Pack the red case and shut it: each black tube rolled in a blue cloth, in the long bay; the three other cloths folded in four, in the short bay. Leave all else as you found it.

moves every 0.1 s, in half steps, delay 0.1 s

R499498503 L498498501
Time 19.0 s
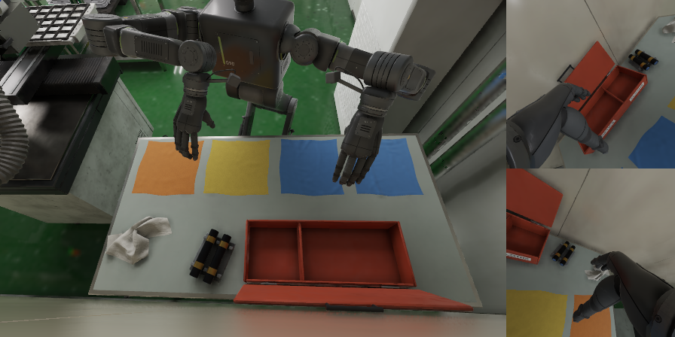C561 R456642352500600500462500408096t515488623i521606624m504606625r487607622l472604602e393596410 L550639329500600500538500592096t515512623i521394624m504394625r487393622l472396602e609634393

B500500503
B500500512
B500500524
L499496503 B500500536
R499498503 B500500546
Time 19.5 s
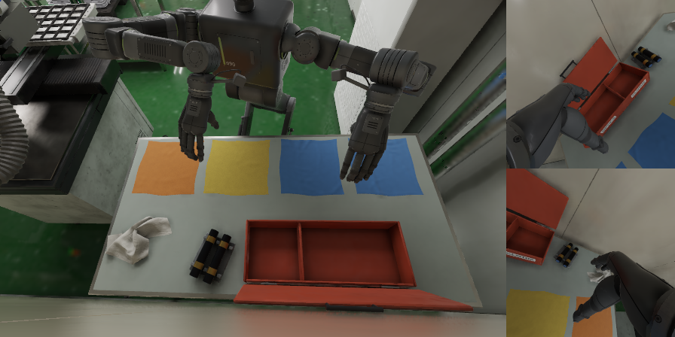C561 R461642350500600500466500406096t515488623i521606624m504606625r487607622l472604602e395596407 L556639332500600500533500594096t515512623i521394624m504394625r487393622l472396602e611634398

B500500555
B500500564
B500500570
B500500575
B500500577
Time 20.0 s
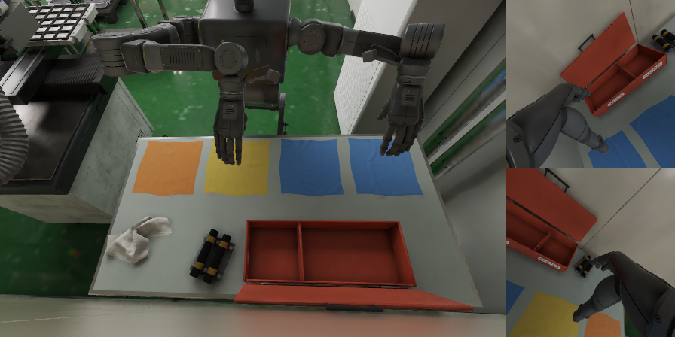C561 R486642347500600500489500401096t515488623i521606624m504606625r487607622l472604602e408596389 L583639352500600500511500599096t515512623i521394624m504394625r487393622l472396602e621634426

B500500577
B500500577
B500500574
B500500570
B500500563
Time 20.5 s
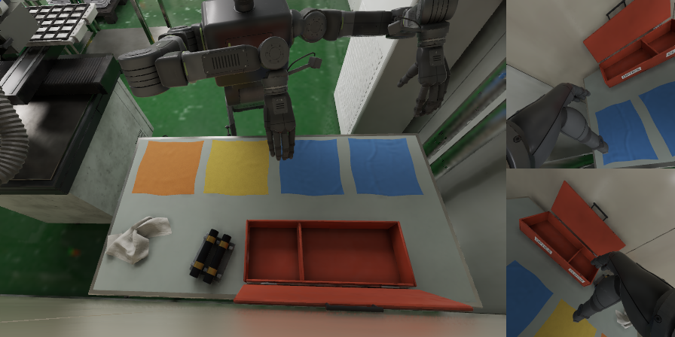C561 R517642352500600500518500402096t515488623i521606624m504606625r487607622l472604602e430596369 L609639384500600500482500598096t515512623i521394624m504394625r487393622l472396602e624634465

B500500554
B500500545
B500500534
B500500523
B500500511
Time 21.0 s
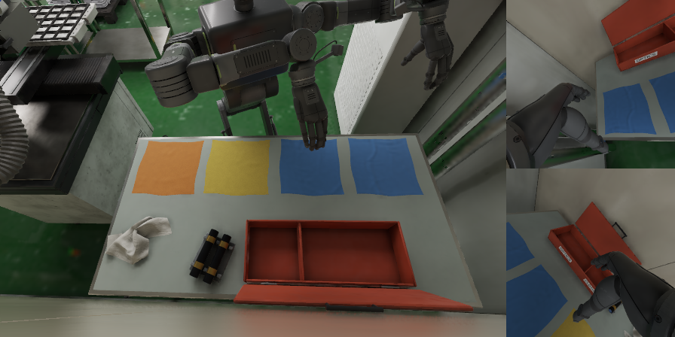C561 R535642359500600500535500406096t515488623i521606624m504606625r487607622l472604602e448596360 L619639406500600500465500594096t515512623i521394624m504394625r487393622l472396602e619634492

hold
hold
hold
hold
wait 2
R497502503504500499500
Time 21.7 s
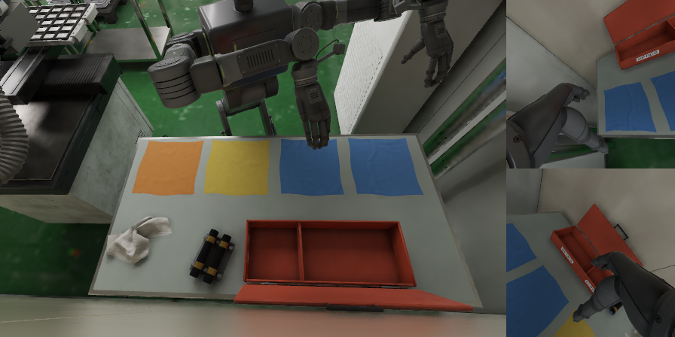C561 R536642359500600500535500407096t515488623i521606624m504606625r487607622l472604602e450596359 L620639408500600500464500593096t515512623i521394624m504394625r487393622l472396602e619634494

R497504508507500497500
R497508514514502497500e497502499
R499512520520502497500e497502499
R498514524526504495500e494506496
R499514530531504492500e489510493
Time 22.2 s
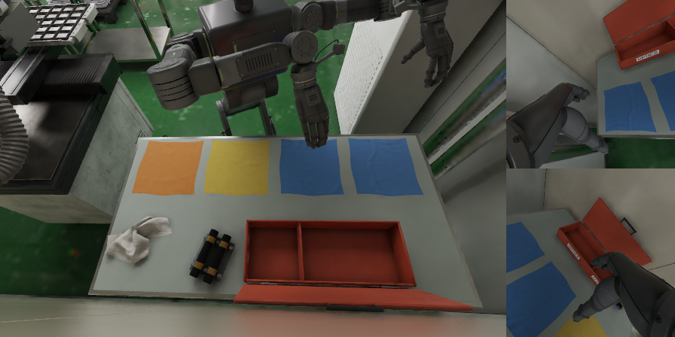C561 R536645363502599512535510407096t515488623i521606624m504606625r487607622l472604602e449597359 L620639408500600500464500593096t515512623i521394624m504394625r487393622l472396602e619634494

R498514535535506491500e489512493
R498512541541508489500e489514493
R501506547545510489500e482514492
R503502552551512487500e482516492
R504494556557514487500e482518492
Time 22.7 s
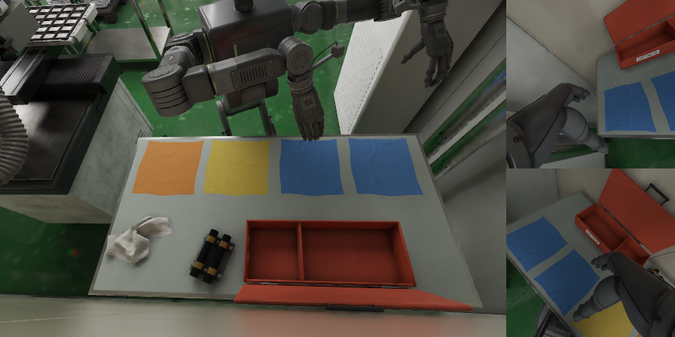C561 R537647375513588545530540414096t515488623i521606624m504606625r487607622l472604602e445600357 L620639408500600500464500593096t515512623i521394624m504394625r487393622l472396602e619634494

R506484555561518486500e479522491
R507472553565522486500e478520491
R508462550572524486500e476520492
R510448543574528487500e471524492
R512438532577530488500e471528492
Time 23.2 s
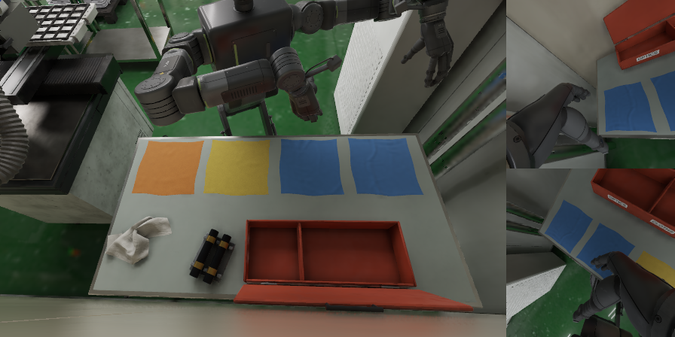C561 R540640390534547582524580444096t515488623i521606624m504606625r487607622l472604602e439605354 L620638408500600500464500593096t515512623i521394624m504394625r487393622l472396602e619634494

R513426518581532489500e474528493
R515418501586536489500e470526494
R513414482589538492500e468528495
R511412462590540494500e466532496
R507414440593542497500e467530498
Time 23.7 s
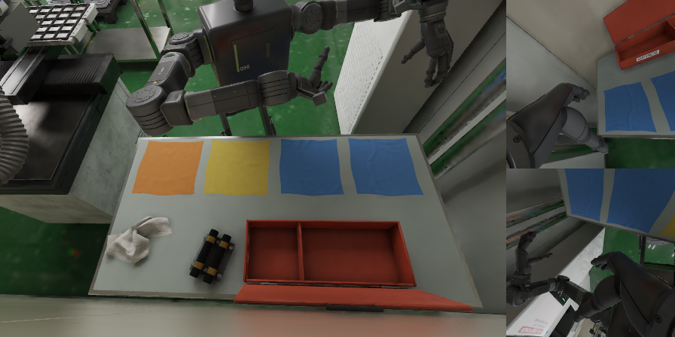C561 R546617391563479575524597507096t515488623i521606624m504606625r487607622l472604602e431612353 L620638408500600500464500593096t515512623i521394624m504394625r487393622l472396602e619634494

R504422419596540498500e466528500
R499432402596540500500e465528498
R493448385599542503500e464532501
R484466373600540505500e465530503
R476488364603538506500e465528505
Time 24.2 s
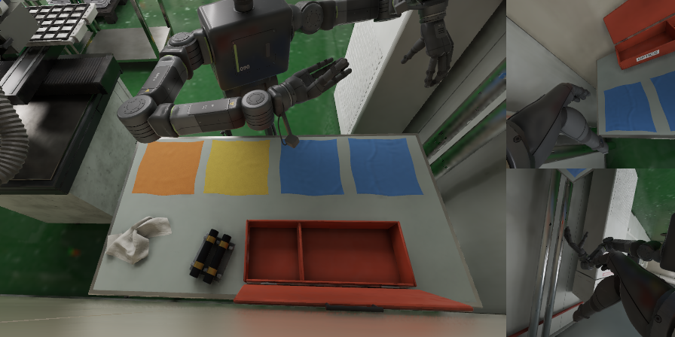C561 R547598364580441508538562569096t515488623i521606624m504606625r487607622l472604602e422619353 L620639408500600500464500593096t515512623i521394624m504394625r487393622l472396602e619635494

R470506364601536507500e462530506
R462526367602534509500e464526507
R457548375600532509500e467528508
R449558389597530508500e463524510
R437572396593532510500e462526512
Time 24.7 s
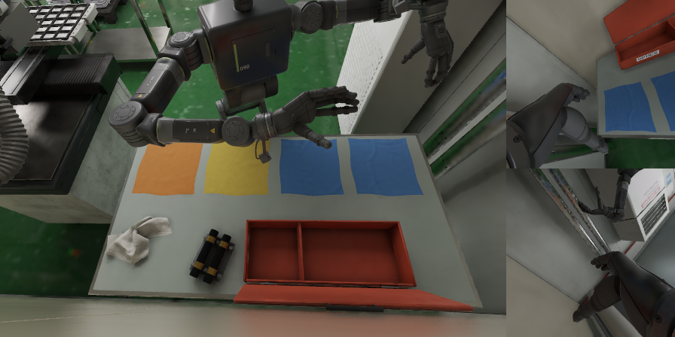C561 R538605327575474440561493579096t515488623i521606624m504606625r487607622l472604602e413625354 L620638408500600500464500593096t515512623i521394624m504394625r487393622l472396602e619635494

R418588392587538516500
R402592394581544521500e452512520
R391610404580546525500e454512520
R388606431575542523500e457510521
R384604454572540522500e455510523
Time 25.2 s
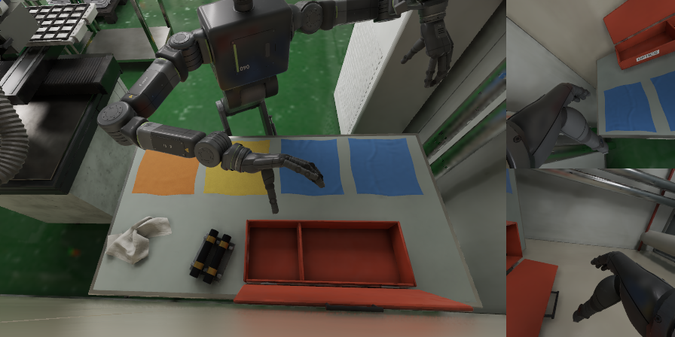C561 R514633300546541422587460531096t515488623i521606624m504606625r487607622l472604602e401629359 L620639408500600500464500593096t515512623i521394624m504394625r487393622l472396602e619635494

R389594478569534519500e461504521
R393588495567532518500e462504523
R403574509559528516500
R411564519555526516500
R418560527552522514500
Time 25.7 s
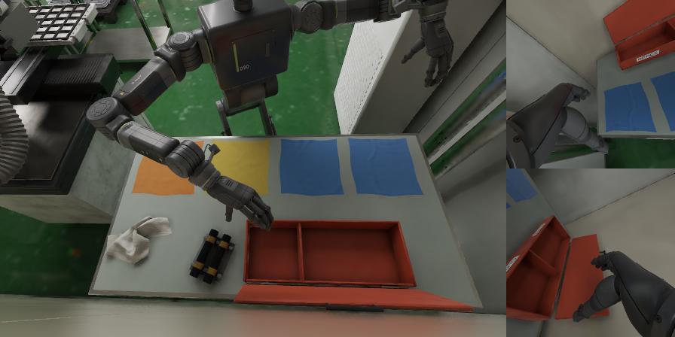C561 R486658298517586451594472482096t515488623i521606624m504606625r487607622l472604602e390631365 L620638408500600500464500593096t515512623i521394624m504394625r487393622l472396602e619635494

R428546529547518512500
R435536533542516510500
R446528531537514507500
R454522530531512508500
R462516525526510505500
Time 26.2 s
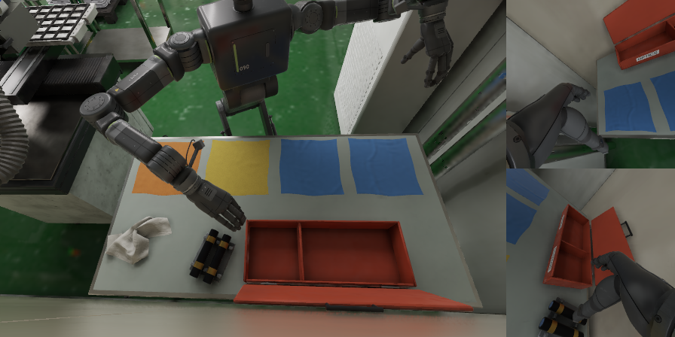C561 R468670307503599486591491460096t515488623i521606624m504606625r487607622l472604602e384630369 L620638408500600500464500593096t515512623i521394624m504394625r487393622l472396602e619635494

R472510521520506503500
R480506514514504503500
R488504509508502503500
hold
hold
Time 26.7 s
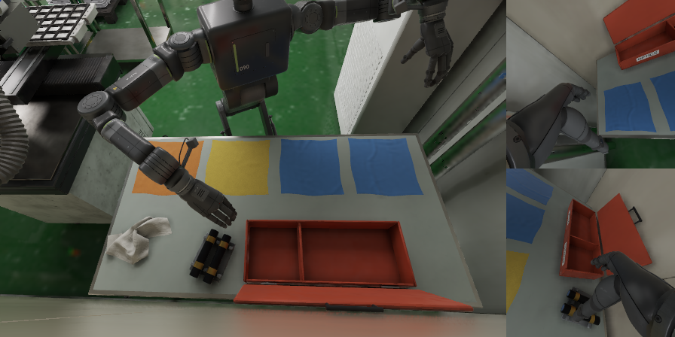C561 R462672312500600500590500455096t515488623i521606624m504606625r487607622l472604602e382630371 L620638408500600500464500593096t515512623i521394624m504394625r487393622l472396602e619635494

hold
hold
R500498500
hold
R500496500
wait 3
R492510486t500505501i500495501m500495500r500495500l500497502
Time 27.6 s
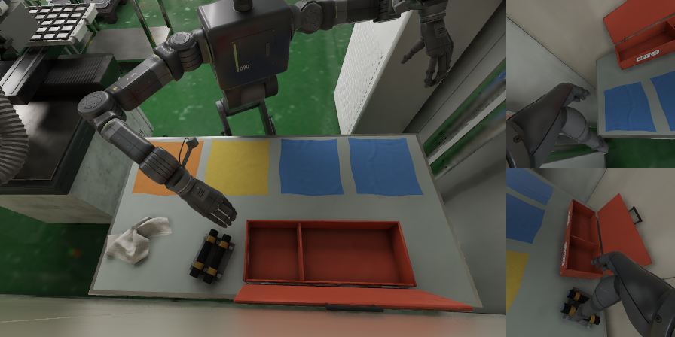C561 R463672312500600500590500456096t515488623i521606624m504606625r487607622l472604602e382630371 L620638408500600500464500593096t515512623i521394624m504394625r487393622l472396602e619635494

R489520470500498500500t500510501i500490501m500489500r500489500l500492504
R487528464t500511501i500488501m500488500r500488500l500491504
R487528464500496500500t500512500i500488500m500488500r500488500l501492504
R486530463t500512500i500489500m500488500r500488500l501494503
R488530464499496498500t500512500i500489500m500488500r500488500l500491503
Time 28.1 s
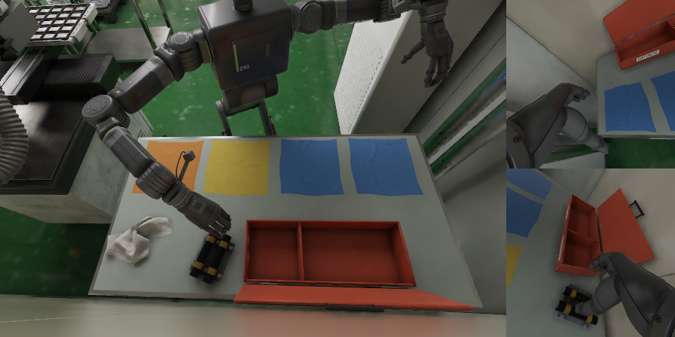C561 R460678304500600500591500458073t515502624i521590626m504592625r488592622l472595607e384632369 L620638408500600500464500593096t515512623i521394624m504394625r487393622l472396602e619635494

R487534466t500513500i500489500m500488500r500488500l500490502
R487536466500496500500t500506500i500493500r500493500l500492500
R489540466t500511499i500495499m500498499r500495500l500495499
R492540467500496500500t500499500i500498500m500498500r500498500l499502499
R491542469t500503500i500497500m500496500r500497500l499502499
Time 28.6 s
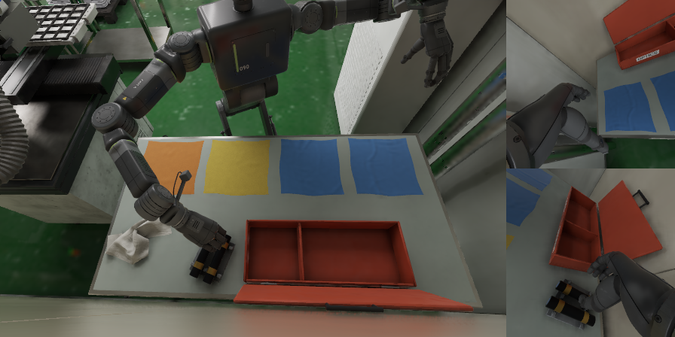C561 R457688295500600501592500460045t515518624i521577625m504579625r488578622l473580610e390637366 L620638408500600500464500593096t515512623i521394624m504394625r487393622l472396602e619635494

R491542471498496501500t501509499i500494500m500497500l500496499
R493544475t502529493i500485497m500493498r500498500
R495542476500498500500t500502500i500498500m500499500l500499500
R497542480t499491502i500504501l500499500
R497542482
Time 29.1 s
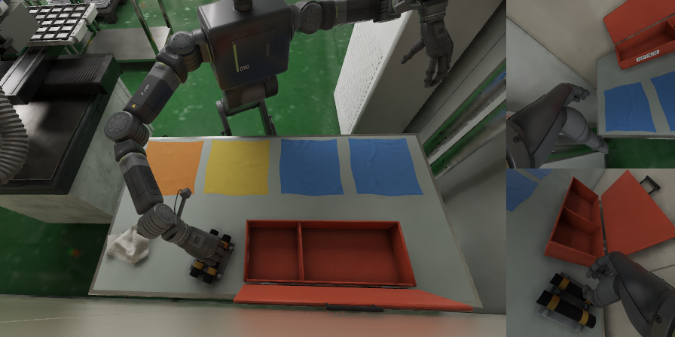C561 R456699288500600501593500463025t516531622i521569624m504573624r488575622l472579609e397642362 L620638408500600500464500593096t515512623i521394624m504394625r487393622l472396602e619635494

R498542484
R499542485t500498500
R498540490
R499538492
R500524494
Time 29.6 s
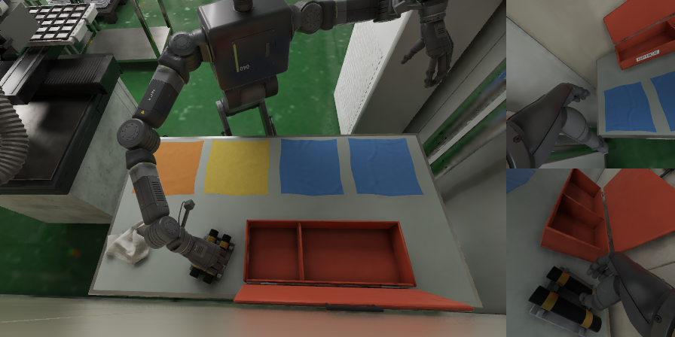C561 R455711284500600501593500463039t515520625i521574626m504574625r488575622l473577609e403648360 L620638407500600500464500593096t515512623i521394624m504394625r487393622l472396602e619635494

hold
hold
hold
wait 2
R498508501
R498518501
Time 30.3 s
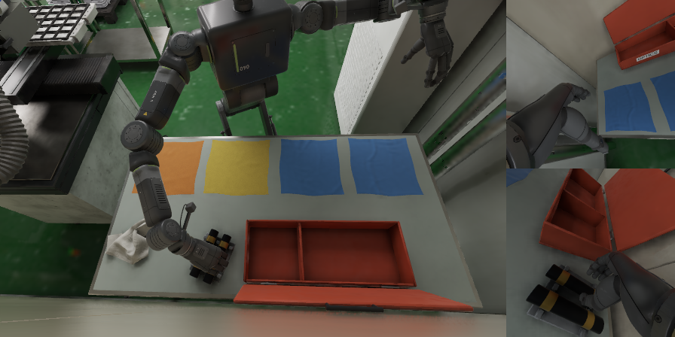C561 R456713283500600500593500463039t515520624i521574626m504574625r488575622l473577609e406650360 L620638408500600500464500593096t515512623i521394624m504394625r487393622l472396602e619635494

R501524502
R501526502
R498528501
R498526501
R498524501
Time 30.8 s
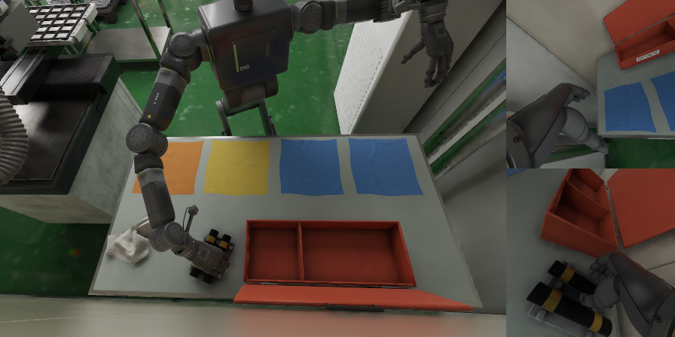C561 R456720283500600501593500463039t515519624i521574626m504574625r488575622l473577609e408653360 L620638407500600500464500593096t515512623i521394624m504394625r487393622l472396602e619635494

R501520502
R501512502
Rt500499500
hold
R496500501
Rt500498500
hold
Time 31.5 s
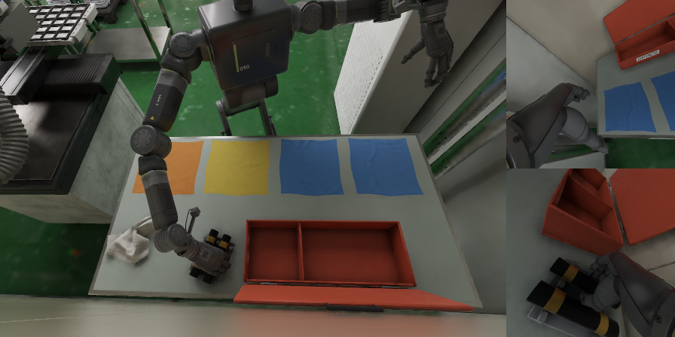C561 R456724283500600500593500463038t515521624i521574626m504574625r488575622l473577609e410655360 L620638408500600500464500593096t515512623i521394624m504394625r487393622l472396602e619635494

Rt500502500i500496500m500498500r500497500l500497500
Rt500504500i500494500m500495500r500495500l500495500
Rt500504500i500494500r500495500l500495500
Rt500504500i500494500m500495500r500495500l500495500
Rt500499500i500499499m500495500r500495500l500495500
Rt500501500i500497499m500501500r500494500l500494500
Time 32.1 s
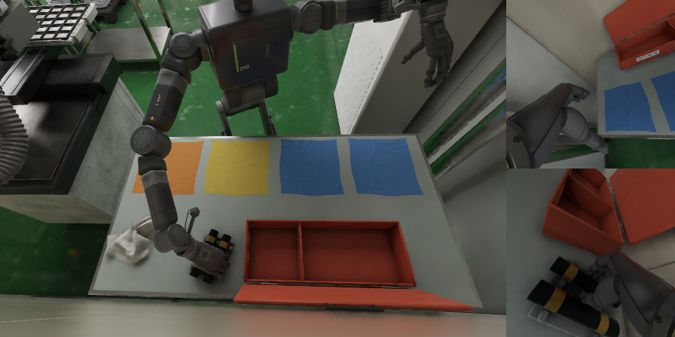C561 R456724284500600500593500463030t515523624i521569626m504569625r488569622l472571609e410655360 L620638407500600500464500593096t515512623i521394624m504394625r487393622l472396602e619635494

Rt501509498i500494498m500499499r500499499l500495500
Rt501518496i500490498m500498499r500498499
Rt502523493i499488497m500495498r500497499
Rt502521494r500497499
Rt502521494i499487497m500495499
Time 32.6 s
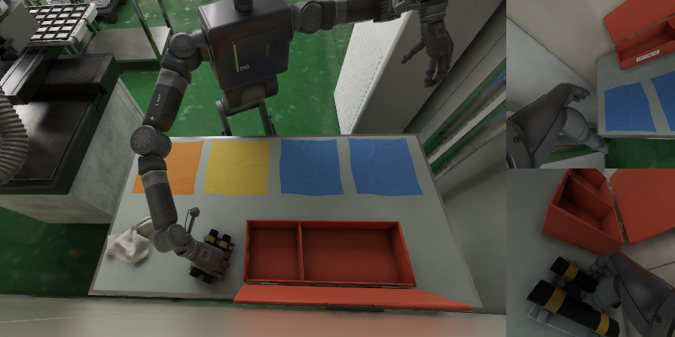C561 R456724284500600500593500463028t515525624i521568625m504569625r487568622l472565609e410655360 L620638407500600500464500593096t515512623i521394624m504394625r487393622l472396602e619635494

hold
hold
hold
R498484501e490486497
R498470501
R499458498
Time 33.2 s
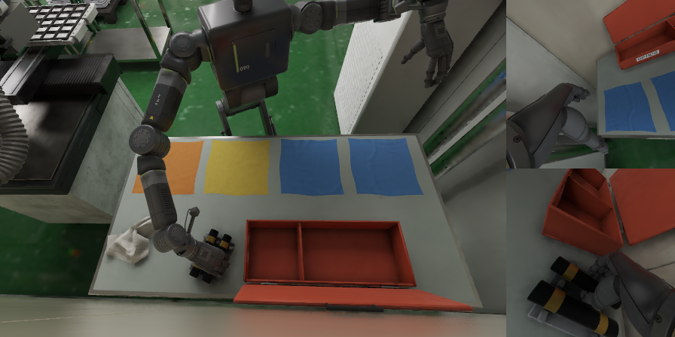C561 R455722284500600501593501463028t516525624i521568626m504568625r487568621l472565609e409654360 L620639407500600500464500593096t515512623i521394624m504394625r487393622l472396602e619635494

R500458500
R499456503
R500454506
R499454509
R500454511t500521494
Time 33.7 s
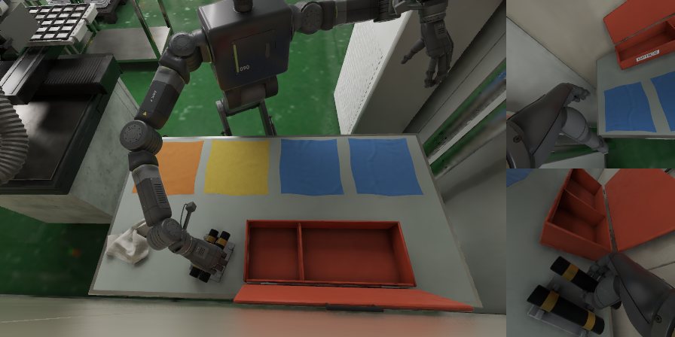C561 R456712284500600500593500463028t516525624i521568626m504568625r487568621l472565609e405649360 L620638407500600500464500593096t515512623i521394624m504394625r487393622l472396602e619635494

R497456516
R498456518
R499458520
R501462519
R499464520e478478508
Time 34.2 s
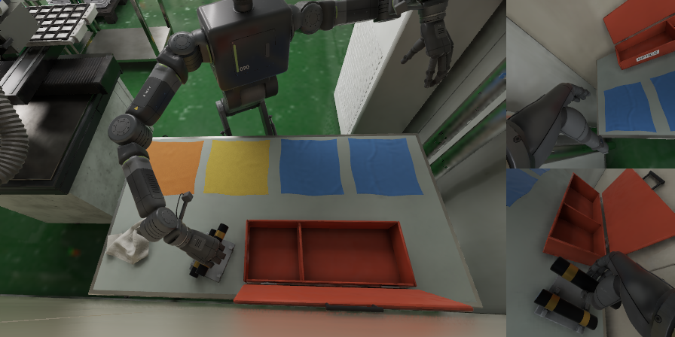C561 R456701288500600500593500463028t515525624i520568626m504568625r487568621l472565609e398644362 L620638407500600500464500593096t515512623i521394624m504394625r487393622l472396602e619635494

R499466520
R501478513
hold
hold
hold
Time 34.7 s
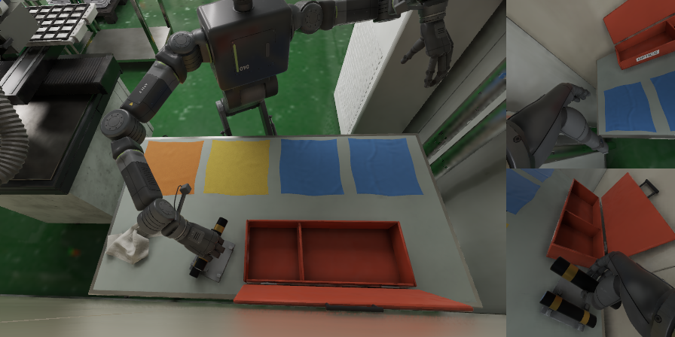C561 R456696291500600500593500463028t515525624i520568626m504568625r487568621l472565609e394641363 L620638408500600500464500593096t515512623i521394624m504394625r487393622l472396602e619635494

R518494513499504498500 L490508495500502500500t500495501i500505501m500506500r500506500l500504502
R534492523499510498500 L483518489500506500500t500489501i500511501m500511500r500511500l500508504
R545492528500514500500 L480524486500508500500t500489501i500512501m500512500r500512500l500508504
R545490528500514500500 L480522486500508500500t500487500i500512500m500512500r500512500
R547490527500514500500 L477522485500508500500t500488500i500511500m500512500r500512500l501506503
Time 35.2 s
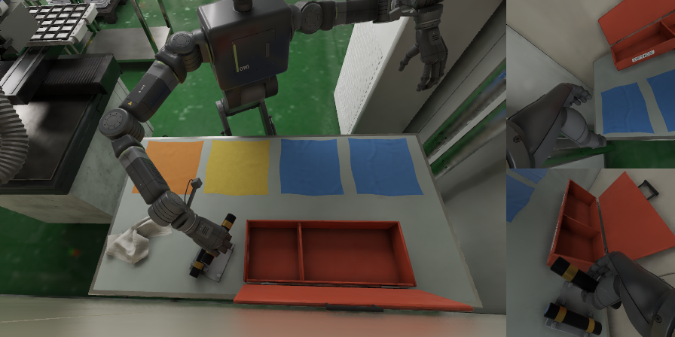C561 R463695295500600500590500456028t515525624i520568626m504568625r487568621l472565609e393641364 L617642405500600500468500595080t515501624i521406626m504405625r488405622l472403606e619636493

R547492529500514500500 L477524485500508500500t500488500i500511500m500512500r500512500l501510503
R549492528500516500500e506486493 L477526485498508501500t500488500i500511500m500512500r500512500l500511502
R550490530500516500500 L475526484498508501500t500489500i500504500m500502500r500505500l500509501
R551490532500516500500t500520494m500494498r501498500 L475526484500508500500t500501500m500501500l500501500
R553490533500516500500 L476524481499510498500t500499500i500502500m500503500r500502500l500504500
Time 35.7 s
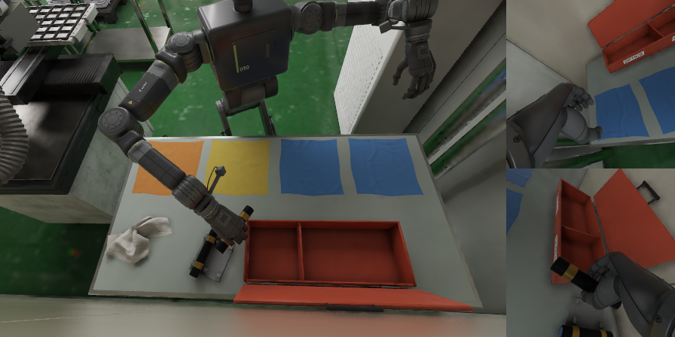C561 R476694302500600500583500444028t515525624i520568626m504568625r487568621l472565609e394638363 L611650401500600500475500597048t515483624i521421626m504419625r488420622l472417609e619638492

R556490535500518500500 L473528480500510500500t501488498i500509499m500506499l500504500
R557490532500518500500 L473530480500510500500t500499500i500502500m500502500l500501500
R558490534500518500500 L471530481500510500500t500491499i500505500m500503500l500501500
R558490536500518500500 L471530481498510501500t499505500i500497500m500500501
R557490536499518498500 L472528483498508501500t500504500
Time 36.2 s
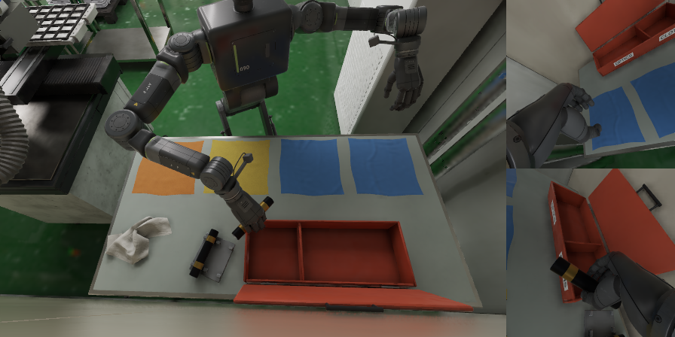C561 R491692311499600500573500432028t515525624i520568626m503568625r488568622l472565609e400638359 L604658395500600500484500599038t515478624i521426625m504424625r488422622l472419609e619643488

R557490536499518498500e540494483 L472530483500508500500m500499500
R558490536500518500500e549496482 L471528481500510500500
R557490532500518500500e553500482 L474528482500510500500
R556492535500518500500e552502485 L474528482500510500500
R553492533500518500500 L474528482499510498500
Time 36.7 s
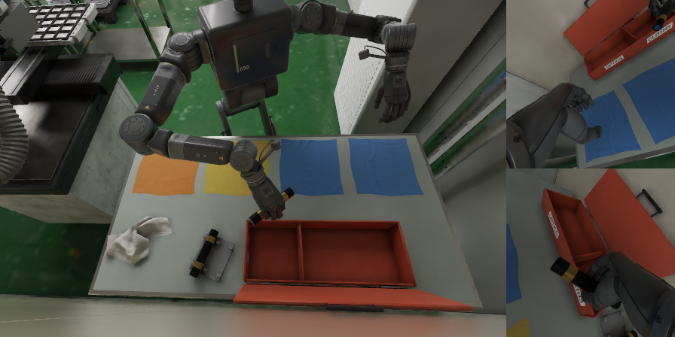C561 R506690320500600500561500421028t515525624i520568626m503568625r488568622l472565609e412638355 L598666390500600500493500600045t515483624i521423625m504423625r488422622l472420609e618650482

R551490532500516500500 L472526483499508498500
R550490530500516500500 L473526485500508500500
R548490531500516500500 L475524486498508501500
R548490531500514500500 L475524486498508501500
R545490528500514500500 L475524486500508500500
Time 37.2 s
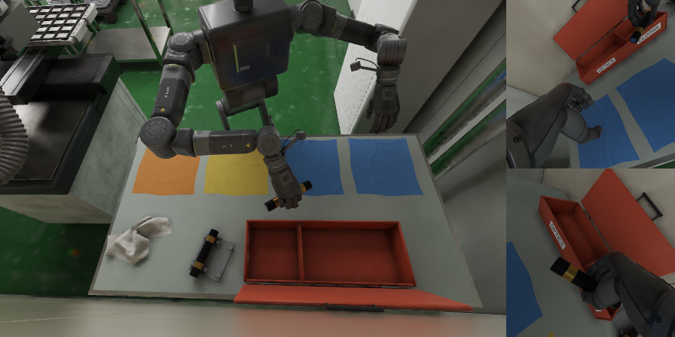C561 R520689328500600500549500413028t515525624i520568626m503568625r488568622l472565609e427638352 L592673386500600500500500600045t515483624i521423625m504423625r488422622l472420609e617656477

R542492527500514500500e555496498 L477522485500508500500
R542492527499514498500e556494500 L477522485500508500500
R538492526499512498500 L478520487499506498500
R523494517500508500500 L485512493500504500500
R507494506
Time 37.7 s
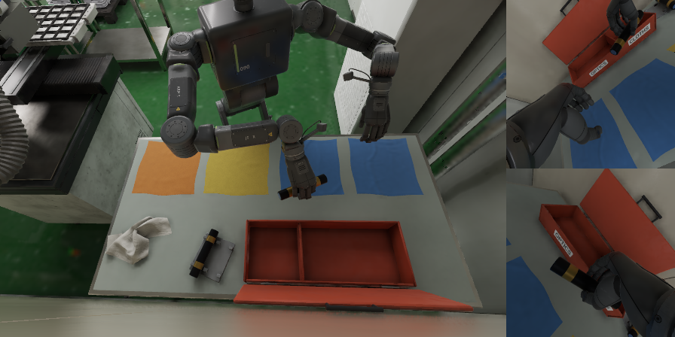C561 R532687334500600500538500407028t515525624i520568626m503568625r488568622l472565609e441638352 L586680382500600500507500600045t515483624i521423625m504423625r488422622l472420609e615661473

hold
hold
hold
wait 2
R496496501 L497496503
hold
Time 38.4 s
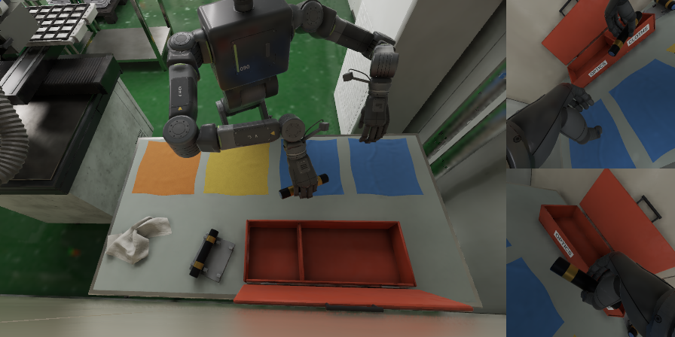C561 R532687334500600500537500407028t515525624i520568626m503568625r488568622l472565609e443638352 L586680382500600500507500600045t515483624i521423625m504423625r488422622l472420609e615662473

hold
R496498501
hold
hold
B499502498
B495509493
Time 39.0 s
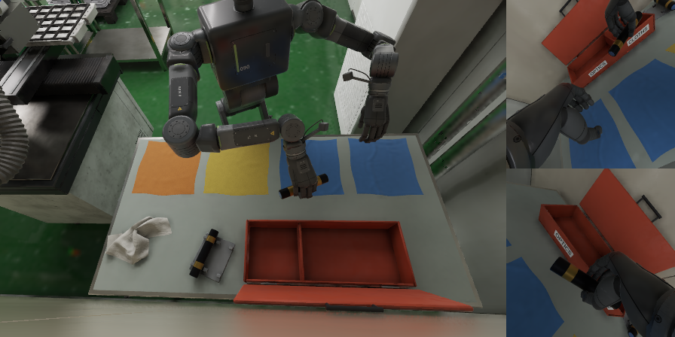C561 R532687334500600500537500407028t515525624i520568626m503568625r488568622l472565609e443638352 L586680382500600500507500600045t515483624i521423625m504423625r488422622l472420609e615662473

B490519486
R503494507 B484528478
Rm501494497r499497499 B479537471
B476545466
B473552462
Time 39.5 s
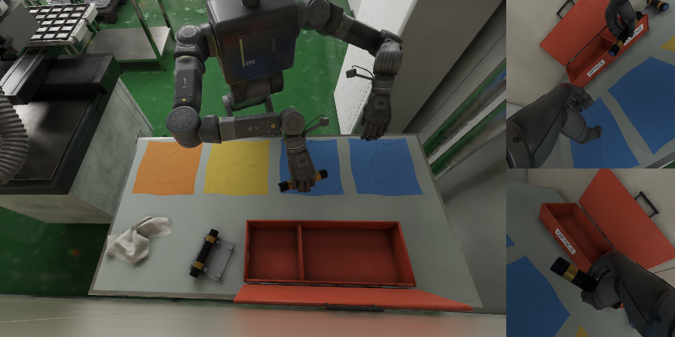C561 R532687341500600500531500405028t515525624i520568626m504568625r488568622l472565609e445638365 L589679385500600500514500599045t515483624i521423625m504423625r488422622l472420609e624661475

B471556457
B470558455
B470559455
B469559455
R499496503 B471555457
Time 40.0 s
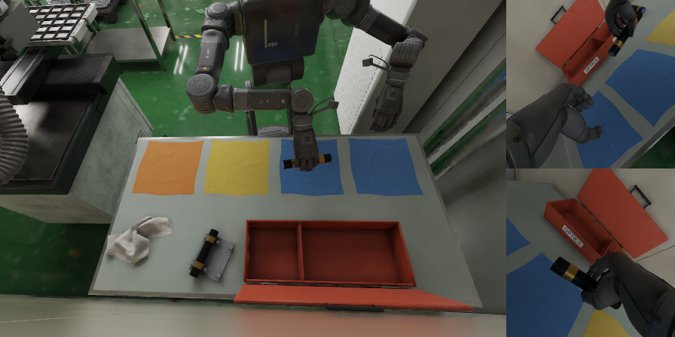C561 R537687360500600500516500401028t515525624i520568626m504568624r487568622l472565609e454638397 L601680394500600500529500596045t515483624i521423625m504423625r488422622l472420609e649662477

B473552460
B476546465
B480538470
B484529477
B489521484
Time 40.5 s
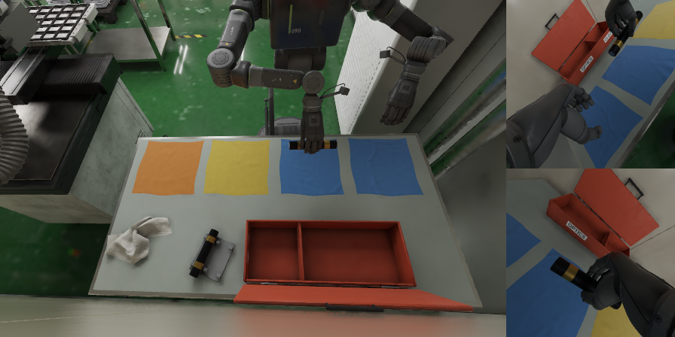C561 R544687376500600500502500400028t515525624i520567626m504568624r487568622l472565609e466638424 L612680401499600500542500591045t515483624i521423625m504423625r488422622l472420609e670662475

B494511492
hold
hold
hold
hold
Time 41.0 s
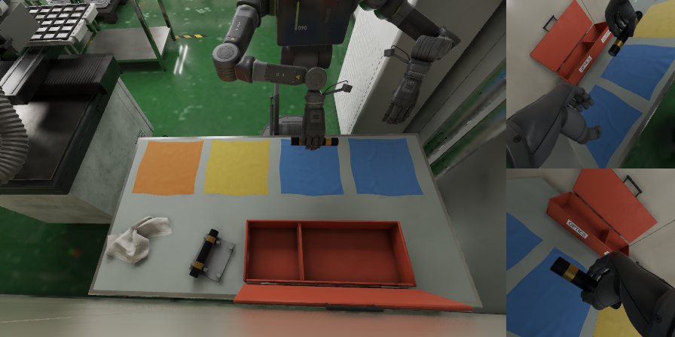C561 R545687379500600500499500400028t515525624i520567626m504568624r487568622l472565609e469638430 L614679402500600500545500589045t515483624i521423625m504423625r488422622l472420609e675662474

hold
hold
hold
L496496501
hold
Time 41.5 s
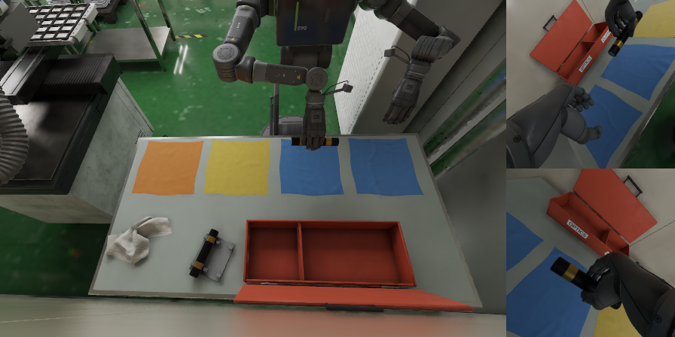C561 R546687379500600500499500400028t515525624i520567626m504568624r487568622l472565609e470638429 L614680402500600500545500589045t515483624i521423625m504423625r488422622l472420609e675661475

hold
R502512510
R504530518
R505542519
R503542518
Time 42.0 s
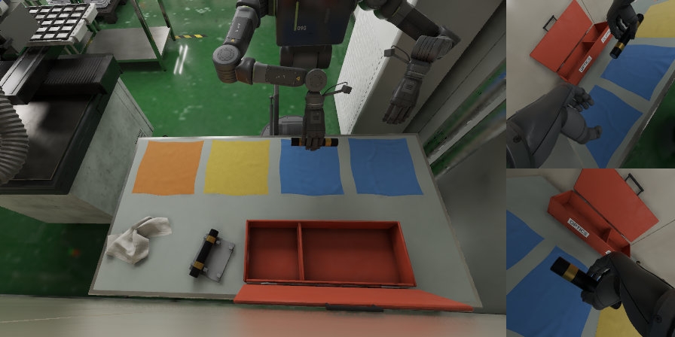C561 R546690380500600500499500400028t515525624i520567626m504568624r487568622l472565609e470640430 L614679402500600500545500589045t515483624i521423625m504423625r488422622l472420609e675661475

R503544518
R503548518500502500500
R502550516e506524504
R503550514e506524504
R501552513e506524504
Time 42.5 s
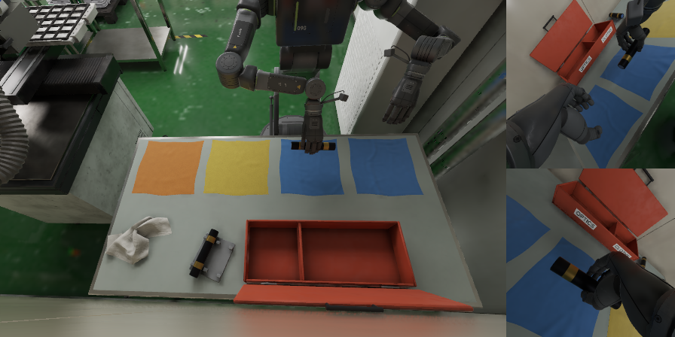C561 R547703384500600500498500400028t515525624i520567626m504568624r487568622l472565609e471647431 L614679402500600500545500589045t515483624i521423625m504423625r488422622l472420609e675661475

R500550511
R499546509
R500544506
R500544504
R498540505
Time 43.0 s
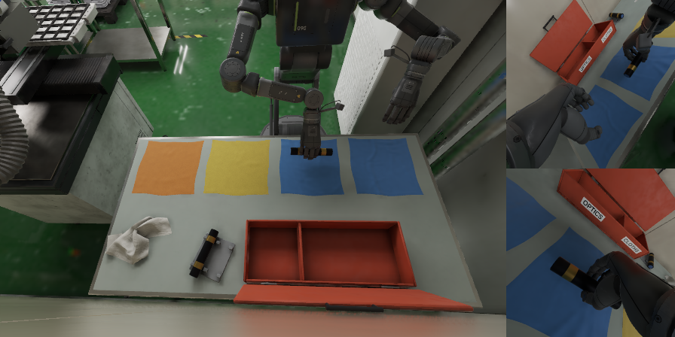C561 R548717387500600500498500400028t515525624i520567626m504568624r487568622l472565609e473654432 L614679402500600500545500589045t515483624i521423625m504423625r488422622l472420609e675662475

R497528503
R498514501
R498508501
R499504503
R499500503
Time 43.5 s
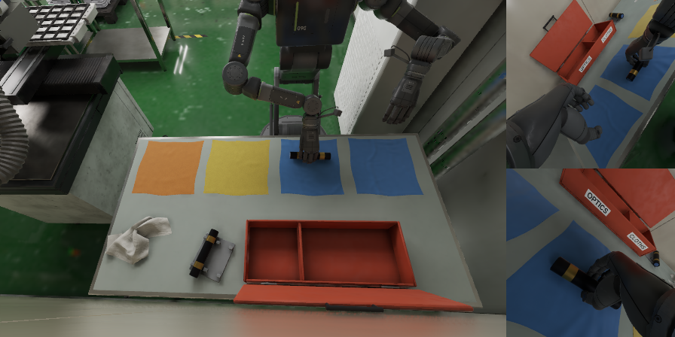C561 R548724387500600500498500400028t515525624i520567626m504568624r487568622l472565609e474658434 L614679402500600500545500589045t515483624i521423625m504423625r488422622l472420609e675662475

Rt500520494i500487496m500495498r501497499
hold
hold
R498500501
R498502501
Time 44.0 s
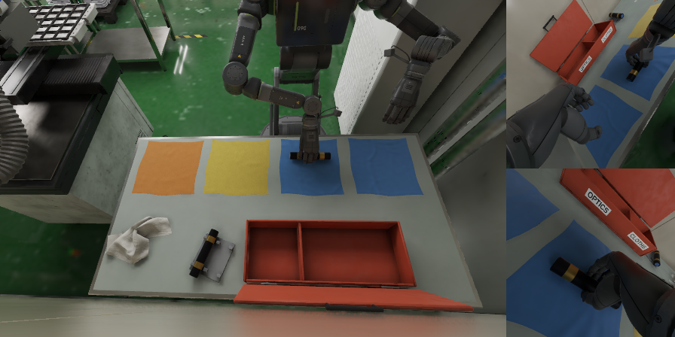C561 R548725387500600500498500400028t515525624i521567625m504568624r488568621l472565609e474659434 L614679402500600500545500589045t515483624i521423625m504423625r488422622l472420609e675662475

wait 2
R497500503t500516496i500491498m500497499r500498500
Rt500505499i500497499m500499500r500499500
Rt500499500i500501500m500501500r500501500l500501500
R499500503t500499500i500501500m500501500r500501500l500502500
Rt500498500i500502500m500502500r500502500l500503500
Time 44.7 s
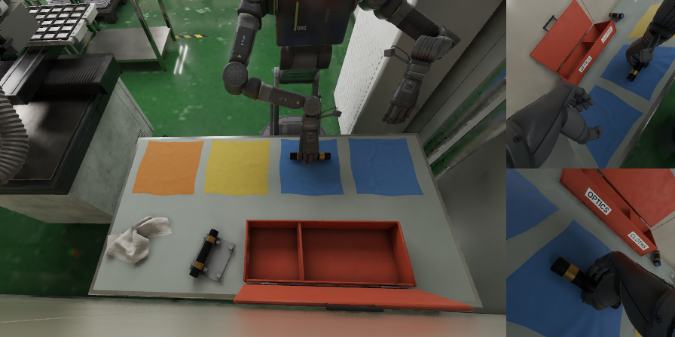C561 R548725387500600500498500400031t515523624i521568625m504569625r487569622l472565609e474659434 L614679402500600500545500589045t515483624i521423625m504423625r488422622l472420609e675662475

Rt500498500i500502500m500503500r500503500l500503500
Rt500495500i500507500m500506500r500507500l500507500
Rt500494500i500508500m500506500r500507500l500512500
Ri500506500
Rm500502501r500503500
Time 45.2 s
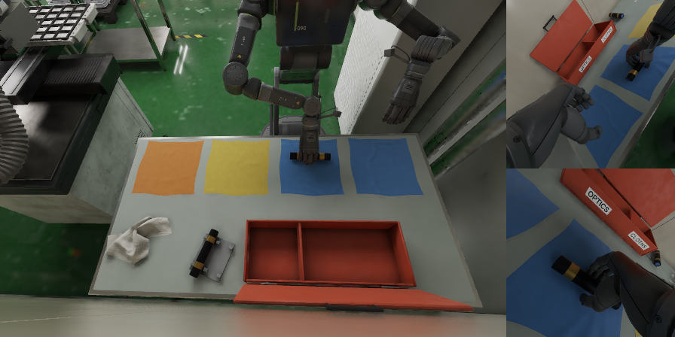C561 R548726387500600500498500400043t515518624i521576626m504575625r487576622l472576609e474659434 L614679402500600500545500589045t515483624i521423625m504423625r488422622l472420609e675662475

Rm500501501
hold
hold
R498476501e498482494
R498454501e495472491
R498442501e492470490
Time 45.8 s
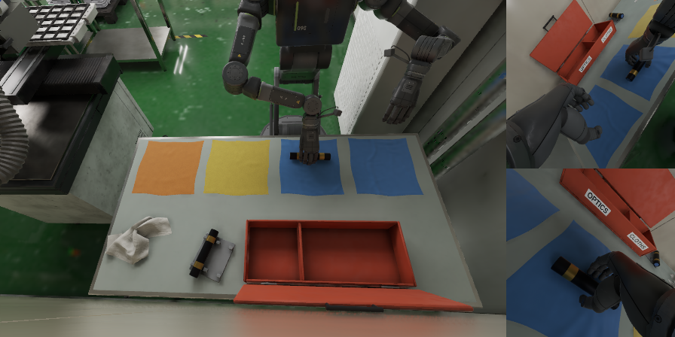C561 R548723387500600500498500400046t515516624i521577626m504577626r487578622l472579609e474658434 L614679402500600500545500589045t515483624i521423625m504423625r488422622l472420609e675662475

R497448503e493476492
R498464501e496482495
hold
R499496503
R499498503
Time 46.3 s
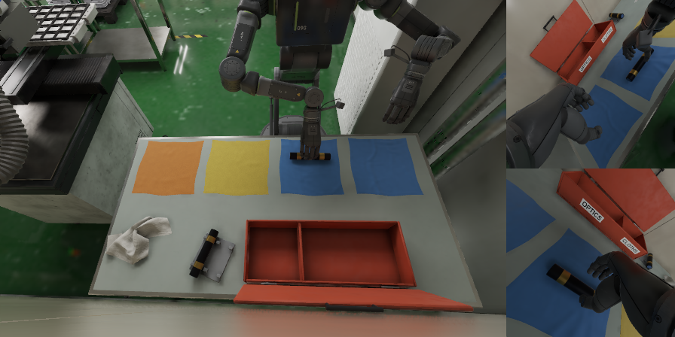C561 R548714387500600500498500400046t515516624i521577626m504577626r487578622l472579609e472652432 L614679402500600500545500589045t515483624i521423625m504423625r488422622l472420609e675661475

hold
R491496505t500503500i500498500m500499500r500498500l500498500 L488504502500498500500t500497500i500501500m500501500r500502500l500502500
R481494512499498498500t501511499i500494499m500497499 L471514502500496500500t500490499i500505500m500503499
R472494517499496498500t501504500i500498500m500498500 L456522502500494500500t500497500i500501500m500501500
R468494518500494500500t500499500 L451526501499492498500t500502500
R469494520500494500500m500501500 L449530502499492498500i500499500
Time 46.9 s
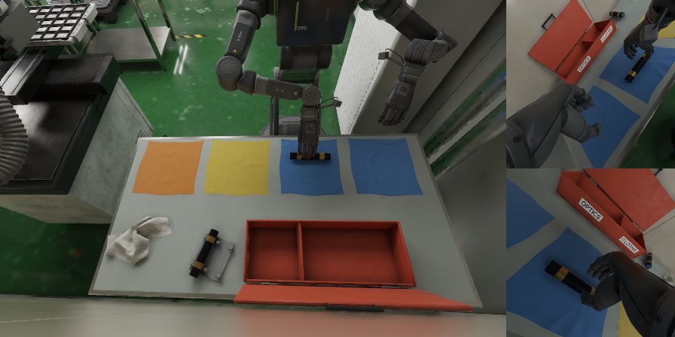C561 R545713389500600500499500400036t515523624i521573625m504575625r487576622l472578609e468652433 L609682402500600500543500590037t515477624i521426625m504425625r488424622l472422609e673665472

R469494520500494500500 L451532501500492500500
R468496523500494500500 L451536501498492501500
R465496522500494500500 L451538501498490501500
R465498522500494500500 L452542503500490500500
R466498523500494500500e463488516 L451544501500490500500
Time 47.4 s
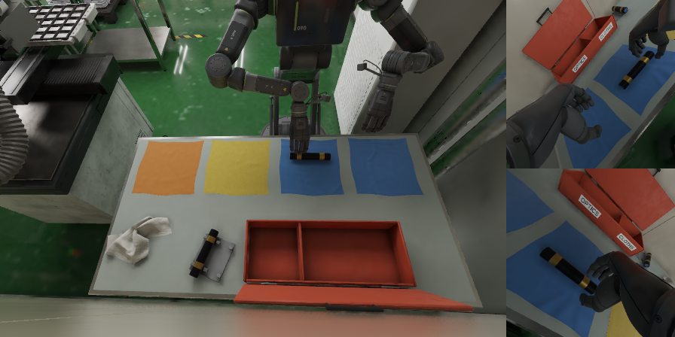C561 R537713394500600500504500400042t515518624i521575626m504576625r487576622l472578609e459651437 L597692401500600500535500594042t515482624i521425625m504425625r488424622l472422609e664674467

R467502525500494500500 L451546501499490498500
R466504523500494500500 L454546502499490498500
R465512526 L456548504500492500500
R465516526500496500500 L458548503500494500500
R469522525500496500500 L458550501500494500500
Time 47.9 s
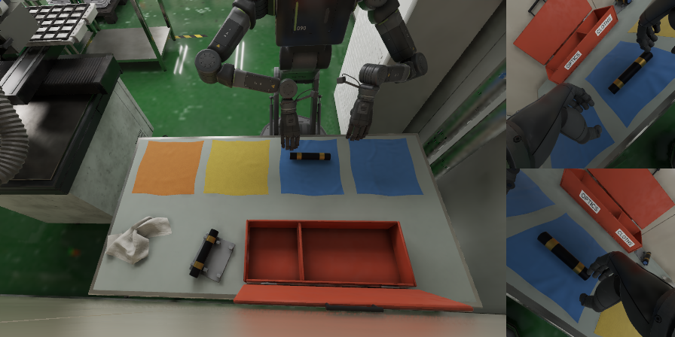C561 R528714400500600500510500400042t515518624i521575626m504576625r487576622l472578609e449650442 L585704401500600500527500596042t515482624i521425625m504425625r488424622l472422609e654683465

R474524521500496500500 L460548502
R482526515500496500500 L468546501498496501500
R490524508 L475548503498496501500
R497526503 L485548501500496500500
R500528500 L494548500
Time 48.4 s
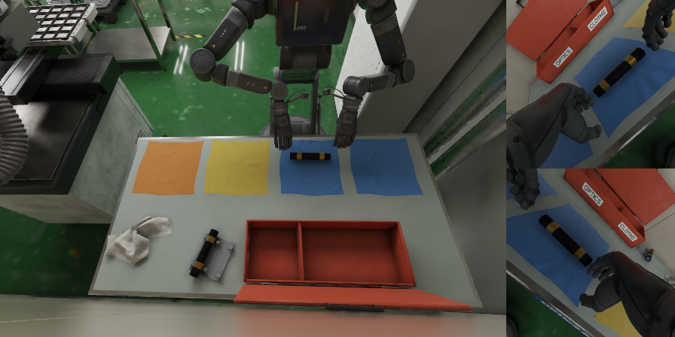C561 R522721404500600500513500401042t515518624i521575626m504576625r487576622l472578609e444653448 L576718402500600500523500597042t515482624i521425625m504425625r488424622l472422609e646690467

R501526502e506506498 L501540502
R501518502e506504498 L501524502
R500508500 L501510502
R501504502 L500504500
L500502500
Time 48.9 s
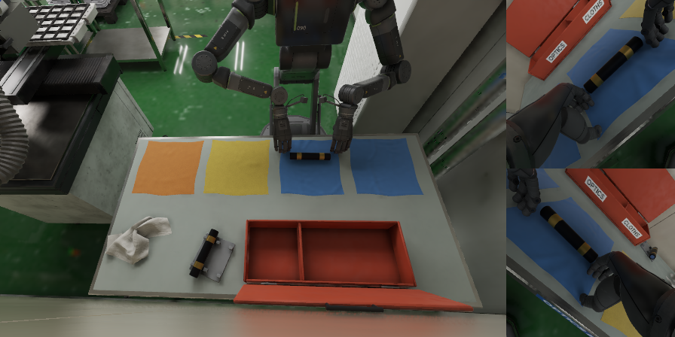C561 R522727404500600500513500401042t515518624i521575626m504576625r487576622l472578609e445655448 L575726402500600500522500598042t515482624i521425625m504425625r488424622l472422609e644692470

R501500502
L501500502
R500500500
Rt500500501
Rt500502501i500497500m500498501r500497500l500497500 Lt500498500i500502500m500502500r500503500l500502500
R499500498t500505500i500495500m500495500r500495500l500494500 L499500498t500496500i500504500m500505500r500505500l500504500
R500502496t500506500i500494500r500495500 L499500496i500504500r500505500l500504500
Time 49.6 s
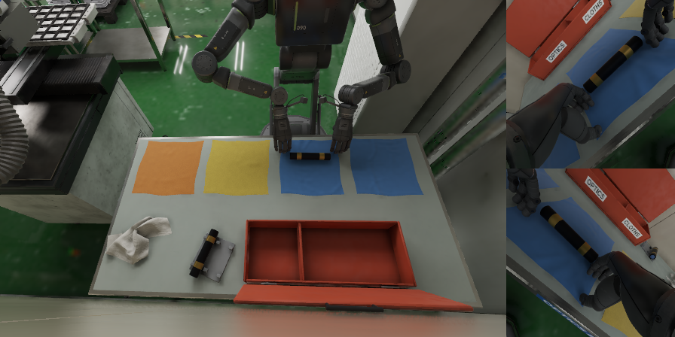C561 R522727404500600500513500401040t515519625i521574626m504575626r487575622l472576609e445655448 L575727402500600500522500598041t515481624i521426625m504426625r488426622l472423609e644692470

R500502496t500506500i500494500m500494500r500495500l500495500 L498500494t500496500i500504500m500505500r500505500l500505500
R500502496t500505500i500494500m500495500r500495500l500495500 L500502494t500497500i500504500m500505500r500505500l500505500
R500502494t501505500i500494500m500495500r500495500l500495500 L500502494t500497500i500504500r500505500l500505500
R500502494t501506500i500494500m500495500r500495500l500495500 L499502496t500497500i500504500m500504500r500505500l500505500
R500502494t501506500i500494500m500495500r500495500l501495500 L499502496t500497500i500504500m500504500r500505500l500505500
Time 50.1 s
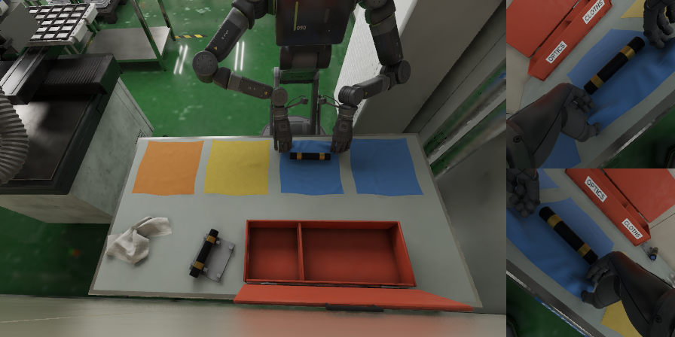C561 R522727403500600500513500401025t515525625i521565626m504567625r487566622l472567609e445655447 L574727400500600500522500598029t515477624i521432625m504433625r488434622l472431609e644692469

R500502494t500506500i500494500m500495500r500495500l501495500 L500502494t500496500i500504500m500504500r500505500l500506500
R500504494t500506500i500493500m500495500r500494500l500495500 L500502494i500504500m500504500r500505500l500506500
R500504494t500506500i500493500m500495500r500494500l500495500 L498502494t500496500i500504500m500504500r500505500l501506500
R500504494t500506500i500493500m500495500r500494500l500495500 L498502494t500496500i500504500m500504500r500505500l501506500
R500504496t500507500i500492499m500494500r500494500l500495500 L500502494t500496500i500504500m500504500r500505500l500506500
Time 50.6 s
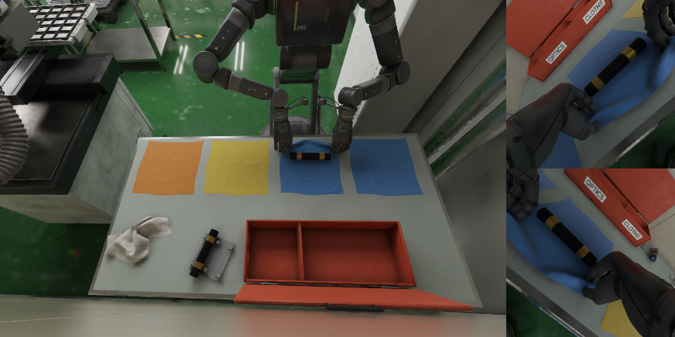C561 R522726401500600499513499401008t515534625i521556626m504559626r487558622l472560609e446655447 L574727398500600500522500598018t515472624i521439625m504439625r488442622l472440609e643692468

R500504496t500507499i500492498m500494500r500494500l500495500 L500502496t500496500i500504500m500504500r500505500l500506500
R500504494t500507499m500494499r500494500l500495500 L500502496t500495500i500504500m500504500r500505500l500506500
Rt500508499m500494499r500494500l500495500 Li500504500m500505500r500506500l500506500
Rt500504499m500494500l500495500 Lt500495500i500504500m500505500r500506500l500505500
Rt501505499i499498499m500497500 Lt500495500i500504500m500505500
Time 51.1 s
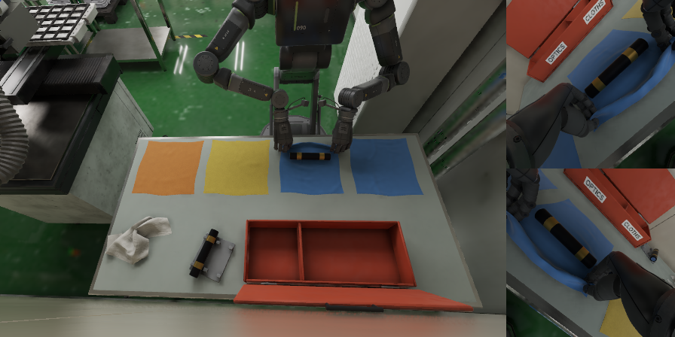C561 R523726400500600500513500401000t514538626i522550626m504551625r487549622l472552609e446655446 L574727397500600500522500598006t515466624i521445625m504446625r488450622l472449610e642692467

Rt503522492i498488495m501496497 L500502500t500495500i500504500m500505500
Rt505538482i497480491m501493495 Lt500495500i500505500m500505500
Rt508549471i497474486m501489493 Lt500495500i500505499m500504500
Lt500494500i500505499
Lt501490497i499506498m500503498
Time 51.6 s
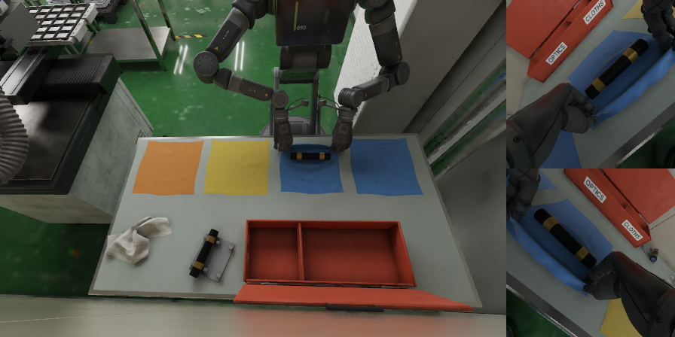C561 R523726399500600500513499401000t514540625i522550625m505550625r487547622l472549609e446655446 L574726397500600500522500598000t515463625i521449626m504451626r488453622l472451610e642692467

Rt507546471 Lt503473489i498515494m501508496
Lt506458476i497524488m501513493
Lt508454472i498527486m501514492
hold
Lm501514492
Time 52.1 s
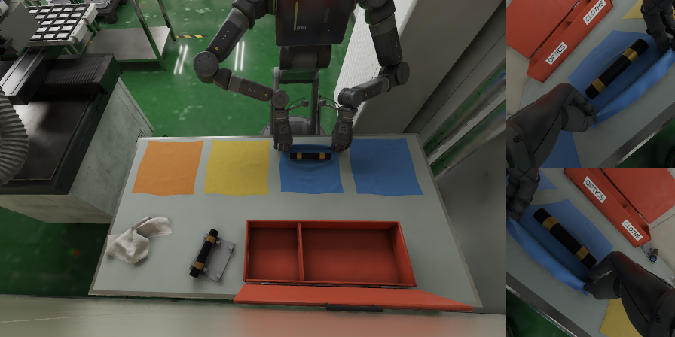C561 R523727399500600499513499401000t515540625i522550626m507551625r487547622l472549609e446655446 L574727397500600500522500598000t515461625i521450626m504452626r488453622l472451610e642692467

Lt507455472
Li496527485
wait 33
R500494500504500500500 L504494499502500499500
R499486498506500500500 L503486497504500500500
R498480494506500500500 L504480494506500500500
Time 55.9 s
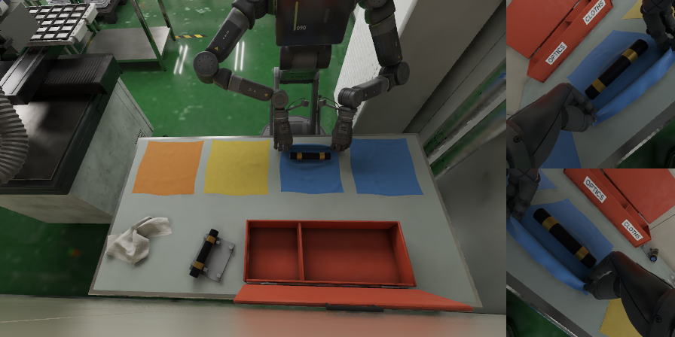C561 R523726400500600501513501401000t515540625i522550626m507551625r487547622l472549609e446655446 L574726397500600501522499598000t514457624i522448626m503451626r488453622l472451610e642692467

R496480495506500500500 L502480495506500500500
R497480493506500500500 L500480494506500500500
R497482493508500499500 L499480492508500499500
R498484490509500501500 L501482491508500499500
R498484488509500501500 L501484487508498499500
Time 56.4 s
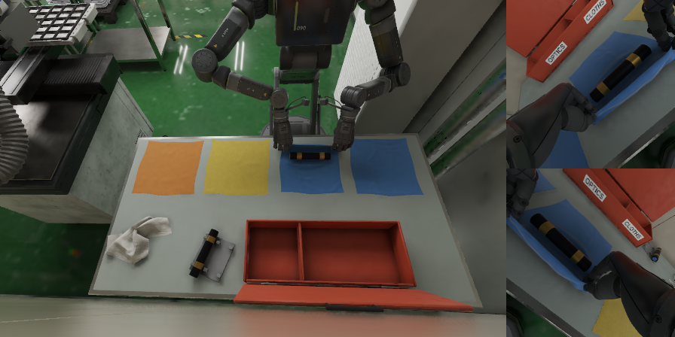C561 R522722398501600507513507401000t515540625i522550626m507551625r487547622l472549609e446651445 L574722396500600507522493597000t514457624i522448626m503451627r488453622l472451610e641690463

R499486487509500501500 L501488487509498501500t508459474
R499486487508500499500e507480489 L501486487509500501500
R499488485508500499500 L501488487510500498500
R499490485511500500500 L499490485510500498500
R499492485511500500500 L499492485511500500500
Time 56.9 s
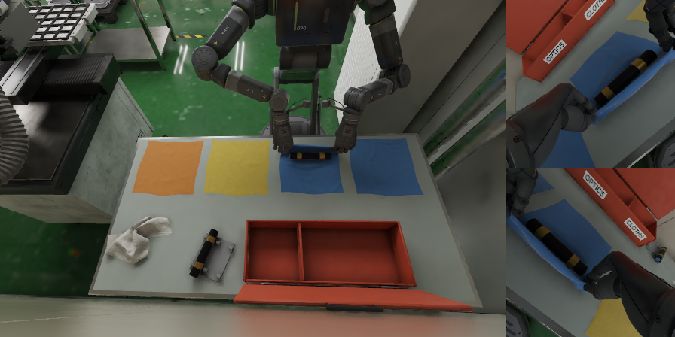C561 R522719394501599515513515402000t515540625i522550626m507551625r487547622l472549609e448647442 L574719392501599515521485596000t514457623i522447626m503450627r488453622l472451610e638688457

R501492485511500500500 L500492483509500501500
R500492483509500501500 L502494482509500501500
R500494483508500499500 L501496485510500498500
R498496484510500498500 L501496485510500498500m503516491
R499498485511500500500 L498498484509500501500
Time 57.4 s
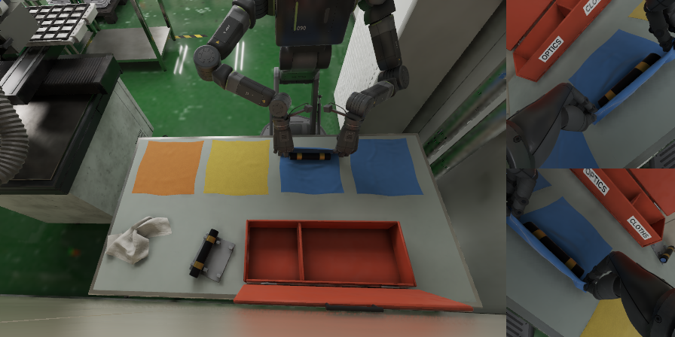C561 R522717390501597524513524404000t515541625i522550626m507551625r487547622l472549609e451645440 L574717388501597525521476595000t514456623i522447626m503450627r488453622l472451610e634685452

R498500484511500500500 L500498483509500501500
R500500483509500501500 L501498485508502499500
R500500483508500499500 L501500485508500499500
R499500485508500499500 L501502485509500501500
R499502485508500499500 L501502485509500501500
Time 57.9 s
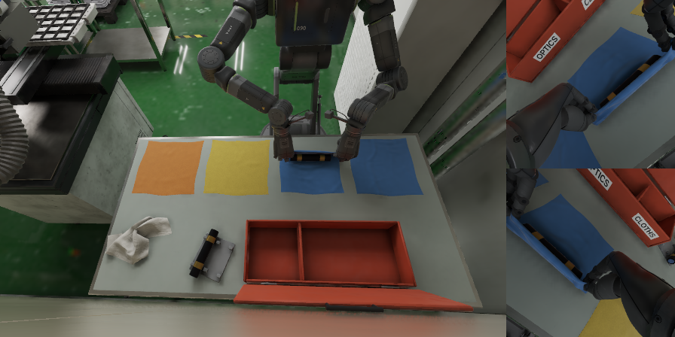C561 R522717386501594533513533406000t515541625i522550626m507551625r487547622l472549609e455645437 L574717383501594533522468592000t514456623i523447626m503450627r488453622l472451610e630682447

R501502485506500500500 L500500483508500499500
R499506485506500500500 L501504485506500500500
R499508485507500502500 L501508485506500500500
R499510485507500502500 L501510485506500500500
R499510487506500500500 L499510487
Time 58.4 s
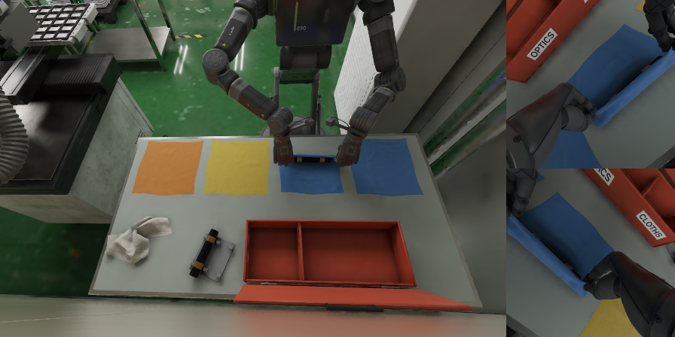C561 R522719381501592540513539409000t515541625i522550626m507551625r487547622l472549609e459646435 L574719379501592540522461589000t514456623i523447626m503450627r488453622l472451610e626680443

R500508494 L502506493502500499500
R499502498
L501498502
hold
hold
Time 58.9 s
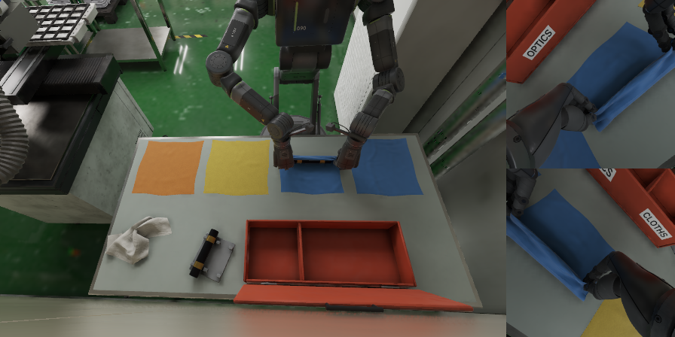C561 R522721379502591542513542410000t515541625i522551626m507551625r487547622l472549609e462647434 L574720377501591542521459588000t514456623i523447626m503450627r488453622l472451610e624679441

hold
hold
hold
hold
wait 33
R499500496 L500502496502500499500
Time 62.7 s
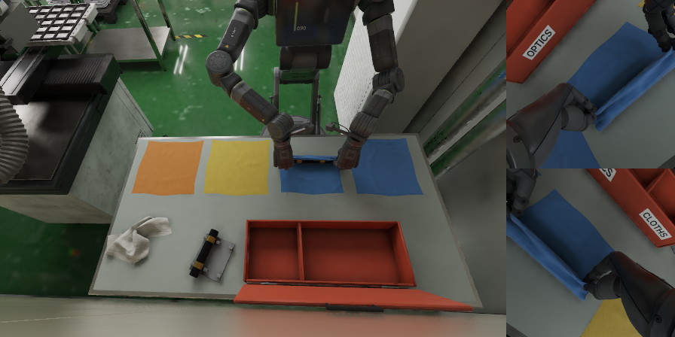C561 R522721379502591542513542410000t515541625i522551626m507551625r487547622l472549609e462647434 L574721377501591542521459588000t514456623i523447627m503450627r488453622l472451610e624679441

R498502490503500501500 L501504491
R499504487504500500500 L501504487504500500500
R499506485 L503506486504500500500
R497506486504500500500 L503506486504500500500
R498508488504498500500 L502506489504500499500
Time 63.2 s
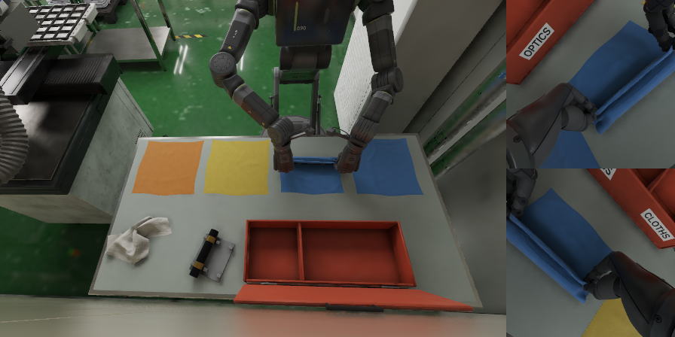C561 R522722376501590545513544411000t515541625i522551626m507551626r487547622l472549609e465648433 L574722374501589545522456587000t514456623i523447627m503450627r488453622l472451610e621677439

R498508488506500500500 L500508489504500499500
R498510488506500500500 L500508489504500500500
R498508488504500500500 L500508489504500500500
R499508492504500500500 L501508491504500500500
R499504496 L502504495
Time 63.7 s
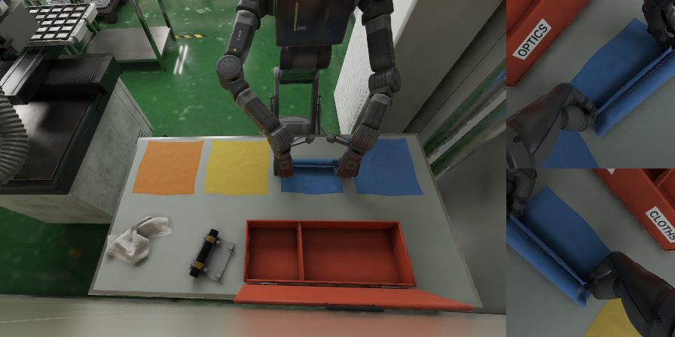C561 R521725373502587549513549414000t515541625i522551626m507551626r487547622l472549609e471650432 L574725371501587549521452585000t514456623i523447627m503450627r488453622l472451610e617674437

hold
L501498502499500498500
hold
hold
hold
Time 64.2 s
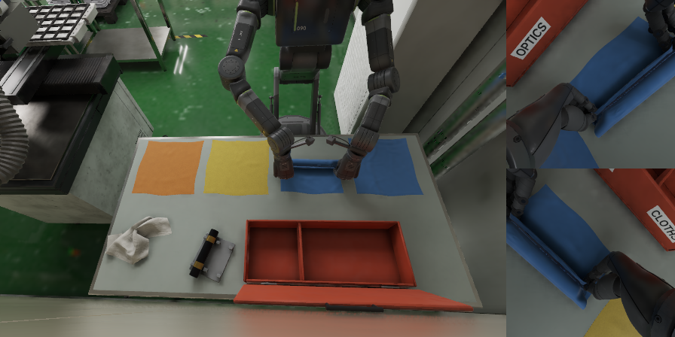C561 R521725372502587550513549414000t515541625i522551626m507551626r487547622l472549609e472650431 L574725370502587550521451585000t514456623i523447627m503450627r488453622l472451610e616673436

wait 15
Rt507543474i496474486m498487493
Rt504527486i498487494m498494496r500505500l499505501
Rt501503497i499504500m497505499r501506499l499510500
Rt500491500i499513501m497510500r500512500l500513500
Rt500488500i498514500m498511500r500508499
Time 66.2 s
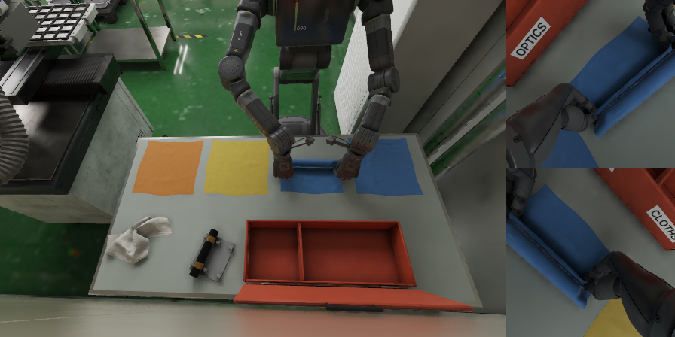C561 R521725372502587550513549414000t515542624i523553626m505553625r488551622l471554610e472650431 L574725370502587550521451585000t514455623i523447627m503450627r488453622l472451610e616673436

Rt500487501i498509498r500509500l500507500
Rt500495500i499503499m500503500r500505500l501503500
hold
Rt500502500i501502500
Rt501510498i500498499m500499500r500497500l500497500
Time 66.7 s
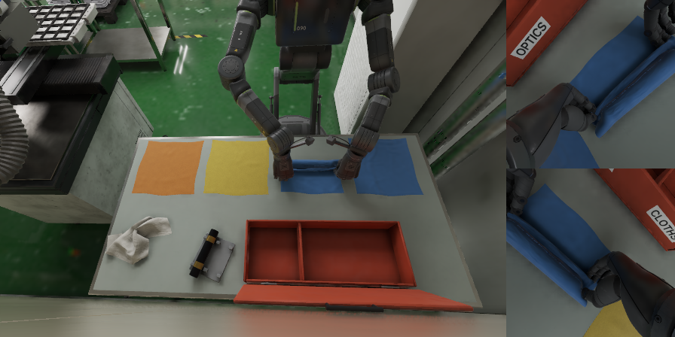C561 R521725372501587550513549414017t515530624i520564625m504562625r488563621l472565609e472650431 L574725370502587550521451585000t514455623i523446627m503450627r488453622l472451610e616673436

Rt502518495i500493498m500497499
Rt503524491i500488497m500495498
Rt501516493i500491497r500498500l500498500
Rt500506498i500495499r500498500l500498500
Rt500499501i499497499m500500501
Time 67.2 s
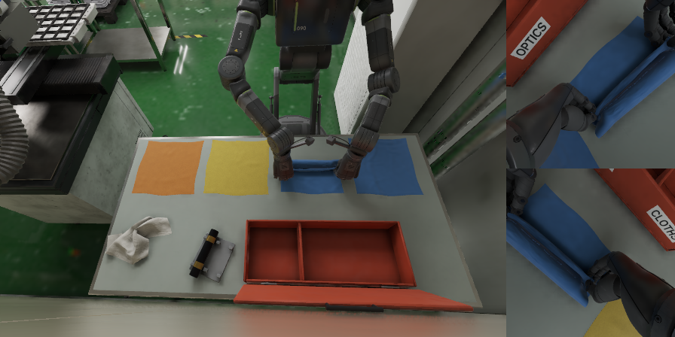C561 R521725372501587550513549414000t516548619i521560624m504558623r488559621l472561609e472650431 L574725370502587550521451585000t514455623i523446627m503450627r488453622l472451610e616673436

Rt500495502i500499500m500501501
Rt500494503m500501501r500498500l500498500
R501496502t500494503i500501501
Rt500495502m500501501
Rt500496501m500500501
R501498502r500499500l500499500
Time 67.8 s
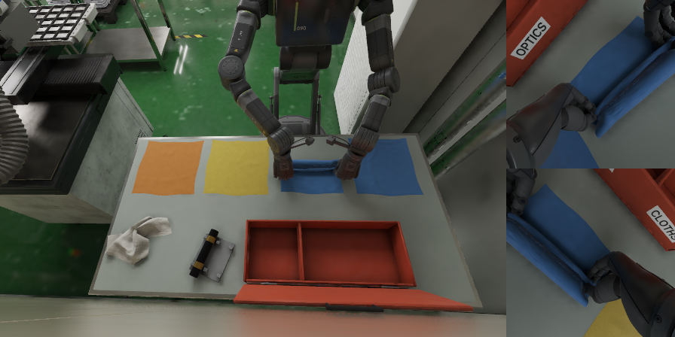C561 R521725372501587550513549414004t516540623i521560625m504559624r488556621l472558609e472650431 L574725370502587550521451585000t514455623i523446627m503450627r488453622l472451610e616673436

hold
Rt500499501i500501500
R489488500496500500500t500499501
R473476497491500499500e469480503
R470464499485500501500
R477460507479500501500t500494500i500501500m500504500r500508500l500507500
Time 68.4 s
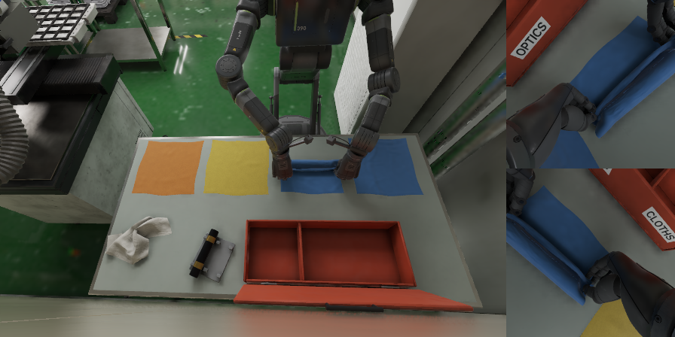C561 R519723372502588547513547413008t515537624i521561625m504559625r488555621l472557609e469649432 L574725370502587550521451585000t514455623i523446627m503450627r488453622l472451610e616673436

R488458513473500502500
R493458515470500501500r500506500
R499460515468502501500
R504464518468504501500
R511468524470506501500
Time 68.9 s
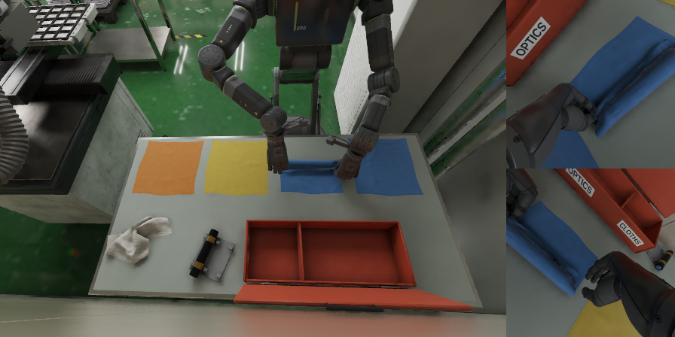C561 R515713373501597525512525404016t515531624i521562625m504563625r488563621l472564609e455642437 L574725370502587550521451585000t514455623i523446627m503450627r488453622l472451610e616673436

R517470528470506501500l501501500
R523474532471506502500
R526478535473506502500
R531482536475506501500e499510503
R532486533477506500500e507510497
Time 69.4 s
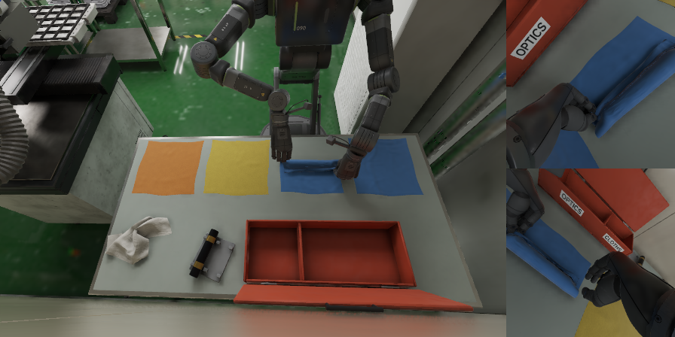C561 R520706379500600498507498400016t515531624i521562625m504563625r488563621l473565609e449642441 L574725370502587550521451585000t514455623i523446627m503450627r488453622l472451610e616673436

R524490523483504500500
R511496511
hold
hold
hold
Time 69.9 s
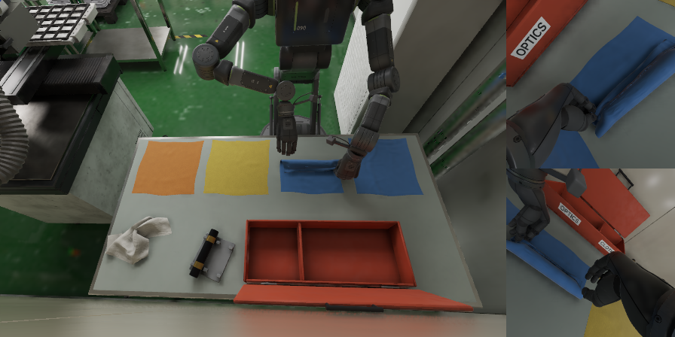C561 R524705383500599486504486401016t515531624i521562625m504563625r488563621l473565609e450644440 L574725370502587550521451585000t514455623i523446627m503450627r488453622l472451610e616673436

Rt502501500i500503501
Rt521507499i501515502m499510503r500503501
Rt542527488i503551494m499535505r499517503l497508500
Rt547544473i505568479m500563496r496549498l492525498
Rt528555459i505561470m501571480r495571481l489544487
Rt502549460i503532477m501554473r496562473l489545479
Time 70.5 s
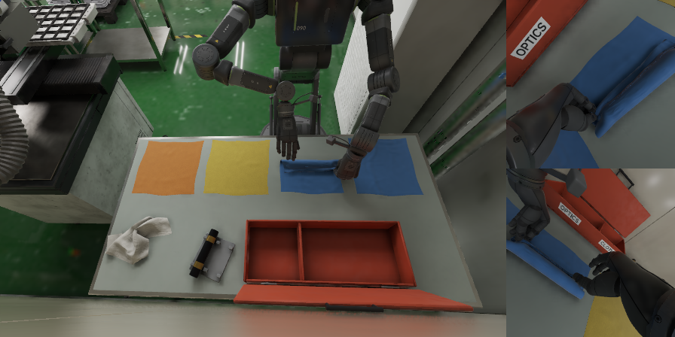C561 R524705383500599486504486401035t557554614i524610621m503598630r486583625l470575610e450644440 L574725370502587550521451585000t514455623i523446627m503450627r488453622l472451610e616673436

Rt489531475i501512489l494529481
Ri500504496l499512490
Rt492504499m500504496r500503496l501506493
Rt527485495i500499501
Rt530482495r500502497l500503497
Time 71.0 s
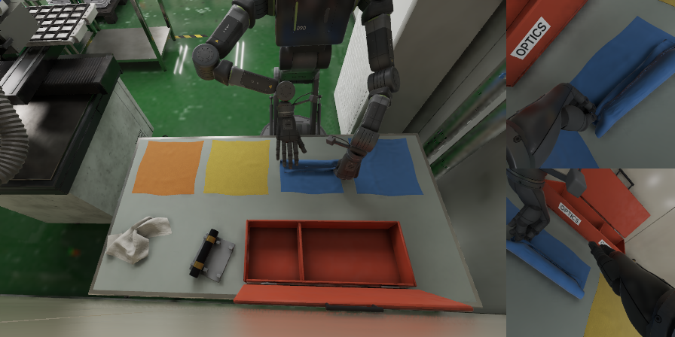C561 R524705383500599486504486401030t557603575i527643597m504652603r482645598l460620588e450644440 L574725370502587550521451585000t514455623i523446627m503450627r488453622l472451610e616673436

Rt531480493
Rt524479492r500504495
Rt519481493
Rt517480493
Rt516476491r500501498
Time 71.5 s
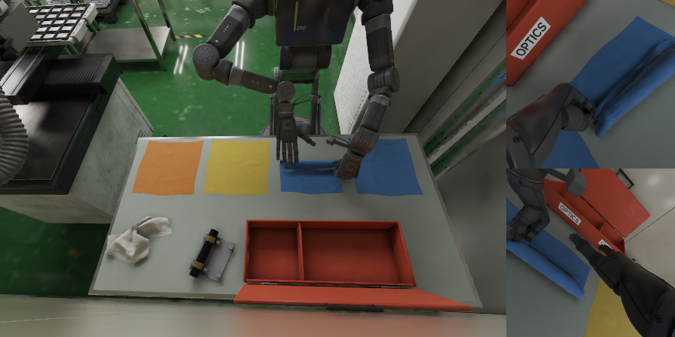C561 R524705383500599486504486401058t599575566i527642599m504654602r482646597l460623585e450644440 L574725370502587550521451585000t514455623i523446627m503450627r488453622l472451610e616673436

Rt515474489
Rt512473487
Rt509472487r499503496
Rt506474488
Rt503475488
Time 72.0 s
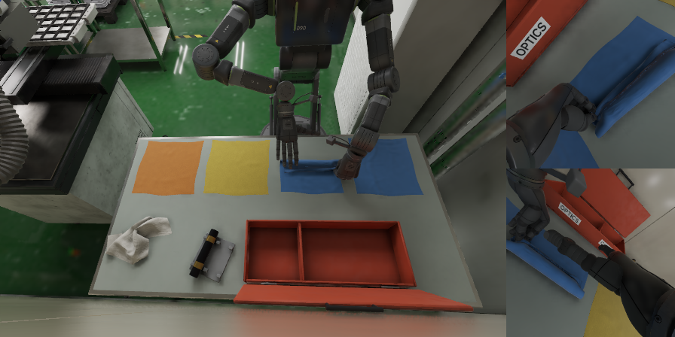C561 R524705383500599486504486401095t620537550i527642599m504654602r483644599l460623585e450644440 L574725370502587550521451585000t514455623i523446627m503450627r488453622l472451610e616673436

Rt501479489r500502498
hold
Rr500500499 Lt506468481i496524488m502511492r500497500l500497500
Rr500498502 Lt503490494i498505497m502499496r500492500l499492500
Lt501510501i498493499m502489499r500488500l499485501
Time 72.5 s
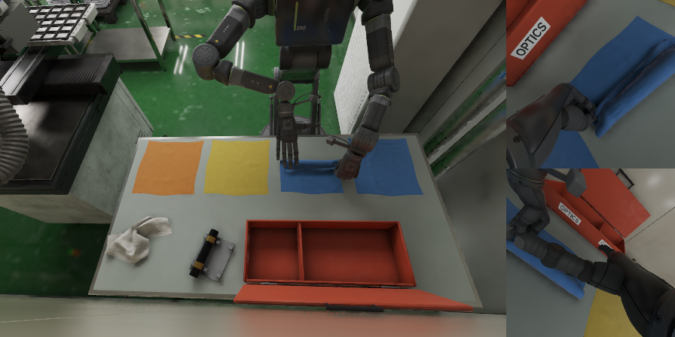C561 R524705383500599486504486401096t623508536i527642599m504654602r482647596l460623585e450644440 L574725370502587550521451585000t514455623i523446627m502450627r488453622l472451610e616673436

Lt502516502i499489500m502489500r500487500l500487500
Lt502519503i499491498m502489499l501493499
Lt500510501i500495499m501495499r500494500l501496499
Lt500502500m501496500
Li500501500r500499500
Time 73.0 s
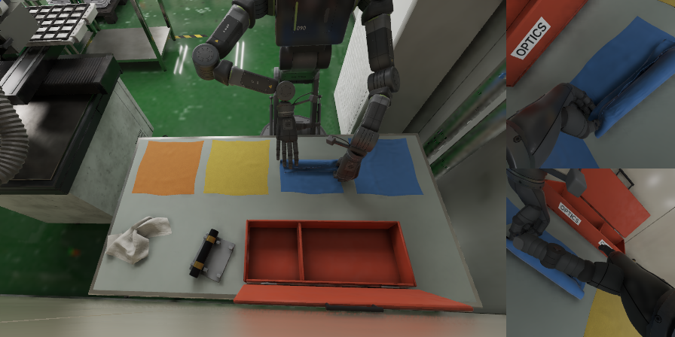C561 R524705383500599486504486401096t623508535i527642599m504654602r482645597l460623585e450644440 L574725370502587550521451585020t515471624i521436625m504437624r488437622l472436609e616673436

Lt500498500i500498500m500496501
Lt500491498i500502499m499499500r500504500l500503500
Lt501484496i500506499m499502500
Lt502478492i500510497m500504499
Lt502485494m500504499l500502500
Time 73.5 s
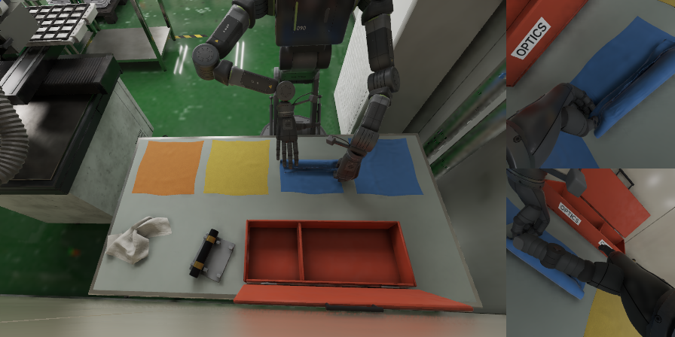C561 R524705383500599486504486401096t623508535i527642599m504654602r482645597l460623585e450644440 L574725370502587550521451585006t516459622i521439624m504438624r488439622l472437609e616673436

Lt500496499i500503500r500502500l500502500
Lt500500501i499502500
L501496502t500505502i500500501m500499501r500502500l500502500
L513488499496500501500t500505502r500502500l500502500
L526476495492500501500t500506502
L531468497485502501500t499511503i500497501m500498501r500496500l500497500
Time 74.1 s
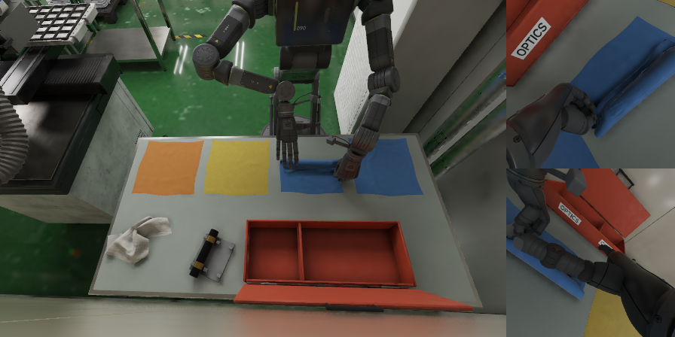C561 R524705383500599486504486401096t623508535i527642599m504654602r482645597l460623585e450644440 L574724370501587549521452585002t516457621i521441624m504440624r488442622l472440609e617673436

L527464503479504501500t499511502i500496501m500497501r500493500l500493500
L522460509475506503500m500497501r500494500e558512523
L521460511474506504500
R511504511496500500500 L524458508474508504500
R525512521489502500500 L526458505475510503500
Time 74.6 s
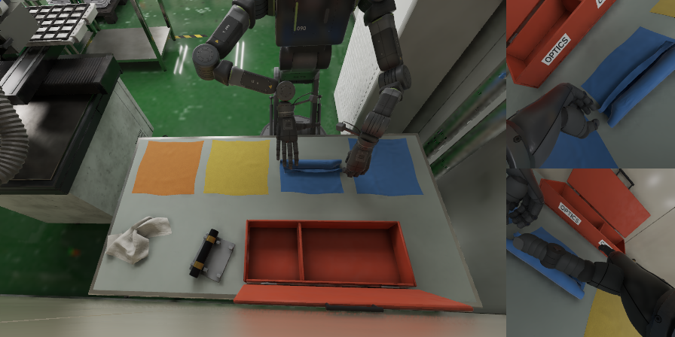C561 R524705383500599486504486401096t623508535i527642599m504654602r482645597l460623585e450644440 L581716370501595532525469592017t515469624i521437625m504437625r488436622l472434609e630676441

R536522527485502501500 L530458499475512503500
R538524528485504499500 L533462496477512502500
R538528526485504499500e533534492 L538462492479512501500
R538530526483504500500 L539462490479512501500
R540532526483502500500 L539464490479510501500
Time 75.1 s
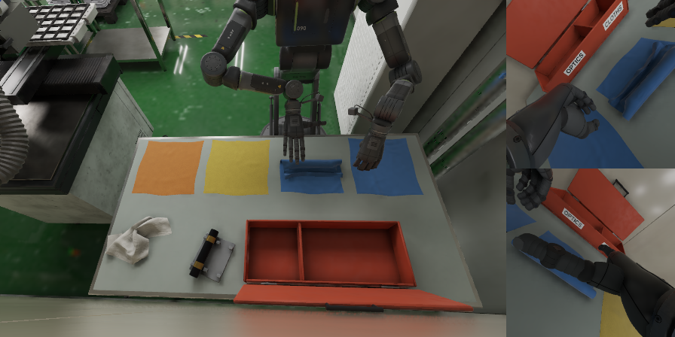C561 R533710389500597475502475403096t623508535i527642599m504654602r482645597l460623585e456652439 L589706368501599511535490593018t515470624i521437625m504437625r488436622l472434609e641676447

R540536526482504498500 L541468489481510501500
R538538520480504499500 L541470489482510503500
R534540517480504499500e548544501 L539472490484510502500
R536540516485502499500 L525480493489506500500
R535538513487502499500 L509490496496502500500
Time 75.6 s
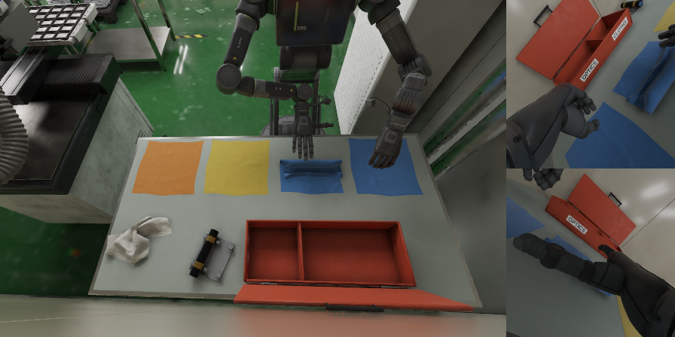C561 R543720393499591459498459409096t623508535i527642599m504654602r482645597l460623585e467664438 L600698364500600493544506590018t515470624i521437625m504437625r488436622l472434609e651674452

R531540510489502500500 L500496500
R526540507491502499500
R519540506493502498500e533526507
R510540503
R503530501497500499500
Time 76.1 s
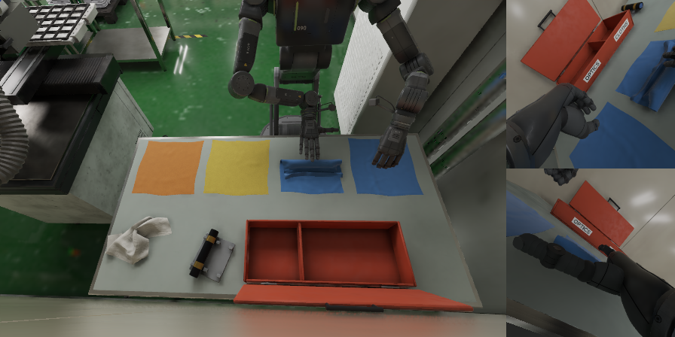C561 R551730395499587451496451413096t623508535i527642599m504654602r482645597l460623585e478673440 L601697364500600491545508589018t515470624i521437625m504437625r488436622l472434609e651674452

R499516503498500501500
R497508503
R498506501
R498504501
hold
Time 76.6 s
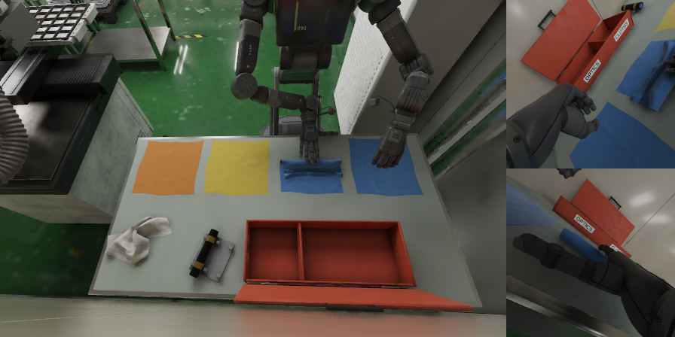C561 R551736395498587450496450414096t623508535i527642599m504654602r482645597l460623585e480676442 L601697364500600491545508589018t515470624i521437625m504437625r488436622l472434609e651674452

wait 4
R496498501 L496498501
hold
hold
hold
R499500503
R498502501
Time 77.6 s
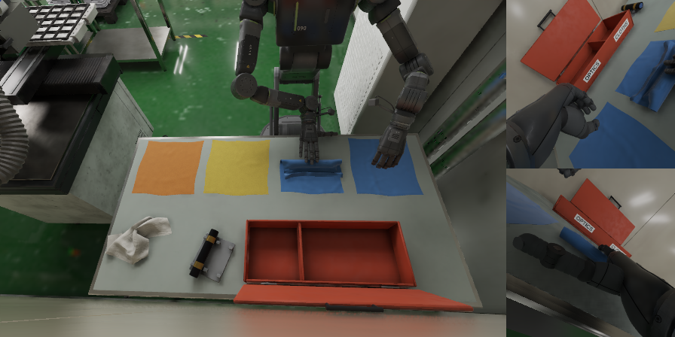C561 R551736395499587450496450413096t623508535i527642599m504654602r482645597l460623585e480676442 L601697364500600491545508589018t515470624i521437625m504437625r488436622l472434609e651674452

R499502492
R498500484
R498500477
R498500477
R498498477e503490492
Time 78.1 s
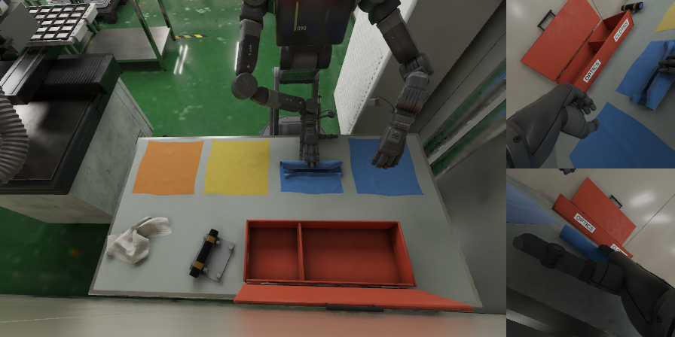C561 R551737391499587450496450413096t623508535i527642598m504654602r482645597l460623585e480676442 L601697364500600491545508589018t515470624i521437625m504437625r488436622l472434609e651674452

R496498478e503488492
R496498478
R496498478
R498498477
R498498477
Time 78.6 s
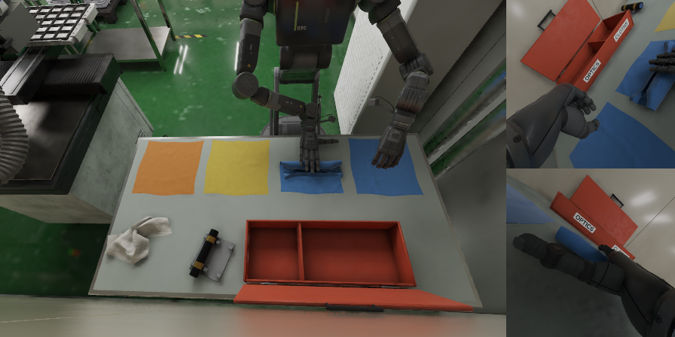C561 R550737385498587450496450413096t623508535i527642599m504654602r482645597l460623585e481674440 L601697364500600491545508589018t515470624i521437625m504437625r488436622l472434609e651674452

R499498479
R497498480
R498498488
hold
hold
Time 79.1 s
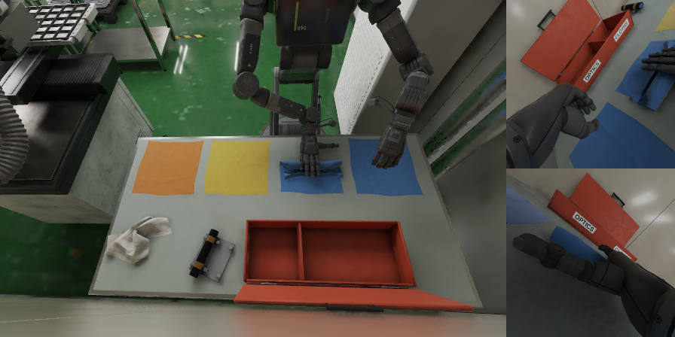C561 R550737380498587450496450413096t623508535i527642599m504654602r482645597l460623585e482673440 L601697364500600491545508589018t515470624i521437625m504437625r488436622l472434609e651674452

hold
R499488515
R501478530e490492497
R500482539e491496499
R498492539e494502502
R498500541
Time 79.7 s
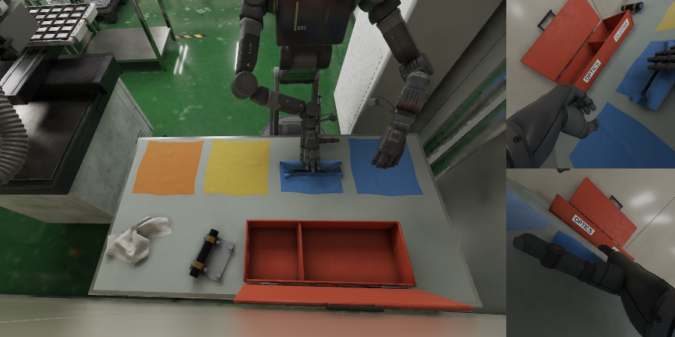C561 R551734386499587450496450414096t623508535i527642599m504654602r482645597l460623585e480672439 L601697364500600491545508589018t515470624i521437625m504437625r488436622l472434609e651674452

R500502540
R502510529
R500514511
R498510490
R498504477
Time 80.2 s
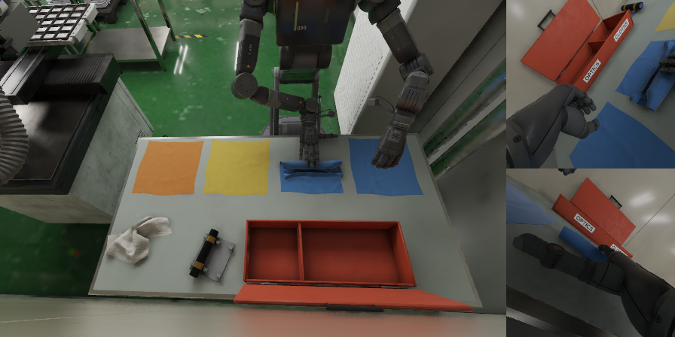C561 R551737392499587450496450414096t623508535i527642598m504654602r482645597l460623585e480675442 L601697364500600491545508589018t515470624i521437625m504437625r488436622l472434609e651674452

R496502474
R496500474e505490492
R496500474
R498502471
R498502473
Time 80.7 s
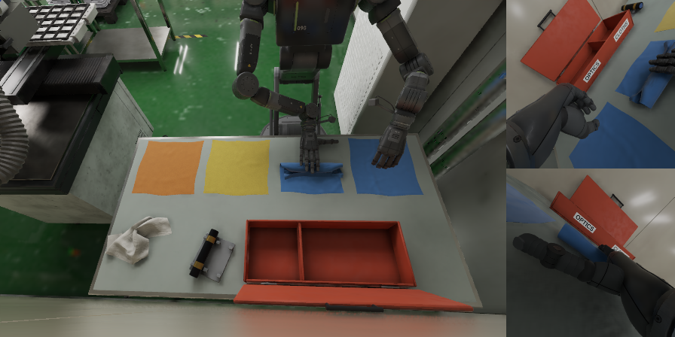C561 R550738385498587450496450414096t623508535i527642599m504654602r482645597l460624584e481674440 L601697364500600491545508589018t515470624i521437625m504437625r488436622l472434609e651674452

R496500474
R496500474
R498500473
R498500473
R497500475e508492493
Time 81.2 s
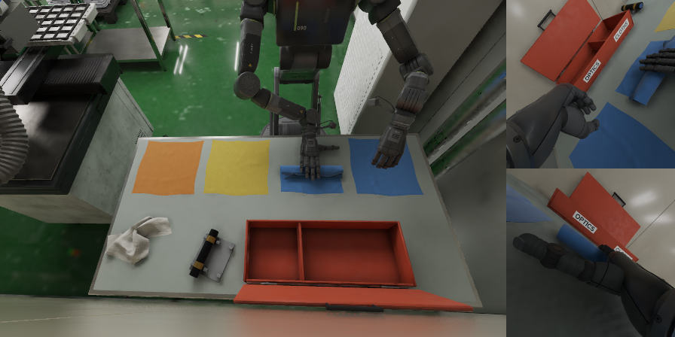C561 R550738377498587450496450414096t623508535i527642599m504654602r482645597l460624584e483673440 L601697364500600491545508589018t515470624i521437625m504437625r488436622l472434609e651674452

R496500484
hold
hold
hold
R499500492
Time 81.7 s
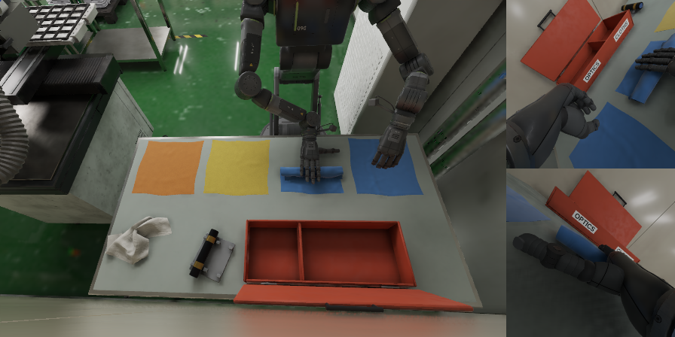C561 R550738374498587450496450414096t623508535i527642599m504654602r482645597l460624584e484672439 L601697364500600491545508589018t515470624i521437625m504437625r488436622l472434609e651674452

R499500479
R498500473 L499498503
R496500474
R497500475
R497498475
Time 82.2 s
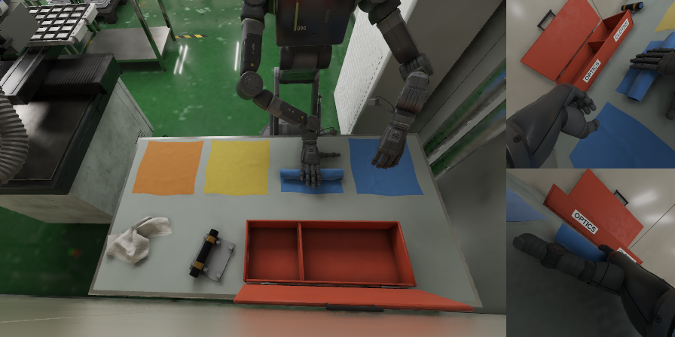C561 R550739368498587450496450413096t623508535i527642599m504654602r482645597l460624584e486672438 L601697364500600491545508589018t515470624i521437625m504437625r488436622l472434609e651674452

R497498475
R497498475e513492495
R497498475
R496498474
R496498474
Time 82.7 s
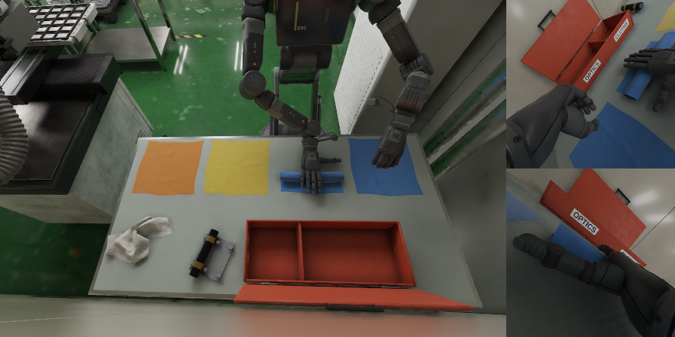C561 R550739362498587450496450413096t623508535i527642599m504654602r482645597l460623585e488671437 L601697364500600491545508589018t515470624i521437625m504437625r488436622l472434609e651674453

R497496475
R499498485
hold
hold
hold
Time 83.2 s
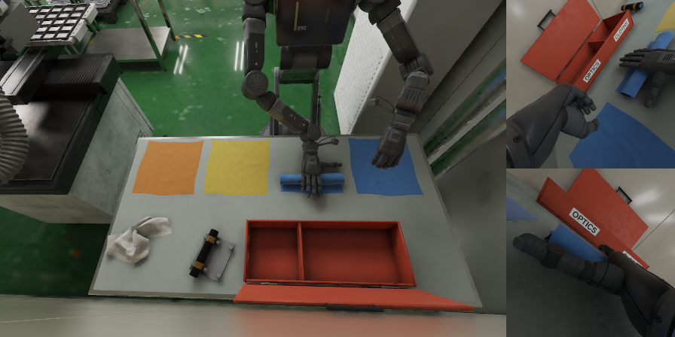C561 R549739357498587450496450413096t623508535i527642599m504654602r482645597l460623585e491670437 L601697364500600491545508589018t515470624i521437625m504437625r488436622l472434609e651674453

hold
hold
R498482507
R499470513
R500468522
R499476532e481488494
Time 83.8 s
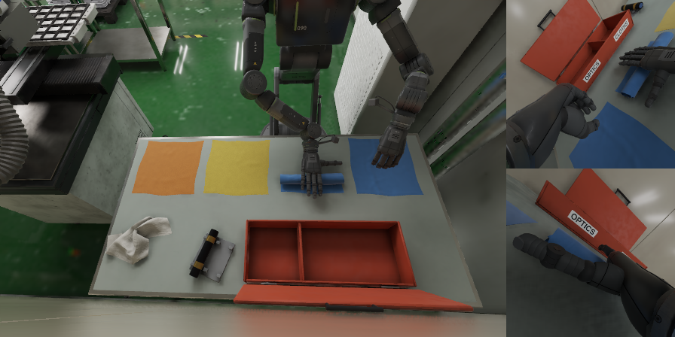C561 R549736358498587450496450414096t623508535i527642599m504654602r482645597l460623585e489669436 L601697364500600491545508589018t515470624i521437625m504437625r488436622l472434609e651674453

R498480541e479490495
R501484547e478496500
R501492549e482504504
R500500545e489506506
R498508541
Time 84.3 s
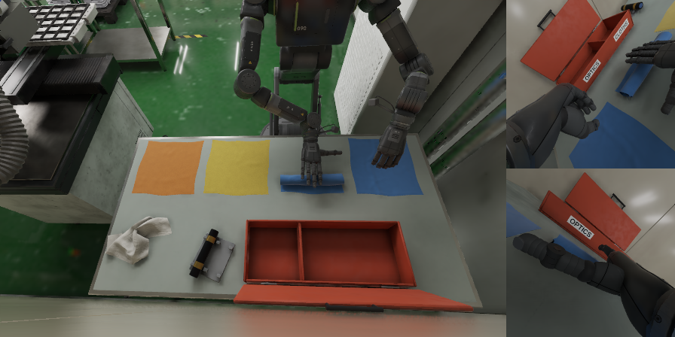C561 R550732369499586450496450414096t623508535i527642599m504654602r482645597l460623585e483668436 L601697364500600491545508589018t515470624i521437625m504437625r488436622l472434609e651674452

R500512534
R500516523
R499518509
R499512492
R499504479
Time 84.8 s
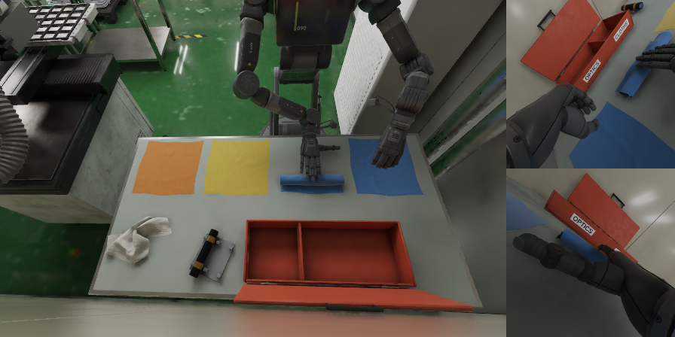C561 R550736376498587450496450414096t623508535i527642599m504654602r482645597l460623585e482671438 L601697364500600491545508589018t515470624i521437625m504437625r488436622l472434609e651674453

R496500474
R496500474
R497500475
R497500475e512492493
R497500475
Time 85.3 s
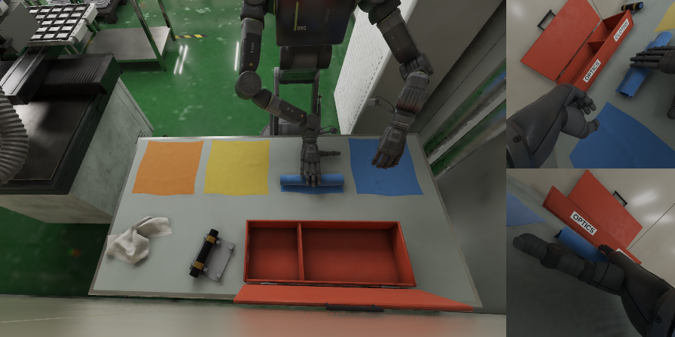C561 R550737369498587450496450413096t623508535i527642599m504654602r482645597l460623585e485671438 L601697364500600491545508589018t515470624i521437625m504437625r488436622l472434609e651674452

R498500473
R497502475
R497500475
R497500475
R497500475
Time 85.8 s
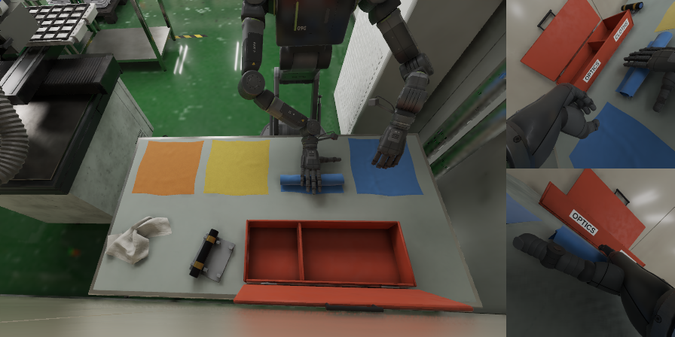C561 R549738362498587450496450413096t623508535i527642599m504654602r482645597l460623585e488670437 L601697364500600491545508589018t515470624i521437625m504437625r488436622l472434609e651674453

R497500475
R499500475
R497498475
R497498475
R497498475
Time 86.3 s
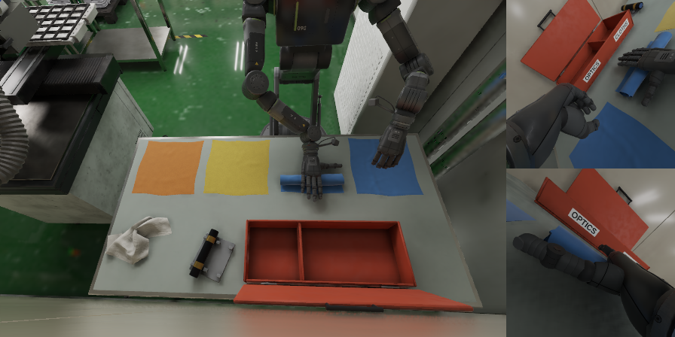C561 R549738355498587450496450413096t623508535i527642599m504654602r482645597l460623585e492670437 L601697364500600491545508589018t515470624i521437625m504437625r488436622l472434609e651674453

R497498475e522494496
R497498475
R499498475
R499500475
R496498478
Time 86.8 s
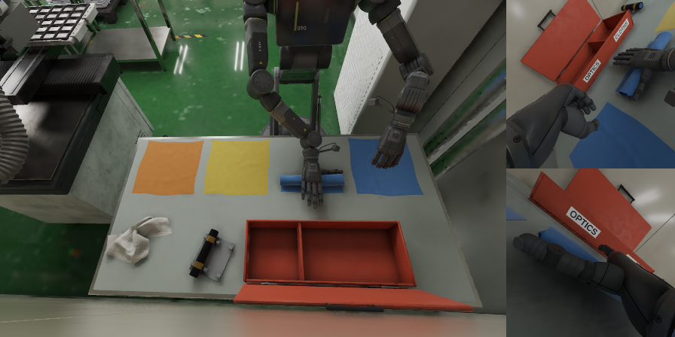C561 R549739348499587450496450413096t623508535i527642599m504654602r482645597l460623585e497669436 L601697364500600491545508589018t515470624i521437625m504437625r488436622l472434609e651674453

R497500486
hold
hold
R497500503
hold
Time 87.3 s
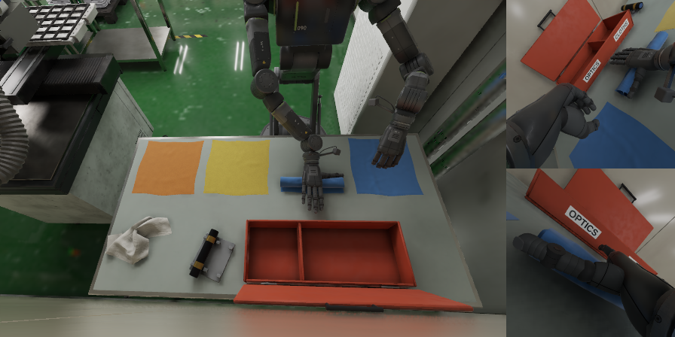C561 R549738344498587450496450413096t623508535i527642599m504654602r482645597l460623585e500669436 L601697364500600491545508589018t515470624i521437625m504437625r488436622l472434609e651674453

hold
hold
R500484511
R499470520
R498466529
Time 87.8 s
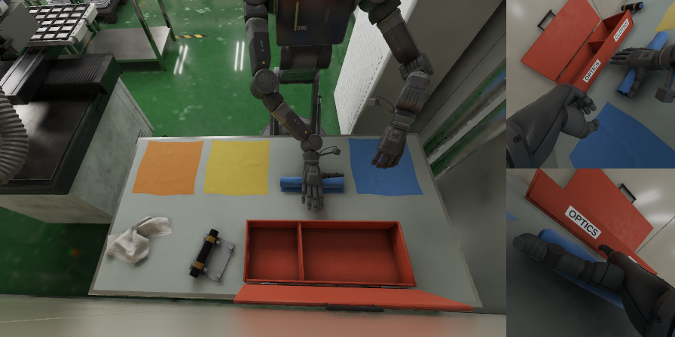C561 R549738345498587450496450413096t623508535i527642599m504654602r482645597l460623585e499669436 L601697364500600491545508589018t515470624i521437625m504437625r488436622l472434609e651674452

R499474537
R501482549
R502486555
R500492558
R500494556
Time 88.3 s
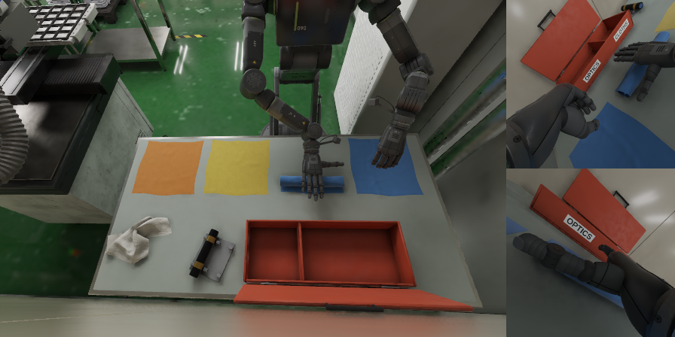C561 R549732355499586450496450414096t623508535i527642599m504654602r482645597l460623585e488667435 L601697364500600491545508589018t515470624i521437625m504437625r488436622l472434609e651674453

R501500553
R499506549e487506505
R500512545
R500514539
R499520526
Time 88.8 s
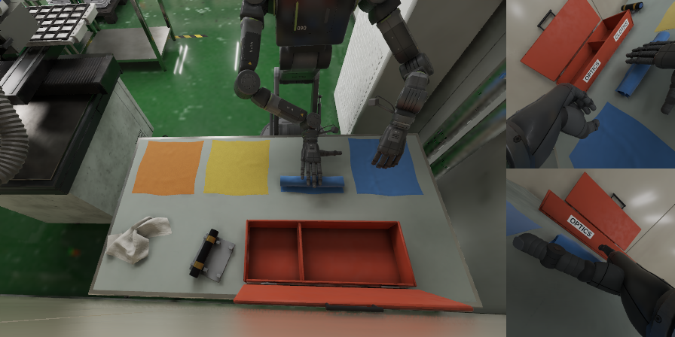C561 R550733368499586450496450414096t623508535i527642599m504654602r482645597l460623585e483669437 L601697364500600491545508589018t515470624i521437625m504437625r488436622l472434609e651674453

R499522509
R499516492
R497508482
R498502477
R497500475
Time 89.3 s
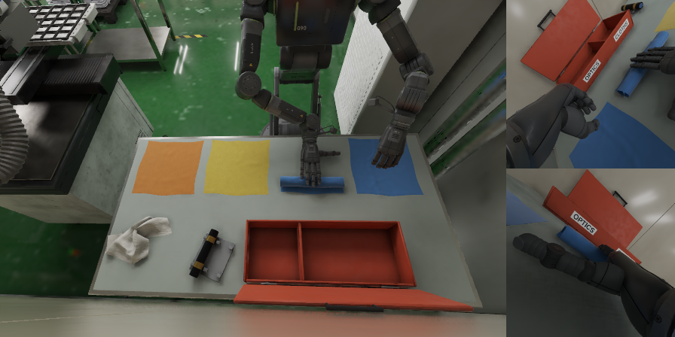C561 R550737369498587450496450414096t623508535i527642598m504654602r482645597l460623585e484672439 L601697364500600491545508589018t515470624i521437625m504437625r488436622l472434609e651674452

R497502475
R497502475e512494493
R498502477e514492492
R498502477
R498502477
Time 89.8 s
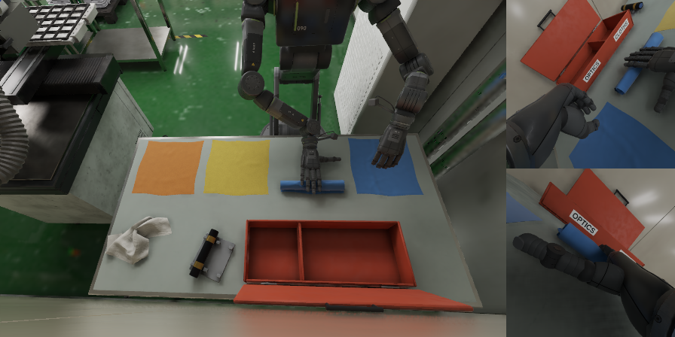C561 R549738363498586450496450414096t623508535i527642599m504654602r482645597l460625583e487671438 L601697364500600491545508589018t515470624i521437625m504437625r488436622l472434609e651674452

R497504475
R497504475
R498502477
R498502477
R498504477
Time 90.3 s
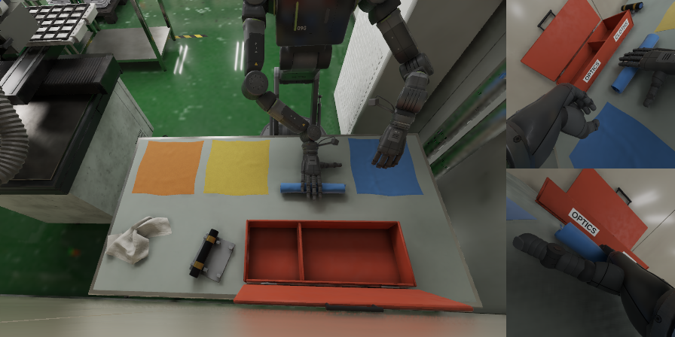C561 R549738356498586450496450414096t623508535i527642599m504654602r482645597l460625583e491671437 L601697364500600491545508589018t515470624i521437625m504437625r488436622l472434609e651674452

R498504477
R498504477
R498502477
R499502479
R498502488
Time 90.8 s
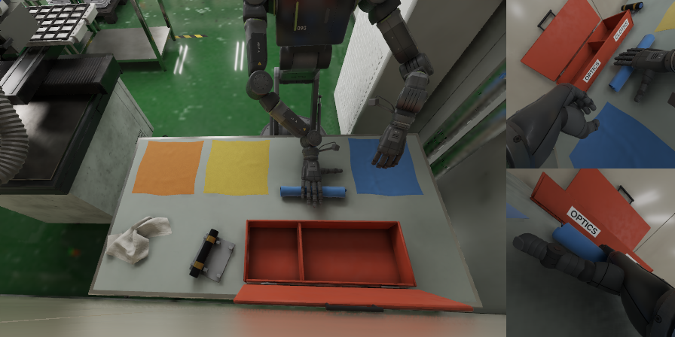C561 R549739349498586450496450414096t623508535i527642598m504654602r482645597l460624583e496671437 L601697364500600491545508589018t515470624i521437625m504437625r488436622l472434609e651674452

hold
hold
R498478505 Lt500503500i500497500m500497500r500497500l501497500
R497452508e468472484 Lt500509500i500491500m500491500r500491500l501492500
R490440508502498499500e456462480 Lt500514500i500486500m500486500r500486500l500487500
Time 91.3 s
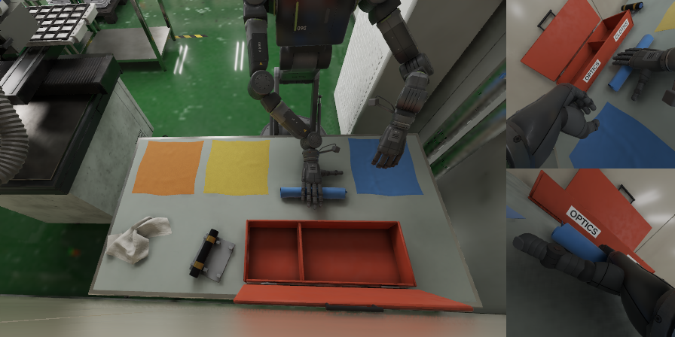C561 R549738348498587450496450413096t623508535i527642599m504654602r482645597l460624584e496670437 L601697364500600491545508589019t515470624i521436625m504436625r488436622l472433609e651674452

R482444515504496500500e449464483 Lt500517500i500483500m500483500r500485500l500485500
R470450522505494502500e436466490 Lt500514500i500486500m500486500r500486500l500488500
R459450528505494502500e427464493 Lt500509500
R446454533506494504500e419462501
R438456539508492503500e415462507 Ll500498500
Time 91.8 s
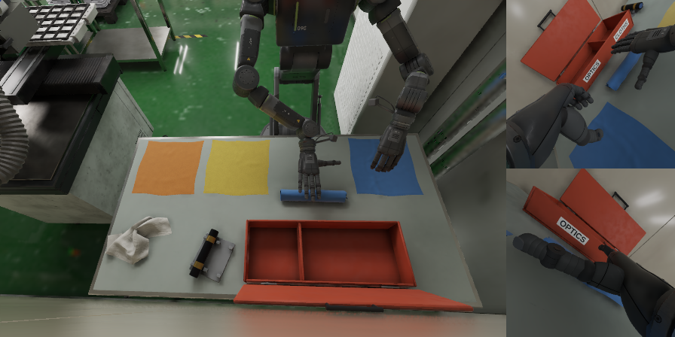C561 R543724352499588453500453412096t623508535i527642599m504654602r482645597l460623585e481661433 L601697364500600491545508589060t515490624i521416626m504416625r487415622l472414609e651674453

R433456538508492503500e413460514
R433458538508492503500e416458517 L494498500
R434458536510490503500e420456522 L476498494498496501500
R435458533512488504500e424450525 L456498485496490501500
R433456532512486504500e429444527 L443500479496488501500
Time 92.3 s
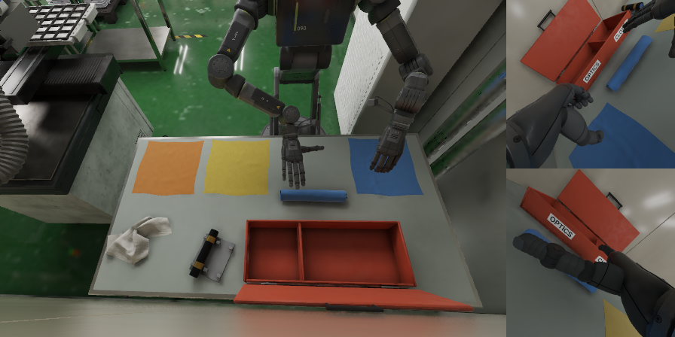C561 R527714362499591459508459409096t623508535i527642599m504654602r482645597l460623585e459650437 L600697363500600491544508590062t515492624i521415626m504415625r487414622l472412609e650674452

R433460532512486504500 L441502480496488501500
R435460531512486504500 L440502478496488501500
R437462532512486504500 L438504478494486502500
R437464530510486505500 L435506480494486502500
R437466530510486505500e449446545 L433508481494484502500
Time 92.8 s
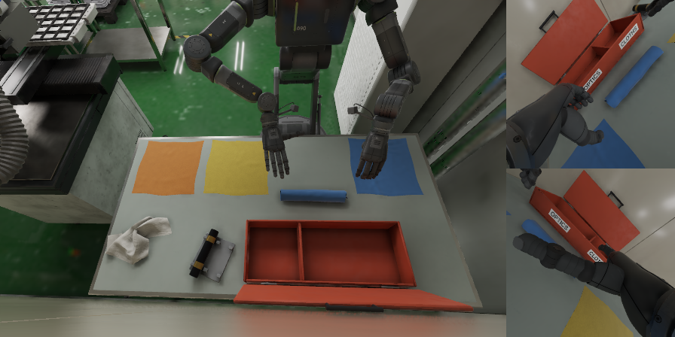C561 R510703370500595468521469407096t623508535i527642599m504654602r482645597l460623585e441637446 L584698357500599488533511594062t515492624i521415626m504415625r487414622l472412609e638677445

R440468529510486505500 L432508479494484502500
R442470526510488505500 L433510481494484502500
R443474526510488503500 L435512480494486502500
R443474526510488503500 L435514482496486501500
R445476525510490503500 L439516485499486503500
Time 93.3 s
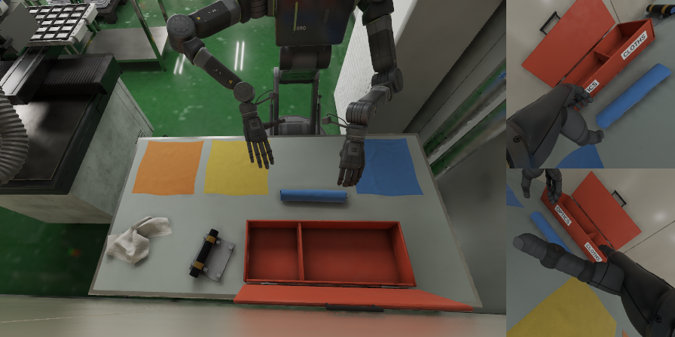C561 R494696377500597477533478408096t623508535i527642599m504654602r482645597l460623585e429626458 L567701351500599484519516597062t515492624i521415626m504415625r487414622l472412609e621679440

R450478521510490503500 L442518488499488503500
R469484514 L446522488499490503500
L448524487498490501500
L452526491498490501500
L456524491499492503500
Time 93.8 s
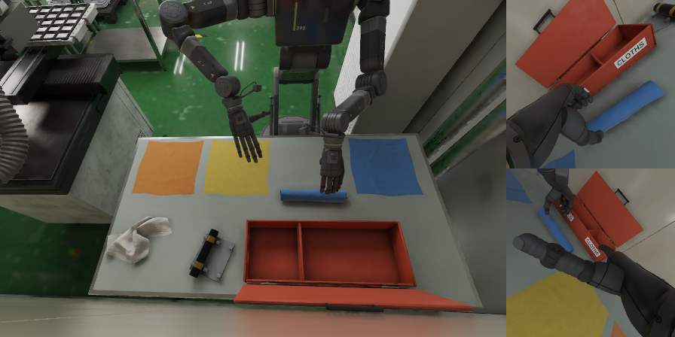C561 R484692382500598482540484410096t623508535i527642599m504654602r482645597l460623585e424620466 L551707347500599483509517598062t515492624i521415626m504415625r487414622l472412609e605677438

L473514497
L492502501498498501500
hold
hold
hold
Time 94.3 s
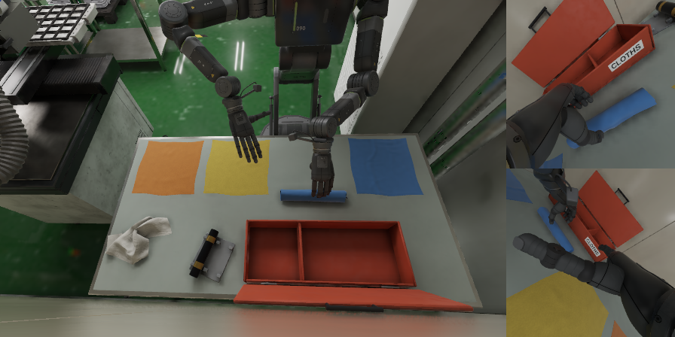C561 R484692382500598483540484410096t623508535i527642599m504654602r482645597l460623585e424620466 L545711345500598482504518598062t515492624i521415626m504415625r487414622l472412609e598677438

hold
hold
R503498503 L504498500
L506498500
hold
R503498501
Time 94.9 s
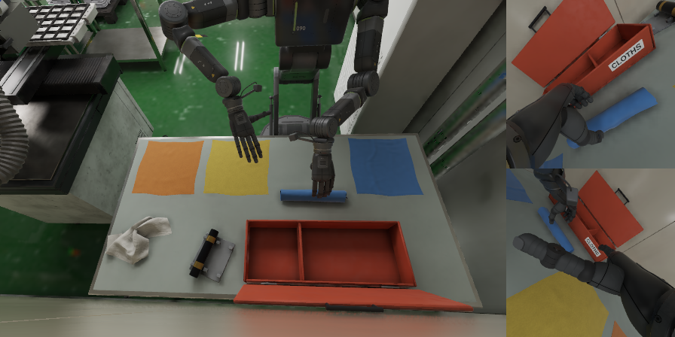C561 R484692382500598483540484410096t623508535i527642599m504654602r482645597l460623585e424620466 L545711345500598482505518598062t515492624i521415626m504415625r487414622l472412609e598677438

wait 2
Rt499498504i499498502
Rt490488531i498491510m500493506r501498502
Rt469480557i497483515m500483514r502489510l502497504
Rt441479569i496474519m500469519r503480516l505493509
Rt415490556i496474516m500464515r504474518l509487513
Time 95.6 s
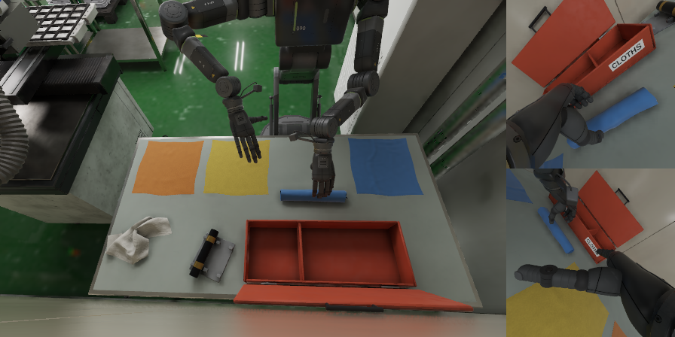C561 R484692382500598483540484410096t605491579i524629612m504642612r483638604l461622587e424620465 L545711345500598482505518598062t515492624i521415626m504415625r487414622l472412609e598676438

Rt427500532i498483508m500471509r503480512l509486513
Ri499493503r502483508
Rr501489504l503494504
Rt490502500l502498502
Rm500499500l501498501 L502504499t500502500i500498500m500498500r500498500l500498500
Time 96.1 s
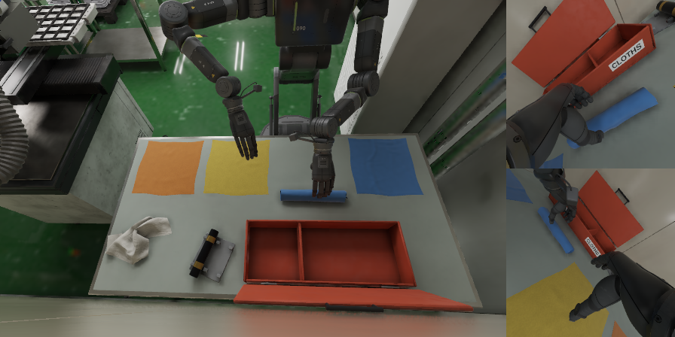C561 R484692382500598483540484410096t521487623i521606624m504607625r487609621l471605601e424620465 L545711345500598482505518598062t515492624i521415626m504415625r487414622l472412609e598677438

Rl501499501 L501514491e496488491
L499522487e499480485
L502528489e498484490
L504532494e496492495
R503498503 L502534499e499494496
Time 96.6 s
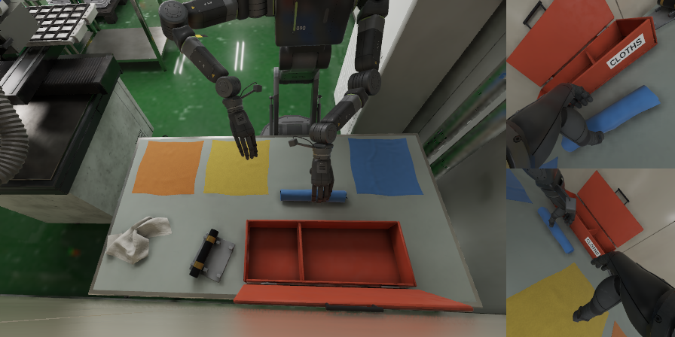C561 R484692381500598483540484410096t515488623i521606624m504607625r487607621l472603603e424620465 L545717342500598482505518598066t515493624i521413626m504413625r487412622l472410609e598674436

L502532499e497496497
L503530501e495496498
L501522502e497496497
hold
hold
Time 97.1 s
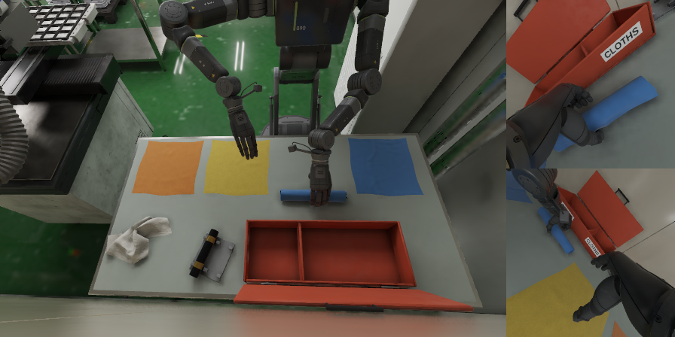C561 R484692382500598483540484410096t515488623i521606624m504607625r487607621l472603603e424620465 L545725342500598482505518598066t515493624i521413626m504413625r487412622l472410609e598673435

hold
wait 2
Lt500497500i500502500m500502500r500502500l500501500
Lt500494500i500505500m500505500r500505500l500504500
hold
Lt500495500i500505500m500505500r500505500l500504500
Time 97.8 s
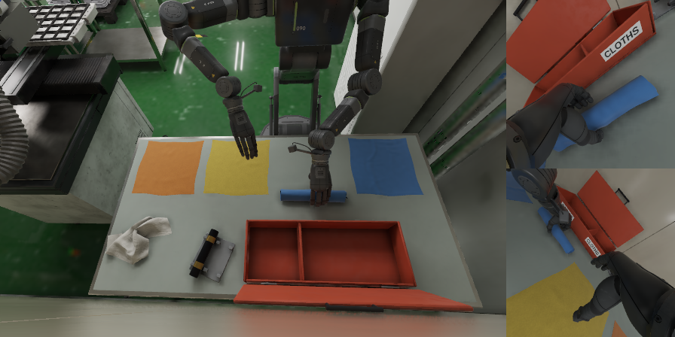C561 R484692382500598483540484410096t515488623i521606624m504607625r487607621l472603603e424620466 L545724342500598482505518598059t515490624i521416626m504416625r487415622l472414609e598673435

Lt500496500i500505500m500505500r500505500l500505500
Lt500496500i500505500m500505500r500505500l500505500
Lt500496500i500505500m500505500r500505500l500504500
Lt500496500i500505500m500505500r500505500l500504500
Lt500496500i500505500m500505500r500505500l500505500
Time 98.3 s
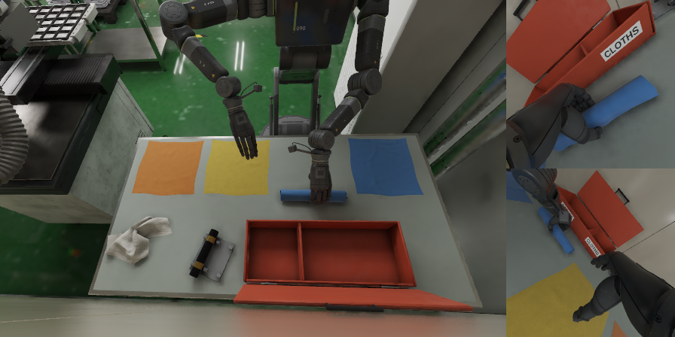C561 R484692382500598483540484410096t515488623i521606624m504607625r487607621l472603603e424620465 L545724342500598482505518598045t515484624i521424626m504424625r488423622l472420609e598673435

Lt500496500i500506500m500505500r500506500
Lt500496500i500506500m500505500r500506500l500505500
Lt500496500i500506500m500505500r500506500l500505500
Lt500496500i500506500m500505500r500506500l500505500
Lt500495500i500506500m500505500r500506500l500505500
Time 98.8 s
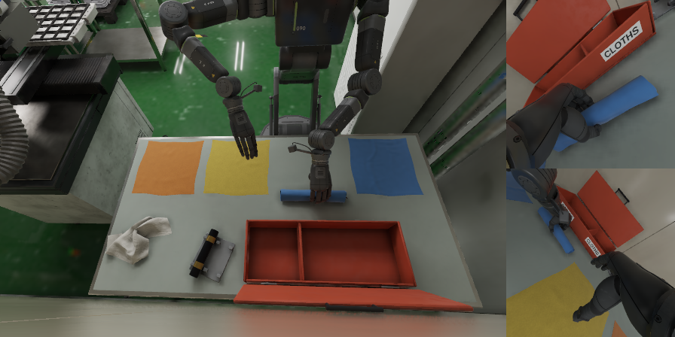C561 R484692382500598483540484410096t515488623i521606624m504607625r487607621l472603603e424620465 L545724342500598482505518598034t515480625i521431626m504431626r488431622l472428609e598673435

Lt500499500i500507500m500506500r500506499l500505500
Li500508499m500506499r500507499l500505500
Li500509499m500507499r500507499l500506500
Li500509499m500507499r500506500l501506500
Li499503499r500506500l501506500
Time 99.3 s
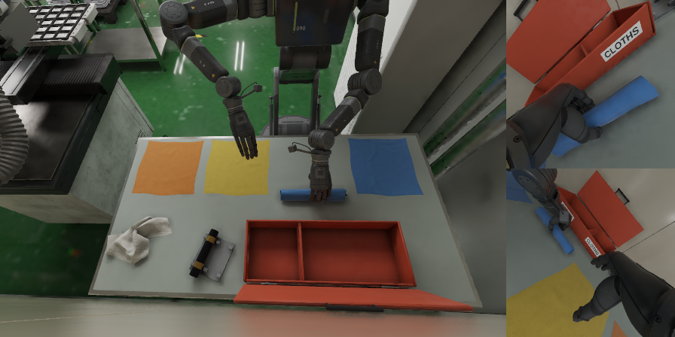C561 R484692382500598483540484410096t515488623i521606624m504607625r487607621l472603603e424620465 L545724342500598482505518598034t515485625i522437626m504437626r487438622l472436609e598673435

Lm500506500r500506500l500506500
Lm500507499r500507499l500505500
Lm500507499r501508499l500505500
Lt500484498i500507499m501504498r501504498l500502500
Lt500473495i500511497m501506497r501506498
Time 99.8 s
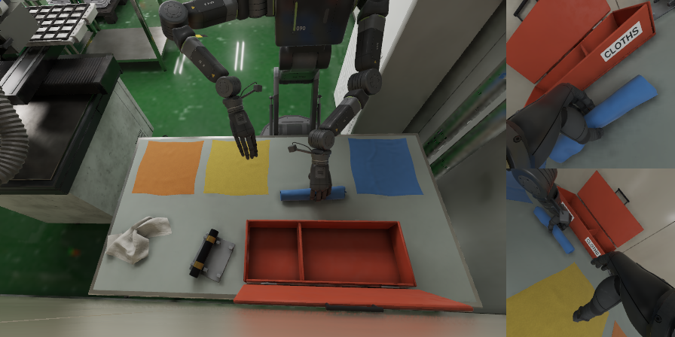C561 R484692382500598483540484410096t515488623i521606624m504607625r487607621l472603603e424620465 L545724342500598482505518598034t516488625i521438626m503441627r487443623l472445609e598673435

Lt501464491i500516494m501509495r501507497
Li499516494r501506498
Lt501465491l500501500
L503500501i499517494
Lt501464491m500510496
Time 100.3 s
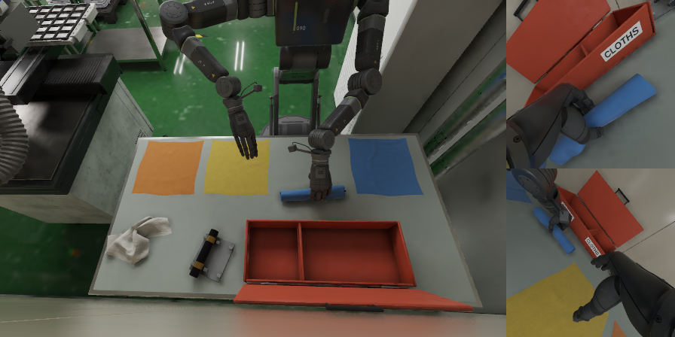C561 R484692382500598483540484410096t515488623i521606624m504607625r487607621l472603603e424620465 L545724342500598482505518598032t517486625i521439626m504440626r487443623l472445609e598673435

Li499518494m500511496l500501500
hold
Ll500501500
Lt501463491
Ll501501500
Li500519493m501512495
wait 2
Ll500501500
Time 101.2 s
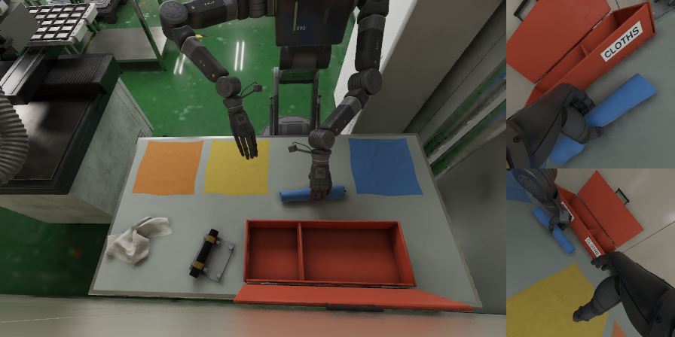C561 R484692382500598483540484410096t515488623i521606624m504607625r487607621l472603603e424620465 L545724342500598482505518598032t517486625i522439626m503441626r487443623l473447609e598673435

hold
hold
hold
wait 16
L501486502
L501472502
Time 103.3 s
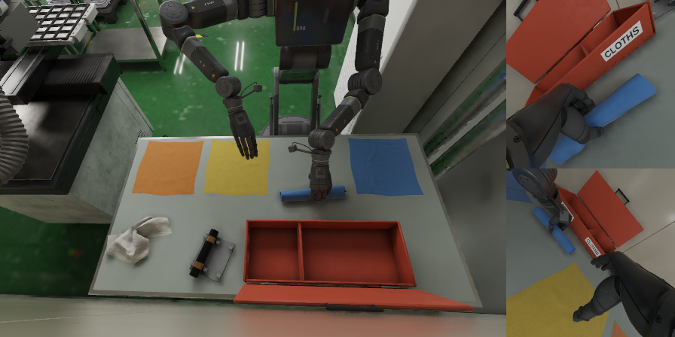C561 R484692382500598483540484410096t515488623i521606624m504607625r487607621l472603603e424620465 L545724342500598482505518598032t518486625i522439626m503441626r487443623l473448609e598673435

L503460501t500462490
L505456502
L508456505
L511456507
L515456507
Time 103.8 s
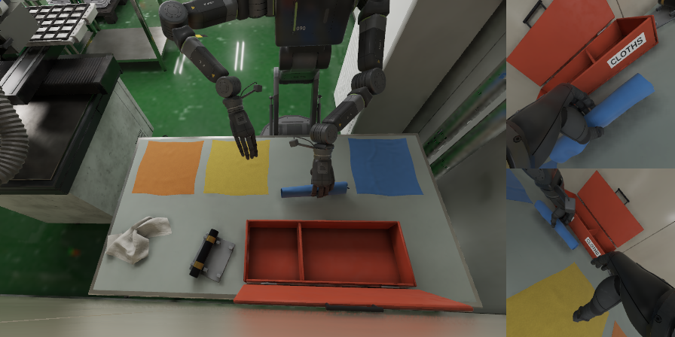C561 R484692382500598483540484410096t515488623i521606624m504607625r487607621l472603603e424620466 L546715343500598482505518598032t518486625i522439626m503441626r487443623l473448609e601672434

L519456506
L520456507
L520458507
L516460509
L515464507
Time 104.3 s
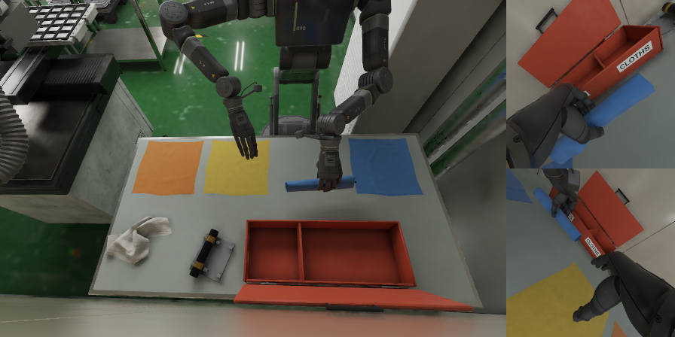C561 R484692382500598483540484410096t515488623i521606624m504607625r487607621l472603603e424620466 L550705344500598482505518598032t518487625i522439626m503441626r487443623l473448609e607671433

L515466507
L517468504
L512478504
hold
hold
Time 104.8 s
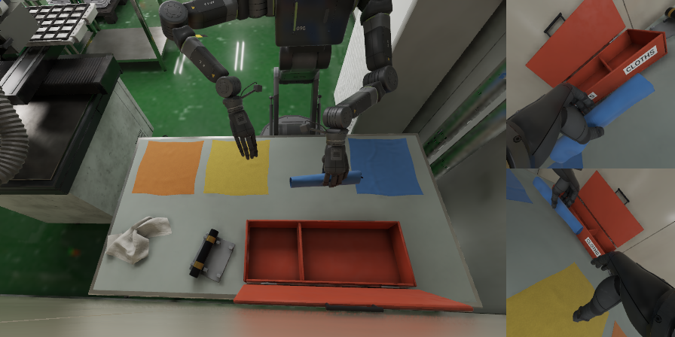C561 R484692382500598483540484410096t515488623i521606624m504607625r487607621l472603603e424620466 L553698345500598482505518598032t518487625i522439626m503441626r487443623l473448609e611669433

hold
hold
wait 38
B502500500
B503499500
B505499500
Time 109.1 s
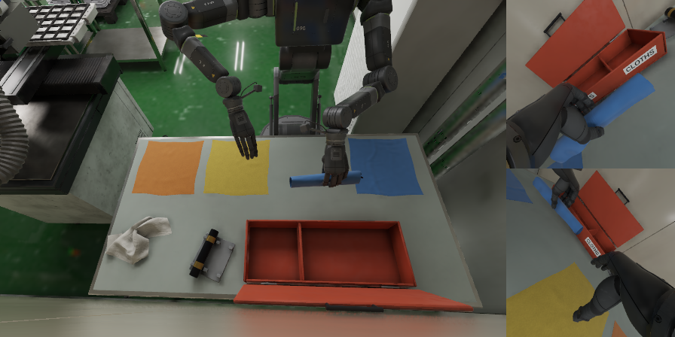C561 R484692382500598483540484410096t515488623i521606624m504607625r487607621l472603603e424620465 L553698345500598482505518598032t518487625i522439626m503441626r487443623l473448609e611669432

B506499500
B507499500
B508499500
B509499500
B510498500
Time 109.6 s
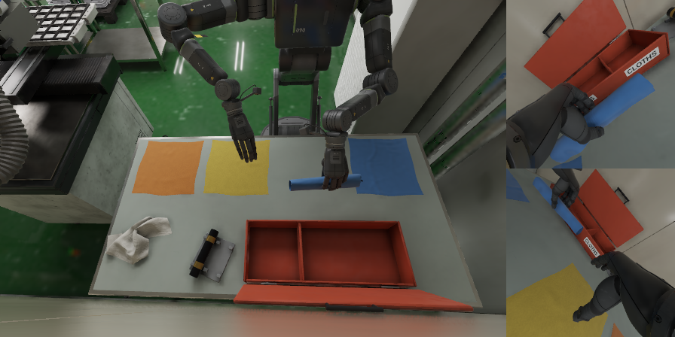C561 R483692378500598483540484410096t515488623i521606624m504607625r487607621l472603603e424620462 L552698341500598482505518598032t518487625i522439626m503441626r487443623l473448609e610669429

B510498500
B510498500
B510498500
B510498501
B510499501
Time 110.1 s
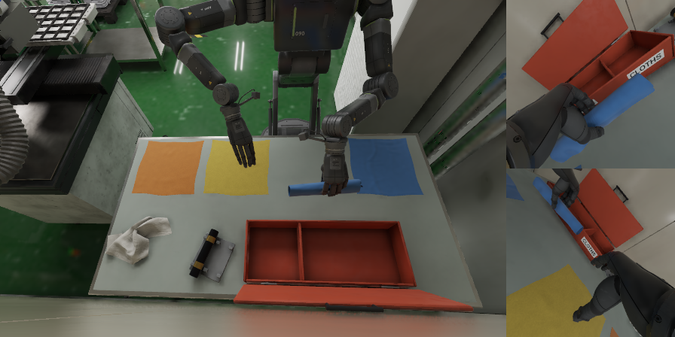C561 R482693373500598483540484410096t515488623i521606624m504607625r487607621l472603603e422620457 L551699336500598482505518598032t518487625i522439626m503441626r487443623l473448609e609669424

B509499500
B509498500
B508498500
B506499500
B505499500
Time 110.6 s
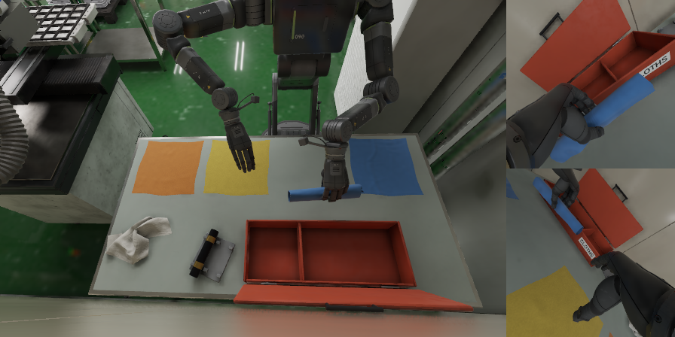C561 R482692368500598483540484410096t515488623i521606624m504607625r487607621l472603603e421620452 L551699331500598482504518598032t518487625i522439626m503441626r487443623l473448609e608669419

B504499500
B503500500
hold
hold
B501500500
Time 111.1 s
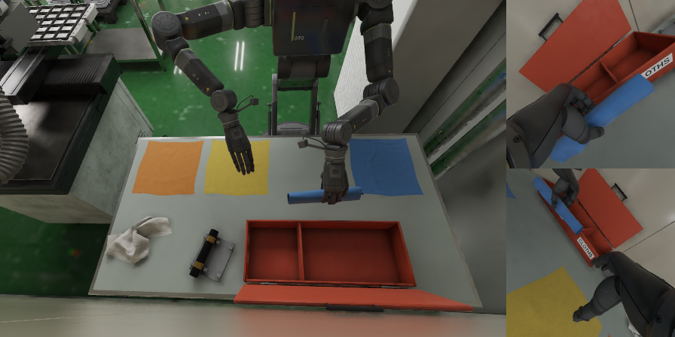C561 R481692366500598483540484410096t515488623i521606624m504607625r487607621l472603603e421620450 L550699329500598482504518598032t518487625i522439626m503441626r487443623l473448609e608670417

B503499500
B505499500
B506499500
B507499500
B508498500
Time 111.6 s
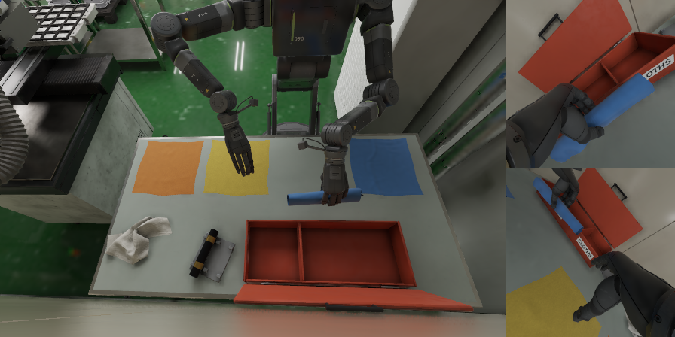C561 R481692364500598483540484410096t515488623i521606624m504607625r487607621l472603603e421620448 L550699327500598482504518598032t518487625i522439626m503441626r487443623l473448609e607669415

B509498500
B510498500
B510499500
B510499500
B510498500
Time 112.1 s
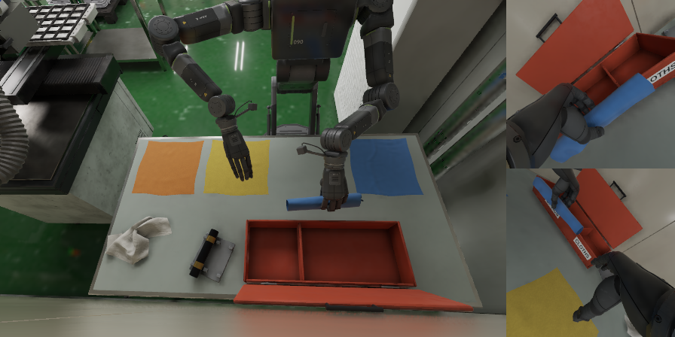C561 R480692359500598483540484410096t515488623i521606624m504607625r487607621l472603603e420620443 L549698323500598482504518598032t518487625i522439626m503441626r487443623l473448609e606669410

B511498500
B510498500
B509499500
B508499501
B507499500
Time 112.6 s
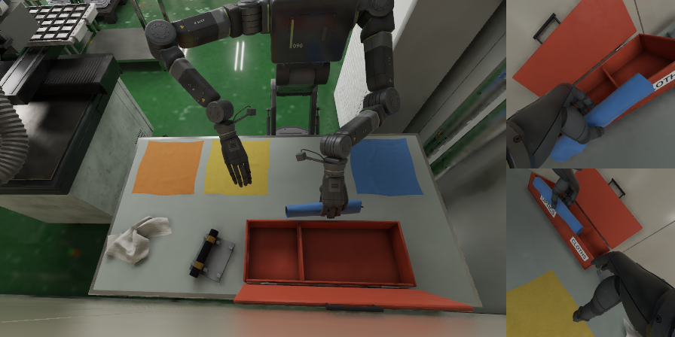C561 R479693354500598483540484410096t515488623i521606624m504607625r487607621l472603603e419620438 L548699317500598482504518598032t518487625i522439626m503441626r487443623l473448609e605669405

B506499500
B505499500
B503499500
B502499500
hold
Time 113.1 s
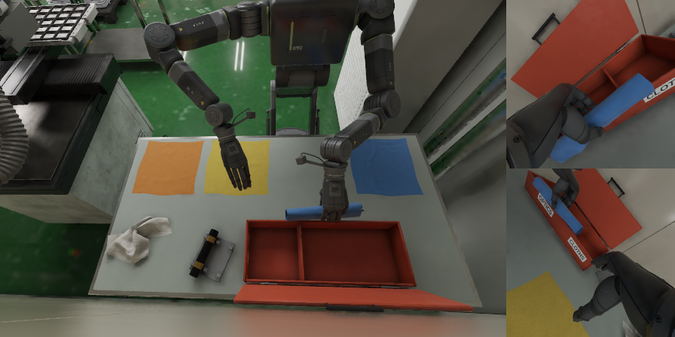C561 R478692351500598483540484410096t515488623i521606624m504607625r487607621l472603603e418620435 L547699314500598482504518598032t518487625i522439626m503441626r487443623l473448609e605670402

B501500500
B502500500
B504500500
B505499500
B507499500
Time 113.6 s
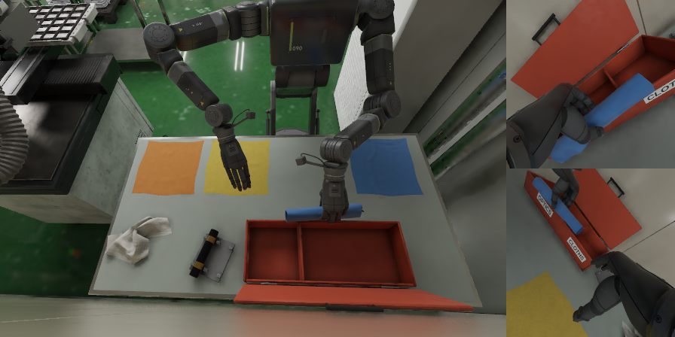C561 R478692350500598482540484410096t515488623i521606624m504607625r487607621l472603603e418620433 L547698313500598482504518598032t518487625i522439626m503441626r487443623l473448609e604669401

B508498500
B509498500
B509498500
B509499500
B510499500
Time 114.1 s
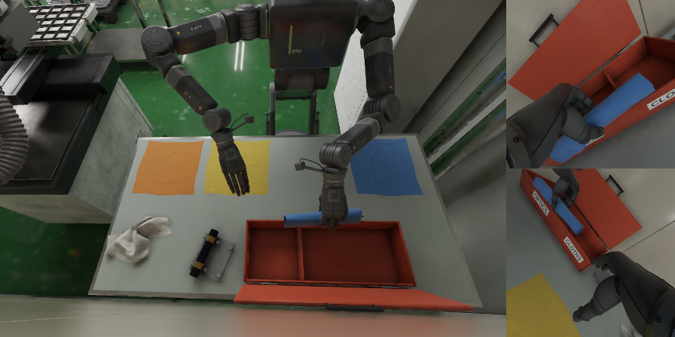C561 R477693345500598483540484410096t515488623i521606624m504607625r487607621l472603603e417620429 L546698309500598482504518598032t518487625i522439626m503441626r487443623l473448609e603669397

B510498501
B510498501
B510498500
B510499499
B509499500
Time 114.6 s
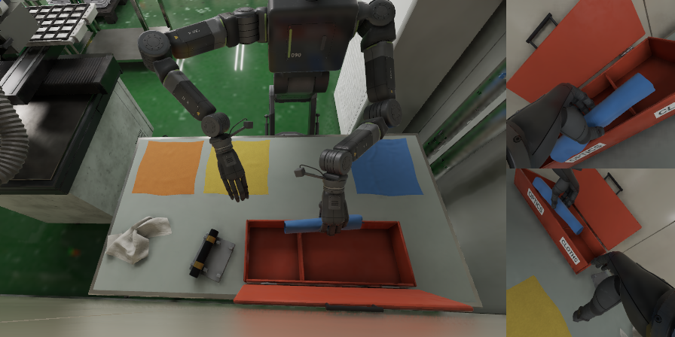C561 R476692340500598483540484410096t515488623i521606624m504607625r487607621l472603603e416620424 L545699303500598482504518598032t518487625i522439626m503441626r487443623l473448609e602669391

B507499500
B506499500
B506499500
B504499500
B503499500
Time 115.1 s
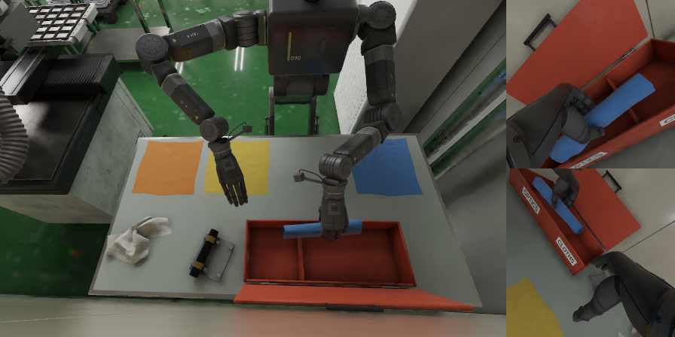C561 R475692336500598483540484410096t515488623i521606624m504607625r487607621l472603603e415620420 L545698300500598482504518598032t518487625i522439626m503441626r487443623l473448609e602670388

hold
B502500500
B503500500
B506499500
B508498501
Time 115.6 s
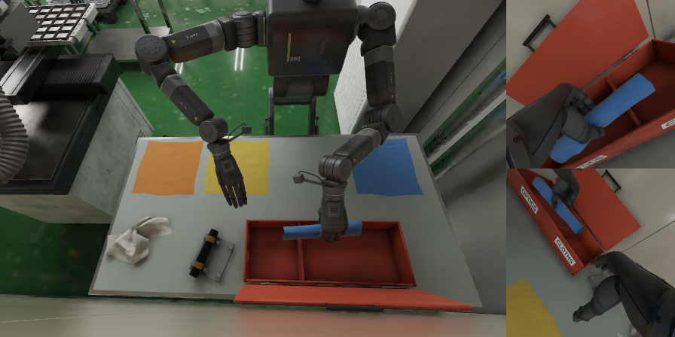C561 R475692335500598482540484410096t515488623i521606624m504607625r487607621l472603603e415620418 L544698298500598482504518598032t518487625i522439626m503441626r487443623l473448609e601669386

B508498500
B505499500
hold
hold
hold
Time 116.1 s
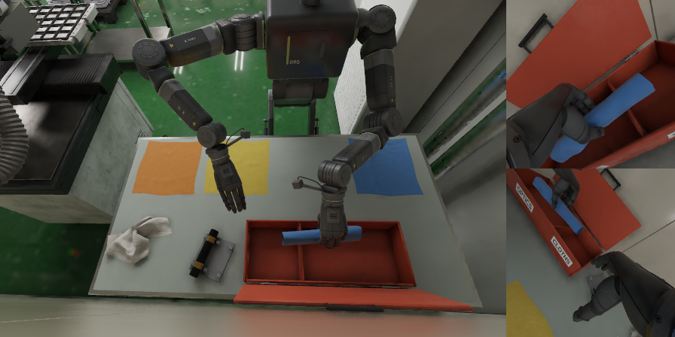C561 R474693331500599483540484410096t515488623i521606624m504607625r487607621l472603603e414620415 L543699295500598483504517598032t518487625i522439626m503441626r487443623l473448609e601669383

hold
hold
hold
hold
hold
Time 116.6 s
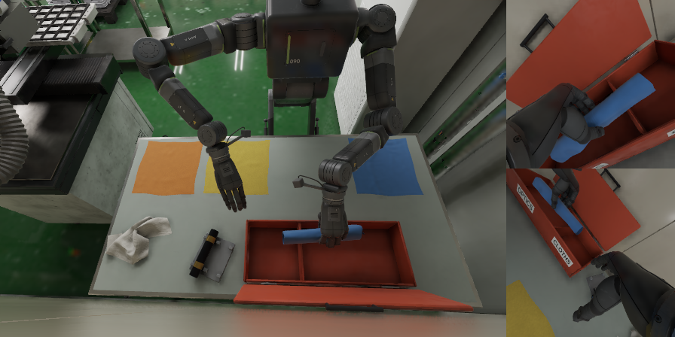C561 R475693332500598483540484410096t515488623i521606624m504607625r487607621l472603603e414620415 L544699295500598482504518598032t518487625i522439626m503441626r487443623l473448609e601669383

hold
hold
hold
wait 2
L504496500
L521496492497502499500
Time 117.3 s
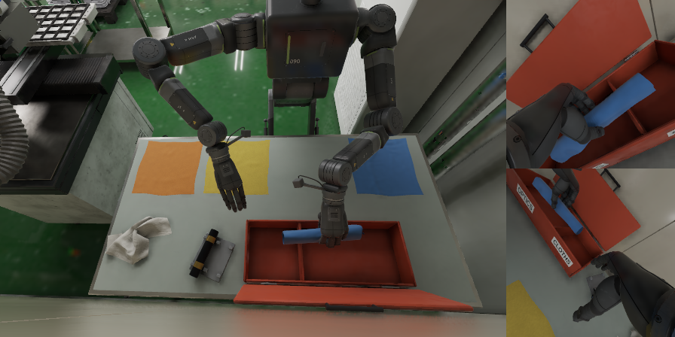C561 R475692332500598483540484410096t515488623i521606624m504607625r487607621l472603603e414620415 L544699295500598482504518598031t518487625i522439626m503441626r487443623l473448609e601669383

L539496483496504500500
L548496480494504500500
L549496477492504501500
L547496476491506499500
L547496476491506499500
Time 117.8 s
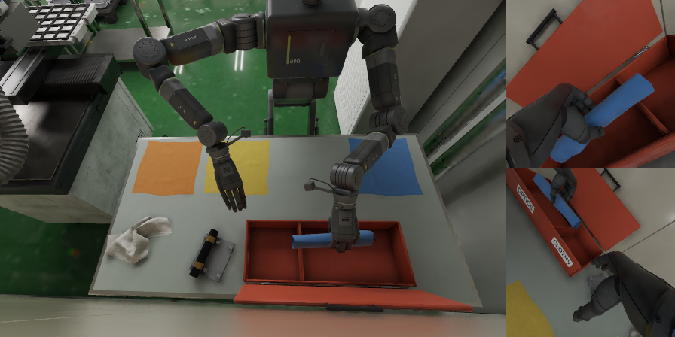C561 R475692332500598483540484410096t515488623i521606624m504607625r487607621l472603603e414620415 L552698291500598478507522597031t518487625i522439626m503441626r487443623l473448609e606670384

L545496477491506499500
L543498477491506499500
L539498479494506500500
L533498481492504501500
L530506482489502500500
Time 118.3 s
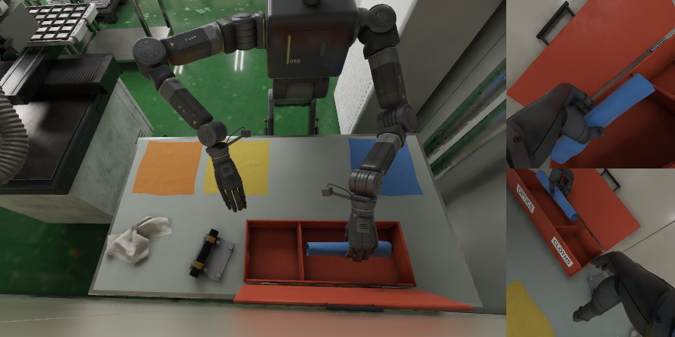C561 R475692332500598483540484410096t515488623i521606624m504607625r487607621l472603603e414620415 L563699284499596471513528595031t518487625i522439626m503441626r487443623l473448609e613669385

L525520486489502500500
L521530488491500499500
L515534490492500501500
L509524495494500500500
L504508500
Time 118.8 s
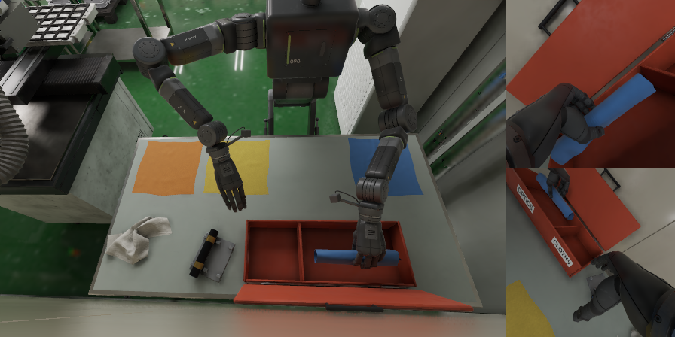C561 R475692332500598483540484410096t515488623i521606624m504607625r487607621l472603603e414620415 L569705279499593464514536592031t518487625i522439626m503441626r487443623l473448609e614672387

hold
L501496504
hold
hold
hold
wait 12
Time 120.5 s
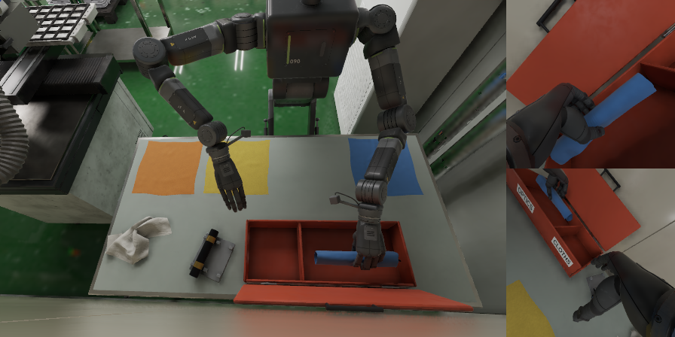C561 R475692332500598483540484410096t515488623i521606624m504607625r487607621l472603603e414620415 L569706279499593462514537592031t519487625i522440626m503441626r487443623l473448609e614672387

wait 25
L499508498503500501500
L497520493
L496528491504500500500
L499530492
L501530497502500499500
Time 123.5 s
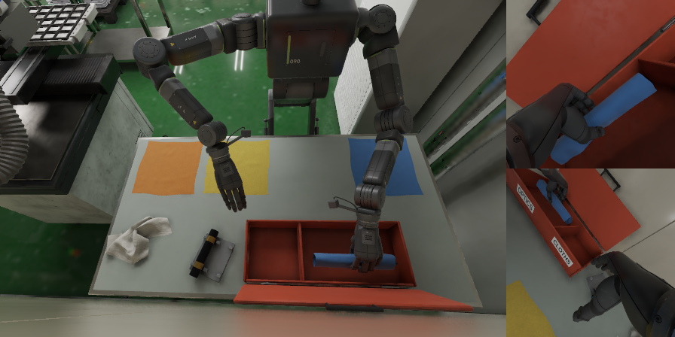C561 R475692332500598483540484410096t515488623i521606624m504607625r487607621l472603603e414620415 L568711277499594465514535593031t519487625i522440626m503441626r487443623l473448609e611672386

L501532502502500499500
L501530502
L501526502
L501520502
L501512504
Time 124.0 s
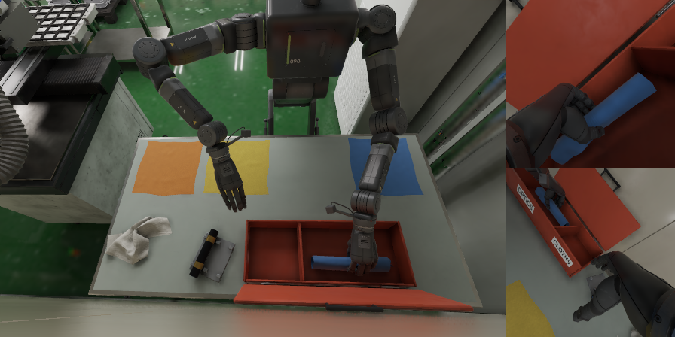C561 R475692332500598483540484410096t515488623i521606624m504607625r487607621l472603603e414620415 L568720277499594466514534593031t519487625i522440626m503441626r487443623l473448609e607673386

L501504504
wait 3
Lt499464492i498516494m502510496r500504498l499499500
Lt498476496i499504498m501499499r500494499l497489502
Lt496493499i499487500m501486499r500485500l498479502
Lt496503499i500480499m500482499r501481499l501471500
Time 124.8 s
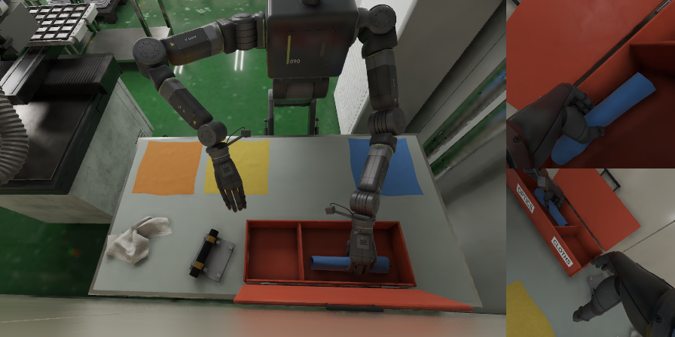C561 R475692332500598483540484410096t515488623i521606624m504607625r487607621l472603603e414620415 L568721277499594466514534593032t519486625i521438626m504440627r487442622l471446610e606674387

Lt497507499i499481498m500483498r501479499l502479498
Lt499508500i500488499m500488499r500488499
Lt500503500i500496500r500494500l501495499
Li500501500m500498500
hold
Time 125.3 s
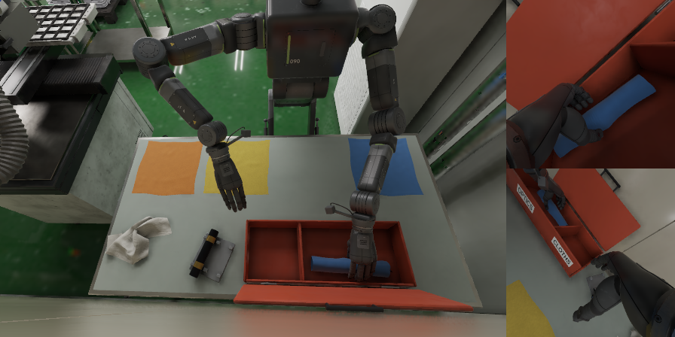C561 R475692332500598483540484410096t515488623i521606624m504607625r487607621l472603603e414620415 L568721277499594466514534593057t515489624i521416625m504418625r488418622l472417610e606674386

hold
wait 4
L501478504e511492496
L502456506e522488496
L503442507
L502442512
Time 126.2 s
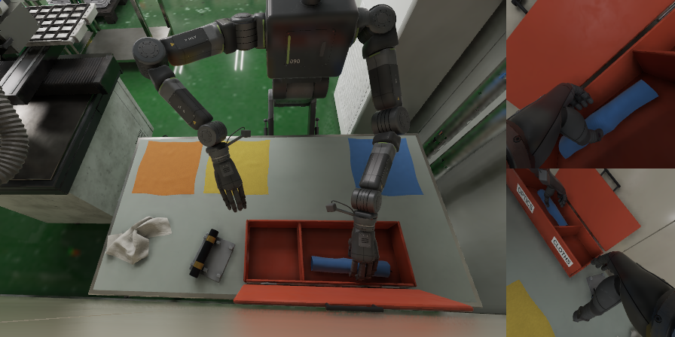C561 R475692332500598483540484410096t515488623i521606624m504607625r487607621l472603603e414620415 L568716277499594466514534593057t515489624i521418625m504417625r488417622l472415610e609672386

L503438514
L504438518
L508438521
L509444524503500501500
L515450529506502500500
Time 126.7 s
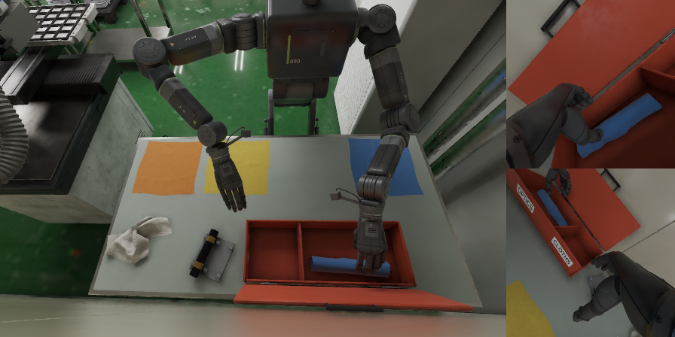C561 R475692332500598483540484410096t515488623i521606624m504607625r487607621l472603603e414620415 L569700281499594466514534593057t515489624i521418625m504417625r488417622l472415610e616671386

L517454534508504499500
L521456539510506498500
L524458542510506498500e543480505
L528462545510504498500
L530468551511504500500
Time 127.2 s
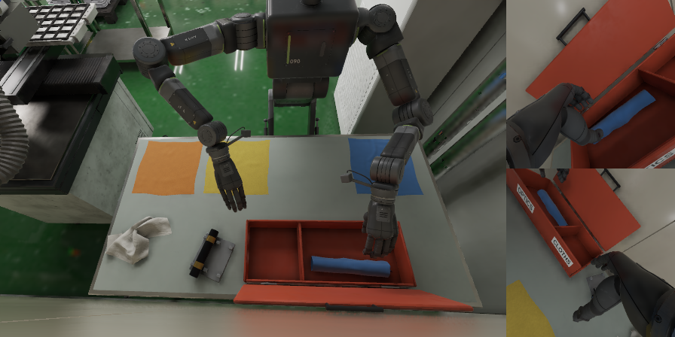C561 R475692332500598483540484410096t515488623i521606624m504607625r487607621l472603603e414620415 L574689291499596473518527595057t515489624i521418625m504417625r488417622l472415610e625667388

L533472554511504500500
L534476556510504498500
L534478556510504498500
L535484557510504498500
L536490557508504499500
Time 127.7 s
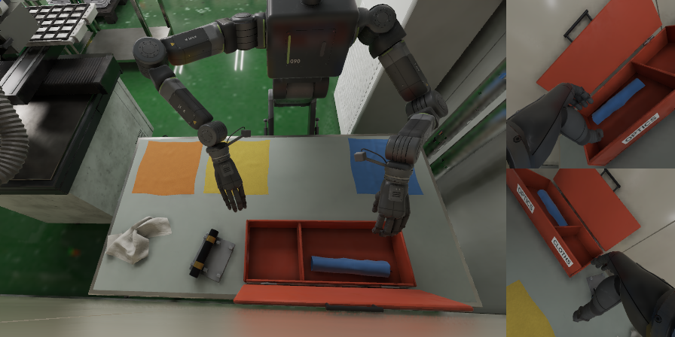C561 R475692332500598483540484410096t515488623i521606624m504607625r487607621l472603603e414620415 L582683305499598481521518596057t515489624i521418625m504417625r488417622l472415610e637665393

L535494553508504499500
L524494536
hold
hold
hold
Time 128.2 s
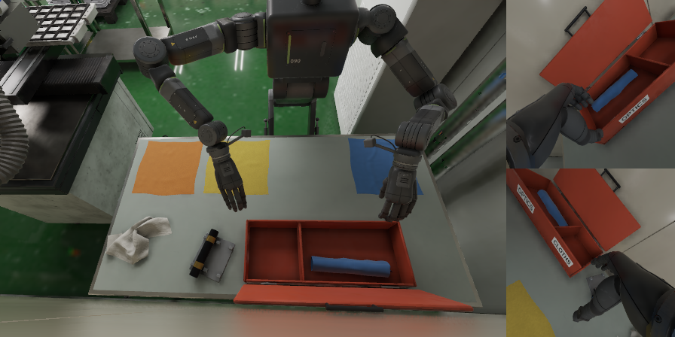C561 R475692332500598483540484410096t515488623i521606624m504607625r487607621l472603603e414620415 L588682314500599486523514596057t515489624i521418625m504417625r488417622l472415610e645664399

hold
hold
L499498503
hold
hold
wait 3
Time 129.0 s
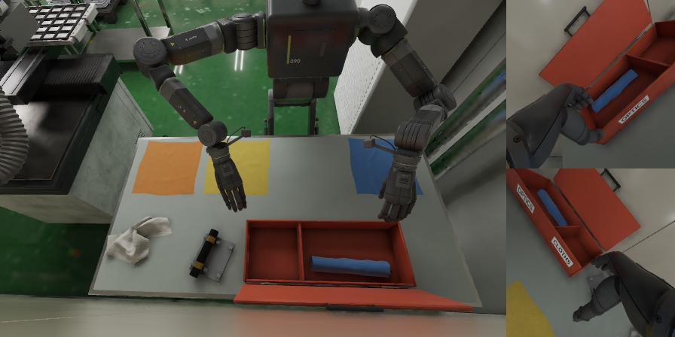C561 R475692332500598483540484410096t515488623i521606624m504607625r487607621l472603603e414620415 L587682314500599486523514596057t515489624i521418625m504417625r488417622l472415610e645664398

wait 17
B500497503
B498489513
B496476527
B495463542
B495452553
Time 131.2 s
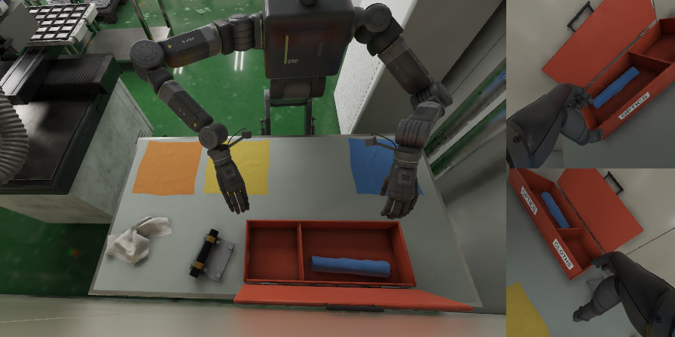C561 R477692329500598483545484412096t515488623i521606624m504607625r487607621l472603603e411620411 L590683318500599486518514597057t515489624i521418625m504417625r488417622l472415610e642664403

B494447560
B494444563
L504500500 B494445562
B495450557
B496458548
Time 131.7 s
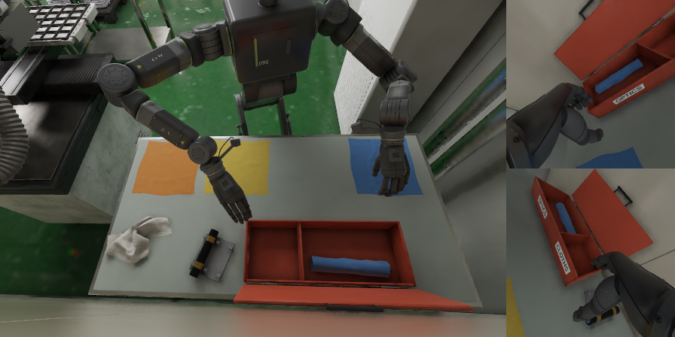C561 R476692321505598483564484425096t515488623i521606624m504607625r487607621l472603603e397620387 L590682335504599486496514599057t515489624i521418625m504417625r488417622l472415610e624664429

B497469536
B497482521
hold
hold
hold
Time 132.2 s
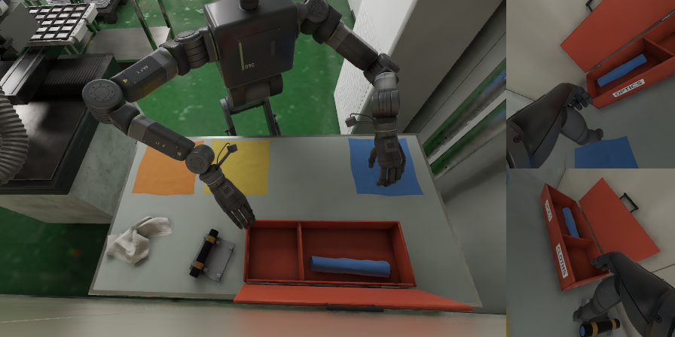C561 R478692317507598484570484431096t515488623i521606624m504607625r487607621l472603603e392620372 L590682341505599487486514598057t515489624i521418625m504417625r488417622l472415610e612664441

hold
hold
hold
hold
hold
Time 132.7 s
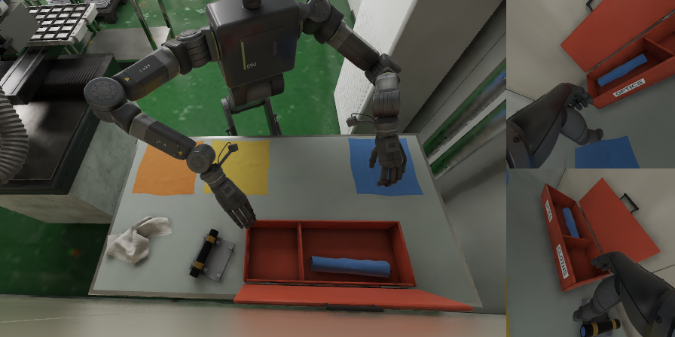C561 R478692317507598484570484431096t515488623i521606624m504607625r487607621l472603603e392620373 L590682341505599487487514598057t515489624i521418625m504417625r488417622l472415610e612664441

hold
hold
hold
R477500485503494501500t500509502i500497501m500496501r500497500l500498501e495504504
R458500469506486504500t500515501i500492501m500491500r500491500l500493503e487504511
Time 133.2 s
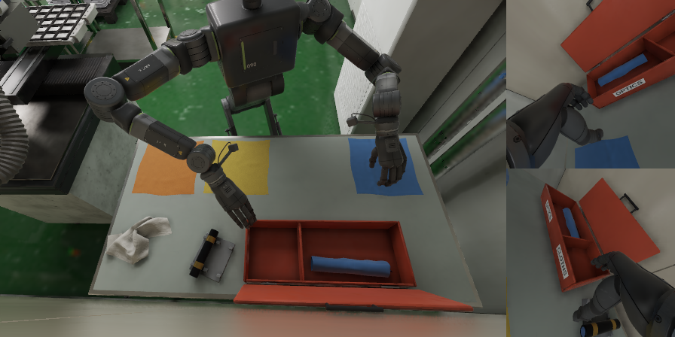C561 R478692317506599484571484431096t515488623i521606624m504606625r487607621l472603603e392620373 L590682341505599487487514598057t515489624i521418625m504417625r488417622l472415610e612664441

R446502458506482504500t500517501i500489501m500488500r500488500l500490505e488508509
R448506460506482504500t500513500i500488500m500488500r500488500l500489504
R448504458506482504500t500513500i500489500m500488500r500488500l500488502
R448510460507480506500t500506500i500488500m500488500r500488500l500492501
R448512460506478504500t500505500i500488500m500488500r500488500l500495500
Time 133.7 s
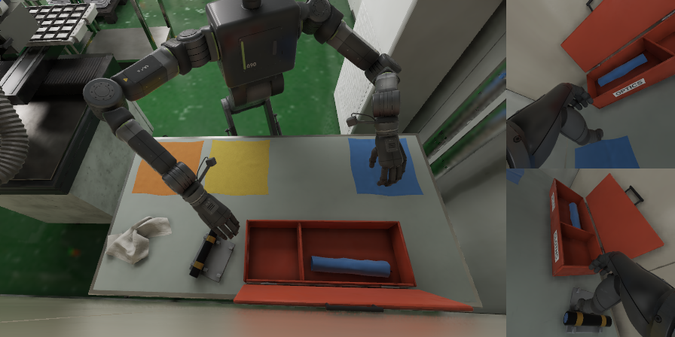C561 R465694306504599491581491442063t515511624i521588625m504589625r487589622l473585609e390621374 L590682341505599487487514598057t515489624i521418625m504417625r488417622l472415610e612664441

R451516461508478503500t500503500i500496500m500495500r500495500l500497500
R454518464508478505500t500503500i500496500m500495500r500495500
R459518466507478506500t500510499i500495499
R463522469504480505500t500501500i500498500m500498500r500498500
R466526472503484503500t501511499i500494499m500496499
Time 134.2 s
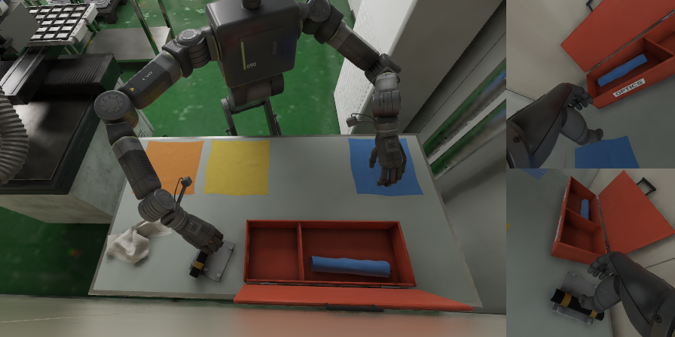C561 R452699296501600498591498458045t515518624i521577625m504579625r488579622l473581609e394629371 L590682341505599487487514598057t515489624i521418625m504417625r488417622l472415610e612664441

R467532476t500496501i500501501m499500500
R473538480501498502500i500501500m500501500
R477546483e529526485
R480546486e527526488
R488528492
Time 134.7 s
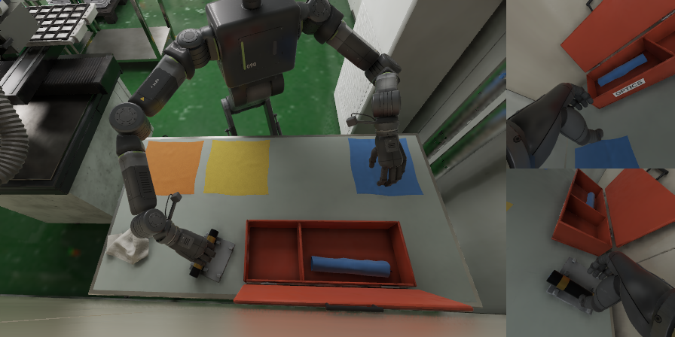C561 R445710290500600500593500463047t515516625i521578625m504579625r488579622l473581609e401637367 L590682341505599487487514598057t515489624i521418625m504417625r488417622l472415610e612664441

hold
hold
R499496503
hold
R501502502
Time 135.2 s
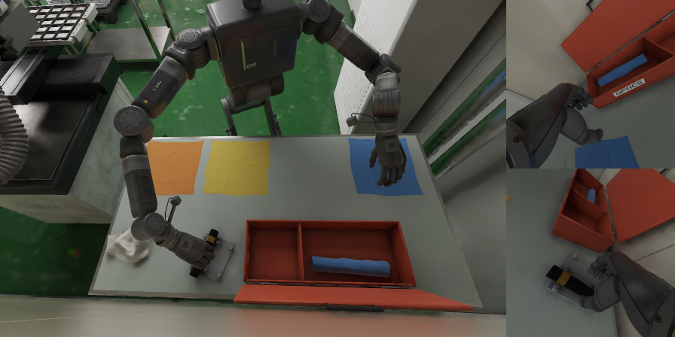C561 R443712289500600500593500463048t515515625i521578625m504579625r488579622l473581609e403639366 L590682341505599487487514598057t515489624i521418625m504417625r488417622l472415610e612664441

R503512501
R501520502
R501526502
R501526502
R501526504
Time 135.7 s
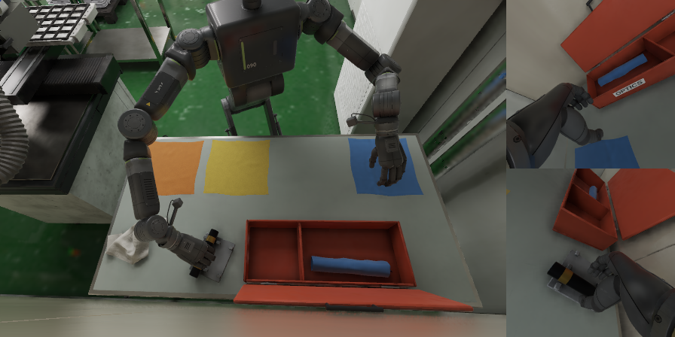C561 R444718288500600500593500463048t515515625i521578625m504579625r488579622l473581609e405642365 L590682341505599487487514598057t515489624i521418625m504417625r488417622l472415610e612664441

R501524502
R501524504
R501516504
R499506503
hold
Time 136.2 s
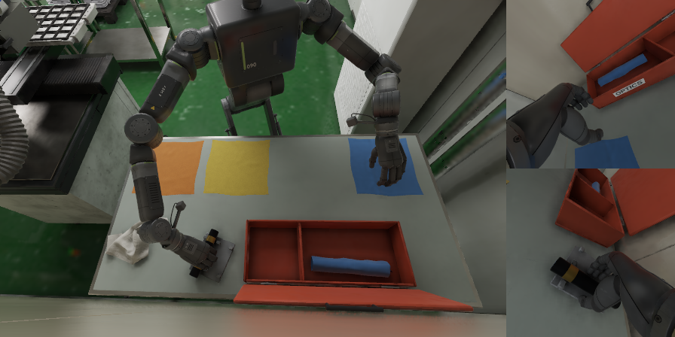C561 R444724289500600500593500463048t515515625i521578625m504579625r488579622l473581609e408646365 L590682341505599487487514598057t515489624i521418625m504417625r488417622l472415610e612664441

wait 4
R503496501
hold
hold
hold
Rt500506500i500495500m500495500r500495500l500496500
hold
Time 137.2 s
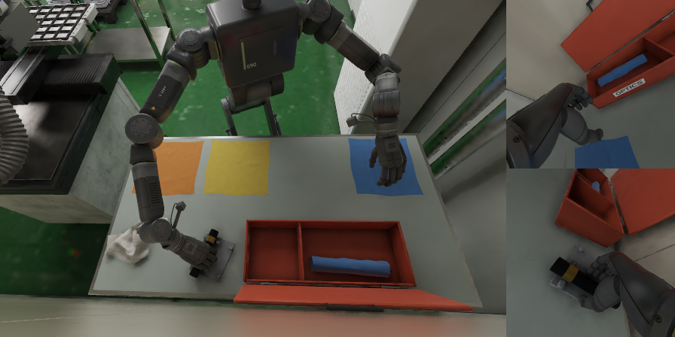C561 R444724288500600500593500463048t515515625i521578625m504579625r488579622l473581609e408646365 L590682341505599487487514598057t515489624i521418625m504417625r488417622l472415610e612664441

Rm500495500r500495500l500496500
Rt500505499i500496500m500495500r500495500l500496500
Rt500505499i500496500m500495500r500495500l500496500
Rt500504500i500496500m500495500r500495500l500496500
Rt500498500i500496500m500495500r500495500l500495500
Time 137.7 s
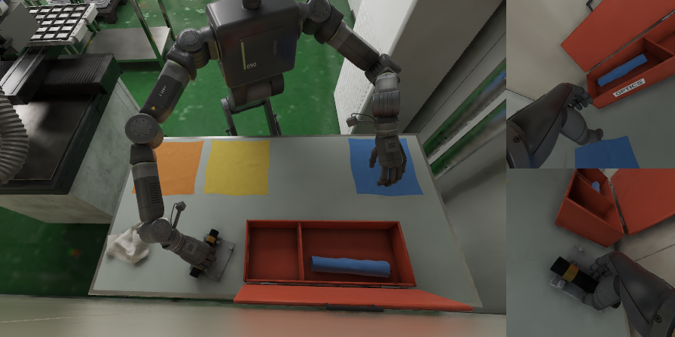C561 R444724288500600500593500463032t515523624i521570625m504570625r488570622l473574609e408646365 L590682341505599487487514598057t515489624i521418625m504417625r488417622l472415610e612664441

Ri500496500m499500500r500495500l500495500
Ri500496500r500499500l500495500
Ri500495500m500502500r500501500l500495500
R499496503t500509499i500498500m500497500r500499500
Rt501517497i500494498m500494499r500498499
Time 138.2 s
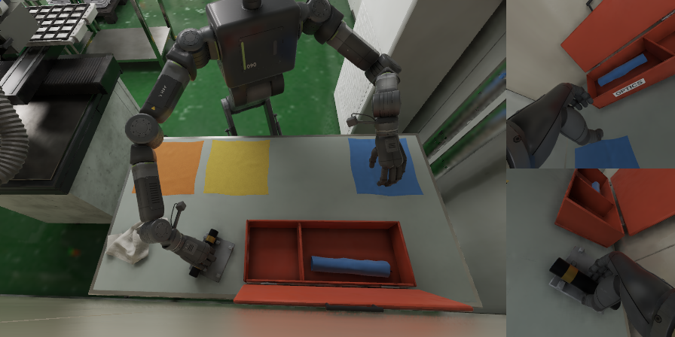C561 R444724288500600500593500463032t515520624i521566626m504570625r487568622l472566609e408646365 L590682341505599487487514598057t515489624i521418625m504417625r488417622l472415610e612664441

Rt502523494i500491497m500493498r500497499
Ri500489496r500496499
Rt501521494i499487496m501493498r500497499l500498500
hold
hold
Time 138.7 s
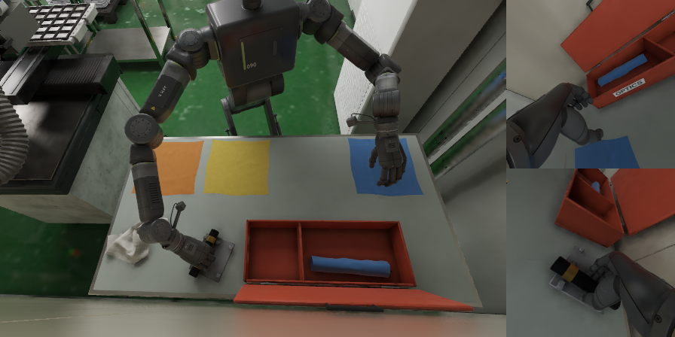C561 R444724288500600500593500463028t516524624i521567625m504567625r487567621l472564609e408646365 L590682341505599487487514598057t515489624i521418625m504417625r488417622l472415610e612664441

R501472502 L508498505t500494500i500505500m500505500r500505500l500504500
R501446504 L518498508500502500500l500509500
R501428504e475454503 L526498512503502501500i500505500m500505500r500505500l500503500
R502428510 L526500512503502501500t500496500i500505500m500505500r500505500l500503500
R504424516 L526500512503504501500t500496500m500505500l500502500
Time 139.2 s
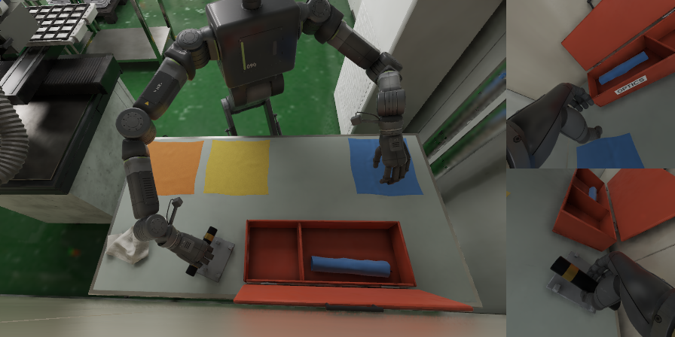C561 R444714289500600500593500463028t516524624i520567625m504567625r487567621l472563609e404641366 L594682343504599488487513598046t515484624i521423625m504422625r488422622l472421610e614663443

R505426524 L524500512t500498500i500501500m501500500
R508428531 L526498512500502500500t501490499i500505500m500502500
R510434537 L525498510500502500500t500498500i500501500m500501500
R513446540e469466520 L528500511503502501500t500490498i500506499m500504499
R517462539500504500500 L528500513503504501500t499504500i500498500m500501500
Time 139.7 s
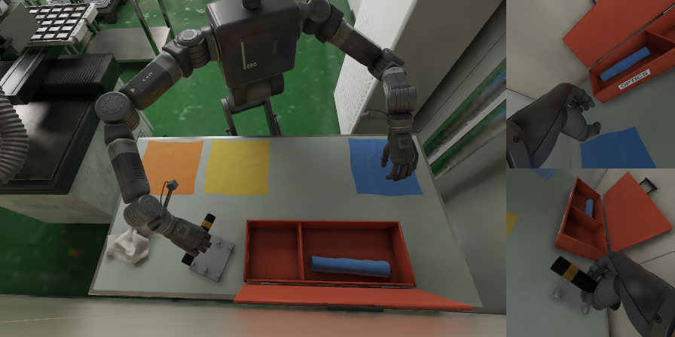C561 R445696296500600500593500463028t516524624i520567625m504567625r487567621l472563609e394630371 L600682345504599489490511599034t516476624i521428625m504427625r488426622l472423610e616662446

R522474536500508500500 L528500511503504501500
R531482536502512499500 L528502513m500499501
R541482534502516499500 L528500513503502501500
R549484535500516500500 L530500512503504501500
R560484535499516498500 L530498512502504499500
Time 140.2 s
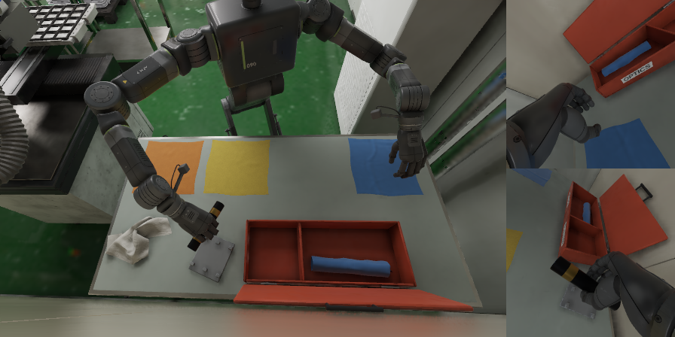C561 R453691305500600500589500454028t516524624i520567625m504567625r487567621l472563609e388625375 L607683348502600491493509599038t515480624i521427625m504427625r488426622l472423610e618660450

R568486534500516500500e512474491 L531498514502502499500e507496506
R577486535500516500500t499521495r501498500e523470483 L531500514503502501500e508494510
R583488533500516500500e534470477 L530500512503504501500
R589488533500518500500 L530498512502504499500
R592488534500518500500 L530500512503504501500
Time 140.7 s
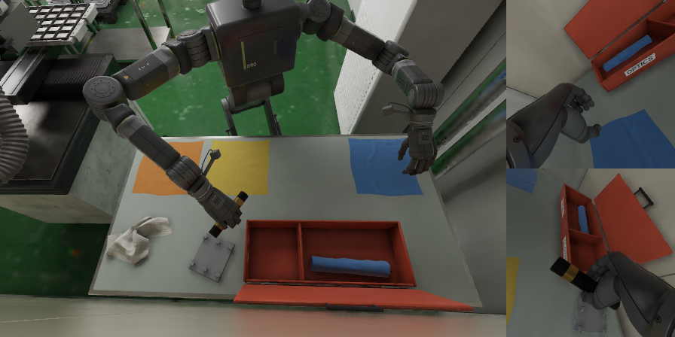C561 R472689313500600500581500442028t515524625i520567625m504567625r488567622l472563609e392619373 L615683350502600494496506600038t515480624i521427625m504427626r488426622l472423610e620659452

R594490535499518498500 L528500513
R594492535499518498500 L528498513503502501500
R594494535500518500500e569478468 L528498513502504499500
R590494534500518500500e578480468 L528498511502504499500
R584494535500518500500 L526500512
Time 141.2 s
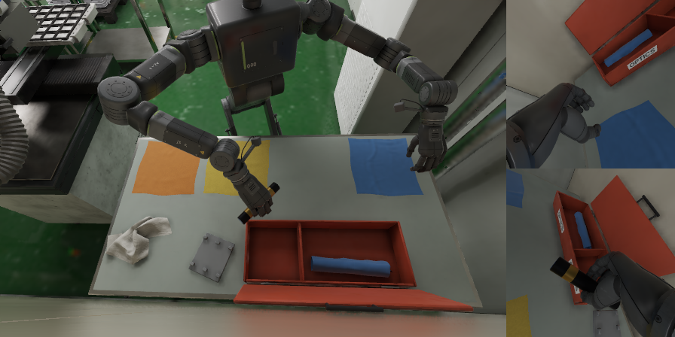C561 R497687321499600500571500430028t515524625i520567625m504567625r488567622l472563609e408613364 L623684353501600496499504600038t515480624i521427625m504427626r488426622l472423610e621657454

R580494536501518497500 L526500512503502501500
R576496537499518498500 L523498510
R572496537500520500500 L523496510503502501500
R570496538500520500500e578498486 L523498510503504501500
R567498537500518500500e582494490 L523498510
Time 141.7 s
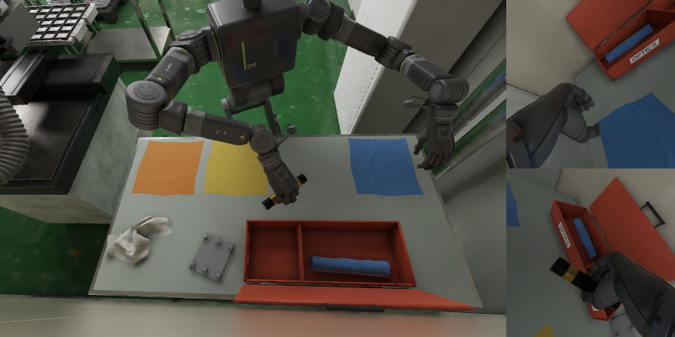C561 R518687331500600500558500419028t515524625i520567625m504567625r488567622l472563609e427612358 L630684356500600498501502600038t515480624i521427625m504427626r488426622l472423610e622656456

R567498535499518498500t501521494i500488497m500493498r500496499e583498494 L521498509502502499500
R567498535499518498500e580502497 L521498509502502499500
R565498535500516500500e582506501 L518498508502502499500
R562498534500516500500e577502505 L516498509502502499500
R560498535500516500500 L511496507
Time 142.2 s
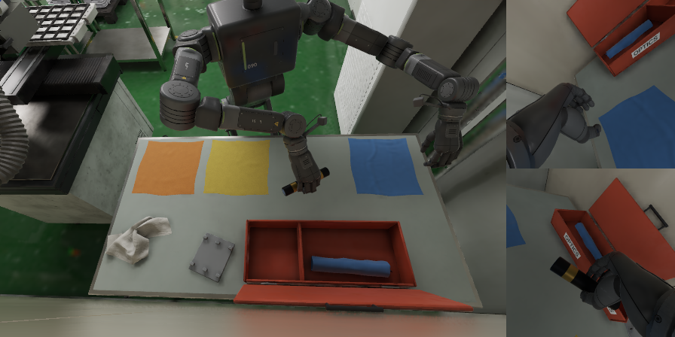C561 R536687340500600500545500411028t515524625i521566625m504567625r488567622l472563609e447612357 L636685358500600500503500600038t515480624i521427625m504427626r488426622l472423610e622655456

R560500533500516500500
R559500531500516500500 L496498501
R557500532499516498500
R555500533499516498500e575510523
R555500533500514500500e571520523
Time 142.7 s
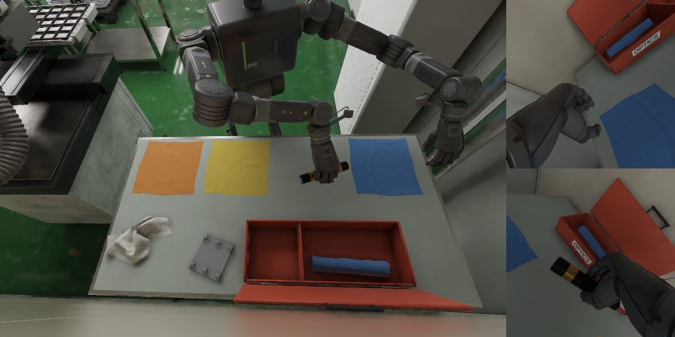C561 R552688348500600500531500405028t515524625i521566625m504567625r488567622l472563609e467614360 L637685358500600500504500600038t515480624i521427625m504427626r488426622l472423610e622654456

R555500533500514500500e562540522
R553502531500514500500e557558521
R552500530499514498500e557560526
R547504529500514500500e559558531
R530500518e536536523
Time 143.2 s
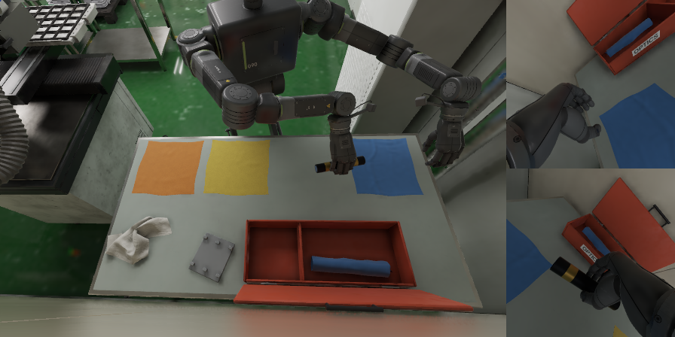C561 R567689356500600500519500402028t515524625i521566625m504567625r488567622l472563609e483625366 L637685358500600500504500600038t515480624i521427625m504427626r488426622l472423610e622654456

Re517514511
hold
R496496500499500498500
R496496501
hold
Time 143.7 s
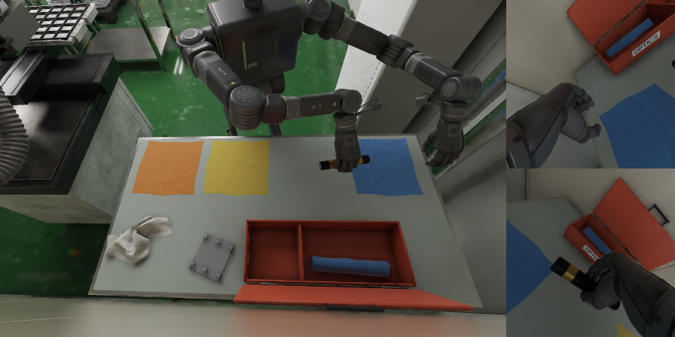C561 R570689357500600500516500401028t515524625i521566625m504566625r488566622l472563609e487629369 L637685358500600500504500600038t515480624i521427625m504427626r488426622l472423610e622654456

hold
hold
R496496500
R494496500
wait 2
L496496501
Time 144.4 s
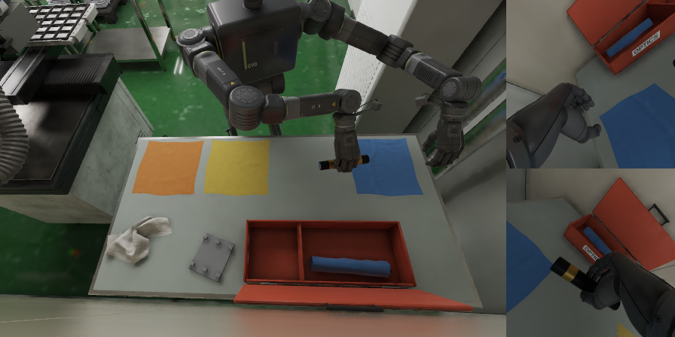C561 R569689357500600500516500401028t515524625i521566625m504566625r488566622l472563609e487629368 L637685358500600500504500600038t515480624i521427625m504427626r488426622l472423610e622654456

hold
B500502499
B498508497
B496516494
B494525491
B492533488
B490539485
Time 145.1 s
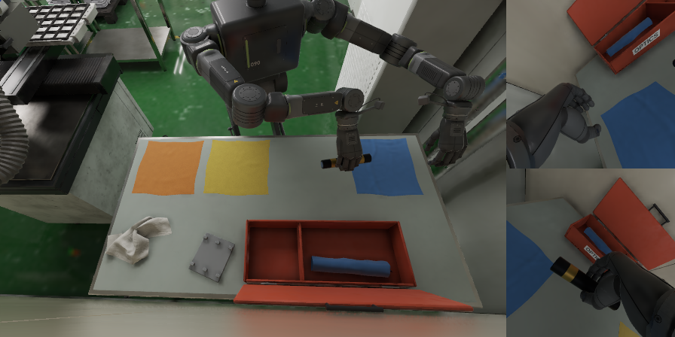C561 R572689359500600500515500401028t515524625i521566625m504566625r488566622l472563609e491629372 L640685359500600500505500600038t515480624i521427625m504427626r488426622l472423610e628654457

R501498502 B489545483
B489550482
B488554480
B487555479
B487555479
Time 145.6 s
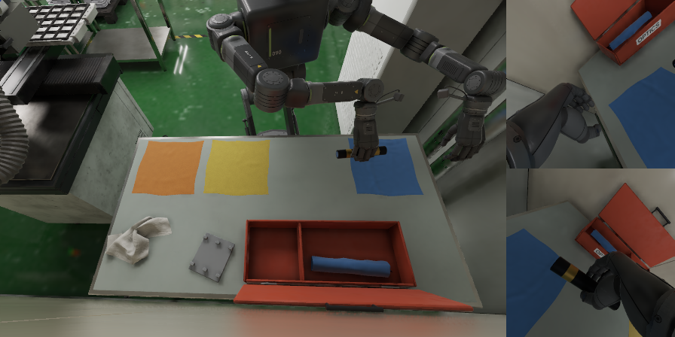C561 R588690368500600500508500400028t515524625i521566625m504566625r488566622l472563609e507629386 L656685364500600500512500599038t515480624i521427625m504427626r488426622l472423610e649654462

B487555479
B488553480
B488550481
L498498501 B490544484
B491540485
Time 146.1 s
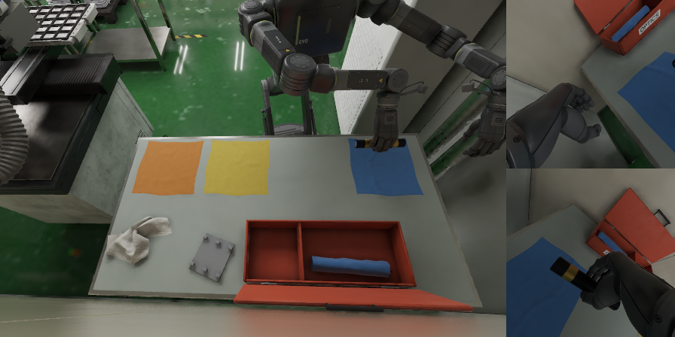C561 R606690377500600500500500400028t515524625i521566625m504566625r488566622l472563609e526629401 L674685368500600500519500598038t515480624i521427625m504427626r488426622l472423610e674654466

B492533488
B494525490
B496516494
Rt500522494r500498500 B498508497
hold
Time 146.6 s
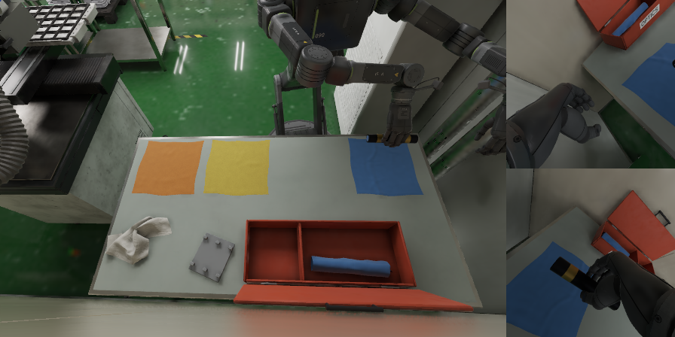C561 R617690381500600500496500400028t515524625i521566625m504566625r488566622l472563609e537629408 L683685369500600500523500597038t515480624i521427625m504427626r488426622l472423610e688654467

hold
Rt500522493r500496499
hold
hold
hold
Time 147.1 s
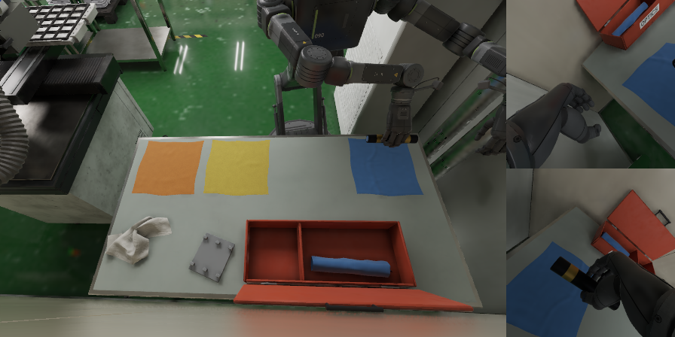C561 R616690381500600500496500400027t515524624i521567625m504567626r487567622l472563609e538629409 L683685369500600500523500597038t515480624i521427625m504427626r488426622l472423610e688654467

hold
hold
hold
hold
R505514507e510524505
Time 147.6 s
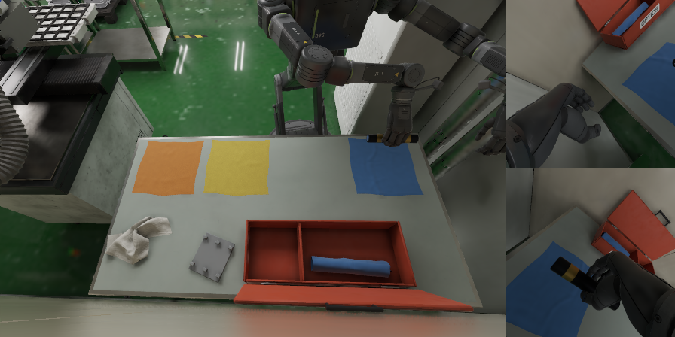C561 R617690381500600500496500400027t515524624i521567625m504567626r487566622l472563609e538629409 L683685369500600500523500597038t515480624i521427625m504427626r488426622l472423610e688654467

R512532510e514548510
R516546513e520558514
R515546511e519556516
R513552512500498500500e518564519
R512554510e515570522
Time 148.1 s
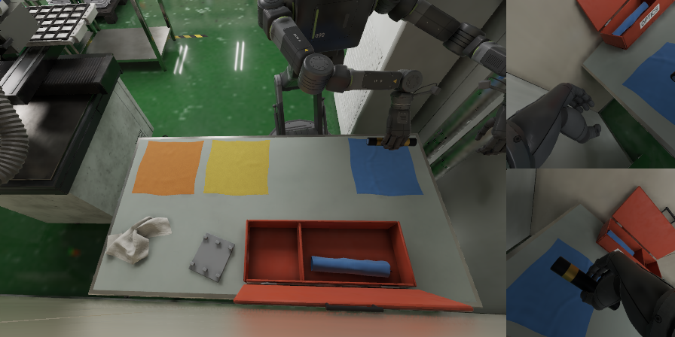C561 R620698383500600500496500400027t515524624i521567625m504567626r487566622l472563609e541640411 L684685369500600500523500597038t515480624i521427625m504427626r488426622l472423610e688654467

R511556511e514566525
R506556511
R504552509e510542522
R501550508e508544522
R500548506
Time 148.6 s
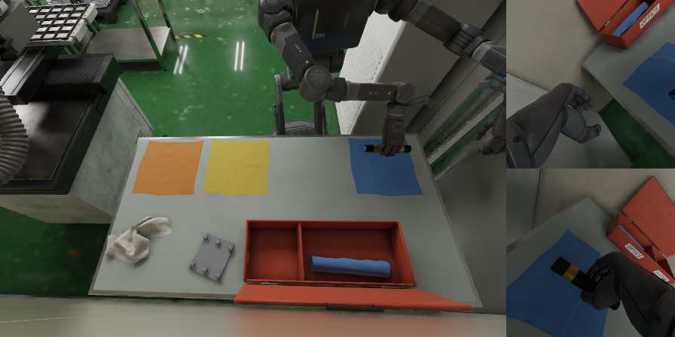C561 R623714385500600500497500400027t515524624i521567625m504567626r487566622l472563609e544655416 L683685369500600500523500597038t515480624i521427625m504427626r488426622l472423610e688654467

R500542504
R500532504
R497520503
R499510503t499521494
R498506501
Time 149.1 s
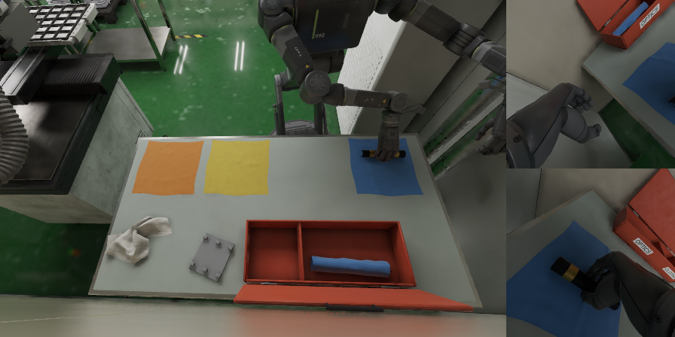C561 R623724386500600500497500400027t515524624i521567625m504567626r487566622l472563609e545662420 L683685369500600500523500597038t515480624i521427625m504427626r488426622l472423610e688654467

hold
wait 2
Rt499511498i500494499m500497499r500498500
Rt501500500i500499500m500499500r500499500
R497500503t500499500i500501500m500501500r500501500l500501500
Rt500499500i500502500m500502500r500502500l500502500
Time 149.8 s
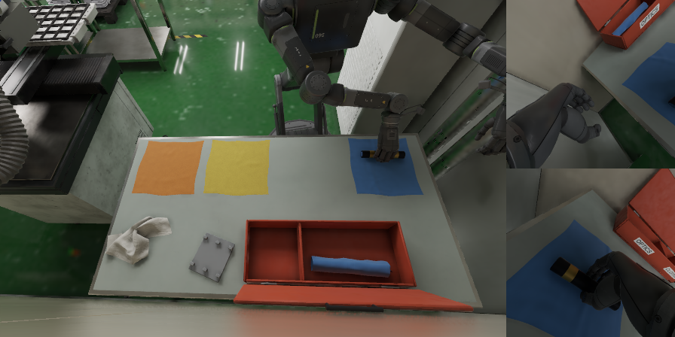C561 R623725386500600500497500400030t515522625i521567626m504567626r487566622l472563609e546662420 L683685369500600500523500597038t515480624i521427625m504427626r488426622l472423610e688654467

Rt500499500i500503500m500503500r500503500l500503500
Rt500498500i500503500m500503500r500504500l500504500
Rt500493500i500507500m500508500r500509500l500511500
Rt500496500l500512500
Rr500505499l500510500
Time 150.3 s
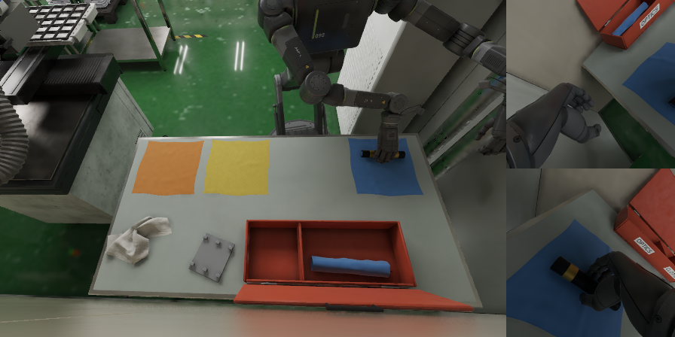C561 R623725386500600500497500400041t515518625i521573626m504574626r487574622l472572610e546662420 L683685369500600500523500597038t515480624i521427625m504427626r488426622l472423610e688654467

hold
hold
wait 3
R498480501t500501500i500499500m500499500r500499500l500499500 L492504518t500501500i500499500m500499499
R498464501 L486512535500502500500m500499499
R498456501 L483516545m500499500
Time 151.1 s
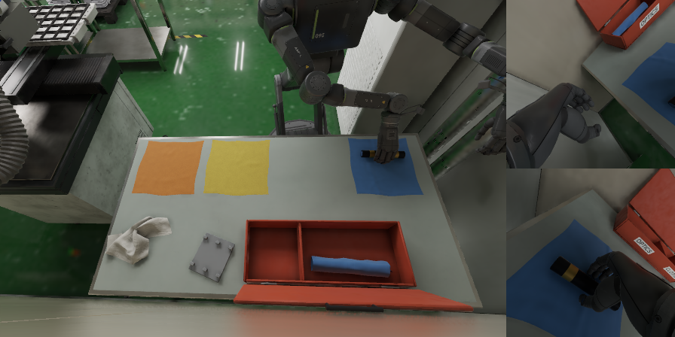C561 R623724386500600500497500400044t515517625i521576626m504576626r487577621l472579609e545662420 L683685370500600500524500597038t515480624i521426625m504427625r488426622l472423610e689655468

R497458503 L481516546
R496466501 L480518544500502500500
R496476501500498500500 L478522543
R491484504500496500500 L474522540
R480488510500494500500 L472524538500502500500
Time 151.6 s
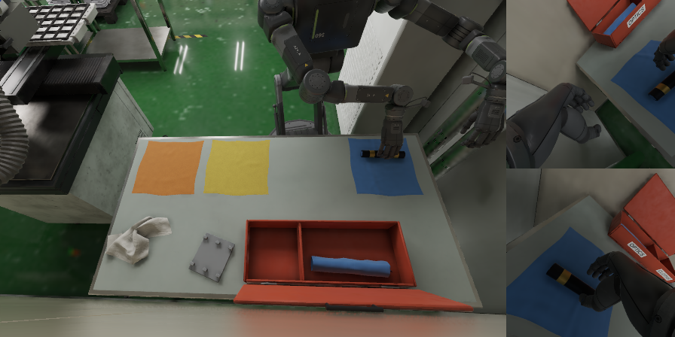C561 R623715386500600500498500400043t515518625i521575626m504576626r487576621l472578609e544658418 L679691381500600500525500597040t514480624i521426625m504426625r488426622l472423610e693655480

R470490516500494500500e468496484 L469524537
R459490522500494500500e459496481 L467526536500502500500
R454490526500492500500 L465526532
R450494527500492500500 L463530531
R450496527500492500500 L458532531500498500500
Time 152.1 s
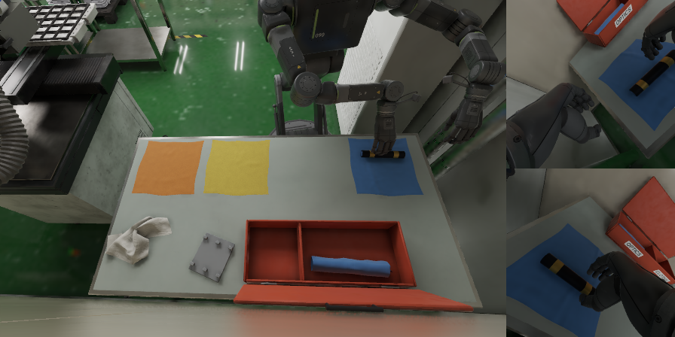C561 R615713390500600500503500400042t515518625i521575626m504576626r487576621l472578609e535658413 L671698390500600500526500596040t514480624i521426625m504426625r488426622l472423610e695655489

R454498526500494500500 L456532530500496500500
R459502526500494500500 L457534529
R461506527 L459536526
R465512526502496499500 L464534522500498500500
R467518525500496500500e471508498 L464534518
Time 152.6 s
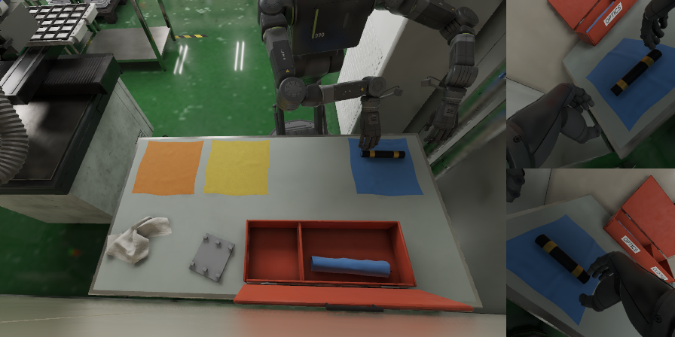C561 R604714397500600499509499400042t515518625i521575626m504576626r487576621l472578609e523660411 L660707397500600500525500597040t514480624i521426625m504426625r488426622l472423610e695656493

R471524524500496500500e478508500 L464536512500498500500
R475524520500496500500 L464534507500498500500
R485514512 L478522504500498500500
hold
L498498501
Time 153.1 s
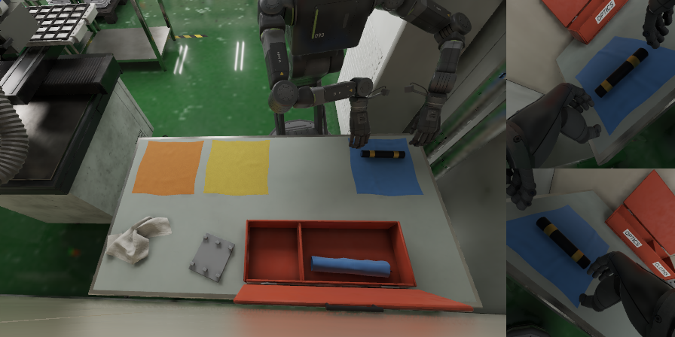C561 R598719402500600500512499401042t515518625i521575626m504576626r487576621l472578609e516663411 L652716400500600500523500597040t514480624i521426625m504426625r488426622l472423610e693662494

R501498502
hold
hold
R496510501 L491514499
R494520502500498500500 L485532499500498500500
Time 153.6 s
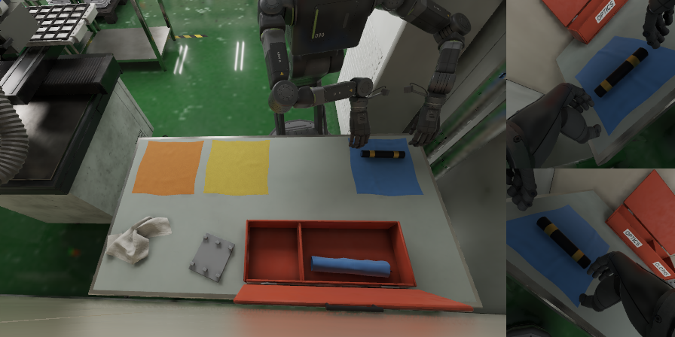C561 R598719402500600500512500401042t515518625i521575626m504576626r487576621l472578609e517663411 L652716400500600500523500597040t514480624i521426625m504426625r488426622l472423610e693662494

R494530502 L487544501
R496530501 L494540502
R499524503 L499528503
R499512503 L496514501
R498506501 L498506501
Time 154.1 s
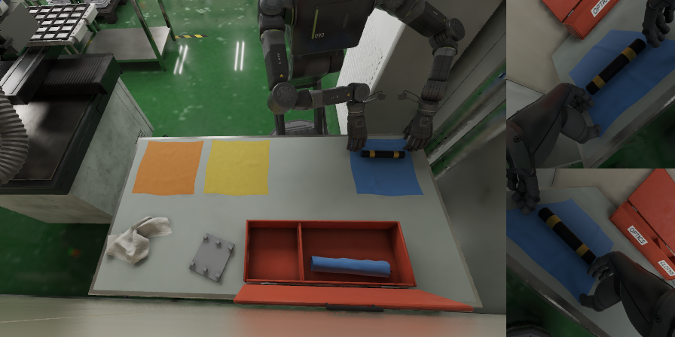C561 R597726402500600500513500401042t515518625i521575626m504576626r487576621l472578609e516666413 L651726400500600500522500598040t514480624i521426625m504426625r488426622l472423610e690667493

L498502501
L498500501
R498500501t500501500
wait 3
Rt499501500
Rm501500499 L500500500
Ri500501499
L498500501
hold
Rm499500501
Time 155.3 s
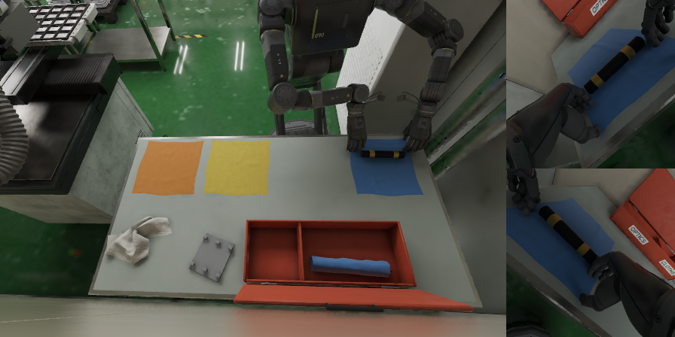C561 R597727403500600500513500401042t515519625i521576625m505575625r487576621l472578609e516667413 L650727400500600500522500598040t515481624i521426625m504426625r488426622l472423610e690667493

Ri500500501 Lt501500501
R497500499t500505500i500496501m499496501r500495500l500496500 L497500499t501496500i500504500m500505500r500506500l500503500
R499502496m500495500 L499500496
R498502494t500505500i500494500m500494500r500495500l500496500 L498502494t500495500i500504500m500505500r500506500l500503500
R500502494t500505500i500494500m500494500r500495500l500496500 L497502493t500496500i500504500m500505500r500506500l500504500
R499502492t500505500i500494500m500495500r500495500l500495500 L495502493i500504500m500505500r500506500l500504500
R499502492t500505500i500494500m500494500r500495500l500495500 L495502493t500496500i500504500m500505500r500506500l500504500
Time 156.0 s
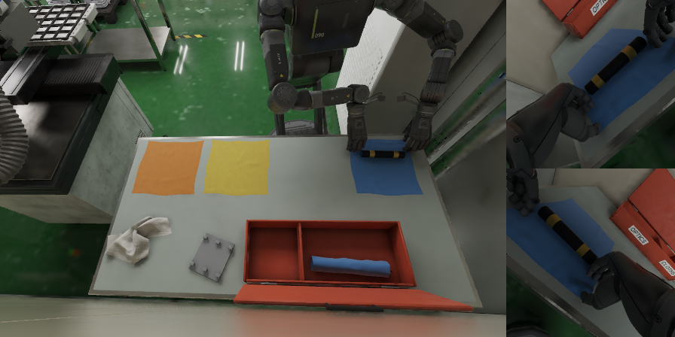C561 R598727402500600500513500401031t515523625i521570626m504569626r487570621l472573609e516667413 L650727399500600500522500598031t515477624i521431625m504432625r488433622l472427610e690668493

R499502492t500505500i500493500m500494500r500495500l500495500 L497502493t500496500i500504500m500505500r500506500l500506500
R499502492t500505500i500493500m500494500r500495500l501494500 L497502493t500496500i500504500m500505500r500506500
R498502494t500505500i500493500m500494500r500495500l501494500 L498502494t500496500i500504500m500505500r500506500l500506500
R498502494t500505500i500493500m500494500r500495500l500494500 L496502495t500495500i500504500m500505500r500506499l500507499
R498502494t500506500i500492500m500494500r500495500l500494500 L496502495t500495500i500504500m500505500r500506499l500506500
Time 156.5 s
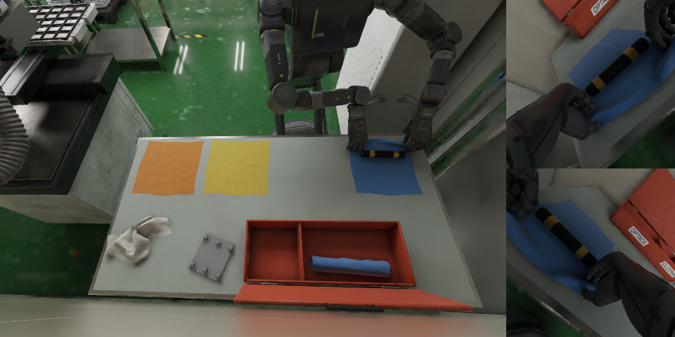C561 R598726400500600500513500401015t515530625i521561626m504560626r487562621l473564610e516666413 L650727397500600500522500598019t515472624i521437625m504440625r488443622l472435610e689669491

R500504494t500506499i500492499m500494499r500495500l500494500 L495502493t500495500i500504500m500505500r500506500l501506500
R500504494t500506500i500491499m500494500r500495500l500494500 L497502493t500495500i500504500m500505500l501505500
R498502494t500505500i500492498m500494500r500495500l500494500 L497502493t500495500i500504500m500505500r500505500l500506500
R498502494t500504500m500495500r500495500l500494500 Lt500495500i500504500m500505500l500506500
Rt500507500m500495500r501495500l500494500 Lt500495500i500505500m500505500l500506500
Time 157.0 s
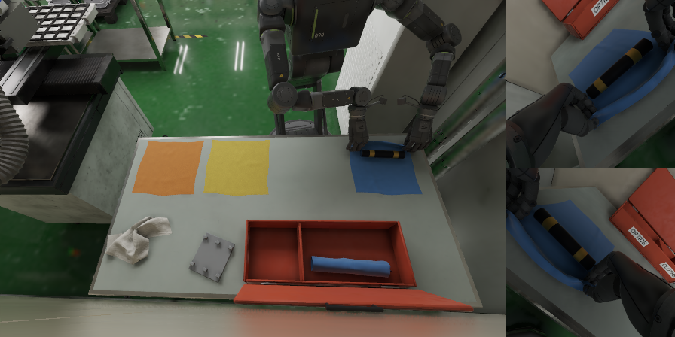C561 R598726398500600500513500401000t514537625i521550626m504551626r487554622l472555610e516666413 L650727396500600500522500598005t515465624i521443625m504447625r488451622l472445609e688670490

Rt501511496i499495498m500497498r501494500 L497502499t501495500i500505500m500505500
Rt504529488i498486494m501492496 Lt501494500i500505500
Rt506543475i497477488m502487492 Lt500493499i500506499
Rt508547471i498474486m502486492 Lt500495499i500502499
Lt502478492i499511496m500507497
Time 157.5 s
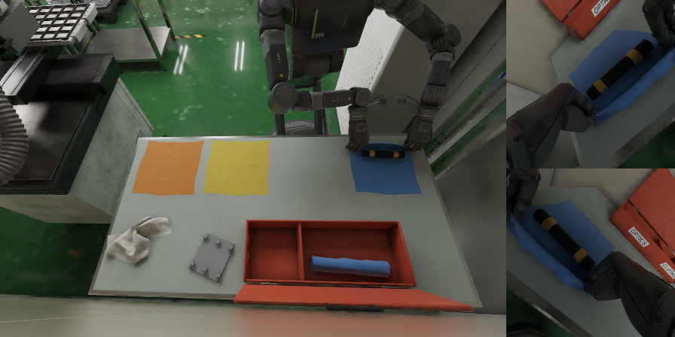C561 R598726398500600500513500401000t514539625i519550625m503549626r488547622l472549610e516666413 L649726395500600500522500598000t515463626i521448626m504451626r488453621l472451609e688670489

Rt508545472 Lt505462481i498519491m501511494
Lt507452470i497525486m502514491
Lt507453471
hold
Lt507456472
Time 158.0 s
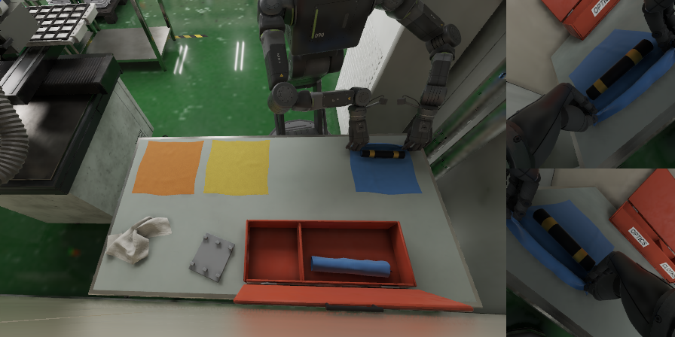C561 R598727398500600500513500401000t514540625i521550626m503549626r488547622l472549610e516666413 L649727395500600500522500598000t515459625i522448626m503453625r488453621l472451609e688670489

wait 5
R496494500503500501500e500490496 L500496500504500499500
R496488500506500500500 L499488498506500500500
R495482498506500500500 L498482494506500500500i496527486
R495480498506500500500 L498480494506500500500
R495480498506500500500 L500480494506500500500
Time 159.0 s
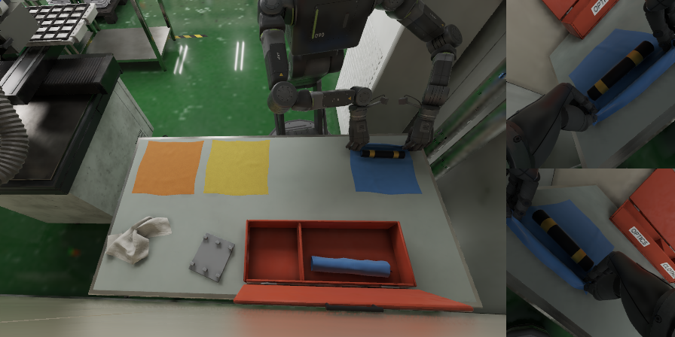C561 R598725398500600503513503401000t514541625i521551626m503549626r488547622l472549610e516664412 L649725395500600503522497598000t514458624i522448626m503452625r488453621l472451609e688670488

R497482497506500500500 L500482494506500500500
R498484494506500500500 L499482492506500500500
R496484491508500499500 L499484492508500499500
R496486489508500499500 L498484490508500499500
R496488489508500499500 L498486488508500499500
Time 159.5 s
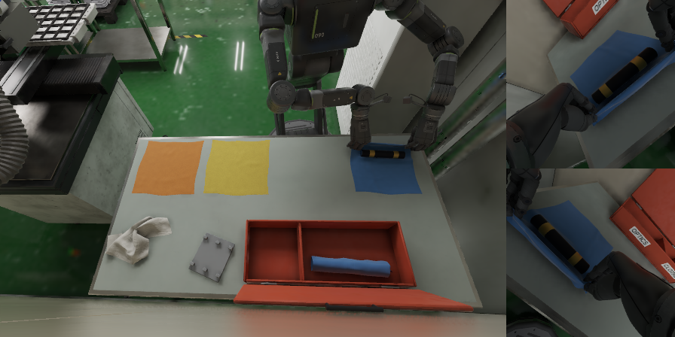C561 R598721396500600509513509401000t514541625i521551626m503549626r488547622l472549610e515662411 L650721393500600509522491597000t514458624i522448626m503452625r488453621l472451609e687669483

R498488488508500499500 L498488488508500499500
R498490488508500499500 L498490488508500499500
R498492488509500501500 L498490490508500499500
R498492488509500501500 L499492487508500499500
R498492488508500499500 L499492485508500499500
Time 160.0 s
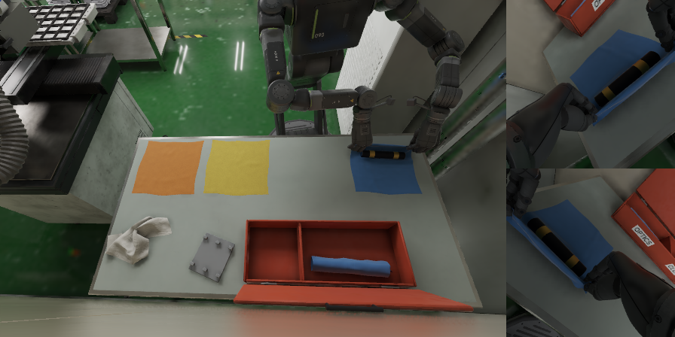C561 R597718393500599517513517402000t514541624i521551626m503549626r488547622l472549610e514661410 L649719390500599517521483596000t514458624i522448626m503452625r488453621l472451609e685669477

R497492486508500499500 L499494485508500499500
R496494484508500499500 L497494486508500499500
R496496484508500499500 L499494485510500498500
R496498484511500500500 L498496484510500498500
R497498482511500500500 L497498482509500501500
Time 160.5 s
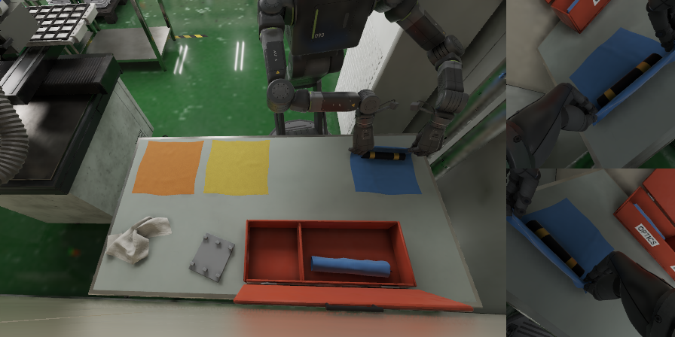C561 R597717389501597525513524404000t514541624i521551626m503549626r488547622l472549610e514660410 L649717386501597525521475595000t514458624i522448626m503452626r488453621l472451609e682669470

R497500482508500499500e505490496 L497500482509500501500
R497500482508500499500 L499500481508500499500
R497502482508500499500 L497500482508500499500
R497502480509500501500 L497502482510500498500
R496504482508500499500 L497502482508500499500
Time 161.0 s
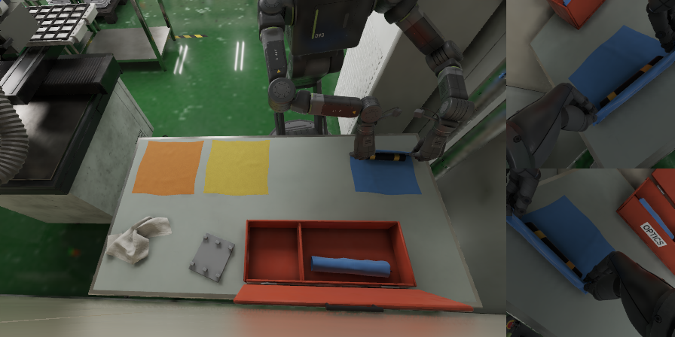C561 R597718385501594533513533406000t514541624i521551626m503549626r488547622l472549610e515658409 L649718381500594533521468592000t514458624i522448626m503452626r488453621l472451609e678669462

R497506482508500499500 L497506482508500499500
R496510484506500500500 L500508483506500500500
R496510484506500500500 L498510484506500500500
R496510484506500500500 L499510485506500498500
R496510484504500500500 L499510485506500498500
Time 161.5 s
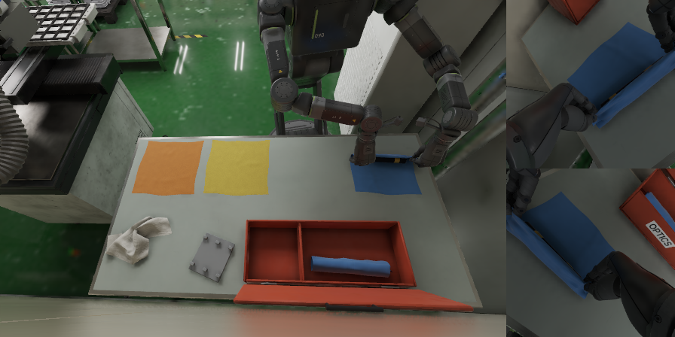C561 R597720380501592540513539409000t514541624i521551626m503549626r488547622l472549610e518658409 L649720376500592540521461589000t514458624i522448626m503452626r488453621l472451609e672668454

R496510484504500500500 L499508485504500499500
R497512486504500500500 L499510485504500499500
R495512487504500500500 L499510485504500499500
R495512487504500500500 L499510487504500499500
R495512487504500500500 L499512487504500499500
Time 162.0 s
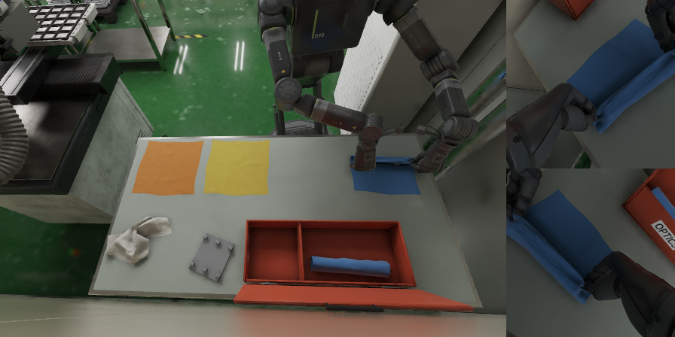C561 R597723376501590544513544411000t514541624i521551626m503549626r488547622l472549610e521659410 L649723372501590544521456588000t514458624i522448626m503452626r488453621l472451609e667668448

R496510489504500500500 L502512489504500499500
R495506493
hold
L499498503
L499498503500500500500
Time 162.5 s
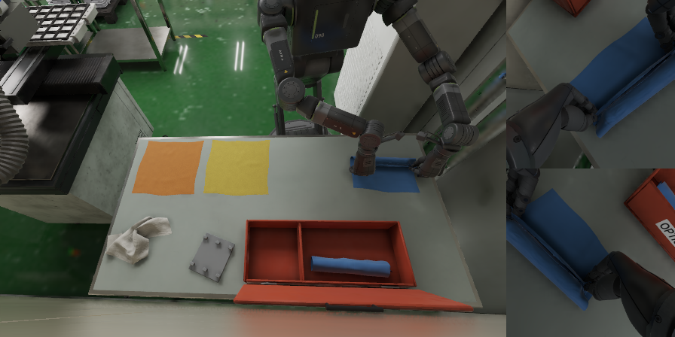C561 R597725373501588547513546412000t514541624i521551626m503549626r488547622l472549610e524659411 L649725370501588547521454586000t514457624i522448626m503452626r488453621l472451609e664667445

hold
hold
Rt507540476i497476488m502488493r499502500l500501500 Lt506461477i496524488m502511493r500499500l500499500
Rt504522489i499490495m501498496r499508501l500504500 Lt503480490i498511495m501501497r499492501l500495500
Rt501498498i500506499m501511499r499514500l500513500 Lt501503499i499495499m500489500r500489500l499487500
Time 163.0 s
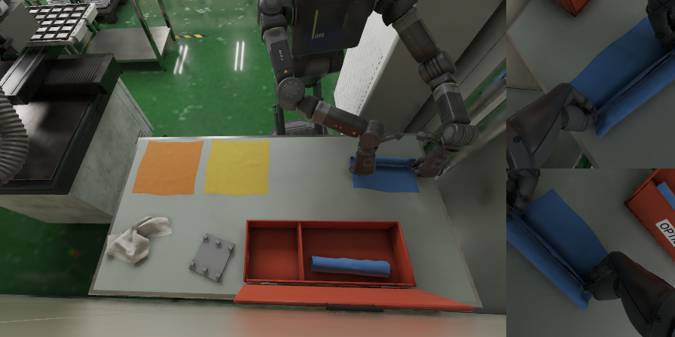C561 R597725373501588547513546412000t514541624i521551626m503549626r488547622l472549610e524659411 L649725370501588547521454586000t515457624i522448626m503452626r488453621l472451609e664667445

Rt501489500i499513500m501513500r500511500l500517501 Lt500513500i499487500m500487500r500486500l500485500
Rt501486501i499513499m501513500r501509499l500511500 Lt501516501i498488499m501487499r500490500l500490500
Ri499509500m500506501r501505500l501506499 Li499492499l501494500
Rt500496501i500502500 Lt500504501i500499500m500498500
Li500501500r500499500l500499500
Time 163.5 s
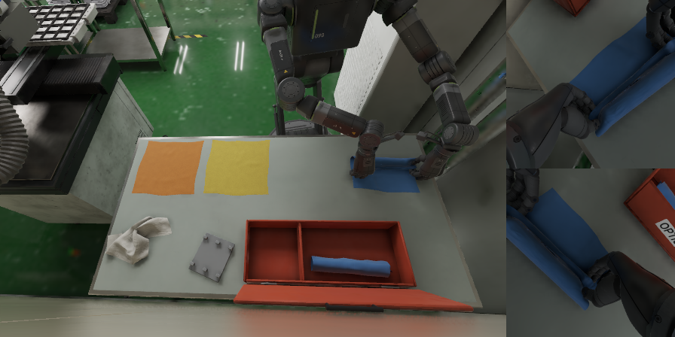C561 R597725373501588547513546412019t515530624i521564625m504564625r488562621l472565610e524659411 L649725370501588547521454586020t515470624i521436625m504436624r487437622l472435609e664667445

Rt500501500 Lt500492499m500500501r500503500l500503500
Ri500499500 Lt501483496i500507498m500502499r500504500l500505500
Lt501483495i500507498m500503499
Lt501492498i500504499m500502500r500502500
Lt500501500r500502500l500502500
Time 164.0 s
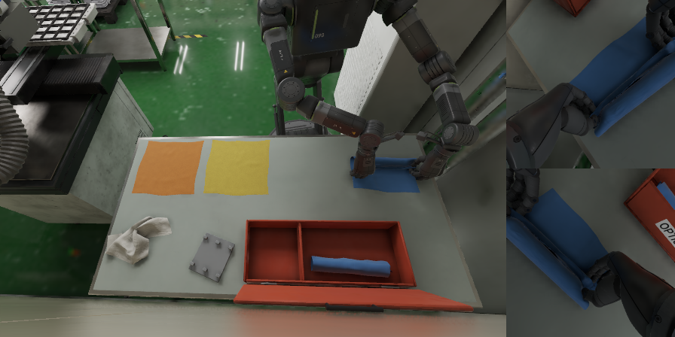C561 R597725373501588547513546412018t515530624i521563625m504563625r488563622l473566609e524659411 L649725370501588547521454586003t516457621i521441624m504438624r487440622l472438609e664667445

Lt500505502i500498501
Lt499505502r500502500
Lt499505502i500498501
L497496503t499510502i500496501m500498501r500494500l500494500
hold
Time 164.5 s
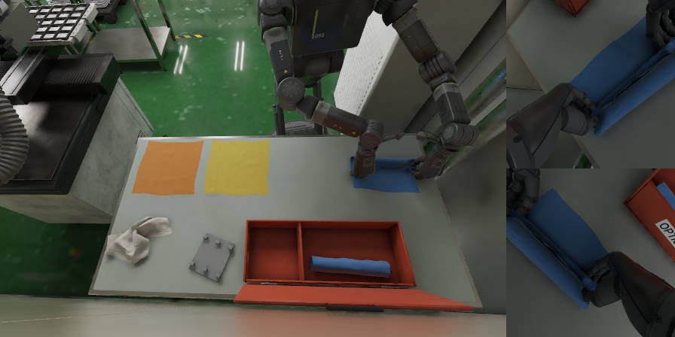C561 R597725373501588547513546412018t515530624i521563625m504563625r488563622l473566609e524659411 L649725370501588547521454586007t515461623i521440625m504439625r487443622l472440609e664667445

Rm500501499 L499496503m500498500
hold
hold
Rm500500501
R496494501 L500494500
R482484498496500500500 L514484497496500500500
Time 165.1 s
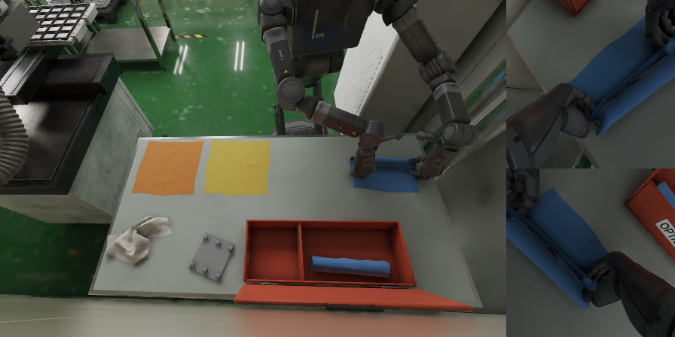C561 R597725373501588547513546412018t515530624i521563625m504564625r488563622l473566609e524659411 L649725370501588547521454586018t515469624i521437625m504437625r487436622l472434609e664667445

R470474494491500499500 L526472495489500500500
R470468499485498499500 L523464498485500499500
R477466507482496498500 L512462504481500501500
R485468510480496499500 L507464508479500501500
R486468509480496499500e467484491 L508464510477500500500e539498541
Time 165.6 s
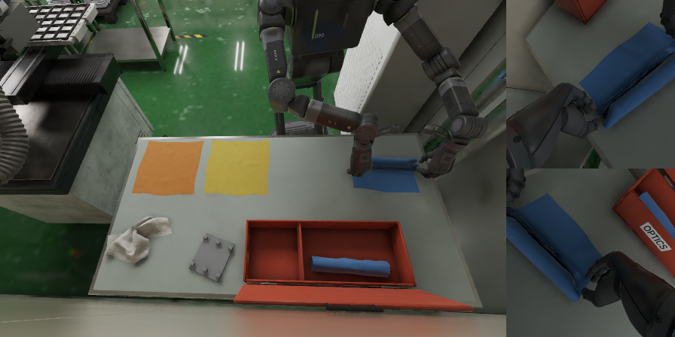C561 R592719372501592538515538409018t515530624i521563625m504564626r488563622l473566609e514658409 L654719369501593538521463590018t515469624i521437625m504437625r487436622l472434609e669666449

R487468511480492499500 L505470513477500500500
R483466511480490499500 L501474515477498500500
R476466511480488499500 L495480515477496500500
R469464508482484498500 L489482517475496501500
R463466505484482497500 L484484521475496501500
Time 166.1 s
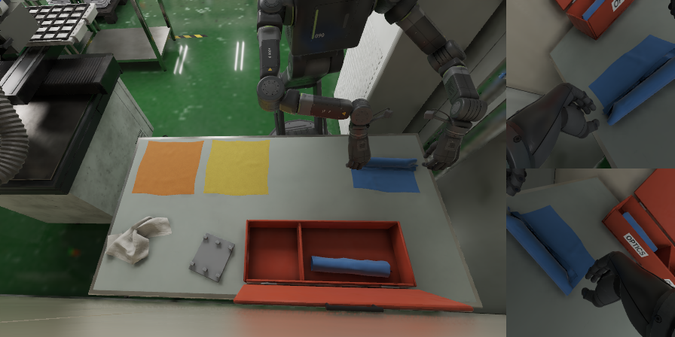C561 R588711374500598520522520404018t515530624i521563625m504564626r488563622l473566609e505654407 L655712371501599517520483597018t515469624i521437625m504437625r487436622l472434609e679667461

R460468502484482497500 L481486522477496500500
R458468501485482499500 L474488523477496500500
R454468498485484499500 L471490524477496502500
R454470496487484499500 L469492525479496501500
R452472497487486499500e442478511 L467492525479496501500
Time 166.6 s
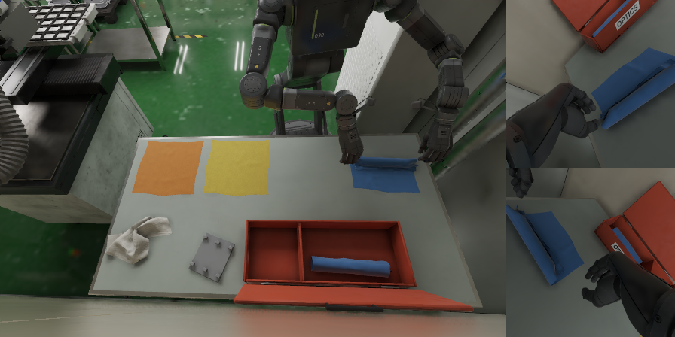C561 R578703374499600506537505407018t515530624i521563625m504564626r488563622l473566609e490650408 L649709375500600495516505599018t515469624i521437625m504437625r487436622l472434609e684670474

R452472497487486499500 L464496524481496501500
R452474497487486499500 L466498523483496500500
R469484497 L478498515489498500500
hold
R498498501 L498498501
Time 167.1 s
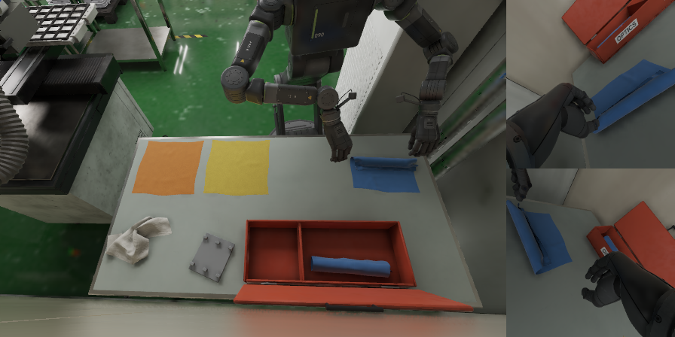C561 R567697372500600494548495412018t515530624i521563625m504564626r488563622l473566609e477646412 L642708380500598480513520597018t515469624i521437625m504437625r487436622l472434609e684673482

L498500501500500500500
L499498503
R499498503
Lt517518500i500489500m500488500r501488500l500484500
Lt516533500i500481502m500486502r501483502l502485500
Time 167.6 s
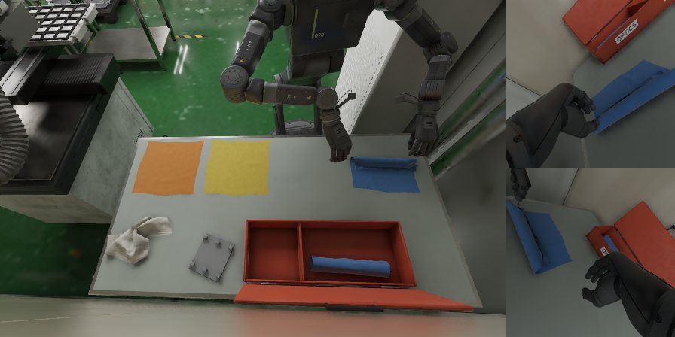C561 R567697372500600495548495412018t515530624i521563625m504564626r488563622l473566609e477646412 L642708380499598479513521597018t515469624i521437625m504437625r487436622l472434609e684673482

L498498501t515534499i500481502m500481504r501481502l503483498
Lt514530495i501481500m500481503r499481501l500483496
Lt515524492i502481498m500480501r498481499l496484496
Lt517520489i502481497m500480499r498481498l495485495
Lt520512489i502481495m500480498r498481496l495486493
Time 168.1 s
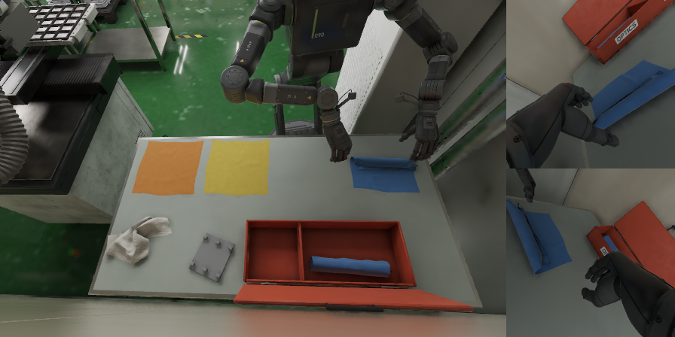C561 R567697372500600495548496412018t515530624i521563625m504564626r488563622l473566609e477646412 L642709380500598479513520597090t540514621i522408627m504409629r487408624l472407607e684673482

Lt522505489i501483494m500480496r498481494l496487493
Lt520501489i501485493m500480494r498481493l496487492
Lt519502488i501486493m500481493r499482491l496488491
Lt516499490i501487492m500481491r499483490l497492493
Lt513498492i501487491m500482489r499484488l498495494
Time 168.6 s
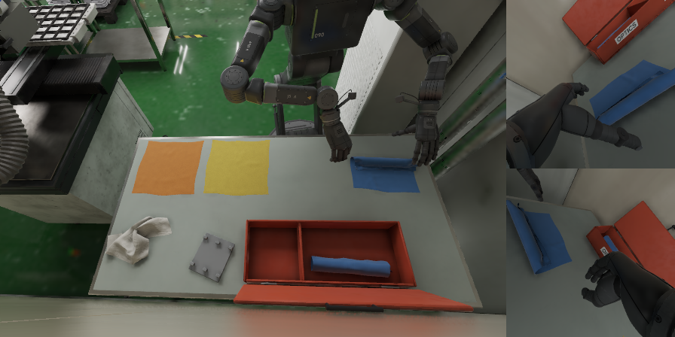C561 R567697372500600495548496412018t515530624i521563625m504564626r488563622l473566609e477646412 L642709380500598479513520597096t571523604i524381618m504377623r484378615l465386595e684673482

Lt515497489i501489492m500483488r499486488l498495494
L497498503t515497486i501489490m500487490r499489490l498494493
L483508511494498500500t515498485i501490491m500492494
L468518518487496501500t512498485m500494496r499496497l499498498
L458526524484496502500t510497488i501494494m500496497
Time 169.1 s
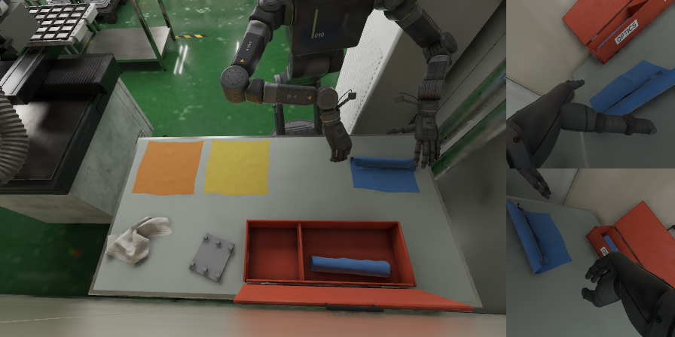C561 R567697372500600495548496412018t515530624i521563625m504564626r488563622l473566609e477646412 L641709380500598478513522597096t596515588i526364605m504353607r483357599l462377585e684674483

L457528527484496502500t510497486i500497496m500495496
L459532526482496503500t508495488
L459536526481496501500t509495484i500498497r500500499
L461540526481498501500t508494484i501496496r500499499
L462540523484498502500t506494487r500500499
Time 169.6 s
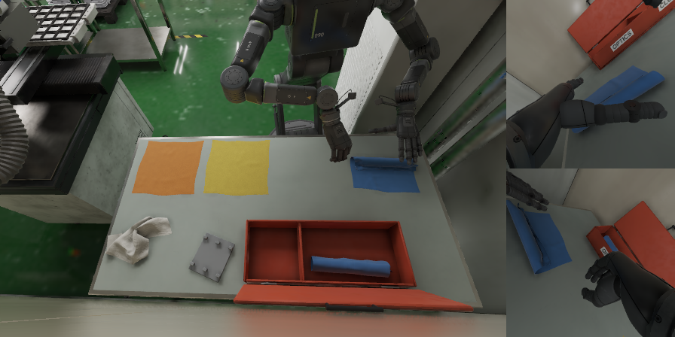C561 R567697372500600495548495412018t515530624i521563625m504564626r488563622l473566609e477646412 L630717386499593463509537593096t611508567i526360602m504346602r482355598l461377585e676685493

L465542522487498501500t505494488i500498497r500501500
L469542520489498500500t504495489i500501501l500500499e457536538
L475544518489498500500t504495491e458532535
L478540515490500502500t503495489l500500499
L486524509t503494488
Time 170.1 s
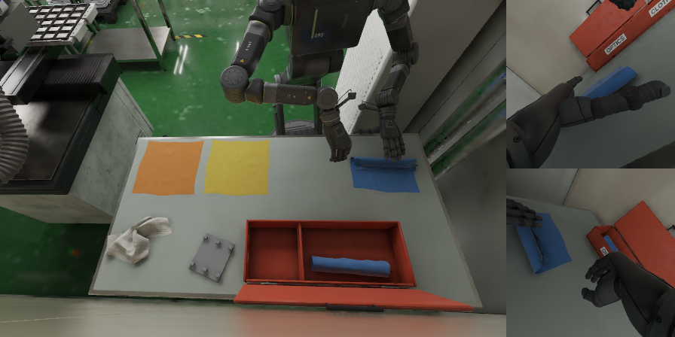C561 R567697372500600495548495412018t515530624i521563625m504564626r488563622l473566609e477646412 L622729391499588452507548588096t620498547i527358599m504346602r482356597l462377585e665696503

Ll500500501
hold
L500498500
hold
L498498501l500499499
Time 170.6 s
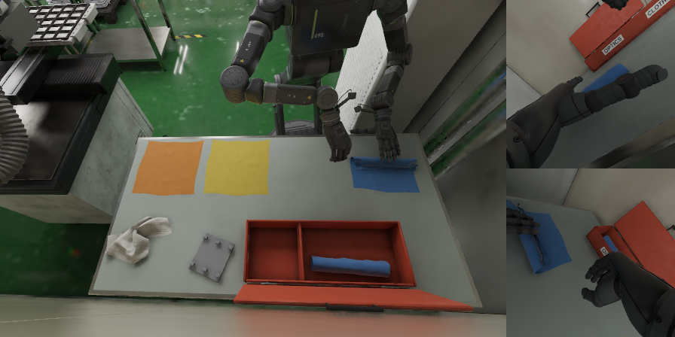C561 R567697372500600495548495412018t515530624i521563625m504564626r488563622l473566609e477646412 L620732392498587450507550586096t623492536i527358599m504346602r482356597l462377585e661698506

hold
hold
L500500500
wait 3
Le509494495
Le529482480
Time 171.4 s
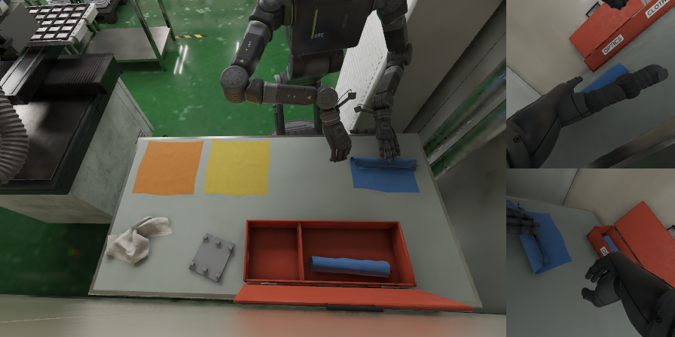C561 R566697372500600495548495412018t515530624i521563625m504564626r488563622l473566609e477646412 L620732392498587450507550586096t623492535i527358599m504346602r482356597l462376584e661698506

Le546470468
L500498500e550464462
Le546462459
Le542462458
Le539460455
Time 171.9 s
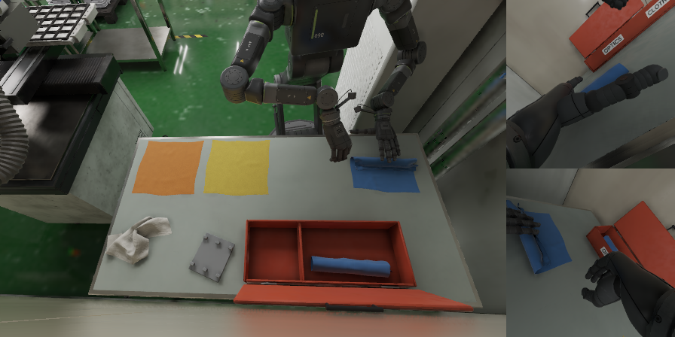C561 R567697372500600495548495412018t515530624i521563625m504564626r488563622l473566609e477646412 L620732392498587450507550586096t623492535i527358599m504346602r482356597l462376584e671691498

Le536458454
Le530460455
Le526460456
Le519468465
hold
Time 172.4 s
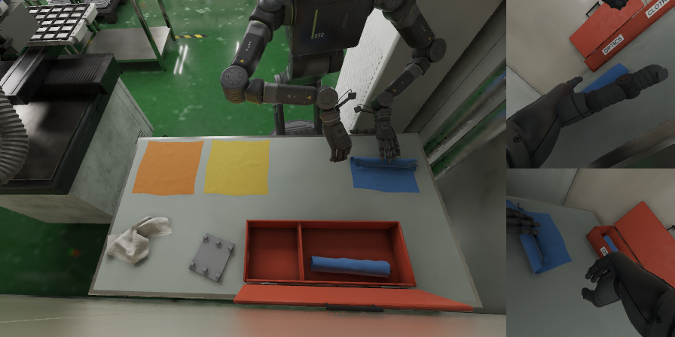C561 R567697372500600495548495412018t515530624i521563625m504564626r488563622l473566609e477646412 L620732392498587450507550586096t623492535i527358599m504346602r482356597l462376584e680680487

hold
hold
L500510504
L498520507
L499524509
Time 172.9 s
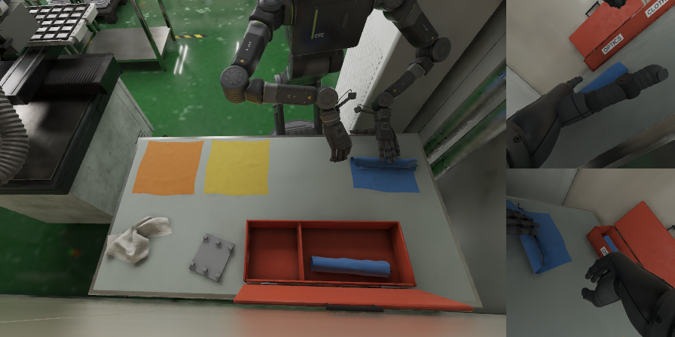C561 R567697372500600495548495412018t515530624i521563625m504564626r488563622l473566609e477646412 L620734392498587450507550586096t623492535i527358599m504346602r482356597l462376584e681679485

L500520504
L498514494
L497506480
L496502474i500502502
L496502474i500502502
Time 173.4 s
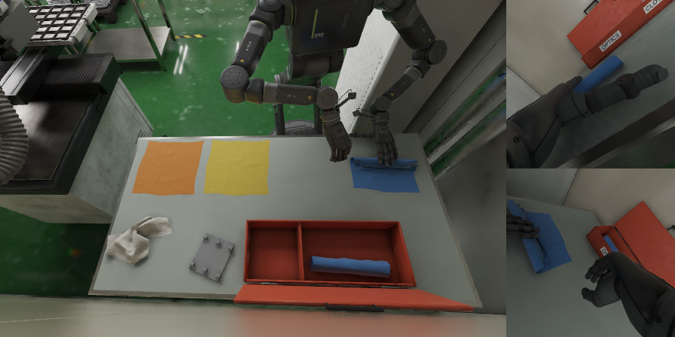C561 R567697372500600495548495412018t515530624i521563625m504564626r488563622l473566609e477646412 L620738390498586450507550586096t623492535i527357598m504346602r482356597l462376584e679681485

L497502475
L497502475i500501501
L499502475e492500478
L497502475e491500476
L496502474
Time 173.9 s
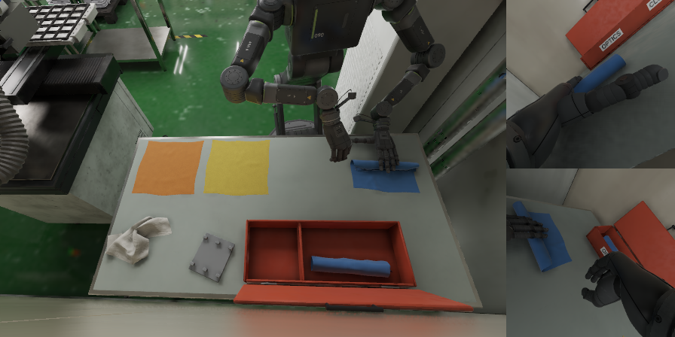C561 R567697372500600495548495412018t515530624i521563625m504564626r488563622l473566609e477646412 L620738384498586450507550586096t623492535i527358598m504346602r482356597l462375583e676682481

L497504475
L499504475
L498504473
L498506473
L499506475
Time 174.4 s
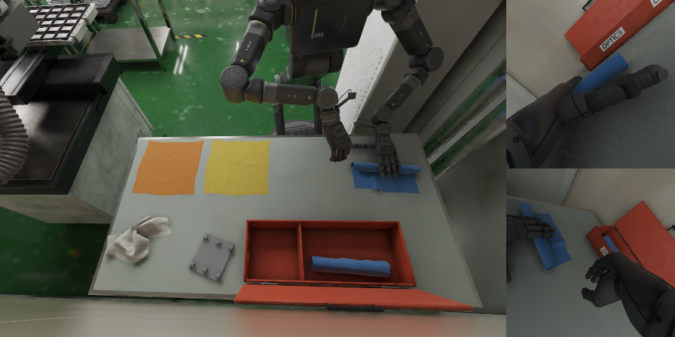C561 R566697372500600495548495412018t515530624i521563625m504564626r488563622l473566609e477646412 L619738376499586449507551586096t623492535i527358598m504346602r482356597l462374582e674683476

L498506477
L499506475
L499506475
L499506475
L500506477
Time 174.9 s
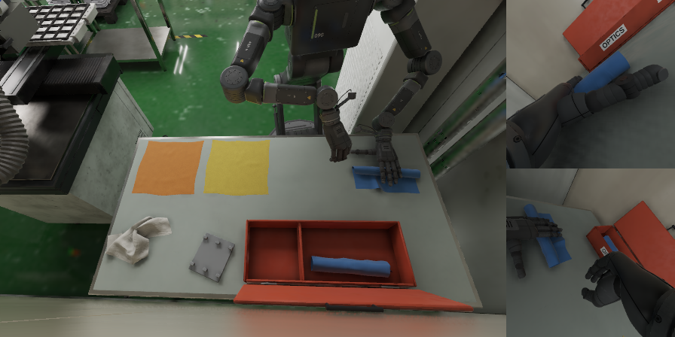C561 R566697372500600495548495412018t515530624i521563625m504564626r488563622l473566609e477646412 L618739369499586450507550586096t623492535i527358598m504346602r482356597l462374582e671684471

L498504477
L497504475l499501501e489498476
L499504475l497500500
L499504475l494499497
L498506477l493498495
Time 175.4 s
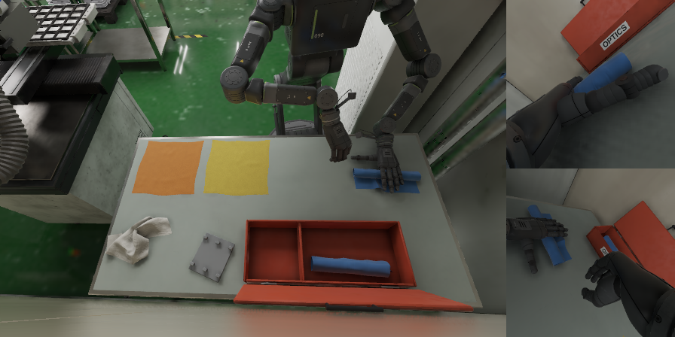C561 R566697372500600495548495412018t515530624i521563625m504564626r488563622l473566609e477646411 L618739362499586450507550586096t623492535i526358599m504346602r482356597l460374582e668684466

L500504477l494498495
L499504479l498497494
L499504487l502496494
L500502496l507495493
Ll510496494
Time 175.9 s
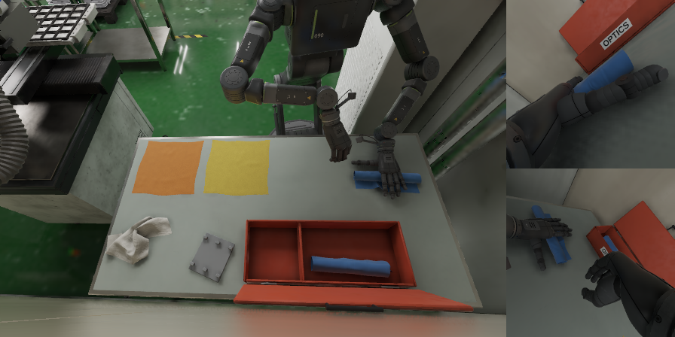C561 R566697372500600495548495412018t515530624i521563625m504564626r488563622l473566609e477646412 L618740357499587450507550586096t623492535i526358599m504346602r482356597l456372577e665684462

Ll505502504
Ll500504507
Ll497504506
Ll497503504
Ll495503503
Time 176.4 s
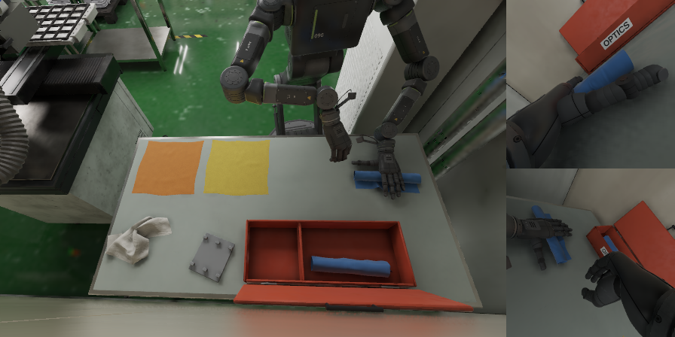C561 R566697372500600495548495412018t515530624i521563625m504564626r488563622l473566609e477646412 L618740357499587450507550586096t623492535i526358599m504346602r482356597l461374581e665684462

Ll494502501
Ll495501499
Ll500501501
Ll505501502
Ll506501502
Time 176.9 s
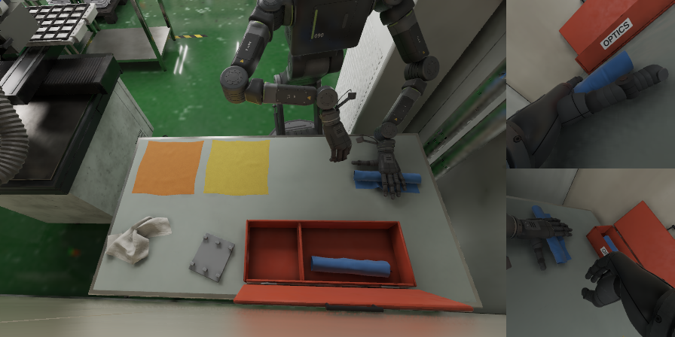C561 R566697372500600495548495412018t515530624i521563625m504564626r488563622l473566609e477646412 L618740357498587450507550586096t623492535i526358599m504346602r482356597l456376583e665684462

Ll504500501
hold
hold
hold
L499488509l499502502
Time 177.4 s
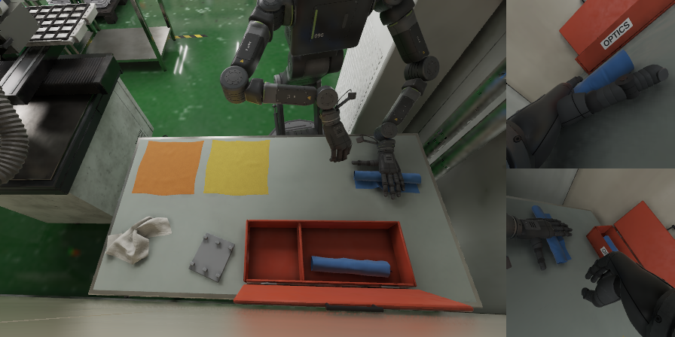C561 R566697372500600495548495412018t515530624i521563625m504564626r488563622l473566609e477646412 L618740357498587450507550586096t623492535i526358599m504346602r482356597l461376584e665684462

L499474515499500498500
L500466522
L501472530500502500500l501499499
L500478540e529486519
L503484548e526488524
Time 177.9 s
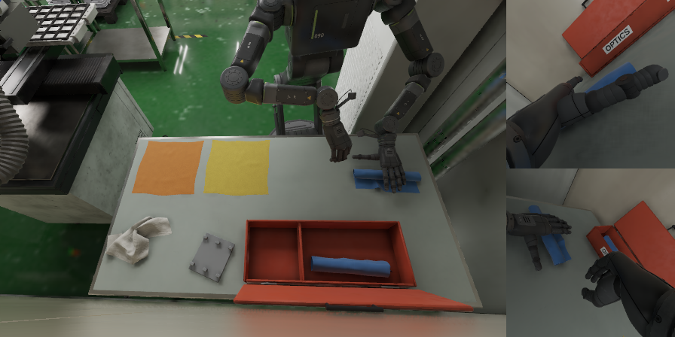C561 R567697372500600495548495412018t515530624i521563625m504564626r488563622l473566609e477646412 L618734362499587450508550586096t623492535i526358599m504346602r482356597l461378586e669682464

L503492548e521494528
L502500546e517500528
L499504543
L499510537
L500516522
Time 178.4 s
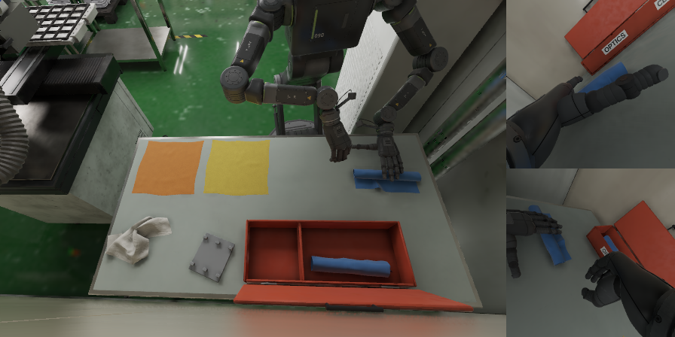C561 R567697372500600495548496412018t515530624i521563625m504564626r488563622l473566609e477646412 L618734374498587450508550586096t623492535i526358599m504346602r482356597l461377585e675680472

L501520508
L499516492
L497506480
L496500474
L497500475
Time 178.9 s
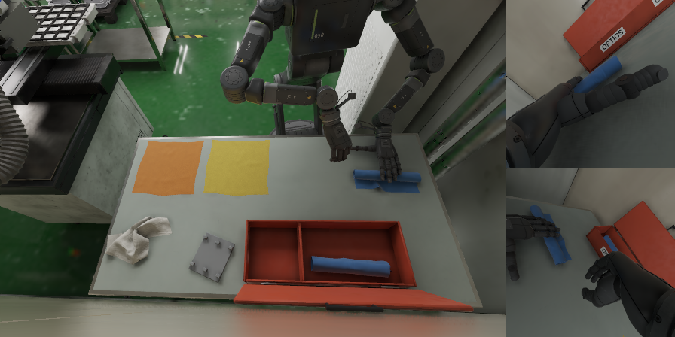C561 R567697372500600495548495412018t515530624i521563625m504564626r488563622l473566609e477646412 L618737373498587450508550586096t623492535i526358599m504346602r482356597l461377585e673682473

L495502476
L497502475
L497500475
L498500477
L498502477
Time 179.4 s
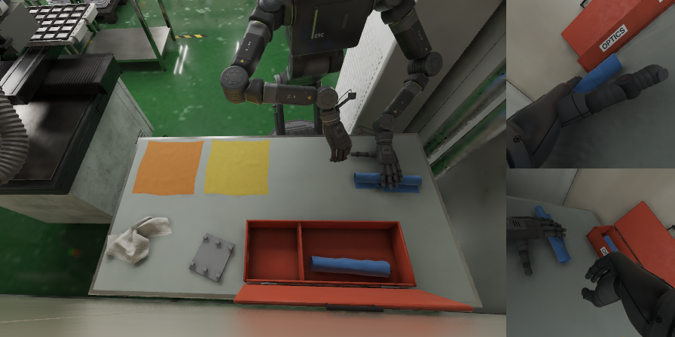C561 R567697372500600495548495412018t515530624i521563625m504564626r488563622l473566609e477646412 L617738366498587450508550586096t623492535i526358599m504346602r482356597l461376584e670683468

L498502477e488496479
L495502476e487496477
L497504475
L497504475
L498502477
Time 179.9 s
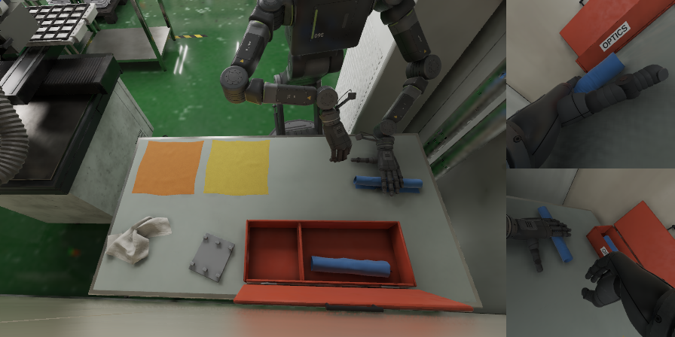C561 R566697372500600495548495412018t515530624i521563625m504564626r488563622l473566609e477646412 L617739359498586450508550586096t623492535i526358598m504346602r482356597l461376584e666683463

L498504477
L498504477
L498502477
L498502477
L499502475
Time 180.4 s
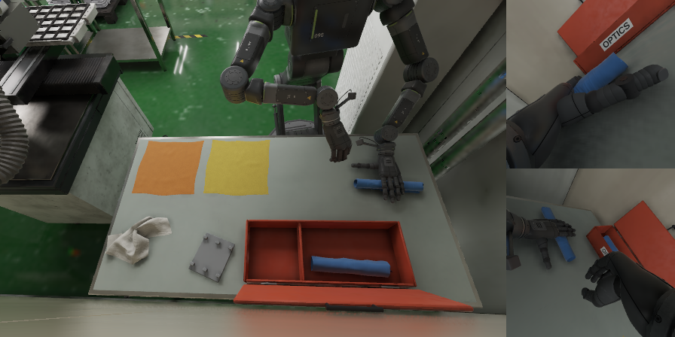C561 R566697372500600495548495412018t515530624i521563625m504564626r488563622l473566609e477646412 L616739353498587450508550586096t623492535i526358598m504346602r482356597l462377585e663683459

L500502477
L499502487
hold
L501500502
hold
hold
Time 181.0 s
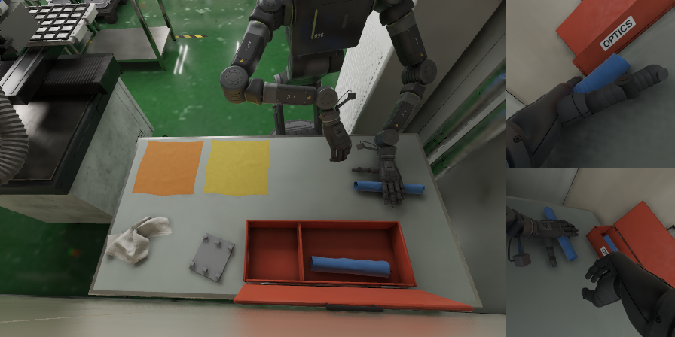C561 R566697372500600495548495412018t515530624i521563625m504564626r488563622l473566609e477646412 L616739349498587450508550586096t623492535i527358599m504346602r482356597l462377585e659683456

L501484502
L501466504
L501450502504500499500e529464485
L501446502510500498500
L502444499519500499500
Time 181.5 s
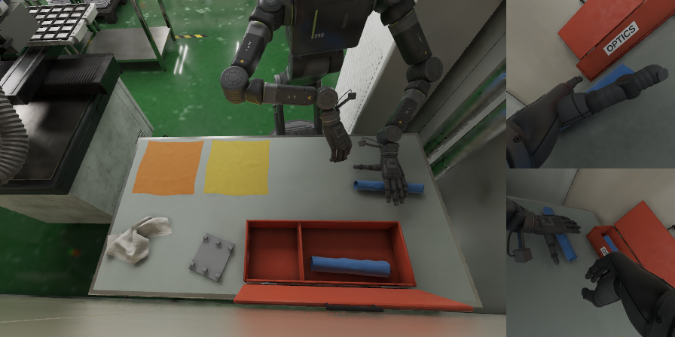C561 R567697372500600495548495412018t515530624i521563625m504564626r488563622l473566609e477646412 L616733349499588452508548587096t623492535i526358599m504346602r482356597l462377585e663679455

L503444497525502499500
L505444496527502498500
L507446497527502498500
L507450497528502500500
L507452497528502500500e502432467
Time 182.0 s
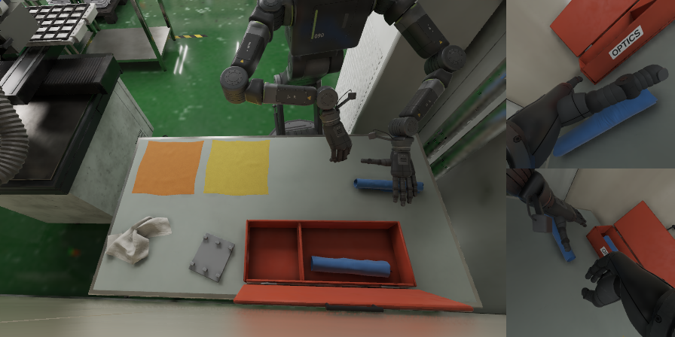C561 R566697372500600495548495412018t515530624i521563625m504564626r488563622l473566609e477646412 L618719348500596472510528596096t623492535i526358599m504346602r482356597l462377585e669662446

L509456496525500499500e498438471
L507460497521500499500
L504476499513500499500
hold
hold
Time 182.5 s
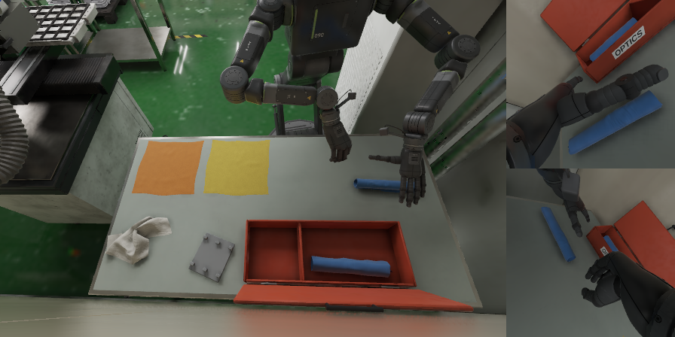C561 R566697372500600495548495412018t515530624i521563625m504564626r488563622l473566609e477646412 L620711348500599489510511599096t623492535i526358599m504346602r482356597l462377585e669649440

L501496502500500500500
hold
Lt489513532i496524520m500540521r505536524l509517516
Lt468521559i495536525m500541522r505535524l510518517
Lt439522571m500534515l508513512
Lt414509556m500515504r502511505
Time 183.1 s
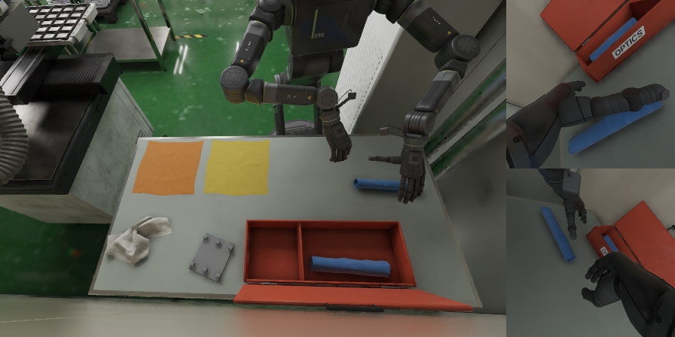C561 R566697372500600495548495412018t515530624i521563625m504564626r488563622l473566609e477646412 L620711348500599489510510599096t613505566i523378616m504377621r486382617l469389597e669649440

Lt427499531m500508502l501503502
hold
Lt482497502r500501500
Lt492498501m500501500
Lt495499500l501500500
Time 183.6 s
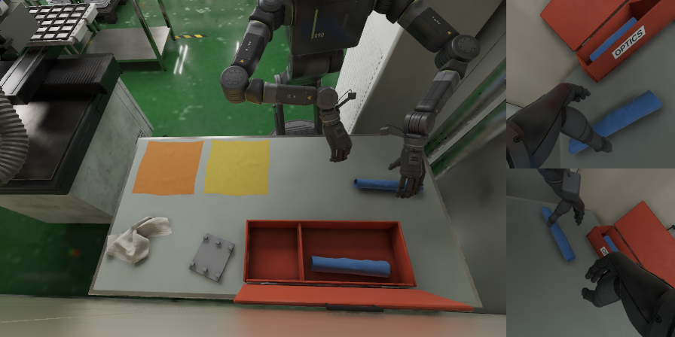C561 R567697372500600495548495412018t515530624i521563625m504564626r488563622l473566609e477646412 L620711348500599489510511599096t521513623i522394624m504393625r488393622l471396602e669649440

Lt497500500
hold
hold
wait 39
L498502507t499490501i499510501m500505500r500505500l500503502
L501508513t499484501i499515501m500511500r500511500l500507504
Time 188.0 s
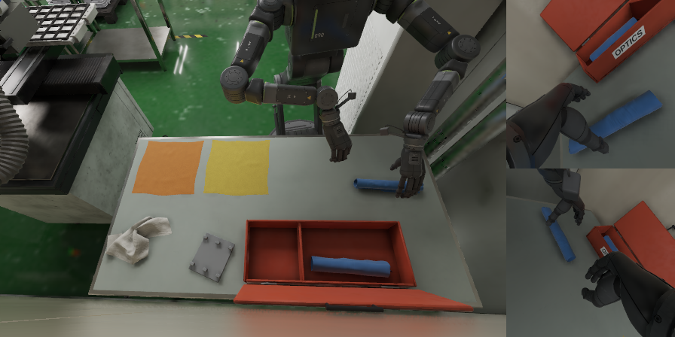C561 R566697372500600495548495412018t515530624i521563625m504564626r488563622l473566609e477646412 L620711348500599489510511599096t516512623i521395624m504394625r488393622l472396602e669649440

L501512515t500484501i500515501m500512500r500511500l500508504
L501514515t500487500i500512500m500512500r500511500l501508504
L500516511t500494500i500506500m500512500r500511500l501509503
L499516509i500501500m500501500l500508503
L498516505t500487500i500506500m500502500r500506500l500506502
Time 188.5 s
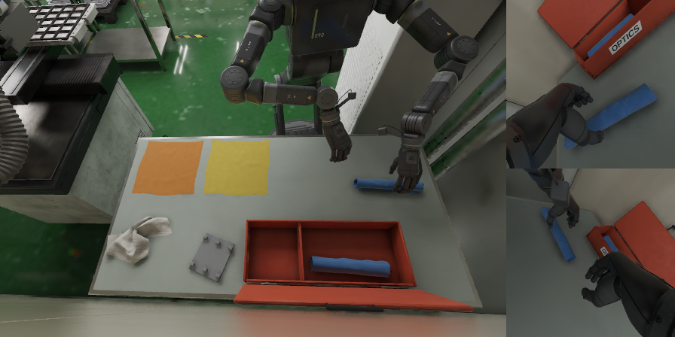C561 R567697372500600495548495412018t515530624i521563625m504564626r488563622l473566609e477646412 L620715351500599489510511599064t515492624i521415625m504412625r488411622l473409608e670651441

L498518505t500499500i500501500m500502500r500501500
L499518503t500493500i500504500r500501500l500502500
L501518502t500505500i500498500m500504500l500500499
L501518502l500500499
L499518503
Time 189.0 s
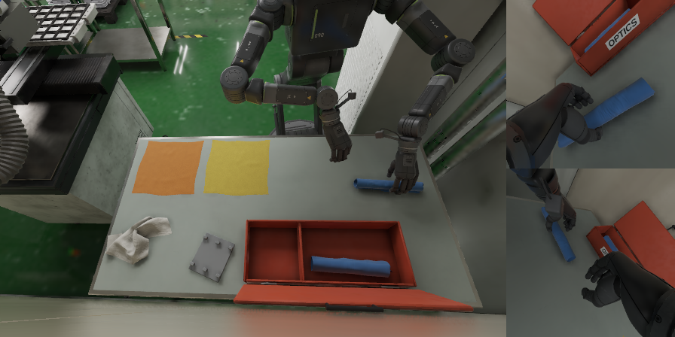C561 R566697372500600495548495412018t515530624i521563625m504564626r488563622l473566609e477646412 L620720351500599489510510599057t515487624i521417625m504415625r488415622l472413609e669654442

L499516503
L499514503
L501508502
hold
hold
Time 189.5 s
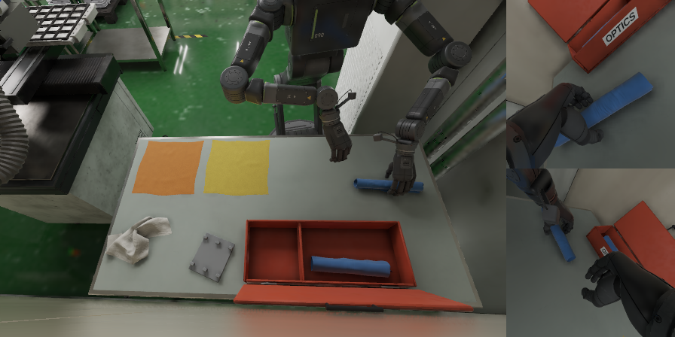C561 R567697372500600495548495412018t515530624i521563625m504564626r488563622l473566609e477646412 L620724351500599489510511599060t515490624i521416625m504416625r488415622l472413609e668656442

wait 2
Lt500497500i500503500m500503500r500503500l500505501
Lt500495500i500505500m500505500r500505500l500507501
Li500505500m500505500
Lt500496500i500505500m500505500r500505500l500504500
Lt500496500i500505500m500505500r500505500l500503500
Lt500496500i500505500m500505500r500505500l500503500
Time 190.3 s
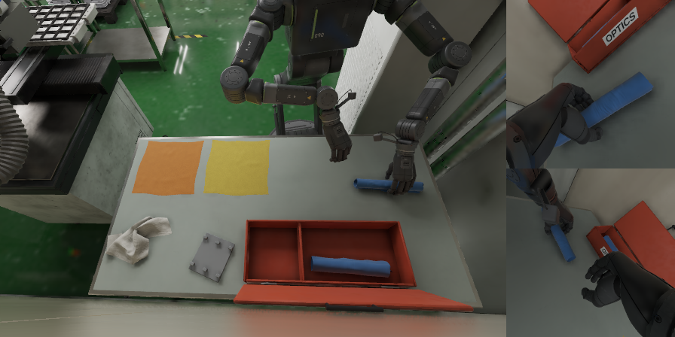C561 R566697372500600495548495412018t515530624i521563625m504564626r488563622l473566609e477646412 L620724351500599489510511599050t515486624i521421625m504421625r488420622l472420610e668656442

Lt500496500i500505500m500505500r500505500l500504500
Lt500496500i500505500m500505500r500505500
Lt500496500i500505500m500505500r500505500l500504500
Lt500496500i500505500m500505500r500505500l500504500
Lt500496500i500505500m500505500r500505500l500504500
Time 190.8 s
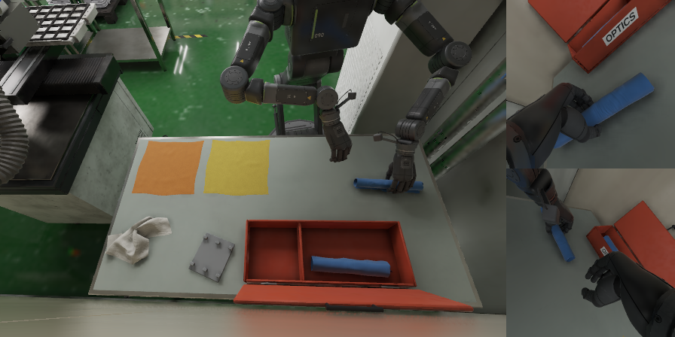C561 R566697372500600495548495412018t515530624i521563625m504564626r488563622l473566609e477646412 L620724351500599489510511599036t515480624i521429625m504429625r488428622l472425610e668656442

Lt500495500i500505500m500506500r500506500l500505500
L499498503t500494500i500506500m500506500r500506500l500505500
Lt500498499i500507499m500507499r500506499l500506500
Lt500497499i500507499m500507499r500507499l501506500
Li500508499m500507499r500507499l501506500
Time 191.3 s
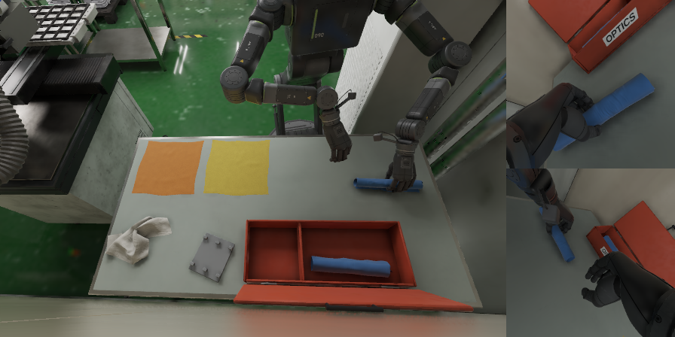C561 R566697372500600495548495412018t515530624i521563625m504564626r488563622l473566609e477646412 L620724351500599489510511599033t515482625i521434626m504434626r488434622l472433610e668656442

Lt499496499m500507499l500506500
Li500507499m500507499r500506500l500506500
Li500501499m500507499l500506500
Lt500490499i500504499m500503499r500506500l500503500
Lt500479497i500508497m500504497
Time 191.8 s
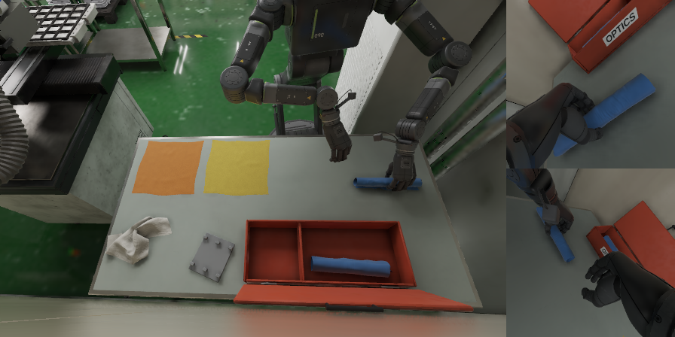C561 R566697372500600495548495412018t515530624i521563625m504564626r488563622l473566609e477646412 L620724351500599489510511599033t516487625i521439626m504440626r487441622l472443610e668656442

Lt501470494i499513496m501507496r501505498
Lt501467492i499515495m501508496r501507497
Lt501467492
Lr500505498l500501500
Lt501467492i499516494m500509497
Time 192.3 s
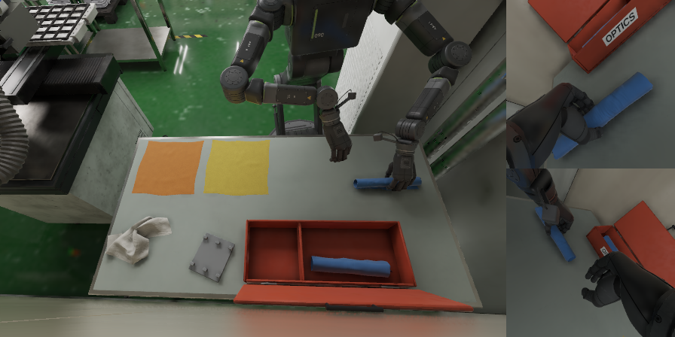C561 R566697372500600495548495412018t515530624i521563625m504564626r488563622l473566609e477646412 L620724352500599489510510599032t516486625i521439626m504440625r487442622l472444610e668656442

Lt501466492i499517494l500502500
Lm500510497
Li500518494
R489496500 L501492502t501465492l501501500
R473492497 L499478503m501511496r501505498
R457488495500502500500 L498464501t501465491i499519493l500501500e509476496
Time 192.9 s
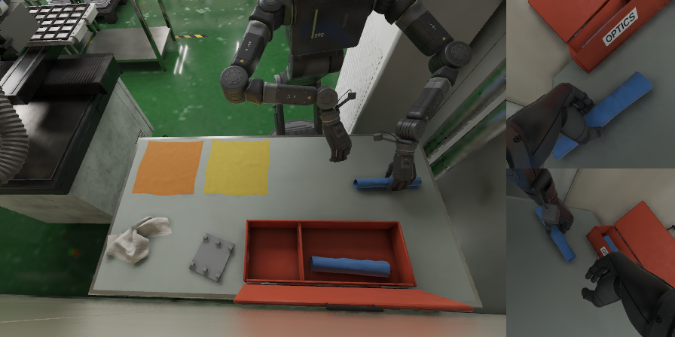C561 R566697372500600495548496412018t515530624i521563625m504564626r488563622l473566609e476646412 L620724352500599490510510599031t517486625i522439626m503440626r487442622l472446610e668656442

R451486495500504500500 L497456499t501464491m501512495l500502500e509474495
R449486496 L498454501
R449486496500502500500 L494454502
R446484493500504500500 L491452499
R441484492 L484452497i497519494
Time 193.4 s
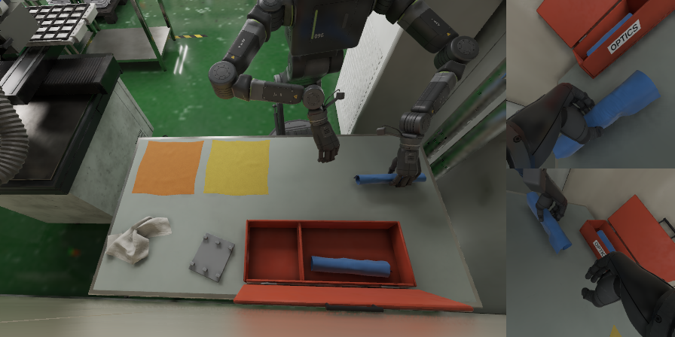C561 R554694370500600495546496411018t515530624i521563625m504564626r488563622l473566609e466644416 L620714352500599489510511599031t517486625i523439626m504441626r487443622l472448610e670651442

R440484493500504500500e457480527 L481454496
R442484494 L480454497
R444484493500504500500 L480456497t500463490i500521492m501512495l500501499
R445486495 L480458497
R447486495500502500500 L480462497l500501500
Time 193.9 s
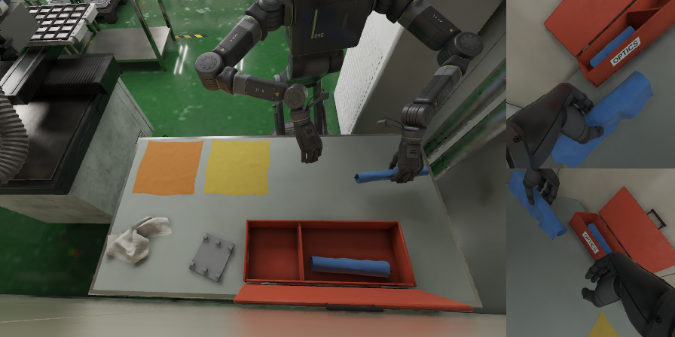C561 R539691368500600495543495410018t515530624i521563625m504564626r488563622l473566609e455640423 L615703350500599489510511599031t518486625i521439627m504441626r487444622l473449609e669646439

R451486495500502500500 L480464497m500513495
R453486494498504501500 L479466495t500461490l500501500
R456488495 L476468494i496521493e485480484
R467490498500502500500 L481476496m500514495l500501500
R485494499 Lt501460490l500501500
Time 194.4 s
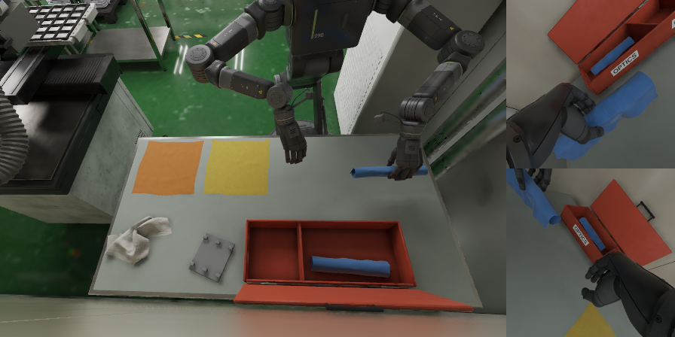C561 R526688366500600494540495409018t515530624i521563625m504564626r488563622l473566609e447638431 L609695349500599489510511599031t517486625i523440627m504441627r487443622l472450609e666643436

L501494502i498523491m501515494
Lt500460490
hold
Lt500459489
hold
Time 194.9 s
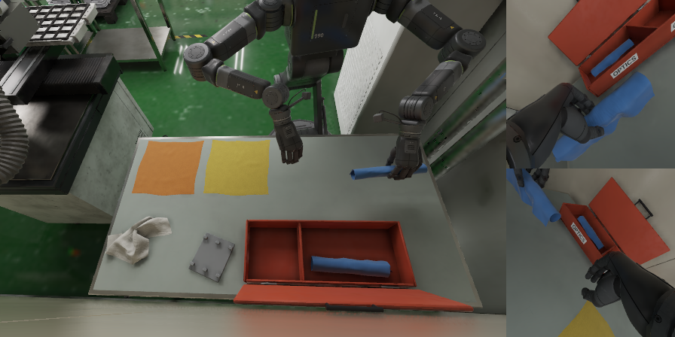C561 R524687365500600495540495408018t515530624i521563625m504564626r488563622l473566609e446637432 L608694348500599489510510599031t518486626i521440628m504442628r487445621l472451609e666641435

hold
R503498503 L501496504
hold
hold
hold
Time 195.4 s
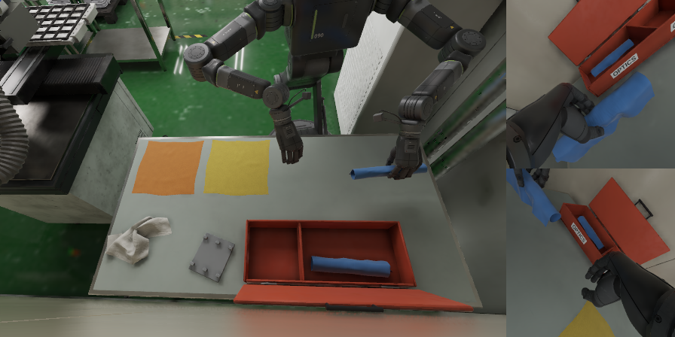C561 R524687365500600495540495408018t515530624i521563625m504564626r488563622l473566609e446637432 L608693348500599489510511599031t518486626i521440628m504442628r487445621l472451609e666641435

hold
hold
hold
hold
hold
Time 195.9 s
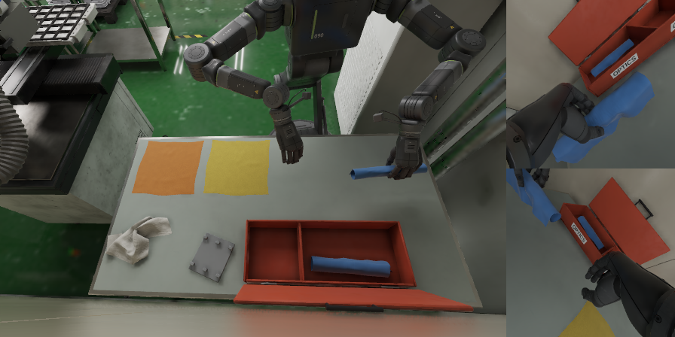C561 R524687365500600495540495408018t515530624i521563625m504564626r488563622l473566609e446637432 L608693348500599489510511599031t518486626i521440628m504442628r487445621l472451609e666641435

hold
B501499499
B507495494
B518486485
B529476476
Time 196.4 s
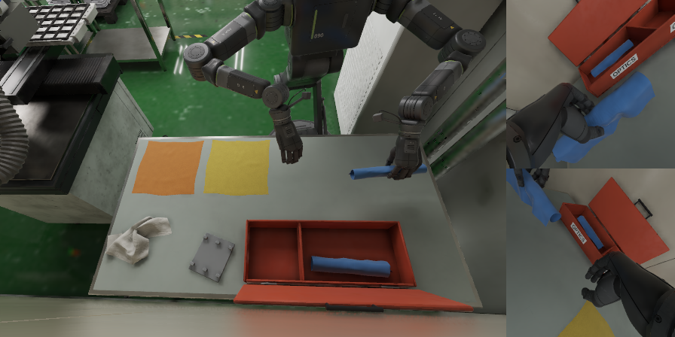C561 R523687365500600495539495408018t515530624i521563625m504564626r488563622l473566609e445637431 L607693348500599489511511599031t518486626i521440628m504442628r487445621l472451609e665641433

B538468468
B542464464
B541465464
L504494505500500500500 B537469468
B529477476
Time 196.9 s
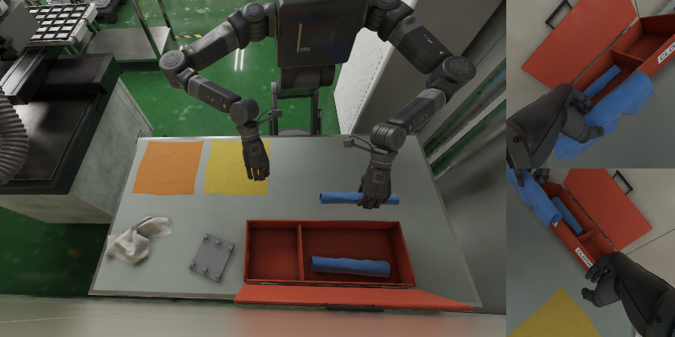C561 R493688348499600495528496404018t515530624i521563625m504564626r488563622l473566609e425637424 L574694321499599490522510597031t518486626i521440627m504442628r487445621l472451609e642641401

B517487486
hold
hold
hold
hold
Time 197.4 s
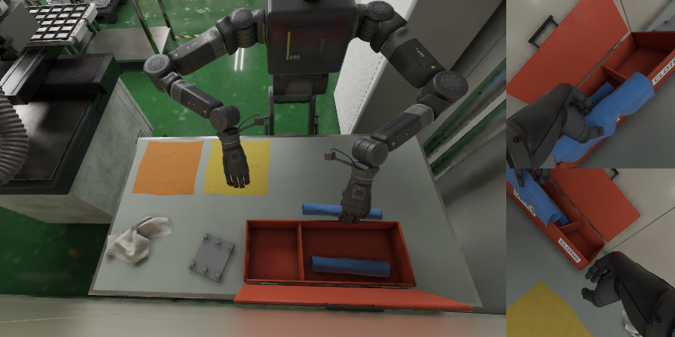C561 R481687344499600495524495403018t515530624i521563625m504564626r488563622l473566609e416637422 L562693313498599490527510596031t518486626i521440627m504442628r487445621l472451609e634641388

hold
hold
hold
hold
hold
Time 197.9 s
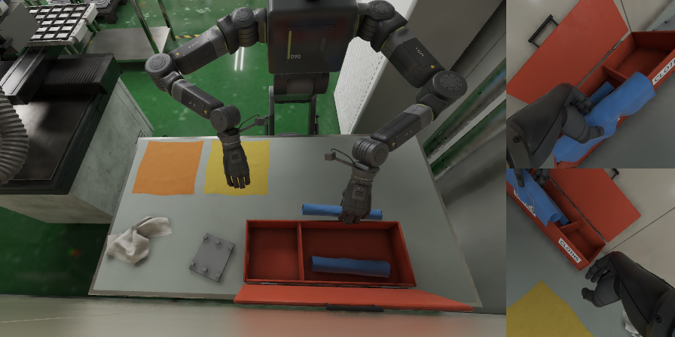C561 R481688343499600495524496403018t515530624i521563625m504564626r488563622l473566609e416637422 L561694312498599490527510596031t518486626i521440627m504442628r487445621l472451609e633641388

hold
hold
hold
hold
L508496482500498500500
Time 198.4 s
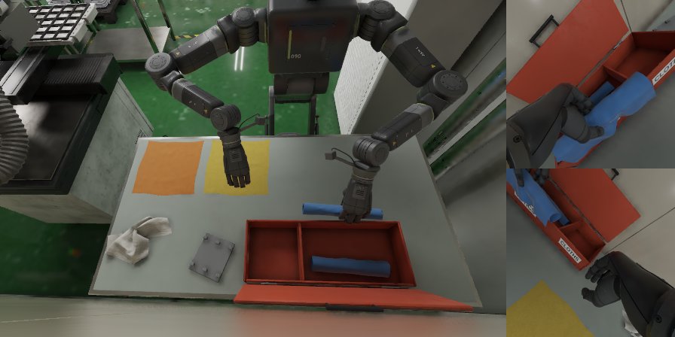C561 R481687343499600495524495403018t515530624i521563625m504564626r488563622l473566609e416637422 L561693312498599490527510596031t518486626i521440627m504442628r487445621l472451609e633641388

L517498461498496501500
L521498449497496499500
L520500450497496499500
L517498449496496500500
L517500449496496500500
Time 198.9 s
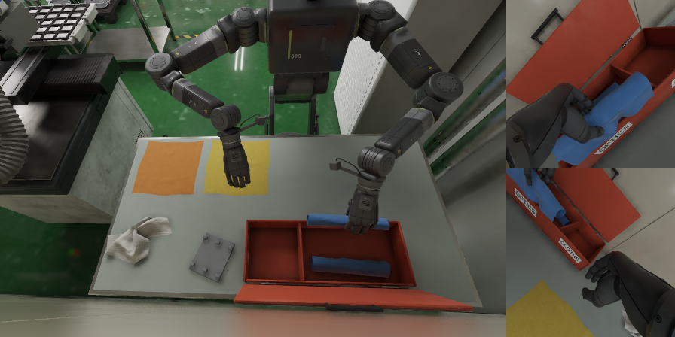C561 R481687343499600495524495403018t515530624i521563625m504564626r488563622l473566609e416637422 L565694303499599489524511596031t518486626i521440627m504442628r488445621l472451609e629642386

L514502452496496500500
L511506455496496501500
L508516459
L507526461500498500500
L505534468
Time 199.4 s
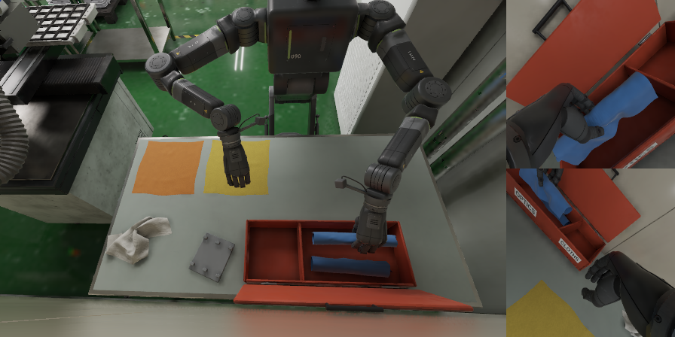C561 R481687343499600495524495403018t515530624i521563625m504564626r488563622l473566609e416637422 L568696289499599486521514597031t518486626i521440627m504442628r488445621l472451609e620643384

L503534473
L501522485i499523492
L500506496
hold
Lm500515494
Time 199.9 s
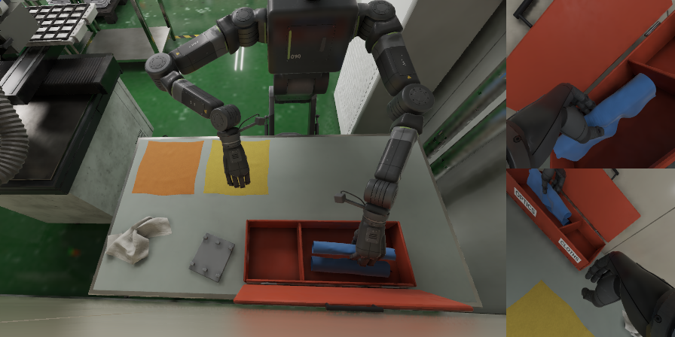C561 R481687343499600495524495403018t515530624i521563625m504564626r488563622l473566609e416637422 L568704283500599487521513597031t517487626i526441628m504442628r487444622l472451609e611647382

Lt501457489
Li493521492
Lt501456489m502515494
Lm502516493
Li498524491
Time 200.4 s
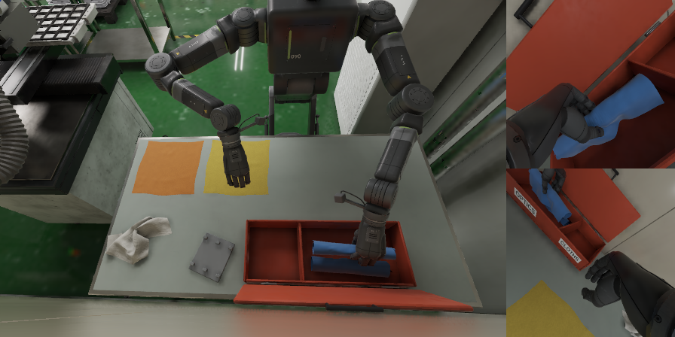C561 R481687343499600495524495403018t515530624i521563625m504564626r488563622l473566609e416637422 L568704283500599486521513597031t517487626i521440628m503442628r488445621l472451609e611647382

Lt501457488i499525491
hold
hold
hold
hold
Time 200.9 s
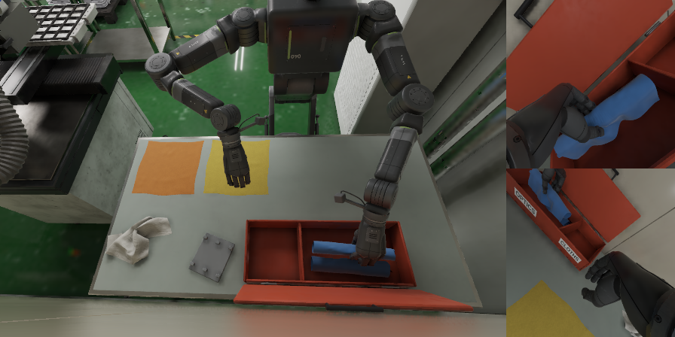C561 R481687343499600495524495403018t515530624i521563625m504564626r488563622l473566609e416637422 L568704283500599486521513597031t517487626i525441628m502442629r487445621l472451609e611647382

Lm502517493
hold
Lt501455488
Li495524491m503517492
hold
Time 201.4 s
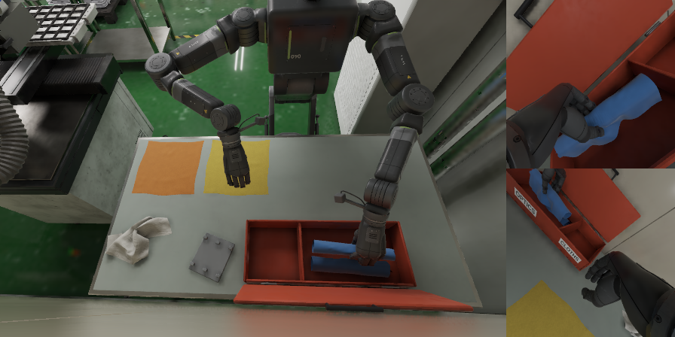C561 R481687343499600495524495403018t515530624i521563625m504564626r488563622l473566609e416637422 L568704283500599486521513597030t517488626i525442628m501443629r488445621l472451609e611647382

hold
Li502526491m503517492
Lr500501500
hold
Lt499454488
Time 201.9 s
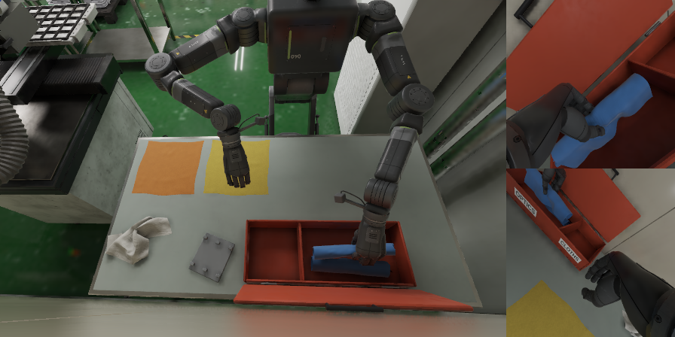C561 R481687343499600495524495403018t515530624i521563625m504564626r488563622l473566609e416637422 L568704283500599486521513597029t519487626i519441628m500444629r488447620l472451609e611647382

Lr500501500
hold
Lt500453487
Lm505516493r501501500
hold
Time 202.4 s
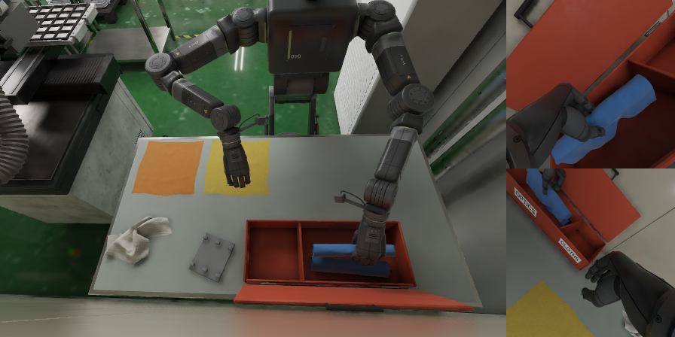C561 R481687343499600495524495403018t515530624i521563625m504564626r488563622l473566609e416637422 L568704283500599486521513597030t519488626i520442627m500445628r487448621l472451609e611647382

Li499525490
Lr500502499
hold
hold
hold
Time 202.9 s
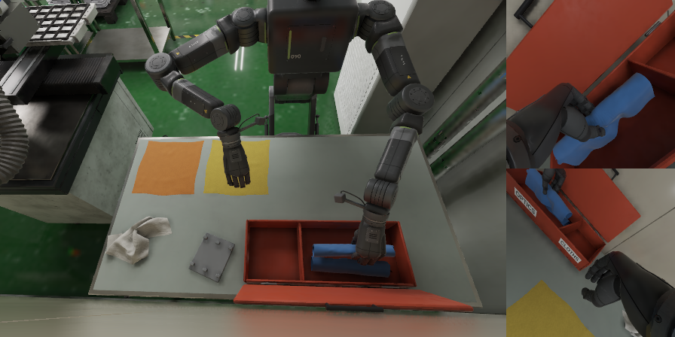C561 R481687343499600495524495403018t515530624i521563625m504564626r488563622l473566609e416637422 L568704283500599486521513597030t519488626i520442628m503444629r488448621l472451609e611647382

hold
hold
hold
hold
hold
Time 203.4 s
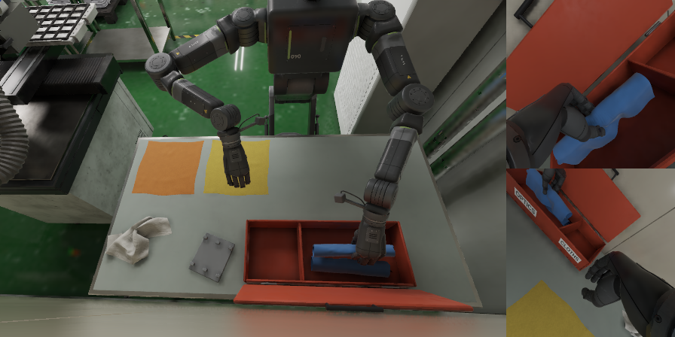C561 R481687343499600495524495403018t515530624i521563625m504564626r488563622l473566609e416637422 L568704283500599486521513597030t519488626i520442628m503444629r488448621l472451609e611647382

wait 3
L503506501
L503516501500498500500
L501522502
L501520502498498501500
L503520501498496501500
L501520504
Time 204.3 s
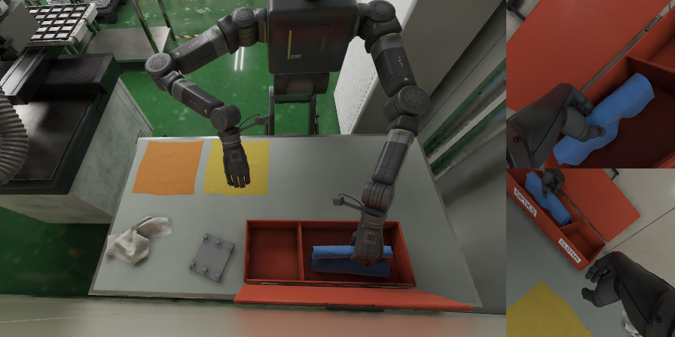C561 R481687343499600495524495403018t515530624i521563625m504564626r488563622l473566609e416637422 L568708283500599486520514597030t519488626i520442628m503444629r488448621l472451609e609649382

L501520508503498501500e489504498
L502520512506500500500
L503518518508500499500
L502518523508500499500
L504518522506500500500
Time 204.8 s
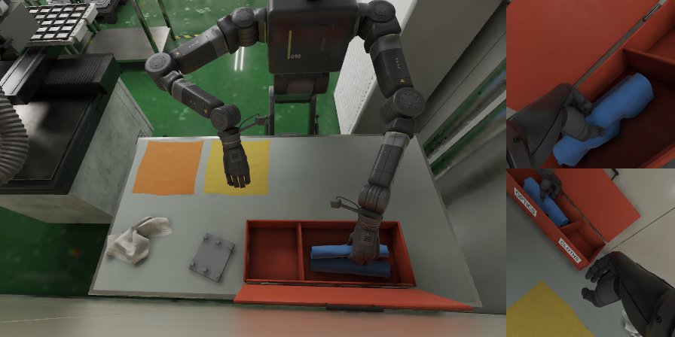C561 R481687343499600495524495403018t515530624i521563625m504564626r488563622l473566609e416637422 L568714285500599489518510598030t519488626i520442628m503444629r488448621l472451609e607651383

L504516522504500500500
L503516520504500500500
L501514519504500500500
L501512519504500500500
L502512516504500500500
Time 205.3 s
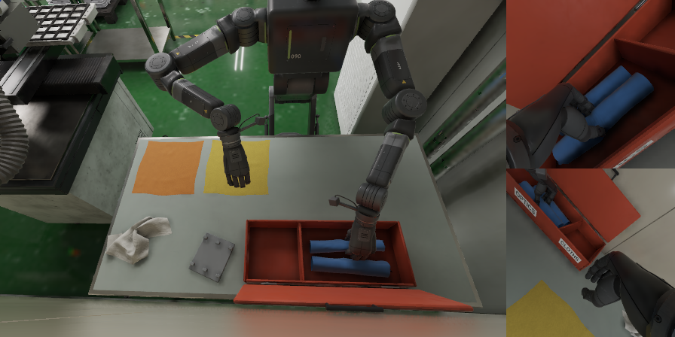C561 R481687343499600495524495403018t515530624i521563625m504564626r488563622l473566609e416637422 L568720290500600494518506598030t519488626i520442628m503444629r488448621l472451609e610653384

L502506512
hold
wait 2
L501504504t499457489i500522492m501513493r500498500l499498501
Lt497474495i501505498m500498496r499489501l497488502
Lt496493498i502486499m501483497r499478502l498475502
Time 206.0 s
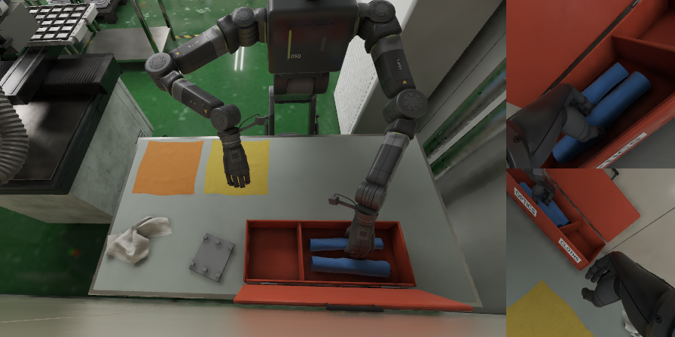C561 R481687343499600495524495403018t515530624i521563625m504564626r488563622l473566609e416637422 L568721291500600496518504598030t519488626i520442628m503444629r488448621l472450609e611653384

Lt496501498i501480498m502480497r500475501l501470499
Li500479497m502484497l503478498
Lt499506499i500487497m501488498r501490499
Li500497499m500494499
Lt500501500r500498500
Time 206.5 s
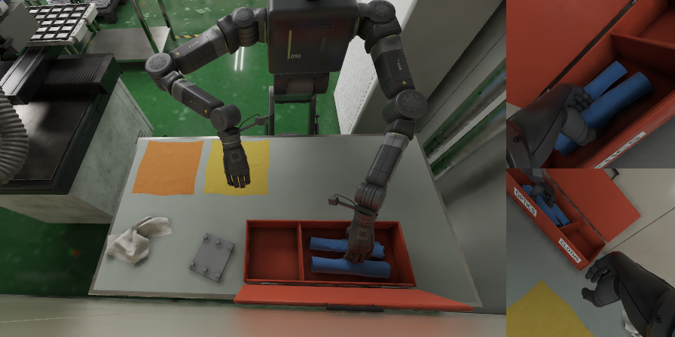C561 R481687343499600495524495403018t515530624i521563625m504564626r488563622l473566609e416637422 L568722292500600496518504598052t515487624i521417625m505421625r488420622l472418610e611654384

Lm499499501
hold
Lm500500501
Lm500501500
hold
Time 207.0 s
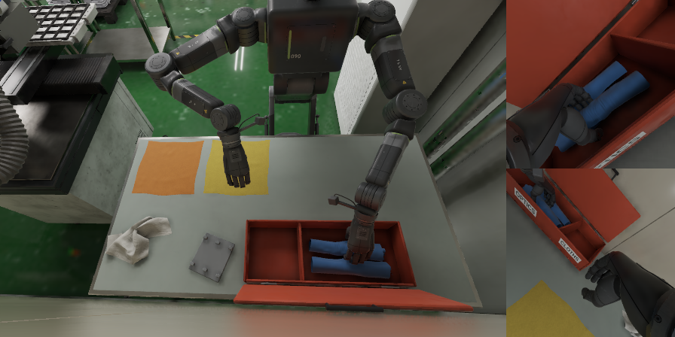C561 R481687343499600495524495403018t515530624i521563625m504564626r488563622l473566609e416637422 L569722292500600496518504598054t515488624i521419625m504419626r488418622l473417609e611654384

hold
L501478502
L501456502
L503444501
L503444503
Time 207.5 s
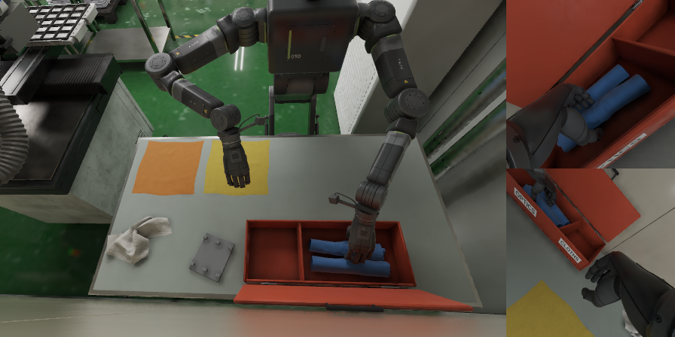C561 R481687343499600495524495403018t515530624i521563625m504564626r488563622l473566609e416637422 L568718292500600496518504598054t515488624i521419625m504419625r488418622l473417609e612652384

L502440506e519466495
L501438508
L502438512
L501444519
L500454523
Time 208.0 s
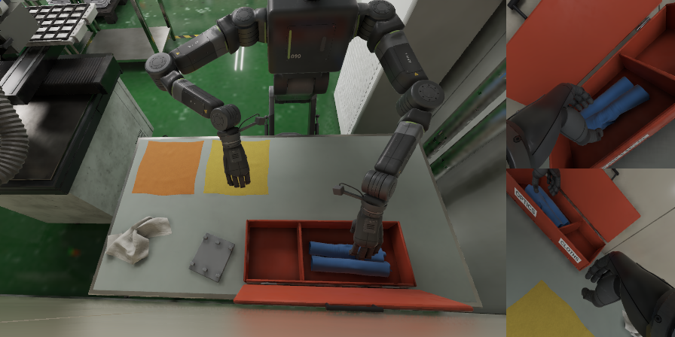C561 R481687343499600495524495403018t515530624i521563625m504564626r488563622l473566609e416637422 L568703293500600496518504598054t515488624i521419625m504419625r488418622l473417609e618644383

L500464528503500501500
L500470534
L498472541
L498476550502502499500
L499478554
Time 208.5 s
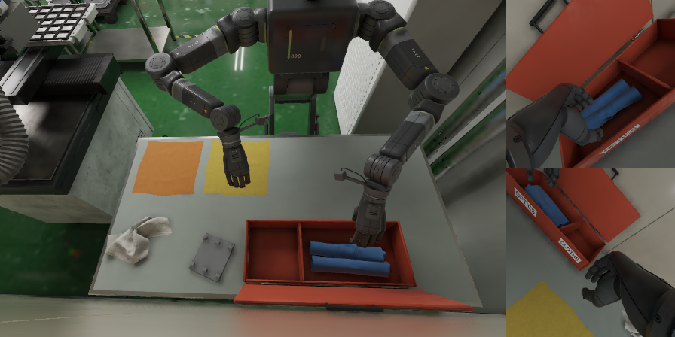C561 R481687343499600495524495403018t515530624i521563625m504564626r488563622l473566609e416637422 L568693301500600497518503598054t515488624i521419625m504419625r488418622l473417609e626640385

L499480560e535486513
L497482565503502501500e535486514
L496484570
L496488570
L497490572504500499500
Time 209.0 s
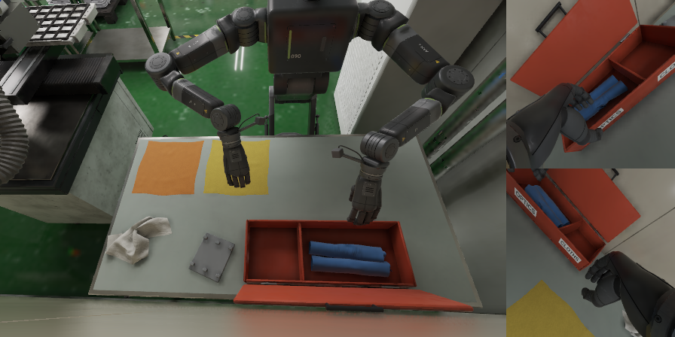C561 R481687343499600495524495403018t515530624i521563625m504564626r488563622l473566609e416637422 L567689316500600498520502598054t515488624i521419625m504419625r488418622l473417609e636638389

L497492572
L496494574
L497496572e525498516
L499496548e516492509
hold
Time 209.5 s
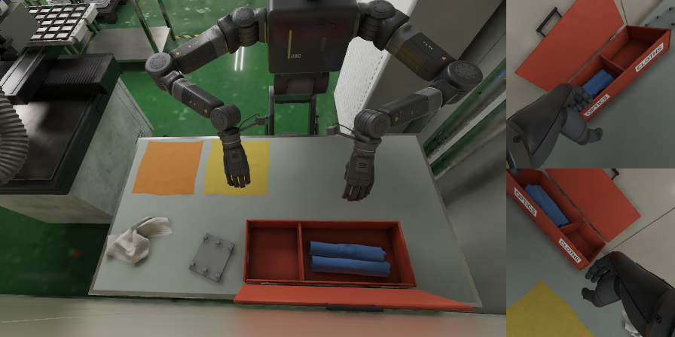C561 R481687343499600495524495403018t515530624i521563625m504564626r488563622l473566609e416637422 L566687335500600499519501598054t515488624i521419625m504419625r488418622l473417609e643638393

hold
hold
L501498502
B499498500
B495491500
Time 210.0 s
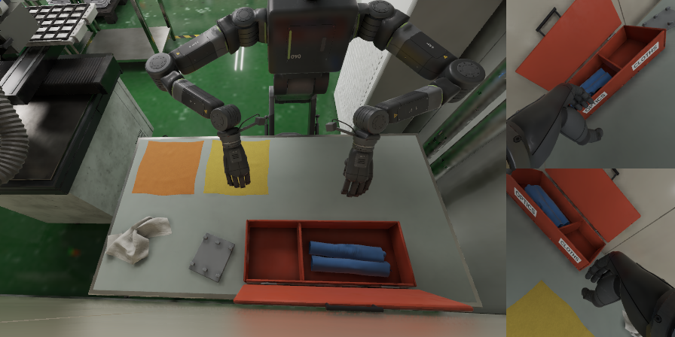C561 R481687343499600495524495403018t515530624i521563625m504564626r488563622l473566609e416637422 L566687337500600500520500598054t515488624i521419625m504419625r488418622l473417609e644637394

B488482500
B482473500
B477465500
B472457501
B468451501
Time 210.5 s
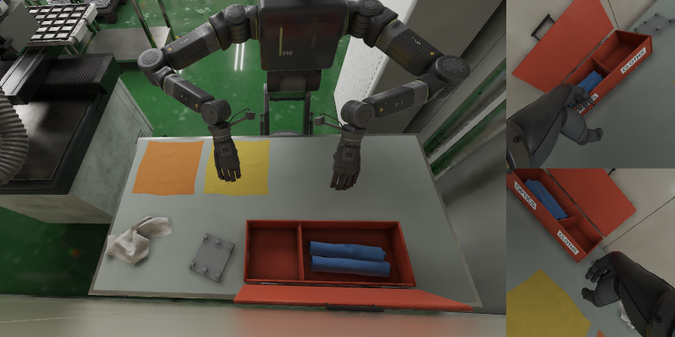C561 R471687351499600495524495403018t515530624i521563625m504564626r488563622l473566609e405637430 L556687344500600500520500598054t515488624i521419625m504419625r488418622l473417609e633637401

B467448500
B465445500
B464444501
B464445501
B465446500
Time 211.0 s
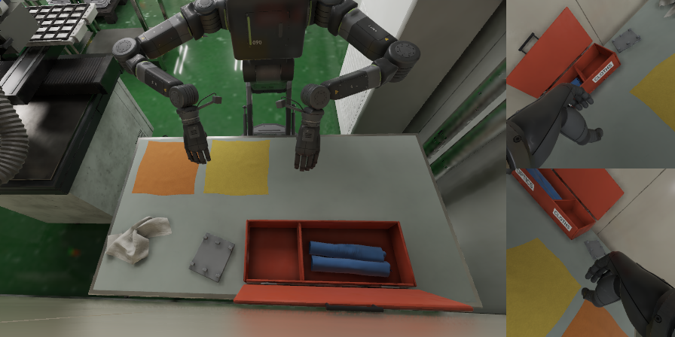C561 R443687370499600495524495403018t515530624i521563625m504564626r488563622l473566609e377637448 L528687363500600500519500598054t515488624i521419625m504419625r488418622l473417609e605637420

B468451500
B472457500
B477464500
B481471501
B487480501
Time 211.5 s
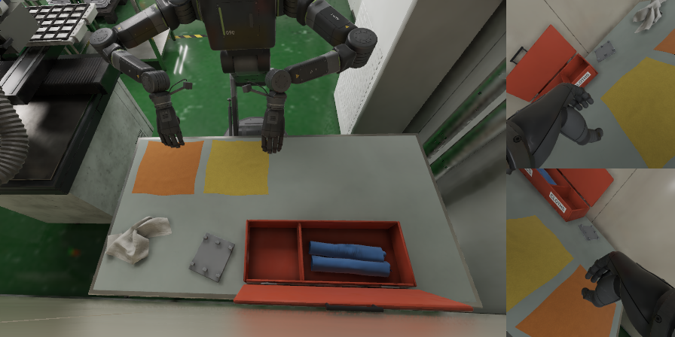C561 R417687387499600495524495403018t515530624i521563625m504564626r488563622l473566609e353637465 L502687381501600499519500598054t515488624i521419625m504419625r488418622l473417609e580637438

B493490500
hold
hold
hold
hold
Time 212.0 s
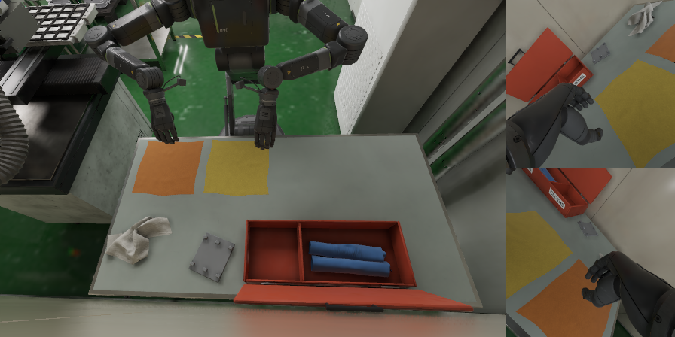C561 R413687391499600495524495403018t515530624i521563625m504564626r488563622l473566609e347637468 L498687384500600500519500598054t515488624i521419625m504419625r488418622l473417609e575637442

hold
hold
hold
hold
hold
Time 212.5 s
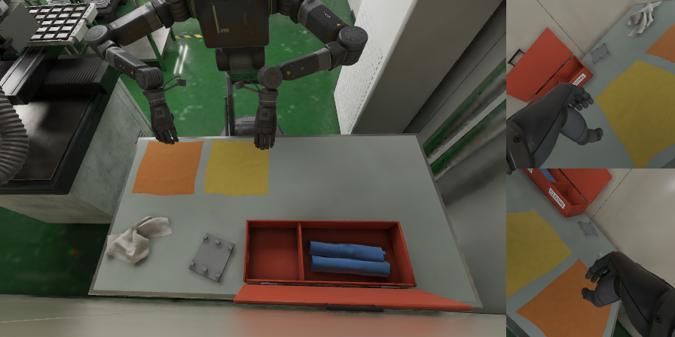C561 R412687391499600495524495403018t515530624i521563625m504564626r488563622l473566609e347637469 L497687384500600500519500598054t515488624i521419625m504419625r488418622l473417609e575637441

R519508495500504500500t500494500i500506500m500505500r500507500l500506500 L503512497t500495500i500505500m500505500r500505500l500504500
R534520489502506499500t500489500i500512500m500511500r500511500l500511500 L502526493500498500500
R544528486502508499500t500489500r500511500l500510500 L503536490t500495500i500505500r500505500l500504500
R543530484502508499500l500506500 L505538490500496500500t500494500
R544532486502510499500 L505540492t500499500
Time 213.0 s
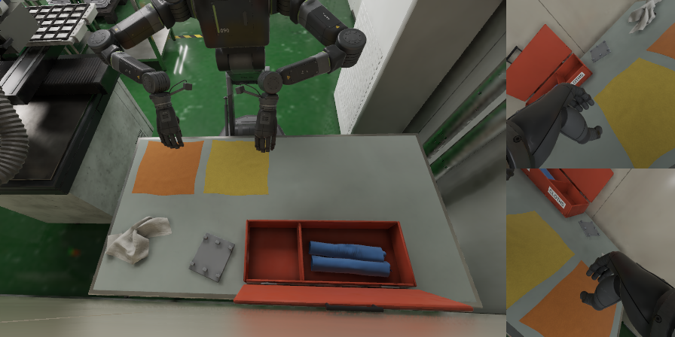C561 R418691388499600496521496402037t515521624i521573625m504573626r488573622l473576609e351640463 L497692383500600500518500598044t515483624i521424625m504424625r488423622l473421609e574639441

R544536487502510499500 L503540492498496501500t500494500i500504500m500502500
R544540487502510499500 L504542494t500501500i500500501m500501500
R543542488502510499500 L502544495500496500500i500499500
R541544489502510499500 L502546495m500499500e491518499
R539544490502510499500 L501544497500496500500e491516499
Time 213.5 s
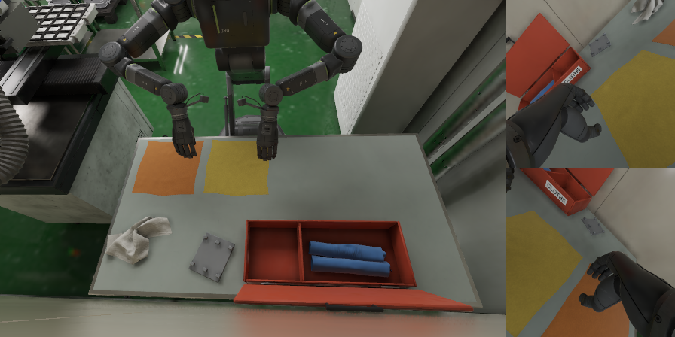C561 R429701384500600498512498401042t515518624i521575625m504575626r488576622l473578609e361647454 L498703380500600500515500599040t515480624i521425626m504426625r488424622l473422609e572645441

R535546491502510499500 L502544499
R530544495500508500500 L501542502
R527544498e530520484 L501540502
R525542499500502500500 L501536502
R523542500 L501536502
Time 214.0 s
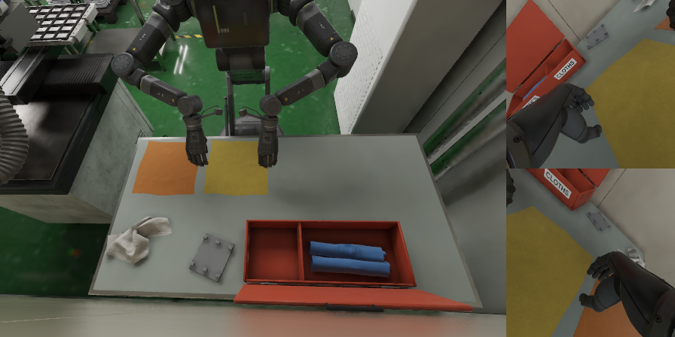C561 R438714382500600500505500400042t515518624i521575625m504575626r488576622l473578609e370654449 L499715380500600500513500599042t515481624i521425625m504425625r488424622l473422609e570650442

R520540503 L501532502
R511524502 L501520502
hold
hold
hold
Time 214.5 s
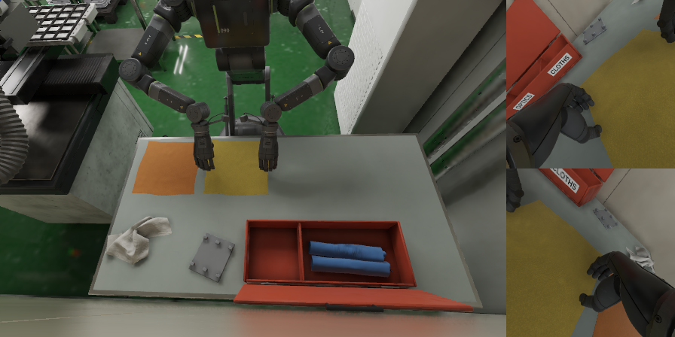C561 R442722382500600500504500400042t515518624i521575625m504575626r488576622l473578609e374658448 L499722380500600500513500599042t515481624i521425625m504425625r488424622l473422609e569654442

hold
hold
R498498501 L498498501
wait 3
R494510500 L496508501
R489520500 L494520500
R490522502 L496522500
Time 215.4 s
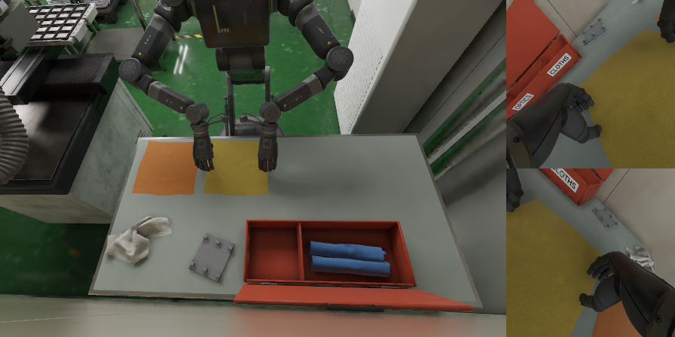C561 R441723382500600500504500400042t515518624i521575625m504575626r488576622l473578609e374658448 L498723379500600500513500599042t515481624i521425625m504425625r488424622l473422609e569655442

R497514503 L498514501
R499508503 L501508502
R501504502 L501504502
Rm500501500
Rm500501500
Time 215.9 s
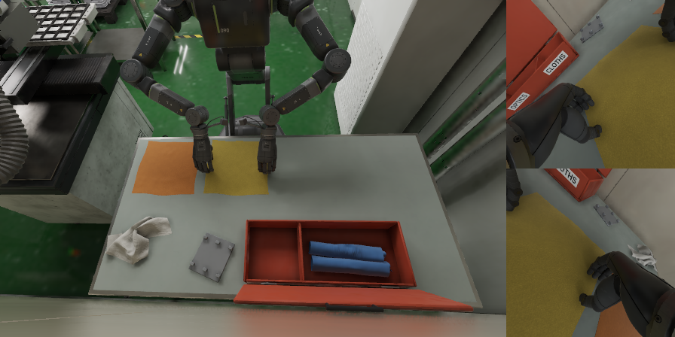C561 R440727382500600500504500400042t515518624i521575625m504575625r488576622l473578609e374660449 L498727379500600500513500599042t515481624i521425625m504425625r488424622l473422609e567657442

hold
Rm500501500
hold
Rt500505500i500495500m500496500r500495500l500495500 Lt500495500i500505500m500505500r500505500l500504500
hold
Ri500495500m500495500r500495500l500495500 Lm500505500r500506500l500504500
Rt500504500i500495500m500496500r500495500l500495500 Lt500496500i500505500m500505500r500506500l500504500
Rt500504500i500495500m500496500r500495500l500495500 Lt500496500m500505500r500506500l500504500
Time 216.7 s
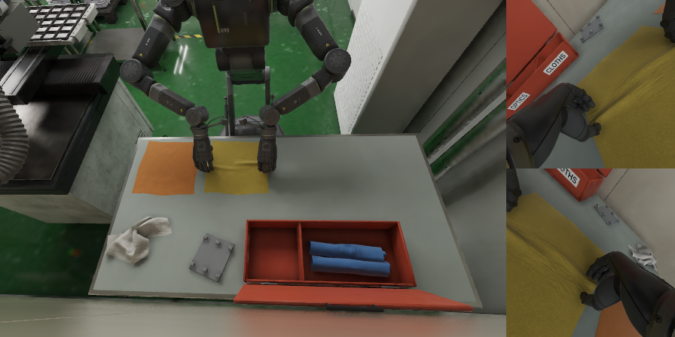C561 R440727382500600500504500400033t515522624i521570625m504570625r488570622l473572609e374660449 L498727379500600500513500599033t515477624i521429625m504430625r488430622l473426609e567657442

Rt500504500i500495500m500496500r500495500l500495500 Li500505500m500505500r500506500l500505500
Rt500504500i500495500m500496500r500495500l500495500 Lt500496500i500505500m500505500r500506500l500505500
Rt500505500i500495500m500496500r500495500l500495500 Lt500496500i500505500m500505500r500506500l500505500
Rt500505500i500495500m500496500r500495500l500495500 Lt500496500i500505500m500505500r500506500l500505500
Rt500505500i500495500m500496500r500495500l500495500 Lt500495500i500505500m500505500r500506500l500506500
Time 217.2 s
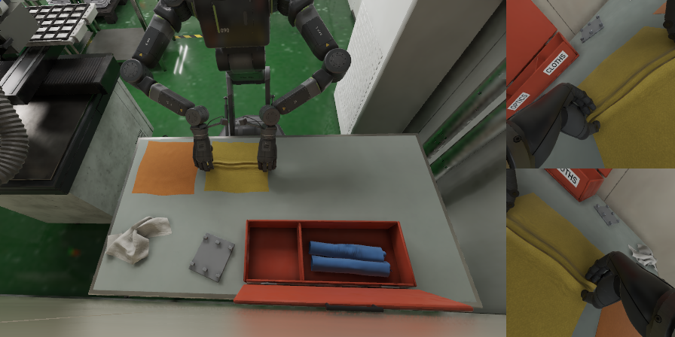C561 R440727382500600500504500400021t515527624i521563626m504564625r488562622l472564609e374660449 L498727379500600500513500599020t515472624i521436625m504438625r488440622l472434609e567657442

Rt500505500i500494500m500496500r500495500l500495500 Lt500495500i500505500m500505500r500506500l500506500
Rt500505500i500494500m500496500r500495500l500495500 Lt500495500i500505500m500505500r500506500l500506500
Rt500505500i500494500m500496500r500495500l500495500 Lt500495500i500505500m500505500r500506499l500506500
Rt500505500i500494500m500496500r500495500l500495500 Lt500495500i500505500m500505500r500506499l500506500
Rt500506500i500494499m500495500r500495500l500495500 Lt500495500i500506500m500505500r500505500l500506500
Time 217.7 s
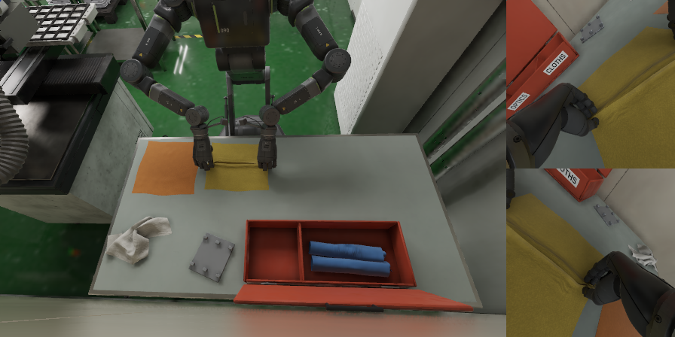C561 R441726382500600500504500400008t515533625i521555626m504558625r488555622l472556609e374660449 L498727379500600500513500599006t515466625i521444626m504445625r488449622l472443610e567657442

Rt500506499i500493498m500495500r500495500l500495500 Lt500494500i500506500m500505500l500506500
Rt500507499m500495500r500495500l501495500 Lt500493499i500506499m500506499l500505500
Rt501507500m500495500 Lt500496499m500502499
Rt501502500m500494500 Lt501478492i498512495m501507496
Rt501502499i499499500m500494499 Lt504462482i497520491m501511494
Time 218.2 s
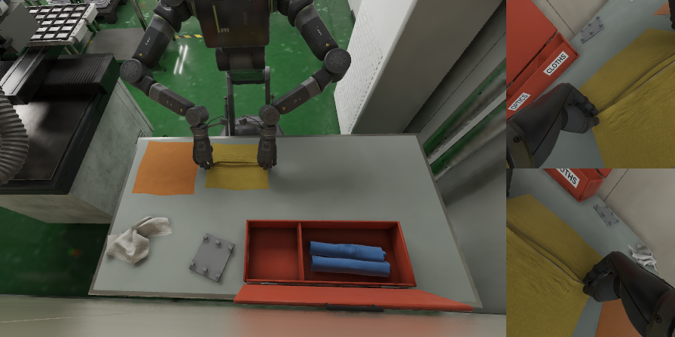C561 R440726382500600500504500400000t514537626i522551626m504553626r488548622l473549609e374660449 L497726379500600500513500599001t516464625i522449626m504449626r488453622l472450610e567657442

Rt502515496i499494498m500496498 Lt506453471i497526486m501514492
Rt504532487i498485494m501493496 Lt506454472m501512493
Rt507546475i497477488m501489493
Rt507549470i496474486m501486491 Lt506454472i496527486m501510494
Rt507550470m502485491
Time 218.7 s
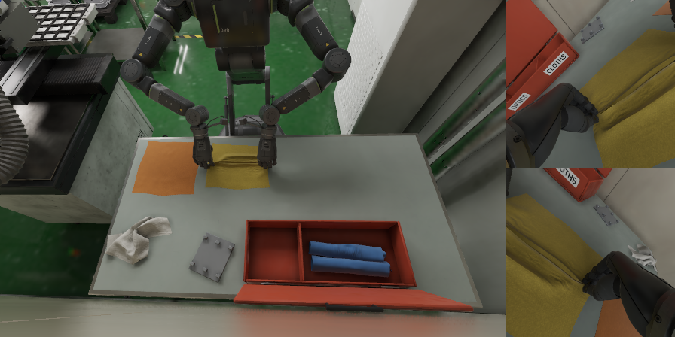C561 R440726382500600500504500400000t514537626i523550626m503552626r488547622l473549609e374660449 L497726379500600500513500599000t516461625i521449626m504454624r488453622l472451610e567657442

Ri496474486
Lt505454472i496528485m502510495
hold
Rm503485492 Lt505453471
Lm502509495
hold
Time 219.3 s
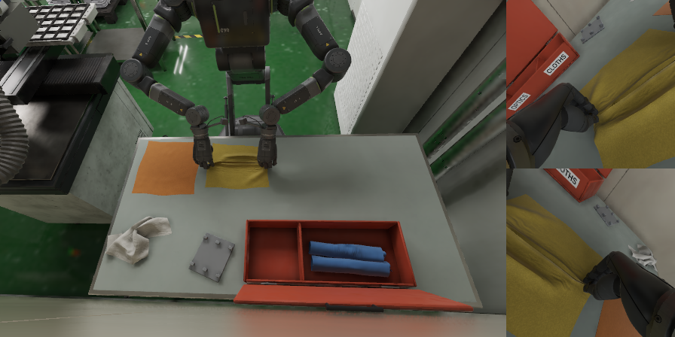C561 R441726382500600500504500400000t514538625i521551626m503552626r488547622l473549609e374660449 L498726379500600500513500599000t516461625i522449626m503456623r488453622l472451610e567657442

Rm500484491
hold
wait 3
R498490501498500501500 L501494502498500501500
R498476501496500501500 L503480501496500500500e508486499
R499464498494500500500 L502468499
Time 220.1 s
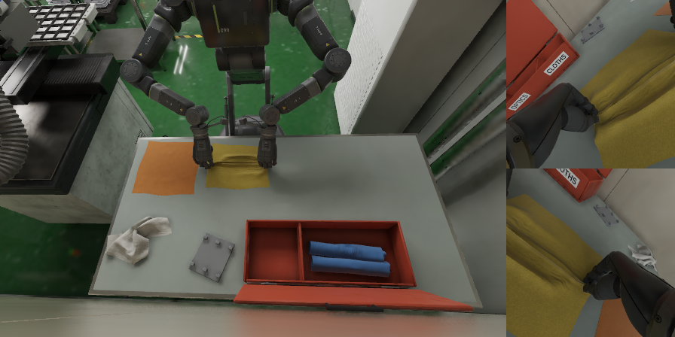C561 R440726382500600500504500400000t514538625i522551626m505553626r488547622l473549609e374660449 L498726379500600500513500599000t516461625i522448626m504456624r488453622l472451610e568657442

R499462498494500500500 L502460499494500500500
R497462499494500500500 L502462499494500500500
R499460496494500500500e493478494 L500460496494500500500
R497460493494500500500e493480494 L500460494492500501500
R498460490492500501500e495486498 L501460491491500499500
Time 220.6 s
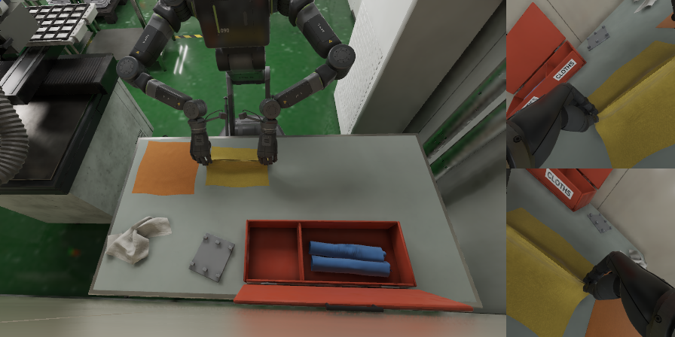C561 R440717380500600494504494400000t514538625i522551626m505553626r488547622l473549609e372656449 L498717378500600495513505599000t516461625i522448626m504456624r488453622l472451610e570653442

R499458487490500502500e497488497 L501458487491500499500
R499458485489500500500e499486496 L500456483489500500500
R499462485491500499500 L501462485489500500500
R499460481489500500500 L500460483489500500500
R499462481490500502500 L499462481489500500500
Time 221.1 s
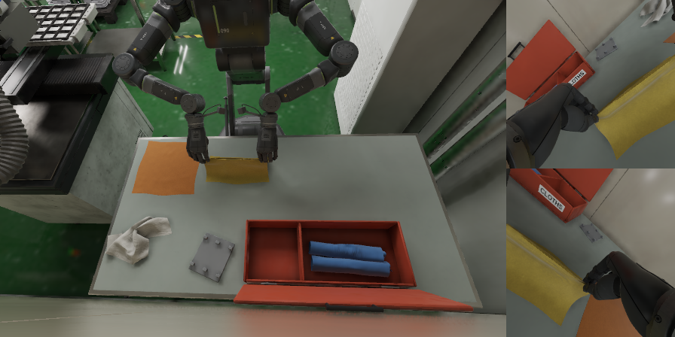C561 R440707376500599486504486401000t514538625i522551626m505553626r488547622l473549609e371653448 L498707374500599486513514598000t516461625i522448626m504456624r488453622l472451610e571649442

R499464481489500500500 L499464479489500500500
R499466479489500500500 L499468479489500500500
R499470479489500500500 L500470478490500502500
R500472478489500500500 L500470478490500502500e499488496
R500472478489500500500 L500472478489500500500e499490496
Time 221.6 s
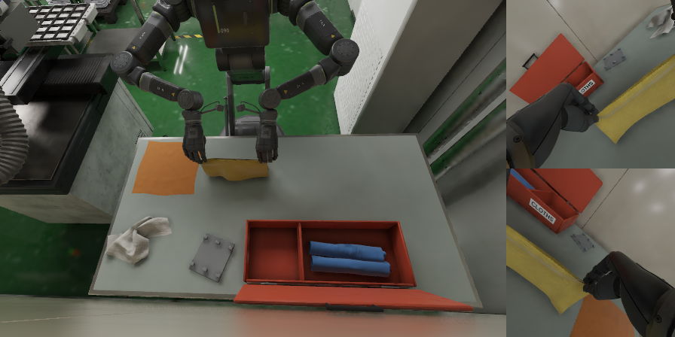C561 R440698370500597477504477403000t514538625i522552626m505553626r488547622l473549609e371651447 L497698368499597477513523596000t516461625i522448626m504456624r488453622l472451610e571647441

R500474477490500502500 L499474479489500500500e496492495
R499478479490500502500 L499480481491500499500
R499484487 L501484487494500500500
hold
R499498503
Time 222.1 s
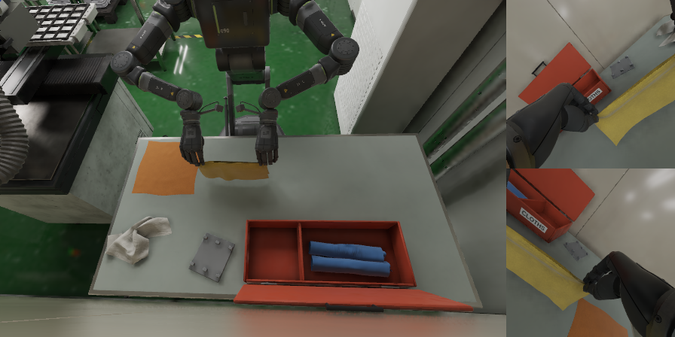C561 R440693364499595469505469405000t514538625i522552626m505553626r488547622l473549609e372650446 L497693362499595469513530594000t516461625i522448626m504456624r488453622l472451610e570645440

hold
hold
hold
hold
L501500502
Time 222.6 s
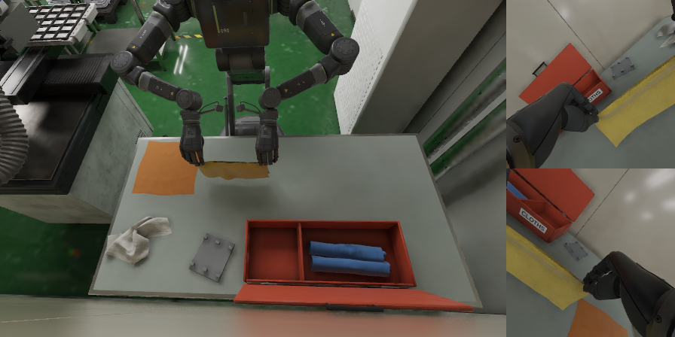C561 R440692364499595469505469405000t514538625i522552626m505553626r488547622l473549609e372650446 L498693362499595469513531594000t516461625i522448626m504456624r488453622l472451610e570645440

hold
hold
hold
R499498503
hold
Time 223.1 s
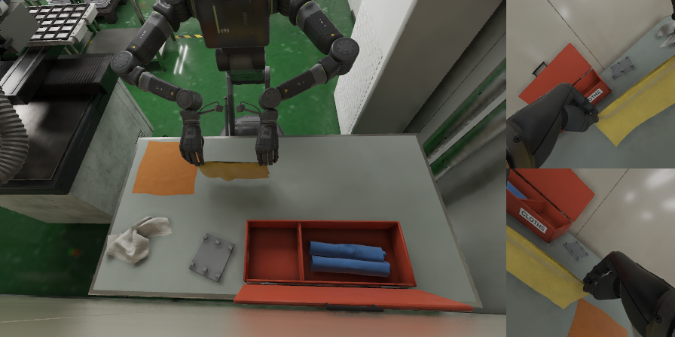C561 R440693364499595469504469405000t514538625i522552626m505553626r488547622l473549609e372650446 L498693362499595469513531594000t516461625i522448626m504456624r488453622l472451610e570645440

hold
hold
hold
hold
hold
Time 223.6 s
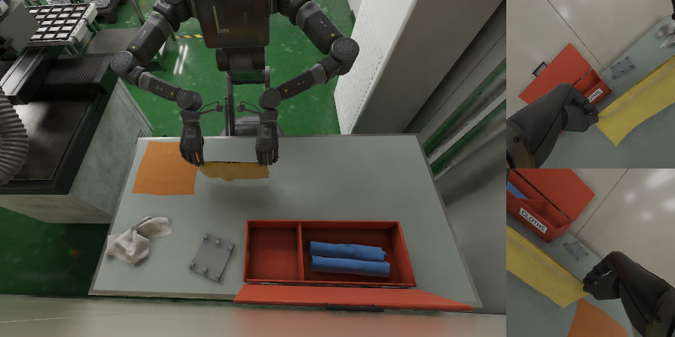C561 R440693364499595469504469405000t514538625i522552626m505553626r488547622l473549609e372650446 L497693362499595469513531594000t516461625i522448626m504456624r488453622l472451610e570645440

hold
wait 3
R500500504 L501500504
R500508511496500500500 L502508510496500500500
R500518517492500501500 L502518516492500501500
R500524522491500499500e493516511 L501522521492500501500
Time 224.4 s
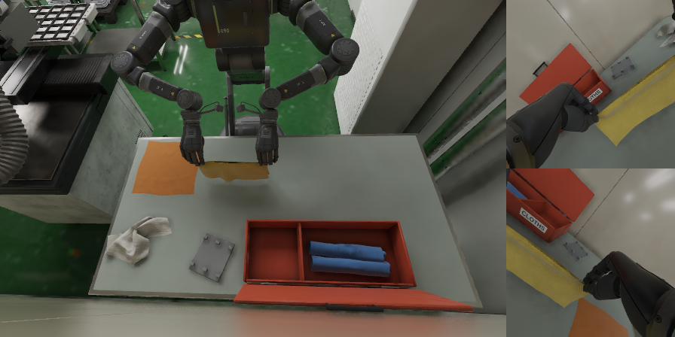C561 R440694365499595467504468406000t514539625i522552626m505553626r488547622l473549609e371650446 L498694363499595467513532594000t517461625i522448626m504456624r488453622l472451610e570646440

R500522522491500499500 L500522523491500499500
R500522522492500501500 L500522523491500499500
R500522523492500501500 L501524525492500501500
R499524526492500501500 L502524527492500501500
R500522528492500501500 L502522529491500499500
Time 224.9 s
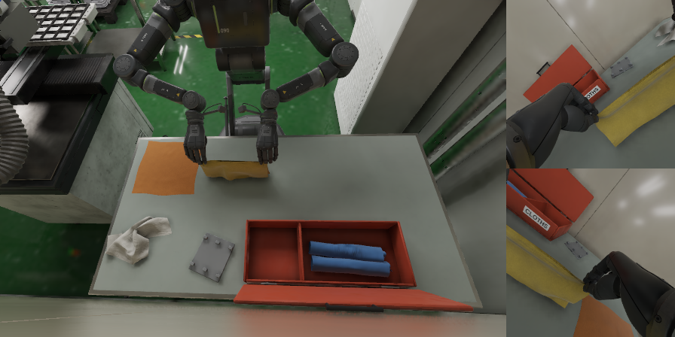C561 R440700371499592460504460408000t514539625i522552626m505553626r488547622l473549609e370655450 L498701368499592460513540591000t517461625i522448626m504456624r488453622l472451610e572652444

R501524530492500501500 L502522529491500499500
R501524532493500498500 L501524530494500500500e507518512
R499524532494500500500 L501526532494500500500e504518511
R499524532492500501500 L501524532492500501500e505520513
R499526532492500501500 L501526532492500501500
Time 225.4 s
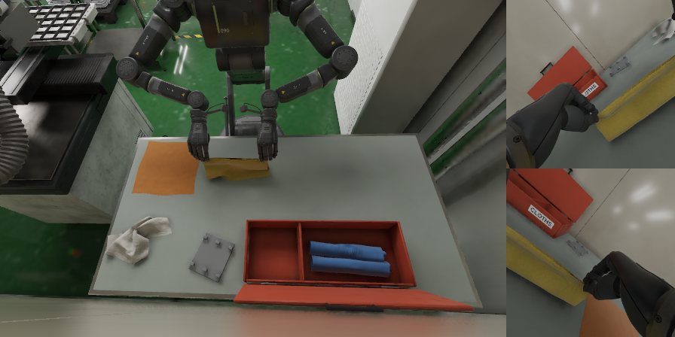C561 R440707378499589454505454411000t514539625i522552626m505553627r488547622l473549609e368661454 L498707375499589454513546588000t517461625i522448626m504456624r488453622l472451610e574658447

R501526532492500501500 L501526532493500498500
R501524532494500500500e497516514 L501526532493500498500
R501524532494500500500e497516514 L501524532494500500500
R501524532493500498500e497518516 L501524532494500500500
R499524532494500500500 L501522532494500500500
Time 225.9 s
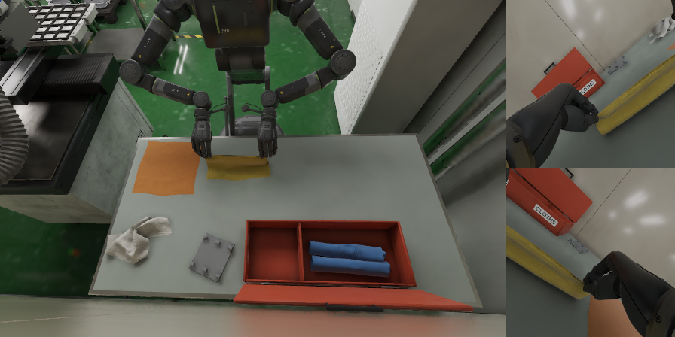C561 R440714386499586448505449414000t514539625i522552626m505553627r488547622l473549609e367667458 L498714383498586449513551585000t517460625i522448626m504456624r488453622l472451610e575664451

R499520532494500500500 L501520532494500500500
R501518532494500500500 L501518532494500500500
R501518530494500500500 L501518532494500500500
R501516530 L501516530496500500500
R501514530496500501500 L502516529496500500500
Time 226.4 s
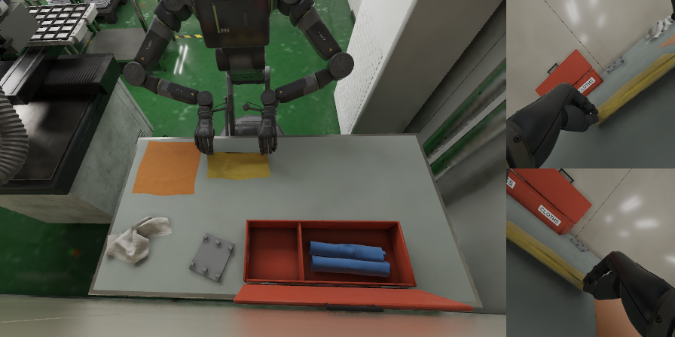C561 R441719393499583444505444417000t514539625i522552626m505553627r488547622l473549609e367672463 L498719391498583444513556582000t517460625i522448626m504455624r488453622l472451610e576669456

R500514528 L502514529e501508508
R500514528496500500500 L502514529496500500500
R499512526 L501510525
R498506518 L500508517
hold
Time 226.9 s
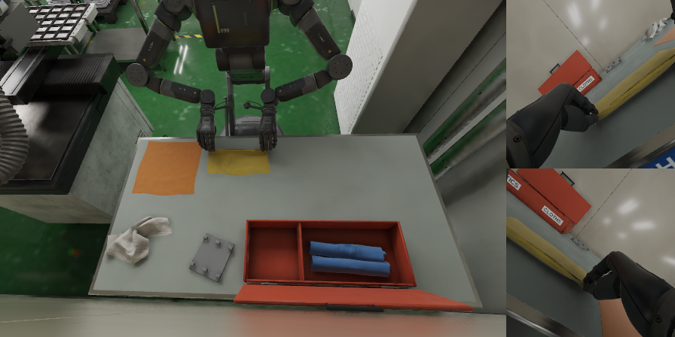C561 R441723400499581442505442419000t514539625i522552626m505553627r488547622l473549609e366675467 L499723398498581441513558580000t517460625i522448626m504455624r488453622l472451610e577672459

hold
R500500500
hold
Rt507544475i497476488m500486493r499501500l499501500 Lt504458476i496526487m501507495r500499500l500499500
Rt503525488i498490495m499496496r499508500l498508501 Lt501477489i498510496m500497499r499492500l498493501
Rt501500497i499506499m498508498r500513500l500511500 Lt499501498i499494499m500484502r500488500l500486500
Rt500491499i500511499m497512499r500516500l500514500 Lt498511500i499488500m500486501r500485500l500484500
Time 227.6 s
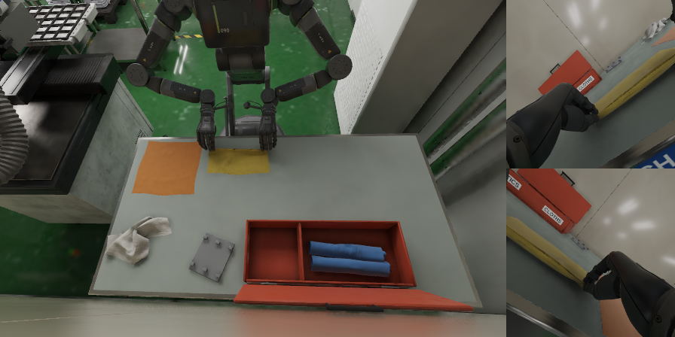C561 R441723400499581442505442419000t515539625i521552626m508553626r487549622l472551610e366676467 L499723398498581441513558580000t517460625i522447626m504454624r487451622l472449610e577673459

Rt501488500i500513499m498510500l501510500 Lt497515500i500486499m500482501r500489500l501489499
Rm499506500l500507500 Lt498512501i500491499m500490500l501495499
Rt500496500i500503500m500501500 Lt500504500i500498499m500495500
Li500502500m500500501
hold
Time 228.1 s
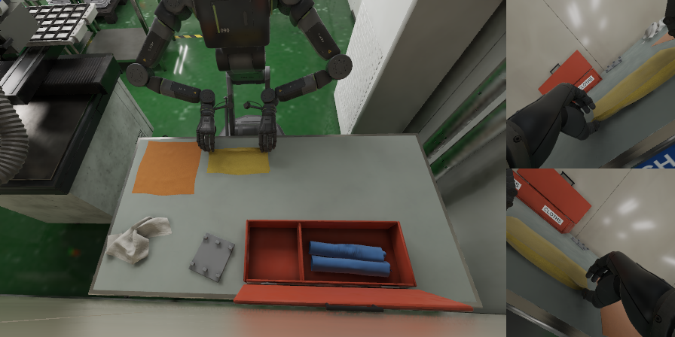C561 R441723400498581442505442419022t515529624i521566625m504565625r487565622l472566610e366676467 L499723398498581441513558580023t515472624i521434625m504434625r487436622l473433609e577673459

Lt500499500m500501500
Li500501500
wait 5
R502498499
hold
R500498500
Re500496496
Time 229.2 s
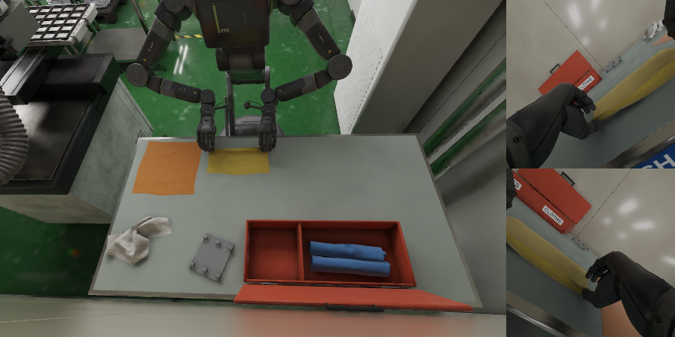C561 R441723400499581442505442419020t515529624i521565625m504565625r487565622l472566610e366676467 L499723398498581441513558580020t515471624i521436626m504436625r487435622l473433609e577673459

hold
R497494514 L502494512
R493486539 L506490532
R489472551503498501500 L511482545
R490456540510494503500e471470507 L514472542504500500500
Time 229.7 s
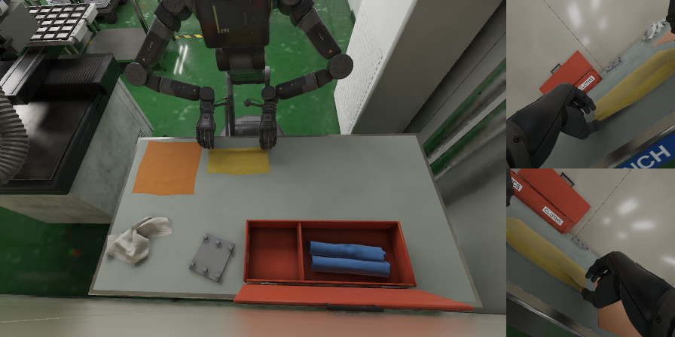C561 R440722405499581442505442419020t515529624i521565625m504565625r487565622l472566610e365675468 L499722402498581442513558580020t515471624i521436626m504435625r487435622l473433609e578673460

R490446523519492506500e467452493 L518460532511500500500
R491444510524488506500 L521448522515500499500
R494450502524482508500 L523444510516502498500e533450498
R499456496522478509500 L523448500520506497500
R502462493520476507500 L526452490521512494500
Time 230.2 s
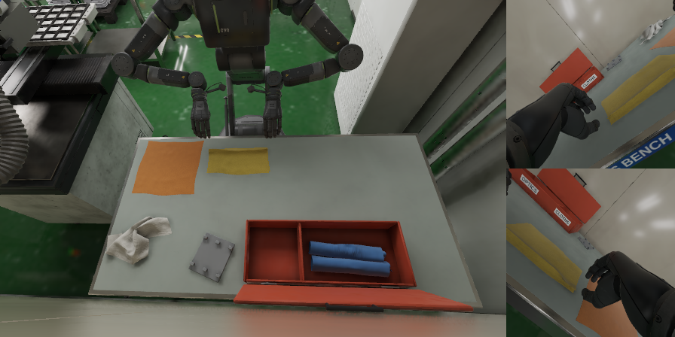C561 R438709410499590457517458411020t515529624i521565625m504565625r487565622l472566610e357664468 L505711408499587451514549586020t515471624i521436626m504435625r487435622l473433609e585665463

R503466490520474507500 L533454485521514494500
R505472485520474507500 L539456483521514494500
R508476482519476506500 L540460483521514494500
R509478478517476506500 L544464481519514495500
R510482475517478506500 L548470480519512495500
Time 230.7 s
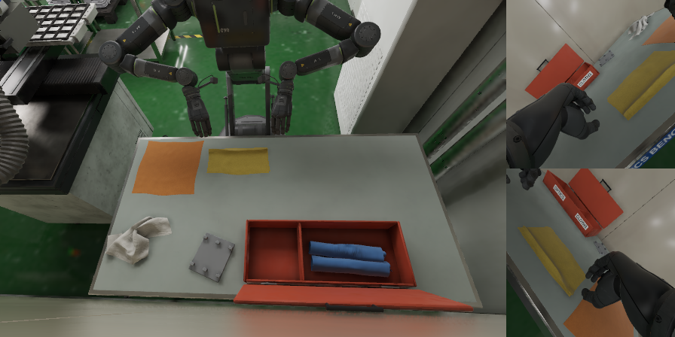C561 R439702407501596473540475412020t515529624i521565625m504565625r487565622l472566610e353651464 L514700405499595469527531591020t515471624i521436626m504435625r487435622l473433609e595648465

R514488469517480506500 L550474479518512496500
R515492466515480505500e519462465 L549478477518510497500
R514494474512484504500e518468470 L539482483514508497500
R506496487e510486486 L519490493
hold
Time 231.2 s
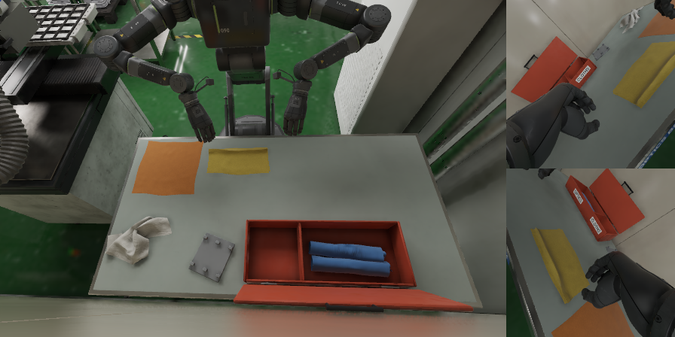C561 R443700400500599486555489417020t515529624i521565625m504565625r487565622l472566610e356641457 L525695400500598482537517592020t515471624i521436626m504435625r487435622l473433609e601637472

L499498503500500500500
hold
L498498501
R502498499500498500500t500496500i500504500m500504500r500504500l500505500
R509498495501492502500t500491500i500510500m500510500r500510500l500510500
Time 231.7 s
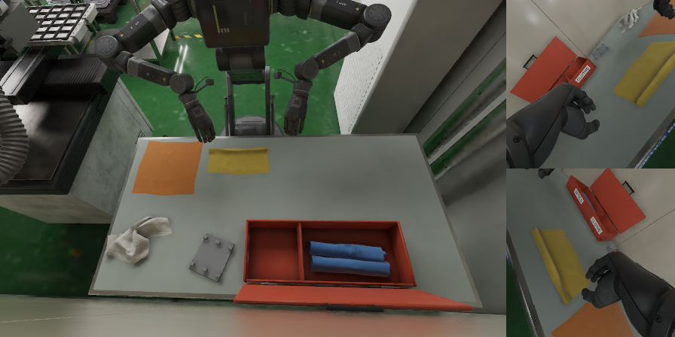C561 R442700400500599486555489417021t515529624i521565625m504565625r487565622l472567610e357641457 L525695400500598483537516592020t515471624i521436626m504435625r487435622l473433609e601637472

R517498489503484501500t500486500i500514500m500514500r501512500l500514500
R522500485503480501500r500511500
R522502485504480500500
R523504487504478500500
R525504486503476501500
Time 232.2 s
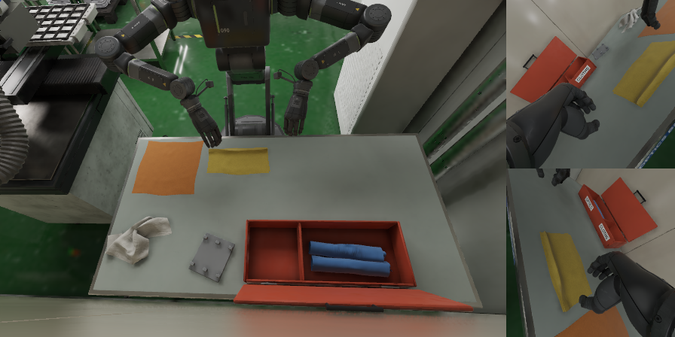C561 R447700397500599489567492426049t515515624i521579625m504579625r487580622l472581610e360640453 L525695400500598483537516592020t515471624i521436626m504435625r487435622l473433609e601637472

R523508487503476501500
R523508487504476500500
R525510488505476502500
R527514488505474502500
R527514488504474500500
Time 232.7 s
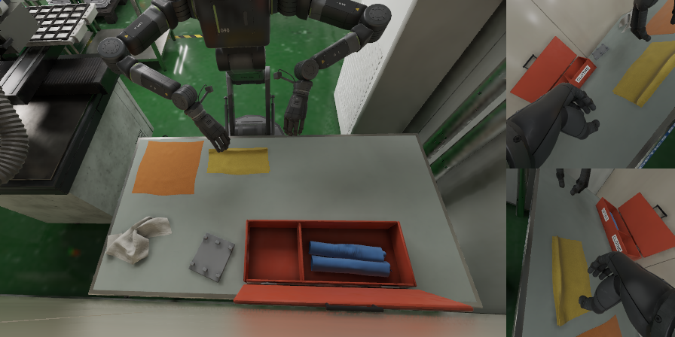C561 R454703393501600493582496443050t515514624i521579625m504579625r487580622l472581610e366637447 L525695400500598483537516592020t515471624i521436626m504435625r487435622l473433609e601637472

R525514488504474500500
R524518489503474501500
R524520489503474501500
R524520491505474502500
R524520491505474502500
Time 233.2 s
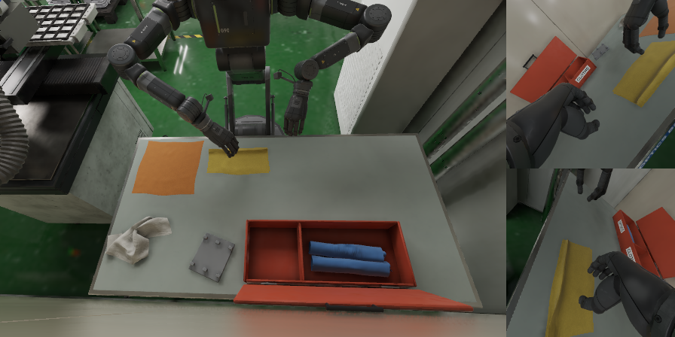C561 R461708390501600498593499463050t515514624i521579625m504579625r487580622l472581610e375640441 L525695400500598483537516592020t515471624i521436626m504435625r487435622l473433609e601637472

R523522493503476501500
R519526495500476500500
R518534496500476500500e537528490
R518540496500478500500e540528491
R518546496500480500500e542534493
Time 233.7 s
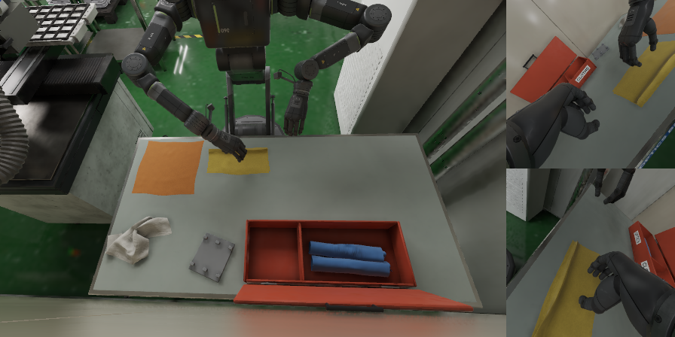C561 R467716388500600500599500485050t515514624i521579625m504579625r487580622l472581610e385647438 L525695400500598483537516592020t515471624i521436626m504435625r487435622l473433609e601637472

R516546496500482500500e540536498
R508538499500488500500e530528499
R501526502e513516501
R496514501 Le499496498
R499508503
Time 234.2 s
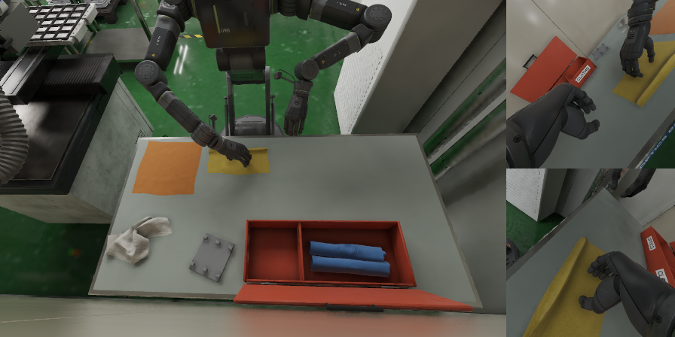C561 R470726387500600501600500495050t515514624i521579625m504579625r487580622l472581610e394654437 L525695400500598483537516592020t515471624i521436626m504435625r487435622l473433609e601637472

hold
hold
hold
Rt500503501i500498501m500498501r500497500l501499500
Rt500506500i500495500m500496500r500495500l501497500
Rm500495500r500495500
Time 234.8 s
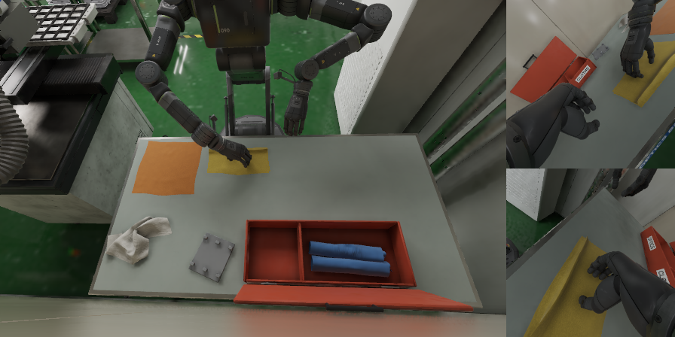C561 R470727387500600500600500495048t515515624i521578625m504578625r487579622l472581610e394655437 L525695400500598483537516592020t515471624i521436626m504435625r487435622l473433609e601637472

R496502501t500505500i500495500m500495500r500495500l500497500
Rt500504500i500496500m500496500r500494500l500497500
Ri500496500m500496500r500494500l500497500
Rt500504500i500495500m500495500r500494500l500497500
Rt500504500i500495500r500494500l500497500
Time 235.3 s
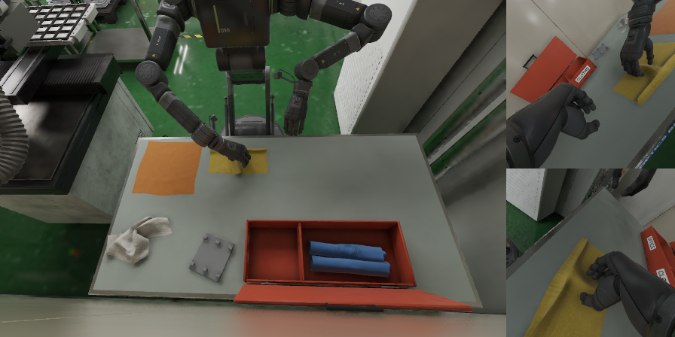C561 R470727387500600500600500495035t515521624i521571625m504571625r487570622l473576610e394655437 L525695400500598483537516592020t515471624i521436626m504435625r487435622l473433609e601637472

Rt500504500i500495500m500496500r500494500l500497500
Rt500504500i500495500m500496500r500494500l500496500
Rt500505500i500495500m500496500r500494500l500496500
Rt500505500i500495500m500496500r500494500l500496500
Rt500505500i500495500m500496500r500494500l500495500
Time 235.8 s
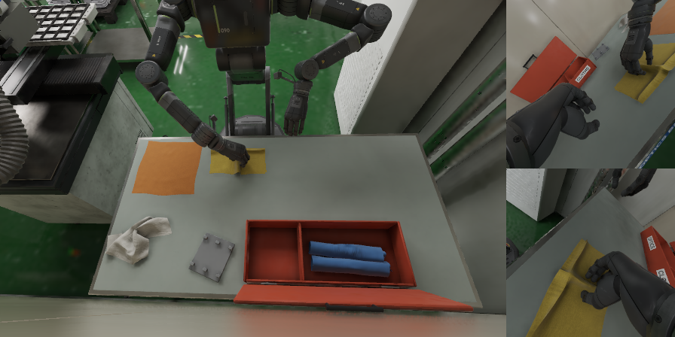C561 R470727387500600500600500495024t515526624i521564625m504564625r487560622l473570610e394655437 L525695400500598483537516592020t515471624i521436626m504435625r487435622l473433609e601637472

Rt500505500i500495500m500496500r500494500l500495500
Rt500505500i500495500m500496500r500494499l500494500
R497502503t500505500i500494500m500496500r500494499l500494500
Rt500506500i500494500m500496500r500494500l500494500
Rt500506500i500494500m500496500r500495500l500494500
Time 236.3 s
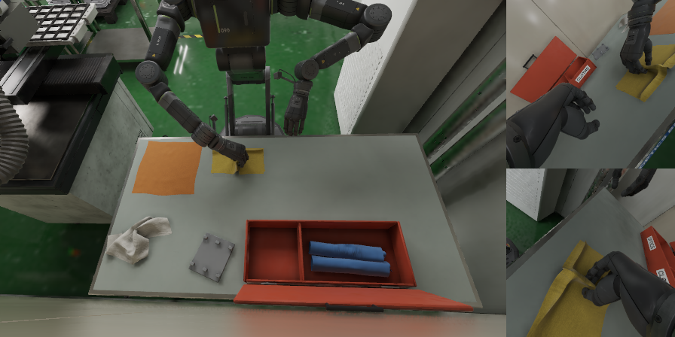C561 R470726387500600500600500495011t515532625i521557626m504558625r487551621l472562610e394655437 L525695400500598483537516592020t515471624i521436626m504435625r487435622l473433609e601637472

Rt500506499i500494499m500496500l500494500
Rt500507500i500493499m500496501l500494500
Rt500507499i500494498m500496500l501494499
Rt500503499m500495500l501494499
Ri500498500m500494500
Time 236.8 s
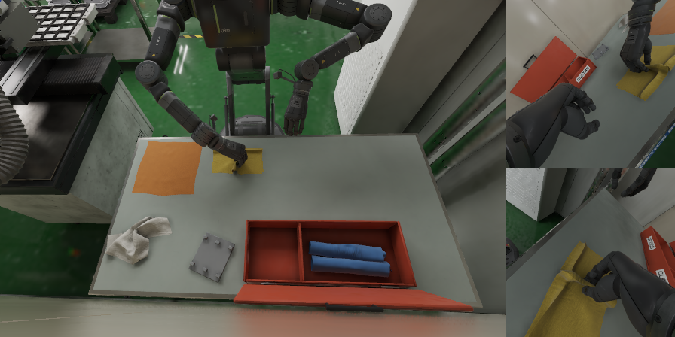C561 R470726387500600500600500495003t515534626i521551626m504553626r487547621l472552609e394655437 L525695400500598483537516592020t515471624i521436626m504435625r487435622l473433609e601637472

hold
R496504501500500500500t501514496i499495498m500499498
Rt503532488i498486494m500496496
Rt506545476i497478488m501491493
Rt507546473i497475487m501488494
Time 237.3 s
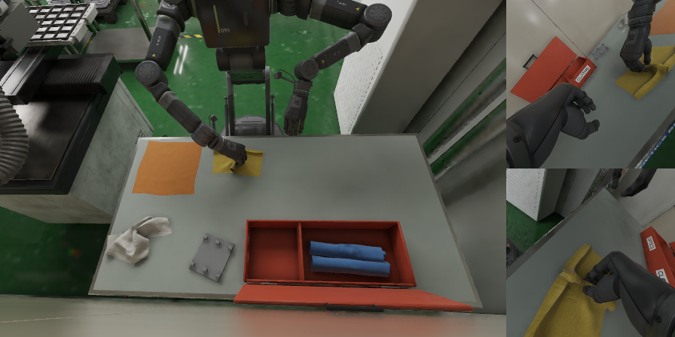C561 R470726387500600500600500496000t514537625i521552626m504551625r487547621l473549609e394655437 L525695400500598483537516592020t515471624i521436626m504435625r487435622l473433609e601637472

hold
hold
Rm498487493
R497504503
hold
hold
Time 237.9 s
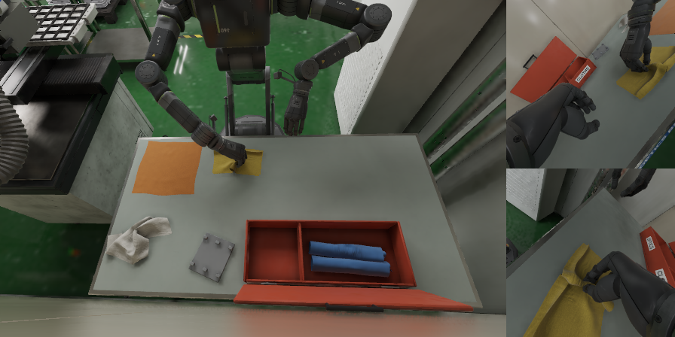C561 R470726386500600500600500495000t516538625i522551626m508551625r487547621l473549609e394655437 L525695400500598483537516592020t515471624i521436626m504435625r487435622l473433609e601637472

Rm497488493
hold
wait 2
R498492505
R498478505
R497466503t506544473
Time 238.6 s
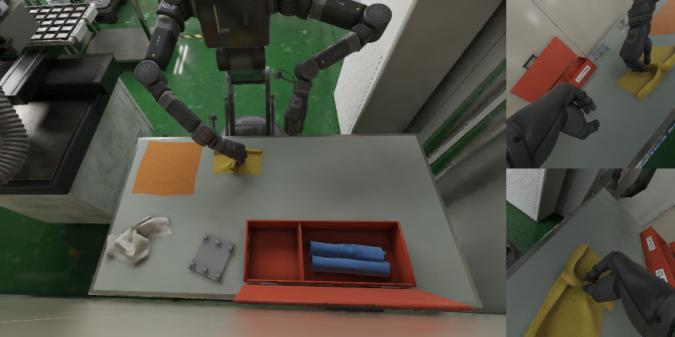C561 R470725387500600500600500495000t516538624i522552626m509552625r487547621l473549609e394655437 L525695400500598483537516592020t515471624i521436626m504435625r487435622l473433609e601637472

R496460501
R498458501
R500458500
R499456503
R498454501
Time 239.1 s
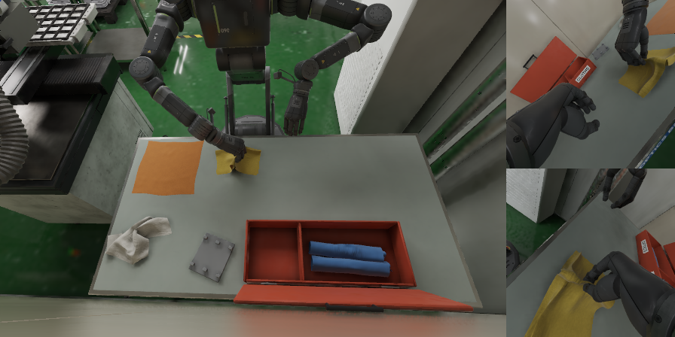C561 R470716387500600500600500496000t516539624i522552626m509552625r487547621l473549609e391650436 L525695400500598483537516592020t515471624i521436626m504435625r487435622l473433609e601637472

R498454501e490470497
R498456501
R497454499
R499454498
R499456496
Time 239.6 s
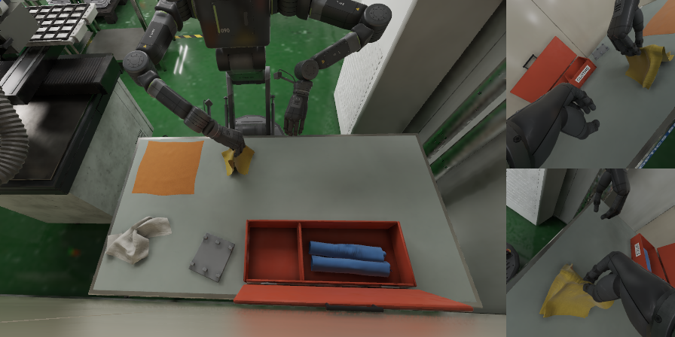C561 R470704386500600500600500495000t516539624i522552626m509552625r487547621l473549609e389643435 L525695400500598483537516592020t515471624i521436626m504435625r487435622l473433609e601637472

R497458497
R497460497
R499462496
R499464496e501480497
R499466496e503478497
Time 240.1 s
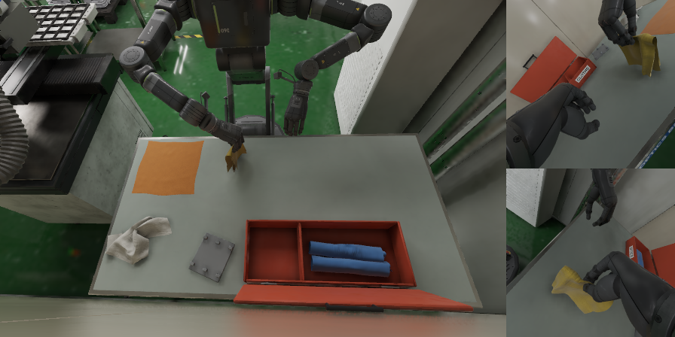C561 R470694385500600500600500495000t516539624i522552626m509552625r487547621l473549609e389639435 L525695400500598483537516592020t515471624i521436626m504435625r487435622l473433609e601637472

R497478499
hold
hold
hold
hold
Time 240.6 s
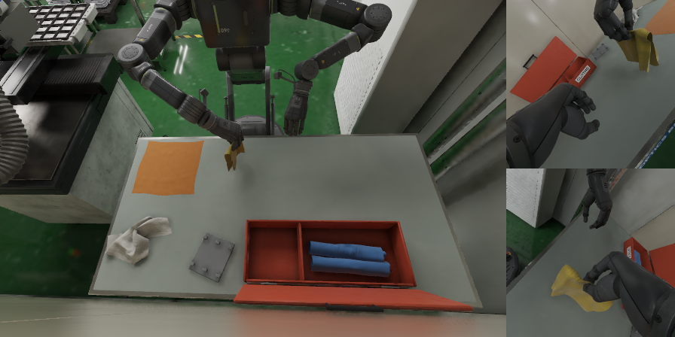C561 R470691384500600500600500495000t516539624i522552626m509552625r487547621l473549609e389636434 L525695400500598483537516592020t515471624i521436626m504435625r487435622l473433609e601636472

hold
hold
R497498503
hold
hold
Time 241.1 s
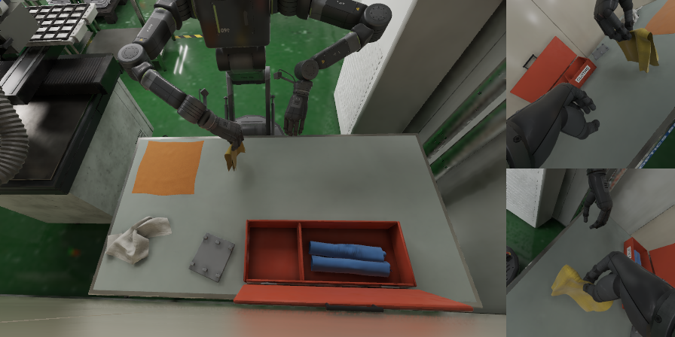C561 R470691384500600500600500495000t516539624i522552626m509552625r487547621l473549609e389636434 L525695400500598483537516592020t515471624i521436626m504435625r487435622l473433609e601636472

hold
hold
hold
hold
hold
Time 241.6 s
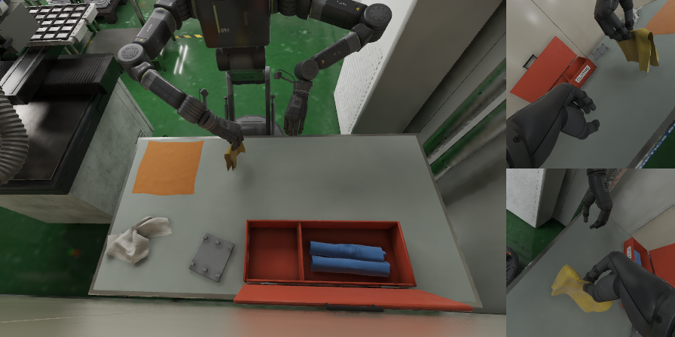C561 R470691384500600500600500495000t516539624i522552626m509552625r487547621l473549609e389636434 L525695400500598483537516592020t515471624i521436626m504435625r487435622l473433609e601636472

hold
hold
hold
hold
hold
hold
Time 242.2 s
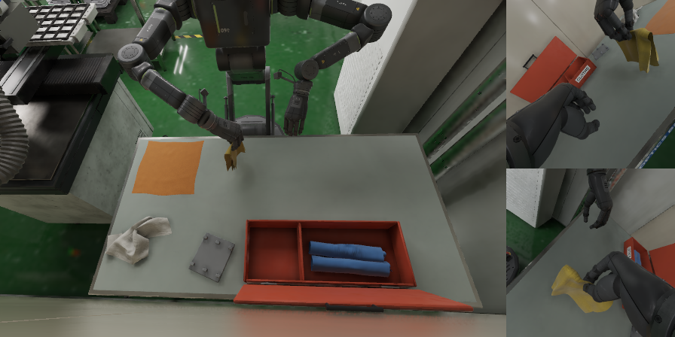C561 R470691384500600500600500495000t516539624i522552626m509552625r487547621l473549609e389636434 L525695400500598483537516592020t515471624i521436626m504435625r487435622l473433609e601636472

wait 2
R490494502500508500500
R481490501500518500500
R477488500500522500500
R479488501499524498500
R479490501500524500500
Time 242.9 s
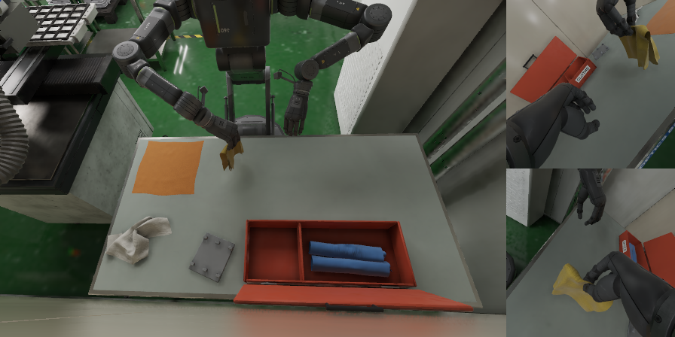C561 R466689384500600500599500483000t516539624i522552626m509552625r487547621l473549609e385634436 L525695400500598483537516592020t515471624i521436626m504435625r487435622l473433609e601636472

R479490501500522500500
R479490501500524500500
R477488500498524501500e476478511
R475488501498524501500e478476510
R475488501500526500500e475478514
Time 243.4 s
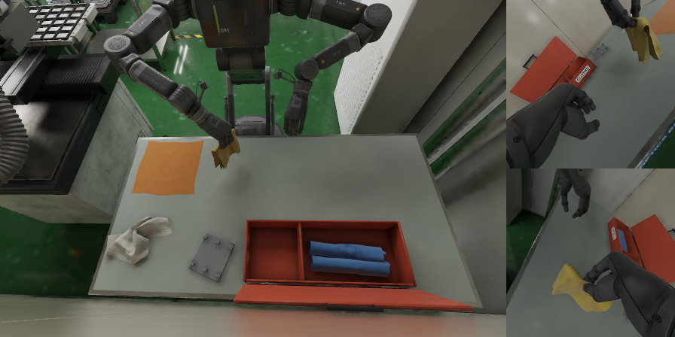C561 R461687384500600500593500462000t516539624i522552626m509552625r487547621l473549609e378630439 L525695400500598483537516592020t515471624i521436626m504435625r487435622l473433609e601636472

R477490502500526500500e479480512
R477488500500526500500e483478511
R475488501500528500500
R472488500500528500500
R475488501500528500500
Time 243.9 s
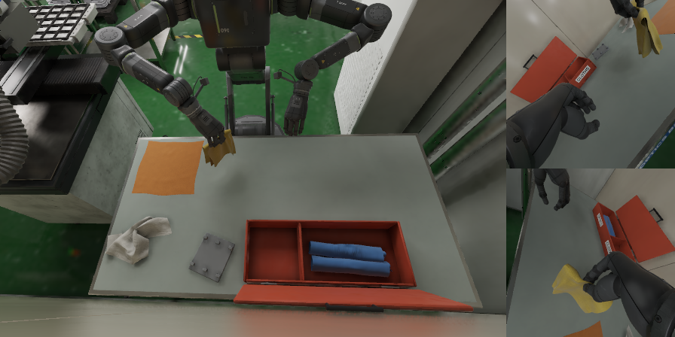C561 R455685384500600500581500441000t516539624i522552626m509552625r487547621l473549609e373625442 L525695400500598483537516592020t515471624i521436626m504435625r487435622l473433609e601636472

R474486499500530500500
R475488501500530500500
R472488500500530500500
R472488500500530500500
R473488502500530500500
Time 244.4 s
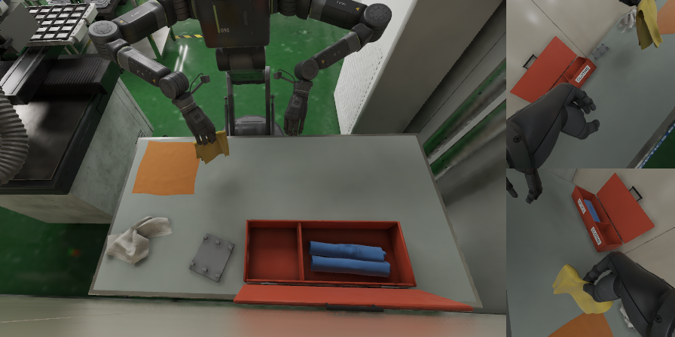C561 R449682383500600500562500422000t516539624i522552626m509552625r487547621l473549609e369621445 L525695400500598483537516592020t515471624i521436626m504435625r487435622l473433609e601636472

R473486502500530500500
R473486502500530500500e493486509
R475486501500530500500e496484506
R472488500499530503500
R473488502501528502500
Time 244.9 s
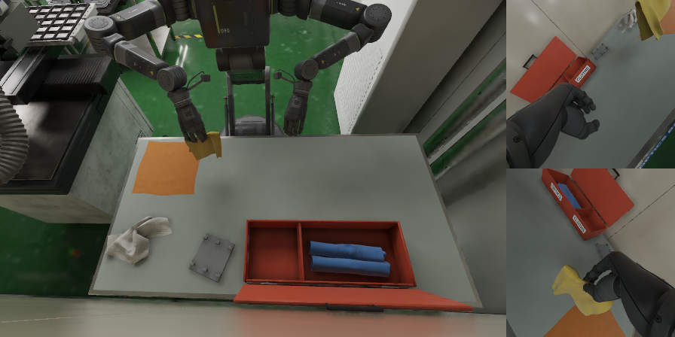C561 R442679383500600500539500408000t516539624i522552626m509553625r487547621l473549609e366618447 L525695400500598483537516592020t515471624i521436626m504435625r487435622l473433609e601637472

R473488502500528500500
R475486501500528500500
R475488501500528500500
R477488500500528500500
R477488500500528500500
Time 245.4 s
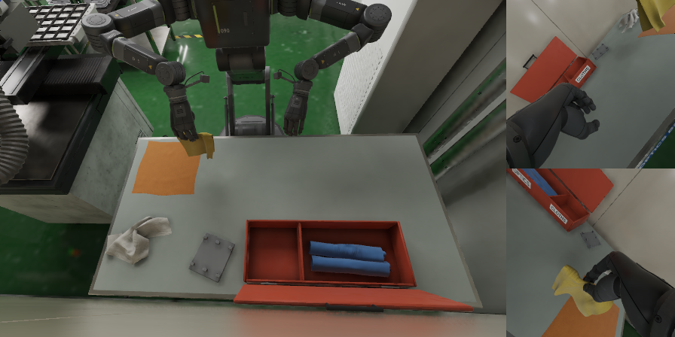C561 R435677383500600500514500401000t516539624i522552626m509553625r487547621l473549609e365617449 L525695400500598483537516592020t515471624i521436626m504435625r487435622l473433609e601637472

R477488500500526500500
R477490500500526500500
R477490502498524501500
R479488501498524501500e503484501
R479488501500524500500e506488498
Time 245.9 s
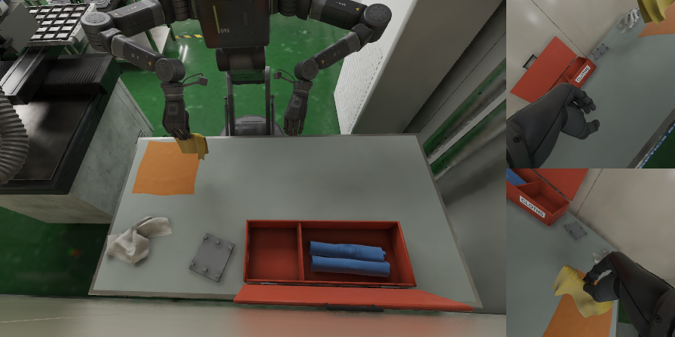C561 R429674382500600500491500400000t515539624i522552626m509553626r487547621l473549609e364616449 L525695400500598483537516592020t515471624i521436626m504435625r487435622l473433609e601637472

R479490501501524502500e504490499
R479490501501524502500
R479492501500524500500
R481488501500522500500
R481490501500520500500
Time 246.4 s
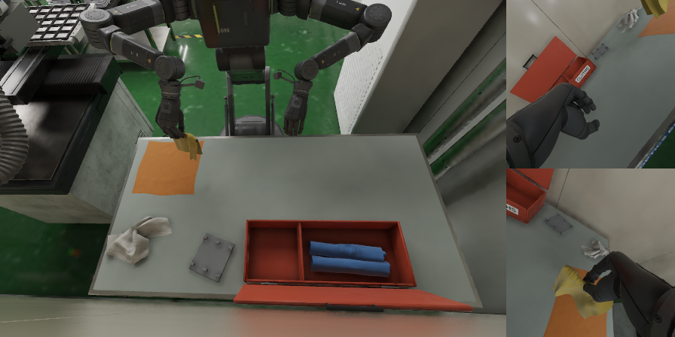C561 R424672382500600500469500405000t515539624i522552626m509553626r487547621l473549609e365613449 L525695400500598483537516592020t515471624i521436626m504435625r487435622l473433609e601637472

R487492501500512500500
R494496502500506500500
hold
R499498503
hold
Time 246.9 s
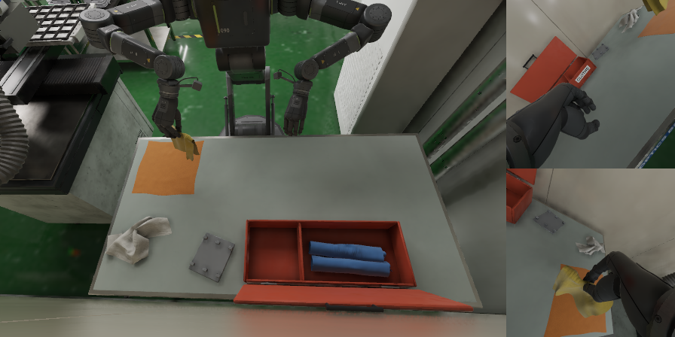C561 R422671382500600500462500408000t515539624i522552626m509553626r487547621l473549609e366613449 L525695400500598483537516592020t515471624i521436626m504435625r487435622l473433609e601637472

hold
B502501502
B509505508
B520510518
B532517528
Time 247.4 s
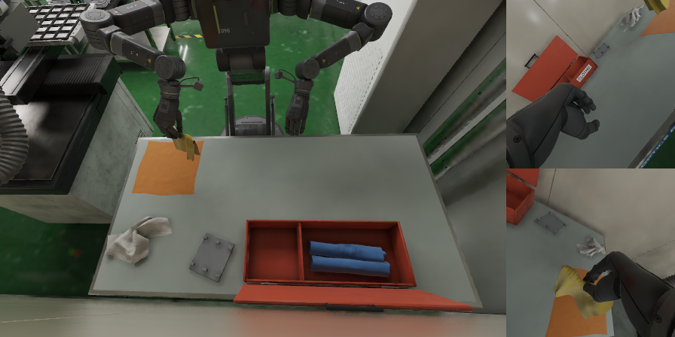C561 R425671380500600500463500407000t515539624i522552626m509553626r487547621l473549609e367613446 L528694400500598482535517592020t515471624i521436626m504435625r487435622l473433609e602637471

B542522536
B549527543
B553529548
B556531550
B556531550
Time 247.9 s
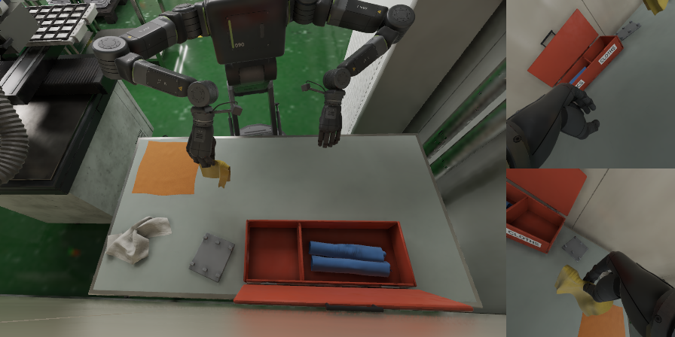C561 R460671348500600500478500402000t515539624i522552626m509553626r487547621l473549609e390613410 L559695384503599483521516596020t515471624i521436626m504435625r487435622l473433609e619637467

B554530548
B548527544
B542523539
B534518531
B524513521
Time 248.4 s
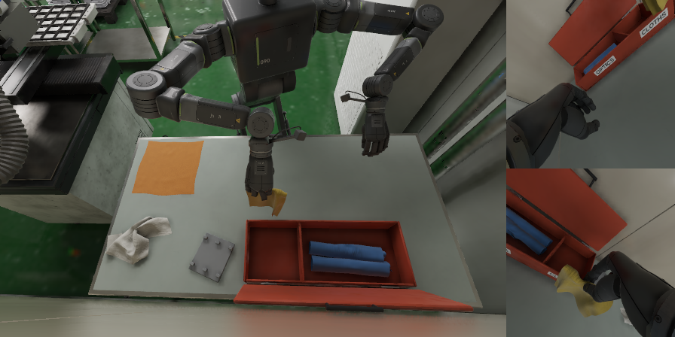C561 R503671322499600500494500400000t515539624i522552626m509553626r487547621l473549609e425613370 L595695374505599484504516599020t515471624i521436626m504435625r487435622l473433609e641636466

B513507511
hold
hold
hold
hold
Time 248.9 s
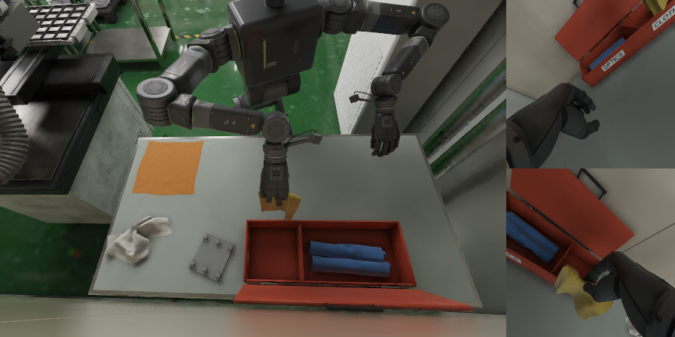C561 R510671319500600500497500400000t515539624i522552626m509553626r487547621l473549609e433613361 L600695373506598483502517599020t515471624i521436626m504435625r487435622l473433609e646636467

hold
hold
hold
hold
hold
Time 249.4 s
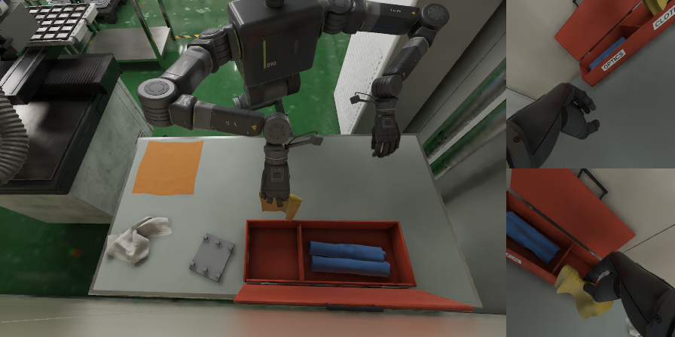C561 R511671319500600500497500400000t515539624i522552626m509553626r487547621l473549609e434613361 L601695372506598484502516599020t515471624i521436626m504435625r487435622l473433609e646637466

hold
hold
R492500484
R484500468
R480498458
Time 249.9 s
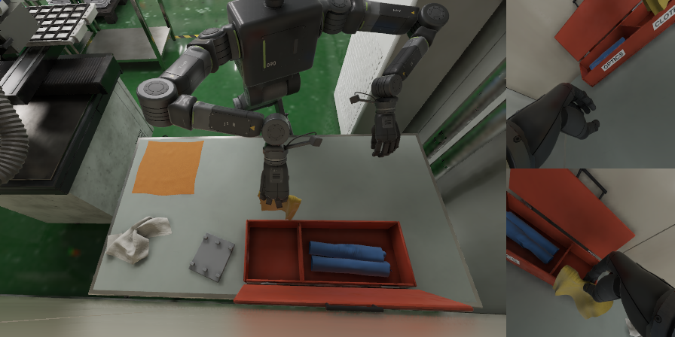C561 R510671316500600500497500400000t515539624i522552626m509553626r487547621l473549609e434613361 L601695373506598484502516599020t515471624i521436626m504435625r487435622l473433609e646637466

R480498458
R481500462
R484502468
R486502475
R489502483
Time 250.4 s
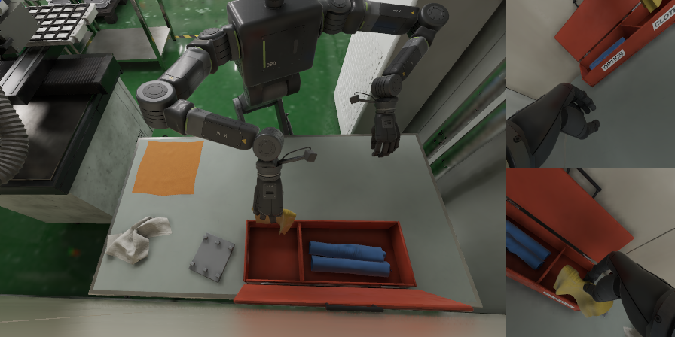C561 R505672306500600500497500400000t515539624i522552626m509553626r487547621l473549609e433615361 L600695373506598484502516599020t515471624i521436626m504435625r487435622l473433609e646637466

R494508489
R495516493
R497528497499500498500
R497536499e505514496
R499540498e505514496
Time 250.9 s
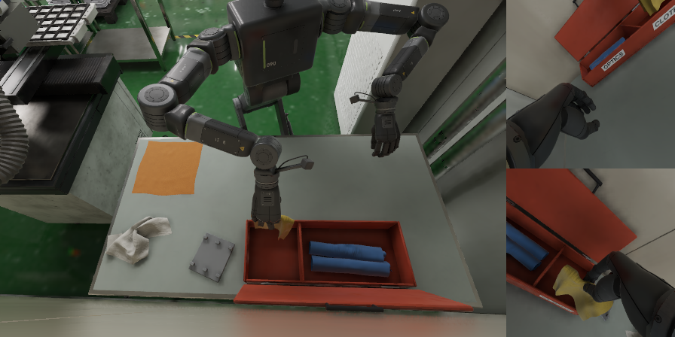C561 R504677304500600500497500400000t515539624i522552626m509553626r487547621l473549609e433617361 L601695373506598484502516599020t515471624i521436626m504435625r487435622l473433609e646637466

R500536500e507512495
R501524502
R499506503
hold
hold
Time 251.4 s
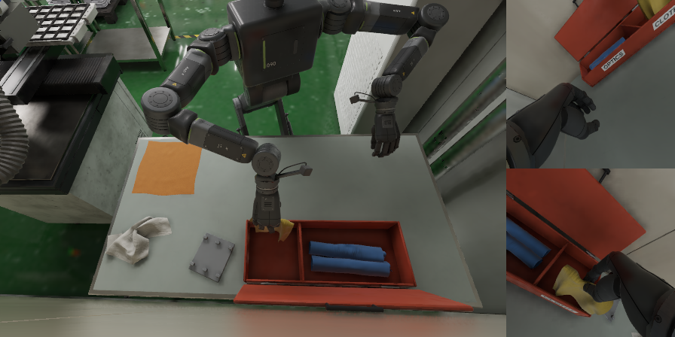C561 R505683303500600500497500400000t515539624i522552626m509553626r487547621l473549609e433620360 L600695373506598484502516599020t515471624i521436626m504435625r487435622l473433609e646637466

hold
hold
hold
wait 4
R499506503500496500500
R501514502500490500500
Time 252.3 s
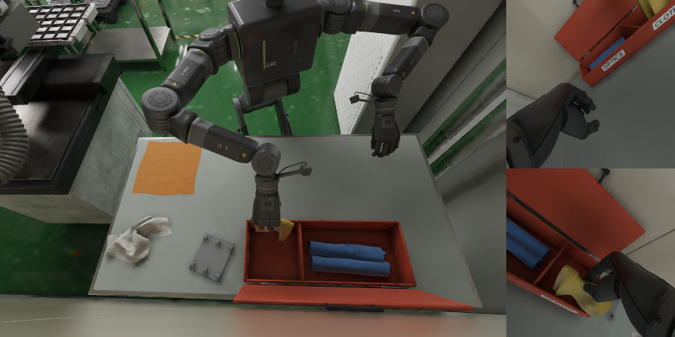C561 R504683303500600500497500400000t515539624i522552626m509553626r487547621l473549609e433620360 L600695373506598484502516599020t515471624i521436626m504435625r487435622l473433609e646637466

R501518504500488500500
R499518503500490500500
R499520503500490500500
R501520502500488500500
R501520502500488500500
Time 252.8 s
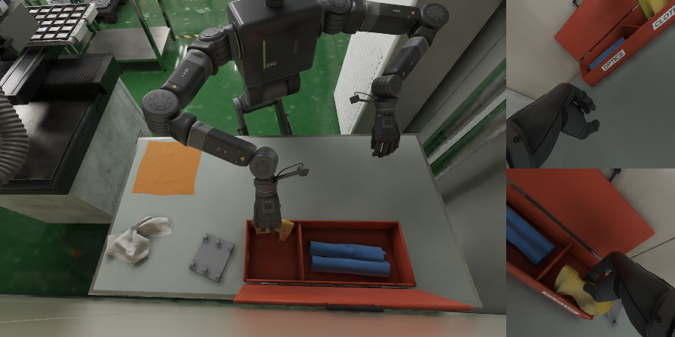C561 R505688303500600500506500400000t515539624i522552626m509553626r487547621l473549609e432622360 L600695373506598484502516599020t515471624i521436626m504435625r487435622l473433609e646637466

R500522500500488500500
R500522496499492498500
R500522489
R500522483500498500500
R498522477
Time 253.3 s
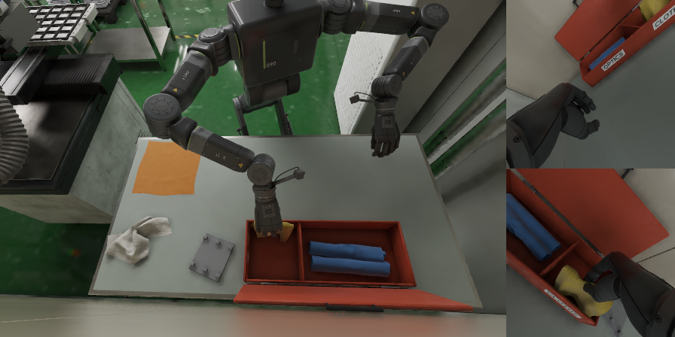C561 R505694302501600500514500401000t515539624i522552626m509553626r487547621l473549609e432626360 L600695373506598484502516599020t515471624i521436626m504435625r487435622l473433609e646637466

R497522475
R497522475
R499520475
R499520475e518508496
R499520475e519508495
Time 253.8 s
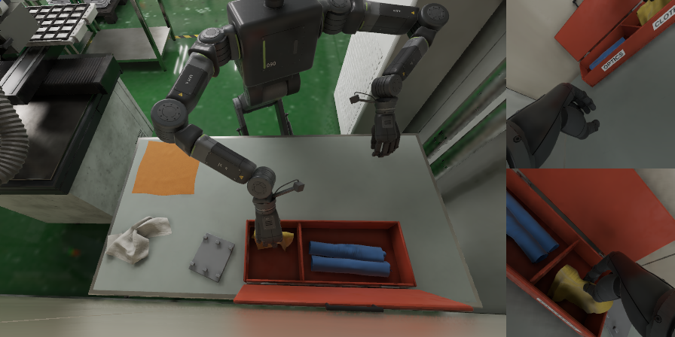C561 R505701295500600501515500401000t515539624i522552626m509553626r487547621l473549609e436629359 L600695373506598484502516599020t515471624i521436626m504435625r487435622l473433609e646637466

R497520475e519510495
R498524477
R498522477
R499522479
R499522481
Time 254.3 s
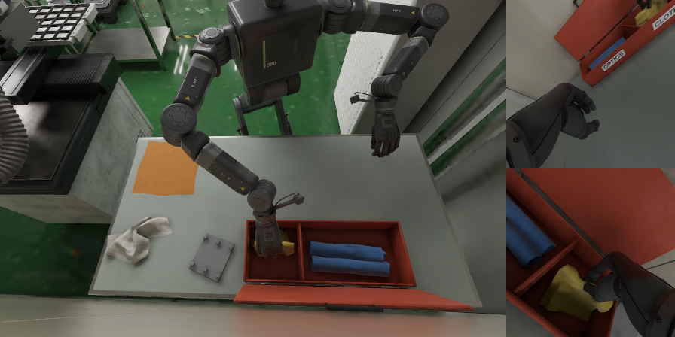C561 R505707289500600501515501401000t515539624i522552626m509553626r487547621l473549609e441632358 L601695373506598484502516599020t515471624i521436626m504435625r487435622l473433609e646636466

R498524484
R498522484
R499522485
R497522486
R497522486
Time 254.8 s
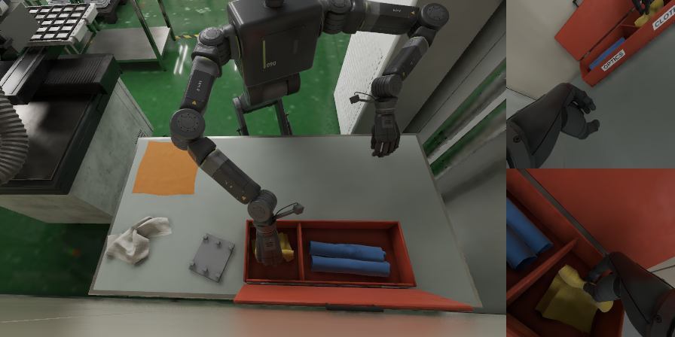C561 R505714284500600501515500401000t515539624i522552626m509553626r487547621l473549609e445637357 L600695373506598484502516599020t515471624i521436626m504435625r487435622l473433609e646636466

R498522490
R498522490
R497522493
R499512496
hold
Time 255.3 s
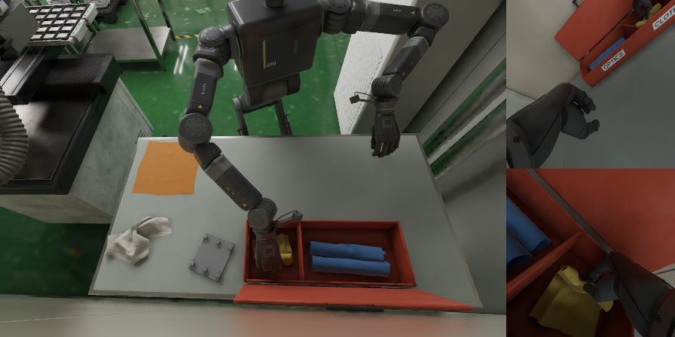C561 R505720281500600500515500401000t515539624i522552626m509553626r487547621l473549609e449642357 L600695373506598484502516599020t515471624i521436626m504435625r487435622l473433609e646636466

hold
hold
R498498501
R497500499494502500500
R499500498485502501500
R499500496479504501500
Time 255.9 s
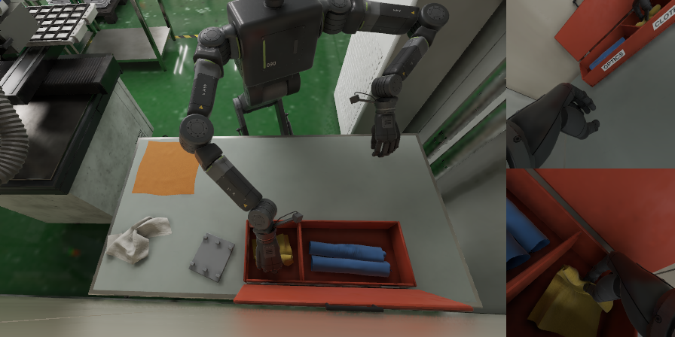C561 R505721280500600497514497401000t515539624i522552626m509553626r487547621l473549609e450642357 L601695373506598484502516599020t515471624i521436626m504435625r487435622l473433609e646636466

R500500494477504500500e494502502
R500502494474504499500
R500502494474504499500
R500506494474506499500
R501508491476506498500m496486493
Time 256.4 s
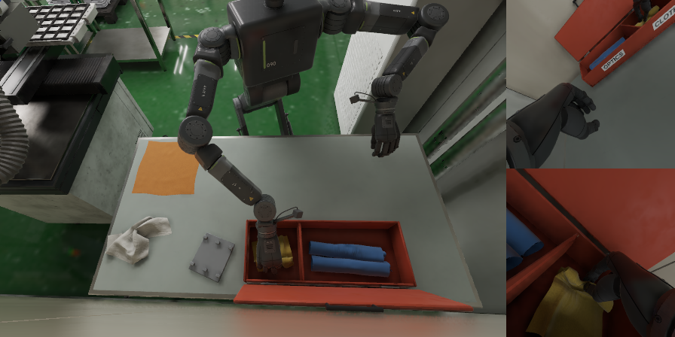C561 R505721277499597476510476403000t515540624i522552626m509553626r487547621l473549609e448644358 L600695373506598484502516599020t515471624i521436626m504435625r487435622l473433609e646637466

R502508495482504498500
hold
R498498501496500500500
hold
hold
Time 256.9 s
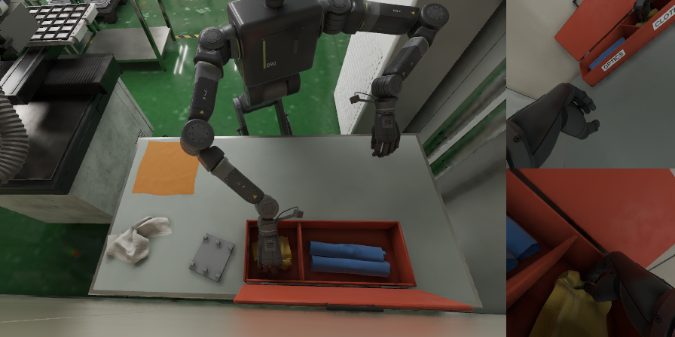C561 R505722276500594465508465406000t515540624i522552626m509553626r487547621l473549609e448649359 L601695373506598484502516599020t515471624i521436626m504435625r487435622l473433609e646637466

hold
Rt506542475
Rt504531484i497484492m496491495r500504501l499504501
Rt501508496i499502499m495504498r500512501l498509501
Rt500490500i499514500m497511499r500515501l499516501
Rt501485501i496517500m498512499r500517501l500516500
Rt501481502i497514499m499510500r501509499l501510499
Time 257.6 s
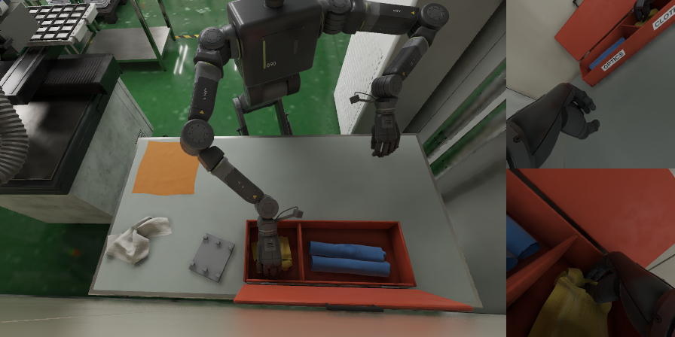C561 R505723276500594465508465406006t515538623i523559626m505560625r487560623l471561610e448649359 L601695373506598484502516599020t515471624i521436626m504435625r487435622l473433609e646637466

Rt500492501i498505499m499504500l501505499
Ri499500500r500501499
hold
Rt500503500i500502500m500501500r500499500l500499500
Rt501509499i500499500m500499500r500497500l500497500
Rt501515497i500496499m500497500
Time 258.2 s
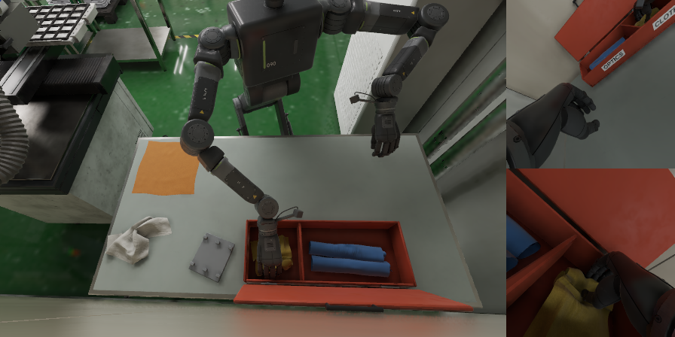C561 R505723276500594465508465406024t515527624i521567625m504567625r487567622l472569609e448649359 L601695373506598484502516599020t515471624i521436626m504435625r487435622l473433609e646637466

Rt501516495i500493498m500496499
Rt501509497i500495499r500498500l500498500
R501494502502500499500t500500501i500499500m500498500r500497500l500497500
R499474503504500500500t499494502i500502501m500500501
R499452503509500501500t499494502r500498500e491460493
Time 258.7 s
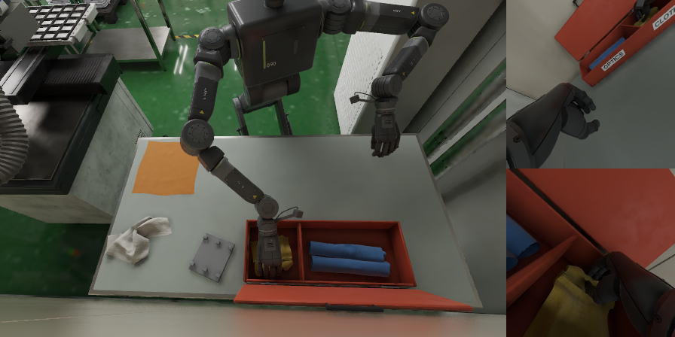C561 R505722276500594466508466406004t516543621i521562624m504563624r488563622l472565609e448649359 L601695373506598484502516599020t515471624i521436626m504435625r487435622l473433609e646637466

R496438506511500500500r500498500l500498500e485450493
R496436512513498499500t500497501e479450495
R493436520515496501500t500489502i500503501m500503500r500506500l500506500
R493438526515496501500t500490502
R488434530513498499500
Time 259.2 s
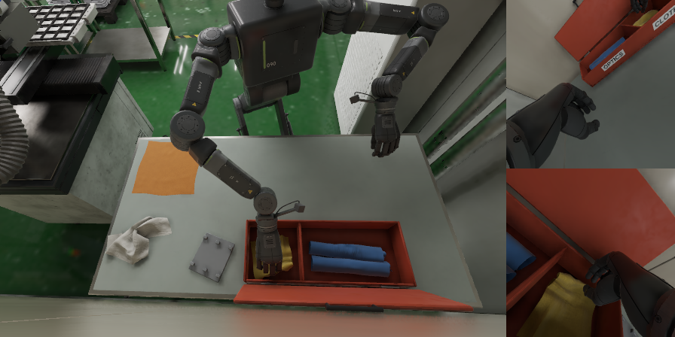C561 R505709278499597475509476403014t515535623i521564625m504564625r487561622l472563609e443637358 L601695373506598484502516599020t515471624i521436626m504435625r487435622l473433609e646637466

R481436535511498500500
R474434540511496500500e452452514
R470438545511496500500
R467448549511496500500
R463460550511496500500
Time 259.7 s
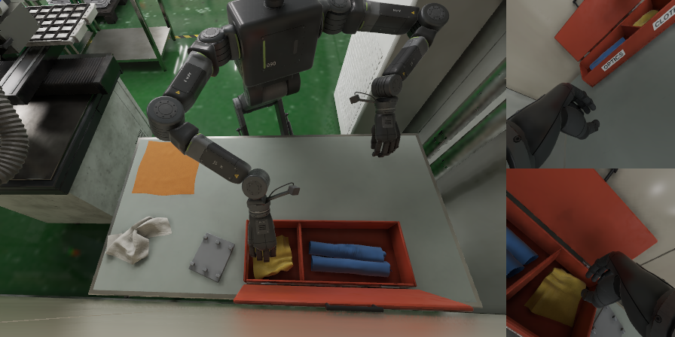C561 R500692288500599485512485402024t515527625i521566625m504566625r487567622l472569609e432626360 L600695373506598484502516599020t515471624i521436626m504435625r487435622l473433609e646636466

R461470549
R461474549504496500500
R459478550
R457480550503496501500e446488533
R454486549e447492535
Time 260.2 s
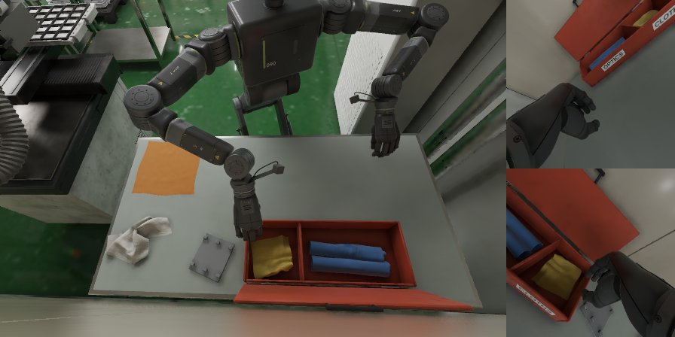C561 R490685301500600490515490402024t515527625i521566625m504566625r487567622l472569609e418622367 L600695373506598484502516599020t515471624i521436626m504435625r487435622l473433609e646637466

R454488547504496500500e448496539 Le500500500
R454492547e449502541
R457494544e455504539
R473496530502498499500
hold
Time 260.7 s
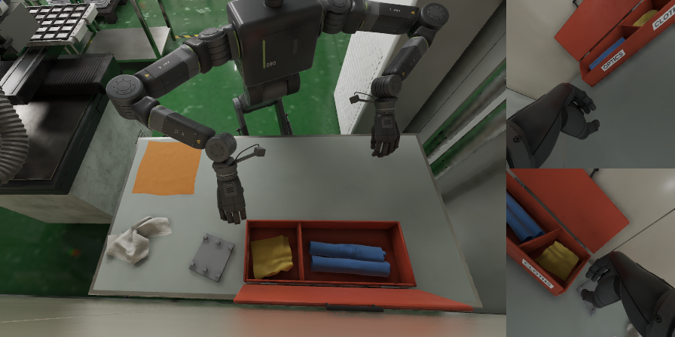C561 R478682313500600492518492402024t515527625i521566625m504566625r487567622l472569609e404622377 L600695373506598484502516599020t515471624i521436626m504435625r487435622l473433609e646636466

hold
hold
hold
hold
hold
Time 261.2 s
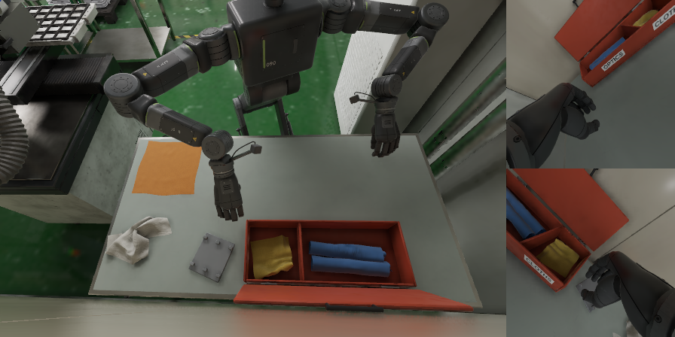C561 R477682314500600493518493402024t515527625i521566625m504566625r487567622l472569609e403622378 L600695373506598484502516599020t515471624i521436626m504435625r487435622l473433609e646636466

B497496498
B493490495
B488483492
B483477488
B477470485
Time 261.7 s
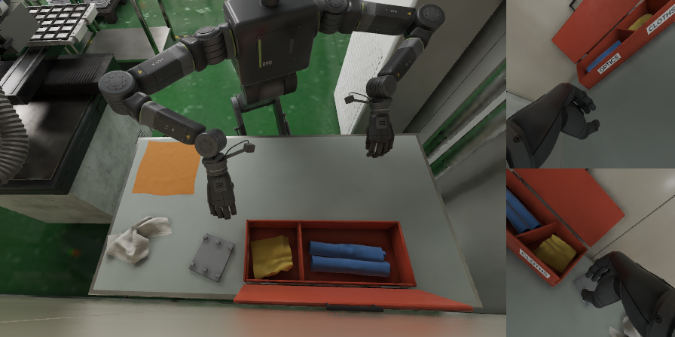C561 R470682317500600493517493402024t515527625i521566625m504566625r487567622l472569609e397622381 L594695373505599484503516599020t515471624i521436626m504435625r487435622l473433609e642636466

B473464482
B469459479
B466455477
B463452475
B460448473
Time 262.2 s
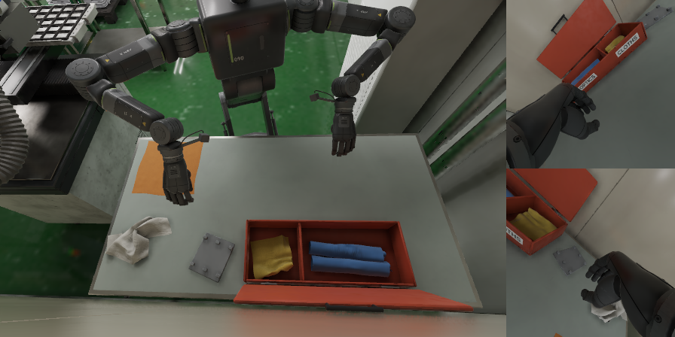C561 R433682329500600493509493401024t515527625i521566625m504566625r487567622l472569609e369622397 L561695375504598483511516598020t515471624i521436626m504435625r487435622l473433609e618636464

B458446472
B458445472
B457444472
B457444471
B458445472
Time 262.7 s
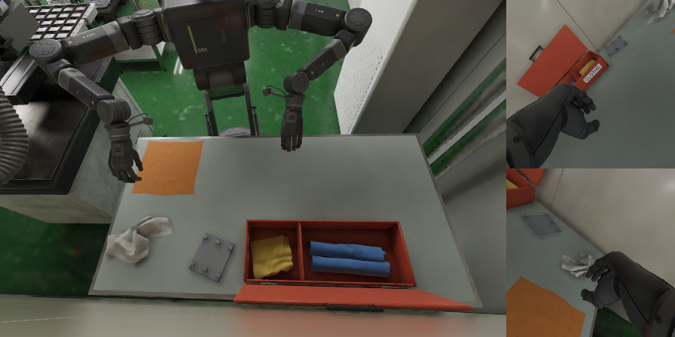C561 R384682350499600493499493400024t515527625i521566625m504566625r487567622l472569609e328622425 L516695383503598483521516596020t515471624i521436626m504435625r487435622l473433609e583636466

B460447473
B462450474
B465455476
B468459479
B473463482
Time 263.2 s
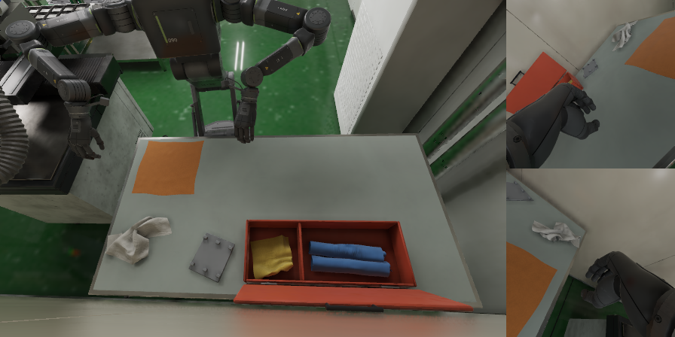C561 R341682375499600493489493401024t515527625i521566625m504566625r487567622l472569609e292622455 L476695395501598482531516594020t515471624i521436626m504435625r487435622l473433609e550636470

B476468484
B481475487
B486482490
B491488494
B496494497
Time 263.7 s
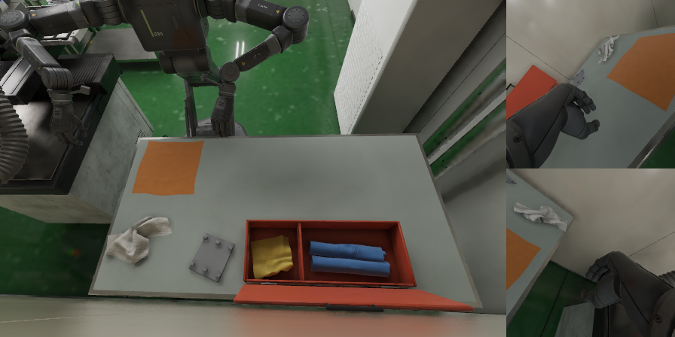C561 R320682389498600493484493402024t515527625i521566625m504566625r487567622l472569609e274622473 L456695402500598482535516592020t515471624i521436626m504435625r487435622l473433609e532636474

hold
hold
hold
hold
hold
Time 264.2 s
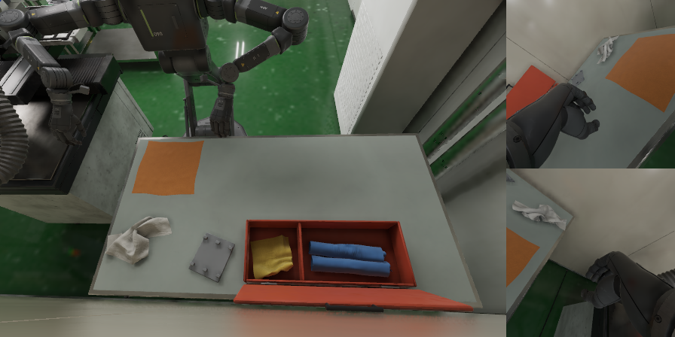C561 R320682389498600494484493402024t515527625i521566625m504566625r487567622l472569609e272622475 L456695402500598483535516592020t515471624i521436626m504435625r487435622l473433609e530636474

hold
hold
hold
R519508499500498500500t500498500i500502500m500502500r500502500l501502500 L486504492502498499500t500503500i500497500m500497500r500497500l500497500
R537516497502496499500t500493500i500507500m500507500r500508500l501508500 L470508483504496500500t500508500i500492500m500492500r500491500l500491500
R545522494502494499500t500491500i500509500m500508500r500509500l500509500 L461510481504494500500t500511500i500489500m500490500r500489500l500489500
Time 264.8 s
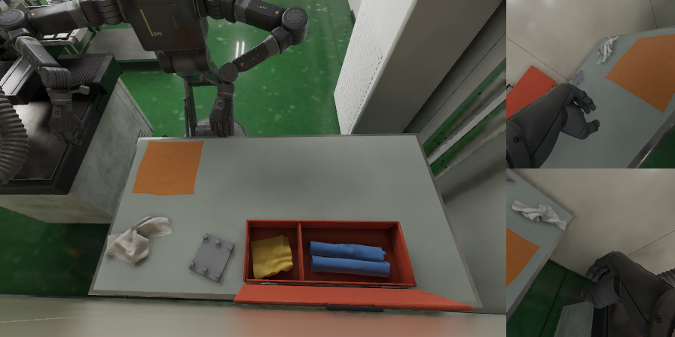C561 R321683390498600493484493402025t515527625i521567625m504567625r487567622l472569609e272622474 L455695402500599483535516592021t515471624i521435626m504435625r487435622l473433609e530637473

R544524492502494499500 L462512480504494500500t500508500i500492500
R545526496502494499500i500503500 L462514480504492500500
R545526496500494500500 L462516480504492500500
R546530498500494500500 L462518480504494500500
R548532497502492499500e525508465 L462520478505494502500
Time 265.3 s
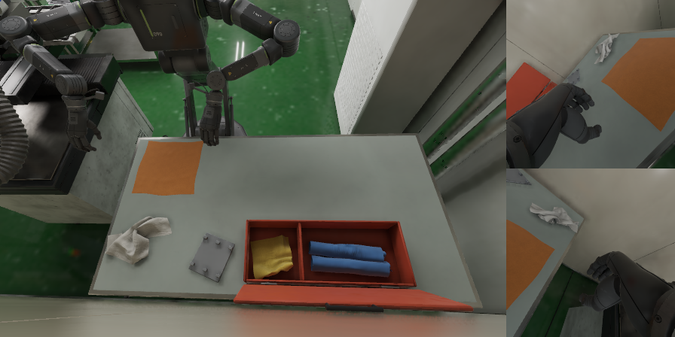C561 R333690388499600495489495401041t515518625i521575625m504575625r487576622l472578609e277624466 L445699396501599488529512595041t515481624i521425626m504425625r487424622l473422609e522641461

R547534495502492499500e527508464 L462522478505492502500
R545536496502494499500e526514467 L462522480504492500500
R544542498502494499500e530518465 L462526480504492500500
R544538496502492499500 L462524480504492500500
R542542497502492499500 L463528482507492502500e458514469
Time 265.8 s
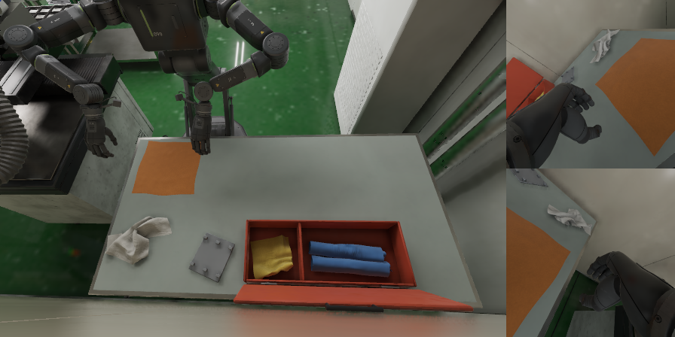C561 R345700386499600497495497400042t515518625i521575625m504575625r487576622l472578609e284627456 L435706390500600493523507597042t515481624i521425626m504425625r487424622l473422609e511645451

R541540495502494499500 L465528481507492502500e457512471
R539542496502494499500 L467530480504494500500e459516475
R542542497 L468532482502494499500e457520478
R538542498500496500500 L470532483502496499500
R535542497500496500500 L471532485502496499500
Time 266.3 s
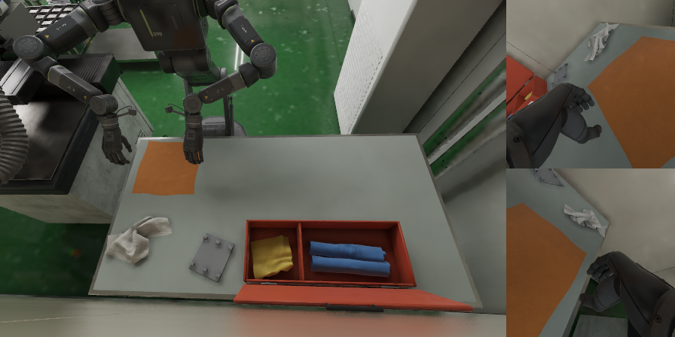C561 R355711385500600499501499400042t515518625i521575625m504575625r487576622l472578609e292633449 L425714385500600498516502599042t515481624i521425626m504425625r487424622l473422609e500650444

R527542498502496499500 L479534489503496501500
R521542499 L486534492503496501500
R511542500500498500500 L494536496
R503540501 L496534501
R501524502 L501520502
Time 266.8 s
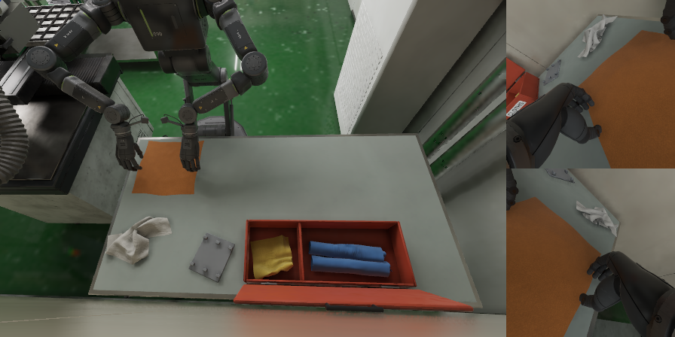C561 R362723384500600500504500400042t515518625i521575625m504575625r487576622l472578609e299640445 L420723382500600500513500599042t515481624i521425626m504425625r487424622l473422609e493655441

L501506502
hold
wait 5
R502498499
hold
hold
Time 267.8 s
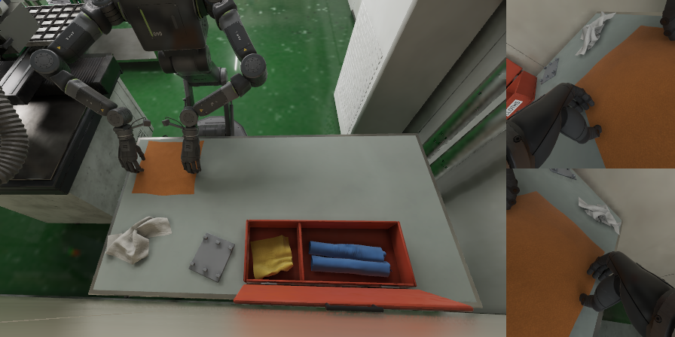C561 R362726384500600500504500400042t515518625i521575625m504575625r487576622l472578609e300643445 L420726382500600500513500599042t515481624i521425626m504425625r487424622l473422609e492657442

hold
R500500504 L501500502
R500502504 L501502502
hold
R501502502
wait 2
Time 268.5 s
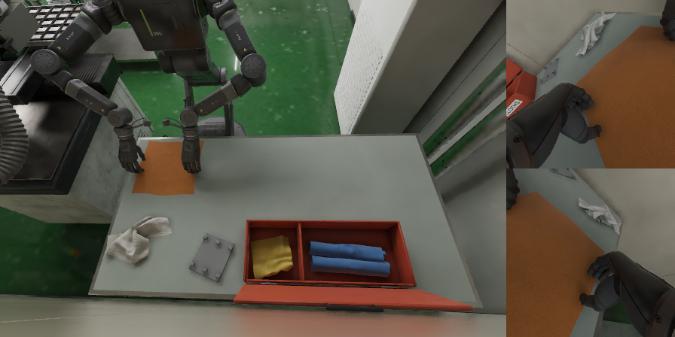C561 R362727384500600500504500400041t515519624i521575625m504575625r487576622l472578609e300643445 L420727382500600500513500599042t515481624i521425625m504425625r487424622l473422609e492657442

Rt500504500i500497500m500498500r500497500l500496500 Lt500497500i500503500m500502500r500503500l500504500
Rt500506500i500495500m500496500r500495500l500494500 Lt500494500i500505500m500504500r500505500l500506500
Ri500495500m500496500r500495500 Li500505500m500504500r500505500
Rt500505500i500495500m500496500r500495500l500494500 Li500505500m500504500r500506500l500505500
Rt500505500i500495500m500496500r500495500l500495500 Lt500497500i500505500m500504500r500506500l500505500
Rt500505500i500495500m500496500r500495500l500495500 Lt500497500i500506500m500504500r500506500l500505500
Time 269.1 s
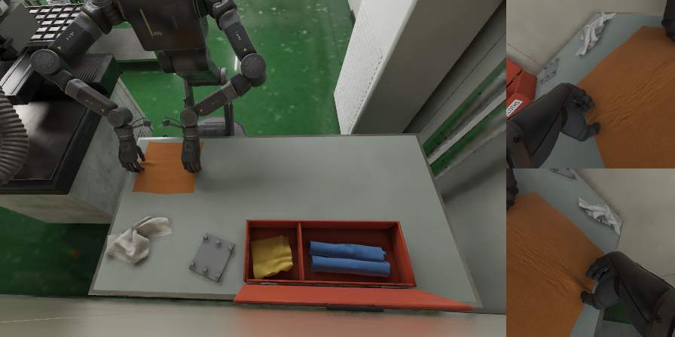C561 R362727384500600500504500400031t515523625i521569625m504570625r487570622l472570609e300643445 L420727382500600500513500599031t515476624i521430626m504430625r487431622l473429609e492657442

Rt501505500i500495500m500496500r500495500l501495500 Lt500497500i500506500m500504500r500506500l500505500
Rt501506500i500495500m500496500r500495500l501495500 Lt500496500i500506500m500504500r500506500l500505500
Ri500494500m500496501r500495500l500495500 Lt500496500i500506500m500504500r500506500l500505500
Rt500506500i500494500m500496501r500495500l500495500 Lt500496500i500506500m500504500r500506500l500504500
Rt500506500i500494500m500495500r500495500l500496500 Lt500496500i500506500m500504500r500506500l500504500
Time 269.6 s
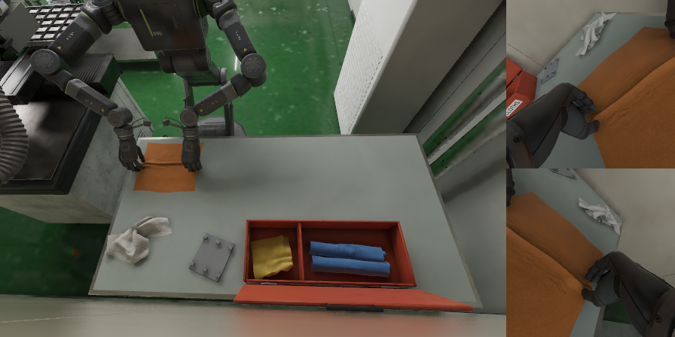C561 R362726384500600500504500400018t515530625i521562626m504564626r487562622l472563609e300643445 L420727382500600500513500599019t515471624i521439626m504436625r487440622l473437609e492657442

Rt500506500i500494500m500494500r500495500l500495500 Lt500496500i500506500m500504500r500506500l500504500
Rt500506500i500493500m500494500r500495500l500495500 Lt500496500i500506499m500504500r500506500l500504500
Rt500507499i500493499m500494499r500495500l500495500 Lt500496500i500506499m500504500r500506500l500504500
Rt500507500i500492499m500494500r500495500l500495500 Lt500496500i500506499m500505500r500506500l500505500
Rt500507499i500493498m500494499r500494500l500495500 Lt500495500i500504500m500505500l500505500
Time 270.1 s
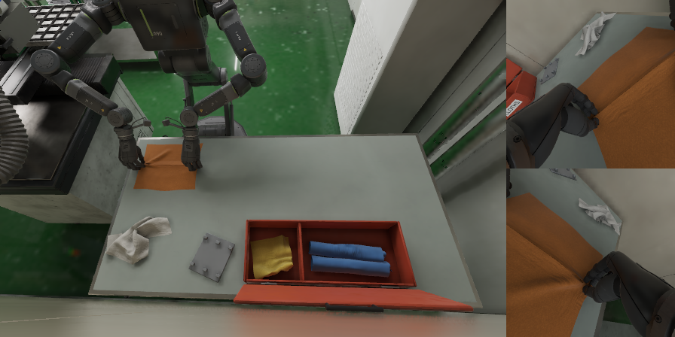C561 R362726384500600500504500400003t515536625i521553626m504555625r487554622l472555609e300643445 L420727382500600500513500599006t515466624i521448625m504442625r487449622l472443609e492657442

Rt500504500m500494500r500494500l500495500 Lt500494500i500504500m500505500l500505500
Rt500502499m500494500 Lt500493500i500505499m500505500l500505500
Rt501511496i499495498m501498499 Lm500506499
Rt503529488i498486494m501494496 Lt500497499i499502499m500506499
Rt505543476i497478489m501491493 Lt500493498i499503499m500502499
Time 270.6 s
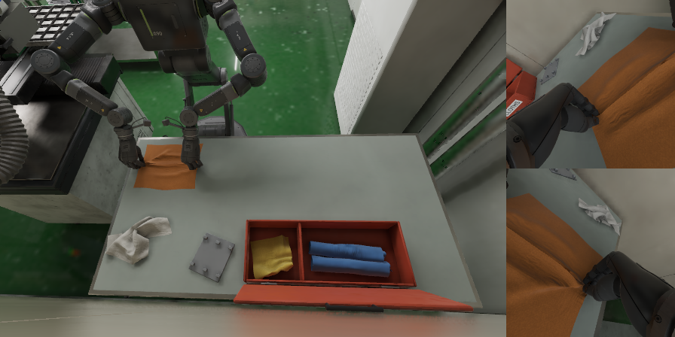C561 R362726384500600500504500400000t515538625i522550625m504550625r487547622l472549609e300643445 L420726382500600500513500599000t515464626i522450626m504448626r487453622l472450609e492657442

Rt507545472i496475487m501488493 Lt502476491i498512495m500505497
Rt507535476m501490494 Lt504461481i497521490m501508495
Rt508532478 Lt507453471i496527485m501512493
Rm501489494 Lt508460475
Lt507464476m500510494
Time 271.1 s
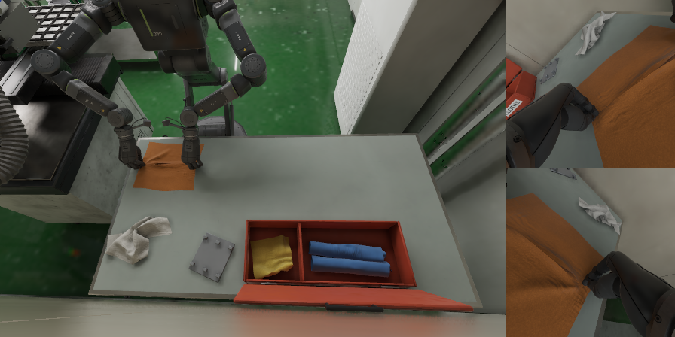C561 R362727384500600500504500400000t515551621i522547624m507550624r487547622l472549609e300643445 L420727382500600500513500599000t514452622i522451625m506451624r487453622l472451609e492657442

hold
hold
Rt508530479
hold
Li495526486
hold
hold
Lt507464476
hold
hold
hold
hold
hold
hold
hold
hold
hold
hold
hold
Rt508528480
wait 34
L501500502
hold
hold
hold
hold
hold
hold
hold
hold
hold
hold
hold
hold
hold
hold
hold
hold
hold
hold
hold
hold
Rt507523484i497482490m503493496r500502500l500502501
Rt504501498i499502500m502505500r500508500l498510502
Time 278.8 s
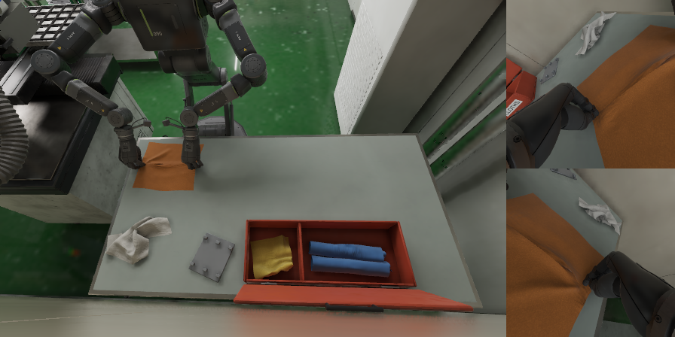C561 R362727384500600500504500400000t513555619i521547624m502548624r487547622l472549609e300643445 L420727382500600500513500599000t515452622i522451625m507451624r487453622l472451609e492657442

Rt502473505i500520502m500520502r499527502l499521501
Rt501465506i501525502m499526503r499529501l500523500
Ri500529501m499523502r500519499l501515499
Rt502473504m501517501r501506498l502508499
Ri498514498m502509499l501505499
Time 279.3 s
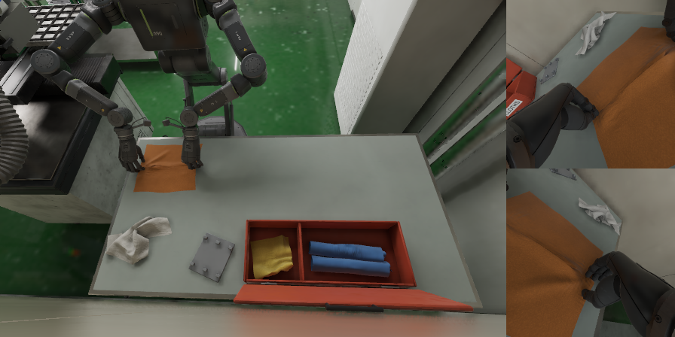C561 R362727384500600500504500400032t515525625i522572626m503572626r487576622l471574610e300643445 L420727382500600500513500599000t515452622i522451625m507451624r487453622l472451609e492657442

Rt500493500i499503500m502506500
Rt500494500i500498500
hold
Rt501501500i500500501m500502500r500499500l500499500
Rt501513499i500497500m499498500r500498500l500498500
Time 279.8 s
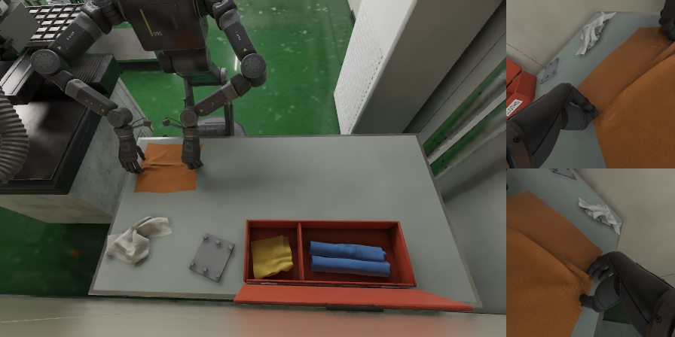C561 R362727384500600500504500400045t515517624i521577625m505579625r487576622l472578609e300643445 L420727382500600500513500599000t515452622i522451625m507451624r487453622l472451609e492657442

Rt502524495i500491499m499495499
Rt503530491i500486497m500491498
Rt501517495i500490498m500493499r500497500l500497500
Rt500502500i500496499r500495500l500495500
Rt499492504i500502501m500498501r500494500l500494500
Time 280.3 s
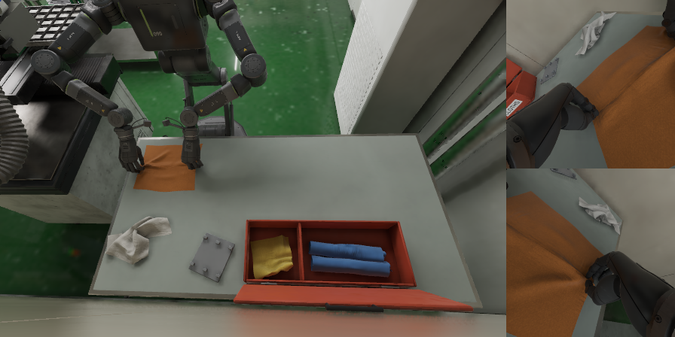C561 R362727384500600500504500400007t517546618i521565623m504571623r488572622l472575609e300643445 L420727382500600500513500599000t515452622i522451625m507451624r487453622l472451609e492657442

Rt499491504l501495500
Rt499493503i500503501r500497500
Rt499495502i500502501m500500501r500498500l500498500
Rt499496502i500502501
Rr500499500l500499500
Rt500498501r500499500l500498500
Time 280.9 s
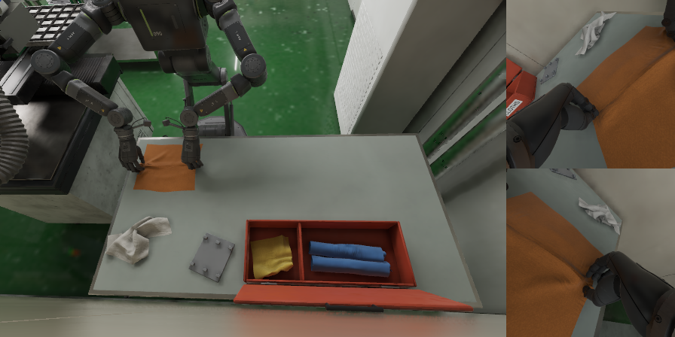C561 R362727384500600500504500400019t515534623i521568625m504569625r488566622l472568609e300643445 L420727382500600500513500599000t515452622i522451625m507451624r487453622l472451609e492657442

Rr500498500
Rt500494501i500503501m500503501r500502501l500502500
Rt500482502i500513501m500512501r500514501l500514501
Rt500471501i500522501m500520501r500521501l498524499
Rt500471500i500522500m500520500r500524499l499523497
Rt500475498i500515499m500517499r500515499l501514497
Rt500481498i500506499m500514499r500509499
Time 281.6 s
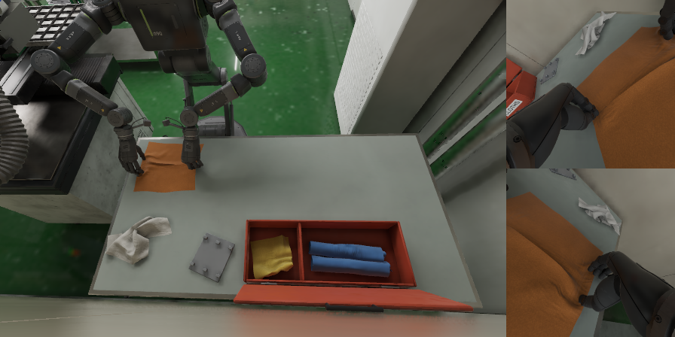C561 R362727384500600500504500400060t515511625i521588626m504585625r488585623l471589609e300643445 L420727382500600500513500599000t515452622i522451625m507451624r487453622l472451609e492657442

Rt500491499m500511500
Rt500501500m500506500
Rt500505501
Rt500505501m499500500
Rt500506501i500497501m500500501r500498500
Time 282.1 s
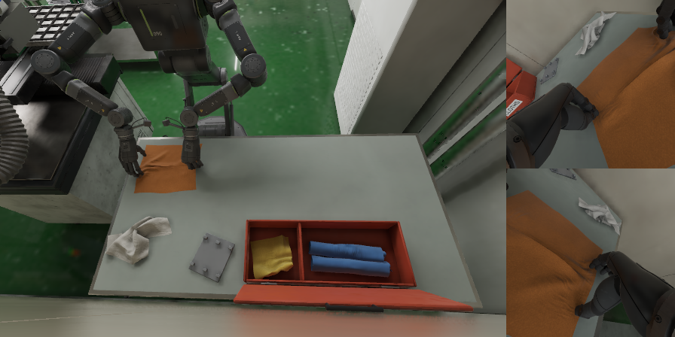C561 R362727384500600500504500400084t515497624i521594625m504599624r487594622l472595607e300643445 L420727382500600500513500599000t515452622i522451625m507451624r487453622l472451609e492657442

Rt500512501i500493501m500496501r500496500l500497501
Rt501520501i500489501m500493501
Rt501522499i500489500m500492500
Rt501516499m500493500r500497500l500497501
Rt500508499i500494499m500493500r500493500l500494501
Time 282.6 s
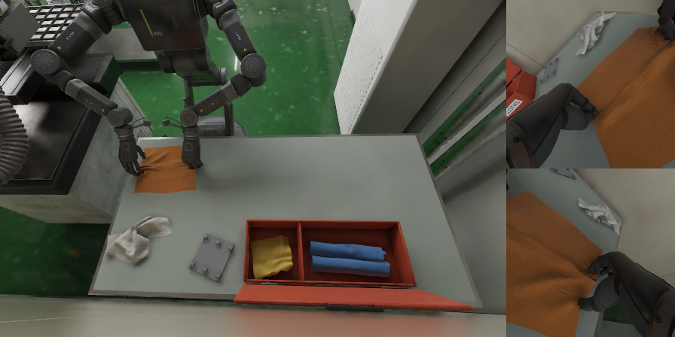C561 R362726384500600500504500400059t515514625i521583626m504593625r488590622l472592608e300643445 L420727382500600500513500599000t515452622i522451625m507451624r487453622l472451609e492657442

Rt500505499i500492499m500490500r500488500l500488501
Rt500502499r500489500l500489500
Rm500493500r500491500l500492500
Ri500497500m500496500r500494500l500495500
Rt500498500m500497500r500495500l500496500
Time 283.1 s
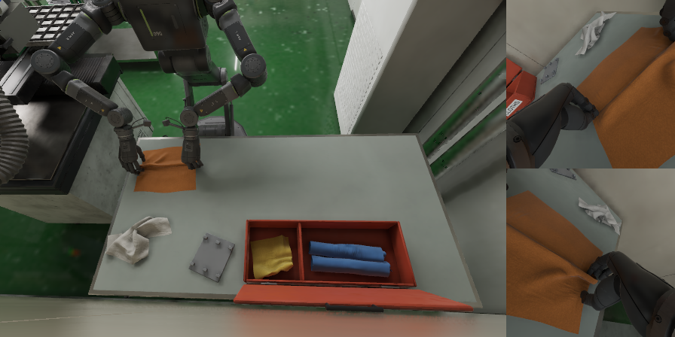C561 R362727384500600500504500400039t516524623i521574625m504582625r488577622l472578609e300643445 L420727382500600500513500599000t515452622i522451625m507451624r487453622l472451609e492657442

Ri500499500l500497500
Rt499498501m500498500r500498500l500498500
hold
Rr500499500l500499500
Rr500499500l500499500
R499500503t500502500i500497500m500498500r500499500l500498500
R500490500t501516496i500490498m500494499r500499500e502486495 L501498502
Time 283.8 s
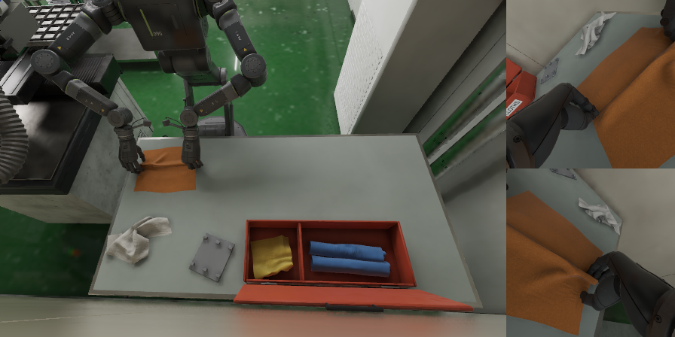C561 R362727384500600500504500400037t515523624i521573625m504578625r488571622l472573609e300643445 L420727382500600500513500599000t515452622i522451625m507451624r487453622l472451609e492657442

R501478497t503531489i499482495m500490498r500499500e500482496 L501494502
R502470495t504536484i499480493m500488497r500497500l500498500 L501492502
R502472499t499485504i500509502m500499501r500502500l500502500 L500490500
R502474510t498473508i501514504 L501490502
R505476519t498468508i501515504 L501490502
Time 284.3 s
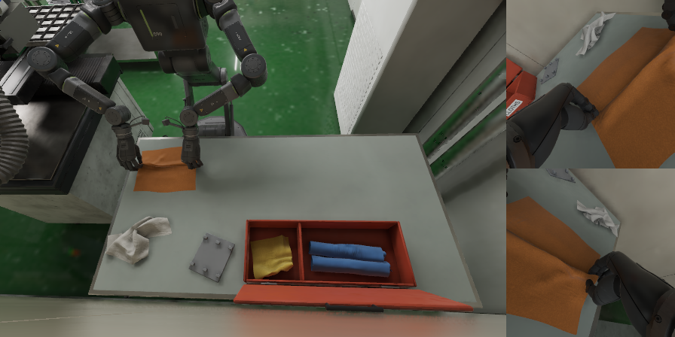C561 R362722383500600500504500400003t517546617i520561622m504567623r488569622l472571609e299640444 L420726382500600500513500599000t515452622i522451625m507451624r487453622l472451609e492657442

R504486518t499488502i501505501 L501492502
Rt500499500i500499500
R501498502t500504499 Lt502489495i498508496m498503498r500497500l500498500
Lt501491496i498507497m497502499l500497500
Lt502485492i498511495m498503498l500497500
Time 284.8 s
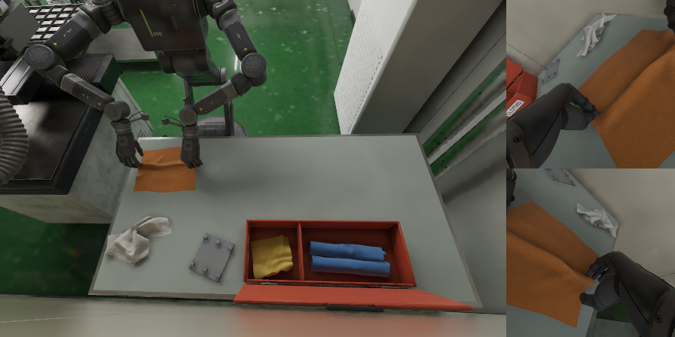C561 R363719386500600500504500400036t515521625i521572626m504571625r488572622l472573609e298638445 L420725382500600500513500599000t515452622i523450626m506451624r487452622l472450609e493656442

Lt502487493i498511496m499503499
Lt501493496i499507497m499501500
R501498504 L500496504t500502500i498502500m499499501
R503498514498500501500 L499490513t500504500i499500500
R505500524 L496484523t500503500
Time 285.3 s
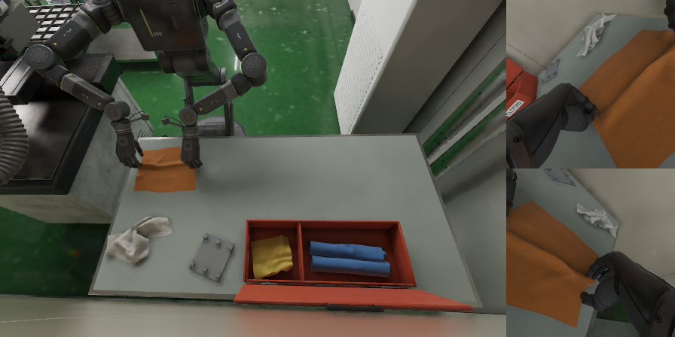C561 R363719386500600500504500400034t515522624i521571626m504571625r488572622l472573609e298638445 L420725382500600500513500599000t514452622i524449626m503450625r487450622l472447609e493656442

R507500529496500500500 L492484529
R507502529496500500500 L489490534
R506506528 L489498538
R507510525498500501500 L487502539
R506518521 L488506537
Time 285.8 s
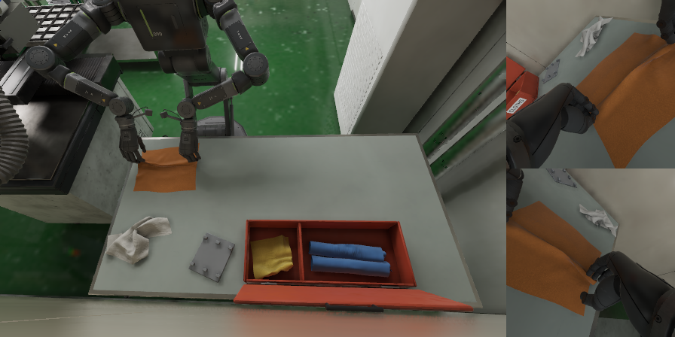C561 R364720392500600497504497400034t515522624i521571626m504571625r488572622l472573609e296641447 L418722389500600500513500599000t513455622i523449626m503450625r487450622l472447609e494657443

R504524516 L489510532
R502526510 L492516524
R500522506e506510498 L496520517e494508500
R501512502e502504499 L500516511
R501504504e502500499 Lm501500500
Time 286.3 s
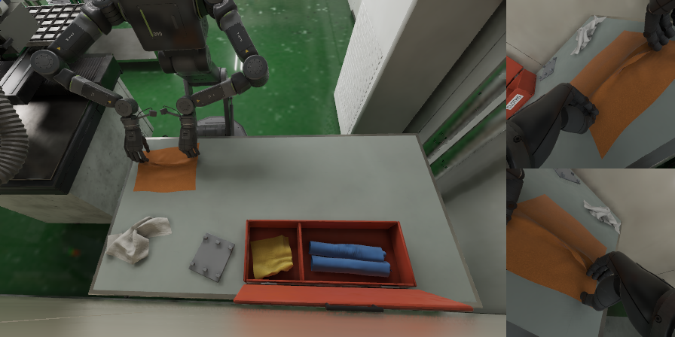C561 R365726396500600497504497400034t515522624i521571626m504571625r488572622l472573609e297645447 L416726396500600500513500599000t513455622i523449626m503449625r487450622l472447609e494660444

R500502511 L503500507t501493498i499508497m501502499r500503500l500504500
R501502519 L504500511t504477489i497517492m501507496
R504502526t501500501 L504500516t506464478i496524487m501511494
R506502532t501499501 L504500518t507464477i496525487m502511494
R505502537t501498501 L505500519i499524487
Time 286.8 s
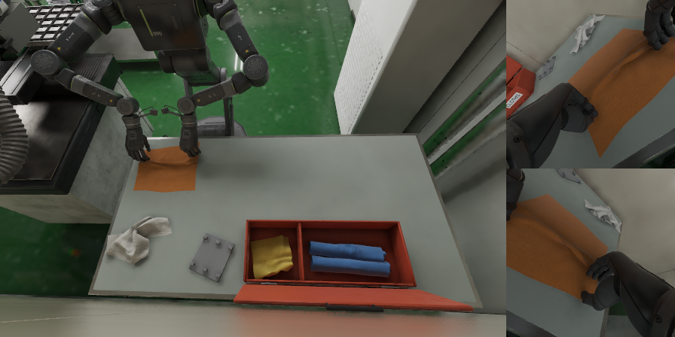C561 R366727398500600497504497400032t515524624i521571626m504571625r488572622l472573609e297645448 L416727398500600500513500599000t511452621i519452625m501450625r487452622l472451609e494660445

R504502539t501496501 L505500519t509467478
R504502539 L506500521t509466478i497522487m501513493
R506502538t501495501e497504503 L506500521
R505502535500500500500e498502501 L505500519
R504502528t500495501 L503500514
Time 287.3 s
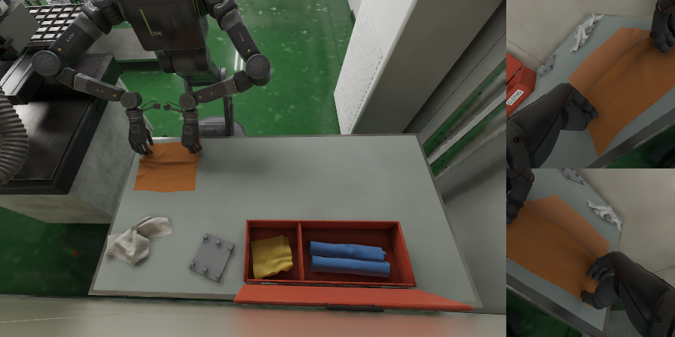C561 R367726407500600496504496400032t515524624i521571626m504571625r488572622l472573609e295646449 L417727403500600500513500599000t512449621i521455624m503448625r487453622l472451609e497661446

L504500509
R499504509t500495500
hold
hold
hold
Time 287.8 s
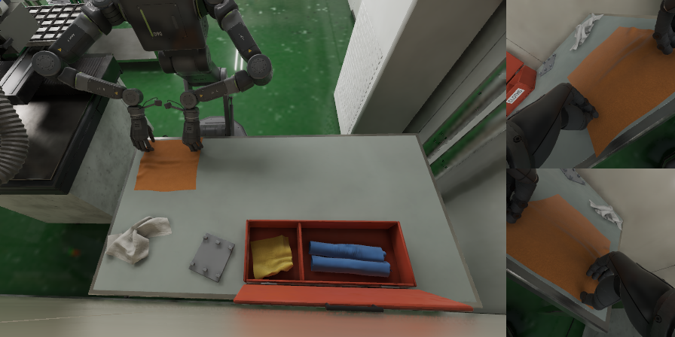C561 R368726410500600496504496400035t515522624i521571626m504571625r488572622l472573609e295647449 L418727405500600500513500599000t512449621i521455624m503448625r487453622l472451609e497661447

hold
Rt500498501
hold
hold
Rt500498500
hold
hold
R499502503
hold
Rt499499500
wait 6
R499496503t499500501 L500494500498498501500
R498488501 L500488500
R499482498500500500500 L500482500496500500500
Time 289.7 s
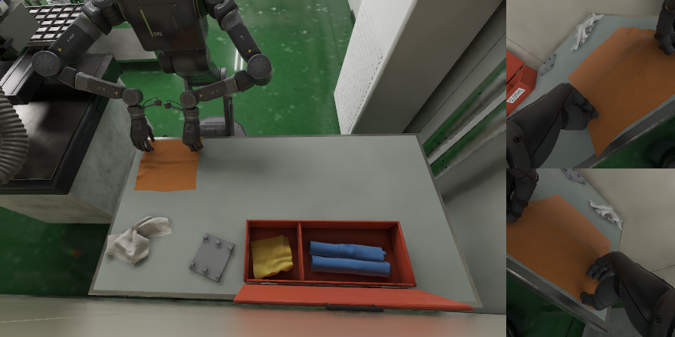C561 R368726410500600497504497400035t515521625i521571626m504571625r488572622l472573609e295647449 L418726405500600500513500599000t512449621i521455624m503448625r487453622l472451609e497661447

R499480498502500499500t500501500 L500482500
R499486498t501501499 L500488500
L500494500498500501500t503495498i500503499m501505498r500497500l500498500
Lt503497499i500501500m501504499l500496500
R501498502 Lt502500499i501500500m501503499
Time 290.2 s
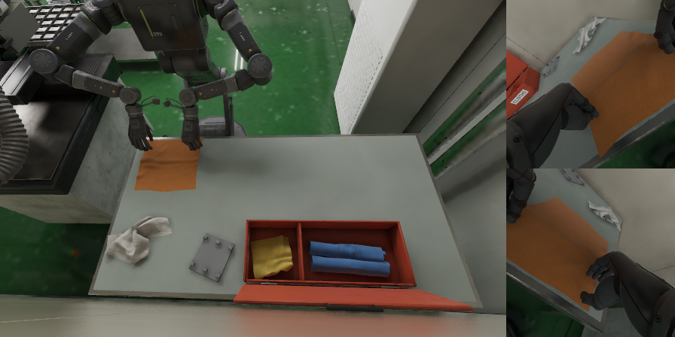C561 R367723410500600498504498400034t515522624i521571626m504571625r488572622l472573609e294645450 L418724404500600497513503599000t512450621i522453625m503448626r487451622l472450609e498660447

Lt501500499i500501500
hold
Lt500502500i500498500m500501499
R500496500t500496500i500504499m500504500r500504500l500505500 L502496499t500504501i501497501m499500500r500499500l500499500
R498492490t500494500i500506499m500506500r500506500l500506500 L501492491t500513502i502490503m499492501r500491501l498491501
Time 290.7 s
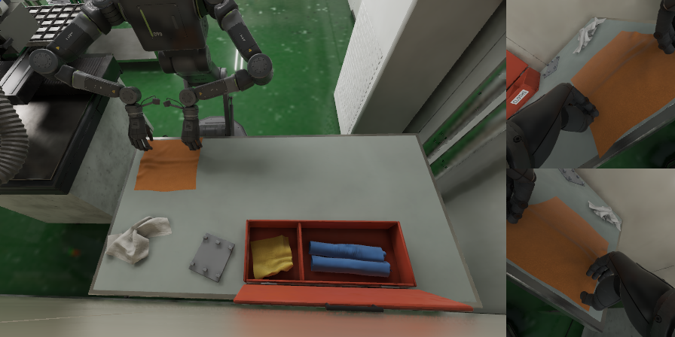C561 R367723410500600498504498400034t515522624i521572626m504572625r488572622l472574609e294645450 L418724404500600497513503599000t512452621i523452625m503448626r487450622l472447609e498660447

R498490477i500505500 L503490484t500526503i502479504m498482502r500483500l499480501
R496490472 L503488480t500530501i502473502m499479501r500473500l500477500e497486493
R496490472 L502490478t500521500i500484499m501481499r501481499l501485500e499484492
R495490470 L504490477t501511500i499488499l501491499
R495494470 L504494477t501503501i498495498
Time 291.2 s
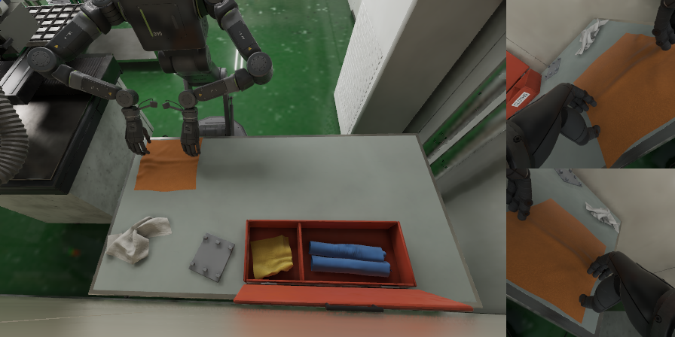C561 R366721403500600498504498400045t515517624i521577625m504577625r488578622l472579609e294643449 L419722399500600497513503599042t512483623i525427628m502425626r487423622l472424610e498658445

R494494468 L503494473i498497499m501499500r500499500
R495496465e509490490 L502498471t501500500i498499498
R494498462e511490489 L502500467t501500500
R493502460e510496492 L502502467t501500500
R494504462e512500491 L503502469t501499501i499500500m500501500
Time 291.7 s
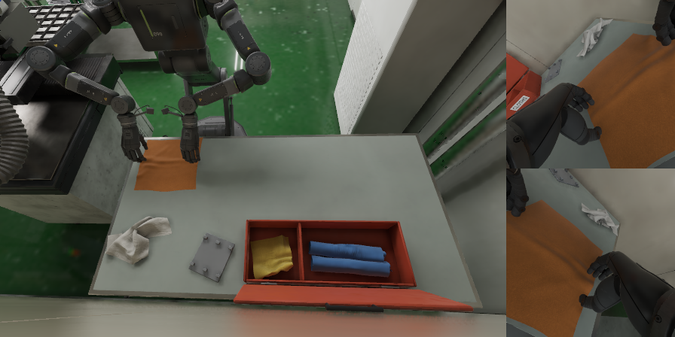C561 R365721393500600498504498400045t515517624i521577625m504577625r488578622l472579609e296641447 L419722391500600498513502599047t514484624i522422626m504422626r488422622l472421609e496657444

R494508468 L504506477m500501499
R495508476 L503508486
R497510486 L500510496
R499516496 L500516500
R500522500 L501518502
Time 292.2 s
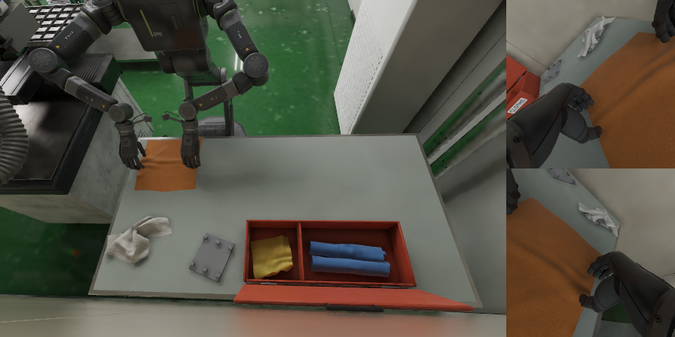C561 R364724386500600498504498400045t515517624i521577625m504577625r488578622l472579609e298642445 L420724387500600497513503599046t515483625i521422626m504423625r488422622l472421609e494657443

R501518502 L501516502
R501508502 L501508502
L501504502
Lt501500500
hold
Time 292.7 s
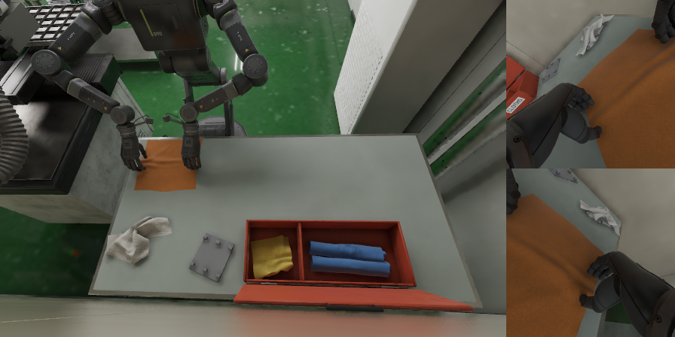C561 R364727386500600498504498400045t515517624i521577625m504577625r488578622l472579609e299644445 L420726386500600498513502599046t514484625i521423626m504423625r488422622l472421609e494659443

hold
Rt501504501i500496500m500497501r500496500l500496500
Rt500510501i500490500m500491501r500490500l500491500 Lt502500500
Rt501512500i500488500m500488500r500488500l500488500
Rt501508500i500495500m500494500r500494500l501494500
Rt502521494i500489497m500494498r500494500l501494500
Rt504536485i499481493m500490496r500494500l500495500
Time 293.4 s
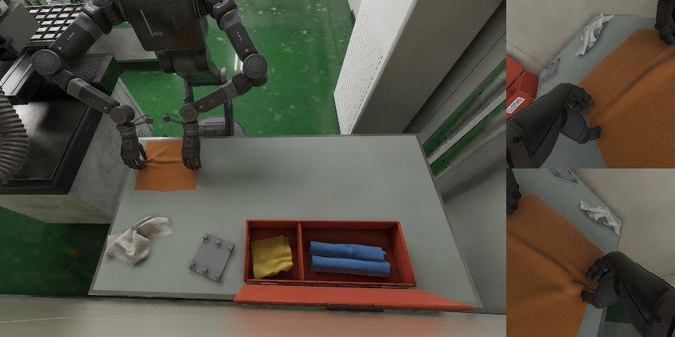C561 R364726387500600498504498400026t515526625i521566626m504567625r488567622l472568609e299644445 L420727386500600498513502599046t514484624i521423626m504423625r488422622l472421609e494659443

Rt505541479i499477491m501487495l500495500
Rt504526486r500496500l500496500
Rt503518490i499484494m500494498r500497500l500497500 Lt502499500
Rt502513494i499486495m500495499r500496500l500496500
Rt501506498i499489497m500496500r500496500l500496500
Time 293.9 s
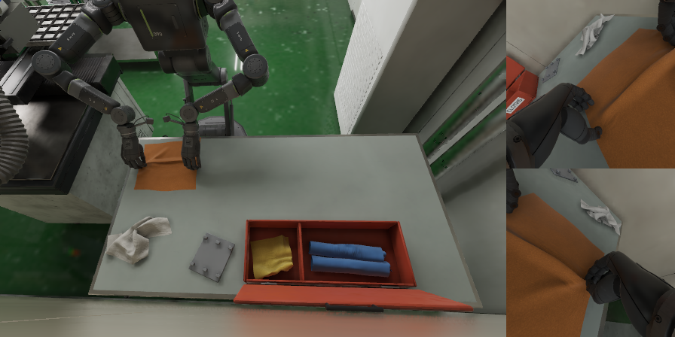C561 R364727387500600498504498400000t516549618i521559624m504559623r488560622l472562609e299644445 L420727386500600498513502599047t514484624i521423626m504423625r488422622l472421609e494659443

Rt501500501i500493498m500498500 Lt502499500
Rt500496502i500495499m500498500r500497500l500497500
R501496502t500493503i500498500m500501501r500501500l500501500 L501498504t503505500i500495499m500494500r500494500l500494500
R501490502t499482505i501511502m500511502r500511501l499512502 L501492504t503508500i500493499m500492500r500493500l501495500
R501482502t499470504i501524502m500521502r500523501l499522501 L501486502t502509500i500494500
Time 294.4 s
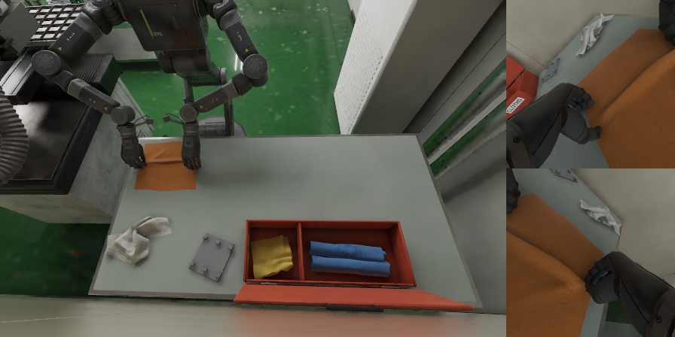C561 R364727387500600498504498400000t516544620i520556624m504558624r488556622l472558609e299644445 L420727386500600498513502599048t516484624i521422626m504422625r488421622l472419609e494659443

R501478502t500470502i500526501m500523500r500525500l500523500 L499480503t499504500l500497500
R501482504r500517499 L499482503t498501500
Rt500490500r500509499l501509498 L501490502t498499500
hold
L501498502
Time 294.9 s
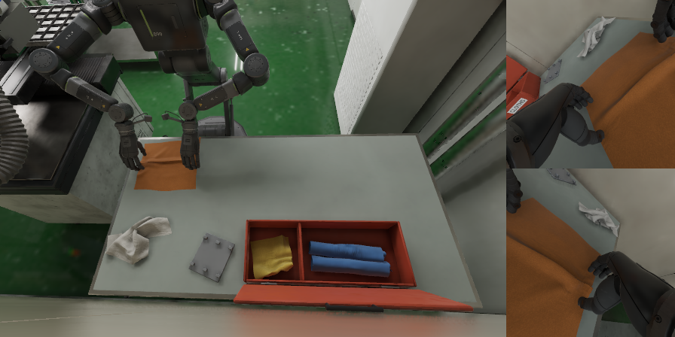C561 R364724387500600498504498400058t515511624i521583626m504583625r487583622l472584610e298642446 L420723387500600497513503599061t516492624i521416626m504415625r488415622l472413609e494658443

hold
R501496502 L500498504
R501492513 L499494515
R501486521e494488502 L499488526502500499500e507492502
R502484527503500501500 L500486534e509490501
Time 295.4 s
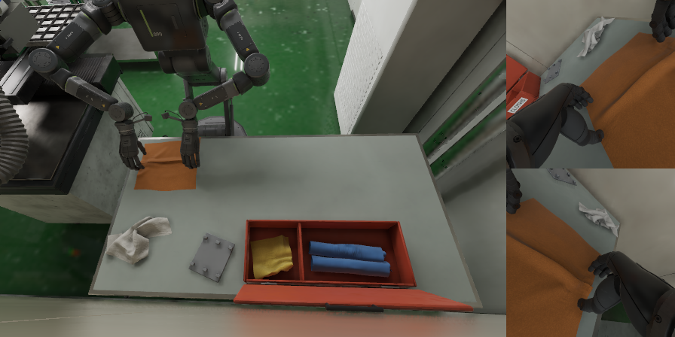C561 R364723388500600498504498400060t515509625i521584625m504584625r487585622l472587609e298642446 L419723388500600497513503599061t516491624i521416626m504415625r488415622l472413609e495658444

R502486529 L501488536502500499500
R501492532 L500492539
R501492532502500499500 L498492539503500501500
R503496535504500500500 L498496541504500500500
R502498538504500500500 L500500545504500500500
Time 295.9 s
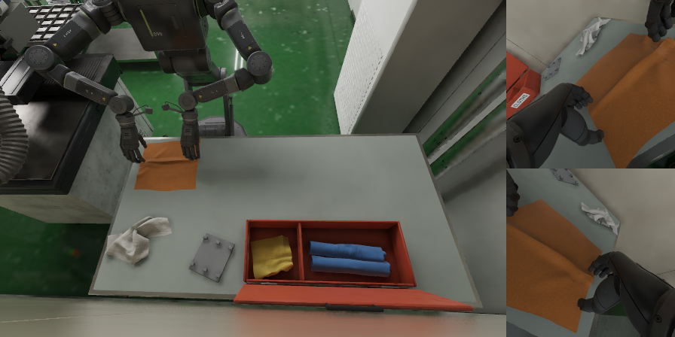C561 R364720395500600500504500400060t515509625i521584625m504584625r487585622l472587609e295640447 L419721398500600499513501599061t515491624i521416626m504415625r488415622l472413609e497657445

R504502539504500500500 L499502548504500500500
R504504539504500500500 L499502548504500499500
R503506537504500500500e497500503 L497504544504500499500e503500503
R501506532504500499500 L498506541504500500500
R502508527504500499500 L498506535504500500500
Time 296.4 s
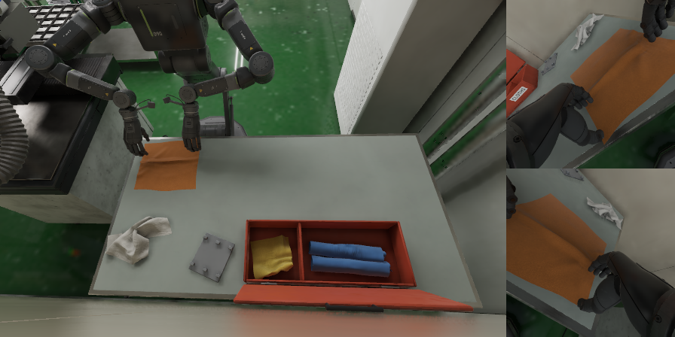C561 R365722405500600503504503400060t515509625i521584625m504584625r487585622l472587609e294641449 L419722409500600503513497599061t515491624i521416626m504415625r488415622l472413609e499658447

R502512523 L501510530
R501518519 L501516525502500499500
R501522515 L501522521
R501514508 L501516513
R502504506 L500504504
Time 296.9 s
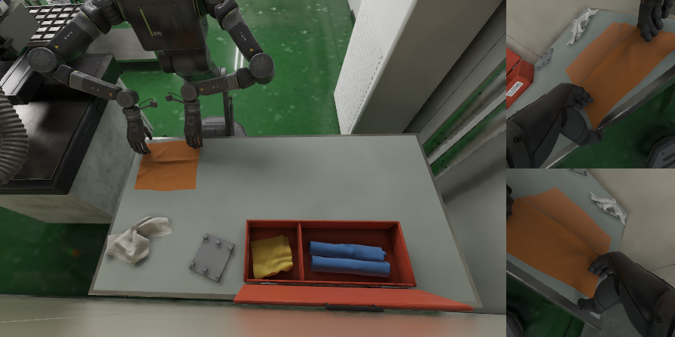C561 R365726410500600505504505400060t515509625i521584625m504584625r487585622l472587609e293644450 L419726416500600505513495599061t515491624i521416626m504415625r488415622l472413609e500661448

R501500513 L500500506
R501500519i501500500 L502500512
R502500527m500501501 L504500518
R503498531 L503500520m501501501
R505500535e498500501 L503500520
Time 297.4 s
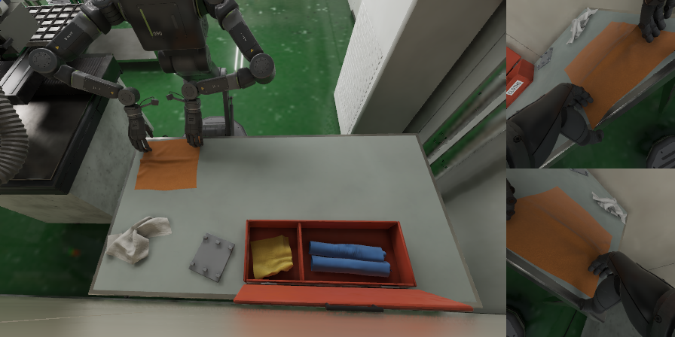C561 R365726414500600504504504400060t515509625i521585625m504585625r487585622l472587609e293645451 L419726418500600505513495599061t515491624i521416626m504415625r488415622l472413609e500662449

R503500537 L504500522
R503500537 L502500523m500501500
R503500537m500499500 L502500523
R505500535 L504500522
R504500533 L503500520e504498500
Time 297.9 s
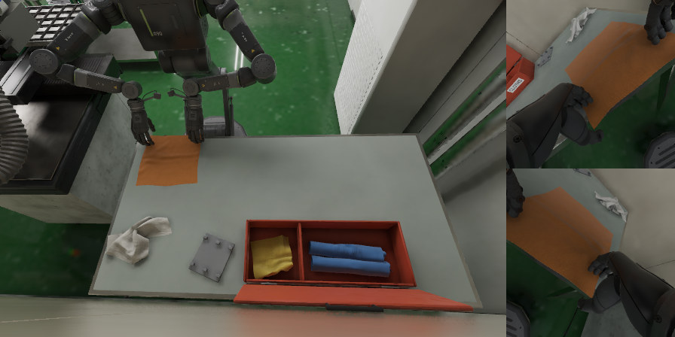C561 R366726423500600504504504400061t515509625i521584625m504585625r487585622l472587609e292646452 L420726424500600505513495599060t515491624i521416626m504416625r488415622l472413609e501663451

R502500529 L503500518
R502500523m501499500 L503500514
R501500513
Rm500499500 Lm499500500
R501500502m500499500 L501500502
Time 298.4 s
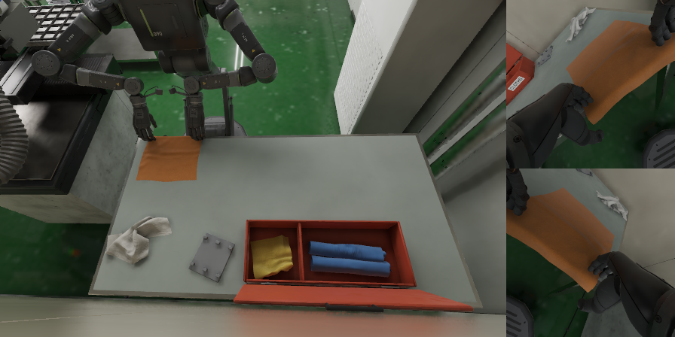C561 R367726428500600504504504400060t515509625i521584625m505585625r487585622l472587609e291648453 L420726427500600505513495599060t515491624i521416626m504416625r488415622l472413609e502663451

hold
Rm500499500
hold
R501500502498500501500 L501500502496500501500
R499500503490500502500 L501502502489500500500
R500502504483500500500 L500502504483500500500
R500502504480500499500e500516506 L500500504481500501500
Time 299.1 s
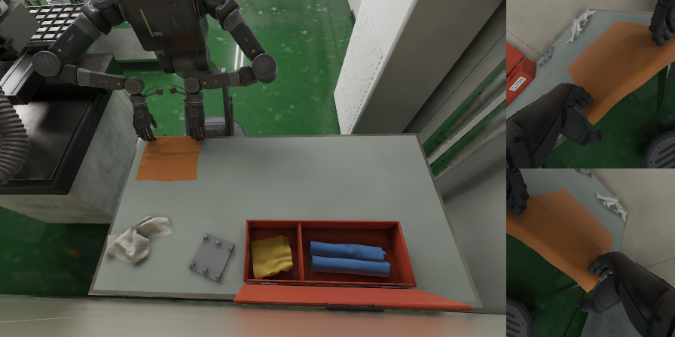C561 R367726428500600502504502400060t515509625i521584625m504584625r487585622l472587609e291649453 L421726427500600501513499599060t515491624i521416626m504416625r488415622l472413609e502664452

R498502505480500499500m500501500 L500500504481500501500m501499500
R500500504479500501500 L501502504479500501500
R500504504479500501500 L500504504479500501500
R500504504477500500500 L501504504477500500500
R499506503477500500500 L501506504477500500500
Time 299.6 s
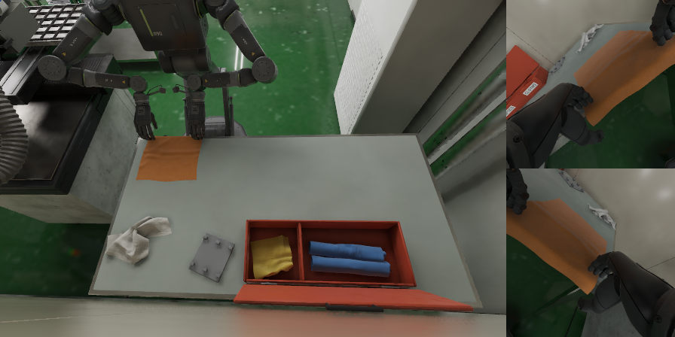C561 R366727429499599484504484401060t515509625i521584625m504584625r487585622l472587609e292654455 L420727427499599484513516598061t515491624i521416626m504415625r488415622l472413609e502669455

R499506503477500500500e510524505 L501506504477500500500e495518508
R499506503475500501500 L501506504477500500500
R500508504475500501500 L500508504475500501500
R500510504475500501500 L500510504475500501500
R499508503477500500500e506536521 L499510503475500501500
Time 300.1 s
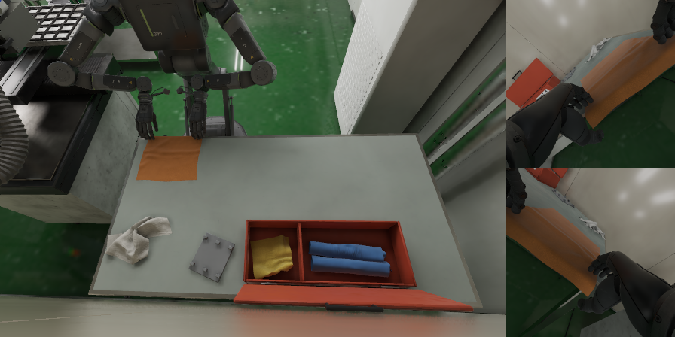C561 R366729428499593462505463407060t515509625i521584625m504584625r487585622l472587609e294662457 L421729427499593463513537592061t515491624i521416626m504415625r488415622l472413609e501674458

R499508503477500500500e503538525 L501510502477500500500
R499510503477500500500e504536526 L501508502477500500500
R501510502477500500500e504536526 L501508502477500500500
R498508501477500502500e504532526 L502508499479500501500
R497508499479500501500e505528519 L502508499481500501500
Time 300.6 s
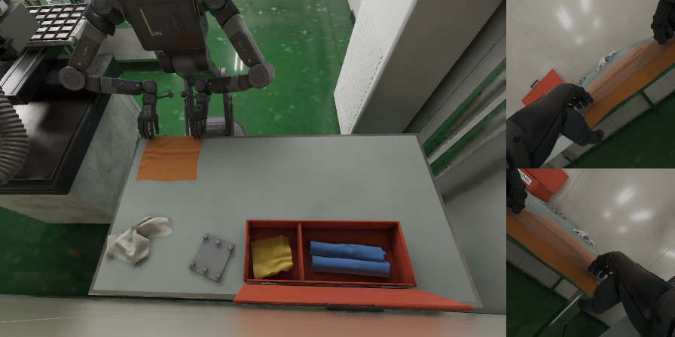C561 R366731428499583444505444417060t515509625i521584625m504584625r487585622l472587609e295671463 L421731427499582443512556582061t515491624i521416626m504415625r488415622l472413609e498679461

R499504496483500500500e506520515 L501504497481500501500
R499502485487500501500e501514515 L499502485487500501500
R500500466e497504508 L498500467494500500500
R498500462e497496499 L498500462
L500500477
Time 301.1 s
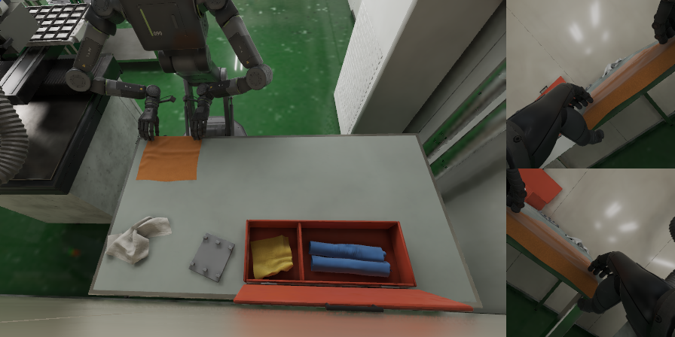C561 R365732425498574433505433426060t515509625i521584625m504584625r487585622l472587609e296676467 L420732423498574433512567574061t515491624i521416626m504415625r488415622l472413609e496681461

R500498494
L501498502
hold
hold
R499496498 L501498497
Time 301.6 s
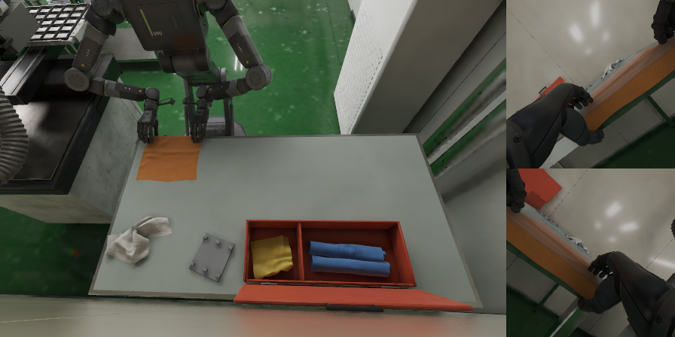C561 R365732422498574433505433426060t515509625i521584625m504584625r487585622l472587609e296675467 L420732420498574433512567573061t515491624i521416626m504415625r488415622l472413609e496680461

R500494494 L502494495
R500490496 L500490496
R500486500 L499486498
R499480503 L500480500
R499478503 L501476504e505490492
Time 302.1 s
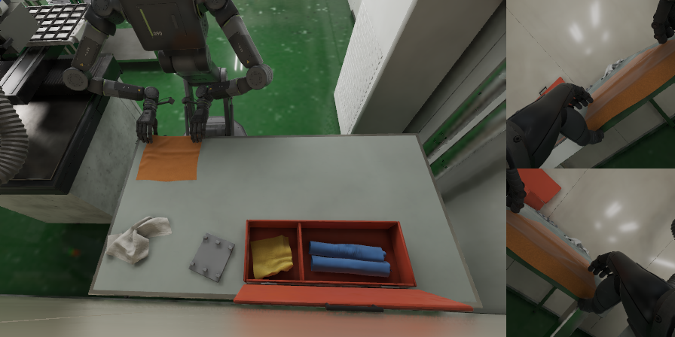C561 R365730421498574433505433426060t515509625i521584625m504584625r487585622l472587609e295674466 L420730420498574433512567574061t515491624i521416626m504415625r488415622l472413609e496680460

R501476504 L500476506
R502476506 L500476506
R502476506 L501476504
R500478504e496490495 L501478504
R499486503
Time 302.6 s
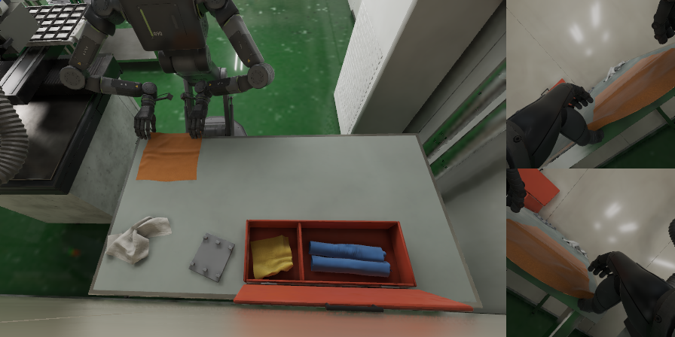C561 R365724422498574433505433426060t515509625i521584625m504584625r487585622l472587609e293673467 L421724421498574433512567574061t515491624i521416626m504415625r488415622l472413609e498678459

hold
L500498500
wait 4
R502500499 L499500498
hold
hold
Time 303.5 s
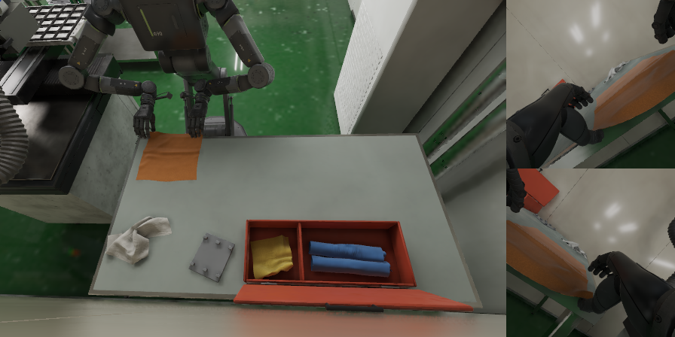C561 R365723423498574433505433426060t515509625i521584625m504584625r487585622l472587609e293672466 L420723421498574433512567574061t515491624i521416626m504415625r488415622l472413609e498677459

hold
R501500502t500505500i500495500m500495500r500495500l500494500 L501500504t500494500i500505500m500505500r500505500l500505500
R501500504 L502500506
R500502506i500495500m500495500r500495500l500494500 L503502507i500505500m500505500r500505500l500504500
R500500506t500504500i500495500m500495500r500495500l500494500 L502502506t499496500i500505500m500505500r500505500l500504500
R500500506t500504500i500495500m500495500r500495500l500494500 L500502506t499496500i500505500m500505500r500505500l500504500
R500500504t500504500i500495500m500495500r500494500l500494500 L500502506i500506500m500505500r500505500l500504500
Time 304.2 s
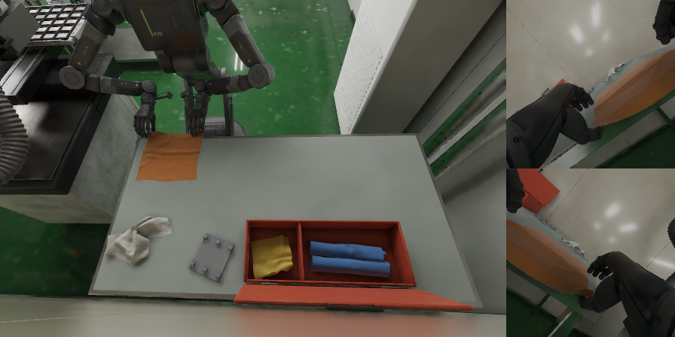C561 R365724424498574433505433426049t515514625i521578625m504578625r487579622l472579609e293672466 L421724422498574433512567574049t515485624i521422626m504421625r488421622l472419609e498678460

R500502504t500504500i500495500m500495500r500494500l500494500 L500502506t500496500i500506500m500505500r500505500l500504500
R500502504t500504500i500495500m500495500r500494500l501494500 L502502506t500496500i500506500m500505500r500505500l500505500
R500502506t500505500i500495500m500495500r500494500l501495500 L502502506t500496500i500506500m500505500r500505500
R502500506t500505500i500495500m500495500r500494500l500495500 L500500506t500496500i500506500m500505500r500505500l500505500
R502500506t500505500i500495500m500495500r500494500l500495500 L500500506t500496500i500506500m499505500r500505500l500505500
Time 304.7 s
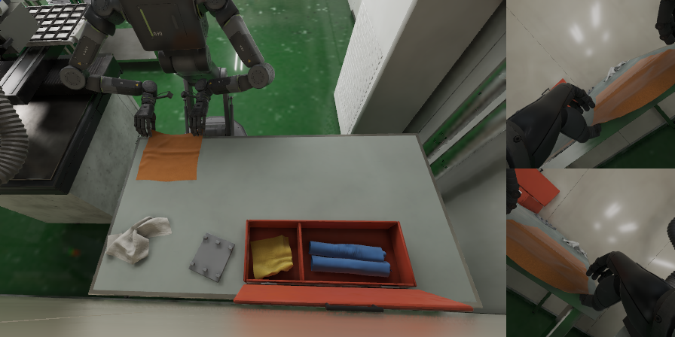C561 R365724425498574433505433426035t515520625i521570625m504570625r487570622l473569609e293673467 L421724424498574433512567574034t515479624i521431626m505429625r488429622l472426609e498679460

R500500504t500505500i500495500m500495500r500494500l500495500 L500502506t500496500i500506500m499505500r500505500l500505500
R500502504t500506500i500495500m500495500r500494500l500495500 L502502506t500496500i500506500m500505500r500505500l500505500
R500502504t500506500i500494500m499495500r500494499l500495500 L502502506t500496500i500506500m500505500r500505500l500505500
R500502506t500506500i500494500m499495500r500494499l500495500 L500502506t500496500i500506500m500505500r500506500l500506500
R500500506t500505500i500494500m500495500r500494500l500495500 L500502506t500496500i500506500m500505500r500506500l500506500e497498497
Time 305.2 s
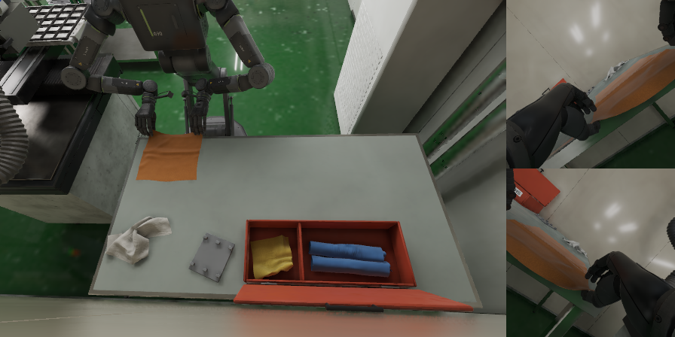C561 R365725426498574433505433426019t515528625i521562626m504562625r487560622l472561609e293673468 L421725425498574433512567573020t515474624i521440626m504437625r488437622l472434609e498679461

R500500506t500506500i500494500m500495500r500495500l500495500 L500502506t500495500i500507500m500505500r500506500l500506500
R500500504t500506500i500494500m500495500r500495500l500495500 L502500506t500495500i500507499m500505500r500506500l500506500
Rt500506500i500494500m500495500r500495500l500495500 L501500504t500495500i500507498m500505500r500506500l500506500
Rt500506500i500494499m500495500r500495500l500495500 Lt500495500i500505498m500505500r500506500l501506500
Rt500506500i500493499m500495500r500495500l501495500 Lt500495500i500503499m500505500r500506500l501506500
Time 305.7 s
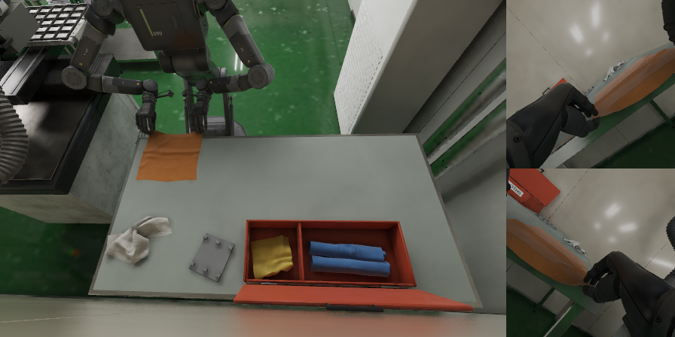C561 R365725427498574433505433426002t515537625i522553626m504555625r487552622l472554609e293674468 L421725427498574433512567574004t515467624i521450625m504445625r488446622l472443609e498679461

Rt500507500m500495500 Lt500495500m500505500r500505499l500506500
Rt500508499m500495499 Lt500494500m500506500
Rt500506498m500498499 Lt500493500
Rt502523491i498487495m501494497 Lt500492499
Rt505539480i496479489m501490494 Lt500492499i499500500
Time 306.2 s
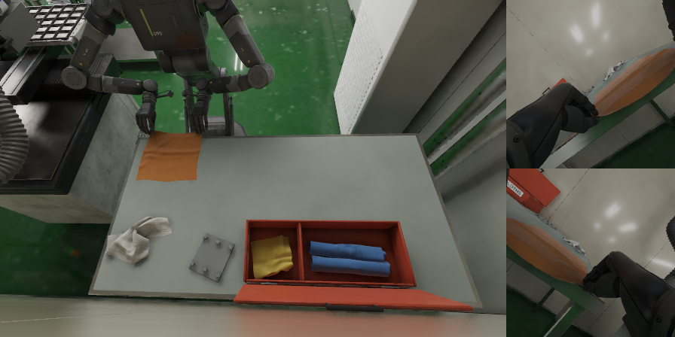C561 R365725427498574433505433426000t515539626i522550626m503550626r487547622l473549609e293674468 L421726427498574433512567574000t515463626i522450625m504452626r488453621l472451610e498679461

Rt507548470i495474485m502486492 Lt502479492i498509497m501506497
Rt508546471i494475486 Lt504464482i498519492m501510494
Rt508543472m503488493 Lt507454470i497527486m502514491
Lt507455471
Rm503486492
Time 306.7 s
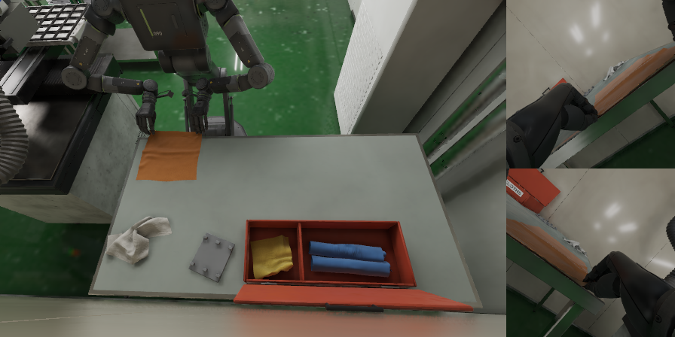C561 R365725427498574433505433426000t513545624i522548625m503550626r487547622l473549609e293674468 L421725427498574433512567574000t515458625i520448626m504453626r488453621l472451610e498679461

Lt507457472
Rt508541473
hold
hold
hold
R500486494502500499500 L502488493502500499500
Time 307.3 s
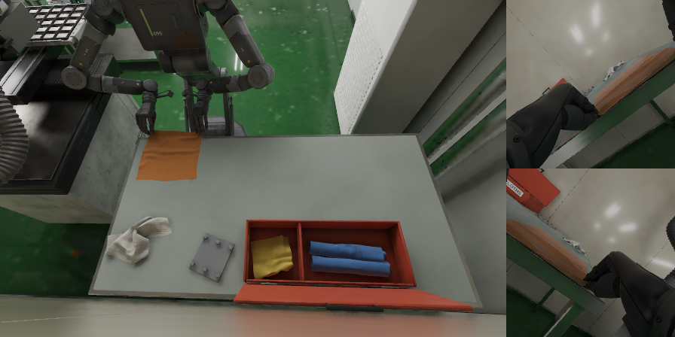C561 R365725427498574433505433426000t512546623i522549625m502551626r487547622l473549609e293674468 L421725427498574433512567574000t515457624i522448626m504454625r488453621l472451610e498679461

R499474487506500500500 L501474485506500500500
R499470481508500499500 L500468478508500499500
R500470478508500499500e491476486 L500470478506500500500
R500470478508500499500e492474486 L500470478506500500500
R500470477508500499500e491474488 L500472477509500501500
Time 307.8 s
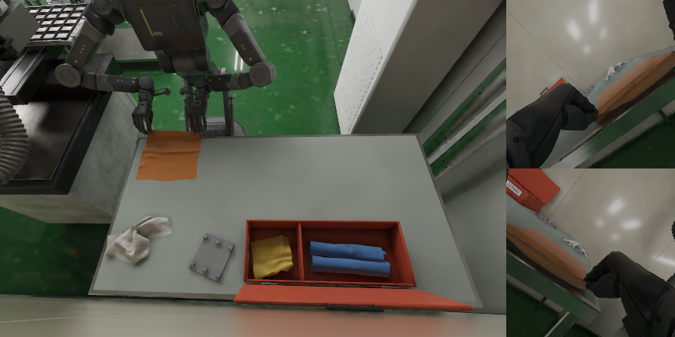C561 R365719424498578437505438422000t512546623i522549625m502551626r487547622l473549609e291670467 L421720423498577437512563577000t515456624i522448626m504455625r488453621l472451610e500676459

R499470475511500500500e491472488 L499470475511500500500
R498470473511500500500 L500470472511500500500
R499470470511500500500 L499468470511500500500
R501472468513500499500 L499472468513500499500e506468481
R500474466513500499500 L500472466513500499500e505464479
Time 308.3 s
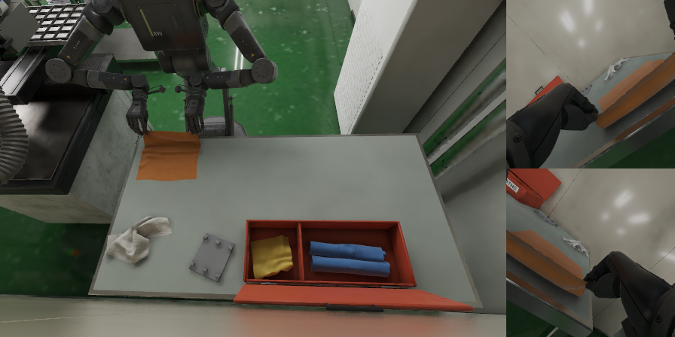C561 R365712417499584445505445416000t512546623i522549625m502551626r487547622l473549609e288662464 L421712416498583445512555582000t515456624i522448626m504454625r488453621l472451610e502670456

R499476464513500499500 L501474463513500499500
R498480462515500499500 L500478461515500499500
R498484462515500501500 L498484462515500499500
R498486460515500501500 L500486460517500500500
R500488460517500500500e503468480 L499488458517500500500
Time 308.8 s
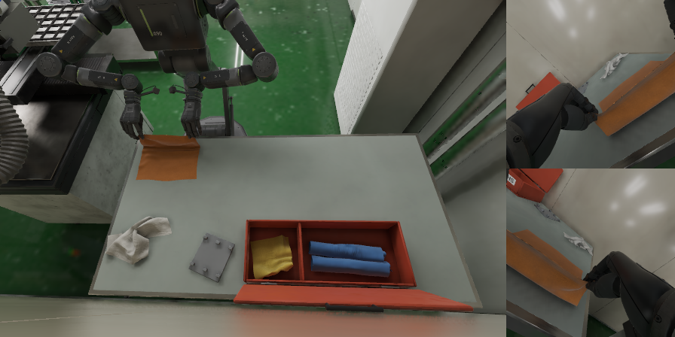C561 R364707407499590456505457410000t512546623i522549625m502551626r487547622l473549609e287655460 L421708406499590456513544589000t515456624i522448626m504454625r488453621l472451610e503662451

R499490458519500499500 L500488455517500500500m502511493e497468482
R501490457519500499500 L499490458517500500500e495468481
R499492458517500500500 L499492458517500500500t506459473
R500496460517500500500 L500496460519500499500
R500500460516500498500 L500498460519500499500
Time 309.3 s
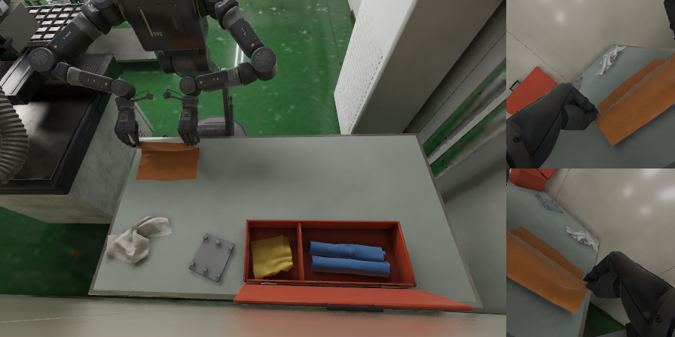C561 R364706396499596472505472404000t512547623i522549625m501551626r487547622l473549609e289647455 L420706395499596471513529595000t516455624i522448626m503455625r488453621l472451610e502654447

R500506461516500498500 L500504461517500500500
R499512464517500500500 L499510464515500501500
R499514464517500500500 L499514464517500500500
R498516467517500500500 L500518466517500500500e479490484
R499518468515500501500 L500518466515500501500e479488484
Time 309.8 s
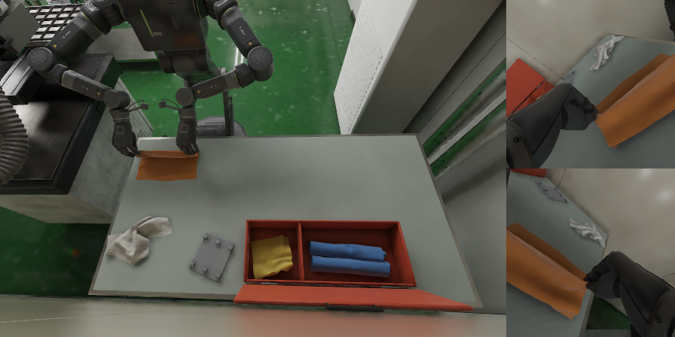C561 R364709387500599487505487401000t512547623i522549625m501551626r487547622l473549609e292645451 L420709385499599487513513598000t516455624i522447626m503455625r488453621l472451610e498651443

R499518468515500499500t509540474 L501518468515500499500
R499518470515500499500 L499518470515500499500
R499518470515502499500e525494480 L500520472515500499500
R500520472515500501500 L500522472515500501500
R499522475513500501500 L501522474515500501500
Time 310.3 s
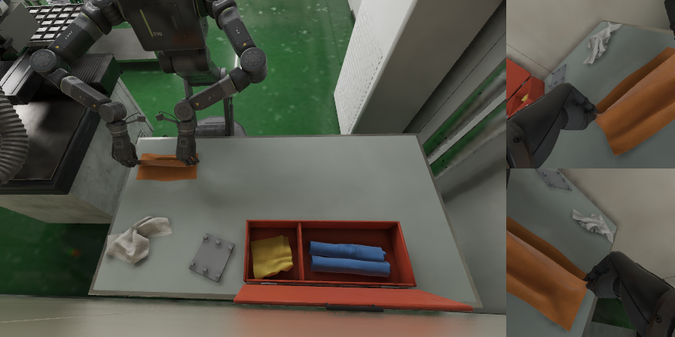C561 R364715379501600501504501400000t512547623i522549625m501551626r487547622l473549609e298644446 L420715378500600501513499599000t516453623i522447626m503455625r488453621l472451610e492650439

R500524477513500499500 L499524475513500499500
R500524478513500499500 L500524477513500499500
R499524479513500499500 L500524478513500499500
R499524481511500500500 L501524480511500500500
R500524483509500501500 L500524483508500499500
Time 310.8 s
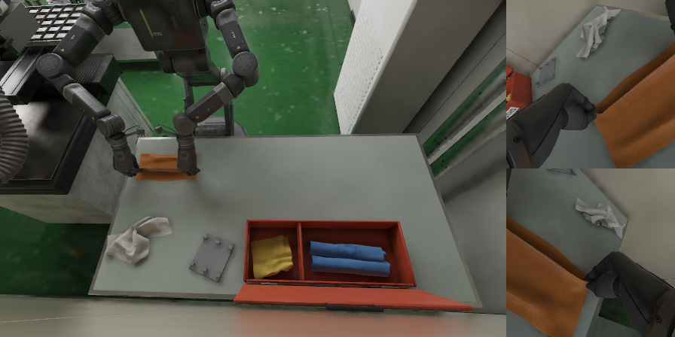C561 R363722373501599514505514401000t512547623i522550625m501551626r487547622l473549609e305645442 L420722371500599514513486598000t516453623i522447626m503455624r488453621l472451610e485651437

R500514489506500500500 L501514491
L499504498502500499500
L501498502
hold
hold
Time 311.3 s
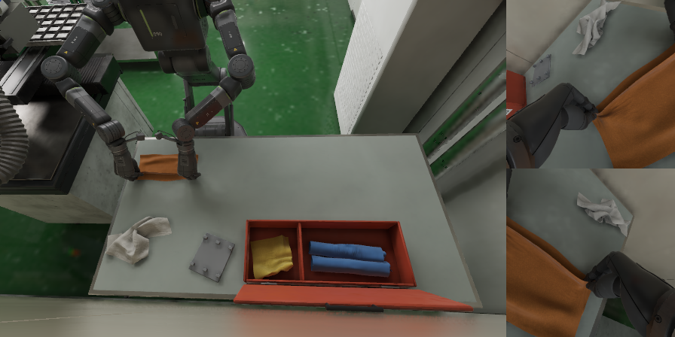C561 R363725371501598518505518402000t512547623i522550625m501551626r487547622l473549609e309647440 L420724369500598518513483598000t516453623i522447626m503455624r488453621l472451610e481652436

hold
hold
R499498503
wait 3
R499498498503500501500 L501498497502500499500
R500498496 L502498493503500501500
L500498494503500501500
R502496499
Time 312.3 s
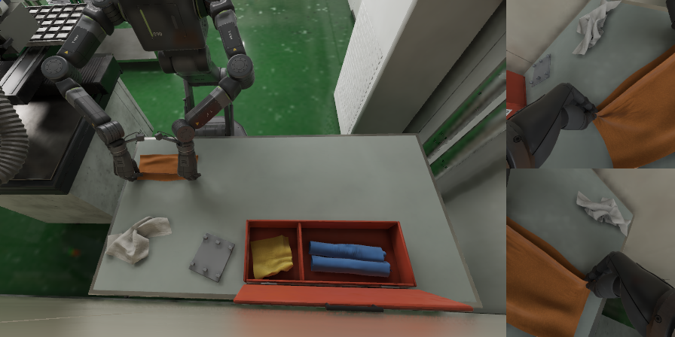C561 R363725370500598519505519402000t512547623i522550625m501552626r487547622l473549609e310647440 L420724368500598518513482597000t516453623i522447627m503455624r488453621l472451610e480652435

hold
hold
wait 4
L501498504
hold
hold
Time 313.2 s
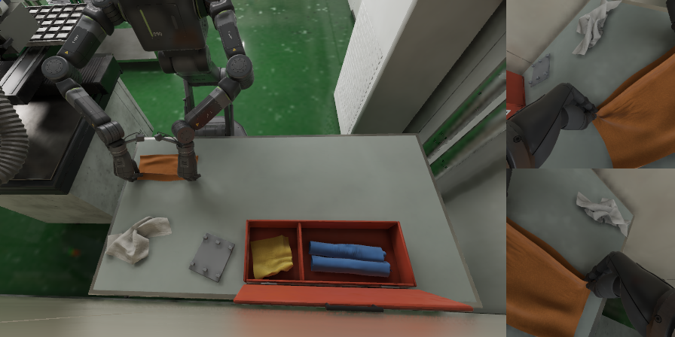C561 R363724370500598519505519402000t512547623i522550625m501552626r487547622l473549609e310647440 L420724368500598519513481597000t516453623i522447627m503455624r488453621l472451610e480652435

hold
Rt508534479i496478488m503489493r500503501l499503501 Lt505467479i496525488m502507495r500498501l500498500
Rt505509494i498498498m502504498r499512501l497513502 Lt502488493i498510495m500495499r499491501l499491501
Rt503477501i500522501m501522500r499531502l497527501 Lt500514501i500492499m500481501r499484501l499481500
Rt503465502i500527501m501527500r500530500l500527500 Lt499525502i500485499m500481501r500481500l500480500
Rt504460502i499526499m502522499r501520499 Lt500528503i498482499m501483501
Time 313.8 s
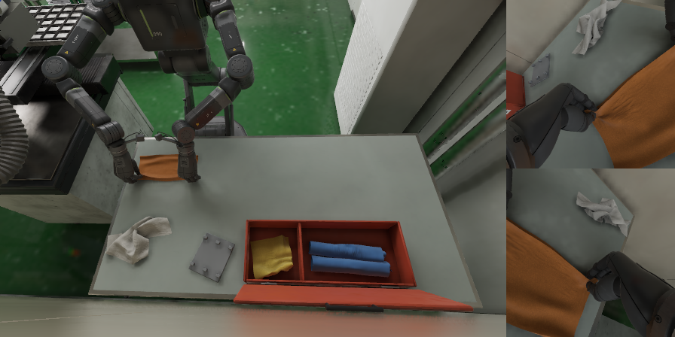C561 R363724370500598519505519402008t514539623i522560626m502565626r486567624l470567611e310647440 L420725368500598519513481597000t515456622i522443626m503444624r487442622l471438610e480652435

Rt501479500i499516498m502512499r501509498l501511498 Lt500516501i498489499m502489500r501492499l501494499
Rt500494500i499507499l502506499 Lt500504500i499497500m501494501
Rm500501500l501504499 Lt500499500r500498500
Rt500502500 Lt500498500
Ri500499500 Li500501500
Rt500501500
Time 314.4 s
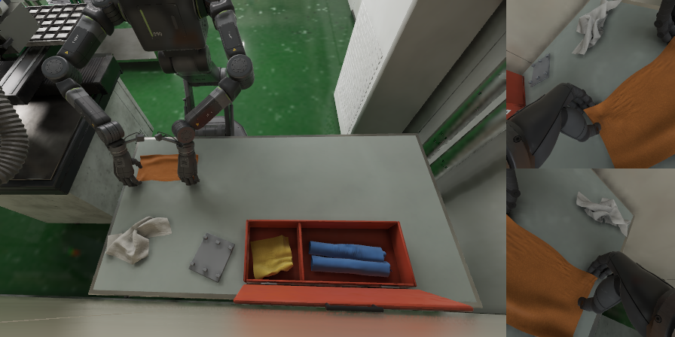C561 R363724370500598519505519402054t515512624i521581625m504582625r487582622l472584609e310647440 L420725368500598519513481597031t515476624i521431625m504430626r488430622l472428609e480652435

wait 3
R500488500 L500492500
R500468496496496500500 L500482496497500499500
R502450495493490498500 L500472494496500500500
R505448502490484497500e477472507 L503470497494500500500
R505454509490480497500 L506468500494500500500
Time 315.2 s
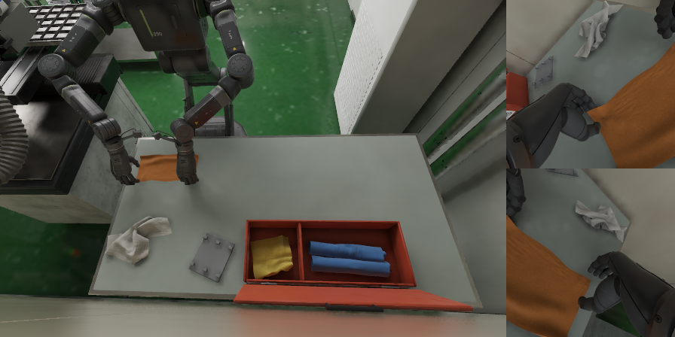C561 R363718369500599515509515402054t515512624i521581625m504582625r487582622l472584609e308644440 L420721367500599517513483598031t515476624i521431625m504430626r488430622l472428609e480651435

R506464511492478497500 L508468503494500500500e517482500
R508476510495476498500 L508468505494500500500e520480501
R512484510495474498500 L510468505492500501500
R514488510497474497500 L513470506492500501500
R516490509497474499500 L513472506494500500500
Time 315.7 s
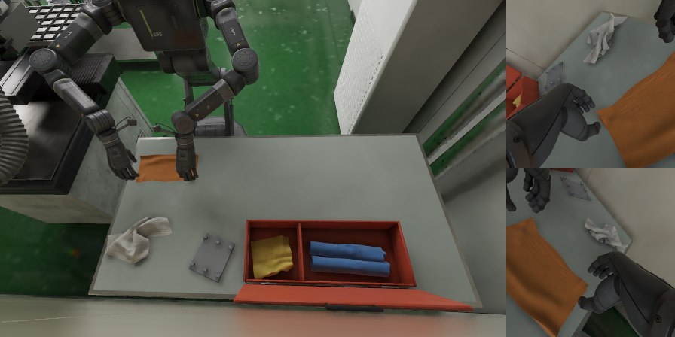C561 R366711371500600509531509405054t515512624i521581625m504582625r487582622l472584609e303640442 L422713367500599510513490599030t515476624i521431625m504430626r488430622l472428609e485647435

R517490511497474499500 L515472505494500500500
R519490512497472497500 L517472506494498500500
R519492512497472497500 L521474509494498500500
R521494511497470499500 L523474510494498500500
R524496512497470499500 L526474514494498500500
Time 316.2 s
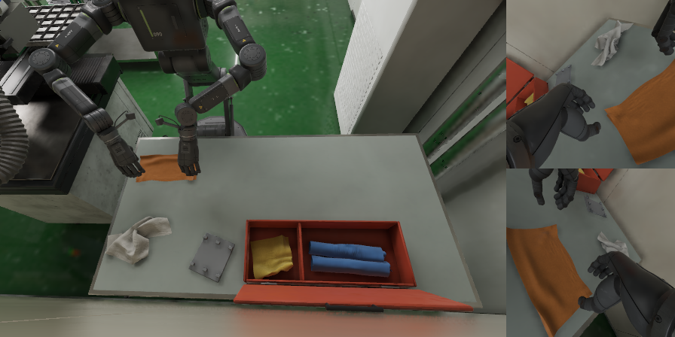C561 R370709373500600506553506416054t515512624i521581625m504582625r487582622l472584609e302640443 L426707368500600505512496599030t515476624i521431625m504430626r488430622l472428609e492645438

R524496512497470497500 L529474515494498500500
R524496512497470497500e506502498 L529476515494500500500
R523496510497470497500e511500494 L532476516494500500500
R523496510497470499500e511508496 L534478515494498500500
R521498511497470499500e511512496 L534480517494498500500
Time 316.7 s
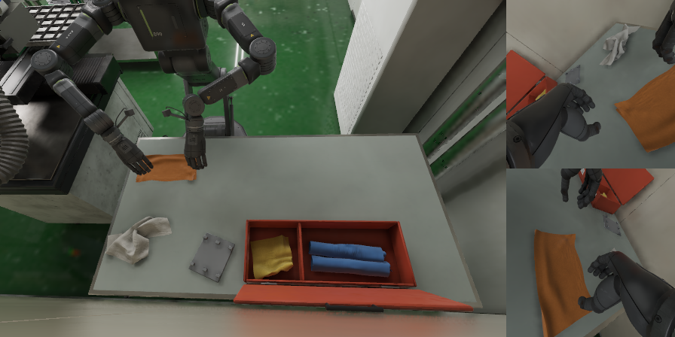C561 R377709375500600504574502433054t515512624i521581625m504582625r487582622l472584609e303641442 L434701372500600499511501599030t515476624i521431625m504430626r488430622l472428609e501642442

R519500512497470499500 L532484516494498500500
R519500512497470499500 L530486517494498500500
R519502512500472500500 L528488517496498500500
R519502510500472500500 L527488515496498500500
R519502510498474501500 L527490515e524488519
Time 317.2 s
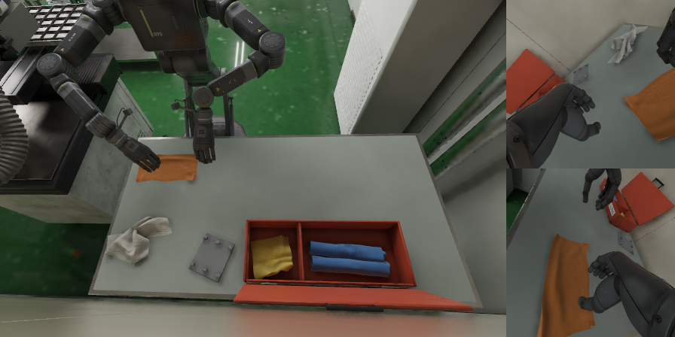C561 R382709378500600503589501455054t515512624i521581625m504582625r487582622l472584609e307644441 L442697375500600493509507599030t515476624i521431625m504430626r488430622l472428609e509641448

R519504510497474499500 L525492516498498501500
R518504508497474499500 L525490516
R516506509499474498500 L523492517497498499500
R516504509500476500500 L523492517
R516506509498478501500 L523494517498498501500
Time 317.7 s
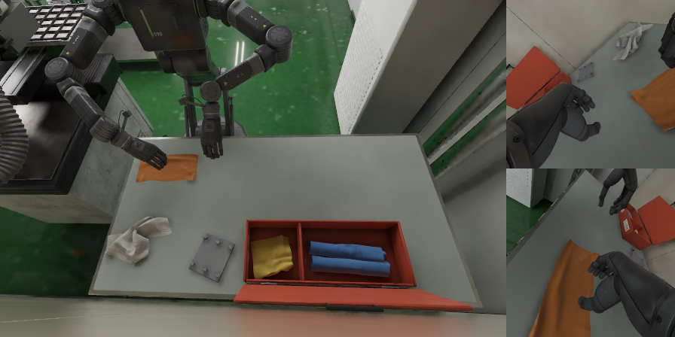C561 R387711380500600501597500477054t515512624i521581625m504582625r487582622l472584609e312648439 L449695379500600491507509599030t515476624i521431625m504430626r488430622l472428609e515639453

R516506509497478499500 L523494517498498501500
R514506510499478498500 L522496518
R511504507500482500500 L518496514
R506500504
hold
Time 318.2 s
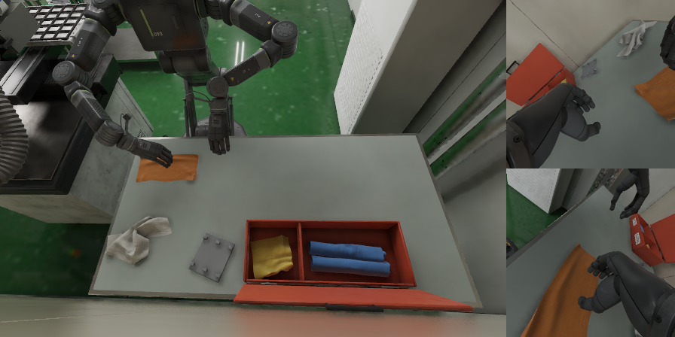C561 R391713381500600500600500495054t515512624i521581625m504582625r487582622l472584609e318651438 L455695382500599490506510599030t515476624i521431625m504430626r488430622l472428609e520639458

hold
hold
hold
hold
R497498503 L496496501
hold
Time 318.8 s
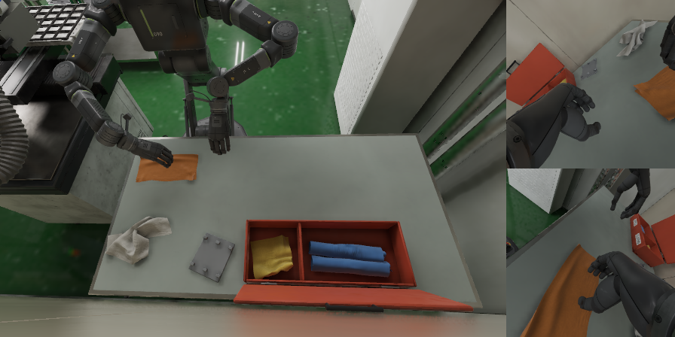C561 R391713381500600500600500495054t515512624i521581625m504582625r487582622l472584609e318651437 L455695382500600490506510599030t515476624i521431625m504430626r488430622l472428609e520639459

hold
L499498503
hold
R498500501
R499510503
R501520504
R501528504e509510501
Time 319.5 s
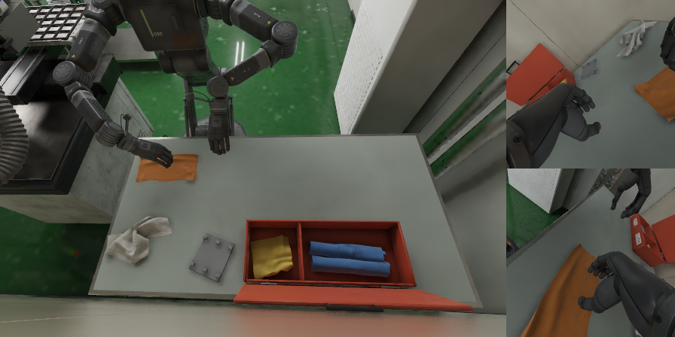C561 R391714381500600500600500495054t515512624i521581625m504582625r487582622l472584609e318651438 L454695382500599490506510599030t515476624i521431625m504430626r488430622l472428609e520639458

R501532502e511510500
R501534502
R499534503
R499528503
R499526503
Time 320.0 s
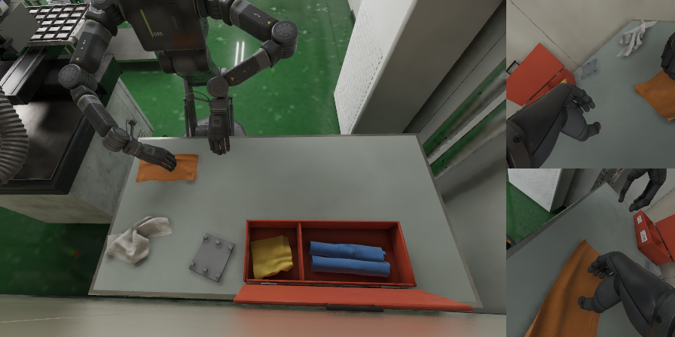C561 R391722381500600501600500495054t515512624i521581625m504582625r487582622l472584609e321655438 L455695382500600490506510599030t515476624i521431625m504430626r488430622l472428609e520639458

R499518503
R498508501
R498502501
hold
Rm501500500
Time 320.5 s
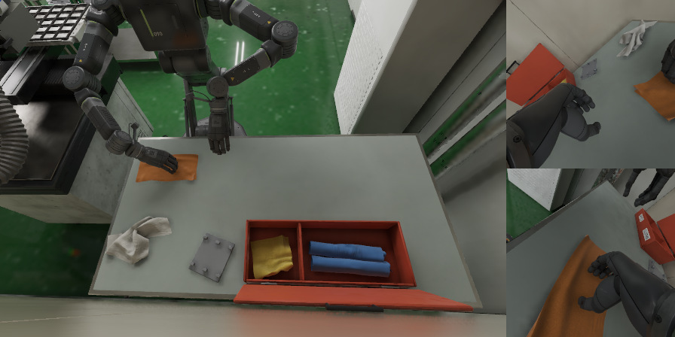C561 R391727381500600500600500495054t515512624i521581625m504581625r487582622l472584609e322657438 L455695382500599490506510599030t515476624i521431625m504430626r488430622l472428609e520638458

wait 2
Rt500505500i500495500m500495500r500495500l500495500
hold
Ri500495500r500495500l500495500
Rt500504500i500495500m500496500r500495500l500495500
Rt500504500i500495500m500496500r500495500l500495500
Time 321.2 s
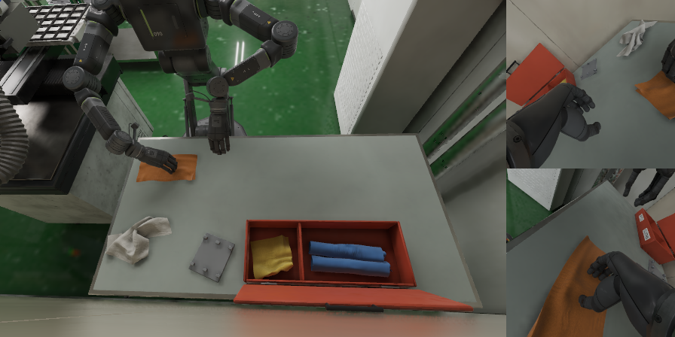C561 R391727381500600500600500495046t515516625i521576625m504577625r487577622l472578609e322657438 L454695382500599490506510599030t515476624i521431625m504430626r488430622l472428609e520639458

Rt500504500m500496500r500495500l500495500
Rt500505500i500496500m500496500r500495500l500495500
Rt500505500i500496500m500496500r500495500l500495500
Rt500505500i500496500m500496500r500495500l500495500
Rt500505500i500495500m500496500r500495500l500495500
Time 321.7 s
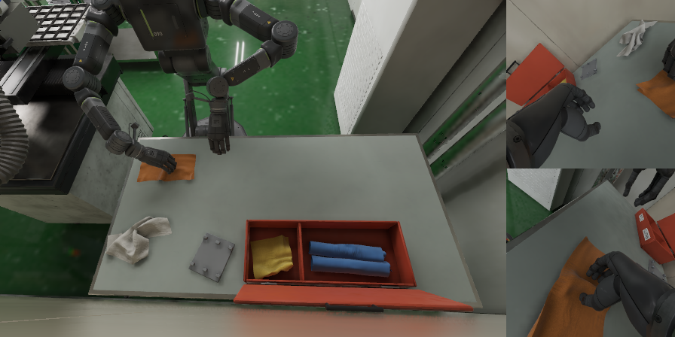C561 R391726381500600500600500495035t515520625i521570625m504570625r487569622l472570609e322657438 L454695382500599490506510599030t515476624i521431625m504430626r488430622l472428609e520639458

Rt500506500i500495500m500496500r500495500l501495500
Rt500506500i500495500m500496500r500494500l501495500
Rt500506499i500495500m500496500r500494500l500495500
Rt500506499i500495500m500496500r500494500l500495500
Rt500506500i500495500m500496500r500494500l500495500
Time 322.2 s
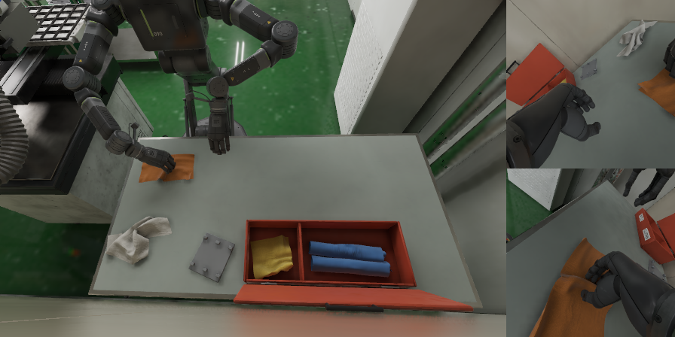C561 R391726381500600500600500495021t515527624i521563625m504564625r487560622l472562609e322657438 L454695382500599490506510599030t515476624i521431625m504430626r488430622l472428609e520639458

Ri500495500m500496500r500494500l500495500
Rt500504500i500494500m500496500r500494500l500495500
Rt500506500i500494500m500496501r500494500l500495500
Rt500506500i500494500m500496501r500494500l500495500
Rt500506500i500493499m500495500r500495499l500495500
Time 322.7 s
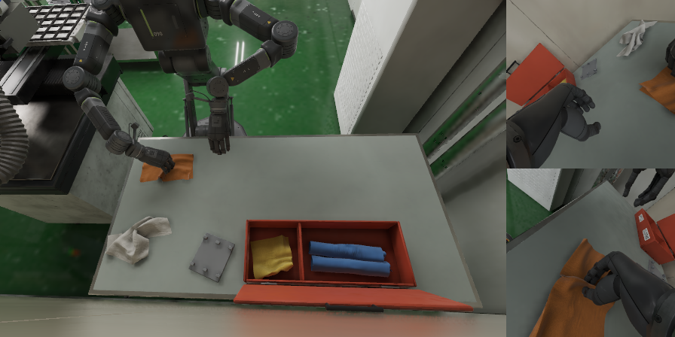C561 R391726381500600500600500495008t515534625i521556626m504558626r487551622l472555609e322657438 L455695382500599490506510599030t515476624i521431625m504430626r488430622l472428609e520639458

Rt500507500i500492499m500494500l500495500
Rt500508499i500492498m500494499
Rt500503499m500494499
Ri500497499m500494500
Rt502521493i499489496m500496498
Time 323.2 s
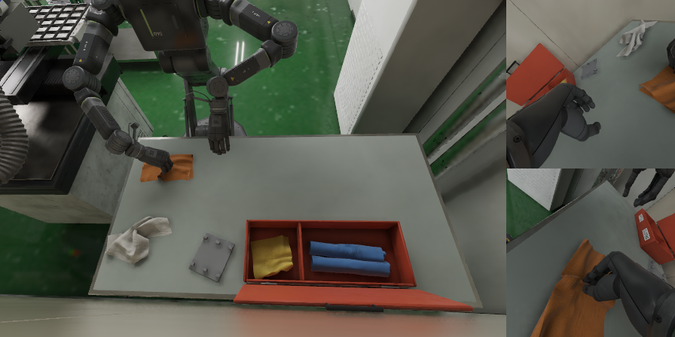C561 R391726381500600500600500495000t515536625i521552626m504550626r487547621l472549609e322657438 L454695382500599490506510599030t515476624i521431625m504430626r488430622l472428609e520639458

Rt504538483i498481491m500493495
Rt507548471i497474486m501490492
hold
Rt508544472i497472485
Rt508543473m503489494
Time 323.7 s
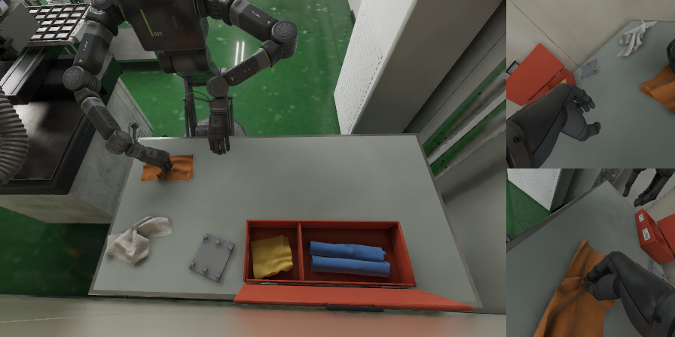C561 R391726381500600500600500495000t514542624i521552626m502550624r487547621l472549609e322657438 L454695382500599490506510599030t515476624i521431625m504430626r488430622l472428609e520639458

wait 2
Rm498487493
hold
R498502505
R497494503
R497482503
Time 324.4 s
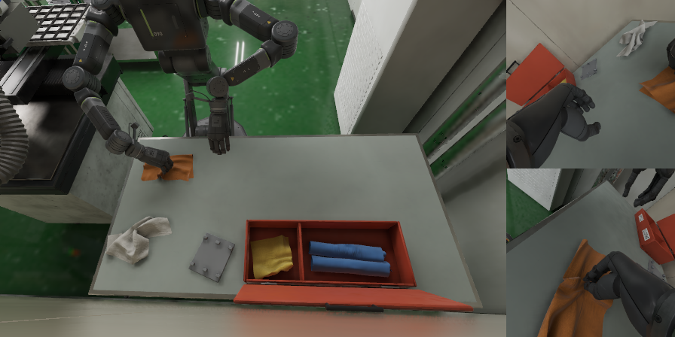C561 R391726381500600500600500495000t515543624i522552626m506551625r487547621l472549609e322657438 L455695382500599490506510599030t515476624i521431625m504430626r488430622l472428609e520639458

R499474503
R499468503
R499464503
R498464501
R499466503
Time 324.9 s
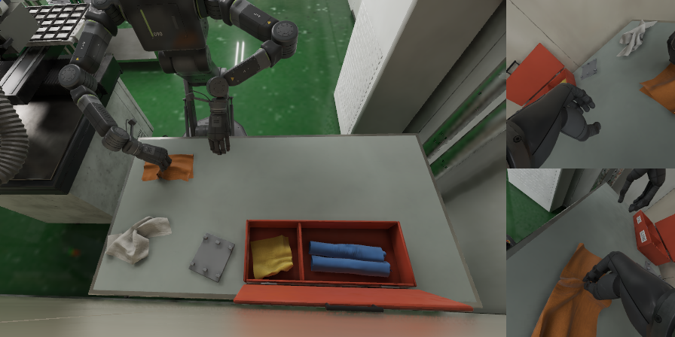C561 R391720381500600500600500495000t515543624i522552626m506551625r487547621l472549609e320654438 L455695382500599490506510599030t515476624i521431625m504430626r488430622l472428609e520639458

R498468501
R498468501e494480496
R499472503
R499482503
hold
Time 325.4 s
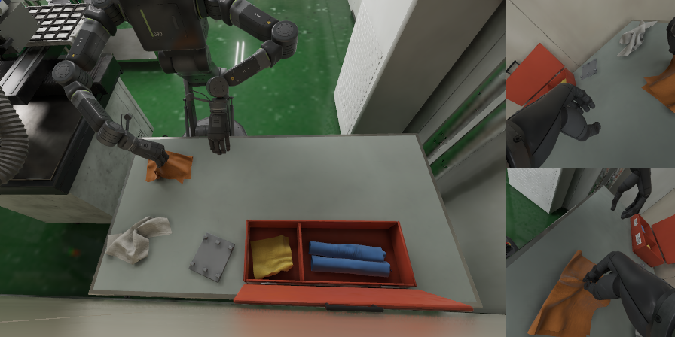C561 R391712381500600500600500495000t515543624i522552626m506551625r487547621l472549609e318650437 L455695382500600490506510599030t515476624i521431625m504430626r488430622l472428609e520639458

hold
hold
hold
hold
hold
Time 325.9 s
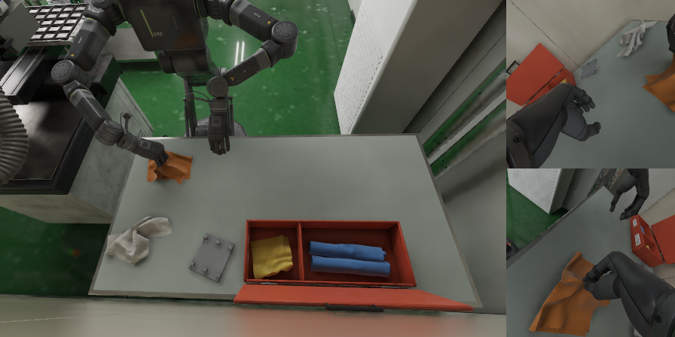C561 R391712381500600500600500495000t515543624i522552626m506551625r487547621l472549609e318650437 L454695382500600490506510599030t515476624i521431625m504430626r488430622l472428609e520639458

hold
R501490502
R503480501
R503472501
R503472501
R503470501
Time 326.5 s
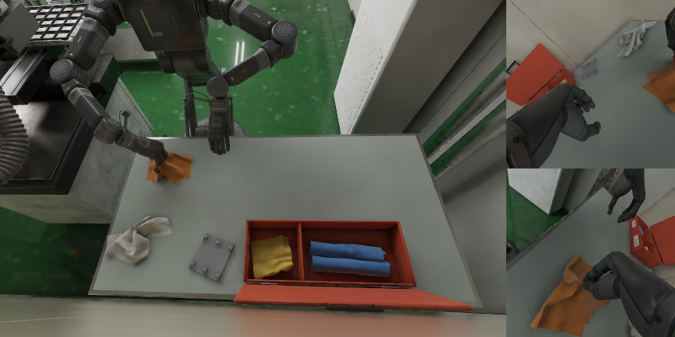C561 R392708381500600500600500495000t515543624i522552626m506551625r487547621l472549609e318648437 L454695382500600490506510599030t515476624i521431625m504430626r488430622l472428609e520639458

R505472502
R503474503
R503476501
R501484502
hold
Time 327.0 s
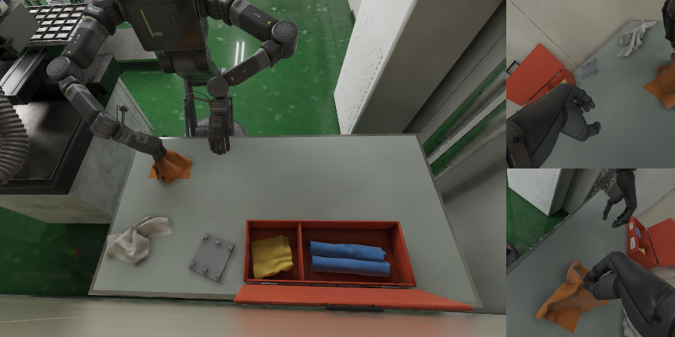C561 R393702381500600500600500495000t515543624i522552626m506551625r487547621l472549609e317645436 L455695382500599490506510599030t515476624i521431625m504430626r488430622l472428609e520639458

R499498503
hold
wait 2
R499506503
R497514503
R496518501
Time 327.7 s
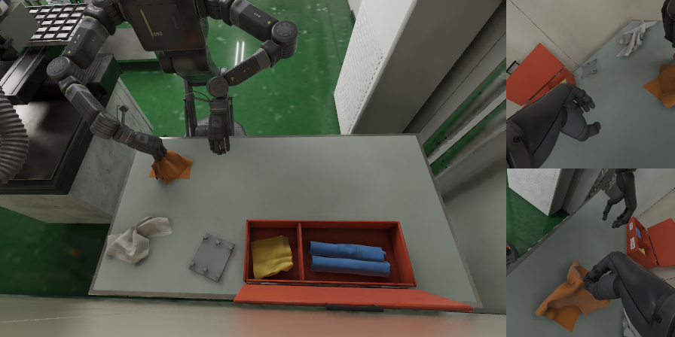C561 R393703381500600500600500495000t515543624i522552626m506551625r487547621l472549609e317645436 L455695382500599490506510599030t515476624i521431625m504430626r488430622l472428609e520639458

R496518501
R496518501e503506501
R497520503e504506500
R498520501e506508500
R499522503
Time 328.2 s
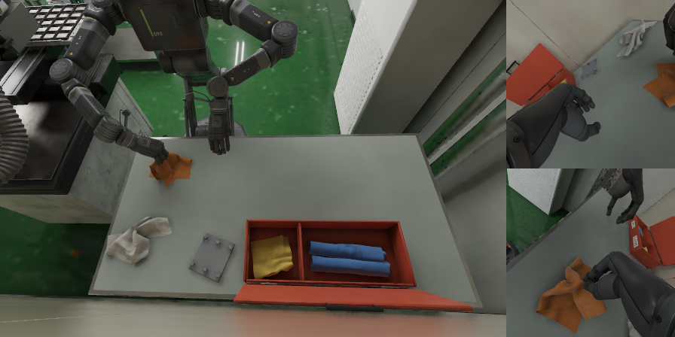C561 R393708381500600500600500495000t515543624i522552626m506551625r487547621l472549609e318648437 L454695382500599490506510599030t515476624i521431625m504430626r488430622l472428609e520638458

R497522503
R496518501
R496516501
R497516503
hold
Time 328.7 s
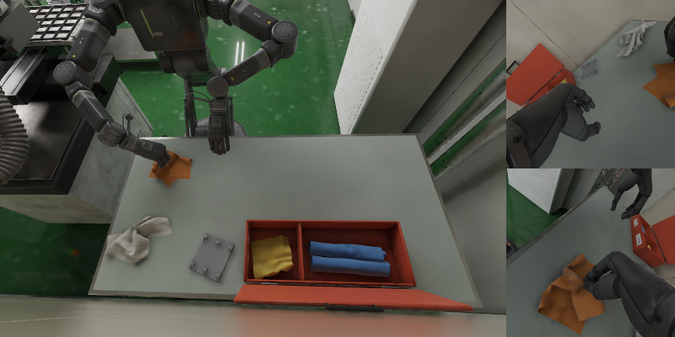C561 R392714381500600500600500495000t515543624i522552626m506551625r487547621l472549609e319651437 L454695382500599490506510599030t515476624i521431625m504430626r488430622l472428609e520639458

R498502501
hold
hold
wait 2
R500484504
R500470506
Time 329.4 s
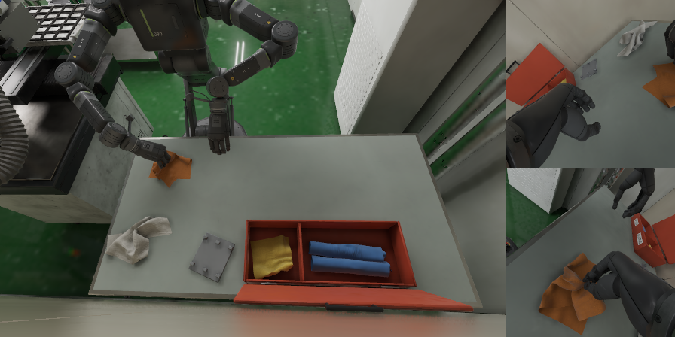C561 R392715381500600500600500495000t515543624i522552626m506551625r487547621l472549609e319651437 L455695382500599490506510599030t515476624i521431625m504430626r488430622l472428609e520639458

R499464509
R501470513
R499476515
R501482519
R503490525
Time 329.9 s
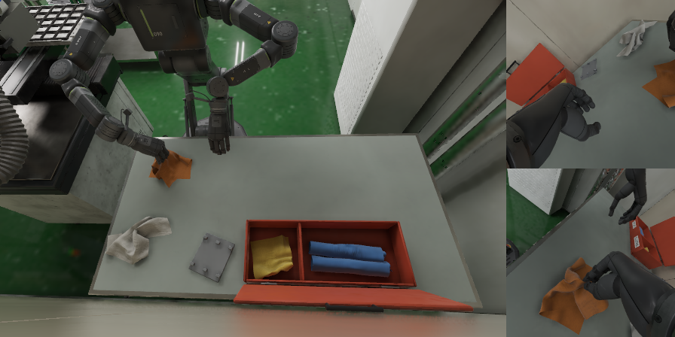C561 R393708383500600500600500495000t515543624i522552626m506551625r487547621l472549609e316648437 L454695382500599490506510599030t515476624i521431625m504430626r488430622l472428609e520639458

R503494531e482490504
R503494535
R504494539
R503498537
R502502533
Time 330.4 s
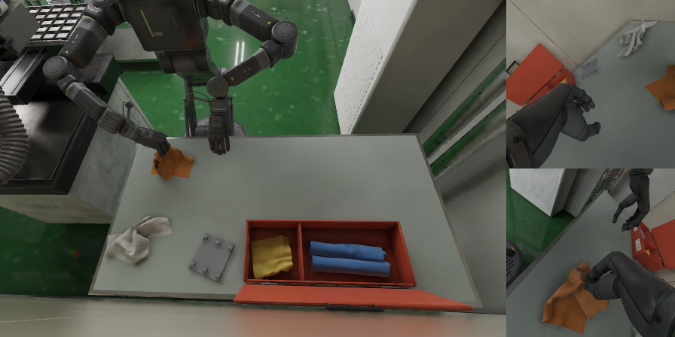C561 R394707391500600500600500495000t515543624i522552626m506551625r487547621l472549609e311646439 L454695382500600490506510599030t515476624i521431625m504430626r488430622l472428609e520639458

R501506530
R502510527
R501516525
R500520523
R500522522
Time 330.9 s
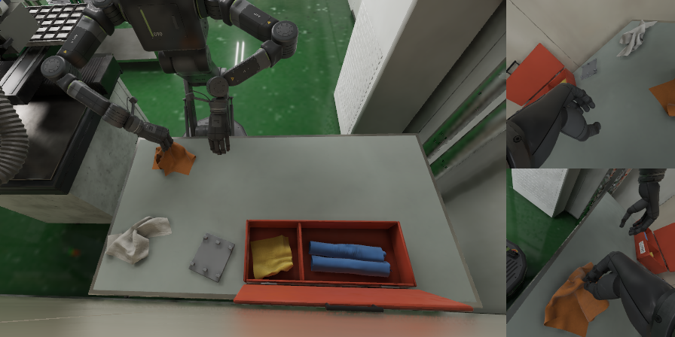C561 R395709398500600500600500495000t515543624i522552626m506551625r487547621l472549609e308647441 L454695382500599490506510599030t515476624i521431625m504430626r488430622l472428609e520639458

R499522520
R501514513
hold
hold
hold
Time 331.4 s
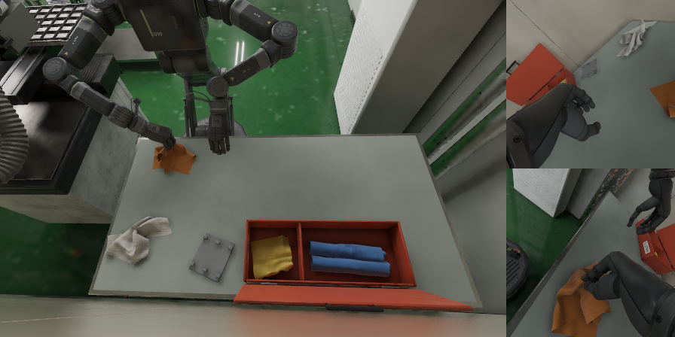C561 R395714402500600500600500495000t515543624i522552626m506551625r487547621l472549609e307650442 L454695382500599490506510599030t515476624i521431625m504430626r488430622l472428609e520639458

hold
R501502504
R507506506
R509510507
R509510507
R508510505
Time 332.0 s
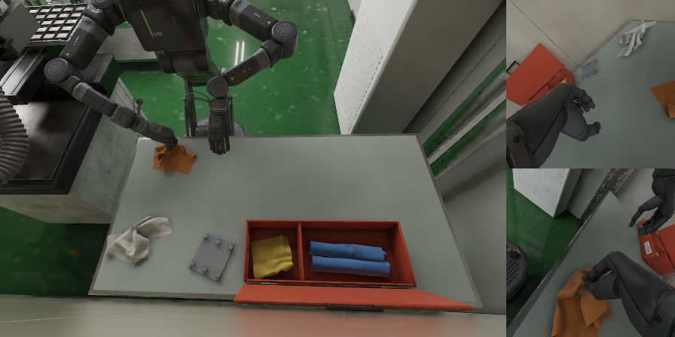C561 R396715403500600500600500495000t515543624i522552626m506551625r487547621l472549609e308651442 L454695382500600490506510599030t515476624i521431625m504430626r488430622l472428609e520639458

R508510505
hold
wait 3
Rt506542474i496473486 Lt500503500i500497500m500497500r500497500l500497500
Rt504529484i497484492m498495496r499507501l498506501 Lt500505500i500495500m500495500r500495500l500495500
Rt501500497i499505499m498511499r499514501l498517501
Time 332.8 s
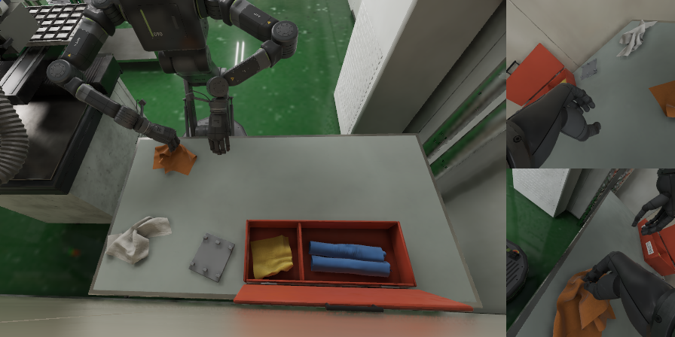C561 R398717403500600500600500495000t515543624i522552626m506551625r487547621l472549609e310652441 L454695382500599490506510599031t515476624i521430625m504430626r488429622l472428609e520639458

Rt500479500i498520499m498519500r499523501l500524500
Rt500474501i498523500m500517500r500521500
Rt500476502i498519499m500515501r501513499
Rt500490501i499507500r501506499l501506499
Rt500498500m500504500
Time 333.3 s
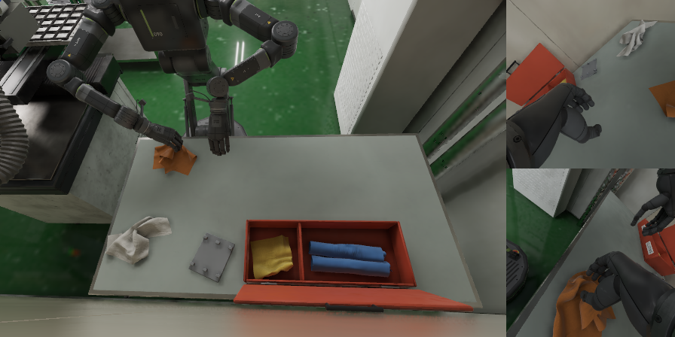C561 R398717403500600500600500495036t515521624i521574626m504571625r487572622l471573610e310652441 L454695382500599490506510599040t515480624i521426625m504425626r488425622l472424609e520639458

Ri500499500m500501500
hold
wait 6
R499494503e501490497
R496470501
R496446501
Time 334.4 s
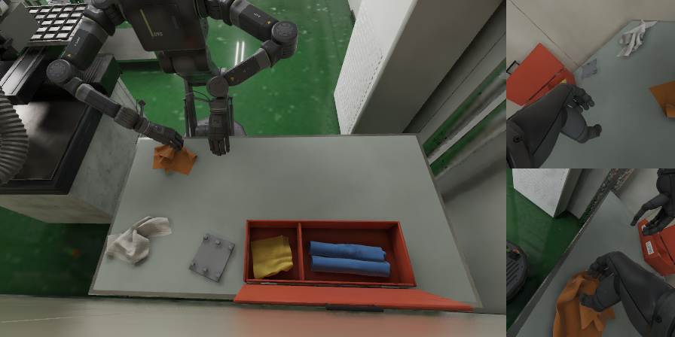C561 R398717403500600500600500495041t515519624i521575625m504575625r487574621l472577609e310651441 L454695382500600490506510599040t515481624i521426625m504425626r488425622l472424609e520639458

R492444501500506500500
R485458501500514500500
R478470500500522500500
R473476497500528500500
R466478494500530500500
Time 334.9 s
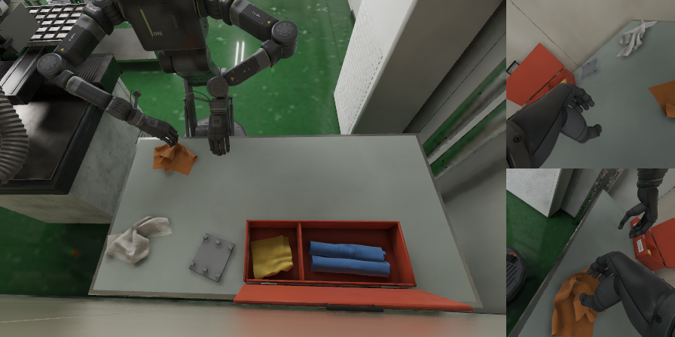C561 R395706403500600500599500487041t515519624i521575625m504575625r487574621l472577609e305645442 L455695382500600490506510599040t515481624i521426625m504425626r488425622l472424609e520638458

R457480493500530500500 L496498501
R452482492500532500500e463478520 L487504501
R452486491500532500500e465480522 L474508499500504500500
R453490490500532500500e468486523 L468512499502506499500
R455492489500534500500 L467512498502506499500
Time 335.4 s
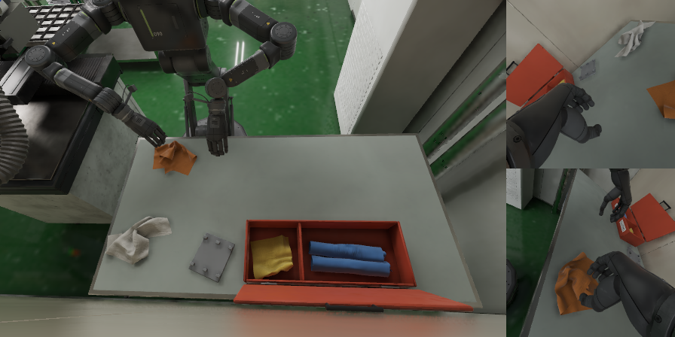C561 R385702401500600500591500459041t515519624i521575625m504575625r487574621l472577609e296640447 L452696382500600490507510599040t515481624i521426625m504425626r488425622l472424609e519639457

R458496490500534500500 L465516498502506499500
R460498490500534500500 L463514497502506499500
R462500491500532500500 L463516497502506499500
R464500490498532501500 L461516498502506499500
R467500491498532501500 L461516498502506499500
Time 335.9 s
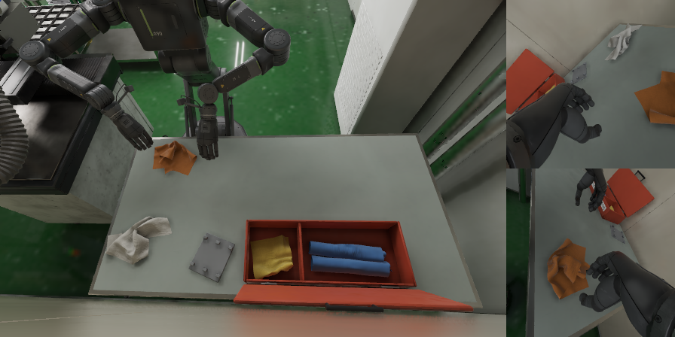C561 R374701397500600500575500434041t515519624i521575625m504575625r487574621l472577609e289639453 L443700381500600492513508599040t515481624i521426625m504425626r488425622l472424609e513642451

R467502491500532500500 L461516498502508499500e472504476
R467504493500530500500 L463516499503508501500
R471504492500528500500 L463514499503506501500
R473506491500526500500 L465512498502506499500
R473508491500526500500 L467512498502506499500
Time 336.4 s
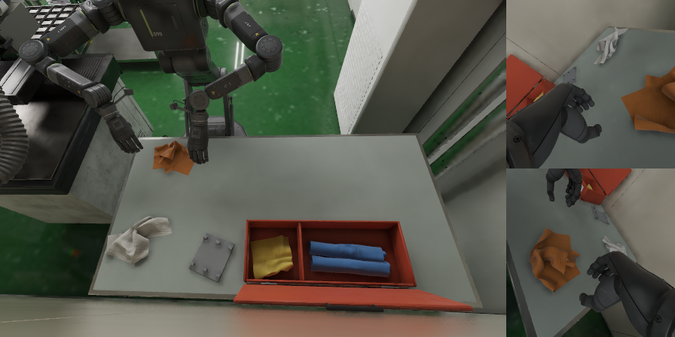C561 R365702395500600500554500416041t515519624i521575625m504575625r487574621l472577609e286640456 L433705380499600495519505598040t515481624i521426625m504425626r488425622l472424609e506644446

R474510493501526502500e497502503 L469514497502506499500
R478508491501524502500 L473512497
R487504494498516501500 L483506500500502500500
hold
hold
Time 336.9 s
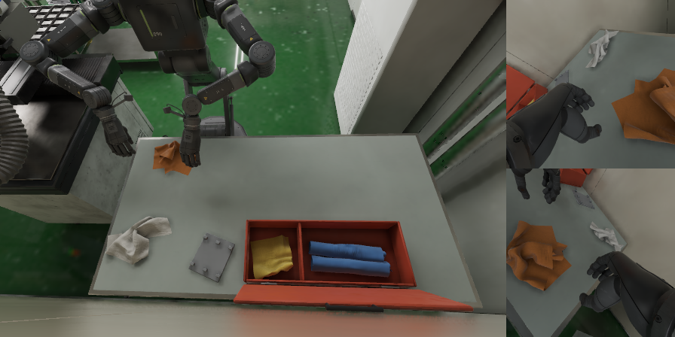C561 R359705392500600500535500406041t515519624i521575625m504575625r487574621l472577609e285642458 L425708379500600496523504597040t515481624i521426625m504425626r488425622l472424609e500646443

hold
R501498502
hold
R503500501 L503498503
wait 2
L501498502
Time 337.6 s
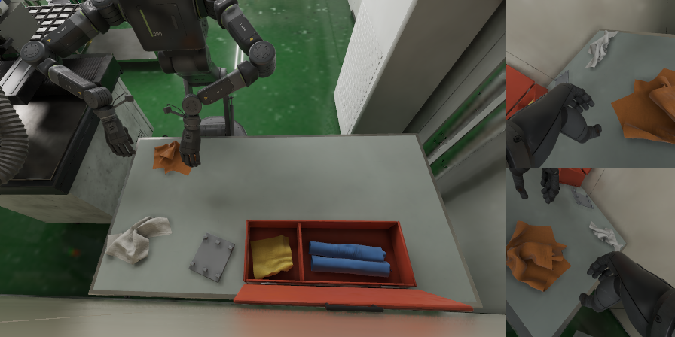C561 R360705392500600500535500406041t515519624i521575625m504575625r487574621l472577609e285642457 L426708379500600496523504597040t515481624i521426625m504425626r488425622l472424609e500646443

hold
hold
L485508499500504500500t500497500i500502500m500502500r500502500l500501500
L467516498502506499500t500491499i500505499m500503499
L461524498502508499500t500496500i500502500m500502500r500501500
L461526498501510502500t500502500
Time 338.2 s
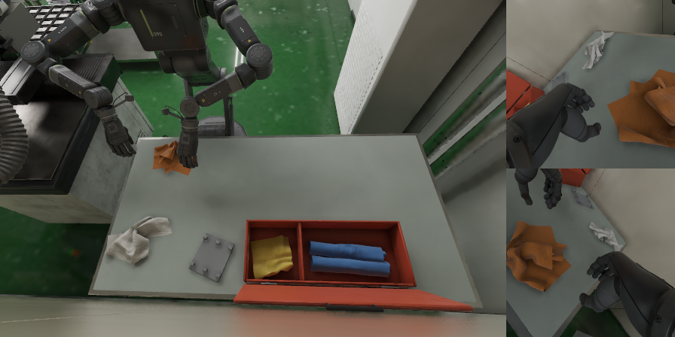C561 R360705392500600500535500406041t515519624i521575625m504575625r487574621l472577609e285642457 L421711379500600497526503597033t515476624i521429625m504427625r488427622l472424609e498648442

L468532499501510502500i500498500e472512489
R501496504 L475536501500510500500i500499500
L485536499500508500500
L494536500500506500500
L498536501500504500500
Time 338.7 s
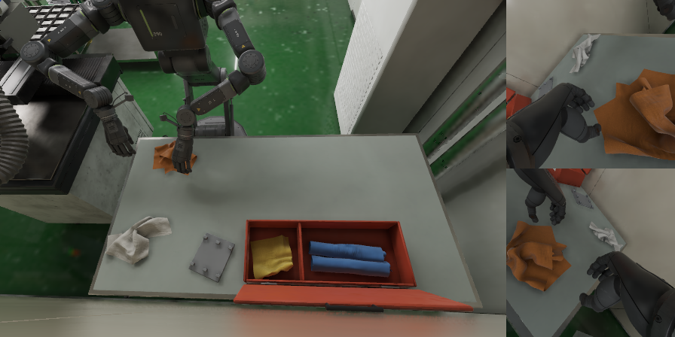C561 R359705392500600500535500406041t515519624i521575625m504575625r487574621l472577609e285642458 L414720378499600498534502594037t515479624i521427625m504428626r488427622l472424609e491651439

L501534504
L501522502
L501512502
hold
hold
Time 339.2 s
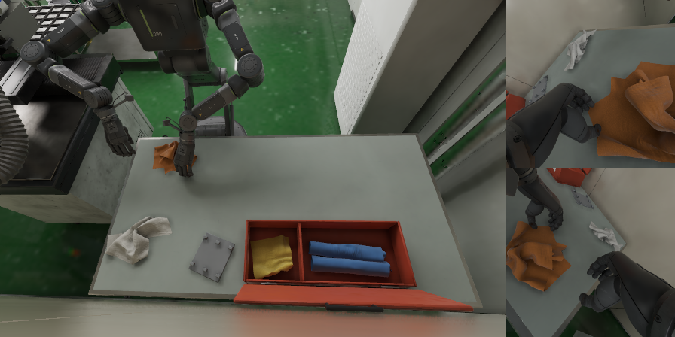C561 R359705392500600500535500406041t515519624i521575625m504575625r487574621l472577609e285642458 L414727378500600498535502594038t515480624i521427625m504428626r488427622l472424609e489655440

hold
hold
Lt500499501
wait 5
Lt500494500i500504500m500505500r500505500l500505500
Lt500493500i500505500m500506500l500506500
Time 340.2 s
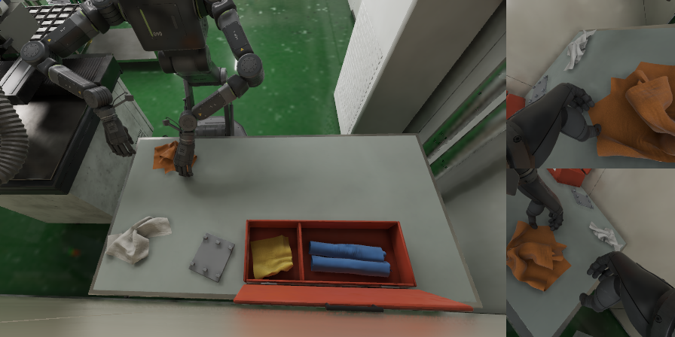C561 R359705392500600500535500406041t515519624i521575625m504575625r487574621l472577609e285642457 L414726378500600498535502594037t515479625i521427625m504428626r488427622l472425609e489655440

Li500505500m500506499r500505500l500506500
Lt500493499i500505500m500506499r500505500l500505500
Lt500494500i500505500m500505500r500505500l500505500
Li500505500m500504500r500505500l500505500
Lt501496500i500505500m500504500r500505500l500505500
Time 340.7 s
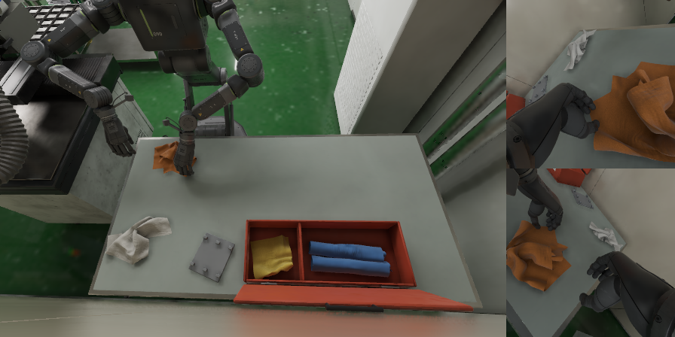C561 R359705392500600500535500406041t515519624i521575625m504575625r487574621l472577609e285642457 L414726378500600498535502594019t514470625i521436625m504437625r488435622l472434609e489655440

Lt501494500i500505500m500505500r500505500l500505500
Lt501494499i500505500m500505500r500505500l500505500
Lt500495500i500505500m500505500r500505500l500505500
Lt500495500i500505500m500505500r500505500l501505500
Lt500496500i500506500m500505500r500505500l501505500
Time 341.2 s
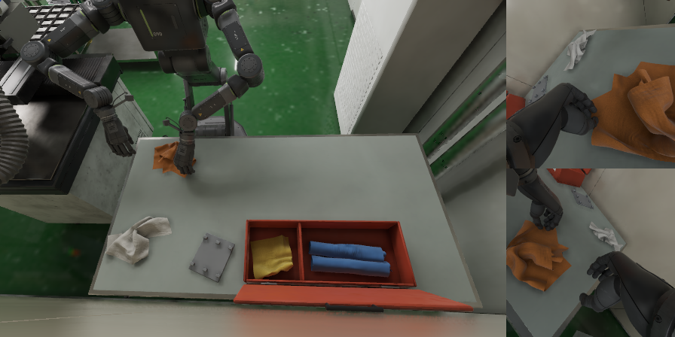C561 R359705392500600500535500406041t515519624i521575625m504575625r487574621l472577609e285642457 L414727378500600498535502594005t515463624i521443626m504444625r488443622l472442609e489655440

Lt500495500i500506500m500505500r500506500l500505500
Lt500495500i500506499m500505500r500506500l500505500
Lt500495500i500507498m500505500r500506500l500505500
Lt500494500m500504500l500504500
Lt501495499i500503499m500501499
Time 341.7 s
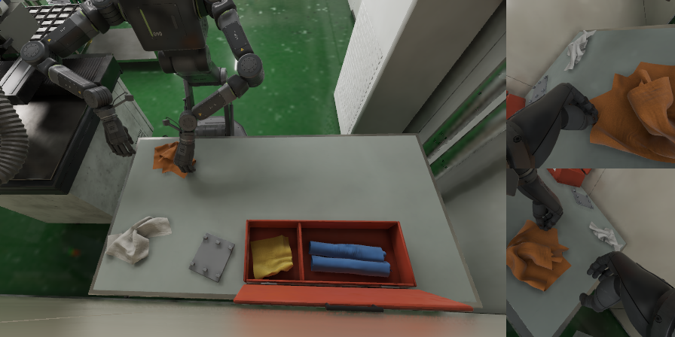C561 R359705392500600500535500406041t515519624i521575625m504575625r487574621l472577609e285642457 L414726378499600498535502594000t514459625i521449626m504451626r487452622l472449609e489655440

Lt501492497i499505498m500502498
Lt502485495i499509497m500505498
hold
hold
Lm501504498
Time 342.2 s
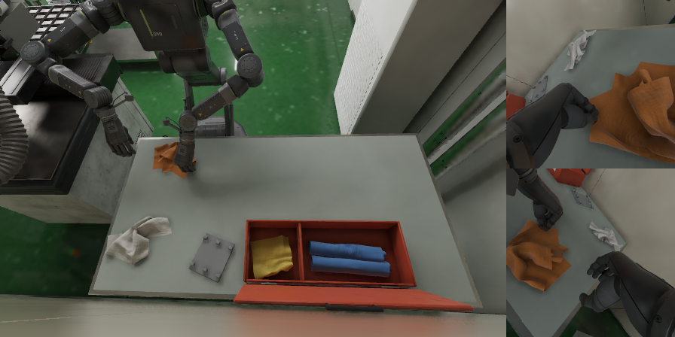C561 R359705392500600500535500406041t515519624i521575625m504575625r487574621l472577609e285642457 L414726378499600498535502594000t514457625i522450626m503453626r487453622l472451609e489655440

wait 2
L503484501502508499500i498509496
L501470497504516499500t503476491i497515494m501506497
L500470496502520499500t505462480i496523489m501510494
L499482498502518499500t507454472i497528485m502513492
L500490500500512500500t508455472
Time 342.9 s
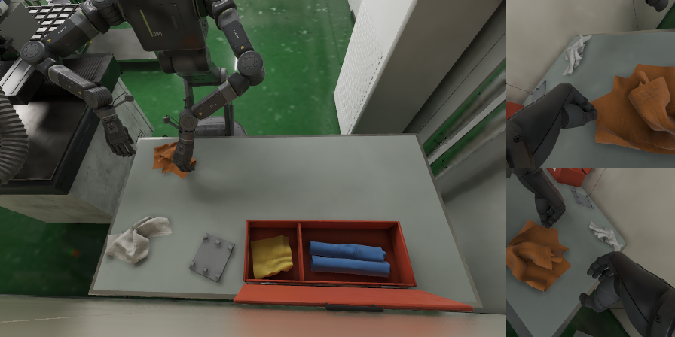C561 R359705392500600500535500406041t515519624i521575625m504575625r487574621l472577609e285642458 L414723377500600500544500590000t514454625i520448626m505453626r487453622l472451609e490652439

L500494500t500503500i499501500m498497500r500496500l500496500
hold
hold
hold
Lt501495498i500504498m500500499
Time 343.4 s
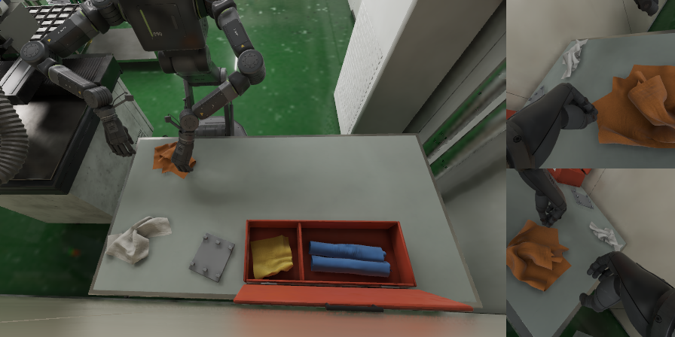C561 R359705392500600500535500406041t515519624i521575625m504575625r487574621l472577609e285642458 L414722377500600500548500588000t514457625i521448626m504451625r487449622l472447609e490651439

L500498500501502502500t501496499i500502499m500499500r500499500l500499500e499492496
L499496498501510502500t501508500i501491501m500490501r499490501l498490502
L499494496500518500500t501523500i501477501m499476501r500478501l498481502
L497492497500522500500t501527500i501472501m500473500r500476500l499477500
L497492497500524500500t500523499i500477498m501482499r501484499l502480498
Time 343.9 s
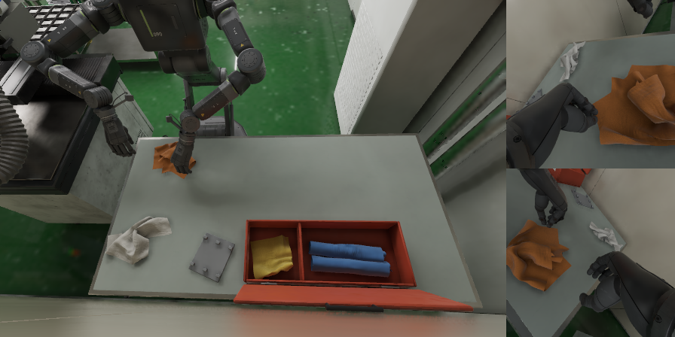C561 R359705392500600500535500406041t515519624i521575625m504575625r487574621l472577609e285642458 L414722377500600500554500584009t514465625i522442628m503440626r487439623l470438611e490649438

L497494497500526500500t500512499i499487498m501490499r500489499
L497496497500526500500l502494499
L496494495498526501500m500497500
L494494496498526501500l500499500
L494496496500526500500
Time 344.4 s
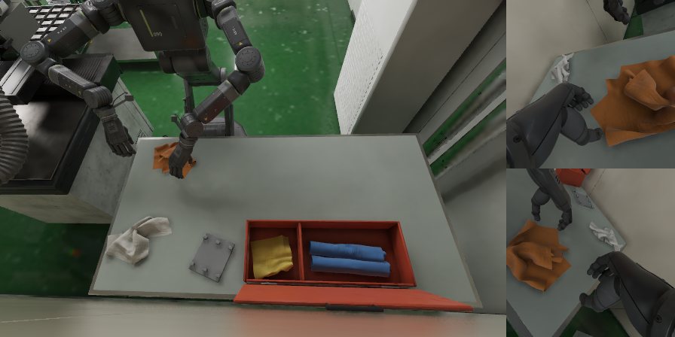C561 R359705392500600500535500406041t515519624i521575625m504575625r487574621l472577609e285642458 L412721375500600500572500570053t515487624i521419625m504420625r487419622l473417609e489647437

L496498495500526500500
L496498495500526500500
L497500497500526500500
L495502498500524500500
L496502495498522501500
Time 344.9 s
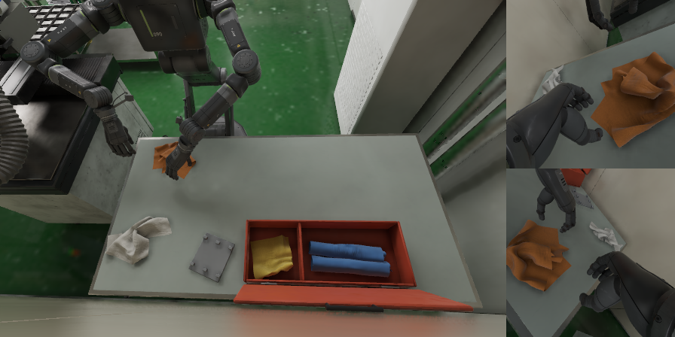C561 R359705392500600500535500406041t515519624i521575625m504575625r487574621l472577609e285642458 L411720373500600500586500551054t515488624i521419625m504419625r487419622l473417609e486649436

L496502495498522501500
L497504497500522500500
L499506496500522500500
L499512498500520500500
L500524500500512500500
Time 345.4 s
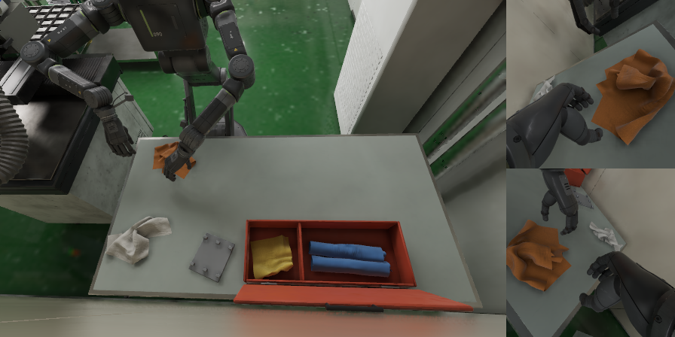C561 R359705392500600500535500406041t515519624i521575625m504575625r487574621l472577609e285642458 L410722372499600500594501533054t515488624i521419625m504419625r487419622l473417609e480654436

L501526502500506500500e481512501
L501520504e489506500
L501506502
hold
L503500501
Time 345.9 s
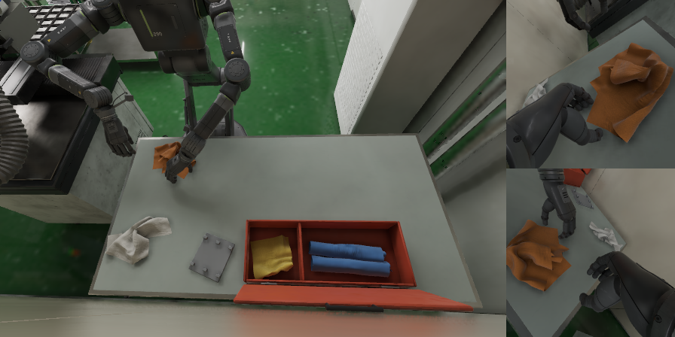C561 R359705392500600500535500406041t515519624i521575625m504575625r487574621l472577609e285642458 L409727372499600500596501527054t515488624i521419625m504419625r487419622l473417609e477656436

Lt501499500
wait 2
Lt500495500i500505500m500504500r500505500l500504500
Lm500505500l500505500
Lt500495500i500505500r500505500l500505500
Lt500495500i500505500m500505500r500506500l500505500
Li500505500m500505500r500506500l500505500
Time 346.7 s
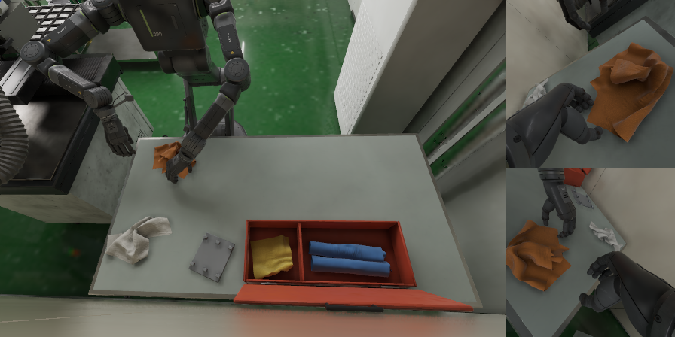C561 R359705392500600500535500406041t515519624i521575625m504575625r487574621l472577609e285642458 L410727372499600500596500527046t515484624i521423625m504424625r487424622l473422609e477656436

Lt500496500i500505500r500506500l500505500
Lt500496500i500505500m500505500r500506500l500505500
Lt500496500i500505500m500505500r500506500l500505500
Lt500495500i500506500r500506500l500505500
Lt500495500i500506500m500505500r500506500l500505500
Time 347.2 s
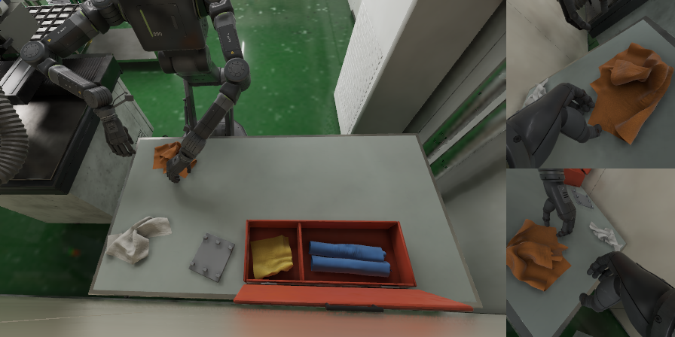C561 R359705392500600500535500406041t515519624i521575625m504575625r487574621l472577609e285642458 L410727372499600500596500527034t515480624i521430626m504432625r487434622l472430609e477656436

Lt500495500i500506500m500505500r500506500l500505500
Lt500495500i500506500r500506500l500505500
Lt500494500i500506500m500505500r500506500l500505500
Lt500494500i500506500m500505500r500506500l500505500
Lt500494500i500507500m500505500r500506500l500505500
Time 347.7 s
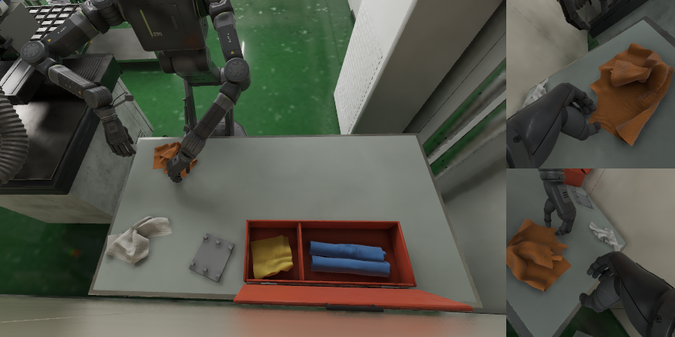C561 R359705392500600500535500406041t515519624i521575625m504575625r487574621l472577609e285642458 L409727372499600500596500527021t515474625i521438626m504439625r487443622l472438609e477656436

Lt500494500i500507500m500505500r500506499l500505500
Lt500494500i500508499m500505500r500506499l500505500
Lt500494500i500508499m500505500r500505500l500505500
Lt500493500i500507499m500505500l500505500
Lt500493500i500506499m500505500l500505500
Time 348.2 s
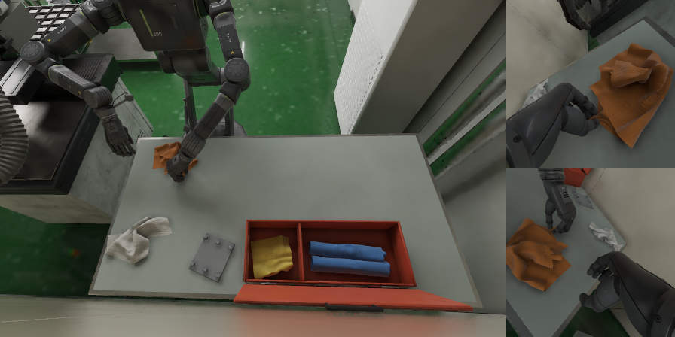C561 R359705392500600500535500406041t515519624i521575625m504575625r487574621l472577609e285642458 L410727372499600500596500527005t515467625i521448626m504446625r487452622l472446609e477656436

Lt500492499m500505500l500505500
Lt500491499m500505500
Lt500491499
Lt500490499
Lt500489497i500503499m500501499
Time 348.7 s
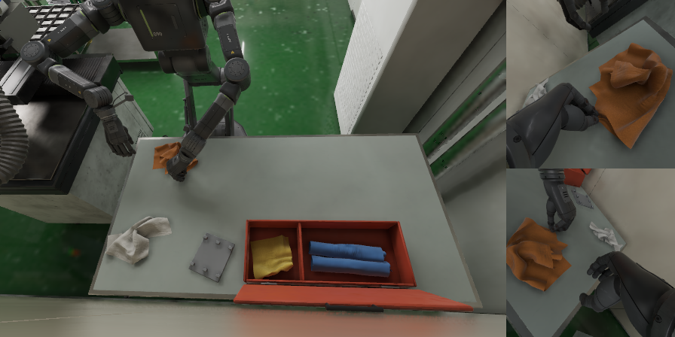C561 R359705392500600500535500406041t515519624i521575625m504575625r487574621l472577609e285642457 L410726372500600500596500527000t515462626i521452625m504453626r487453622l472451609e477656436

Lt502474489i498512495m500506497
Lt505457477i497521489m501511493
Lt507452471i497526486m501512493
hold
Lt508456473
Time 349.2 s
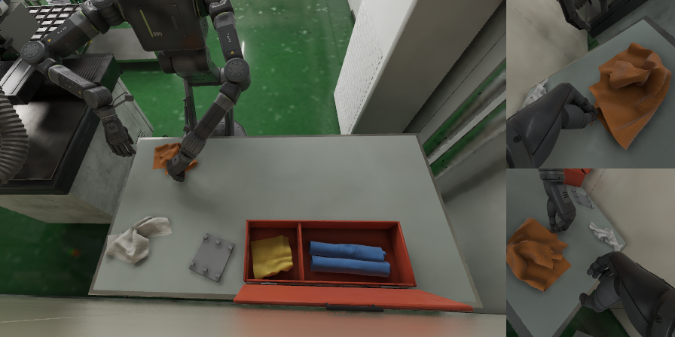C561 R359705392500600500535500406041t515519624i521575625m504575625r487574621l472577609e285642457 L410727372500600500596500527000t514453624i521451625m504454625r487453622l472452609e477656436

hold
Lt508458473
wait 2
L503496501
L504490500
L504484499
L506482498
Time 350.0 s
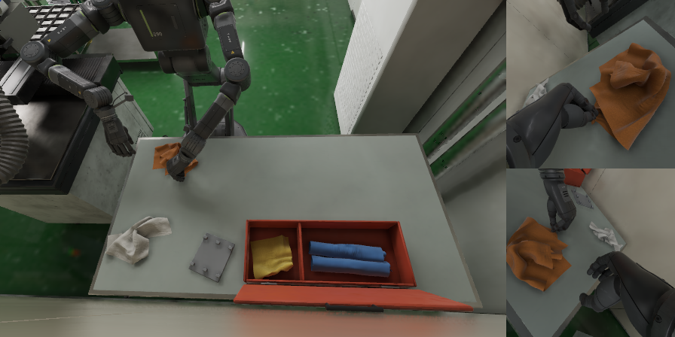C561 R359705392500600500535500406041t515519624i521575625m504575625r487574621l472577609e285642458 L410726371500600500596500527000t514453624i522451625m505454625r487453622l472452609e477656436

L506482500
L506480500
L504480499
L504484499
L504488499
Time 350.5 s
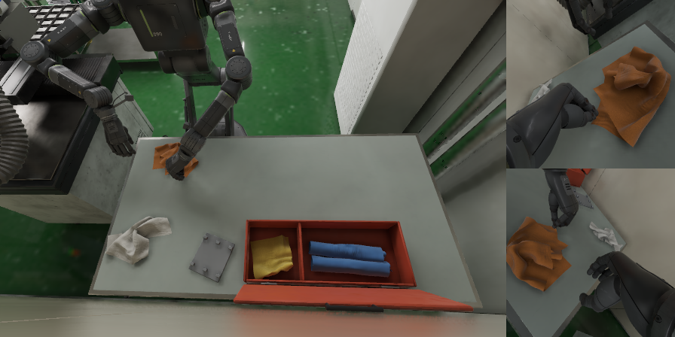C561 R359705392500600500535500406041t515519624i521575625m504575625r487574621l472577609e285642458 L411722371499600500596500527000t514453624i522451625m505454625r487453622l472452609e478654435

Lt501503501i499500500m499496501r500496500l500498500
Lt501504500i499499500m499496500l500496500
Lt501503500
Lt500502499i500501499m500497500
Lt502483492i499511495m500502498
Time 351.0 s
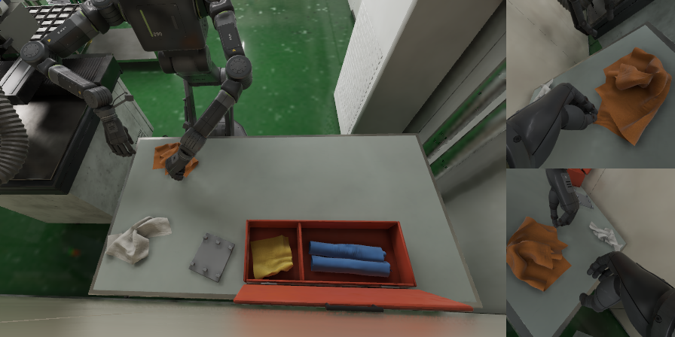C561 R359705392500600500535500406041t515519624i521575625m504575625r487574621l472577609e285642458 L411721370499600500596500527000t514457624i521448626m504451625r487449622l472448609e479653435

Lt502480491i499512495m500504498
L501496504498502501500t503482492i499510496m500504498l500499500
L502488510498504505500t502494496i500501499m500496500r500493501l499493501
L504478516497504510500t501515501i501484502m500483502r500485501l499484501
L503472518498506511500t500530501i502475501m499475502r500475500l499478500
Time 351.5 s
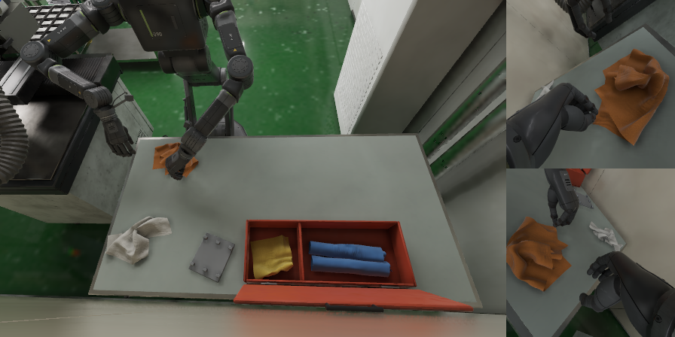C561 R359705392500600500535500406041t515519624i521575625m504575625r487574621l472577609e285642458 L411719371497600499597503525000t514454622i522447626m503448624r487446622l471444610e480653435

L503472518498506511500t500530502i501480501m501483501r501482499l501484500
L500480522497506514500t500519500i499486499m501487499r501488499l501490499
L498486524497506514500t500507500i498495499r500496499l501494499
L497492527497508514500t501501500
L497496527497508514500
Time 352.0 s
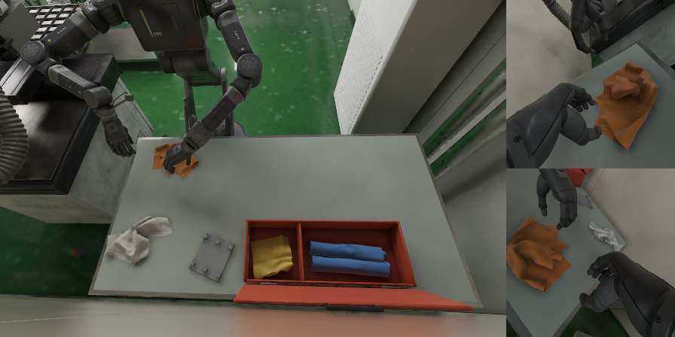C561 R359705392500600500535500406041t515519624i521575625m504575625r487574621l472577609e285642458 L410714376486599497597515520047t514485624i522423626m504423625r488423622l472422609e488655439

L497500531497506516500
L493498533497506516500i499501499e520516518
L491498533497508516500
L489498532499508515500t500499501
L489502532499506515500
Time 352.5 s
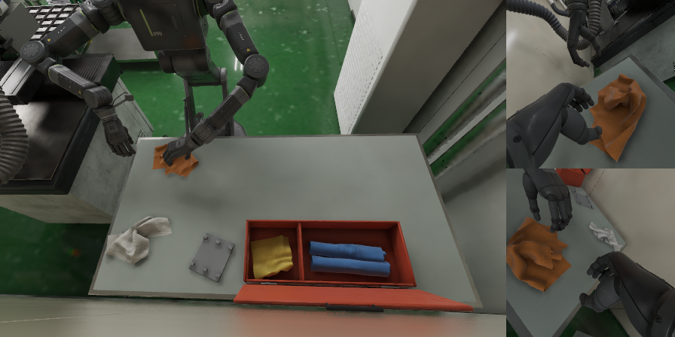C561 R360705392500600500535500406041t515519624i521575625m504575625r487574621l472577609e285642458 L408714384472596496595528513046t515484624i521424625m504423625r487423621l472421609e493659444

L487500528497506516500
L488506524499506513500
L486512520498506511500
L486522518499506509500
L483528517501506508500
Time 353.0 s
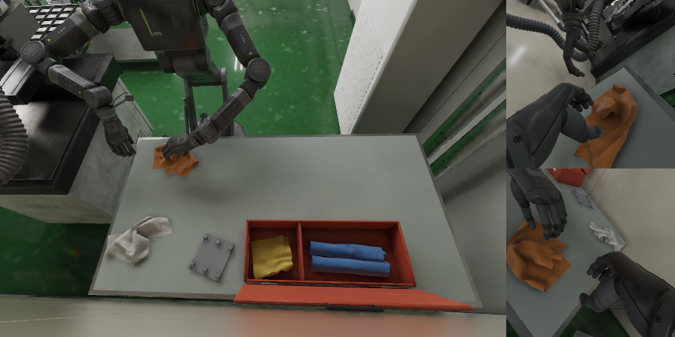C561 R360705392500600500535500406041t515519624i521575625m504575625r487574621l472577609e285642458 L404716390461592497591540507045t515483625i521424625m504423625r487423621l472421609e494666448

L480524510
L479520506499502503500
L486510503498500501500
hold
L501498502
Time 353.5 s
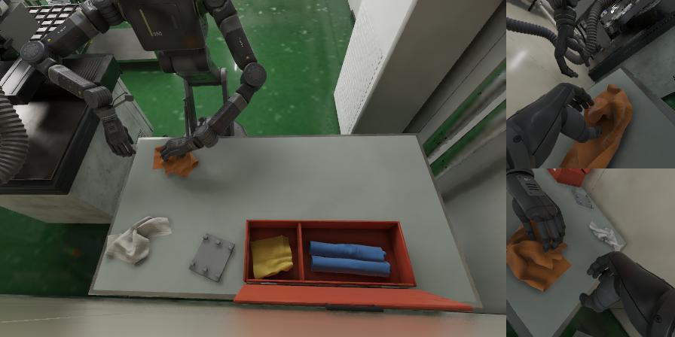C561 R359705392500600500535500406041t515519624i521575625m504575625r487574621l472577609e285642458 L400722392458591498590542506045t515483625i521424625m504423625r487423621l472421609e490671449

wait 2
L498498501t500494499i500504500m500505500r500505500l500505500
hold
L496500501t500495500i500504501m500505500r500505500l500505500
Lt500497500i500504500m500505500r500505500l500505500
L497500503t500497500i500504500m500505500r500505500l500505500
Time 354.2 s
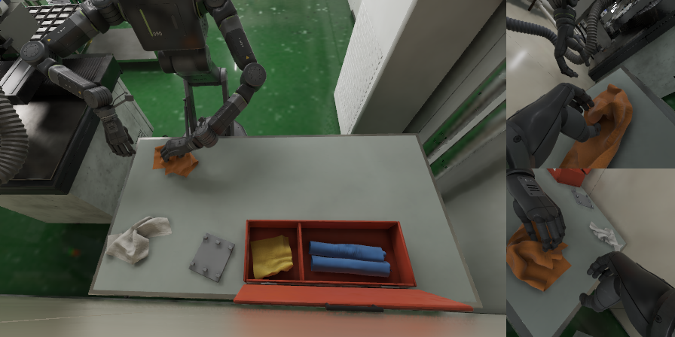C561 R359705392500600500535500406041t515519624i521575625m504575625r487574621l472577609e285642458 L399722392458591497590542506035t515478624i521427625m504427625r487428621l472425609e489672449

Lt500496500i500506500m500505500r500505500l500505500
L499500503t500496500m500505500r500505500l500505500
Lt500496500i500505500m500505500r500505500l500505500
L501498502t500496500i500506500m500505500r500505500l500505500
Lt500496500m500505500r500505500l501505500
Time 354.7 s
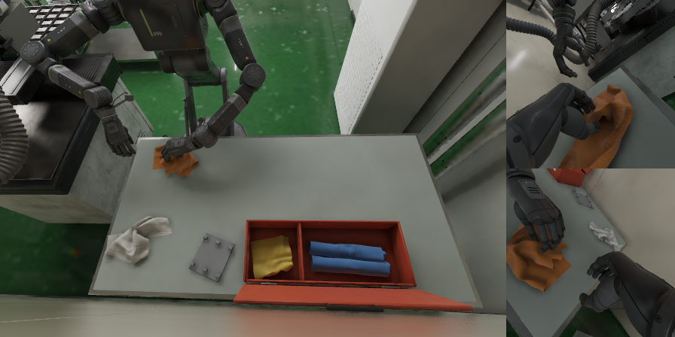C561 R359705392500600500535500406041t515519624i521575625m504575625r487574621l472577609e285642458 L399722392458591497590542506023t515473624i521434625m504435625r487436621l472433609e489672449

Lt500496500i500505500m500505500r500505500l501505500
Lt500496500i500506500m500505500r500505500l500505500
Lt500496500i500506500m500505500r500505500l500505500
Lt500496500i500506500m500505500r500505500l500505500
Lt500495500i500506500m500505500r500505500l500505500
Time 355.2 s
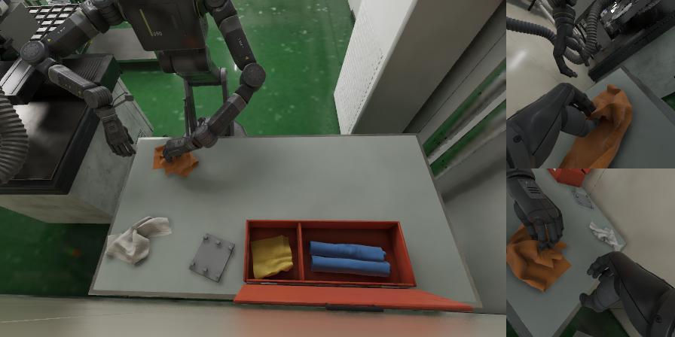C561 R359705392500600500535500406041t515519624i521575625m504575625r487574621l472577609e285642458 L399722392458591497590542506009t515467624i521443626m504443625r487443622l472441609e489672449

Lt500495500i500506499m500505500r500505500l500505500
Lt500495500i500507499m500506500r500505500l500505500
Lt500495500m500506500r500505500l500505500
Lt500493499l500504500
Lt501487496i500507498m501504498
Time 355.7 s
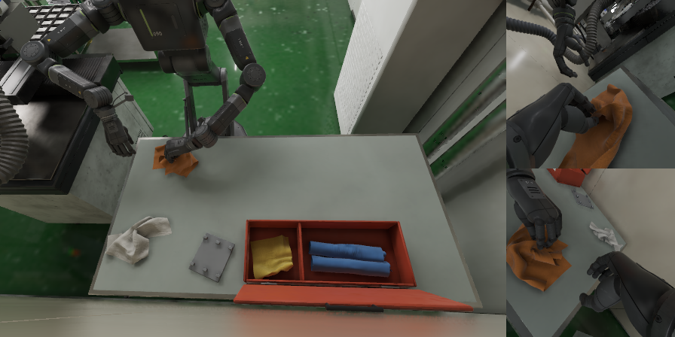C561 R359705392500600500535500406041t515519624i521575625m504575625r487574621l472577609e285642458 L399722392458591497590542506000t515464625i521449626m503450626r487451622l472449609e489672449

Lt503469487i498517493m501509495
Lt506456475i497526487m502513492
Lt506452471i495528485m502515491
hold
hold
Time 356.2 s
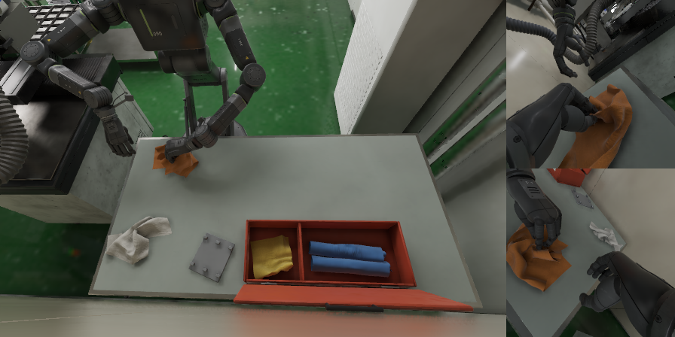C561 R359705392500600500535500406041t515519624i521575625m504575625r487574621l472577609e285642458 L399722392458591497590542506000t513459624i522450626m503451626r487453622l472451609e489672449

hold
L503486501501500502500
L504476500500500504500e509490496
L506470500500500504500
L506470500500500506500
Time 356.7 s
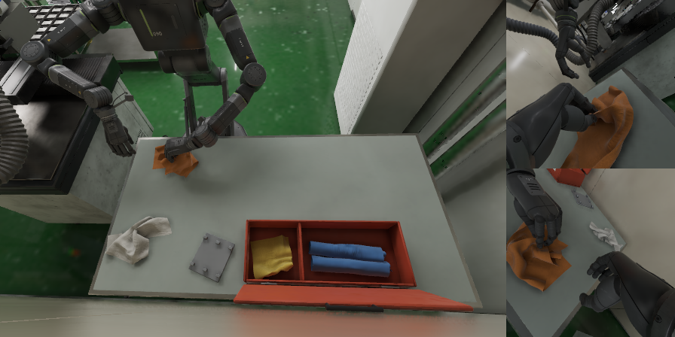C561 R359705392500600500535500406041t515519624i521575625m504575625r487574621l472577609e285642458 L399720392456590498590544506000t513458624i522449626m504451626r487453622l472451609e490671449

L506466500500500506500
L506466500498500507500
L506464500498500507500
L506466500500500506500
L506466500500500506500
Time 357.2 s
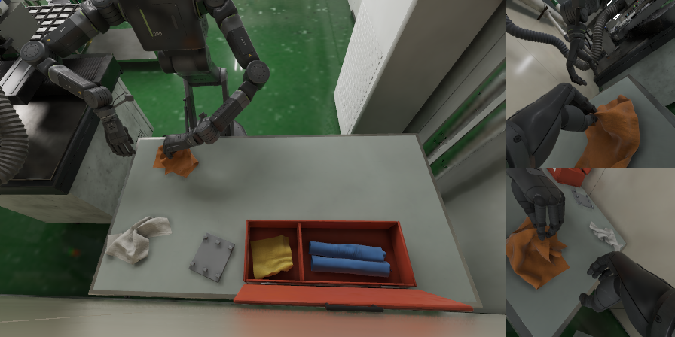C561 R360705392500600500535500406041t515519624i521575625m504575625r487574621l472577609e285642458 L400712391452587497587548505000t513458624i522450626m504451626r487453622l472451609e493669449

L506468500500500506500
L506470500500500506500
L504472500500500504500
L503482501499500503500
hold
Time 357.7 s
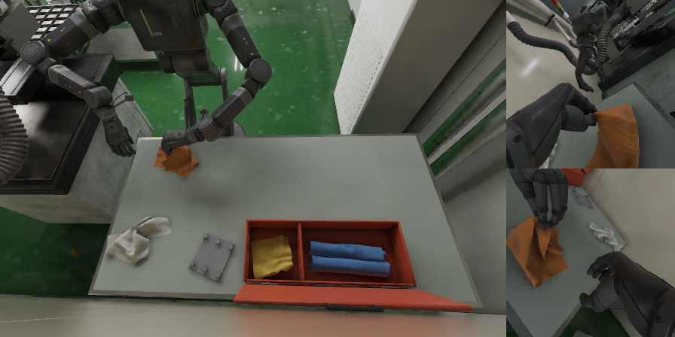C561 R360705392500600500535500406041t515519624i521575625m504575625r487574621l472577609e285642458 L401704391447585497585553505000t513459624i522450626m504451626r487453622l472451609e495668450

hold
hold
R507502506501508491500t500499500i500502500m500502500r500502500l501502500
R511504511502516482500t500495500i500505500m500505500r500505500l501505500
R511508513502520478500
R512506515502520478500l500503500
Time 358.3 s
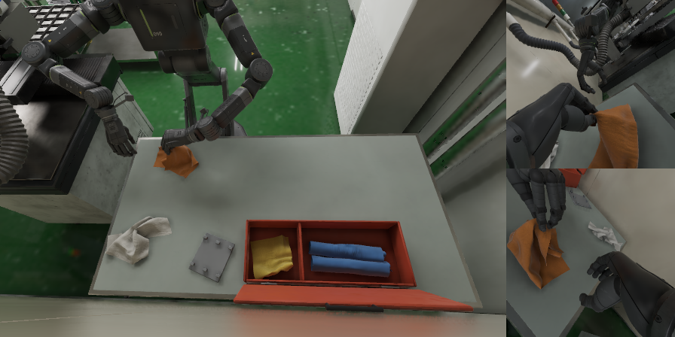C561 R361706393506600500529498404044t515518624i521577625m504577625r487576621l473579609e285643459 L401704391447585497585553505000t513459624i522450626m504451626r487453622l472451609e495668450

R513508517502522476500
R515510516501524474500
R516510515500526472500
R515510516501526474500
R515510518503526473500
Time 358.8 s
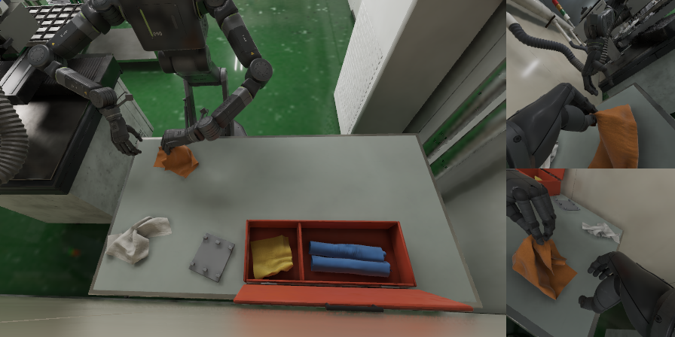C561 R365708396528596498508495400050t515514624i521579625m504580625r487579621l473582609e283650463 L401704391447585497585553505000t513459624i522450626m504451626r487453622l472451609e495668450

R515510518501524474500
R515510516501524474500
R515510516502522476500e500526517
R514508514502520478500e501524515
R514508514501518480500e501524515
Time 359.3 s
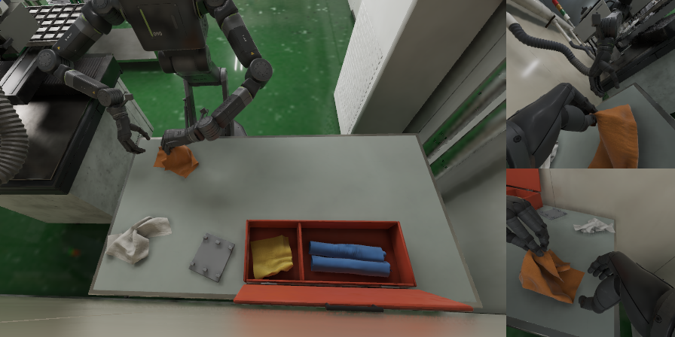C561 R369711400549587491486498401050t515514624i521579625m504580625r487579621l473582609e282658469 L401704391447585497585553505000t513459624i522450626m504451626r487453622l472451609e495668450

R508504510499512487500
hold
hold
hold
R509502496500498500500t500507500i500495500m500495500r500495500l500494500
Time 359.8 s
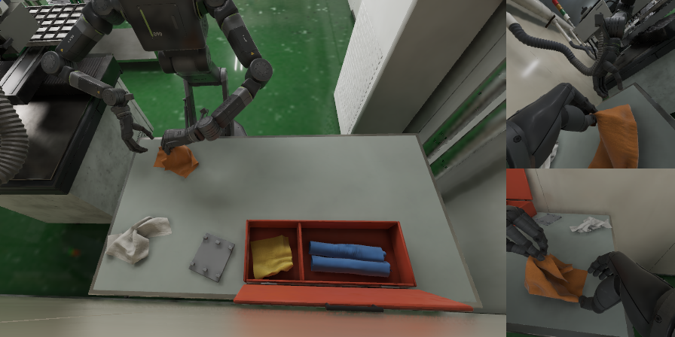C561 R371712402556582487477500403050t515514624i521579625m504580625r487579621l473582609e282661471 L401704391447585497585553505000t513459624i522450626m504451626r487453622l472451609e495668450

R517504494500496500500t500511500i500489500m500489500r500490500l500489500
R520506490500496500500t500506500i500498500m500499500r500495500l500495500
R522506490500496500500t501520496i500491499m500496499r500496500l500497500
R524508489500494500500t500501500i500497500m500497500r500497500l500497500
R524506489500494500500t499500500l500497500
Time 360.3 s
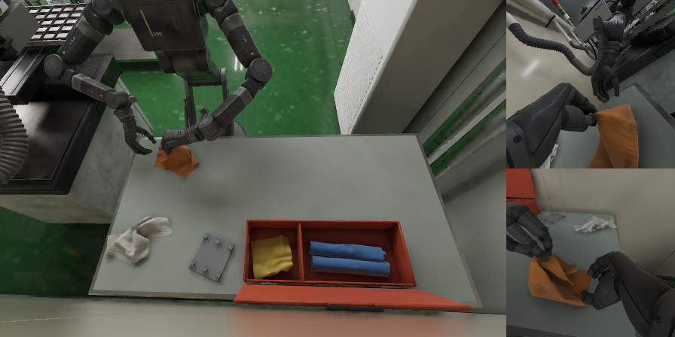C561 R376714399556582489480500402027t516530623i521570625m504573625r487572621l473574609e285663468 L401704391447585497585553505000t513459624i522450626m504451626r487453622l472451609e495668450

R520506490500496500500t499494502i500499501m500496501
R518504491498496501500t501513497i500493499m500498499
R511502496t500500501i500499500m500499500
hold
hold
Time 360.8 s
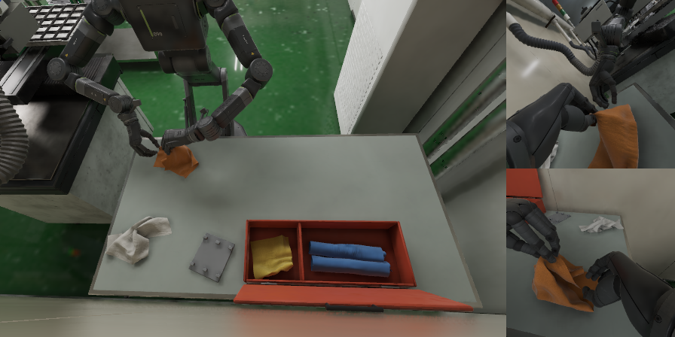C561 R380715397557582490483500401021t515531624i521566625m504568625r487569621l472571609e289665465 L401704391447585497585553505000t513459624i522450626m504451626r487453622l472451609e495668450

L501490504500500506500e503498503
L503482503498500511500
L505478502499500515500
L503478503499500515500
L503476503498500518500
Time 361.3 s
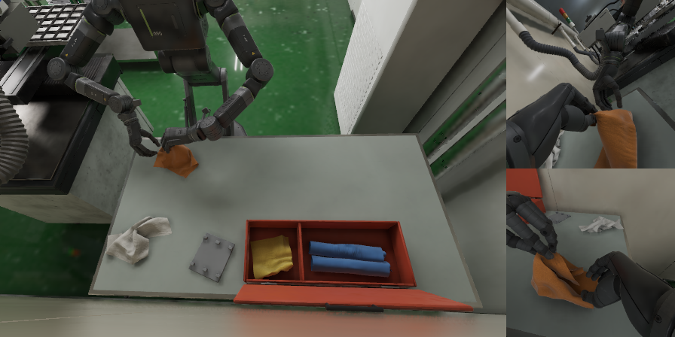C561 R380716397557582490483500401027t515526625i521568625m504569625r487569621l472571609e289665465 L402700391440580497580560505000t513459624i522450626m504451626r487453622l472451609e496669451

L503474501498500518500
L503476503498500518500
L503474503498500518500
L503476503500500517500
L503476501500500517500
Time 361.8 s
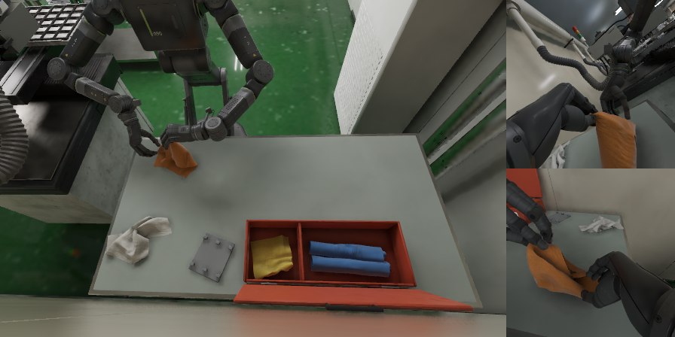C561 R380716397557582490483500401027t515526625i521568625m504569625r487569621l472571609e289665465 L402694391429570496570572504000t513459624i522450626m504451626r487453622l472451609e496673454

L503480503500500517500
L503480503499500513500
L503486503499500509500
hold
hold
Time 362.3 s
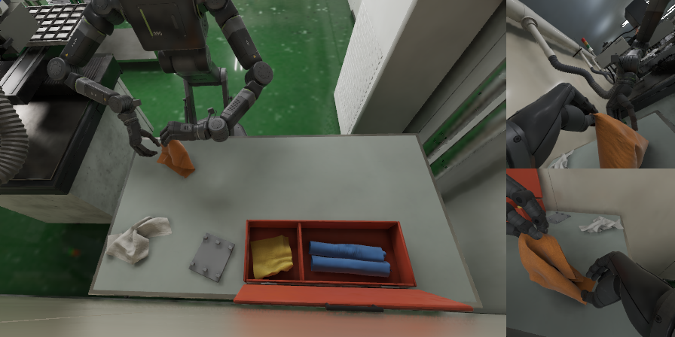C561 R380715397557582490483500401027t515526625i521568625m504569625r487569621l472571609e289665465 L403689391421561496561579504000t513459624i522450626m504451626r487453622l472451609e495676456

hold
hold
L499498503
L497498503
hold
hold
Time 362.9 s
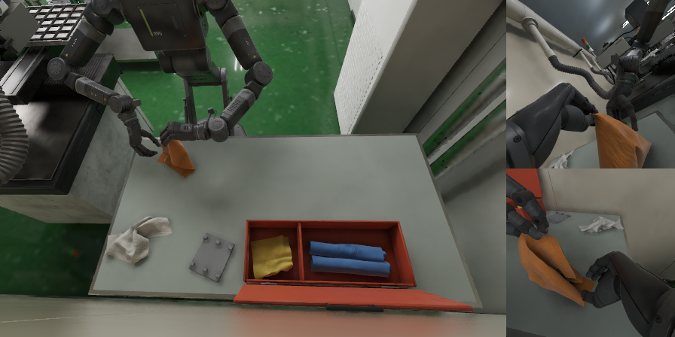C561 R380715397557582490483500401027t515526625i521568625m504569625r487569621l472571609e289665465 L402689391421561496561579504000t513459624i522450626m504451626r487453622l472451609e495676456

hold
hold
R500496500500498494500
R500492500499496485500
R498490501497496482500
R498490501497496482500
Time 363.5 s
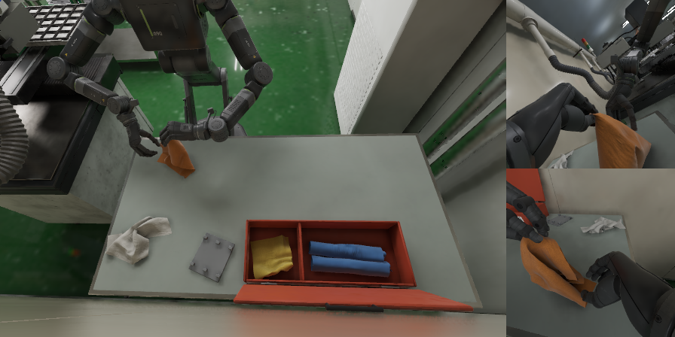C561 R380715397562578491485500401027t515526625i521568625m504569625r487569621l472571609e288665466 L402690391421561496561579504000t513459624i522450626m504451626r487453622l472451609e495676456

R500488500497496480500
R500488500496496478500
R500490500497496480500
R500490500499496479500
R500490500499496481500
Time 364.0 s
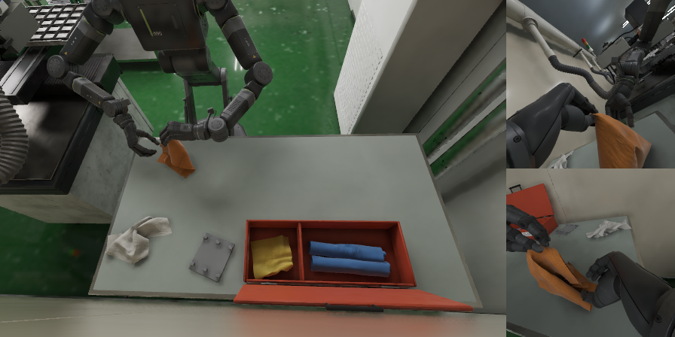C561 R380712396575565492489500401027t515526625i521568625m504569625r487569621l472571609e285665470 L402690391421561496561579504000t513459624i522450626m504451626r487453622l472451609e495676456

R500490500498498484500
R500492500498500490500
hold
hold
R499508498499498498500
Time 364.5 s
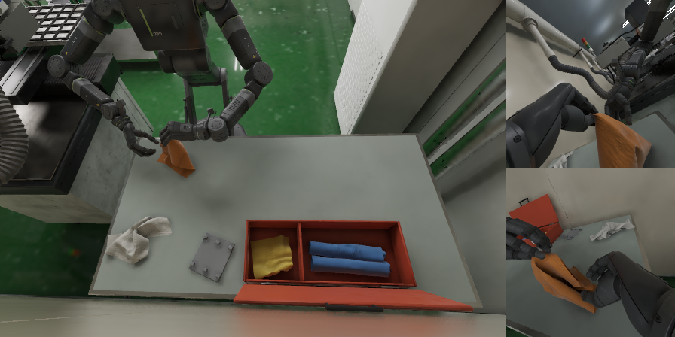C561 R381710396581557492490501400027t515526625i521568625m504569625r487569621l472571609e285666472 L402690391421561496561579504000t513459624i522450626m504451626r487453622l472451609e495676456

R496516495499496496500
R495518493499496496500
R495514493498498494500
R498512494500498494500
R499510498500498496500 L501498502
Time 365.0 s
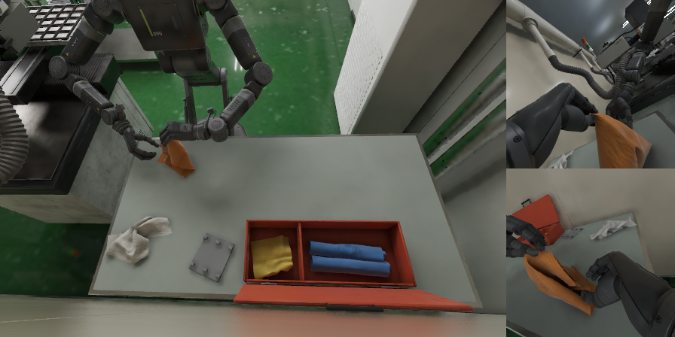C561 R380714394584554494492500400027t515526625i521568625m504569625r487569621l472571609e285667472 L402690391421561496561579504000t513459624i522450626m504451626r487453622l472451609e495676456

R508504499499498498500
R515504501
R522500500
R523500500
R523498500
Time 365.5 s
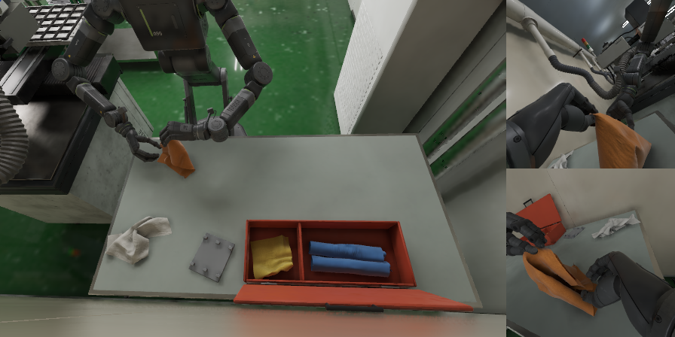C561 R383716393585553495494500400027t515526625i521568625m504569625r487569621l472571609e287669471 L402690391421561496561579504000t513459624i522450626m504451626r487453622l472451609e495676456

R520498501
R518496502
R515496501
R511498500
hold
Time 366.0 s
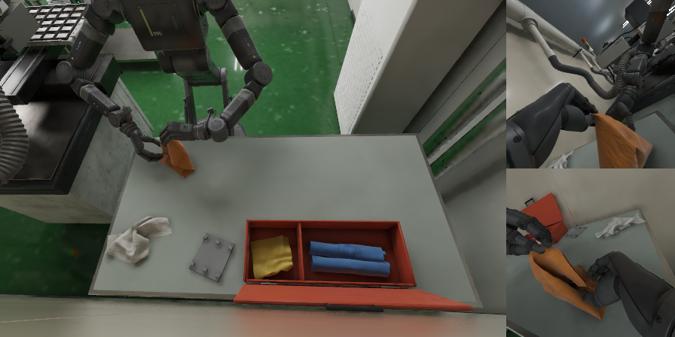C561 R387716393585553495494500400027t515526625i521568625m504569625r487569621l472571609e290672470 L402690391421561496561579504000t513459624i522450626m504451626r487453622l472451609e495676456

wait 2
R501496504t500506499i500495500m500495500r500495500l500495500
hold
Rt500506500i500495500m500495500l500495500
Ri500495500m500495500r500495500l500495500
Rt500503500i500495500m500495500l500495500
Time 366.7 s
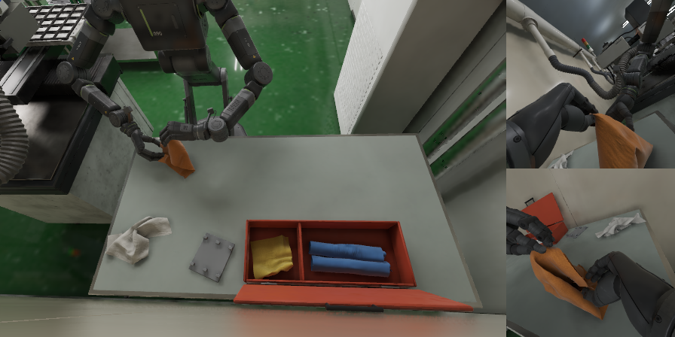C561 R388716393585553495494500400017t515531624i521563625m504564625r487564621l472566609e291672470 L402690391421561496561579504000t513459624i522450626m504451626r487453622l472451609e495676456

Rt500505500i500495500m500495500r500495500l500495500
Rt500505500i500495500m500495500r500495500l500495500
Rt500505500i500495500m500495500r500495500l500495500
Rt500505500i500494500m500495500r500495500l500495500
Rt500505500i500494500m500495500r500495500l500495500
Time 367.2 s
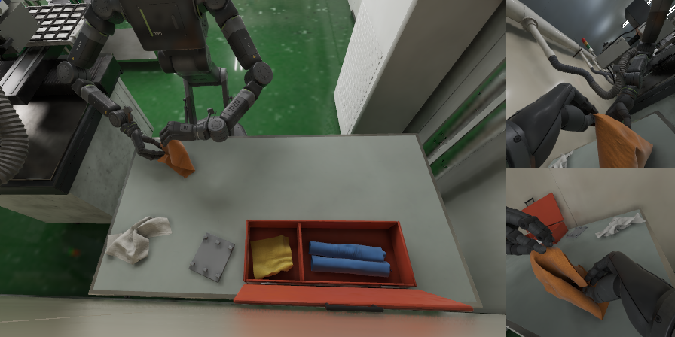C561 R388716393585553495494500400003t515537625i521556626m504556625r487557621l472559609e291672470 L402690391421561496561579504000t513459624i522450626m504451626r487453622l472451609e495676456

Rt500505500i500494499m500495500r500495500l500495500
Rt500507499i500494498m500494499r500495500l501495500
Rt500507499i500496499m500496499r500495500l501495500
Rt502521492i499488495m500494496
Rt504537481i498478490m501490494
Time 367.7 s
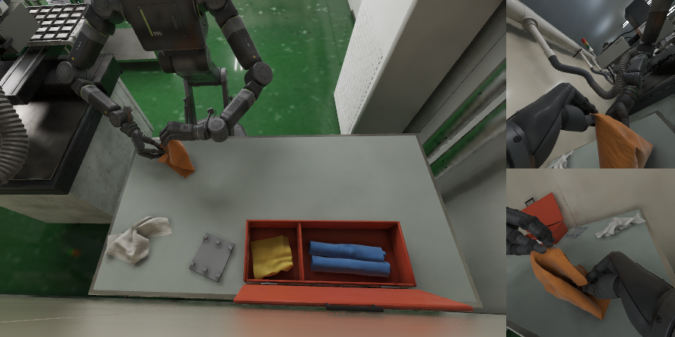C561 R388715393585553495494500400000t515539626i521553626m504552627r487549622l472551609e291672470 L402690391421561496561579504000t513459624i522450626m504451626r487453622l472451609e495676456

Rt507547470i497471485m502485492
Rm502485492
Rt506541473
hold
hold
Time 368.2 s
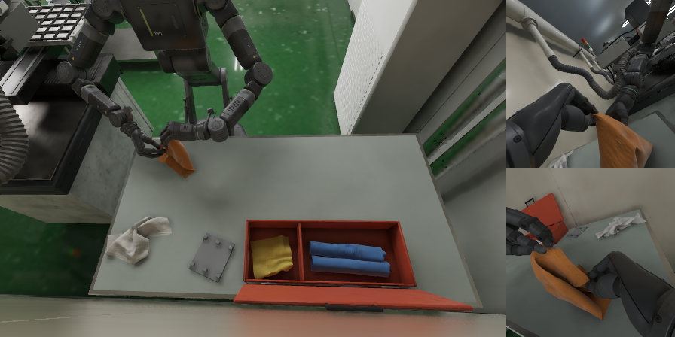C561 R388715393585553495494500400000t515546623i522553627m503548624r487547622l473549609e291672470 L402690391421561496561579504000t513459624i522450626m504451626r487453622l472451609e495676456

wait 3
R485490499500500506500e487472488
R470482494501500513500e477452483
R462474491501500515500
R466474494502500516500
R470472494501498519500
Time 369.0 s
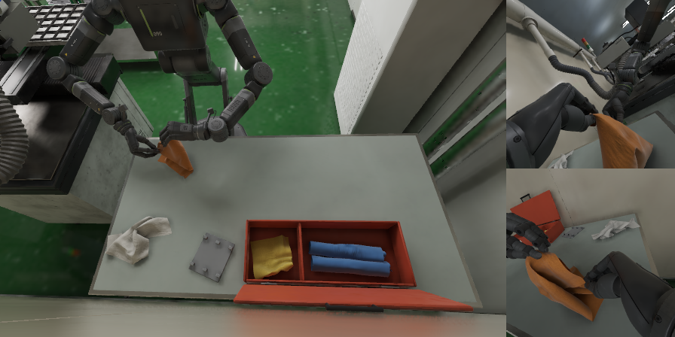C561 R382712392580560495493500400000t515546623i522553627m503548624r487547622l473549609e287665467 L402690391421561496561579504000t513459624i522450626m504451626r487453622l472451609e495677456

R476470494501498519500
R478468493501498521500
R480468493501498521500
R483464494500496522500
R486466497501496521500
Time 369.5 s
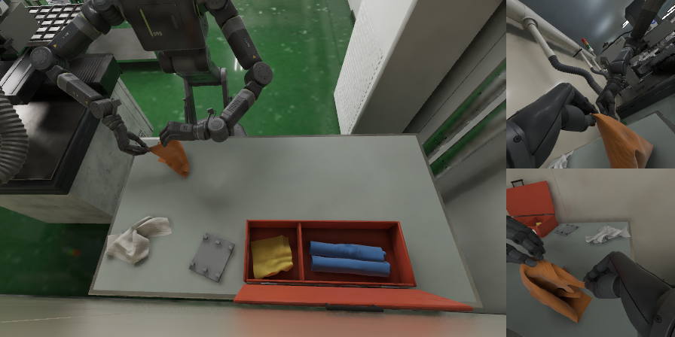C561 R375705390568573497495500400000t515546623i522553627m503548624r487547622l473549609e284651463 L402690391421561496561579504000t513459624i522450626m504451626r487453622l472451609e495677456

R488466496501498519500
R492468497500498517500
R497470497500498517500
R500472500502498516500
R501482502
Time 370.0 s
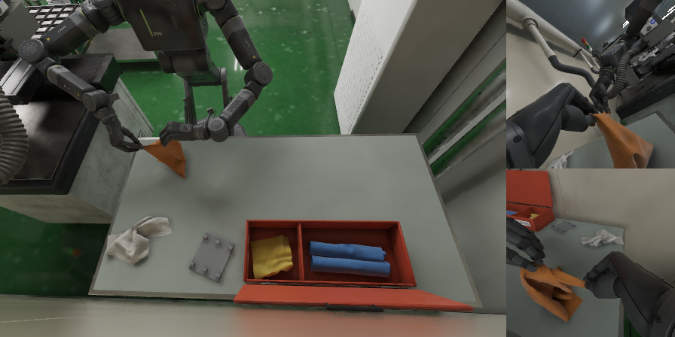C561 R372698389556583498497500400000t515546623i522554627m503548624r487547622l473549609e283641460 L402690391421561496561579504000t513459624i522450626m504451626r487453622l472451609e495677456

R501492502500500504500
hold
hold
hold
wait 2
R500486500500500504500 L501494502t508459475i496525487m502513493r500499500l500499500
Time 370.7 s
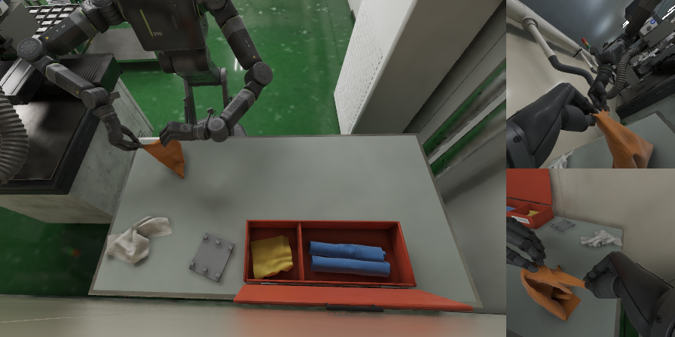C561 R372696389553585499497500400000t515546623i522554627m503548624r487547622l473549609e284639458 L402690391421561496561579504000t513459624i522450626m504451626r487453622l472451609e495677456

R502474499499500509500e505476490 L501492502t505478488i498509495m501501497r499490501l500493501
R502466499500500511500 L501490502t503507499i499487500m501487500r500483501l498478501
R503464501501500513500 L503490501t502522500i500478500m501479500r499476500l500477500
R504464500501500515500 L501488502t502526501i499478499m501482499r501485500l500484499e507490497
R504464500501498515500 L501488502t500519501i500484499m500485499r501490499l501492499
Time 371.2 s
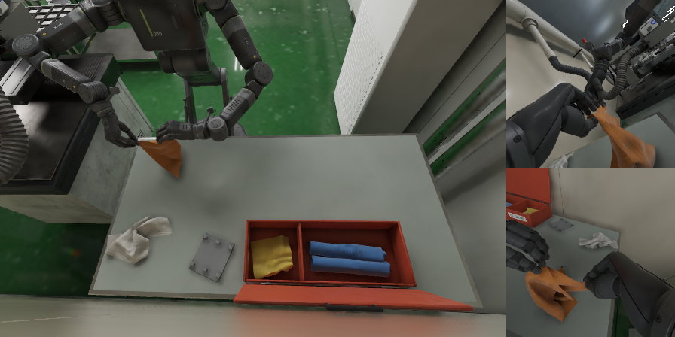C561 R372690388545589498497500400000t515546623i522554627m503548624r487547622l473549609e285635456 L402688391421561496561579504020t515470624i521435626m504435626r486433622l471430610e495676456

R504468499501498513500 L501490502t500506500i500494500m500493500r501495499l501495499
R504470499500500511500 L505492502499498498500i500499500
R504470499499500509500 L532494505500492494500r500498500
R504472500499498509500 L558496506502486489500i500501500
R504472500502498510500 L562498506509482490500
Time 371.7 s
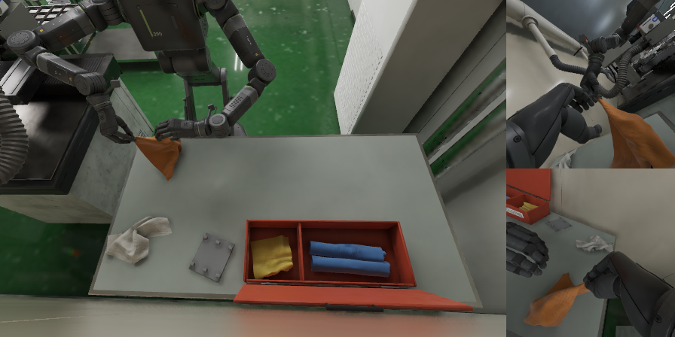C561 R372682387536593499498500400000t515547623i522554627m503548624r487547622l473549609e287629453 L406686391423564493563577506041t515481624i521425625m504425625r488425621l473423609e499674457

R506472500502498510500 L551498504517482494500
R506472500499498509500 L543502501523482498500
R504474500499500509500 L538504498525482499500e532480518
R504472500500500511500 L534508500526482501500e530480518
R506470498500498511500 L532508501528482500500
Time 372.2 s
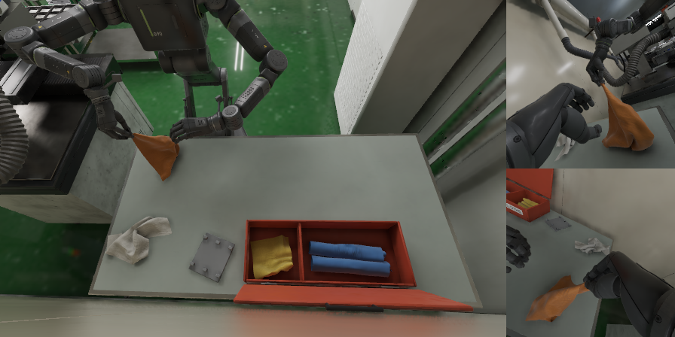C561 R373676387528596500499500400000t515547623i522554627m503548624r487547622l473549609e290624451 L419687391427568492564571530041t515481624i521426625m504425625r488425622l473423609e510669464

R508470499500498511500e515472488 L530514501528480500500
R508468499500498511500 L530514499530480499500
R508468499500498511500 L528518500530480501500
R507468497500498511500 L525516499530478501500e515492516
R510468498500498511500 L521518499532478501500
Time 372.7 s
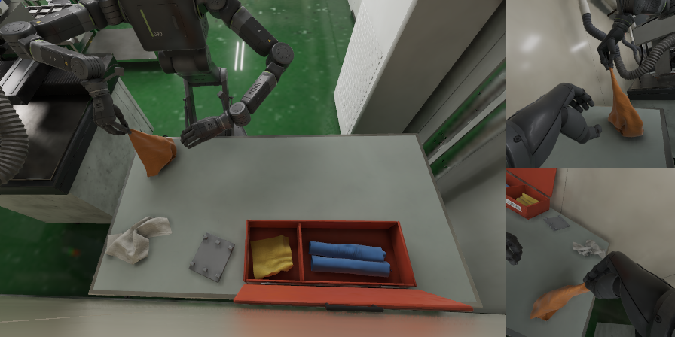C561 R375669386519598500501500400000t515547623i522554627m503548625r487547622l473549609e295618448 L427692391428569498555560558041t515481624i521426625m504425625r488425622l473423609e517665468

R511468500500498511500 L518516497532478499500
R511470500500498511500 L516516496530478499500
R510470498500498511500 L513512495529476502500
R513470499500498511500 L513512495529476502500
R513470499500498511500 L512514498527476503500
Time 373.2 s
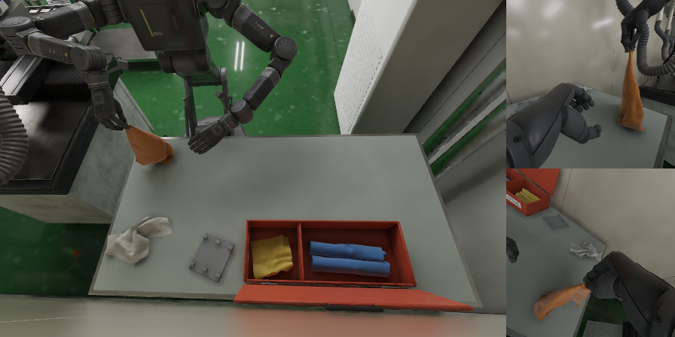C561 R378661385509600500503500400000t515547623i522554627m503548625r487547622l473549609e300612445 L431696390427568502540540583041t515481624i521426625m504425625r488425622l473423609e521660470

R513472499500498511500 L512514498527476503500
R513472499500498511500 L509514496524478502500
R513474499500498511500 L507510497524478502500
R511474500499498509500 L506512498524478502500
R511474500499498509500e524476495 L504512499522480502500
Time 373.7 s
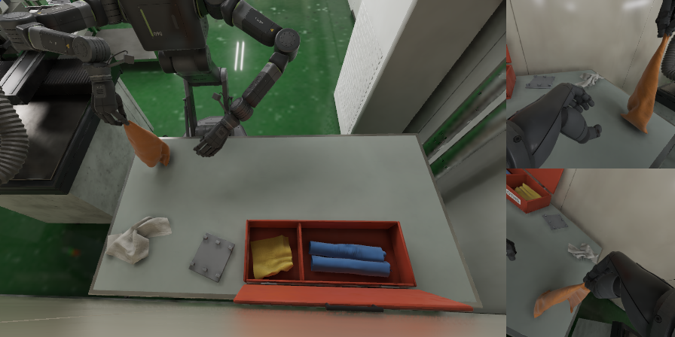C561 R381654385499600500504500400000t515547623i522554627m503548625r487547622l473549609e307607442 L434700389425566502520519596041t515481624i521426625m504425625r488425622l473423609e523651467

R511476500499498509500e526476495 L502512499522480502500
R513476499499498509500 L502510499522480502500
R511480500498498507500 L502508499520482501500
R507486502500498504500 L501508502513490499500
hold
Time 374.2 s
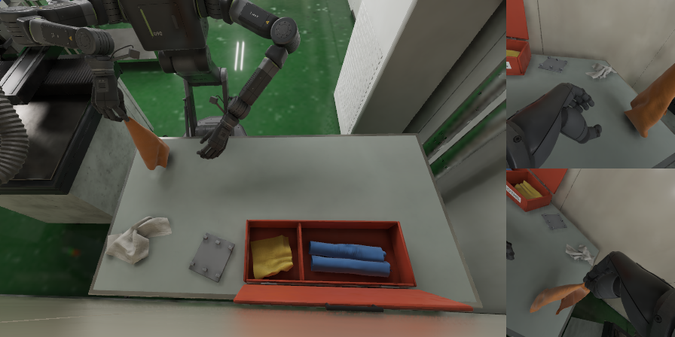C561 R384649384492600499506500400000t515547623i522554627m503548625r487547622l473549609e313602440 L435703388423564502503501600041t515481624i521426625m504425625r488425622l473423609e521636459

hold
hold
hold
hold
R496500501
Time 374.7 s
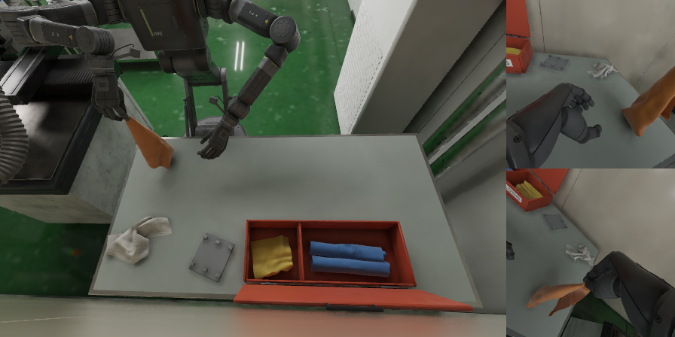C561 R385649384491600499507500400000t515547623i522554627m503548625r487547622l473549609e314601440 L435704388423564502503500600041t515481624i521426625m504425625r488425622l473423609e520634458

R494500502 L496498501
R494498502
hold
hold
hold
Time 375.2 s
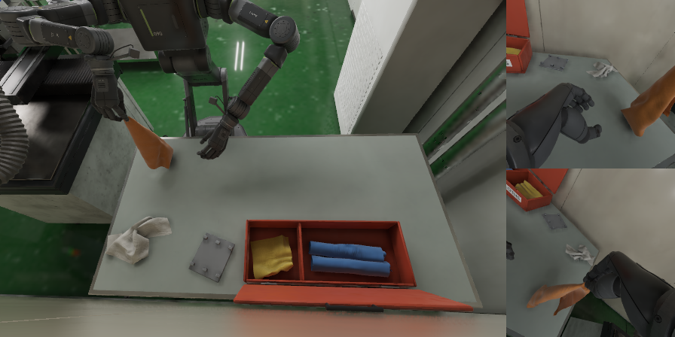C561 R384649384491600500507500400000t515547623i522554627m503548625r487547622l473549609e313601440 L435704388423564502503500600041t515481624i521426625m504425625r488425622l473423609e520634458

hold
hold
hold
hold
hold
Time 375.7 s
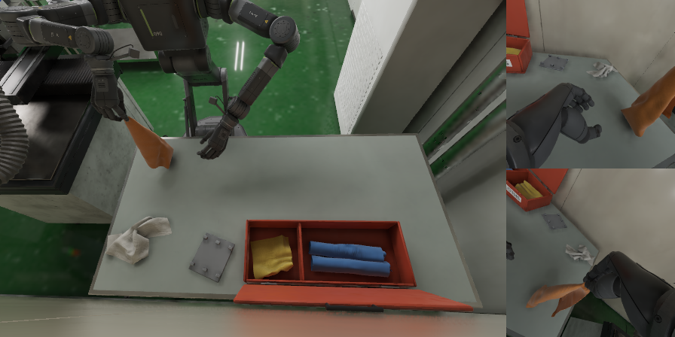C561 R384649384491600499506500400000t515547623i522554627m503548625r487547622l473549609e313601440 L435704388423564502503500600041t515481624i521426625m504425625r488425622l473423609e520634458

hold
hold
hold
hold
hold
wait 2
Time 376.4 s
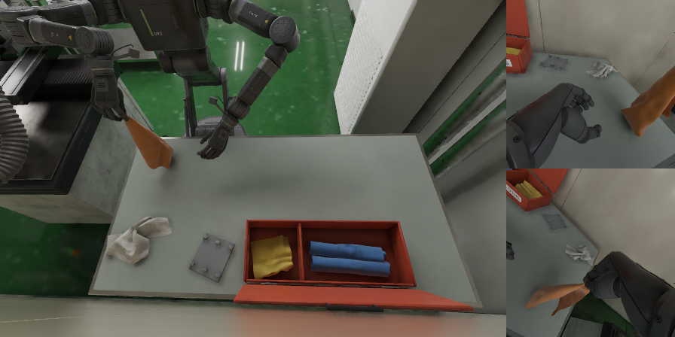C561 R384649384491600499507500400000t515547623i522554627m503548625r487547622l473549609e313601440 L435704388423564502503500600041t515481624i521426625m504425625r488425622l473423609e520634458

hold
hold
R500490500500510500500
R501484497499520498500
R503478497499526496500
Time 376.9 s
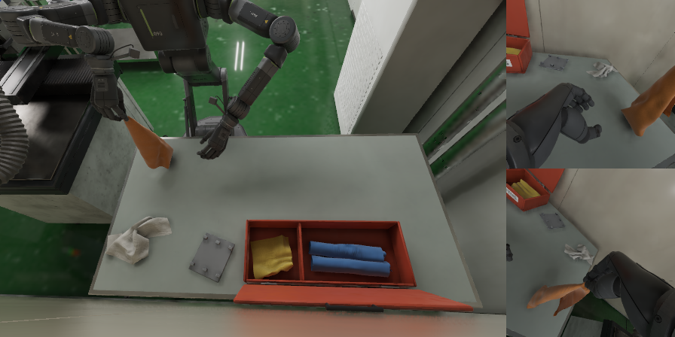C561 R384648384492600500502500400000t515547623i522554627m503548625r487547622l473549609e314601440 L435704388423564502503500600041t515481624i521426625m504425625r488425622l473423609e520634458

R504478499499526496500
R501476497499528496500
R501476497499530496500
R503476497499530496500
R505476496499530498500e533480498
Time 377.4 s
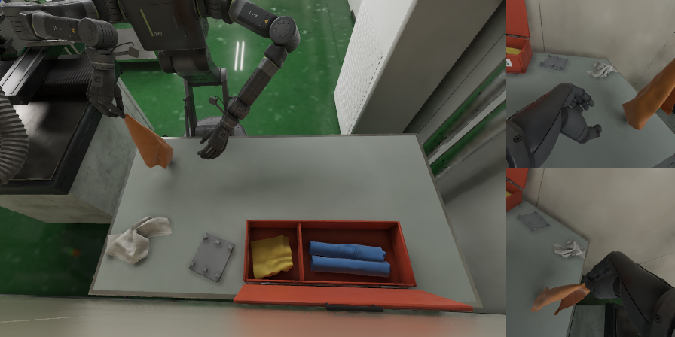C561 R386642382495600500477499403000t515547623i522554627m503548625r487547622l473549609e320598439 L435704388423564502503500600041t515481624i521426625m504425625r488425622l473423609e520634458

R503476497499530498500e534478500
R503474497499530496500
R501476497499530496500
R501476497499528496500
R501480497499524496500
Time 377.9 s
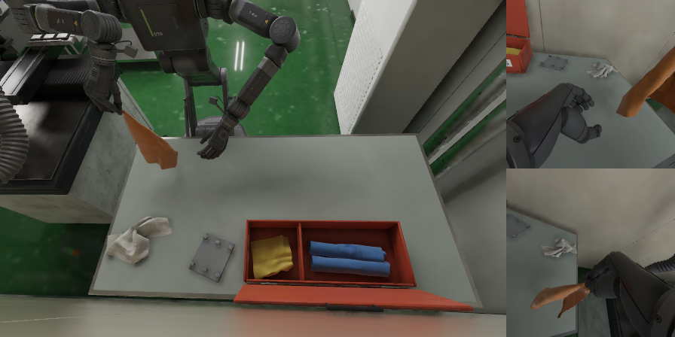C561 R387637381498600501451500413000t515547623i522554627m503548625r487547622l473549609e328594439 L435704388423564502503500600041t515481624i521426625m504425625r488425622l473423609e520634458

R502480499499522498500
R500486500499514498500
hold
hold
hold
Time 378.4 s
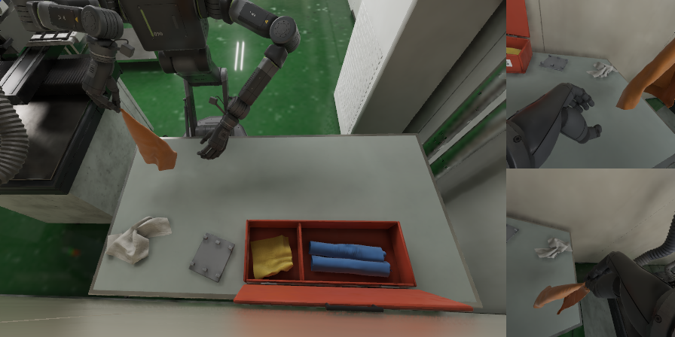C561 R388634380500600500441500419000t515548623i522554627m503548624r487547622l473549609e333592438 L435704388423564502503500600041t515481624i521426625m504425625r488425622l473423609e520634458

hold
hold
hold
hold
R499498503500502500500
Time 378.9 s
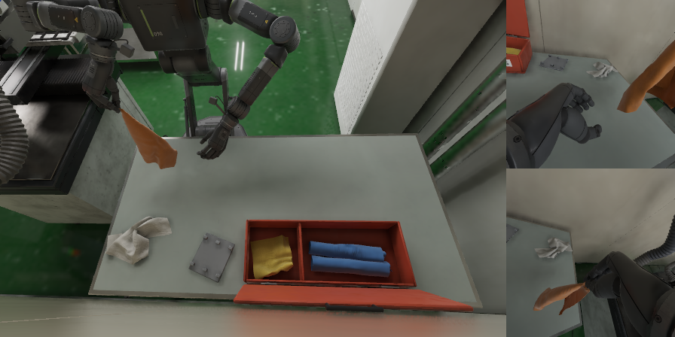C561 R388634380500600500441500419000t515548623i522554627m503548624r487547622l473549609e333592438 L435704388423564502503500600041t515481624i521426625m504425625r488425622l473423609e520634458

hold
hold
hold
hold
hold
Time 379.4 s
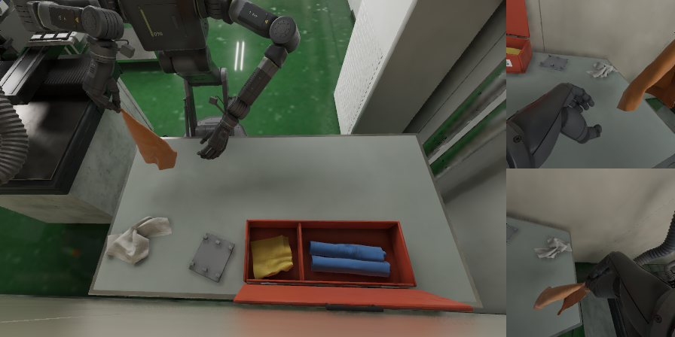C561 R388634380500600500440500420000t515548623i522554627m503548624r487547622l473549609e333592438 L435704388423564502503500600041t515481624i521426625m504425625r488425622l473423609e520634458

hold
hold
hold
hold
hold
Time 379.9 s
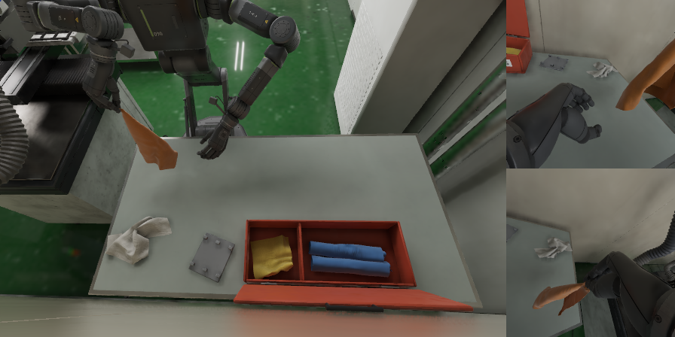C561 R388634380500600500440500420000t515548623i522554627m503548624r487547622l473549609e333592438 L435704388423564502503500600041t515481624i521426625m504425625r488425622l473423609e520634458

hold
hold
hold
hold
hold
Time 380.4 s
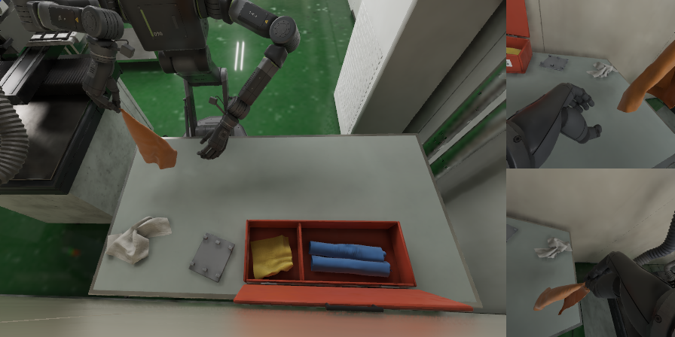C561 R388634380500600500440500420000t515548623i522554627m503548624r487547622l473549609e333592438 L435704388423564502503500600041t515481624i521426625m504425625r488425622l473423609e520634458

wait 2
L486490514500494506500r500503500l500503500
L473482525500490511500t500489498i500505499m500503499
L466480530499488513500t500498500i500502500m500502500r500502500
L464480529499488513500t500491499i500504500m500503500r500501500
L463480527499486515500t502478494i500512498m500507499
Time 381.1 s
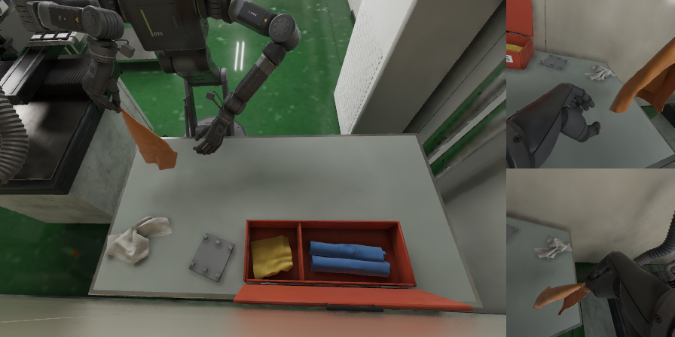C561 R388634380500600500440500420000t515548623i522554627m503548624r487547622l473549609e333592438 L430701392419558496496501600033t515476623i521428625m504427625r488428622l473426609e520632457

L461480526497486516500t500497500i500502500m500501500
L457484527498486518500t499509502i500497501
L454484526498484518500
L452484525498484518500
L451486523497484516500
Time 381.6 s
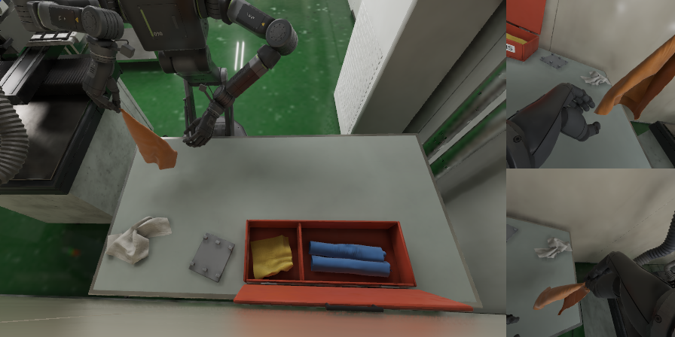C561 R388634380500600500440500420000t515548623i522554627m503548624r487547622l473549609e333592438 L419696398412545484482500598032t515476624i521429626m504429625r488428622l473426609e517634455

L448488522497482514500
L449488517496480512500
L449488511495480510500
L449490506497482510500
L450492504497482510500
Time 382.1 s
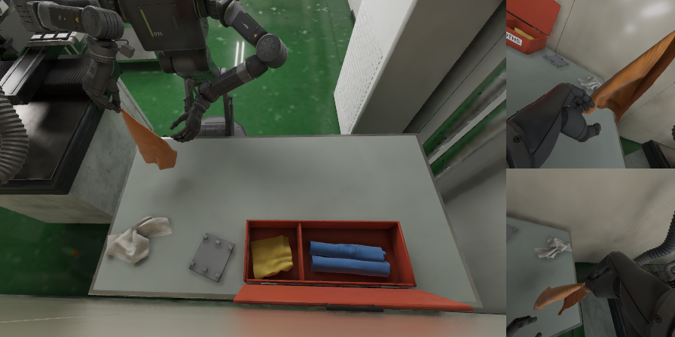C561 R388634380500600500440500420000t515548623i522554627m503548624r487547622l473549609e333592438 L406693401412534468466500594034t515478624i521429626m504429625r488428621l473426609e509642448

L449494502497482510500
R497498503 L452494499497484508500
L456496497497486508500
L472496500498490505500
hold
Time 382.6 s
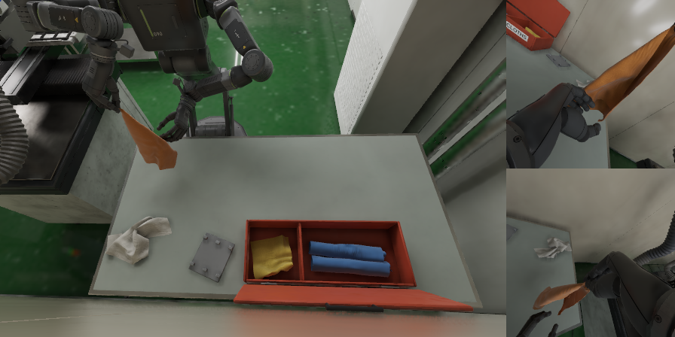C561 R388634380500600500440500420000t515548623i522554627m503548624r487547622l473549609e333592438 L395692400415527455453499588034t515478624i521429626m504429625r488428621l473426609e495651441

hold
hold
L499498503
hold
L496498501
L490500497
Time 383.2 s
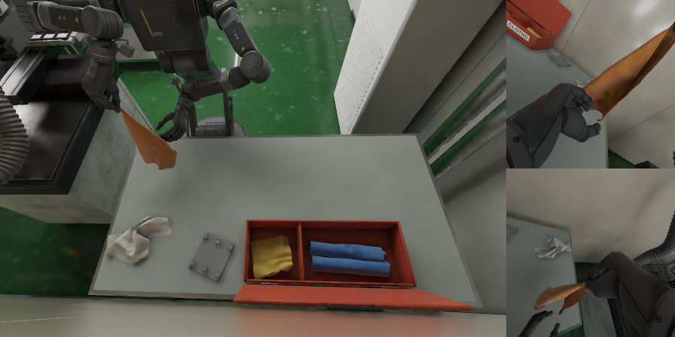C561 R388634380500600500440500420000t515548623i522554627m503548624r487547622l473549609e333592438 L394692400415526454452499588034t515478624i521429626m504429625r488428622l473426609e493653441

L483502494
L478502491e477502490
L476502492e474500488
L476502492e475502490
L476504492e476506492
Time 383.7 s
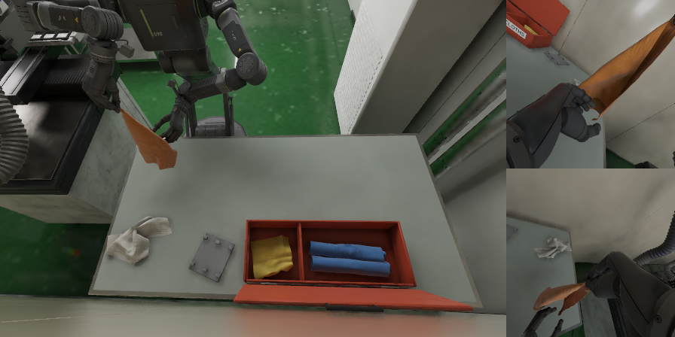C561 R388634380500600500440500420000t515548623i522554627m503548624r487547622l473549609e333592438 L390692398415526454452499588034t515478624i521429626m504429625r488428621l473426609e489653439

L478504491e478506493
L480502493e481506494
L488500496e488502496
hold
hold
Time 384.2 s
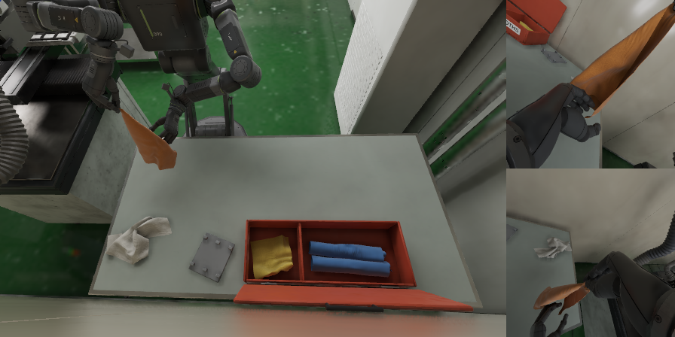C561 R388634380500600500440500420000t515548623i522554627m503548624r487547622l473549609e333592438 L385694396415526454452499588034t515478624i521429626m504429625r488428621l473426609e484655437

hold
hold
hold
L501498502
L503498501
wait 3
L499498503t500494500i500506500m500505500r500505500l500505500
hold
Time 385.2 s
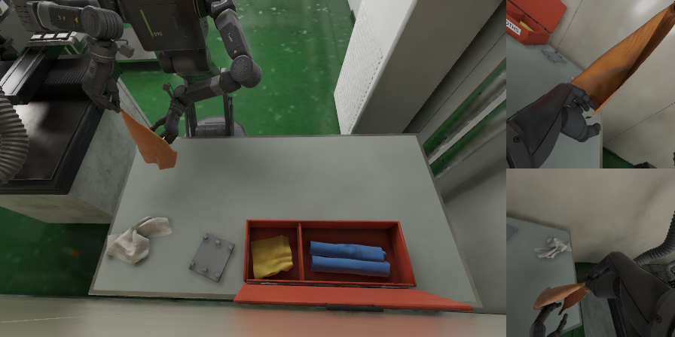C561 R388634380500600500440500420000t515548623i522554627m503548624r487547622l473549609e333592438 L385694396415526454452499588034t515478624i521429626m504429625r488428621l473426609e484654437

Li500506500m500505500r500505500l500505500
Lt500496500i500506500m500505500r500505500l500505500
Lt500496500i500506500m500505500r500505500l500505500
Lt500496500i500506500m500505500r500505500l500505500
Lt500496500i500506500m500505500r500505500l500505500
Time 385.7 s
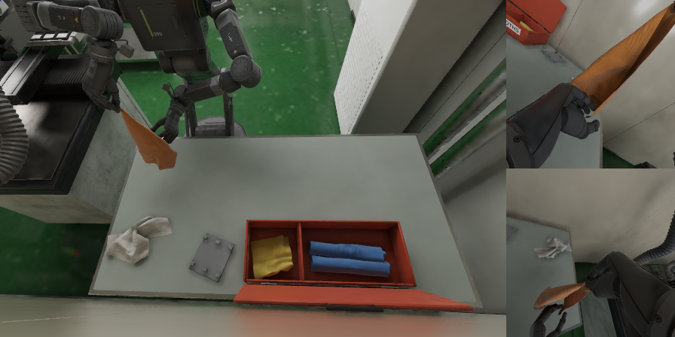C561 R388634380500600500440500420000t515548623i522554627m503548624r487547622l473549609e333592438 L385694396415526454452499588018t515470624i521439626m504437625r488436622l473434609e484654437

Lt500496500i500506500m500505500r500505500l500504500
Lt500496500i500507500m500505500r500505500l500505500
Lt500496500i500506499m500505500r500505500l500505500
Lt500495500i500507498m500505500r500505500l500505500
Lt500495500i500506498m500505500r500505500l500505500
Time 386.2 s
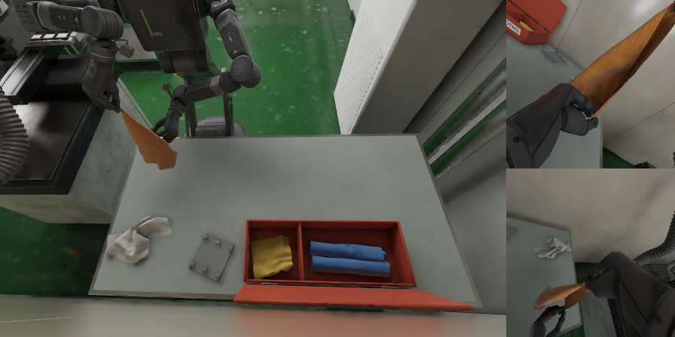C561 R388634380500600500440500420000t515548623i522554627m503548624r487547622l473549609e333592438 L385694396415526454452499588003t515464624i521448626m504444625r488444622l472442609e484654437

Lt500495500m500505500r500505500l500505500
Lt500494500m500505500r500505500l500505500
Lt500492499m500505500r500505500l500505500
Lt501488496i499505498m500503498
Lt504471487i498515494m501507495
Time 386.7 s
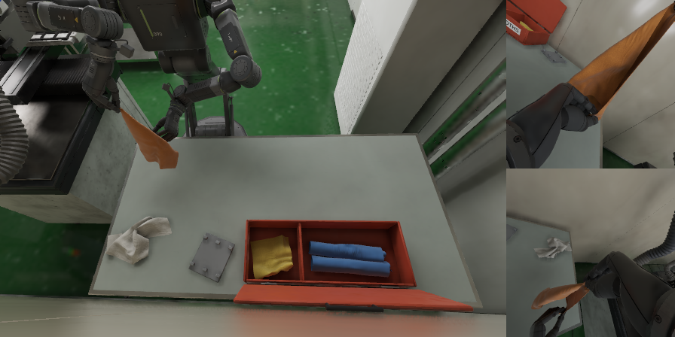C561 R388634380500600500440500420000t515548623i522554627m503548624r487547622l473549609e333592438 L385694396415526454452499588000t514462626i522449626m504450626r487451622l472449609e484654437

Lt506457475i497524488m501512492
Lt508455472i495525487m501513493
Lt507459473
hold
Li496525486m499514492
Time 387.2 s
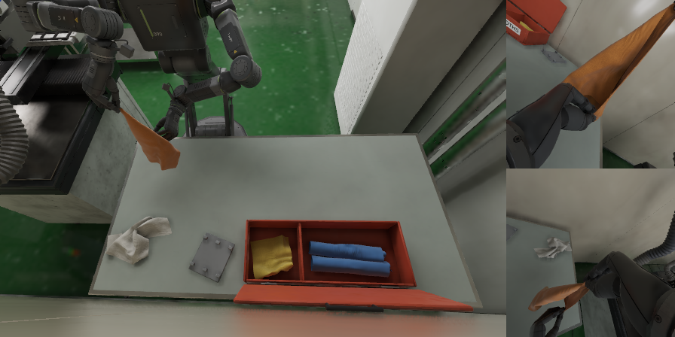C561 R388634380500600500440500420000t515548623i522554627m503548624r487547622l473549609e333592438 L385694396415526454452499588000t513455623i522450625m506450626r487453622l472451609e484654437

hold
hold
hold
hold
hold
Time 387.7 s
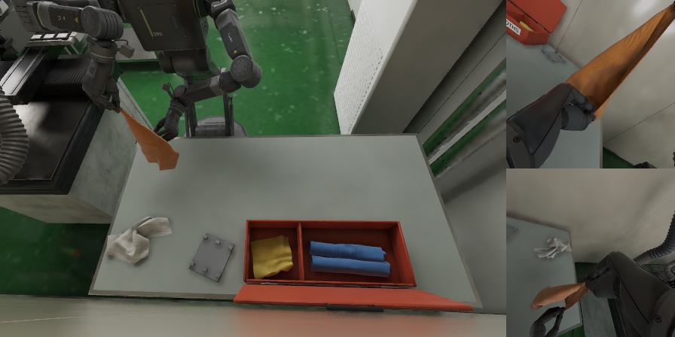C561 R388634380500600500440500420000t515548623i522554627m503548624r487547622l473549609e333592438 L385694396415526454452499588000t513454623i522450625m505450626r487453622l472451609e484654437

hold
hold
hold
hold
hold
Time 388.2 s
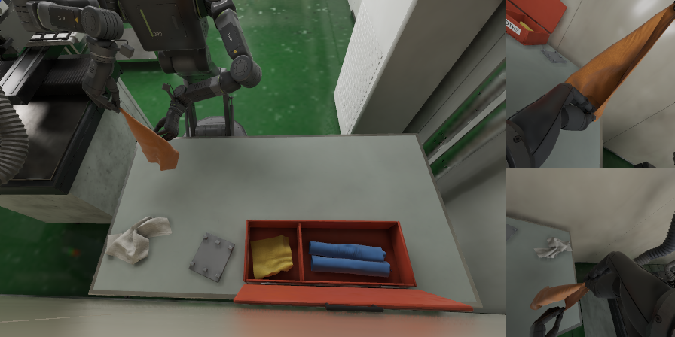C561 R388634380500600500440500420000t515548623i522554627m503548624r487547622l473549609e333592438 L385694396415526454452499588000t513454623i522450625m505450626r487453622l472451609e484654437

hold
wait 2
R500500500 L519498499499506498500
R500504500 L539498496499512498500
R502506499 L551496494501514497500
R503506501 L549496494500514496500
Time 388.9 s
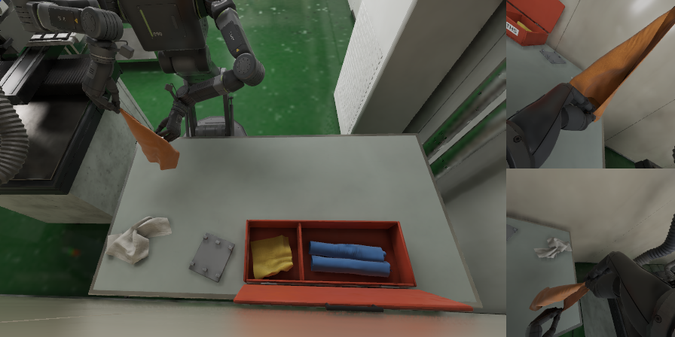C561 R388634380500600500440500420000t515548623i522554627m503548624r487547622l473549609e333593438 L389694395414527457456500590000t513454623i522450625m505450626r487453622l472451609e489653439

R500506500498498501500 L547496493500516496500t508461474e549466518
R498506501 L545496494500516496500
R498506501 L544494492502516495500
R498506501 L545494494502518493500
R500506500 L546490491501518491500
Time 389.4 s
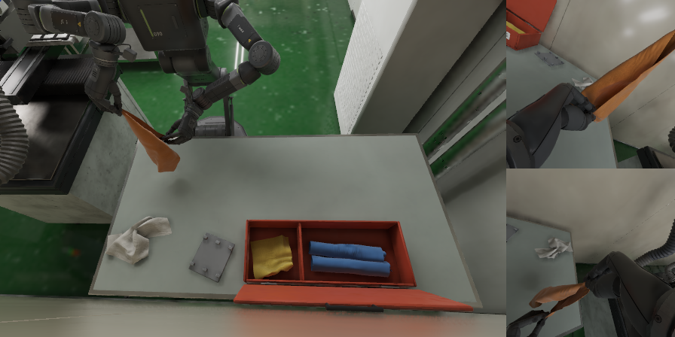C561 R388637379500600500441500419000t515548623i522554627m503548624r487547622l473549609e333594437 L401693394410531470468500595000t513454623i522450626m505449626r487453622l472451609e503644444

R498506501 L546486491501518491500
R497508499 L544482492503520490500
R497508499 L542482493502520489500
R497508499 L542480493502520489500
R497508499 L541478491499520487500
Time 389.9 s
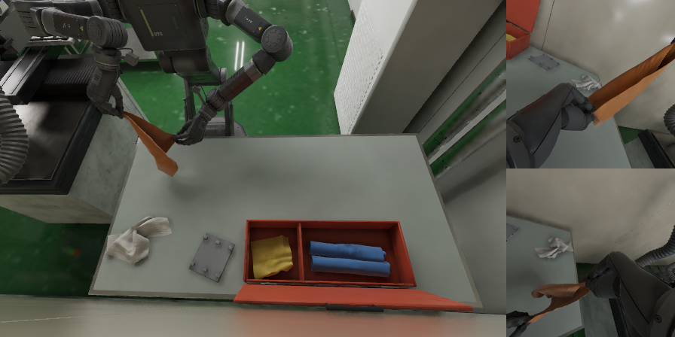C561 R388639379500600500441500419000t515548623i522554627m503548624r487547622l473549609e333595437 L413691392409539486485500599000t513453623i522450626m505448627r487453622l472451609e514636452

R497508499 L540478491499520485500
R498506501 L538478492501520485500
R496508501 L536476493501520485500
R496508500 L536474493501520485500
R497508499 L535472495498518484500
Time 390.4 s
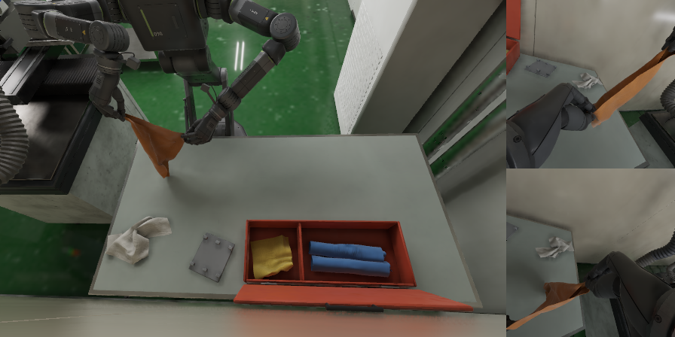C561 R388641378500600500441500419000t515548623i522554627m503548624r487547622l473549609e333596436 L424686390413550502503501600000t513453623i522450626m505448627r487453622l472451609e521631459

R497508499 L534468494497516482500
R497510499 L534464494497516480500
R496508500 L532464494497514480500
R497508499 L528462494497514480500
R498506501 L525460493497514480500
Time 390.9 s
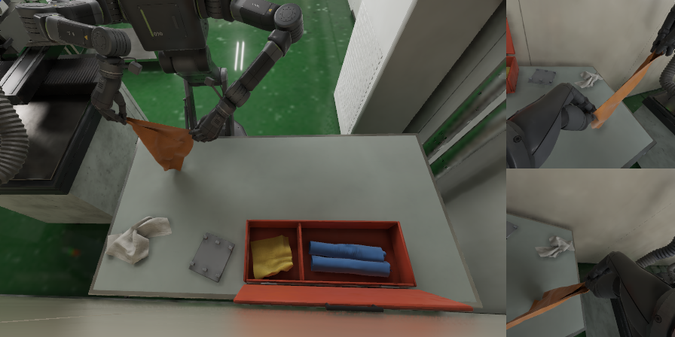C561 R388644377500600500441500419000t515548623i522554627m503548624r487547622l473549609e333598436 L434679388424563513518501598000t513453623i522450626m505448627r487453622l472451609e524626462

R498506501 L521462494495512481500
R497506499 L519460495495510481500
R497508499 L518460497495510481500
R496508500e503496501 L516460496495510481500
R496506501e504500499 L514460497494510483500
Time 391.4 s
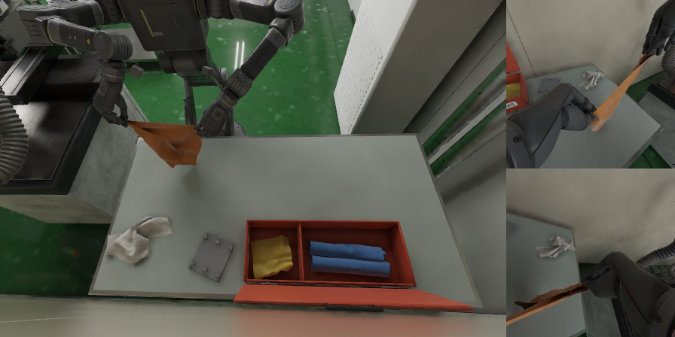C561 R388647376500600500441500419000t515548623i522554627m503548624r487547622l473549609e333599435 L441670386437576518528500596000t513453623i522450626m505448627r487453622l472451609e524618463

R496504501e506500498 L511458496494510483500
R497506499e504502499 L507458497493506481500
R496506500e503506497 L506458498493504481500
R496506500e501506497 L504458499493504481500t508462475
R496506500e501506497 L504458499494504483500
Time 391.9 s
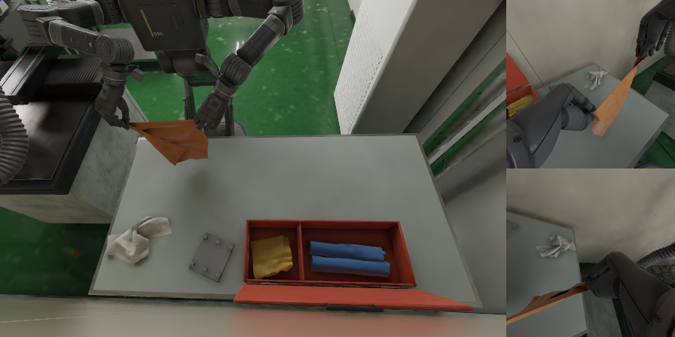C561 R388649376500600500441500419000t515548623i522554627m503548624r487547622l473549609e333600435 L445660385452586517534501594000t513453623i522449626m505448627r487453622l472451609e522611463

R496506500 L501458497494504483500
R496504500 L501460497494502483500
R496502500 L500472500
R494500502 L501488502499500496500
hold
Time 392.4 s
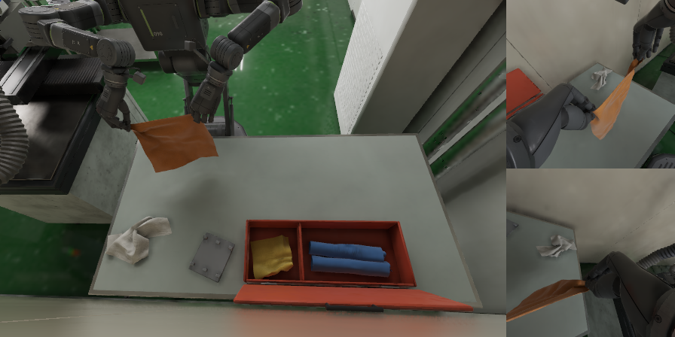C561 R388651375500600500441500419000t515548623i522554627m503548625r487547622l473549609e333601435 L446651384465593514537500593000t513451622i522448626m505448627r487453622l472451609e519604462

hold
hold
hold
hold
hold
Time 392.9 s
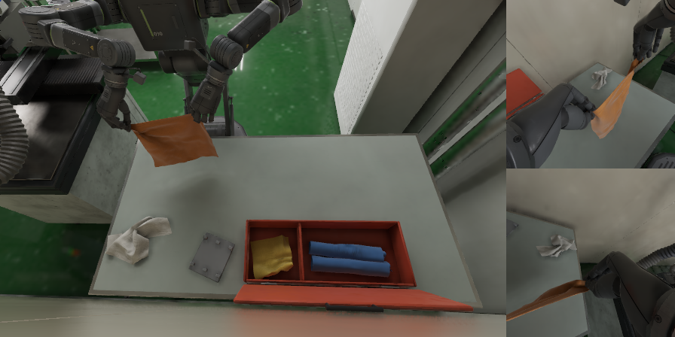C561 R388651375500600500441500419000t515548623i522554627m503548625r487547622l473549609e333601435 L446651384465593514537500593000t513450621i523447626m505446628r487453622l472451609e519604462

hold
hold
hold
hold
hold
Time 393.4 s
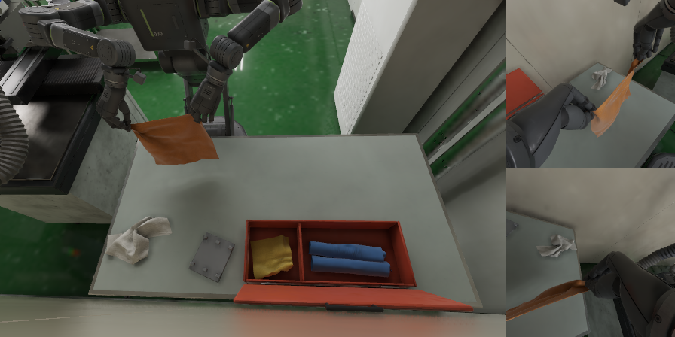C561 R388651375500600500441500419000t515548623i522554627m503548625r487547622l473549609e333601435 L446651384465593514537500593000t513449621i523447626m505446628r487453622l472451609e519604462

hold
hold
Lt508466477
hold
hold
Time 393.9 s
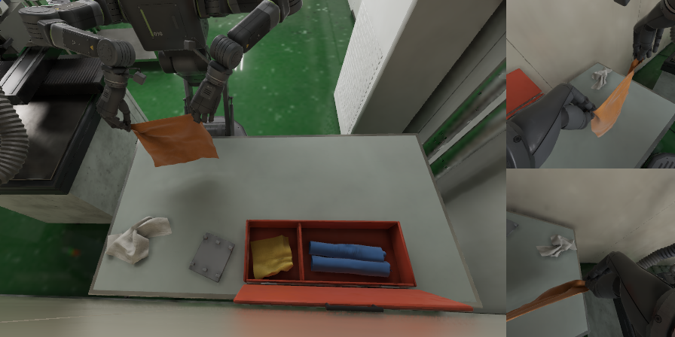C561 R388651375500600500441500419000t515548623i522554627m503548625r487547622l473549609e333601435 L446651384465593514537500593000t513449621i523447626m505445628r487453622l472451609e519604462

hold
hold
hold
hold
hold
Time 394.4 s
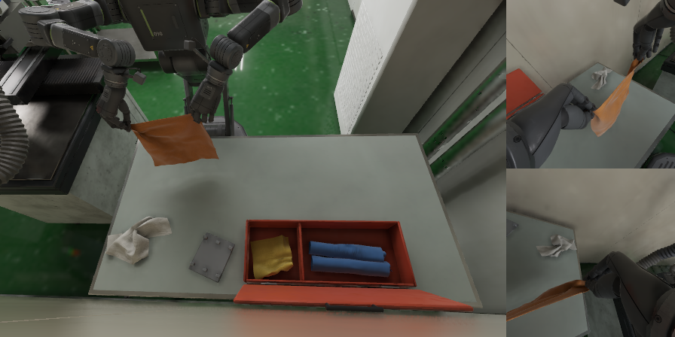C561 R388651375500600500441500419000t515548623i522554627m503548625r487547622l473549609e333601435 L446651384465593514537500593000t513448621i523447627m505445629r487453622l472451609e519604462

hold
hold
hold
hold
hold
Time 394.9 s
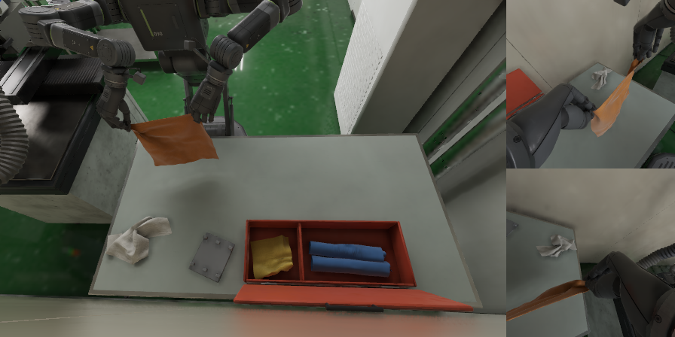C561 R388651375500600500441500419000t515548623i522554627m503548625r487547622l473549609e333601435 L446651384465593514537500593000t513448621i523447627m505445629r487453622l472451609e519604462

hold
hold
hold
hold
hold
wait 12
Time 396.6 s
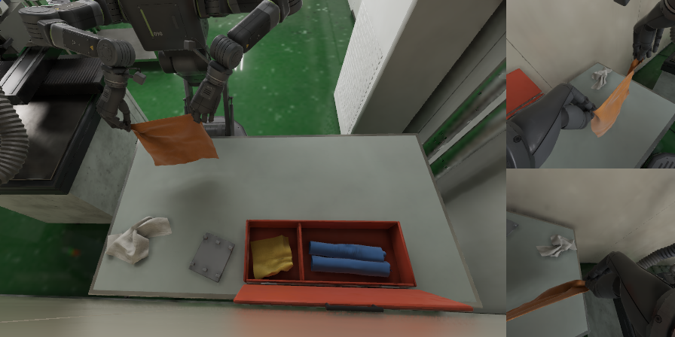C561 R388651375500600500441500419000t515548623i522554627m503548625r487547622l473549609e333601435 L446651384465593514537500593000t513448621i523447627m505445628r487453622l472451609e519604462

hold
hold
hold
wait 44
L497498503
R493504511 L496502512
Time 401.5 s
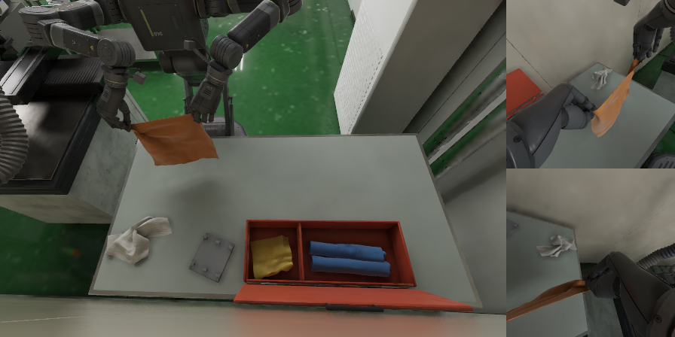C561 R388651375500600500441500419000t515548623i522554627m503548625r487547622l473549609e333601435 L446651384465593514537500593000t513448621i523447627m505445629r487453622l472451609e519604462

R491510521 L495508521
R488512526499500503500 L497512525498500501500
R490514523 L495514526497498499500
R491516521 L496516523
R490518519 L496518519
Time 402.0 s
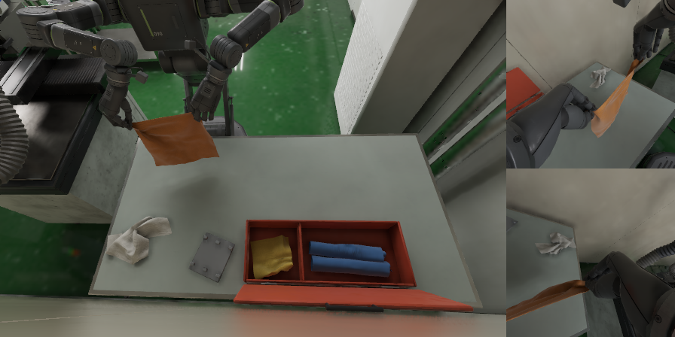C561 R387654379499600499441499419000t515548623i522554627m503548625r487547622l473549609e331601435 L445654388465593512536501593000t513448621i523447627m505445629r487453622l472451609e521604465

R491518516499500503500 L497518516498498501500
R492520514 L497520514
R494524513499500503500 L499524513497498499500e505500507
R493526511497500503500 L498526511497498499500
R493526509497498503500 L497526510497498499500
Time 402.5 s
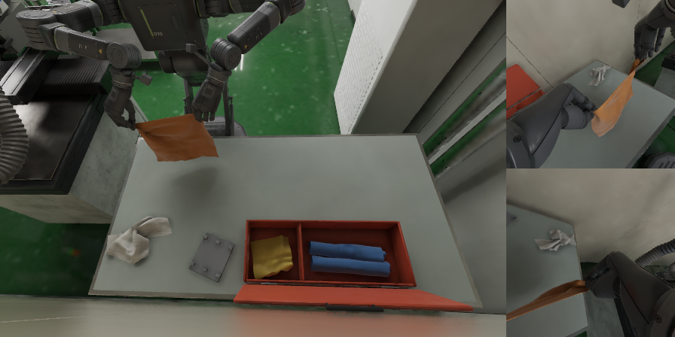C561 R387659383498600498441498419000t515548623i522554627m503548625r487547622l473549609e329603435 L445659391466593511535502594000t513448621i523447627m505445628r487453622l472451609e523605466

R494526507496498501500 L500524506497496499500
R495524498496498501500 L501522497496496500500e503518497
R497520486497498503500e509506496 L501518487496498500500e501522491
R498516477497498503500e518502496 L502516478496498500500
R500514472e517510494 L505514473497496499500
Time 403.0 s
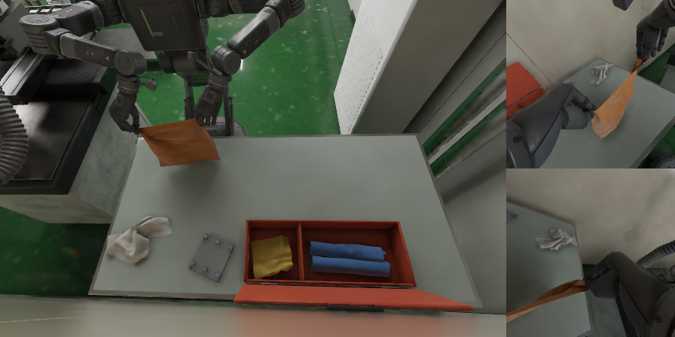C561 R387666382497600495443494418000t515548623i522554627m503548625r487547622l473549609e329606434 L445666391467594507533505594000t513448621i523447627m505445628r487453622l472451609e523607465

R498514471497500503500e517512494 L505512473497496499500
R498512473 L503512473
R498512473496498501500 L503512475497498499500
R498514473 L505512473
R498514473 L503514473496498501500
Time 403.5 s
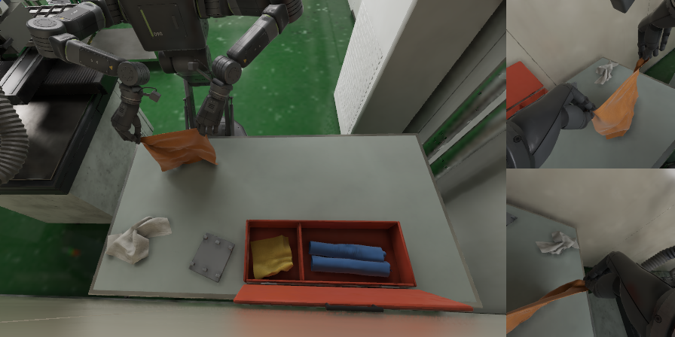C561 R388669375495600493444492418000t515548623i522554627m503548625r487547622l473549609e333609432 L446669383468595504531506595000t513448621i523447627m505445629r487453622l472451609e520609461

R498516473497500503500 L505516473496498501500
R499518475 L504518477497498499500
R499518475 L504518477
R497518475498498501500 L504520477498498501500
R498520477 L503520480498498501500
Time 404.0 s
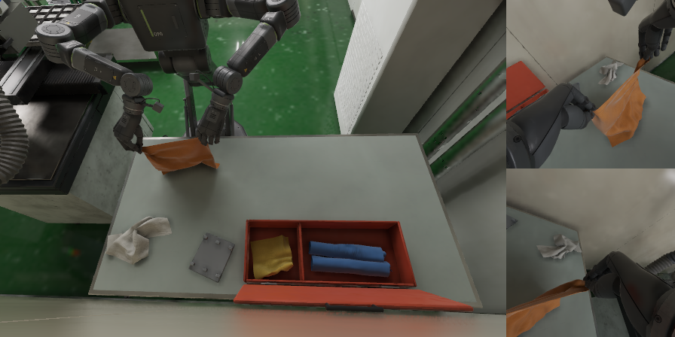C561 R389674368494599492445490417000t515548623i522554627m503548625r487547622l473549609e337613431 L447674376469595502530508595000t513448621i523447627m505445628r487453622l472451609e518611457

R498522477497500503500 L503520480497498499500
R499522479497500503500 L503520480
R499522479 L503522480
R497520480 L504522481498498501500
R497522480498500501500 L504520481
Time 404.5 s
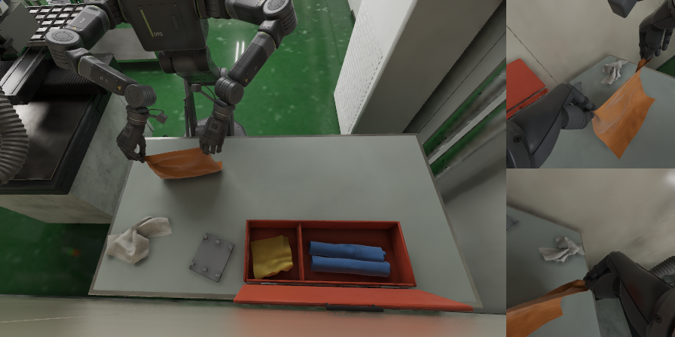C561 R390680361493599490446488417000t515548623i522554627m503548625r487547622l473549609e341617430 L448680370469595501529509595000t513448621i523447627m505445629r487453622l472451609e515615453

R497520480496498501500 L504520481497498499500
R496520482 L502520482497498499500e486506486
R496520482 L503522484497498499500
R496520482499500503500 L503518484
R498518484497500503500e523512500 L504520483498498501500
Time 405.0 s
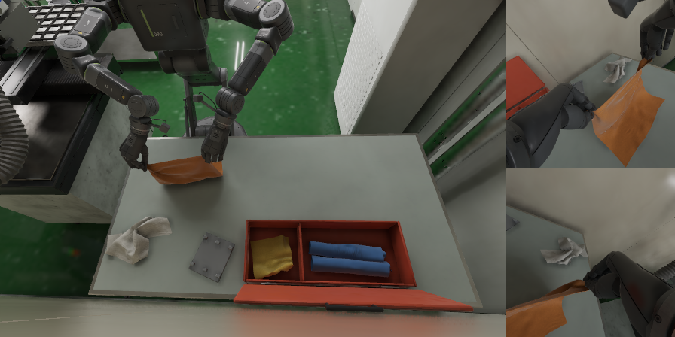C561 R391686356493599489446487417000t515548623i522554627m503548625r487547622l473549609e345622429 L448685364470595499528510596000t513448621i523447627m505445628r487453622l472451609e512617450

R498518484 L503520484
R498516484 L503518484497498499500
R496518482498498501500 L503516486497498499500
R496518482496498501500 L503516486497498499500
R496516484 L503516486497498499500
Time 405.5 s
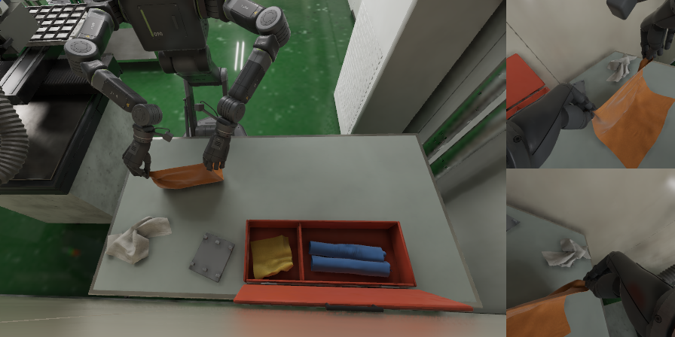C561 R392691351492599488447485416000t515548623i522554627m503548625r487547622l473549609e350626429 L449691360470595497527511596000t513448621i523447627m505445628r487453622l472451609e509621447

R496514484497500503500 L503516484497498499500
R496514484e519528504 L503516484
R496514484e519532504 L503516486498498501500
R494510489498500501500 L502508493
L502502499498498501500
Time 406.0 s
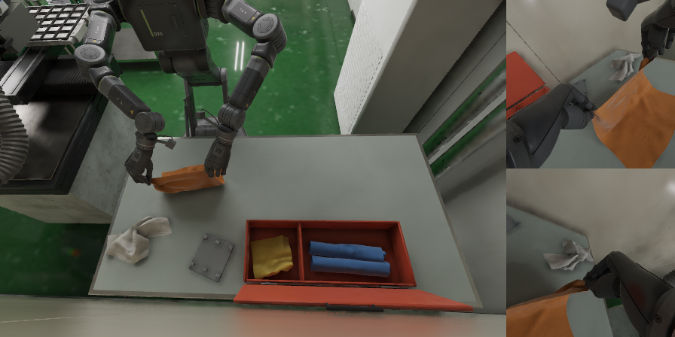C561 R392695347491599486448484416000t515548623i522554627m503548625r487547622l473549609e355632430 L450695355471596495526513596000t513448621i523447627m505445628r487453622l472451609e506625445

hold
R493496503
hold
hold
hold
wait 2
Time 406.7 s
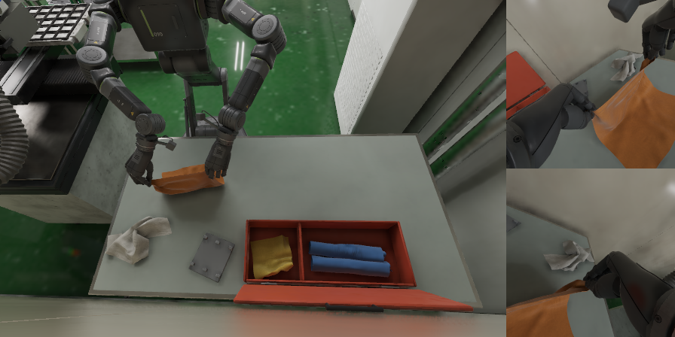C561 R392696346491599486448483416000t515548623i522554627m503548625r487547622l473549609e355633430 L450696354471596494525513596000t513448621i523447627m505445629r487453622l472451609e506625444

hold
hold
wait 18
R495506504 L503506507497500499500
R497516508499500503500 L502514512
R496520512e497522503 L504520516497498499500
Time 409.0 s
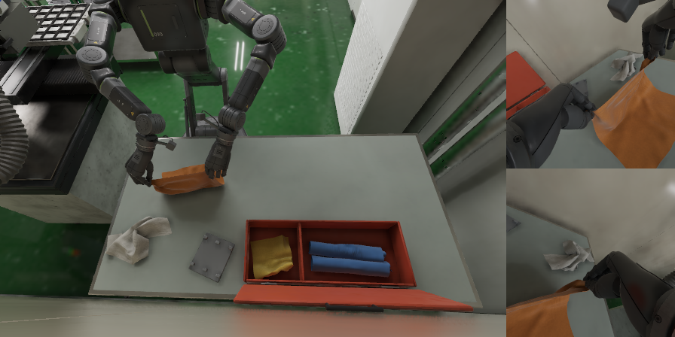C561 R392696346491599485448483416000t515548623i522554627m503548625r487547622l473549609e355633430 L450696355471596494525514596000t513448621i523447627m505445629r487453622l472451609e506625444

R494520513498502501500e494526502 L504520516497498499500
R494520513498502501500e494526502 L502518516497498497500e507508506
R494520513e496524501 L503518518497498497500
R492518514497502503500e493522505 L503520520
R491518516e493520503 L501518521496500500500e514520510
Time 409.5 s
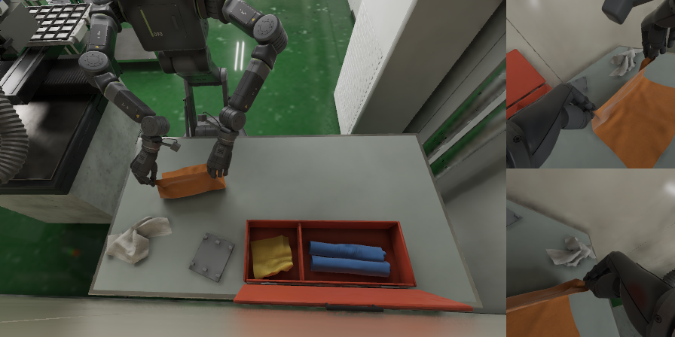C561 R393702349490598485448482416000t515548623i522554627m503548625r487547622l473549609e354638430 L451701358474596491524516596000t513448621i523447627m505445628r487453622l472451609e507625445

R492518518 L500520523e518532514
R491518521 L501520525497498499500e519532516
R490516523498502501500 L499518526497498499500
R488518524 L499518526497498499500
R488518524499502503500 L498518529497500499500
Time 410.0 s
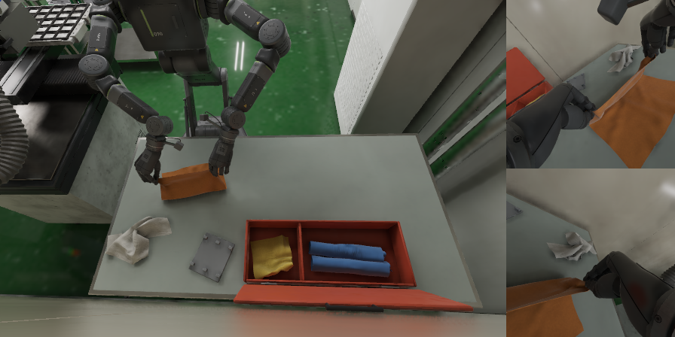C561 R393706354490598483447480417000t515548622i522554627m503548625r487547622l473549609e351641430 L450706363475596488524518595000t513448621i523447627m505445628r487453622l472451609e511631449

R488516524 L498518529496500500500
R488518526499502503500 L500518528496498500500
R488520526 L498518529497498499500
R490518523 L499520526497498499500
R489518521498502501500 L499520526497500499500
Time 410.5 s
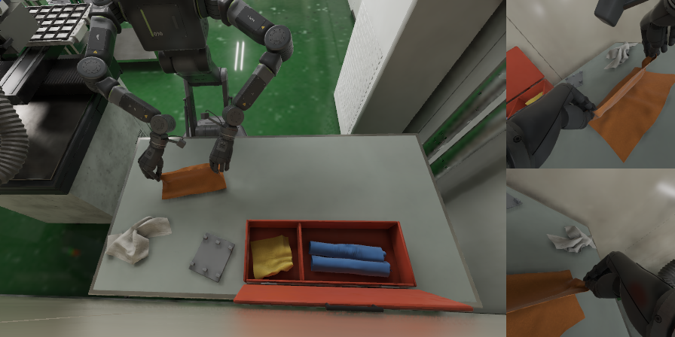C561 R392712360489598482447479418000t515548622i522554627m503548625r487547622l473549609e348644431 L450711369476596485524521595000t513448621i523447627m505445628r487453622l472451609e515639453

R489518521 L499520526497500497500
R490518523499502503500 L499518526
R489518521 L498518524497500499500
R490518519499502503500 L501516521496498500500
R489518517 L501518521496498500500
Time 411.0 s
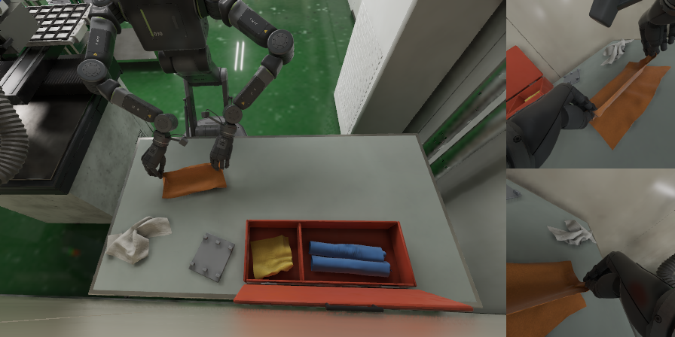C561 R391716365488598482446478418000t515548622i522554627m503548625r487547622l473549609e346647431 L449716374477596483524523594000t513448621i523447627m505445628r487453622l472451609e517645457

R491516516499502503500 L501518521
R491516516 L501518519497500497500
R491518516497502503500 L501518519495500498500
R490518514e503508501 L503518518495498498500
R492516514498502501500e504506500 L504516516
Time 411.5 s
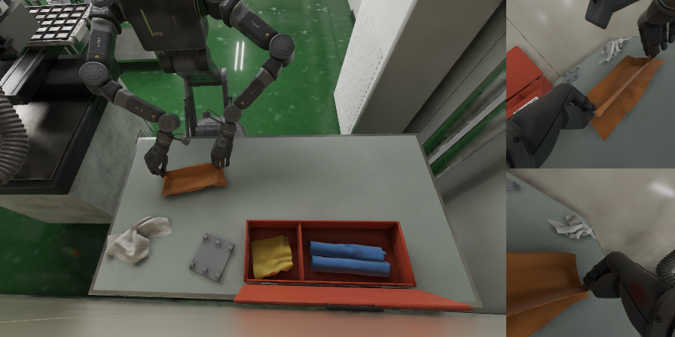C561 R391721369487597481446476419000t515548622i522554627m503548625r487547622l473549609e345650432 L448721378479595479524526594000t513448621i523447627m505445628r487453622l472451609e518652461

R493508509 L502510512497500499500
L502502506
hold
hold
R491500499499502503500
hold
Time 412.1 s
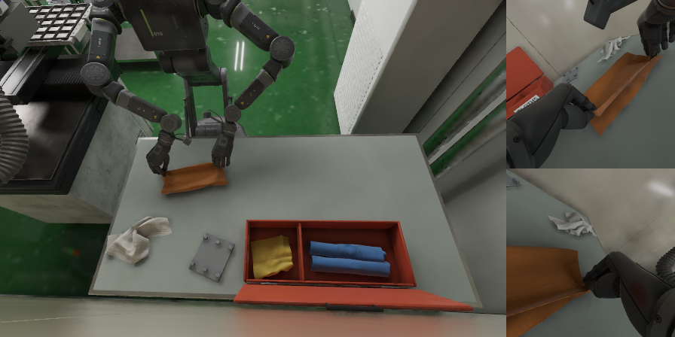C561 R391723371487597480445476420000t515548622i522554627m503548625r487547622l473549609e345650432 L448724380479595477524528593000t513448621i523447627m505445628r487453622l472451609e519654463

hold
R492498501
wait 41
R490500502 L501500508
L501502513
R488502502501502502500 L502502516
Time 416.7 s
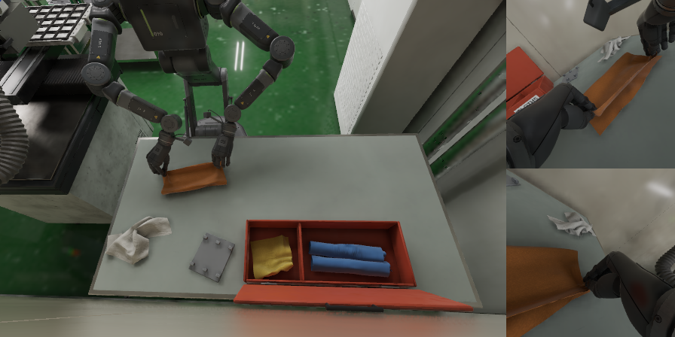C561 R391724371486597480445475420000t515548622i522554627m503548625r487547622l473549609e346651432 L448724380479595477524528593000t513448621i523447627m505445628r487453622l472451609e519654463

R488502502 L503502514502498499500
L504500509
R490500502t506537475
hold
hold
R489498500
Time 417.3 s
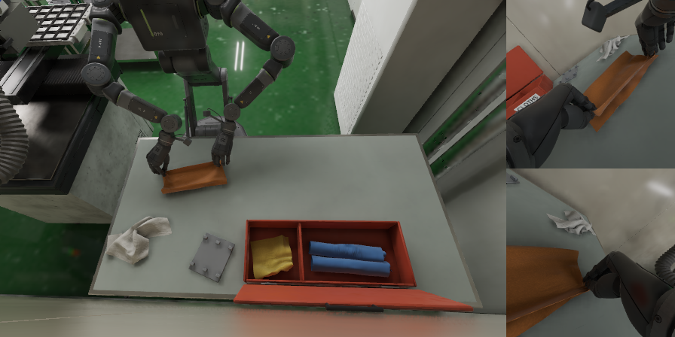C561 R390724371486597480445476420000t515548622i522554627m503548625r487547622l473549609e346651432 L448724383479595477523527593000t513448621i523447627m505445628r487453622l472451609e519655464

hold
Rt506535477i496472486m502491494r500501500l499501500 Lt507470480i496526487m500518490r500499500l500499500
Rt503518490i498485494m501501498r500508501l498508501 Lt505487492i498512495m500507494r499492501l498494501
Rt500491500i499504498m500513500r499517501l498516501 Lt502512501i499496498m499491498r500486501l499485501
Rt499477502i499513499m500515500r500518500l500517500 Lt502526504i499490499m499489497r500477502l500478500
Rt499472503i499513498m501517500r501513500 Lt502530504i498486498m499487497r501484500l501484499
Rt499479502i499512499m501512501r501507499l501507499 Lt501523503i498487499m500492499r500492499l502493499
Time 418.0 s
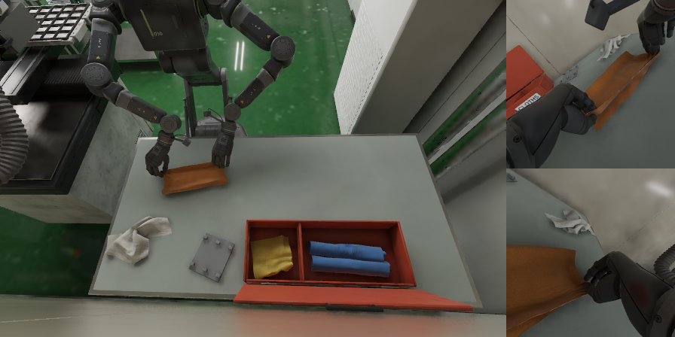C561 R389724371485597480445475421010t515536623i522562626m503561625r487564622l471565610e345651432 L449724382480595477523527594010t515464623i522440625m504437626r487435623l471433610e519655464

Rt500493501i499505500m501506501l501505499 Lt500507500i499494500m500497500r500499498l501498500
Rt500501500i499501500l501503500
Lt500497500
Rt500502500i500499500 Li500501500
hold
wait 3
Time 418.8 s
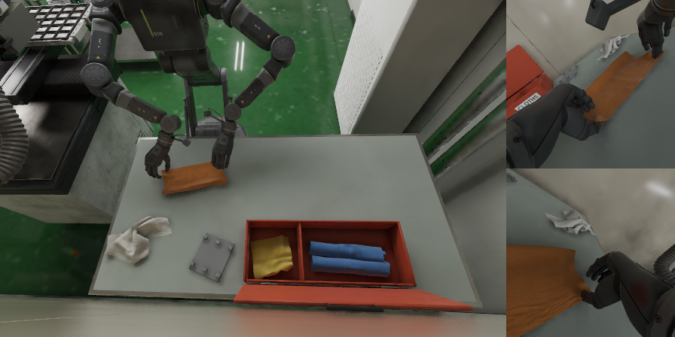C561 R389724371485597480445475420028t515525625i521568625m504569625r487569621l473571609e345651432 L449724383480595478523527594028t516475624i521431625m504431625r487431621l473429610e519655464

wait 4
L496498501
hold
hold
hold
R495486504 L503484507
R492472507 L505472513e512476504
R486464509500498500500 L508464514
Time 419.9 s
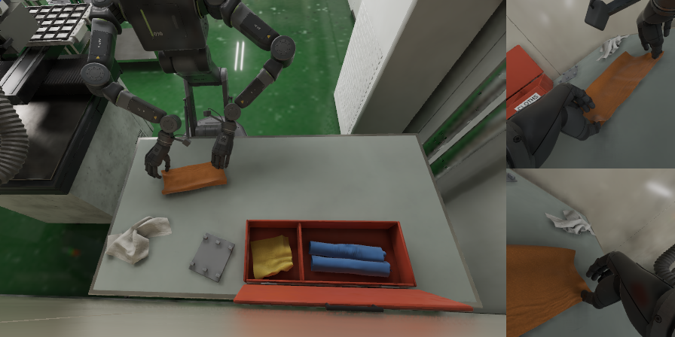C561 R389724371485597480445475420028t515525625i521568625m504569625r487569621l473571609e345650432 L449724383479595478523527594028t516475624i521431625m504431625r487431621l473429610e520654464

R486464509502494499500 L508464514502502499500
R485462510504492499500 L512464515504502499500
R485460510503490497500 L511460513504502499500
R483458511503488497500 L511460513504500499500
R481460512504486499500e459466498 L512460515506500498500
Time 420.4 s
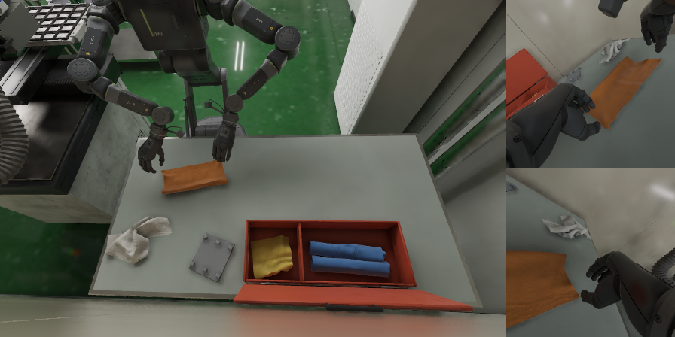C561 R386714373487597481449477417028t515525625i521568625m504569625r487569621l473571609e336644431 L452715386480596479524525594028t516475624i521431625m504432625r487431621l473429610e524647467

R480462510504488499500e462468502 L512462515
R480464510504488499500e463470503 L511462513504502499500
R482466509505490496500 L511464511504500499500
R485472510504490499500 L510470509504500499500
R489482506502494499500 L506480504
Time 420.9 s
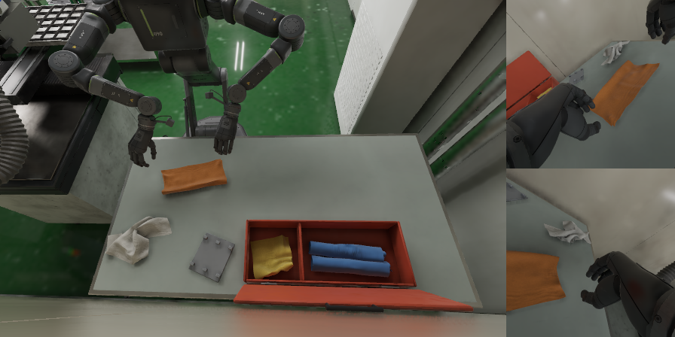C561 R382705376491598483458481411028t515525625i521568625m504569625r487569621l473571609e326637432 L455705390481597483525521595028t516475624i521431625m504432625r487431621l473429610e527639470

R495492504
hold
L499498503
hold
R491496504500498500500t500494500i500505500m500505500r500506500l500506500 L488496507499504498500t499506500i500494500m500494500r500494500l500494500
R478490504502496499500i500506500 L471494513501512497500t499512500i500489500m500489500r500488500l500489500
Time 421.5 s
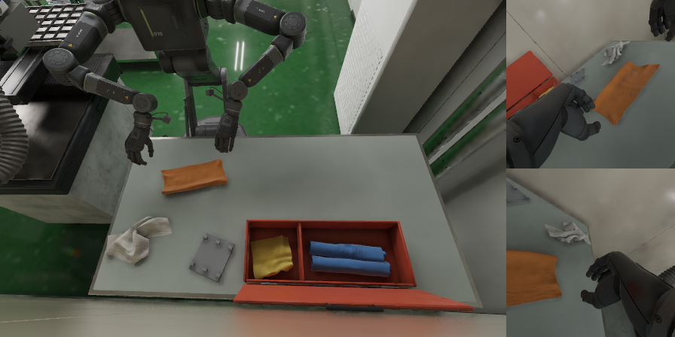C561 R381703376492598484460482410028t515525625i521568625m504569625r487569621l473571609e323635433 L456703390481597484525520595028t516475624i521431625m504432625r487431621l473429610e528638470

R466486506504492499500 L458492518502516495500t500516500i500484500m500484500r500486500l500484500
R462484508504492499500m500502500 L451490518502518495500t500518500i500483500m500483500r500484500l500486499
R462484508503492497500 L449490519500520496500t500516500i500485500m500485500r500485500l500489498
R462484508504492499500e457480516 L450490521500520494500r500489500l500492497e484488474
R460484509504490499500e458478518 L451492523502520493500
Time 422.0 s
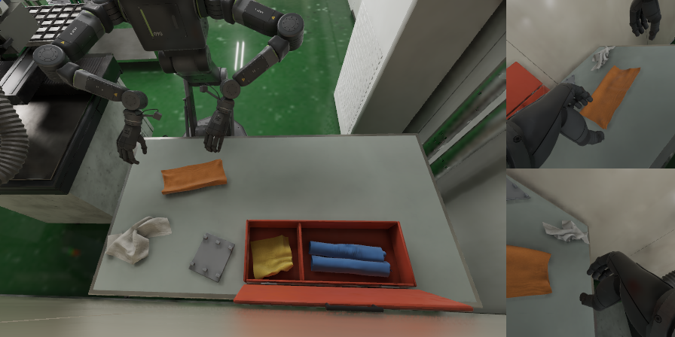C561 R373700378494599486465485407039t515520625i521574625m504574626r487575621l473577609e314633436 L446702394483598488538518591071t515496625i521410626m504410625r487411622l472409609e526637466

R458482507504490499500 L448490522502522493500
R456484508504490499500 L445490523502522495500
R456482508504490499500 L441490524500524496500
R456482508506490498500 L441490524500524494500
R454482509506490498500 L442490526502524493500
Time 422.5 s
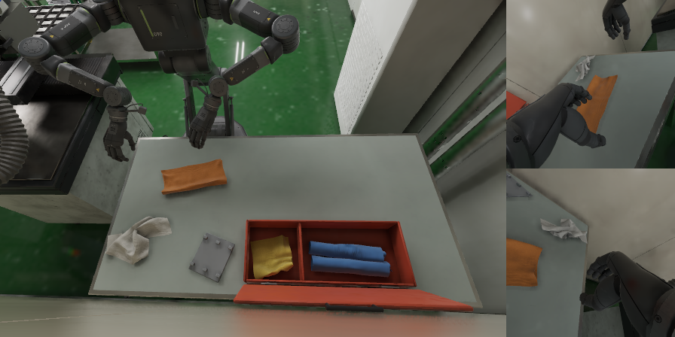C561 R363696379496599489474488404040t515520625i521574625m504574626r487575621l473577609e302628441 L433700399486599492556515581080t515501625i521406625m504406625r487405622l472405607e521634459

R455482511504490499500 L439490525502524493500
R454480509504490499500e459482533 L439490525502524495500e462480461
R454480509504490499500 L441490524502524495500
R456482508506490498500 L443488524502524493500
R459484509506490500500 L445492525502522493500
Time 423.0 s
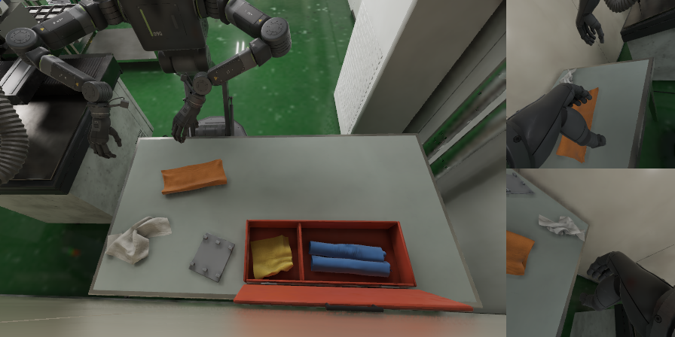C561 R351692381498600493483492402040t515520625i521574625m504574626r487575621l473577609e291625450 L418698406491599496573510567080t515501625i521406625m504406625r487405622l472405607e512630449

R459482509504490500500 L447490524500522496500
R460482509504490499500 L449490524500522496500
R462482508504490499500 L449490524502520495500
R462484508504492499500 L451492523502520495500e453478471
R464484507504492499500 L452492520500520496500e451482473
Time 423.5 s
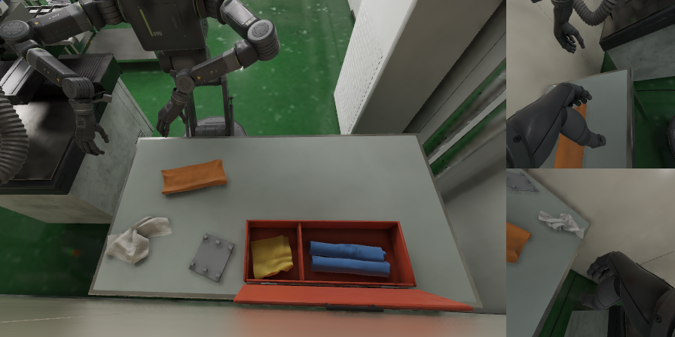C561 R340688383499600497492497400040t515520625i521574625m504574626r487575621l473577609e283623459 L404696412496600499586504552080t515501625i521406625m504406625r487405622l472405607e501627441

R466484506504492499500 L456492519500518496500e457484478
R469484508502492499500 L457492521500518496500
R477488507502494499500 L468494516500514496500
R489492504
L499496503500502500500
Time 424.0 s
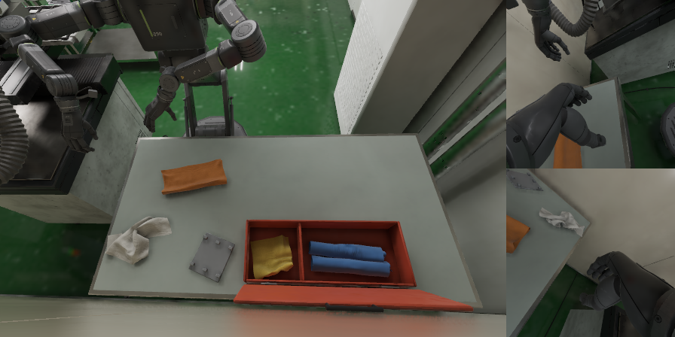C561 R332685385501600500499500400040t515520625i521574625m504574626r487575621l473577609e277622466 L392695416500600500593500537080t515501625i521406625m504406625r487405622l472405607e489623435

hold
L503498501
hold
hold
R503496503
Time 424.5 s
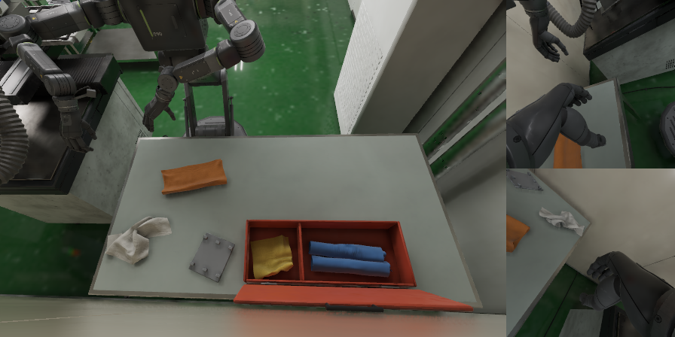C561 R331685385501600500499500400040t515520625i521574625m504574626r487575621l473577609e277622466 L392695417501600500593500536080t515501625i521406625m504406625r487405622l472405607e489623435

R505496502e502494495 L503500503
Re506492498 L505500502
hold
L503498501
hold
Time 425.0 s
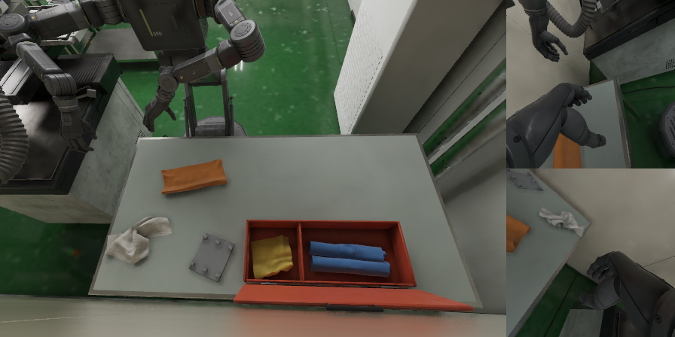C561 R332685385501600500499500400040t515520625i521574625m504574626r487575621l473577609e278621466 L392695416501600500593500536080t515501625i521406625m504406625r487405622l472405607e489623435

hold
B504505498
B511513493
B520522488
B527530485
B534538482
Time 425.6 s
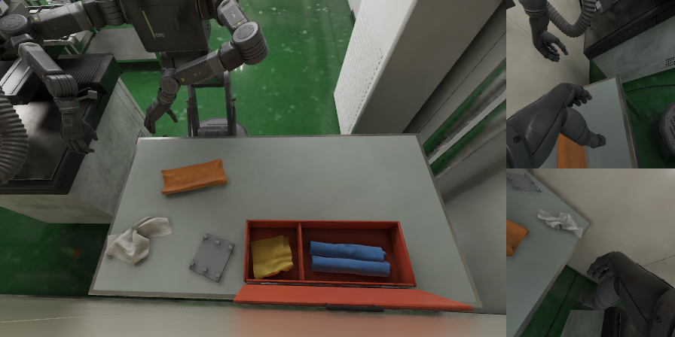C561 R334684382501600500496500400040t515520625i521574625m504574626r487575621l473577609e282621463 L396694412501600499594500534080t515501625i521406625m504406625r487405622l472405607e493623429

R505500496 B539543479
B542546476
B543547475
B543547476
B541545477
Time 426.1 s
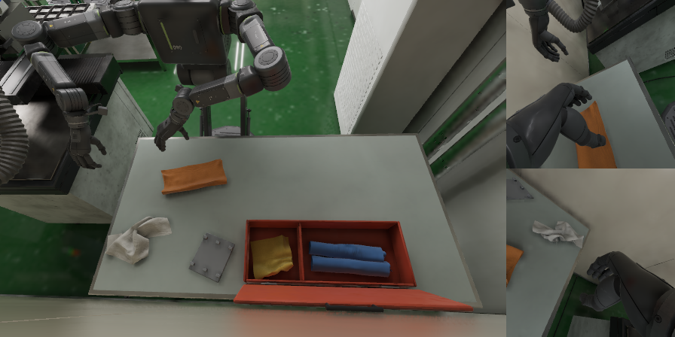C561 R348685364501600500488500401040t515520625i521574625m504574626r487575621l473577609e300621452 L411695389500600500597500526080t515501625i521406625m504406625r487405622l472405607e508623400

B538543478
B532537481
B526530485
R497496508500500500500 B520522489
B512513494
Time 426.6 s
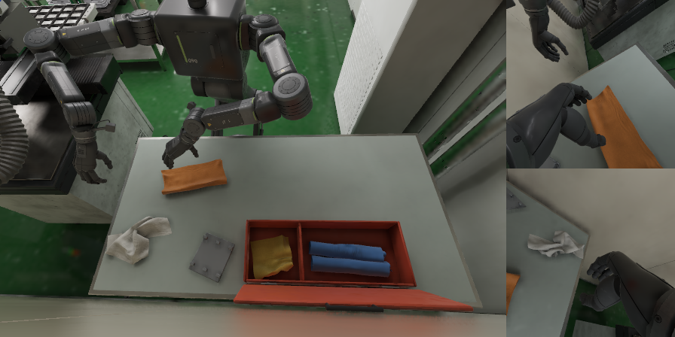C561 R357685350500600500481500402040t515520625i521574625m504574626r487575621l473577609e317621440 L422695370500600500598500519080t515501625i521406625m504406625r487405622l472405607e520623372

hold
hold
hold
hold
hold
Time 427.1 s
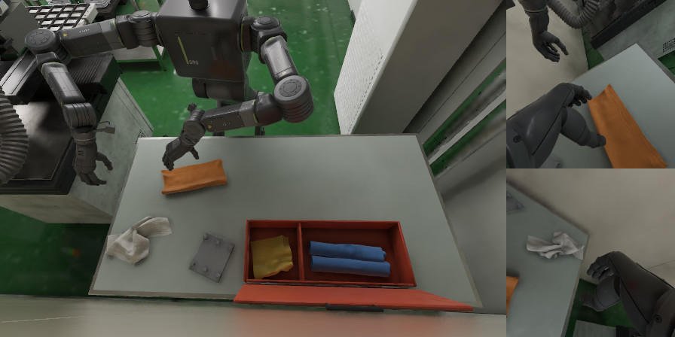C561 R357684349501600500480500402040t515520625i521574625m504574626r487575621l473577609e319621438 L422694369501600499598500518080t515501625i521406625m504406625r487405622l472405607e521623368

hold
hold
hold
hold
L501510502
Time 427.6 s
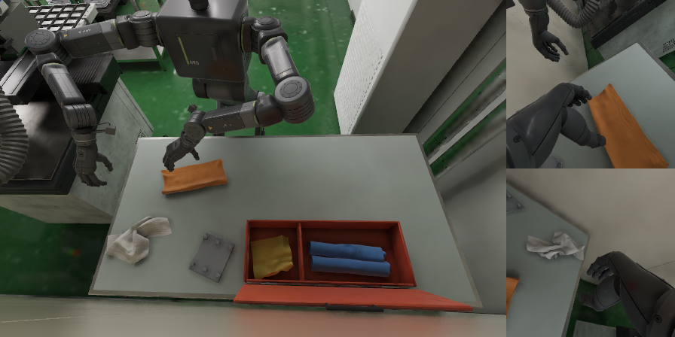C561 R358685348501600500480500402040t515520625i521574625m504574626r487575621l473577609e319621438 L423695368500600500598500518080t515501625i521406625m504406625r487405622l472405607e521623368

L502526499
L502534499500498500500
L502534499
L500536500
L500538500500498500500
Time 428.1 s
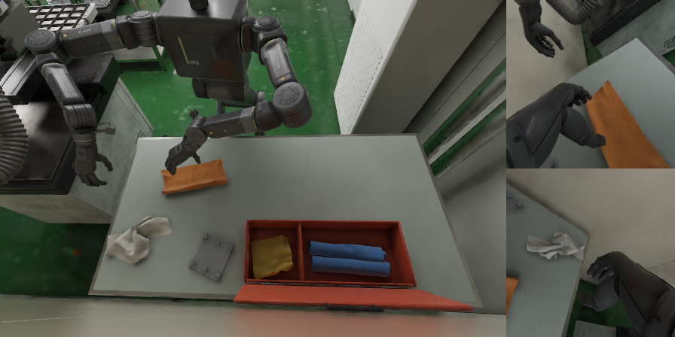C561 R357685348501600500480500402040t515520625i521574625m504574626r487575621l473577609e319621438 L422702368501600500598499519080t515501625i521406625m504406625r487405622l472405607e520627367

L501540502
L501540502499498503500
L502540499
L502540499500498500500e492526501
L501540502e492524501
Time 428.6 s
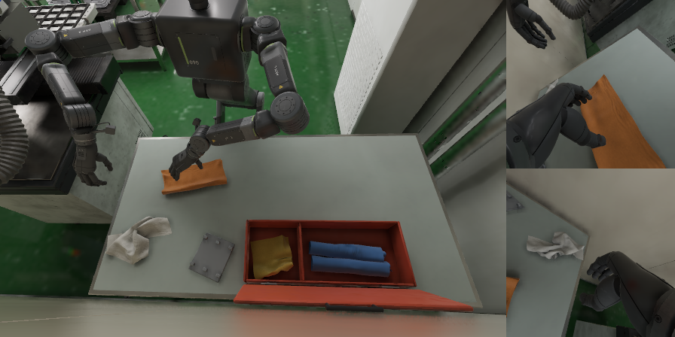C561 R357685348501600500480500402040t515520625i521574625m504574626r487575621l473577609e319621438 L422713367500600500598500521080t515501625i521406625m504406625r487405622l472405607e519636368

R503498501 L501538502e494526502
L503538501e497528503
L503534501499498503500e497524503
L503532501e495524504
L503528501e495522504
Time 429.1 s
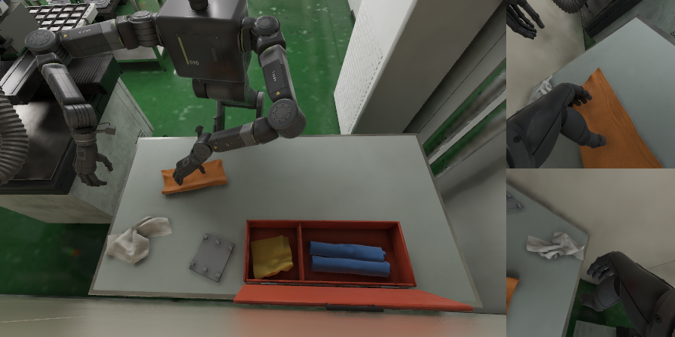C561 R357685348501600500480500402040t515520625i521574625m504574626r487575621l473577609e319621438 L422723367500600500598500522080t515501625i521406625m504406625r487405622l472405607e518642368

L503518501e497514503
Le498506501
hold
hold
Lm500499500
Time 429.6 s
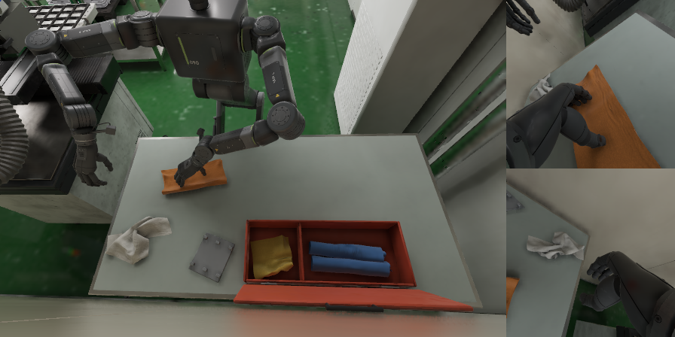C561 R358685348501600500480500402040t515520625i521574625m504574626r487575621l473577609e319621438 L422727367499600500598501522080t515501625i521406625m504406625r487405622l472405607e517645369

Lt500496500i500505500m500505500r500505500l500505502
hold
Lt500496500m500505500r500505500l500505502
Lt500496500i500505500m500505500r500505500l500505501
Lt500496500i500505500m500505500r500505500
Lt500496500i500505500m500505500r500505500l500503500
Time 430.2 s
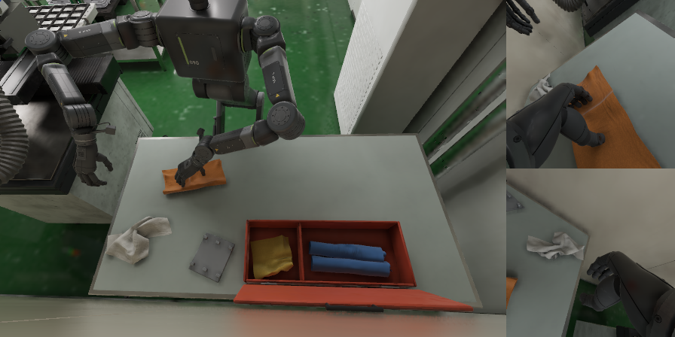C561 R357685348501600500480500402040t515520625i521574625m504574626r487575621l473577609e319621438 L422727367499600500598501522071t515497625i521412625m504411625r487411622l473412609e517645369

Lt500496500i500505500m500505500r500505500l500503499
Lt500496500i500505500m500505500r500505500l500504500
Lt500495500i500505500m500505500r500505500l500504500
Lt500495500i500505500m500505500r500505500l500505500
Lt500495500i500505500m500505500r500505500
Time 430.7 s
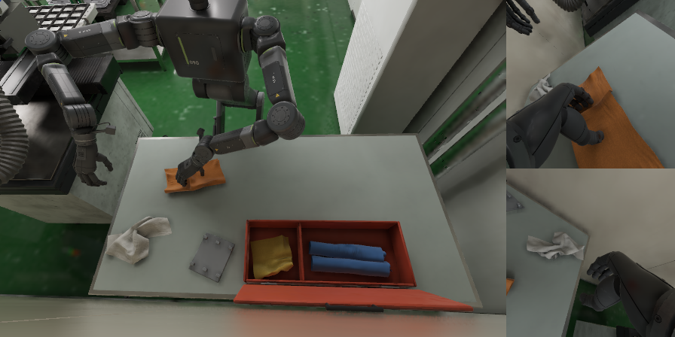C561 R357685348501600500480500402040t515520625i521574625m504574626r487575621l473577609e319621438 L422727367499600500598501522058t515492624i521420625m504419625r487419622l473418609e517645369

Lt500495500i500505500m500505500r500505500l500504500
Lt500495500i500505500m500505500r500505500l500505500
Lt500495500i500505500m500505500r500505500
Lt500495500i500505500m500505500r500505500l500504500
Lt500495500i500505500m500505500r500505500l500505500
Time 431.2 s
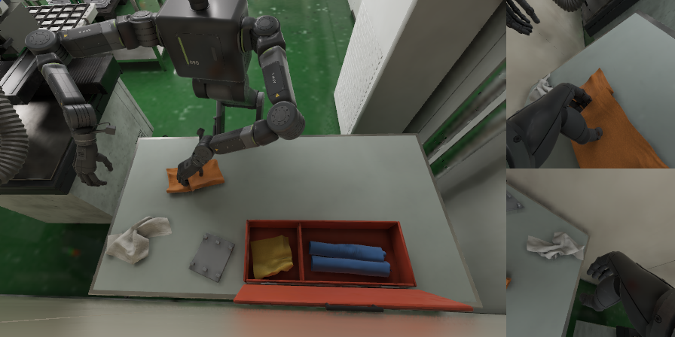C561 R358685348501600500480500402040t515520625i521574625m504574626r487575621l473577609e319621438 L422727367500600500598501522044t515486624i521427625m504426625r487427622l473425609e517645369

Lt501495500i500505500m500505500r500505500
Lt501495500i500506500m500505500r500505500l500505500
Lt500494500i500506500m500505500r500505500l500505500
Lt500494500i500506500m500505500r500505500l500505500
Lt500494500i500506500m500505500r500505500l500505500
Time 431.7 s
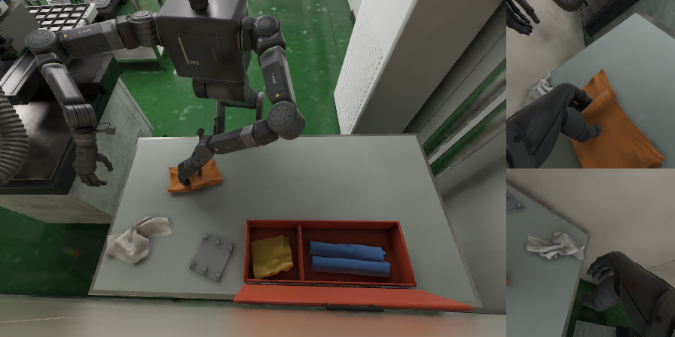C561 R358685348501600500480500402040t515520625i521574625m504574626r487575621l473577609e319621438 L422727367500600500598501522030t515479625i521435626m504434625r487435622l473432609e517645369

Lt500494500i500506500m500505500r500505500l500505500
Lt500494500i500506500m500505500r500505500l500505500
Lt500494500i500506500m500505500r500505500l500505500
Lt500494500i500507500m500505500r500506500l500505500
Lt500494500i500507500m500505500r500506500l500505500
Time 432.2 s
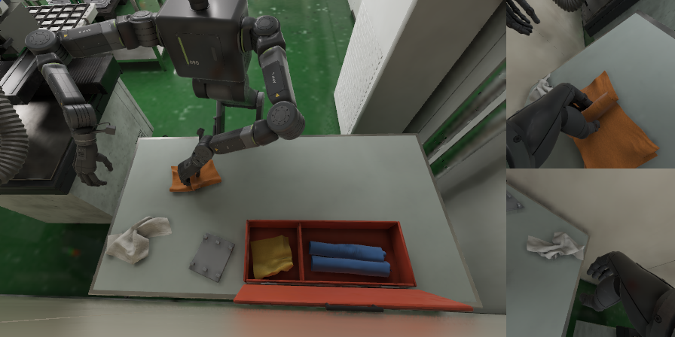C561 R358685348501600500480500402040t515520625i521574625m504574626r487575621l473577609e319621438 L422726367500600500598501522013t515471625i521443626m504442625r487443622l473440609e517645369

Lt500494500i500507499m500505500r500506500l500505500
Lt500493500i500506498m500505500r500506500l500505500
Lt500493500m500505500r500505500l500506500
Lt500492499m500505500
Lt501487496i499507498m500503499
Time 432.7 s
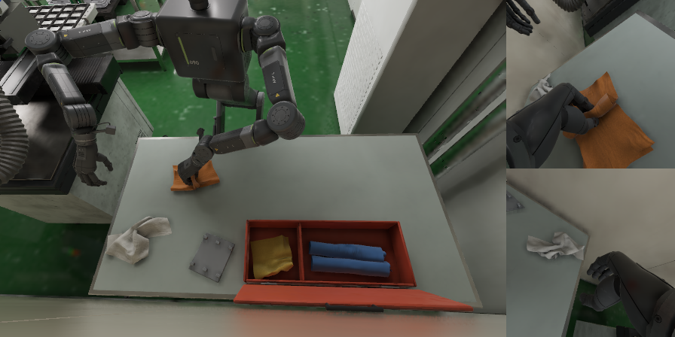C561 R358685348501600500480500402040t515520625i521574625m504574626r487575621l473577609e319621438 L422726367499600500598501522001t515465626i521450626m504449626r487452622l472448610e517645369

Lt504469487i498517493m501508496
Lt506455475i497525487m501512492
Lt507452471i497526486m501514492
L503502501500500500500
hold
Li496527485
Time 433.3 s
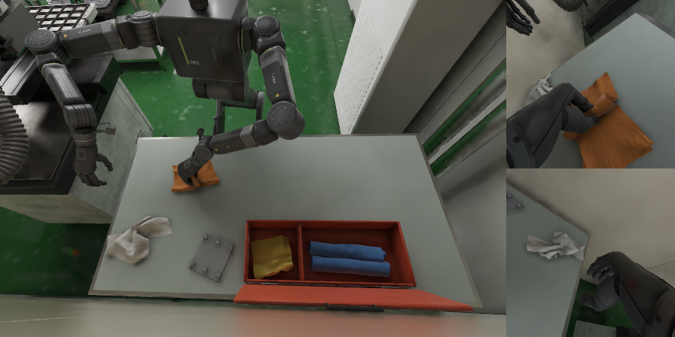C561 R358685348501600500480500402040t515520625i521574625m504574626r487575621l473577609e319621438 L422726367500600500598500522000t515464625i521450625m504450626r487453622l472451609e517645369

L503500501t507452471
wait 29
L503492501
L503482501
L503474501
L501472502
L501470502
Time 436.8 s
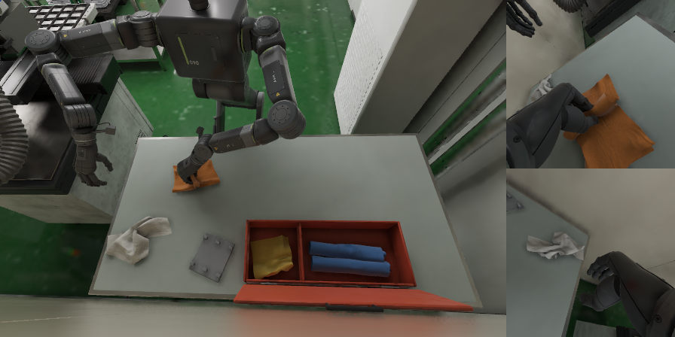C561 R358685348501600500480500402040t515520625i521574625m504574626r487575621l473577609e319621438 L422724367500600500598500522000t515463625i522450625m504450626r487453622l472451609e518643368

L501468502
L503468501
L502470499
L503470501
L503470501
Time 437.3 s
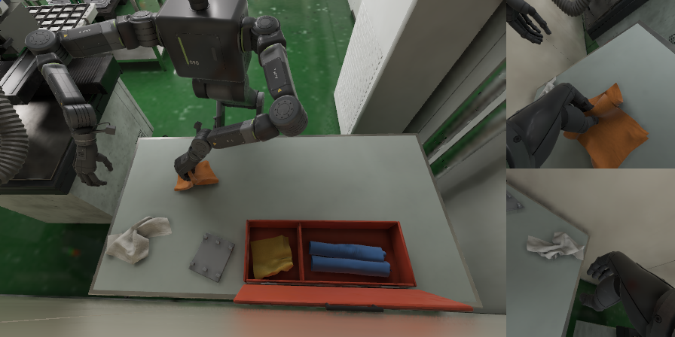C561 R357685348501600500480500402040t515520625i521574625m504574626r487575621l473577609e319621438 L422716367500600500598500522000t515463625i522450625m504450626r487453622l472451609e519638368

L503474501
L501476502
L501484502
hold
L503498501
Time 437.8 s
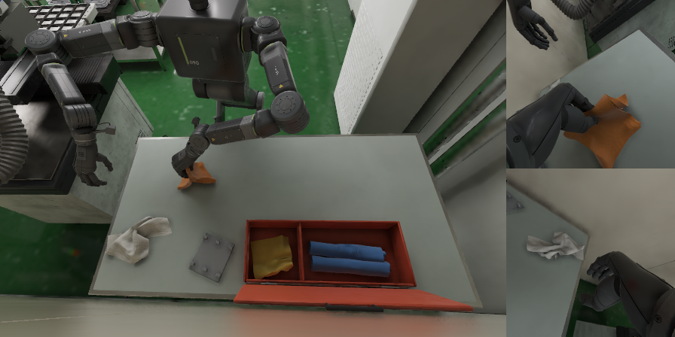C561 R357685348501600500480500402040t515520625i521574625m504574626r487575621l473577609e319621438 L422710367500600500598500522000t515463625i522450625m504450626r487453622l472451609e519635368

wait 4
L503498501
L504498500
hold
hold
hold
L503476501500498500500
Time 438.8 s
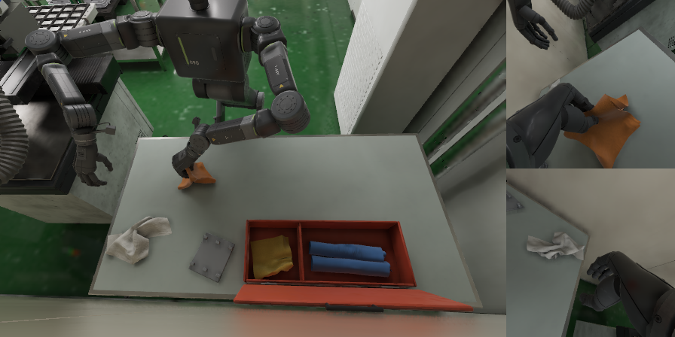C561 R358685348501600500480500402040t515520625i521574625m504574626r487575621l473577609e319621438 L422710367500600500598500522000t515463625i522450625m504450626r487453622l472451609e520635368

L504454499500496500500
L505442496500494500500e506460500
L509448496
L511450494500496500500
L512454493500494500500
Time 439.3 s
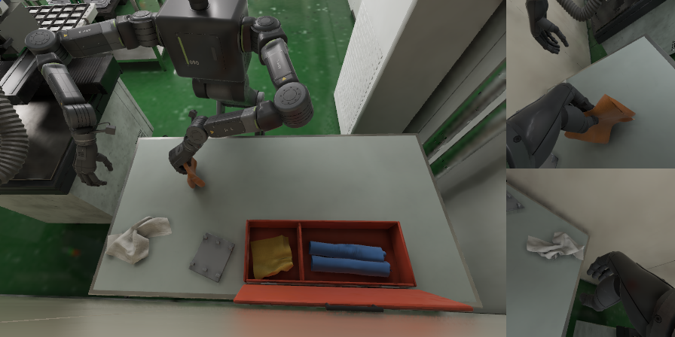C561 R357685348501600500480500402040t515520625i521574625m504574626r487575621l473577609e319621438 L423699366500600500597500525000t515463625i522450625m504450626r487453622l472451609e521628368

L512458491500494500500
L514464491500492500500
L518468491500488500500
L524470489500484500500
L529472485500484500500
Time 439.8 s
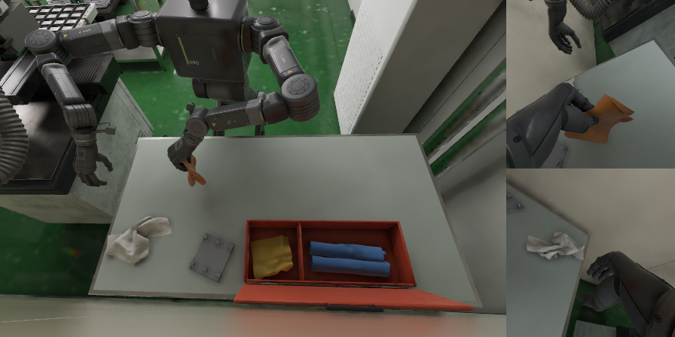C561 R357685348501600500480500402040t515520625i521574625m504574626r487575621l473577609e319621438 L427690364500600500594500533000t515463625i522450625m504450626r487453622l472451609e526622369

L532474482500482500500
L539474479500482500500e530480512
L545474477500480500500
L548474473500480500500
L551476472500480500500
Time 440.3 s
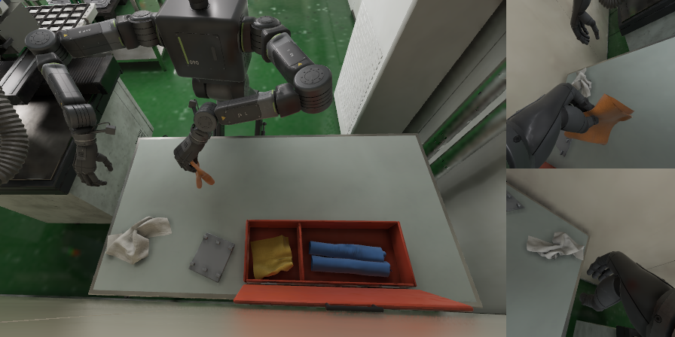C561 R357685348501600500480500402040t515520625i521574625m504574626r487575621l473577609e319621438 L436684358500600500588500548000t515463625i522450625m504450626r487453622l472451609e534618372

L557478470500480500500
L559480469500480500500
L561482468499480498500
L560482467499480498500e541492525
L560482467500480500500e538488526
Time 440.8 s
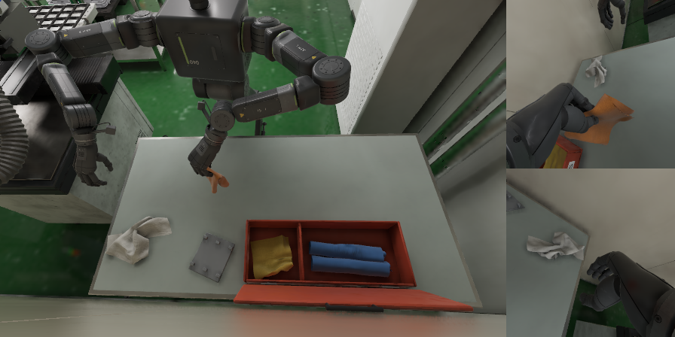C561 R358685348501600500480500402040t515520625i521574625m504574626r487575621l473577609e319621438 L451679349500600500577500563000t515463625i522450625m504450626r487453622l472451609e545617378

L559486465500480500500
L557490465500478500500
L556490466500478500500
L552492468500478500500
L552494468499478498500
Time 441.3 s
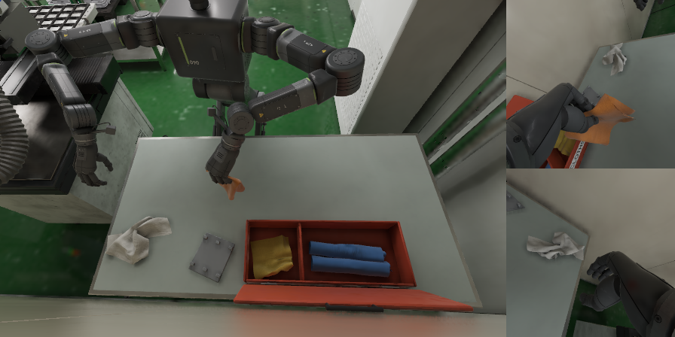C561 R358685348501600500480500402040t515520625i521574625m504574626r487575621l473577609e319621438 L465676340500600500564500577000t515463625i522450625m504450626r487453622l472451609e555616384

L549496466499478498500
L547496467500480500500
L547496467500480500500e513500512
L547496465500478500500e513494512
L546494463498478501500
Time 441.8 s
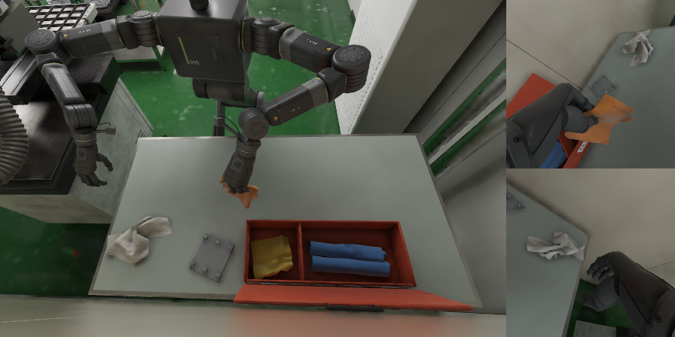C561 R358685348501600500480500402040t515520625i521574625m504574626r487575621l473577609e319621438 L478675331500600500548500588000t515463625i522450625m504450626r487453622l472451609e559617388

L544494464497480499500
L543496467499480498500
L543498467500480500500
L540498465500480500500
L539496466500482500500
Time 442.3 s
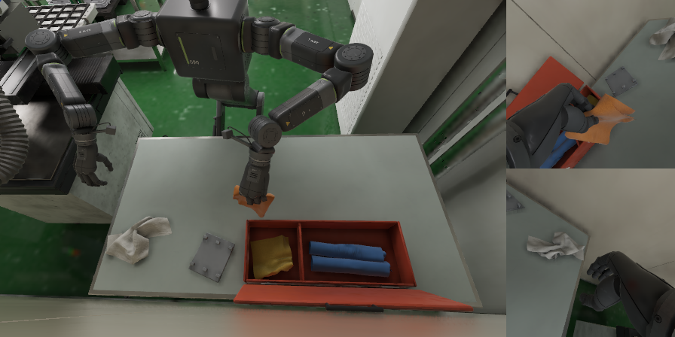C561 R358685348501600500480500402040t515520625i521574625m504574626r487575621l473577609e319621437 L490675321500600500531500595000t515463625i522450626m504450626r487453622l472451609e561617390

L535496468500482500500
L535498468498482501500
L531498469497482499500
L530500467499484498500
L528504466500486500500e490498491
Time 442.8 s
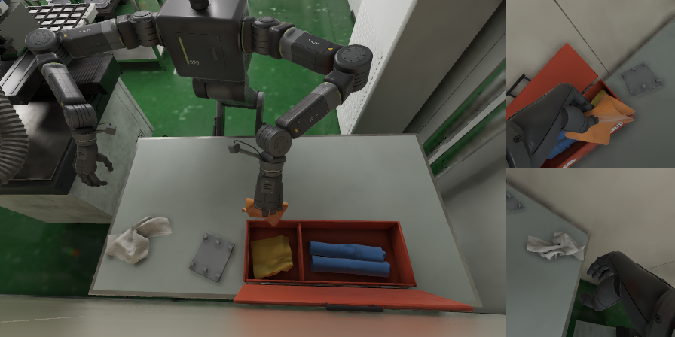C561 R358685348501600500480500402040t515520625i521574625m504574626r487575621l473577609e319621438 L498675312500600500515500599000t515463625i522450626m504450626r487453622l472451609e561618390

L525510465500486500500e487500488
L523514466500486500500e487502488
L523514470500486500500e487504488
L514506480
L504502494497496499500
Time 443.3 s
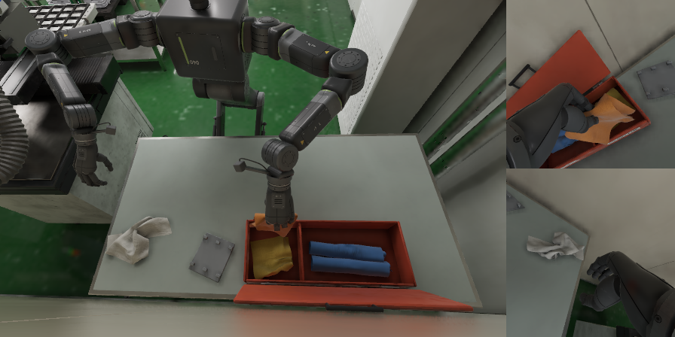C561 R358685348501600500480500402040t515520625i521574625m504574626r487575621l473577609e319621438 L505678303500600500503500600000t515463625i522450626m504450626r487453622l472451609e558618387

L501498502
hold
L501498502500500500500
L501498502
hold
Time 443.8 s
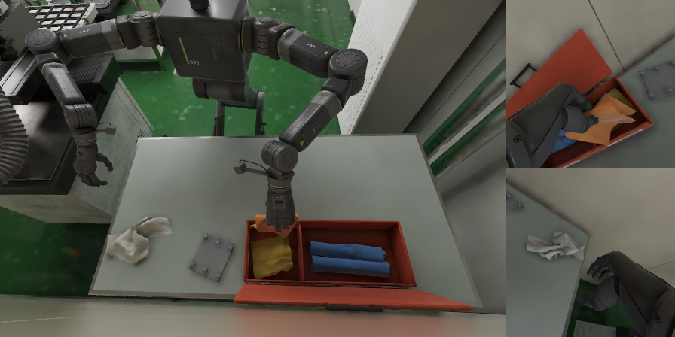C561 R358685348501600500480500402040t515520625i521574625m504574626r487575621l473577609e319621438 L505679302500600500502500600000t515463625i522450626m504450626r487453622l472451609e557618386

hold
hold
L499496503
hold
L499496503
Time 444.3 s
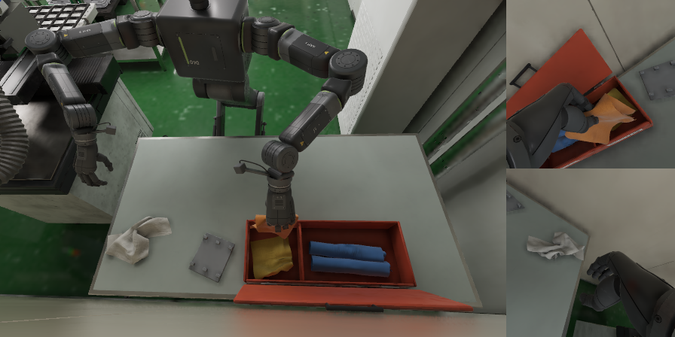C561 R358685348501600500480500402040t515520625i521574625m504574626r487575621l473577609e319621438 L505678302500600500502500600000t515463625i522450626m504450626r487453622l472451609e557618386

hold
hold
hold
L501498497500504500500
L502498493500508500500
L502498493500510500500
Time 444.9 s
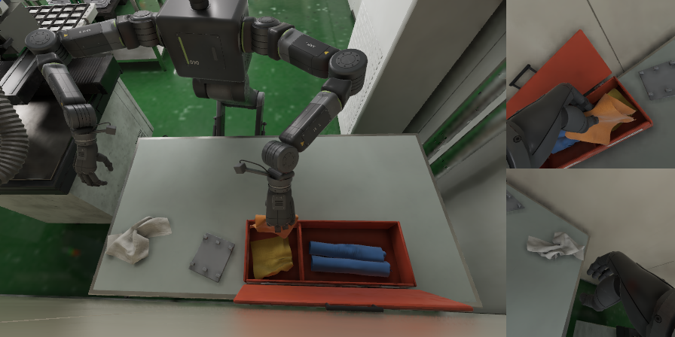C561 R358685348501600500480500402040t515520625i521574625m504574626r487575621l473577609e319621438 L505678302500600500504500600000t515463625i522450626m504450626r487453622l472451609e557618386

L502500493501510502500
L502500493500510500500
L502502493500510500500
L500500494500510500500
L500502496500510500500
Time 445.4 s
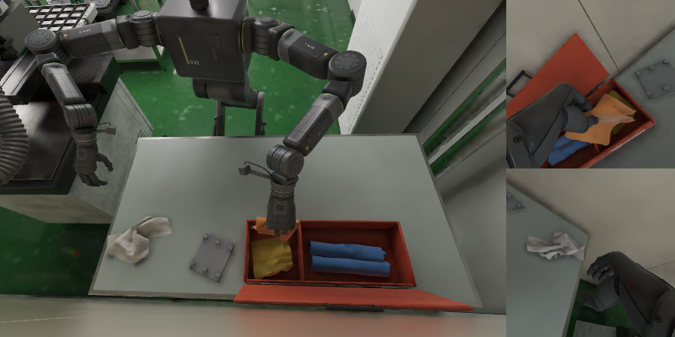C561 R358685348501600500480500402040t515520625i521574625m504574626r487575621l473577609e319621438 L505679299500600500514500599000t515463625i522450626m504450626r487453622l472451609e557619386

L500504496500510500500
L501504497500512500500
L501504497500512500500
L501506497498510501500
L500512500
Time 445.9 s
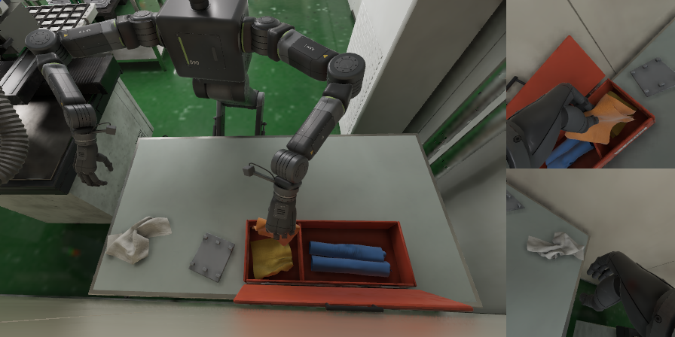C561 R358685348501600500480500402040t515520625i521574625m504574626r487575621l473577609e319621438 L506681298500600500523500597000t515463625i522450626m504450626r487453622l472451609e557621385

L501518502500502500500
L501526502
L498530501
L500534500
L500536500e493510494
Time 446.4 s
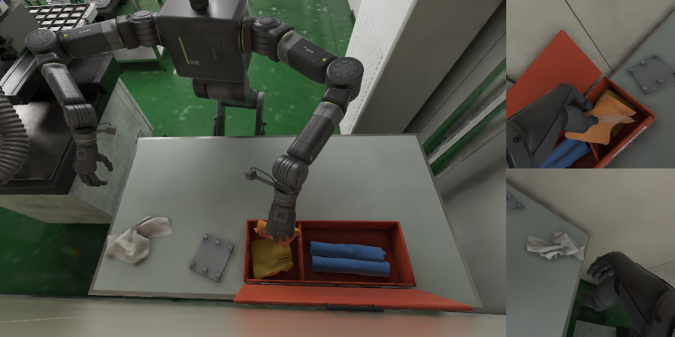C561 R358685348501600500480500402040t515520625i521574625m504574626r487575621l473577609e319621438 L506687297500600500525500597000t515463625i522450626m504450626r487453622l472451609e556623385

L500534500e494508496
L500532500e494510496
L501532497e490514491
L500530496e491514493
L499528492e488514492
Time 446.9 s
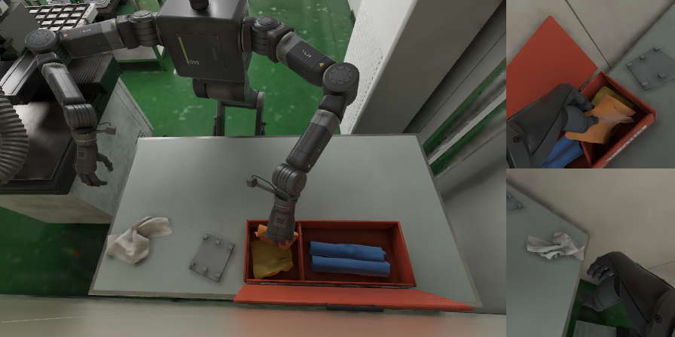C561 R358685348501600500480500402040t515520625i521574625m504574626r487575621l473577609e319621438 L506697296500600500525500597000t515463625i522450626m504450626r487453622l472451609e554626383

L498524488e486512490
L499524485
L500524483
L499522481498500501500
L500520483
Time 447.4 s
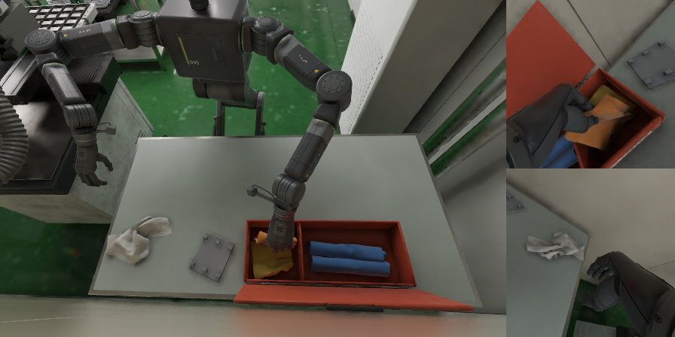C561 R358685348501600500480500402040t515520625i521574625m504574626r487575621l473577609e319621438 L505704292500600500525500597000t515463625i522450626m504450626r487453622l472451609e550630380

L500520483496500500500
L501520485496500500500
L499520485496500500500
L499520485
L499520485496500500500
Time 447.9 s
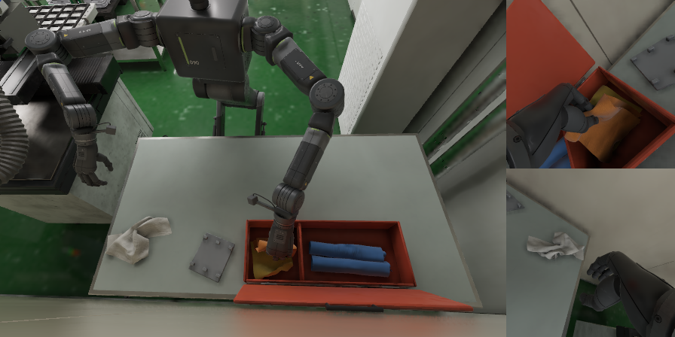C561 R358685348501600500480500402040t515520625i521574625m504574626r487575621l473577609e319621438 L505710288500600498525502597000t515463625i522450626m504450626r487453622l472451609e546634378

L499518485494500500500
L501518487
L501518487496500501500
L500518489494500500500
L500518489i496527485
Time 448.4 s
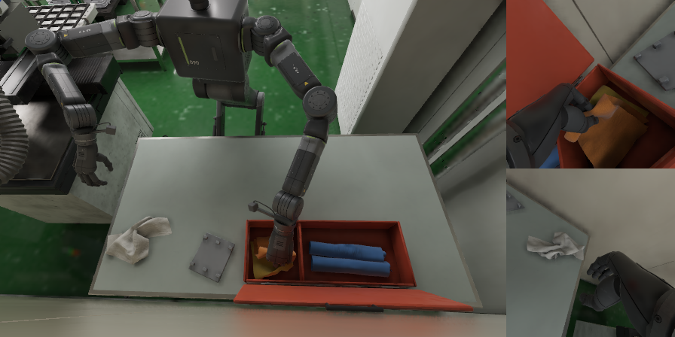C561 R358685348501600500480500402040t515520625i521574625m504574626r487575621l473577609e319621438 L505716283500600494525506597000t515463625i522450626m504450626r487453622l472451609e542639376

L498518490494500500500
L498516490494500500500
L500508496
L500502500
L501498502
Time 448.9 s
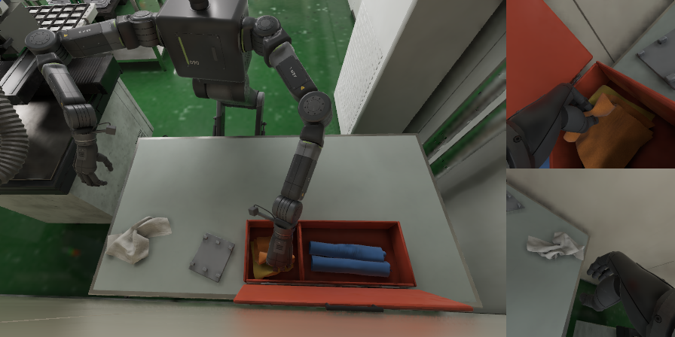C561 R358685348501600500480500402040t515520625i521574625m504574626r487575621l473577609e319621438 L505720281500599490525510596000t515463625i521450626m504450626r487453622l472451609e539642375

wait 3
L500498500498500501500t506457476i497524488m501512493r500498500l500499500
L499498498496500501500t503475489i499509495m500501497r500492500l498492501
L499498498494500500500t501499498i500490501m500488500r499485500l499484501
L499496498494500500500t500509499i500486500m501485500r500484500l500484500
L500496500496500500500t500512500i499483500m501486500l501489499
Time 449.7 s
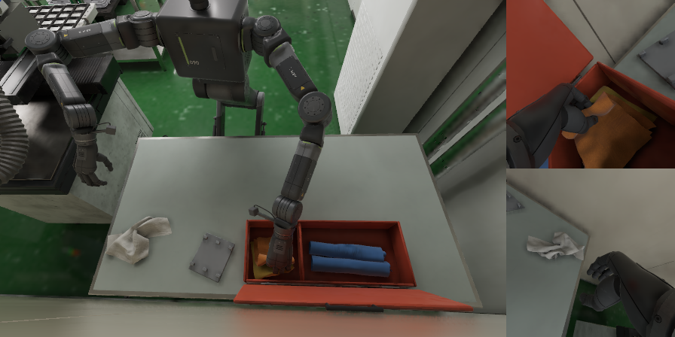C561 R358685348501600500480500402040t515520625i521574625m504574626r487575621l473577609e319621438 L505720280499599487525513596002t515461624i522445626m504443625r487443622l471440610e539643375

L499496498496500500500i499490499m501493500r501494500l501495499e497494497
Lt500504501i500497500m500498500
L498496501498500501500m500501500
Lt500499500i500502500
L501498504
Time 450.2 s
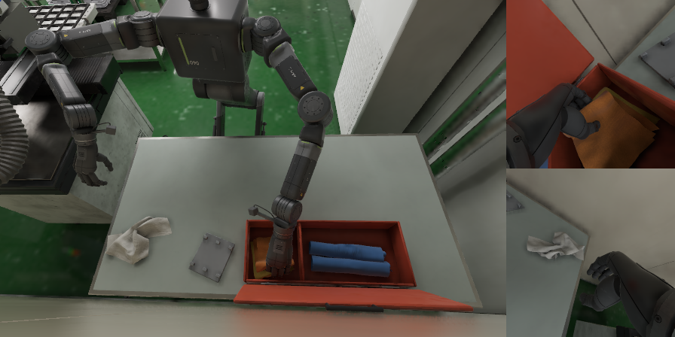C561 R358685348501600500480500402040t515520625i521574625m504574626r487575621l473577609e319621438 L505720279499599484525515596024t515473625i521434626m504434625r488434622l472432609e539642375

hold
hold
hold
L499488496494498500500
L498476490485496501500
L497464486484496502500
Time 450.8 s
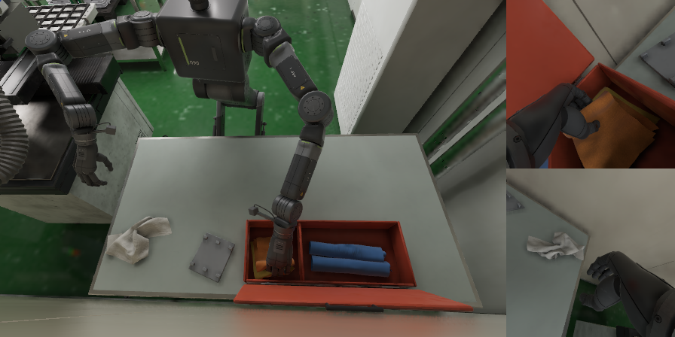C561 R358685348501600500480500402040t515520625i521574625m504574626r487575621l473577609e319621438 L505719279499599483525517595022t515472624i521435625m504434625r488434622l472432609e539642375

L498460488487496501500
L497454493492496501500
L495450498496496501500
L494448507503496501500
L493448515504498500500
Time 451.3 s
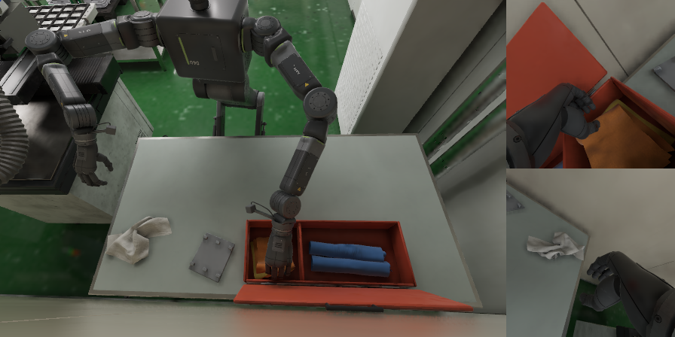C561 R358685348501600500480500402040t515520625i521574625m504574626r487575621l473577609e319621438 L504709275499596474521526594022t515472624i521435625m504434625r488434622l472432609e543640377

L490448525507498502500e517464504
L486452531511496500500
L481454535511496500500
L477458541511498500500
L478462545511498500500
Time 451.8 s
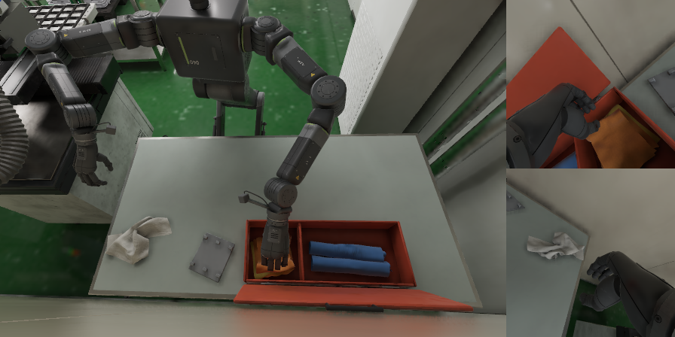C561 R358685348501600500480500402040t515520625i521574625m504574626r487575621l473577609e319621438 L501696282499598480518519596022t515472624i521435625m504434625r488434622l472432609e547631378

L476466545511498500500
L475472546511500500500
L474474544509502501500
L474478544508502499500
L475480541508502499500e503480503
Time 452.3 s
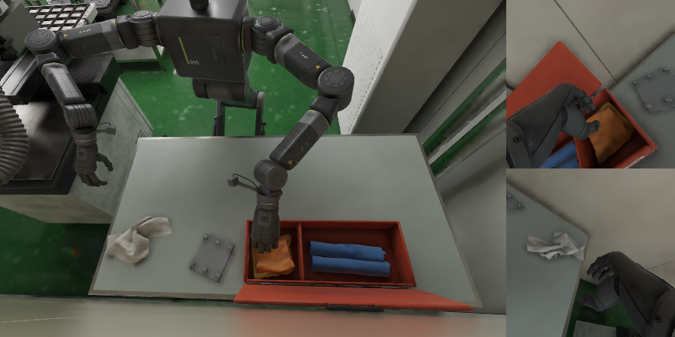C561 R358685348501600500480500402040t515520625i521574625m504574626r487575621l473577609e319621438 L494689293499599489517511598022t515472624i521435625m504434625r488434622l472432609e551627380

L475482541508502499500
L473484542508502499500
L473486542506502500500
L473488542507502502500
L475490541507502502500
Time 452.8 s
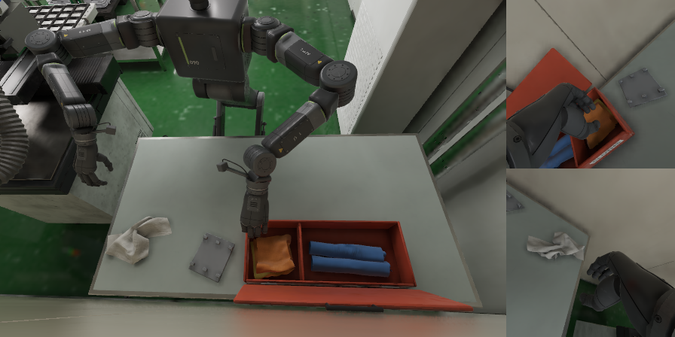C561 R358685348501600500480500402040t515520625i521574625m504574626r487575621l473577609e319621438 L487685304500600495519504598022t515472624i521435625m504434625r488434622l472432609e552623381

L476494537506500500500
L483496523504500499500
L493498511
hold
hold
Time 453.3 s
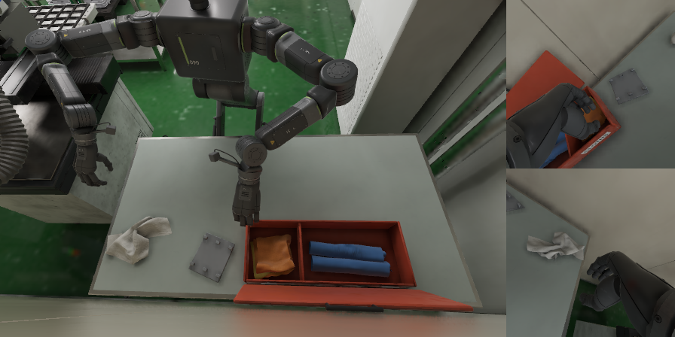C561 R358685348501600500480500402040t515520625i521574625m504574626r487575621l473577609e319621438 L482683311500600500520500598022t515472624i521435625m504434625r488434622l472432609e551622381

hold
hold
R514500491500494500500t500499500i500501500m500501500r500501500l500501500 L502500512502500506500t500503500i500497500m500497500r500497500l500497500
R526504479500490500500 L504502522504500509500t500507500i500493500m500494500r500494500l500493500
R532508473500486500500 L505504526502500512500t500506500i500494500l500494500
R534510472500486500500 L504504526502500512500
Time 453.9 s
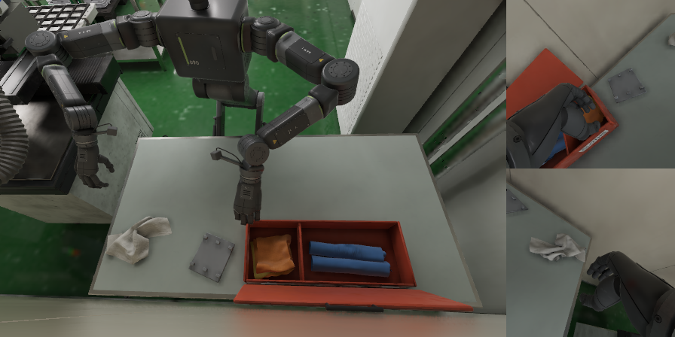C561 R360685346501600500484501401041t515519625i521575625m504575626r487575621l472577609e321621435 L483684314497600501519500598028t515474624i521432625m504432625r488431622l472429609e553623383

R533510475498486501500 L504504526502500512500
R531512475498486501500 L504504526502500512500
R531514475500486500500 L502506529503502514500
R534516472500484500500 L502506529503502514500e523504521
R534518472500484500500 L504506528503500514500e520502520
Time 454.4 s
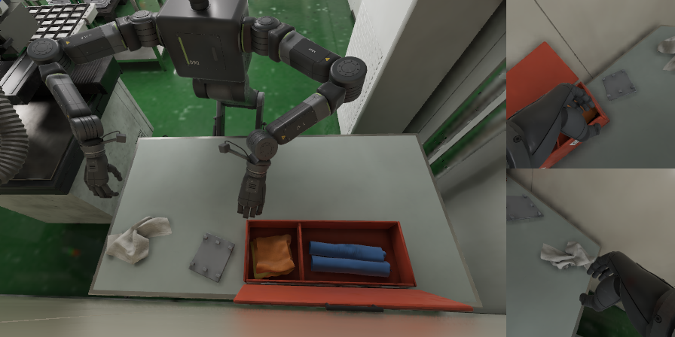C561 R369689339500600501497501400041t515519625i521575625m504575626r487576621l472577609e325623427 L483686320486599503520500598035t515478624i521428625m504428625r488428622l472426609e560625388

R532520473498484501500 L503508531503500514500
R531522475498484501500 L503510531503500514500
R533522475500484500500 L501508532504500516500
R533522475500484500500 L501508532504500516500
R534526477497482499500e527508469 L502510529502500516500
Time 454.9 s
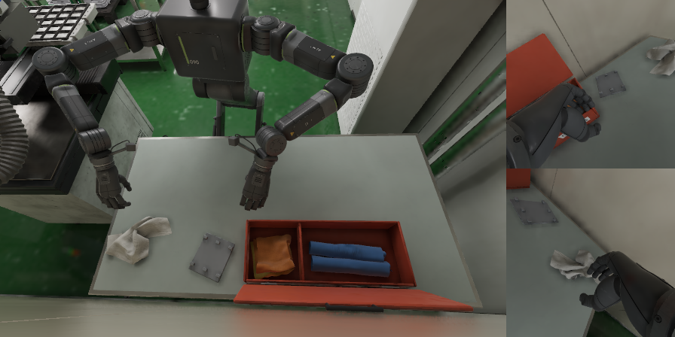C561 R377695331500600501512501401041t515519625i521575625m504575626r487576621l472577609e331625418 L483688328473596506520500598035t515478624i521428625m504428625r488428622l472426609e565627394

R532528477497482499500e525514471 L501512530502500516500
R530526478500486500500e526518473 L501510530504500516500
R532530477500488500500e531522469 L499512532503500514500
R534532477498488501500e535522468 L501512530503500514500
R532536477498488501500e536526469 L498514529503500514500
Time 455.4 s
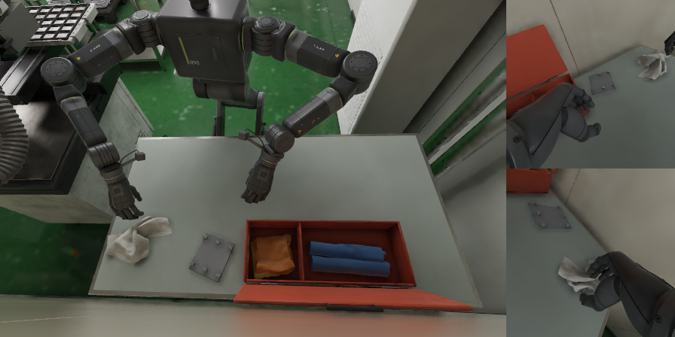C561 R386703324500600501525501403041t515519625i521575625m504575626r487576621l472577609e338629410 L483691335460591508520500598035t515478624i521428625m504428625r488428622l472426609e571630400

R530536478500488500500e532528477 L499512526504500516500
R525538482499488498500e530528478 L497514527503500514500
R518538487499488498500 L497514527503500514500
R512538491498490501500 L497512527503500514500
R507536497498492501500 L498512524502500512500
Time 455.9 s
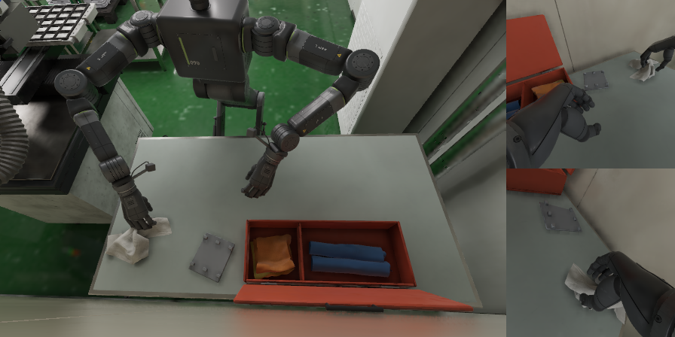C561 R394713319500600500536500407041t515519625i521575625m504575626r487576621l472577609e347636404 L483695342448585511520500598035t515478624i521428625m504428625r488428622l472426609e574632405

R503536501500494500500 L498512522502500512500
R500536500 L496512523502500512500
R498538501 L496512523502500512500
R499536503 L497512520502500510500
R499522503 L499506513
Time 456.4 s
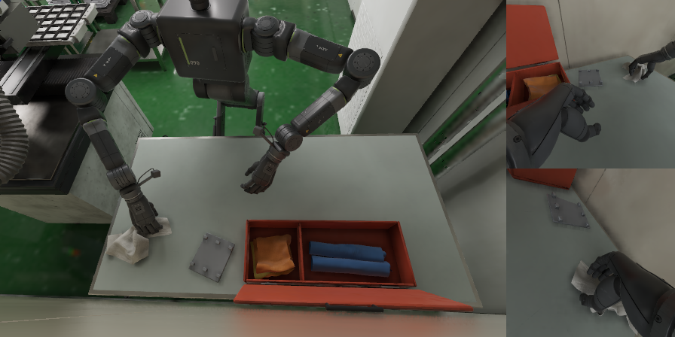C561 R395723318500600501540501408041t515519625i521575625m504575626r487576621l472577609e350643402 L482699347439578513520500598035t515478624i521428625m504428625r488428622l472426609e576634409

L498500507501500502500
hold
hold
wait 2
L496500501
R496498501 L496500500
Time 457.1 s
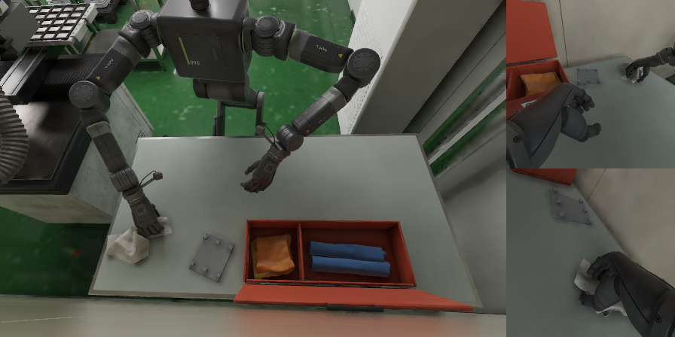C561 R395726318500600500540500408041t515519625i521575625m504575626r487576621l472577609e351645402 L482700349437576513520499598035t515478624i521428625m504428625r488428622l472426609e576635409

hold
hold
hold
Rt500504500i500498500m500497500r500498500l500498500
Rt500506500i500496500m500495500r500495500l500496500
Ri500496500m500495500
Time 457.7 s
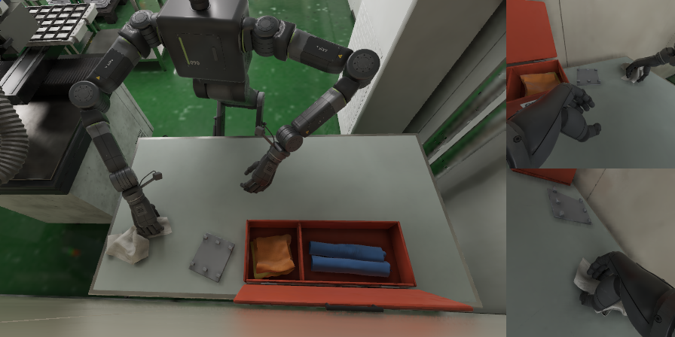C561 R395726318500600500540500408038t515521625i521574625m504574626r487575621l472577609e351646402 L481700349437576513520499598035t515478624i521428625m504428625r488428622l472426609e576635409

Rt500505500i500496500m500494500r500495500l500496500
Rt500505500i500496500m500494500r500495500l500496500
Ri500496500m500494500r500495500l500496500
Rt500505500i500496500m500494500r500495500l500495500
Rt500504500i500496500m500494500r500495500l500495500
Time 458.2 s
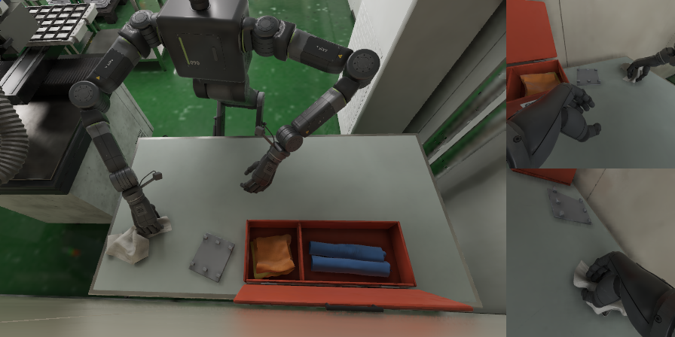C561 R395726318500600500540500408023t515528625i521568625m504565626r487566621l472570610e351646402 L481700349437576513520499598035t515478624i521428625m504428625r488428622l472426609e576635409

Rt500504500i500496500m500494500r500495500l500494500
Rt500505500i500496500m500494500r500495500l500494500
Rt500505500i500496500m500494500r500495500l500494500
Rt500505499i500496500m500494499r500495500l500494500
Rt500505499i500495500m500494499r500495500l500494500
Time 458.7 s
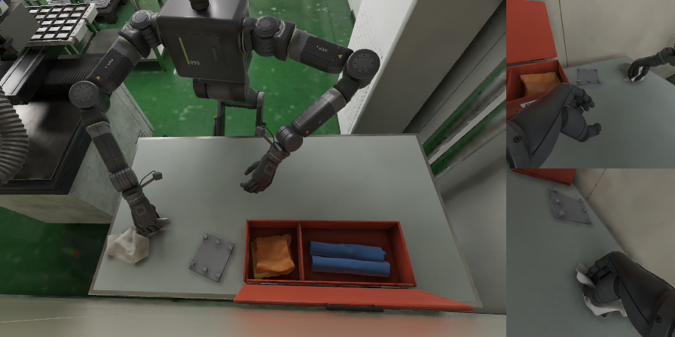C561 R395726318500600500540500408008t515535625i521562625m504556626r487559621l472561610e351645402 L481700349437576513520499598035t515478624i521428625m504428625r488428622l472426609e576635409

Rt500505500i500495500m500494500r500495500l500494500
Ri500495500r500495500l501494500
Rt500504500i500495500m500495500r500495500l501494500
Rt500507500i500494500r500495500l501495499
Rt500508499i500493499r500495500
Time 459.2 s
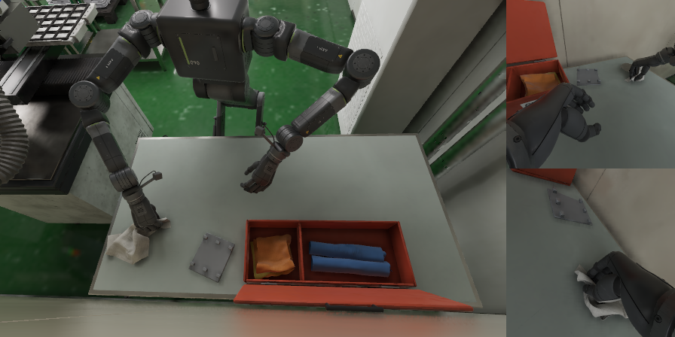C561 R395726318500600500540500408001t515538625i521556626m504550627r487551622l472552610e351645402 L481700349437576513520499598035t515478624i521428625m504428625r488428622l472426609e576635409

Rt500504499i500492499
Rt500507498i500495499m500496498
Rt502524491i499488495m501491495
Rt504540480i498480490m501487493
Rt507551469i497474486m502484490
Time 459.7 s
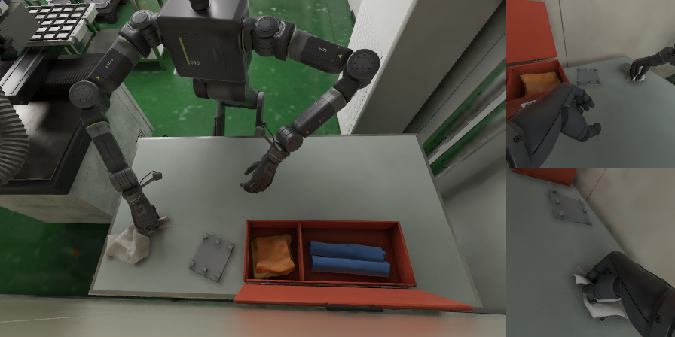C561 R395726318500600500540500408000t515537626i522553626m504550627r487547622l473549609e351645402 L481700349437576513520499598035t515478624i521428625m504428625r488428622l472426609e576635409

Rt507550470
Rm501483490
hold
hold
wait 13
R497480503
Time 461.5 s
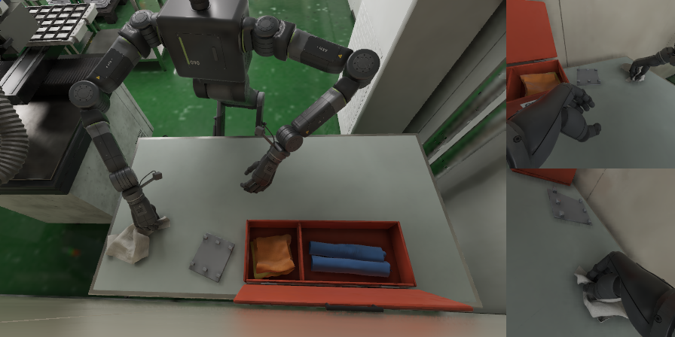C561 R395726318500600500540500408000t515539626i521553626m503551627r487547622l473549609e351645402 L481700349437576513520499598035t515478624i521428625m504428625r488428622l472426609e576635409

R495460504
R494446502e484464504
R498446505
R497446503
R499448503
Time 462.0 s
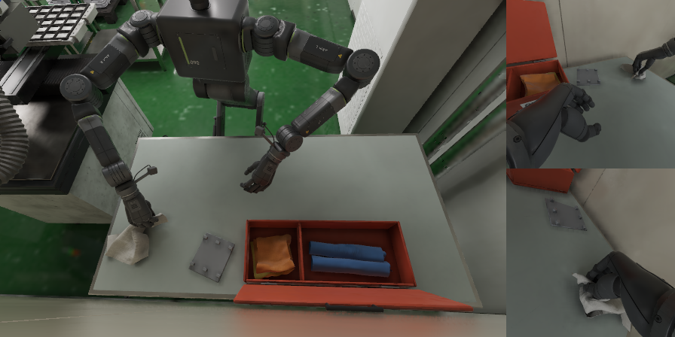C561 R394716318500600500540500408000t515539626i521553626m503551627r487547622l473549609e348639403 L481700349437576513520499598035t515478624i521428625m504428625r488428622l472426609e576635409

R499446503
R500444504499500498500
R500442504499502496500e488466507
R500442506497504493500
R500438506496506491500
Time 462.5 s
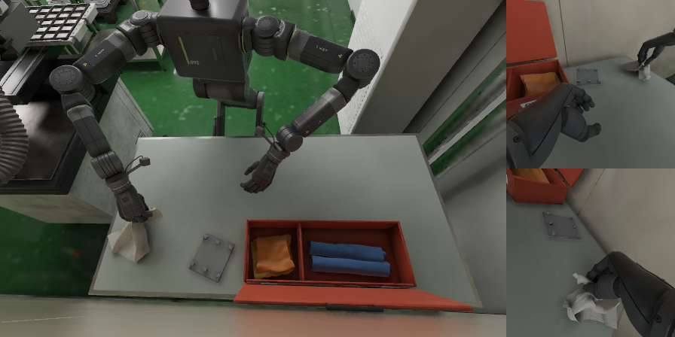C561 R394702318502600499539499408000t515539626i521553626m503551627r487547622l473549609e345632405 L481700349437576513520499598035t515478624i521428625m504428625r488428622l472426609e576635409

R501440508496506491500
R504436509496506491500
R505436509498506490500
R508434510498506490500
R509434512496506491500e488468513
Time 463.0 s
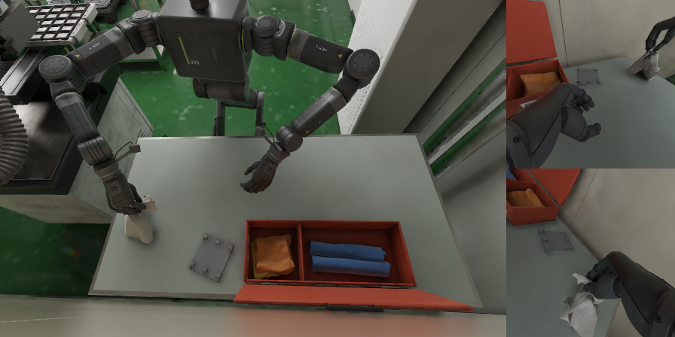C561 R395686320510599496534493406000t515539626i521553626m503551627r487547622l473549609e340626409 L481700349437576513520499598035t515478624i521428625m504428625r488428622l472426609e576635409

R509434514496506491500
R509436514496506491500
R512438515498506490500
R512438515498506490500
R515438516496506489500
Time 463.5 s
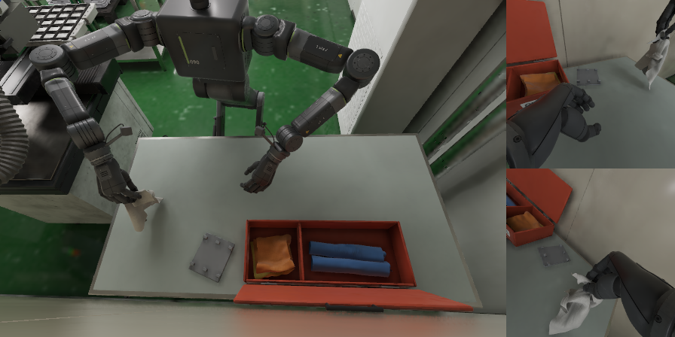C561 R399669323518598493527488405000t515539626i521553626m503551627r487547622l473549609e337619412 L481700349437576513520499598035t515478624i521428625m504428625r488428622l472426609e576634409

R515442518496506489500
R517442517496508489500e494472513
R517444517496508489500
R520446520496508489500
R523448521496506489500
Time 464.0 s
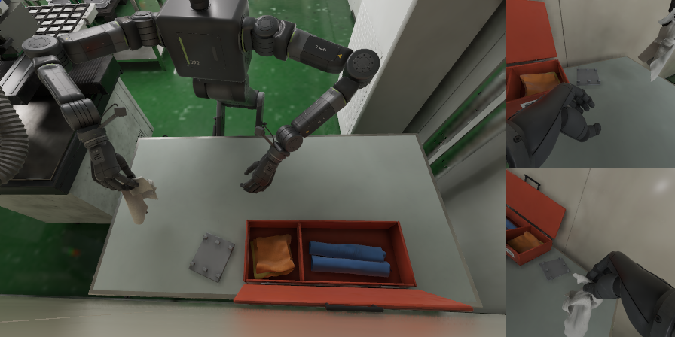C561 R404655326527595487520482404000t514539626i521553626m503551627r487547622l473549609e334613416 L481700349437576513520499598035t515478624i521428625m504428625r488428622l472426609e576635409

R525452521496506489500
R525452521496508489500
R527454522496508489500
R527456522496506491500
R527458522496506491500
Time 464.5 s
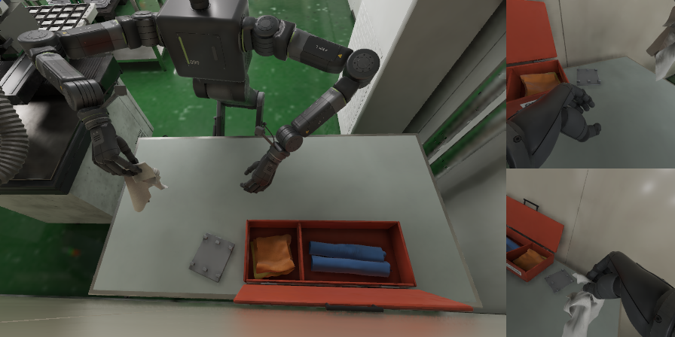C561 R411643331536592482511477403000t514539626i521553626m503551627r487547622l473549609e334609418 L481700349437576513520499598035t515478624i521428625m504428625r488428622l472426609e576635409

R530458523496506491500e503482503
R530460523496506491500e505480502
R530460523496506491500e505480502
R530464523496506491500
R527466522496504491500
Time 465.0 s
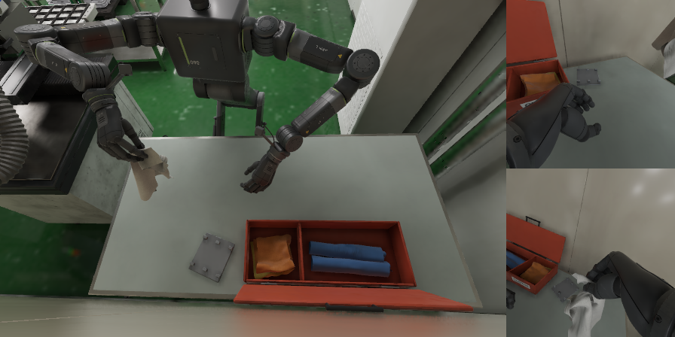C561 R420632336542588477504473404000t514539626i521553626m503552628r487547622l473549609e335605419 L481700349437576513520499598035t515478624i521428625m504428625r488428622l472426609e576635409

R518478514
hold
hold
hold
hold
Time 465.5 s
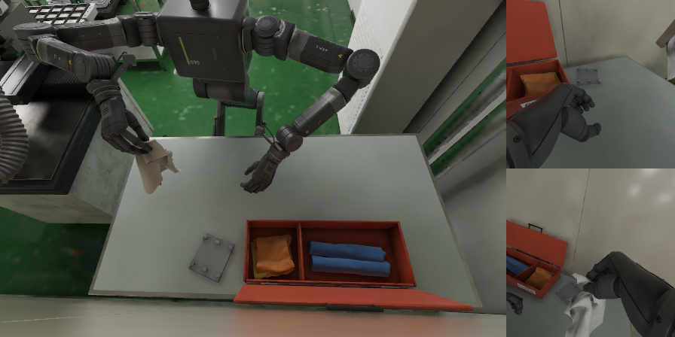C561 R423629338544586475502472404000t514539626i521553626m503552628r487547622l473549609e336603418 L481700349437576513520499598035t515478624i521428625m504428625r488428622l472426609e576635409

R496498501500502500500
hold
R499498503
hold
hold
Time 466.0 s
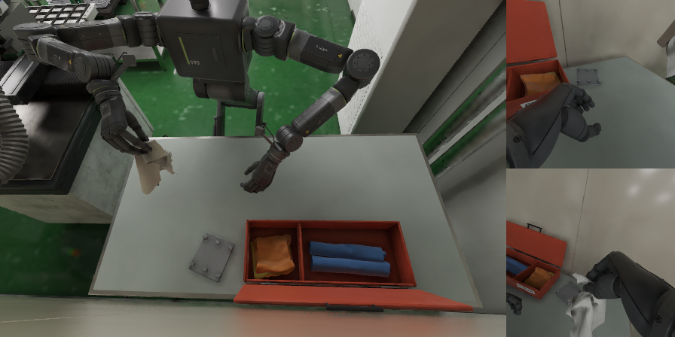C561 R423629338544586475501472404000t514539626i521553626m503552628r487547622l473549609e336603418 L481700349437576513520499598035t515478624i521428625m504428625r488428622l472426609e576635409

hold
hold
hold
hold
hold
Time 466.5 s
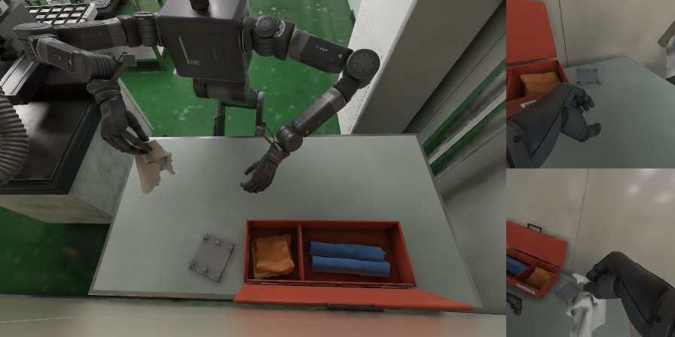C561 R423629338544586475501472404000t514539626i521553626m503552628r487547622l473549609e336603418 L481700349437576513520499598035t515478624i521428625m504428625r488428622l472426609e576635409

hold
hold
hold
hold
hold
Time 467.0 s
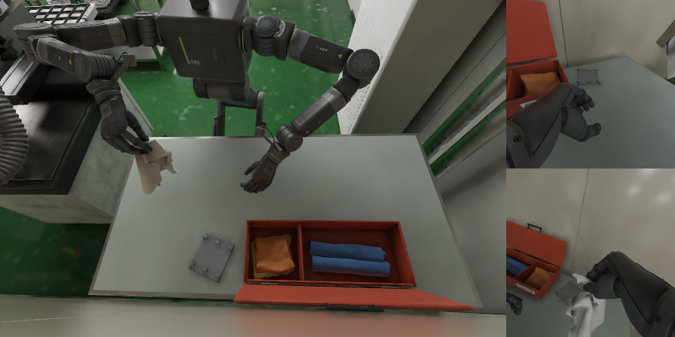C561 R423629338544586475501472404000t514539626i521553626m503552628r487547622l473549609e336603418 L481700349437576513520499598035t515478624i521428625m504428625r488428622l472426609e576635409

hold
hold
hold
hold
hold
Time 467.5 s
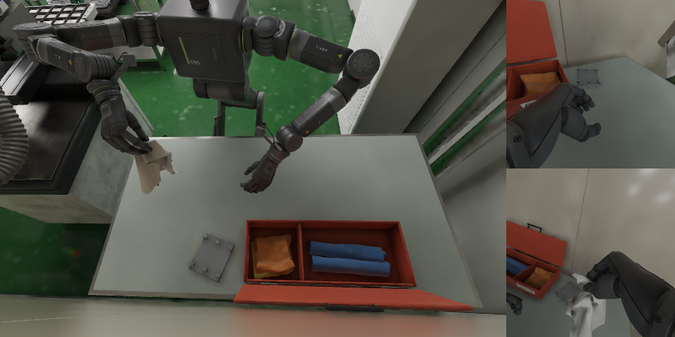C561 R423629338544586475501472404000t514539626i521553626m503552628r487547622l473549609e336603418 L481700349437576513520499598035t515478624i521428625m504428625r488428622l472426609e576635409

hold
hold
hold
hold
hold
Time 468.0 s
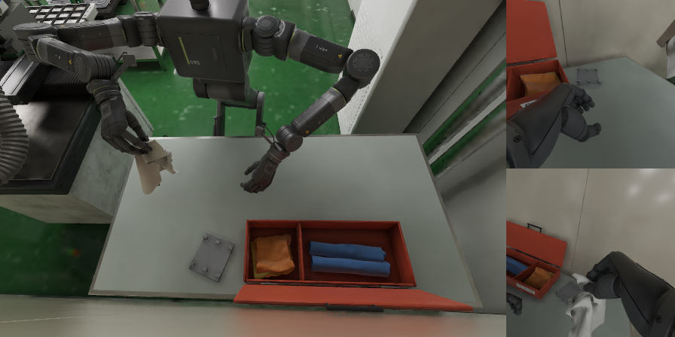C561 R423629338544586475501472404000t514539626i521553626m503552628r487547622l473549609e336603418 L481700349437576513520499598035t515478624i521428625m504428625r488428622l472426609e576635409

hold
hold
L496498501499502503500
L485496499501504508500
L471492498504504516500
L469492497506506517500
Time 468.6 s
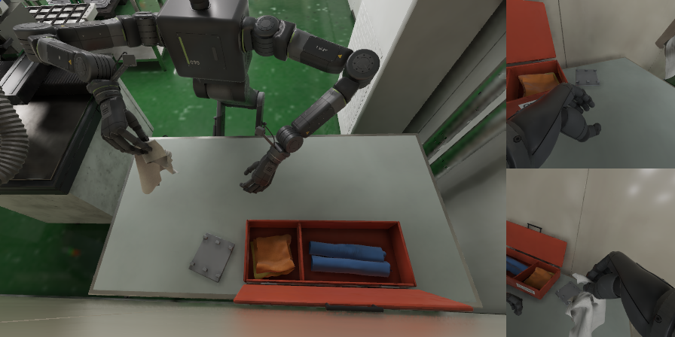C561 R423629338544586475501472404000t514539626i521553626m503552628r487547622l473549609e336603418 L480700349435575514521500598035t515478624i521428625m504428625r488428622l472426609e575635408

L471492498506506517500
L473492495504504516500
L473494495504504516500
L471494496504506518500
L467494498505506519500
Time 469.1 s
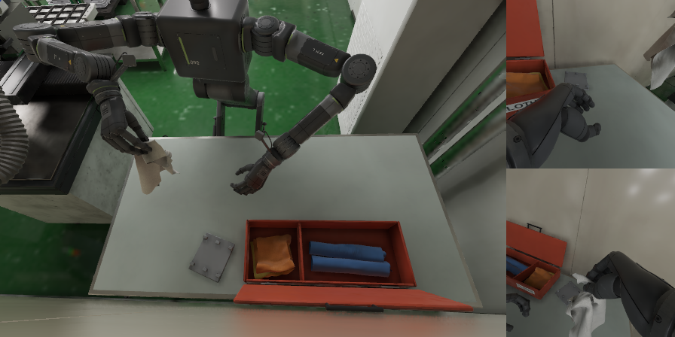C561 R423629338544586475501472404000t514539626i521553626m503552628r487547622l473549609e336603418 L472698347426564520526499597035t515478624i521428625m504428625r488428622l472426609e572635403

L461492498507506523500
L456490497507508525500
L452490497506508528500
L449488496506508528500
L450490498508508527500
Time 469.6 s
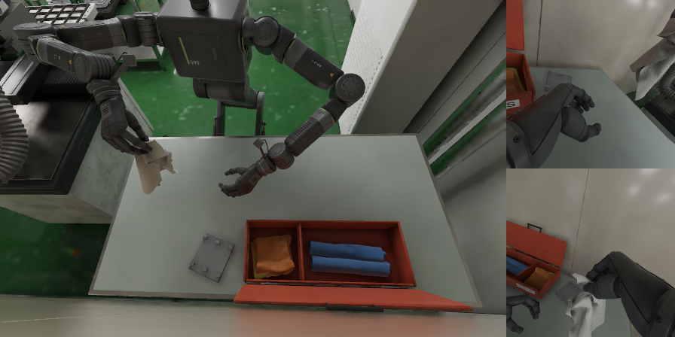C561 R423629338544586475501472404000t514539626i521553626m503552628r487547622l473549609e336603418 L462696346416546529532499595035t515478624i521428625m504428625r488428622l472426609e568654403

L450490498510508526500
L448490498516506524500e456562495
L448490498519506523500e455556494
L451492499520506520500e454548492
L453492501520504518500e456540491
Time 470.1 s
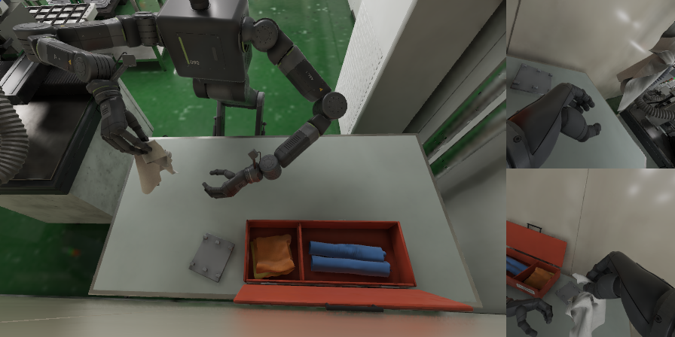C561 R423629338544586475501472404000t514539626i521553626m503552628r487547622l473549609e336603418 L448693346410521539539496592035t515478624i521428625m504428625r488428622l472426609e557670402

L453492501519504516500e456538495
L454494502517506517500e454540496
L458492501517504517500e454536498
L458492503517504517500e453536501
L458492503516504515500e454534502
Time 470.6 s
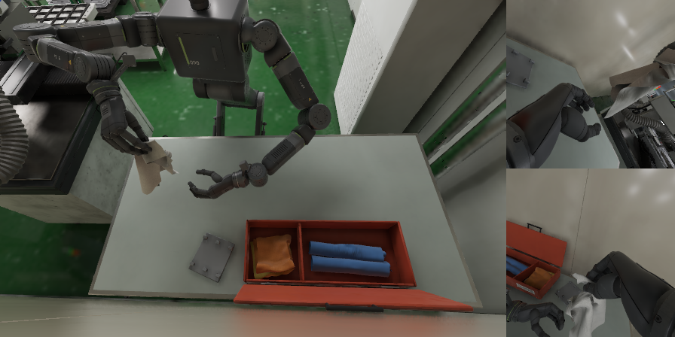C561 R423629338544586475501472404000t514539626i521553626m503552628r487547622l473549609e336603418 L437691345411499545545487589035t515478624i521428625m504428625r488428622l472426609e545680400

L467494502513504512500
L484496502
hold
hold
hold
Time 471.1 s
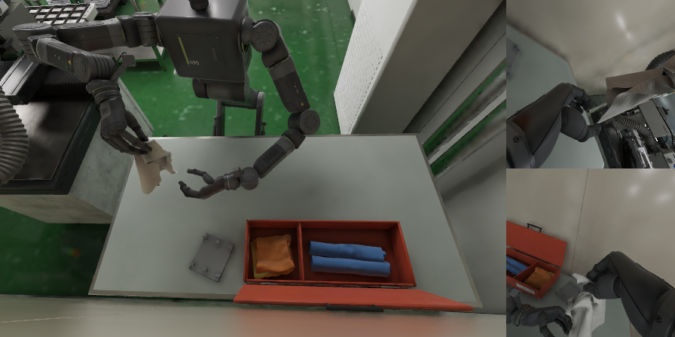C561 R423629338544586475501472404000t514539626i521553626m503552628r487547622l473549609e336603418 L430689346413488547548483586035t515478624i521428625m504428625r488428622l472426609e538686400

hold
hold
L501498504
hold
hold
hold
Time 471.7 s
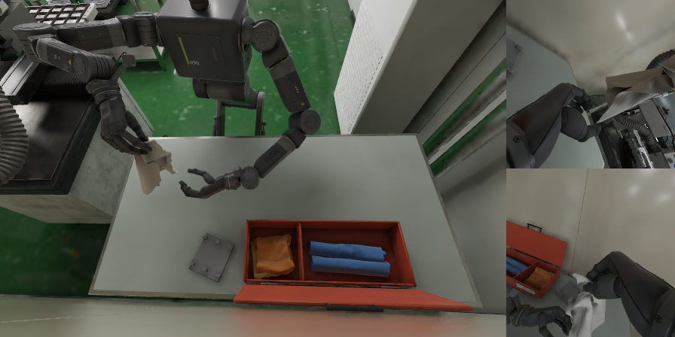C561 R423629338544586475501472404000t514539626i521553626m503552628r487547622l473549609e336603418 L430689346412488547548483586035t515478624i521428625m504428625r488428622l472426609e538685401

hold
hold
L491496505
L481496512
L475494514
L475496514
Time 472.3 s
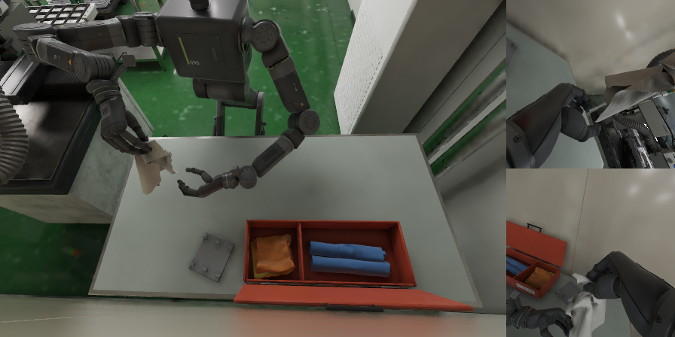C561 R423629338544586475501472404000t514539626i521553626m503552628r487547622l473549609e336603418 L428689347413488547548483586035t515478624i521428625m504428625r488428622l472426609e537686400

L473494514
L472496517
L476496516
L479496512
L486496509
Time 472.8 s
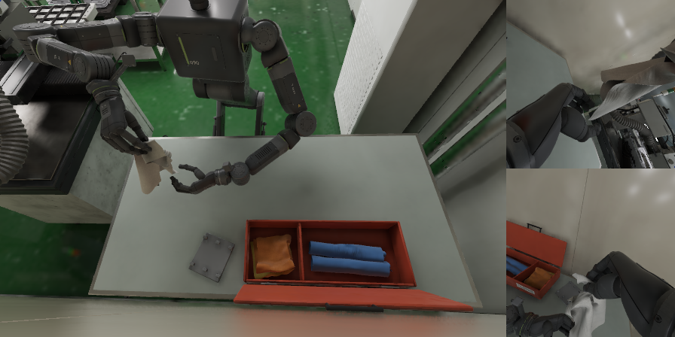C561 R423629338544586475501472404000t514539626i521553626m503552628r487547622l473549609e336603418 L421688350412488547548483586035t515478624i521428625m504428625r488428622l472426609e534687400

L495496504
hold
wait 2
Lt500494500i500505500m500505500r500506500l500505500
hold
Lt500494500i500505500m500505500r500506500l500505500
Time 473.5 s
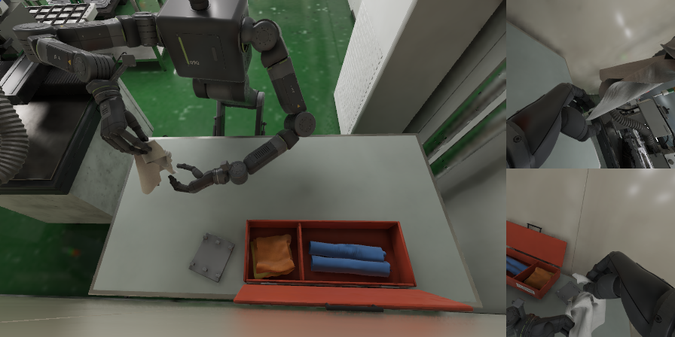C561 R423629338544586475501472404000t514539626i521553626m503552628r487547622l473549609e336603418 L420688351412488547548483586030t515475624i521431625m504431625r488431622l472428609e534687400

Lt500495500i500505500m500505500r500506500l500505500
Lt500496500i500505500m500505500r500506500l500505500
Lt500496500i500505500m500505500r500506500l500505500
Lt500496500i500505500m500505500r500506500l500506500
Lt500496500i500505500m500505500r500506500l500506500
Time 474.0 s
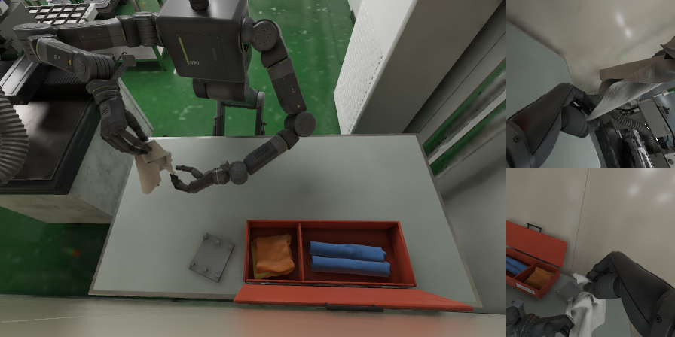C561 R423629338544586475501472404000t514539626i521553626m503552628r487547622l473549609e336603418 L420688351412488547548483586015t515468624i521438625m504438625r488440622l472436609e534687400

Lt500495500i500505500m500505500r500506499l500506500
Lt500495500i500505500m500505500r500506499l500506500
Lt500495500i500506500m500505500l500506500
Lt500495500i500506500m500505500
Lt500495500i500505500m500505500r500501500l501503500
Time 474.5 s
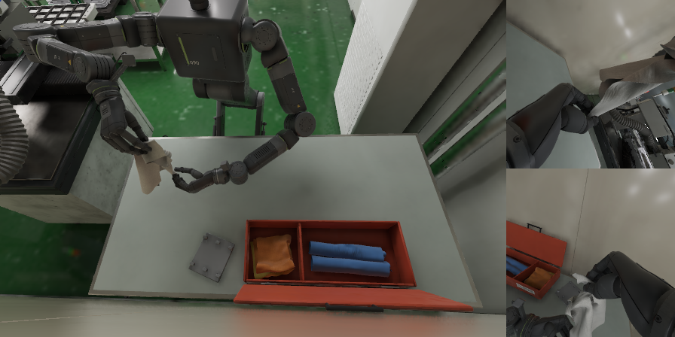C561 R423629338544586475501472404000t514539626i521553626m503552628r487547622l473549609e336603418 L420688351412488547548483586000t515461625i521446626m504446626r488449621l472446609e534687400

Lt500494500i500507499m500505500r500504500l501505500
Lt500493499m500505499
Lt500494499i500505499m500501499
Lt502478491i498513495m500506496
Lt505463481i497522490m501510494
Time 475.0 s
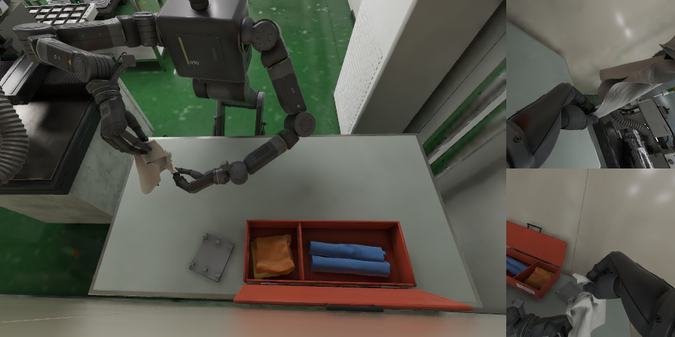C561 R423629338544586475501472404000t514539626i521553626m503552628r487547622l473549609e336603418 L420688351412488547548483586000t515461626i522448626m504450626r488453621l473451610e534687400

Lt507453470i497528485m501514492
hold
hold
Lt509457472
Lt509459473i497525486
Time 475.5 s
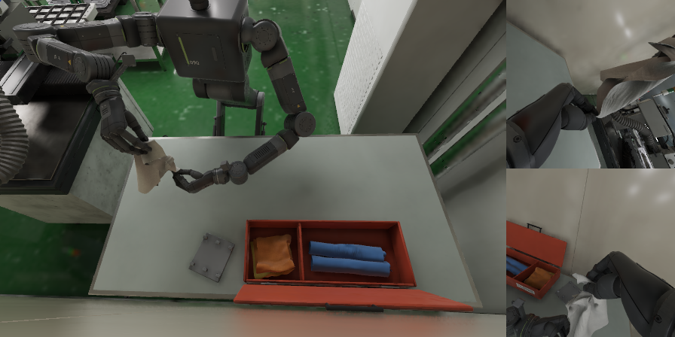C561 R423629338544586475501472404000t514539626i521553626m503552628r487547622l473549609e336603418 L420688351412488547548483586000t512455624i521451625m505449626r488453621l473451609e534687400

hold
hold
hold
hold
hold
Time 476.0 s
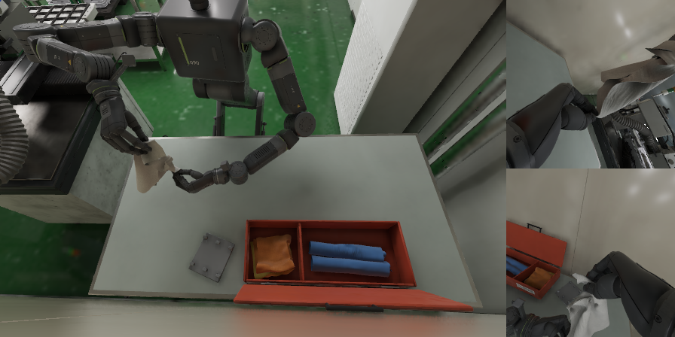C561 R423629338544586475501472404000t514539626i521553626m503552628r487547622l473549609e336603418 L420688351412488547548483586000t512455624i521451625m505449626r488453621l473451609e534687400

hold
hold
hold
hold
hold
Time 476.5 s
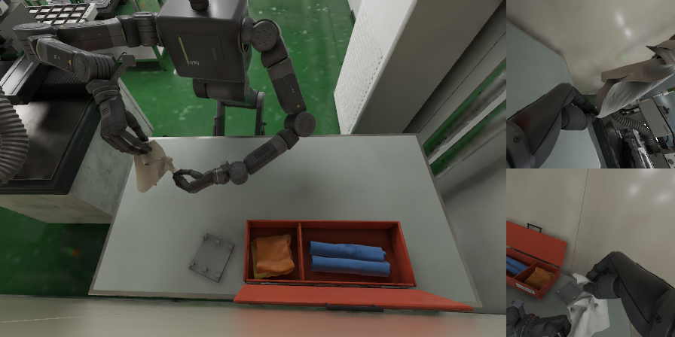C561 R423629338544586475501472404000t514539626i521553626m503552628r487547622l473549609e336603418 L420688351412488547548483586000t512455624i521451625m505449626r488453621l473451609e534687400

hold
hold
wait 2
R491498504501500497500 L516494503494502496500
R481500505503498497500 L531490503486504492500
R474502505 L539488502483504489500
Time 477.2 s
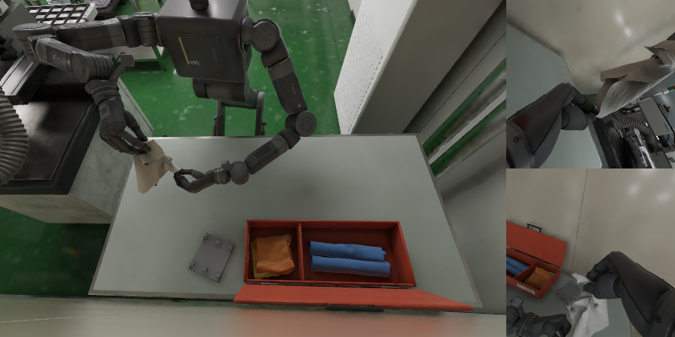C561 R421629338545586476501472404000t514539626i521553626m503552628r487547622l473549609e335603419 L422688351413491548549485586000t512455624i521451625m505449626r488453621l473451609e534686399

R474502505501498497500 L537488503483504489500
R476504505503498497500 L537484501483506489500
R476506505 L537484501482506487500e534464489
R476506505504498499500 L535480502481506488500e534462489
R476506505503498497500 L533480502481504488500
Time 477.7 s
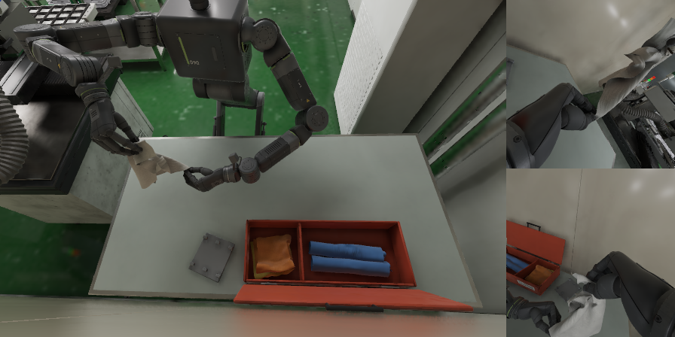C561 R415631339547586478502475403000t514539626i521553626m503552628r487547622l473549609e331606423 L432685351415508552551493585000t513455623i521451625m505449626r488453621l473451609e544679398

R476506505503498497500 L532478501482504487500
R477508507503498497500 L532478501485500484500
R474510505505498496500 L530472501487498482500
R474512505505498496500 L531470503487496482500
R472514504505498496500e487506518 L533464502486496480500
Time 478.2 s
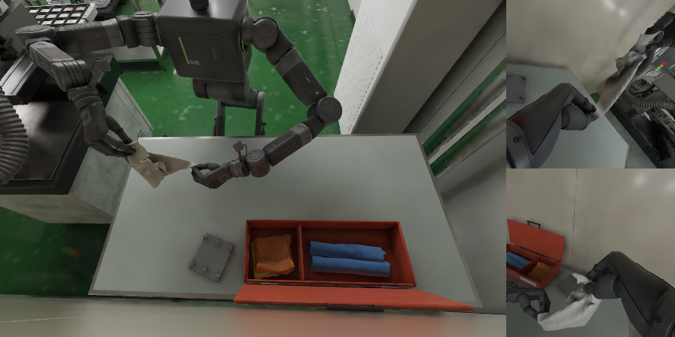C561 R409633340550585483503478402000t514539626i521553626m503552628r487547622l473549609e327609426 L440680351418526550552498586000t513454623i521450625m505448626r488453621l473451609e553669396

R472516504505498496500e486512518 L530462501488494479500
R472518504504498494500e486514518 L530460499488494479500
R474520505504498494500e487520516 L526460501485494478500
R479520506504498494500e490518512 L522458502485494478500
R485524506507498495500e491518510 L520458501487494477500
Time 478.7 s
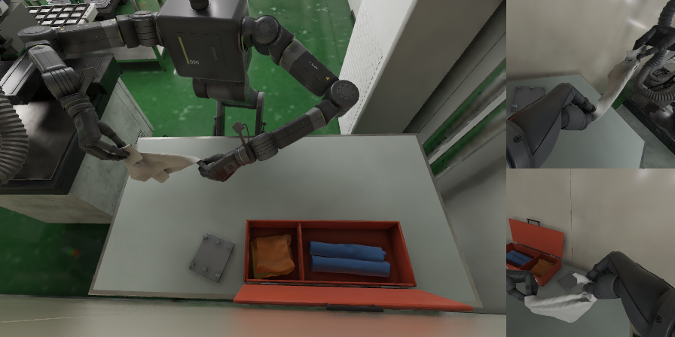C561 R402638341555583487504482402000t514539626i521553626m503551627r487547622l473549609e324613431 L448671350422547541546500589000t513454623i521450625m505448626r488453621l473451609e562652395

R489524504507498495500e495516504 L517458500487494477500
R493526503504498494500e494514507 L514458497484494476500
R494528502504496494500 L512460498485494478500
R494530502506496493500 L512462498485494478500
R497532503506496493500 L510460498483494479500
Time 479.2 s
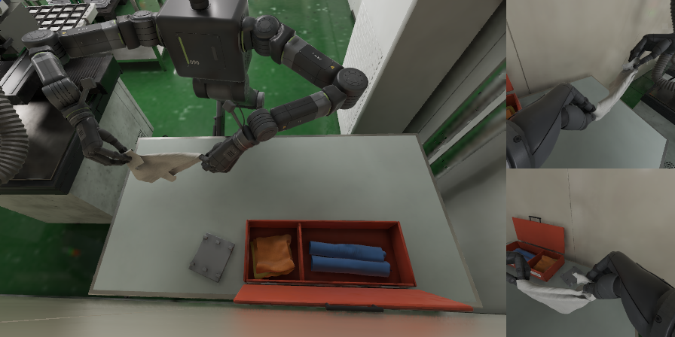C561 R400646341559581493506487401000t514539626i521553626m503551627r487547622l473549609e322617432 L452662349432567530541502591000t513454623i522450626m505448626r488453621l473451609e565640394

R497532503504496494500 L508460499483494479500
R497532503504498494500 L506460500485492478500e496468489
R496528501506498493500 L504460500486492480500
R499526503507496495500 L503462501486494480500
R503526501505496496500 L501464502486494480500
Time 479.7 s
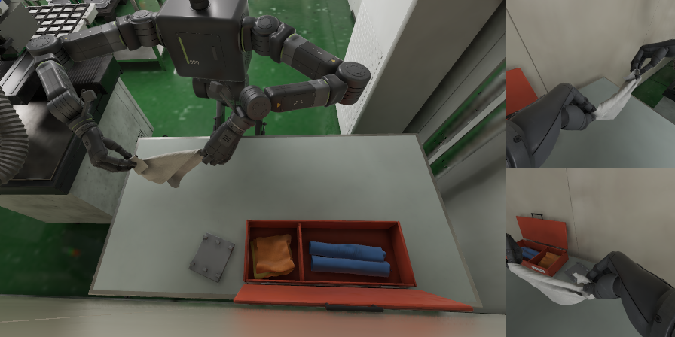C561 R399654342564577498508492401000t514539626i521553626m503551627r487547622l473549609e322622432 L455653348444582515536507593000t513454623i522450626m505448626r488453621l473451609e564632392

R505526502503498497500 L499464503486494480500
R507524502503498497500 L497466503486494480500
R511522502505496496500 L496466501484496480500
R513520501505496496500 L496468500485496482500
R516520503503498497500 L497468499487494482500
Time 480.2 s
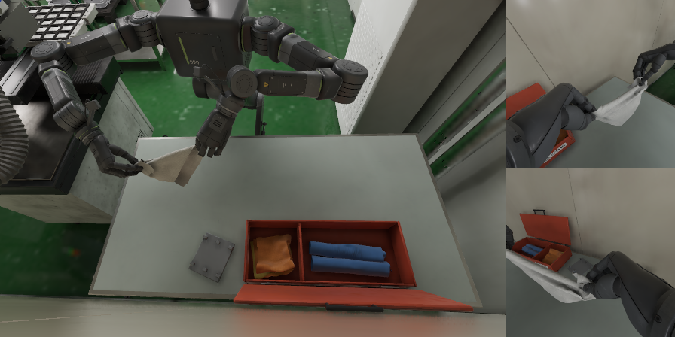C561 R401661342566575504511495401000t514539626i521553626m503551627r487547622l473549609e323626430 L455645347459591501533513593000t513454623i522450626m505448626r488453621l473451609e558626386

R516518503503498497500 L497468499487494482500
R519518504503498497500 L495470498487496483500
R519518504503498497500 L495470498487496483500
R520518503503496497500 L494472496487496483500
R520516501503496497500 L494472496487496483500
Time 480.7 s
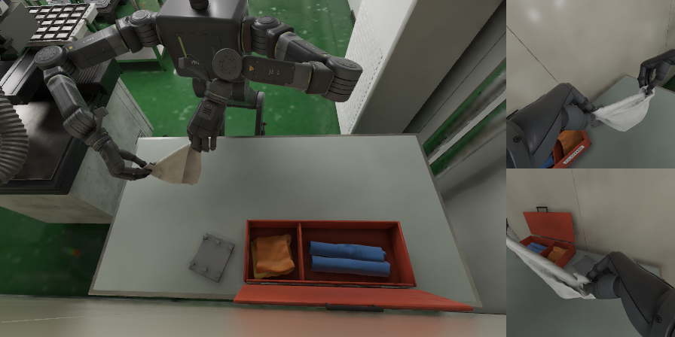C561 R406666342569572507513498401000t514539626i521553626m503551627r487547622l473549609e324629428 L454637345474596489532519593000t513453623i522450626m505448626r488453621l473451609e551619381

R522514502503498497500e510504486 L494472496485494484500e474468488
R522512502503498497500e508502486 L495474498488494485500e477468490
R516506503e505502492 L498482501492498490500
R505502502e504502494 Lt508462475
hold
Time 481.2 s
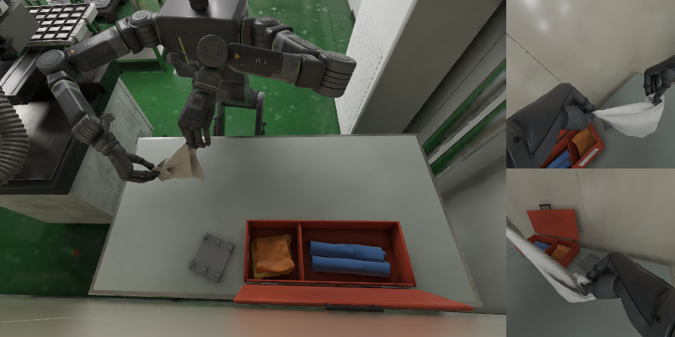C561 R410670342570570511515500401000t514539626i521553626m503551627r487547622l473549609e326631425 L453632344486597479531524592000t513453623i522450626m505448626r488453621l473451609e545612379

hold
hold
R501498502
hold
R503498501
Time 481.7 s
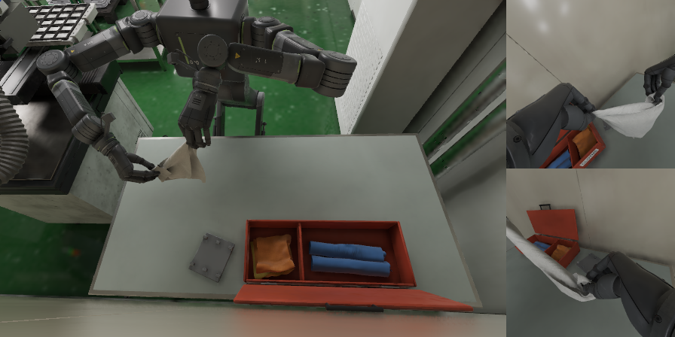C561 R410670342570571510515500401000t514539626i521553626m503551627r487547622l473549609e326631425 L453632344486597479531524592000t513453623i522450626m505448626r488453621l473451609e545612379

L501498502
hold
hold
hold
Rt507547471i498475487m502483490l499500501
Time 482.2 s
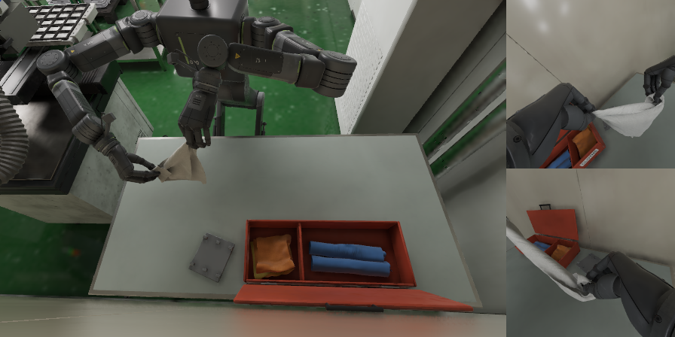C561 R411670342570571510515500401000t514539626i521553626m503551627r487547622l473549609e326631424 L453632344486597479531524592000t513453623i522450626m505448626r488453621l473451609e545612379

Rt505533483i499486493m501493494r500507501l498507502
Rt501503496i500506499m500512500r499517501l498517501
Rt500484499i500514499m500521500r499524500l500520500
Rt500479499i499519499m501517498r501518499l501519499
Rt500479501i500517500m501511498l502510499
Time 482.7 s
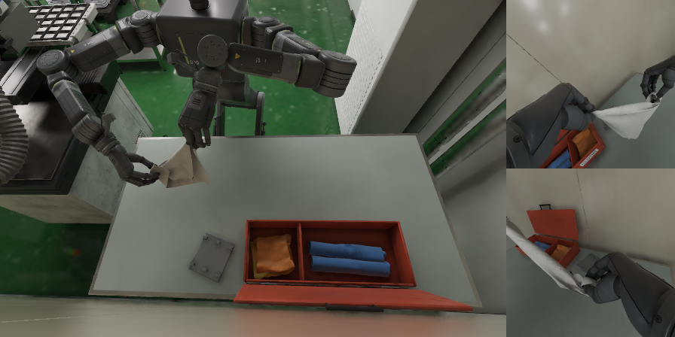C561 R411670342570571510515500401015t515534624i521562625m504567627r486566622l471567610e326631424 L453632344486597479531524592000t513453623i522450626m505448626r488453621l473451609e545612379

Rt500492500i500508500r501504500l501505499
Ri500501500m500501500
Rt500501500r500501500
hold
hold
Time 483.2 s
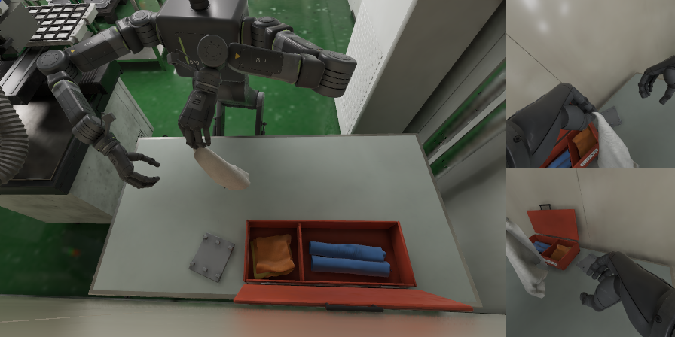C561 R411670342570571510515500401037t515521624i521573625m504573625r488573622l472575609e326631424 L453632344486597479531524592000t513453623i522450626m505448626r488453621l473451609e545612379

hold
hold
hold
hold
R487506505500500496500
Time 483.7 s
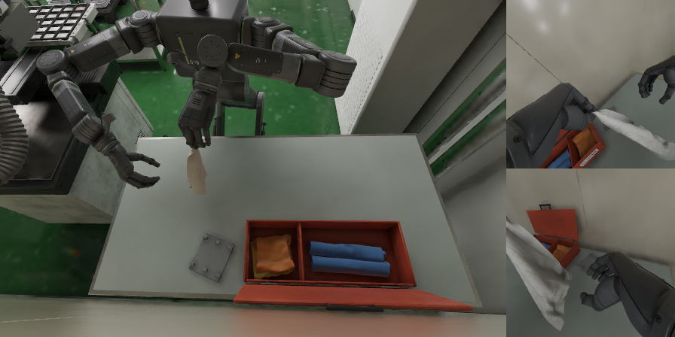C561 R411670342570571510515500401037t515521624i521573625m504573625r488573622l472575609e326631424 L453632344486597479531524592000t513453623i522450626m505448626r488453621l473451609e545612379

R471516507502500493500
R462522508502500493500
R465522509501500491500
R475528507501500491500
R482532504501500491500
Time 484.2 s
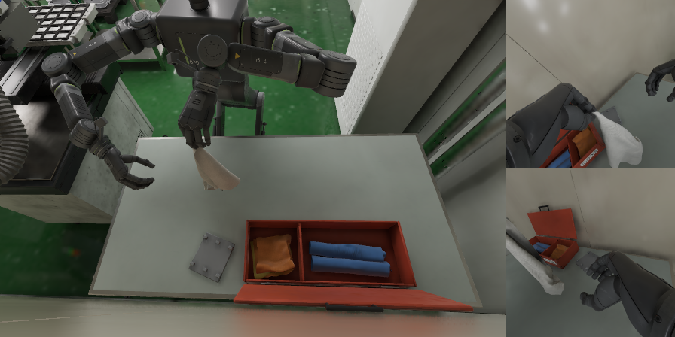C561 R403675343574566511515500401037t515521624i521573625m504573625r488573622l472575609e324636429 L453632344486597479531524592000t513453623i522450626m505448626r488453621l473451609e545612379

R493532503501502491500
R500536504500502489500
R502540506500502489500
R503542507503502490500
R503540507501504491500
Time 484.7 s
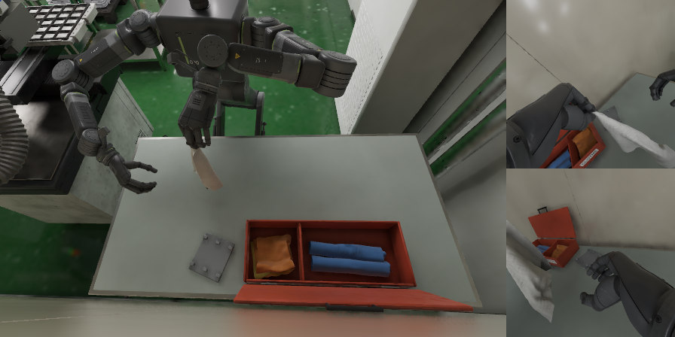C561 R402685344580559511514500401037t515521624i521573625m504573625r488573622l472575609e324646432 L453632344486597479531524592000t513453623i522450626m505448626r488453621l473451609e545612379

R505540509501504491500e505528507
R506540511501502491500
R506536511502502493500
R503522507
hold
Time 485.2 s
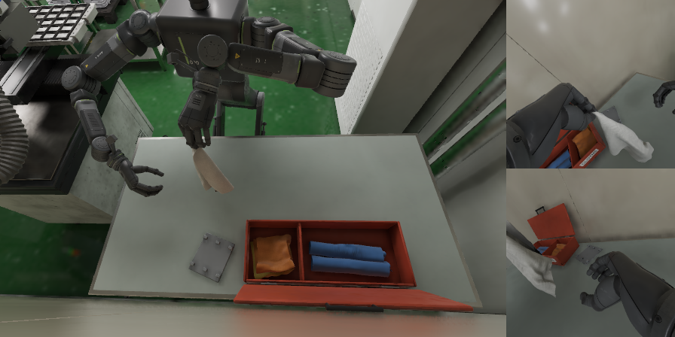C561 R403695346584553510511500401037t515521624i521573625m504573625r488573622l472575609e326654434 L453632344486597479531524592000t513453623i522450626m505448626r488453621l473451609e545612379

hold
hold
hold
R501498502
hold
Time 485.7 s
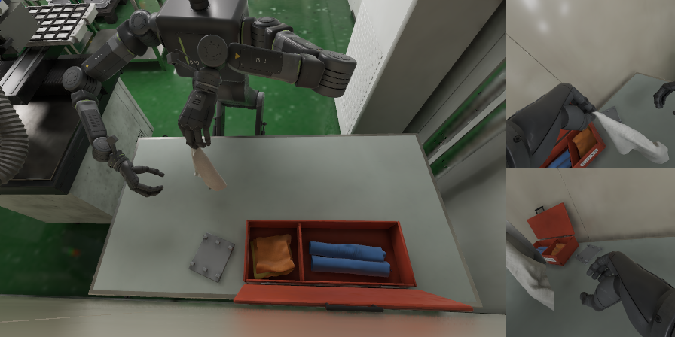C561 R403695346584553510511500401037t515521624i521573625m504573625r488573622l472575609e326655434 L453632344486597479531524592000t513453623i522450626m505448626r488453621l473451609e545612379

hold
hold
hold
hold
hold
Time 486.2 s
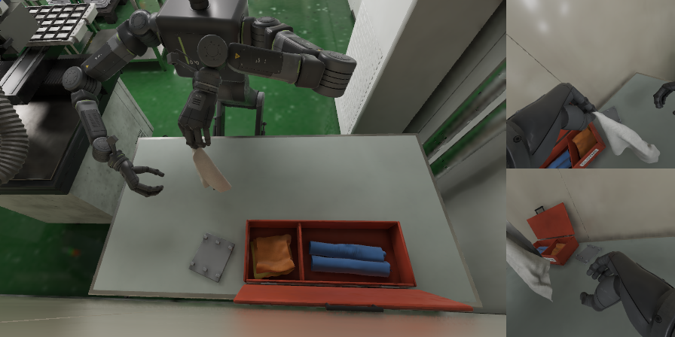C561 R403695346584553510511500401037t515521624i521573625m504573625r488573622l472575609e326655434 L453632344486597479531524592000t513453623i522450626m505448626r488453621l473451609e545612379

hold
hold
hold
hold
hold
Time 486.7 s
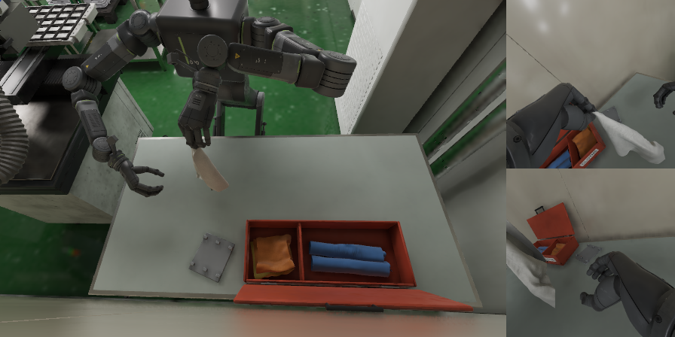C561 R403695346584553510511500401037t515521624i521573625m504573625r488573622l472575609e326655434 L453632344486597479531524592000t513453623i522450626m505448626r488453621l473451609e545612379

hold
hold
hold
hold
hold
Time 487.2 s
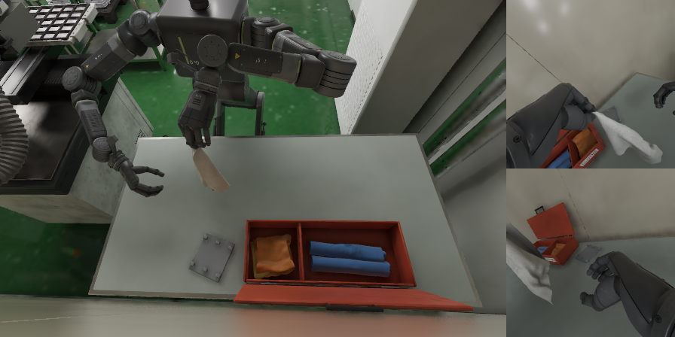C561 R403695346584553510511500401037t515521624i521573625m504573625r488573622l472575609e326655434 L453632344486597479531524592000t513453623i522450626m505448626r488453621l473451609e545612379

hold
hold
hold
hold
hold
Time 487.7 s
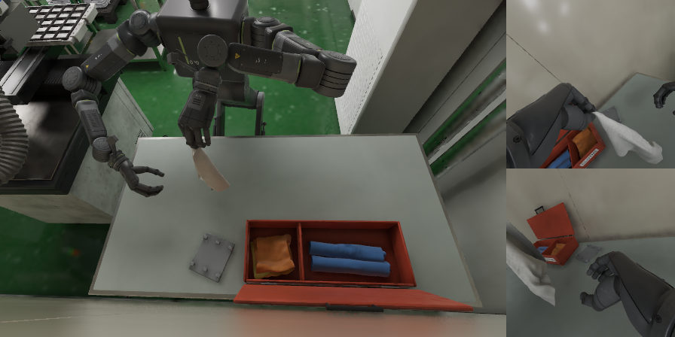C561 R403695346584553510511500401037t515521624i521573625m504573625r488573622l472575609e326655434 L453632344486597479531524592000t513453623i522450626m505448626r488453621l473451609e545612379

hold
hold
hold
hold
hold
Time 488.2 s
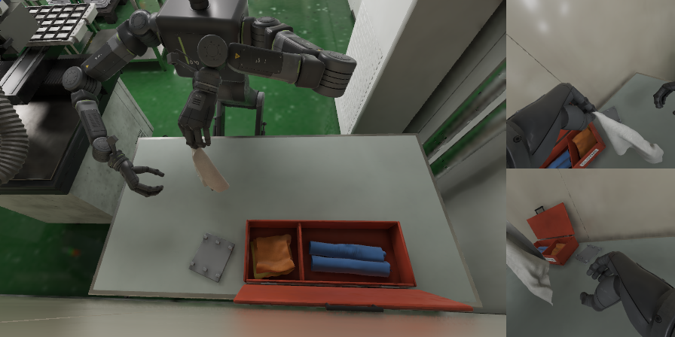C561 R403695346584553510511500401037t515521624i521573625m504573625r488573622l472575609e326655434 L453632344486597479531524592000t513453623i522450626m505448626r488453621l473451609e545612379

hold
hold
hold
hold
hold
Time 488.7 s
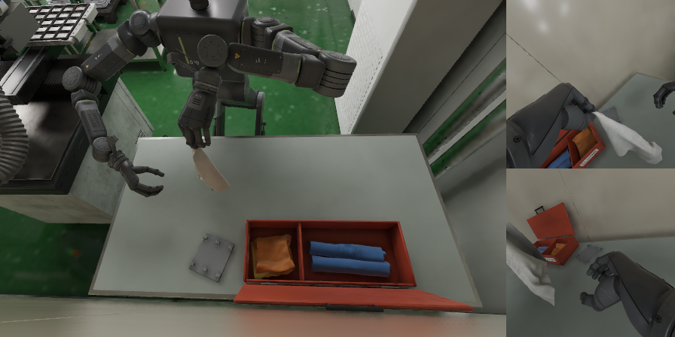C561 R403695346584553510511500401037t515521624i521573625m504573625r488573622l472575609e326655434 L453632344486597479531524592000t513453623i522450626m505448626r488453621l473451609e545612379

hold
hold
hold
hold
hold
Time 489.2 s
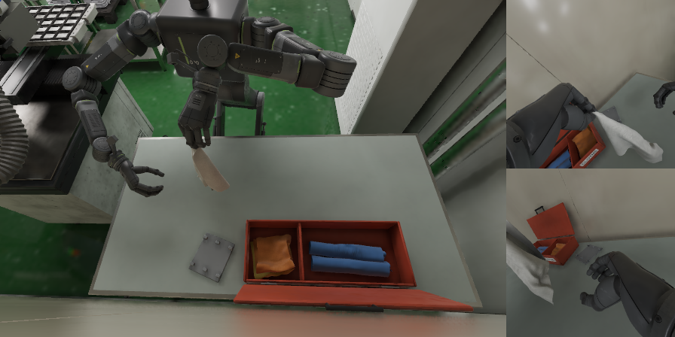C561 R403695346584553510511500401037t515521624i521573625m504573625r488573622l472575609e326655434 L453632344486597479531524592000t513453623i522450626m505448626r488453621l473451609e545612379

hold
hold
hold
hold
hold
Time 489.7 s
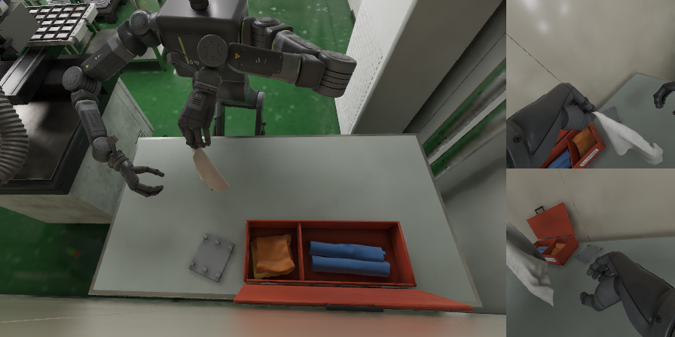C561 R403695346584553510511500401037t515521624i521573625m504573625r488573622l472575609e326655434 L453632344486597479531524592000t513453623i522450626m505448626r488453621l473451609e545612379

hold
hold
hold
hold
hold
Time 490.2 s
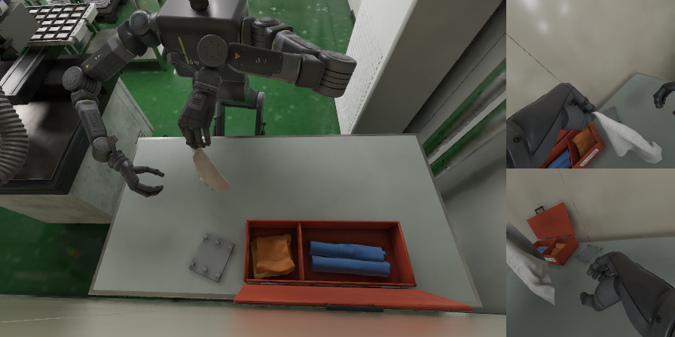C561 R403695346584553510511500401037t515521624i521573625m504573625r488573622l472575609e326655434 L453632344486597479531524592000t513453623i522450626m505448626r488453621l473451609e545612379

hold
hold
hold
hold
hold
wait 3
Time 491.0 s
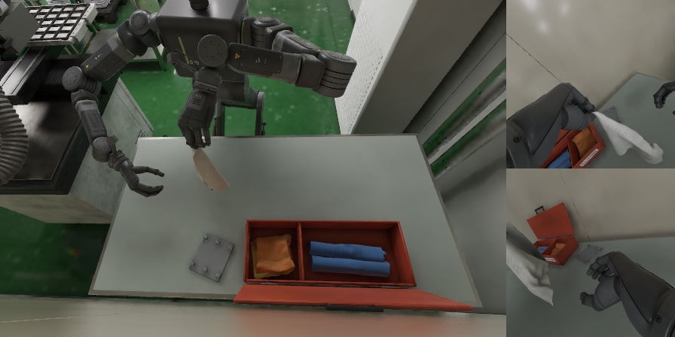C561 R403695346584553510511500401037t515521624i521573625m504573625r488573622l472575609e326655434 L453632344486597479531524592000t513453623i522450626m505448626r488453621l473451609e545612379

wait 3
R508496503499504498500 L501498502500506500500
R514496503499506498500 L501496502500512500500
R517496504499508498500 L503496501502516499500
R517494504499510498500 L503498501502518499500
R517494504499512498500 L503498501502520499500
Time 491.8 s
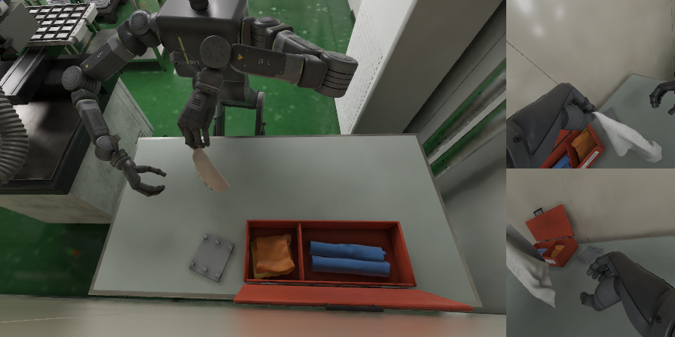C561 R405695346585552506507500400037t515521624i521573625m504573625r488573622l472575609e326654434 L453632344485597481538523590000t513453623i522450626m505448626r488453621l473451609e547613379

R519494504499510498500 L503498501502520499500
R519494504499510498500 L501498502502520499500
R520494503499512498500 L501498502502522499500
R523492504499512498500 L503498501502524499500
R521492505499512498500 L502498499502522499500
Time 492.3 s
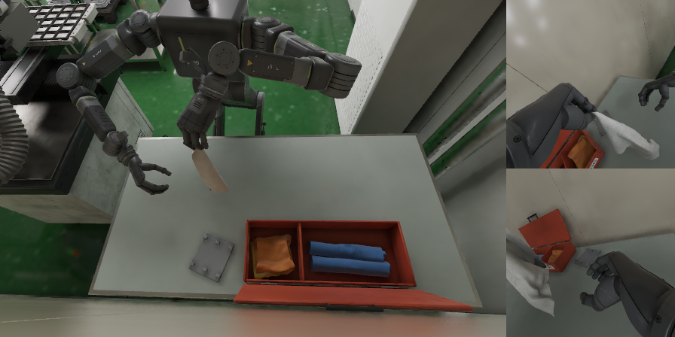C561 R410694346586550497497500400037t515521624i521573625m504573625r488573622l472575609e325648432 L453632344482597486554521581000t513453623i522450626m505448626r488453621l473451609e550616381

R521492505499512496500 L501498502502522499500
R519492504501512497500 L501498502501522497500
R517496506501510497500 L501498502501522497500
R515496505500510500500 L503498501502520499500
R515496505500510500500 L501496502502520499500
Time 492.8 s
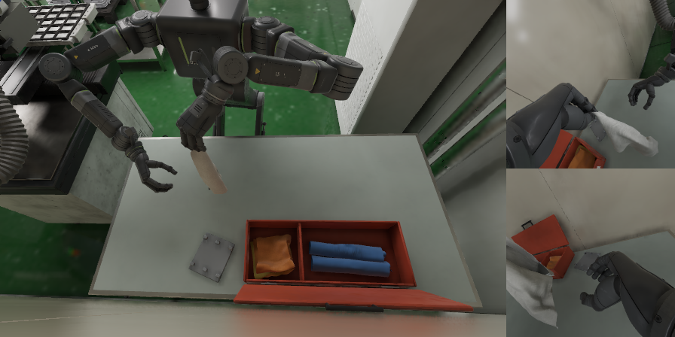C561 R415692347587548488486499401037t515521624i521573625m504573625r488573622l472575609e327632423 L454632343482598491570519569000t513453623i522450626m505447627r488453621l473451609e551618381

R517494504499510498500e520468473 L501496502502520499500
R517496504499510498500e521478475 L501498502500518500500
R515496505499508498500 L500498500500516500500
R510496503500506500500
L499498503502504499500
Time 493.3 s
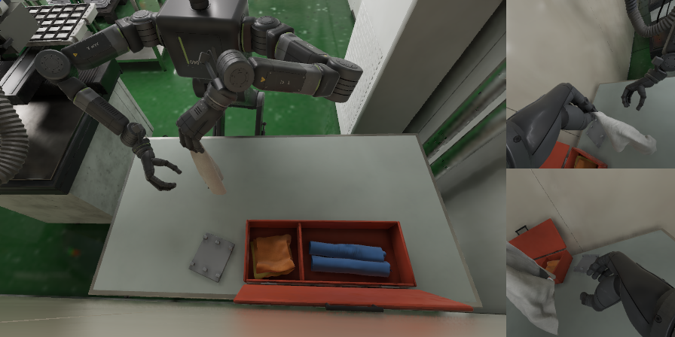C561 R419691347586547480478499403037t515521624i521573625m504573625r488573622l472575609e332625417 L454632343481598495580518557000t512453623i522450625m505447627r488453621l473451609e551619381

hold
hold
hold
hold
hold
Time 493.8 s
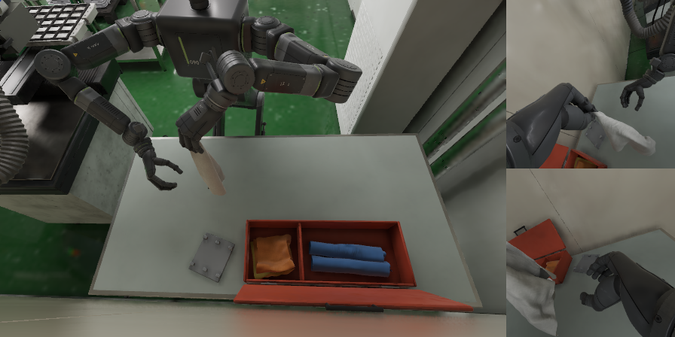C561 R419691347586547479477500403037t515521624i521573625m504573625r488573622l472575609e333624416 L454632343481598497581517556000t512453623i522450625m505447627r488453621l473451609e551620381

hold
hold
hold
hold
hold
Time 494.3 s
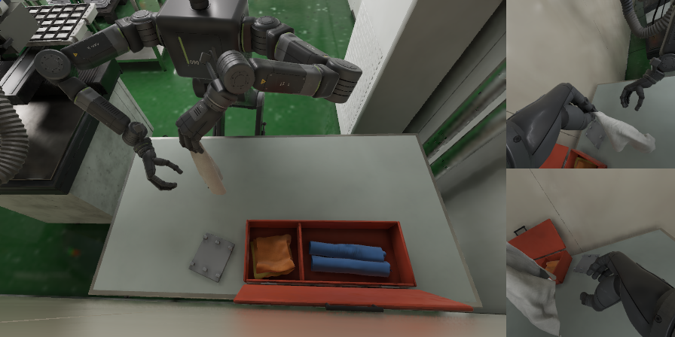C561 R419691347586547479477500403037t515521624i521573625m504573625r488573622l472575609e333624416 L454632343481598497581517556000t512453623i522450625m505447627r488453621l473451609e551620381

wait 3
R506486500t500502500m500498500r500498500l500497500
R515472499501502502500t500504500i500497500m500495500r500495500l500495500
R522466496501504502500t500504500m500495500
R526468496501504502500t500504500i500497500
R528468494501504502500t500499500i500501500m500499500
R528470494501504502500t501510498i500496499m500497499
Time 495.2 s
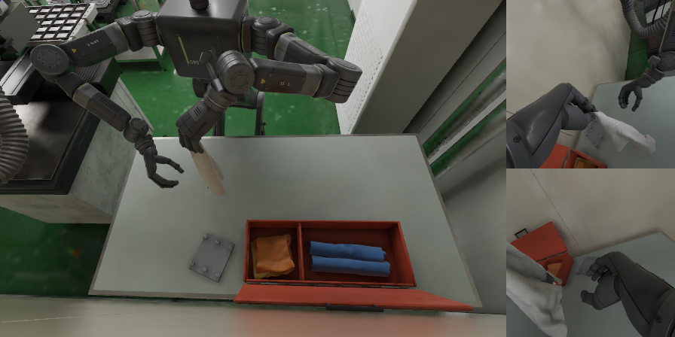C561 R423686346585548478475500403029t515525624i521570625m504568625r488568622l472570609e336618413 L454632343481598497581517556000t512453623i522450625m505447627r488453621l473451609e551620381

R531474492501504502500t500501500i500499500m500499500
R533476492501504502500t500506499i500498500m500498500
R533478492501504502500t501517495i500492498m500496498
R533482492t500498501i500501501m500501500
R533486490t499493502i500501501e541474478
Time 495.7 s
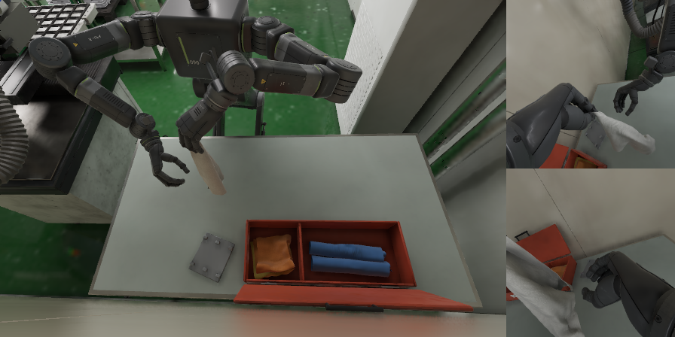C561 R431679343583549475471500404017t516534622i521566624m504565625r488568622l472570609e345609407 L454632343481598497581517556000t512453623i522450625m505447627r488453621l473451609e551620381

R532488488e550472475 Le502494506
R533490490e555464477
R529492491t500498500e552468480
R518498496
hold
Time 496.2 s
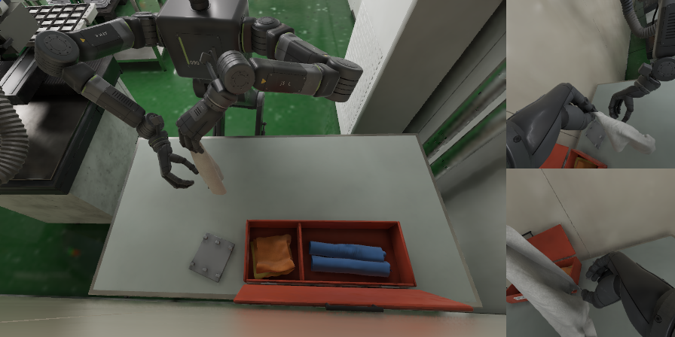C561 R440677340583550475471500404025t515527624i521567625m504567625r488568622l472570609e357602401 L454632343481598497581517556000t512453623i522450625m505447627r488453621l473451609e551619381

hold
hold
hold
hold
hold
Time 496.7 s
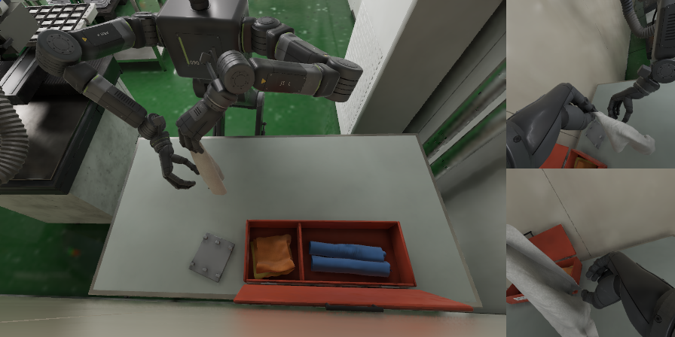C561 R441677340583550475471500404026t515526624i521567625m504567625r488568622l472570609e359601401 L454632343481598497581517556000t512453623i522450625m505447627r488453621l473451609e551619381

hold
hold
hold
hold
R506500498
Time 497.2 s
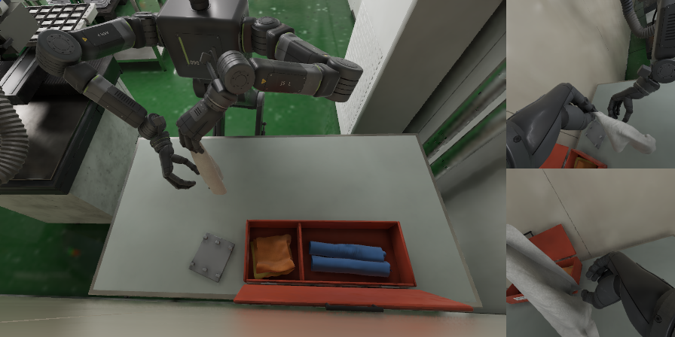C561 R441677340583550475471500404026t515526624i521567625m504567625r488568622l472570609e359601401 L454632343481598497581517556000t512453623i522450625m505447627r488453621l473451609e551619381

R512502493e524498489
R518504491e531496486
R517506489e536494487
R516510492e529502487
R516508492
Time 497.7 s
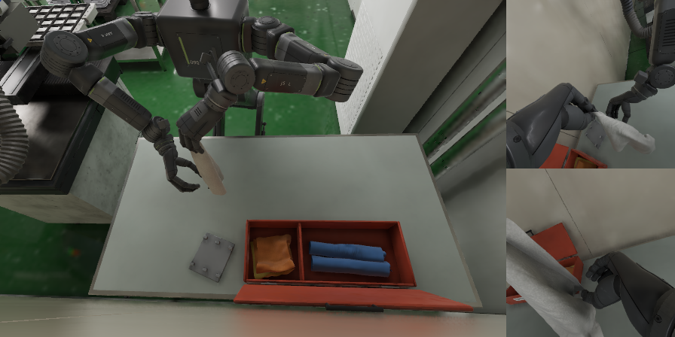C561 R445679337583550475471500404026t515526624i521567625m504567625r488568622l472570609e364601398 L454632343481598497581517556000t512453623i522450625m505447627r488453621l473451609e551619381

R514510492
R511514494
R509514496
R508514499
R506516500
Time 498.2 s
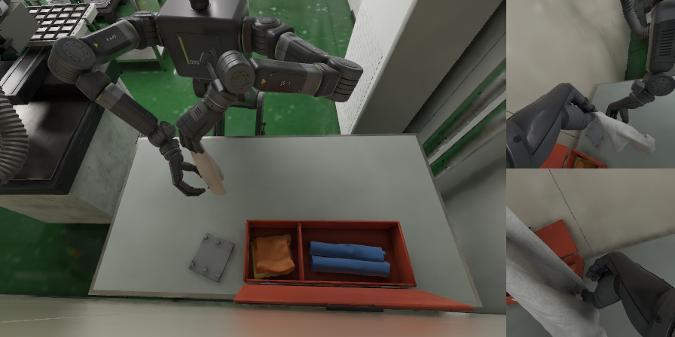C561 R448683335583550475471500404026t515526624i521567625m504567625r488568622l472570609e368604396 L454632343481598497581517556000t512453623i522450625m505447627r488453621l473451609e551619381

R504518500e502524493
R503518501e498524494
R501516502e494526496
R501508502e497518497
R499502503e496508500
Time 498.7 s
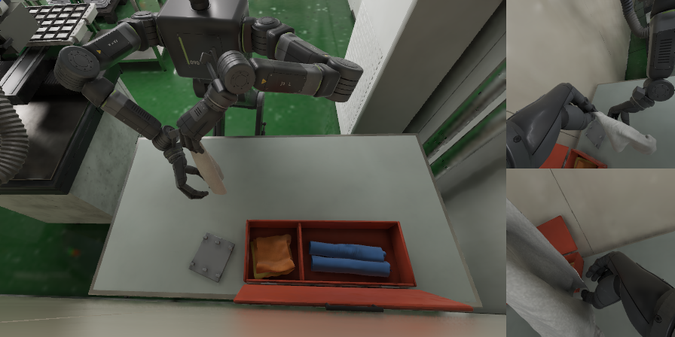C561 R449687335583550475471500404026t515526624i521567625m504567625r488568622l472570609e369609394 L454632343481598497581517556000t512453623i522450625m505447627r488453621l473451609e551619381

Re500500500
hold
hold
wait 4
R501498504t500505500i500495500m500496500r500495500l500495500
hold
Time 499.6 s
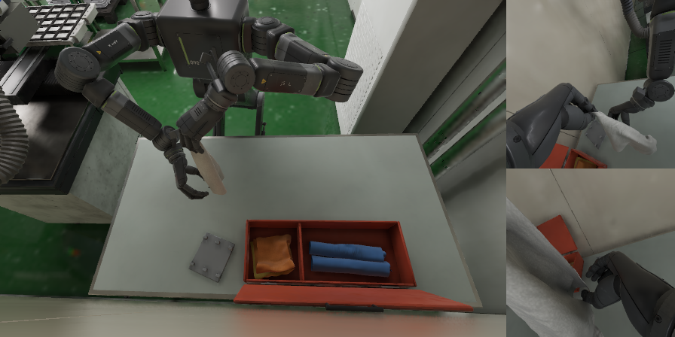C561 R449688335583550475471500404025t515526624i521567625m504567625r488568622l472570609e368610394 L454632343481598497581517556000t512453623i522450625m505447627r488453621l473451609e551619381

R504500505i500495500m500495500r500495500l500495500
R504500505t500504500i500495500m500495500r500495500l500495500
Rt500504500i500495500m500495500r500495500l500495500
Rt500504500i500495500m500495500r500495500l500495500
Rt500504500i500495500m500495500r500495500l500495500
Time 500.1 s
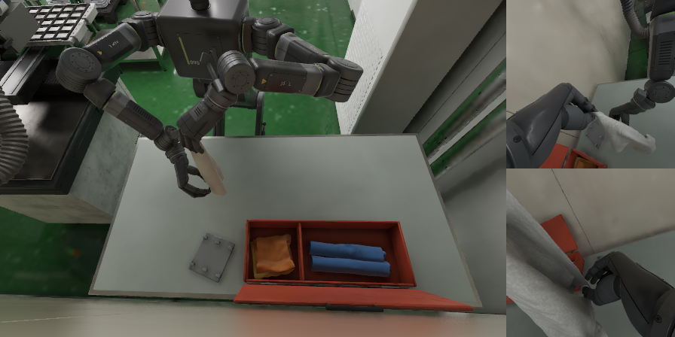C561 R451688335583550475471500404010t515534624i521559625m504559625r488559622l472561609e369610394 L454632343481598497581517556000t512453623i522450625m505447627r488453621l473451609e551619381

Rt500504500i500495500m500495500r500495500l500495500
Rt500504500i500494500m500495500r500495500l500495500
Rt500504500i500494500m500495500r500495500l501495500
Rt500504500i500494499m500495500r500495500l501495500
Rt500505500i500494498m500495500r500495500l500495500
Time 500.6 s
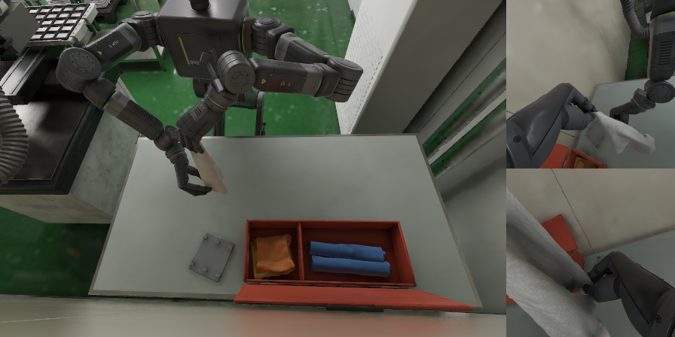C561 R451688335583550475471500404000t515538625i521552626m504551625r488552622l472553609e369610394 L454632343481598497581517556000t512453623i522450625m505447627r488453621l473451609e551619381

Rt500507500m500496500r500496500l500496500
Rt501511497i499493498m500497499
Rt503528487i498484493m501492495
Rt506543475i496475487m501487492
Rt508547470i497473485m501486491
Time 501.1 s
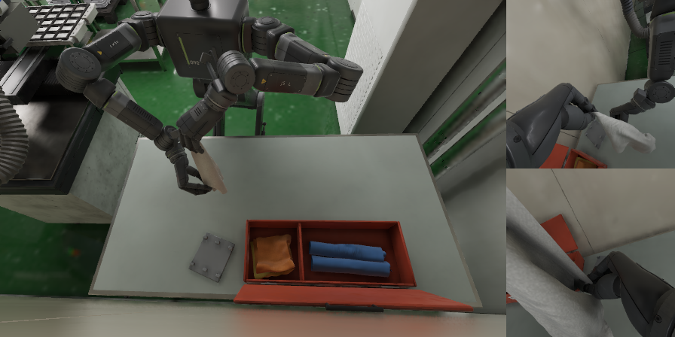C561 R451688335583550475471500404000t514539625i520549625m504549626r488547622l472549609e369610394 L454632343481598497581517556000t512453623i522450625m505447627r488453621l473451609e551619381

Rt508546471
Ri496475486m500486492
hold
hold
R497496503t508544472
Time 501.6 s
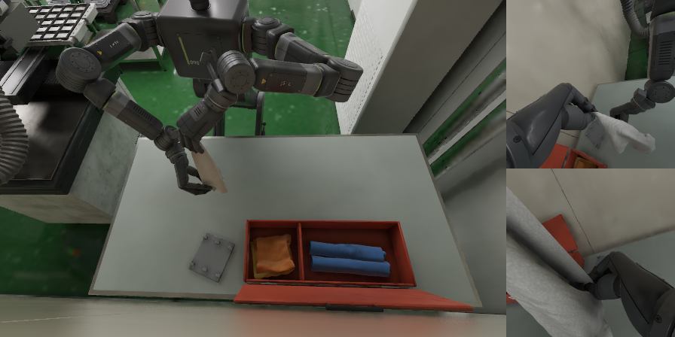C561 R451688335583550475471500404000t514542624i522548625m503549626r488547622l472549609e369610394 L454632343481598497581517556000t512453623i522450625m505447627r488453621l473451609e551619381

hold
hold
hold
R483500500501498502500 L496500501497502499500
R467500498501496502500e460510513 L496504500497506499500
R458498497501494502500e449514517 L493506498499508498500
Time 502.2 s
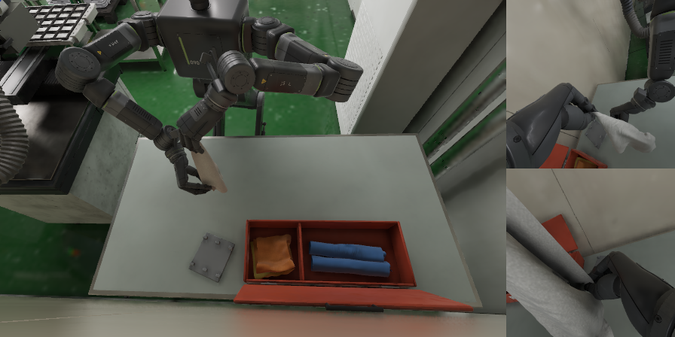C561 R449688335583550475471500404000t514542624i522548625m503549626r488547622l472549609e368610394 L454632343481598496581518555000t512453623i522450625m505447627r488453621l473451609e551619381

R458498497501492502500e457510516 L491506499499506498500
R460494496500492504500e461506517 L493504498497506499500
R461500498500494504500m502486492e463510516 L495508498497506499500
R461498498501494504500 L495506498500508500500
R458496497501492504500 L493506498500508500500
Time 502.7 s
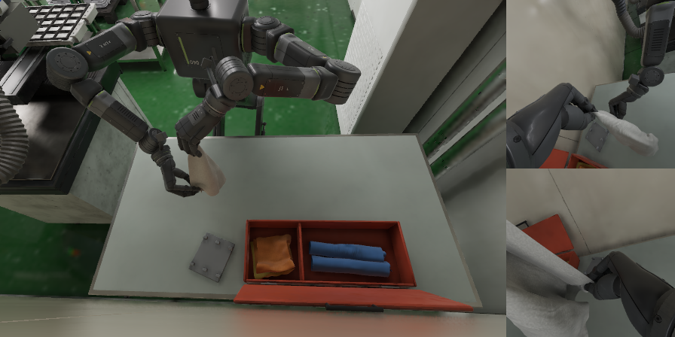C561 R439688334583553480477500403000t514542624i522548625m503549626r488547622l472549609e357613398 L453635342482598496585517550000t512453623i522450625m505447627r488453621l473451609e550620381

R456496497501490504500 L493510498499508498500
R456492495500490506500 L492508497497506499500
R456490495501488508500 L494508496498506501500
R456486497501488508500 L495508498498508501500
R454486498501488508500 L495508498499508498500
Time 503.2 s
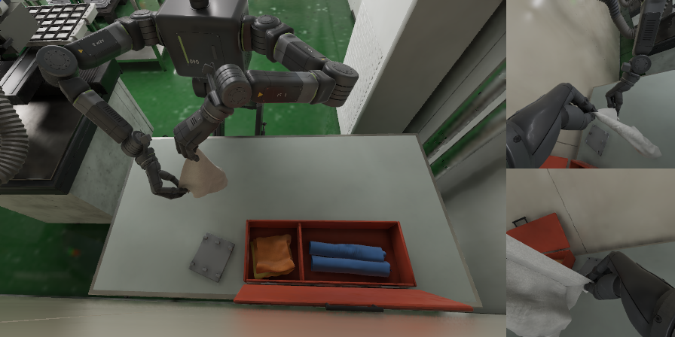C561 R428687333581557488485500401000t514542624i522548625m504549626r488547622l472549609e347614404 L451637341482598496588517545000t512453623i522450625m505447627r488453621l473451609e549621380

R454484498499488509500 L494508496499508498500
R454482498500490511500 L494508496497508499500
R454480498501490513500 L494508496498510501500
R457476499501488515500 L494508496498510501500
R455474500499488515500 L494510496500508500500
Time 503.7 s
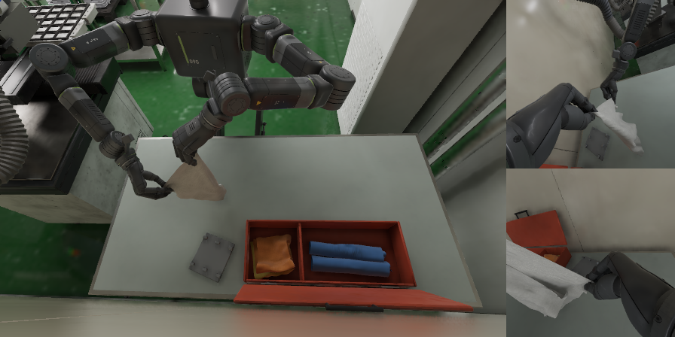C561 R416684332577564496495500400000t514542624i522548625m504549626r488547622l472549609e337617412 L450640339483598497591517538000t512453623i522450625m505447627r488453621l473451609e547623378

R457472499500490517500 L494508496499508498500
R457470499500492517500 L494508496497508499500
R462468502500492517500 L496508495498508501500
R465466503499494515500 L497508497498508501500
R467464502498494518500 L497508497497508499500
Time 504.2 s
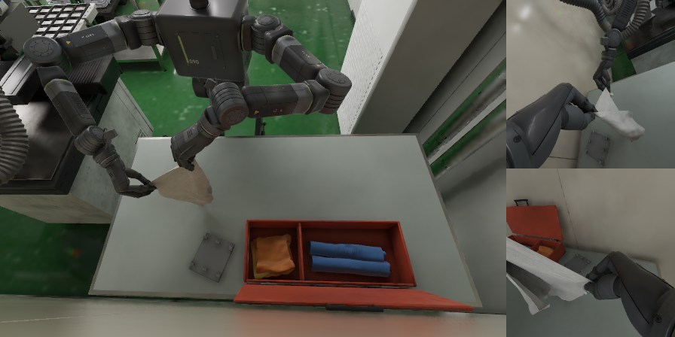C561 R404677332566575503504500400000t514542624i522548625m504549626r488547622l472549609e333614417 L448643337483598497593517531000t512453623i522450625m505447627r488453621l473451609e545625377

R467464504498496518500 L497508497497510499500
R470462505498498518500 L496508495500508500500
R472464504500498517500 L496508495500508500500
R476462505500500517500 L497508497499508498500
R479464506498500518500e502474512 L497508497497508499500
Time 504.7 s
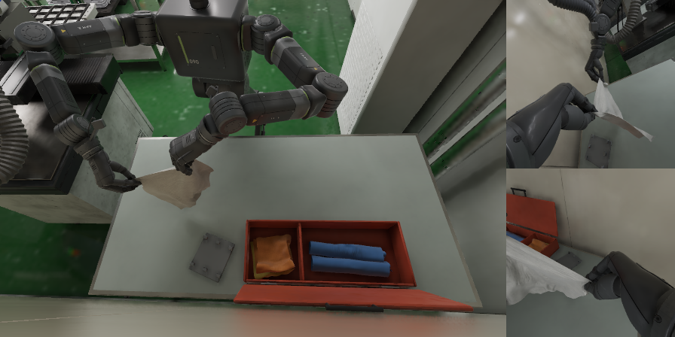C561 R396668332554584503507499400000t514543624i522549625m504549626r488547622l472549609e332605421 L446646336483598497596518524000t512453623i522450626m505447627r488453621l473451609e543627376

R483462506498500518500e501480513 L499506496498508501500
R485464506500500517500e501486508 L499506496500506500500
R487462505500500517500e503480507 L499504496499506498500
R489466506499502515500e503482507 L499508498499508498500
R491466505499502515500e502486506 L501508497499508498500
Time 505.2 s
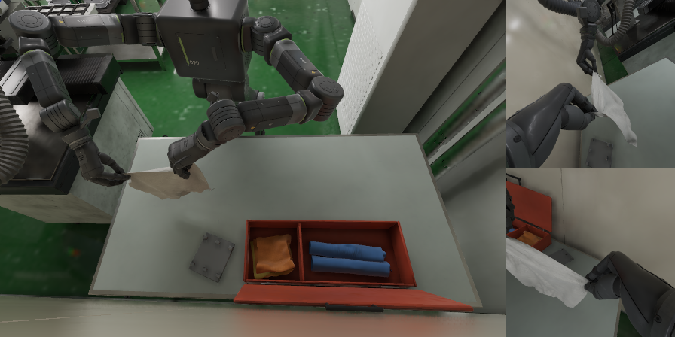C561 R391660333540592503507500400000t514543624i522549625m504549626r488547622l472549609e333599424 L445648334482598498597518518000t512453623i522450626m505447627r488453621l473451609e540629374

R491468505499502515500 L501508497497506499500
R493468505499500515500 L500508496497506499500
R496470506499500513500 L501508497499506498500
R497480503499500509500 L502506499
L504502500
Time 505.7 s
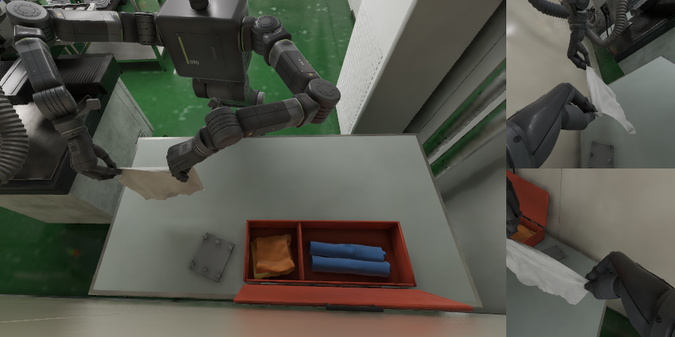C561 R389652334527596501506500400000t514544624i522549625m504549626r488547622l472549609e335593425 L444650333482598497598518511000t512453623i522450626m505446627r488453621l473451609e538631374

hold
hold
hold
hold
hold
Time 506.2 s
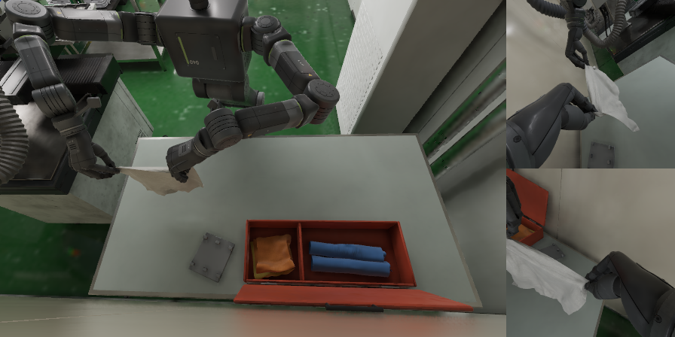C561 R389651334525597501506500400000t514544624i522549625m504549626r488547622l472549609e335593425 L443651333482598498598518511000t512453623i522450626m505446627r488453621l473451609e538631373

hold
hold
hold
hold
hold
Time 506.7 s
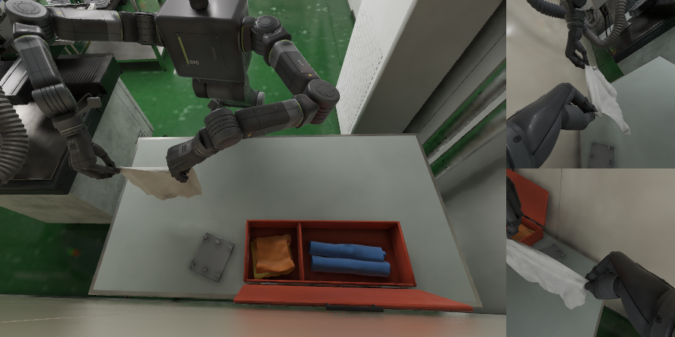C561 R389651334525597501506500400000t514544624i522550625m504549626r488547622l472549609e335593425 L443651333482598498598518511000t512453623i522450626m505446627r488453621l473451609e538631373

hold
hold
hold
hold
hold
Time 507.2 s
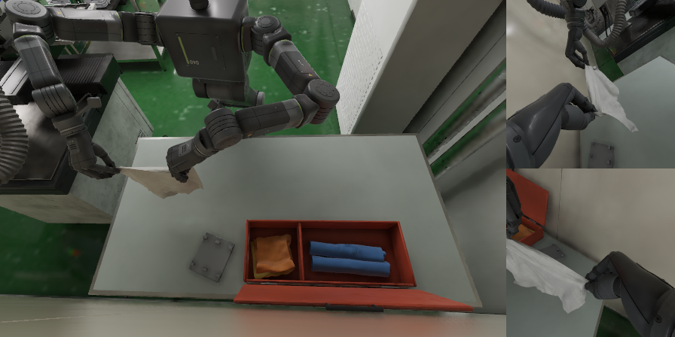C561 R389651334525597501506500400000t514544624i522550625m504549626r488547622l472549609e335593425 L443651333482598498598518511000t512453623i522450626m505446627r488453621l473451609e538631373

hold
hold
hold
hold
hold
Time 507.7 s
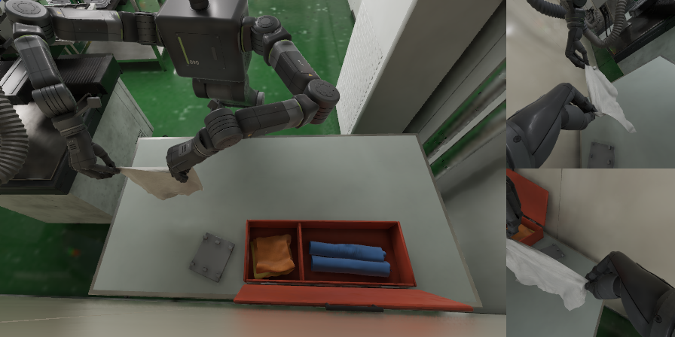C561 R389651334525597501506500400000t514544624i522550625m504549626r488547622l472549609e335593425 L443651333482598498598518511000t512453623i522450626m505446627r488453621l473451609e538631373

hold
hold
hold
hold
hold
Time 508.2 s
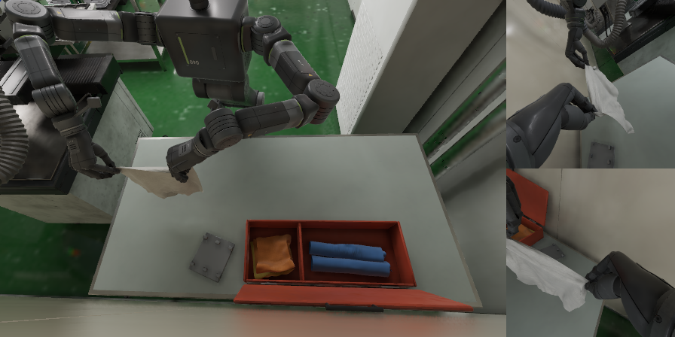C561 R389651334525597501506500400000t514544624i522550625m504549626r488547622l472549609e335593425 L443651333482598498598518511000t512453623i522450626m505446627r488453621l473451609e538631373

hold
hold
hold
hold
hold
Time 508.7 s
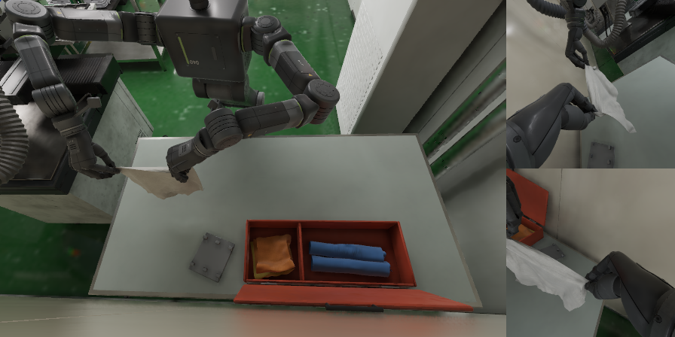C561 R389651334525597501506500400000t514544624i522550625m504549626r488547622l472549609e335593425 L443651333482598498598518511000t512453623i522450626m505446627r488453621l473451609e538631373

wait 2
R499506496 L507508495497500499500
R497514493500500500500 L507518491493500498500
R498520490501500502500 L509524490490500497500
R498522490 L509524490492500497500
R497522493 L510524492492500497500
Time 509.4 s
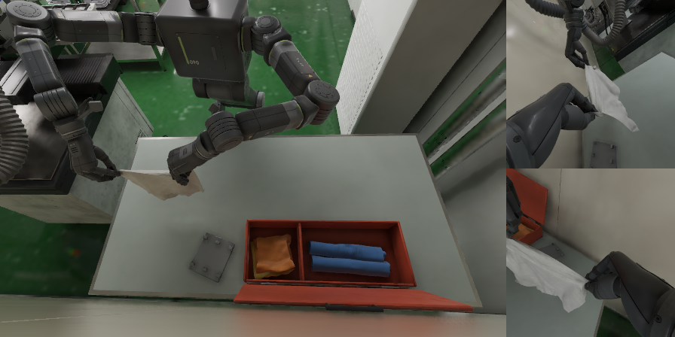C561 R389654332525597502506500400000t514544624i522550625m504549626r488547622l472549609e336594423 L443654331483598494598518510000t512452623i522450626m505446627r488453621l473451609e539632374

R495522493501500502500 L508526493490500497500
R496524495 L507526495490498497500
R496524495 L507526495490498497500
R497526497503500501500 L507528497490500497500
R497526497 L508528499490500497500e510504505
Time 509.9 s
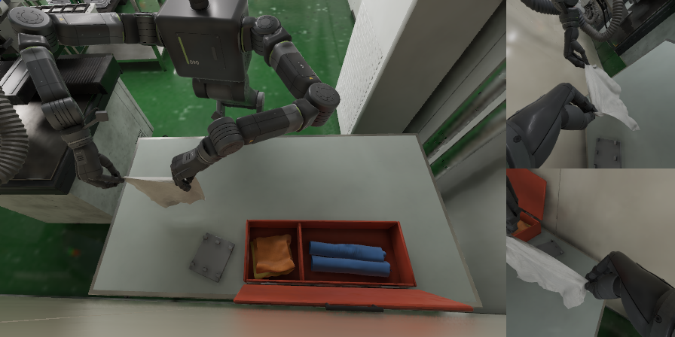C561 R389660330523597502506501400000t514544624i522550625m504550626r488547622l472549609e337596420 L444660329484598486598518509000t512452622i522449626m505446627r488453621l473451609e540635374

R497528499501500502500e498522490 L508530499490500497500
R497528499501500502500e496524491 L508532499488498496500
R496528500501500502500 L506532500488498496500
R496526501501500502500 L507530502488500496500
R498524505501500502500 L508528505488500496500
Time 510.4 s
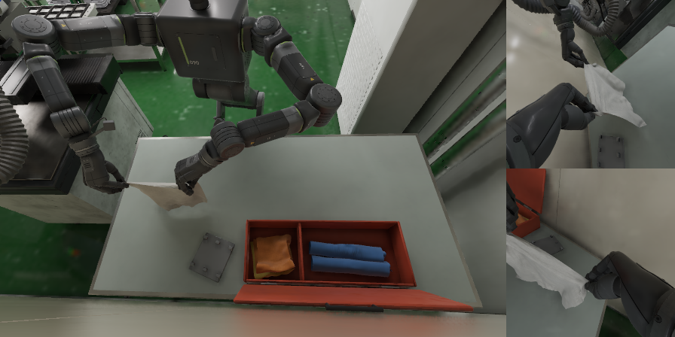C561 R388668329521598504507503400000t514544624i522550626m504550626r488547622l472549609e337600418 L444667328485596477598517508000t513452622i522449626m505446627r488453621l473451609e542637376

R498520511501500502500 L508524510488498496500
R498518522501500504500e491510505 L508522521489498498500
R496516529e483518511 L507520529487500499500
R498516535501500502500 L506518534486500497500
R498514535501500502500 L507514536488500496500
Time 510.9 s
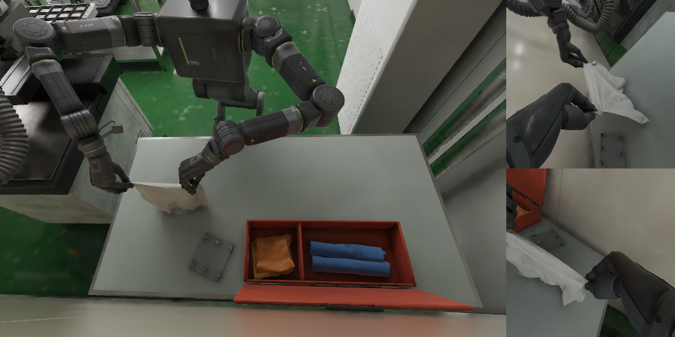C561 R389673333518598505507504400000t514544624i522550626m504550626r488547622l472549609e336603418 L444673332485593467598517505000t513452622i522449626m505446627r488453621l473451609e545640378

R498512535 L509516535492498497500
R500510534 L510514533
R498510533e481512518 L508512531
R498508533e477522519 L506512532
R496508536 L508512533
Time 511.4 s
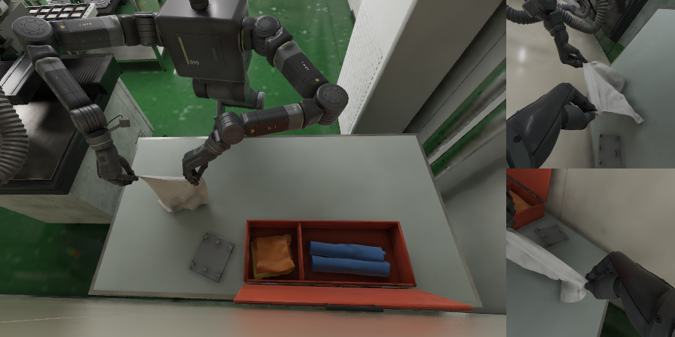C561 R389676341517598505507504400000t514544624i522550626m504550626r488547622l472549609e332603422 L444676340486591461598517505000t513452622i522449626m505446627r488453621l473451609e549642381

R498510535 L508512533
R498510533 L508510533
R499512532 L508514531
R498514533 L507516529
R497514531 L507516529
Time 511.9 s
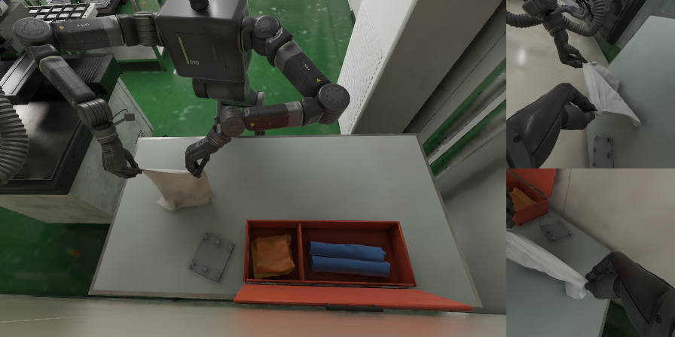C561 R389679349517598505507504400000t514544624i522550626m504550626r488547622l472549609e328606427 L444679348486591461598517505000t513452622i522449626m505446627r488453621l473451609e551644382

R498514529 L507516529
R499516530 L509518529
R499518530 L508520527499500498500
R498518529 L508520527
R500516528 L508520527
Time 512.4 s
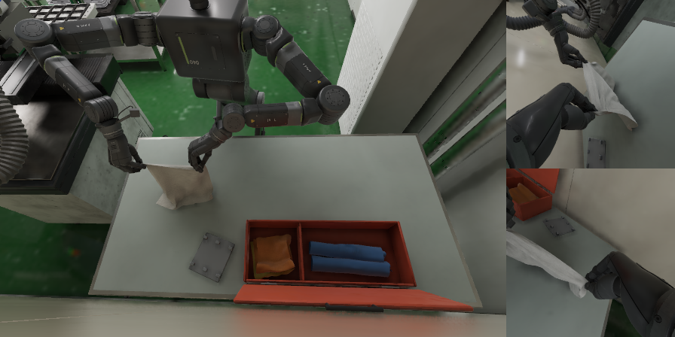C561 R389684356517598505507504400000t514544624i522550626m504550626r488547622l472549609e325609430 L444683355486591461598517504000t513452622i522449626m505446627r488453621l473451609e552647384

R499514526 L509518524
R499516526e493506511 L509518524
R499518526 L508520522
R498518524 L507522523
R500516522e488524513 L508520521
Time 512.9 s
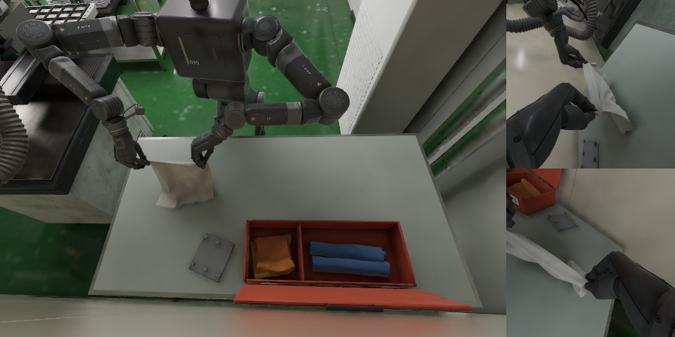C561 R389688363517598505507504400000t514544624i522550626m504550626r488547622l472549609e323611433 L445688361486591461598517504000t513452622i522449626m505446627r488453621l473451609e553650386

R500518522e488528513 L508520522
R498516522e489524515 L508518521
R498516522 L508520521
R500514522 L508518521
R500516522 L508518521
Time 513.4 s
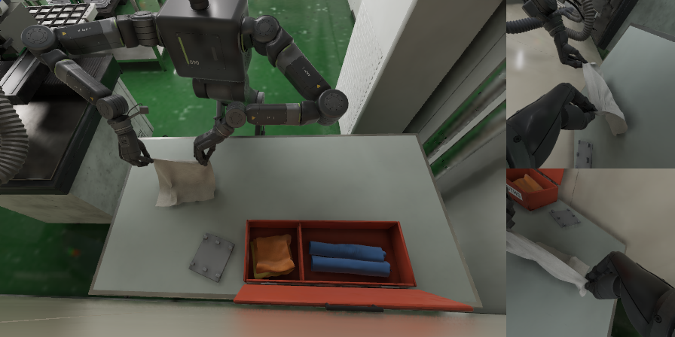C561 R389693368517598505507504400000t514544624i522550626m504550626r488547622l472549609e321617435 L445693367486591461598517504000t513452622i522449626m505446627r488453621l473451609e553654388

R498516522 L508518521e502506506
R497516520 L507518519
R497514520 L507516519
R499508513 L507510512
R498502507
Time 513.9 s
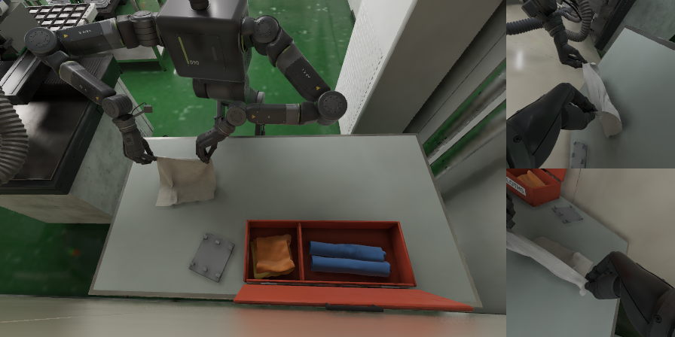C561 R390697373517598505507504400000t514544624i522550626m504550626r488547622l472549609e319620438 L445697372486591461598517504000t513452622i522449626m505446627r488453621l473451609e554657389

hold
L506502500
hold
hold
L506502500
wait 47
R496504491502500499500 L505508496
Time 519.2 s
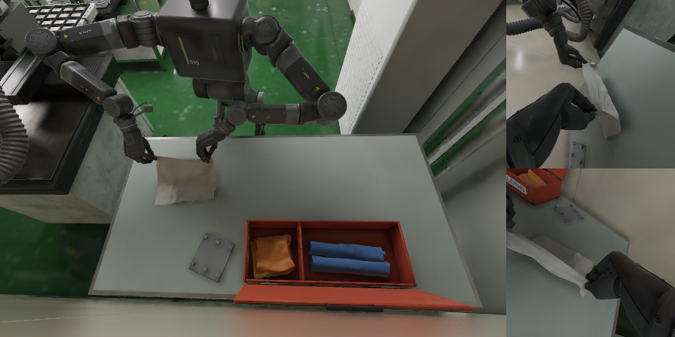C561 R390697373517598505507504400000t514544624i522550626m504550626r488547622l472549609e319620438 L445697372486591461598517504000t513452622i522449626m505446627r488453621l473451609e554657390

R496506482 L503516490501498497500
R493508477503500501500 L501520487501496497500
R493510477503498501500 L501520487
R495512476503498501500 L502520489
R496512478503500501500 L502520489499498498500
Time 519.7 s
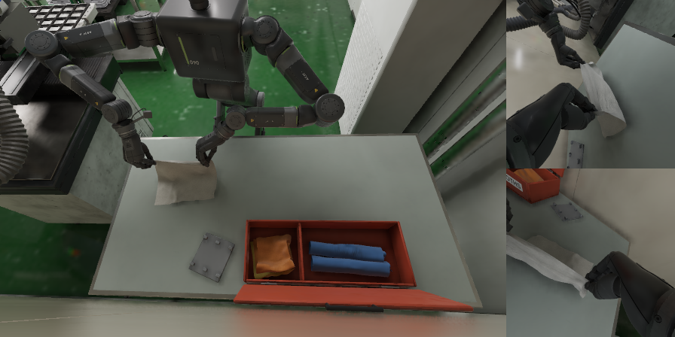C561 R389700369516598507508506400000t514544624i522550626m504550626r488547622l472549609e321620435 L444701370487591462598516506000t513452622i522449626m505446627r488453621l473451609e552659389

R496512478503500501500t507541473 L501520487499496498500
R495512476 L501520485
R496514474503498501500 L501520485501498497500
R497514475e514496475 L503520484501498497500
R498516477503498501500 L506520481
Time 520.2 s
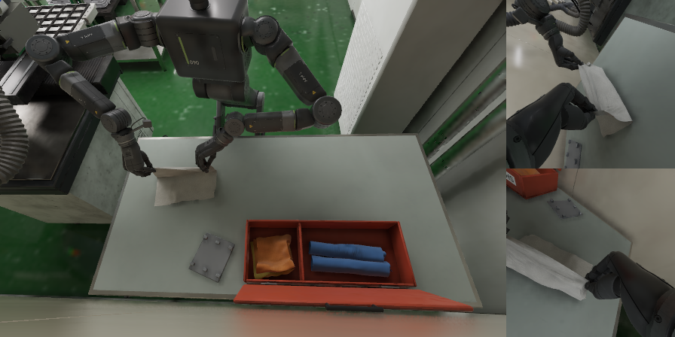C561 R388703362515598510508509401000t514544624i522550626m504550626r488547622l472549609e324621429 L443706366488591462598516507000t513452622i522449626m505446627r488453621l473451609e551661389

R500516477503500501500 L507520480499496498500
R498520477505500502500 L507520480
R498522477 L507520480
R498522477503498503500 L507520480499498498500
R500520477 L507522480
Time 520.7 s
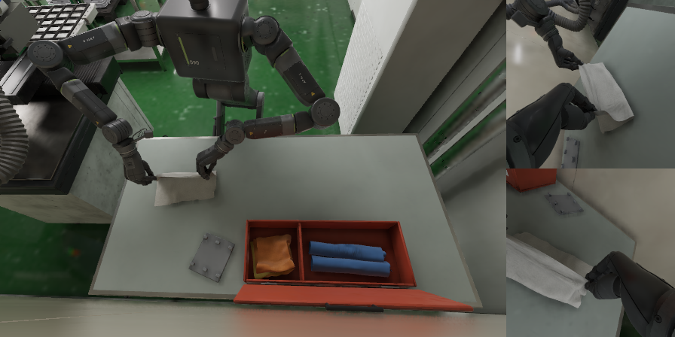C561 R388709356513598513509512401000t514544624i522550626m504550626r488547622l472549609e328621422 L443711361489591461598516509000t513452622i522449626m505446627r488453621l473451609e550662389

R500520477503500503500 L507520480499496498500
R498522477503500503500 L507520480
R498520477 L506520481
R499518479503498501500e511526485 L506520481501498497500
R499518479503498501500e510526488 L506520483
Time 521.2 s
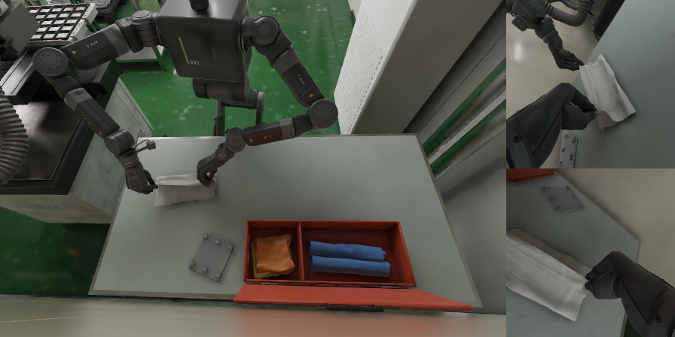C561 R388714350510598516510515402000t514545623i522550626m504550626r488547622l472549609e333623416 L443716355489591461598516510000t513452622i522449626m505446627r488453621l473451609e548663389

R499518481503500503500 L505518485
R499518481503500503500 L505518485500496500500
R498520484 L506520487
R498518484503498503500 L506520487499496498500
R497518486503498503500 L507518489
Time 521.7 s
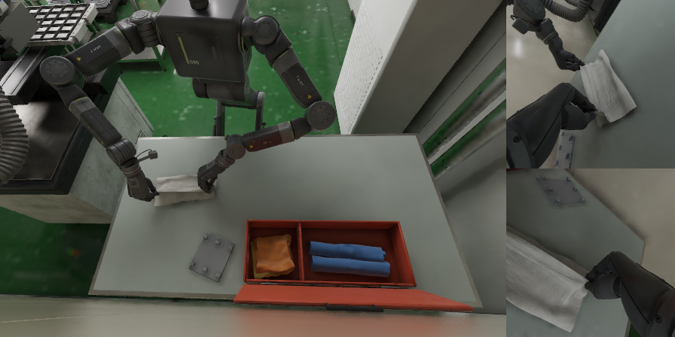C561 R388720345508598519510518402000t514545623i522550626m504550626r488547622l472549609e337628412 L443720351490592461598516512000t513452622i522449626m505446627r488453621l473451609e547665389

R497520486503498503500 L505520490
R498518488503500503500 L505518490499496498500
R497510493503500501500 L504512494
hold
hold
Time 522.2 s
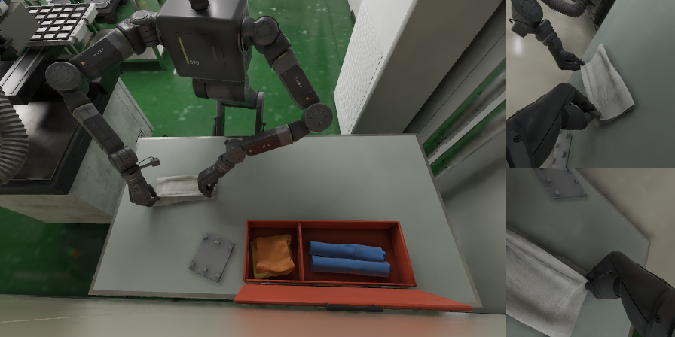C561 R388724342505597522511521403000t514545623i522550626m504550626r488547622l472549609e341631408 L443724348491591461598516514000t513452622i522448626m505446627r488453621l473451609e545667389

hold
L507502502
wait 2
R499498498
R500498494 L509502501
R501500491
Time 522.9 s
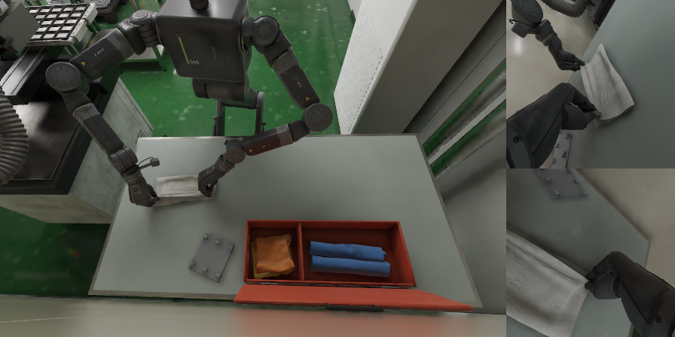C561 R388724341505597522511521403000t514545623i522550626m504550626r488547622l472549609e341631408 L443724348491591460598516514000t513452622i522448626m505446627r488453621l473451609e545667389

R502500493 L511502500500500500500
R500498496498500501500
R499498498
hold
hold
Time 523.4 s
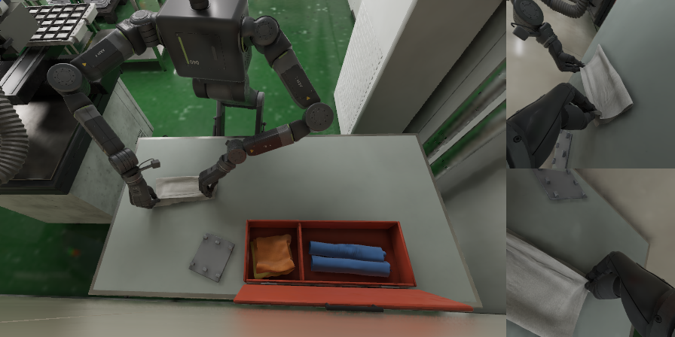C561 R388724340505598521511521403000t514545623i522550626m504550626r488547622l472549609e342631407 L443724348490591460598517513000t513452622i522448626m505446627r488453621l473451609e546666389

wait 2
Rt507538476i495475486m501487492r500501500l500501500 Lt508466477i496526486m500516491r500499501l499499500
Rt504521488i497489494m500497496r499508500l499506501 Lt505483490i498513494m499507495r499493501l498493501
Rt501495499i500506499m500511499r500514501l499514501 Lt503509500i499493500m499493498r500486501l499485501
Rt501480502i499516500m500517500r499523502l500521500 Lt502522502i500485500m499487499r500483500l500482500
Rt501477502i500518500m501516500r500515500l501515499 Lt503524503i499481500m501487499r501489500l501486499
R503498503i499513500 Lt501518502i499488499r500492499
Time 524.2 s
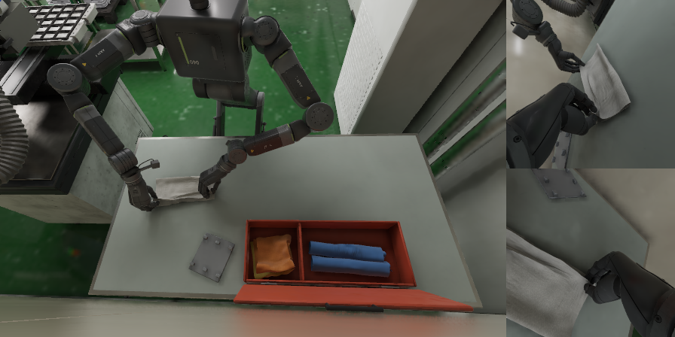C561 R388724340504598521511521403012t515535624i522561625m504563625r487565623l472566610e342631407 L444725348491591460598516514012t515464623i522439626m504437625r487438622l472435610e546666389

Rt500494500i500504500m500503500l500503500 Lt500506501i499497499m500498500
hold
Rt500501500l500501500 Lt500498500i500502500r500499500
Rt500501500
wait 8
R503498501
hold
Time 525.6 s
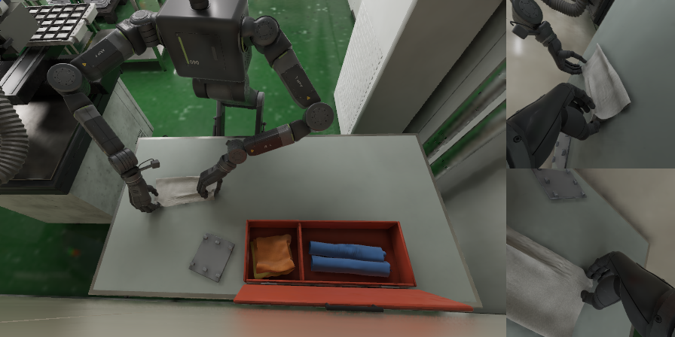C561 R388724340505598521511521403029t515525624i521569626m504569625r487569622l472571609e342631407 L444724348491591460598516514026t515474624i521432625m504432625r488432621l472430609e546666389

hold
hold
R496484495 L504488499
R491470488 L509478496
R488460485498502501500 L511470496502500499500
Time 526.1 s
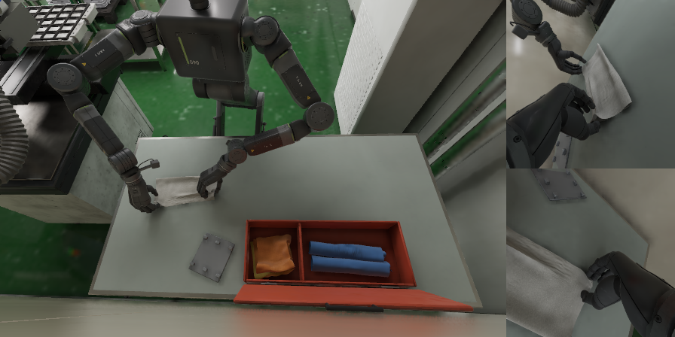C561 R388722339505598521511520403029t515525624i521569626m504569625r487569622l472571609e342631407 L445723348491591460598516514026t515474624i521432625m504432625r488432621l472430609e546666389

R486462490496502501500e496476501 L508470499504500499500
R484458491494502500500 L504466499506502498500
R479458495494502500500 L500466500510502498500e499462479
R474456499492502501500 L497462499512502498500
R471456502493502503500 L496464501514502497500
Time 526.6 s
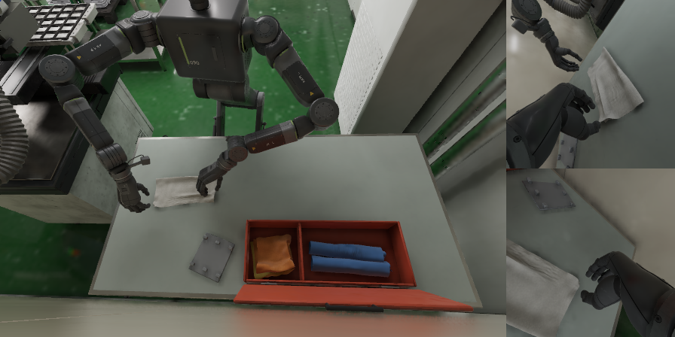C561 R383712336505598517509516402029t515525624i521569626m504569625r487569622l472571609e339625409 L446715347491594466598514513026t515474624i521432625m504432625r488432621l472430609e548659386

R468460506493504503500 L494466502514502497500
R469462508492504501500 L494466502512502498500
R466466513492502501500 L493466505512502498500
R468470512 L491470505510502498500
R482482509496500501500 L495480504
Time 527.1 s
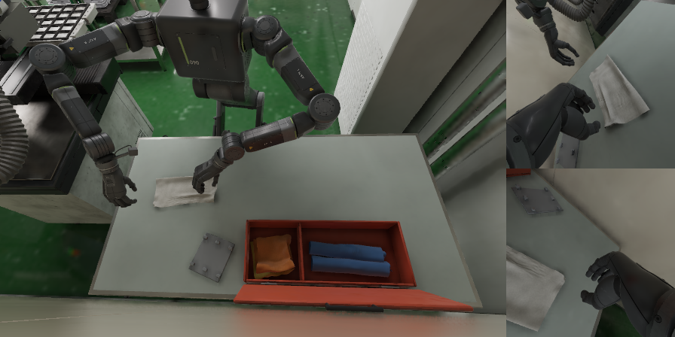C561 R375703337503599509506509401029t515525624i521569626m504569625r487569622l472571609e333620416 L444707348493597477599510513026t515474624i521432625m504432625r488432621l472430609e546651382

R495492504
hold
hold
hold
R496494506500502500500 L486498503504500499500t500503500i500497500m500497500r500497500l500497500
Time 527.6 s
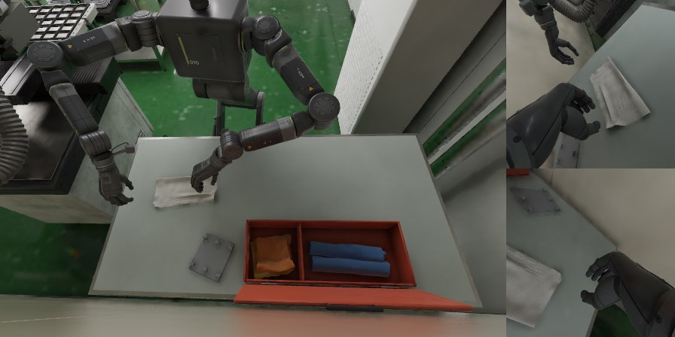C561 R373702338503600508506508401029t515525624i521569626m504569625r487569622l472571609e331620419 L444706348493597478599509513026t515474624i521432625m504432625r488432621l472430609e545650381

R491490510 L472498504506502498500t500509500i500492500m500492500r500491500l500491500
R489488511498504501500 L466498506506502498500t500514500i500487500m500487500r500487500l501489500
R489488511 L468500506506502498500t500517500i500484500m500484500r500485500l500483500
R490488512498502501500 L468502506506502500500t500518500i500482500m500482500r500483500l500483498
R492486512498504501500 L468502506506502500500r500487500
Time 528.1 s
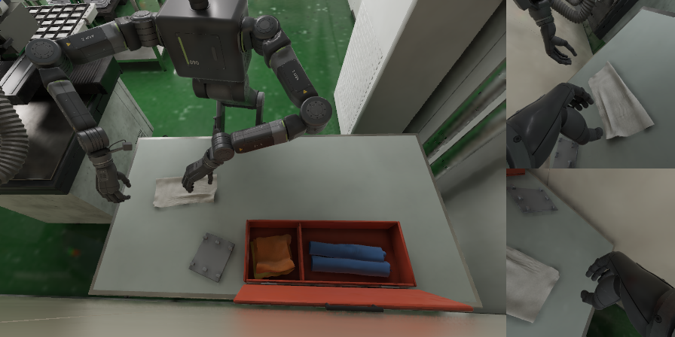C561 R371699339503600508504507400029t515525624i521569626m504569625r487569622l472571609e329619421 L437706349495598483599507512058t515489625i521417626m504417626r487417621l472413610e539650378

R492486512498504501500 L469502508506502498500l500495498
R489484511498504501500 L469502508507502497500t500503500
R487486511 L468504506507502497500
R488486513498502501500e491488516 L470506505507502497500
R488486513496504501500 L472506504506502500500
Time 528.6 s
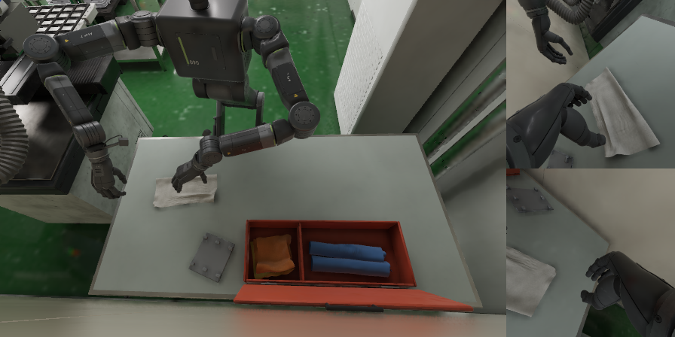C561 R368696342503600506501506400029t515525624i521569626m504569625r487569622l472571609e326618425 L428707350497599490599504510078t515500625i521407625m504407625r487406621l473407608e531652374

R490484512 L472508506506502500500
R490486514499504503500 L472512506506502498500
R488484513499504503500 L472518506506502498500
R488484513498504501500 L472522506506502498500
R488484513498504501500 L475526507504502499500e468508495
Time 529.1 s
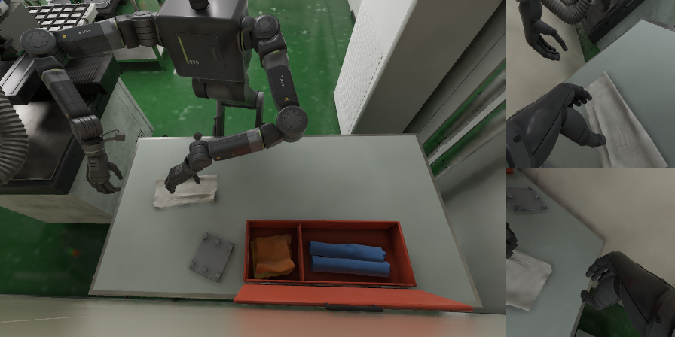C561 R364693345501600504498504400029t515525624i521569626m504569625r487569622l472571609e324616429 L421711352498600496600502509078t515500625i521407625m504407625r487406621l473407608e522653372

R490484512498504501500 L479528506504502499500
R492486512 L484530504504500499500
R491486510498502501500 L488530502504500499500
R492486512498504501500 L494528502504502499500
R492486512498504501500 L497526503
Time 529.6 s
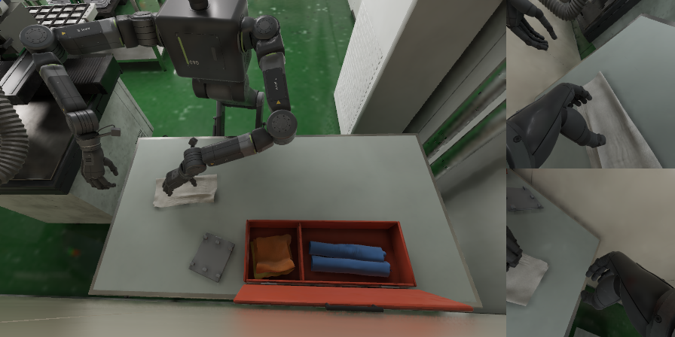C561 R361690348501600502495502400029t515525624i521569626m504569625r487569622l472571609e322615434 L416719353500600499600500507078t515500625i521407625m504407625r487406621l473407608e514657372

R491486510498502501500 L501526502
R493488509499502503500 L503526501
R493488509499502503500 L503526501
R498492507498502501500 L503516501
hold
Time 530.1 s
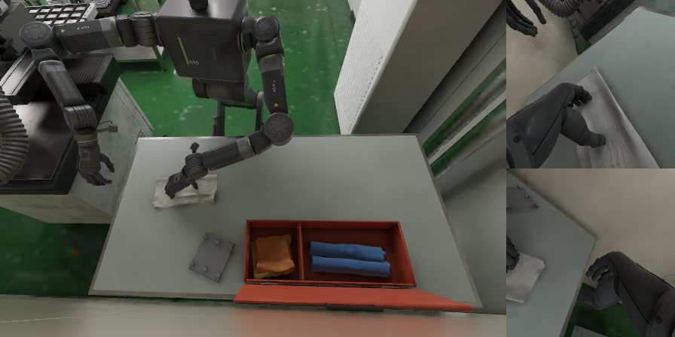C561 R358687350500600501492501400029t515525624i521569626m504569625r487569622l472571609e320615438 L415727353500600500600500507078t515500625i521407625m504407625r487406621l473407608e512661373

R503498501
Lm500499500
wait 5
Lt500496500i500505500m500505501r500505500l500505502
Lm500505500
Lt500496500m500505500r500505500l500505501
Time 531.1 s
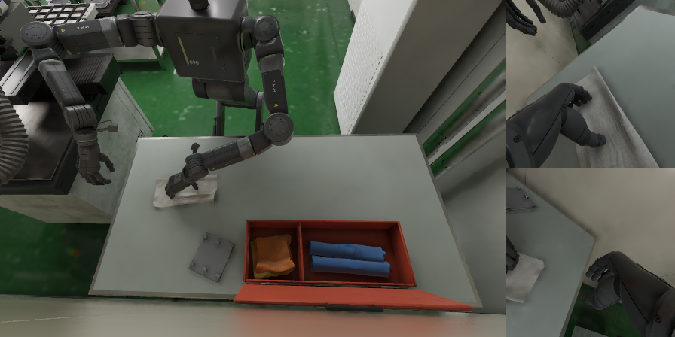C561 R358687350500600500492500400029t515525624i521569626m504569625r487569622l472571609e320615438 L415727353500600500600500507077t515499625i521408625m504407625r487407621l473408608e512661374

Lt500496500i500505500m500505500r500505500l500504500
Lt500496500i500505500m500505500r500505500
Lt500496500i500505500m500505500r500505500l500504500
Lt500496500i500505500m500505500r500505500l500505500
Lt500496500i500505500m500505500r500505500
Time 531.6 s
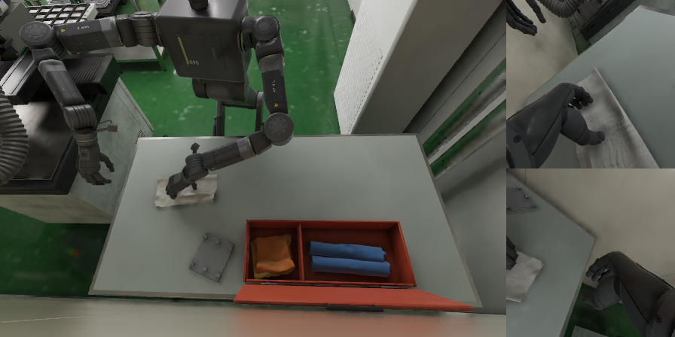C561 R358687350500600500492500400029t515525624i521569626m504569625r487569622l472571609e320615438 L415727353500600500600500507063t515493625i521416625m504415625r488416621l473415609e512661373

Lt500496500i500505500m500505500r500505500l500504500
Lt500496500i500505500m500505500r500505500l500504500
Lt500496500i500505500m500505500r500505500l500504500
Lt500495500i500505500m500504500r500505500l500504500
Lt500495500i500505500m500504500r500505500l500504500
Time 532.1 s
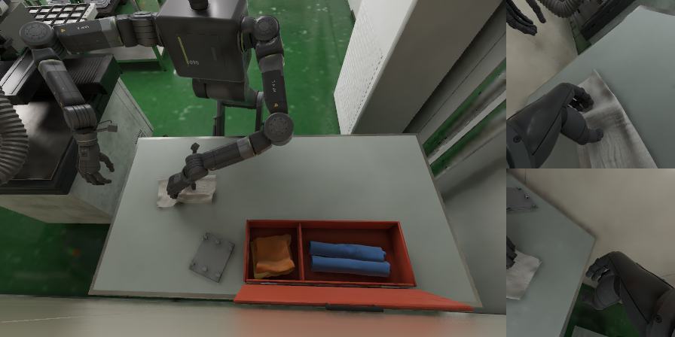C561 R358687350500600500492500400029t515525624i521569626m504569625r487569622l472571609e320615438 L415727353500600500600500507052t515488625i521422625m504422625r488424621l473423609e512661373

Lt500495500i500505500m500504500r500505500l500504500
Lt500495500i500505500m500504500r500505500l500504500
Lt500495500i500505500m500504500r500505500l500505500
Lt500495500i500505500m500504501r500505500l500505500
Lt500495500i500505500m500504501r500505500l500505500
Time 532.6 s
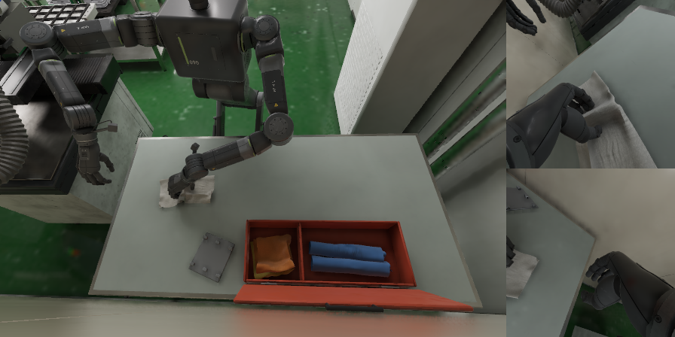C561 R358687350500600500492500400029t515525624i521569626m504569625r487569622l472571609e320615438 L415727353500600500600500507039t515482625i521428625m504428625r488431622l473429609e512661373

Lt500494500i500505500m500505500r500505500l500505500
Lt500494500i500505500m500505500r500505500l500505500
Lt500494500i500505500m500505500r500505500l500505500
Lt500494500i500505500m500505500r500505500l500505500
Lt500494500i500505500m500505500r500505500l500505500
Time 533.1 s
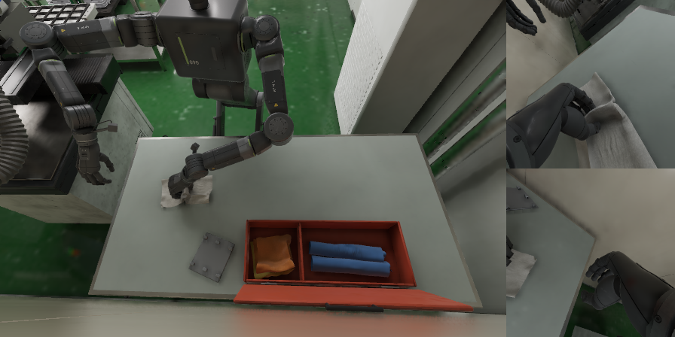C561 R358687350500600500492500400029t515525624i521569626m504569625r487569622l472571609e320615438 L415727353500600500600500507024t515474625i521436625m504435625r488439622l473437609e512661373

Lt500494500i500505500m500505500r500505500l500505500
Lt500494500i500506500m500505500r500505500l500505500
Lt500493500i500506500m500505500r500505500l500505500
Lt500493500i500506500m500505500r500505500l500506500
Lt500492499i500507499m500505500r500505500l500506500
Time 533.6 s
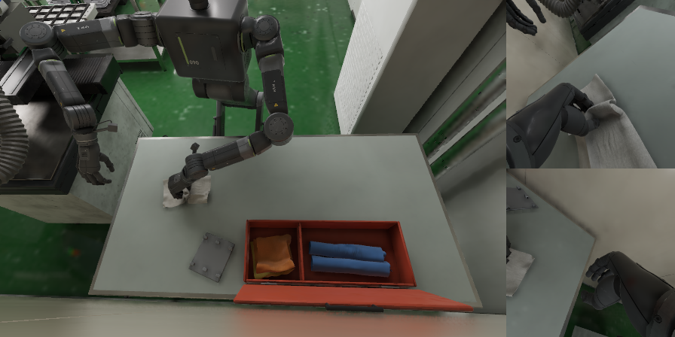C561 R358687350500600500492500400029t515525624i521569626m504569625r487569622l472571609e320615438 L415726353500600500600500507010t515467625i521443626m504443626r487446622l472445609e512661373

Lt500495499i500508499m500506500r500505500
Li500508498m500506499
Lm500506499
Lt501486496i500506498m500502499
Lt503468487i499514494m500506496
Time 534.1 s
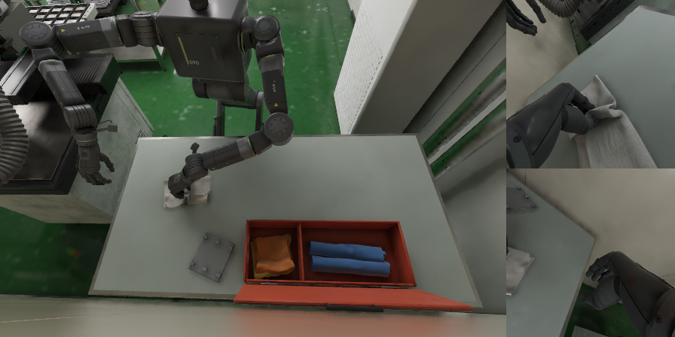C561 R358687350500600500492500400029t515525624i521569626m504569625r487569622l472571609e320615438 L415726353500600500600500507003t515467626i521449626m504449626r487452622l472451609e512661373

Lt506454476i497522489m501510494
Lt507452472i496524487m501512493
hold
hold
Li497526486m499514492
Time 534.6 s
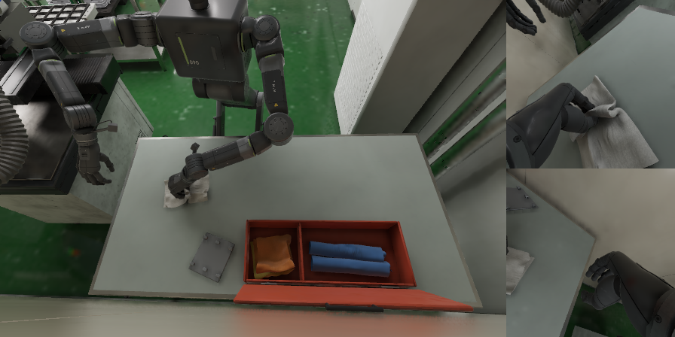C561 R358687350500600500492500400029t515525624i521569626m504569625r487569622l472571609e320615438 L415726353500600500600500507000t515463625i522449626m506448626r487452622l472451609e512661373

hold
hold
Lt508453472i497527486
hold
hold
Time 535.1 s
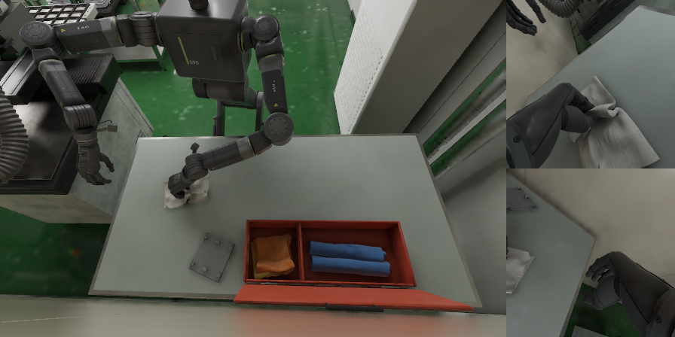C561 R358687350500600500492500400029t515525624i521569626m504569625r487569622l472571609e320615438 L415727353500600500600500507000t514462625i521449626m502450625r487453622l472451609e512661373

Lt508453471m504514493
hold
hold
hold
hold
Li496527485
hold
Lt507452471
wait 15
L503492503
L503482503
L501472502
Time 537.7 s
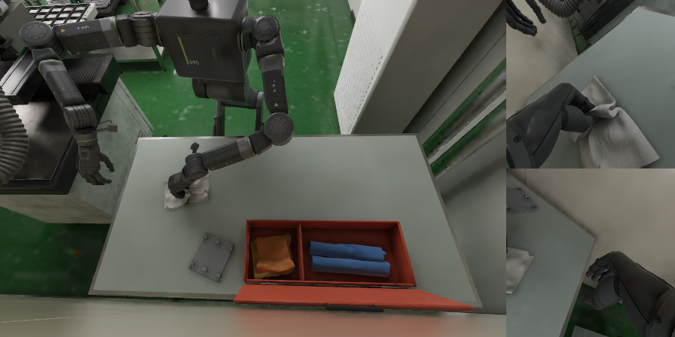C561 R358687350500600500492500400029t515525624i521569626m504569625r487569622l472571609e320615438 L416726353500600500600499507000t515462625i522449626m502449626r487453622l472451609e512661373

L500468500
L501466502
L503466501
L503466501
L503466501
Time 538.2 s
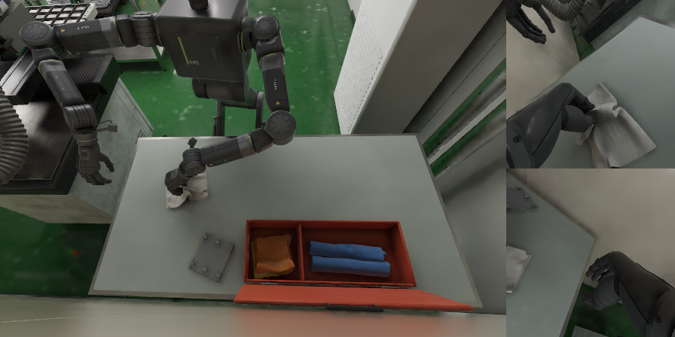C561 R358687350500600500492500400029t515525624i521569626m504569625r487569622l472571609e320615438 L415718353500600500600500507000t515461625i522449626m502449626r487453622l472451609e514658372

L503470501e502480493
L501470502
L501472502
L503474501
L503482501
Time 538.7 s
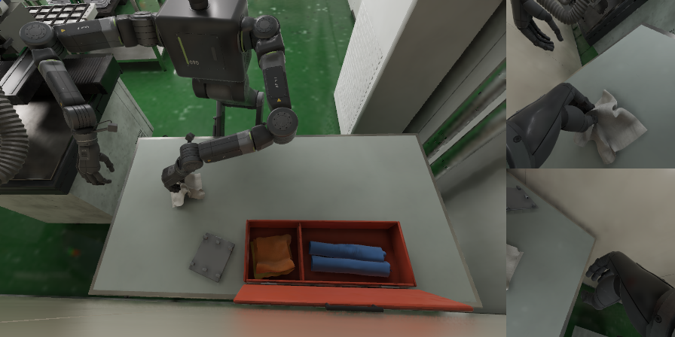C561 R358687350500600500492500400029t515525624i521569626m504569625r487569622l472571609e320615438 L415711353500600500600500507000t515461625i522449626m502449626r487453622l472451609e514653371

hold
hold
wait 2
L502476499500498500500
L504454499500494500500
L507444497501494502500
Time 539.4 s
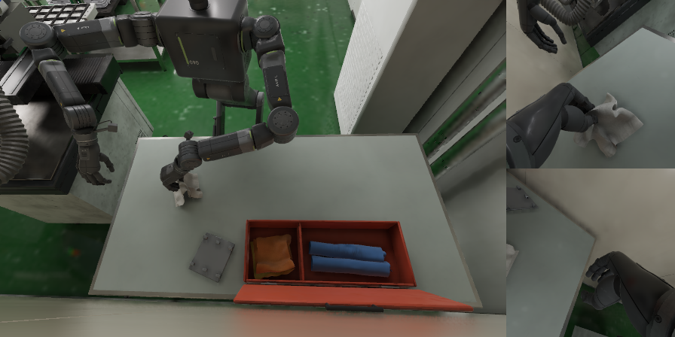C561 R358687350500600500492500400029t515525624i521569626m504569625r487569622l472571609e320615438 L415707353500600500600500508000t515461625i522449626m502449626r487453622l472451609e515652370

L511448496500494500500
L511452496500494500500
L512454493500494500500
L513460495500492500500
L517466494500490500500e514476497
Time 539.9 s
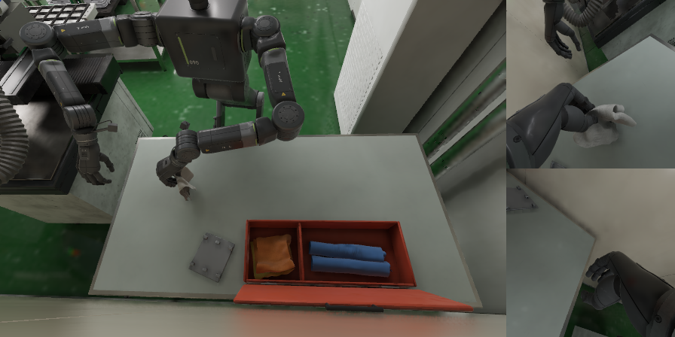C561 R358687350500600500492500400029t515525624i521569626m504569625r487569622l472571609e320615438 L418694351500600500599500514000t515461625i522449626m502449626r487453622l472451609e518646369

L521470492500486500500
L526472490500482500500
L532474488500480500500
L537476486500480500500
L543474484500482500500
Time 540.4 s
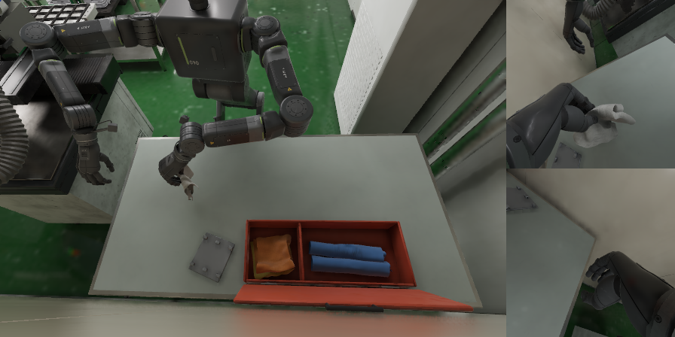C561 R358687350500600500492500400029t515525624i521569626m504569625r487569622l472571609e320615438 L424687348500600500596500528000t515461625i522449626m502449626r487453622l472451609e523641369

L549474482500480500500
L554476479500480500500
L558480478500480500500
L561480475500478500500
L563480474500478500500e545484517
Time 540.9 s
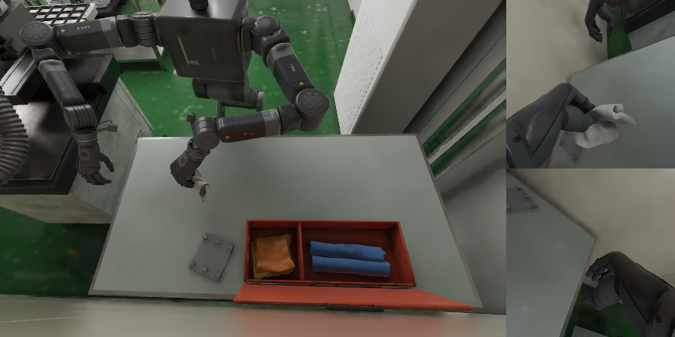C561 R358687350500600500492500400029t515525624i521569626m504569625r487569622l472571609e320615438 L437682343500600500589500545000t515461625i522449626m502449626r487453622l472451609e533638372

L565482473500478500500e546482519
L565484475500478500500
L565488475500478500500
L563488474500478500500
L560492473499478498500
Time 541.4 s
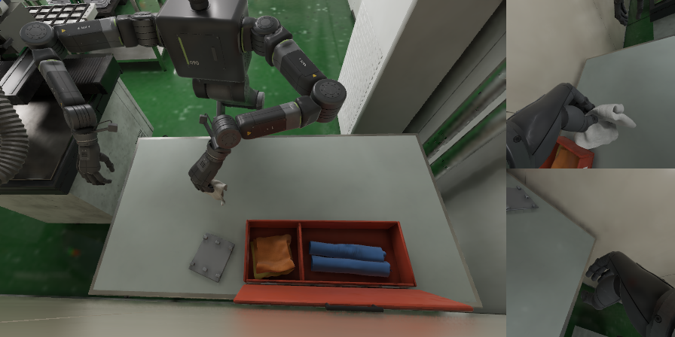C561 R358687350500600500492500400029t515525624i521569626m504569625r487569622l472571609e320615438 L453678335500600500579500562000t515461625i522449626m502449626r487453622l472451609e545635377

L557492474499478498500
L555494477500478500500
L555494475500478500500
L554496473500478500500
L554496473500478500500
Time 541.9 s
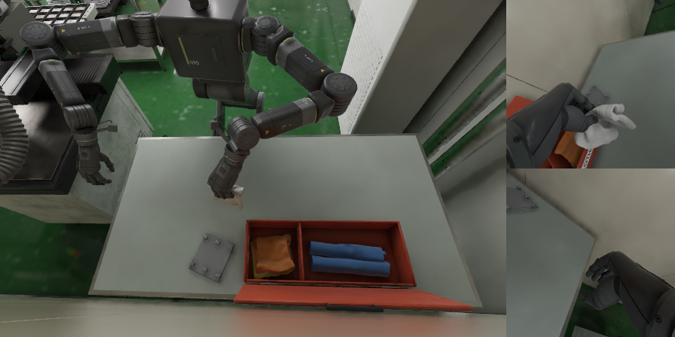C561 R358687350500600500492500400029t515525624i521569626m504569625r487569622l472571609e320615438 L468677328500600500565500576000t515461625i522449626m502449626r487453622l472451609e553634382

L554496473500476500500e518492514
L553496471500478500500e518490514
L551496470497478499500
L549496471499478498500
L545496472500480500500
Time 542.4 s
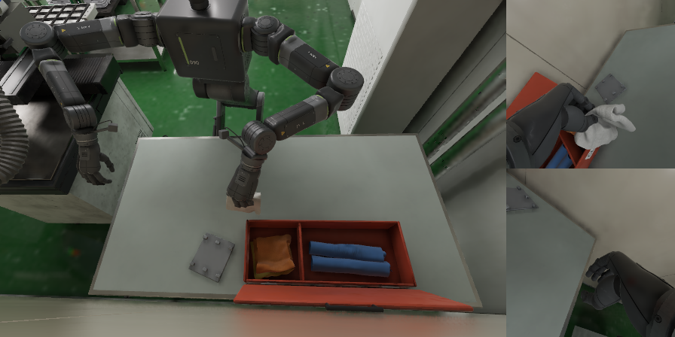C561 R359687350500600500492500400029t515525624i521569626m504569625r487569622l472571609e320615438 L481676320500600500548500588000t515461625i522449626m502449626r487453622l472451609e558633386

L544496470500480500500
L543498471500480500500
L541496472500480500500
L539496473498482501500
L537498473497482499500
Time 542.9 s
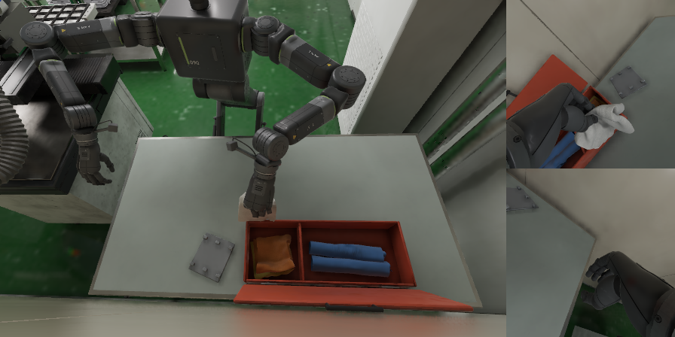C561 R359687350500600500492500400029t515525624i521569626m504569625r487569622l472571609e320615438 L493676312500600501531500595000t515461625i522448626m502449626r487453622l472451609e560632388

L534500472499482498500
L530500472500484500500
R501498502 L529504470500484500500
L526510467500486500500
L525514465500486500500
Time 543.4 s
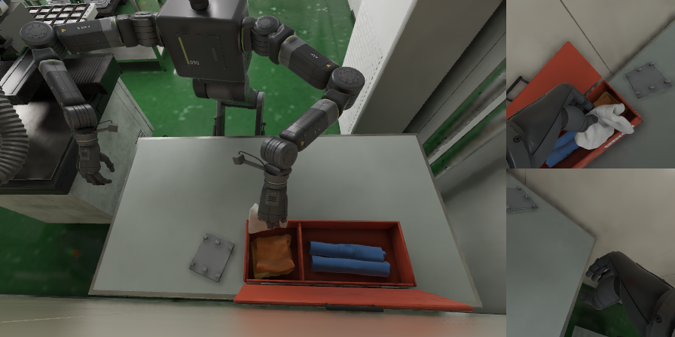C561 R359687350500600500492500400029t515525624i521569626m504569625r487569622l472571609e320615438 L501677304500600500517500599000t515461625i522448626m502449626r487453622l472451609e559633387

L521514466498486501500e488500490
L514508480
hold
L501498502499500498500
hold
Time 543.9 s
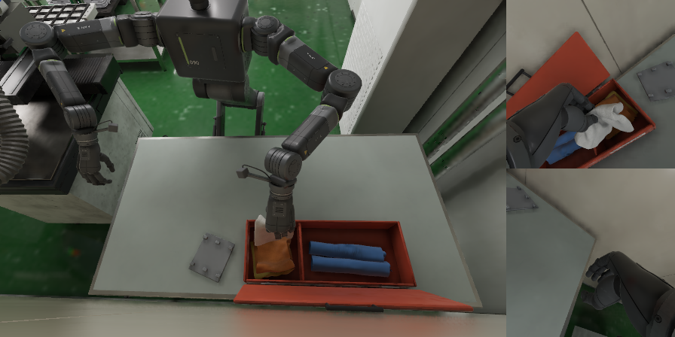C561 R359687350500600500492500400029t515525624i521569626m504569625r487569622l472571609e320615438 L505680298499600500510500600000t515461625i522448626m502449626r487453622l472451609e557633385

hold
hold
hold
hold
hold
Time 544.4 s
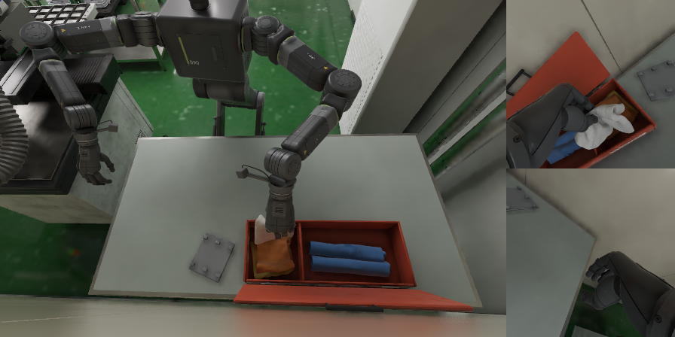C561 R359687350500600500492500400029t515525624i521569626m504569625r487569622l472571609e320615438 L505680298500600500510500600000t515461625i522448626m502449626r487453622l472451609e556633385

hold
hold
hold
hold
hold
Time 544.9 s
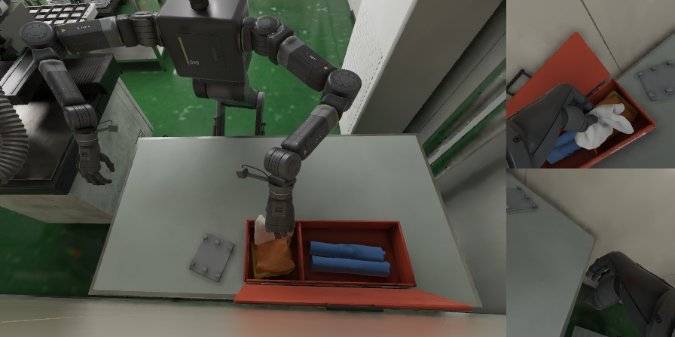C561 R359687350500600500492500400029t515525624i521569626m504569625r487569622l472571609e320615438 L505680298500600500510500600000t515461625i522448626m502449626r487453622l472451609e556633385

hold
L501494515
L501492525
L501492530
L501494530
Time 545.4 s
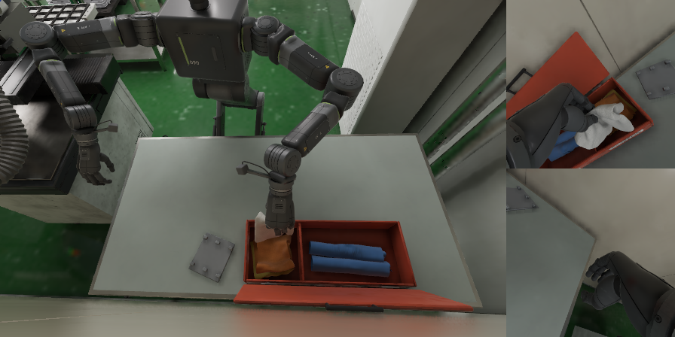C561 R359687350500600500492500400029t515525624i521569626m504569625r487569622l472571609e320615438 L505679301500600500510500600000t515461625i522448626m502449626r487453622l472451609e558633386

L502494529503502501500
L502496529
L501496530
L501496532
L503496531500502500500
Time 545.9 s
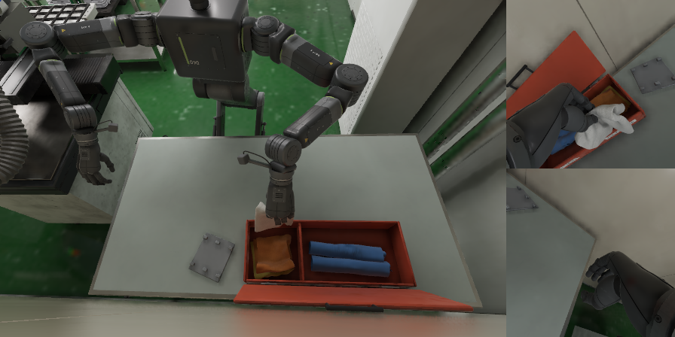C561 R359687350500600500492500400029t515525624i521569626m504569625r487569622l472571609e320615438 L505678308500600501510499599000t515461625i522448626m502449626r487453622l472451609e562633390

L502498529
L501500532
L500502534
L500506534
L500508534
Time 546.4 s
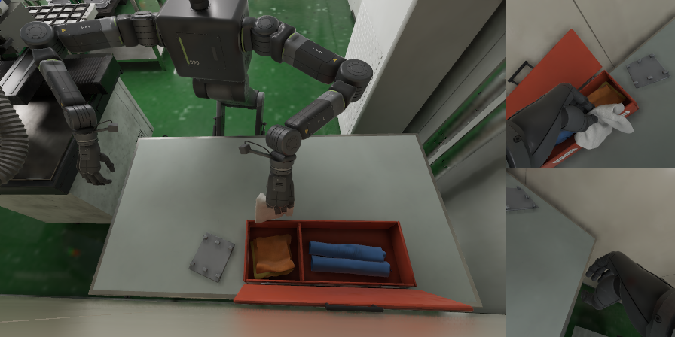C561 R359687350500600500492500400029t515525624i521569626m504569625r487569622l472571609e320615438 L505679316500600501511500599000t515461625i522448626m502449626r487453622l472451609e566633394

L500512534
L501514532
L501516525
L501518519
L499526515
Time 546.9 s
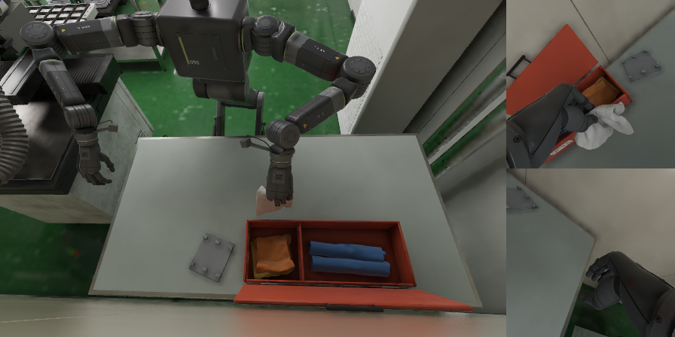C561 R359687350500600500492500400029t515525624i521569626m504569625r487569622l472571609e320615438 L506683324500600500511500599000t515461625i522448626m502449626r487453622l472451609e569634399

L501530513
L500534511e501502502
L501534508
L501532502
L501532497
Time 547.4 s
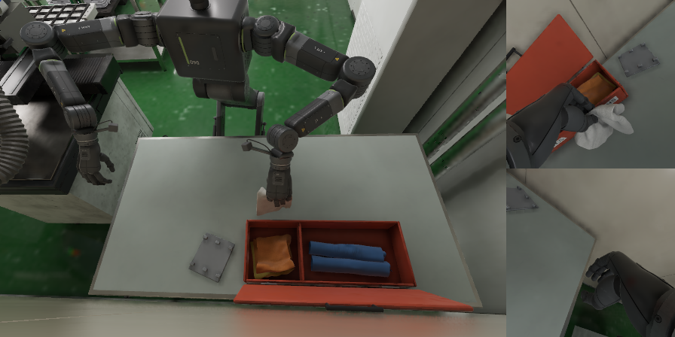C561 R359687350500600500492500400029t515525624i521569626m504569625r487569622l472571609e320615438 L506692326500600501511499599000t515461625i522448626m502449626r487453622l472451609e570635400

L499528487
L498524477
L498522471
L499516470
L499510470
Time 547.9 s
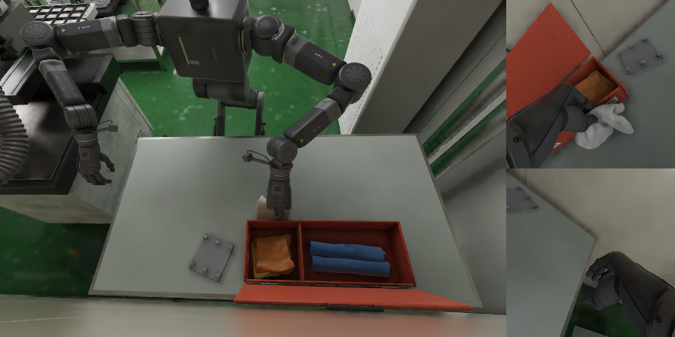C561 R359687350500600500492500400029t515525624i521569626m504569625r487569622l472571609e320615438 L506699321500600501511499599000t515461625i522448626m502449626r487453622l472451609e568638397

L499508468
L500506466
L498504467
L499502468
L499502468
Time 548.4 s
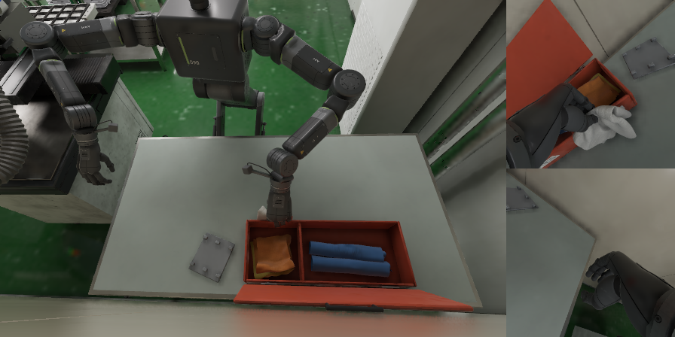C561 R359687350500600500492500400029t515525624i521569626m504569625r487569622l472571609e320615438 L505702312500600501512499599000t515461625i522448626m502449626r487453622l472451609e563640392

L501504468
L499504468
L499504470
L499504470497500499500
L499504470e481498484
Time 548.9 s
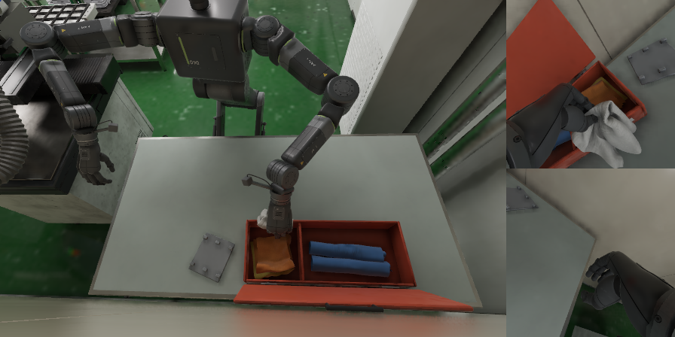C561 R359687350500600500492500400029t515525624i521569626m504569625r487569622l472571609e320615438 L505703303500600501511499599000t515461625i522448626m502449626r487453622l472451609e558641388

L500504472
L498504473
L498506473498500501500
L499508475496500501500
L502508476
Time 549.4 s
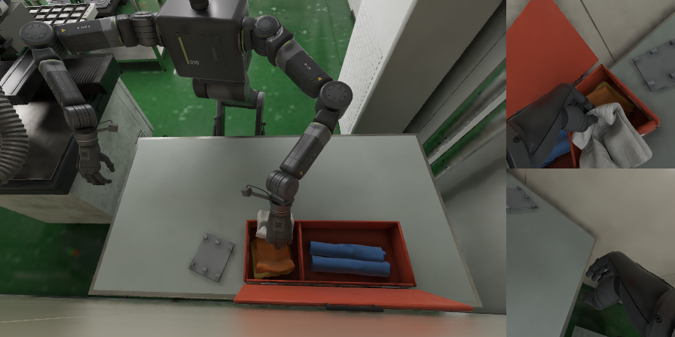C561 R359687350500600500492500400029t515525624i521569626m504569625r487569622l472571609e320615438 L505705295500600500512500599000t515461625i522448626m502449626r487453622l472451609e553642384

L500510477496500500500
L500510477
L498510477496498500500
L499510479
L499512479496500500500
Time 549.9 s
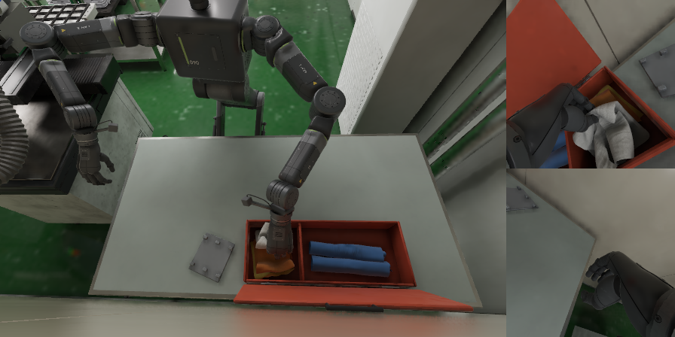C561 R359687350500600500492500400029t515525624i521569626m504569625r487569622l472571609e320615438 L505709288500600497511503599000t515461625i522448626m502449626r487453622l472451609e548644381

L501512480496500500500
L501514480496500500500
L500514483496500500500
L500508489
L501500497498500501500
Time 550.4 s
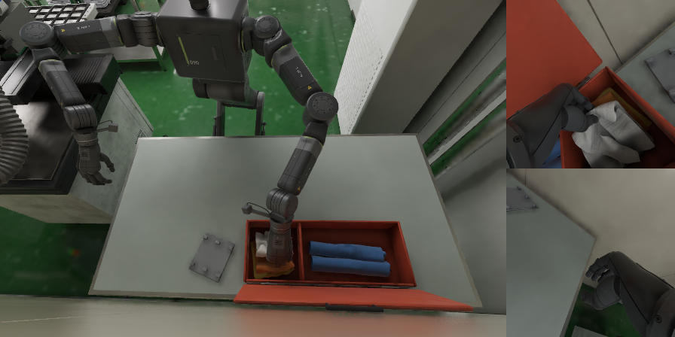C561 R359687350500600500492500400029t515525624i521569626m504569625r487569622l472571609e320615438 L504713283500600494511506599000t515461625i522448626m502449626r487453622l472451609e543647378

hold
hold
hold
L500500500498500501500t506458475i496525487m503512493r500499500l500499500
L499504498t503477489i498510495m502501497r499492500l498492501
L499504498496500500500t501502498i499492499m501489499r500485500l499483501
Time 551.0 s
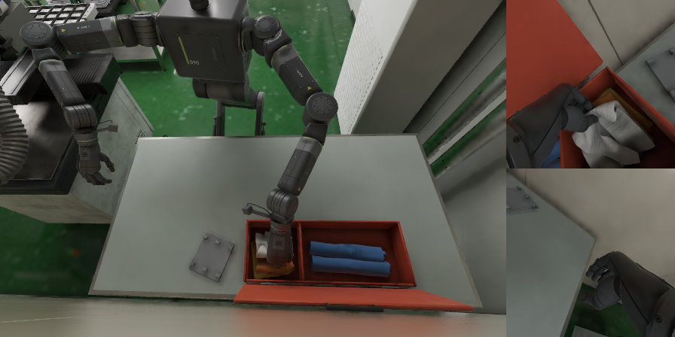C561 R359687350500600500492500400029t515525624i521569626m504569625r487569622l472571609e320615438 L505713282500600493511507599000t515461625i522448626m502449626r487453622l472451609e543648378

L499502498t500512500i499489499m501487500r500483500l499484500
L501502497496500500500t500516501i499485499m502487500l501488499
L501502497t500513501i500489500m501492500r500494500l501495499
L499502498498500501500t500504500i500496500m501497500
hold
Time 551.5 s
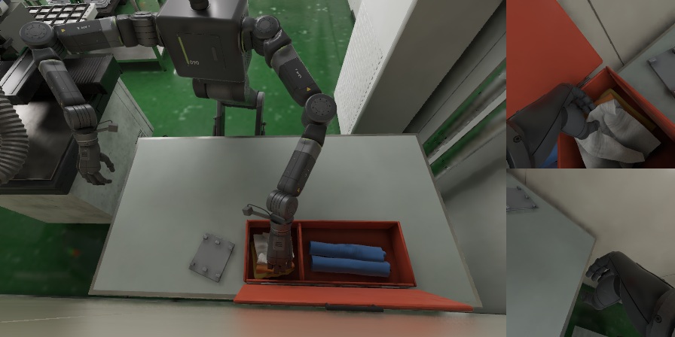C561 R359687350500600500492500400029t515525624i521569626m504569625r487569622l472571609e320615438 L505714281500600490511510599025t515473624i521433625m504433625r487434622l472432609e542649378

Lm500501500
Lt500499500
hold
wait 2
L500486494494500500500
L501476485487500501500
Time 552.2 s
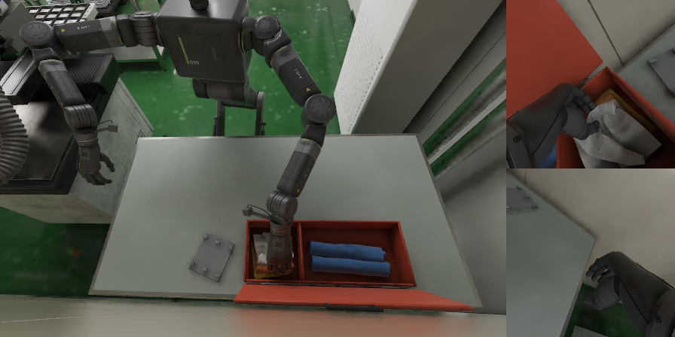C561 R359687350500600500492500400029t515525624i521569626m504569625r487569622l472571609e320615438 L504714281500599489511511599024t515473624i521433625m504433625r487434622l472431609e542649378

L500468478483500500500
L500464478483502500500
L499458487489506500500
L501454497495510498500e513474499
L501452508499514496500
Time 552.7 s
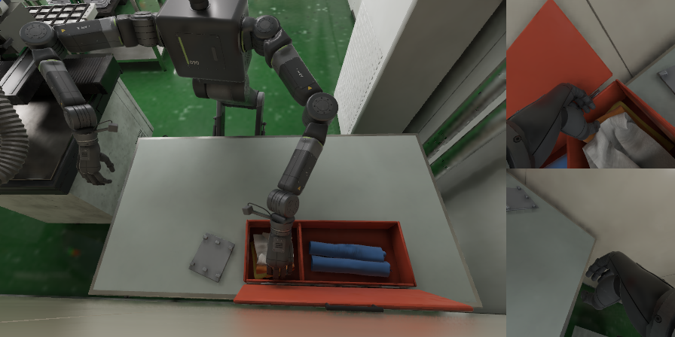C561 R359687350500600500492500400029t515525624i521569626m504569625r487569622l472571609e320615438 L504706276499598478514522597024t515473624i521433625m504433625r487434622l472431609e543648379

L501452515503518497500
L503458518505520496500
L503466518505520496500
L501474521506520498500
L501476521506520498500
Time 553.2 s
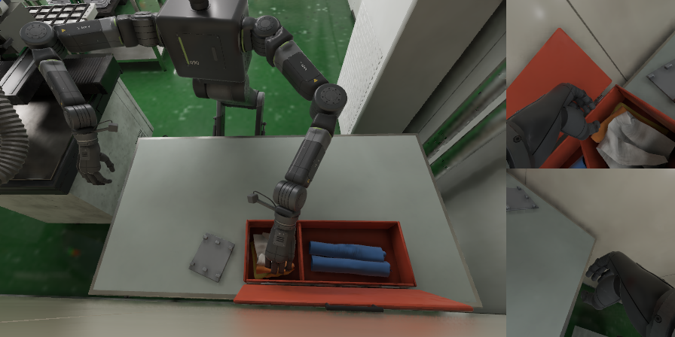C561 R359687350500600500492500400029t515525624i521569626m504569625r487569622l472571609e320615438 L505696279499598481531519593024t515473624i521433625m504433625r487434622l472431609e548641380

L504478522506520498500
L505478524505520496500
L505482524505518496500
L505486524505518496500
L505488524506518498500
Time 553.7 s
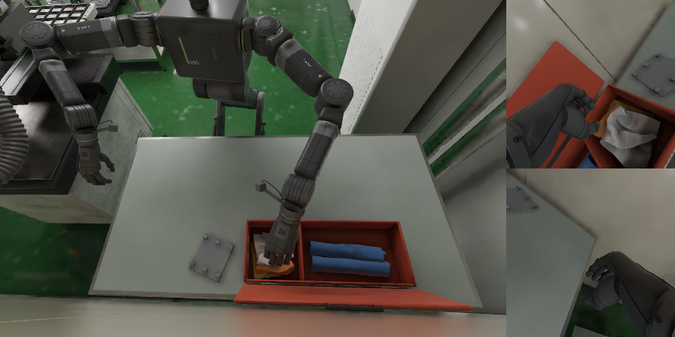C561 R359687350500600500492500400029t515525624i521569626m504569625r487569622l472571609e320615438 L506691285499599485547513587024t515473624i521433625m504433625r487434622l472431609e552638382

L503490525506516498500
L505494526506516498500
L505496524504514499500
L502496516502510499500
hold
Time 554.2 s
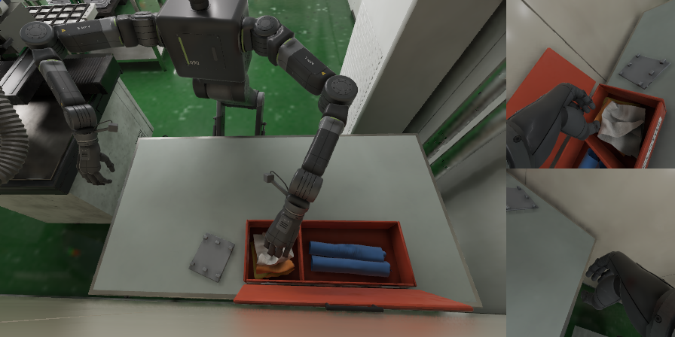C561 R359687350500600500492500400029t515525624i521569626m504569625r487569622l472571609e320615438 L507690291499599489559509580024t515473624i521433625m504433625r487434622l472431609e555638384

L501496502500500500500
hold
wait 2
L500500506501506502500t500502500i500498500m500498500r500498500l500498500
L500500511501514504500
L500500511500518506500
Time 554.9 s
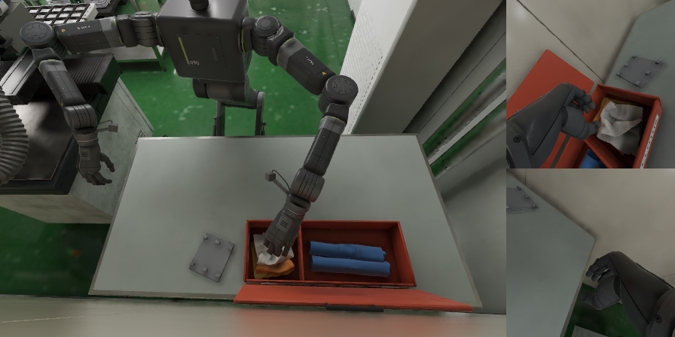C561 R359687350500600500492500400029t515525624i521569626m504569625r487569622l472571609e320615438 L507690292498599490562509578026t515474624i521433625m504433625r487433622l472431609e555638385

L500500511500518506500
L498504511500518506500
L496504512500520506500
L498508511500520506500
L498508511501522508500
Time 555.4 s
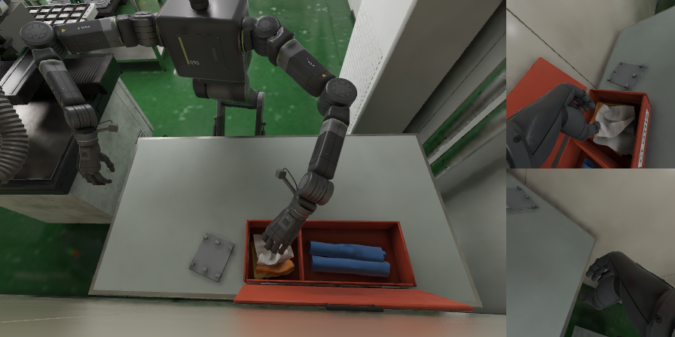C561 R359687350500600500492500400029t515525624i521569626m504569625r487569622l472571609e320615438 L506691294491599491574513566028t515475624i521432625m504432625r487432622l472430609e555641385

L499512513501522508500
L496512512501522508500e486510492
L496516512500522506500
L498516511500524506500
L496518512501524508500
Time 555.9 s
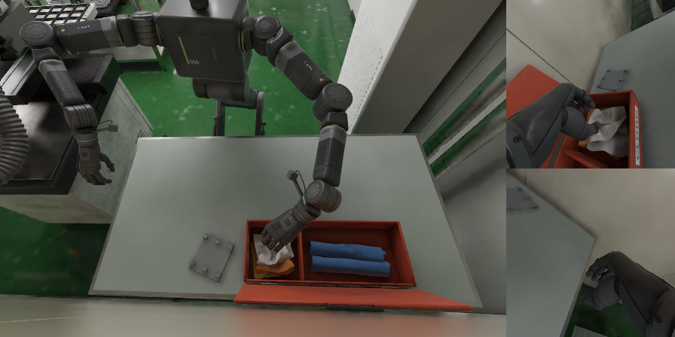C561 R359687350500600500492500400029t515525624i521569626m504569625r487569622l472571609e320615438 L505695297483598494585518550028t515475624i521432625m504432625r487432622l472430609e553645384

L496520512501522508500
L496522512501522508500
L498522511501522508500
L498524511502522506500
L495524510502520506500
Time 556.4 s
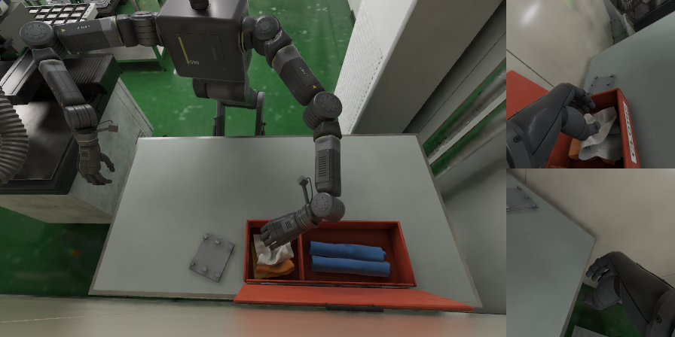C561 R359687350500600500492500400029t515525624i521569626m504569625r487569622l472571609e320615438 L504701300475597499592524532028t515475624i521432625m504432625r487432622l472430609e545649381

L495530510501512504500
L496538512
L496546512
L497548508
L496548506
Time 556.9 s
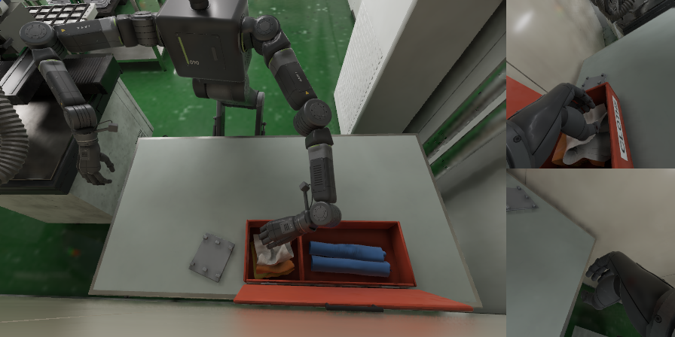C561 R359687350500600500492500400029t515525624i521569626m504569625r487569622l472571609e320615438 L503711302473596502593526525028t515475624i521432625m504432625r487432622l472430609e538653378

L495542504
L495526504
hold
hold
hold
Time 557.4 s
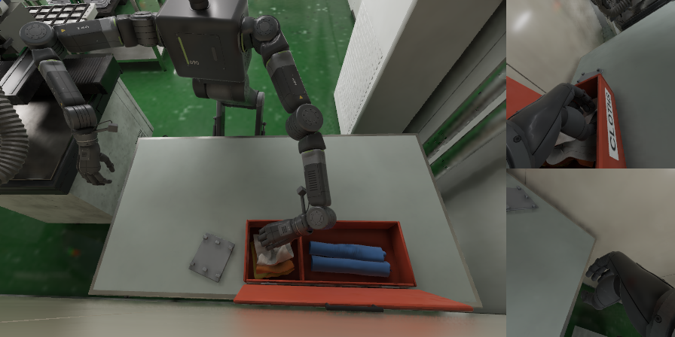C561 R359687350500600500492500400029t515525624i521569626m504569625r487569622l472571609e320615438 L502719302473596502593526525028t515475624i521432625m504432625r487432622l472430609e532657377

L501498502
hold
hold
L496496501
L494498500
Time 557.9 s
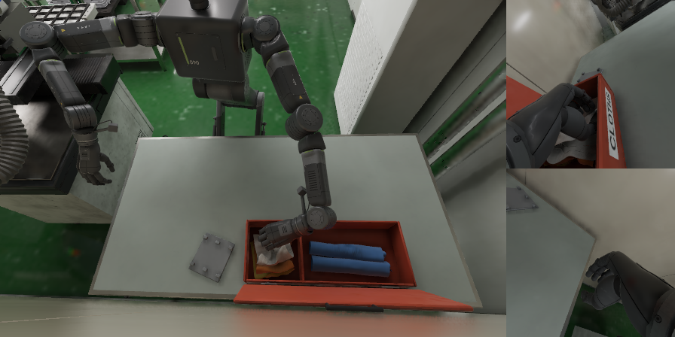C561 R359687350500600500492500400029t515525624i521569626m504569625r487569622l472571609e320615438 L502719302473596502593526525028t515475624i521432625m504432625r487432622l472430609e532657376

L492498501
L490498502
L490498502
L492500501
hold
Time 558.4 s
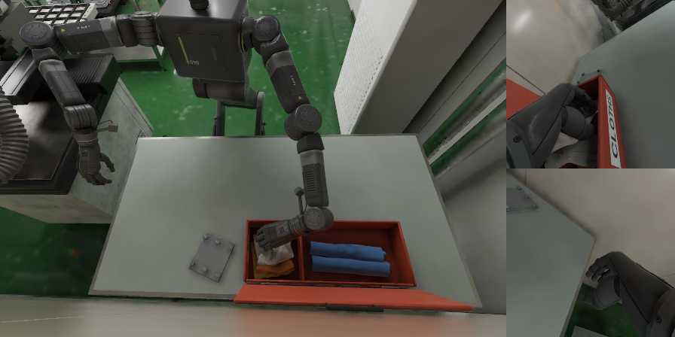C561 R359687350500600500492500400029t515525624i521569626m504569625r487569622l472571609e320615438 L500719302473596502593526526028t515475624i521432625m504432625r487432622l472430609e531657376

hold
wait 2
Lt500497500i500502500m500503500r500504500l500503500
Lt500495500i500504500m500505500r500506500l500505500
Lt500495500r500506500l500505500
Lt500496500i500504500m500505500r500506500l501506500
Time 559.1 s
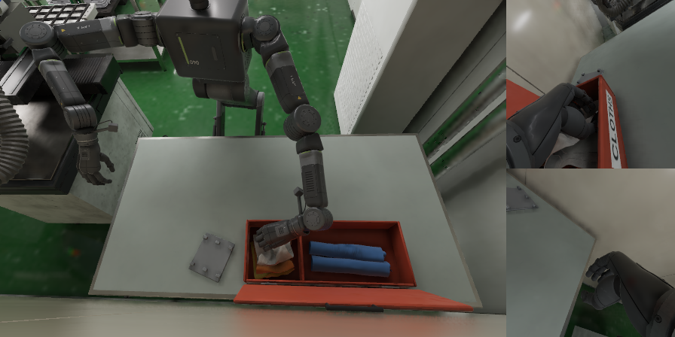C561 R359687350500600500492500400029t515525624i521569626m504569625r487569622l472571609e320615438 L499719302473596502593526525022t515471624i521434625m504435625r487436622l472433609e530657376

Lt500496500i500504500m500505500r500506500l501506500
Lt500496500i500504500m500505500r500506500l500506500
Lt500496500i500504500m500505500r500506500l500505500
Lt500496500i500504500m500505500r500506500l500505500
Lt500496500i500504500m500505500r500506499l500506500
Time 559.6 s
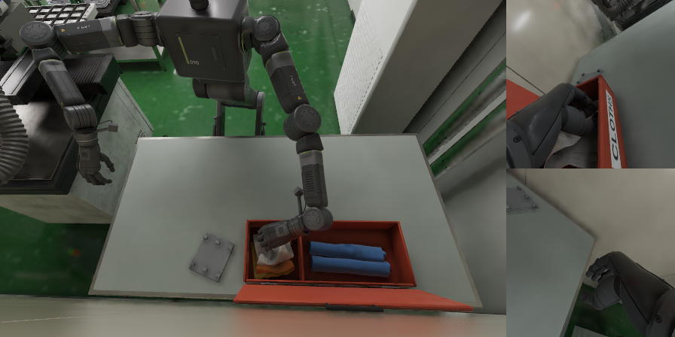C561 R359687350500600500492500400029t515525624i521569626m504569625r487569622l472571609e320615438 L499719302473596502593526525009t515465624i521440625m504442625r487445622l472442609e530657376

Lt500496500i500504500m500505500r500506499l500506500
Lt500496500i500504500m500505500r500505500l500506500
Lt500495500i500505500m500505500l500505500
Lt500495500i500505500m500505500
Lt500494500i500505500m500505500
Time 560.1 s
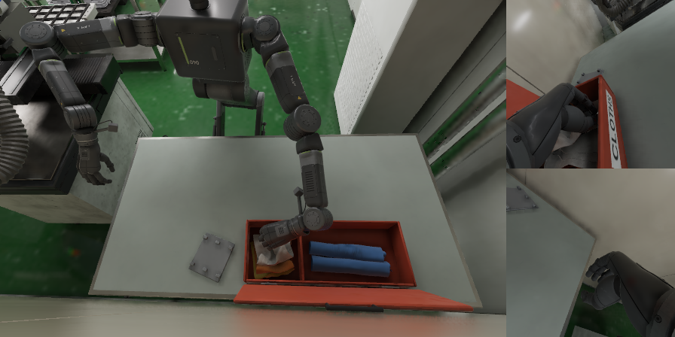C561 R359687350500600500492500400029t515525624i521569626m504569625r487569622l472571609e320615438 L499719302473596502593526525000t515461625i521446626m504449626r487452622l472450610e530657376

Lt500492499i500506499
Lt500495498m500503498
Lt502477491i499512495m500508495
Lt504461481i497520491m501513493
Lt507451470i497526486m502516491
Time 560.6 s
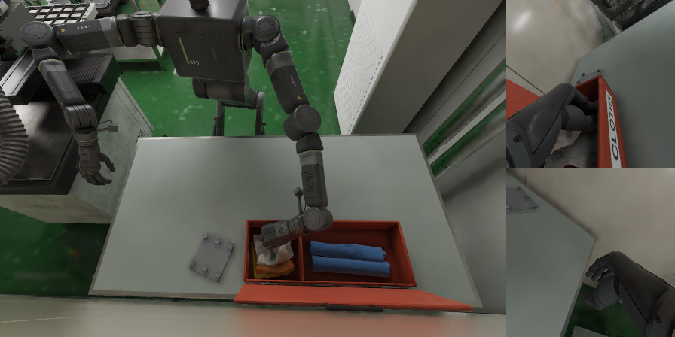C561 R359687350500600500492500400029t515525624i521569626m504569625r487569622l472571609e320615438 L499719302473596502593526525000t515459625i522449626m503451626r487453622l472451610e530657376

Lt506455472
hold
hold
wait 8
L506490504499502496500
L512486504500504494500
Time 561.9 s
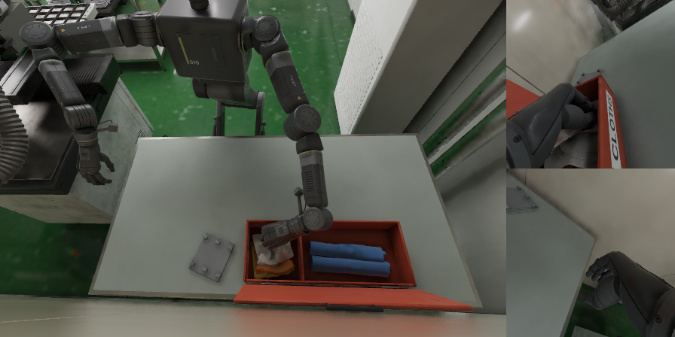C561 R359687350500600500492500400029t515525624i521569626m504569625r487569622l472571609e320615438 L499719302473596502593525525000t515455624i521448626m504452626r487453622l472451610e530657376

L517486504501504491500
L517490504501504491500
L517492504501504491500
L514494503500504489500
L511494502498504490500
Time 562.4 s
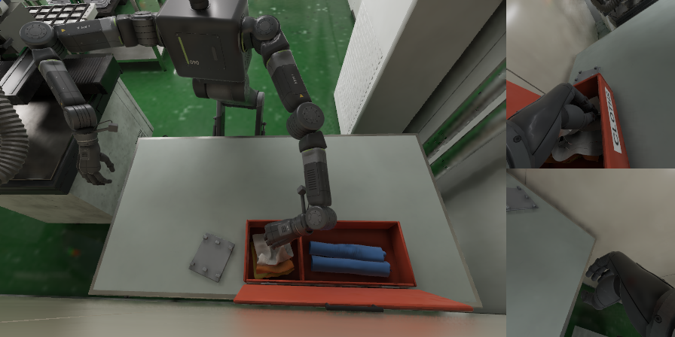C561 R359687350500600500492500400029t515525624i521569626m504569625r487569622l472571609e320615438 L504717302481598504596518522000t515455624i521448626m504452626r487453622l472451610e532655376

L511496502498504490500
L511496502498506490500
L511496502498506488500
L511496502498506488500
L512496504499504487500
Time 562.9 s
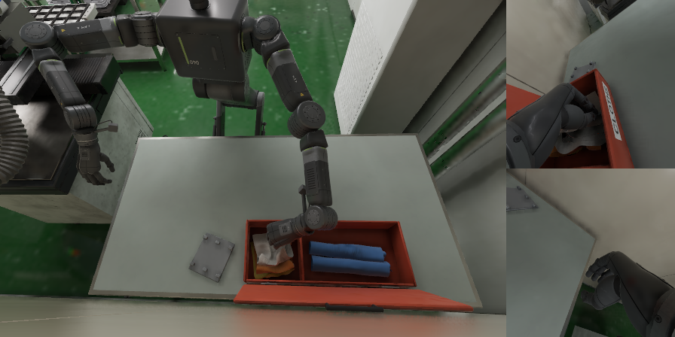C561 R359687350500600500492500400029t515525624i521569626m504569625r487569622l472571609e320615438 L507717302491600503598508517000t514455624i521448626m504452626r487453622l472451610e533653375

L512496504500504489500
L514496503498504490500
L514498503498504488500
L513500501499504487500
L511500502500504489500
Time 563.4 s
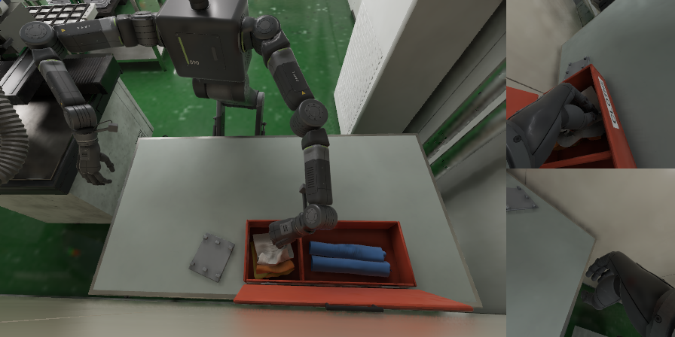C561 R359687350500600500492500400029t515525624i521569626m504569625r487569622l472571609e320615438 L511717302501600502599498514000t514455624i521448626m504452626r487453622l472451610e535651376

L510498503500504489500
L510500503498504490500e503488497
L510500503498504490500
L510500503498504490500
L510500503500504489500
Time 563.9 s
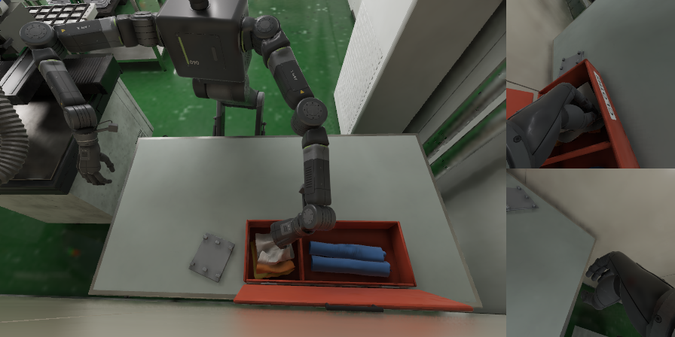C561 R359687350500600500492500400029t515525624i521569626m504569625r487569622l472571609e320615438 L514717302511599502599489510000t514455624i521448626m504452626r487453622l472451610e534649375

L510502503500504489500
L507502502499502492500
hold
L503498503499500498500
hold
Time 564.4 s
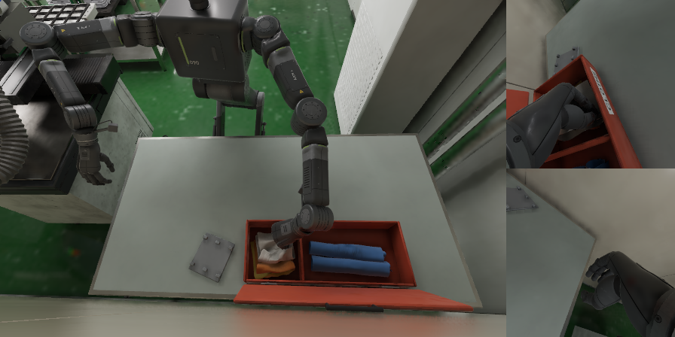C561 R359687350500600500492500400029t515525624i521569626m504569625r487569622l472571609e320615438 L516718302517599501598483508000t514455624i521448626m504452626r487453622l472451610e534648374

hold
hold
L496498501t506462477i497523488m502511493r500499500l500498500
L494498502500502500500t503481490i499510495m501501497r500493500l499494500
L494498502t501506499i500493500m500487501r499484502l499488500
L495498504t501515500i499489499m501487500r500489500l500487500
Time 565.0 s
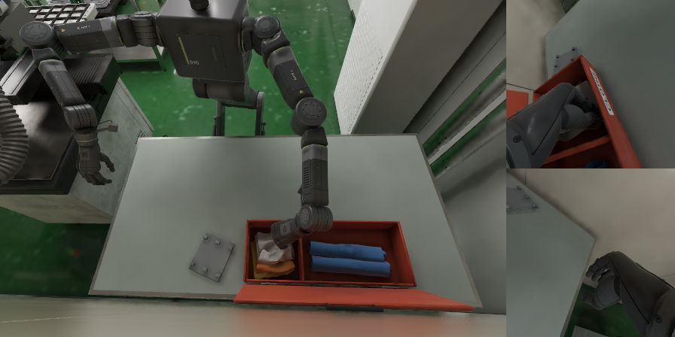C561 R359687350500600500492500400029t515525624i521569626m504569625r487569622l472571609e320615438 L516718302517598501598482508000t515454624i522447626m503450626r487449622l472448609e534648374

L497498503t501518501i498489499m501486499r501492499
Lm501493499r501496499l501494500
Lt500505501i500498500m501497500
Lt500500501
Lt500493499m500501500r500503500l500503500
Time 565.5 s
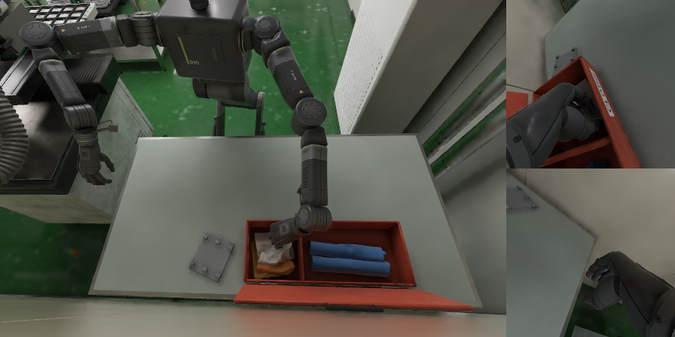C561 R359687350500600500492500400029t515525624i521569626m504569625r487569622l472571609e320615438 L515718302518598501598482508021t515471624i521436625m504436625r488437622l473435610e534648374

Lt501485496i500505499m500503499
Lt501484495i500507498m500504498r500504500l500504500
Lt500492498i500504499m500502499
Lt500501501i500499500
L501492502t499506502m500499501
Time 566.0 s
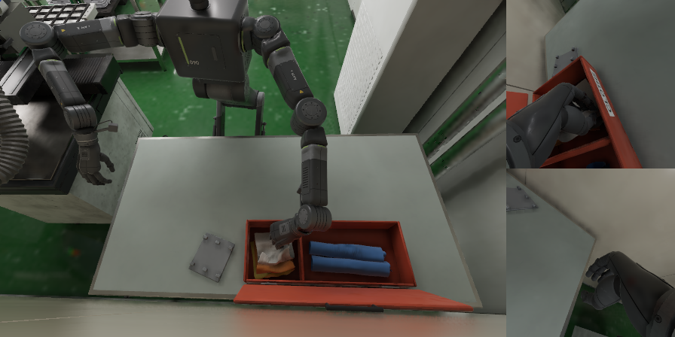C561 R359687350500600500492500400029t515525624i521569626m504569625r487569622l472571609e320615438 L515718302517598501598482508001t516456621i521441624m504439624r488441622l472439610e534648374

L501472502i500498501r500501500l500501500
L501450504t500505502i500499501
L504440505500494504500t500509502i500498501m500498501r500495500l500495500
L507440506499488509500
L513438506499482513500
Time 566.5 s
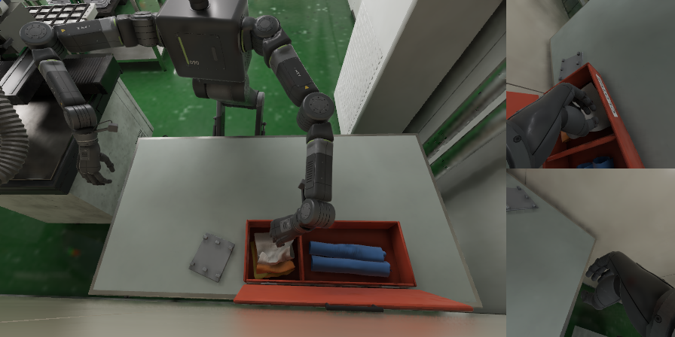C561 R359687350500600500492500400029t515525624i521569626m504569625r487569622l472571609e320615438 L516709303516599501598484510014t515466624i521438625m504437625r488439622l472437610e539645376

L518440508499480513500i500499500
L519448510496478512500
L519458510496476512500
L519464512495476510500
L521468511495474510500
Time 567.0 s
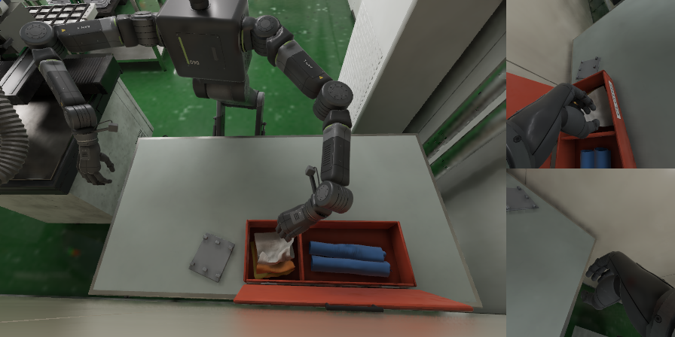C561 R359687350500600500492500400029t515525624i521569626m504569625r487569622l472571609e320615438 L520696304505600500596496529018t515470624i521437625m504436626r488436622l472435610e552641383

L521470511495474510500e545488539
L524470512495474510500e544482537
L522472513495472508500e543484539
L524474512493472509500e540494545
L525476514493472511500e538494543
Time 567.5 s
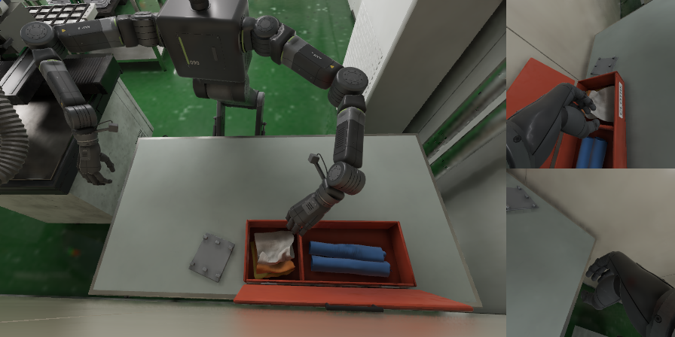C561 R359687350500600500492500400029t515525624i521569626m504569625r487569622l472571609e320615438 L525689307497600496586505551018t515470624i521437625m504436626r488436622l472435610e564638393

L525476514493472511500
L523478515495472508500
L523476515493472509500
L523476515493474509500
L522476518491474510500
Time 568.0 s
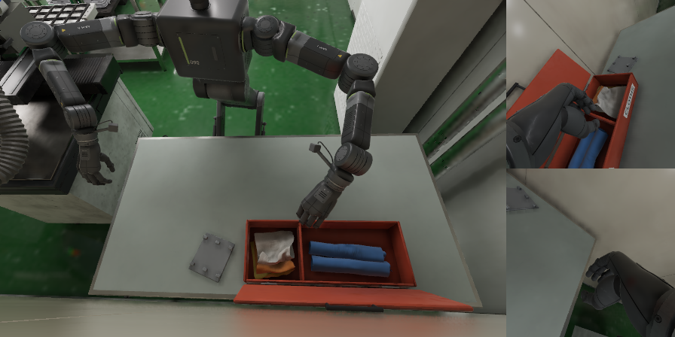C561 R359687350500600500492500400029t515525624i521569626m504569625r487569622l472571609e320615438 L531683310490599488569516571018t515470624i521437625m504436626r488436622l472435610e573636404

L521478516488474509500
L519480516488476507500
L519478516488478507500
L517480517489478506500
L517480517489478506500
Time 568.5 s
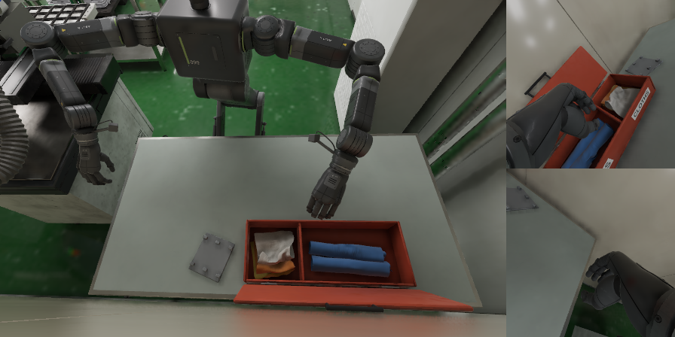C561 R359687350500600500492500400029t515525624i521569626m504569625r487569622l472571609e320615438 L537678313487596475550528582018t515470624i521437625m504436626r488436622l472435610e580632416

L515482518489478506500
L515482516488480507500
L515484516489480506500
L515484516489480506500
L512486515491482505500
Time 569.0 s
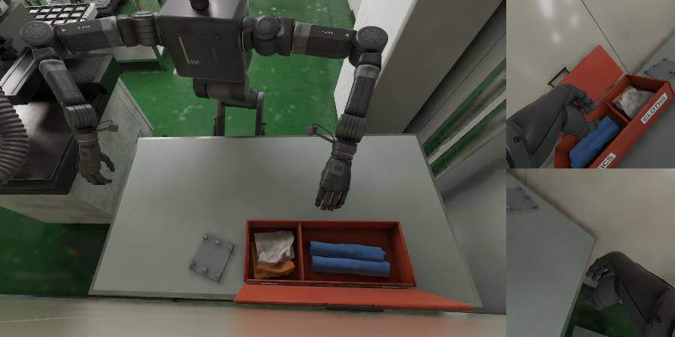C561 R359687350500600500492500400029t515525624i521569626m504569625r487569622l472571609e320615438 L541674317487592464532539586018t515470624i521437625m504436626r488436622l472435610e583629426

L505490509494490502500
hold
hold
hold
hold
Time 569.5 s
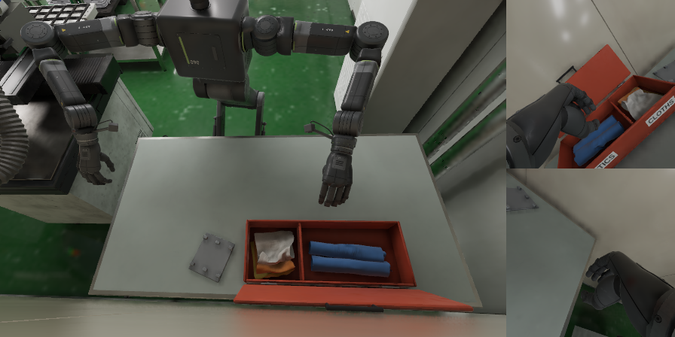C561 R359687350500600500492500400029t515525624i521569626m504569625r487569622l472571609e320615438 L543672318488591460526542587018t515470624i521437625m504436626r488436622l472435610e584627430

hold
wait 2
B500501499
B498508495
L498498501 B496520487
B494534478
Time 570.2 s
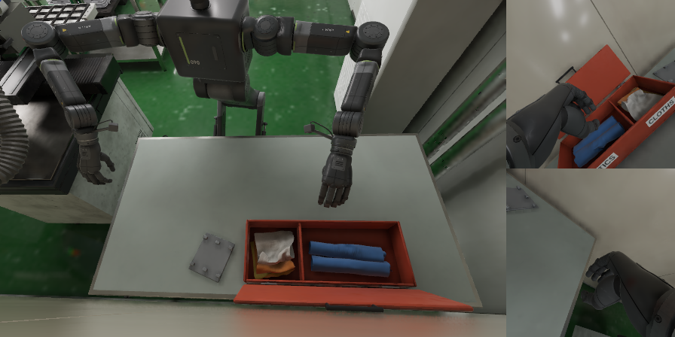C561 R359688351501600500491500400029t515525624i521569626m504569625r487569622l472571609e321615439 L542672317488591460527542587018t515470624i521437625m504436626r488436622l472435610e585627429

B493544471
B492551467
B492554466
B492553466
B492548469
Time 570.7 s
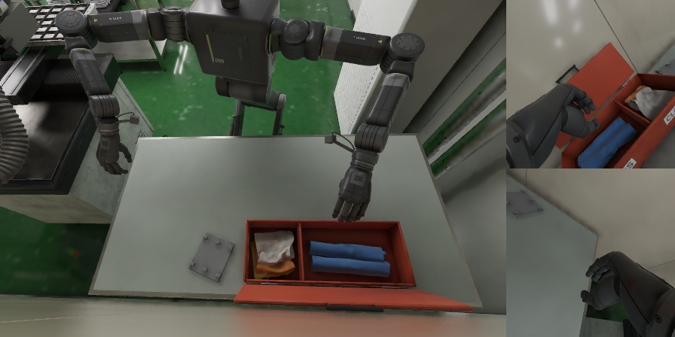C561 R374687360500600500480500402029t515525624i521569626m504569625r487569622l472571609e343615451 L552672306483591461537542583018t515470624i521437625m504436626r488436622l472435610e604627413

L494496500500500500500 B493539474
B495528482
B498514490
hold
hold
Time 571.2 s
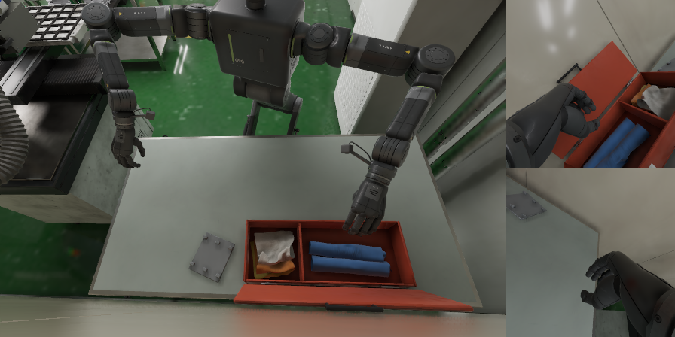C561 R383687365500600500472500404029t515525624i521569626m504569625r487569622l472571609e361615460 L557672298480591463542542580018t515470624i521437625m504436626r488436622l472435610e618627399

hold
hold
hold
hold
hold
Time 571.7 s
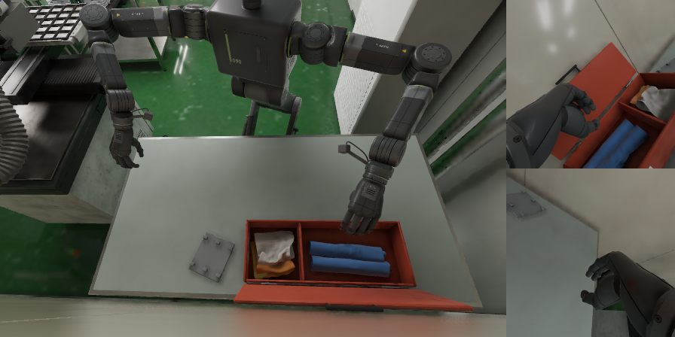C561 R382687365500600500473500404029t515525624i521569626m504569625r487569622l472571609e361615459 L556672298480591463542542580018t515470624i521437625m504436626r488436622l472435610e618627400

hold
hold
L497492499492496501500t500501500i500499500m500499500r500498500l500498500
L497486497484490502500
L496484495479488501500i500499500
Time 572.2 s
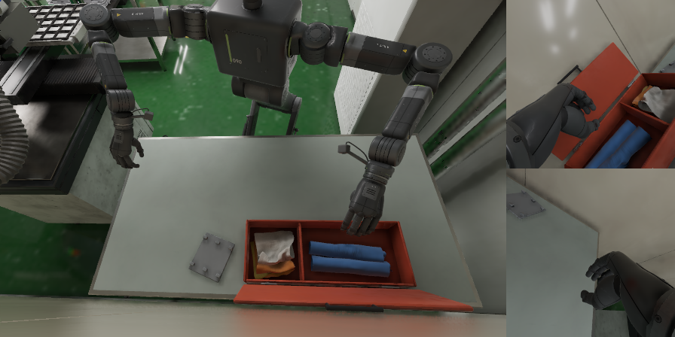C561 R382687365500600500473500404029t515525624i521569626m504569625r487569622l472571609e361615459 L556671297481589459541545579019t515470624i521436625m504436626r488436622l472434610e618627400

L493482492477490502500t500501500
L491482488477490502500
L491482486477488502500
L492482484475486503500
L491480482475488503500
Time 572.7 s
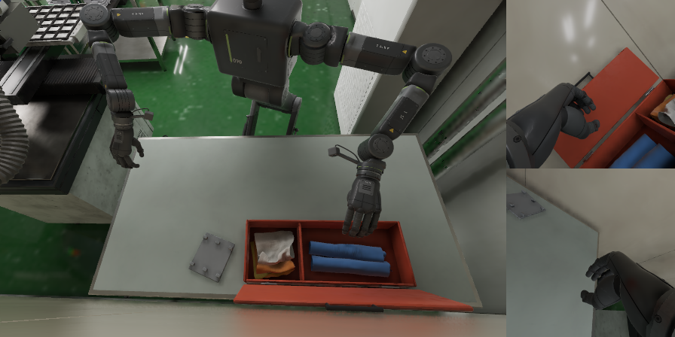C561 R382687365500600500473500404029t515525624i521569626m504569625r487569622l472571609e361615459 L554667294485579441532561573021t515471624i521436625m504435626r487435622l472433610e618628400

L490480478474488504500
L489480476474486504500
L488482475473486502500
L488482473473486502500
L487484471471486502500
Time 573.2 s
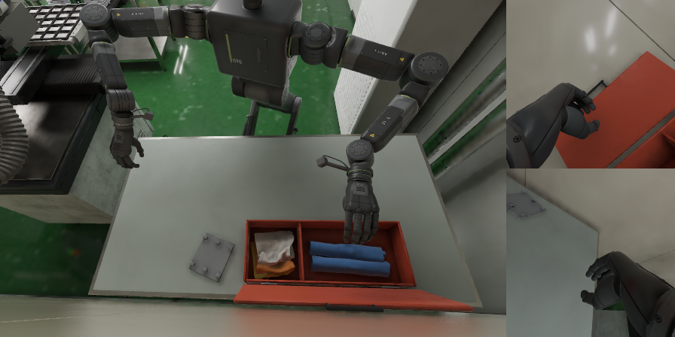C561 R382687365500600500473500404029t515525624i521569626m504569625r487569622l472571609e361615459 L552662287491562422522577560021t515471624i521436625m504435626r487435622l472433610e615630394

L486482469472486504500
L488484468472488504500
L487484466472490506500
L488486464473494508500
L488486462474498510500
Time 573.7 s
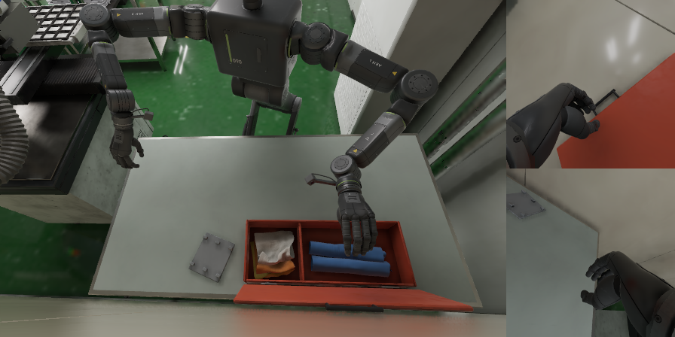C561 R382687365500600500473500404029t515525624i521569626m504569625r487569622l472571609e361615459 L549658277498541409513591540021t515471624i521436625m504435626r487435622l472433610e609636384

L489488459474498510500
L489488459475498507500e460522462
L488488457475498507500e455522459
L488488457478498508500
L488490457478496508500
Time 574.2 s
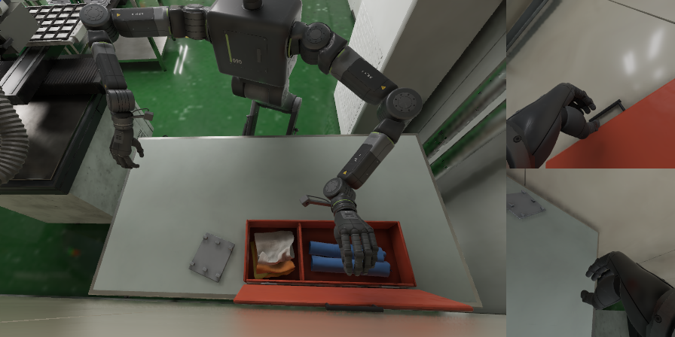C561 R382687365500600500473500404029t515525624i521569626m504569625r487569622l472571609e361615459 L546654266497519402505598519021t515471624i521436625m504435626r487435622l472433610e599643375

L491488460479496508500
L493494477487498505500
L498496494
hold
hold
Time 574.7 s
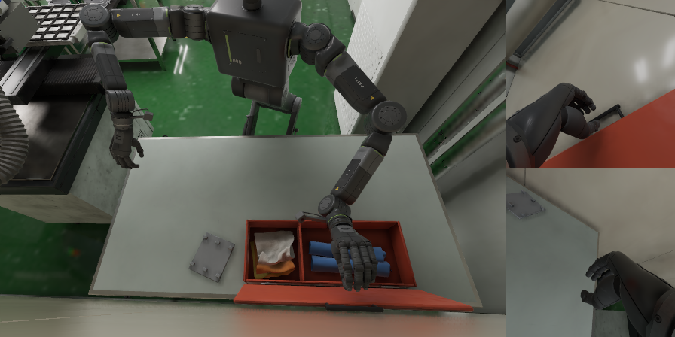C561 R382687365500600500473500404029t515525624i521569626m504569625r487569622l472571609e361615459 L544652259498507400500600507021t515471624i521436625m504435626r487435622l472433610e589648368

hold
L500498500
hold
L499496498497500499500
L498496494496500500500
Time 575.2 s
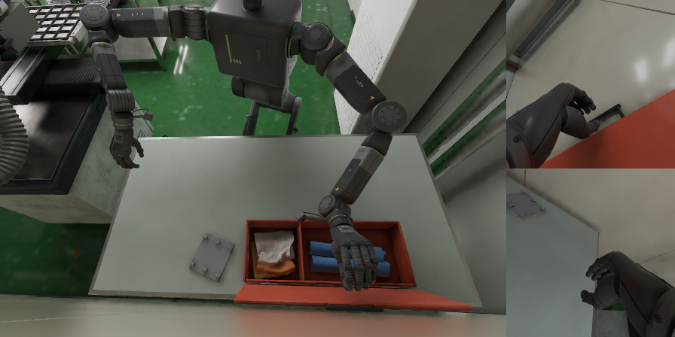C561 R382687365500600500473500404029t515525624i521569626m504569625r487569622l472571609e361615459 L545652258498507400500600507021t515471624i521436625m504435626r487435622l472433610e589648368

L499496492494500500500
L498496490494500500500
L500496489494500500500
L498496488494500500500
L498496488494500500500
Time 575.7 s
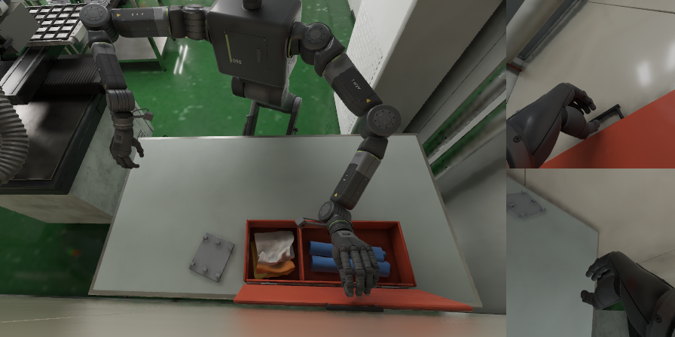C561 R382687365500600500473500404029t515525624i521569626m504569625r487569622l472571609e361615459 L544652255498502400500600502021t515471624i521436625m504435626r487435622l472433610e585649366

L499496487494500500500
L499496487494500500500
L499498487496500500500
L498498488
L500496489498500501500
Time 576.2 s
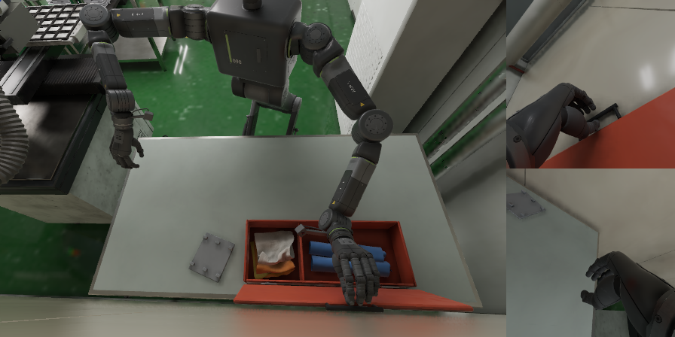C561 R382687365500600500473500404029t515525624i521569626m504569625r487569622l472571609e361615459 L544652251498497400500600497021t515471624i521436625m504435626r487435622l472433610e580651363

L500496489
L501496491
L500498494
hold
hold
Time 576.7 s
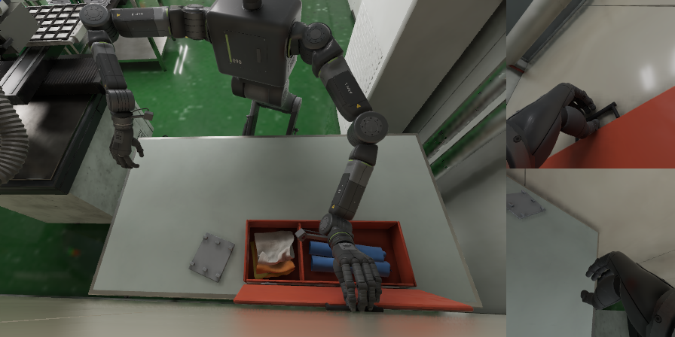C561 R382687365500600500473500404029t515525624i521569626m504569625r487569622l472571609e361615459 L544651249498496400500600496019t515469624i521436625m504435626r487435622l472433610e576652362

Lt500503501
hold
Lt500497500i500505500m500506499r500506500l500506500
Lt500496500m500506500
Lt500495500i500505500r500506500l500506500
Lt500496500i500505500m500505500r500506500l500506500
Lt500496500i500505500m500505500r500506500l500506500
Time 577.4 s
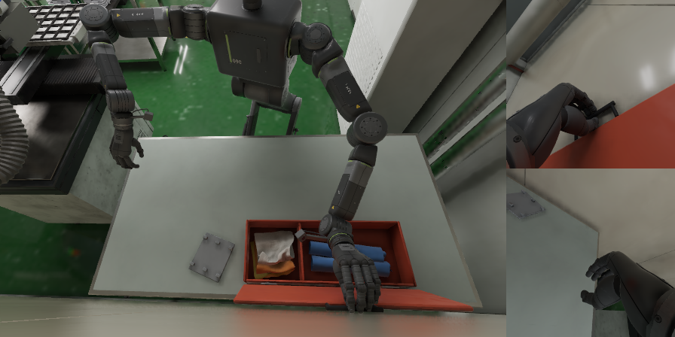C561 R382687365500600500473500404029t515525624i521569626m504569625r487569622l472571609e361615459 L544652248497497400500600497009t515465624i521441625m504441626r487441622l472439610e576652362

Lt500501500i500505500m500501500r500506500l500506500
Lt501491497i500504498m500502498r500502499
Lt503474488i499512494m500506496r501505498
Lt505460478i498519490m500511494r501506497
Lt506458475i498521489m501512494r501507497
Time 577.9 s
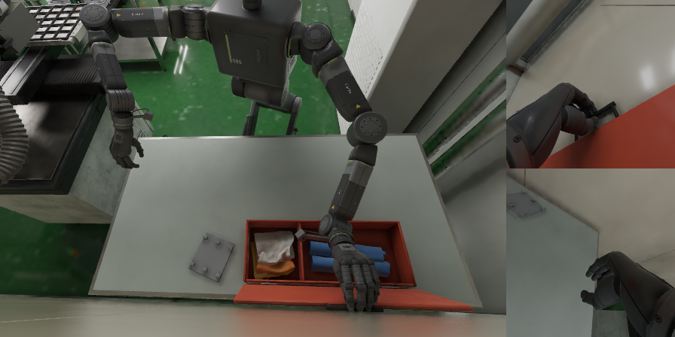C561 R382687365500600500473500404029t515525624i521569626m504569625r487569622l472571609e361615459 L544652248498497400500600497004t515463624i521444625m504444625r487445622l472446610e576652362

Lt506460476
Lt505459476i493520490m501511495
hold
hold
hold
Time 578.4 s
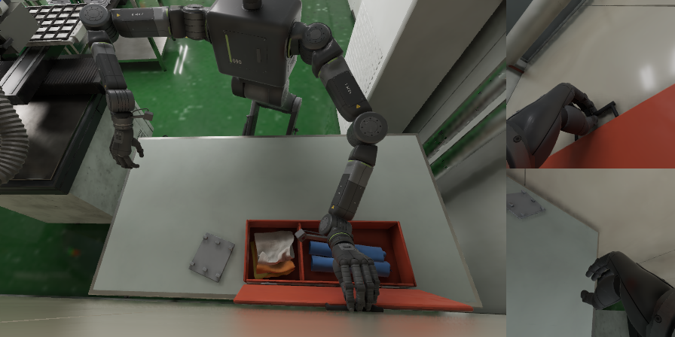C561 R382687365500600500473500404029t515525624i521569626m504569625r487569622l472571609e361615459 L544652249498496400500600496003t515462623i520444625m505444625r487445622l472446610e576652362

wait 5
L502494506498500501500
L502494510496500501500
L501494515494500502500
L502494516492500501500
L501494521492500501500
L501494521490500502500
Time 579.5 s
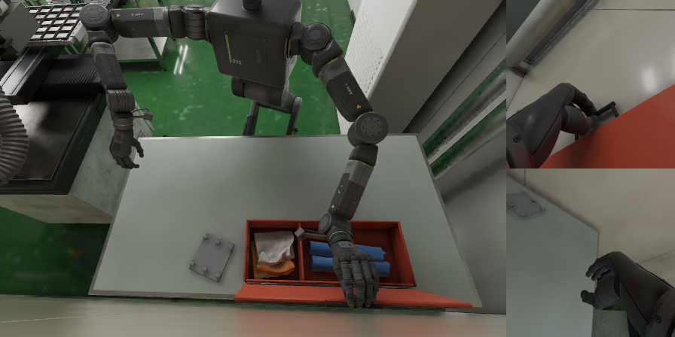C561 R382687365500600500473500404029t515525624i521569626m504569625r487569622l472571609e361615460 L544651251498493400500600493003t515462623i520445625m505444625r487445622l472446610e577652362

L501494525488500502500
L501494525487500501500
L502494527487500501500
L501494525487500501500
L502494523490500502500
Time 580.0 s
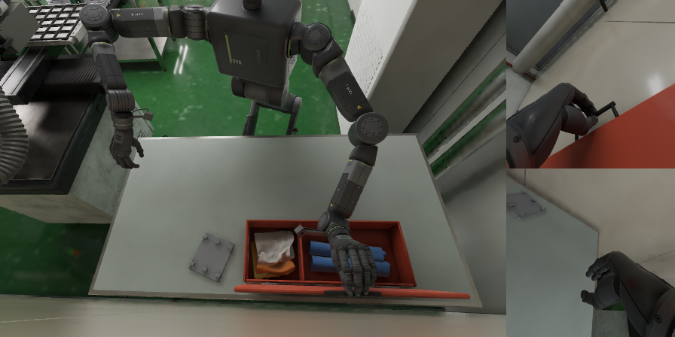C561 R382687365500600500473500404029t515525624i521569626m504569625r487569622l472571609e361615460 L544651256498483401500599483003t515462623i520445625m505444625r487446622l472446610e578654364

L502494523490500502500
L501494521490500502500
L502496516492500501500
L502494510
hold
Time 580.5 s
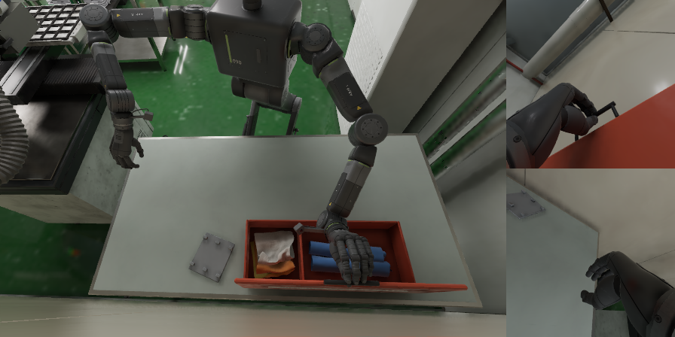C561 R382687365500600500473500404029t515525624i521569626m504569625r487569622l472571609e361615460 L544651261498475403500597475003t515462623i520445625m505444625r487446622l472446610e578655364

L501494504
hold
hold
L501494504507500502500t505466482i500517492m500510495e509488501
L501494504515500501500t503473488i500513495m500507496r501505498
L501492504522500500500t502477491i499510496m500506497r501504498
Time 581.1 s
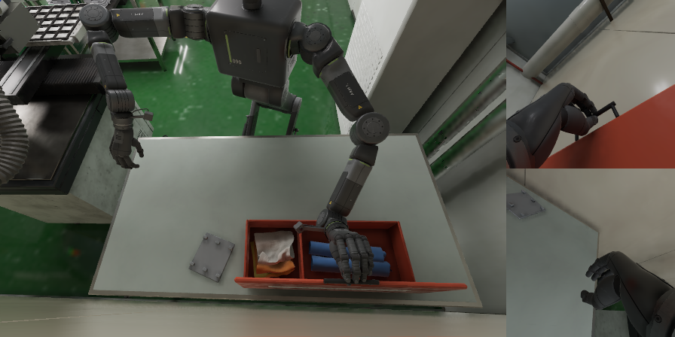C561 R382687365500600500473500404029t515525624i521569626m504569625r487569622l472571609e361615460 L544650262498478402500598478003t515462624i522445625m504444625r487446622l472446610e579654365

L501492502525502499500t501481492i498508497m500505497
L501490502530502499500t501482493i499507497m500504498r500502499
L501490504534500500500t501484494i500506498r500501500
L501490504534500500500t501488496i500504499m500503499
L502492506533500498500t501490497i500503499m500502499
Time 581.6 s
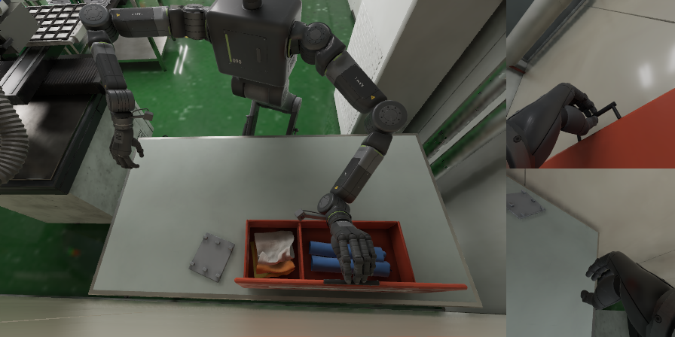C561 R382687365500600500473500404029t515525624i521569626m504569625r487569622l472571609e361615459 L545650262498504400500600504002t515462624i521445625m504445624r488447621l472446610e590648369

L498494505533500498500t501497499i500502499l500501500
L496496506534502500500t501496499i499504499
L497494508534502500500t500502503i500502501m500502502r500501501
L499492509533500498500
L500492511533500498500t500500501i500504500m500503501
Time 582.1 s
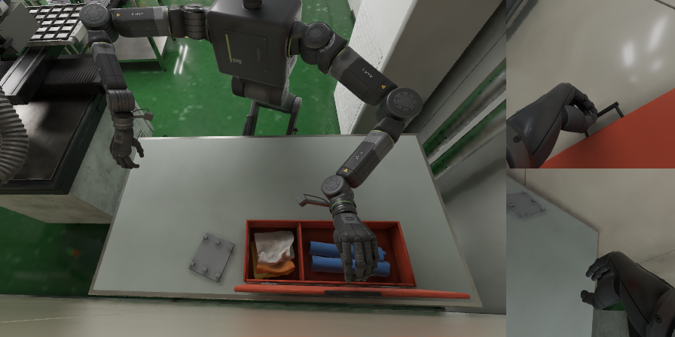C561 R382687365500600500473500404029t515525624i521569626m504569625r487569622l472571609e361615459 L545650263498533406500594533000t515458624i521446626m504447625r488448622l472447610e597642373

L501492513534500500500t501496499i500504499m500501500
L501494515530500499500t501490496i499507497m500502498
L498496511517502500500t501489496m500502498
L500498506506500500500t501496499i500503499m500501500
Lt501497499
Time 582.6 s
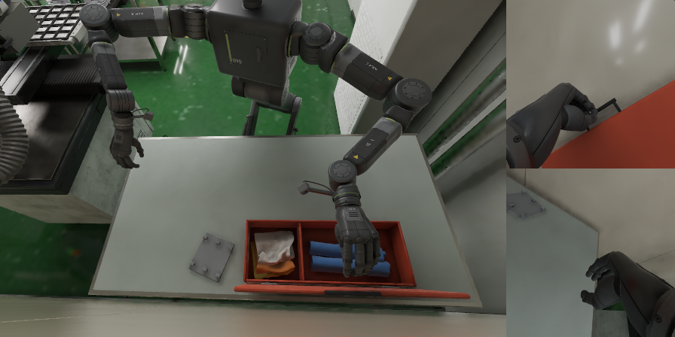C561 R382687365500600500473500404029t515525624i521569626m504569625r487569622l472571609e361615459 L545650266498554416501584554000t514456624i521448625m504449624r488449622l472447610e601636376

Li500504499
L501496502
L500490500504500500500t501500500i499500500m500497500r499497500l500497500
L501482497511500500500t500507500i500493500m500491500r499491500l500495500
L502480493515500499500t500513500i500489499m500492499r500489500l499488500
L501480491516500498500t500512500i500488500m500489500r500491499l500490500
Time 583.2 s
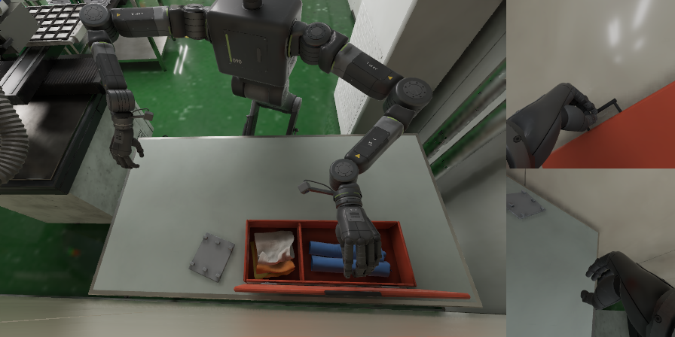C561 R382687365500600500473500404029t515525624i521569626m504569625r487569622l472571609e361615459 L545648265498557418501582557000t515459624i521446626m504446625r487445622l472444610e601635375

L498484490519500499500i500493500r500494500l500492500
L499486487519500499500
L501490485519500499500r500498500
L500494483517500500500
L499496481515502501500
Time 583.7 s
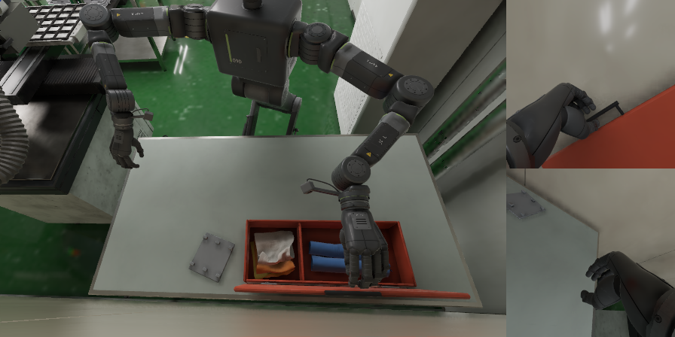C561 R382687365500600500473500404029t515525624i521569626m504569625r487569622l472571609e361615459 L545646262499570428502572570020t515471624i521436625m504435625r487435622l472433610e599631373

L499496481515500499500
L499496487508500499500
hold
L501496504500500500500
L500496504
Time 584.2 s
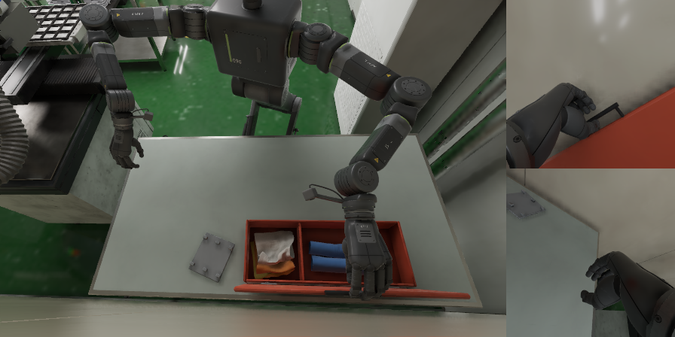C561 R382687365500600500473500404029t515525624i521569626m504569625r487569622l472571609e361615459 L545646258498577436502564577020t515471624i521436625m504435625r487435621l472433610e595629370

hold
hold
L499504496
L499510492
L500512489
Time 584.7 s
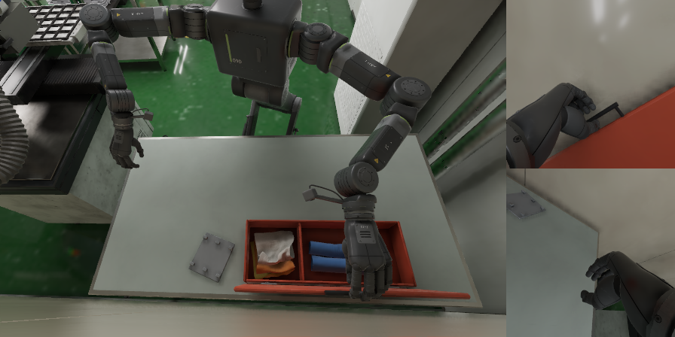C561 R382687365500600500473500404029t515525624i521569626m504569625r487569622l472571609e361615459 L545647257499577436502564577020t515471624i521436625m504435625r487435621l472433610e595629370

L500512489
L500514489
L500512489
hold
L498500501
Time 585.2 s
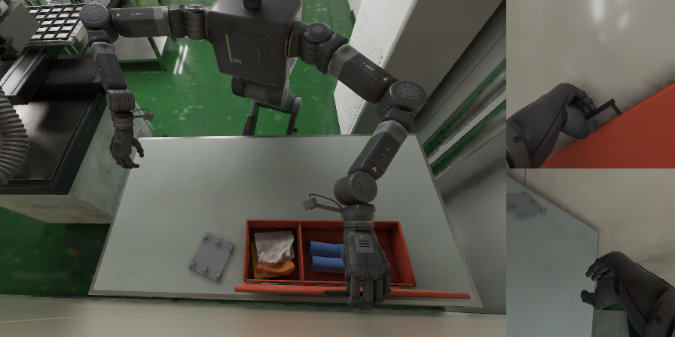C561 R382687365500600500473500404029t515525624i521569626m504569625r487569622l472571609e361615459 L545651253498577436502564577020t515471624i521436625m504435625r487435621l472433610e593631368

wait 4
Lt500497500i500503500m500503500r500502500l500504500
Lt500495500i500505500m500505500r500505500l500506500
Li500505500l500507500
Lt500496500i500505500m500505500r500505500l501507499
Lt500496500i500505500m500505500r500505500l501507499
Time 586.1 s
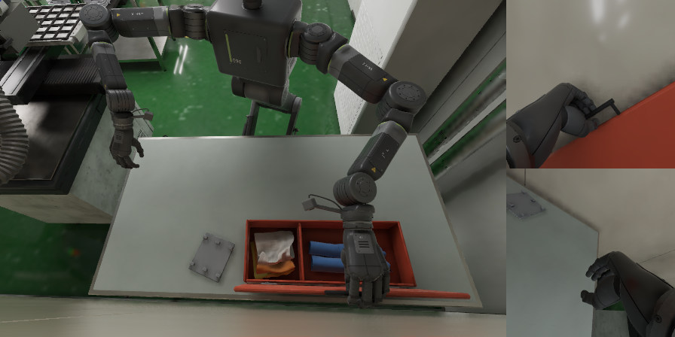C561 R382687365500600500473500404029t515525624i521569626m504569625r487569622l472571609e361615459 L545651253498577436502564577012t515467624i521440626m504440625r487439621l472439610e593631368

Lt500496500i500506500m500505500r500505500l500506500
Lt500496500i500506500m500505500r500505500l500504500
Lt500496500i500506500m500505500r500499500
Lt500499500i500502499m500501500r500501500
Lt501487495i499508496m501502498r501503499
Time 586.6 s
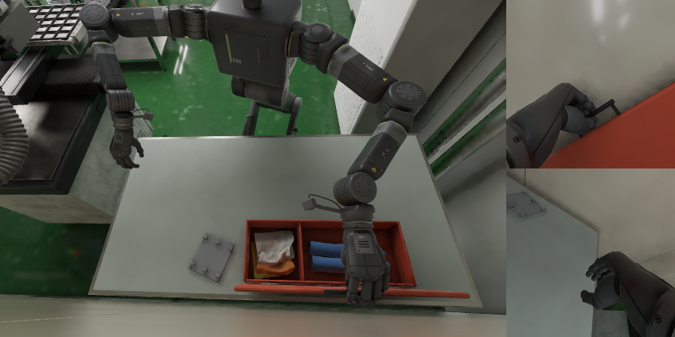C561 R382687365500600500473500404029t515525624i521569626m504569625r487569622l472571609e361615459 L545651253498577436502564577002t515463625i521446627m504446626r487444622l472447609e593631368

Lt503474488i498515493m501505496
L501498502t505467482i498518491m501508495r501505498l500502500
Lt504469484
Li499517492m500507497r500505498l501503499
Lr500504498
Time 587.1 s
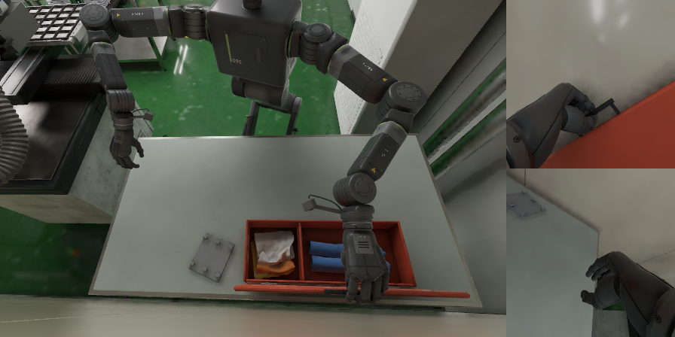C561 R382687365500600500473500404029t515525624i521569626m504569625r487569622l472571609e361615459 L545651253499577436503564577000t516459623i522449625m504449624r488445621l473447609e592631368

Lm500506497l500503499
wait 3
L501494504
L504492505m501505498
hold
hold
L504492511
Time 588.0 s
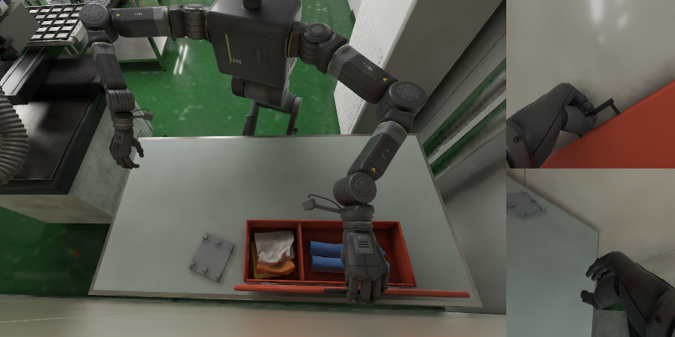C561 R382687365500600500473500404029t515525624i521569626m504569625r487569622l472571609e361615459 L545651254499577436503564577000t515459623i519448625m504449624r487446621l472447609e593631368

L503492520501498504500
L504490526503498503500
L503492531505500502500
L505492535505500502500
L504492539508500503500
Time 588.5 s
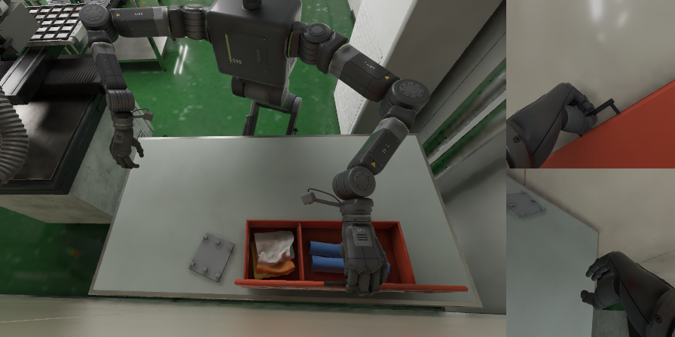C561 R382687365500600500473500404029t515525624i521569626m504569625r487569622l472571609e361615460 L545651258499578437503563578000t515460623i519449625m505449624r487446621l472447609e595630370

L504494545e522490519
L504496550505500502500e526490524
L503500554505500502500e526490524
L504502556505498502500e528498528
L504504561m500503498e528500530
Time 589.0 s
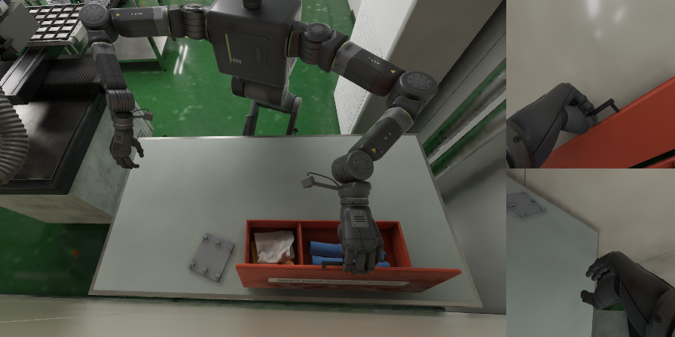C561 R382687365500600500473500404029t515525624i521569626m504569625r487569622l472571609e361615459 L545652269499581441504559581000t515460624i519449625m505450624r487446621l472448609e601629375

L504508561
L504510561500500504500
L504514561497500503500
L503516559
L503518559497500503500t503469483i500514493m500502499
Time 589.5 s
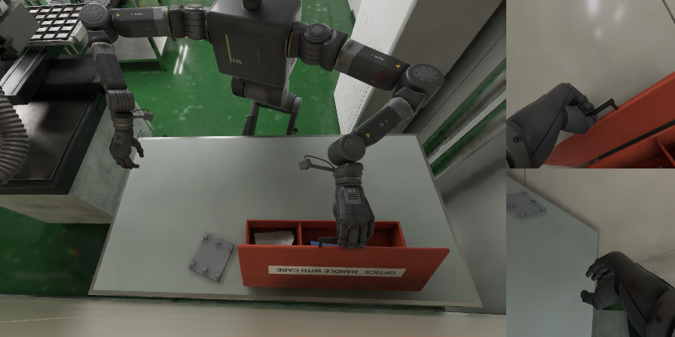C561 R382687365500600500473500404029t515525624i521569626m504569625r487569622l472571609e361615459 L546656283500581441503559581000t516460624i519450624m504450624r487446621l473448609e608629383

L502522557493500505500
L503524554491500504500i499513494
L501524553491502504500i496510496l498502500
L501524547491502504500
L502524544491500505500i498513494
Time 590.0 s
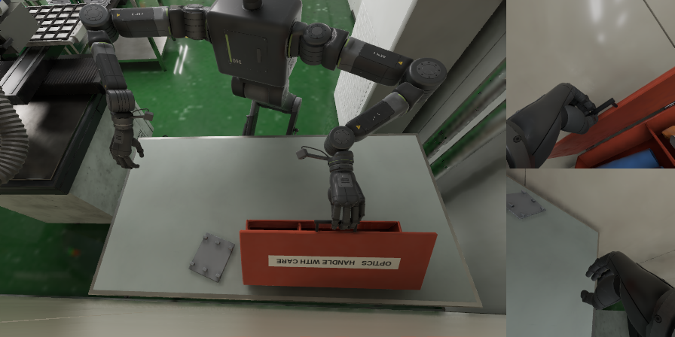C561 R382687365500600500473500404029t515525624i521569626m504569625r487569622l472571609e361615459 L546664296500577436503564577000t516460624i521449625m504450624r487447621l473448609e613630390

L500524540491500505500i499514493l499503499
L501522536493500505500i500515493
L501518532495500504500
L502508523i502515493
Li502516492
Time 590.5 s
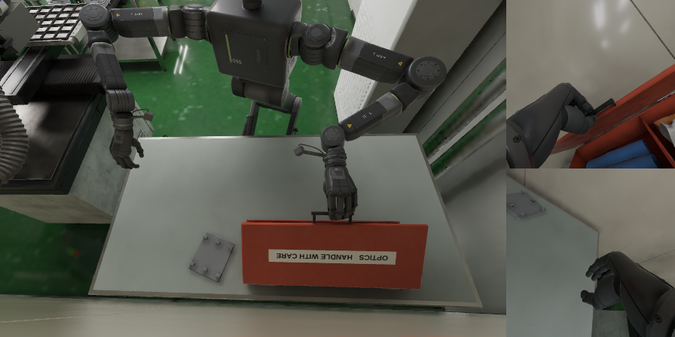C561 R382687365500600500473500404029t515525624i521569626m504569625r487569622l472571609e361615459 L546671304500572431503569572000t515460624i517450624m504450624r487447621l472448609e614631392

Li501515493
Li498511495
Lt501468483i497509496m500501500r500502499
L500496511500502504500i498510495
L500506517498502505500i500513494
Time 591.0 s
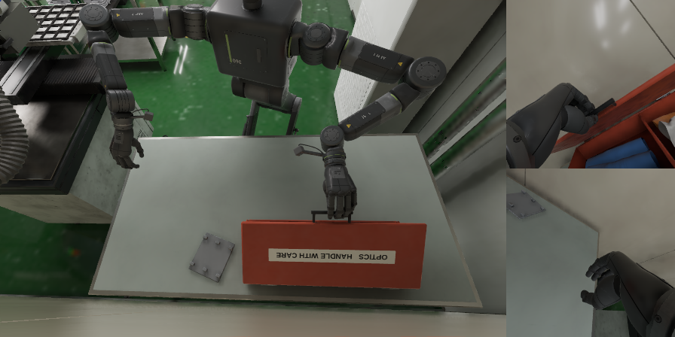C561 R382687365500600500473500404029t515525624i521569626m504569625r487569622l472571609e361615459 L546672304500572430503570572000t516460624i520450624m504450624r487447621l473448609e614631392

L501520525495500504500
L501530530493500505500i498511495
L499536532491500505500i496508496
L500544534491502504500
L501548532489502504500i497510496
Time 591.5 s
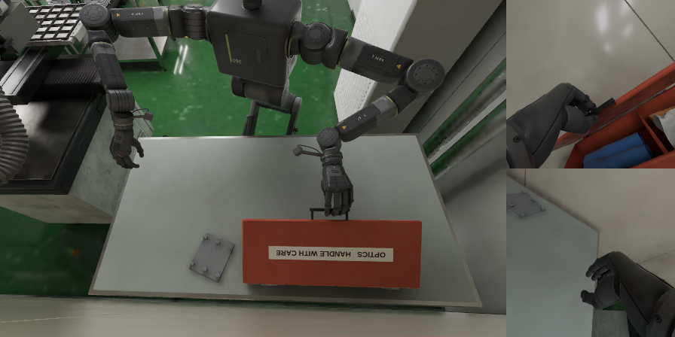C561 R382687365500600500473500404029t515525624i521569626m504569625r487569622l472571609e361615459 L547678309500568427503573568000t516460624i523450624m504451624r487447621l473448609e614633392

L501550532489502504500i498511495
L502552527489500506500
L501552525489500506500i498512494
L501550521491502505500i498511495e482524481
L501548519491502505500
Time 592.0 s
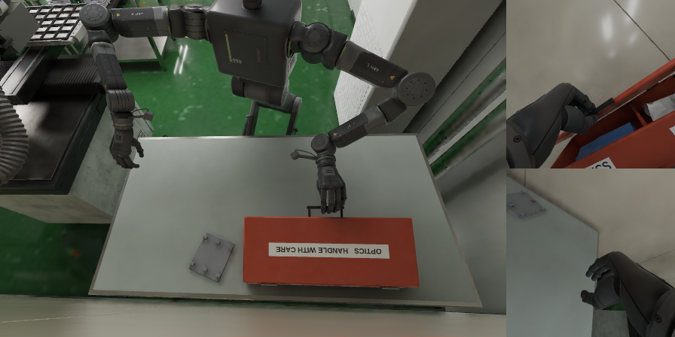C561 R382687365500600500473500404029t515525624i521569626m504569625r487569622l472571609e361615459 L547691315500560420503580560000t516460623i522450624m504451624r487447620l473448609e611640388

L501538515493502505500m500505496r501502500
L501538513496502506500
L502532510496502506500m500504497
L501528508496502506500m501503498r500502499
L501524508496502506500i498515493m501502499
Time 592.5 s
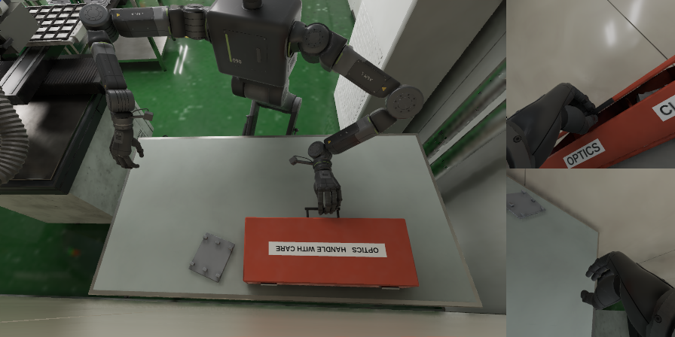C561 R382687365500600500473500404029t515525624i521569626m504569625r487569622l472571609e361615459 L547702317500554416503584554000t515460623i522450624m504452623r488447621l472448608e606646384

L500518506
L502514506498504505500
L502512506m500504498r500501500l501503500
L501510504
L501508504502502506500
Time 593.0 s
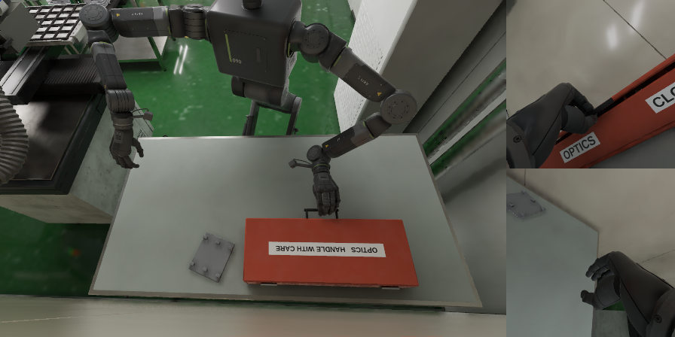C561 R382687365500600500473500404029t515525624i521569626m504569625r487569622l472571609e361615459 L546706317500550414503586550000t515459623i518450624m504452623r487448621l472448609e604650383

Lt504469484i501517492m500504498r501503499
Ll502506498
hold
Li499517492m501504498l502507498
L502504506
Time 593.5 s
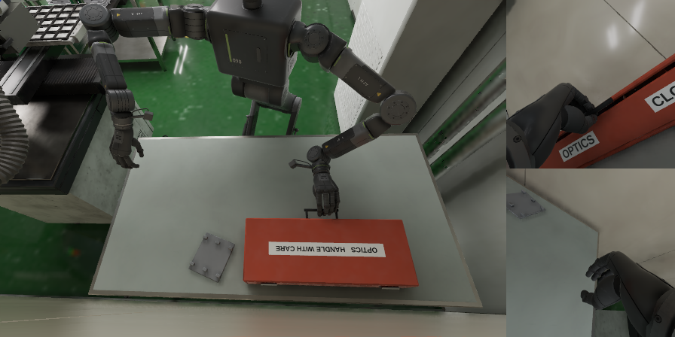C561 R382687365500600500473500404029t515525624i521569626m504569625r487569622l472571609e361615459 L546706317499550414502586550000t515458623i521451625m504453623r488449621l472446610e604650382

L502506506503502503500m501504498
L502508506
L502508506504502505500
L500510506506502504500
L500510506
Ll502507497
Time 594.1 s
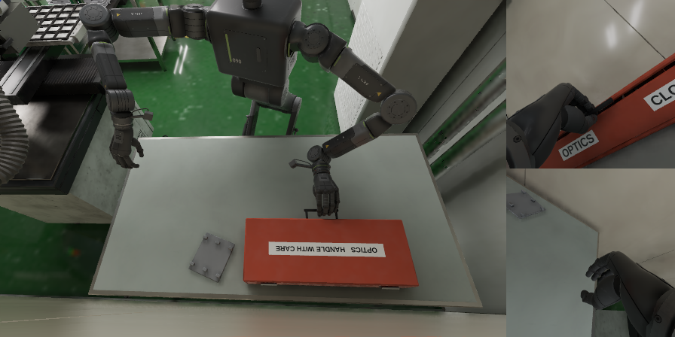C561 R382687365500600500473500404029t515525624i521569626m504569625r487569622l472571609e361615459 L547707317499552415503585552000t515459623i521450625m505453623r488449621l472446610e604650383

Ll503507497
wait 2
L500508506l502506498
L500510506i498518491
L500510506
L500510506
L500510506t504470485
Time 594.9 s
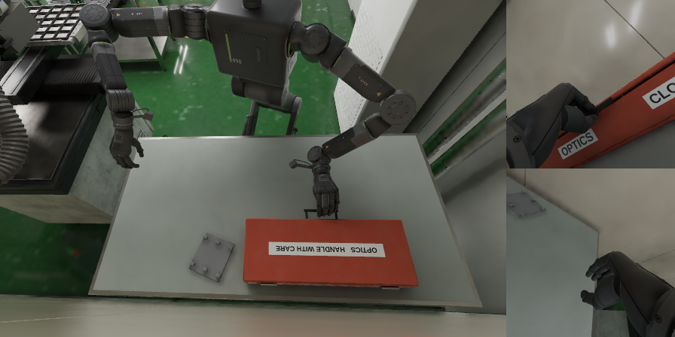C561 R382687365500600500473500404029t515525624i521569626m504569625r487569622l472571609e361615459 L547708317499552415503585552000t515458623i521451625m505453623r488449621l473445610e604650383

L500512506l503506498
hold
hold
L500508506r500501500
Li497519491
Lt504471485
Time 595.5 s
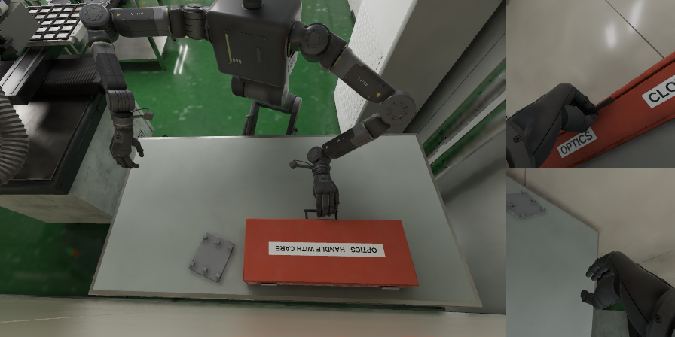C561 R382687365500600500473500404029t515525624i521569626m504569625r487569622l472571609e361615459 L547708317498552415502585552000t515457623i522450625m505453623r488449621l474444610e604651383

L500508506r500502499l502507497
L500510506i497520490
L500512506
Li497521489l502506498
L500514506
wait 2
L500508506t505472486
L500504506
L500500506
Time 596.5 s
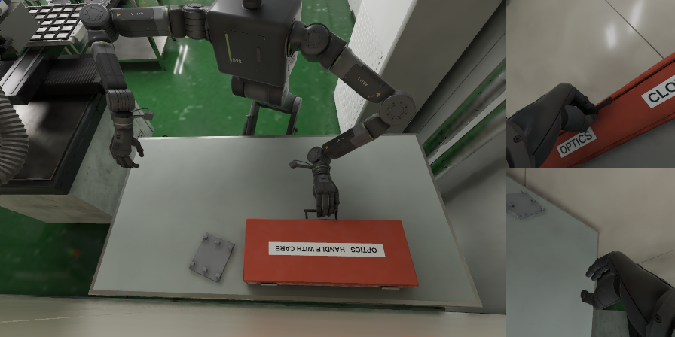C561 R382687365500600500473500404029t515525624i521569626m504569625r487569622l472571609e361615459 L547709317498552415502585552000t515457623i521450625m505453623r488450621l473444610e604651383

L500498506
L500494504t505470484i498520490r500500501
L500490504l502505498
Lm500504498r500501500
Li499518491r500504498
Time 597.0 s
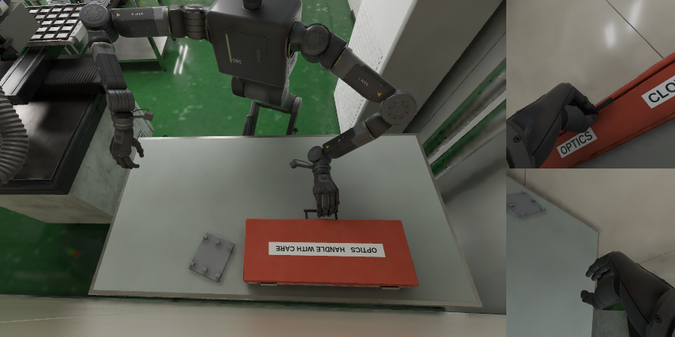C561 R382687365500600500473500404029t515525624i521569626m504569625r487569622l472571609e361615459 L547708317498553415502585553000t515458624i520450625m505453623r488449622l474445609e604650383

Lt506469484l502503499
Lt506469483r500502499l501503499
Li499519491
Lt503483493i500510496m500502499r500501500l500502499
L500494506t500500501i500501500m500500501r500501500l501500500
Lt500501500i499499500m500499500r500499500l500499500
Lt500500499i499499500m500498500r500498500l500498500
L501498504t500500499i499498499m500497499r500497500l500497500
Lt500501499i500497499m500497499r500497499l500497500
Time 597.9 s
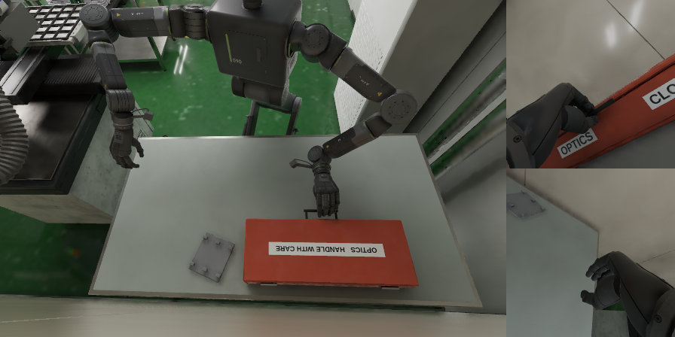C561 R382687365500600500473500404029t515525624i521569626m504569625r487569622l472571609e361615459 L547708317497553415502585553000t516462624i520448626m504452623r487449621l474443609e604650383

Lt500508500i500489500m500488501r500488500l500492500
Lt499514500i501486501m500484502r501490500l499489500
Lt499511500m500486502r500489501l499492500
Lt500504500r500494500l499496500
Lm500498501
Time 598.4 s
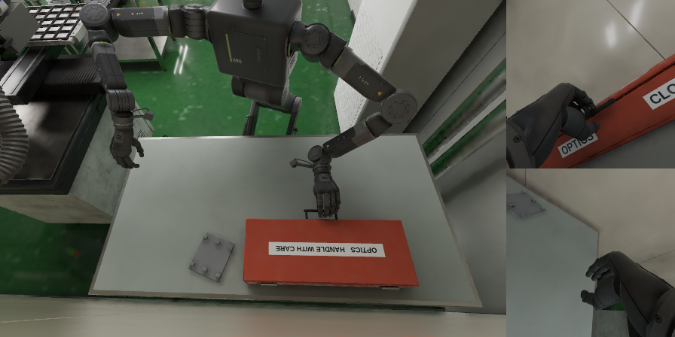C561 R382687365500600500473500404029t515525624i521569626m504569625r487569622l472571609e361615459 L547708318498553415502585553024t515474624i521434626m504435625r488436621l473432609e604650383

Lr500498500
hold
L498500501
L497502499
hold
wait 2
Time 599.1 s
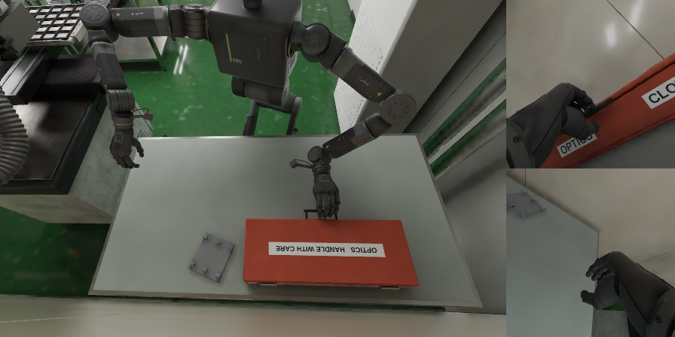C561 R382687365500600500473500404029t515525624i521569626m504569625r487569622l472571609e361615459 L547708317497553415502585553024t515473624i521434626m504434625r487433621l472432609e604650383

L499488515
L501480530e508486505
L502476538
L500476534
L500486523
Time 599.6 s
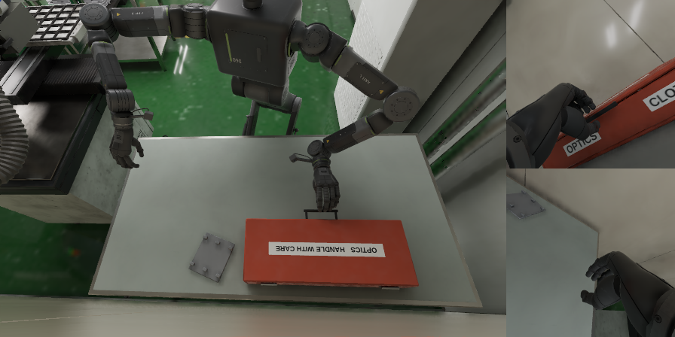C561 R382687365500600500473500404029t515525624i521569626m504569625r487569622l472571609e361615459 L547705323497553415502585553024t515473624i521434626m504434625r487433621l472432609e605648384

hold
L500498500
hold
hold
hold
Rt500497500i500503500m500503500r500503499l500503500 L502492506504500500500t500503500i500497500m500497500r500497500l500497500
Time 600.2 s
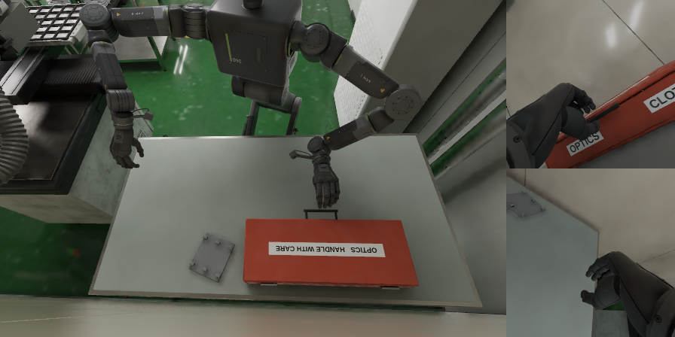C561 R382687365500600500473500404029t515525624i521569626m504569625r487569622l472571609e361615459 L547703325498553415502585553024t515473624i521434626m504434625r487433621l472432609e607647385

Rt500492500i500508500m500508500r500509499l500509500 L502488512509500501500t500508500i500491500m500491500r500491500l500491500
Rt500487500i500513500m500513500r500513500l500514500 L504484516511500500500t500514500i500486500m500486500r500487500l501489500
Rt500483500i500516500m500516500r500515500l500516499 L504484516510500498500t500517500i500484500m500483500r500486500l500483500
Rt500482500i500517500m500518500r500517500l500515498 L504482516513500499500t500518500i500483500m500483500r500484500l500483498
Rt500482500i500518500m500518500r500516500l500514496 L504482516513500499500t500518500i500483500m500483500r500483500l499484496
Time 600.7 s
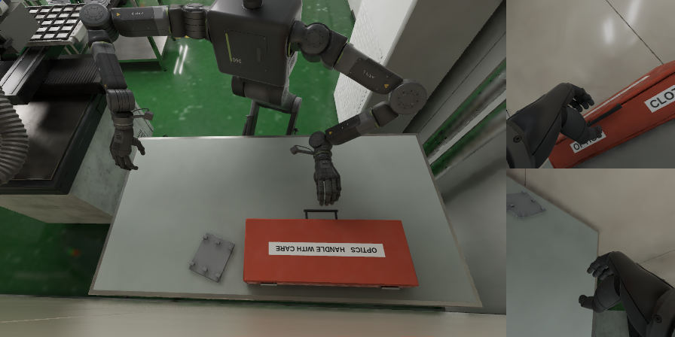C561 R382687365500600500473500404054t515513624i521582626m504581626r487582622l472585609e361615459 L548701328498559419502581559051t515486624i521420626m504420625r487420622l473419609e609644388

Rt500482499i500517499m500518500r501515500l500513495 L504482516513500499500t500518500i500486500m500482500r500484500l500486495
Rt500487498i500512498m500513499r500514500l500510495 L504482518513500499500t500515499i500486499m500484500r500487500l500488495
Rr500509500 L504480518513500499500t500509498i500491498r500491500
L504480518513500499500t500504499r500493500l500497498
Rt500499500m500501500 L504480518515500499500
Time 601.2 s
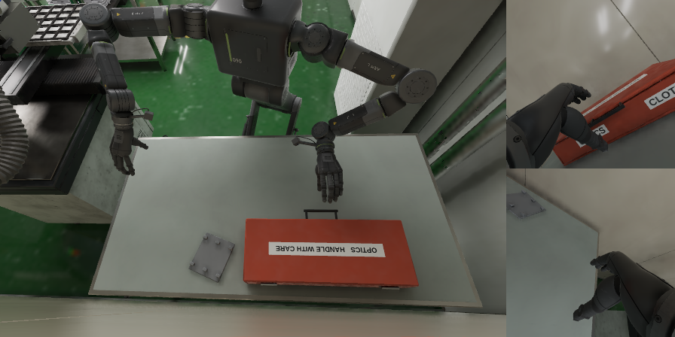C561 R382687365500600500473500404096t515489623i521603625m504605625r487606622l472603603e361615459 L549697332498568427502573568096t515511624i521396625m504395626r487397622l472397603e614637393

L504480518515500499500i500499500
L504482516513500499500
L504482516513500499500
L503484514513500499500
L503484514511500500500
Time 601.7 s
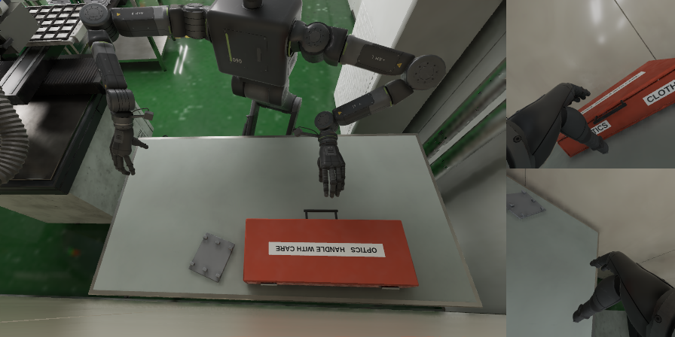C561 R382687365500600500473500404096t515488623i521602626m504607625r487607622l472604602e361615459 L550693337499576435502565576096t515512623i521394624m504393626r487393622l473399604e618631399

L503484514511500500500
L502486512511500500500
L503490507
hold
hold
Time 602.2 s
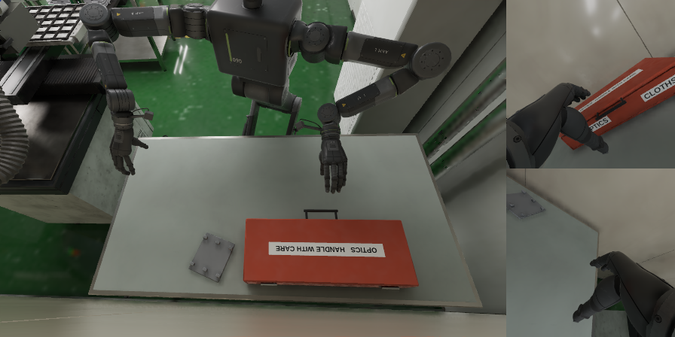C561 R382687365500600500473500404096t515488623i521602626m504607625r487607622l472604602e361615459 L551690340498582443502557582096t515512623i521394624m504393626r487393622l473399604e620627404

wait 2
L498500501
R497500499
R496500500
hold
R498500501
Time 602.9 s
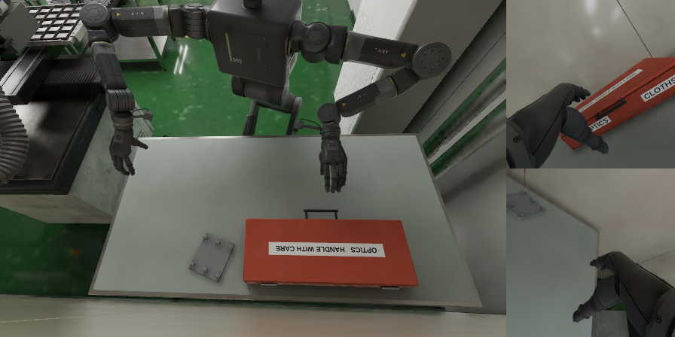C561 R381687365500600500473500404096t515488623i521602626m504607625r487607622l472604602e361615459 L551690340498582443502558582096t515512623i521394624m504393626r487393622l473399604e620627404

R500500500
hold
hold
hold
hold
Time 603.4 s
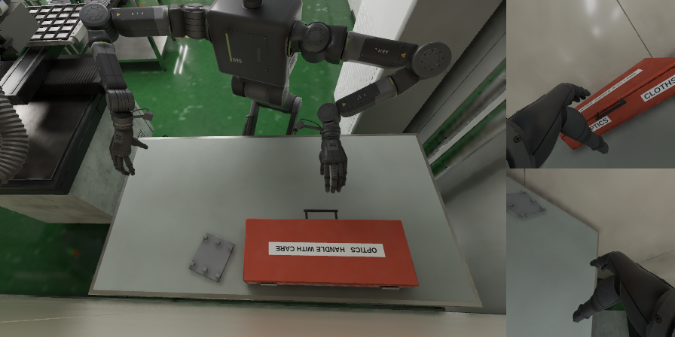C561 R381687365500600500473500404096t515488623i521602626m504607625r487607622l472604602e361615459 L551690340499582443502558582096t515512623i521394624m504393626r487393622l473399604e620627404

hold
hold
hold
hold
hold
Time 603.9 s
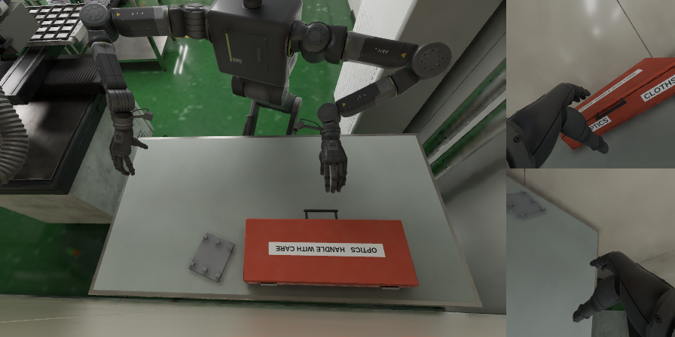C561 R381687365500600500473500404096t515488623i521602626m504607625r487607622l472604602e361615459 L551690340499582442502558582096t515512623i521394624m504393626r487393622l473399604e620627404

done
